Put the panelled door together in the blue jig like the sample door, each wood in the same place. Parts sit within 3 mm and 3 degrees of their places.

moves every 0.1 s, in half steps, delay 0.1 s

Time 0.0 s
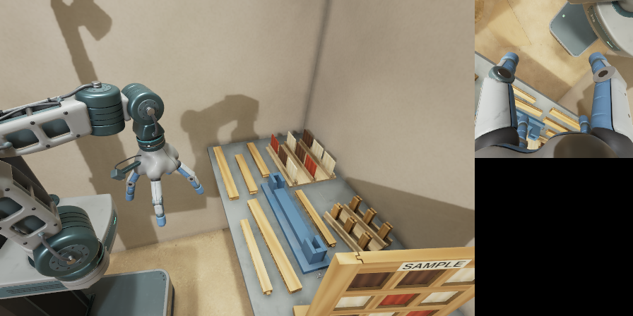C538 R451621362500600500488500599160t500407658i593500658m500593658r407500658e394554317

hold
R500494500
R500480500e500482500
R500464500e500464500
R500454500e500456500
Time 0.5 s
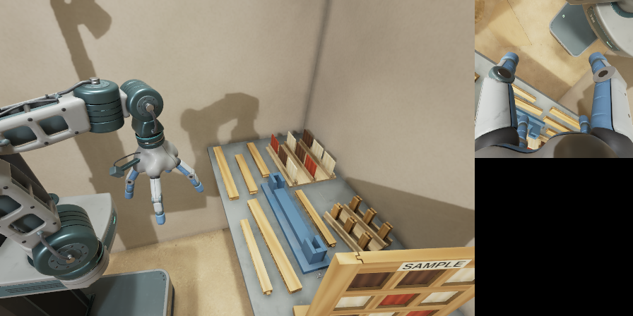C538 R451617362500600500488500599160t500407658i593500658m500593658r407500658e394553317

R500456500e500458500
R500464500e500458500
R500480500e500470500
hold
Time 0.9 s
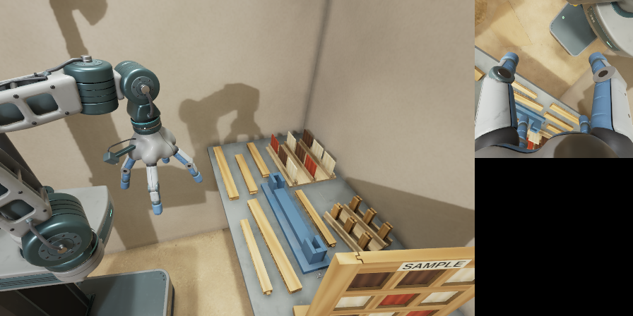C538 R451609362500600500488500599160t500407658i593500658m500593658r407500658e394542317

hold
hold
hold
R519516505500504500500t500502500i498500500m500498500r502500500
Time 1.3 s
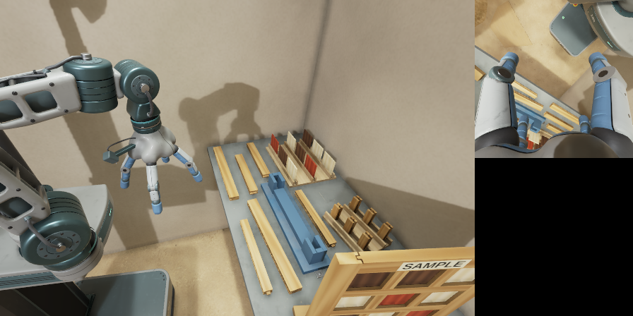C538 R451609362500600500488500599160t500407658i593500658m500593658r407500658e394542317

R541534510500510500500t500512500i488500500m500488500r512500500
R563550515500514500500
R575560519500518500500t500511499i489500499m500489499r511500499
R583568520499520498500t500511499i490500499m500490499r510500499
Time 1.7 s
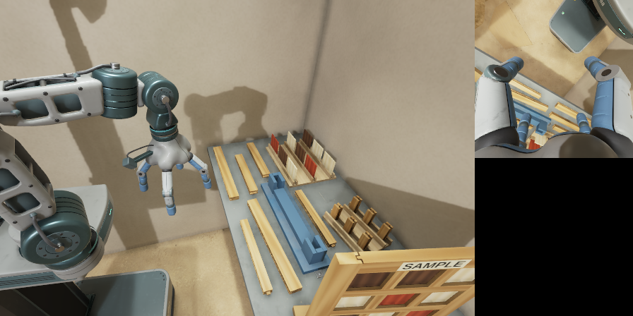C538 R461617365500600500496500600146t500418658i583500658m500583658r417500658e401541323

R585570520499520498500t500512500i489500500m500489500r511500500
R588570521501520497500t500513500i488500500m500488500r512500500
R588570521501520497500t500513500i488500500m500488500r512500500
R588572521501520497500t500512500i488500500m500488500r512500500
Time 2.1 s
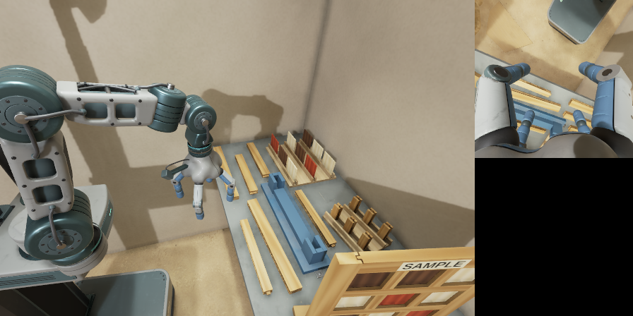C538 R481634370499600500513500599115t500435657i568500658m500568658r432500658e423543338

R586572522501520497500t500512500i488500500m500488500r512500500
R588570521501520497500t500512500i488500500m500488500r512500500
R588570521501520497500t500511500i488500500m500488500r512500500
R588570521501522497500t500505500i489500500m500489500r511500500
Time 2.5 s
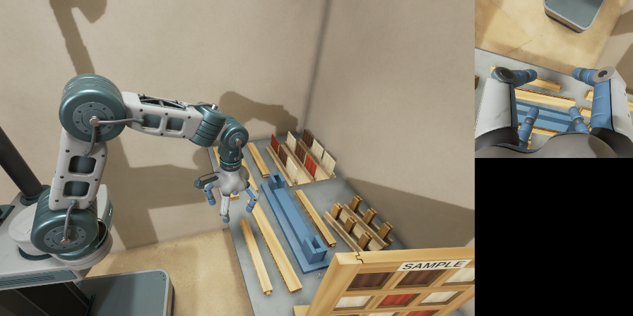C538 R497647374499600500525500597089t500448657i556500658m500556658r444500658e437549345

R586570522501520497500t500504500i495500500m500495500r505500500
R586570522501520497500t500501500i499500500m500499500r501500500
R584568521501520497500t500506499i493500499m500493499r507500499
R569562516499516498500t500501500i499500500m500499500r501500500
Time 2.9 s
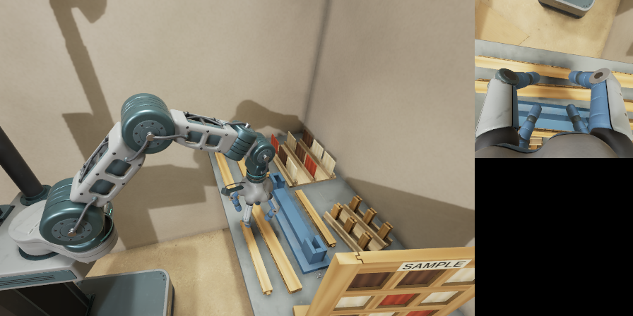C538 R516662378499600500540500592078t500453657i549500658m500549658r451500658e455562354

R550556512498510497500t500504500i492500499m500492499r508500499
R528550507500506496500t500498500i501500500m500501500r499500500
R511544503t500498500
R503526501
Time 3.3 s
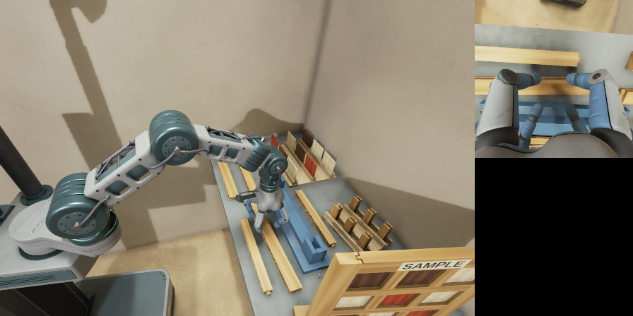C538 R525675380500600500546501589072t500454657i546500657m500546657r454500657e465575359

hold
hold
hold
R501514502t500504500i496500500m500496500r504500500
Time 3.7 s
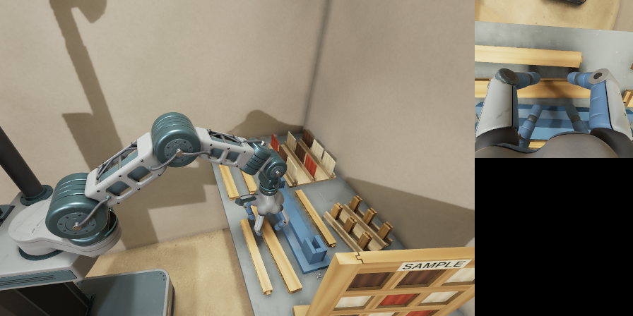C538 R525676380500600500546500589075t500453657i547500657m500547657r453500657e465576360

R501528502e506522499
R501534502t500504500i496500500m500496500r504500500
R502530499t500504500i496500500m500496500r504500500
R500518500t500504500i496500500m500496500r504500500
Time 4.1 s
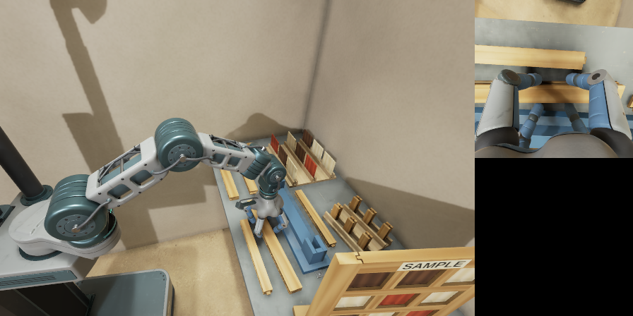C538 R525682380500600500546500589067t500457657i543500657m500543657r457500657e466579360

Rt500504500i496500500m500496500r504500500
Rt500499500i496500500m500496500r504500500
Ri496500500m500501500r499500500
Rt500503499i496500499m500496499r504500499
Rt500510497i487500496m500487496r513500496
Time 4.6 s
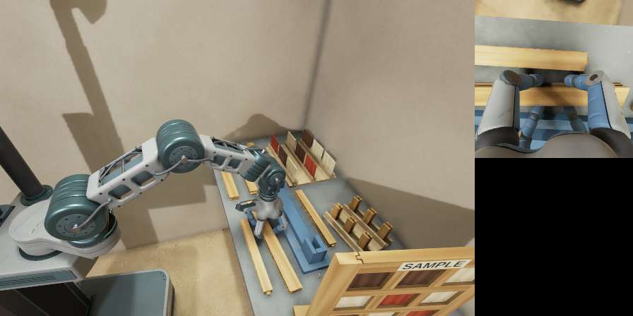C538 R525683380500600500546500589062t500459657i540500657m500540657r460500657e467580360

Rt500516495i479500492m500478492r522500492
Rt500515496i478500492m500477492r523500492
R500496500t500513496
R500488500
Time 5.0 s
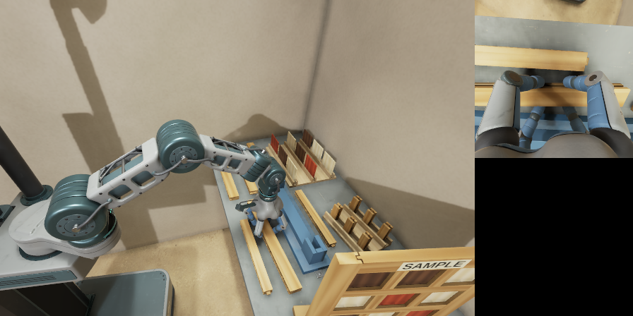C538 R525684380500600500546500589055t500463656i536500656m500538657r462500657e467580360

R501478502
R505464504497496495500
R510452508494490490500
R511446514491484482500
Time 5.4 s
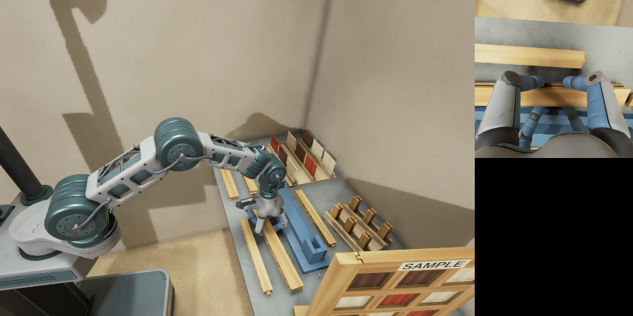C538 R526678381503600499544500590055t500464656i536500656m500538657r463500657e465576360

R515446517487480475500
R519446519485476472500
R518446522485474472500
R515448524488476472500
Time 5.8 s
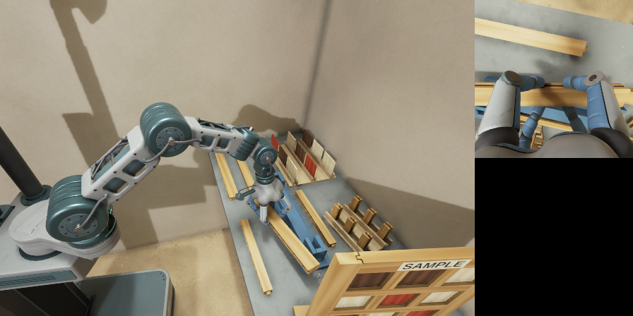C538 R529668384519598493532501595055t500464656i536500656m500538657r463500657e459570363

R512452523488476472500
R510458527488474472500
R506462529490474473500
R504466530490474473500
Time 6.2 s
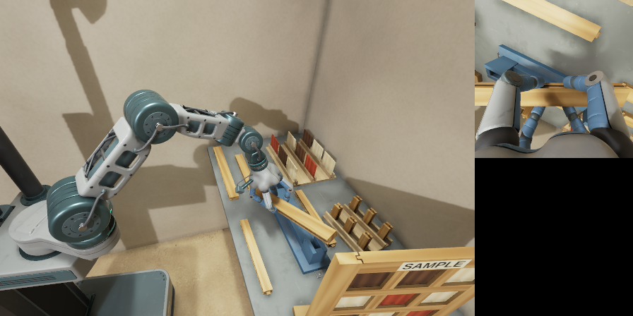C538 R533657390542590491511505599055t500464656i536500656m500538657r463500657e450563367

R504468530490472473500
R502472534490472473500
R500476535493472474500i480501493m500478492r522501492
R499476536493472474500i480501493r522501492
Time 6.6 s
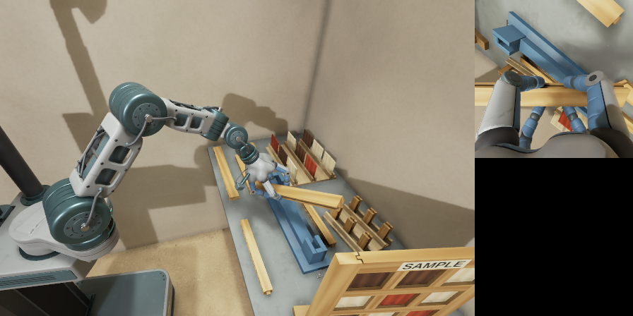C538 R534651396558581495495510599055t500464656i536500656m500538657r463500657e445561367

R498478534493472474500i480501493r522501492
R496480535493472474500i480502493r522502492
R498478534493472474500i480502493r522502492
R498478534493472474500i480502493r522502492
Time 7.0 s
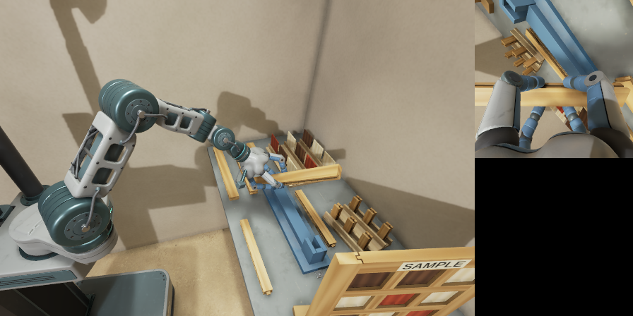C538 R534646404573568505476518596055t500464656i536500656m500538657r463500657e441559368

R499480536493472474500i480502493r522502492
R497480537493472474500i480502493r522502492
R499480536493472474500i480502493r522502492
R499478533493472474500i480502493r522502492
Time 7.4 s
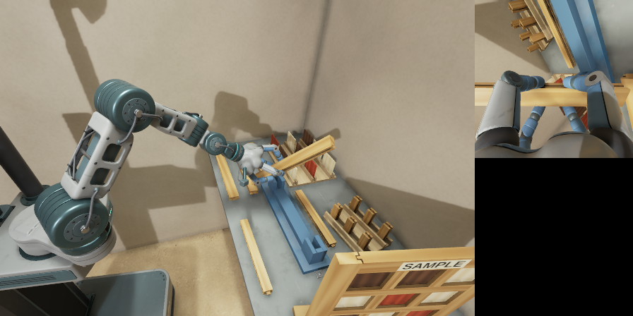C538 R534641413583552520460530587055t500464656i536500656m500538657r463500657e439560368

R499478533492474472500i480502493r522502492
R500474531490480469500i480502493r522502492
R502472527489486467500i480502493r522502492e498522515
R504472521488494465500i480502493r522502492
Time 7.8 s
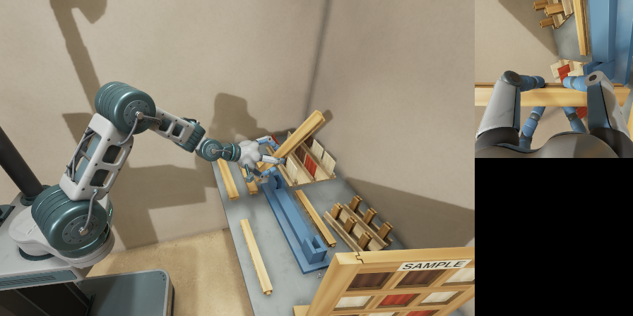C538 R534636419587537531454543578055t500464656i536500656m500538657r463500657e439561369

R506472513487500463500i480502493r522502492
R507472515487504463500i480503493r522502492
R507474512490508464500i480503493r522503492
R510482508492510468500i480503493r522503492
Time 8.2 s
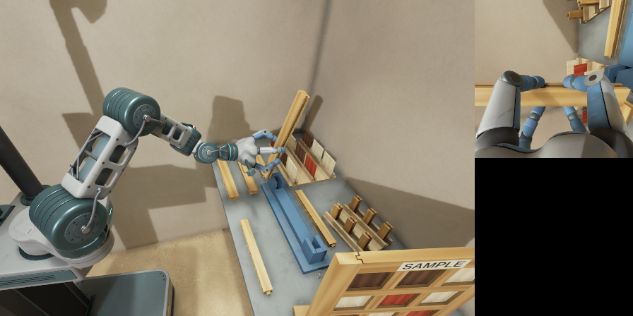C538 R536629423595514529468563571055t500464656i536500656m500538657r463500657e439570379

R511494507490508473500i480503493r522503492
R516510507494504483500i480503493r522503492
R519522505i480503493r522503492
R513518502i480503493r522503492
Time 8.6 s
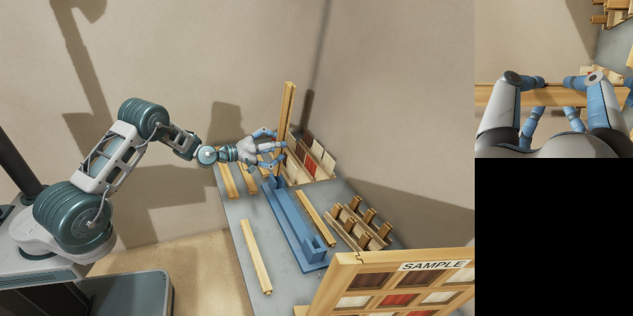C538 R539629425597500525482570569055t500464656i536500656m500538657r463500657e442580386

R504506500i480503493r522503492
Ri480503493r522503492
Ri480503493r522503492
R500502500i480503493r522503492
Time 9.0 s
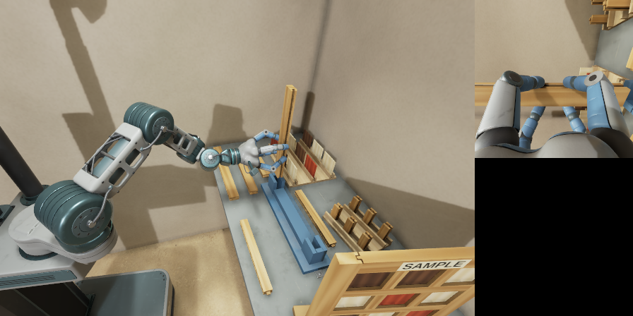C538 R540630425597500525482570569055t500464656i536500656m500538657r463500657e442581386

R501508497500496500500i481503493r522503492
R501512494499494498500i481503493r522503492
R500510493i481504493r522503492
R499504498500498500500i481504493r522504491
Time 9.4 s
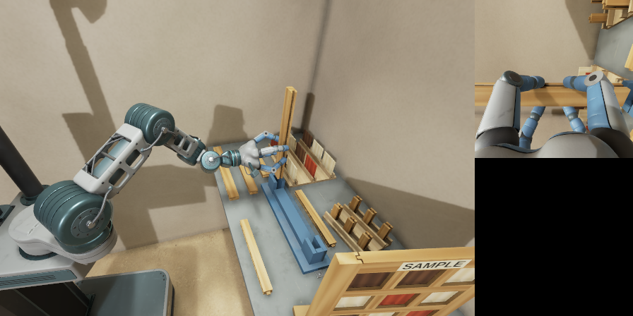C538 R540632424596499527481571568055t500464656i536500656m500538657r463500657e443582386

Ri481504493r522504491
Ri481504493r522504491
Ri480504493r522504492
R500502500i480504493r522504492
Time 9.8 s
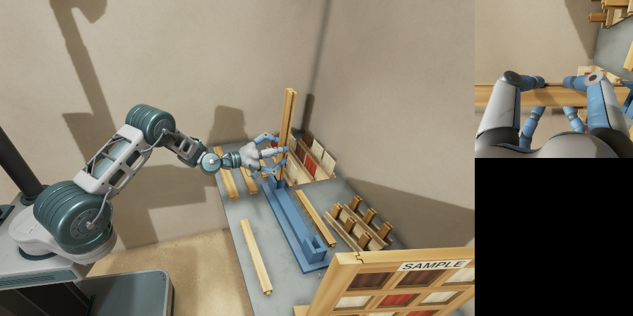C538 R540632424596500528481571568055t500464656i536500656m500538657r463500656e443582386

R501508502500502500500i481504493r522504492
R501520502i481504493m500477491r522504492
R501530502i481504493r522504492
R498536501i481504493r522504492
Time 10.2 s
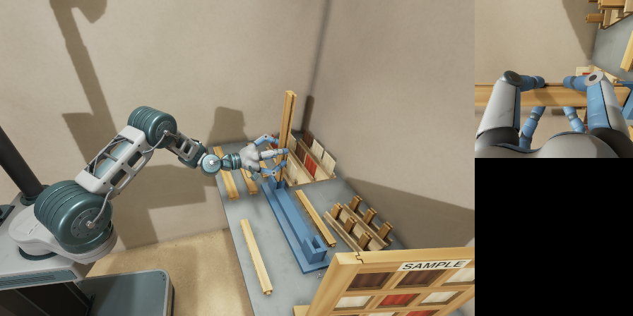C538 R540636425596500527481571568055t500464656i536500656m500537656r463500657e444585387

R499542503i481504494r522504492
R499546503i481504494r522504492
R499544503i481504494r522504492
R500542500i480504493r522504492
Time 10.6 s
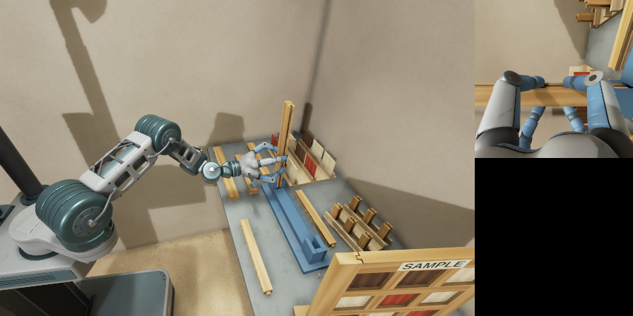C538 R540645425596500527481571568055t500464656i536500656m500537656r463500656e445592390

R500540500t500512496i481504493r522504491
R500526500i480504493r522504492
Ri481504494r522504492
Ri481504494m500478492r522504492
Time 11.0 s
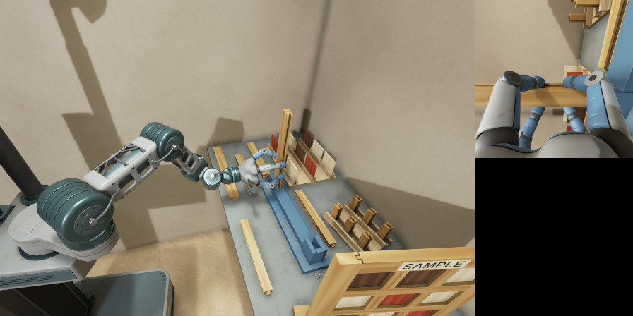C538 R540651425596499527481571568055t500463656i536500656m500537656r463500656e446599392

Ri481504494r522504492
Rt500509497i485503495m500483494r516503494
Rt500503499i495501498m500494498r506501498
Rt500499500i501500500m500501500r499500500
Rt500497500i503500500m500503500r497500500
Rt500495500i505500500m500505500r495500500
Rt500489500i511500500m500511500r490500500
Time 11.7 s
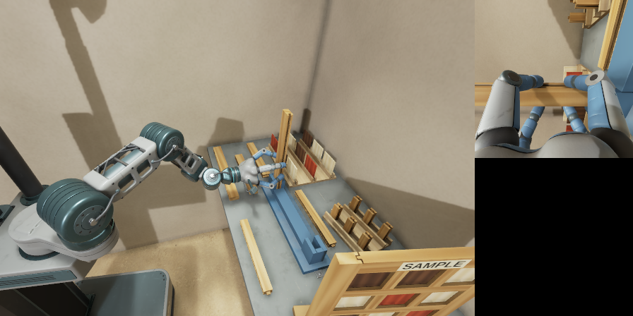C538 R540651425596500527481571568061t500460656i539500657m500540657r460500657e446599392

Rt500489501i512500501m500511501r490500501
R500498500t500494501i508500501m500506501r494500501
Ri503500501
hold
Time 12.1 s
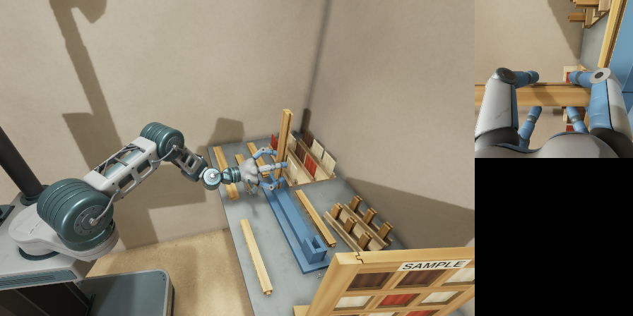C538 R540651425596500527481571568080t500450657i550500658m500550657r451500658e446599392

hold
hold
hold
hold
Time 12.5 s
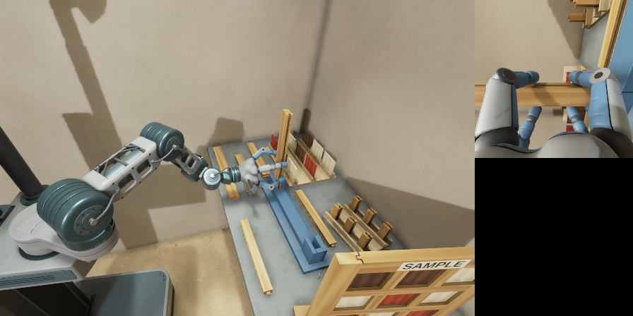C538 R540651425596500527481571568080t500451657i550500658m500549658r451500658e446599392

hold
hold
hold
hold
hold
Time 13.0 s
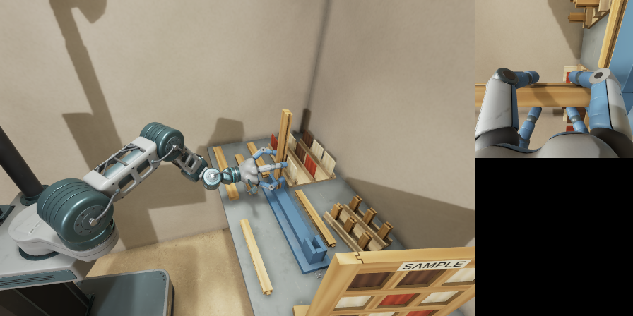C538 R540651425596500527481571568080t500451657i550500658m500549658r451500658e446599392

hold
hold
R478500495
R456500490498500501500e469496491
R440500490497500507500
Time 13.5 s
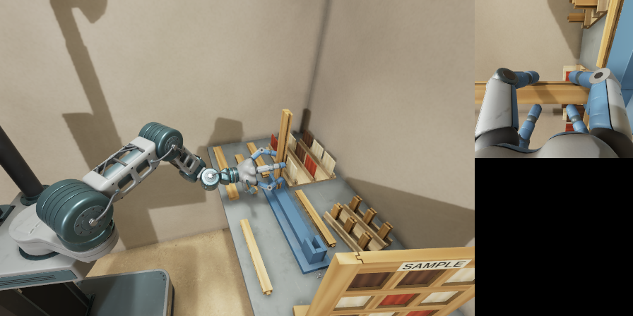C538 R537651425596500527481571568080t500451657i550500658m500549658r451500658e445599392

R437506494496502512500
R436510507495502522500
R434514515491502531500
R436514518489504535500
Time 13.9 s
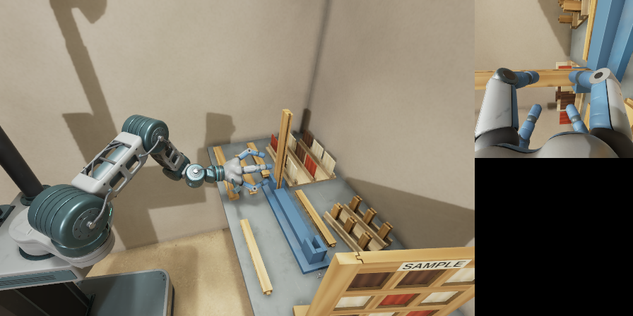C538 R524653424596512526473570566080t500451657i550500658m500549658r451500658e436592391

R440514521488504538500
R449514520489502540500
R456512520489500540500
R463510520488498538500
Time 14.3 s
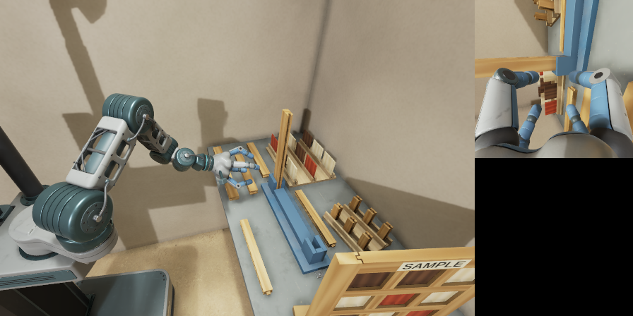C538 R511657428589539523455566561080t500451657i550500658m500549658r451500658e429576391

R470508523488496538500
R476506522488496538500
R480506522489496540500
R481508523491496539500
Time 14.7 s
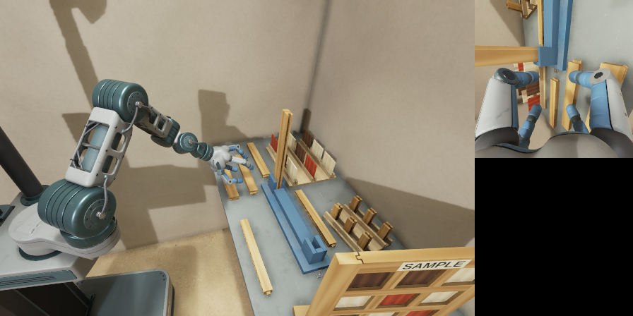C538 R505659433574564520437556554080t500451657i550500658m500549658r451500658e429565386

R483506522490496537500
R481506523490496537500
R483508522491498539500
R483512522491500539500
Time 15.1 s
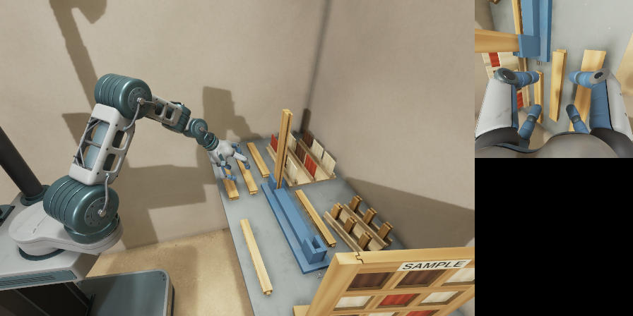C538 R500661438554583516423541549080t500451657i550500658m500549658r451500658e433561384

R483514522490502537500
R480516522490502537500
R479518523490504537500
R479520520490504537500
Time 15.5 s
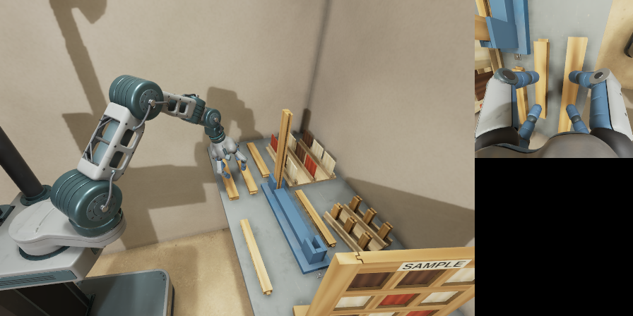C538 R495665442529595509415522547080t500451657i550500658m500549658r451500658e438564388

R480522522490506537500
R481526519491506531500
R484532517492504526500
R492538510496502517500
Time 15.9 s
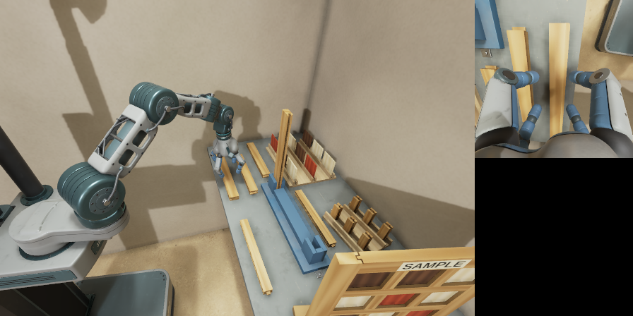C538 R490670446505600501413504550080t500451657i550500658m500549658r451500658e445571395

R497540502
R499526498
hold
R500502500
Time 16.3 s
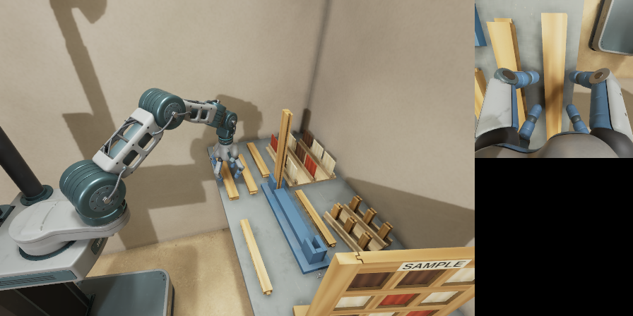C538 R490676447500600500414500550080t500451657i550500658m500549658r451500658e449577399

hold
R500502500t500505500i494500500m500495500r505500500
R500512500
R500526500t500505500m500495500r505500500
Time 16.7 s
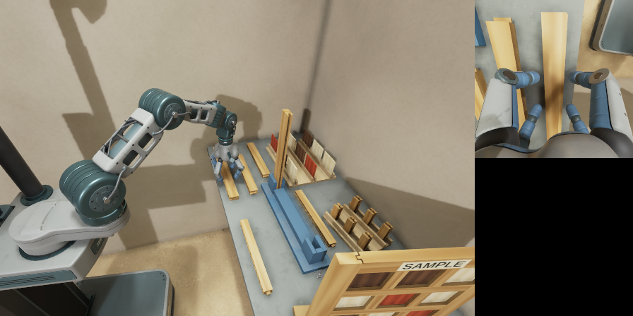C538 R489678447500600500414500550073t500454657i546500658m500546658r454500658e449577399

R500532500t500505500i494500500m500495500r505500500
R501528502500502500500t500505500i494500500m500495500r505500500
R500516500t500505500i494500500m500495500r505500500
Rt500505500i494500500m500495500r505500500
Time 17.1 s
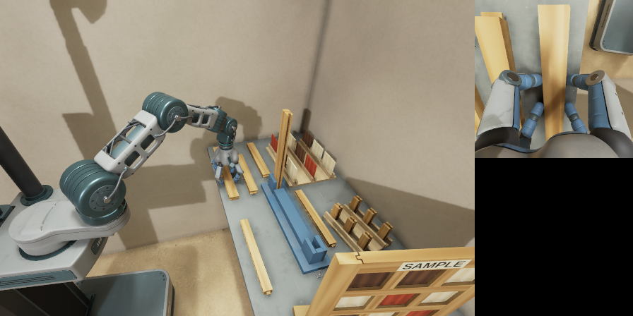C538 R490683447500600500414500551063t500460657i540500658m500541658r459500658e450580400

Rt500499500i500500499m500499500r505500500
Rt500501500i497500499m500498500r502500500
Rt500507498i489500497m500490497r509500497
R500500500t500513496i479500494m500481494r517500494
Rt500516495i474500491m500475491r524500491
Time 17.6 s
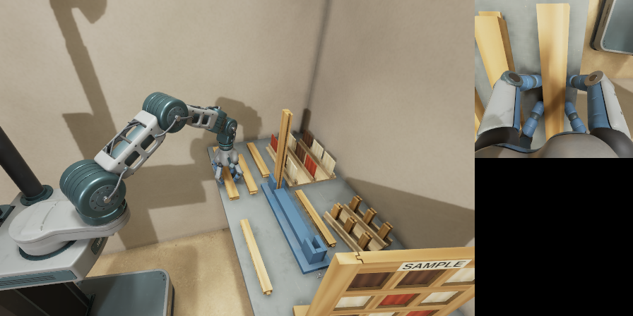C538 R490683447500600500414500551058t500462657i538500658m500539657r462500657e450580400

Rt500515495i477500491
R500498500m500478492
R500490500
R501478497m500479492
R504464488505504497500e495476473
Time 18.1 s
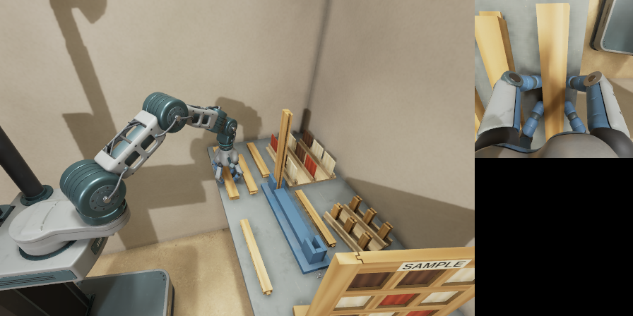C538 R490682447500600500414500551055t500463657i536500657m500537657r463500657e450579400

R510452478510508494500e492464453
R518444456516514488500
R522440444521520485500
R525438438523522484500
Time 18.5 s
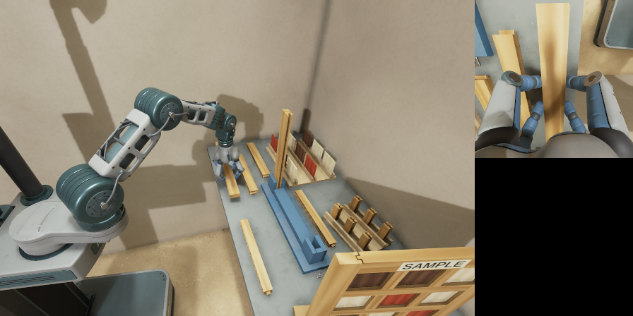C538 R492674443506600506417501556056t500463657i536500657m500537657r463500657e448572391

R527438437524522483500
R528440436524522483500
R527440434524522483500
R527444434526522481500
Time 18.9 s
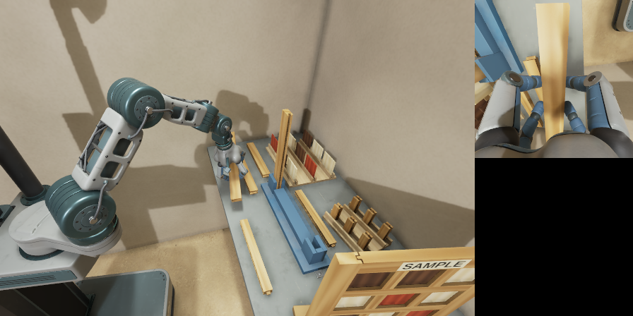C538 R498661430521595521428501569056t500463657i536500657m500537657r463500657e442559372

R528448436527522483500
R530450434527520483500
R532452433527520483500
R532456433528518485500
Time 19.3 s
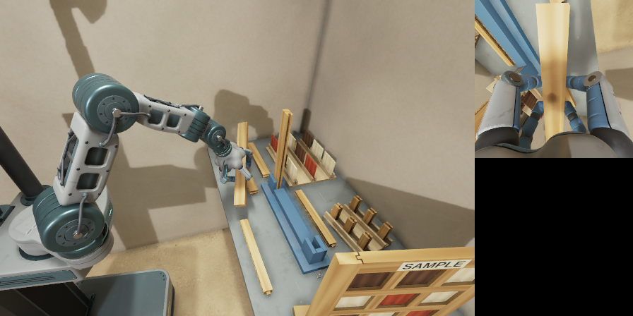C538 R505649416538586535440495580056t500463657i536500657m500537657r463500657e435552355

R532460433528518485500
R532462433531518486500i478499492r522499492
R530462434531518486500i478499492r522499492
R532464433530518484500i478499492r522499492
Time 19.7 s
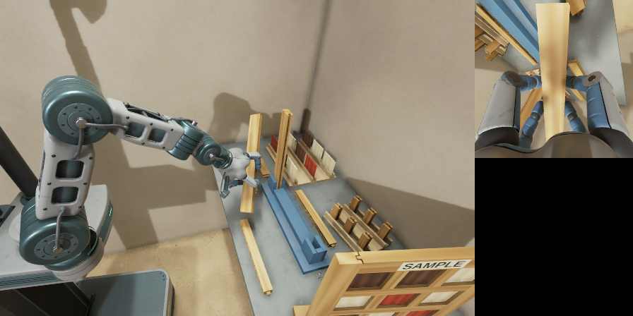C538 R513639400554570547451481585055t500463657i536500657m500537657r463500657e430548338

R532464433530518484500i478499492r522499492
R533464432530518484500i478498492r522498492
R535466434531518486500i478498492r522498492
R537470437531518486500i478498492r522498492
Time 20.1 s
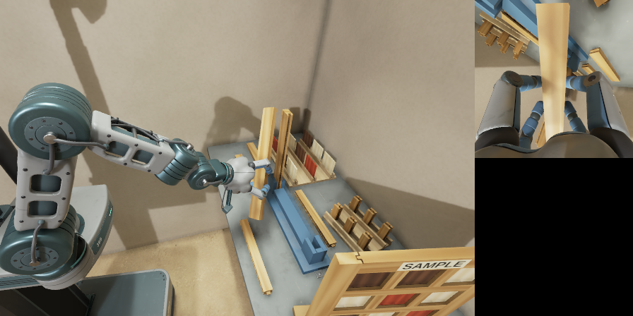C538 R520631386568552552460468586055t500463657i536500657m500537657r463500657e428549329

R540476440530520484500i478498492r522498492
R543482440528520485500i478498492r522498492
R547486443528522485500i478498492r522498492
R552490447528522485500i478498492r522498492
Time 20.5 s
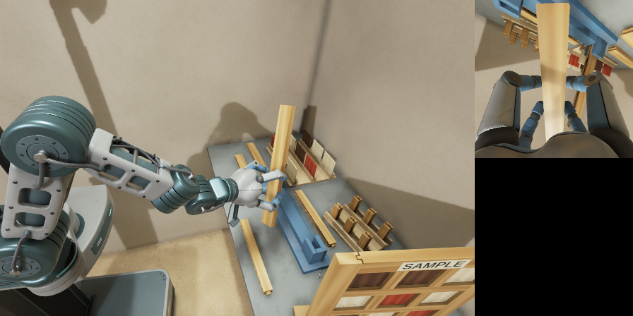C538 R530626373580533550468453582055t500463657i536500657m500537657r463500657e433553324

R554496450527524486500i478498492r522498492
R557502451527524486500i478498492r522498492
R560506453527524486500i478498492r522498492
R562508455525524487500i478498491r522498491
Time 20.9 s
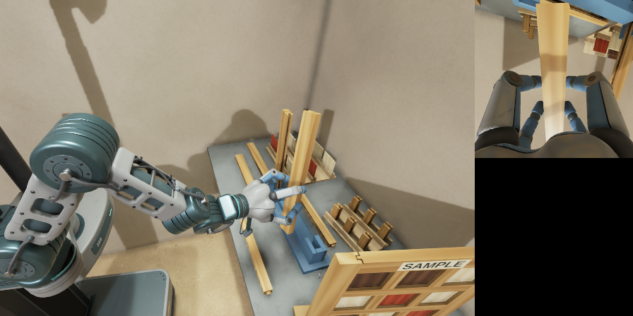C538 R540624363589517541475441577055t500463657i536500657m500537657r463500657e440558323

R557508460522524486500i478498491r522498491
R548510471519518488500i478498492r522498491
R540516480512514493500i478498492r522498492
R530524491506508499500i478497492r522497492
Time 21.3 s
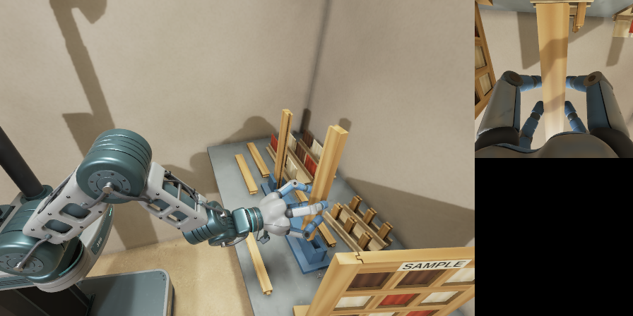C538 R554627354596501527481430569055t500463657i536500657m500537657r463500657e453568326

R523528502i478497492r522497492
R514518503i478497492r522497492
Ri478497492r522497492
Ri478497492r522497492
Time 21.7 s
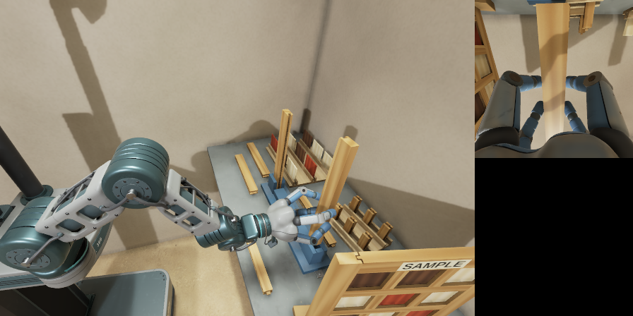C538 R558631353597501525483429568055t500463657i536500657m500537657r463500657e457571327

Ri478497492r522497492
R500502500502502499500i478497492r522497492
R500508500502506499500i478497492r522497492
R501514502502508499500i478497492r522497492
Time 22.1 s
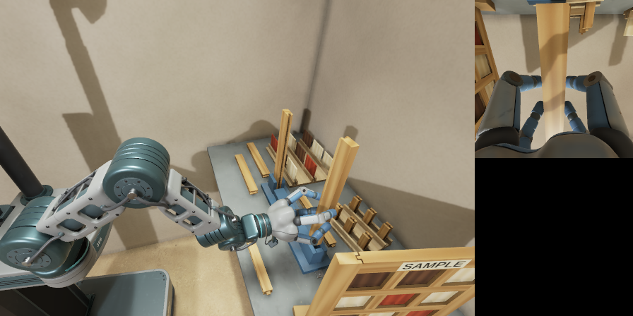C538 R558631353597500524483428568055t500463657i536500657m500537657r463500657e458571329

R499520503i478497492r522497492
R500530500i478497492m499479492r522497492
R500536496i478497492m499479492r522497492
R500544496i478497492m499479492r522497492
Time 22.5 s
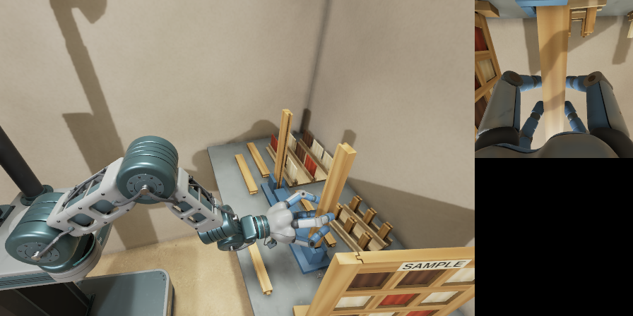C538 R558636353598500521485428568055t500463657i536500657m500537657r463500657e460574331

R501544497i478497492m499479492r522497491
R501544497i478496492m499479492r522496491
R498542501i478496492m499479492r522496491
R498540501i478496492m499479492r522496491
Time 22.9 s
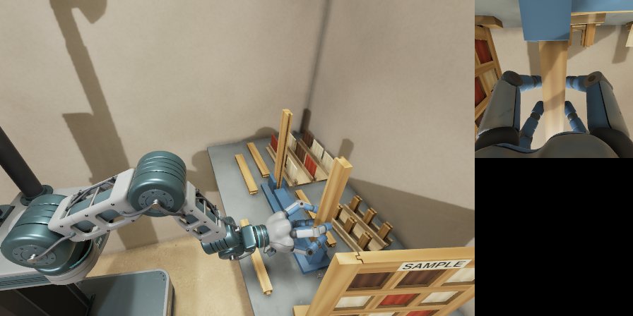C538 R558645353598500521485428568055t500462657i536500657m500537657r463500657e463582330

R500524500i479496491m499479492r522496491
R500508500500500500500i479496492m499479492r522496491
Ri479496492m499479492r522496491
Ri479496492m499479492r522496491
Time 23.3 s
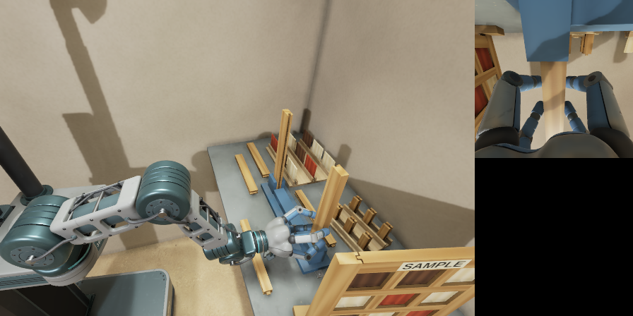C538 R558650353598499521485428568055t500463657i536500657m500537657r463500657e465587330

Rt500511496i484497494m499484494r517497494
Rt500504499i494499498m500495498r506499498
Rt500499500i501500500m500501500r499500500
Rt500497500i503500500m500503500r497500500
Rt500495500i505500500m500505500r495500500
Rt500490500i511500500m500510500r490500500
R500498500t500489500i512500500m500510500r490500500
Rt500495500i507500500m500506500r494500500
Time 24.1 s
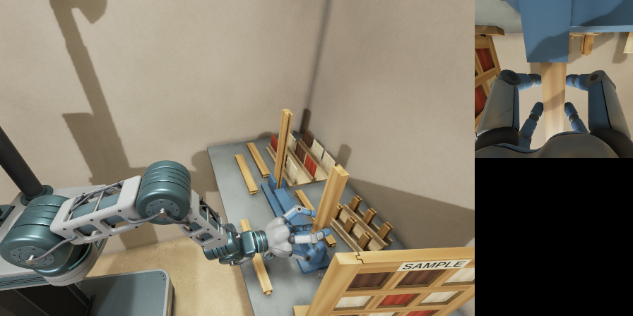C538 R558651353598500521485428568068t500456657i542500657m500543657r457500657e465587330

Ri502500500m500502500
hold
hold
hold
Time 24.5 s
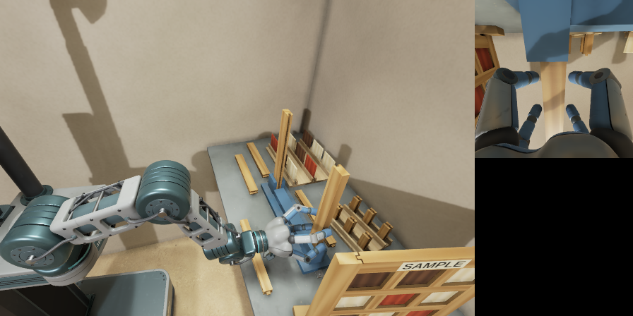C538 R558651353598500521485428568079t500451657i549500657m500549657r451500657e465586330

hold
hold
hold
hold
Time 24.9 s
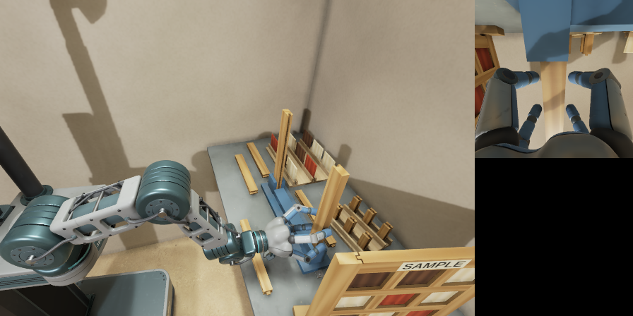C538 R558650353598500521485428568079t500451657i549500657m500549657r451500657e465586330

hold
hold
R497500499
R478500495
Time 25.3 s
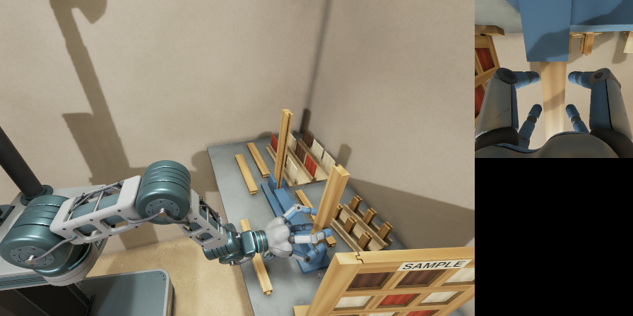C538 R558651353598500521485428568079t500451657i549500657m500549657r451500657e465586330

R456498490
R441490487
R434478489
R430462494
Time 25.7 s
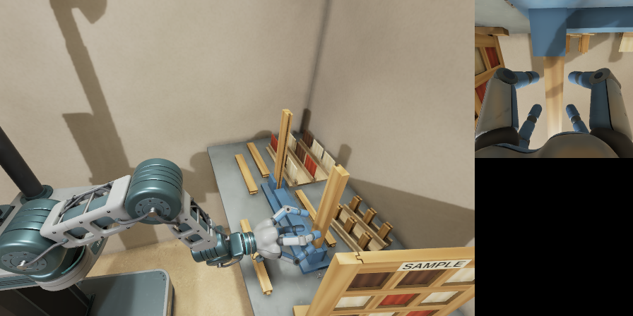C538 R548649350598500521485428568079t500451657i549500657m500549657r451500657e461584328

R431448498
R442450501
R458462500
R478480499
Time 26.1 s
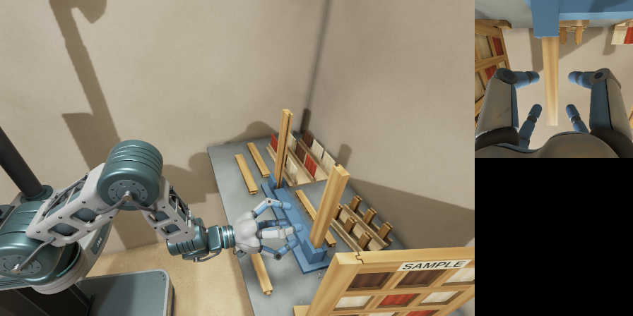C538 R535640350598500521485428568079t500451657i549500657m500549657r451500657e454572327

hold
hold
hold
hold
hold
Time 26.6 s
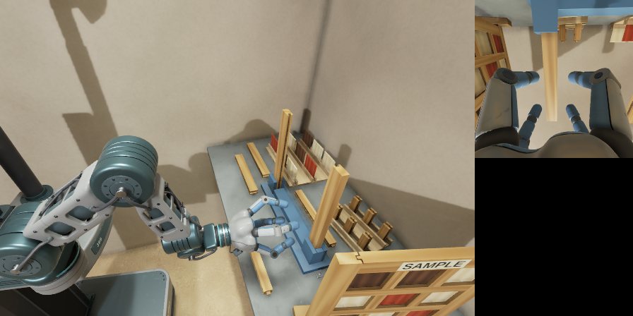C538 R533638350598500521485428568079t500451657i549500657m500549657r451500657e452570327

B500500507
B500500518
B500500532
R500500504 B500500543
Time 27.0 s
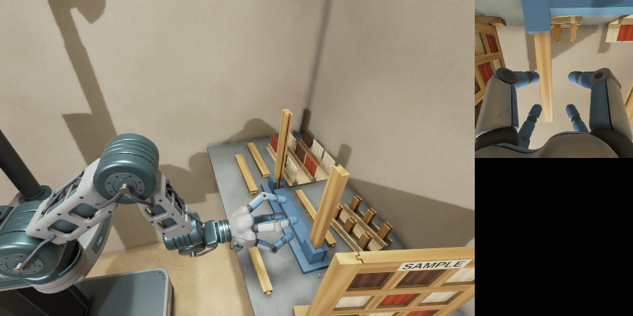C538 R533638356597500525483428568079t500451657i549500657m500549657r451500657e452570329

B500500553
R499500503 B500500561
B500500568
R498498501 B500500572
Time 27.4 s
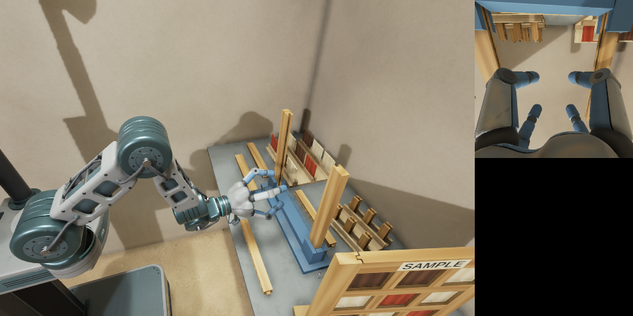C538 R529638387591500541471428564079t500451657i549500657m500549657r451500657e454570345

B500500575
B500500575
B500500573
B500500568
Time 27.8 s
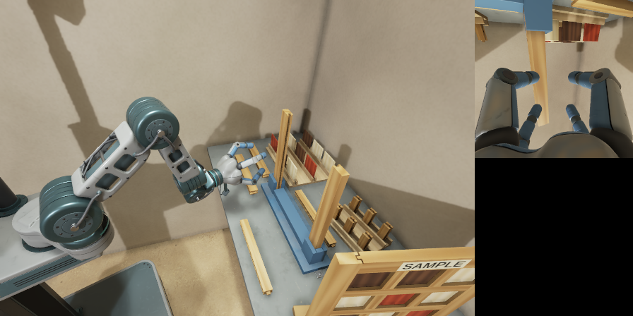C538 R515638425580500561458428555079t500451657i549500657m500549657r451500657e452570368

B500500562
B500500554
B500500545
R502500499 B500500533
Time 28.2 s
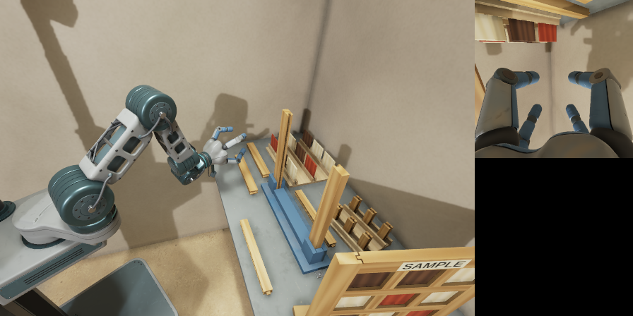C538 R496638455566500575447428546079t500451657i549500657m500549657r451500657e445570389

B500500521
R502500496 B501500508
B508500501
B522500498
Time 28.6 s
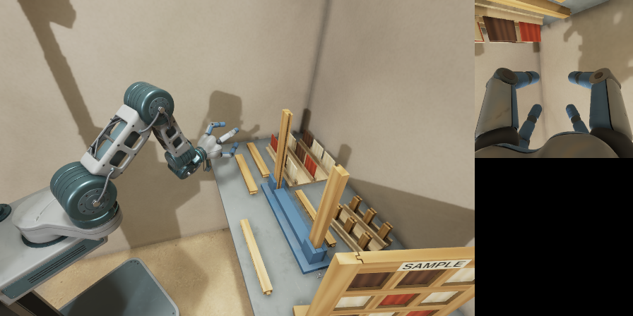C538 R492638461563499578446428544079t500451657i549500657m500549657r451500657e443570392

B537500499
B547500499
B551500499
B549500499
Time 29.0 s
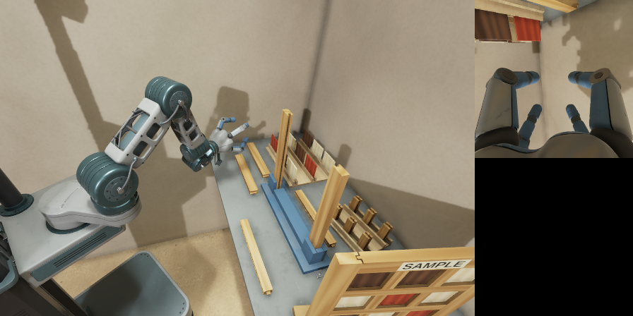C538 R505638473563500577446428544079t500451657i549500657m500549657r451500657e453570402

B542500500
B529500500
B513500500
hold
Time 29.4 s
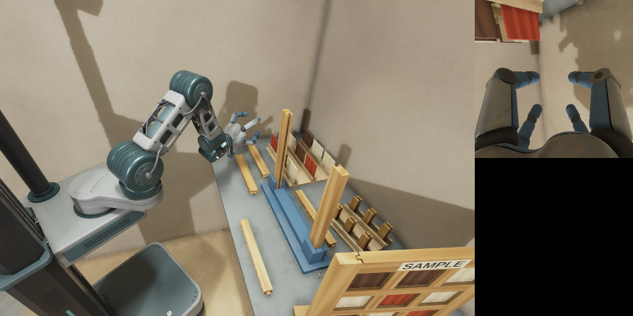C538 R516639485563500577446428544079t500451657i549500657m500549657r451500657e466570415

hold
hold
hold
R500500500
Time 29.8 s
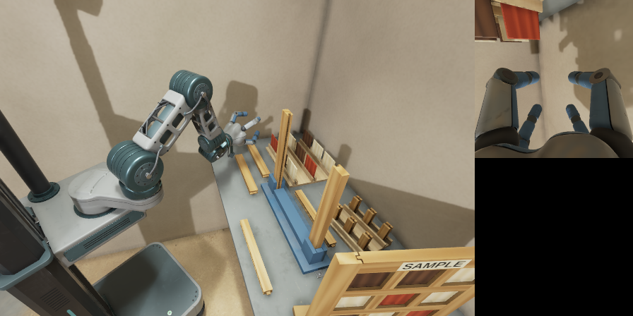C538 R516638484563500577446428544079t500451657i549500657m500549657r451500657e467570416

hold
hold
R496496486500498507500t500501500i497500500m500498500r502500500
R494494471499496517500t500506499i490500498m500490498r510500498
R491490454500494526500t500503500i496500500m500496500r504500500
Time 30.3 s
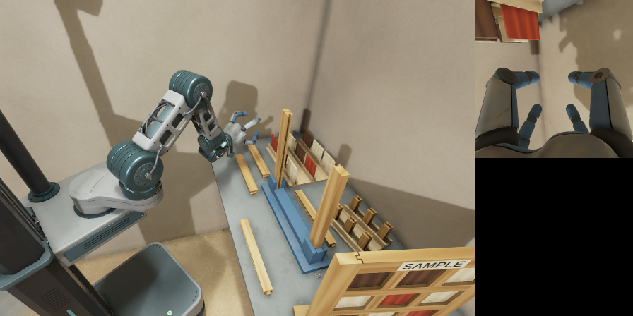C538 R516638483563501578447427544078t500451657i548500657m500549657r452500657e466569414

R487490445499494533500t500508499i488500498m500488498r512500498
R484488439499492536500t500499501i504500501m500504501r496500501
R484486439497490537500
R484486437498490539500t500496501
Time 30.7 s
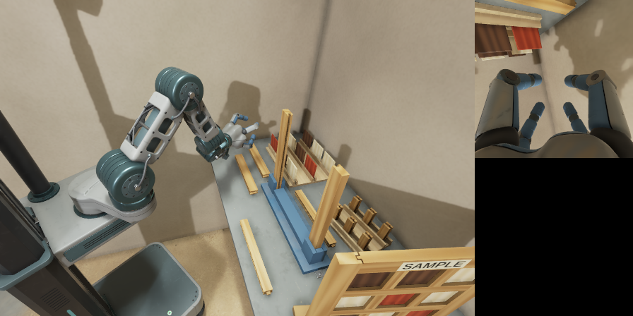C538 R513637472558515580463417542063t500457657i539500656m500540656r460500656e462562396

R484486437498490539500
R485490441498492539500
R486494447498496539500
R491502459495502538500
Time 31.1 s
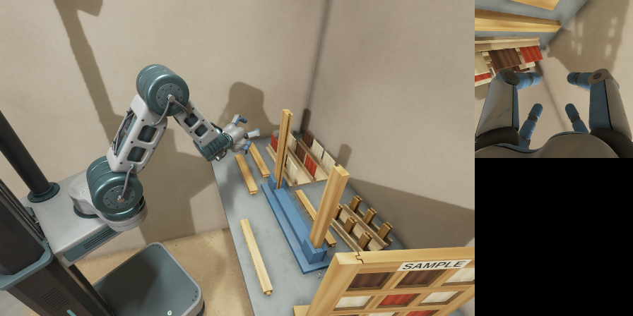C538 R509634457546533583488410542074t500454657i546500657m500547657r454500657e456553375

R493508469493506537500
R495514480492512536500
R496518486490516534500
R497520495488518531500
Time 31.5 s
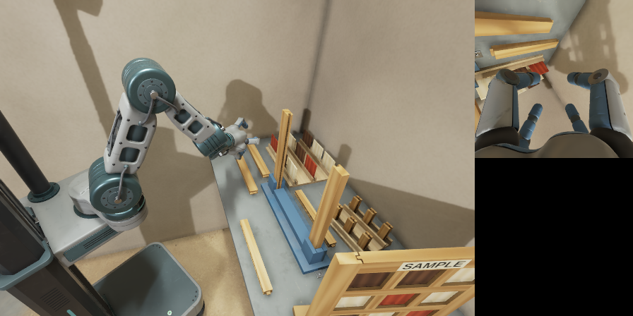C538 R508636452540546579512412546074t500454657i546500657m500547657r453500657e452549373

R498522501486520530500
R500526507486522530500
R501528509486522527500
R502526511486524527500
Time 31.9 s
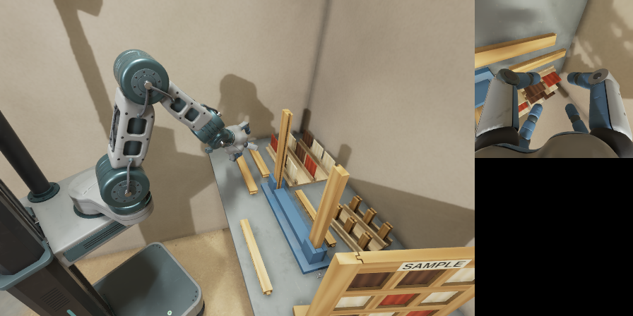C538 R507642451538562569538422550074t500454657i546500657m500547657r453500657e448546377

R502526511485524526500
R501526513485526526500
R502526511485526526500
R502524511487528525500
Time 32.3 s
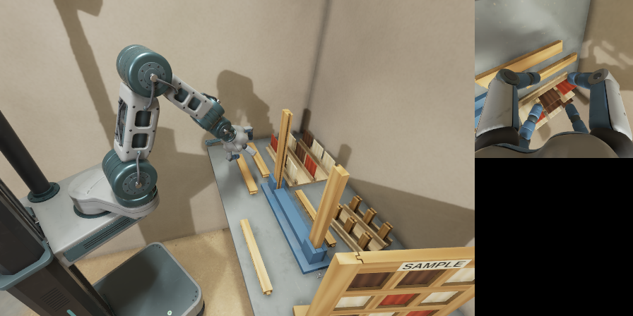C538 R507648453535576555561437548074t500454657i546500657m500547657r453500657e448546384

R502524508489528523500
R502522508489528523500
R504520507488528522500
R504520507489530521500
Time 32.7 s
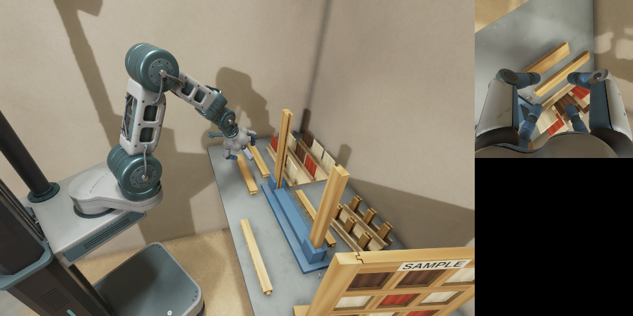C538 R508653454530586541580454538074t500454657i546500657m500547657r453500657e451547392

R503520505489532521500
R502518503489532521500
R504516502490532518500
R504516502490532518500
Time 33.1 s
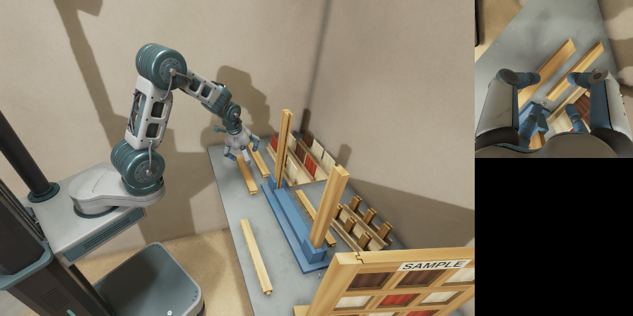C538 R508658455524593527593470521074t500454657i546500657m500547657r453500657e454549400

R506516501490532518500
R506516501490532518500
R504514502490532518500
R504514502489532516500
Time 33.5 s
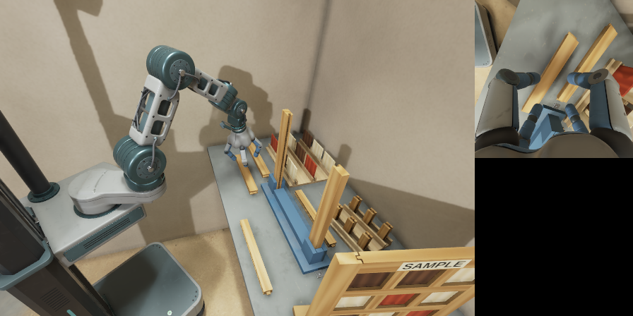C538 R509661455516598516599484499074t500454657i546500657m500547657r453500657e458552408

R506516501491532515500
R506516501492532517500
R506514501490532518500
R506516501490532518500
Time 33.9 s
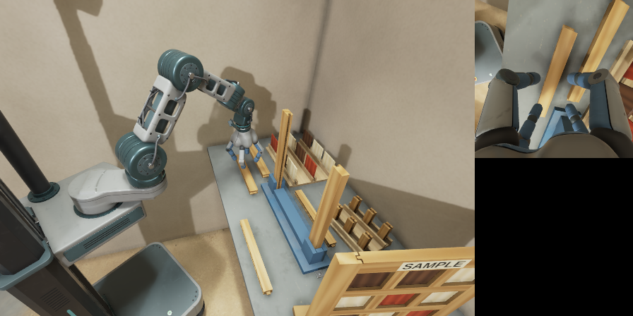C538 R510665455506600506597496476074t500454657i546500657m500547657r453500657e462556414

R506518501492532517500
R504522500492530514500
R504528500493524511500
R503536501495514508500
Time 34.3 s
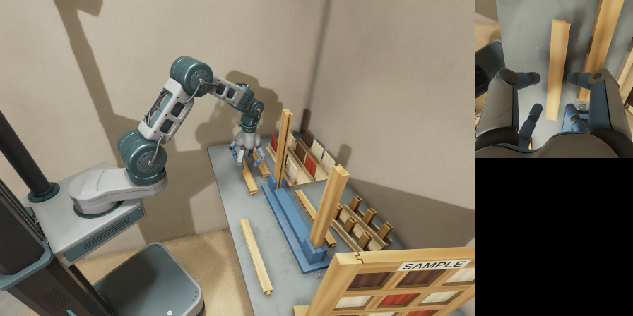C538 R511668455494600499589505454074t500454657i546500657m500547657r453500657e468562419

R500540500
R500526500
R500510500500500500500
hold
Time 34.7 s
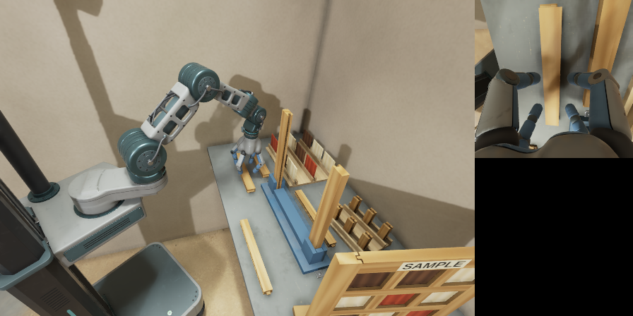C538 R511676455490599497585507448074t500454657i546500657m500547657r453500657e472567422

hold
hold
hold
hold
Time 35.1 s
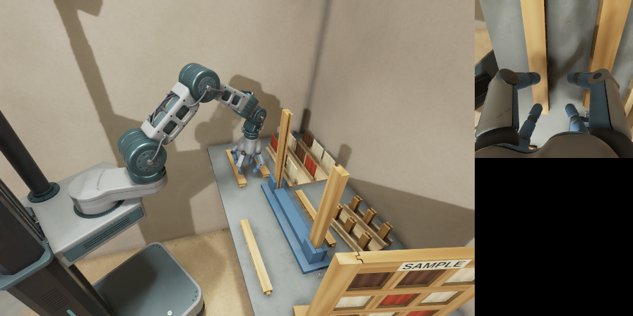C538 R511676455490599497585507448074t500454657i546500657m500547657r453500657e472567422

hold
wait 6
R482492516
R463484535
R441478553e467482518
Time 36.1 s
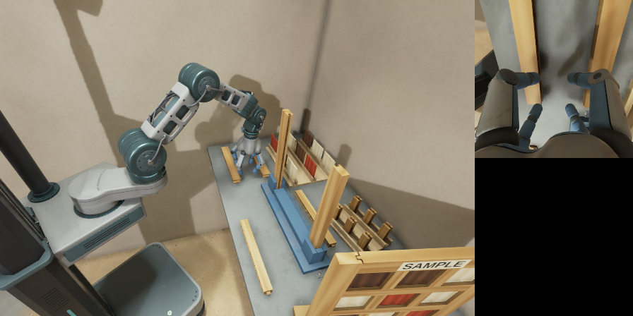C538 R510675456490599497585507448074t500454657i546500657m500547657r453500657e471567423

R432476561500498500500
R438484555
R448498549
R470520528
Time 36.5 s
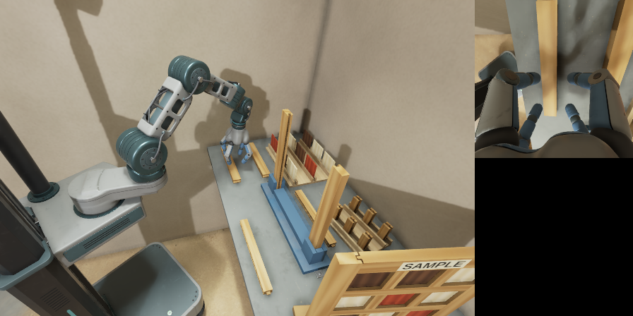C538 R497671468490599497586507449074t500454657i546500657m500547657r453500657e464563428

R489532509
R500526500
hold
R500500500
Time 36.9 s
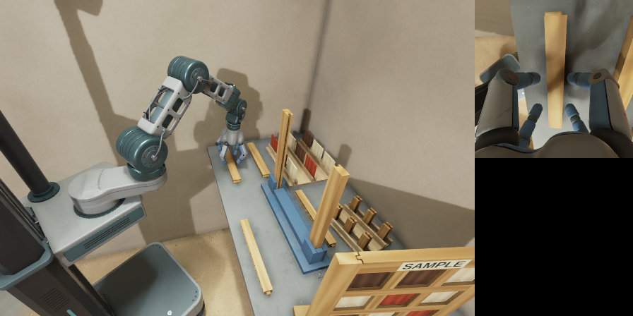C538 R493676471490599497586507449074t500454657i546500657m500547657r453500657e463565432

hold
R500502500t500505500i495500500m500496500r505500500
R500514500
R500526500t500505500i495500500m500496500
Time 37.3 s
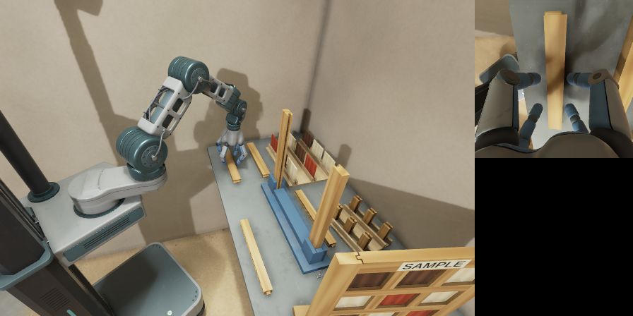C538 R493676471490599497586507449070t500456658i544500657m500545657r455500657e463565432

R501530502502500499500t500505500i495500500m500496500r505500500
R500528500t500505500i495500500m500496500r505500500
R500516500t500505500i495500500m500496500
R500506500t500502500i495500500m500496500r505500500
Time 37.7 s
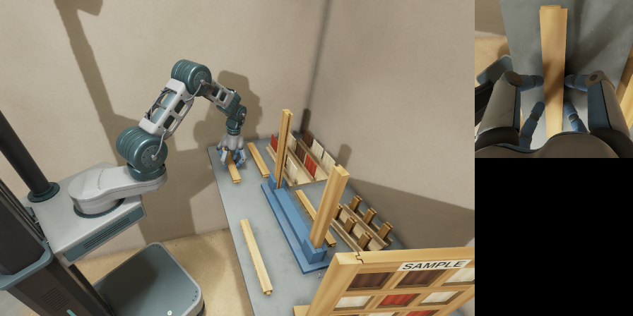C538 R493682472490599498586507449059t500462658i539500657m500540657r461500657e465568433

Rt500499500i501500500m500496500r504500500
Ri501500500m500496500r501500500
Rt500504499i494500498m500496499r504500499
Rt500511497i484500495m500487496r513500495
R500498500t500516495i477500492m500479492r522500492
R500490500t500515494i477500491m500477491r523500491
R501478497
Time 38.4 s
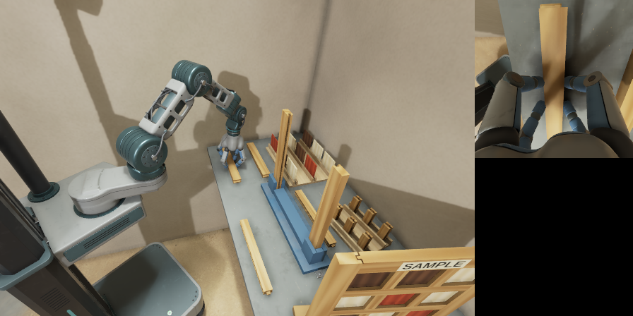C538 R493682472490600498586507449052t500465657i535500657m500536657r465500657e465568434

R507462489501500494500t500514495m500479492
R514446477503500486500
R522432460504502476500
R531424448506502468500
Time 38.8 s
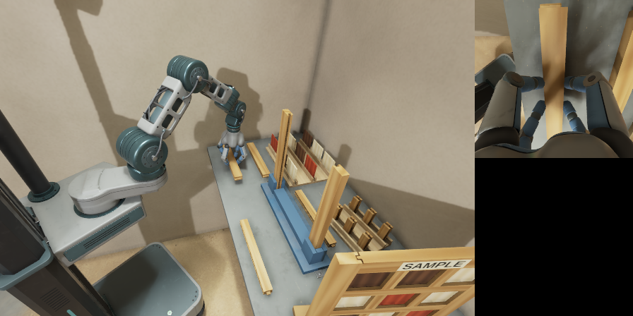C538 R495675469495600499586504449051t500465657i535500657m500536657r466500657e462562429

R536420440507502463500
R538420436507502463500
R537418435507502463500
R537418435506502464500
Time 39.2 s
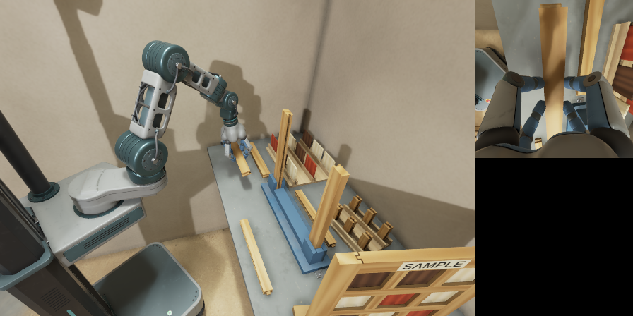C538 R504656456524597506583483447051t500465657i535500657m500536657r466500657e448547409

R536418433507502465500
R536420433508500467500e453480412
R535420431506498468500e454486411
R534420430507498470500
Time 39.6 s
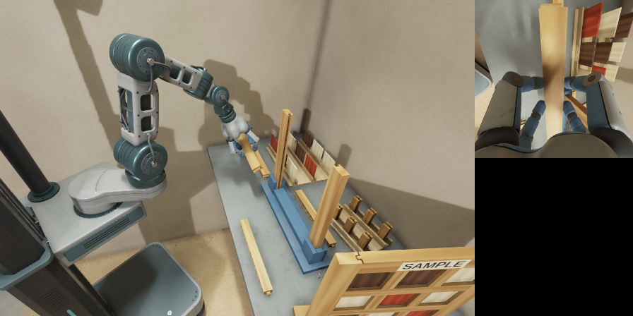C538 R511641443545588511577467445051t500465657i535500657m500536657r466500657e439542395

R532420431507500470500
R534420430507500470500
R536422429506498468500
R536424429508498467500
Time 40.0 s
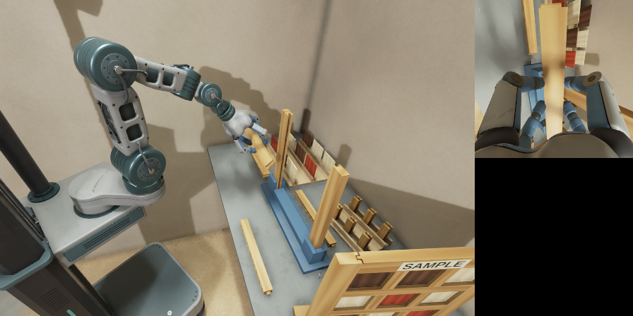C538 R520621426566573516567452444051t500465657i535500657m500536657r466500657e427541374

R536426429510500466500i478501491m499479491r521501491
R535426427508500464500i478501491m499479491r521501491
R536428426508500464500i478501491m499479491r521501491
R536430426510500463500i478502492m499479492r521502492
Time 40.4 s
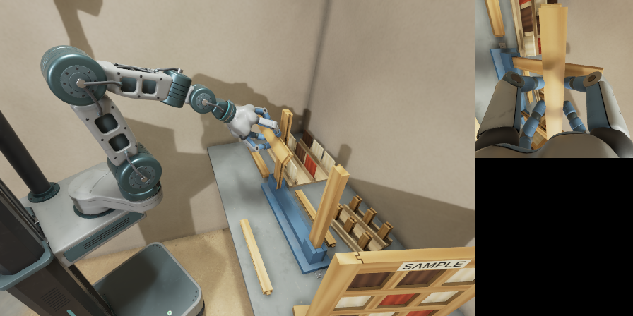C538 R527606413581555521555441441051t500465657i535500657m500535657r466500657e419542365

R536432426511500460500i478502492m499479492r521502492
R536434429509500461500i478502492m499479492r521502492
R533438432508500464500i478502492m499479492r521502492
R533446440509500469500i478502491m499479492r521502492
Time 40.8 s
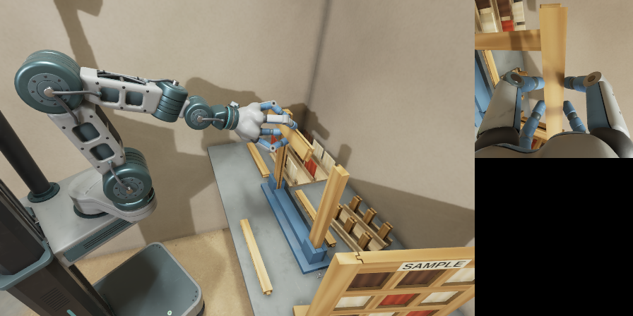C538 R536589395593526524536432436051t500465657i535500657m500535657r466500657e414542358

R535468457507500477500i478502491m499479492r521502492
R538490479505500485500i478502491m499479492r521502492
R538508497502500492500i478502491m499479492r521502492
R533516503i478502491m499479492r521502492
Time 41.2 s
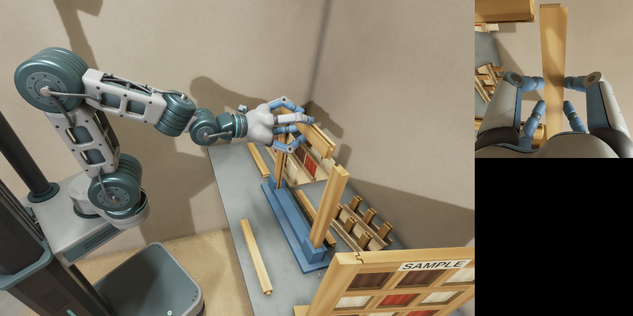C538 R543583388596512525526430433051t500465657i535500657m500535657r466500657e419541358

R518512506i478502491m499479492r521502492
Ri478502491m499479492r521502492
Ri478502491m499479492r521502492
Ri478502491m499479492r521502492
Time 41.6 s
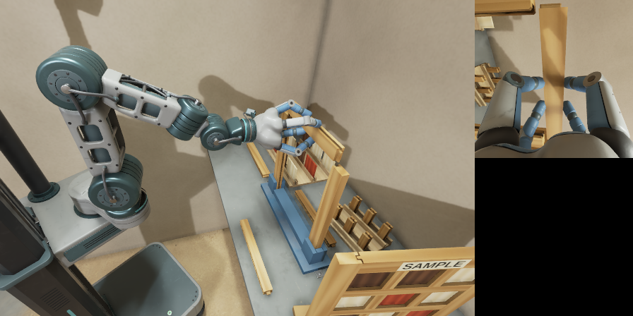C538 R548585389596510525525430433051t500465657i535500657m500535657r466500657e425541359

R500502500i478502491m498479492r521502492
R503508501502500499500i478502491m498479492r521502492
R503514501i478502491m498479492r521502492
R503518501502500499500i478502491m498479492r521502492
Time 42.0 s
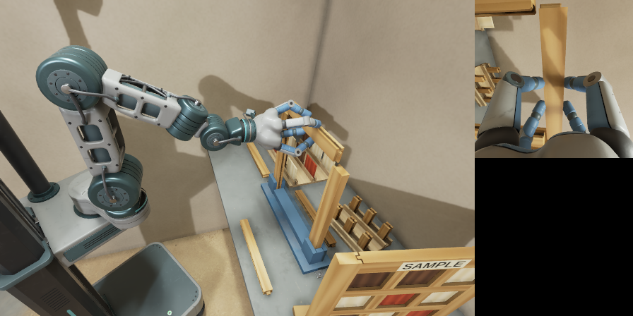C538 R548586389596510525524430433051t500465657i535500657m500535657r466500657e426541360

R500520500i478502491m498479492r521502492
R498522501i478503491m498479492r521503492
R500526500i478503491m498479492r521503492
R500538500i478503491m498479492r521503492
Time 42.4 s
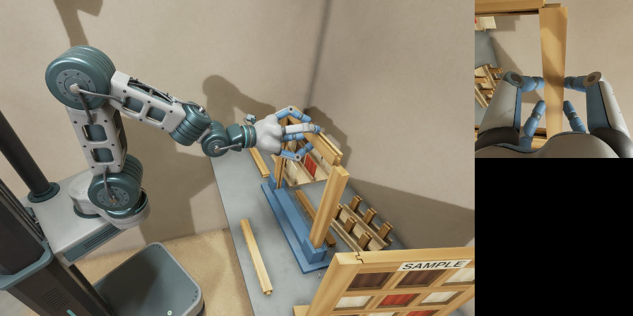C538 R548590389596509525524430432051t500465657i535500657m500535657r466500657e429541360

R500556500i478503491m498479492r521503492
R500574500i478503491m498479492r521503492
R500586500i478503491m498479492r521503492
R500592500i478503491m498479492r521503492
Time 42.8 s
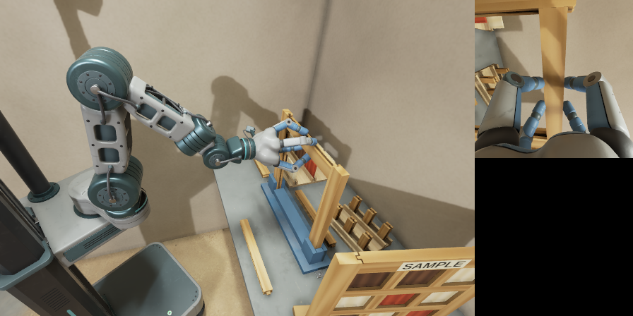C538 R548602389596509525524430432051t500465657i535500657m500535657r466500657e438543362

R500594500i478503491m498479492r521503492
R500594500i478503491m498479492r521503492
R498594501i478503491m498479492r521503492
R500594500i478503491m498479492r521503492
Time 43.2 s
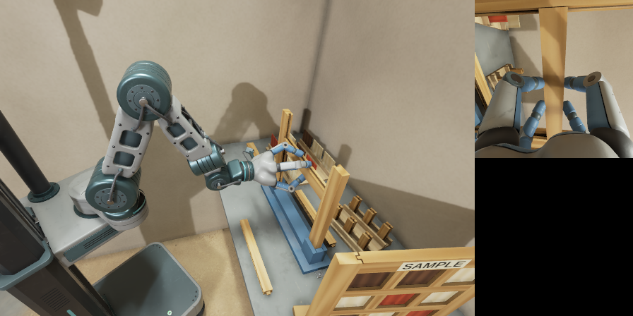C538 R548624388596509525524430432051t500465657i535500657m500535657r466500657e461554365

R500594500500498500500i478503491m498479492r521503492
R500592500i478503491m498479492r521503492e552578512
R498592501i478503491m498479492r521503492e549580519
R499594503i478503491m498479491r521503491
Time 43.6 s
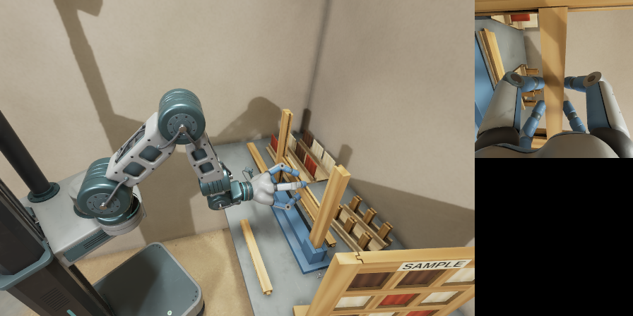C538 R548644388596509526524430432051t500465657i535500657m500535657r466500657e473570367

R500592500i478503491m498479491r521503491
R500580500i478503491m498479491r521503491
R500562500t500513496i478503491m498480492r521503492
R500536500i478503491m498480492r521503492
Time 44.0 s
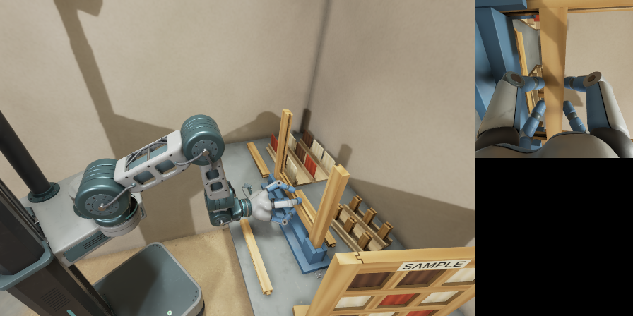C538 R548663389596509526524430432051t500465657i535500657m500535656r466500656e480587369

Ri478503491m498479492r521503492
Ri478503491m498480493r521503492
Ri478503491m498480493r521503492
Ri478503491m498480493r521503492
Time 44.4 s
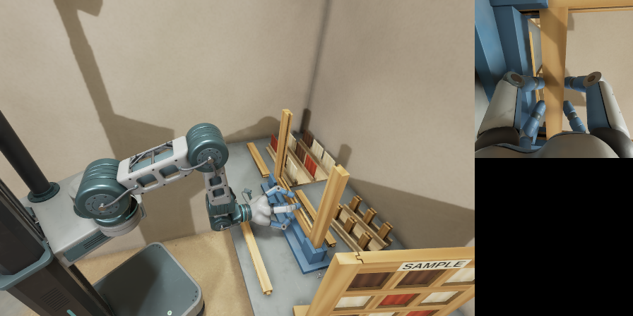C538 R548666389596509525524430432050t500466657i535500657m500535656r466500657e481588369

Ri478503491m498480492r521503492
R500498500499500503500t500506498i489502496m499489496r511502496
R497498499499500506500t500501500i501500500m500500499r500500499
R496498500496500509500t500498500i502500500m500502500r498500500
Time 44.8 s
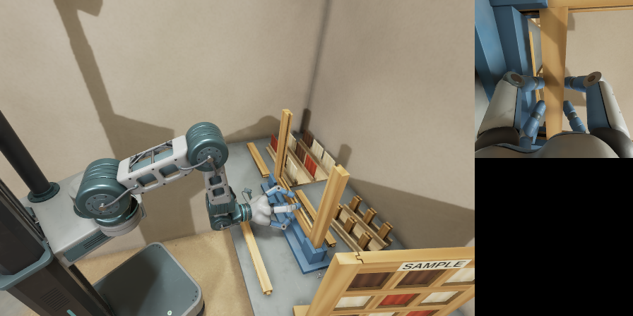C538 R548666389596511525525431433051t500465657i535500657m500535656r465500657e481587369

R496498500495502510500t500498500i502500500m500502500r498500500
R494500499496502512500
R494504499496500517500
R494504499496500517500
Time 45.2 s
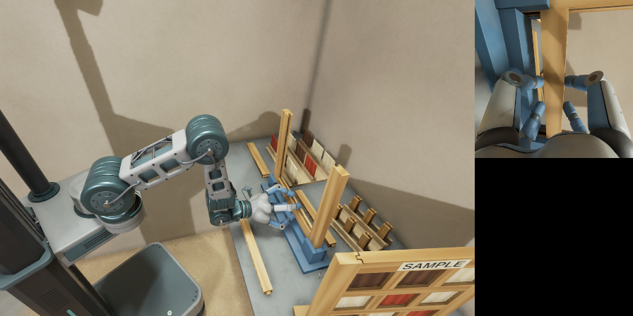C538 R547666388595521524532431435057t500462657i538500657m500538657r462500657e480581369

R497504499497500511500
R500504500498500508500m500499500
R499502498498500508500r501500500
R498500501498500508500
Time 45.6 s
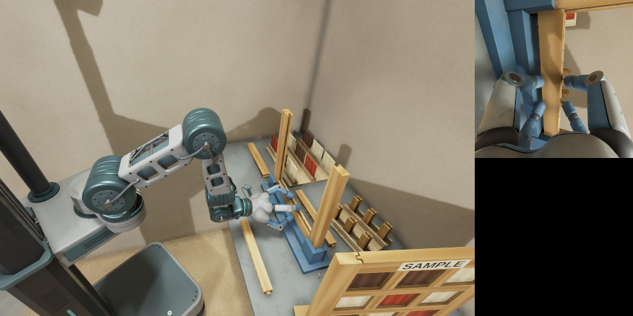C538 R547667388593528524537433436056t500463657i538500657m500538657r462500657e480578369

R498500501498500508500
R497496499500500507500r502500499
R493492497499500503500t500501499
R488492496
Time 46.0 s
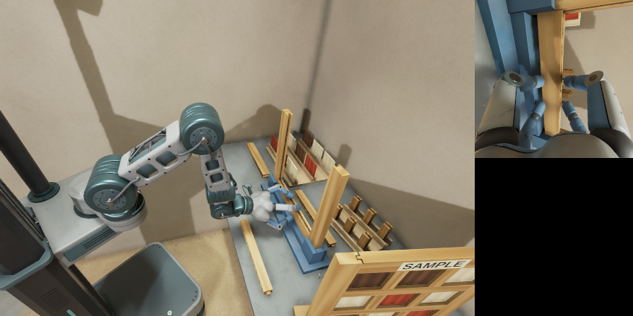C538 R546667388591533523540434436056t500463657i538500657m500537657r463500657e479574369

R481492495t500499500i501500500m500501500r499500500
R476492496t500498501m500501501r497500501
R474492495m500502501
R481496495t500498501
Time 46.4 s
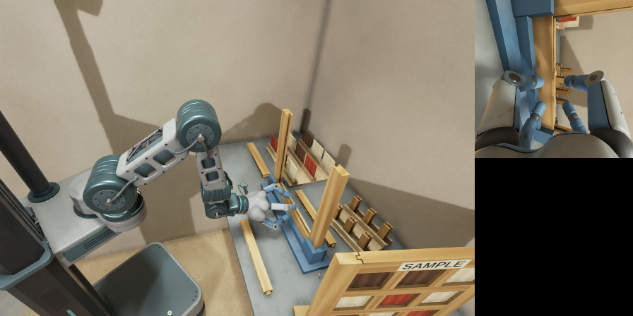C538 R542665387591533523540434437057t500462657i539500657m500538657r462500656e477572369

R491498496
hold
hold
R486490497
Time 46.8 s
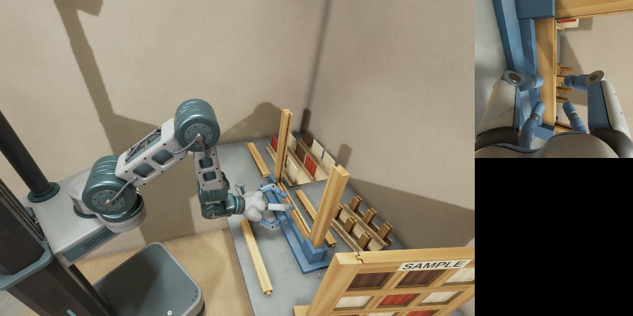C538 R540665387591533523540434437059t500461657i539500657m500539657r461500657e477572368

R474480492498500501500
R478460495
R492444498
R500446500
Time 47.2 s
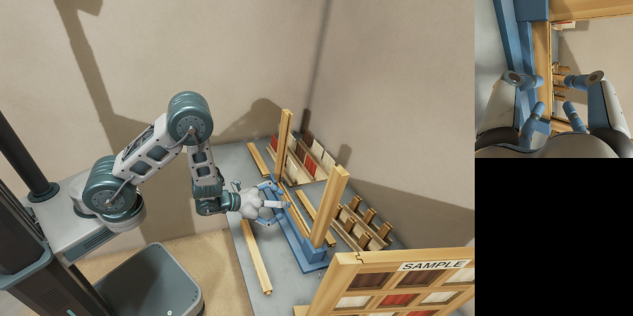C538 R536659386591534523540433437059t500461657i539500657m500539657r461500657e473567368

R501458502
R501478502
hold
hold
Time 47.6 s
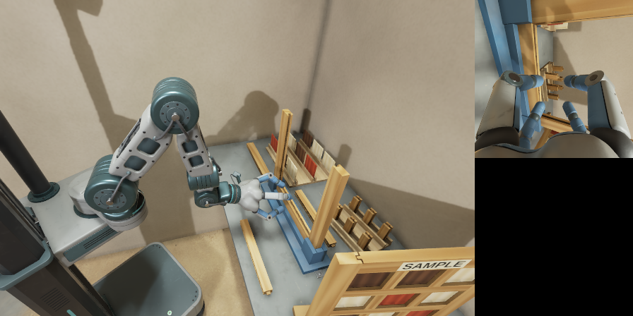C538 R536651386591534523540433437059t500461657i539500657m500539657r461500657e467558366

hold
hold
R502500499501500502500
R506500501499500503500
R511500503499500506500
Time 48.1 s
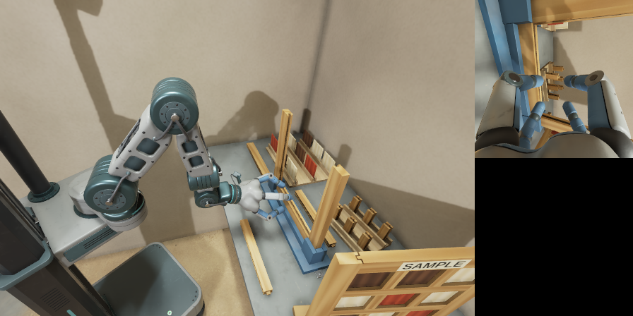C538 R537652386591535523541434437059t500461657i539500657m500539657r461500657e466558366

R517502504496502509500
R518502503497502514500
R521502504494502518500
R522498501494504520500
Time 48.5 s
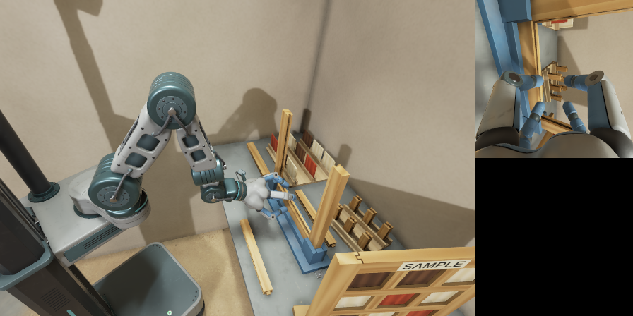C538 R541652386587544521547436439059t500461657i539500657m500539657r461500657e464555368

R520496502493504523500
R517494501494504525500e479472515
R511488498492506526500e474470523
R503484501492506529500e463472528
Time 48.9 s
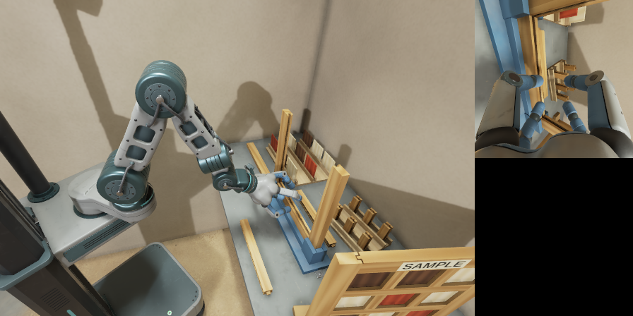C538 R544652386580557517554442440059t500461657i539500657m500539657r461500657e461551369

R491478496491508531500e456474532
R478474495493508535500e449476536
R467468497493508535500e444478539
R454462498493510535500e439482542
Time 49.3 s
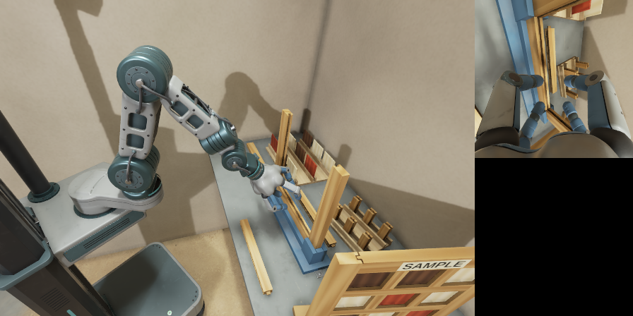C538 R539646385563577509565454440059t500461657i539500657m500539657r461500657e449544378

R441456499494512536500e437484546
R426452501496512535500e433488548
R415448503496512535500e431492552
R407446506498512534500e431498552
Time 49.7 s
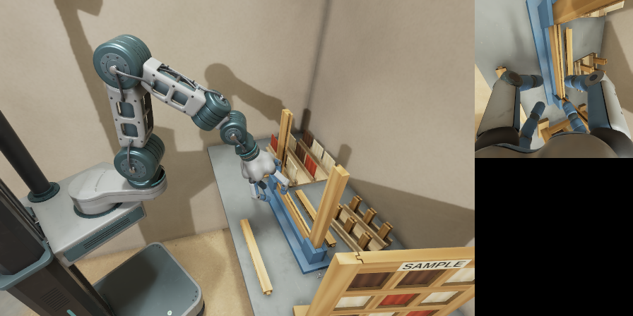C538 R524636385542591501569469435059t500461657i539500657m500539657r461500657e434541388

R400444510499512533500e433500551
R396446515499512533500e436502549
R397448516500512531500e442506547
R401450519501512528500e445508544
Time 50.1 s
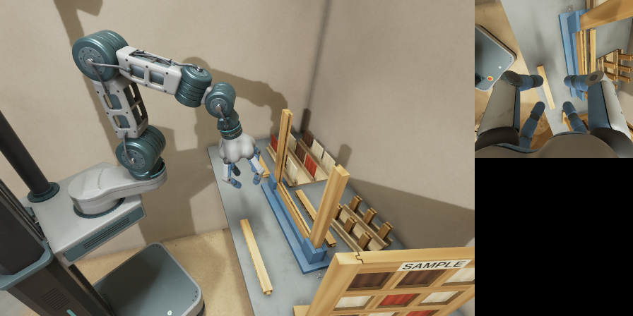C538 R504626387524597499569482430059t500461657i539500657m500539657r461500657e422541396

R406454518501510525500e451506539
R414460518503508524500e460506534
R428466516503506520500e467506527
R443472514501506516500e473506521
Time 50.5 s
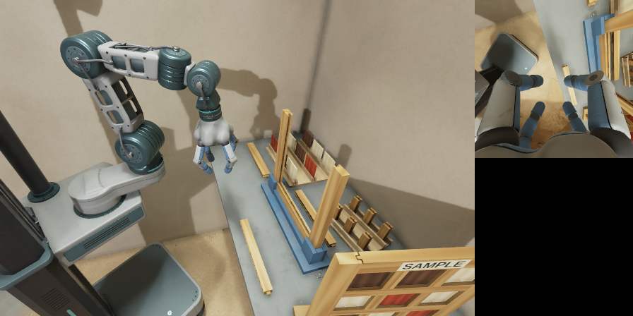C538 R484617391508600500566495425059t500461657i539500657m500539657r461500657e410543405

R456480513501504513500e482502516
R473488510
R489496502500502504500
R497500499
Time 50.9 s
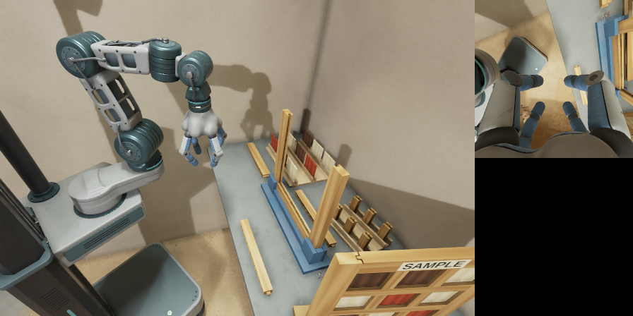C538 R476613393501600500564499424059t500461657i539500657m500539657r461500657e405544409

hold
hold
hold
B504500496
B513500486
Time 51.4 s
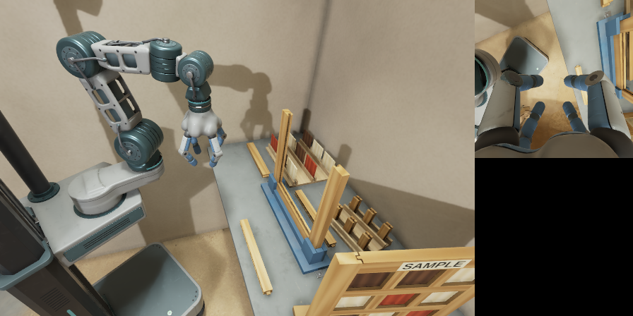C538 R475613393500600500564500423059t500461657i539500657m500539657r461500657e405544408

B526499471
B538498457
B548498448
R502500499 B555497442
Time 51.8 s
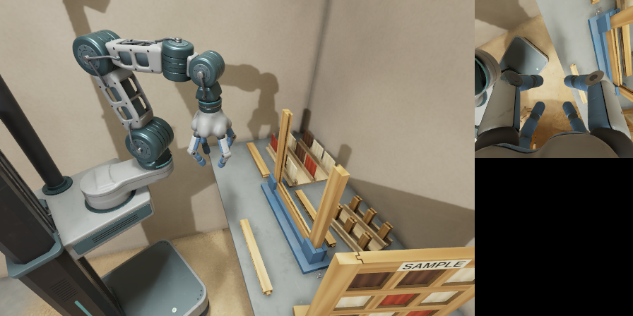C538 R487613392500600500556500417059t500461657i539500657m500539657r461500657e422544416

R502500499 B560497436
B561496434
B559496436
B555497442
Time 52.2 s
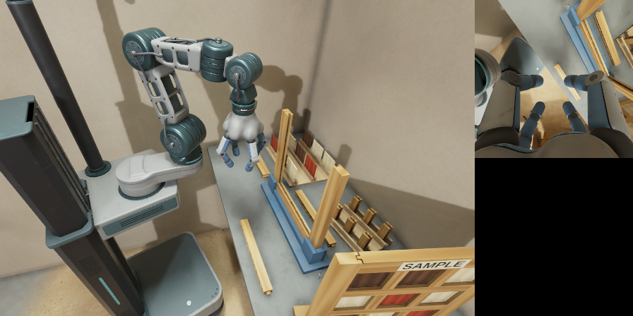C538 R507613388500600500541500409059t500461657i539500657m500539657r461500657e443544422

B548498451
B539498460
B527499470
B514499486
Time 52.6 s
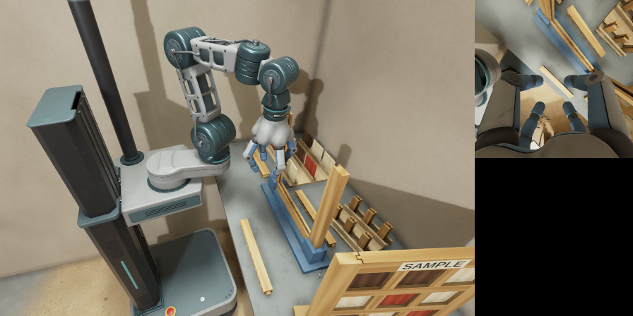C538 R526613381500600500524500403059t500461657i539500657m500539657r461500657e470544425

R497498502
hold
hold
hold
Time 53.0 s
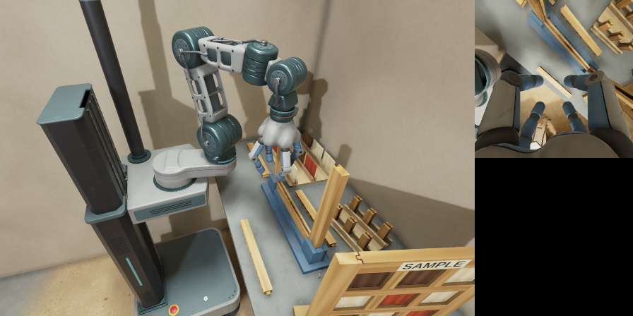C538 R527613380500600500523500403059t500461657i539500657m500539657r461500657e471544426

R518512503500498500500t500506500i495500500m500494500r505500500 B500500500
R538524505t500502500i499500500m500498500r501500500
R561538507500496500500t500506498i491500498m500490497r509500498
R575546508500494500500t500505500i496500500m500495500r504500500
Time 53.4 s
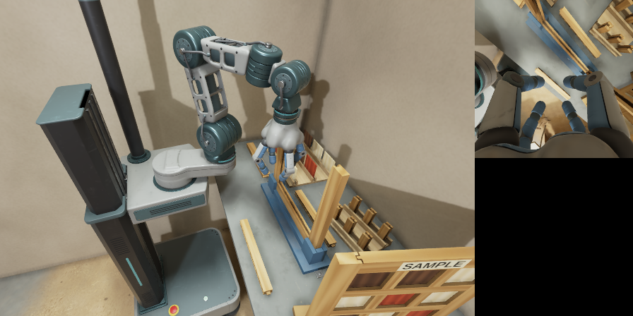C538 R532616381500600500524500403053t500464657i536500657m500536657r464500657e476542422

R583552510499492498500r503500501
R586556510499492498500i498500501m500498501r502500501
R587554512501494497500t500503501i497500501m500497501r503500501
R589554511501494497500t500503500i496500500r504500500
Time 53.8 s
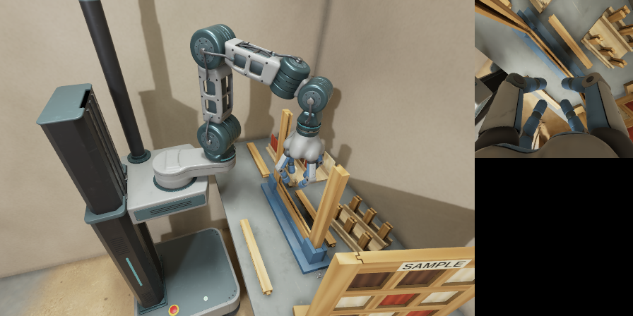C538 R550628383499600500529500404043t500469658i532500657m500531657r468500657e491541414

R588554509501492497500t500506498i492500497m500492497r508500497
R588556509501492497500t500501500i498500500m500499500r502500500
R588556509499494498500m500501500
R586554510499494498500t500498501
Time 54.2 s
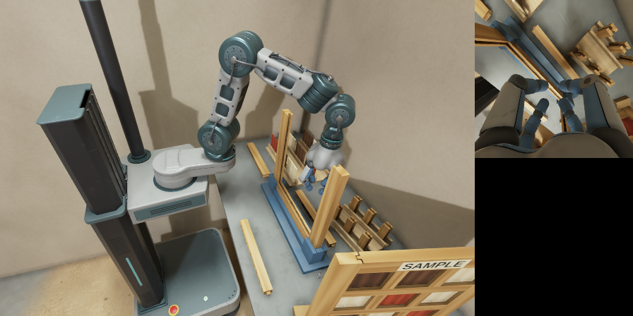C538 R569639386499600500534501406034t500473657i527500656m500526656r473500656e510546408

R586552510500494496500i501500501
R580552507501494497500
R564550505501494497500
R544548503
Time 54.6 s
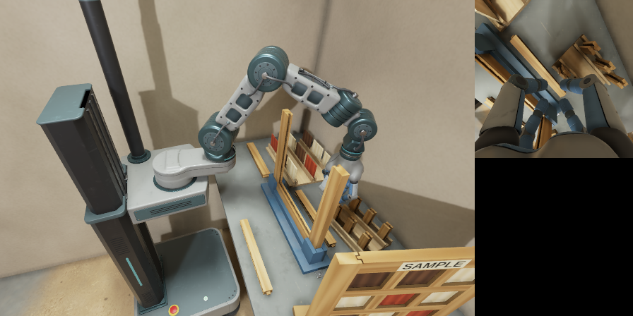C538 R584649387499600500537500407038t500472658i528500658m500528657r472500657e522553406

R523542502
R507536500
R500522500
R499508498
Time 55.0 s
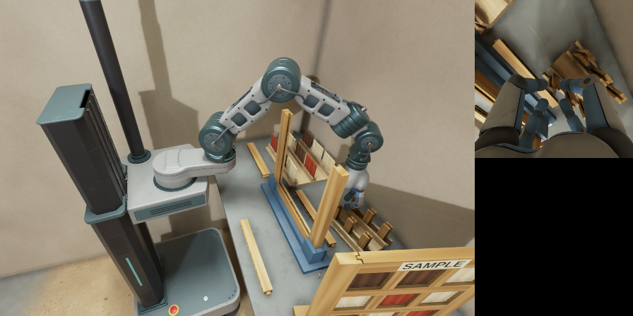C538 R590659388500600500539500408038t500471658i528500658m500528657r472500657e529559404

hold
hold
hold
R500512500t500507500i494500500m500495500r506500500
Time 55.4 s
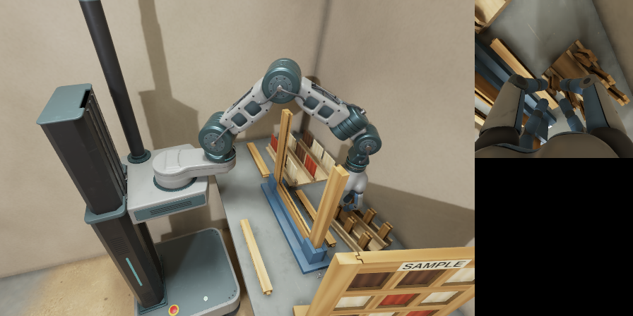C538 R590660388500600500539500408038t500471658i528500658m500528657r472500657e529559404

R500526500t500512500i488500500m500489500r512500500
R502530499500498500500t500504500i496500500m500496500r503500500
R500526500t500505498i492500497m500493498r507500497
R500516500t500503500i496500500m500496500r504500500
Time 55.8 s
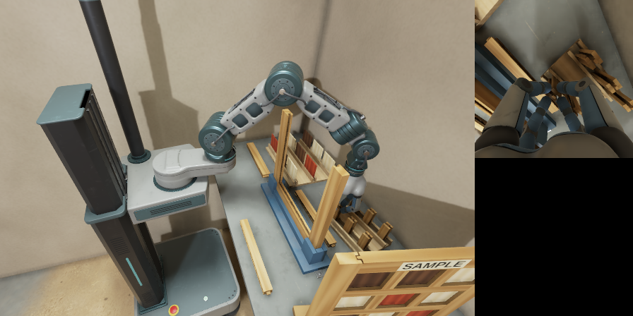C538 R590665388500600500540500408023t500479658i521500658m500522657r479500657e531561404

Rt500505498i494500498m500495498r506500498
Rt500508497i490500496m500490496r510500496
Rt500512494i483500491m500483491r516500491
R500498500
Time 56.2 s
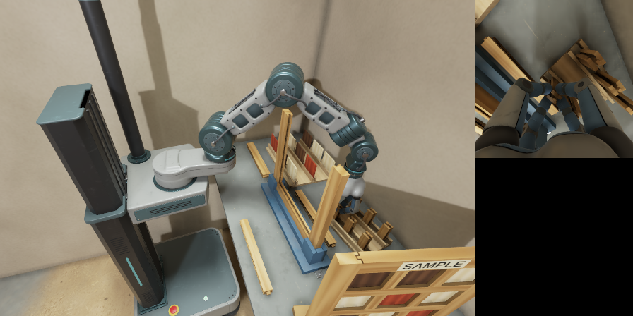C538 R590666388500600500540500408018t500482657i517500657m500519657r483500656e532561404

R500482500
R497464499t500510495
R482458504500502500500
R463462509500504500500
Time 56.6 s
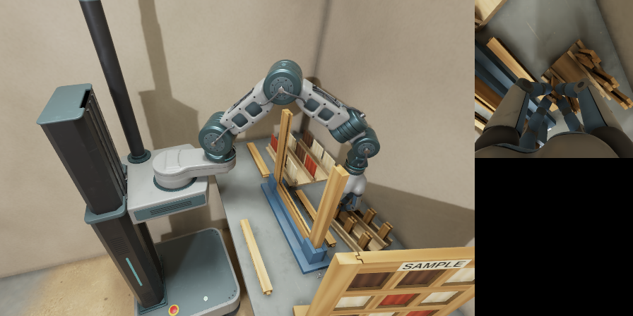C538 R590661388501600500540500408017t500483657i517500657m500518656r483500656e530560404

R439462516498506501500
R421462521498508501500
R409462521500510500500
R408462522501510502500
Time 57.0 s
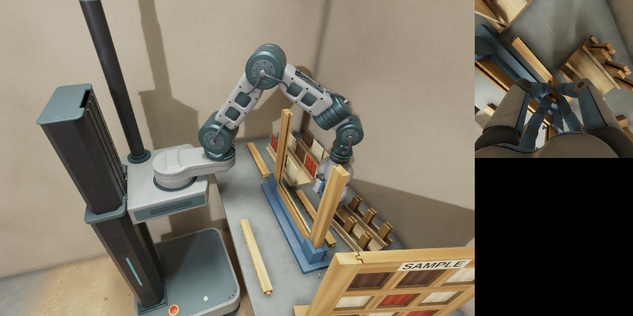C538 R576653391501600499535499406017t500483657i517500657m500518656r483500656e519551408

R408462522501508502500
R408462522499508503500
R414466520499508503500
R424472518501508502500
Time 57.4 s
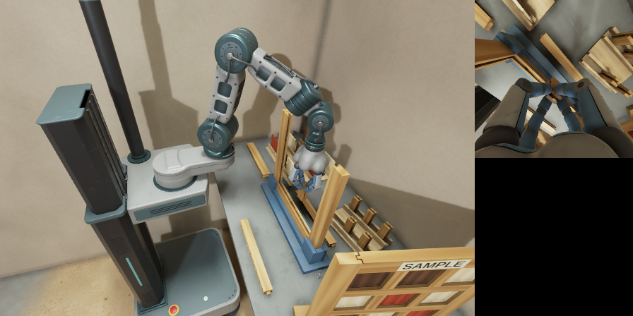C538 R554644397501600499528499404017t500483657i517500657m500518656r483500656e495542417

R449488517501506502500
R473506517499504503500
R495522515
R507526512
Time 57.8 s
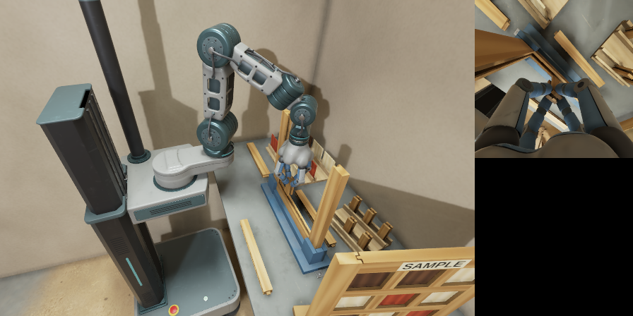C538 R547644400500600499525499403017t500483657i517500657m500518656r483500656e488541421

R509518506
hold
hold
hold
R500504500500504500500
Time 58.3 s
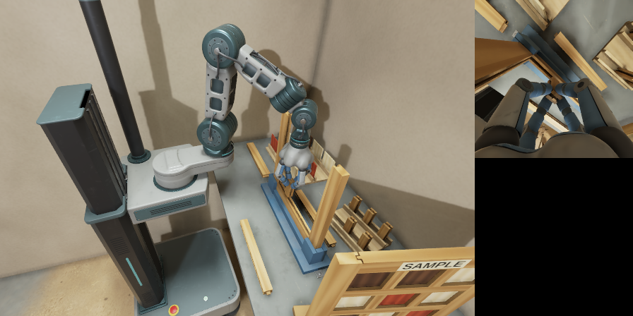C538 R548647401500600499525499403017t500483657i517500657m500518656r483500656e491542420

R500510500500506500500
R500516500
R500520500
R500514500
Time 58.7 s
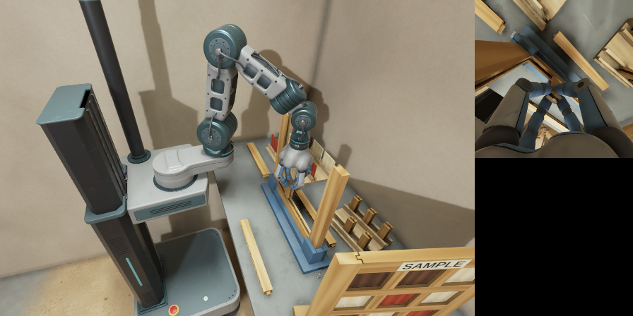C538 R548649401500600499522499403017t500483657i517500657m500518656r483500656e493542420

hold
hold
Rt500507496i488501494m500488494r511501495
Rt500503499i496500498m500496498r504500498
Rt500499500i501500500m500501500r499500500
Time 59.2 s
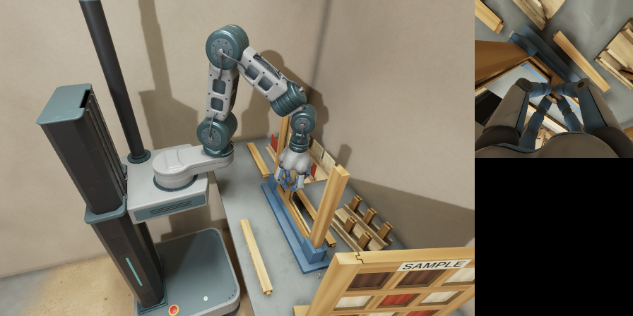C538 R548651401500600499522499403017t500483657i517500657m500519656r483500656e494542419

Rt500497500i503500500m500503500r497500500
Rt500495500i505500500m500505500r495500500
Rt500492500i509500500m500508500r492500500
Ri507500501m500505501r494500501
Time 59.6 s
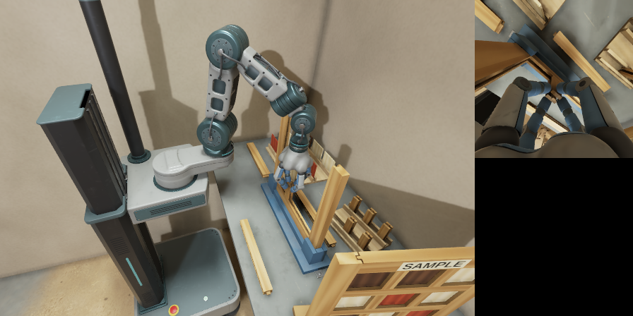C538 R548651401500600499522499403025t500478657i521500657m500523657r479500656e494542419

Rr496500501
Rr498500501
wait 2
R500478500t500499500i502500500m500502500r498500500
R503456498
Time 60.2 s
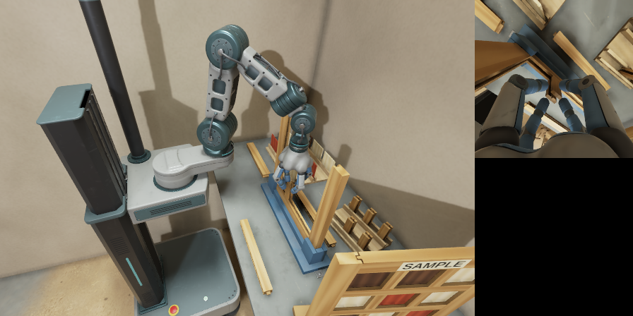C538 R548651401500600499522500403035t500473657i527500658m500527658r474500657e493542420

R518448496
R538454493500498500500
R568464489499496498500
R590476487497496499500
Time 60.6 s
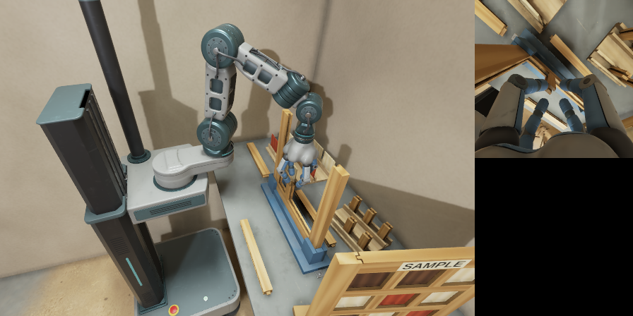C538 R554640400500600499523499403038t500472657i528500658m500529658r472500657e494542419

R600492487497494499500
R603506488497494499500
R601518489498494501500
R601530492498494501500
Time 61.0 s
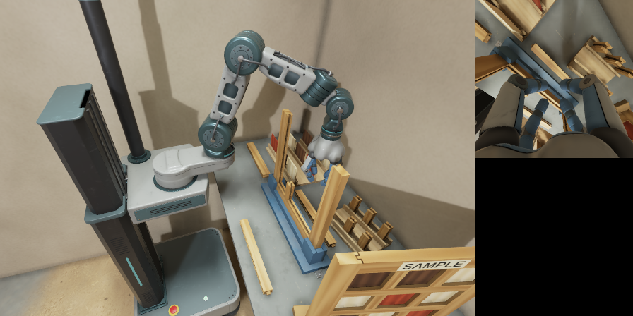C538 R575639397500600497527497404038t500472657i528500658m500529658r472500657e513548414

R602536494497494499500
R601538496496492498500
R596540500497490495500
R591540503498488492500
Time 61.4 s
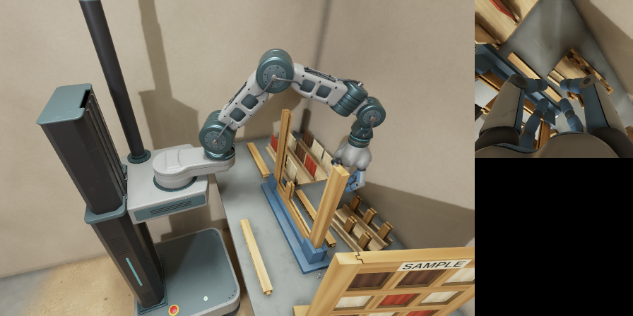C538 R594645396499600496532496405038t500472657i528500658m500529658r472500657e528557411

R573540504499490494500
R551542503497492495500
R527544502
R509538499
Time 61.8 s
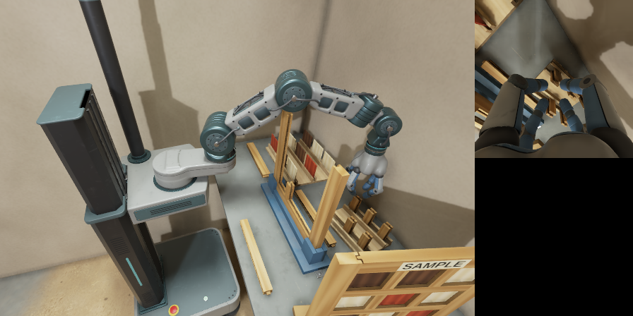C538 R610654397502600494538494408038t500472657i528500658m500529658r472500657e540569410

R502524499
hold
hold
hold
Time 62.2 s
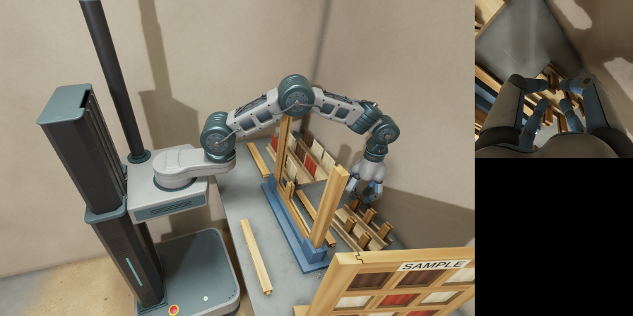C538 R611660397503600494538493408038t500472657i528500658m500529658r472500657e541572410

R499512498t500505500i494500500m500494500r506500500
R500526500500498500500t500511500i488500500m500488500r511500500
R500530500t500506501i494500500m500494500r506500500
R500526500t500503498i493500497m500493497r506500497
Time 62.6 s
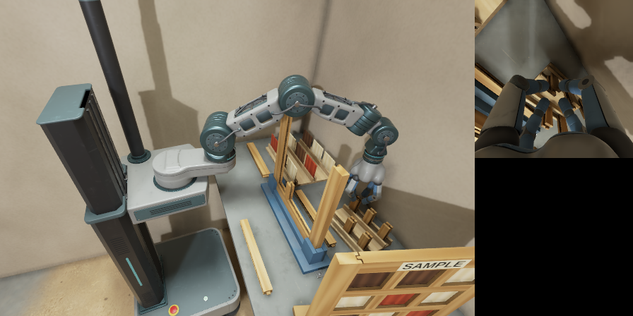C538 R611662397503600494539493408028t500477657i524500658m500524658r476500658e542573410

R500516500t500503500i496500500m500496500r504500500
R500506500t500504499i493500498m500493498r506500498
Rt500509497i488500495m500488495r511500495
Rt500512494i482500490m500482490r517500491
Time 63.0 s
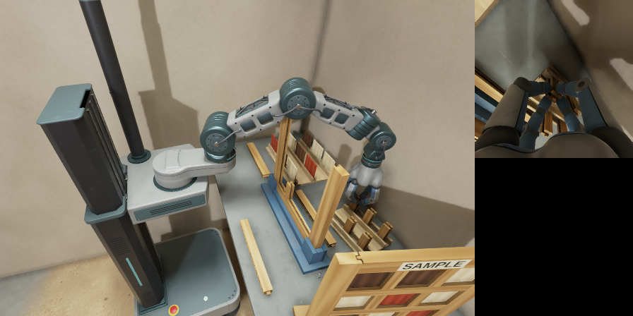C538 R611666397503600494539493408019t500481657i518500657m500519658r482500657e543574410

R500498500
R500480500i484500491
R497462499r515500492
R481456493500502500500
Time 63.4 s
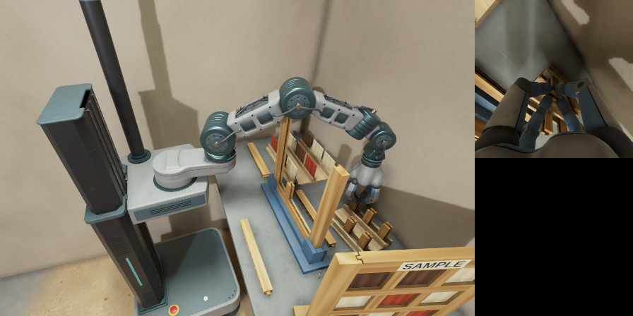C538 R611664397503600494539493408017t500482657i517500657m500517657r483500656e542573410

R460458485501504502500
R436454476501506502500
R417454472501506502500
R406458469500506500500
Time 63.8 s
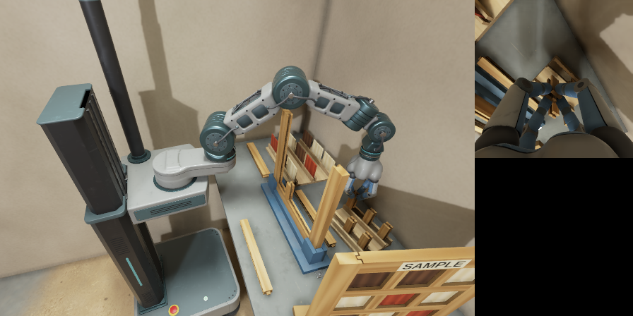C538 R601654393503600494536493407017t500482657i517500657m500517657r483500656e531560409

R401464469500506500500
R398470471499508503500
R396476472499508503500
R396478472498506501500
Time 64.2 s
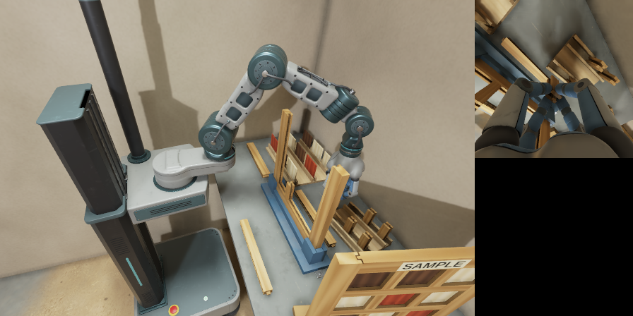C538 R580647387503600494531493405017t500482657i517500657m500517657r483500656e514548410

R398478471498508501500
R403480473501508502500
R413484474501506502500
R438498479501504502500
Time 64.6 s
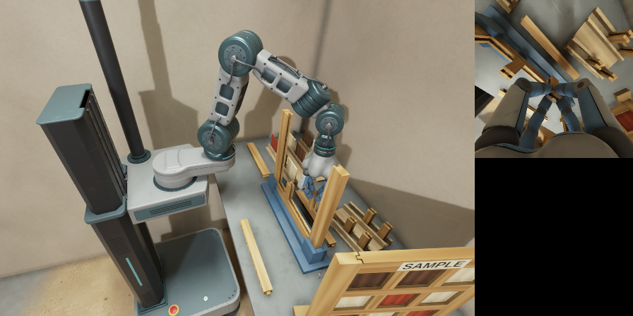C538 R561643382504600493527493404017t500482657i517500657m500517657r483500656e501543411

R466512486499504503500
R492526491
R509528495
R511520498501500502500
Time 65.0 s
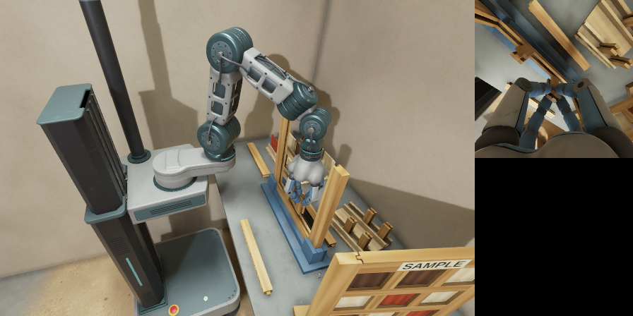C538 R552645378503600493525493403017t500482657i517500657m500517657r483500656e496542412

hold
hold
hold
hold
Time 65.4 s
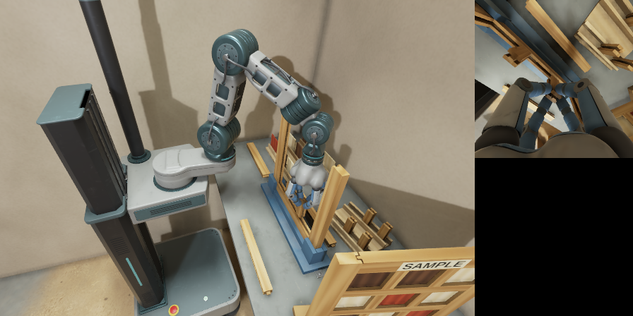C538 R554647378502600494525493403017t500482657i517500657m500517657r483500656e499543410

R500500500500506500500
R500500500499510498500
R500500500499508498500
hold
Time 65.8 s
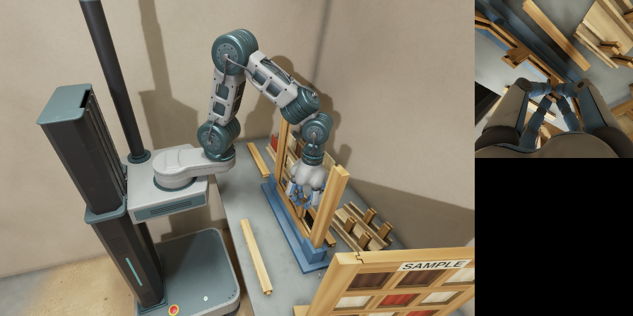C538 R554647378502600493520493402017t500482657i517500657m500517657r483500656e499543410

hold
R501504502
R499510503500498500500
R499518503
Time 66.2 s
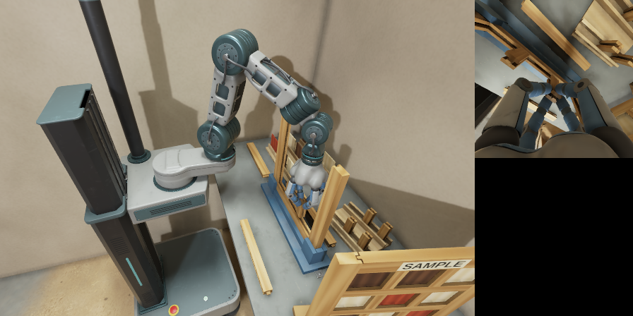C538 R554648378502600493519493402017t500482657i517500657m500517657r483500656e499543411

R501522502
R500516500
hold
hold
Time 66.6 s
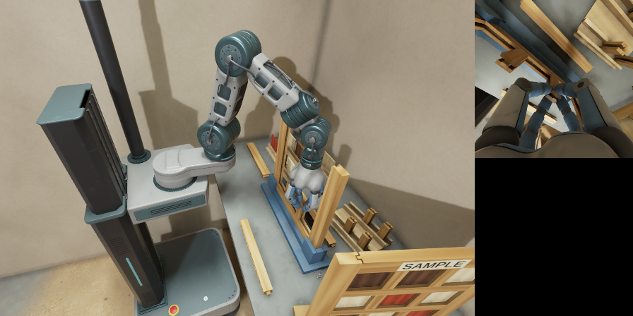C538 R554651378502600493520493402017t500482657i517500657m500517657r483500656e501543410

hold
Rt500508496i488500493m500488494r512500494
Rt500503499i496500498m500496498r504500498
R500500500t500499500i501500500m500501500r499500500
Rt500497500i503500500m500503500r497500500
Rt500495500i505500500m500505500r495500500
Rt500492500i509500500m500508500r492500500
Rt500494501r493500501
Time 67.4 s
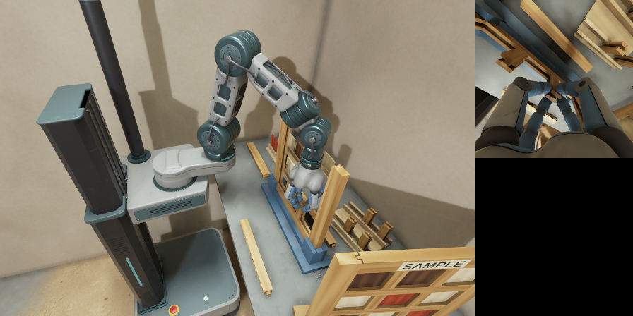C538 R554651378502600493520493402023t500479657i520500657m500521657r480500656e501543410

Ri505500501
hold
hold
R500478500t500499500i501500500m500501500r498500500
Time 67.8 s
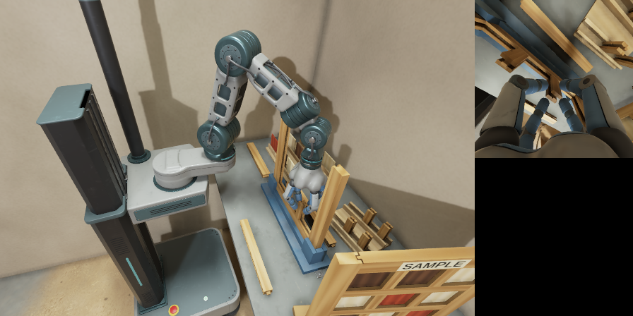C538 R554651378502600493520493402036t500473658i527500658m500527657r474500657e501543410

R502456503
R508444516501504502500
R520444532502508503500
R535448553502514503500
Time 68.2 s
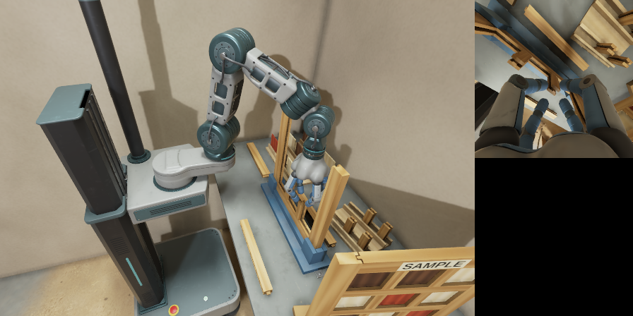C538 R556640382501600494518494402037t500472658i528500657m500528657r472500657e497542413

R544450571502520503500
R546454582502522503500
R545460588503522505500
R536470593504524507500
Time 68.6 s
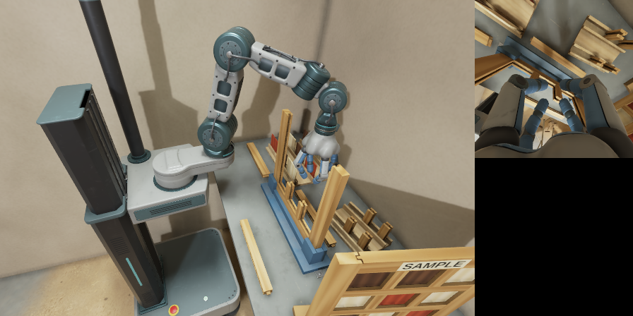C538 R564631396498600495504495400037t500472658i528500657m500528657r472500657e499543418

R526484599502524508500
R509502602502524511500
R496516604502524511500
R484530599504522510500
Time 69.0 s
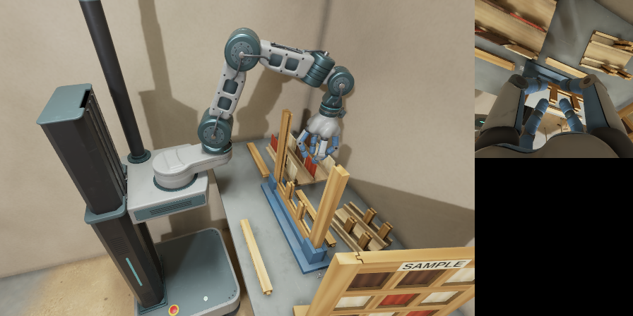C538 R567629418491600497487496401037t500472658i528500657m500528657r472500657e504545425

R477538596504520510500
R473542594503520512500
R473542594505520511500
R473542594506522506500
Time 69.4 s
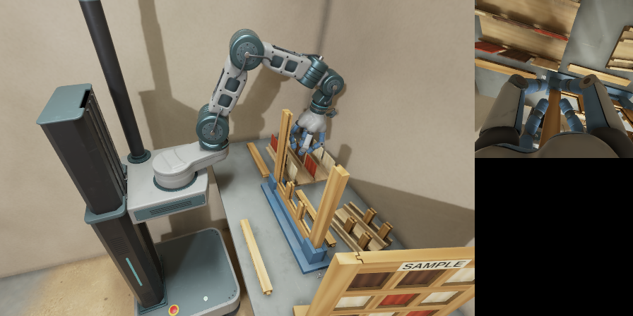C538 R562637439482598501472496404037t500472658i528500657m500528657r472500657e506547433

R475542593506524501500
R477544592508526498500
R479544588509524495500
R484542569507520493500
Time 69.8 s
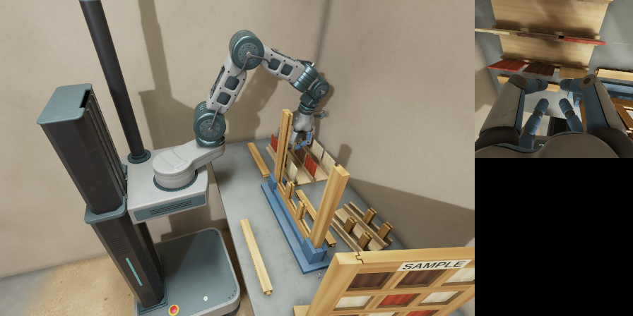C538 R557647459482598508455500410037t500472658i528500657m500528657r472500657e507549440

R488542550506514494500
R494542525504508495500
R498540508
R502524499
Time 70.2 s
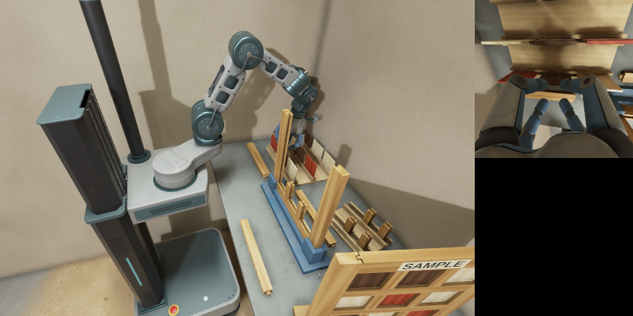C538 R555657468487598513448504415037t500472658i528500657m500528657r472500657e507551445

R501508497
hold
hold
R496512498501500494500t500506500i494500500m500495500r505500500
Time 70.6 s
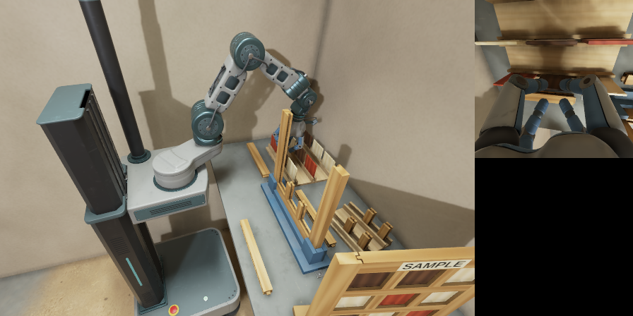C538 R555658468487598513448505415037t500472658i528500657m500528657r472500657e508551445

R491526496503502489500t500513500i488500500m500489500r511500500
R491532496i488500500m500489500r511500500
R497534499t500506500i495500500m500495500r504500500
R502524499t500502500i496500500m500496500r505500500
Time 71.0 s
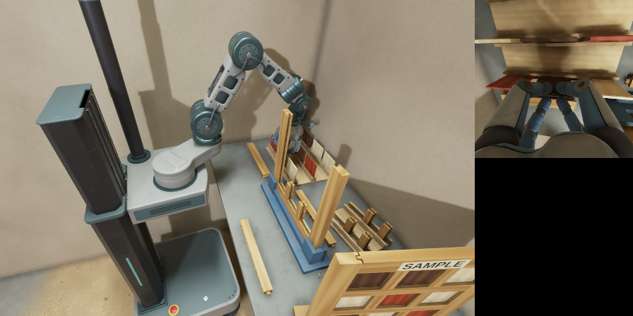C538 R554664467492599514447508415016t500484658i517500658m500518657r481500657e508552446

R500508500t500504498i495500498m500496498r504500498
R498498501501500497500t500501500i498500500m500497500r503500500
Rt500503498i496500498m500497498r503500498
R500500500t500506497i492500495m500492496r508500496
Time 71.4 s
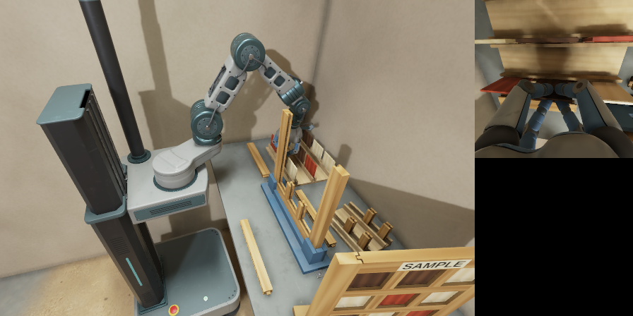C538 R554665468493599515448509415013t500485658i516500658m500517657r483500657e508552446

R499496498t500506497i492500496m500493496r507500496
R499480498m500494497
R503462498t500505498i492500496m500492496r508500496
R519454488i491500496m500491496r509500496
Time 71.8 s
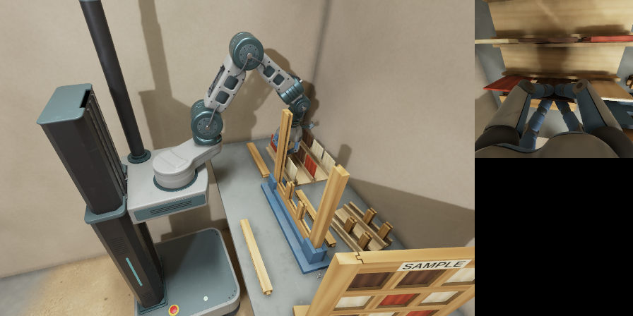C538 R554663467493599515448509415010t500486656i514500656m500515656r484500656e507551446

R536452478
R556448465501498502500i492500496m500492496
R571444456
R578444452i493500497m500494497r506500497
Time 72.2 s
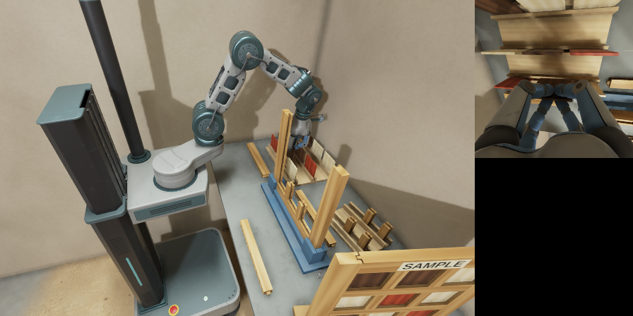C538 R563652462493599515448509415010t500486657i514500656m500515656r485500656e507550442

R576444448t500504498i494500497
R569442441m500495497r505500497
R556442430502500499500i495500497
R530446418
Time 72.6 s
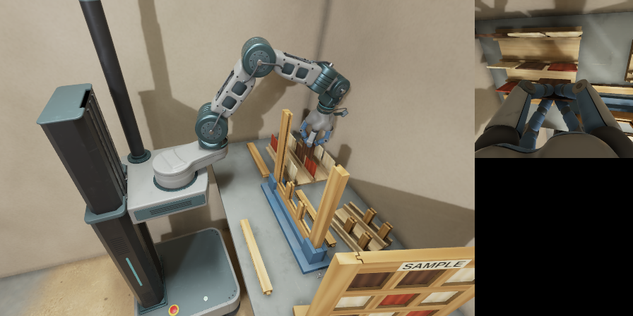C538 R578639450492599515448509415010t500486657i514500657m500515656r484500656e515552434

R502452407i494500497r506500497
R473464406t500505498i492500497m500493497r507500497
R452476407501500502500t500506497i491500496m500492496r508500496
R438484414r509500496
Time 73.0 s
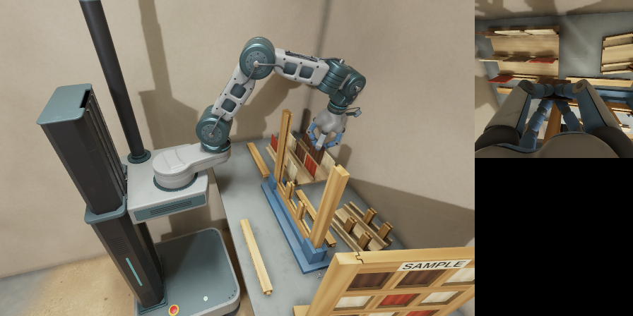C538 R575630428493599516448510415010t500486657i514500657m500515656r484500656e512549423

R430488416t500505497r508500496
R428490418i493500496m500492497r507500497
R428490418
R428490418
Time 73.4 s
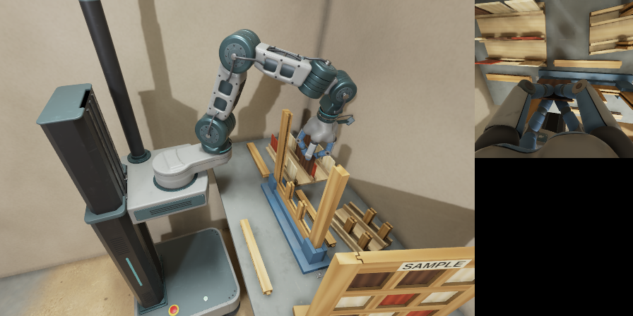C538 R562628413493598516449510415010t500486656i514500656m500515656r484500656e502545420

R428488422501502502500i492500496m499491496r509500496
R431480446
R439472474501500502500
R463472513503500501500
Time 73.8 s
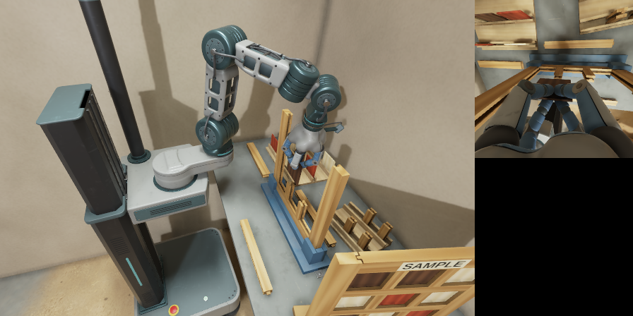C538 R548624399493598517448511415010t500486656i514500656m500515656r485500656e492542418

R489478540504500502500
R508498540m499492496r507500496
R517514527
R513514513
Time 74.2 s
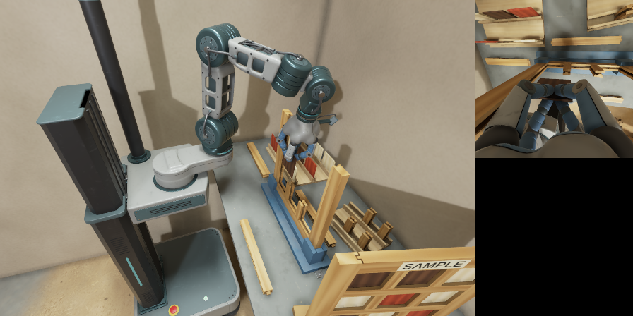C538 R545621405492598518448512416010t500486656i514500656m500515656r485500656e488541421

hold
hold
Rt500506497i491500495m499491495r508500496
R501500502
R500508504500500496500
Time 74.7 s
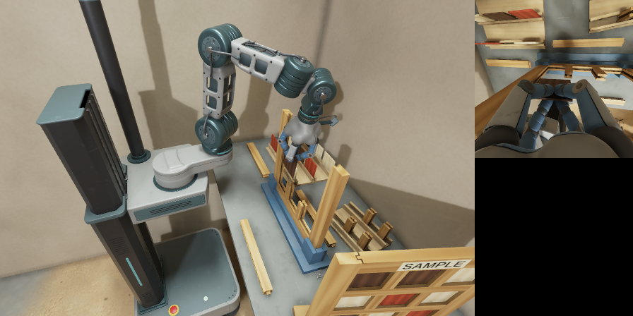C538 R547623406492598519448512416009t500486656i514500656m500515656r485500656e489541421

R498514508499498494500m499491495r509500496
R495518510i490500495m499490495
R496518509499500498500m499490495
R498518508m499490495r510500495
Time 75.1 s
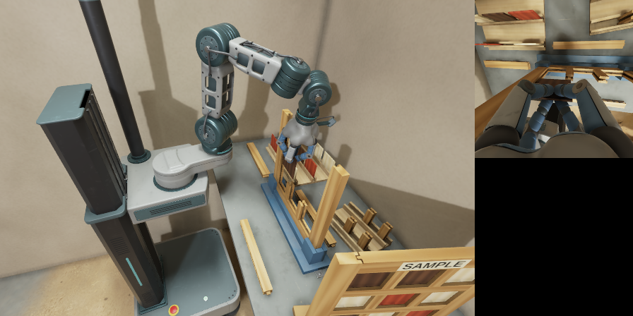C538 R546625408495598518449513415009t500486656i514500656m500515656r485500656e488541423

R498518508
R500516507
R499514506
R499518506
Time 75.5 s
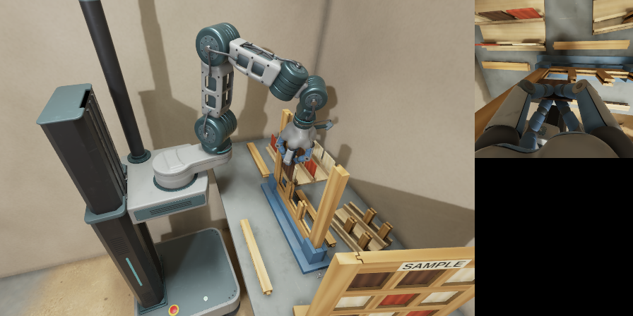C538 R546630409495598518448513415009t500486656i514500656m500515656r485500656e488541424

R499526503497500499500
R499536503
R499544503497500499500i491500495m499491495r509500496
R498548501497500499500e515504505
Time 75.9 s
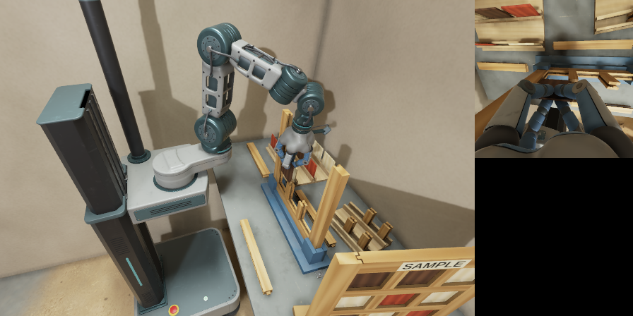C538 R546635410495598517448512415009t500486656i514500656m500515656r485500656e489541424

R500548500496500498500
R499546503496500498500m499490495
R498546501m499490495
R500540500497500499500m499490495
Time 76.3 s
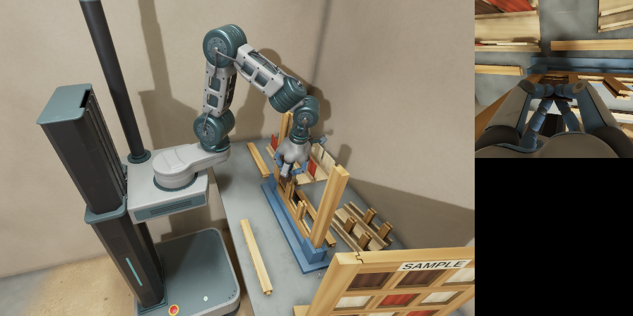C538 R546646410496599515449511415009t500486656i514500656m500515656r485500656e494543423

R501530502m499490495
R500516500m499490495
Rm499490495
Ri490500495m499490495r509500495
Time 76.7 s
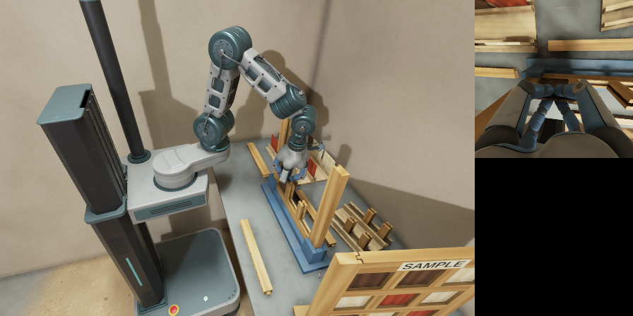C538 R546651410496599514449510415009t500487656i514500656m500515656r485500656e496543423

Rt500507497m499490495r510500495
Rm499490495
Rt500505497i492500496m499492496r507500496
Rt500502499i497500499m500497499r503500499
R500502500t500499500i501500500m500501500r499500500
Rt500497500i503500500m500503500r497500500
Rt500495500i505500500m500505500r495500500
Rt500488501i512500501m500512501r489500501
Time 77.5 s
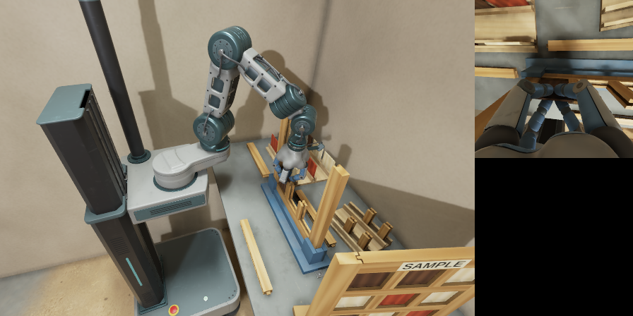C538 R546651410496599514449510415012t500485656i515500656m500516656r483500656e495543423

Rt500488501i512500501m500513501r488500501
Rt500492501i508500501m500507501r493500501
Rr498500501
hold
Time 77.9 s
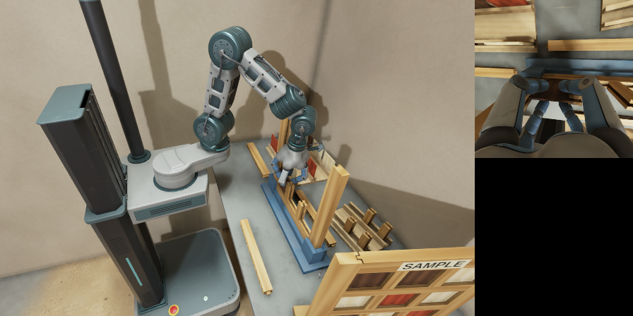C538 R546652410496599514449510415036t500473657i527500657m500528657r472500657e496543423

Rt500501500
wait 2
R501476497t500498500i502500500m500501500r499500499
R503454493500498500500t500498500
R504450491501490502500i501500500r499500500
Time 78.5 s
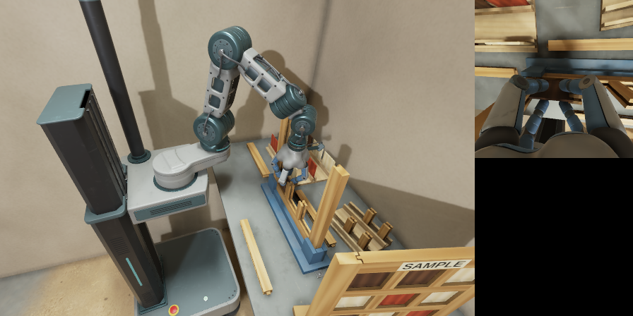C538 R546650410496599514449510415036t500473657i527500657m500528657r473500658e495543423

R507460489502478503500
R509472488502468503500
R506480487502464503500
R507484489502462503500
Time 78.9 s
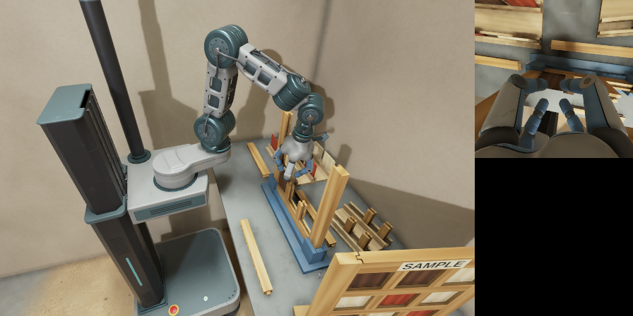C538 R547640408492599514465510407038t500471657i528500657m500528657r472500658e494542422

R508486490504462502500
R511490495503462501500
R514494503503462501500
R521498515502462499500
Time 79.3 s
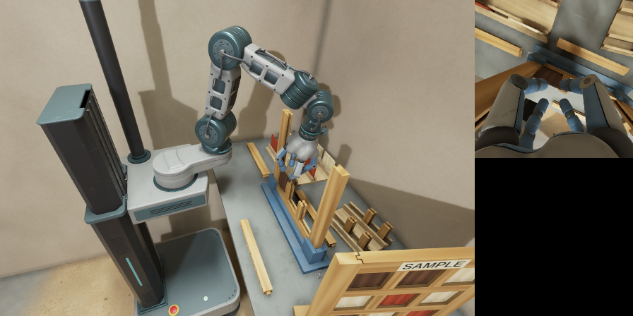C538 R549638406488598513489511401038t500471657i528500657m500528657r472500658e496543421

R527506525502462496500
R532514541503462493500
R538520554504462491500
R541524559504462488500
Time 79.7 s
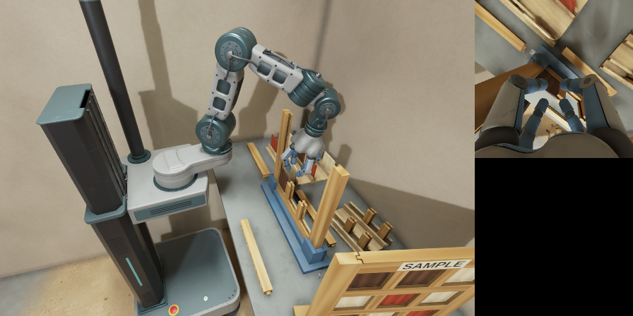C538 R555640413487599511521513403038t500471657i528500657m500528657r472500658e501544422

R541524559504462488500
R542522561503462489500
R542522561501464490500
R542522561498464489500
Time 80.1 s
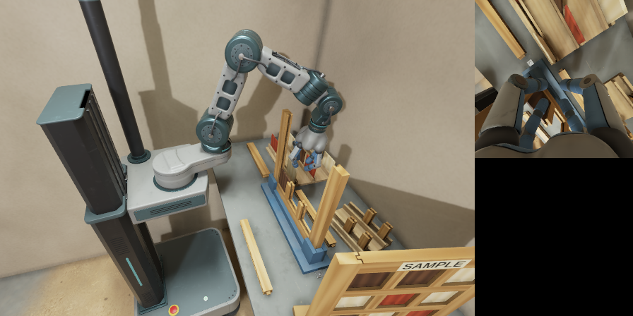C538 R564645426491599510548513413038t500471657i528500657m500528657r472500658e507547426

R541520562494464490500
R540516565488464491500
R540514565485466491500
R537512564483468492500
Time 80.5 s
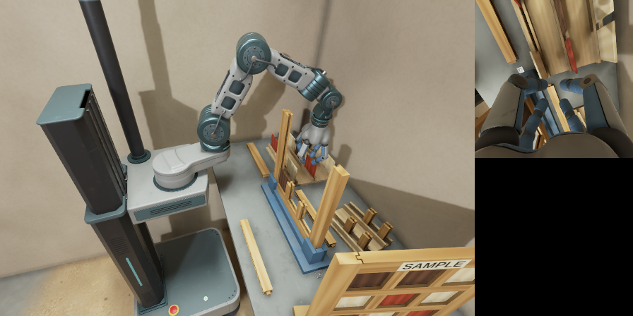C538 R572648437495600503568506427038t500471657i528500657m500528657r472500658e512549432

R535510561480470491500
R531516554480474491500
R525524544484478493500
R515534524491486496500
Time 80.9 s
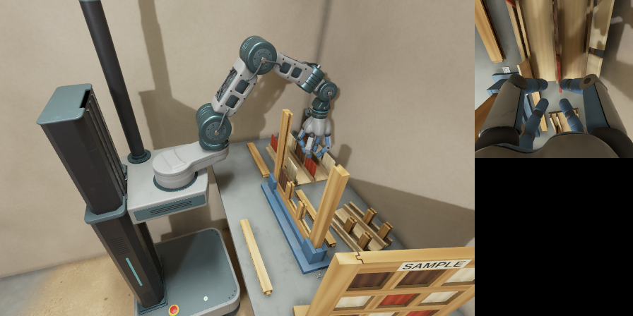C538 R580651450502599490582493444038t500471657i528500657m500528657r472500658e516554443

R505538509
R500526500
hold
R500500500
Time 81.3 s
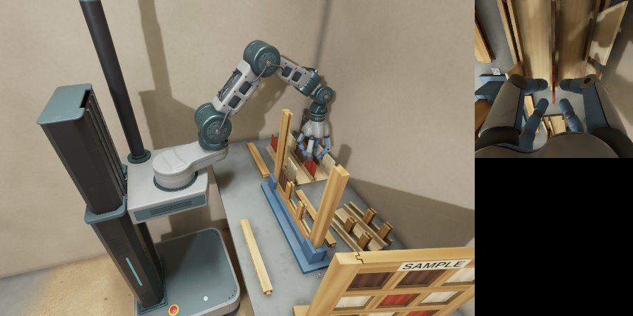C538 R582658453504599485586489449038t500471657i528500657m500528657r472500658e519557447

hold
R500502500t500506500i495500500m500495500r506500500
R500516500t500512500i488500500m500489500r512500500
R498530501t500512500r512500500
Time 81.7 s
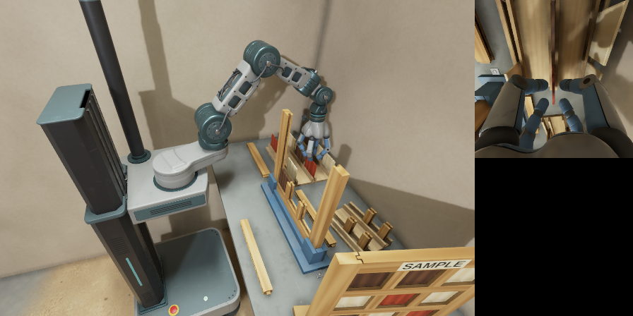C538 R582658453504599486586489449033t500474657i526500657m500526657r474500658e519557447

R498534501499500498500t500502499i498500499m500498499r503500499
R498530501t500505498i492500497m500492497r509500496
R500520500t500502499i497500499m500498499r503500498
Rt500507498i490500497m500491497r510500496
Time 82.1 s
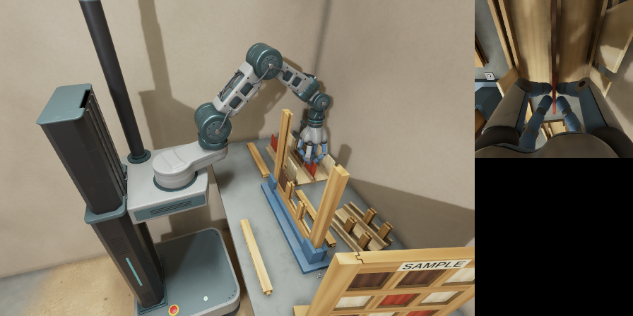C538 R582666453505599485585488449014t500484656i516500656m500517656r485500656e522560448

Rt500509496i487500494m500487494r514500494
Rt500510495i484500491m500485492r516500492
R499496498i485500492m500486493
R500480500
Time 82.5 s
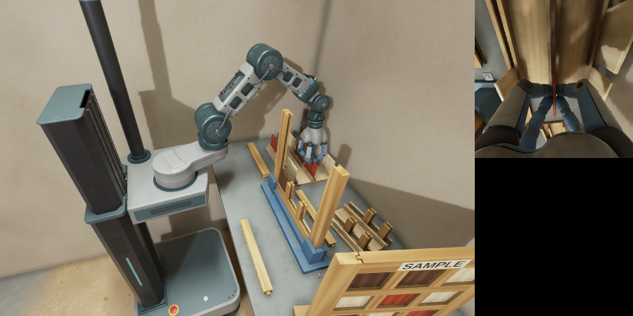C538 R582666453505599485585488449010t500486656i514500656m500515655r487500656e522560448

R500462496
R496452482
R490450461
R487446437498502501500
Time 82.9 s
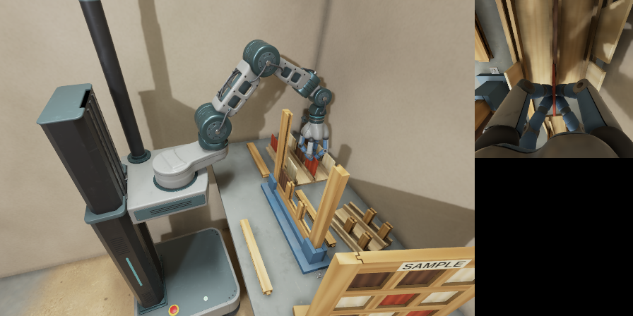C538 R581656449505599485586488450010t500486655i514500656m500515655r487500656e517555445

R483442419
R480440411498500501500
R478440410497500499500
R475444410
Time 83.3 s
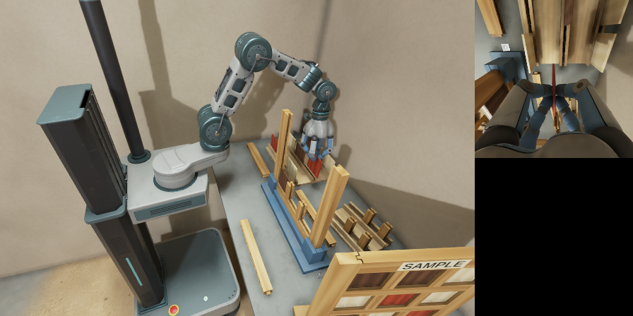C538 R577644431505599484585487449010t500486655i514500656m500515655r487500656e509548435

R473448406497502502500
R472454405
R470456406
R467460405499502503500
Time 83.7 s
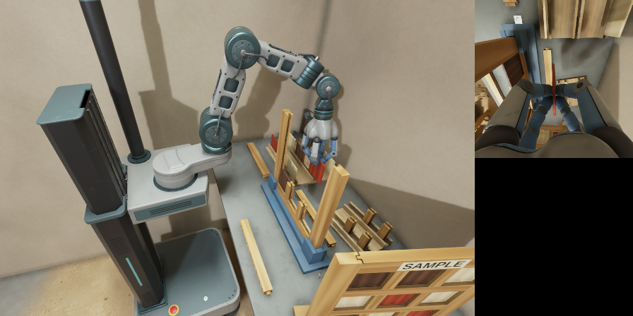C538 R572634413505598483585487449010t500486655i514500656m500515655r487500656e503545429

R463462403
R460466405498502504500
R457466407
R452468410497500499500
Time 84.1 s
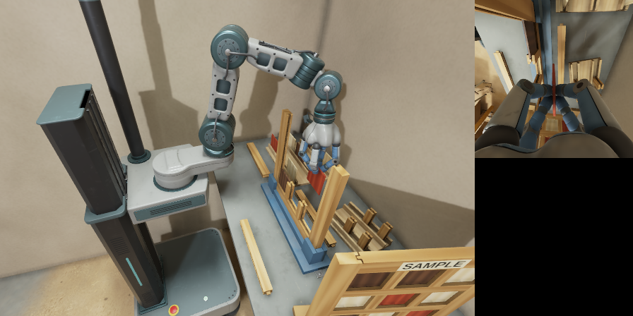C538 R562625391503598482585488448010t500486655i514500656m500515655r487500656e494542420

R449470414496498498500
R454476430
R468486444499498498500
R494502464
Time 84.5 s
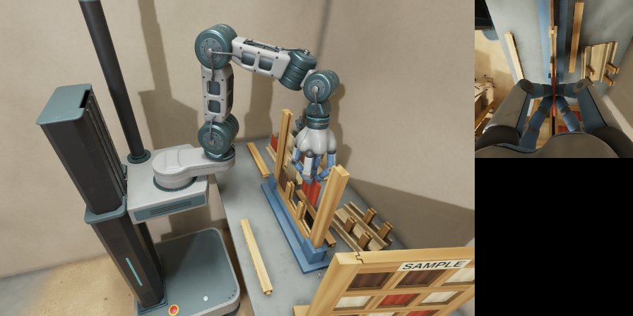C538 R553621376505598481585486449010t500486655i514500656m500515655r487500656e487541417

R513516483498500501500
R517514497
R507506500
hold
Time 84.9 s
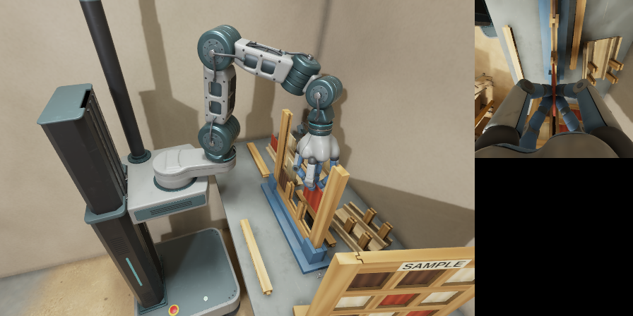C538 R555623373505598481585486450010t500486655i514500656m500515655r487500656e489541415

hold
R502506496498502497500
R503510493499502494500
R502514492
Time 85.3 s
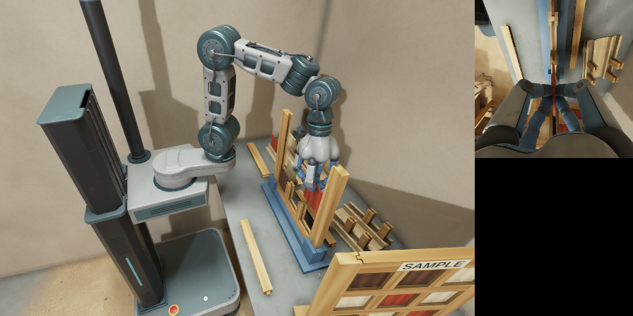C538 R555624372506598480585484449010t500486655i514500656m500515655r487500656e489541415

R502518492
R502518492
R502518492
R500516493
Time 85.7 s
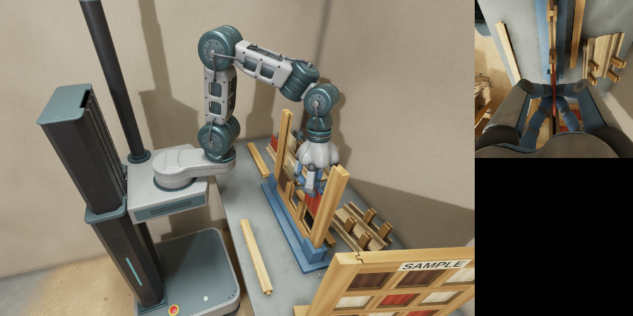C538 R556627370507598480584483449009t500486655i514500656m500515655r487500656e490541414

R503516493
R502518496t500507497i485501492r515501492
R501524497503500501500
R499534498
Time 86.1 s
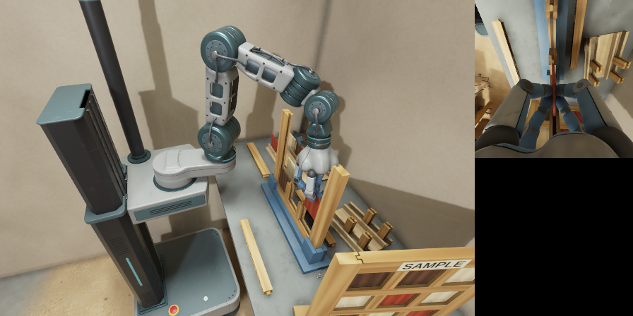C538 R556631369507598480584483449009t500486656i514500656m500515655r487500656e492541413

R498548501503500501500
R501558502503500501500
R501548497503500501500
R500546496503500501500
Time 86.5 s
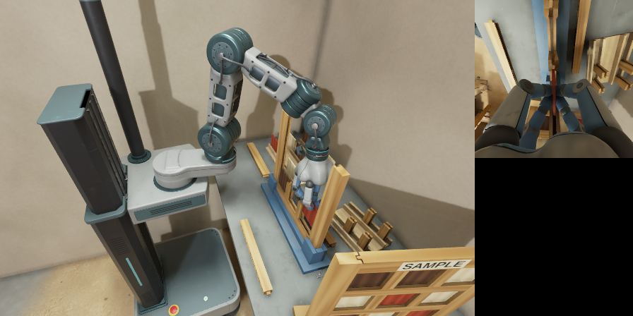C538 R556641369507598482584485448009t500486656i514500656m500515655r487500656e495542410

R499548498503500501500
R500540500
R500528500
R500516500
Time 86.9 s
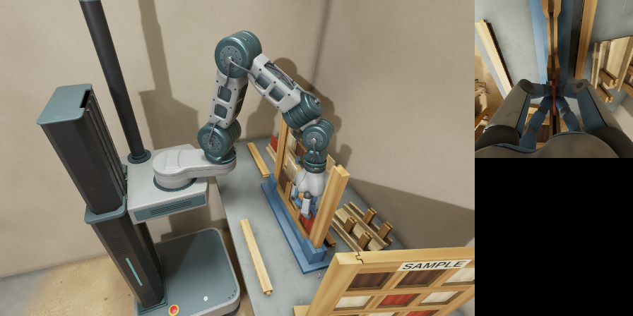C538 R556650368506598484584486448009t500486656i514500656m500515655r487500656e501543407

hold
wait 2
Rt500504498i493500496m500493497r507500496
Rt500500501i501500500m500500501r500500501
Rt500498500i502500500m500502500r498500500
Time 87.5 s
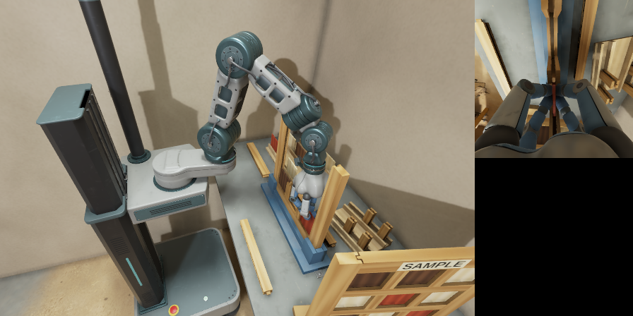C538 R556651369506598483584486448010t500486656i514500656m500515655r487500656e502543407

Rt500496500i504500500m500504500r496500500
R500500500t500489500i510500500m500510500r489500500
Rt500487501i512500501m500513501r487500501
Rt500491501i509500501m500510501
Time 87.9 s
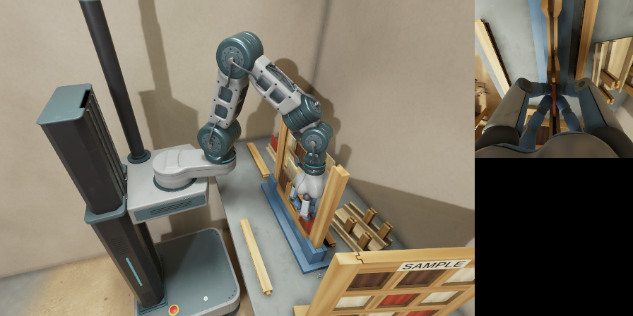C538 R556651369506598483584486448019t500481656i519500656m500519656r482500656e502544406

Ri504500501m500504501r495500501
hold
hold
R498476504t500499500i501500500m500500501r499500500
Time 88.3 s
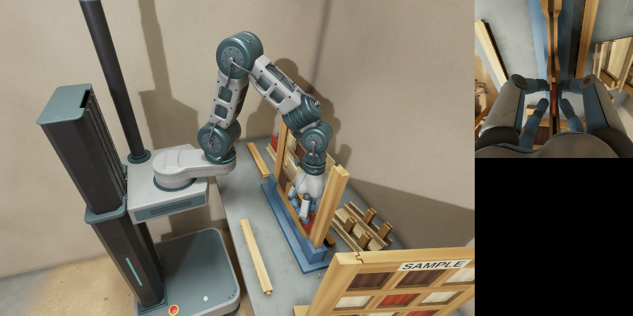C538 R556651369506598483584486448037t500472657i527500657m500528657r473500657e502543406

R499454510
R503442524
R509440541503500501500
R519438561504500502500
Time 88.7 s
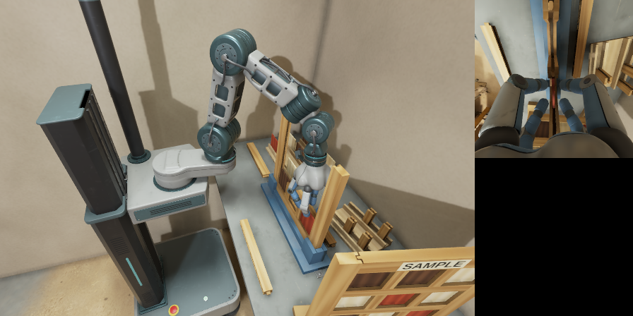C538 R556643371506598483584486448038t500471657i528500657m500528658r472500657e497542410

R526436576504500502500
R530438587504498502500
R530440590504500502500
R527448594504500502500
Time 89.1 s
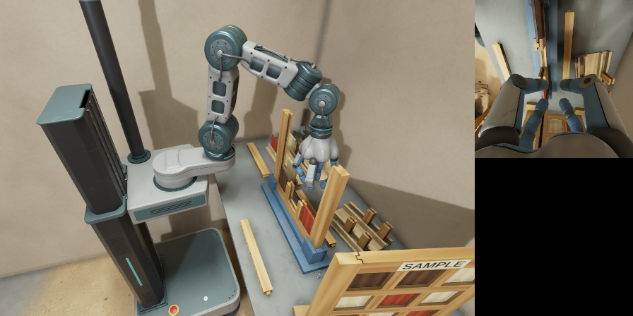C538 R561630386506599486585488449038t500471657i528500657m500528658r472500657e493542417

R528458598505500504500
R524472603505500504500
R521486607504500502500
R517502607504500502500
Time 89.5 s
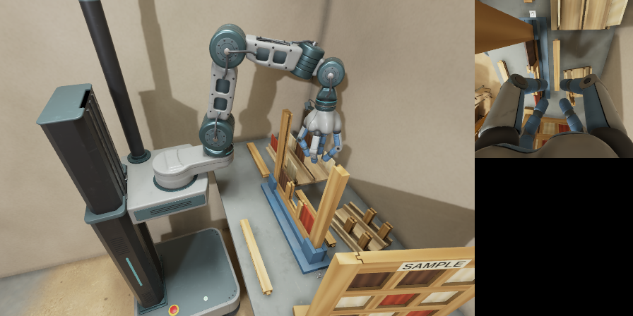C538 R566620407503599489585492448038t500471657i528500657m500528658r472500657e495542423

R512518608504502502500
R511530606504502502500
R511536606504500502500
R508538605504500502500
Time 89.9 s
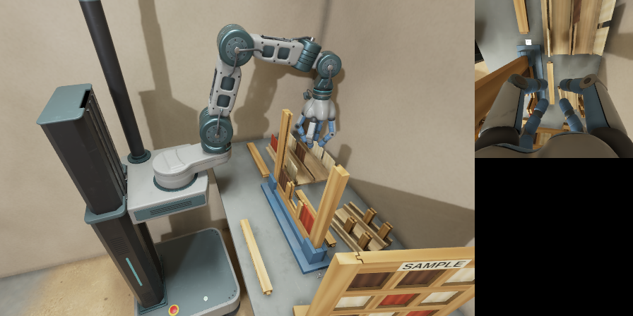C538 R570624434501600491585495447038t500471657i528500657m500528658r472500657e500544433

R507538604506500501500
R506538602506500501500
R506540602
R505542603504500500500
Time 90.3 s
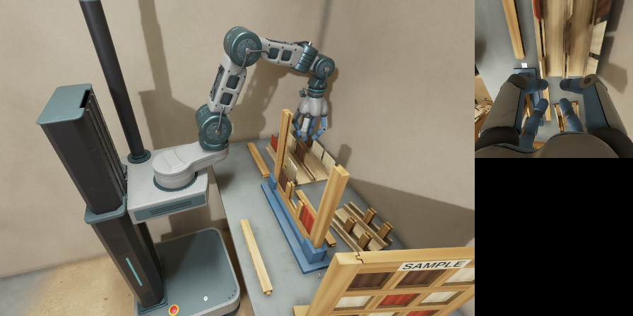C538 R571631453499600494584497447038t500471657i528500657m500528658r472500657e505547440

R503542604504500500500
R499542602506498499500
R496542601506498499500
R495544599506498499500
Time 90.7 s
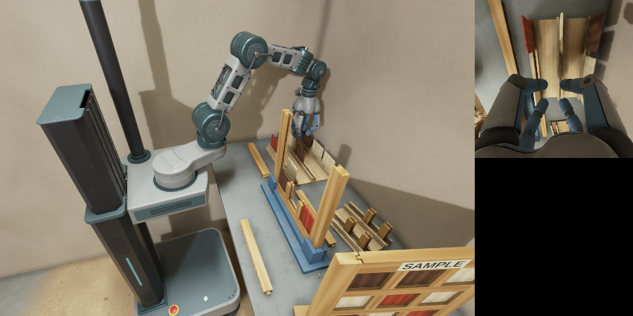C538 R571641476499600496585499447038t500471657i528500657m500528658r472500657e510552451

R495544595505498497500
R496544578505498497500
R495542557505498497500
R497544530503498498500
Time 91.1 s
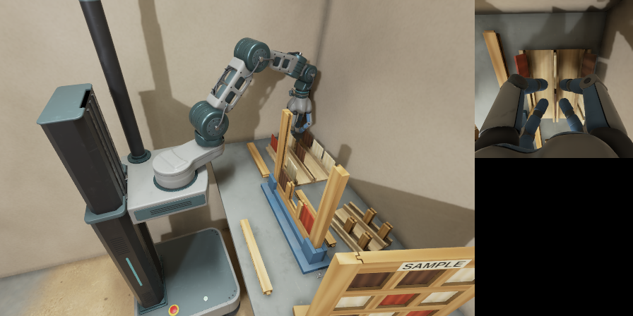C538 R570650495500600499585500448038t500471657i528500657m500528658r472500657e513559461

R499542510
R502526499
hold
hold
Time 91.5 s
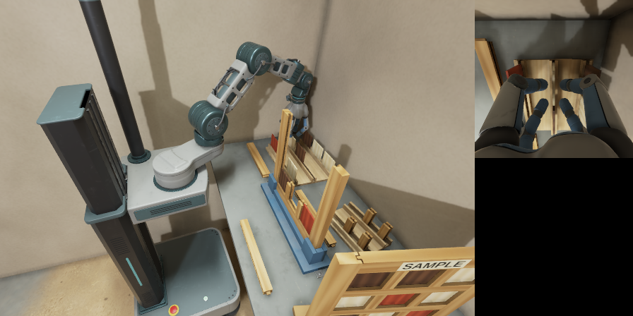C538 R570658500500600500586500448038t500471657i528500657m500528658r472500657e515562464

hold
hold
hold
R500514500t500511500i489500500m500487499r511500500
R498528501
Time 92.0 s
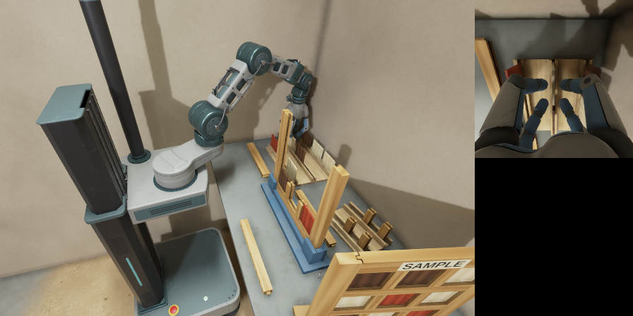C538 R570658499501600500586500448038t500471657i528500657m500528658r472500657e515562464

R499534503t500511500i489500500m500494499r511500500
R498530501501500502500i495500500m500496500r505500500
R500518500t500502499i498500499m500497499r503500499
Rt500505497i492500496m500489496r508500496
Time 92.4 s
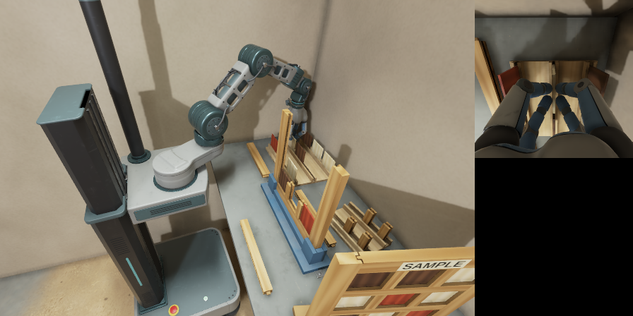C538 R570664500500600500586500449016t500483658i517500657m500518657r483500657e516564465

Rt500509495i486500492m500484492r514500492
Rt500510495i485500492m500484492r515500492
R500496500i486500493m500485492r515500492
R500480500m500485492
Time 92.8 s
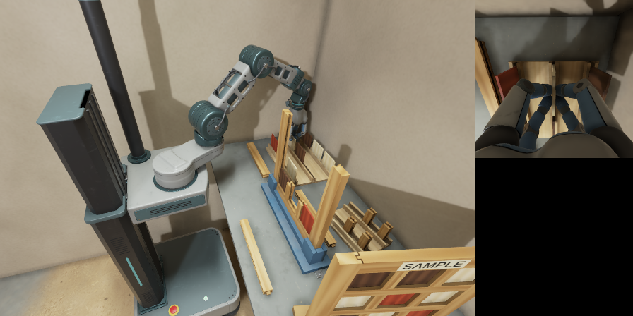C538 R570665500500600501586500448009t500486656i514500655m500514656r486500656e517565465

R498460497
R493450476
R488450453
R480448430501498502500
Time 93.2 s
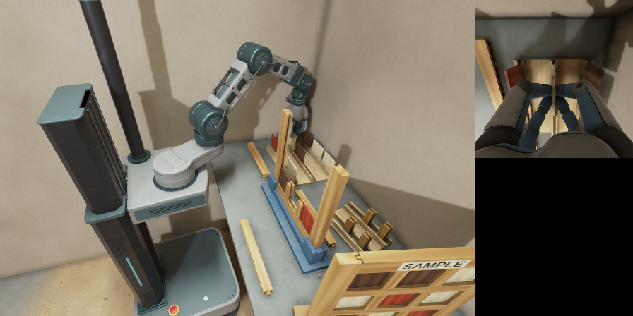C538 R569658498500600501586500448009t500486656i514500656m500514656r486500656e514561463

R476442416502498503500e460452447
R477442406502500503500
R480444402502500503500
R486450398
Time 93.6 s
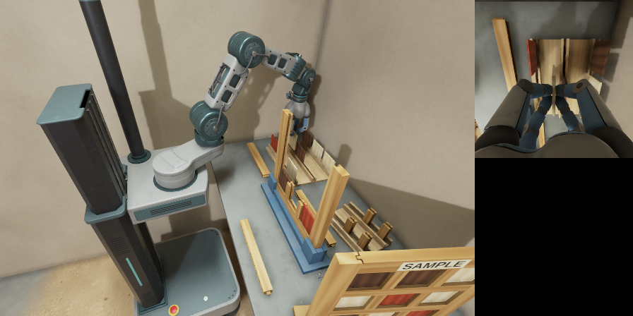C538 R564645478499600503586502449009t500486656i514500656m500514656r486500656e504549448

R493454394
R501458391499500503500i488499493r514499492
R508462392
R510466390499502503500i488499493r514499492
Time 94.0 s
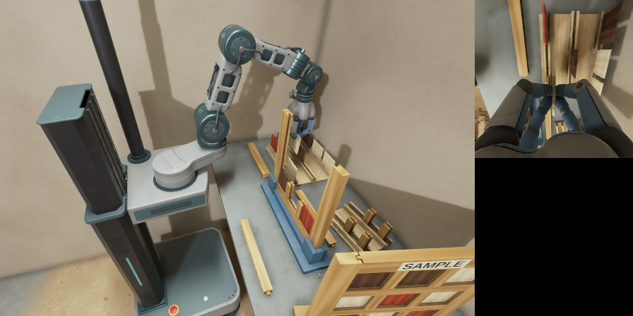C538 R563636459498600503586503449009t500486656i514500656m500514656r486500656e499545439

R510466390i488499493r514499492
R510466390i488499493r514499492
R513468391i487499493r514499492
R513468391500502500500i487499493r514499492
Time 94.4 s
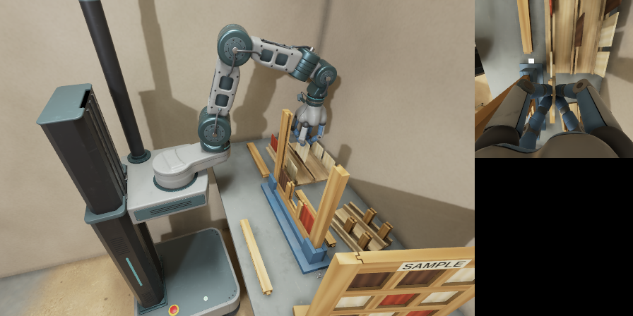C538 R565629435498600504586504449009t500486656i514500655m500514656r486500656e498543429

R509468393i487498493r514498492
R504468392i487498493r514498492
R493472394501500502500i487498493r514498492
R467482401503500501500i487498493r514498492
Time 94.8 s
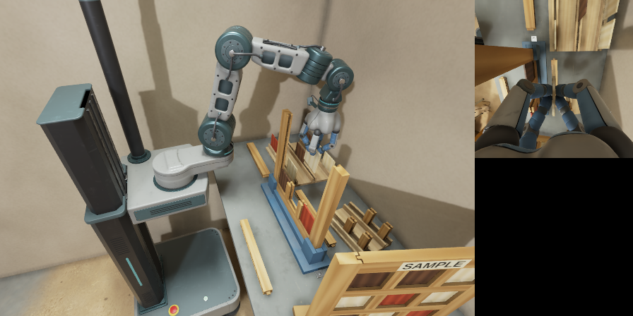C538 R567621409498600504585504448009t500486656i514500655m500514656r486500656e499543417

R440492410504500500500i488498493r514498492
R425498429504498500500i488498493r514498492
R429506445504498500500i488498493m499485491r514498492
R450516465i488498493r515498492
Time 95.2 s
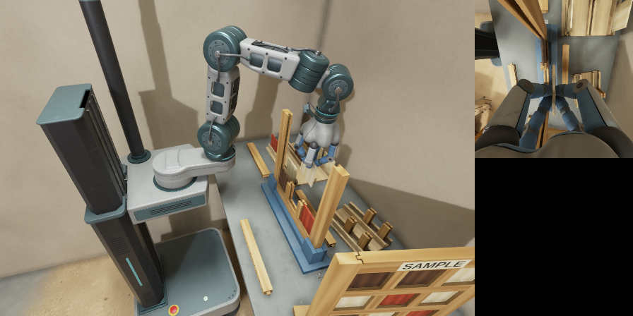C538 R556620393498600507586505448009t500486656i514500655m500514656r486500656e492541414

R474524481503500501500i487498493m499484491r515498492
R499528494i487498494r515498492
R513526502i488498494r515498492
R509516504i487498494r515498492
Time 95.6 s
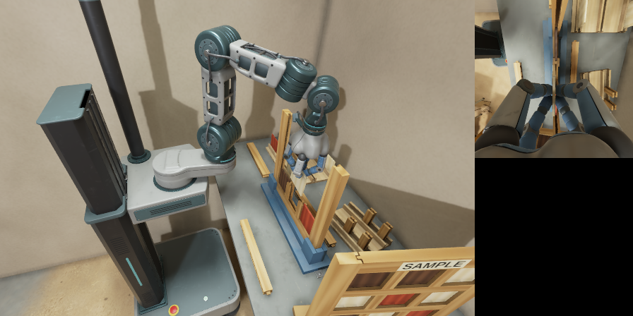C538 R550624388498600509586506449009t500486656i514500656m500513656r486500656e489541413

R504506502i488497493m499485492r514497492
Ri488497493m499485492r514497492
Ri488497493m499485492r514497492
Ri488497494m499485492r514497492
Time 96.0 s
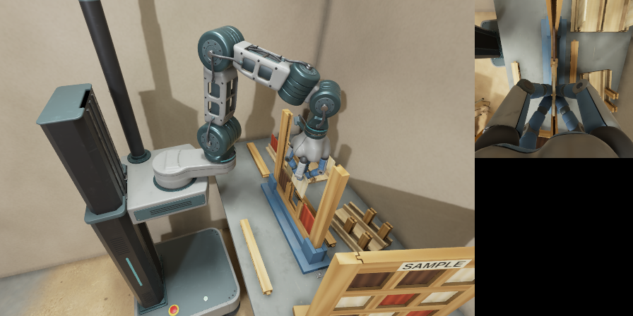C538 R551627388498600509586506449009t500486656i514500656m500513656r486500656e490541412

R499504503499498498500i488497494m499485492r514497492
R500510504i488497494m499485492r514497492
R502514503500498500500i488497494m499485492r514497492
R502514499i488497494m499485492r514497492
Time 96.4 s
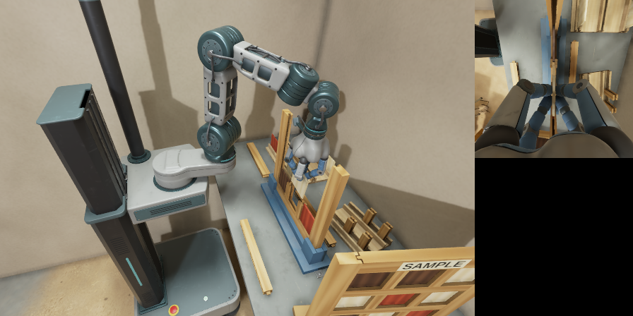C538 R551629389498600509586506450009t500486656i514500656m500513656r486500656e490541412

R503510493i488497494m499485492r514497492
R503504489i488497494m499485492r514497493
R502504492497500499500i489497494m499486492r514497493
R501508497t500508496i489497494m499486492r514497493
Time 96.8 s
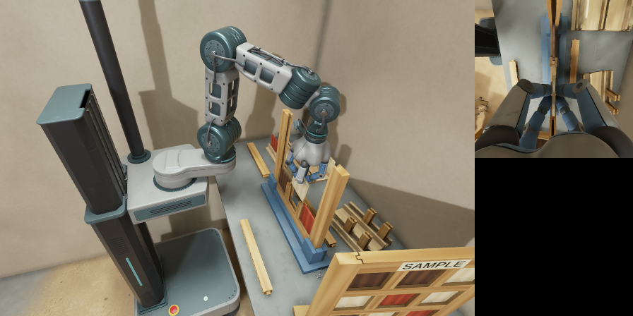C538 R552630387498600508587506450009t500486656i514500656m500514656r486500656e492541411

R498510504497500499500i489497494m499486492r514497492
R498510504497500499500i489497494m499486492r514497492
R499510503497500499500i489497494m499486492r513497492
R499514503497500499500i489497494m499486492r513497492
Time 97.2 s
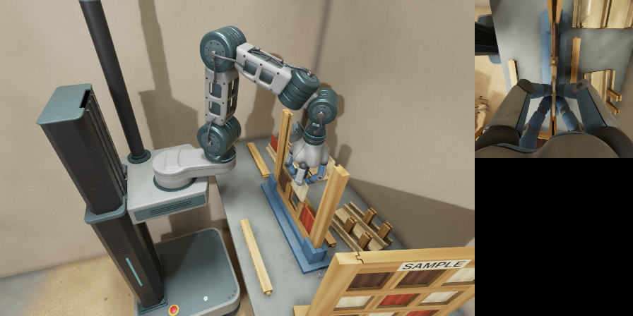C538 R551632388499600507587504450009t500486656i514500656m500514656r486500656e491541412

R500534504494500499500i489497494m499486492r513497492
R500556507493500497500i489497494m499486492r514497492
R498568508492500498500i489497494m499486492r514497492
R497566507492500498500i488497494m499485492r514497492
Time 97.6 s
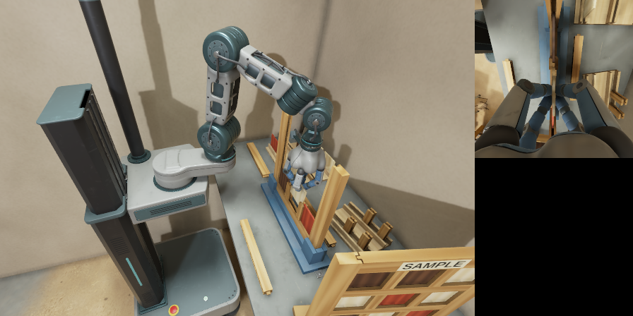C538 R551641389500600503587502450009t500486656i514500656m500513656r486500656e493542413

R498552504i488496494m499485492r514497492
R499534503i488496494m499485492r515497492
R500516500i488496494m499485492r514496493
Ri488496494m499485492r514496493
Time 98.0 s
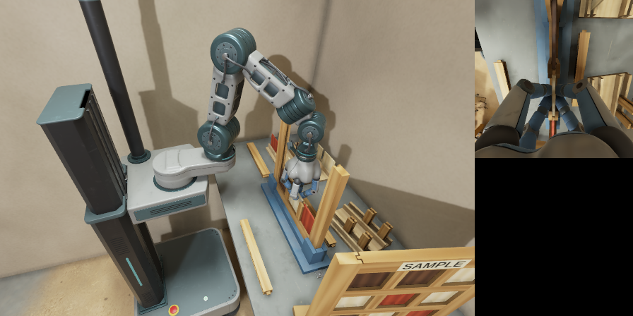C538 R551651389501600500587500450008t500486656i514500656m500513656r486500656e498542412

Ri488496494m499486492r514496492
Ri489496494m499486492r514496492
Rt500506497i491497495m499489494r511497494
Rt500502499i497499498m500496498r504499498
Rt500499500i501500500m500501500r499500500
Rt500497500i503500500m500503500r497500500
Rt500495500i505500500m500505500r495500500
Rt500488501i512500501m500512501r489500501
Rt500488501i512500501m500512501r488500501
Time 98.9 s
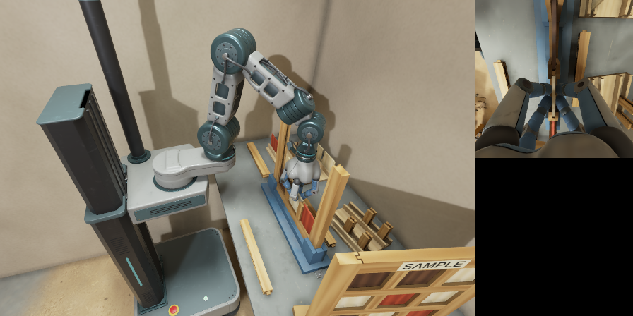C538 R551651389501600500587500450017t500481656i518500656m500518656r482500656e498543412

R500498500t500493501i508500501m500508501r492500501
Rr497500501
hold
hold
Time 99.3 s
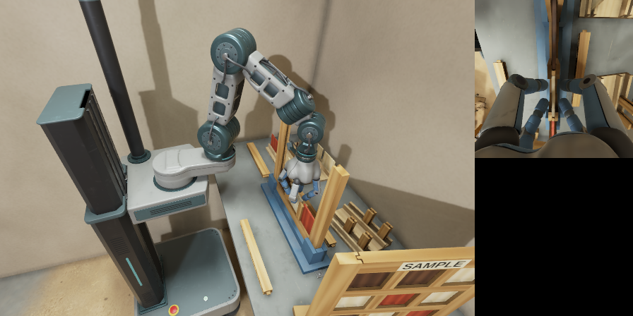C538 R551651389501600500587500450036t500472657i527500657m500527657r472500657e498543412

hold
R500478500t500489500i511500500m500511500r489500500
R499456498
R496440493503500501500
R495434484t500497500
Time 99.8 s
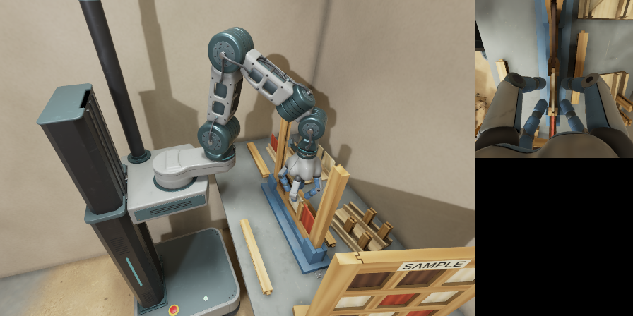C538 R551647389501600500587499450051t500464657i534500657m500534658r466500658e495542413

R493428474
R491426466
R490438469
R493456476
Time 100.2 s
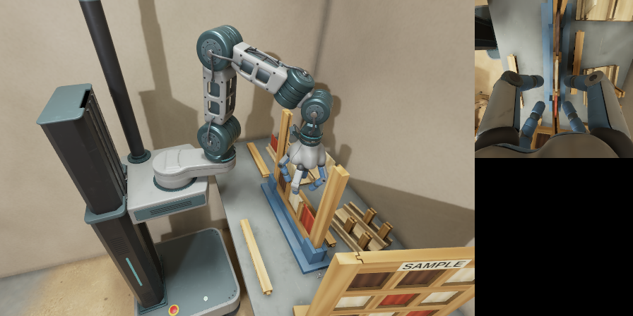C538 R550631384501600501587500450057t500462657i538500657m500538657r462500658e489541414

R497478488
hold
hold
hold
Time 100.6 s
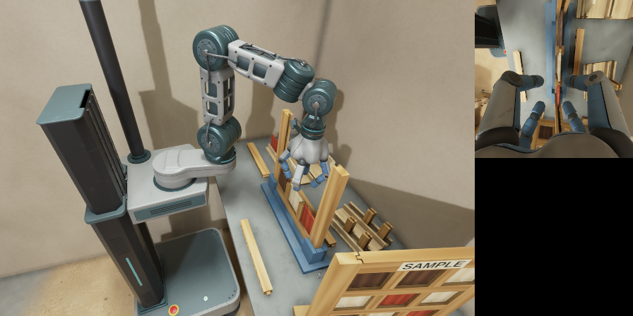C538 R549625381500600501587500450057t500462657i538500657m500538657r462500658e487541413

hold
R503500501
R506502499
R512504497
R520506495
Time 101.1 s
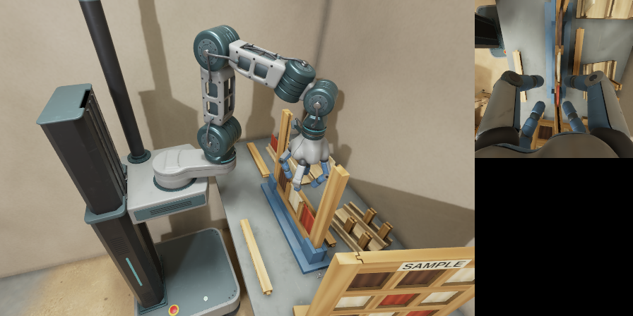C538 R549626381500600501587500450057t500462657i538500657m500538657r462500658e488541413

R527508495501500502500e523502476
R531512497e527502467
R536516497501500502500e529502463
R538518497e532504461
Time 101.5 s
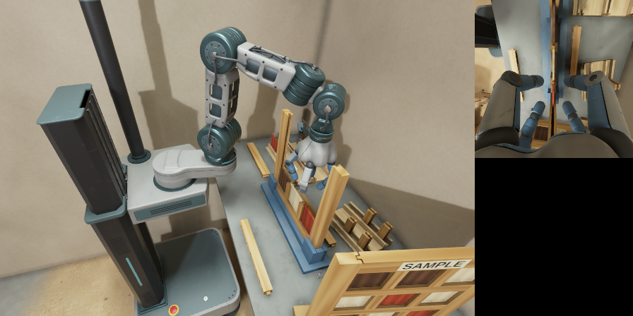C538 R555628380499600502587502450057t500462657i538500657m500538657r462500658e493541408

R542520500499500503500e536506459
R543524502e539510457
R543528504501500502500e540512459
R540530508501500502500e540514461
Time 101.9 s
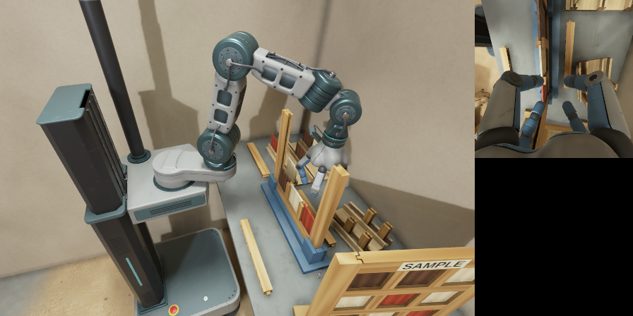C538 R564633380496600501586504450057t500462657i538500657m500538657r462500658e503544398

R539532514501500502500e538514462
R535536518499500503500e537516465
R528538523499500503500e534520472
R521540527e530522477
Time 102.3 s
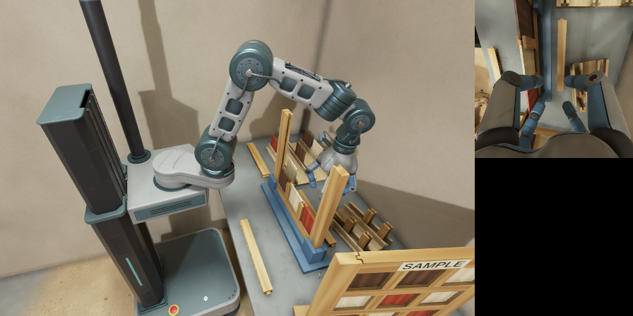C538 R572639383494600501586506449057t500462657i538500657m500538657r462500658e510546392

R516542530499500503500e526524481
R510542531e524524485
R505542535498498501500e517526490
R497540537498498501500e511526495
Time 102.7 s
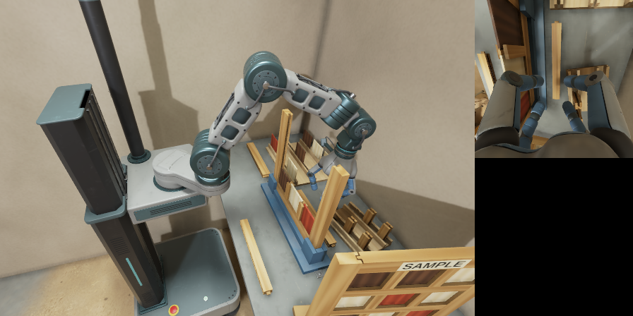C538 R575648389492600500586507449057t500462657i538500657m500538657r462500658e516551388

R493540537499500503500e509526499
R490538537e506522501
R488536533498500501500e503522505
R484532531e498522504
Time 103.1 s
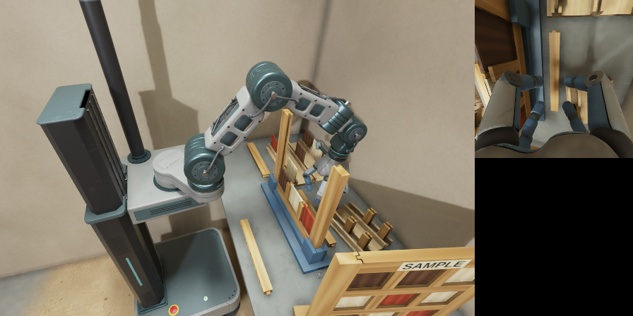C538 R574658398490599499586508449057t500462657i538500657m500538657r462500658e518558389

R486528527498500501500e499520506
R488522522e499516506
R490518518e498512504
R491512512e496508500
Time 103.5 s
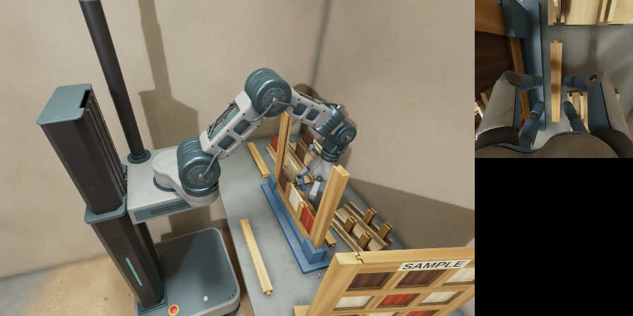C538 R571663403489599497586508449057t500462657i538500657m500538657r462500658e518561390

R494506506
hold
hold
hold
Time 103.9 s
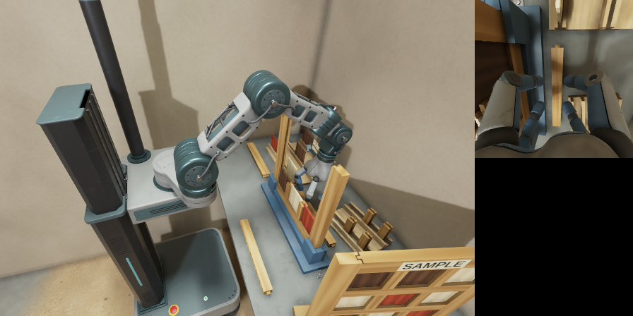C538 R570665404489599498586508449057t500462657i538500657m500538657r462500658e518562390

R500514500
R500530500
R500540500498498501500
R500540500
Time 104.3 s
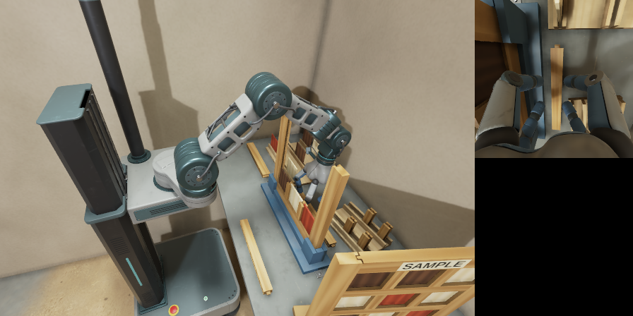C538 R570670404489599497586508450057t500462657i538500657m500538657r462500658e520564391

R500534500
R502528499
R499516498
R500504500
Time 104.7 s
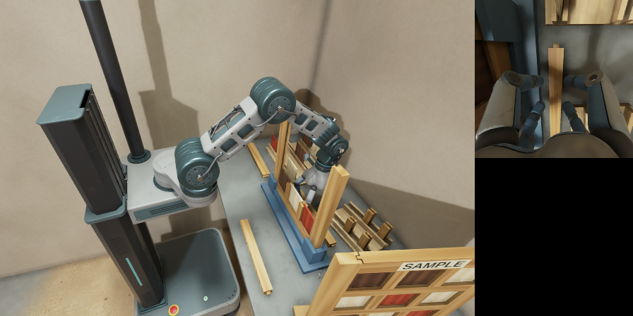C538 R570676404489599497586508450057t500462657i538500657m500538657r462500658e522567391

hold
R500500500501500502500
hold
hold
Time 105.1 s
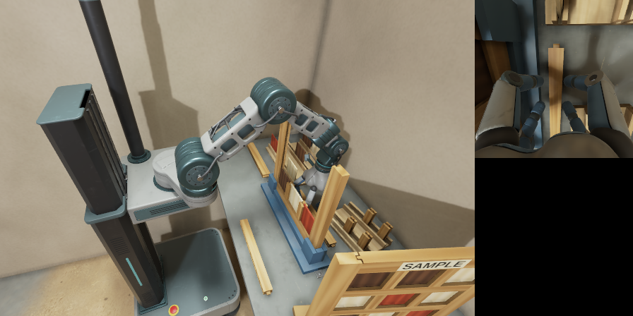C538 R570676404488599497586509450057t500462657i538500657m500538657r462500658e522567391

R501512502t500504500i496500500m500495500r506500500
R501526502499500498500
R500532500t500504500m500495500
R498528501t500504500i496500500m500495500r506500500
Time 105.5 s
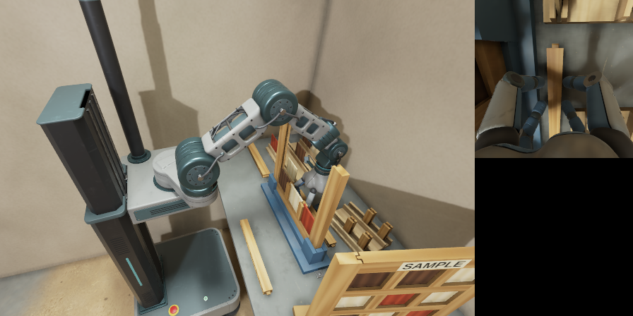C538 R570680404489599497586508450050t500465657i535500657m500534657r466500658e524569392

R498516501t500504500i496500500m500495500r506500500
Rt500504500i496500500m500499500r502500500
Rt500504500i496500500r500500499
Rt500504498i493500497m500491496r510500496
Rt500509496i485500494m500481493r519500492
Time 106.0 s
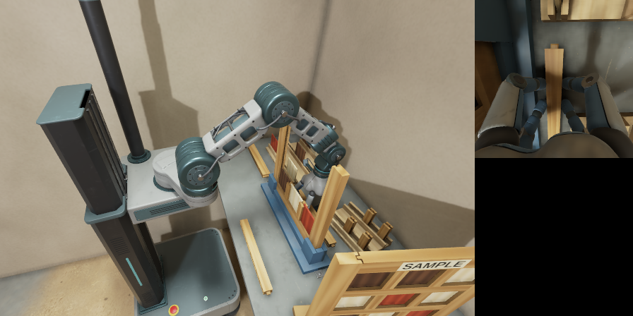C538 R570682405489599497586508450044t500469658i532500657m500532658r468500658e525570392

Rt500514494i478500490m500475489r526500489
R500498500
R500490500t500512495r523500490
R500480500m500478490
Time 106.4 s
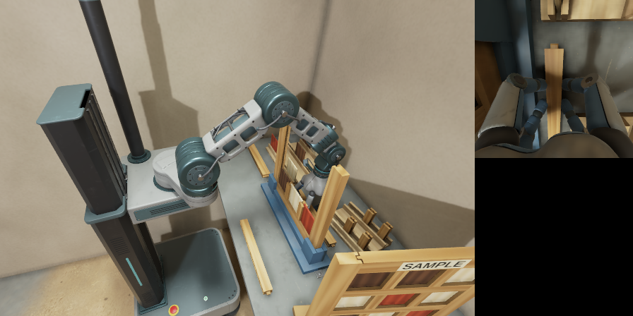C538 R570682405489599497586508450039t500471656i530500656m500530657r472500657e525570392

R500466500
R501454502501502497500m500477490
R507440507503500489500e462472488
R513432513506498480500e450466484
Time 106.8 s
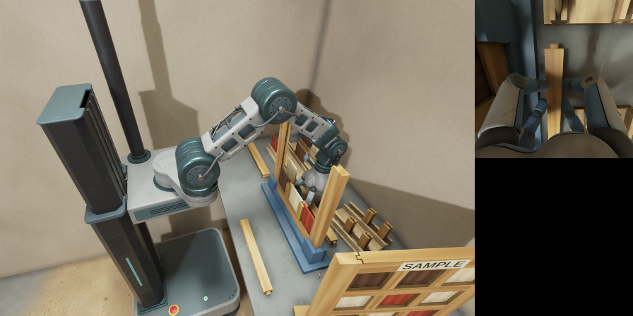C538 R570676405490599497586508450039t500471656i530500656m500530657r471500657e522566392

R519420519508500471500
R522414524511500468500
R523410526511498465500
R523410526512498462500
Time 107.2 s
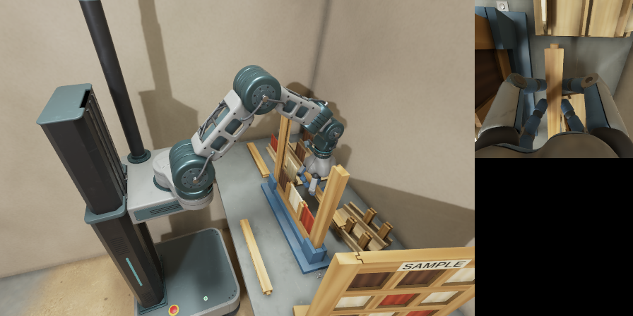C538 R575657410512599504586491450039t500471656i530500656m500530657r471500657e506555387

R523410526512498462500
R523410526511498465500
R523412526511498465500
R525412525510500463500
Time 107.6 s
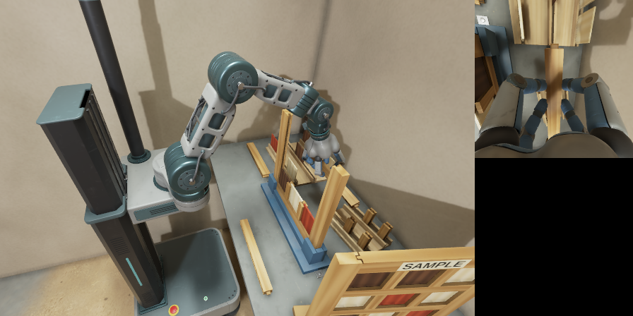C538 R581637415538591513582472450039t500471656i530500656m500530657r471500657e493548384

R525412525512500462500
R524412527512498462500
R526412526510498463500
R526412526510498463500i480501491r523501490
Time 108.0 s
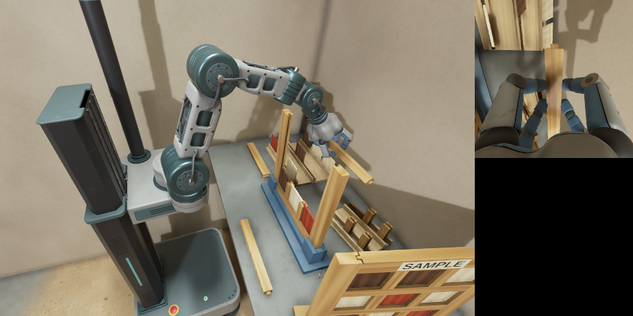C538 R587618421562576520572455447039t500471656i530500656m500529657r471500657e483544381

R524412527512498462500i480501491r523501490
R525412525513498464500i480501491r523501490
R523414526511498465500i480501491r523501490
R526414526510498463500i480502491m499477490r523502490
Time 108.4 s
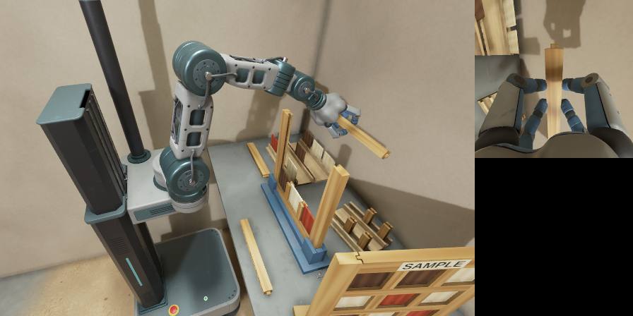C538 R592601426577558526561444444039t500471656i530500656m500529657r471500657e479543380

R526414526512500462500i480502491m499477490r523502490
R526414526512500462500i480502491m499477490r523502490
R525418525510498463500i480502491m499477490r523502490
R524424523510498466500i480502491m499477490r523502490e508508509
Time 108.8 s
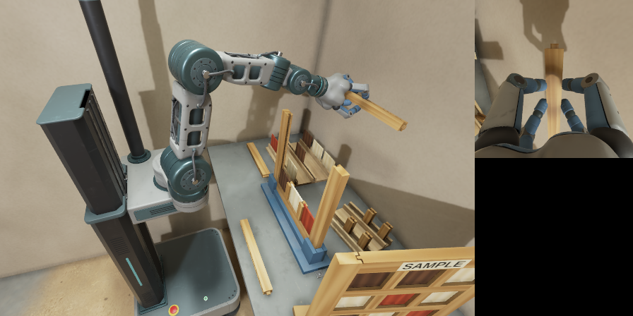C538 R598582432589533531545434439039t500471656i530500656m500529657r471500657e477543380

R518440517508500474500i480502491m499478490r523502490e508510509
R510458513506500482500i480502491m499477490r523502490
R507478507503498489500i480502491r523502490
Ri480502491m499477490r523502490
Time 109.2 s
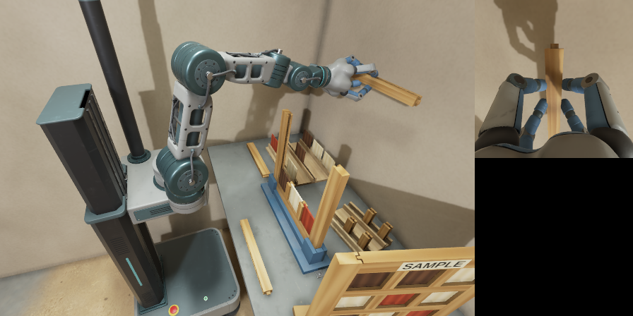C538 R601568436594513533532430436039t500471656i530500656m500529657r471500657e479544382

Rt500511496i480502491m499477490r523502490
Ri480502491m499477489r523502489
Ri480502491m499477489r523502489
Ri480502491m499477490r523502490 B494500500
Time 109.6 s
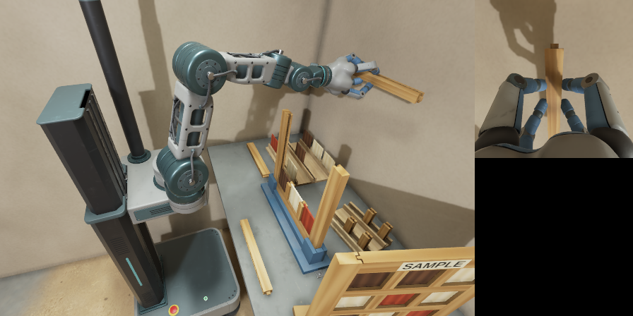C538 R602567436594511533531430436039t500471656i530500656m500529657r471500657e479544382

Ri480502491m499477490r523502490 B483500500
Ri480502491m499477490r523502490 B470500499
Ri480502491m499477489r523502489 B460500499
Ri480502491m499477489r523502489 B451500499
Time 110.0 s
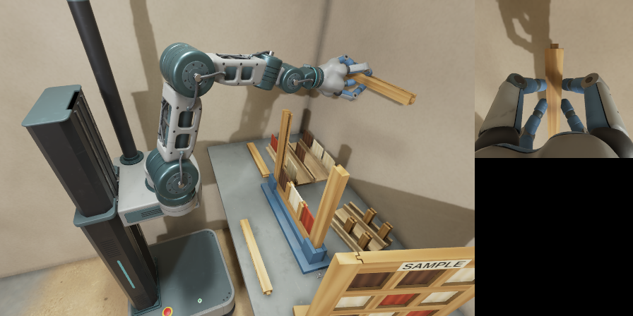C538 R593567433594511533531430436039t500471656i530500656m500529657r471500657e472544379

Ri480503491m499477489r523503489 B444500499
Ri480503491m499477490r523503490 B439500499
Ri480503491m499477490r523503490 B437500499
Ri480503491m499477490r523503490 B438500499
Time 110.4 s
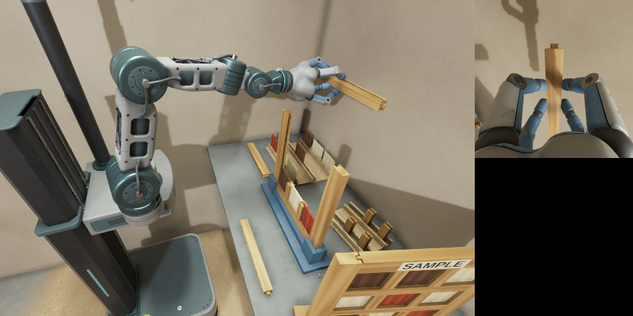C538 R569567424594511533531430436039t500471656i530500656m500529657r471500657e449544371

Ri480503491m499477489r523503489 B441500499
Ri480503491m499477489r523503489 B445500499
Ri480503491m499477489r523503489 B452500499
Ri480503491m499477489r523503489 B462500499
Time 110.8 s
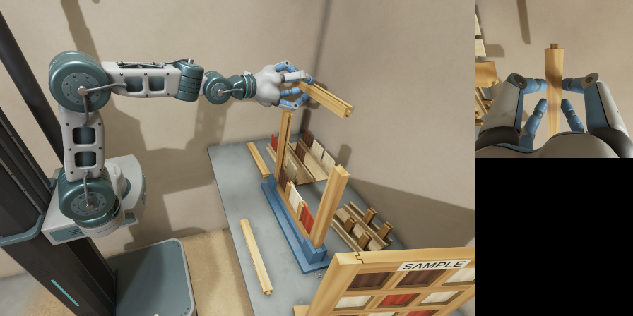C538 R542567414594511533531430436039t500471656i530500656m500529657r471500657e419544361

Ri480503491m499477489r523503489 B473500499
Ri480503491m499477489r523503489 B484500500
Ri480503491m499477489r523503489
Ri480503491m499477489r523503489
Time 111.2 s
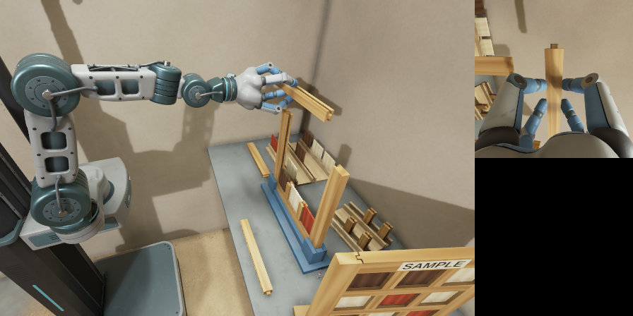C538 R534567411594511532531430436039t500471656i530500656m500529657r471500657e412544358

Ri480503491m499477489r523503489
Ri480503491m499477489r523503489
Ri480503491m499477489r523503489
Ri480503491m499477489r523503489
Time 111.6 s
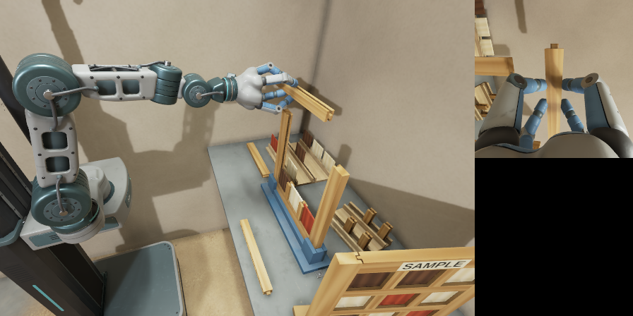C538 R535567412594511533531430436039t500471656i530500656m500529657r471500657e412544358

Ri480503491m499477489r523503489
Ri480503491m499477489r523503489
Ri480503491m499477489r523503489
Ri480503491m499477489r523503489
Ri480503491m499477489r523503489
R503512489500502500500t500510496i480503491m498477489r523503489
R504526476500504500500i480503491m498477489r523503489
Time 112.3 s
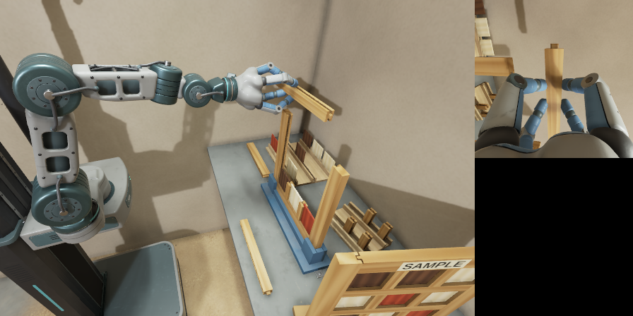C538 R535568411594511532531430435039t500471656i530500656m500529657r471500657e412544358

R507542463500506500500i480503491m498477489r523503489
R511552453500508500500i480503491m498477489r523503489
R514552454500508500500i480503491m498477489r523503489
R515546463500508500500i480503491m498477489r523503489
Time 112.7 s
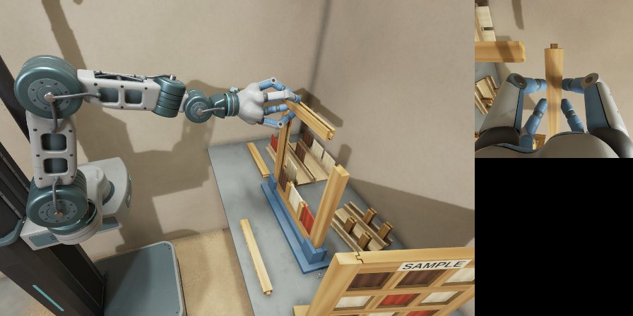C538 R537577403595511528528430434039t500471656i530500656m500529657r471500657e413545358

R519536477i480504491m498477489r523504489
R525530491498502501500i480504491m498477489r523504489
R528522504i480504491m498477489r523504489
R528518507i480504491m498477489r523504489
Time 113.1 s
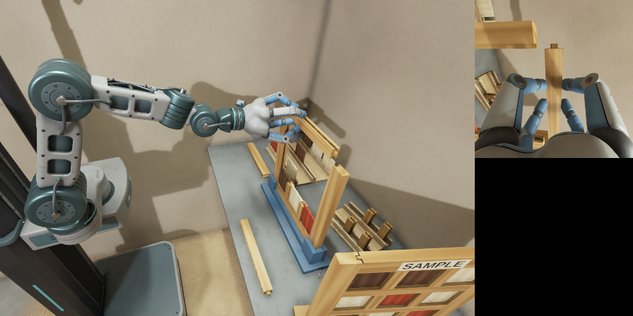C538 R542585399596512525526430433039t500471656i530500656m500529657r471500657e418547359

R518510506i480504491m498477489r523504489
Ri480504491m498477489r523504489
Ri480504491m498477489r523504489
Ri480504491m498477489r523504489
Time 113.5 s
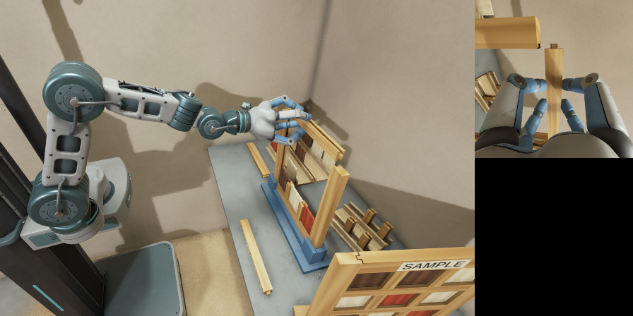C538 R545586400596512525526430434039t500471656i530500656m500529657r471500657e422548360

Ri480504491m498477489r523504489
R502506499501504494500i480504491m498477489r523504489
R502514499503506489500i480504491m498477489r523504489
R501520502501504490500i480504491m498477489r523504489
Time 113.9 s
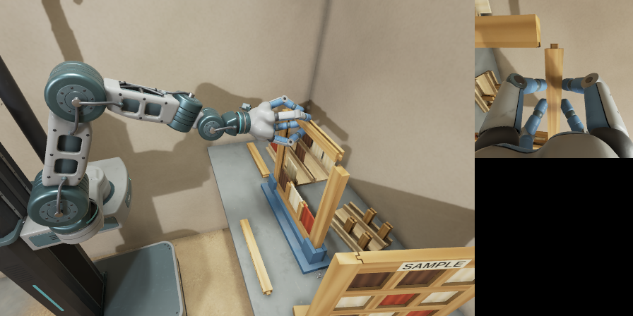C538 R545588400597508523522430432039t500471656i530500656m500529657r471500657e423549362

R500522500i480504491m498477489r523504489
R498520501i480504491m498477489r523504489
R498524501i480504491m498477489r523504489
R500536500i480504491m498477489r523504489
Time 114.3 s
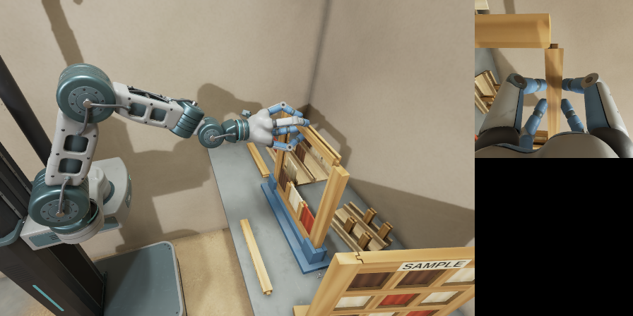C538 R545592400597506522520429432039t500471656i530500656m500529657r471500657e425550363

R500552500i480504491m498477489r523504489
R500566500i480504491m498477489r523504489
R501574502i480504491m498477489r523504489e530532519
R500578500i480504491m498477489r523504489e531538521
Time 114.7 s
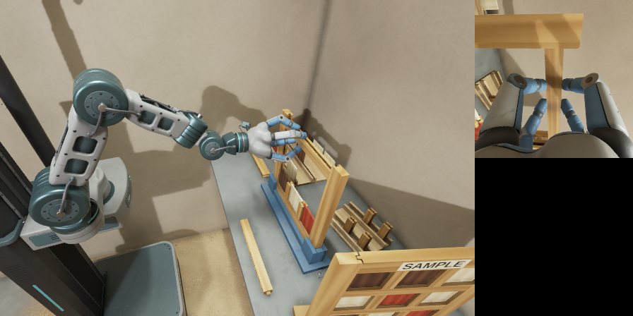C538 R545604400597506522520429432039t500471656i530500656m500529657r471500657e429553366

R500580500i480504491m498477489r523504489e531542521
R500580500i480504491m498477489r523504489
R500582500i480504491m498477489r523504489
R500580500i480504491m498477489r523504489
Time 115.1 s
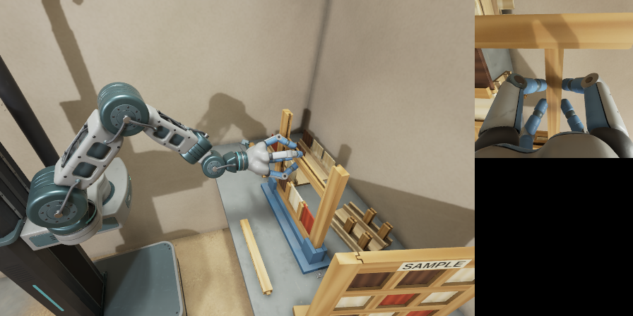C538 R545623400597506522520429432039t500471656i530500656m500529657r471500657e438565372

R500578500t500509497i480504491m498477489r523504489
R500568500i480504491m498477489r523504489
R500556500i480504491m498477489r523504489
R500534500i480504491m498477489r523504489
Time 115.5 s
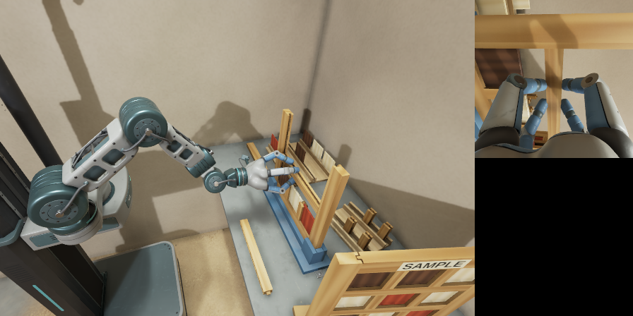C538 R545636400597506522520429432039t500471656i530500656m500529657r471500657e443573375

R500512500i480504491m498477489r523504489
Ri480504491m498477489r523504489
Ri480504491m498477489r523504489
Ri480504491m498477489r523504489
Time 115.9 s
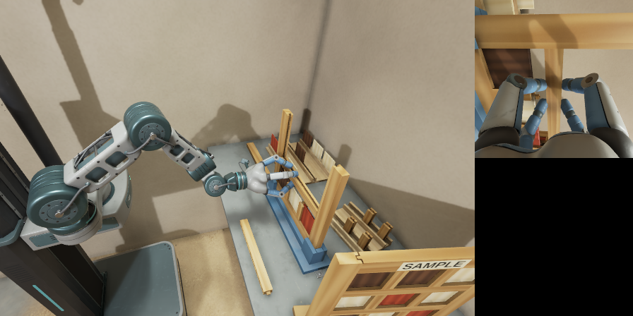C538 R545639400597506522520429432039t500471656i530500656m500529657r471500657e445577376

Rt500508497i483503493m498480491r520503491
R500500500t500503499i493502498m499491497r508502497
R500502500t500499500i501500500m500501500r499500500
R499500498499500506500t500498500i502500500m500502500r498500500
R499500498497500514500
R497498499496500517500t500499500
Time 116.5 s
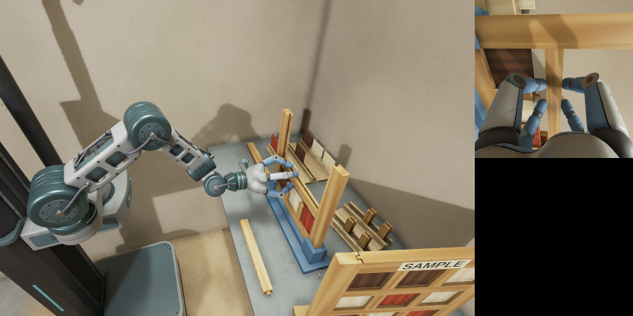C538 R545640400597508522521429432043t500469657i532500657m500531658r469500658e445576376

R496498500496498517500
R497498499496498517500
R497498499496500517500
R497506499497500514500
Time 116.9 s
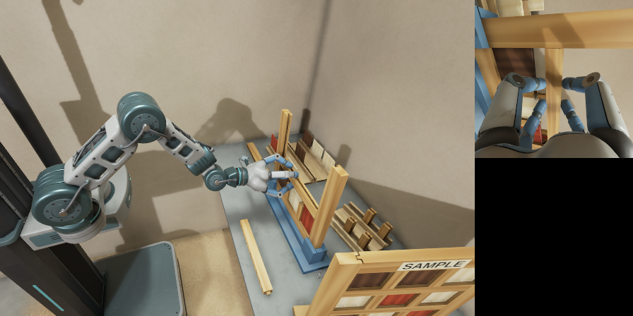C538 R545640400595520522530431434045t500468657i533500657m500532657r468500658e444569373

R496514500496500509500r502500499
R497520499i499500499
R498520501498500504500
R500520500499500506500t500501500
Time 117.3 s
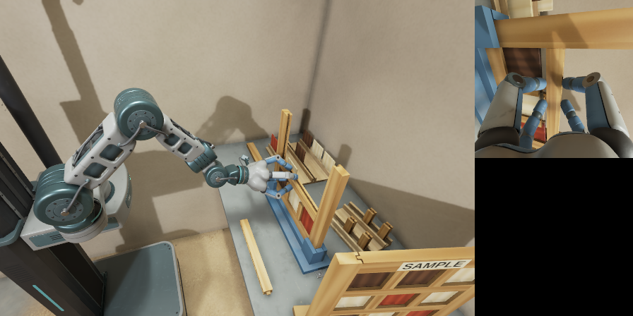C538 R544643400594527522535431436045t500468657i533500657m500532657r468500657e443567373

R500520500i499500500
R496512498499500503500
R492502498m500501500r498500500
R483498496t500499500i500500501
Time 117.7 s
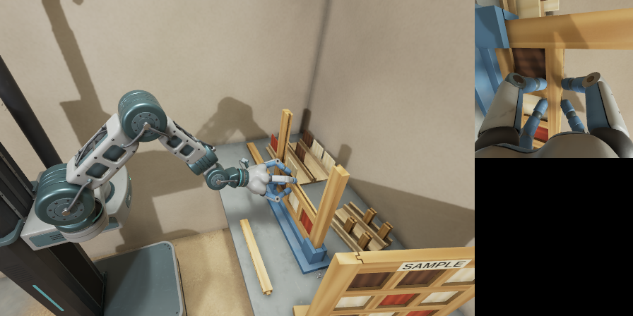C538 R544646400593530522537432436044t500469657i532500656m500532657r469500657e445568373

R478498495r497500501
R475498494
R475500494i501500500r499500500
R485500495t500499500i501500500m500501500
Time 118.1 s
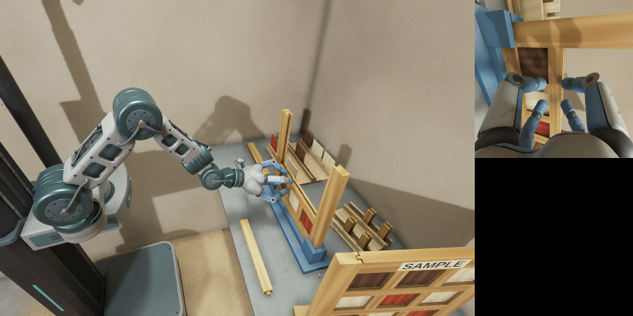C538 R539646399593530522537432437046t500468657i532500657m500533657r467500658e441566373

R494500499t500499501
Rt500499501i501500501
hold
R497500499
R481498495499500503500i501500500
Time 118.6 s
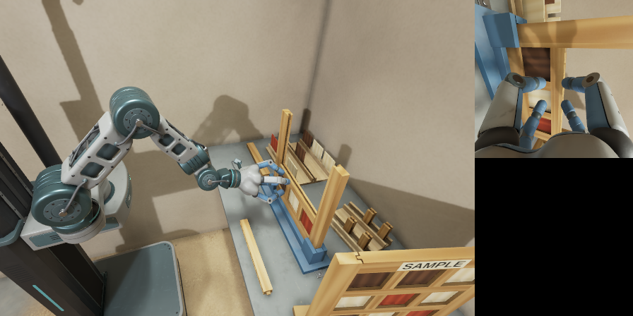C538 R537646398593530521537432437048t500467658i533500657m500534657r467500657e441566373

R459494490500500507500
R432488481498500515500
R414482475495500526500
R406478473492498533500
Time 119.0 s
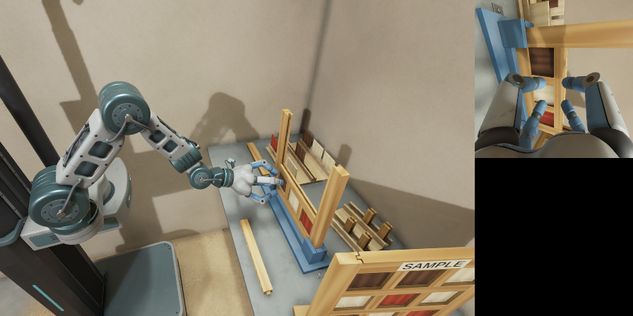C538 R529645396591536521541434437048t500467658i534500658m500534657r467500657e435561370

R402476471492498536500
R398476471492500536500
R398478471492500536500
R399478470490500537500
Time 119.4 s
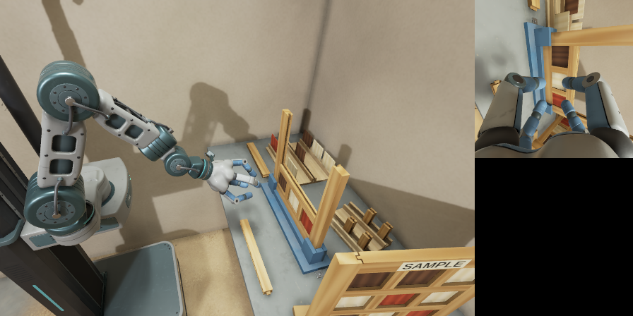C538 R508641390580558519556442441048t500467658i534500658m500534657r467500657e415547360

R401478472491500539500
R401478472493500537500
R399478473493500537500
R401478472493500537500e425496466
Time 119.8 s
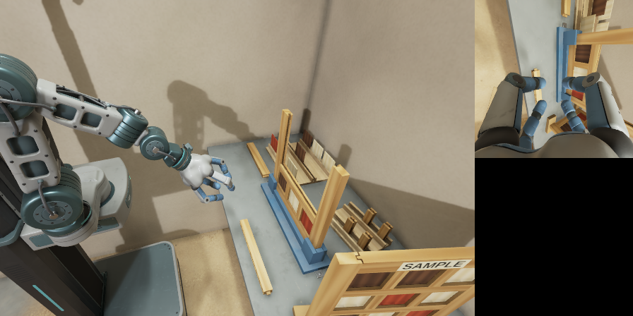C538 R483636383560579514571457444048t500467658i534500658m500534657r467500657e391541346

R401478472493500537500e432498474
R401478472490500537500
R401478472490498537500
R402478471493500537500
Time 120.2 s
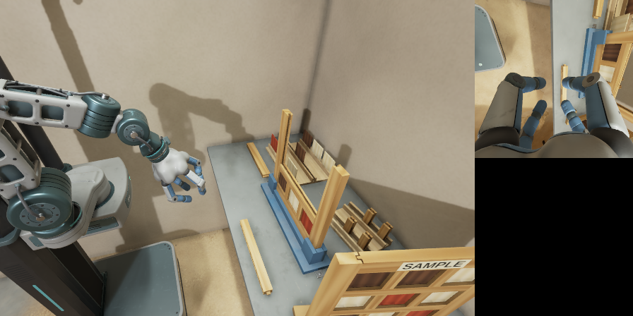C538 R461632376537592509580473447048t500467658i534500658m500534657r467500657e377542340

R401478472493500537500
R406480473492500536500
R413482476490500534500
R429484480495500529500
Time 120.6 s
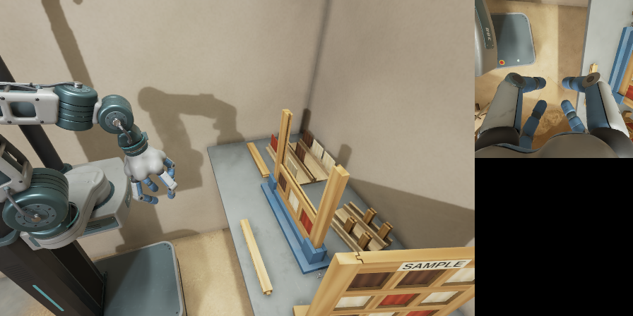C538 R442628371516599504584488448048t500467658i534500658m500534657r467500657e370543338

R448488485495500522500
R471494492497500514500
R489498497
hold
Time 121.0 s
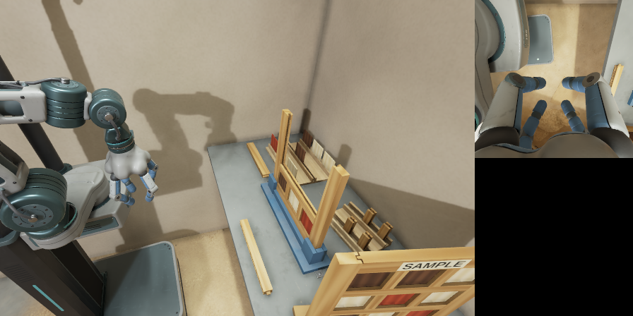C538 R430626368501600501585499448048t500467658i534500658m500534657r467500657e367544337

hold
hold
B500500496
B500500488
B500500476
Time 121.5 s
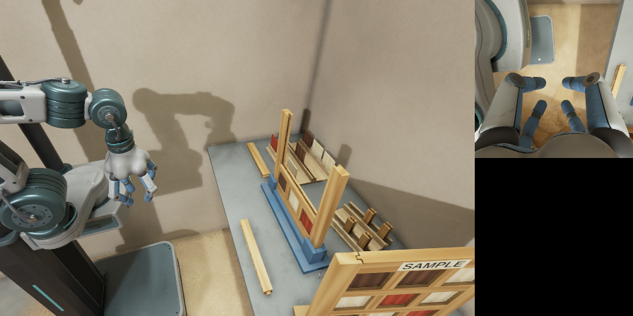C538 R430626367500600501585500447048t500467658i534500658m500534657r467500657e366543337

B500500465
B500500456
B500500448
B500500441
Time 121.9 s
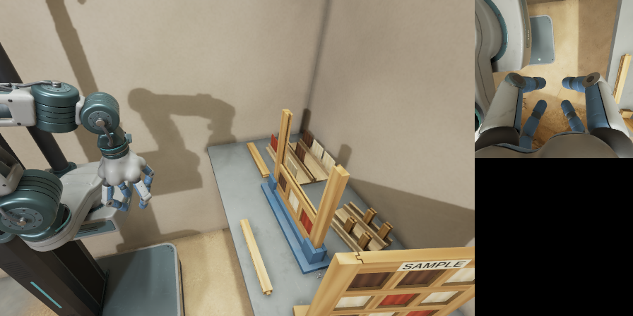C538 R428626360500600501578500438048t500467658i534500658m500534657r467500657e361543337

R499500498 B500500435
B500500430
B500500426
B500500424
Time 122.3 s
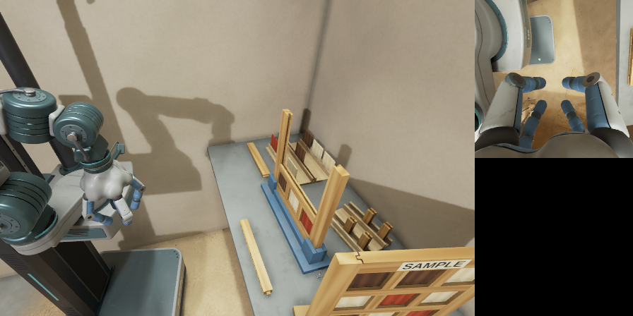C538 R422626347500600501564500423048t500467658i534500658m500534657r467500657e351543339

B500500422
B500500422
B500500424
B500500428
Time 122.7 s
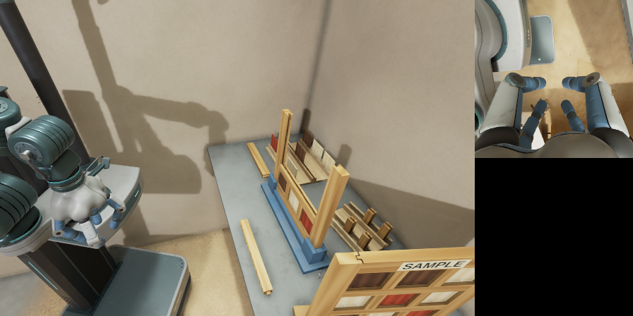C538 R414626335501600501546500411048t500467658i534500658m500534657r467500657e344543342

B500500432
B500500438
B500500445
B500500453
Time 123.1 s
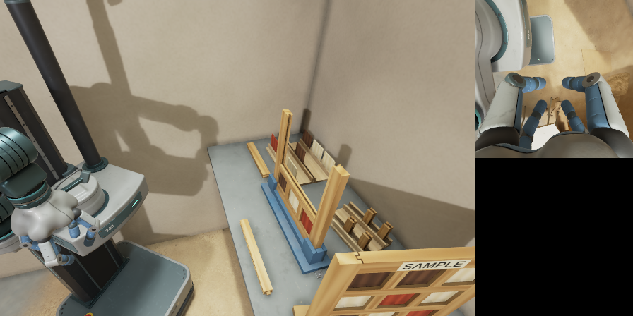C538 R403626325501600500527500404048t500467658i534500658m500534657r467500657e336543347

B500500462
R502500499 B500500472
B500500482
B500500492
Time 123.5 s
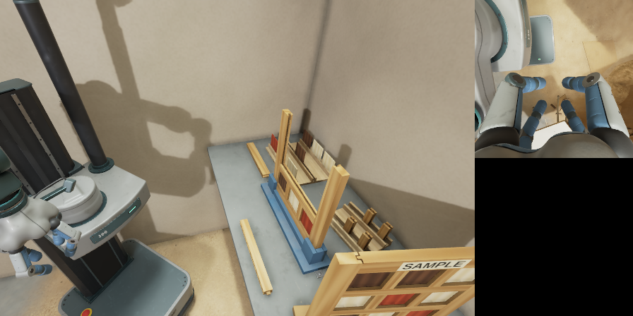C538 R395626321501600500514500401048t500467658i534500658m500534657r467500657e332543351

R501500502 B503500502
B511500513
B521500525
B530501536
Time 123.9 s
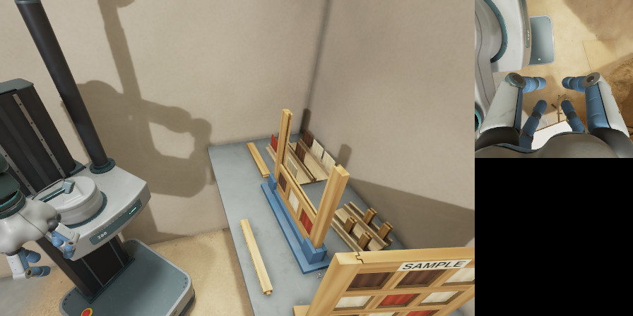C538 R397625320501600500514500401048t500467658i534500658m500534657r467500657e334543349

B538502545
B545502552
R504500500 B552503558
B557503565
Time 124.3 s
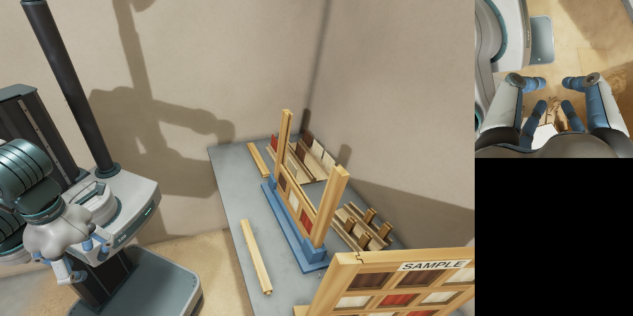C538 R419626317501600500527500404048t500467658i534500658m500534657r467500657e352543338

B562504569
B565504572
B567505575
B567505575
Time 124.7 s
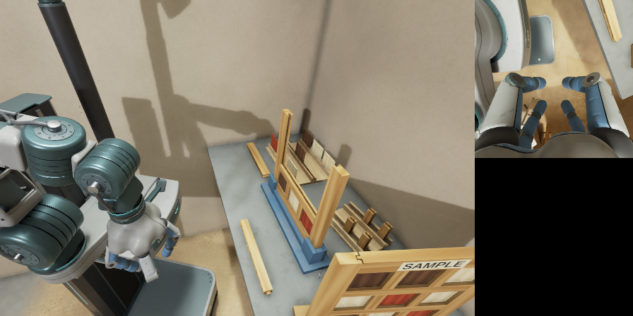C538 R457626319501600501547500412048t500467658i534500658m500534657r467500657e387543324

B566505574
B564505570
B561504567
B556504561
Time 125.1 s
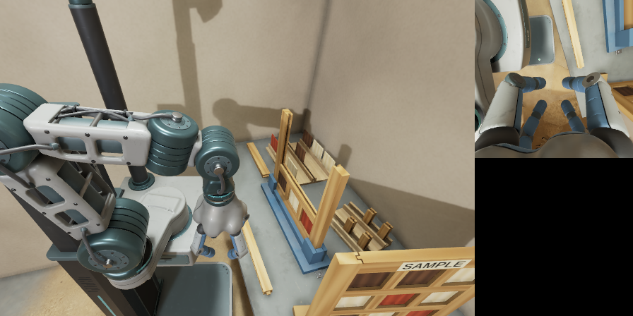C538 R495626329500600501567500426048t500467658i534500658m500534657r467500657e426543318

B551503556
B544503548
B536502540
B528502530
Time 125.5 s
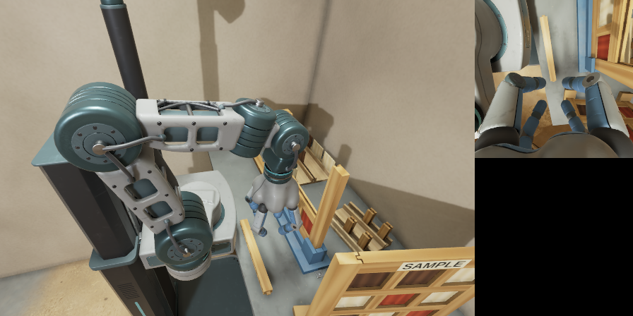C538 R523626344500600501579500439048t500467658i534500658m500534657r467500657e457543320

B519501520
B510501510
R496498498
hold
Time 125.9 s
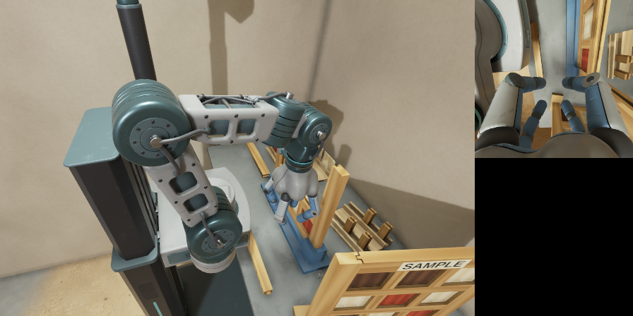C538 R533626350500600501583500444048t500467658i534500658m500534657r467500657e469543322

hold
hold
R502500527498492501500t500505500i495500500m500495500r504500500 B500500500
R506500555498482501500
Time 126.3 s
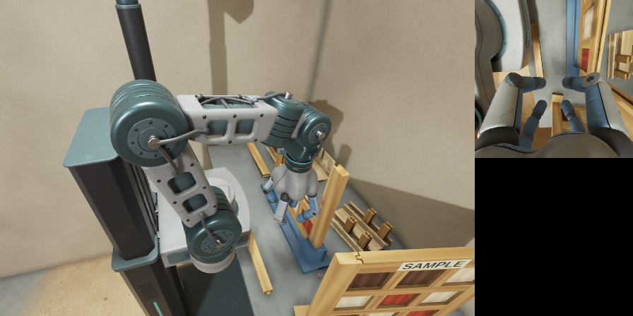C538 R533625350500600501583500445048t500467658i534500658m500534657r467500657e470543322

R514502580496472500500i495500500r504500500
R520504593497466502500t500504498i494500498m500495498r505500498
R541508592498464504500t500501500i499500500m500499500r501500500
R567514581501464506500t500499500
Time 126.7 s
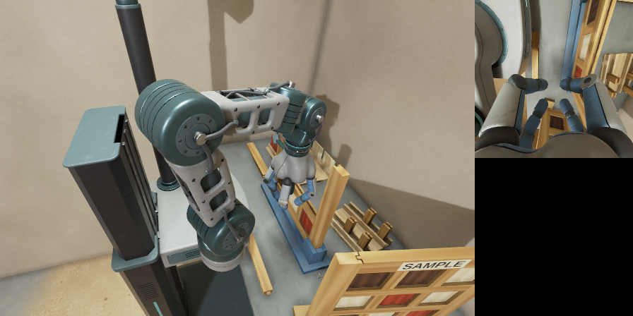C538 R535626365499600498592500460038t500472657i528500657m500529657r471500657e482542322

R590520562504466507500
R600524544507470507500r500500501
R605526534507472507500
R609528529506472506500
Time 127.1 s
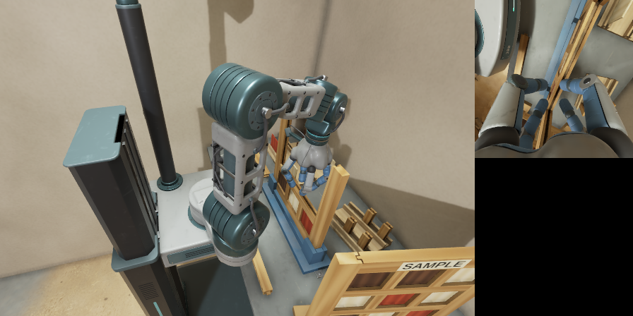C538 R555630380493600499599507487038t500471657i528500657m500529657r471500657e509542340

R611530523505474504500
R608532515506474501500
R608536508503474498500e586536536
R609538501504474495500
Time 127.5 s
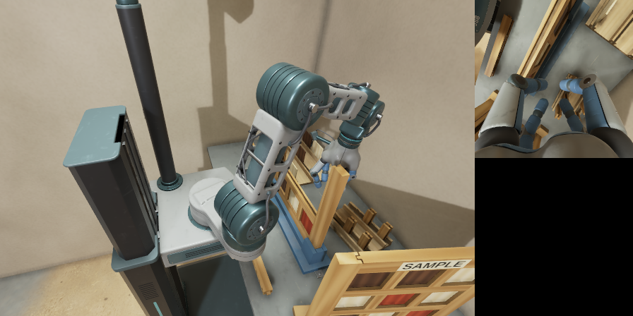C538 R575636385489599501599511505038t500471657i528500657m500529657r471500658e526546348

R606540493502474492500
R608542488501474490500
R605544484500476488500
R600544483502478487500
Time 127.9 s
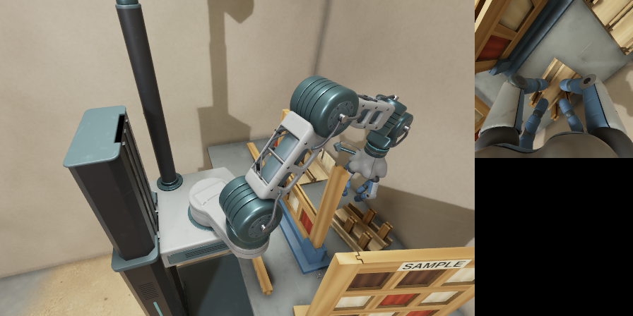C538 R601646385493600500596506527038t500471657i528500657m500529657r471500658e546556356

R581542483500480488500
R562542486499486491500
R534544491501492494500
R515542493e515524498
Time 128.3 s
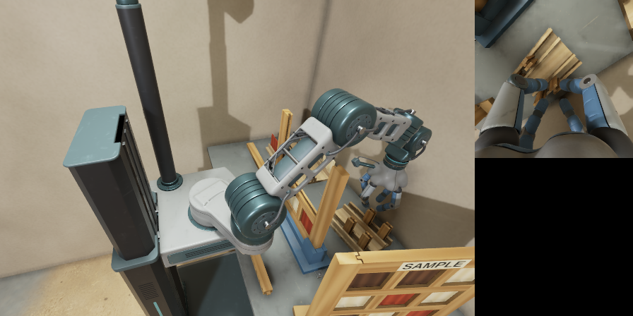C538 R616654383499600500592501538039t500471657i528500657m500529657r471500658e554562358

R502526496
hold
hold
hold
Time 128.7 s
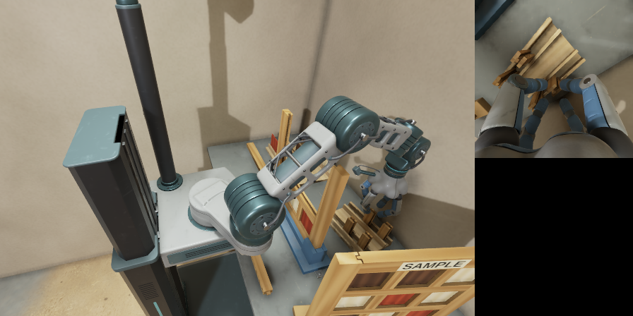C538 R617660382500600501592500539039t500471657i528500657m500529657r471500658e556565358

hold
R501512497t500506500i494500500m500494500r506500500
R501526497t500512500i488500500m500488500r512500500
R501532497t500507500i494500500m500494500r506500500
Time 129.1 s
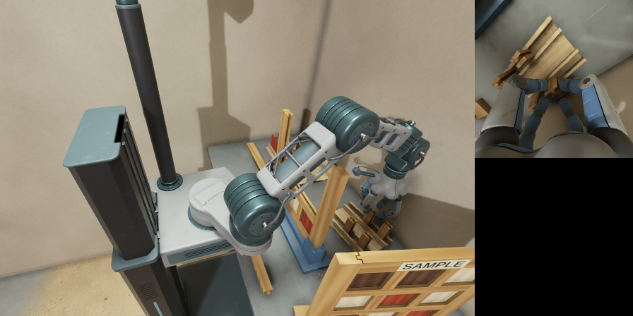C538 R617663382500600501592500539029t500476658i524500658m500524657r476500658e557566358

R500526500t500504498i493500497m500493497r507500497
R500516500499500498500t500503500i496500500m500496500r504500500
Rt500504499i494500498m500494498r507500498
Rt500508497i488500495m500489495r513500495
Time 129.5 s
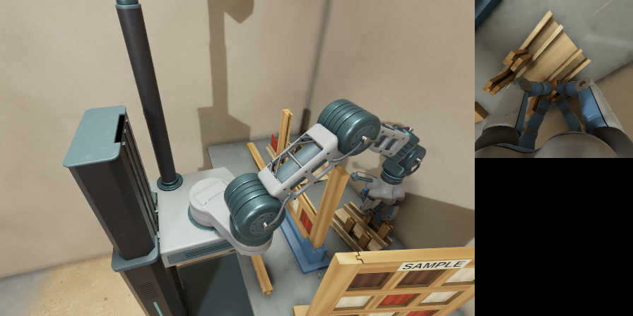C538 R618666382501600500592499539017t500482657i519500657m500518657r481500658e558567359

Rt500511494i482500490m500483491r518500490
R500498500m500484491r518500490
R500480500t500509495m500485492
R497464502
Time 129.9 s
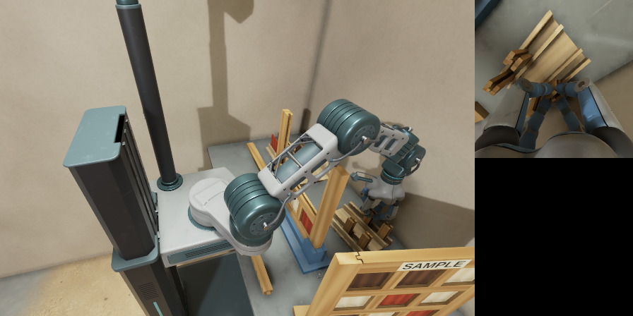C538 R618665382501600500592499539015t500483656i518500657m500517656r482500657e557566358

R482456504500502500500
R463454509t500509496
R441450515498504501500
R425448520499506503500
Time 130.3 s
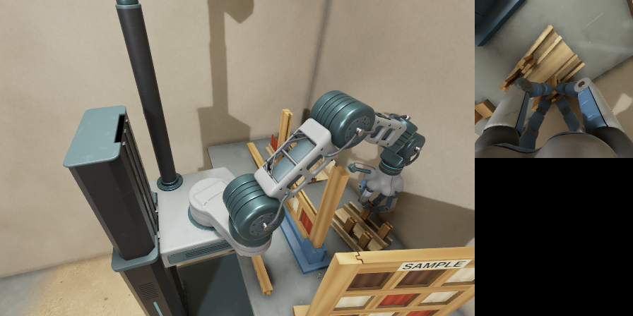C538 R612656383501600500592499538015t500483656i518500657m500517656r482500657e553562358

R417446521501506502500
R414444520501504502500
R413444519500506500500
R414444520498506501500
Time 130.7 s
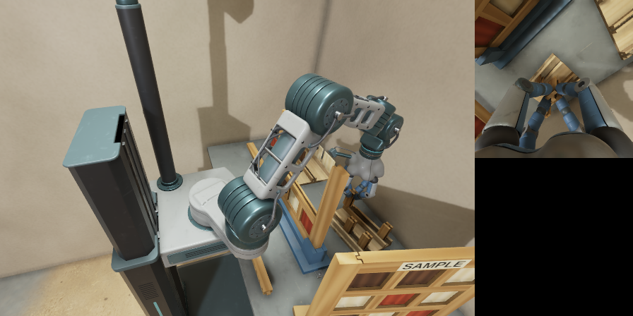C538 R594645387501600500594499535015t500483656i518500657m500517656r482500657e538552355

R413442519499506503500
R414442520
R411442520501504502500
R411444520499506503500
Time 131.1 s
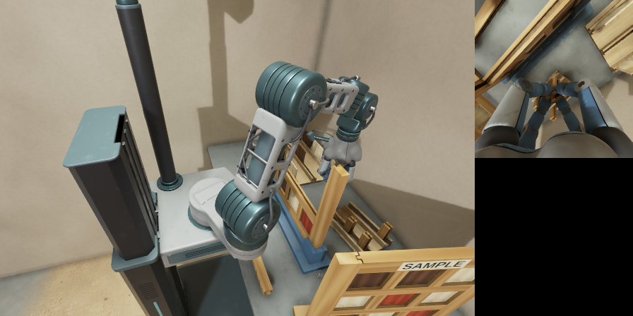C538 R573631392501600500595499530015t500483656i518500657m500517656r482500657e519544348

R409448521499506503500
R410454522499506503500
R415458522e456496475
R424466521501504502500
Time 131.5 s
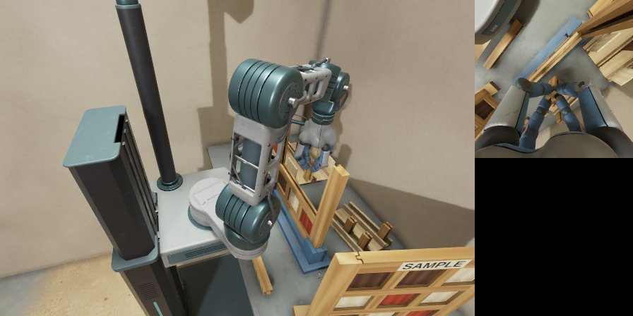C538 R557622396501600500596499527015t500483656i518500657m500517656r482500657e511542343

R443484519501504502500
R469504519
R494520518
R507526512
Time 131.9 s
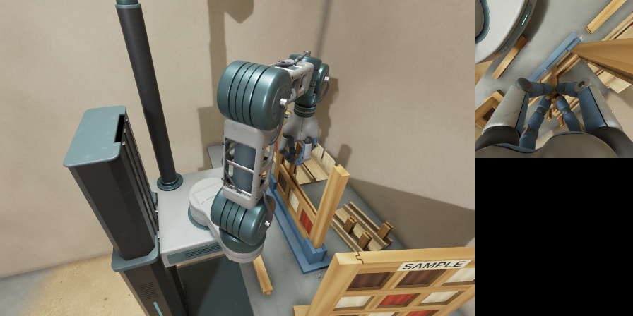C538 R547620400501600500597499525015t500483656i518500657m500517656r482500657e507541341

R508518505
hold
R500500500500502500500
hold
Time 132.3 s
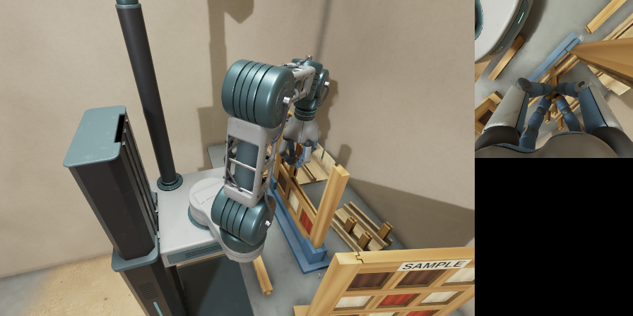C538 R548623400500600500597500525015t500483656i518500657m500517656r482500657e508542342

hold
R502504499500496500500
R501512497500492500500
R499520498
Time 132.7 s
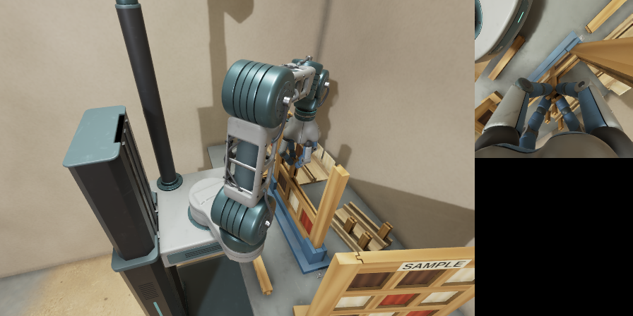C538 R548624400500600500597500526015t500483656i518500657m500517656r482500657e508542343

R500522500
R500514500
hold
hold
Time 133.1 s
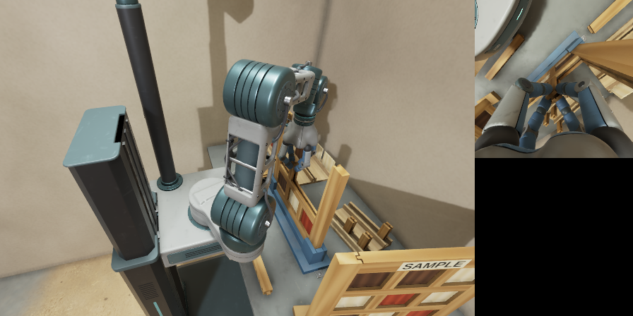C538 R548627400500600500596500527015t500483656i518500657m500517656r482500657e509542343

Rt500506497i487501493m500489494r513501493
Rt500502499i496500498m500496498r505500498
Rt500499500i501500500m500501500r499500500
Rt500497500i503500500m500503500r497500500
R500500500t500495500i505500500m500505500r495500500
Rt500492500i507500500m500508500r492500500
Rt500493501m500507501
Rt500496501
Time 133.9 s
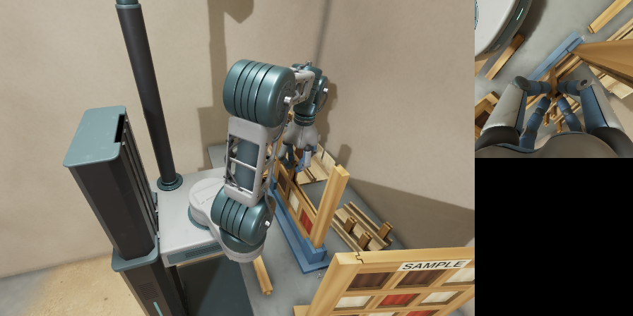C538 R548627400500600500596500527029t500476656i524500657m500524656r476500657e509542343

hold
hold
R500476500t500498500i502500500m500502500r499500500
R503452498
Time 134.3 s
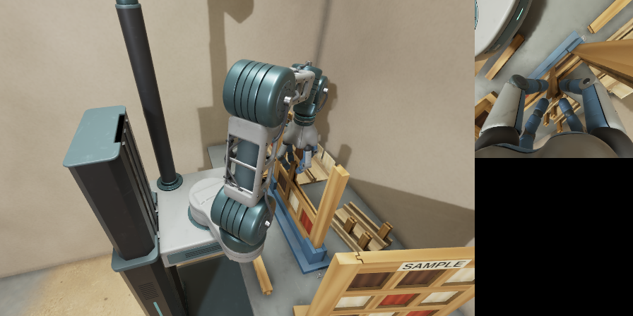C538 R548627400500600500596500527034t500473657i527500657m500526657r473500657e509542343

R518442487
R536444475499500498500
R564456463500500496500
R585470455503498493500
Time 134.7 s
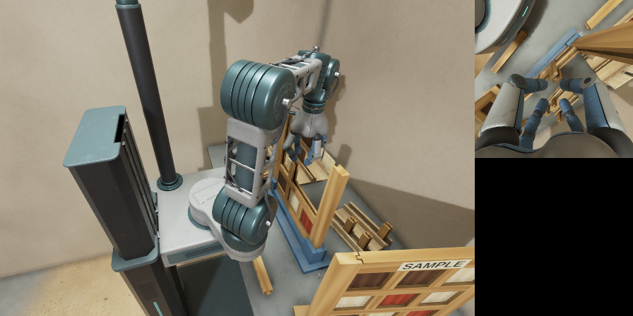C538 R554615397501600500596499527038t500471657i529500657m500528657r472500657e508541341

R600490452506496494500
R604508455507494496500
R604526459504494495500
R601540461503494493500
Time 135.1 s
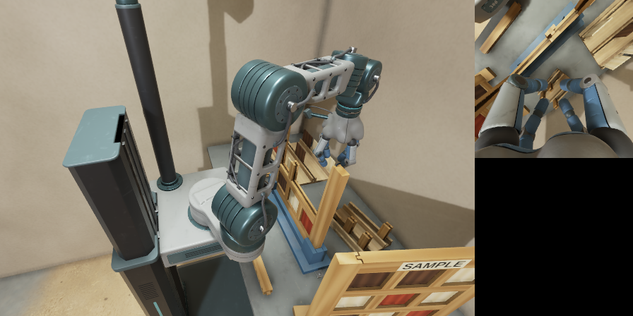C538 R575613387504600505595495530038t500471657i529500657m500528657r472500657e512542342

R593554464503494493500
R586566464502494492500
R582572466502496492500
R579576468499496491500e556534508
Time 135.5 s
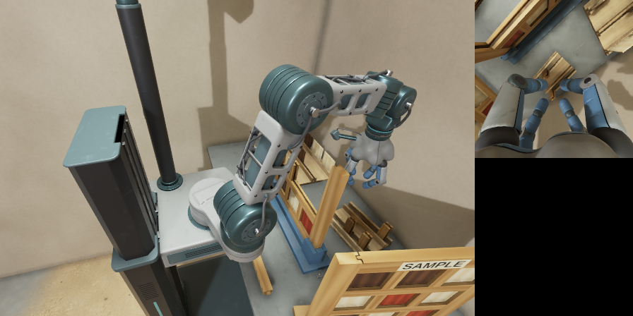C538 R594625379508599507593491534038t500471657i529500657m500528657r472500657e524545345

R579576468499496491500
R578576466499496491500
R579576468500496493500
R575574470500496493500
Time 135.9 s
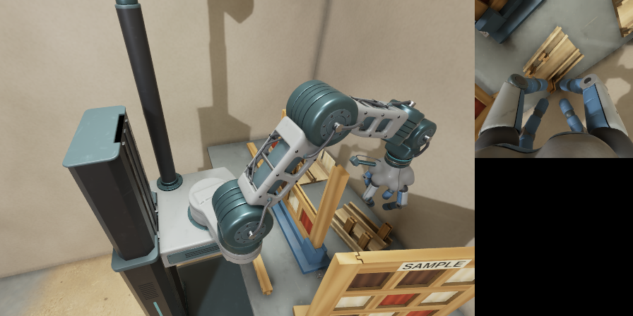C538 R613643371512599507592486537038t500471657i529500657m500528657r472500657e541554346

R562568476500498493500
R543562483500498493500
R524554493
R508546498
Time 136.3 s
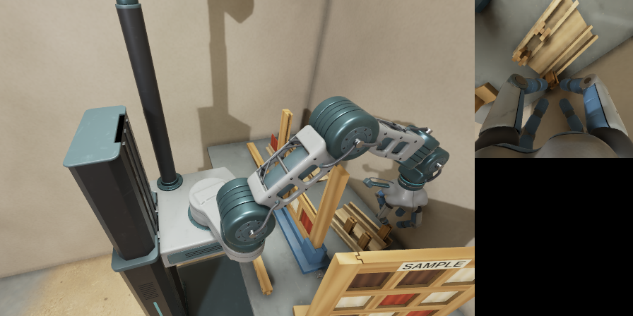C538 R623655367515599507591483539038t500471657i529500657m500528657r472500657e549560346

R500528500
hold
hold
hold
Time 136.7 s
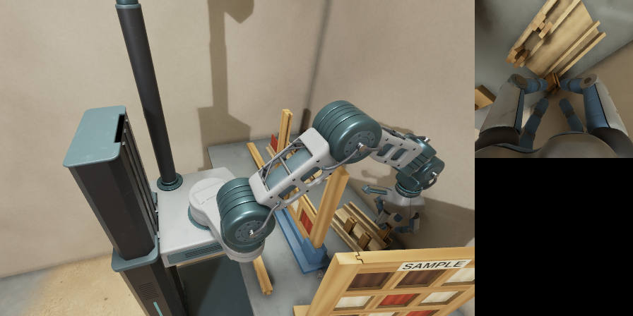C538 R624660367516598507590482539038t500471657i529500657m500528657r472500657e551563347

R501514502t500505500i495500500m500495500r506500500
R502528503t500511500i489500500m500489500r511500500
R502534503t500511500i489500500
R501528502t500503499i496500499m500496499r505500498
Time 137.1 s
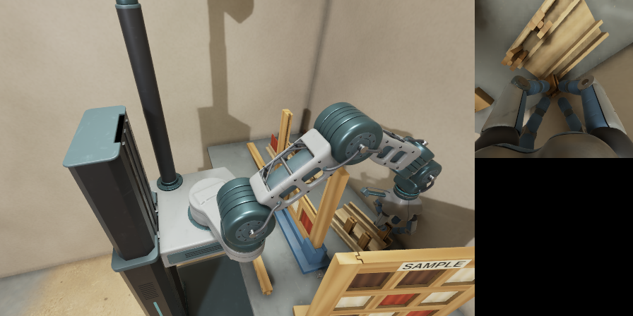C538 R624665367516598507590483539021t500480657i521500657m500520657r480500658e553564347

R498516501t500503500i497500500m500497500r503500500
Rt500504498i494500497m500495497r506500497
Rt500509496i487500494m500488494r513500494
Rt500511494i482500491m500483491r519500490
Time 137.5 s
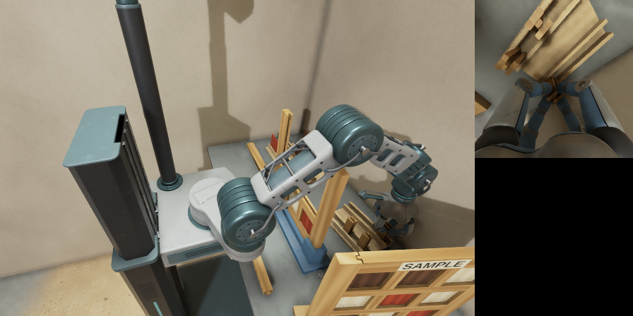C538 R624667367516598507590483539017t500482657i519500657m500518657r481500657e554565348

R502498499
R502480499r517500491
R499462503
R485452509
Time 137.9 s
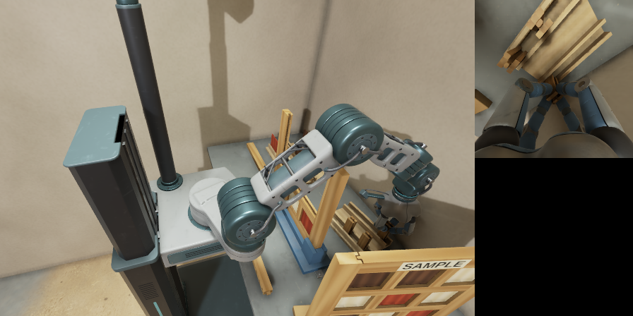C538 R624664367516598507590482539015t500483656i518500657m500517656r483500657e553565347

R468450517501502502500
R450442526501504502500e451468500
R437436534501504502500
R424434537501504502500
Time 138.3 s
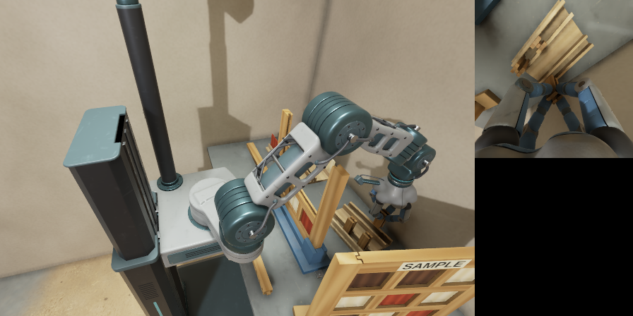C538 R616652372516598508591483537015t500483656i518500657m500517656r483500657e545558347

R421436532502504503500
R417440525500504504500
R412444521500504504500
R408448515499504506500
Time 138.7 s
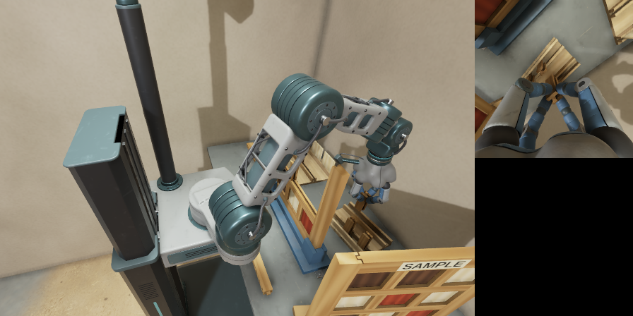C538 R599639378515599508592483534015t500483656i518500657m500517656r483500657e530549346

R406450508
R405452507497502507500
R404452508497502507500
R405452507497502507500
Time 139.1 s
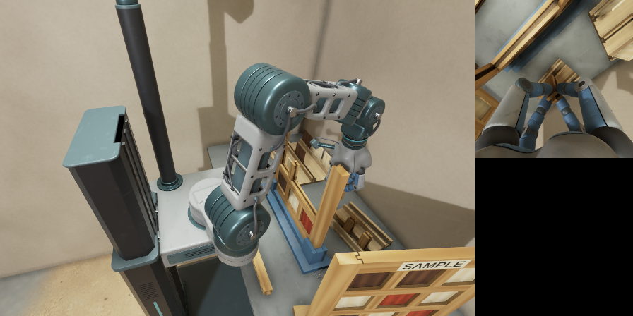C538 R579628380512599506594486533015t500483656i518500657m500517656r483500657e513543341

R406454504498502504500
R407460498498506501500
R413470492500510496500e429498454
R436490488500512493500
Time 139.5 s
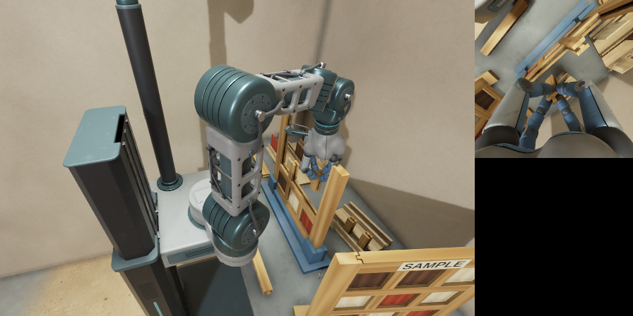C538 R559619380513599505595487529015t500483656i518500657m500517656r483500657e499541333

R461508486501510494500
R493524493501504497500
R510528496
R510518501
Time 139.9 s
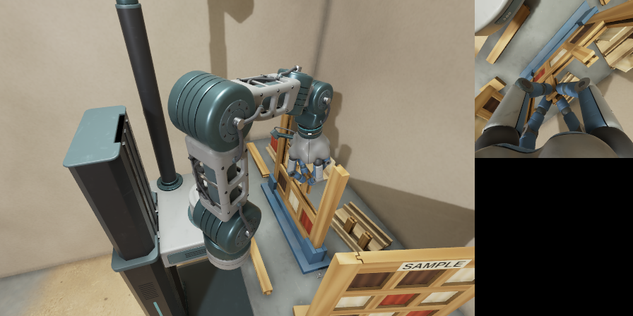C538 R553621378517598504595482524015t500483656i518500657m500517656r483500657e490541327

hold
R502500499
hold
R500500500
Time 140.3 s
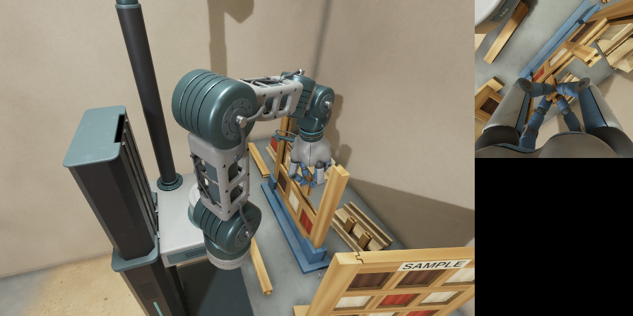C538 R553623378517598504595483524015t500483656i518500657m500517656r483500657e491541328

R498506501500502500500
R496512500
R497518499
R500520500
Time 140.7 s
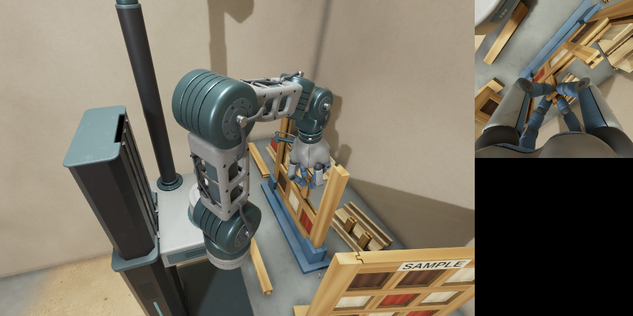C538 R553625378517598504596483524015t500483656i518500657m500517656r483500657e491541328

R500514500
hold
hold
hold
Rt500505498i491500496m500493497r509500496
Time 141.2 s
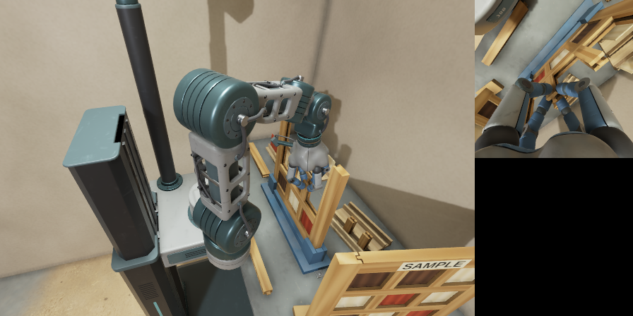C538 R553627378517598504596483524015t500483656i518500657m500517656r483500657e492541329

Rt500501500i500500499m500501500r499500500
Rt500498500i502500500m500502500r498500500
Rt500496500i504500500m500504500r496500500
Rt500492500i507500500m500507500r493500500
Rt500492500i507500500m500507500r492500500
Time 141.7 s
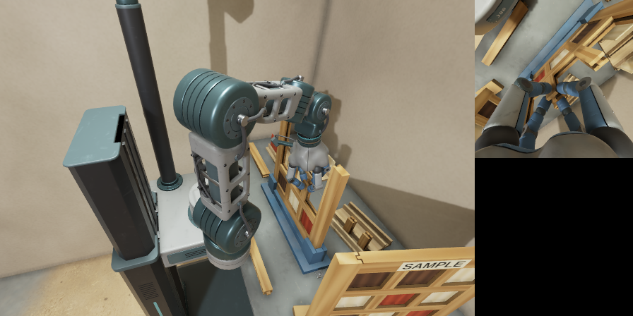C538 R553627378517598504596483524022t500480657i521500657m500520656r479500657e492541329

Rt500495501m500505501
Rt500498501i502500501m500503501
hold
hold
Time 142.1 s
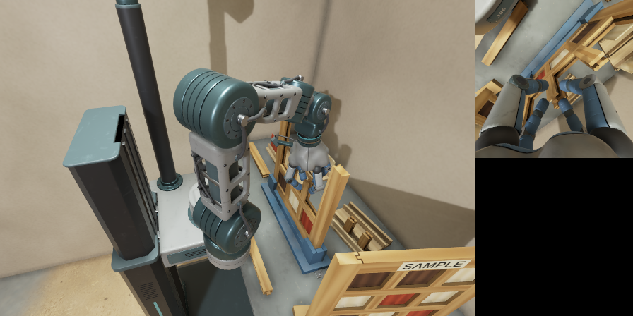C538 R553627378517598504596483524035t500473658i527500658m500527657r472500657e492541329

hold
R500480500t500498500i501500500m500502500
R501460502
R505450509
R513450518
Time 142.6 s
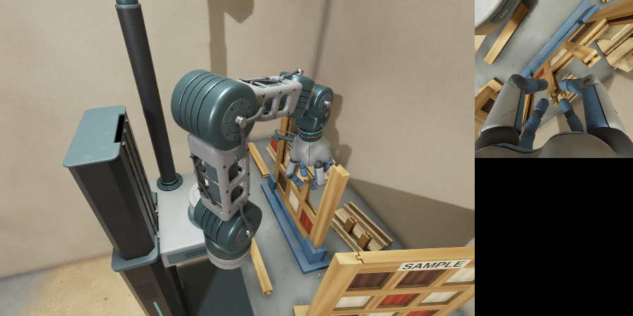C538 R553622378517598505596482524038t500472658i528500658m500528657r472500657e491541328

R528452537
R541454552
R545458557
R541462552
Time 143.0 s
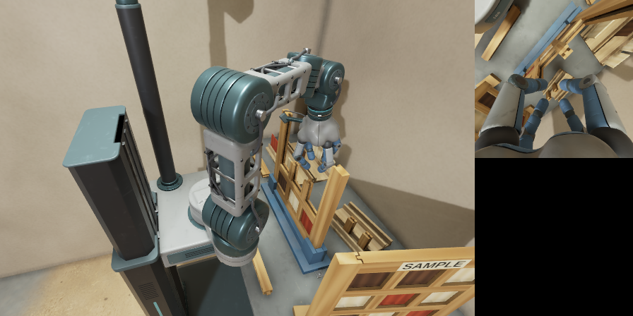C538 R560611387517599504596483524038t500471658i528500658m500529657r472500657e498541332

R531470539
R522480529
R511490514
R503496505
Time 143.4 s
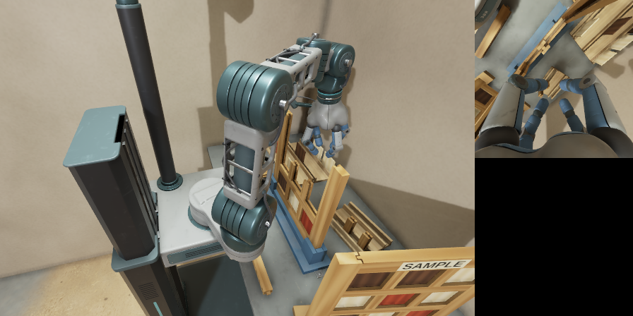C538 R566605395517599504596483524038t500471658i528500658m500529657r472500657e507541340

hold
hold
hold
R502504503500496500500
R505510511499484498500
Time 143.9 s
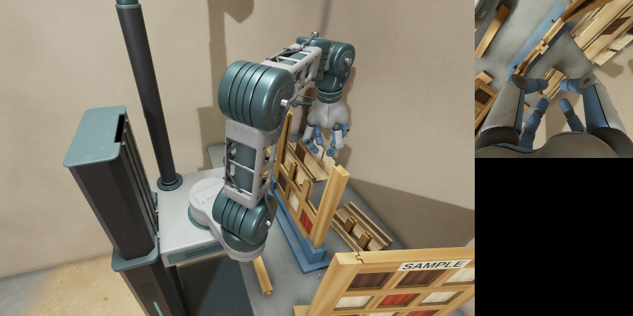C538 R566605395517598504596483524038t500471658i528500658m500529657r472500657e507541340

R510518524496466498500
R516526537493448497500
R519536550491430496500e524508535
R519546561492416495500e528510542
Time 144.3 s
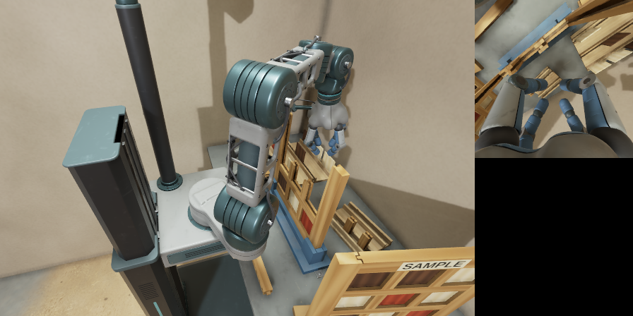C538 R568609400517598506587482546038t500471658i528500658m500529657r472500657e510541343

R513554570492406495500e533512543
R509562579494396494500e537514545
R504568582497390495500e538518547
R494570581500390496500e538520547
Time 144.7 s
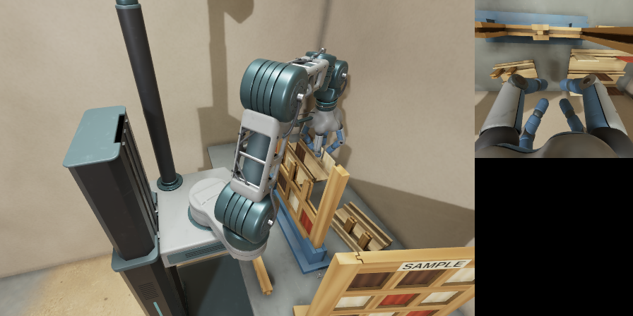C538 R571620414515598510538485591038t500471658i528500658m500529657r472500657e517544352

R484570578502392496500e538522547
R480568574507396496500e536524543
R474562565510404496500e533524538
R472554557512416497500e530524533
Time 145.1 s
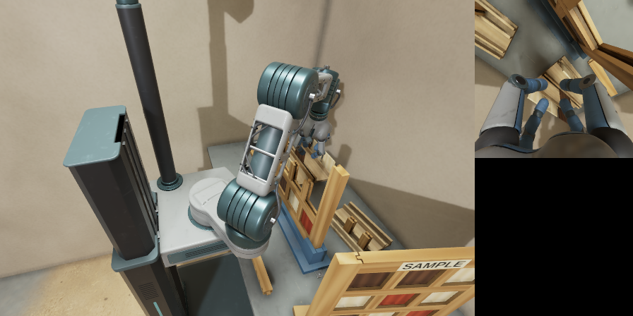C538 R568635431506598519460484591038t500471658i528500658m500529657r472500657e525549363

R473544547512430497500
R477534535511446498500
R483524522509464499500
R491512512504480500500
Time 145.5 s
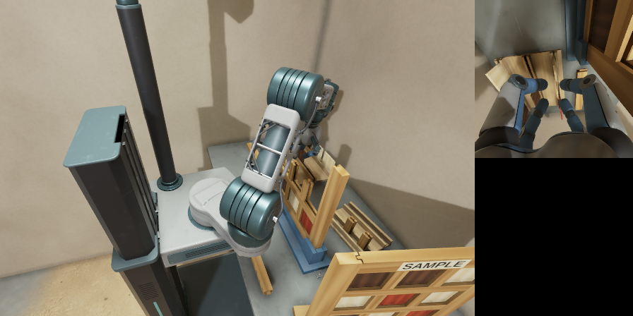C538 R562646443494596527418480554038t500471658i528500658m500529657r472500657e531554370

R495504503
hold
hold
R500502500
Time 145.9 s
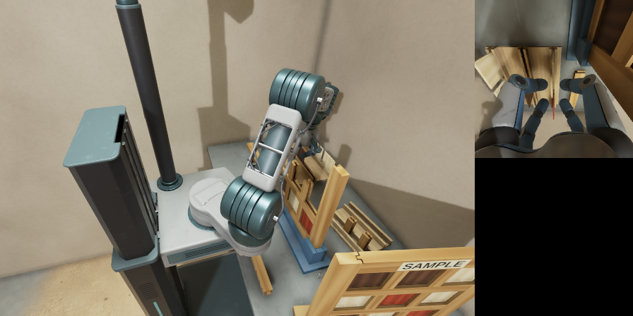C538 R561647444493596528415479548038t500471658i528500658m500529657r472500657e532554370

R500514500
R502528499
R503538501
R503540501
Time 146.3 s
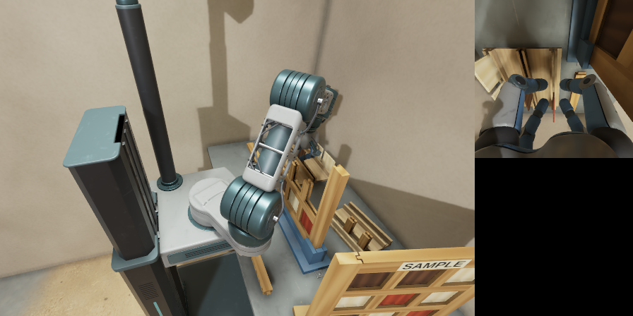C538 R561652444493596528415479549038t500471658i528500658m500529657r472500657e533556372

R502534499
R499528498
R500516500
hold
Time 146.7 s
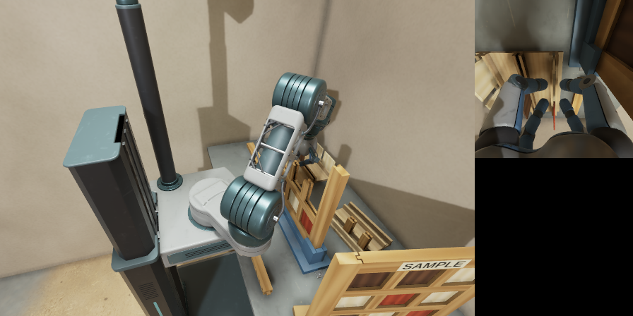C538 R561658444493596528415479549038t500471658i528500658m500529657r472500657e534557374

hold
hold
hold
R500514500t500506500i493500500m500494500r505500501
R500530500t500512500i487500500m500488500r511500501
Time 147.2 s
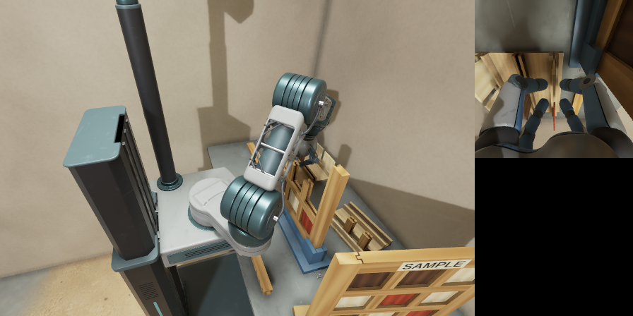C538 R561658444493596528415479549038t500471658i528500658m500529657r472500657e534557374

R500534500t500512500m500488500r511500500
R500530500t500503498i495500498m500496498r505500498
R500518500t500507497i489500495m500490496r511500495
Rt500503499i496500499m500497499r503500499
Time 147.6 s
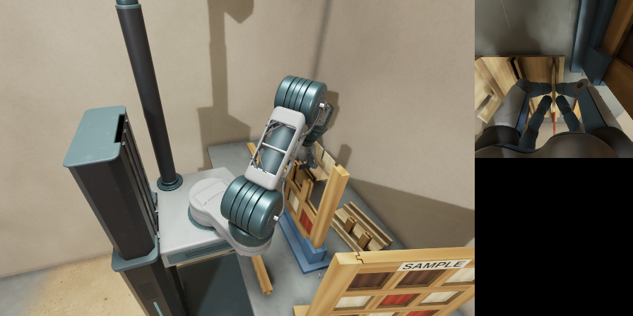C538 R561665444493596528415479549017t500482657i517500657m500518657r482500657e536560376

Rt500507498i491500497m500491497r509500497
Rt500509496i486500493m500487494r514500493
R499496498t500511494i483500490m500484491r517500491
R499480498t500510495i484500491m500486492r515500492
R499462498m500487493
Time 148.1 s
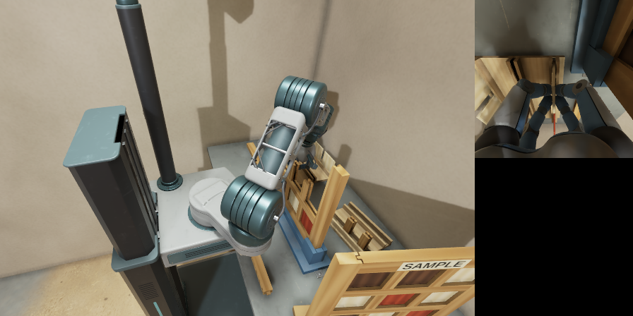C538 R561664444493596528415479549009t500486656i513500656m500514656r486500656e535559376

R504448491503500501500e485486472
R505438478
R509424461501498502500
R513414452500498504500
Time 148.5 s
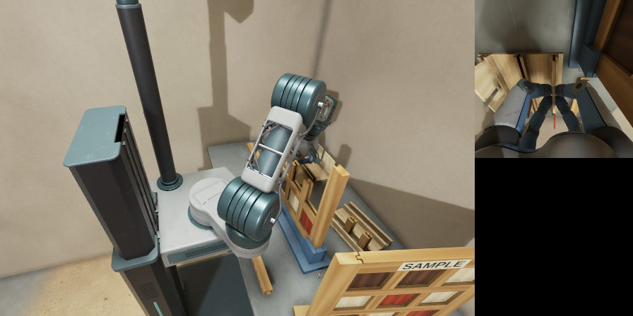C538 R562655441493595529415479549009t500486656i513500656m500514655r486500656e533556371

R513410445
R511410437501500502500
R508414434
R506416430500500500500
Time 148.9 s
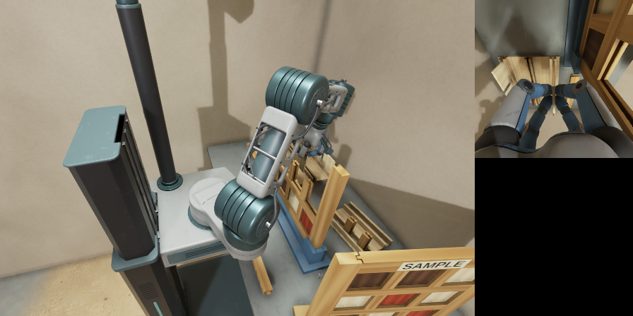C538 R564636430491595530415477548009t500486656i513500656m500514655r486500656e528549359

R502416431
R493416431500500500500
R478418438503500501500
R459420448
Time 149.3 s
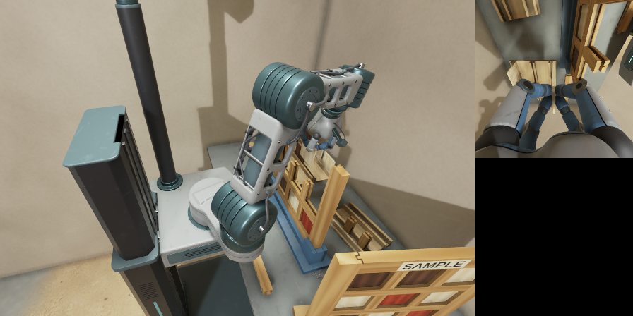C538 R563616414492595531415478548009t500486656i513500656m500514655r486500656e518544345

R440424460
R428432471501500502500
R431444479
R445460487
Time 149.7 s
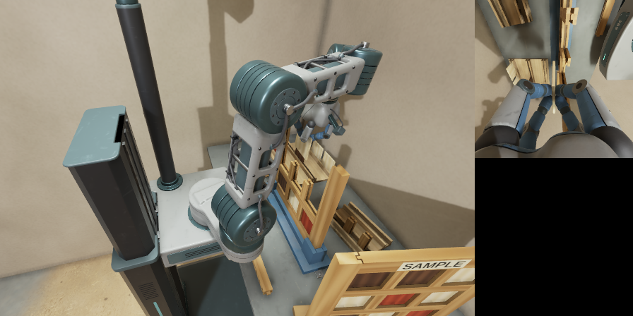C538 R553601406493594532415477548009t500486656i513500656m500514655r486500656e510541339

R477488500
R503512512
R509516511
R503506505
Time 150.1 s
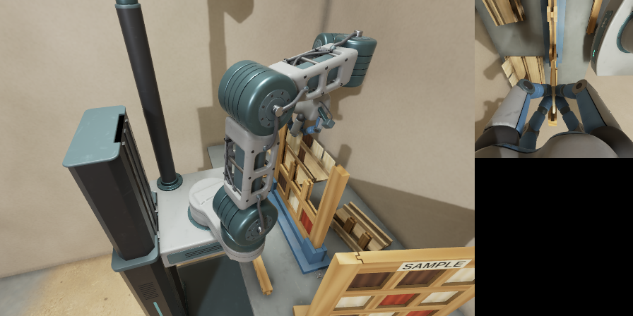C538 R547598406492594532415477548009t500486656i513500656m500514655r486500656e508541338

R500500500501500502500
hold
hold
R497504507500502500500
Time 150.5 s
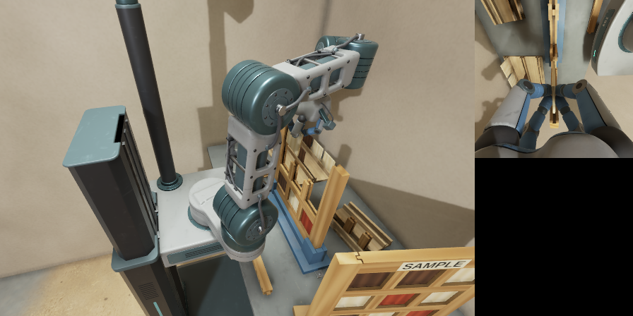C538 R547598406491594533415476547009t500486656i513500656m500514655r486500656e508541338

R496508512
R496514512500502500500
R496516509
R497518507
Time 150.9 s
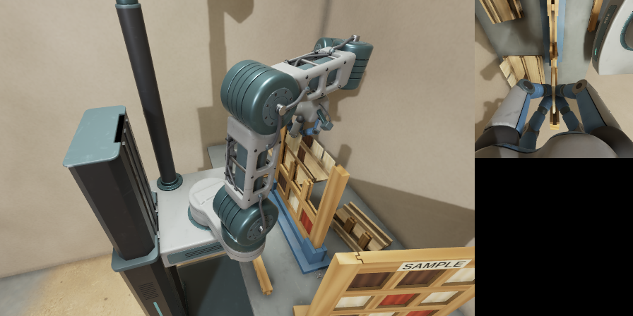C538 R546600408491594533416476548009t500486656i513500656m500514655r486500656e508541338

R498518508
R500516507
R499514506
R498518504
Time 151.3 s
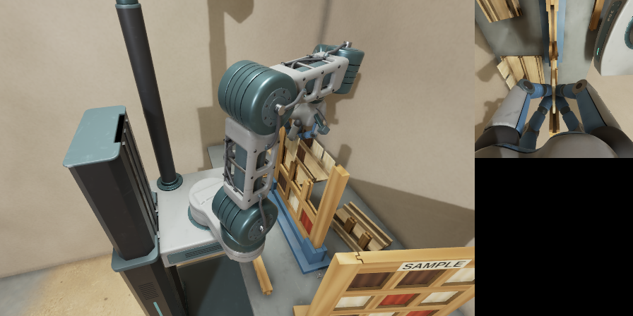C538 R546604410491594533416475548009t500486656i513500656m500514656r486500656e507541338

R498524504497500499500
R499536503
R499544503498500497500
R498548501498500497500
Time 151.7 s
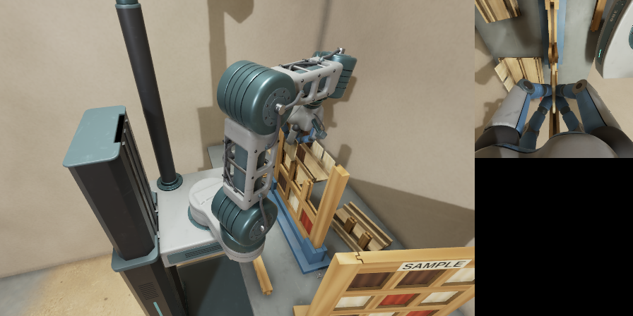C538 R546610410491595531416476549009t500486656i513500656m500514656r486500656e507541338

R498548501496500498500
R499548503496502498500e496504509
R498546501498502497500
R496538500497502495500
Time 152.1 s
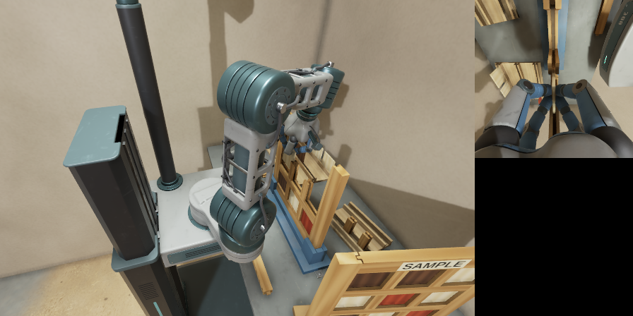C538 R546620411493595529416479549009t500486656i513500656m500514656r486500656e506541339

R499530503494500494500
R499516503
hold
hold
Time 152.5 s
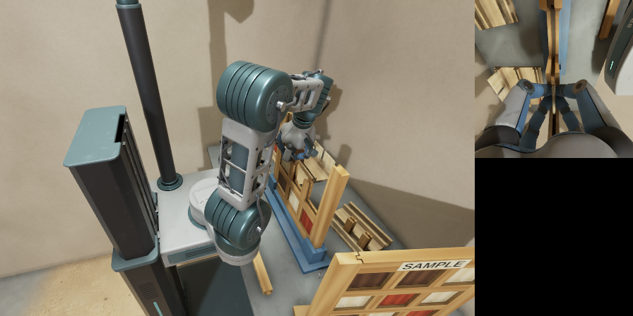C538 R545626411496596526415483550009t500486656i513500656m500514655r486500656e506542340

hold
Rt500504498i492500496m500494497r507500496
Rt500499500i499500500m500501500r499500500
Rt500498500i502500500m500502500r498500500
Rt500496500i504500500m500504500r496500500
Rt500490500i512500500m500510500r490500500
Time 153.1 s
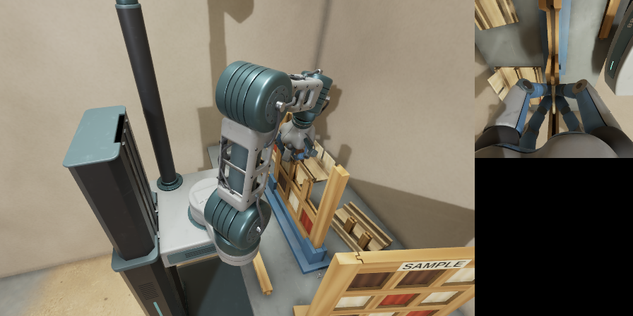C538 R545626411496596526415483550012t500484656i515500657m500515656r484500656e506542340

Rt500488501i514500500m500513501r488500501
Rt500492501i510500500m500509501
Ri504500501m500504501r496500501
Rm500501501
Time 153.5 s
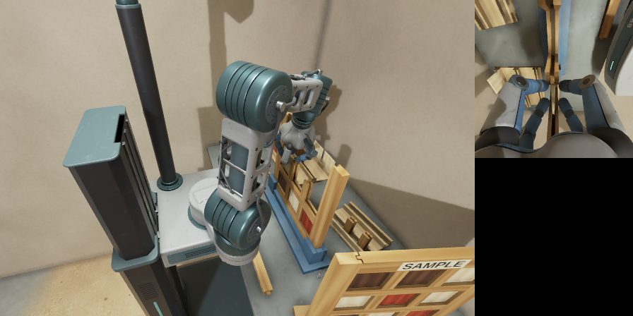C538 R545627411496596526415483550035t500473657i527500657m500526656r473500657e506542340

hold
hold
R500482496
R501464490
R503454482
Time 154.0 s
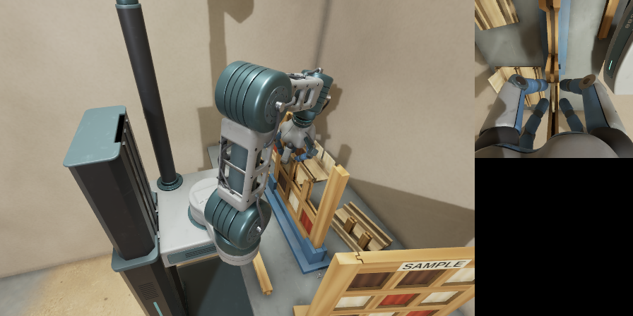C538 R545623410496596526415483550036t500472657i527500657m500528657r473500657e505541339

R505452474
R509452457
R511454442
R512456436
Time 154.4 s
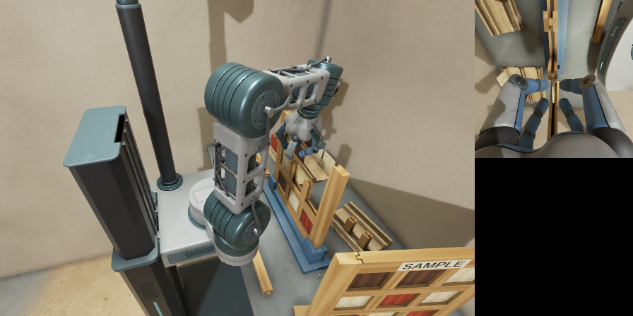C538 R546614403497596526415483550036t500472657i527500657m500528657r473500657e502541336

R512460443
R510470456
R506480468
R504490483
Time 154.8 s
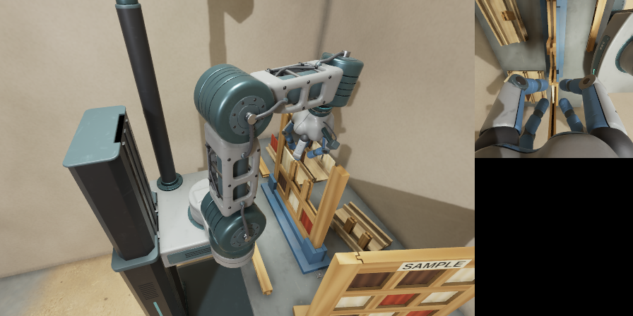C538 R549606391497596526415483550036t500472657i527500657m500528657r473500657e497541332

R501498494
hold
hold
B499500501
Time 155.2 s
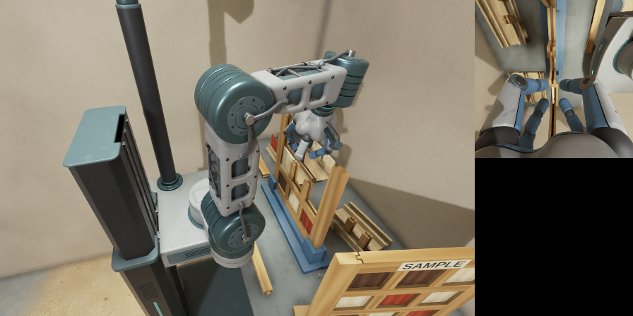C538 R549605390496596526415483550036t500472657i527500657m500528657r473500657e498541332

B492500508
B478500521
R496498500 B463499537
B452498548
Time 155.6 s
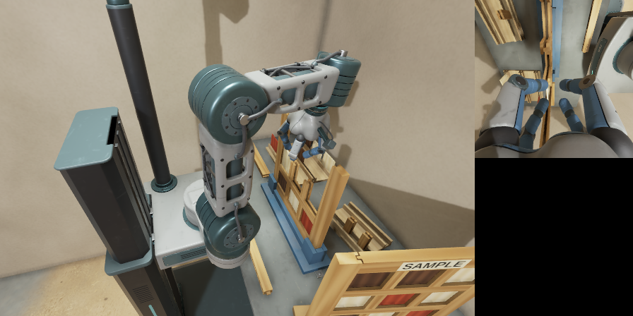C538 R542606392495596526413483547036t500472657i527500657m500528657r473500657e495541332

B446497553
B446497551
B451498546
B461499536
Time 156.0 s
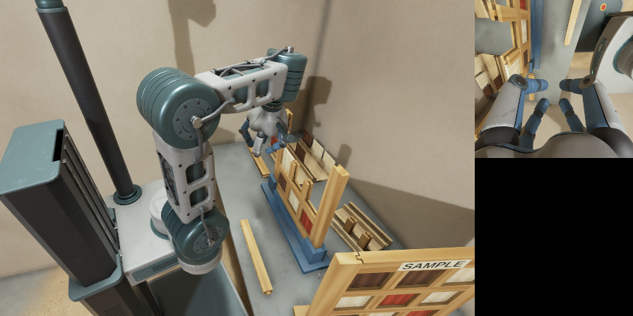C538 R511605395491596525406483531036t500472657i527500657m500528657r473500657e474541328

B474499524
B489500511
B499500508
B502500519
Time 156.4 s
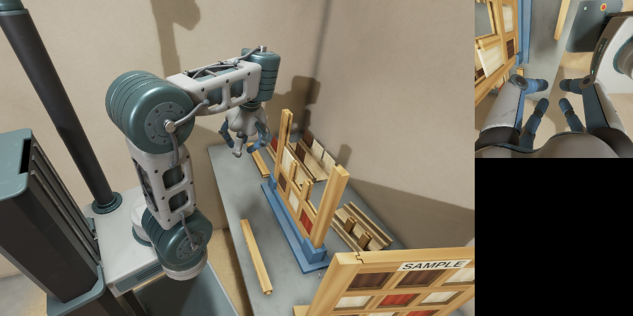C538 R503605395490596524405483526036t500472657i527500657m500528657r473500657e469541326

B501500536
B500500550
B500500560
B500500567
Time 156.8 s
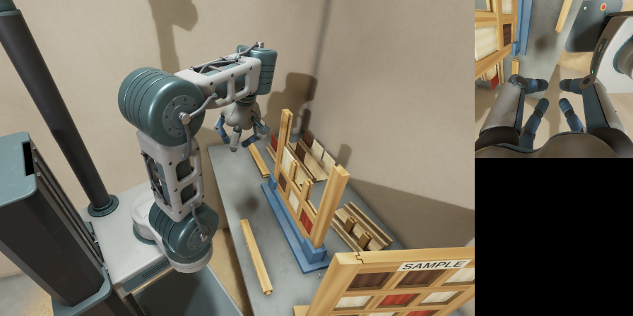C538 R498605404487596523403483515036t500472657i527500657m500528657r473500657e472541330

R498500501 B500500570
B500500570
B500500568
B500500562
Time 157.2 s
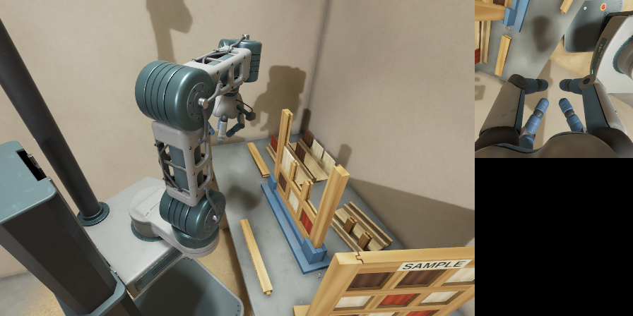C538 R485605417482596519402483494036t500472657i527500657m500528657r473500657e476541339

B500500552
B500500540
B500500526
R502500499 B500500511
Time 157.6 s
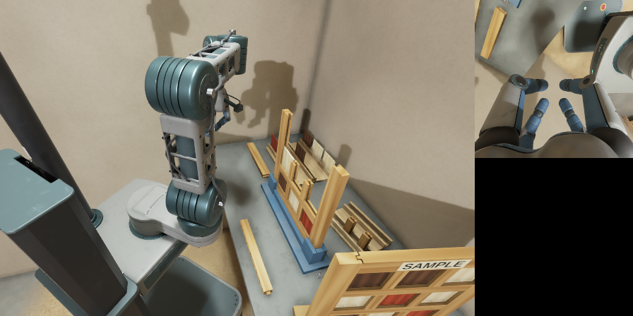C538 R474605424479596516404483479036t500472657i527500657m500528657r473500657e477541347

B505500501
B516500499
B530500499
R503502505500500500500 B542500499
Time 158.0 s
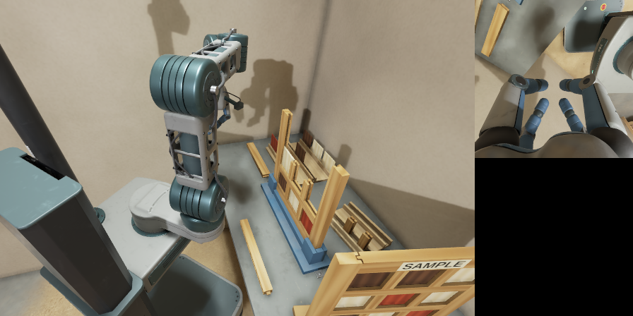C538 R476605428479596517404483478036t500472657i527500657m500528657r473500657e478541350

B551500500
B557500500
B560500500
B560500500
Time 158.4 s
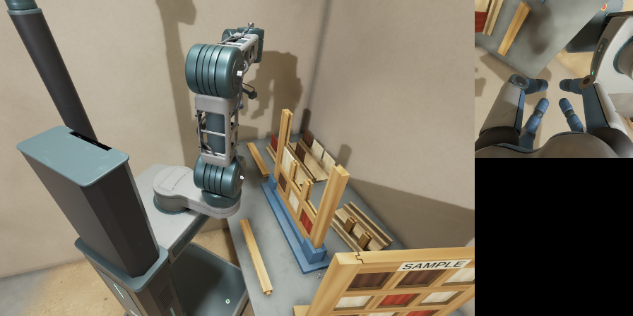C538 R488605449480596517404483478036t500472657i527500657m500528657r473500657e489541368

B556500500
B548500500
B538500499
B526500499
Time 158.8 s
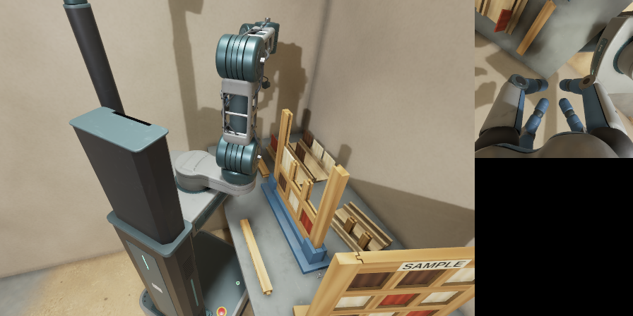C538 R500606469479596517404483478036t500472657i527500657m500528657r473500657e502541390

B512500500
hold
hold
hold
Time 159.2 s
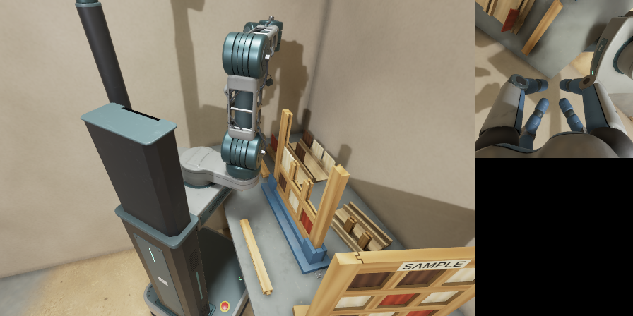C538 R502605473480596517404483478036t500472657i527500657m500528657r473500657e505541396

hold
hold
R481514493t500499500i501500500m500501500r499500500
R461532486
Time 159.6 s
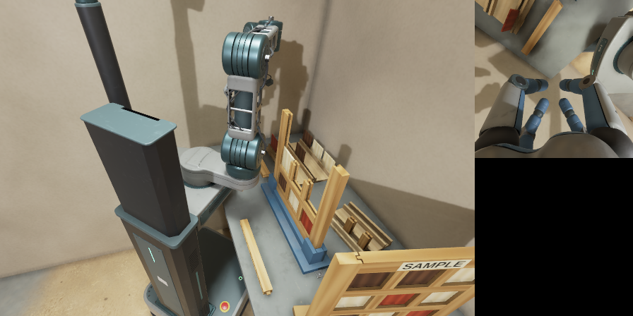C538 R501607473479596517404483478036t500472657i528500657m500528657r473500657e505541395

R438546479
R428556474
R425560473
R430556475
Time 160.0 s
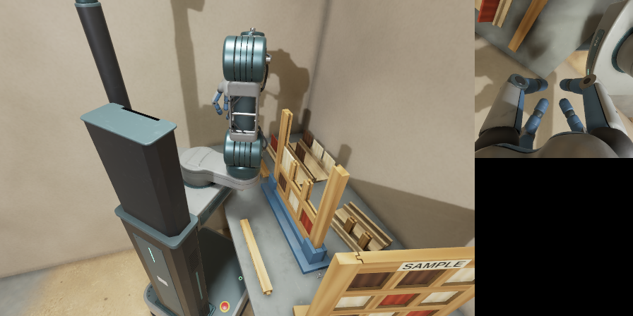C538 R487618468480596517404483478038t500471657i528500658m500528657r472500657e505541388

R442544479
R460532485
R479516492
hold
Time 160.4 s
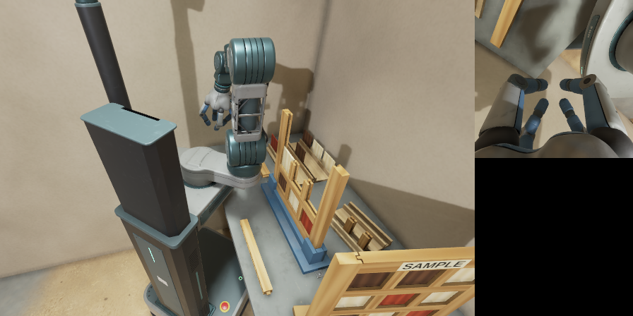C538 R478625465480596517404483478038t500471657i528500658m500528657r472500657e507542387

hold
hold
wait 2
R501500502500502500500
R507500507500506500500
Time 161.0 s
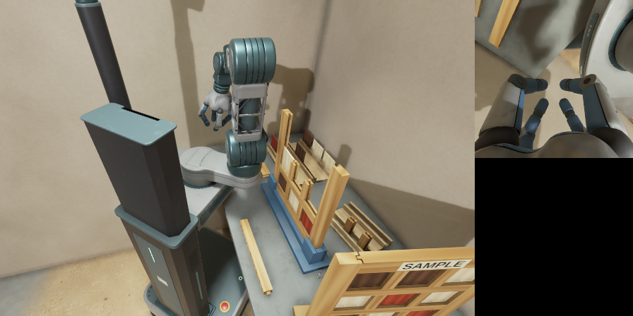C538 R478625465479596517404483478038t500471657i528500658m500528657r472500657e507542387

R514502515497510499500
R521502522497516499500
R530502529497524499500
R538502535497530499500
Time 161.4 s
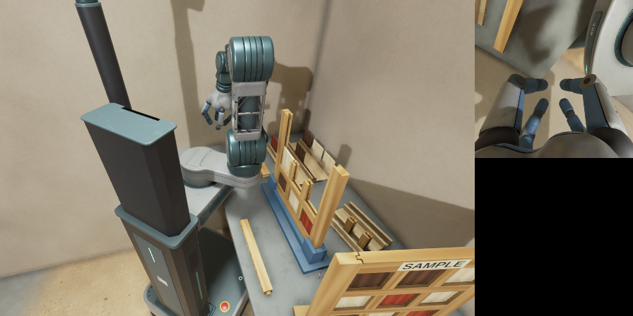C538 R481626468481597517402483488038t500471657i528500658m500528657r472500657e507541390

R545504543496534500500
R552504550496540500500e506500541
R560506555496546500500e511500545
R566506558496552500500
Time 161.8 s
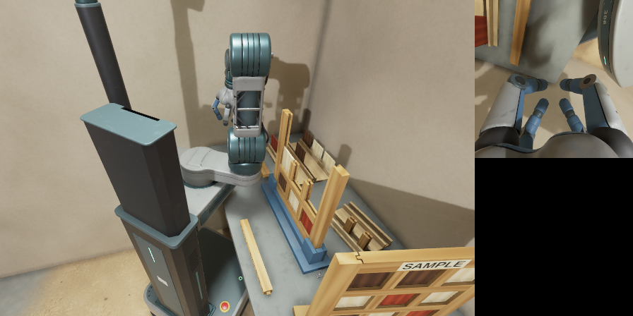C538 R493627479486597519404483520038t500471657i528500658m500528657r472500657e508541399

R573506558494556499500
R579506559496560498500
R586510560496564498500
R591510559496568500500
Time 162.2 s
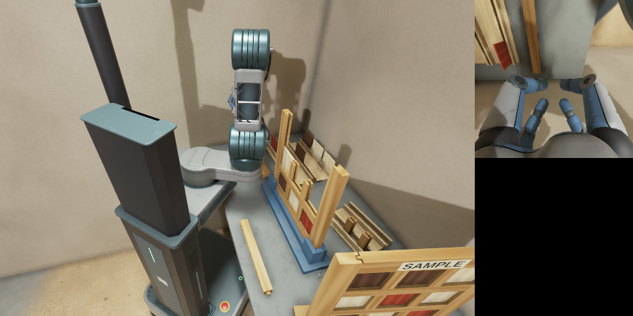C538 R508628491493598519418484555038t500471657i528500658m500528657r472500657e508541409

R596510556497572499500e511500571
R598512552496574498500e507498573
R597514551496576498500e508502575
R601512541498578497500e510506574
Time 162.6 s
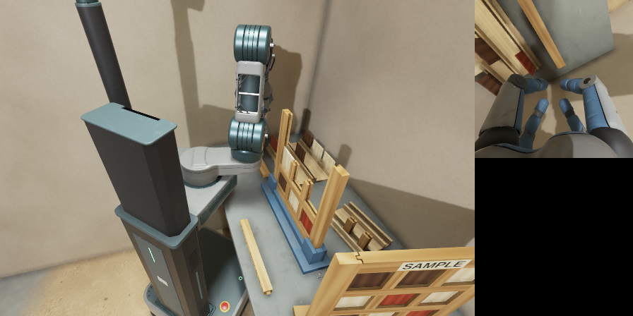C538 R531631504504599516464487592038t500471657i528500658m500528657r472500657e511542428

R602514531499580498500e511508571
R598516526499580498500e511508571
R596516518500582496500e513508570
R593516511499582494500e513510567
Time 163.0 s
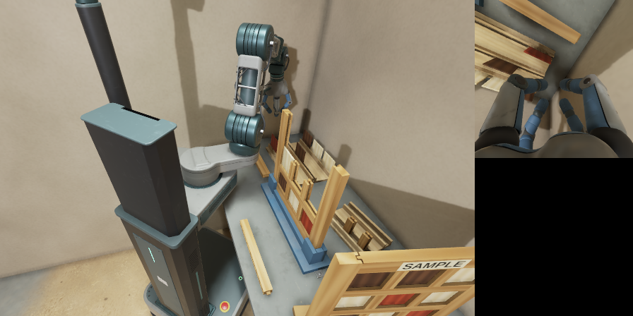C538 R550634509511599510515488598038t500471657i528500658m500528657r472500657e513543440

R588516502499582494500e514512564
R581518495501580494500e511512559
R575518484500578493500e509512553
R568516477500576493500e512514549
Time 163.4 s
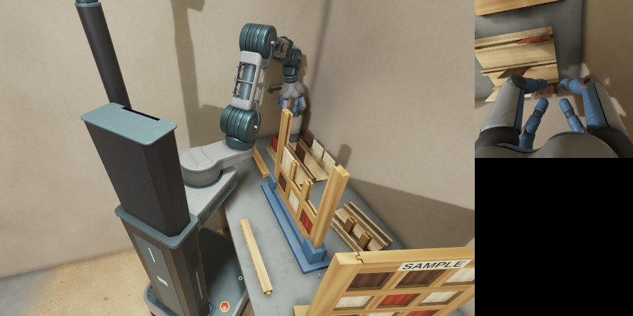C538 R569637509517599501567487573038t500471657i528500658m500528657r472500657e517546454

R560516472500574493500e511514545
R554516466499570491500e508516540
R546516464499566491500e508516535
R540516461499562491500e507514531
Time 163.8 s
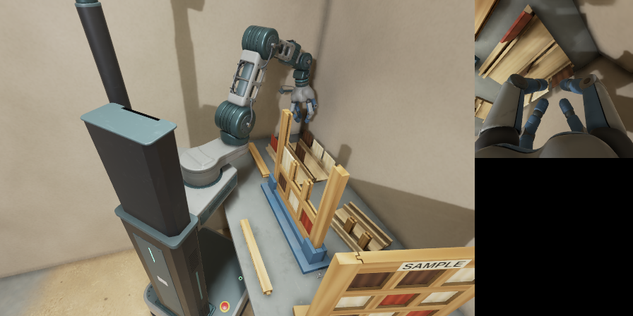C538 R583641501519598490596483522038t500471657i528500658m500528657r472500657e520550465

R533514458499560491500e506514525
R526514458499554491500e505514520
R521514459499550491500e503512517
R516512462500544493500e504512514
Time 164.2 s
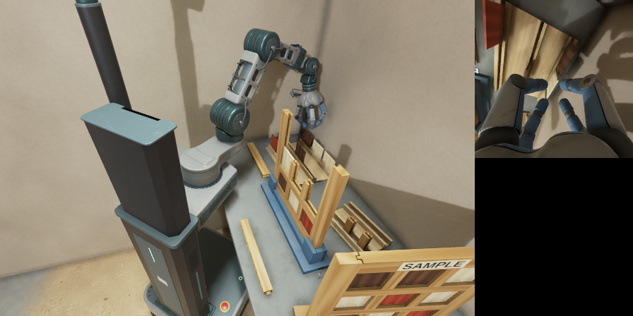C538 R588644493519597482597478486038t500471657i528500658m500528657r472500657e521552469

R511510465499538494500e502512511
R508508467499534494500e502510508
R507506472499528494500e501508506
R504506476500522496500e501508506
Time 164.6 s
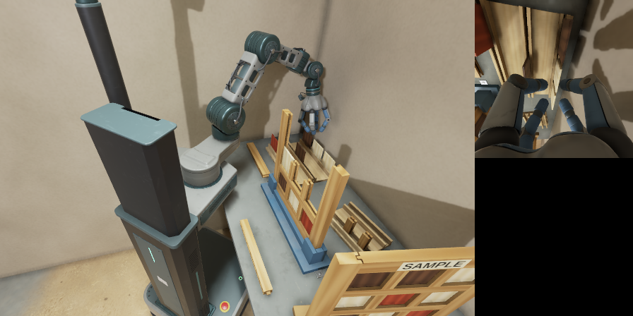C538 R591646485518596477588474460038t500471657i528500658m500528657r472500657e522555471

R502506485499516498500
R501502490499510498500
hold
R501500497
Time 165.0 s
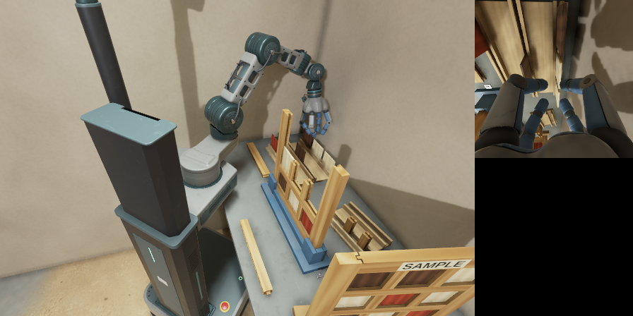C538 R591647482517595475583472451038t500471657i528500658m500528657r472500657e522556472

R500500500500500500500
hold
hold
R507514500
R515530502
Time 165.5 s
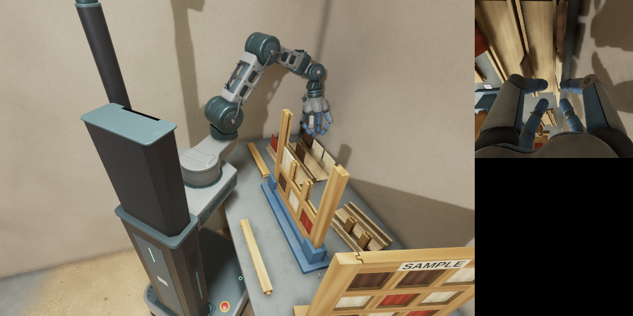C538 R592648482517595475583472451038t500471657i528500658m500528657r472500657e523556472

R521540504
R521540504
R518534503
R515528502
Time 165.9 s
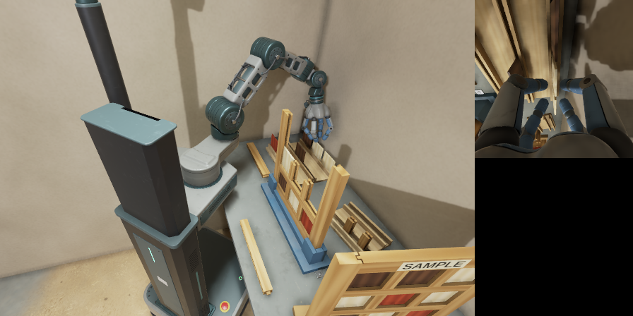C538 R596655483517595474583472451038t500471657i528500658m500528657r472500657e527560473

R508516502501500497500
hold
hold
hold
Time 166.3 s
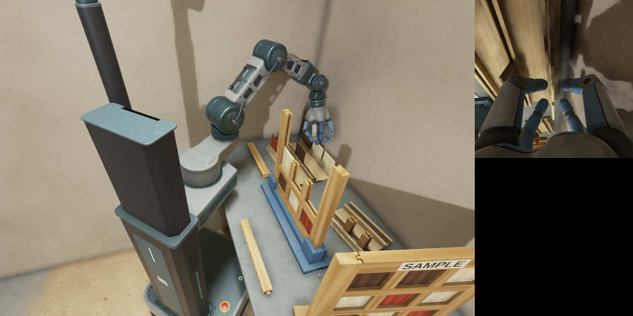C538 R597658483518595475582472451038t500471657i528500658m500528657r472500657e529562474

R502516499t500505500i494500500m500494500r506500500
R502530499t500511500i488500500m500488500r512500500
R502536499t500511500i488500500m500488500
R499532498t500501500i497500499m500497499r503500499
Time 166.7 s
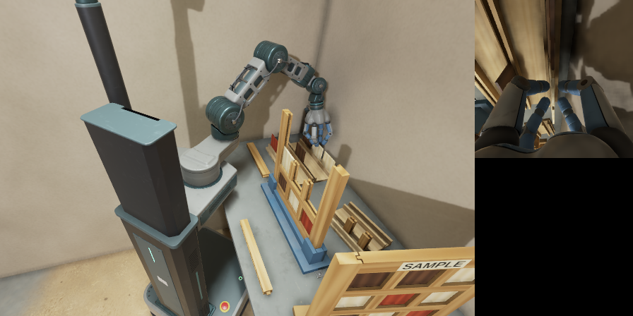C538 R597662483518595475582472451024t500478657i521500658m500521658r479500658e530563474

R499518498t500505498i491500496m500491496r509500496
Rt500502500i497500499m500497499r503500499
R500500500t500507498i490500497m500490497r509500497
Rt500509496i486500494m500486494r514500494
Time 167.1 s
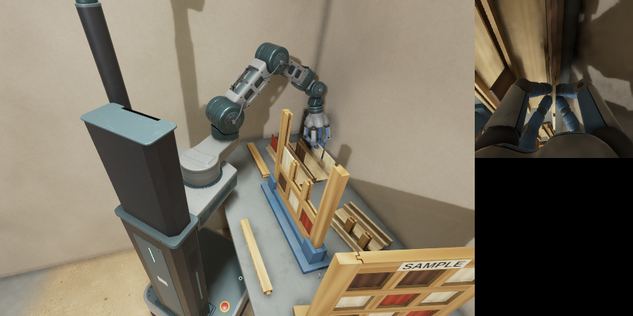C538 R597666483518595475582472451014t500483657i515500656m500516656r484500656e532565475

R500496500t500510494i484500491m500483491r516500491
R500480500t500509495m500485491
R498460497i486500492
R490448483
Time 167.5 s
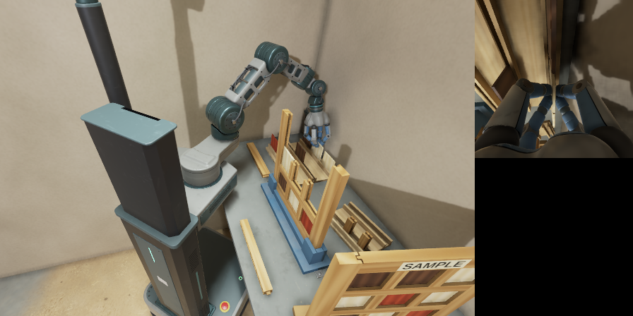C538 R597661483518595475582472451010t500485655i513500656m500514656r486500656e530563474

R477444467
R466436448499500503500
R457430435498500504500
R457432423496500505500
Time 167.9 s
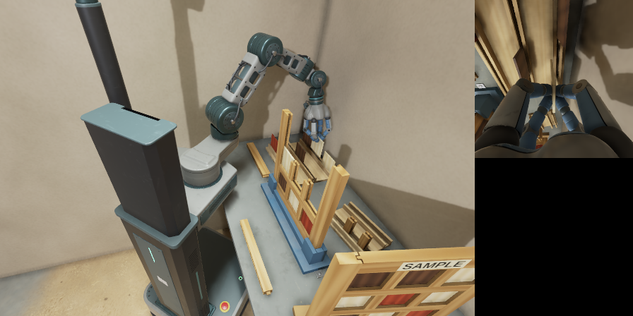C538 R591648472517595475583472451010t500485655i513500656m500514656r486500656e521553467

R459436417
R463442410498502504500
R469448404
R473454399497500502500
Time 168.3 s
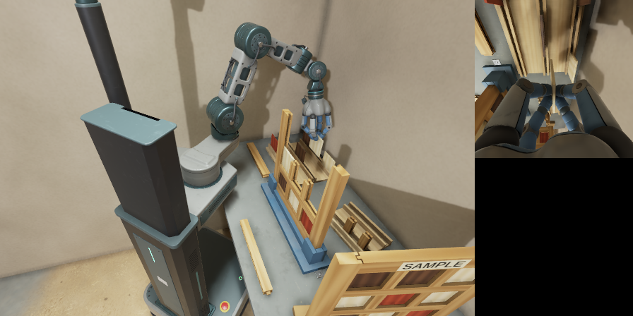C538 R583637456516595473583473451010t500485655i513500656m500514656r486500656e513546459

R475456398497500502500
R475456398
R475458398497502502500
R475458398
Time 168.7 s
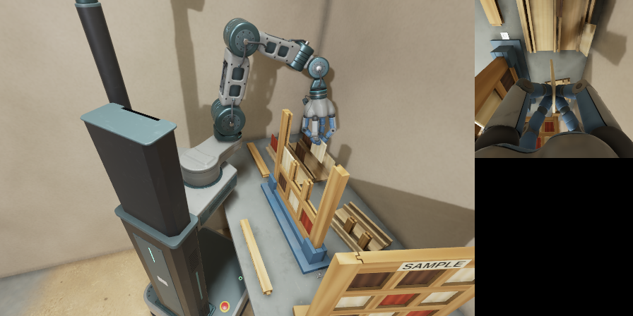C538 R577626432515595472583473452010t500485655i513500656m500514656r486500656e501542447

R473456399497500502500
R470454401
R466452403
R463452405497502502500
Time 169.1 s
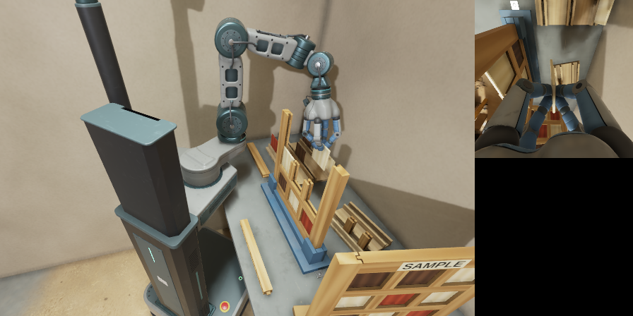C538 R571616410514595471584473452010t500485655i513500656m500514656r486500656e494541442

R459452408
R456450410498500504500
R454448411
R454448413t500507497m499485492
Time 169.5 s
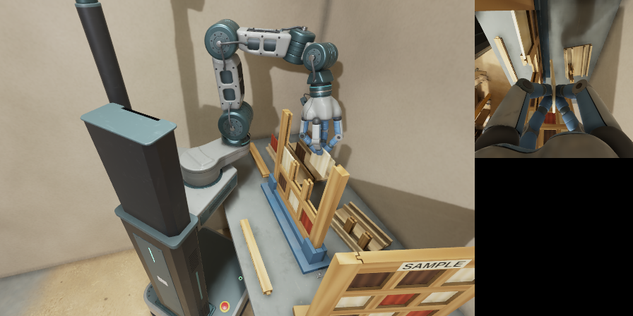C538 R563607393513594470584473453010t500485655i513500656m500514656r486500656e490542440

R453450416497502502500
R459458426
R472470442
R497494464499500503500
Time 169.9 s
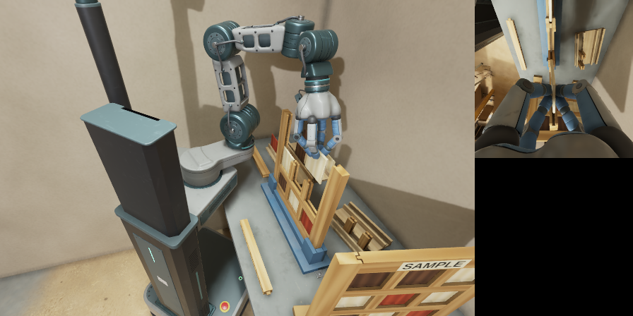C538 R553596375512594469584473452010t500485656i513500656m500513656r486500656e491543439

R517514482
R517514494
Ri486501492m499485492
Ri486501492m499485492
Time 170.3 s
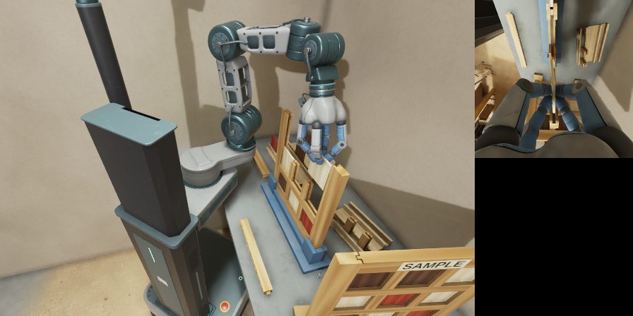C538 R555598373511594469584474452010t500485656i513500656m500513656r486500656e494542437

R500500500i486501492m499485492
R502502499499500498500i486501492m499485492
R502504492500500496500i486501492m499485492
R502508487499502491500i486501492m499485491r515501491
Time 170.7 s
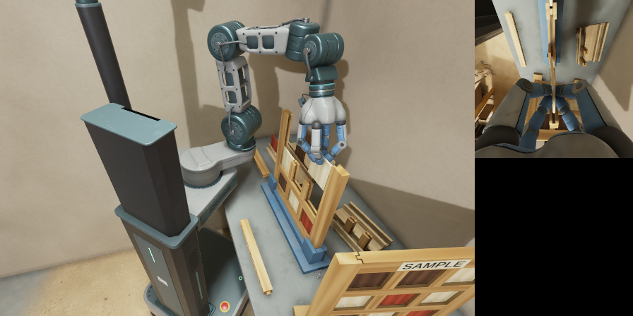C538 R555599372512594468584473453010t500485656i513500656m500513656r486500656e493542437

R503514486i486501492m499485491r515501491
R502518492i486501492m498485491r515501491
R503518493i486501492m498485492r515501492e505498504
R502518492i486501492m498485492r515501492
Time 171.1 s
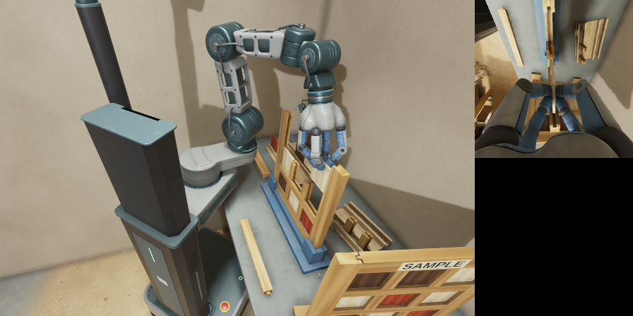C538 R556602370515594468583471452010t500485656i513500656m500513656r486500656e493543438

R500516493i486501492m498485492r515501492
R500514493i486501492m498485491r515501491
R501518494i486501492m498485491r515501491
R502524499502498499500i486501492m498485491r515501491
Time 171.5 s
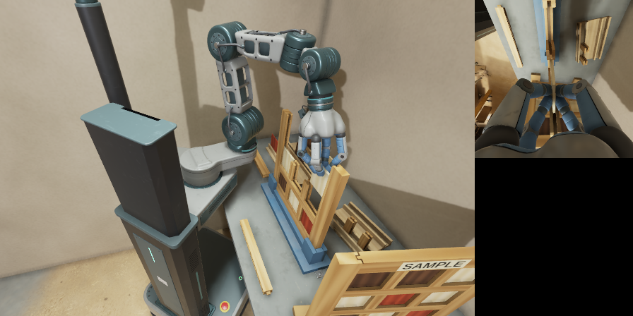C538 R556605368515594468583471452010t500485656i513500656m500513656r486500656e494543437

R500536500503500501500i486501492m498485491r515501491
R501544497503500501500i486501492m498485492
R501548497503500501500i486501492m498485492r515501492
R499548498504500500500i486501492m498485492r515501492
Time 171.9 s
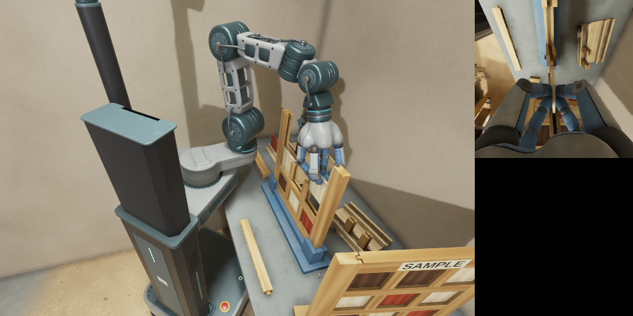C538 R556614368514594470583472451010t500485656i513500656m500513656r486500656e495542437

R499548498i486501492m498485491r515501491
R500548500503500501500i486501492m498485491r515501491
R500540500i486501492m498485491r516501491
R500530500i486501492m498485491r515501491
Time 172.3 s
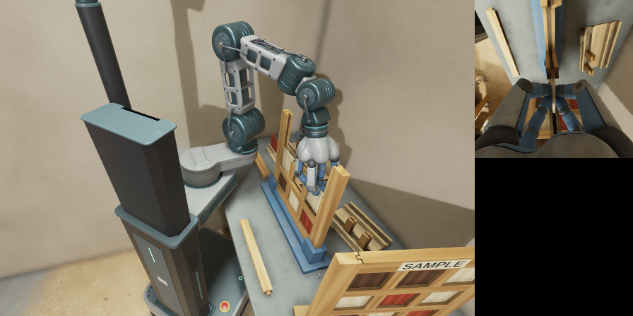C538 R556624368514595472583473451010t500485656i513500656m500513656r486500656e497542435

R500516500i486501492m498485492r515501492
Ri486501492m498485491r515501491
Ri486501492m498485491r515501491
Ri486501492m498485491r515501491
Rt500505498i490501494m498489494r512501494
Rt500502499i496500498m499496498r504500498
R500500500t500499500i501500500m500501500r499500500
Rt500497500i503500500m500503500r497500500
Rt500495500i505500500m500505500r495500500
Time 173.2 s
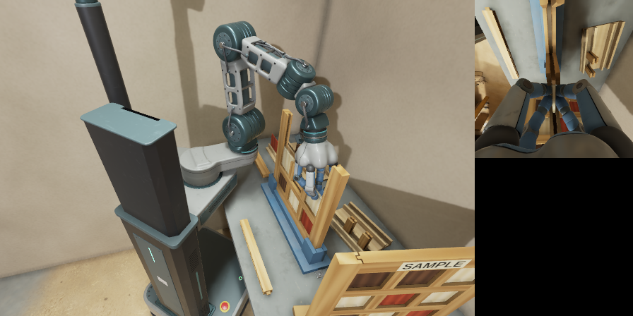C538 R556626368514595472583473451012t500484656i514500656m500515656r484500656e498542434

Rt500488501i513500501m500512501r488500501
Rt500488501i514500501m500513501r487500501
Rt500493501i509500501m500509501r492500501
Rt500499501
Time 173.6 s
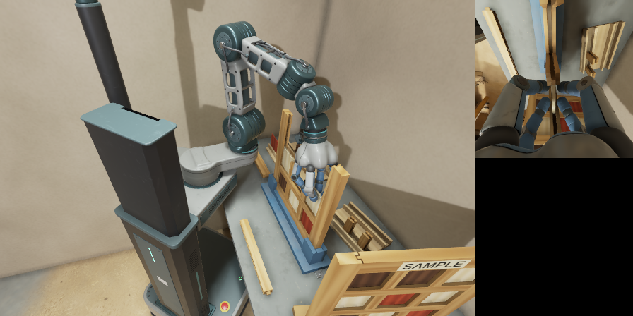C538 R556627368514595472583473451036t500472657i526500657m500526657r473500657e499542434

hold
hold
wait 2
R497478507t500499500i501500501
R495456515501500502500
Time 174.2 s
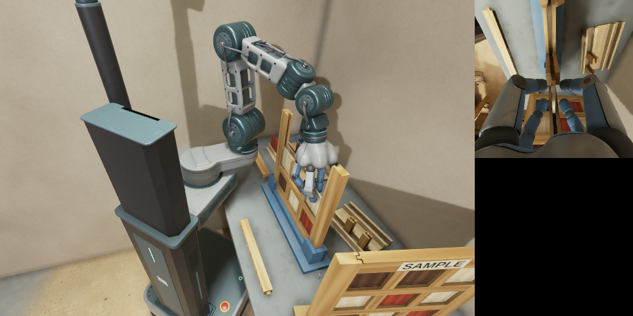C538 R556626368514595472583473451037t500472658i528500657m500528657r472500657e499542434

R502444529503500501500
R516442544506498501500
R531440561507498503500
R542440575508498505500
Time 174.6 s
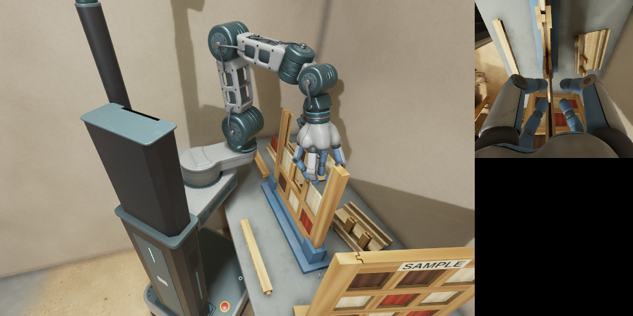C538 R558614375514596475583475451038t500471658i529500658m500528657r472500657e494542437

R545444585509498504500
R542450591511498503500
R531468600509498504500
R519488608509498504500
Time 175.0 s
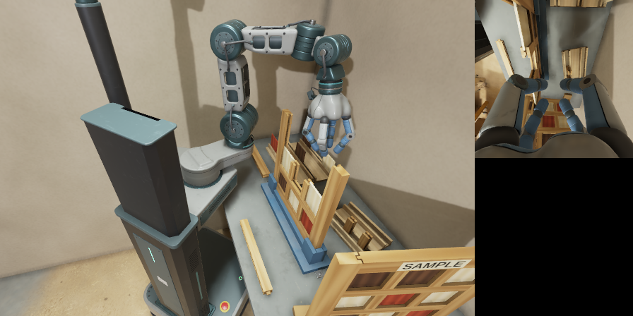C538 R567603394512598481585480450038t500471658i529500658m500528657r472500657e495541437

R506512609508500502500
R494530605507500500500
R486542603507500500500
R485546601507500500500
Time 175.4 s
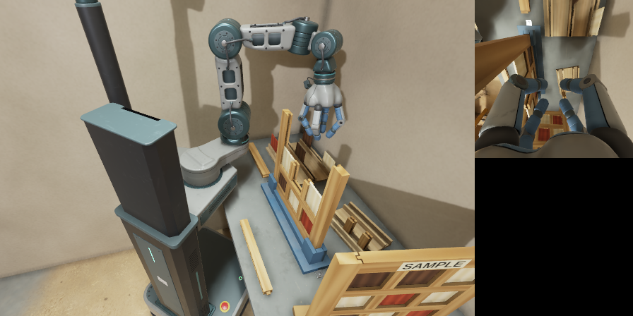C538 R567606417510599486585484450038t500471658i529500658m500528657r472500657e492541440

R482548600506500501500
R482548600506500501500
R482548600507500500500
R481550599507500500500
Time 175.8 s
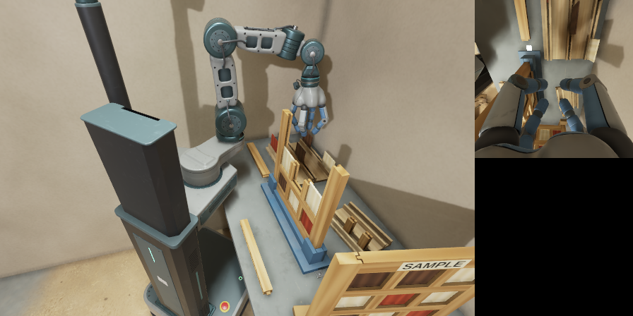C538 R563617439509599490585487449038t500471658i529500658m500528657r472500657e487541444

R481550599507502500500
R481550599507500500500
R480552597509500499500
R476556595510500496500
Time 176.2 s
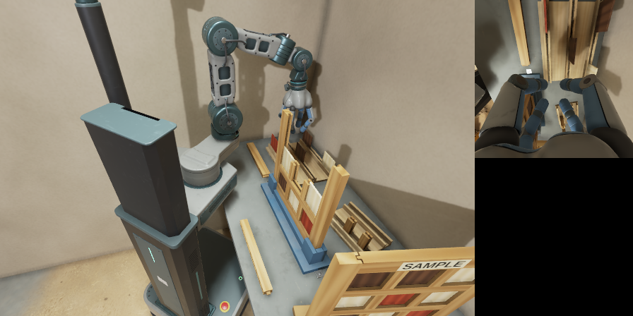C538 R559629463509599494585490448038t500471658i529500658m500528657r472500657e487541448

R472560592509498495500
R470562589509498492500
R470564584509498492500
R468564578511496491500
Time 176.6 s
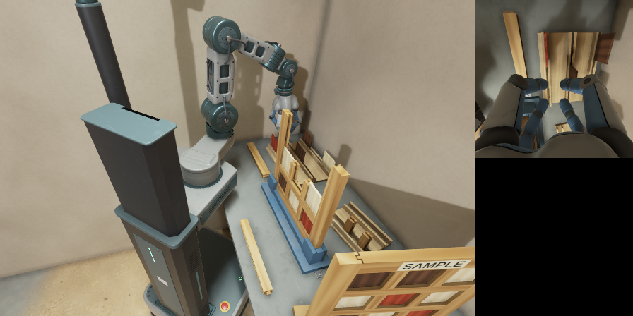C538 R552643482513599500584489448038t500471658i529500658m500528657r472500657e488541454

R473562563509496492500
R482556547506498494500
R491550524
R498544508503500498500
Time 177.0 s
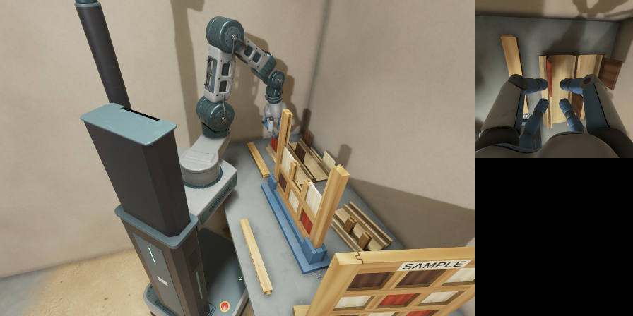C538 R548654493517599504585488448038t500471658i529500658m500528657r472500657e491542459

R500526500
hold
hold
hold
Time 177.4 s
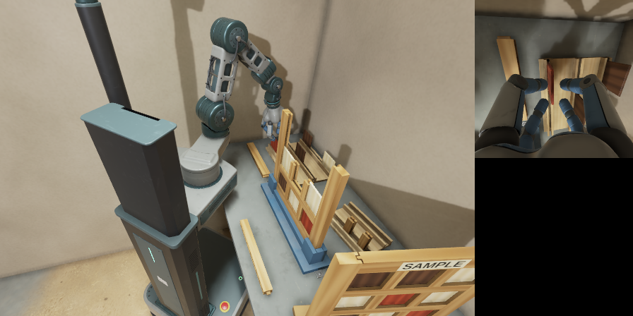C538 R548658493517598505585488448038t500471658i529500658m500528657r472500657e494543462

hold
hold
R499514503t500513500i487500500m500489501r511500501
R499530506
R500534504497500499500t500509499i491500499m500489500r511500500
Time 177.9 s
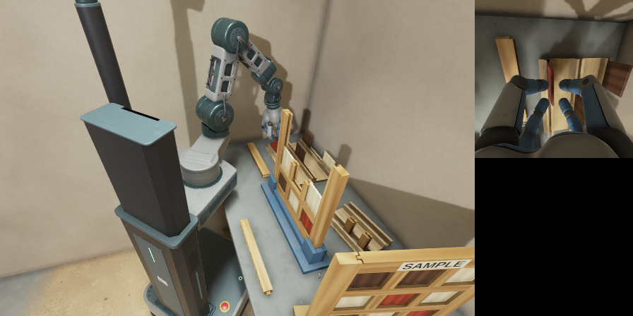C538 R548661494517598505585488448022t500480658i521500658m500522658r479500658e496544464

R501530502t500505498i493500497m500493497r507500497
R498518501t500501499i498500499m500498499r502500499
Rt500504499i494500498m500495498r505500498
Rt500507497i489500495m500489495r510500496
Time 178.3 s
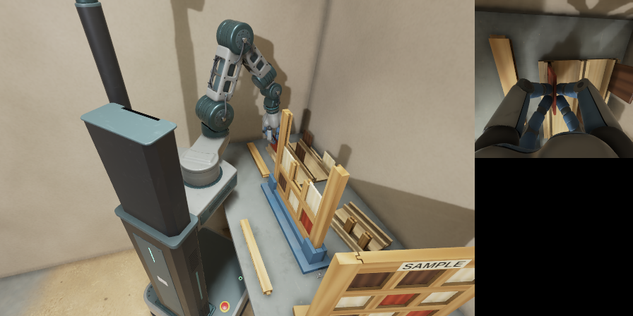C538 R548665494518598504585487448014t500484657i517500657m500517657r484500657e498545466

Rt500511495i483500492m500483492r516500492
R502498499i485500492m500485492r514500492
R502480499t500508496i487500494m500488494r512500494
R502458499t500507497i489500495m500490495r510500495
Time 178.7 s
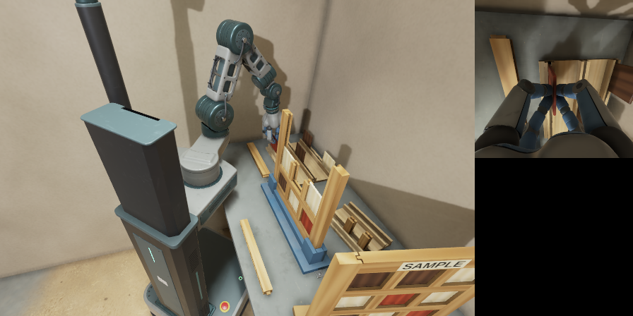C538 R548665494517598504585487448009t500486656i514500656m500514656r486500656e498545466

R503442489t500506497i490500495m500491495r509500496
R507432477t500505497i491500495r508500496
R513418464t500505498i492500496m500493497r507500497
R517406455i493500497m500494497r506500497
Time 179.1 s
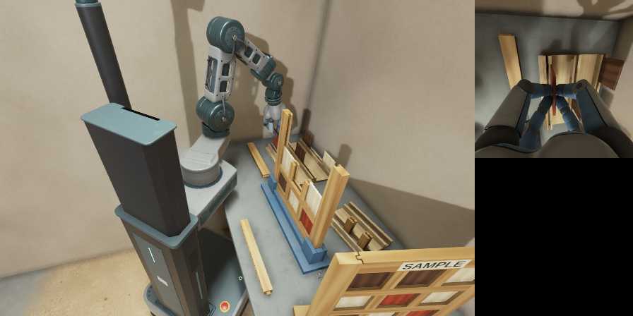C538 R549649489518598504585487448010t500485656i514500656m500514656r486500656e488542457

R517400452499500503500m500493497r507500497
R516400450m500493497r506500497
R516400450t500504498i494500497m500495497r505500497
R516398450497500502500t500503498i495500497m500496498r504500498
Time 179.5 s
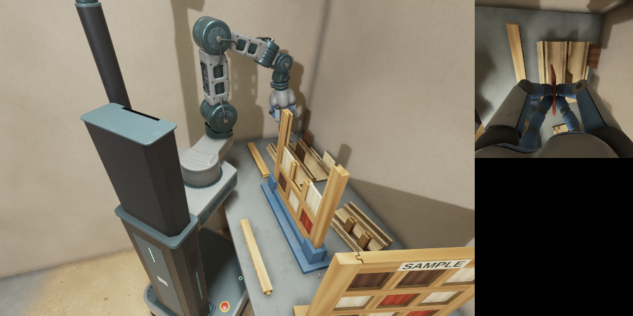C538 R552630480517598505585488448010t500485657i515500657m500515657r485500657e481541450

R516398450i496500497m500497498r503500498
R518400449i496500498
R518400449t500504498i494500497m500494497r506500497
R518400449t500507497i490500496m500491496r509500496
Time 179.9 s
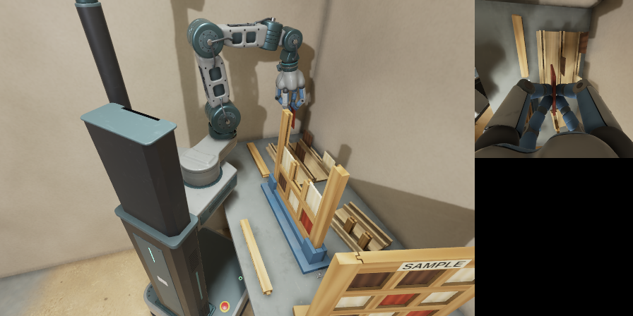C538 R555609470517599504585487449011t500485656i515500656m500515656r485500656e476542445

R516404443497500502500t500508496i488500494m500489495r511500495
R513410433
R506426419498500504500i490500494m500490495r510500495
R504446404498500504500t500506497i490500495m500491496r509500496
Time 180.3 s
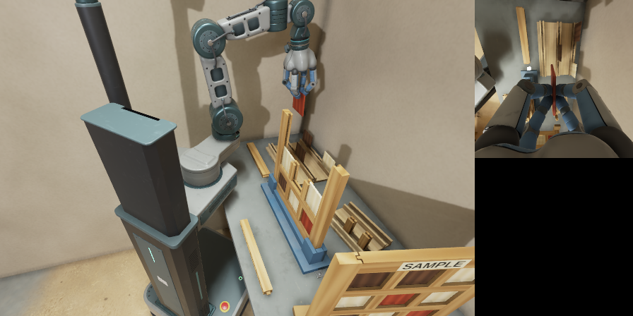C538 R558587454516599502585488449010t500486656i514500656m500514656r486500656e479542445

R499470392496500505500i491500496m499492496r508500496
R493488387496502505500
R488504385495502508500i492500496
R485516385495500508500m499493496r507500496
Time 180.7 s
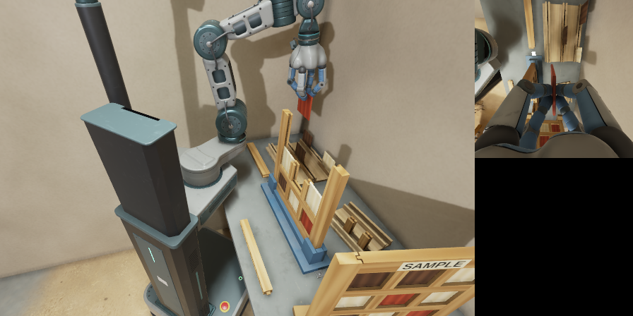C538 R557582434513599501585489449010t500486656i514500656m500515656r486500656e481543443

R484524386494500506500t500505498m499493497
R482526387496502505500m499493497
R479532390495502503500m499493497
R477538394493500504500m499493497r507500497
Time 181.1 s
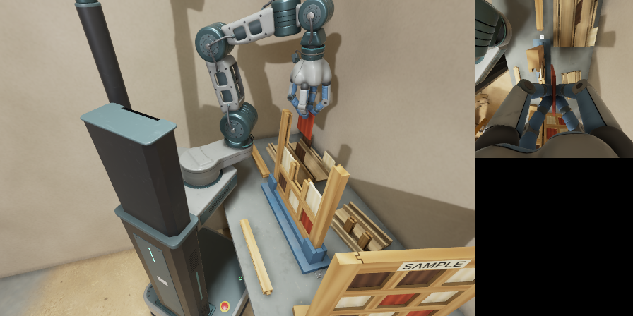C538 R553587411510600498585491449010t500486657i514500656m500515657r485500656e484544441

R474542405492500502500
R477542420494500501500i493500496m499494497r506500497
R489540444496500500500t500505498i494500497m499495498
R502536468t500504498m499495498r505500498
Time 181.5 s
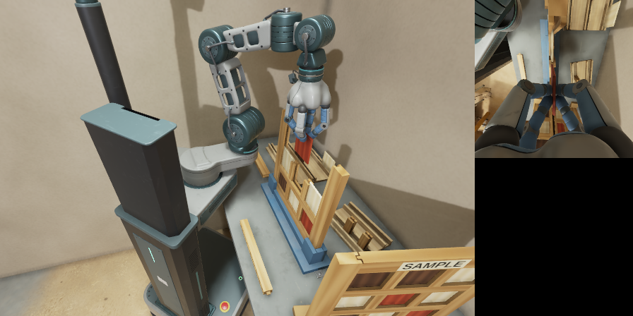C538 R548595393508599494586490450010t500486657i514500656m500515657r485500656e487545440

R510534489m499496498e514494508
R513530499i495500498m499496498r504500498e510492505
R509518504m499496498e502496499
Rm499496498e499500498
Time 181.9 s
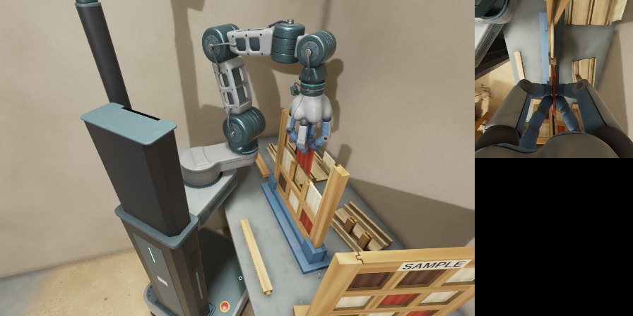C538 R550602390508599494586490449010t500485657i515500657m500515657r485500657e490544440

Rm499496498
R500498500m499496498
hold
hold
R501504497
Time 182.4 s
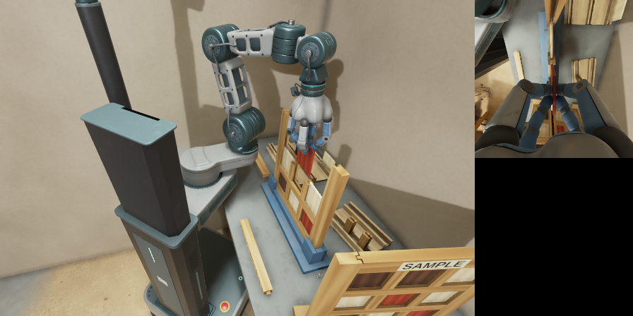C538 R551602390508599493586490450011t500486657i515500657m500515657r485500657e489544440

R501506497
R501512497
R500514500
R498510504
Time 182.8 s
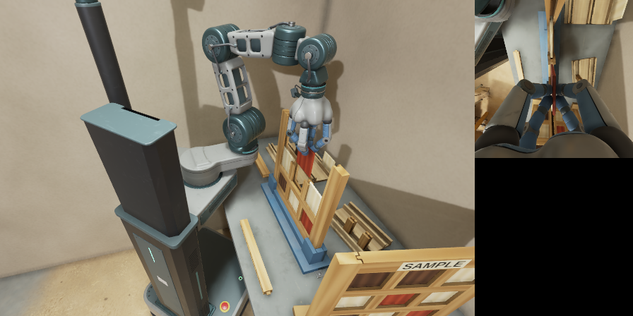C538 R551604390508599493586490450011t500486657i515500657m500515657r485500657e490544440

R498504508
R500504504
R500508500501500502500
R501510497503500501500
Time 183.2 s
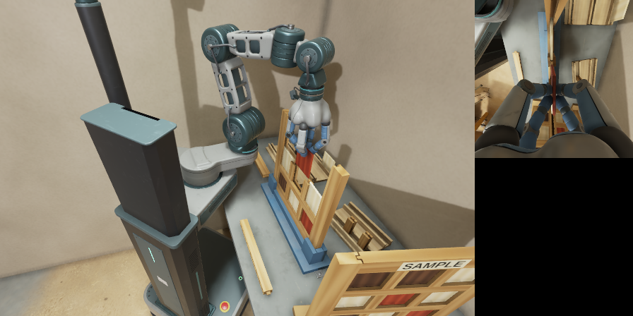C538 R550605391508599493586490449011t500486657i515500657m500515657r485500657e489545440

R501510497503500501500
R501510497503500501500
R501514497503500501500
R500534496504500500500m499496498
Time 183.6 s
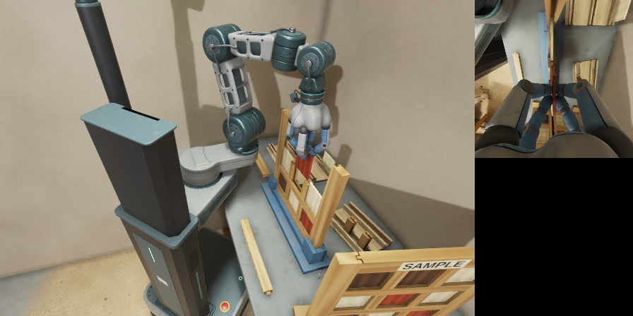C538 R551608390507600495586491449010t500486657i515500657m500515657r485500657e491544439

R500558496506502501500m499496498
R501568494506502501500m499496498
R500566496504500500500m499496498
R499552498m499496498
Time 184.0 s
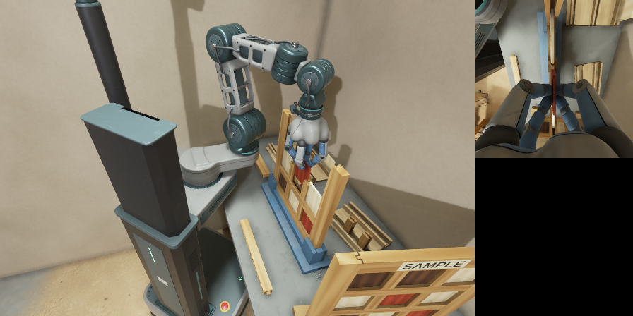C538 R551618389506600499585494448011t500486657i515500657m500515657r485500657e493544438

R500534500i494500497m499496498
R500516500m499496498
Rm499496498
Rt500505498m499495498r505500498
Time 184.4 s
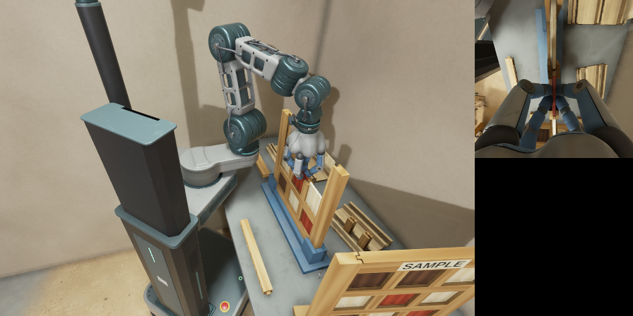C538 R551626389507600500585494448010t500486657i514500656m500515657r485500656e495543436

R500502500t500505497i493500496m498495497r506500497
Rt500504498i495500497m499496498r504500498
Rt500501499i498500499m500499499r501500499
R500500500t500499500i501500500m500501500r499500500
Rt500497500i503500500m500503500r497500500
Rt500495500i505500500m500505500r495500500
Rt500489501i511500501m500511501r489500501
Rt500490501i511500501r490500501
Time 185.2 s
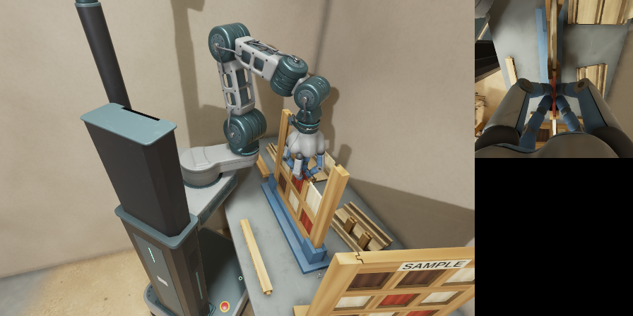C538 R551626389507600500585494448018t500481656i518500656m500519656r482500656e495543436

Ri507500501m500506501r493500501
Rt500498500i502500500
hold
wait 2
R500480500
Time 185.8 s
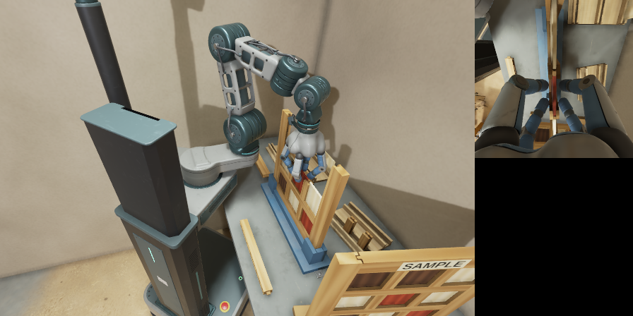C538 R551626389507600500585494448034t500473657i527500657m500526658r473500658e495543436

R498458501
R493446507
R488444515
R483444529
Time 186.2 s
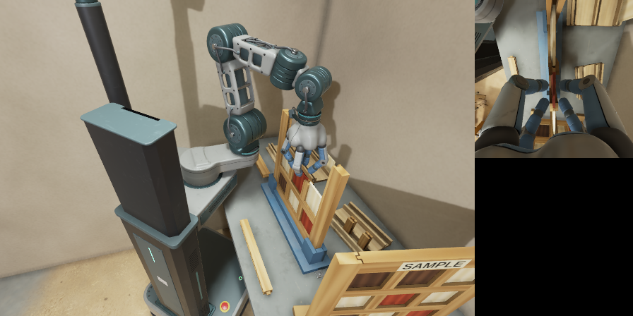C538 R550619390507600499585494448034t500473657i527500657m500526658r473500658e493544438

R479444541
R481454538
R485468526
R494484513503500501500
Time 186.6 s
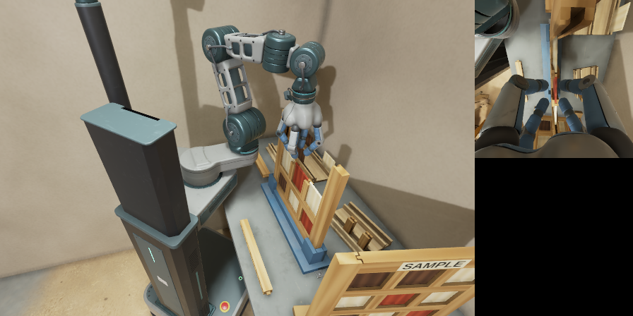C538 R546607397507600499585493448034t500473657i527500657m500526658r473500658e489546445

hold
hold
hold
hold
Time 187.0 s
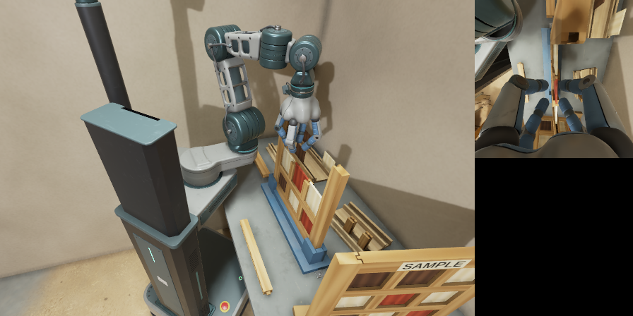C538 R545605399507600500585494448034t500473657i527500657m500526658r473500658e490546447

hold
B500500499
B498500494
B496500488
R499500498 B494500481
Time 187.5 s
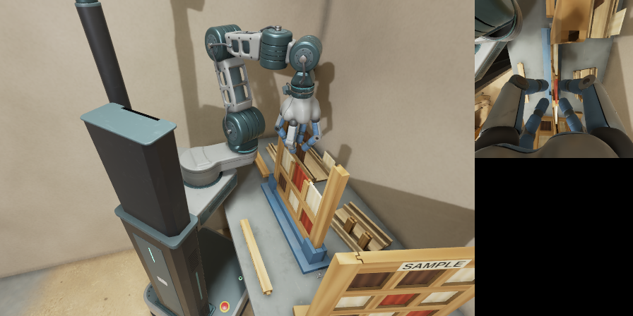C538 R545605398507600500585494448034t500473657i527500657m500526658r473500658e491546447

B492500475
B489500469
B487500464
R499500498 B486501458
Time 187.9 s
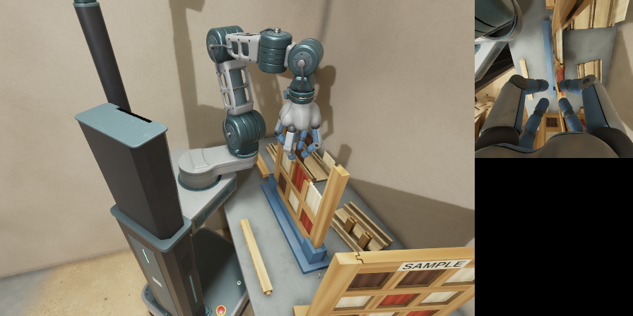C538 R543605389507600500581494442034t500473657i527500657m500526658r473500658e492546441

B484501453
B482501448
R499500498 B481501444
B479501439
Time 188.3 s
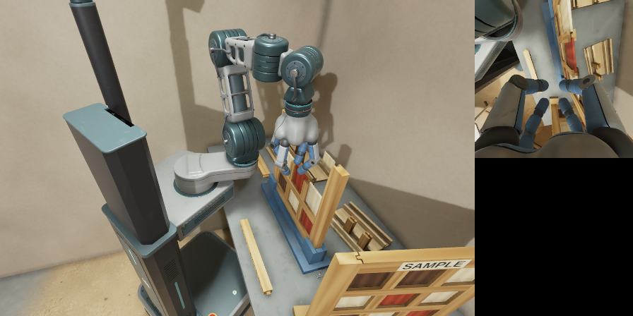C538 R536605371507600499572494431034t500473657i527500657m500526658r473500658e494546431

B478501436
R499500498 B476502432
B475502428
B474502426
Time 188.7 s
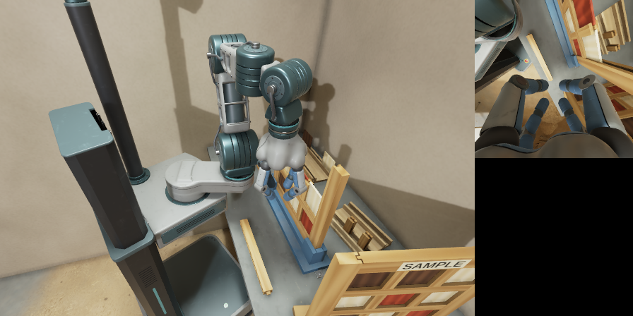C538 R523606348506600497557494418034t500473657i527500657m500526658r473500658e493546415

B474502425
B473502422
B472502420
B472502418
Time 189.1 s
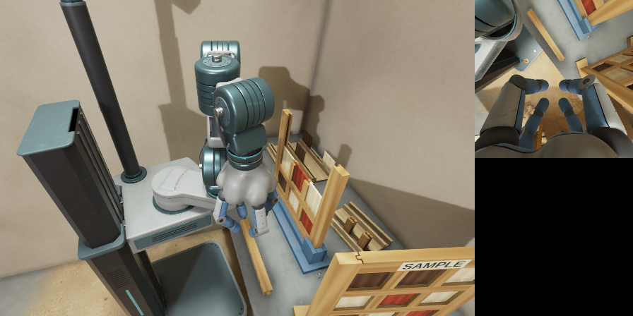C538 R502606325506600496536494407034t500473657i527500657m500526658r473500658e489546397

B472503417
R500500500 B472503417
B471503419
B472503421
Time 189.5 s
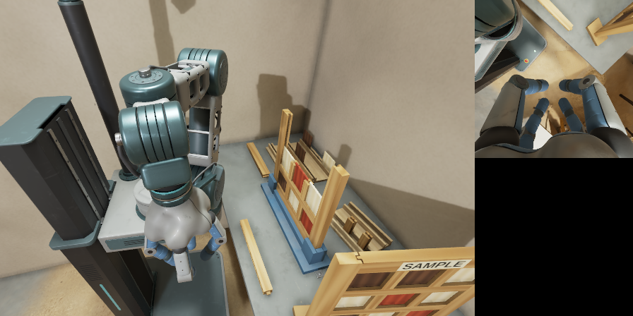C538 R473606306504600495510494401034t500473657i527500657m500526658r473500658e480546379

B472503421
B473502423
B474502425
B475502426
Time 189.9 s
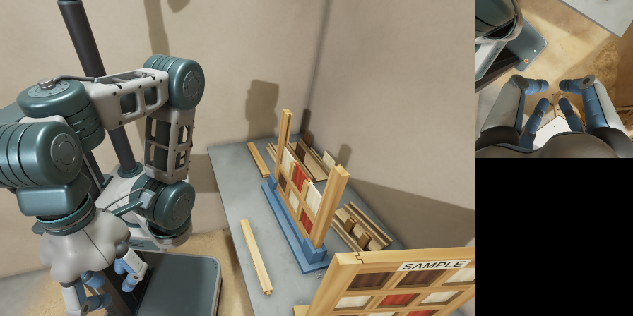C538 R438606295503600494482494402034t500473657i527500657m500526658r473500658e463546362

B475502428
B476502433
B478502436
B480502440
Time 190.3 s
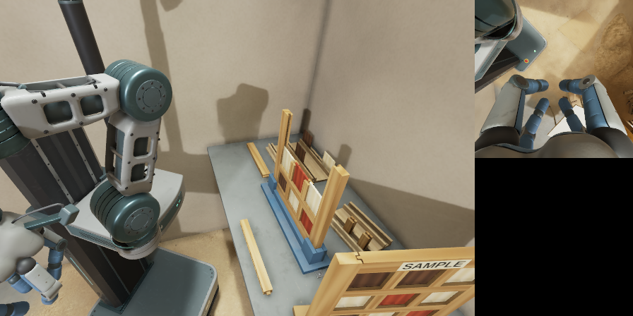C538 R412606293501600493463494407034t500473657i527500657m500526658r473500658e452546355

B481502445
B482502450
B484502454
B486502459
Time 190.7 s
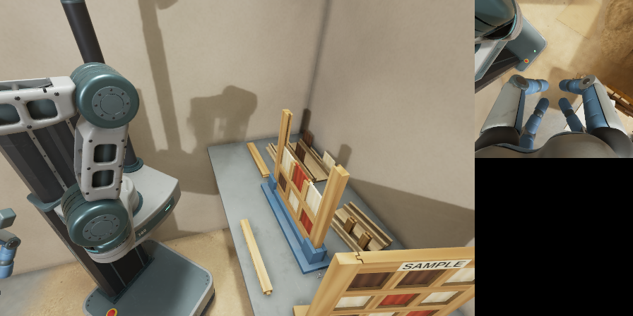C538 R389606296500600493448494415034t500473657i527500657m500526658r473500658e439546350

R503500501 B488502465
B490501470
B492501476
B494501481
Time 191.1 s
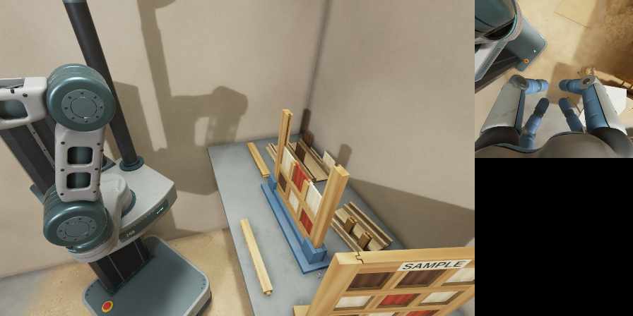C538 R375606300499600493438494421034t500473657i527500657m500526658r473500658e430546348

B496501486
R502498499 B499501492
B500501499
B500501508
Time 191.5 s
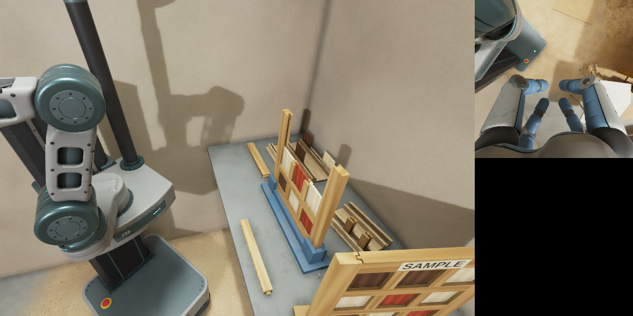C538 R370605302499600493435494424034t500473657i527500657m500526658r473500658e427546348

B500501520
B500501532
R503500501 B500501541
B500501549
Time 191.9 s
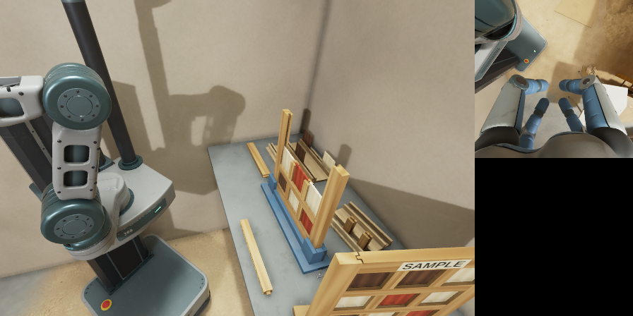C538 R377605301500600493441494419034t500473657i527500657m500526658r473500658e431546352

B500501557
R502500499 B500501563
B500501569
R500500500500498500500 B499501573
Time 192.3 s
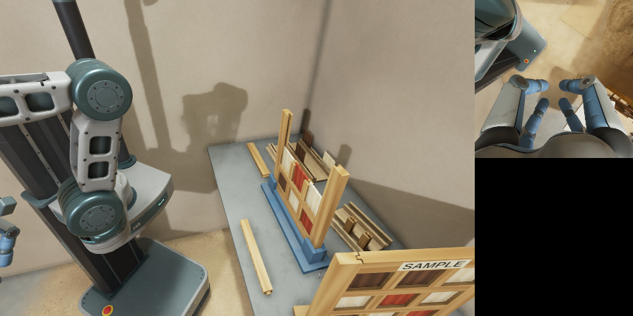C538 R393605301501600493457494410034t500473657i527500657m500526658r473500658e437546361

B499501576
B499501578
B499501578
B499501577
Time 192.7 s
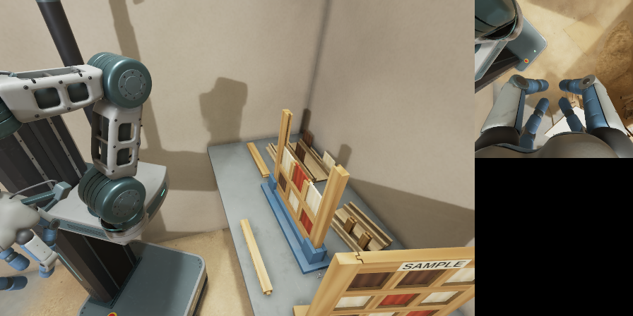C538 R410605304502600494477494403034t500473657i527500657m500526658r473500658e440546371

B499502574
B499502570
B499502564
B499502557
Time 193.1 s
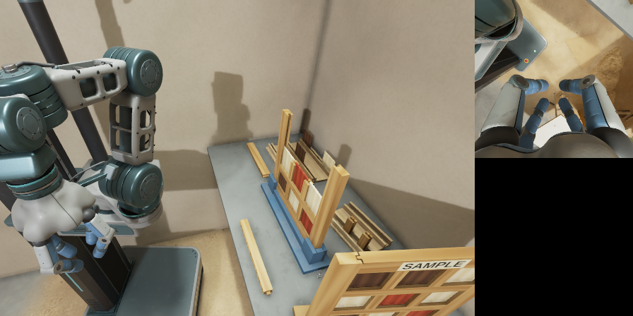C538 R429605312504600494500494400034t500473657i527500657m500526658r473500658e443546384

B498502549
B498502541
B499502533
B499502524
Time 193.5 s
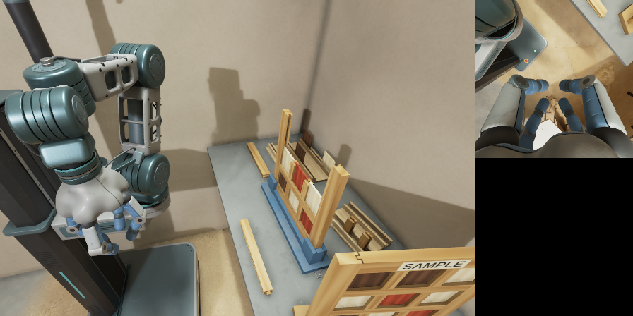C538 R440605320505600495517494402034t500473657i527500657m500526658r473500658e442546394

B499502512
R497500499500502500500
R499500498
hold
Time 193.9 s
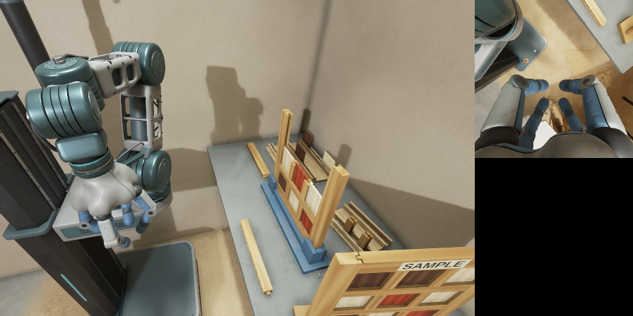C538 R443605322505600495520494402034t500473657i527500657m500526658r473500658e442546396

hold
hold
hold
R514500484t500489500i511500500m500511500r489500500 B500500500
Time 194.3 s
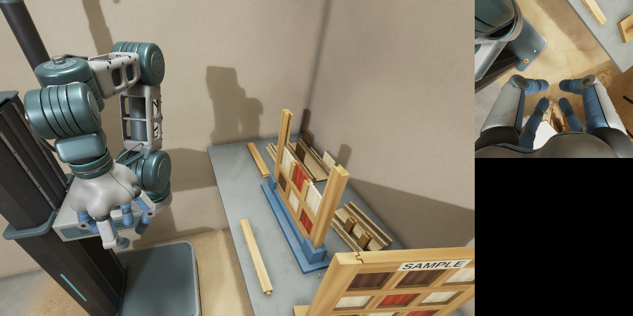C538 R442605322505600495519494402034t500473657i527500657m500526658r473500658e442546395

R530500469t500486500i514500500m500515500r486500500
R543500455i513500500m500513500
R547500450
R541500456
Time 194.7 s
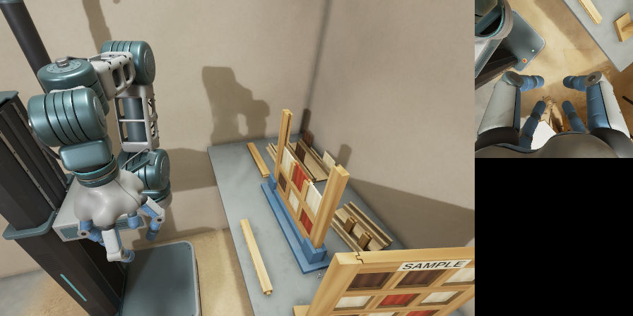C538 R449605315505600495519495402060t500460657i539500657m500539658r461500658e436543387

R529500468
R516500483
hold
hold
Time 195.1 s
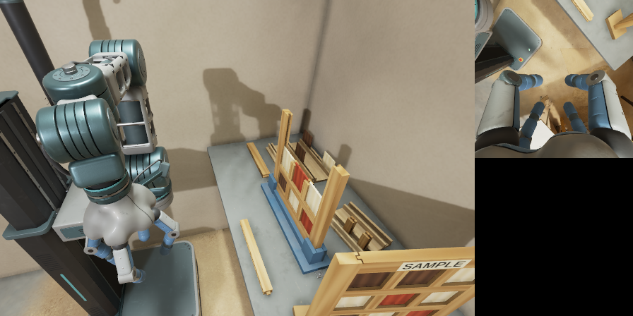C538 R454605309504600495519495402063t500459657i541500657m500541658r459500658e436542382

hold
hold
R503502498
R511506495500498500500
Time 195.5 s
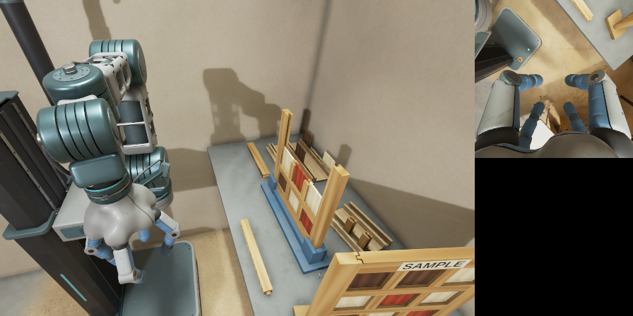C538 R454605309505600495519494402063t500459657i541500657m500541658r459500658e436542383

R519508493502494499500
R526512489502492499500e494498475
R534516486502492499500e491498470
R541520486503490501500e495498465
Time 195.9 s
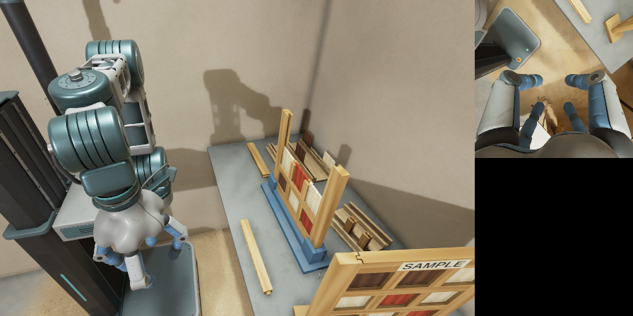C538 R459608307505600496523495403063t500459657i541500657m500541658r459500658e436541380

R548522487503488501500e499498461
R555528487503486498500e500498455
R560532491503484498500e503498451
R566536497504482500500e507500451
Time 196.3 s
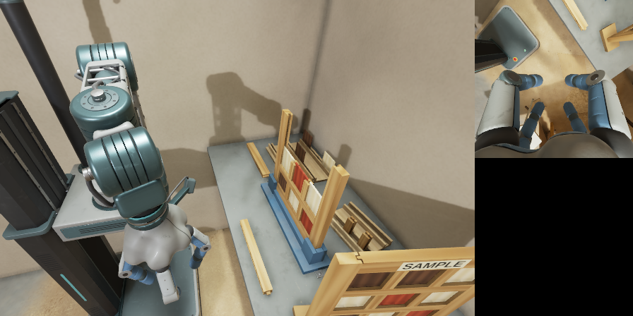C538 R470613305505600500532498405063t500459657i541500657m500541658r459500658e436541371

R573540504503482501500e512502450
R576542509503482501500e516504450
R576544517504480502500e522504451
R576548528504478502500e526506454
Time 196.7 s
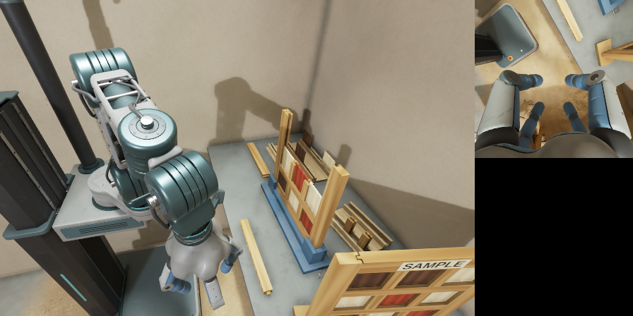C538 R488623307503600503547502412063t500459657i541500657m500541658r459500658e440542357

R574552536502478503500e530508461
R569554544501478502500e533512466
R566556553501478502500e535514473
R558556560500478504500e537516480
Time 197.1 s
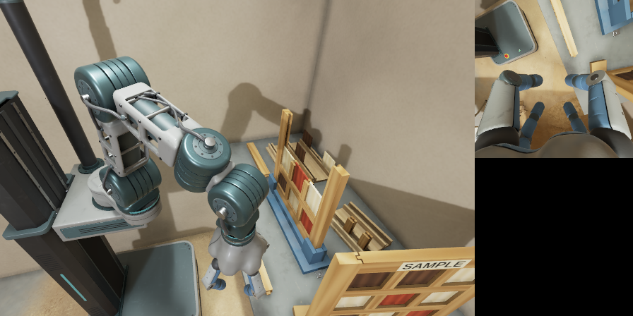C538 R501633314499600505559504419063t500459657i541500657m500541658r459500658e445543351

R552556565500478504500e538516486
R542556568499480503500e536516494
R535554572499480503500e533518501
R526552573498480504500e532520506
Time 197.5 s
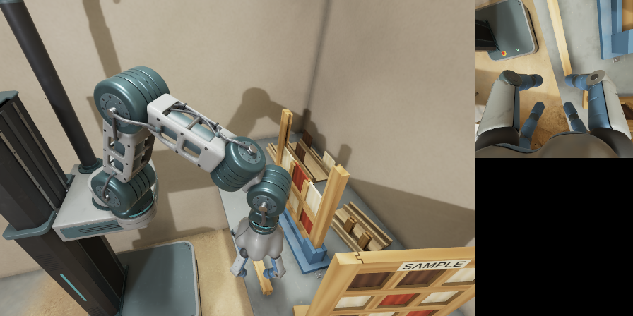C538 R512647330494600504572507431063t500459657i541500657m500541658r459500658e456548349

R518550571498480504500e528520511
R510548566498482504500e524518516
R507542561497484502500e520518518
R504538556498486501500e518516517
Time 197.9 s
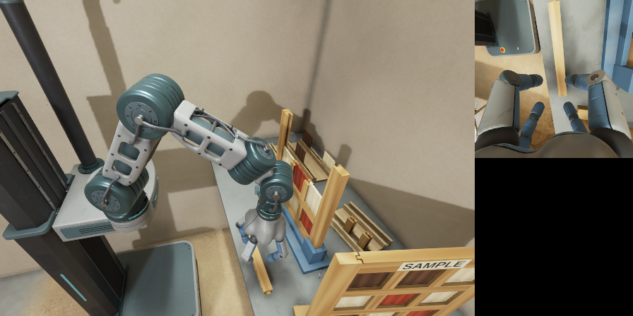C538 R515656343491600501579508440063t500459657i541500657m500541658r459500658e461551351

R500534549498488501500e512514516
R495528541498490501500e509512515
R495522534498492501500e506510513
R496516524499494503500
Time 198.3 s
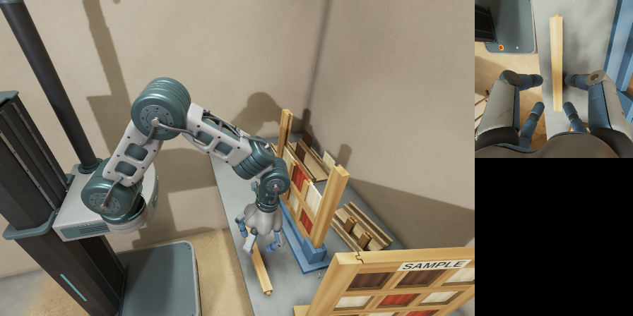C538 R515663353490599498584508446063t500459657i541500657m500541658r459500658e464554355

R497510514500496500500
R500504507
hold
hold
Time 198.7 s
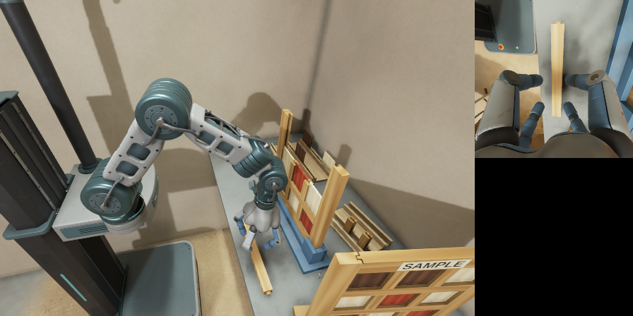C538 R514665356490599497585508448063t500459657i541500657m500541658r459500658e465555356

R500502500
R499514498
R499528498
R502538499501500502500
R502540499
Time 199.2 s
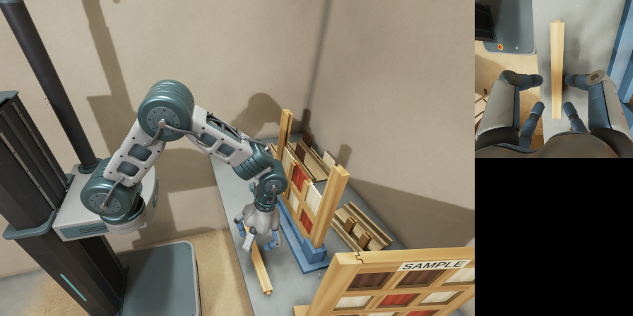C538 R514668356489599498585508448063t500459657i541500657m500541658r459500658e466556356

R500536500
R498528501
R500516500
hold
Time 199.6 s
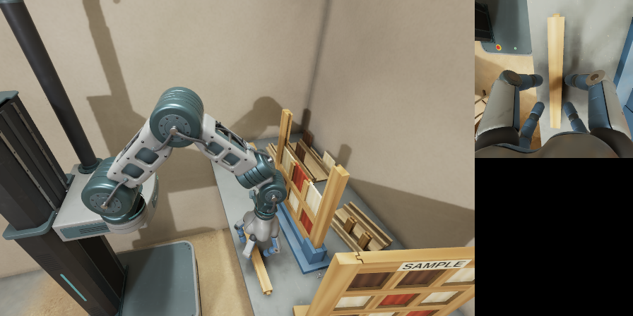C538 R514676356489599498585509448063t500459657i541500657m500541658r459500658e471560356

hold
hold
R500512500t500504500i495500500m500494500r505500500
R500526500
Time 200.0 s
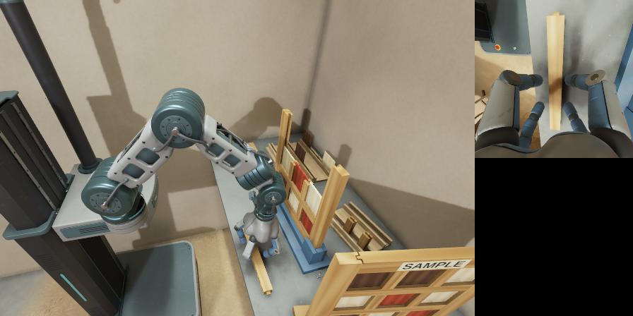C538 R514676356489599498585508448063t500459657i541500657m500541658r459500658e471560356

R501532502t500504500r505500500
R499528503t500504500i495500500m500494500r505500500
Rt500504500i495500500m500494500r505500500
R500504500t500504500r505500500
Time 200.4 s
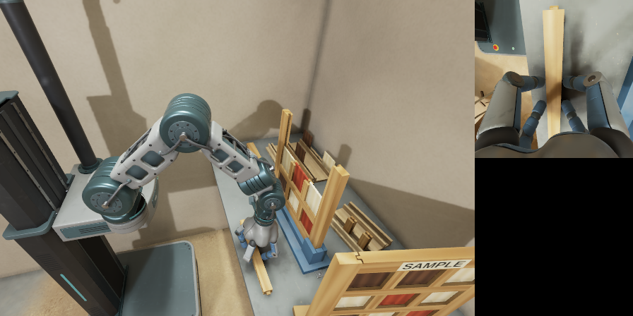C538 R514682356489599498585509448050t500465657i535500657m500534658r466500658e474563357

R500500500t500504500i495500500m500494500r505500500
Rt500504500i496500500m500499500r501500500
Rt500499500i499500500m500498499r501500499
Rt500505498i492500497m500489496r510500496
Rt500511496i484500493m500480492r519500492
R500490500t500515494i478500490m500475489r525500490
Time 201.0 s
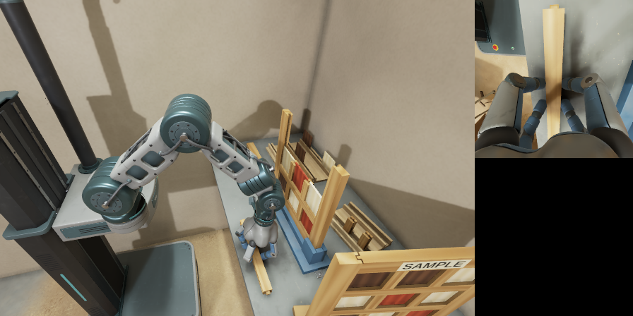C538 R514683356489599498585509448042t500469657i530500657m500530658r469500657e474564357

R500478500499498498500m500477489r523500490
R505468504500498493500
R511462510501498486500m500477489
R518458517500496474500
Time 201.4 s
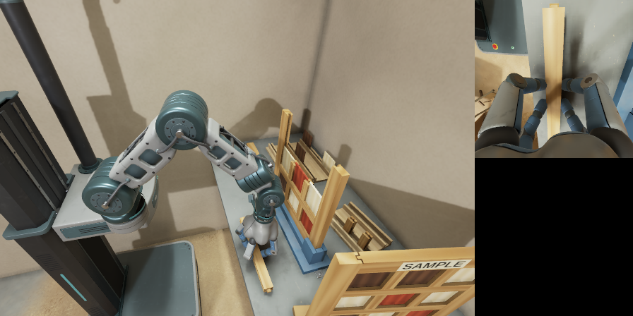C538 R515678356493600498586505449039t500470656i529500656m500529657r471500657e470559357

R524460523501494467500
R525460525501494464500e442472501
R527460525503494463500
R525456525505494462500
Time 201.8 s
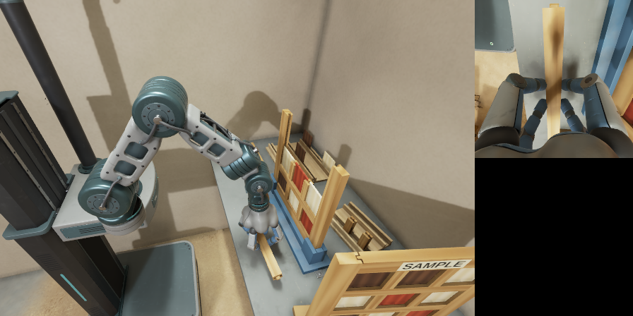C538 R520670361514599498587487452039t500470656i529500656m500529657r471500657e461554357

R523454526505494462500
R520448525505496462500
R519444523506496461500
R516436523509496461500
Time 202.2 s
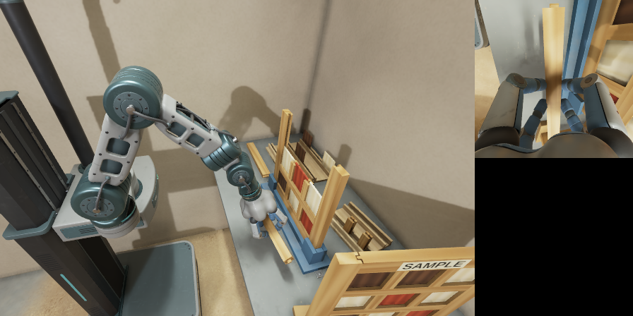C538 R526658367544590503581462455039t500470656i529500656m500529657r471500657e447548357

R514428522512498462500
R509424523513500464500
R509422523513500464500
R511418521513498464500
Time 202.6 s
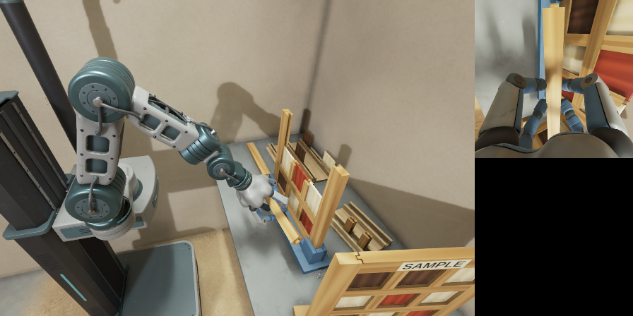C538 R530642372567574510568445452039t500470656i529500656m500529657r471500657e434544355

R512414523516498464500
R513410525516500464500
R515406524514500466500
R517402524514498466500
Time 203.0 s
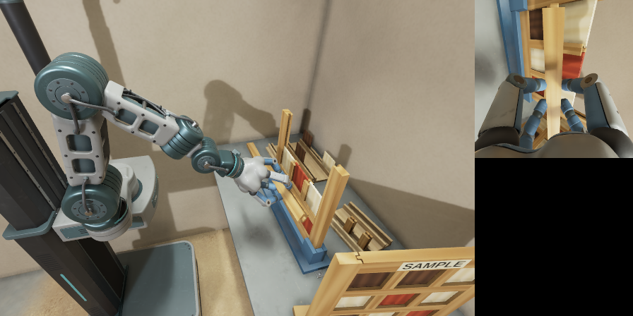C538 R533623377584552517552434445039t500470656i529500656m500529657r471500657e424542353

R519398526514498466500
R520396525513500468500
R520396525513500471500
R521402522512498474500
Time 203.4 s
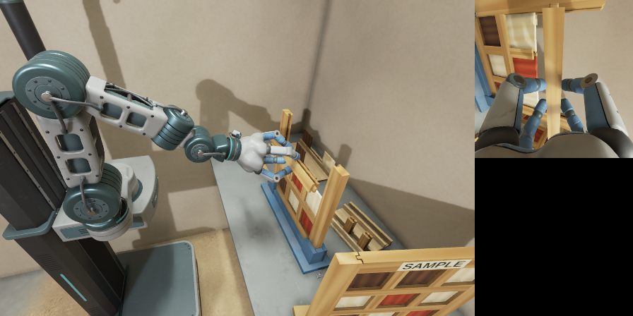C538 R537600382593529522536430439039t500470656i529500656m500529657r471500657e419541351

R521414522511498477500
R526442519508500483500
R531472516505500490500
R535500511
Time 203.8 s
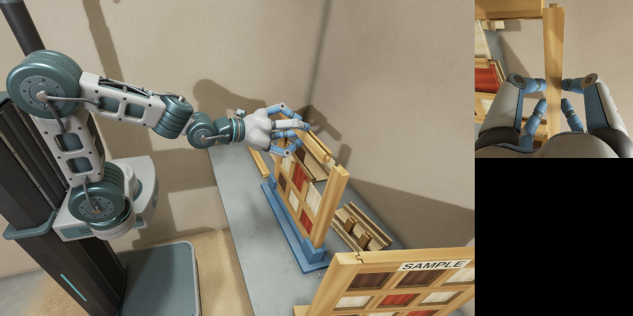C538 R541585387596514524527430434039t500470656i529500656m500529657r471500657e419541352

R533514508501500497500
R519512505
R506504501
hold
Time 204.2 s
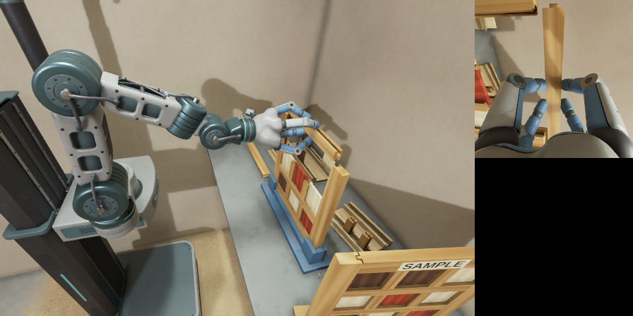C538 R548586389596512525526430434039t500470656i529500656m500529657r471500657e426541354

hold
R503508501501500497500
R503516501502498496500
R503520501t500512495m499477489
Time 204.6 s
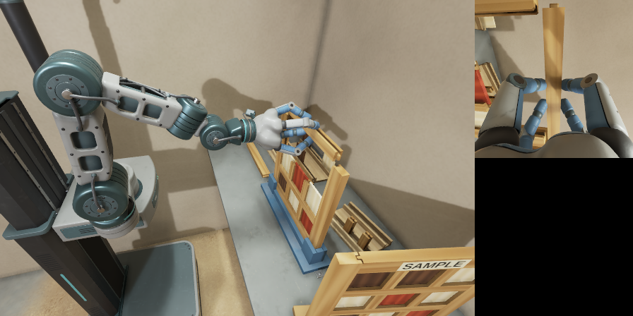C538 R548587389596510525525430433039t500470656i529500656m500529657r471500657e428542355

R502522499i480501491m499477489r522501490
R500522500i480501491m499477489r522501490
R501526502i480501491m499477489r522501490e513510502
R500538500i480501491m499477489r522501490
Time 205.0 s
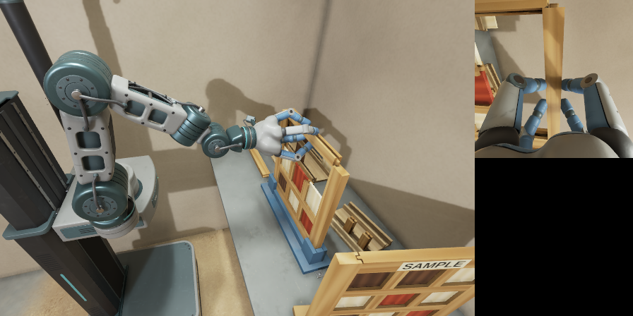C538 R548592389596510525525430433039t500470656i529500656m500528657r471500657e431543355

R497554499i480501491m499477489r522501490
R501574502i480501491m499477488r522501490
R501586502i480501491m498477488r522501490
R500574500i480501491m498477489r522501490
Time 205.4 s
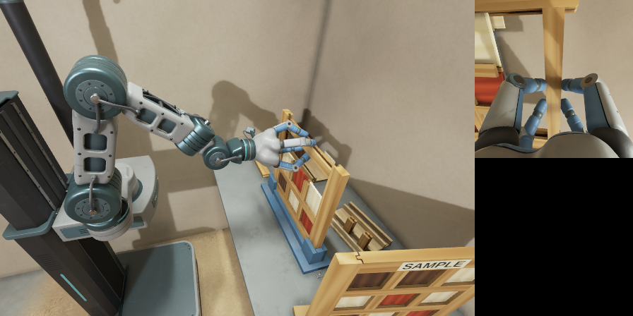C538 R548603389596510525525430433039t500470656i529500656m500528657r471500657e437545358

R500554500i480501491m498477489r522501490
R500528500i480501491m498477489r522501490
Ri480501491m498477489r522501490
R498500501i480501491m498477489r522501490
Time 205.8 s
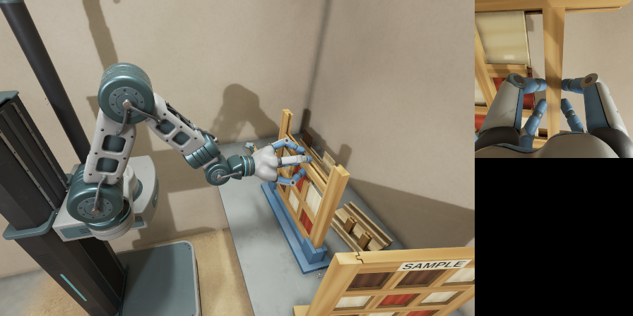C538 R548615389596510525525430433039t500470656i529500656m500528657r471500657e446549361

Ri480501491m498477489r522501490
Ri480501491m498477489r522501490
Rt500509496i485501494m499483492r517501493
R500500500t500503499i495500498m500494498r506500498
Rt500499500i501500500m500501500r499500500
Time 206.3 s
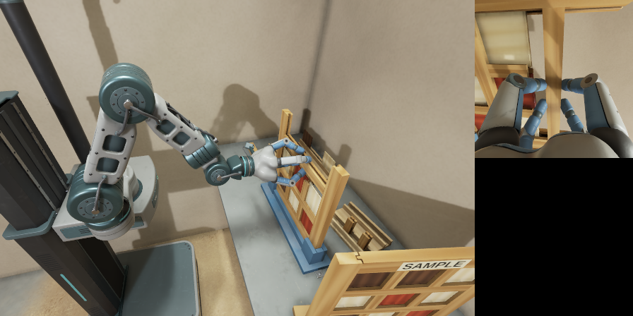C538 R548615389596510525525430433040t500470656i529500656m500529657r470500657e446549361

R500500500499502506500t500498500i502500500m500502500r498500500
R497500499496502512500t500499500
R497500499496500517500
R497500499496500517500
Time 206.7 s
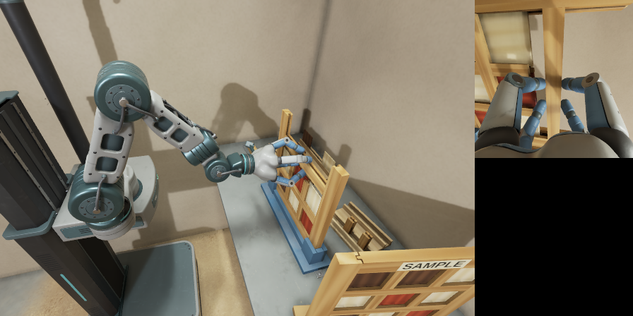C538 R548615389596516524528430434045t500468657i532500657m500531657r468500657e444548361

R497498499496500517500
R497500499496500517500m500499499r501500499
R497508499497498514500m500498499
R497516499498500508500i499500499r502500499
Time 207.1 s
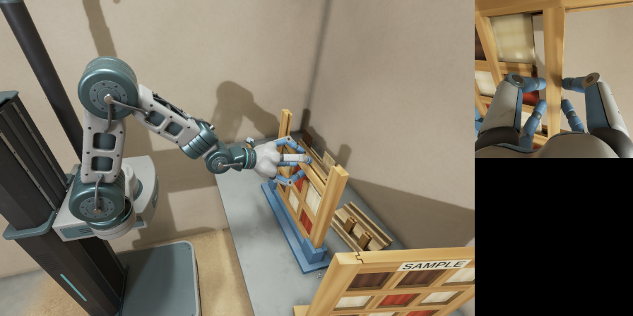C538 R547616389593528524537433436045t500467657i532500657m500531657r467500657e439545359

R497520499499500506500t500501499
R498522501499500506500
R499520498i498500500m500498500
R497518499499500503500t500501500
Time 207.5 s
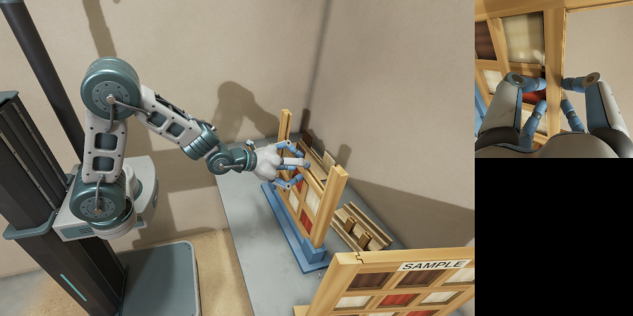C538 R547620388592532524539433437044t500468656i531500656m500531657r468500657e441546359

R494510499499500503500i500500501m500502500
R491500496t500500501i501500501r499500501
R483498496i501500500m500503500
R478500495i501500500
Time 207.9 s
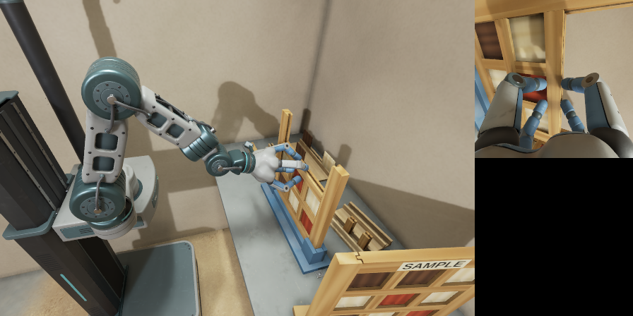C538 R545622388591533524540434437044t500469656i531500657m500532657r468500657e441546359

R475500494t500499500r499500500
R477498493i502500500r499500500
R486498497t500498500
Rr499500500
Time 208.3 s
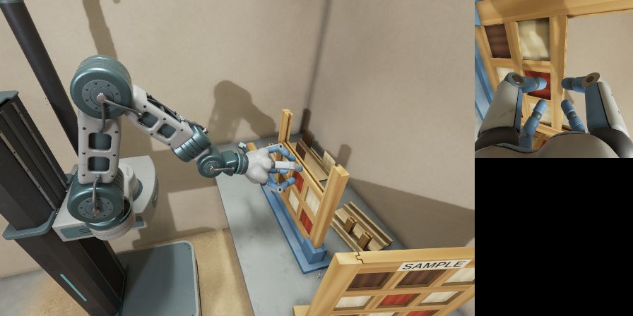C538 R540621387591533524540434437047t500467657i533500657m500533657r467500657e437545358

Rt500499501i501500501
hold
R497498499
R483490496
R472478493498500501500
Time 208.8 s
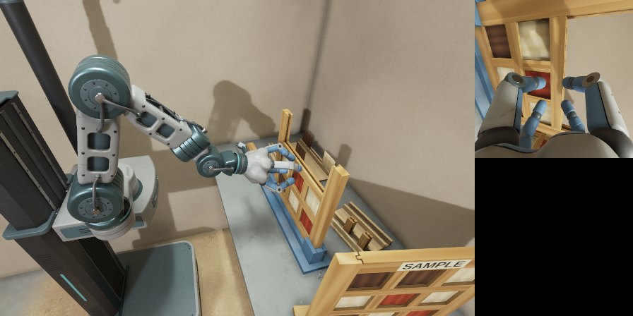C538 R540621387591533524540434437048t500466658i534500658m500533657r466500657e436545358

R479448496
R493420500
R501404502
R502400499
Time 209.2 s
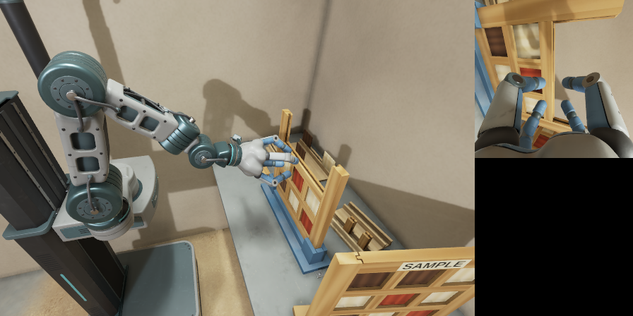C538 R536611386591533523540433437048t500466658i534500658m500533657r466500657e425542354

R502398499
R500400500
R500406500
R500416500
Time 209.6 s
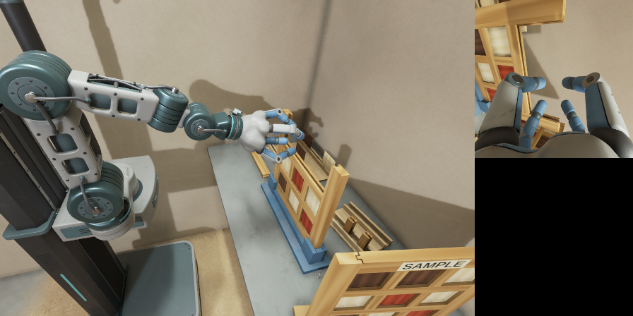C538 R536590386591534523541433437048t500466658i534500658m500533657r466500657e413541350

R503434501
R501454502
R501476502
hold
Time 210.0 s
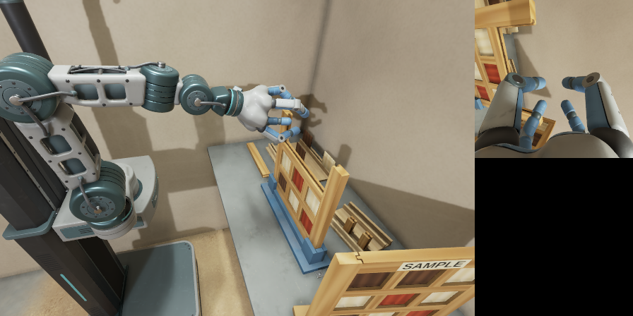C538 R536574386591534524541433438048t500466658i534500658m500533657r466500657e409541348

hold
hold
B503500500
B512500499
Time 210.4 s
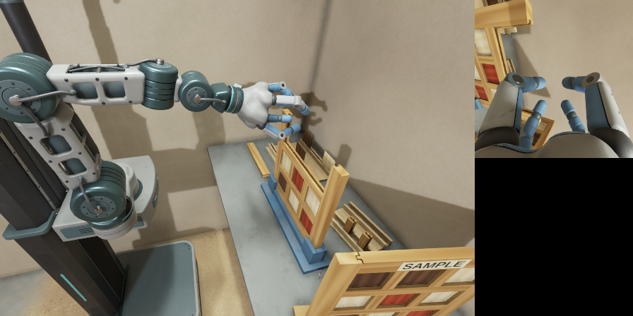C538 R536574386591534523541433438048t500466658i534500658m500533657r466500657e409541348

B524500499
B535500498
B545500497
R502500499 B554500496
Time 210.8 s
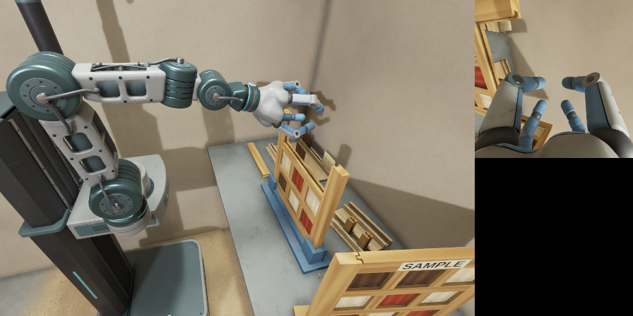C538 R551574388591533523540433437048t500466658i534500658m500533657r466500657e424541351

B559500496
B562500496
B562500496
B560500496
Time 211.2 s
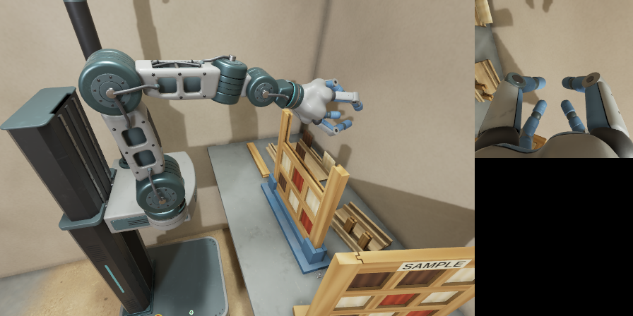C538 R574574392592534522540433437048t500466658i534500658m500533657r466500657e444541355

B555500497
B548500498
B538500498
B527500498
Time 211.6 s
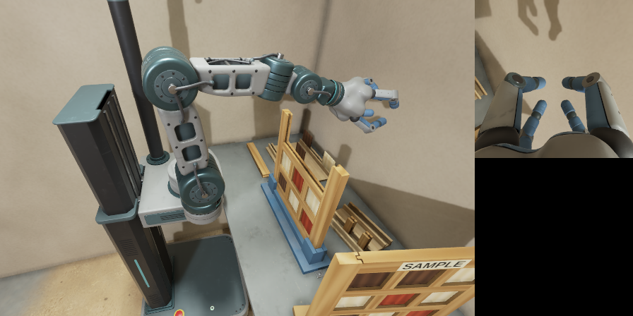C538 R598574395592534522539433437048t500466658i534500658m500533657r466500657e468541360

B515500499
hold
hold
hold
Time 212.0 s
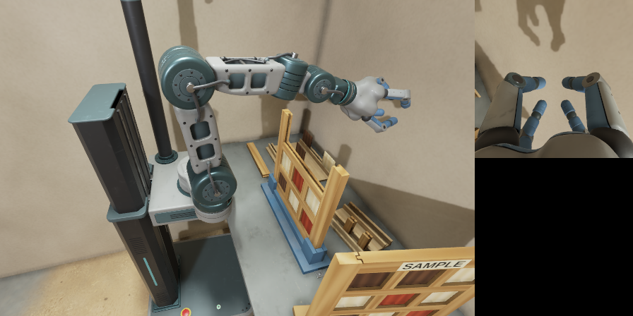C538 R603574395592534521539433436048t500466658i534500658m500533657r466500657e475541361

hold
R500514496496496505500t500505500i495500500m500496500r504500500 B500500500
R498528492490490511500
R498544485486486516500i495500500r504500501
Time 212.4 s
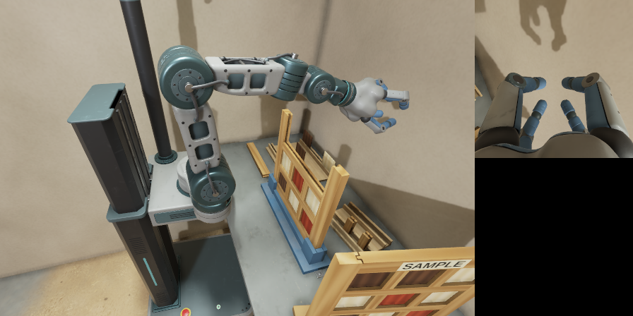C538 R602577394590538523543433440042t500470658i531500658m500531657r469500657e475541361

R499556484484482519500t500503499i496500498m500497499r503500499
R497562480481480523500t500507497i490500496m500491497r509500496
R497564480480480524500t500501500i499500500m500499501r501500500
R496564482480480524500t500498501i502500501
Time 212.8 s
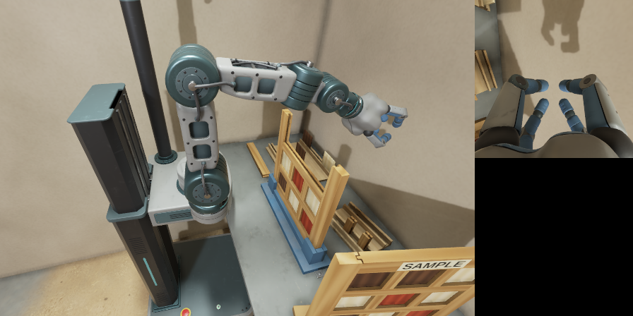C538 R602590391579555528561434456031t500475656i524500655m500525656r475500655e481541362

R496564482480480524500
R497564480480478524500
R498566482480478524500
R499566484480480524500
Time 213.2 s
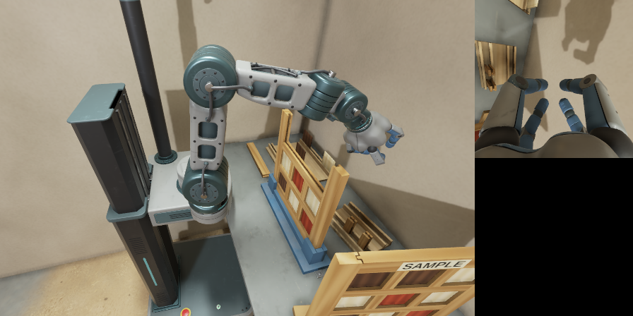C538 R601605386563572530578441477038t500472658i528500657m500528658r472500657e490542362

R498566485480480524500
R498566482480480524500
R498566482480480524500
R498564482480480524500
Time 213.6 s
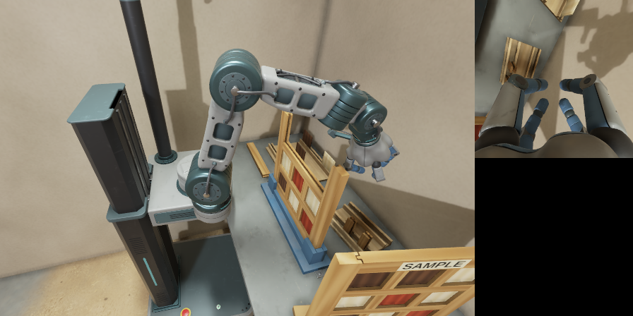C538 R600617383547584527588452495038t500471658i528500657m500528658r472500657e499543362

R498564485480480524500
R497566483480480524500
R498566482480480524500
R499566484480480524500
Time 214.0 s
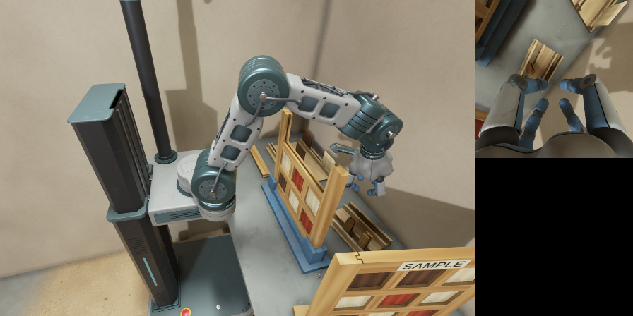C538 R599632379527594520594470515038t500471658i528500657m500528658r472500657e512546364

R498566485479480523500e558530514
R498566485479480523500
R496564486480482522500
R498560489483486518500
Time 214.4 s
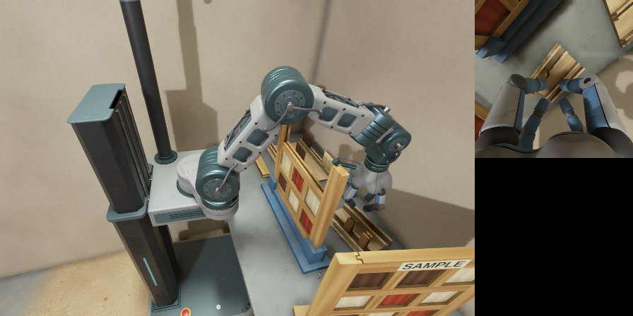C538 R598648375506600506594492534038t500471658i528500657m500528658r472500657e528554368

R499556491487490513500
R499550494493494507500
R501542497
R500524500
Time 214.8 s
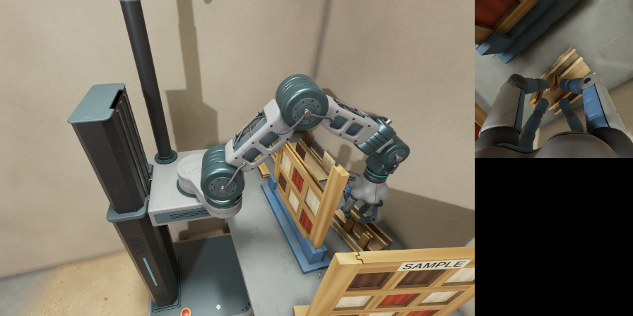C538 R597659374499600501592500540038t500471658i528500657m500528658r472500657e535559370

hold
hold
R500500500
R500502500t500506500i495500501m500493500r506500500
R497514499t500512500i489500501m500489500r511500500
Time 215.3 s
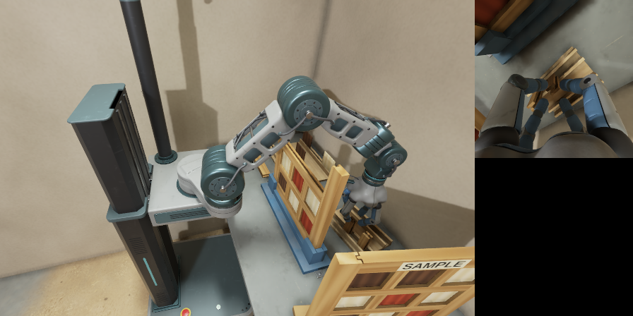C538 R597660374500600500592500539038t500472658i528500657m500528658r472500657e535559370

R497526499t500505500i496500500m500497499r503500500
R499530498502500499500t500505498i493500497m500492497r508500497
R499528498t500503500i495500500m500496500r504500500
R497516499t500505499i493500498m500493498r507500498
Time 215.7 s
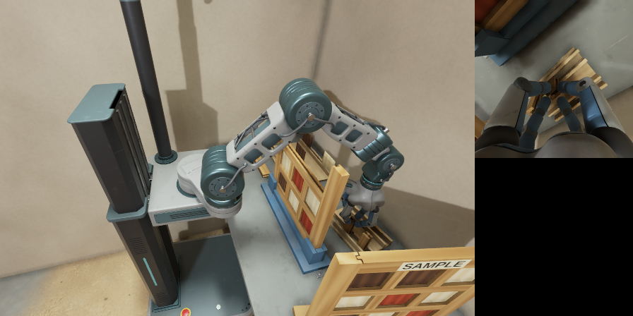C538 R597664374500600501592500539022t500480657i521500657m500521657r479500657e537560370

Rt500508497i488500495m500489495r511500495
R500502500t500511494i482500490m500483491r517500491
Rm500484491r517500491
R500500500
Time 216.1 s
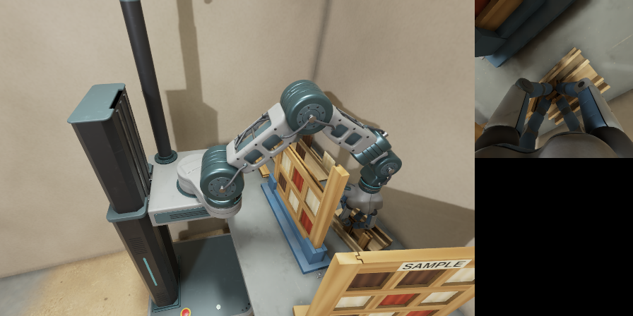C538 R597667373500600501592499539015t500483656i518500657m500517656r482500657e537561370

Rt500509495
R500490500
R500470500
R495450503500502500500
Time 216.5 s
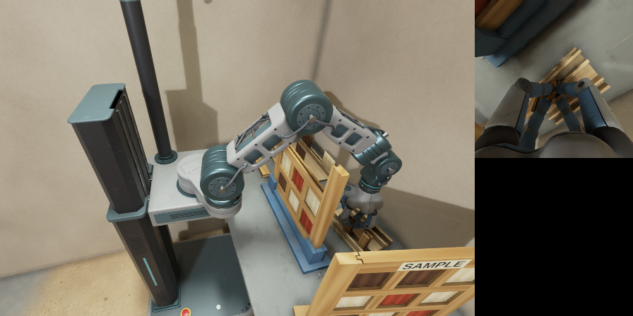C538 R597666373500600501592499539015t500483656i518500657m500517656r482500657e537561370

R485436509
R474424516502504499500
R465412519502506499500
R461402524503506501500e437466497
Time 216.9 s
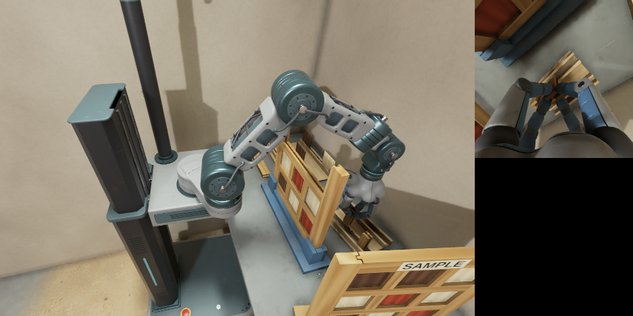C538 R593651376501600502593498537015t500483656i518500657m500517656r482500657e526552370

R461398529501508502500
R464398534499508503500
R471400544499508503500
R472402550499510503500
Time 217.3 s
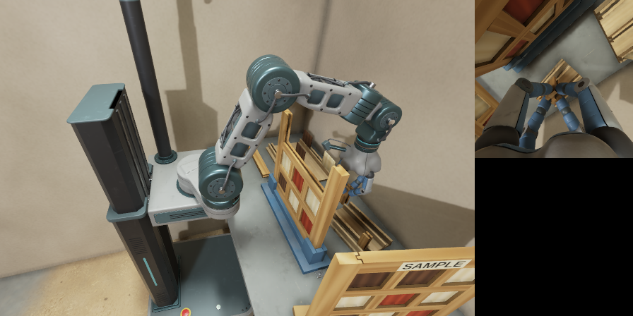C538 R586632381501600502595498533015t500483656i518500657m500517656r482500657e516547370

R470404551497510502500
R458410550497508502500
R439420542499506503500
R418432532499504503500
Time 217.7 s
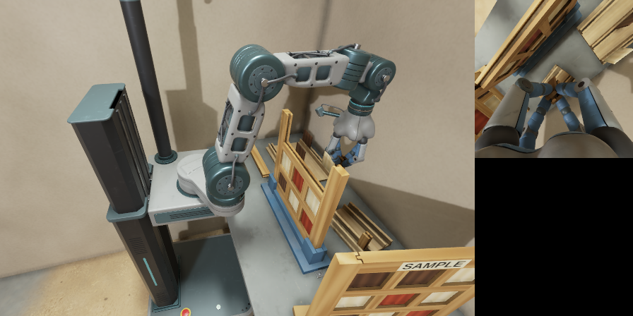C538 R577609393501600500597499526015t500483656i518500657m500517656r482500657e505542373

R405444521
R403452518500500500500
R405456514
R419470513
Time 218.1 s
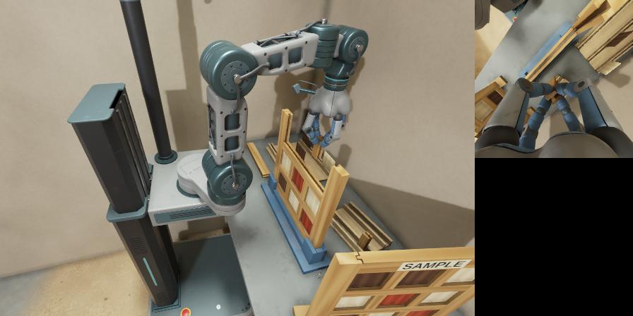C538 R559598397501600500597499525015t500483656i518500657m500517656r482500657e493541369

R443488514
R472504515
R496516512
R511520507e513502513
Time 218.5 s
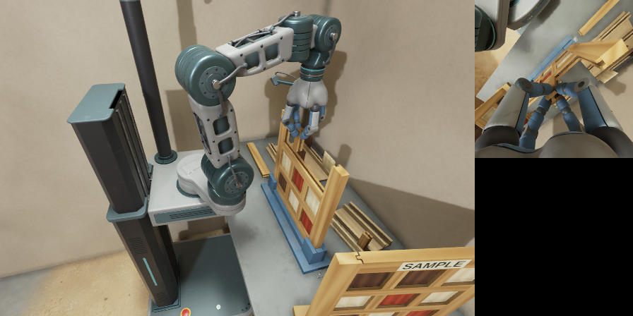C538 R547595400501600500597499525015t500483656i518500657m500517656r482500657e484542365

R510518505501500502500e502512527
R503510505e496512524
Re508506509
Re512500500
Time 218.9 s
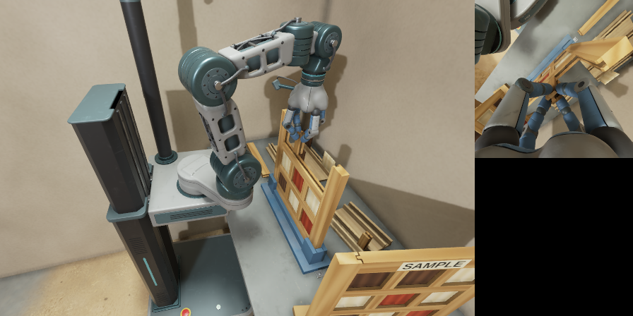C538 R548599401500600500597500525015t500483656i518500657m500517656r482500657e484543368

Re513500499
hold
hold
R500506500e500506512
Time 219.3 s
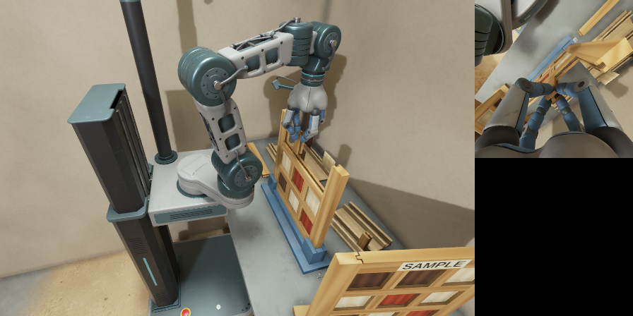C538 R548598401500600500597500525015t500483656i518500657m500517656r482500657e484544368

R502512499e498512523
R503518501t500508496i483501491m499485492r517501491e492516547
R498522501e484518569
R497516502e490514553
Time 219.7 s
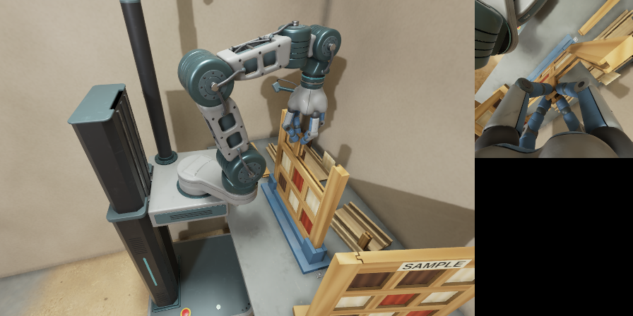C538 R548601400500600500597500525015t500483656i518500657m500517656r482500657e483546373

R497508502e502506522
Re506500501
hold
hold
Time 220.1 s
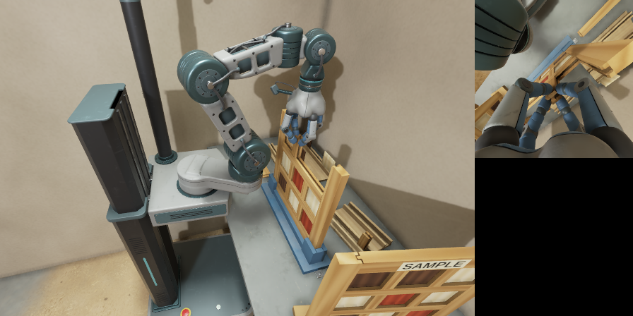C538 R548602401500600501597500524015t500483656i518500657m500517656r482500656e481548380

hold
R502500499t500504499i491500496m499492497r509500496
R502498499500502500500t500499500i499500500m500501500r499500500
Rt500498500i502500500m500502500r498500500
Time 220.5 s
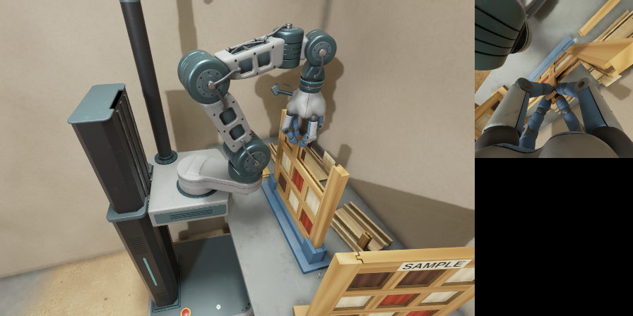C538 R548603401500600501597500524016t500483657i518500657m500517657r482500657e481548380

R500500500t500496500i504500500m500504500r496500500
Rt500493500i507500500m500507500r493500500
Rt500493500i508500500m500508500r493500500
Ri505500500
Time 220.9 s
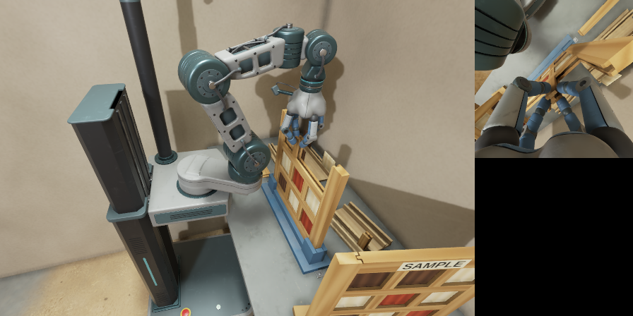C538 R548603401500600501597500524024t500478657i522500657m500521657r478500657e481548380

Rt500498501m500503501
Rt500499501
Rr500500501
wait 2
R503488498t500498500i502500500m500501500r499500500e513488459
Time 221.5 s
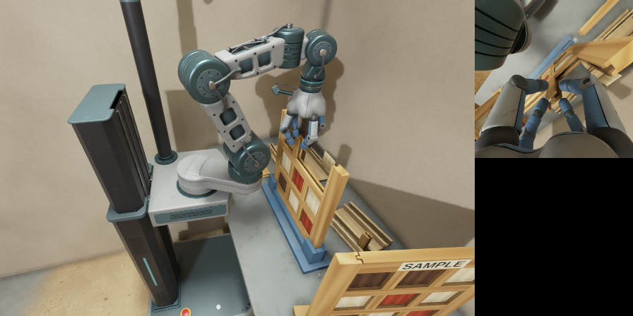C538 R548603401500600501597500524035t500473657i527500657m500527658r473500658e481548380

R502476499e521480431
R497470495e517478440
R496456500m500501500e511480460
R496444505e509486480
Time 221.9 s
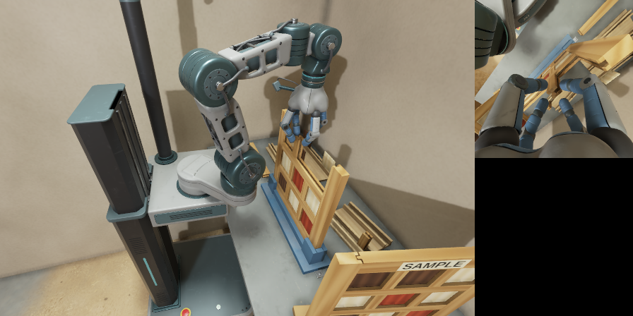C538 R548597401500600500597500524038t500471658i529500657m500528658r472500658e485543368

R496436498
R500434500
R502444503
R500458500
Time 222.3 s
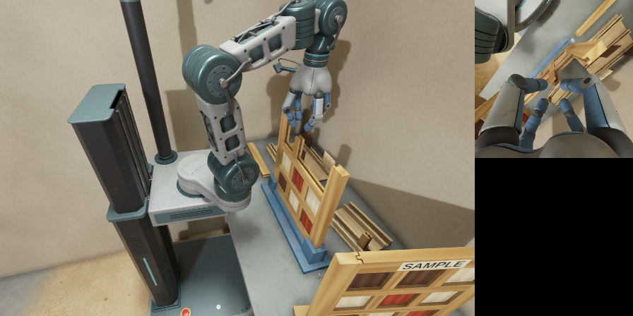C538 R548585401500600501597499524038t500471658i529500657m500528658r472500658e487542368

R499478498
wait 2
R500500500
hold
R507502500
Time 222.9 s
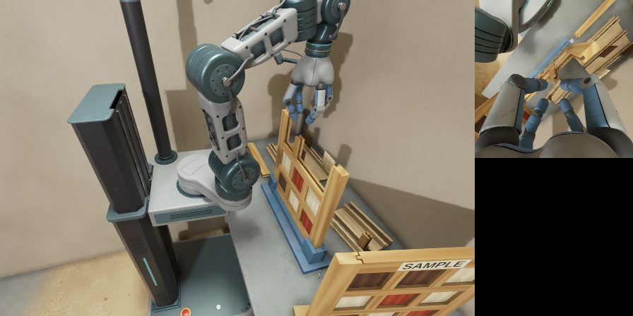C538 R548581401500600501597500524038t500471658i529500657m500528658r472500658e488542369

R525512499500498500500
R550528497499496498500
R577548492499496498500
R600566483500494500500
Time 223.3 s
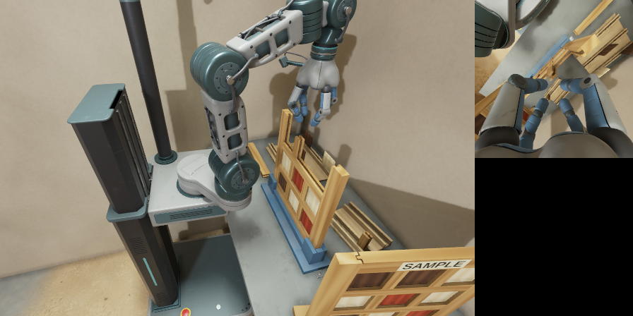C538 R555585400500600500597499526038t500471658i529500657m500528658r472500658e494541372

R617584468500492500500
R626604448499492498500
R623620429501492497500
R611630410501492497500e591522498
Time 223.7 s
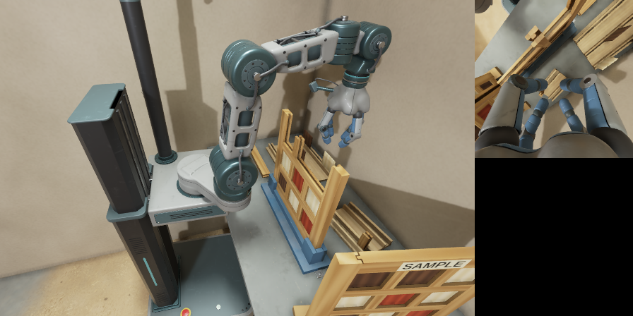C538 R577601394499600500595501530038t500471658i529500657m500528658r472500658e508542376

R596634401501492497500e588528490
R576632399501492497500e581534478
R556624400500492496500e568536470
R535606412500494496500e552532470
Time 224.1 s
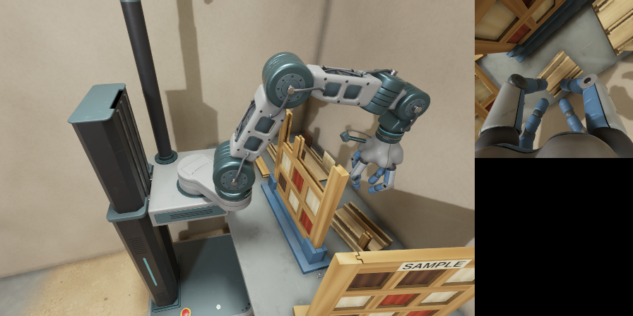C538 R599632372499600501593501536038t500471658i529500657m500528658r472500658e531551372

R521584431498496497500
R511556453
R503528475499498498500
hold
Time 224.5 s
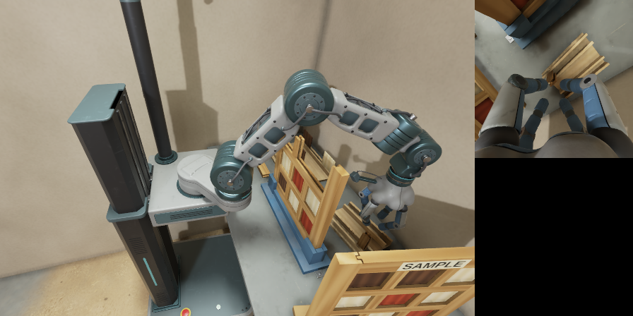C538 R603648359500600501592500539038t500471658i529500657m500528658r472500658e537555368

hold
R501500502
hold
R500506500
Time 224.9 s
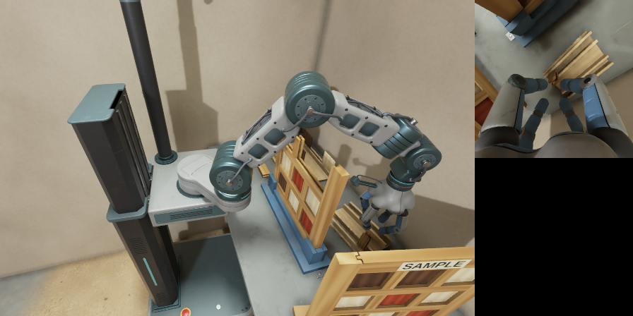C538 R603649358500600501592500540038t500471658i529500657m500528658r472500658e537555368

R500520500
R500534500
R502540499
R502538499
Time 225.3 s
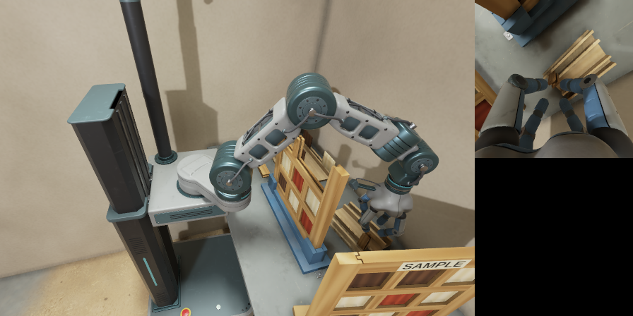C538 R603653358500600501592500540038t500471658i529500657m500528658r472500658e539557367

R502534499
R500524500
R500512500
hold
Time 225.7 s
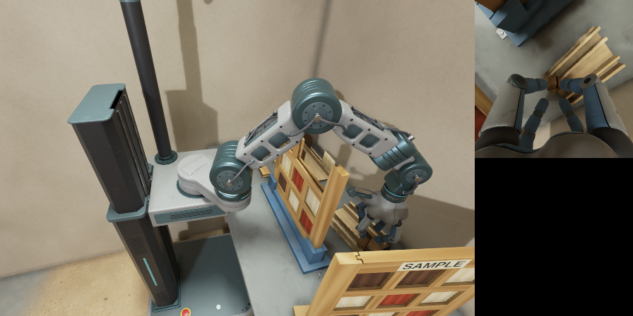C538 R603660358500600501592500540038t500471658i529500657m500528658r472500658e542559367

hold
hold
R500512500500502500500t500511500i490500500m500489500r511500500
R498526501t500512500i488500500m500488500
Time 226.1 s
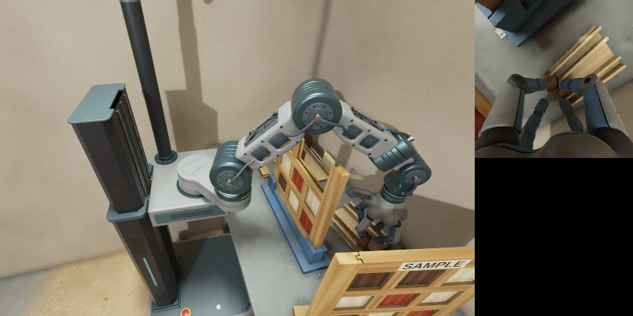C538 R603661358500600501592499539035t500473658i527500657m500527658r473500658e542559367

R498532501t500504499i497500499m500497499r503500499
R498526501t500504498i493500497m500492497r508500497
R500516500t500508496i487500494m500486494r514500494
Rt500513495i481500492m500480491r520500491
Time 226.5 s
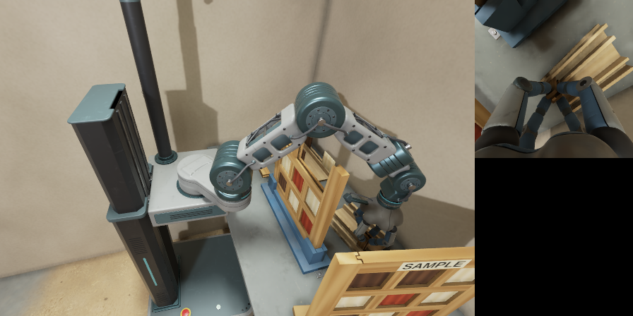C538 R603666358500600501592500539019t500481656i520500656m500518656r481500656e544561367

Ri482500492
hold
R500498500
R500482500
R498460501
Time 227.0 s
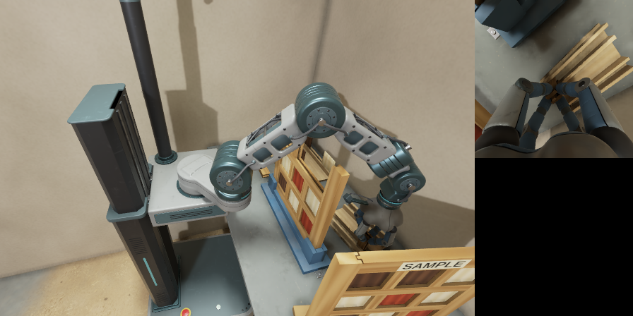C538 R603666358500600501592500539015t500483656i518500657m500517657r483500657e544561367

R494440501
R488430503500502500500
R481414507500504500500
R476400510501506502500
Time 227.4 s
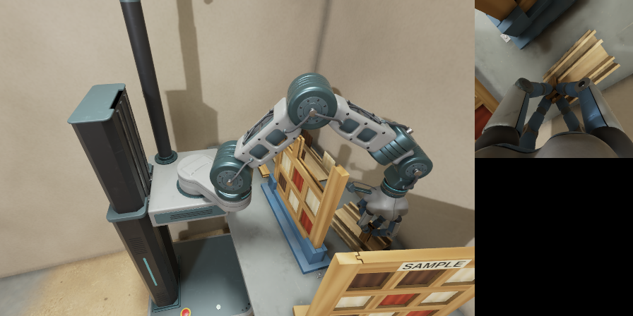C538 R601650359501600501593499537015t500483656i518500657m500517657r483500657e536554368

R471392513499506503500
R468394517499506503500
R462398526499504503500
R453402531499506503500
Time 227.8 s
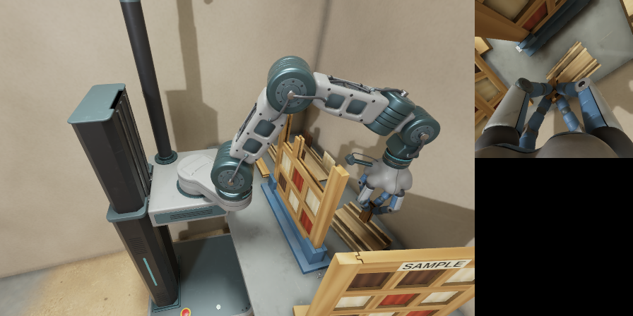C538 R595630362500600500594500534015t500483656i518500657m500517657r483500657e527548370

R447408540499506503500
R443414545499506503500e441482511
R436422544499506503500
R425428539501506502500
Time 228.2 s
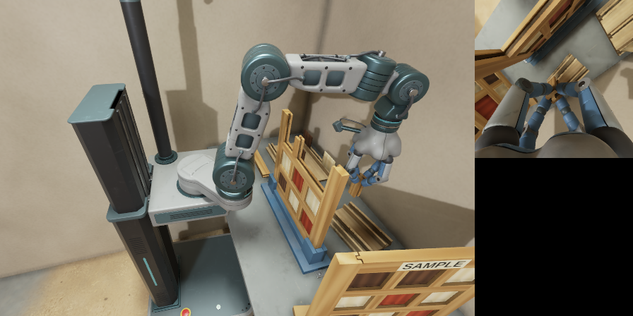C538 R583611370499600499595501530015t500483656i518500657m500517657r483500657e514543374

R415434534501504502500
R408442526501504502500
R406452518501506502500e413504504
R409464512502504499500
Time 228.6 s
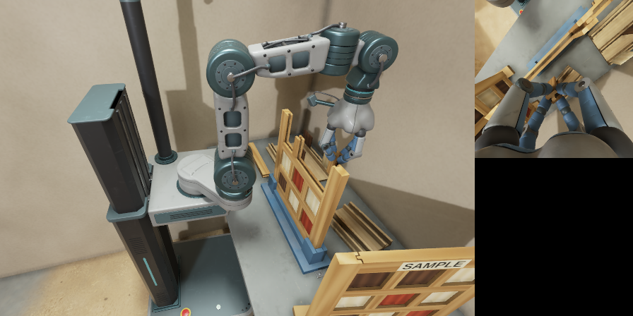C538 R562597377500600500597500526015t500483656i518500657m500517657r483500657e491542375

R430482508
R455500504501502502500
R488518500
R510526501e511500514
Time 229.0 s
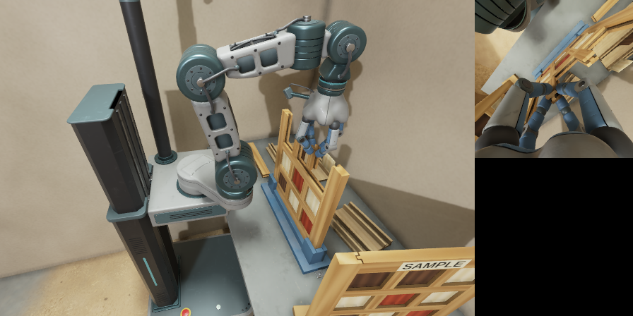C538 R552595378501600501597499524015t500483656i518500657m500517657r483500657e481544374

R512518500e515500517
R506508501
hold
hold
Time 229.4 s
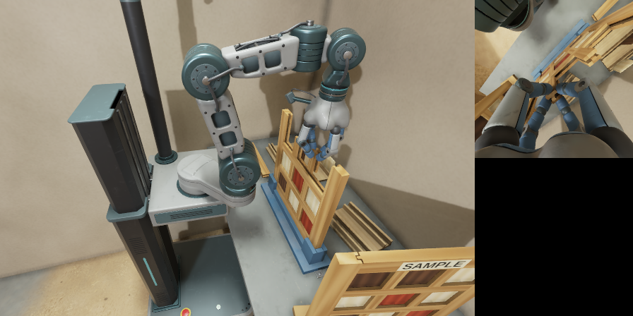C538 R554598378500600501597500524015t500483656i518500657m500517657r483500657e483544376

hold
hold
R502506499e505504535
R499512503500498500500e508508570
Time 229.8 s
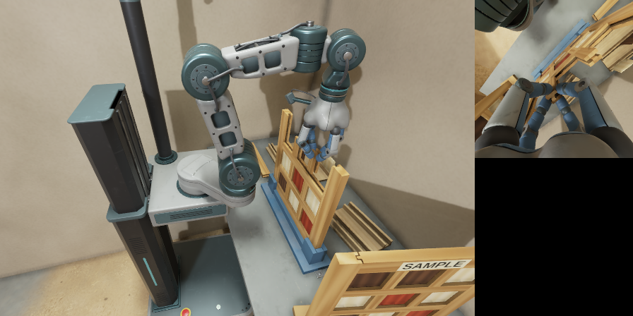C538 R554599377500600501597500524015t500483656i518500657m500517657r483500657e483544378

R500514507e507508583
R499514503t500509496i482501491r518501491e507504576
R499510498e504502549
Re503500520
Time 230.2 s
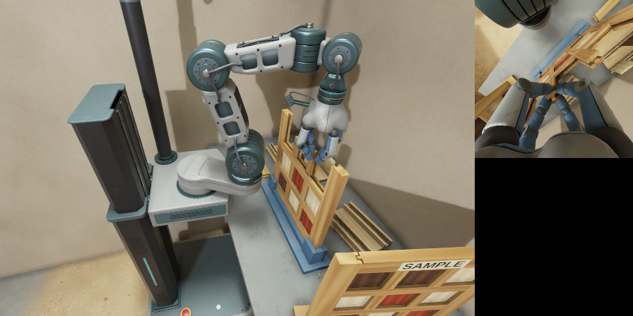C538 R553600378500600501597500525015t500483656i518500657m500517657r483500657e484545393

hold
hold
R502504499498500501500
R503506498
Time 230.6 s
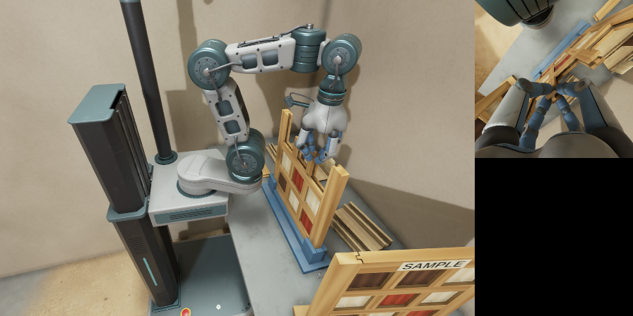C538 R553601378500600501597500525015t500483657i518500657m500517657r483500657e485545394

R502508499
R500510500497500499500
hold
R500502500
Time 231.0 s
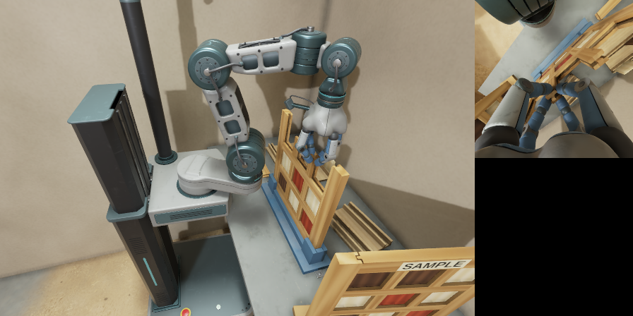C538 R554602378500600499597500525015t500483656i518500657m500517657r483500657e485545393

hold
hold
hold
R501500502
R499500503
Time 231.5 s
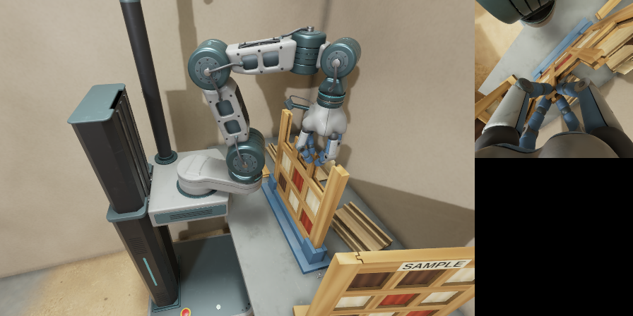C538 R554602378500600499597500525015t500483656i518500657m500517657r483500657e485545393

hold
R499502503
hold
hold
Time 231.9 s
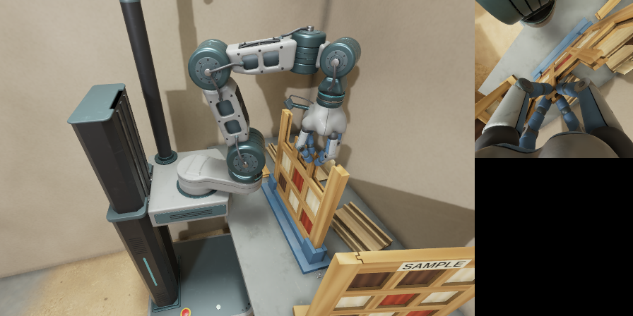C538 R554602378500600499597500525015t500483656i518500657m500517657r483500657e485545393

hold
R500500500t500505498i491500496m500492496r509500496
Rt500499500i501500500m500500501r501500500
Rt500498500i502500500m500502500r498500500
Rt500496500i504500500m500504500r496500500
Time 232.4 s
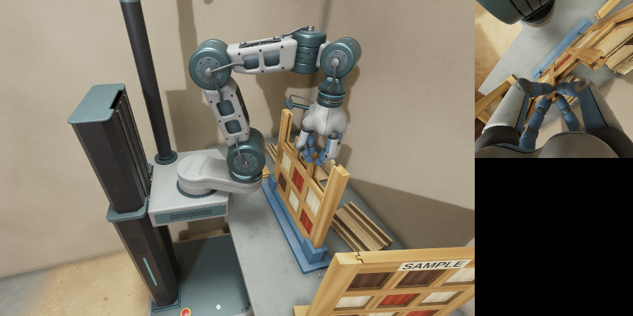C538 R554602379500600499597500525016t500482657i519500657m500517657r482500657e485545393

Rt500493500i507500500m500508499r492500500
Rt500493500i507500500m500508500r492500500
Ri504500500r495500500
hold
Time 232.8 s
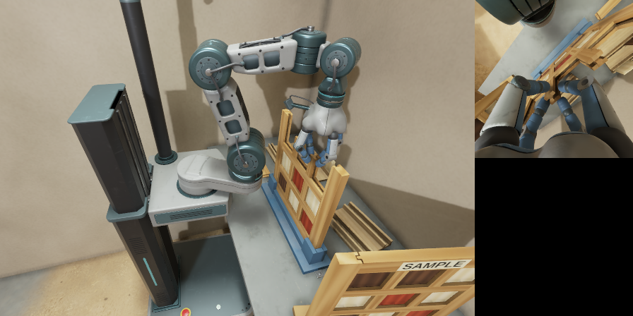C538 R554603379500600499597500525031t500475657i526500657m500525657r474500657e485545393

Re501500521
Re505500539
Re508500544
R500500500500500500500t500500501e510500543
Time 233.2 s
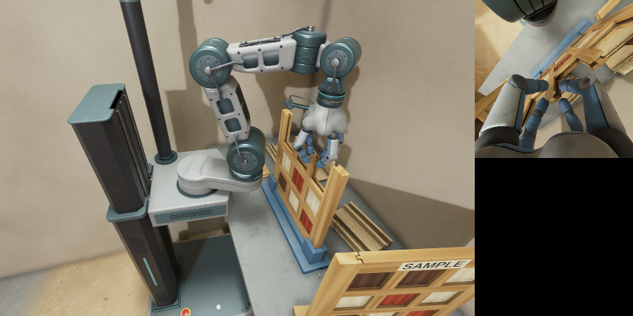C538 R554602378500600499597500525034t500474657i527500657m500527657r473500657e486545397

Re512500542
Re511500540
Re512498539
Re514496538
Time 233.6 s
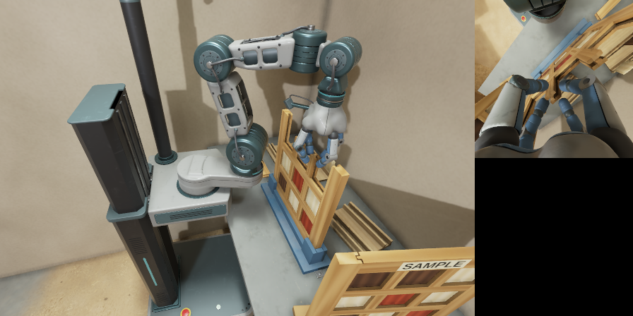C538 R554602379500600499597500525034t500473658i527500657m500527657r473500657e489545408

Re516496537
R501500502e518496536
R501482502502500499500e521496538
R498462501e516496523
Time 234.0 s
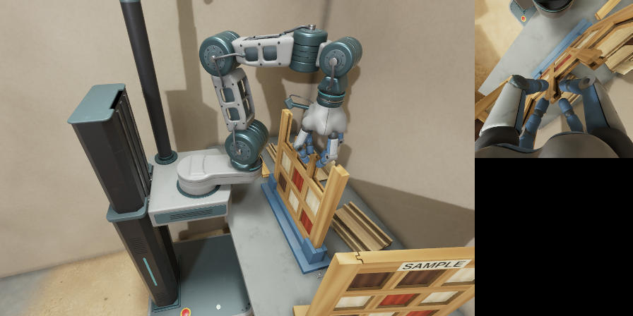C538 R554602379500600499597500525034t500473658i527500657m500527657r473500657e491544414

R497454499e508498502
R499458498501500502500e506498491
R499474498
hold
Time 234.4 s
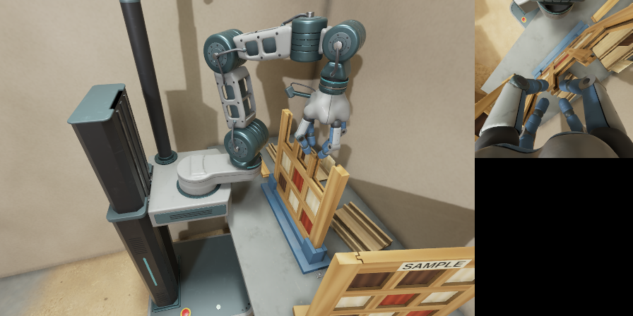C538 R553593379500600500597500525034t500474658i527500657m500527657r473500657e494544416

hold
hold
R516498518500492500500t500498499i502500500m500502500r498500500
R533496538498482501500t500498499
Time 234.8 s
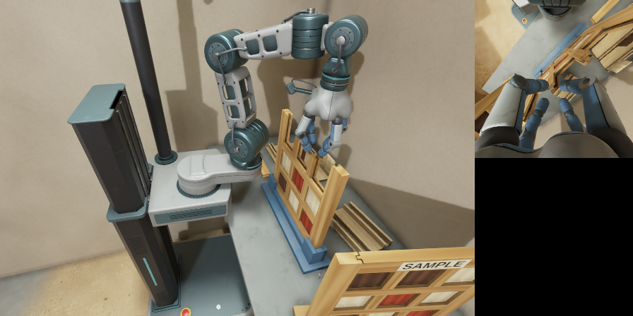C538 R554592379500600500597500526034t500473658i527500657m500527657r473500657e494544416

R547494558499474503500t500498500
R556494569499468503500
R561494575499464503500
R562496577500462504500
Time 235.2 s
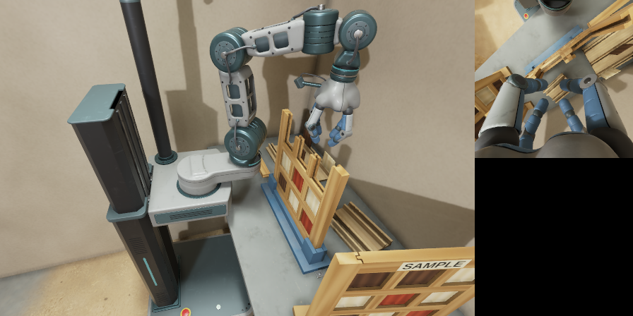C538 R562591390498600499591502542038t500471657i528500657m500529657r472500657e498542415

R552502573500462504500
R542510568500462504500
R528516560503462505500
R519522554504462507500
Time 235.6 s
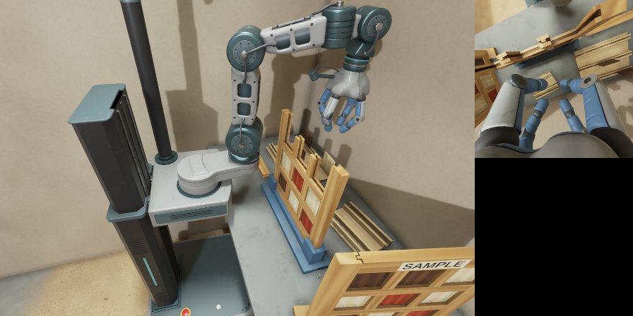C538 R573591405494600497576506565039t500471657i528500657m500529657r472500657e507542414

R509528549504462507500
R501532544505462509500
R494538539505464509500
R488542538505464509500
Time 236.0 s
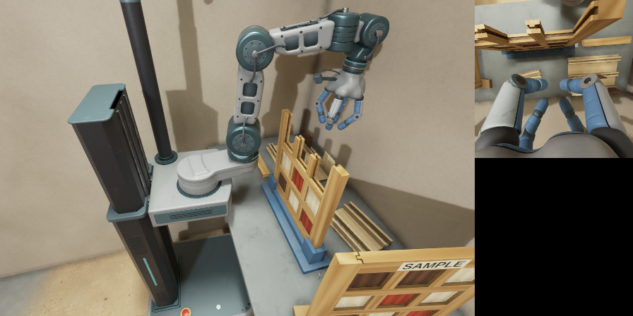C538 R575598417488599498551508586039t500471657i528500657m500529657r472500657e512542417

R482544535506464510500
R478546533506464510500
R474548530506464510500
R474548526506464510500
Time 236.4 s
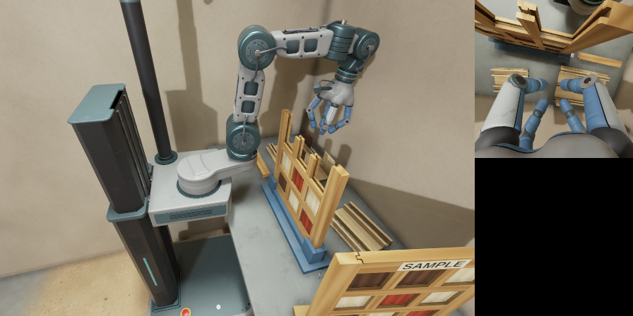C538 R571607425481598498525507596039t500471657i528500657m500529657r472500657e512542417

R475550527506464510500
R476550534506464510500
R479550534505464509500
R484548536507464507500
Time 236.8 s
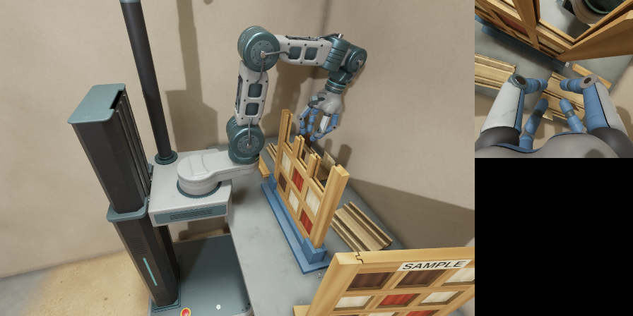C538 R566618431475597496498504600039t500471657i528500657m500529657r472500657e515542415

R488548538508464505500
R492546545507464503500
R498544546506462499500
R503544547507462496500
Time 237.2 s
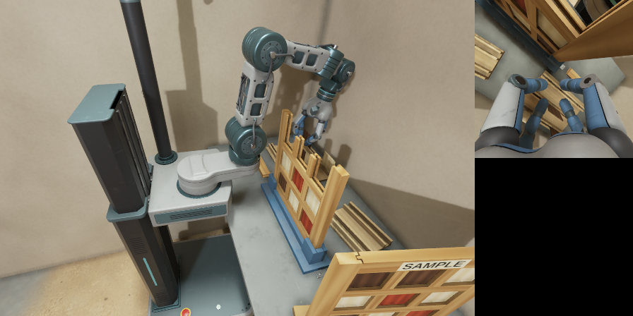C538 R563627439473596493474500597039t500471657i528500657m500529657r472500657e518543417

R507542550509464495500
R512542554509464492500
R519540557510466489500
R524536558510466486500
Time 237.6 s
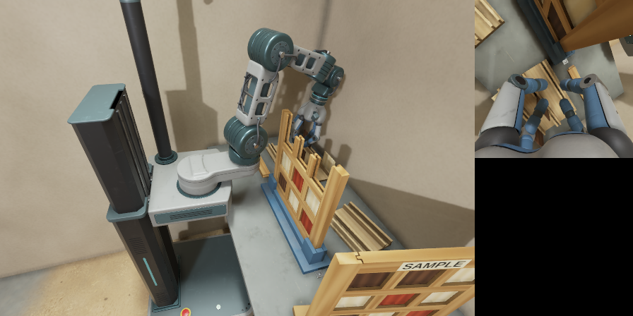C538 R565636450478597491448496586039t500471657i528500657m500529657r472500657e523544421

R527536559509466485500
R528536560509466485500
R528534560511466484500
R527534556510468486500
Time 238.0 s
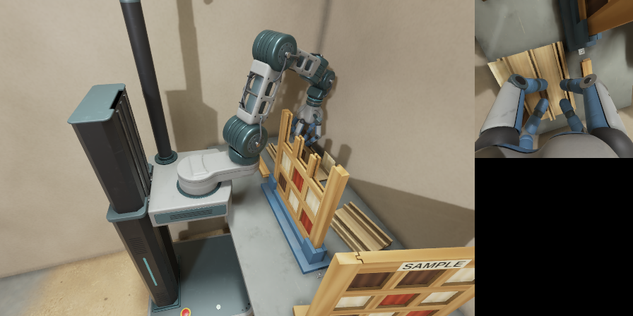C538 R572645464491599494426497567039t500471657i528500657m500529657r472500657e527547430

R522536547509474488500
R518538536508480490500
R509542518506488494500
R505540504
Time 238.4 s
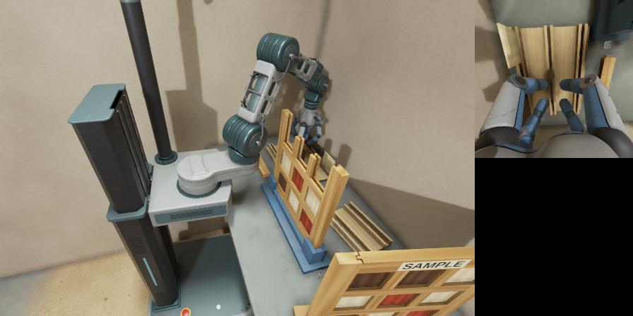C538 R576654474499600499415499552039t500471657i528500657m500529657r472500657e531550435

R502524499
R500508500
hold
hold
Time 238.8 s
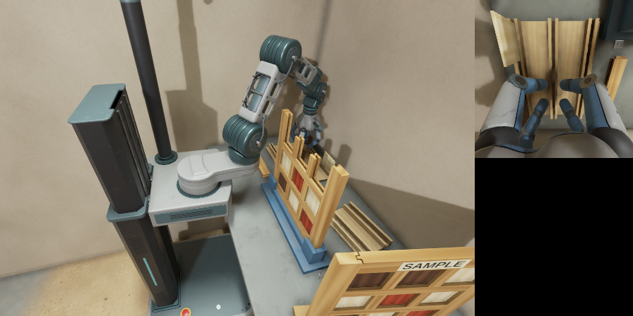C538 R576658474499600500414500552039t500471657i528500657m500529657r472500657e532551436

R500514500499500498500t500512500i489500500m500489500r512500500
R500530500
R501536502t500511500i489500500m500488500r511500500
R501532502t500504498i495500498m500495498r505500498
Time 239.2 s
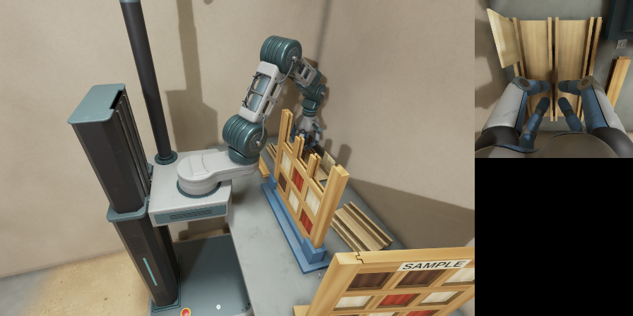C538 R576662474500600499414500552020t500481658i520500657m500520657r481500658e534553438

R500518500t500502500i497500500m500497500r502500500
Rt500504498i496500498m500495498r505500498
Rt500507497i490500496m500490495r511500495
Rt500511494i484500492m500484491r517500491
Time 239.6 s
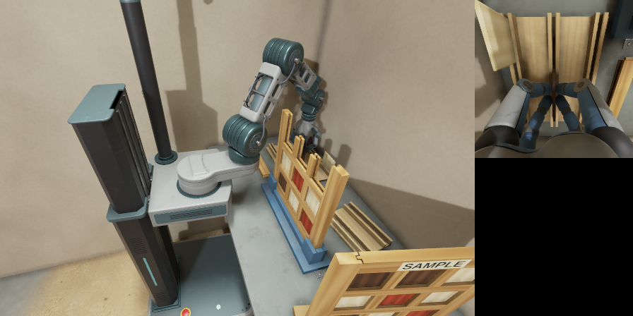C538 R576665474500600499414500552013t500484657i517500657m500517657r484500657e535554439

R500496500t500509496i486500493m500486493r514500493
R500480500i488500493
R499462498
R491448494i489500494m500488494r512500494
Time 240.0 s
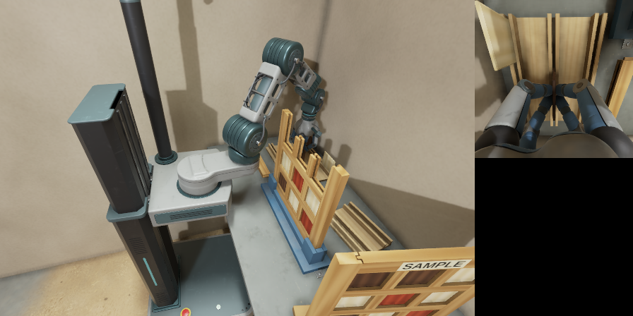C538 R576664474500600499414500552009t500486656i514500656m500515656r486500656e534553438

R483438487t500506497i490500495m500490495r511500495
R473424479i491500495r510500495
R466414472t500505498i491500496m500491496r509500495
R462408469i492500496m500492496
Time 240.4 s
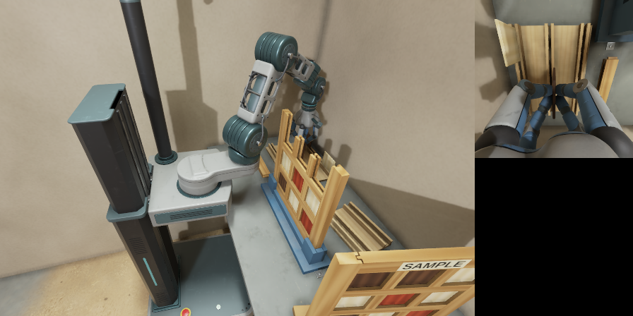C538 R573651471501600500414501552009t500486656i515500656m500515656r486500656e527547431

R461406470r508500495
R461404470t500504498i493500496m500493496r507500496
R459406469i494500497m500494497
R461406468r507500497
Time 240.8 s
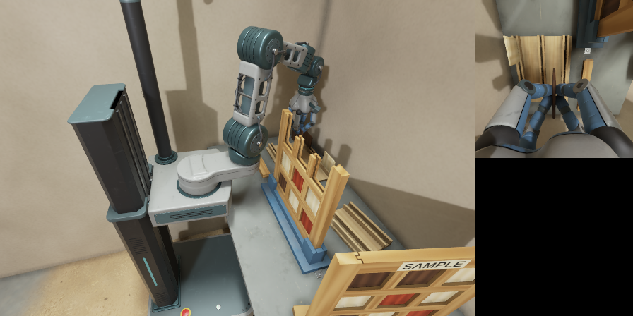C538 R565631465501600500414501552010t500486657i515500656m500515656r486500656e514542419

R461406468
R459404469501500502500i493500497m500493497
R461404468r508500496
R465406463
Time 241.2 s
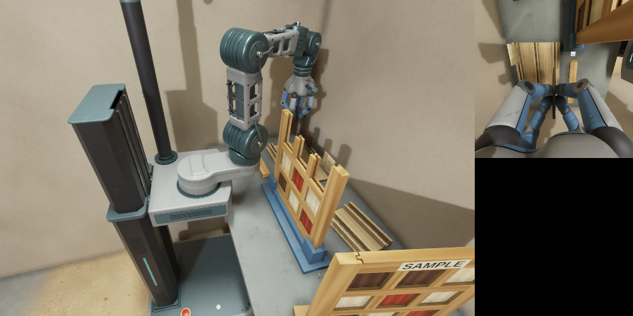C538 R555608457501600501414501552010t500486657i515500656m500515656r486500656e501542406

R470410455
R476414442
R485420430i494500497m500494497r507500497
R496432420
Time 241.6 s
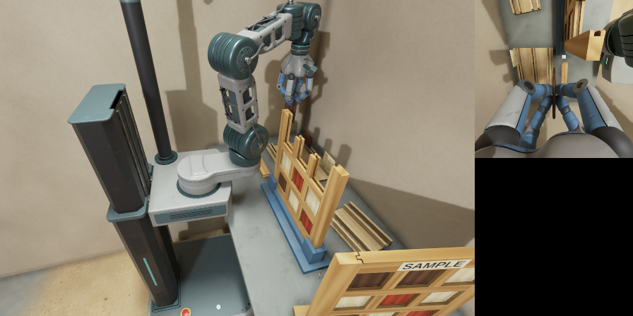C538 R549589446501600501414500552010t500486657i515500656m500515656r486500656e496543400

R506444411
R514454404500500500500
R521462400
R524468398t500503498r506500496
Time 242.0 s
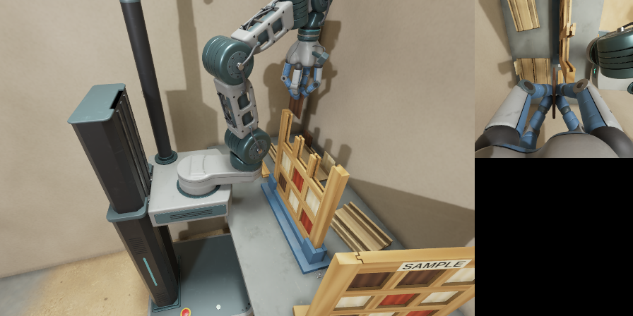C538 R550578430501600501414500552010t500486657i515500656m500515656r486500657e494544395

R521472400m501495497
R501474410501500502500t500503499i495500497r506500497
R478478427t500505498i492500496m501492496r508500496
R459490460501500502500t500507497i489500494m501489495r511500494e470506471
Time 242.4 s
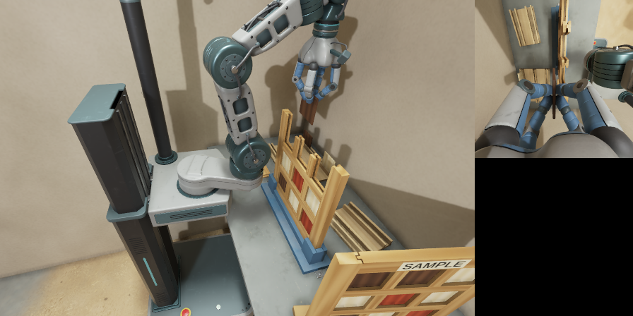C538 R552571407500600503414499552010t500486656i515500656m500515656r486500656e492544389

R451502493m501489495e472506451
R474514511t500506497m501490495e486502459
R502520515501500502500i490500495m501491495r510500495
R511516514t500505497i491500495
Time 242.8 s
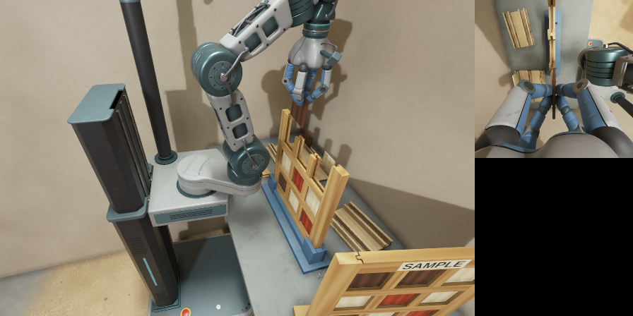C538 R545572405500600503414498552009t500486656i515500656m500515656r486500656e488544382

Rm501492496
Rm501492496
Rt500506497i490500495m501490495r511500494
Rt500507497i488500494m501488494r513500493
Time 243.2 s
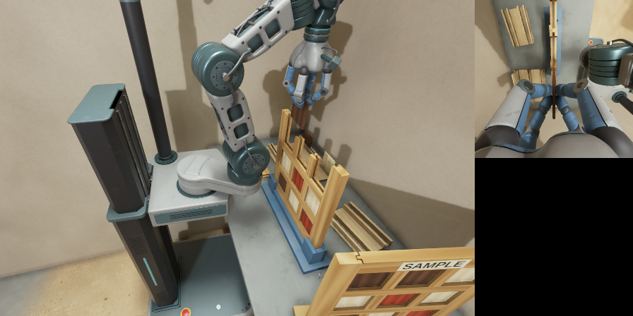C538 R546574406499600503414497552010t500486656i515500656m500515656r486500656e489544382

R500504504500498500500t500508496i487500493m501488493
R499510510
R498514513500498500500m501488494
R496516509m501488494
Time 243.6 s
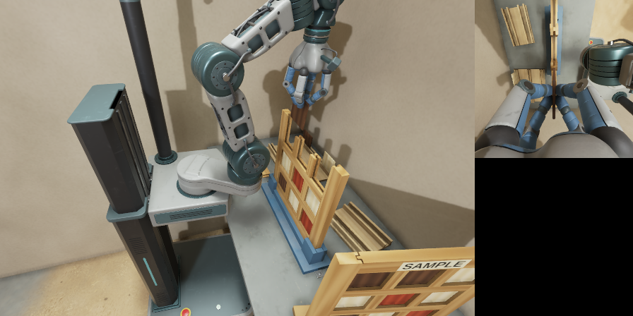C538 R546575407499600503414497551009t500486656i515500656m500514656r486500656e489544382

R497518507
R498518508
R498516508
R500516507
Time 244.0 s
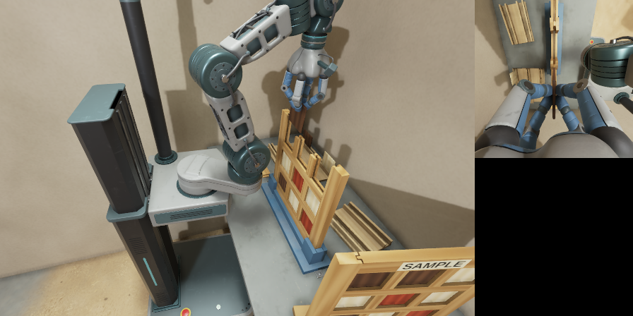C538 R546579409499600503414497550009t500486656i515500656m500515656r486500656e487545381

R499518503
R499524503497500499500
R498534501
R499544503497500499500
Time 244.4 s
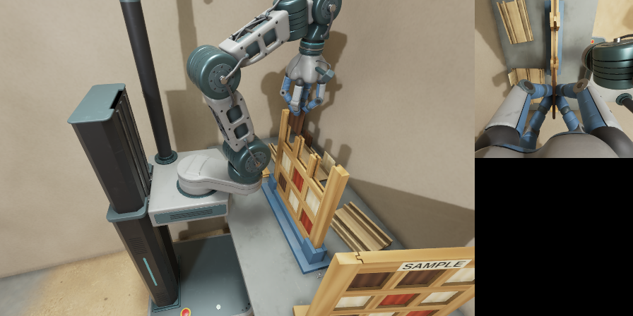C538 R546583410499600502414498550009t500486656i515500656m500515656r486500656e486545380

R498548501497500499500
R499548503
R499548503497500499500t500507497i488500494m501489494
R500546500
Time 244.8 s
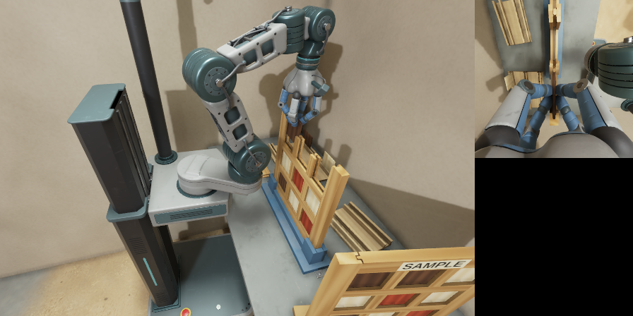C538 R546593411499600501414499550009t500486656i515500656m500515656r486500656e484547379

R500540500
R499530498
R500516500t500506497i489501494m501490495r512501494
Rm501490495r511501494
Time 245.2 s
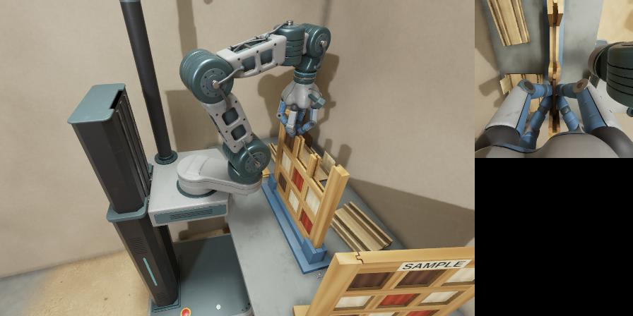C538 R546602411499600500414500551009t500486656i515500656m500515656r486500656e483547379

Rm501490495
Ri490501495m501491496
Rt500504498i492500496m501493497r508500496
Rt500501500i497500499m500498499r503500499
Rt500499500i501500500m500501500r499500500
Rt500497500i503500500m500503500r497500500
Rt500495500i505500500m500505500r495500500
Rt500488500i512500500m500511500r488500500
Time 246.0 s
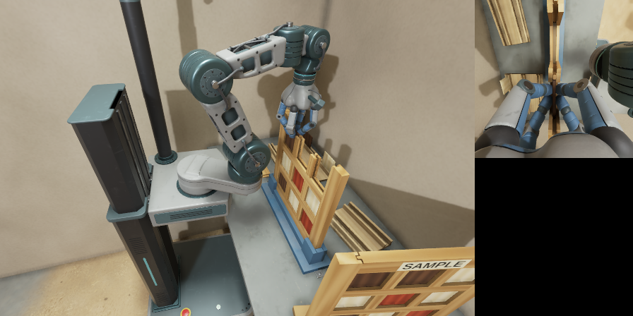C538 R546602411500600500414500551013t500485657i516500656m500517656r485500656e483547378

Rt500488501i512500501m500511501r489500501
Rt500493501i507500501m500507501r492500501
Ri502500501m500502501r497500501
hold
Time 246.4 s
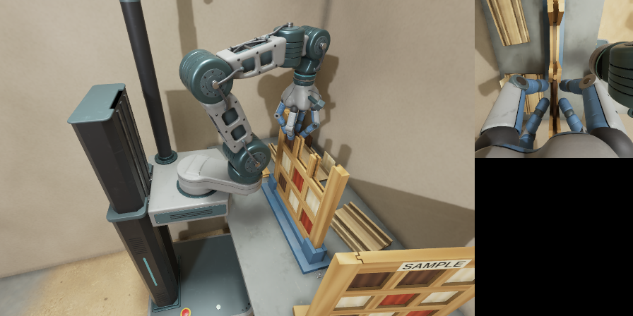C538 R546602411500600500414500551035t500473658i527500657m500527657r473500657e483547378

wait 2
R500476500t500499500i501500500m500502500r499500500
R503452498
R523446495
R549452491502500499500t500499500r499500500
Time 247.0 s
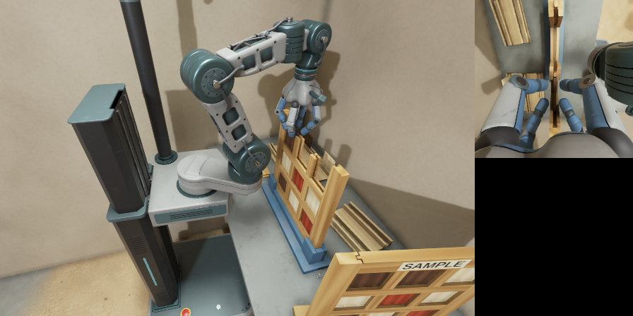C538 R546597411500600500414500550037t500472658i528500657m500528658r472500658e483547379

R579466491
R596486495
R591526514501500497500
R574564532500502496500
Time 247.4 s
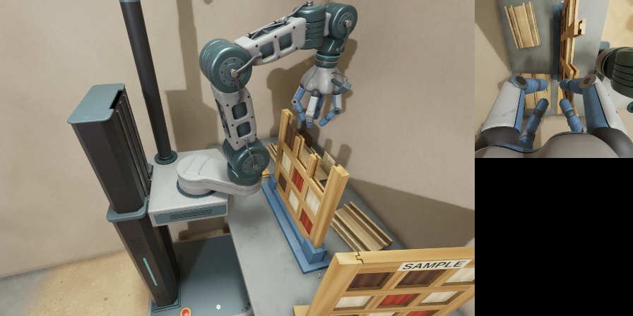C538 R563591410500600501414499550038t500471658i528500657m500529658r472500658e499542386

R558584544500502496500
R549592549501502494500
R545594550501504494500
R543592551
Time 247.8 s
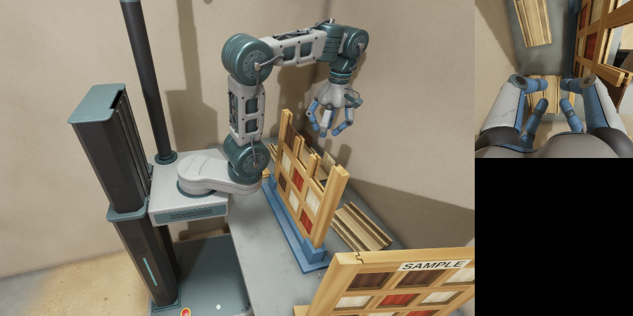C538 R574606418501600500414501551038t500471658i528500657m500529658r471500658e506541390

R546594552501502494500
R546594552501502494500
R545590554501502494500
R546586559501502494500
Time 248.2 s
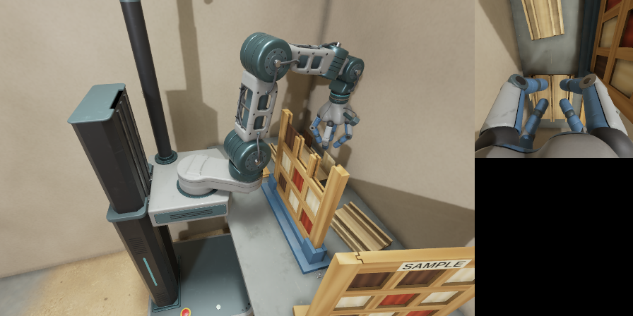C538 R584625428504600501415503553038t500471658i528500657m500529658r471500658e518543398

R549578568501500494500
R551570575500498493500
R550560582
R548552586501498494500
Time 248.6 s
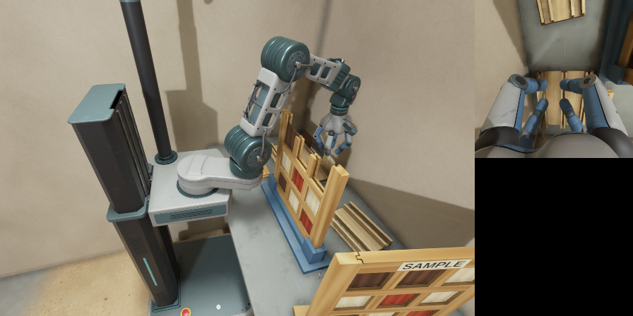C538 R594642442506600501415505553038t500471658i528500657m500529658r471500658e532548411

R542546573503496493500
R530546552
R516544530
R507542512
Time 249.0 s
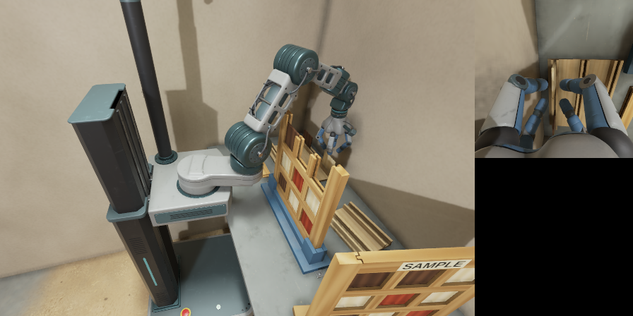C538 R603652457509600501414507551038t500471658i528500657m500529658r471500658e542555423

R501528502
hold
hold
hold
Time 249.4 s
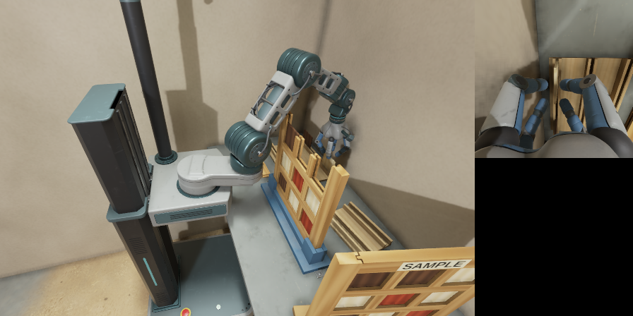C538 R604658458510600502415507551038t500471658i528500657m500529658r471500658e544557425

R500514500t500506500i494500500m500494500r506500500
R498530501t500512500i488500500m500488500r512500500
R498536501t500512500i488500500m500488500r512500500
R498530501500498500500t500503498i495500498m500494498r506500498
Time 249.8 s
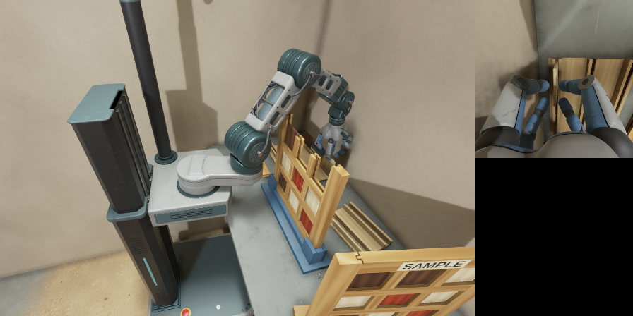C538 R603661459510600502415507552029t500477658i524500658m500524658r476500658e545558425

R497518499t500503500i496500500m500496500r504500500
Rt500504498i494500497m500494497r506500497
Rt500509497i488500495m500488495r512500495
Rt500512494i483500491m500483491r517500491
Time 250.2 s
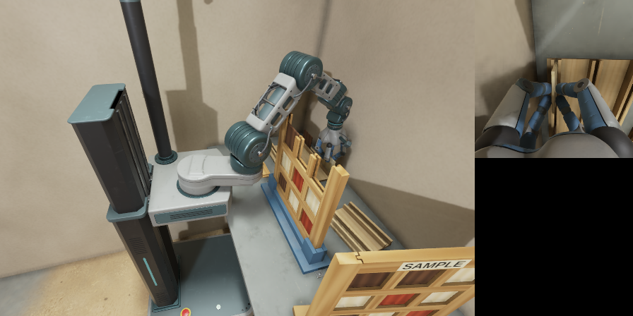C538 R603666459510600502414507551013t500484657i516500657m500516657r484500657e547560426

R500496500
R500480500m500486492
R501460497t500508496i486500493m500487493r514500493
R493444485i487500493r513500493
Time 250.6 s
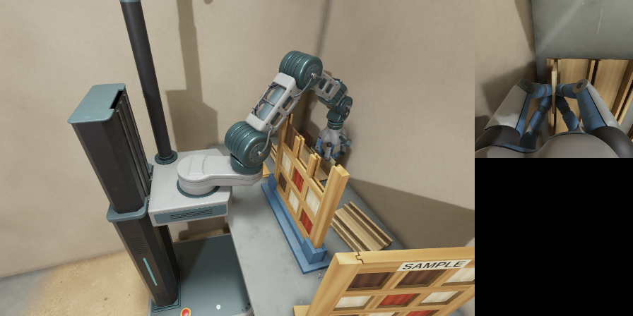C538 R603663459510600502414507551009t500486656i514500656m500514656r486500656e545558425

R486436469m500488493
R479424454i488500493
R473414444501498502500t500507497m500489494
R469410439r512500493
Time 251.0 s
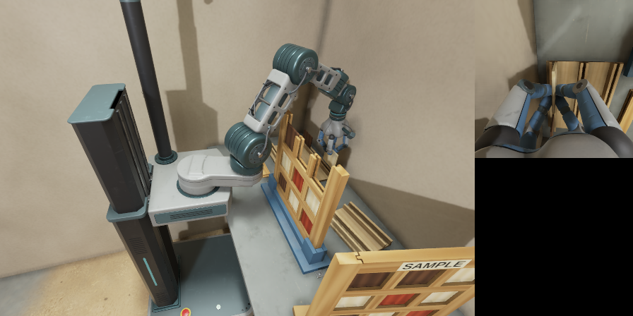C538 R600648452510599502414508551009t500486656i514500656m500514656r486500656e536550416

R468408437
R469408439499498503500
R469410439i489500494r511500494e451482443
R471410438499498503500e453486447
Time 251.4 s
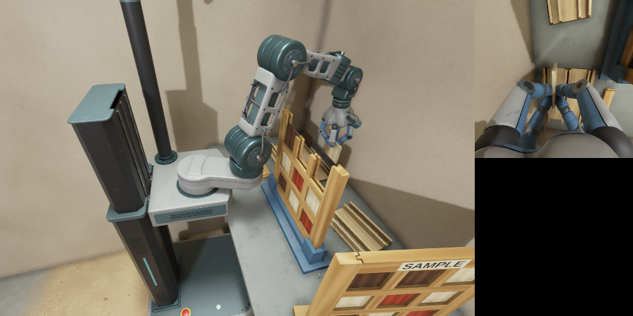C538 R593628438510599503413507549009t500486656i514500656m500514656r486500656e524544403

R470408436m500490494
R469408439m500490495
R468410437499500503500
R463412436
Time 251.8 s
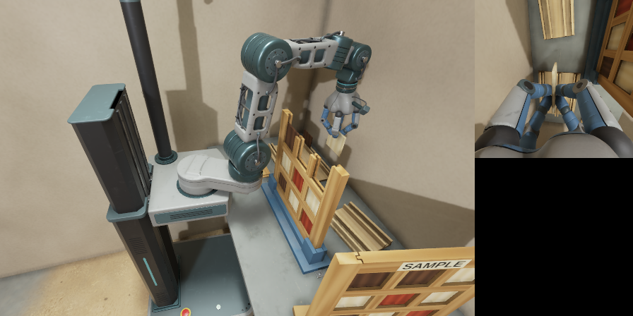C538 R587611427509600503413507549009t500486656i514500656m500514656r486500656e515542396

R457416435
R450420434498502504500e454500486
R446426432
R445434430495502503500
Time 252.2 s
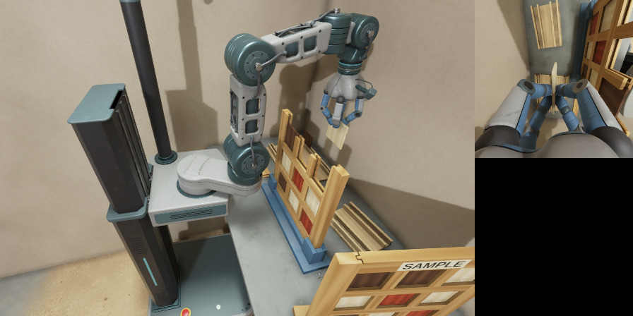C538 R578593413508600503413506549009t500486656i514500656m500514656r486500656e505542389

R443438422495504503500
R443446415495504503500
R442454414495502503500
R443460411496500505500
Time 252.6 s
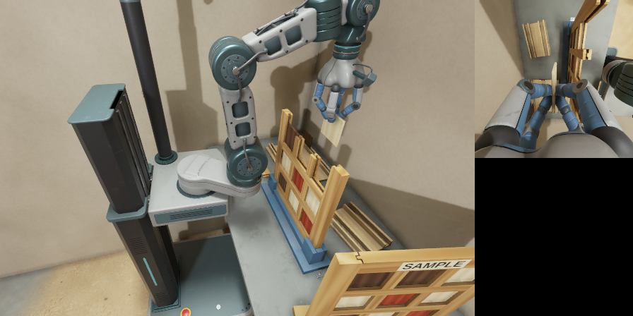C538 R566580397507600500414506551009t500486656i514500656m500514656r486500656e495542385

R445462411496500505500
R456470421496500505500
R468480437495500503500
R494500459
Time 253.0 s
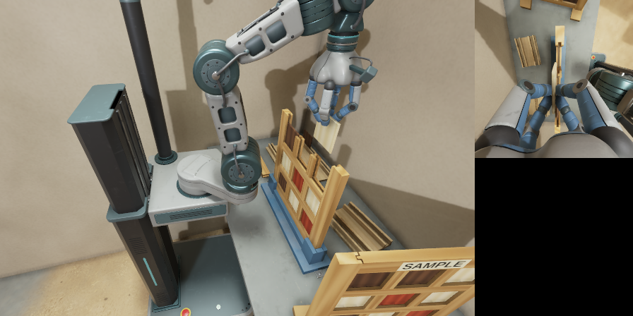C538 R554573379505600498414506551009t500486656i514500656m500514656r486500656e489543381

R513514480
R516514492
R508506498
hold
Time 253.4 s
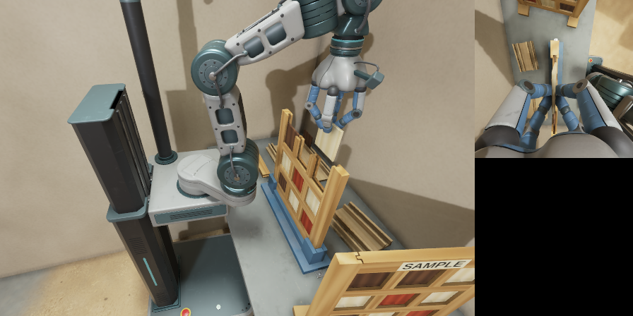C538 R555574373504600496414505551009t500486656i514500656m500514656r486500656e489543380

hold
R503506498500502496500
R503512493499502494500
R501516490500502496500
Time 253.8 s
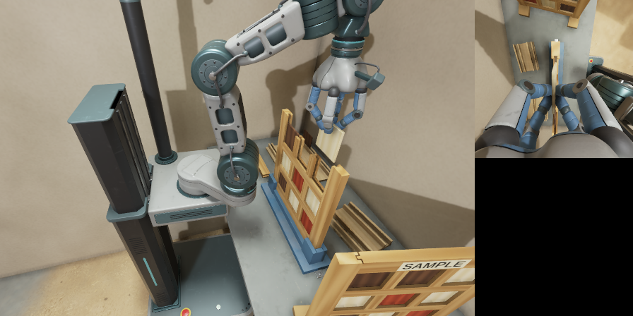C538 R556574373505600496414507551009t500486656i514500656m500514656r486500656e488543380

R502518492
R503518493
R500518493m500490495r510501495
R502516492
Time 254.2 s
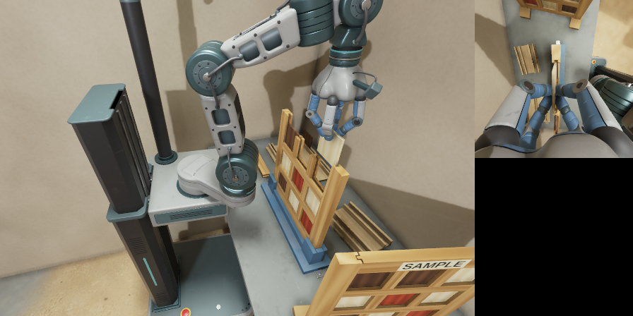C538 R556579371507600496415508552009t500486656i514500656m500514656r486500656e486543379

R502516492
R501518494
R499524498502500499500
R500538500503500501500
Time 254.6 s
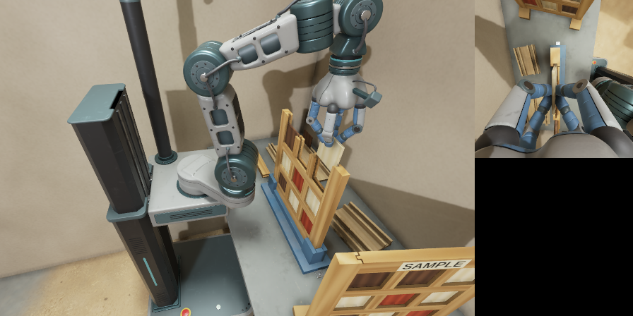C538 R556582369507600496415508552009t500486656i514500656m500514656r486500656e484543379

R501546497503500501500
R501548497504500500500i490501495m500491496r510501495e487502498
R499546498e488502491
R500546500503500501500e489500474
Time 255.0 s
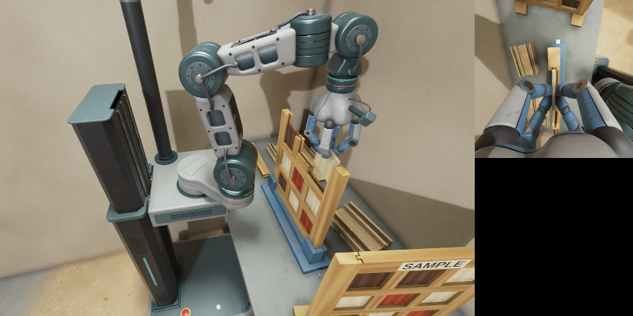C538 R556591369507600498415507552009t500486656i514500656m500514656r486500656e483544379

R501546497e490496461
R499540498t500506497i491501495m500492496r509501495e491496470
R498532501i491501495r509501495
R500518504i491501496r509501496
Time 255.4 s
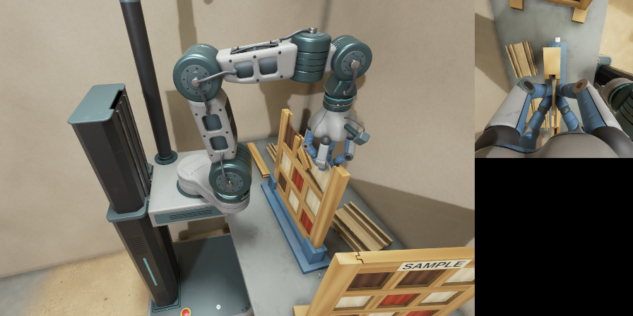C538 R556600368506600500415506552009t500486656i514500656m500514656r486500656e481543373

R501506502i491501496r509501495
Ri490501495m500491495r511501494
hold
hold
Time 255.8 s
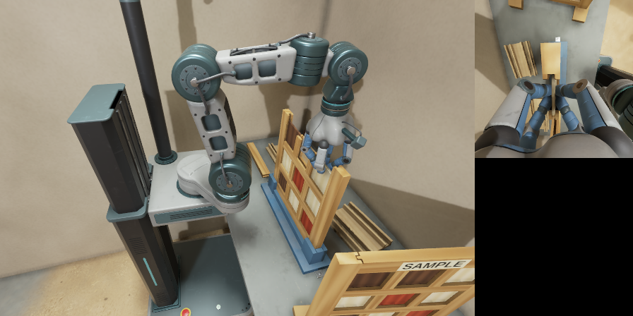C538 R556602369507600499415506552009t500486656i514500655m500514656r486500656e480543373

Rt500505498i493501497m500493497r508501496
Rt500502499i498500499m500498499r503500499
Rt500499500i501500500m500501500r499500500
Rt500497500i503500500m500503500r497500500
Rt500495500i505500500m500505500r495500500
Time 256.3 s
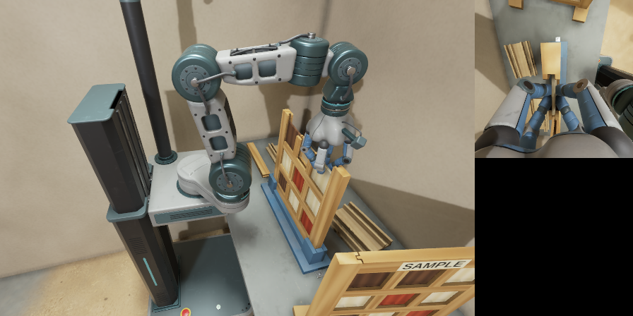C538 R556603369507600499415506552012t500485656i515500656m500516656r484500657e480543373

Rt500489500i512500501m500511500r489500500
Rt500488500i513500501m500511500r489500500
R500498500t500493501i508500501m500507501r493500501
hold
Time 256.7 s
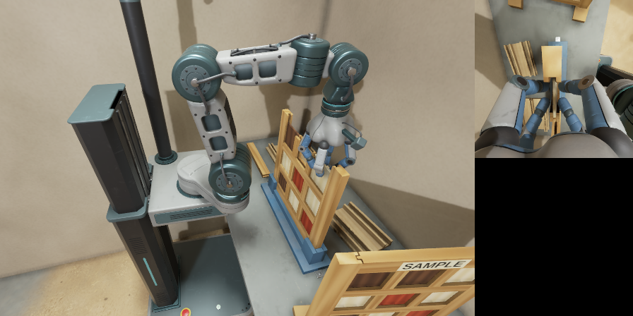C538 R556603369507600500415506552033t500473656i526500657m500526656r474500657e480543373

Ri500500501
hold
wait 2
R497480499
R497462499
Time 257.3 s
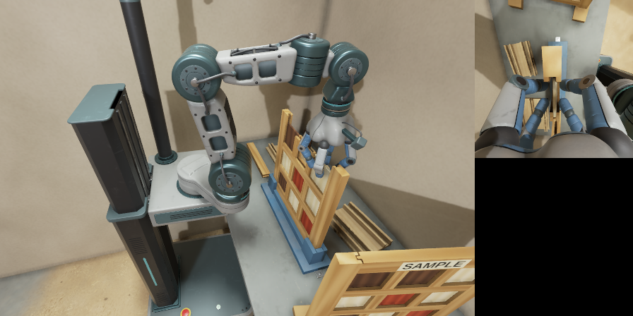C538 R556603369507600500415506552035t500473657i527500658m500527657r473500658e480543373

R497456499e505496485
R497462499e505494471
R497478499e502496477
R498492501e503498489
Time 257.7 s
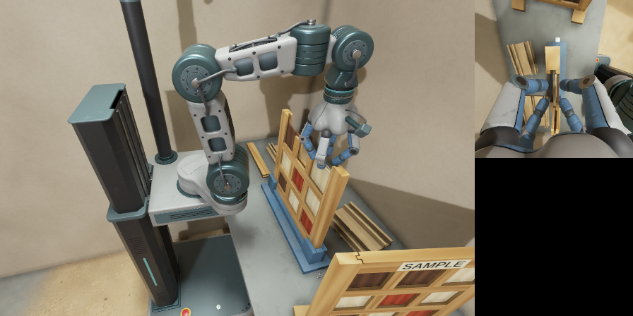C538 R556594369507600500415506552035t500473657i527500658m500527657r473500658e481543370

Re502498496
hold
R499498503t500505500i494500500m500495500r505500500
R499488517501500502500e505498492
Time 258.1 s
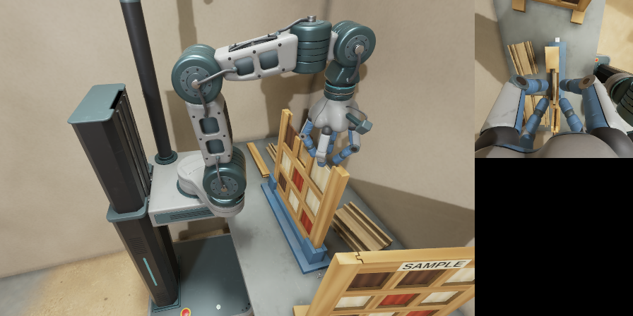C538 R556593369507600500415506552035t500473657i527500658m500527657r473500658e481543369

R496478535500500504500t500505500i494500500m500495500r505500500e510498489
R488480557501500506500t500505500i494500500m500495500r505500500
R484488573501500506500t500505500m500495500r505500500
R483498576500498507500t500502500i496500499m500497499r503500499
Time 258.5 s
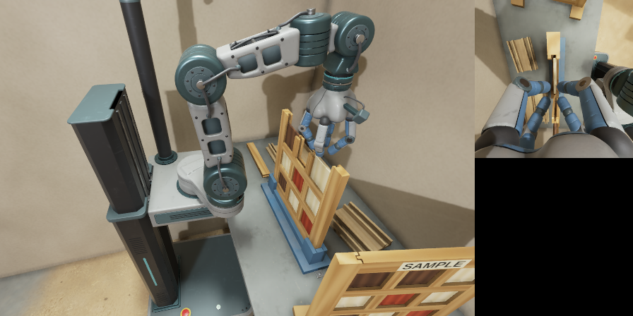C538 R554590376504600500415504552024t500479657i521500658m500522657r478500658e482542368

R484506566497498507500t500505498i491500496m500491496r509500496
R490518541499498506500t500502499i496500498m500497498r504500498
R495528519t500505498i492500497m500493497r508500497
R498522504501500502500t500507497i490500495m500490496r510500496
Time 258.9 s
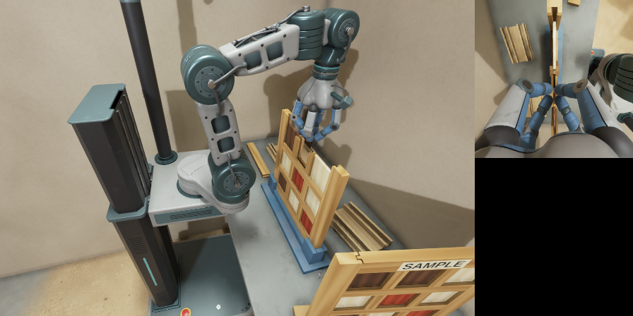C538 R551591389500600499414501551012t500484656i514500655m500515655r485500655e484543369

R500508500m500491496r509500496
Rt500496502i507500503m500505503r494500503
hold
R500504500
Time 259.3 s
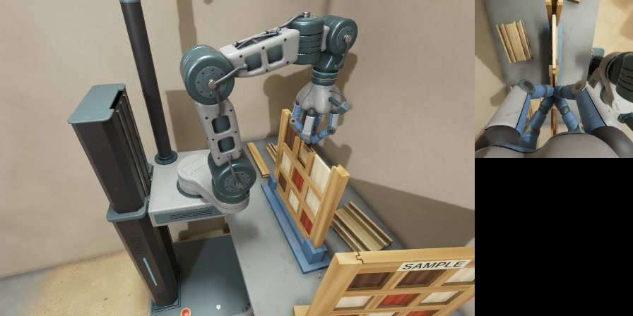C538 R551594390499600499414500551009t500485656i512500655m500514655r487500655e484543369

R500522500
R500544500
R499554498
R499556498
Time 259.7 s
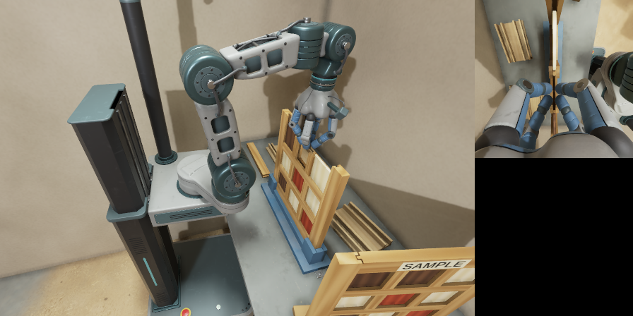C538 R551599390499600500414499551015t500483657i517500657m500517657r483500657e484543368

R500556500
R499552498
R500532496
R500510493
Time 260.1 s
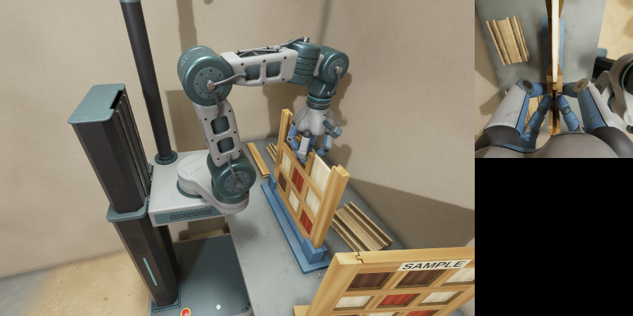C538 R551611390499600499414500551015t500483657i517500657m500517657r483500657e483543368

R502500492
R504500491
R504500491
R502500492
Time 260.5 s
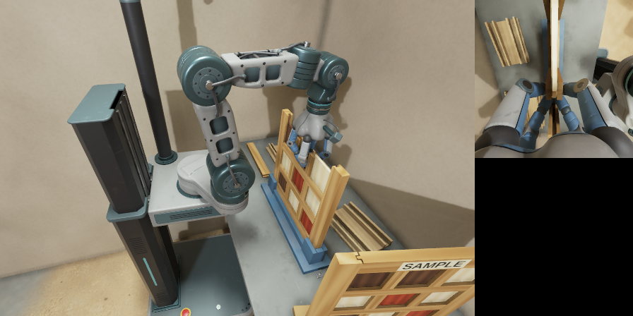C538 R551612388499600499414500551015t500483657i517500657m500517657r483500657e483543368

hold
hold
R500498504
R498494508
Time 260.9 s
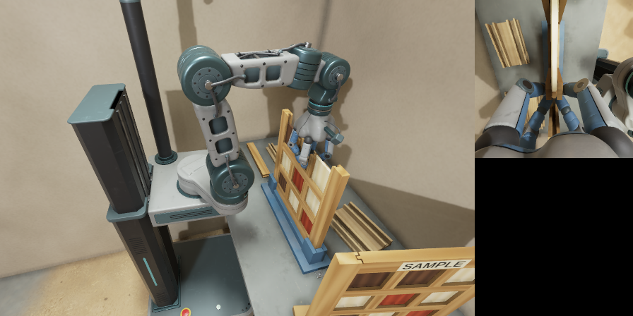C538 R552612387499600499414500551015t500483657i517500657m500517657r483500657e483543368

R499464506
R498434501
R500420500e503502512
R501424502e506502522
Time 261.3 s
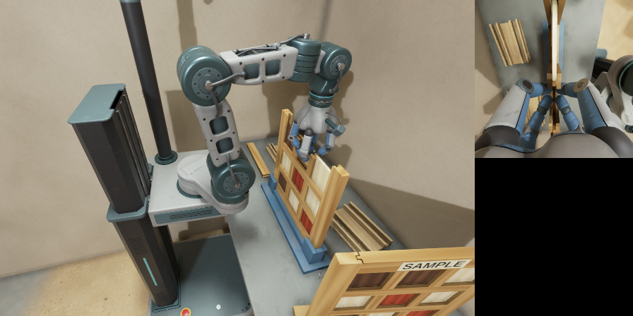C538 R551605388500600499414500551015t500483657i517500657m500517657r483500657e483543368

R501450502
hold
hold
hold
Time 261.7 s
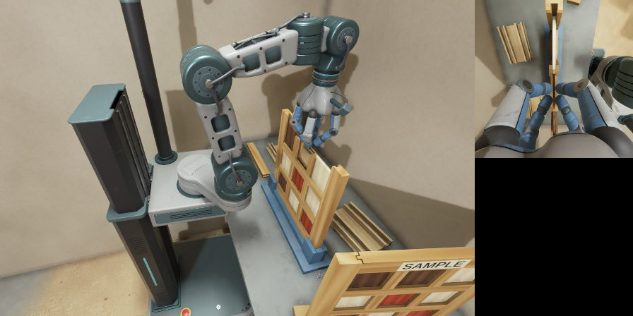C538 R551594388500600499414500551015t500483657i517500657m500517657r483500657e483543370

R519496516499506498500t500495500i505500500m500506500r494500500
R541492536499514498500t500489500i511500500m500512500r488500500
R564490554499520498500
R576490566499526498500
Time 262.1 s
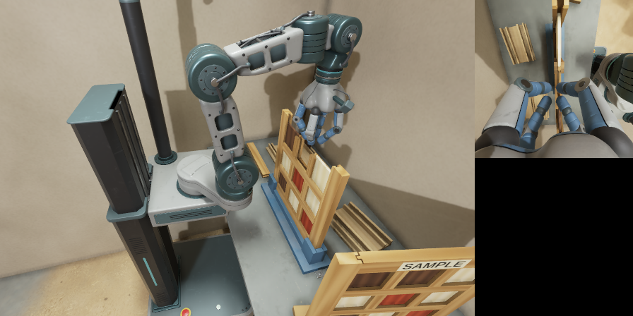C538 R557593393500600499418501557029t500476657i524500657m500524657r476500657e492542375

R581488570499528498500
R583488573498528497500
R582492579498530497500
R578498581499532498500
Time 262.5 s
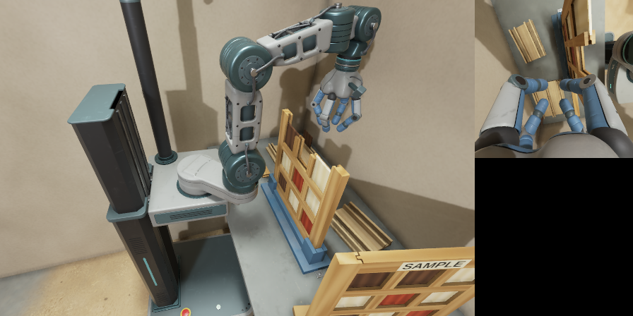C538 R572590406501600498429502571038t500472657i528500657m500529657r471500657e506542383

R568510587499536498500
R556520590498538501500
R538534589498538501500
R524546589498538504500
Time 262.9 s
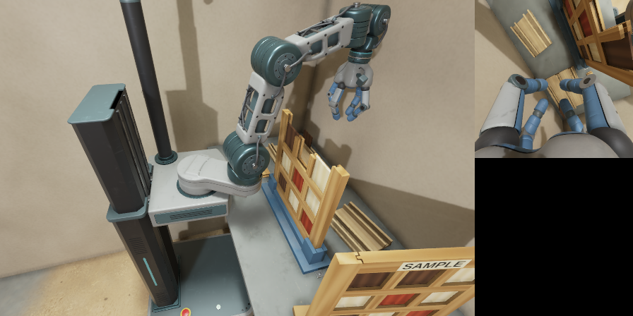C538 R588593427499600496453503588038t500472657i528500657m500529657r471500657e527545400

R508556585499538506500
R498560581499536506500
R493550561499528506500
R493534537500518504500e492494547
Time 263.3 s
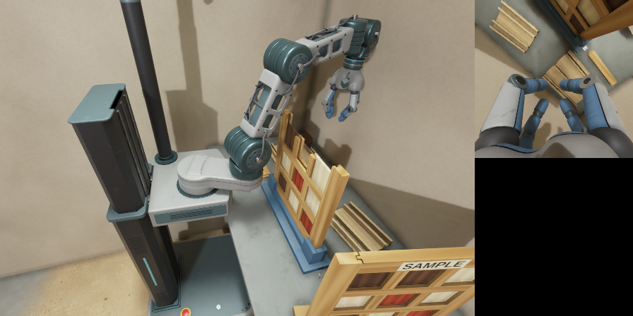C538 R589605444493600495478504598038t500472657i528500657m500529657r471500657e533548411

R492526526501514502500e477486554
R489524528499512503500e481490549
R490524530499512503500
R491532531500514504500
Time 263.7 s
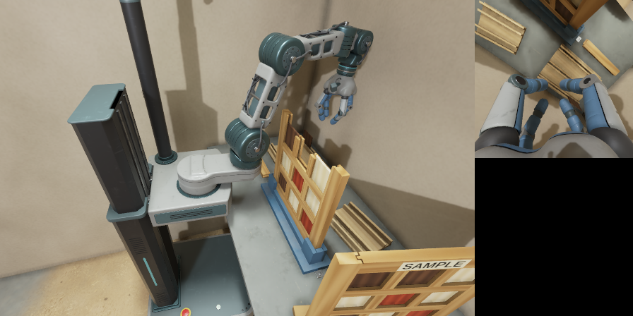C538 R588611450491599495488504599038t500472657i528500657m500529657r471500657e530546420

R485552552499524506500
R480568574498532508500
R479574581500536507500
R487574581501536502500
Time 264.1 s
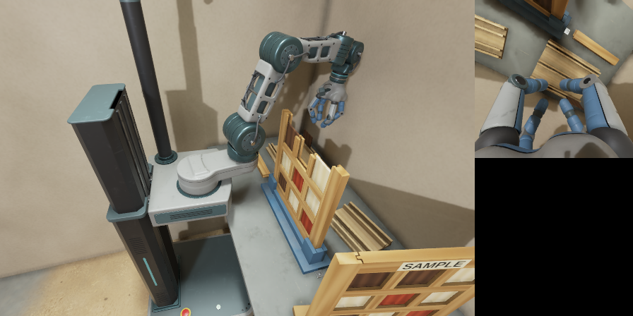C538 R584623463485599497508504600038t500472657i528500657m500529657r471500657e532549433

R496570585501534497500
R503564589502532492500
R515560592502528485500
R522556592504526479500
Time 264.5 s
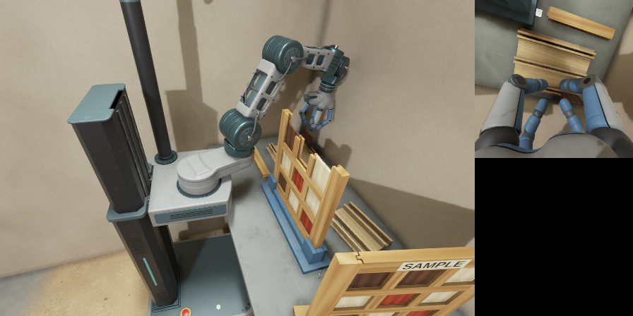C538 R583636479486599501530504595038t500472657i528500657m500529657r471500657e535553441

R529552593503524475500
R530548587503522475500
R527544570501518478500
R520544548501512483500
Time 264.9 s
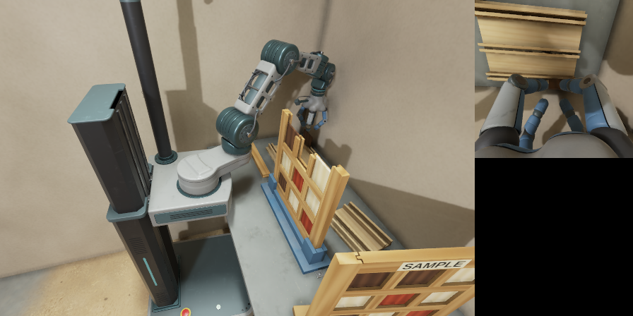C538 R589648499501600503547496588038t500472657i528500657m500529657r471500657e535559454

R511544526
R504538507501502494500
R502520499
hold
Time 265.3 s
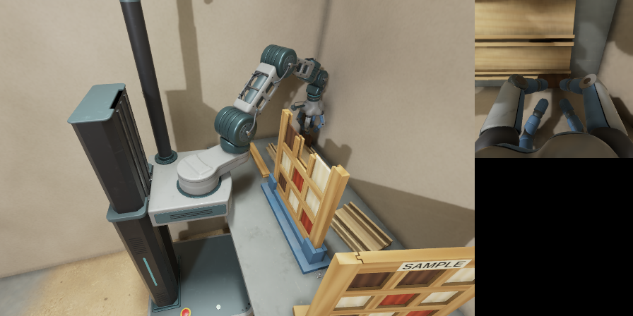C538 R592658506509600503551493585038t500472657i528500657m500529657r471500657e536563461

hold
hold
hold
R500514500t500502500i498500500m500498500r501500500
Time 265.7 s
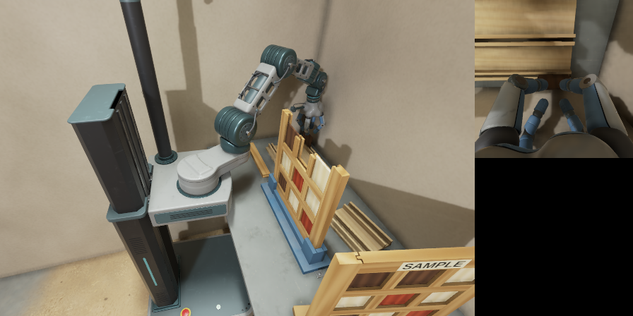C538 R592658505509599504551492585038t500472657i528500657m500529657r471500657e536563461

R500530500t500511500i488500500m500489500r511500500
R500536500t500511500
R502530499t500507500i493500500m500489500r511500500
R501516497t500504500i495500500m500495500r505500500
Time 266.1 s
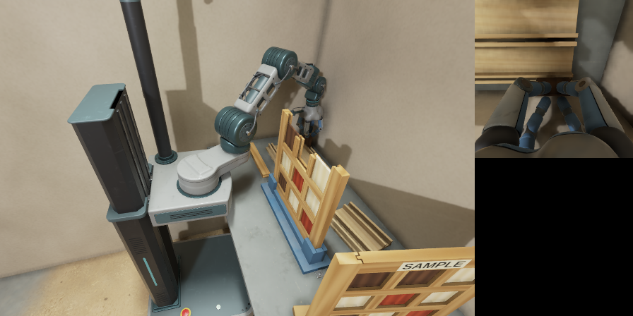C538 R592664506509600503551492585020t500481657i519500658m500520657r480500657e537565462

R500504500500498500500t500501499i498500499m500499499r501500499
Rt500505498i492500497m500494497r506500497
R500500500t500509495i486500492m500488493r512500493
R500496500t500511494i483500490m500484491r516500491
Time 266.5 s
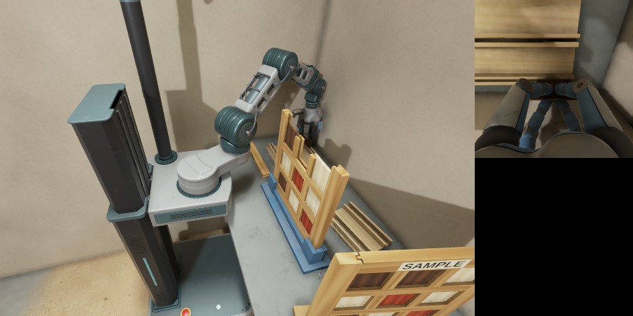C538 R592665505509600503551492586013t500484656i515500657m500516656r484500656e537566462

R499480498t500509495i484500491
R499462494t500508496i485500492r514500493
R493462474500502500500m500486493
R486470447498502501500
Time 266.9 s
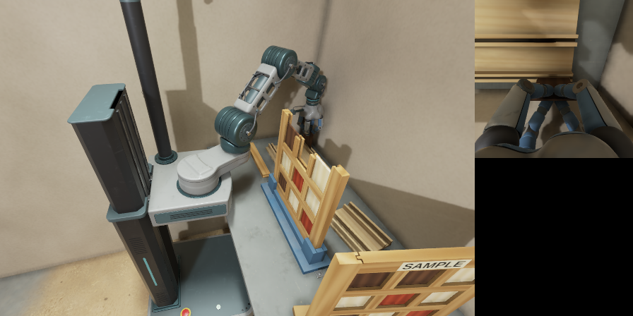C538 R591660504509599504551492586009t500486655i514500656m500514655r486500655e536564461

R478478419498502501500
R472480402498502501500
R470480394498502501500
R472474393498502501500
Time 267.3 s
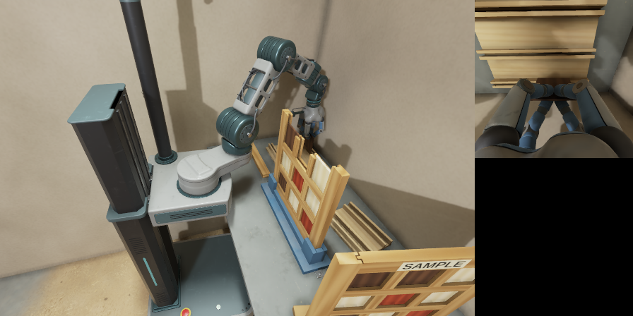C538 R587656487510600503552493585009t500486655i514500656m500514656r486500655e532555450

R476464397498502501500
R484452402
R493438408e454474441
R501426415
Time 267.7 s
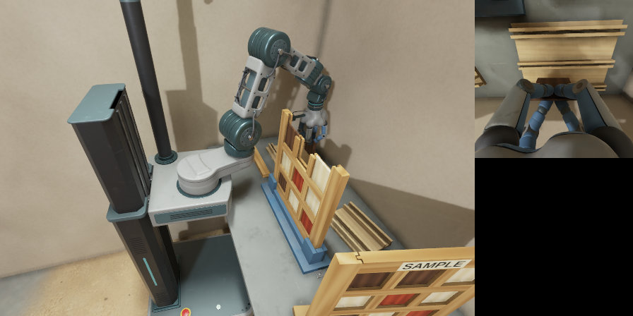C538 R582645463510599502553493584009t500486655i514500656m500514656r486500655e520545432

R508418425500500500500
R514412431
R516408434500500500500
R515408437502500499500
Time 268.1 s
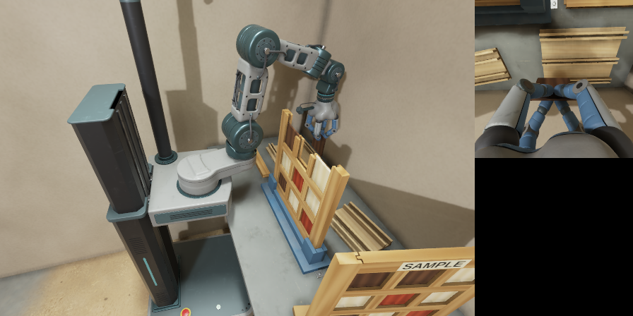C538 R584629449510599503553492584009t500486655i514500656m500514656r486500655e514542424

R514408435
R513408433
R505410431
R496412429
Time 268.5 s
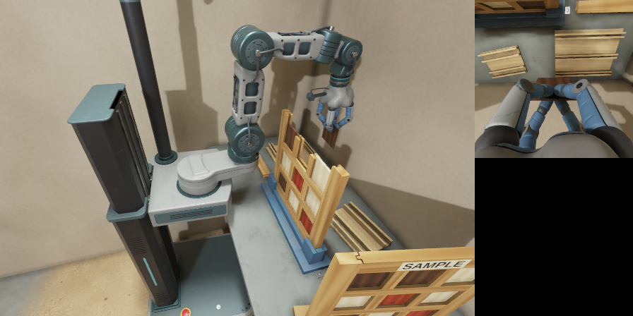C538 R586610435511599504553491584009t500486655i514500656m500514656r486500655e509542416

R481416427498498501500
R470424429496498500500
R465438439495500503500e479502454
R462452450498500504500e482502441
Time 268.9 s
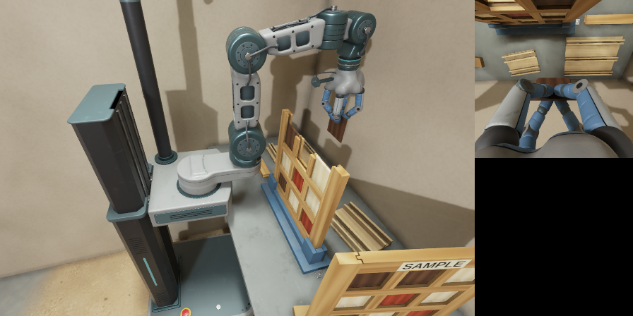C538 R582593420511599502552492585009t500486655i514500656m500514656r486500655e505542410

R461460451e479502447
R449460447498498504500e468504468
R434458442493498504500e456506482
R423458437491500505500e450508488
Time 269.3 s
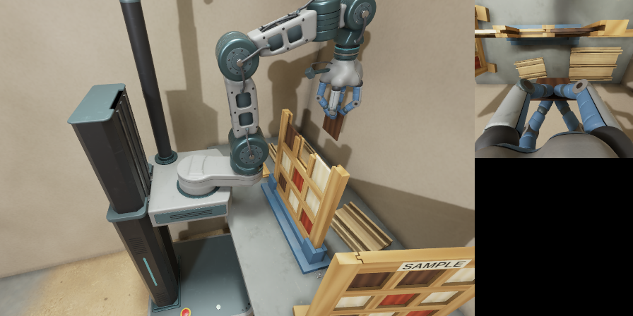C538 R571584409509600500552495585009t500486655i514500656m500514656r486500655e499542400

R418458435491500505500
R423462440494498506500
R430466447494498506500
R449482459493500504500
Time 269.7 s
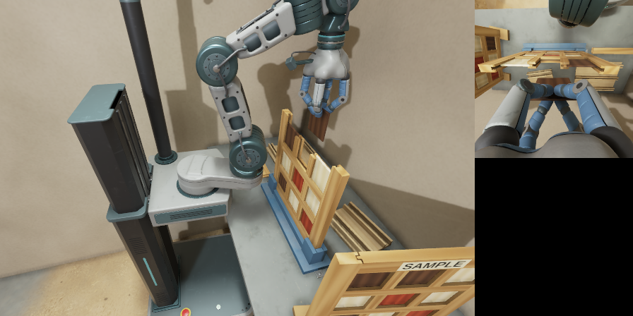C538 R555576395506600496551500586009t500486655i514500656m500514656r486500655e488544397

R472498473495500503500
R494514487
R510524496
R511520503
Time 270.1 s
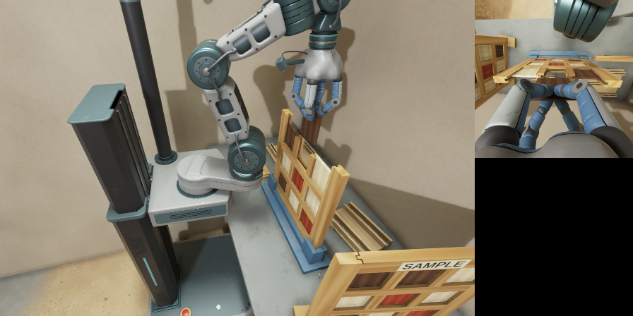C538 R550576390505600493551503586009t500486655i514500656m500514656r486500655e484546396

hold
hold
hold
R498502501500500496500
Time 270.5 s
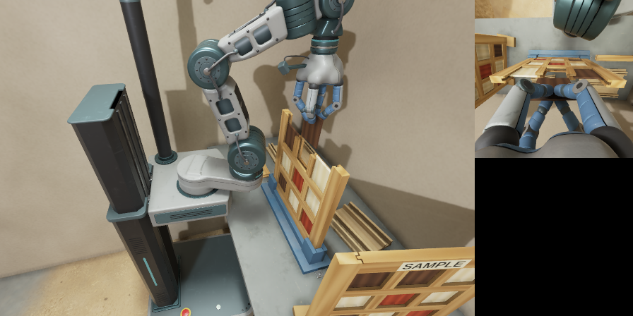C538 R551578391505600493551504586009t500486655i514500656m500514656r486500655e484546396

R497504502501500490500
hold
hold
hold
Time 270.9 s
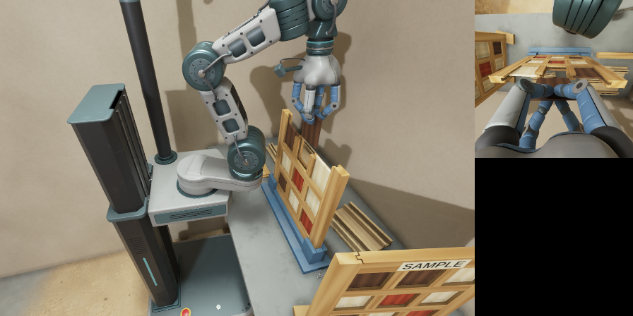C538 R550578391509599493551501586009t500486655i514500656m500514656r486500655e481547396

hold
R497502499500502500500
R496506500
R497510502
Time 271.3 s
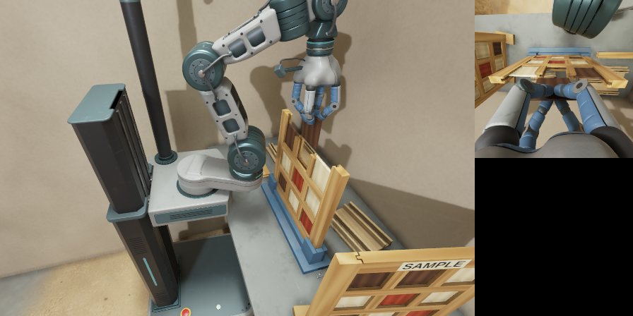C538 R550579391509599493552501586009t500486655i514500656m500514656r486500655e481547396

R499512503
R501510502
R500506500
R500504500502500499500
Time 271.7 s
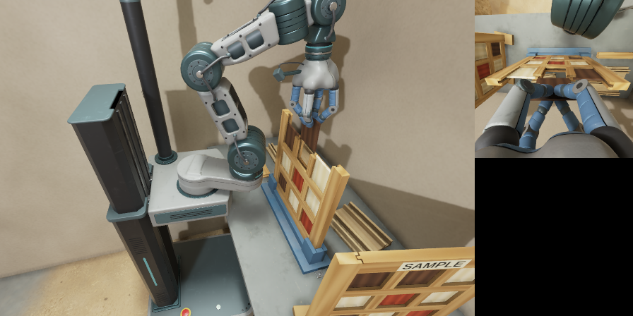C538 R550581391509599493552501586009t500486655i514500656m500514656r486500655e480548397

R501508497503500501500
R501510497503500501500
R501510497503500501500
R499508498503500501500
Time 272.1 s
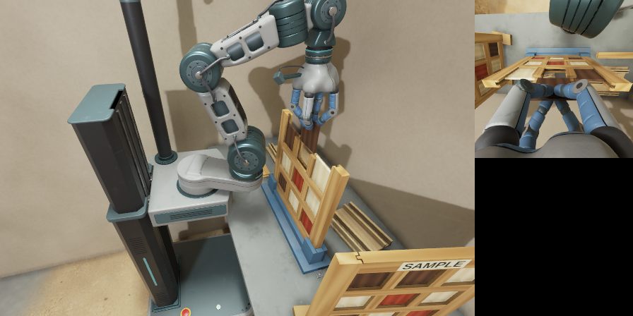C538 R550583391509600495552500586009t500486655i514500656m500514656r486500655e479548396

R501514497504500500500
R502536496506500501500
R501560494506500501500
R501568494504500502500
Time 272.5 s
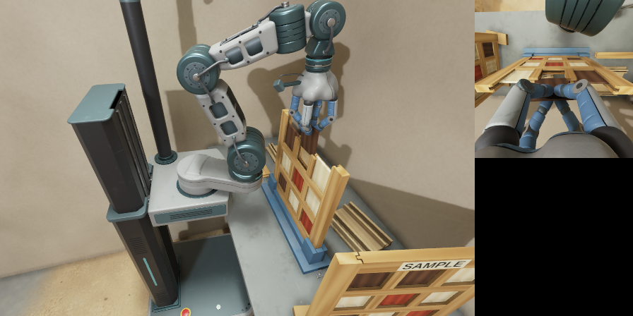C538 R550589390508600498552497585009t500486655i513500656m500514656r486500655e478548394

R500564496
R501552497
R502534499
R500516500
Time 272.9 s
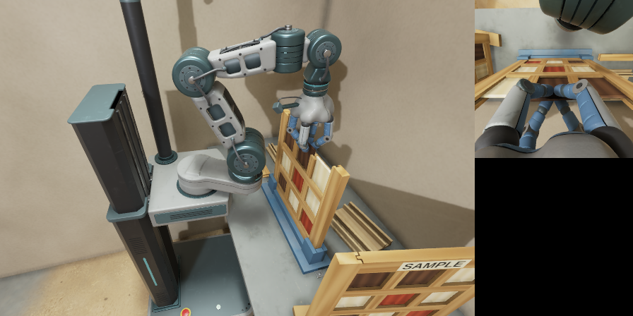C538 R550601390507600500552497586009t500486655i513500656m500514656r486500655e475550393

hold
hold
hold
R501506497
hold
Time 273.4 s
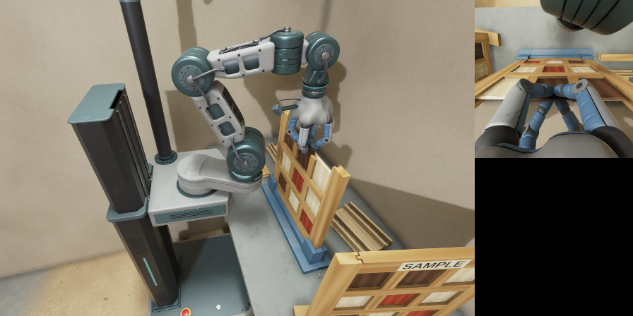C538 R550602390508600500552497586009t500487655i513500656m500514655r486500655e475550394

hold
Rt500505498i490500495m500489494r510500495
Rt500502499i496500498m500496498r503500498
Rt500499500i501500500m500501500r499500500
Rt500497500i503500500m500503500r497500500
Rt500495500i505500500m500505500r495500500
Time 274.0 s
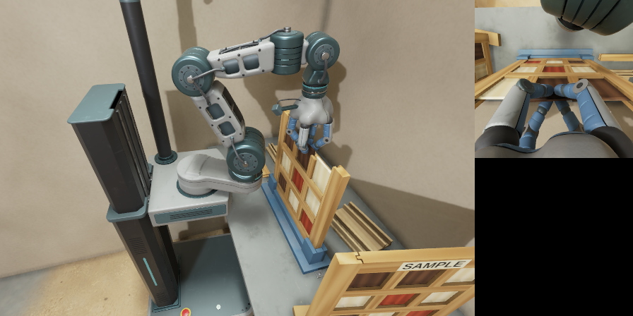C538 R550602390507600499552497586011t500485655i515500656m500516656r484500656e475550394

Rt500488501i513500501m500511501r489500501
Rt500486502i514500501m500512501r487500501
Rt500491502i509500501m500508501r492500501
Rt500497501
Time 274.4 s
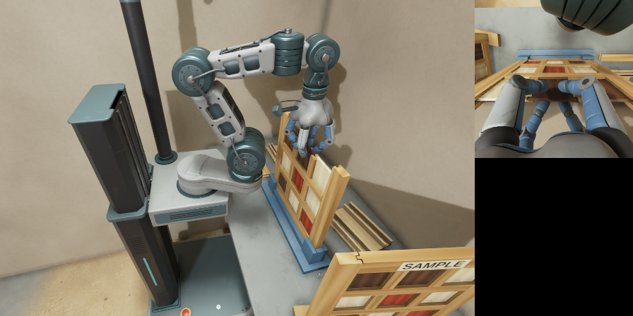C538 R550602389507600500552497585035t500472657i527500657m500526657r473500657e475550394

R500498500
hold
hold
hold
R502480499500500504500t500501500i498500500m500498500r501500500e513490471
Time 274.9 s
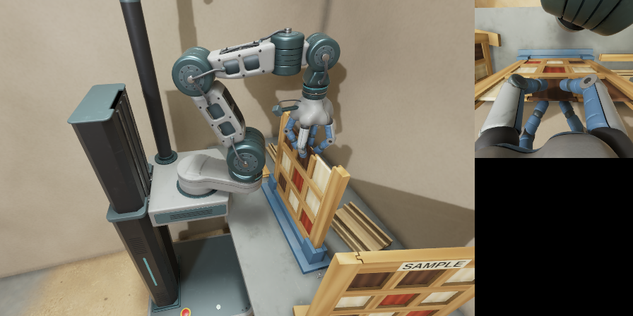C538 R550602389507600500552497585037t500472657i528500657m500528657r472500657e475550395

R502462496501500509500t500505498i492500497m500493497r507500497e526484454
R503458489502500511500t500502499i498500499m500498499r502500499
R506464482502498508500t500506498i492500497m500492497r508500497
R511476465500498504500t500499501i501500501m500501501r499500501
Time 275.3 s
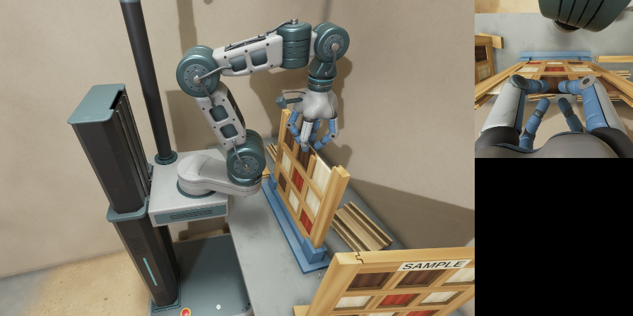C538 R551595388502600500552499586030t500475656i524500656m500524655r476500655e480547388

R515488444499500503500t500503499i494500498m500494498r505500498
R518496430t500496501i505500502m500505502r495500502
R519500427t500498501i504500502r496500502
R516506434m500505503
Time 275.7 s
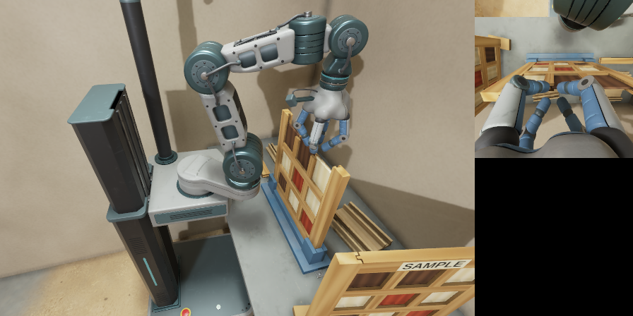C538 R554592376500600501551500586028t500475656i523500656m500522655r477500655e486544385

R512512448
R509522469m500501501r499500501
R505530485
R501532494
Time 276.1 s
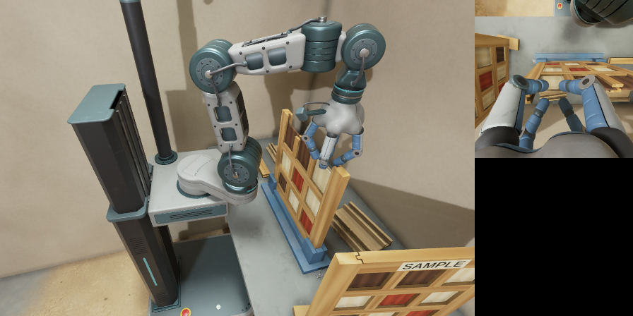C538 R556595367499600501551500586034t500474657i526500657m500526658r474500657e488543384

R500530500
R501526502
R500518500
R499510498500500500500
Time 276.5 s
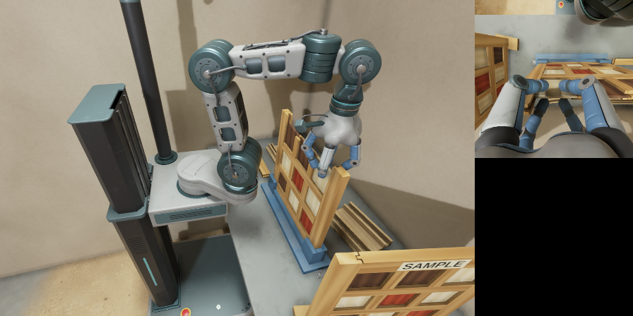C538 R557601366500600500551500586034t500474657i526500657m500526658r473500657e488543384

hold
hold
hold
Rt500511500i490500500m500489500r511500500
R501500502t500502499i496500498m500495498r505500498
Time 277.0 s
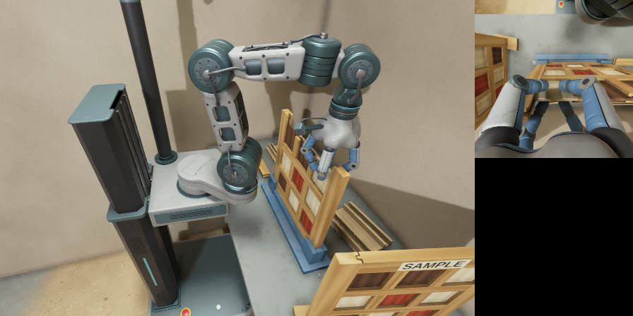C538 R557603366500600500551500586034t500474657i526500657m500526658r473500657e487543384

Rt500503500i497500500m500496500r504500500
Rt500504500i496500500m500495500r505500500
Rt500503501i498500501m500496501r503500501
Rt500504500i496500500m500496500r504500500
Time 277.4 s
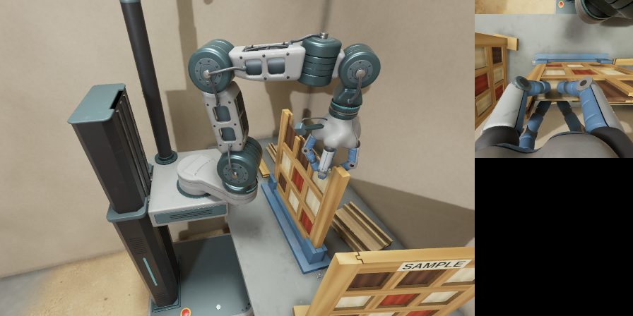C538 R557603366500600500551500586019t500481657i520500657m500519658r481500657e488543384

Rt500502499i497500499m500496498r503500498
Rt500507497i490500496m500490495r510500495
Rt500502499i498500499m500496498r503500499
Rt500505498i492500496m500491496r508500497
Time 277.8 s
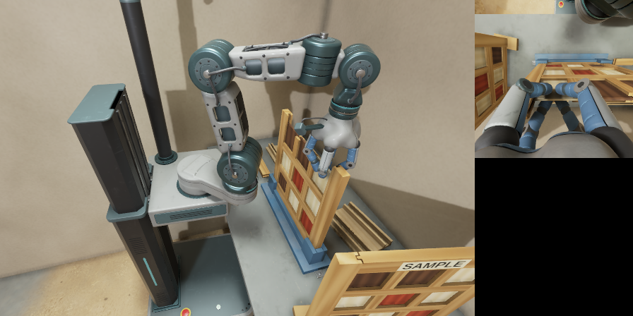C538 R557603366500600500551500586012t500484657i516500657m500515657r485500656e488543384

Rt500509495i486500492m500485492r514500493
Rt500510495i484500492m500484492r515500492
Ri485500492m500485492
hold
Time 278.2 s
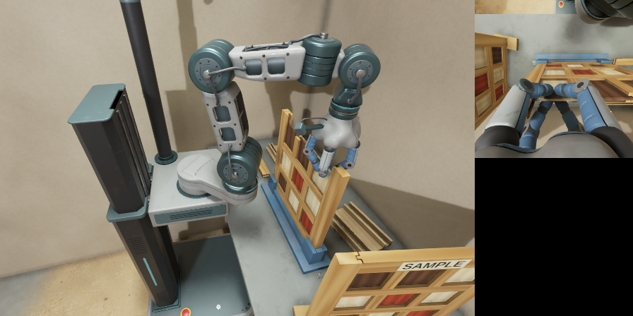C538 R557603366500600500551500586009t500485656i515500656m500513656r487500656e488543384

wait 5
R499498503
hold
R499500506
hold
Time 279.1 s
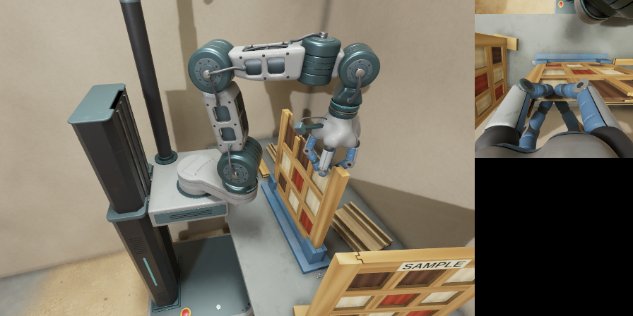C538 R557603367500600500551500586009t500485656i515500656m500513656r487500656e487543384

R498500504
hold
hold
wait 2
R500498500t500504498i493500496m500492496r507500496
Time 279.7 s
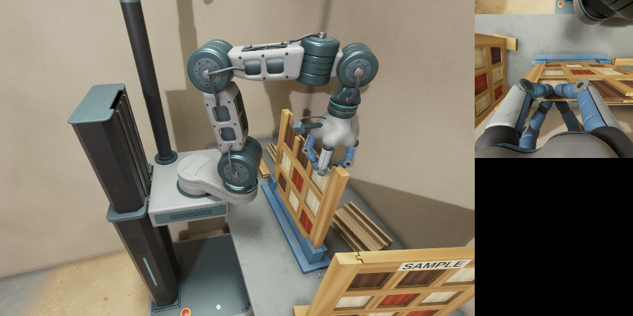C538 R556603367500600500551500586009t500485656i515500656m500513656r487500656e487544384

Rt500501500i500500501m500499500r501500500
Rt500498500i502500500m500502500r498500500
Rt500496500i504500500m500504500r496500500
Rt500490500i510500500m500512500r489500500
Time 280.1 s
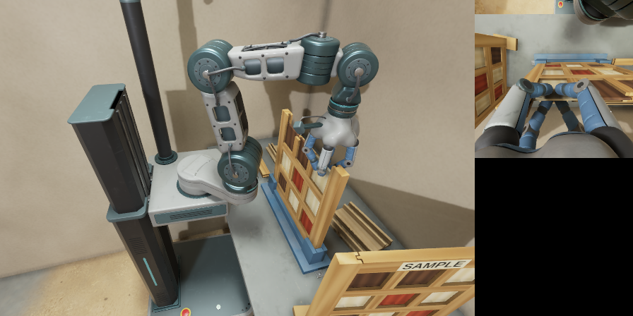C538 R556602367500600500551500586014t500483656i518500657m500515657r484500656e487544384

Rt500488500i512500500m500514500r486500500
Rt500492501i508500501m500511501r490500501
Rm500505501r495500501
hold
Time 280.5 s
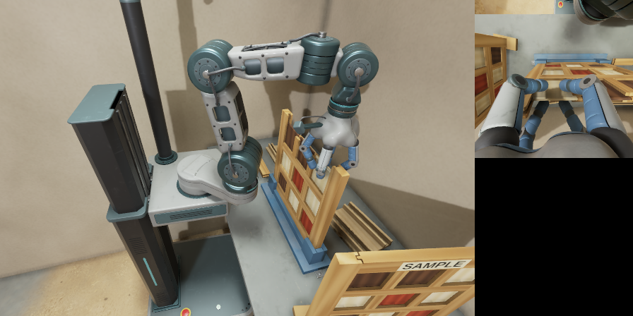C538 R556602367500600500551500586037t500472657i528500657m500528657r472500657e487544384

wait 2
R501480502
R501462502e502498485
R501458502e502496480
R499464498
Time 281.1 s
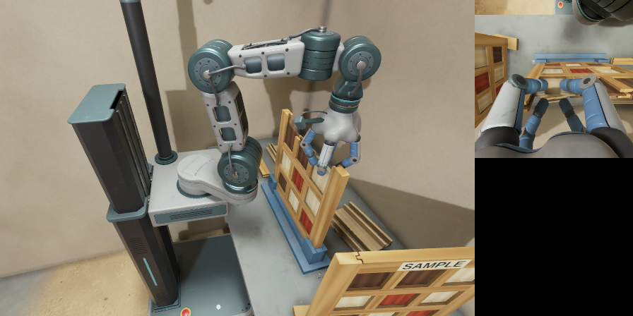C538 R556598368500600500551500586037t500472657i528500657m500528658r472500657e487543383

R500478500
R501492502
hold
hold
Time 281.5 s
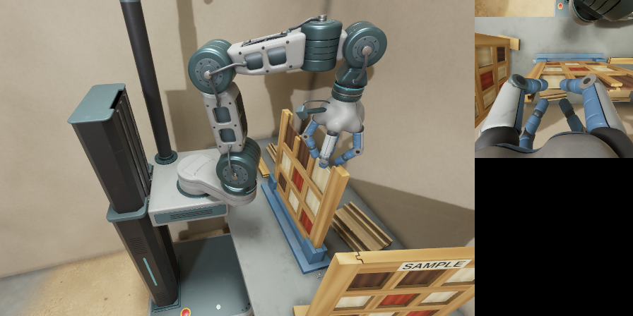C538 R556593367500600500551500586037t500472657i528500657m500528658r472500657e488543382

hold
B493500502
B481500506
B468500511
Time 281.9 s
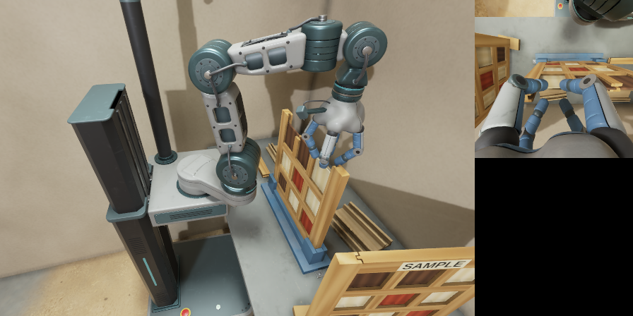C538 R556594367499600500551500586037t500472657i528500657m500528658r472500657e487543382

B458499515
B449499518
B443499518
B439499518
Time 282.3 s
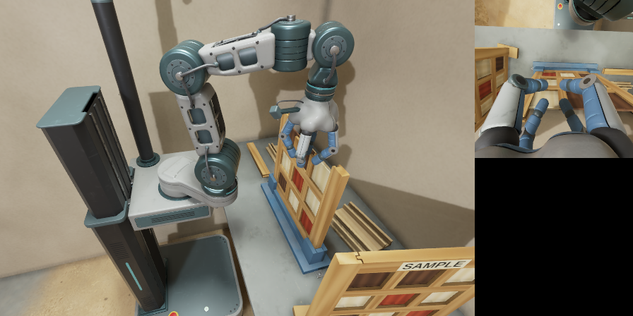C538 R540594368499600500547500588037t500472657i528500657m500528658r472500657e470543380

B439499519
B442499518
B448499517
B456499514
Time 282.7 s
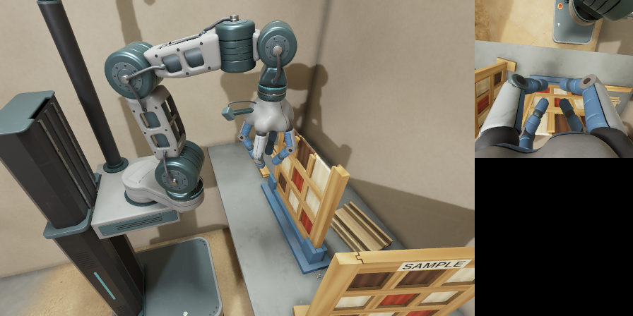C538 R514593368500600500542500591037t500472657i528500657m500528658r472500657e445543375

B467500510
B479500505
hold
hold
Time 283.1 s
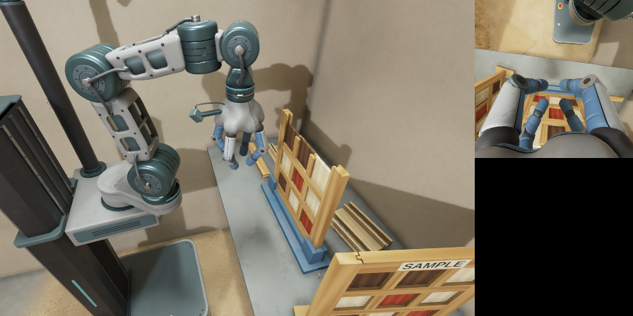C538 R500593366500600500539500592037t500472657i528500657m500528658r472500657e430543372

hold
hold
hold
R496506521t500488500i513500500m500512500r488500500
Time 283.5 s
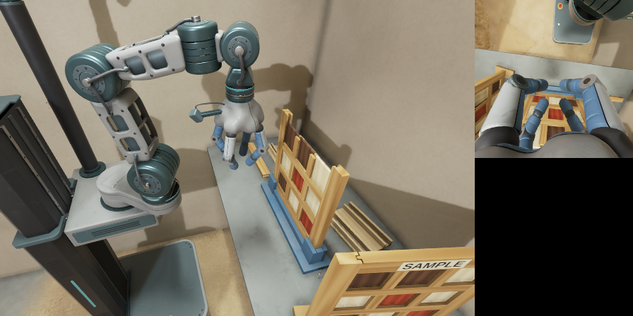C538 R500593367500600500539500592037t500472657i528500657m500528658r472500657e430543372

R491512546t500481500i519500500m500519500r481500500
R486516569
R484520585t500491500
R482522593
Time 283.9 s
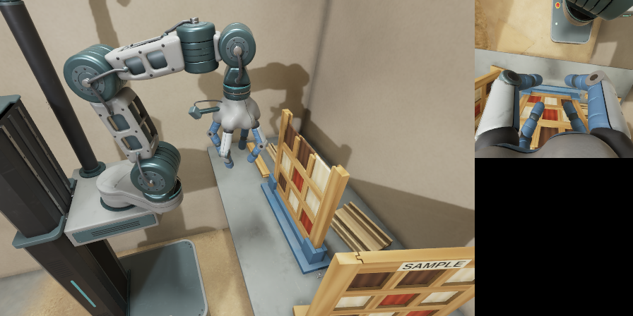C538 R498596378500600500539500592071t500455657i545500658m500545658r455500657e427544374

R480522597
R480522597
R482522596e511502491
R481520591e517500494
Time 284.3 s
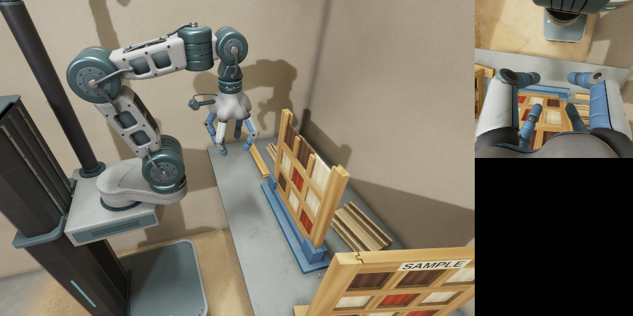C538 R495601396500600500539500592075t500453657i547500657m500547658r453500657e427545376

R481516580e514500510
R486512565e506500522
R491510546
R496506521
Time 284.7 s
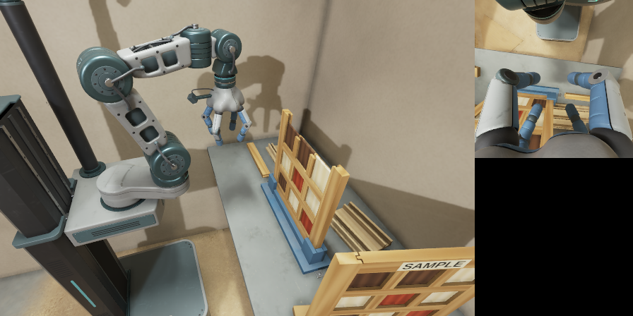C538 R491605413500600499539501592075t500453657i547500657m500547658r453500657e430545376

hold
hold
hold
hold
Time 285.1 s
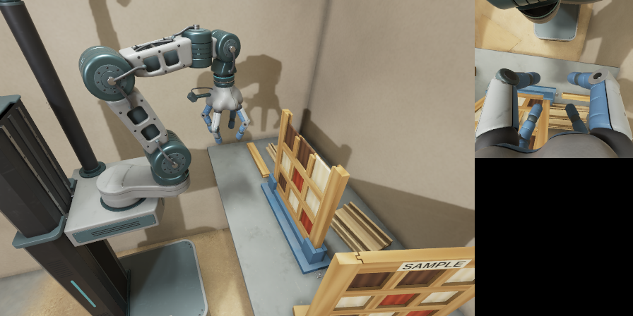C538 R491606416500600500539500592075t500453657i547500657m500547658r453500657e430545378

hold
R503500505
R511502514
R522504529
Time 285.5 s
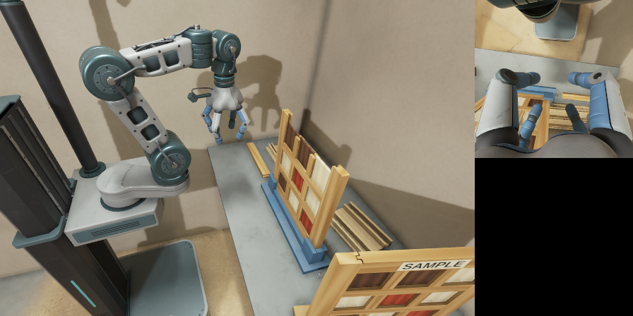C538 R491606417500600500539500592075t500453657i547500657m500547658r453500657e431545379

R532508544500502500500e529488543
R541514559502504499500e538488561
R549520576502504499500e547488569
R557526585502504499500e558490579
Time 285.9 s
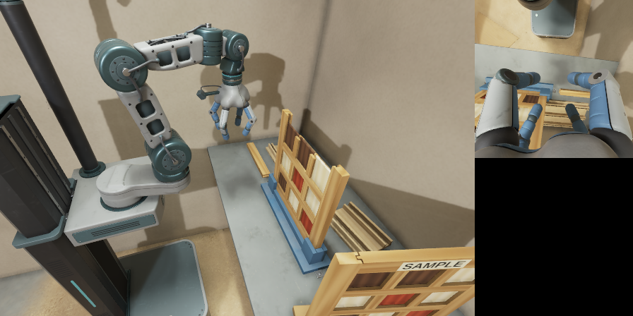C538 R497607425499600500541500591075t500453657i547500657m500547658r453500657e437543387

R560534594502504499500e560494590
R561546603501504497500e563502598
R559556607501506497500e560510601
R556566609501506497500e558518605
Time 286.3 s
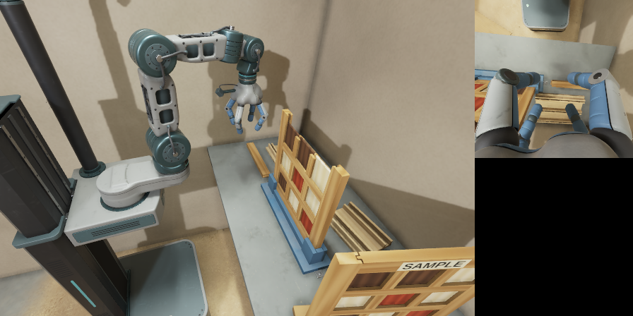C538 R510615445499600501543500590075t500453657i547500657m500547658r453500657e450542406

R548574609501504497500e553524606
R541584604502504496500e546532601
R533590595502506496500e537540595
R525592586502506496500e530546590
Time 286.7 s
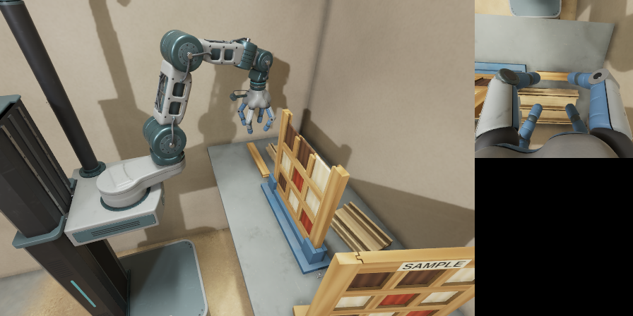C538 R520630468499600501546499589075t500453657i547500657m500547658r453500657e463547428

R515592578500504496500e522548581
R508588566500504496500e514548569
R502580553501504497500e508546559
R497570542501504497500e503540547
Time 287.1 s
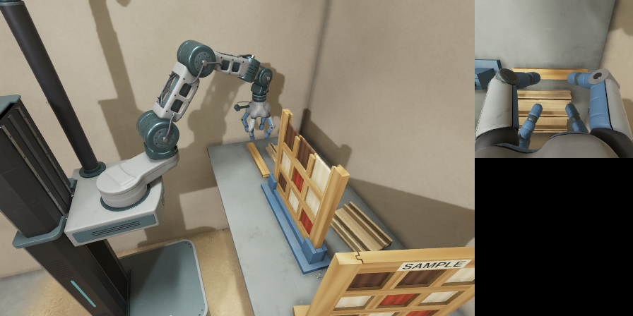C538 R524650484501600501550499587075t500453657i547500657m500547658r453500657e469558446

R497558533e500532535
R498544523e499524524
R498526513e497514514
R498510504
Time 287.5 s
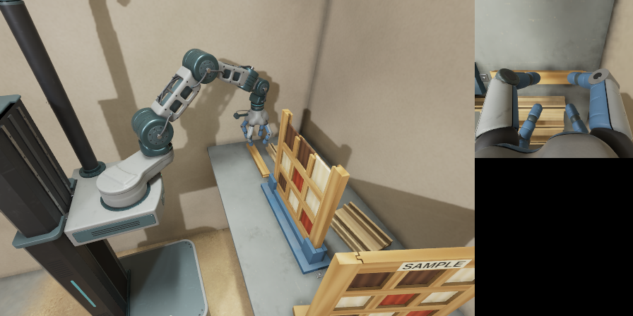C538 R524663492501600501551498586075t500453657i547500657m500547658r453500657e470566455

R500502500
hold
hold
R500514500
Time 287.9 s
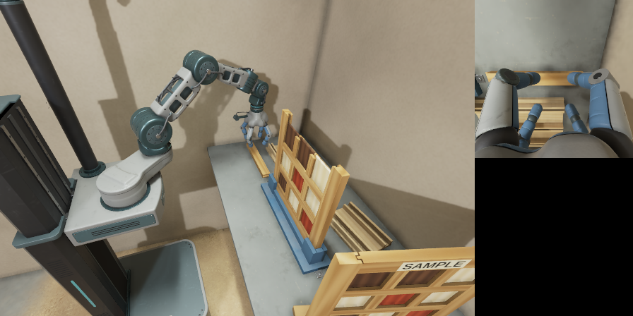C538 R524664492502600501551498586075t500453657i547500657m500547658r453500657e470566455

R500530500502502499500
R500538500
R499538498
R499536498
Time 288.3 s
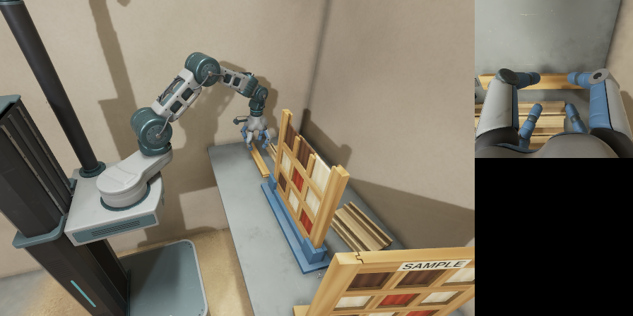C538 R524670492502600502552497585075t500453657i547500657m500547658r453500657e471568456

R502528499
R502516499
hold
hold
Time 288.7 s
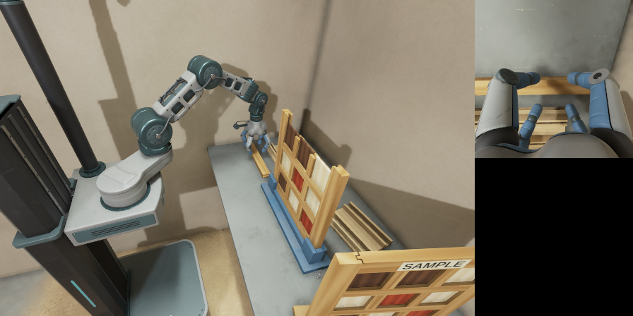C538 R524675492502600502552497585075t500453657i547500657m500547658r453500657e472571457

hold
R499514498t500505500i495500500m500495500r505500500
R499528498
R500532500498500501500t500505500i495500500m500495500
R500526500t500505500i495500500m500494500r505500500
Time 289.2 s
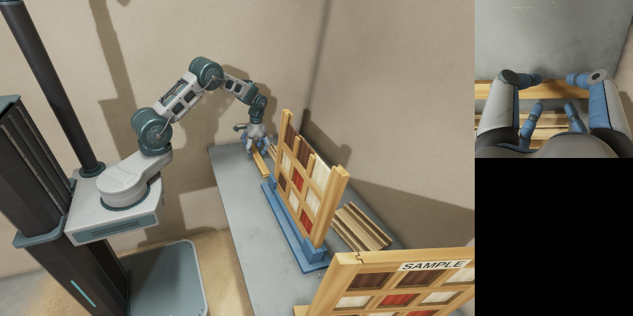C538 R524680492502600501552498585066t500458657i542500657m500543658r457500657e474573457

R500516500t500505500i495500500m500494500r504500500
R500506500t500505500i495500500m500494500r504500500
Rt500505500i495500500m500494500r504500500
Rt500500501i495500500m500499500r504500500
Rt500501500i499500500m500498499r501500500
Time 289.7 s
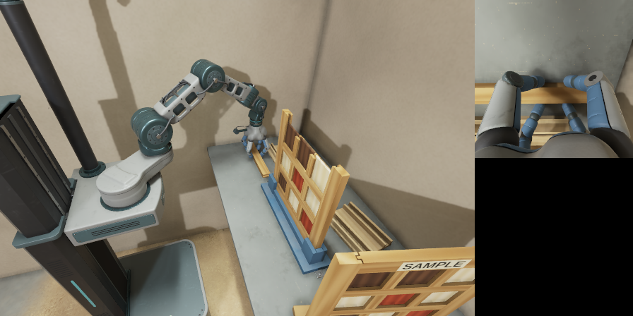C538 R524682492502600501552498585054t500464658i537500658m500537658r462500657e474575458

Rt500506498i491500497m500489497r509500498
R500498500t500513495i482500493m500480493r517500494
R500490500t500516494i476500490m500475490r523500491
R499478498
R494464494503506498500t500513495
R489454490507514496500m500478491
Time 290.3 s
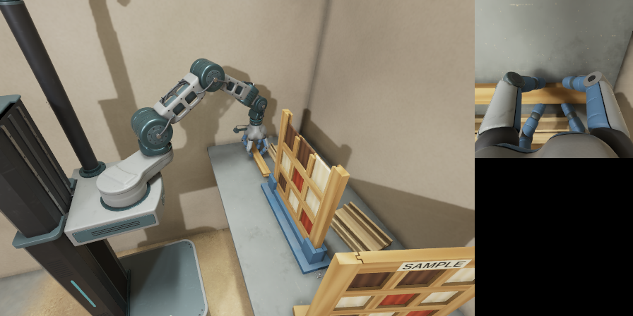C538 R524680492502600501552498585050t500466657i535500657m500535657r464500657e474573457

R485450483511524495500
R480448479514530496500
R478448476517534497500
R475448478517534497500
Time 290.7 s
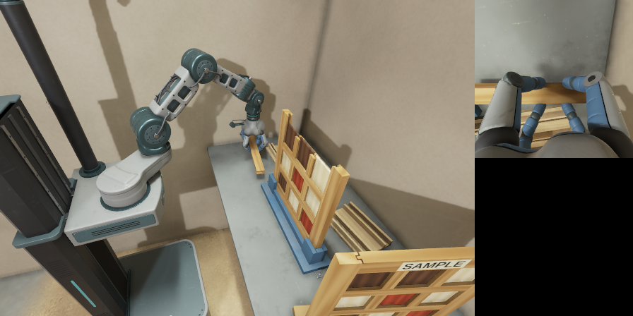C538 R520669488507599510567488573050t500466656i535500657m500535657r464500657e465560450

R475448475516534495500
R475446475517534494500
R477448474518534496500
R479448473517534497500
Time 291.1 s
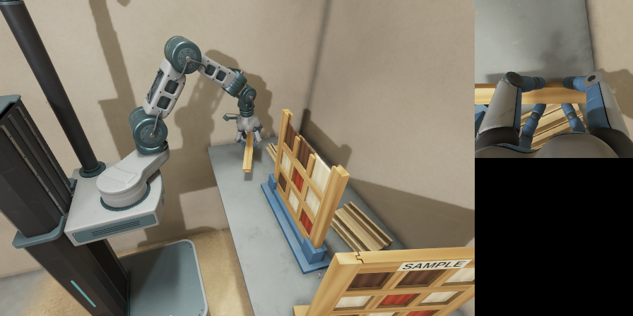C538 R516659484514597519581478554050t500466656i535500657m500535657r464500657e456552443

R482450471517534497500
R482450471517534497500e436478472
R485450467517534497500
R486450466517534497500
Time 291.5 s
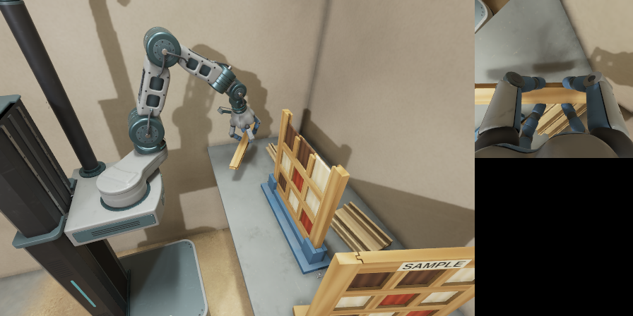C538 R511647478524593529592469525050t500466656i535500657m500535657r464500657e439545435

R490452461518534496500
R492454460520532497500
R495454458518532498500
R498454454518534498500
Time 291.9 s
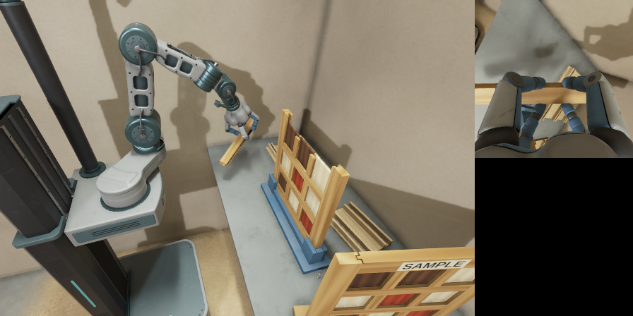C538 R509637471533588534594465500050t500466656i535500657m500535657r464500657e430542430

R501454452521534499500
R502454450521532499500
R505456447521532499500
R505456447521532499500
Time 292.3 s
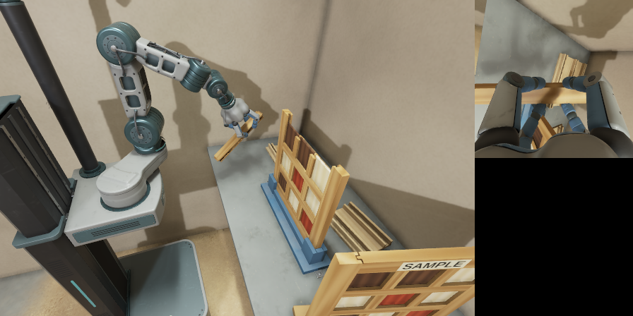C538 R509627461543582537590466472049t500466656i535500657m500535657r464500657e419542427

R505456447521532499500
R505456447521532499500
R505456447521532499500e481502523
R505456447521532499500
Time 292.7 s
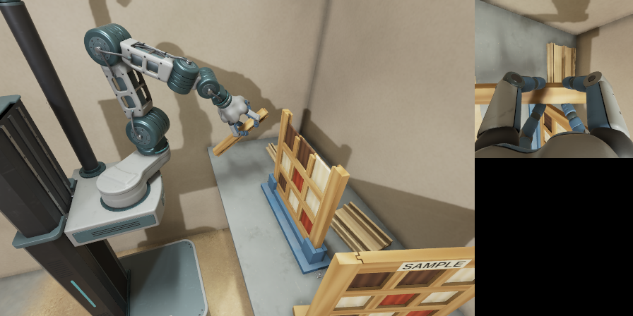C538 R511616448554575538578473443049t500466656i535500657m500535657r464500657e410543431

R506456449521532499500
R508458448521534499500e495502522
R507458446522534498500e501500521
R505456447522532498500
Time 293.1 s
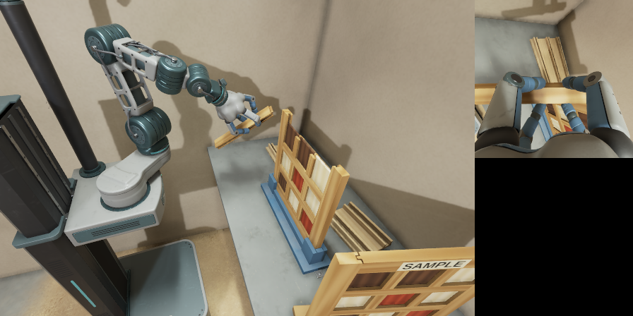C538 R513608438563570535563481425049t500466656i535500657m500535657r464500657e409544435

R510458444522530498500
R514462442524530497500
R516462443526530496500
R518462442527528498500
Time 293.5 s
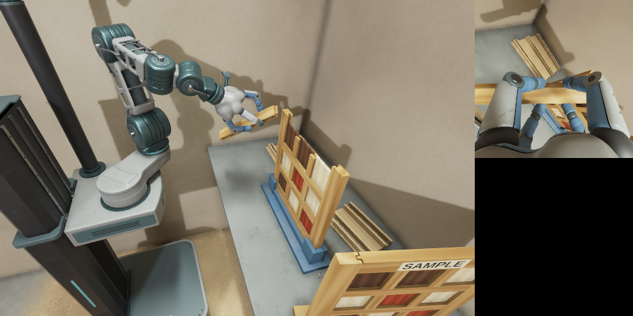C538 R515599426572563531543495410049t500466656i535500657m500535657r464500657e412544439

R523466439528526497500
R528470436529526494500
R530472434531524493500
R533474435531522493500
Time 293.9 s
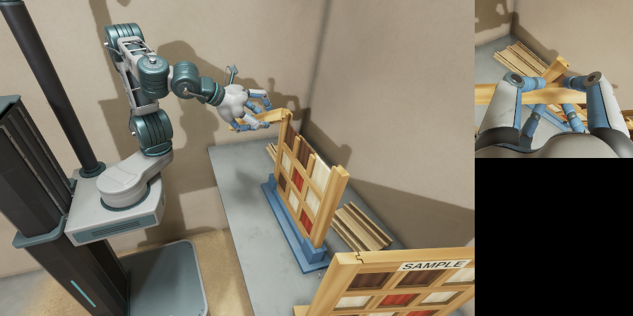C538 R520591411580553527522516404049t500466656i535500657m500535657r464500657e423543434

R538478432532520492500
R541480433534518491500
R544482431533516489500
R546486429533516489500
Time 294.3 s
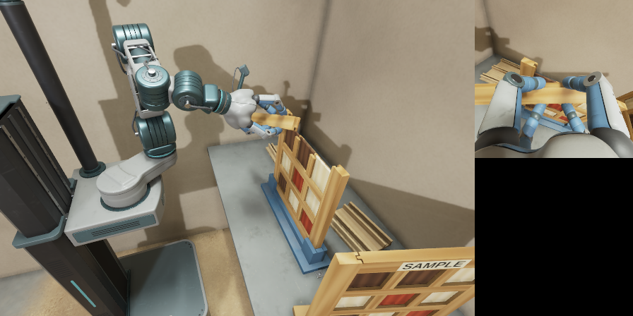C538 R528586399586543527511536407049t500466656i535500657m500535657r464500657e430542425

R547486431535516488500
R546486434535514488500
R542490439531514490500
R538494448527512490500
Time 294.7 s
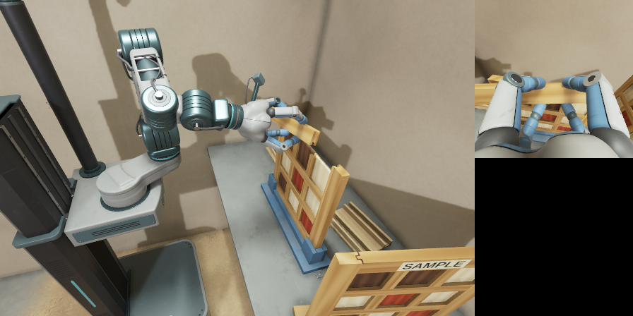C538 R539582382592528526504560420049t500466656i535500657m500535657r464500657e442542407

R537502468519508493500
R537514484511506495500
R536522497
R529522505
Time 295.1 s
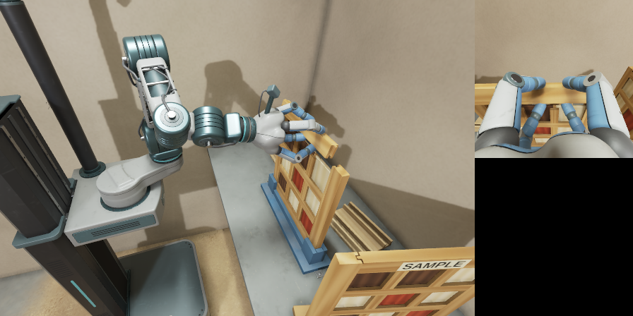C538 R546583376595521524503569428049t500466656i535500657m500535657r464500657e446544401

R518514506
hold
hold
hold
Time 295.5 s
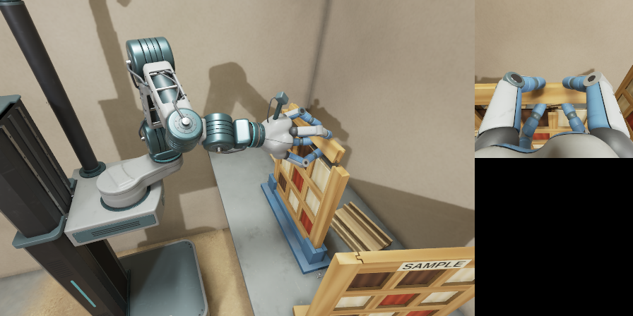C538 R551586377595521524503569428049t500466656i535500657m500535657r464500657e448544399

hold
R501506502503500501500
R504512502
R503514501503500501500
R500514500
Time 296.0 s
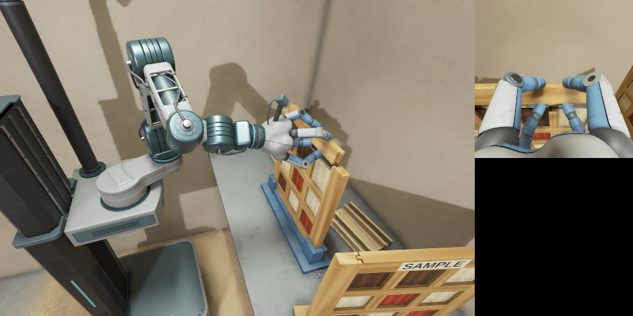C538 R551588377595521524502570428049t500466656i535500657m500535657r464500657e448545399

R500514500
R500514500
hold
hold
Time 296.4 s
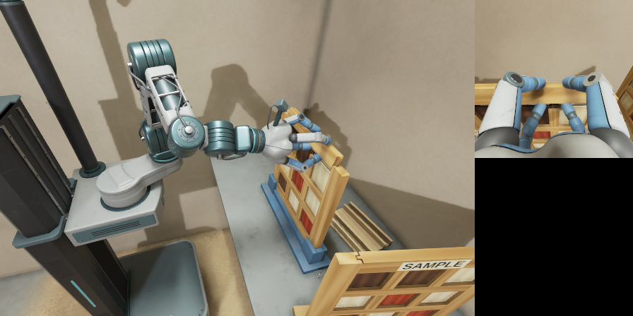C538 R551591377595521524502570429049t500466656i535500657m500535657r464500657e449545397

hold
R498502501t500506498i489500496m501488496r511500496
Rt500499500i499500500m500501500r500500501
R496504500t500498500i502500500m500502500r498500500
R496504500t500498500i503500500m500502500r498500500
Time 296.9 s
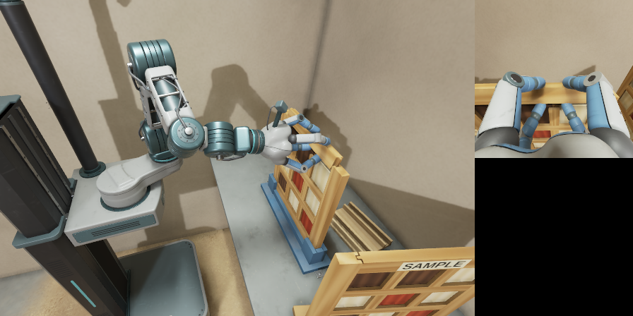C538 R551591377595521524502570429051t500465657i536500657m500535657r463500657e449545397

R497506499i502500500
R500508500
R500512500m500502500r498500500
R500514500
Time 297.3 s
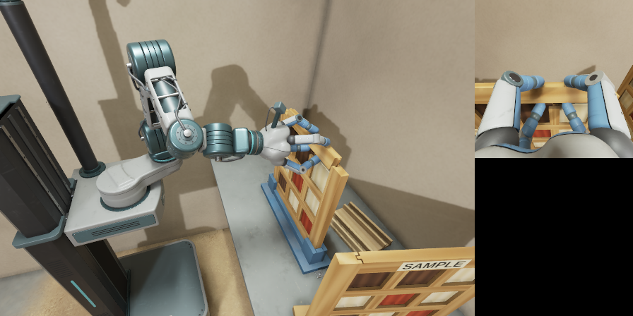C538 R550592377595521524502570429055t500463657i539500657m500537657r462500657e449545396

R498514501
R500514500
R500512500
R499512498m500499500
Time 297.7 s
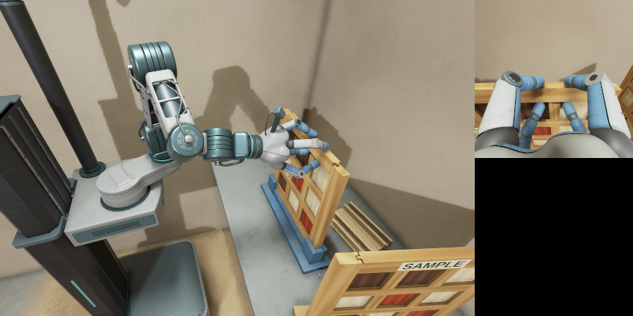C538 R550596377595521524502570429057t500463657i539500657m500539657r460500657e450546395

R494506499
R489500497r501500500
R483498496i499500500r502500500
R478498495
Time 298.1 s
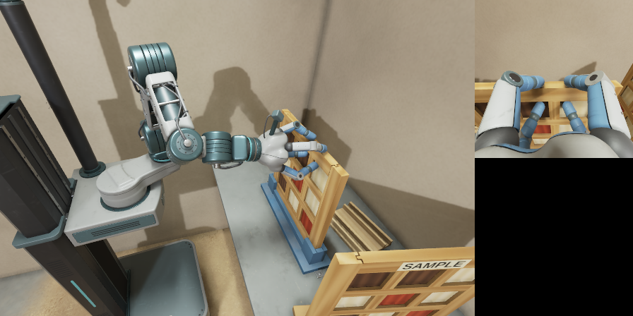C538 R549597377595521524502570429056t500463657i539500657m500538657r460500657e450546394

R475498494
R477498493t500499500i501500500m500501500r499500500
R485500495t500498500m500502500
hold
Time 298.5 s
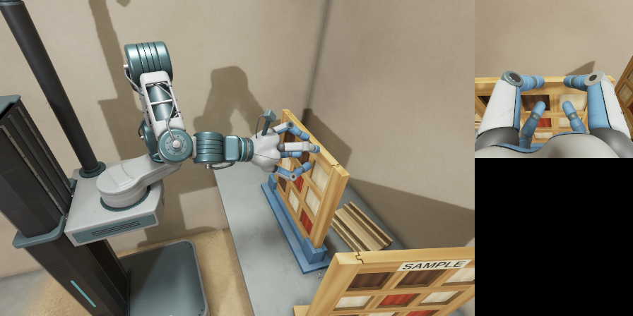C538 R544596376595521524502570429056t500463657i538500657m500538657r462500657e447546395

Rt500498500i501500500
Rt500499501
R497500499t500493501i507500500m500507500r493500500
R477496493t500481500i519500500m500519500r481500500
R452494487t500476500i524500500m500524500r476500500
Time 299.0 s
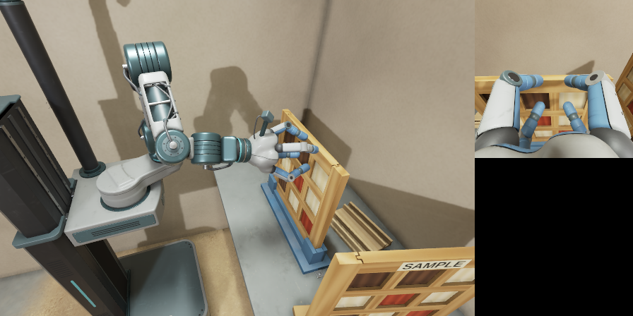C538 R543596376595521524502570429063t500459657i540500657m500541657r460500657e447546395

R432492481i519500500r481500500e469500503
R424490479e464502503
R431490484e457510503
R452494487e457514506
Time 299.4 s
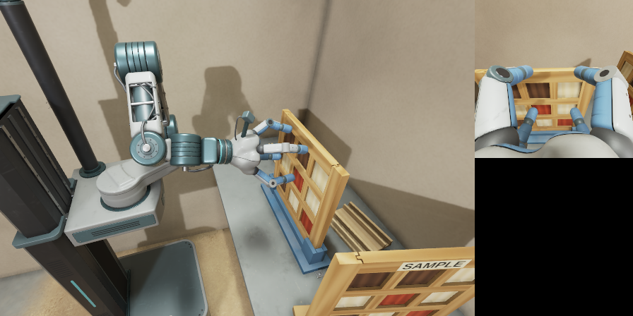C538 R528594371595521523502570429109t500436657i563500657m500564657r437500657e439546396

R475498494e471510502
R492500498
hold
R500500500
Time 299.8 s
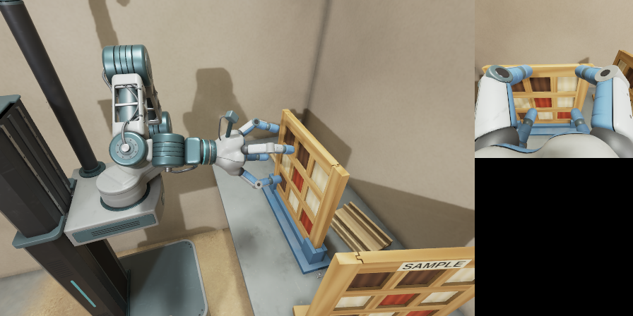C538 R523594370595521524502570429110t500435657i564500657m500564657r436500657e435548396

hold
hold
hold
hold
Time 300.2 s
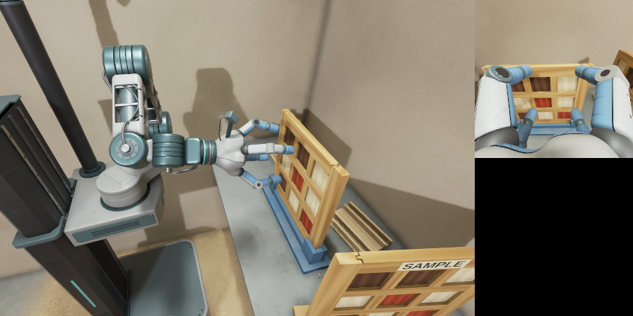C538 R523594370595521524502570429110t500435657i564500657m500564657r436500657e435548396

hold
hold
hold
hold
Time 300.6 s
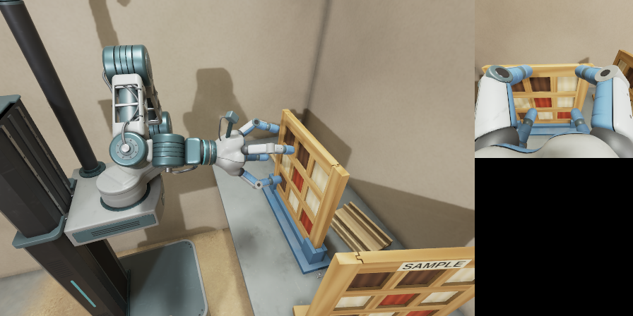C538 R523594370595521524502570429110t500435657i564500657m500564657r436500657e435548396

hold
hold
hold
hold
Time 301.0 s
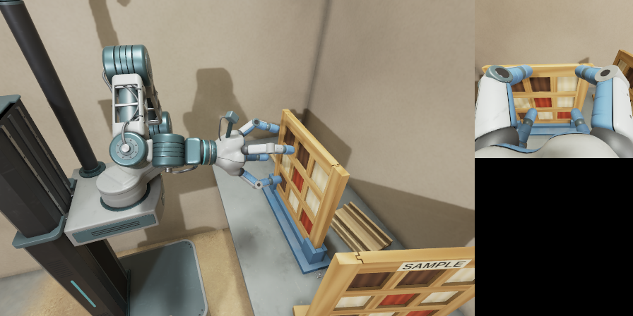C538 R523594370595521524502570429110t500435657i564500657m500564657r436500657e435548396

done
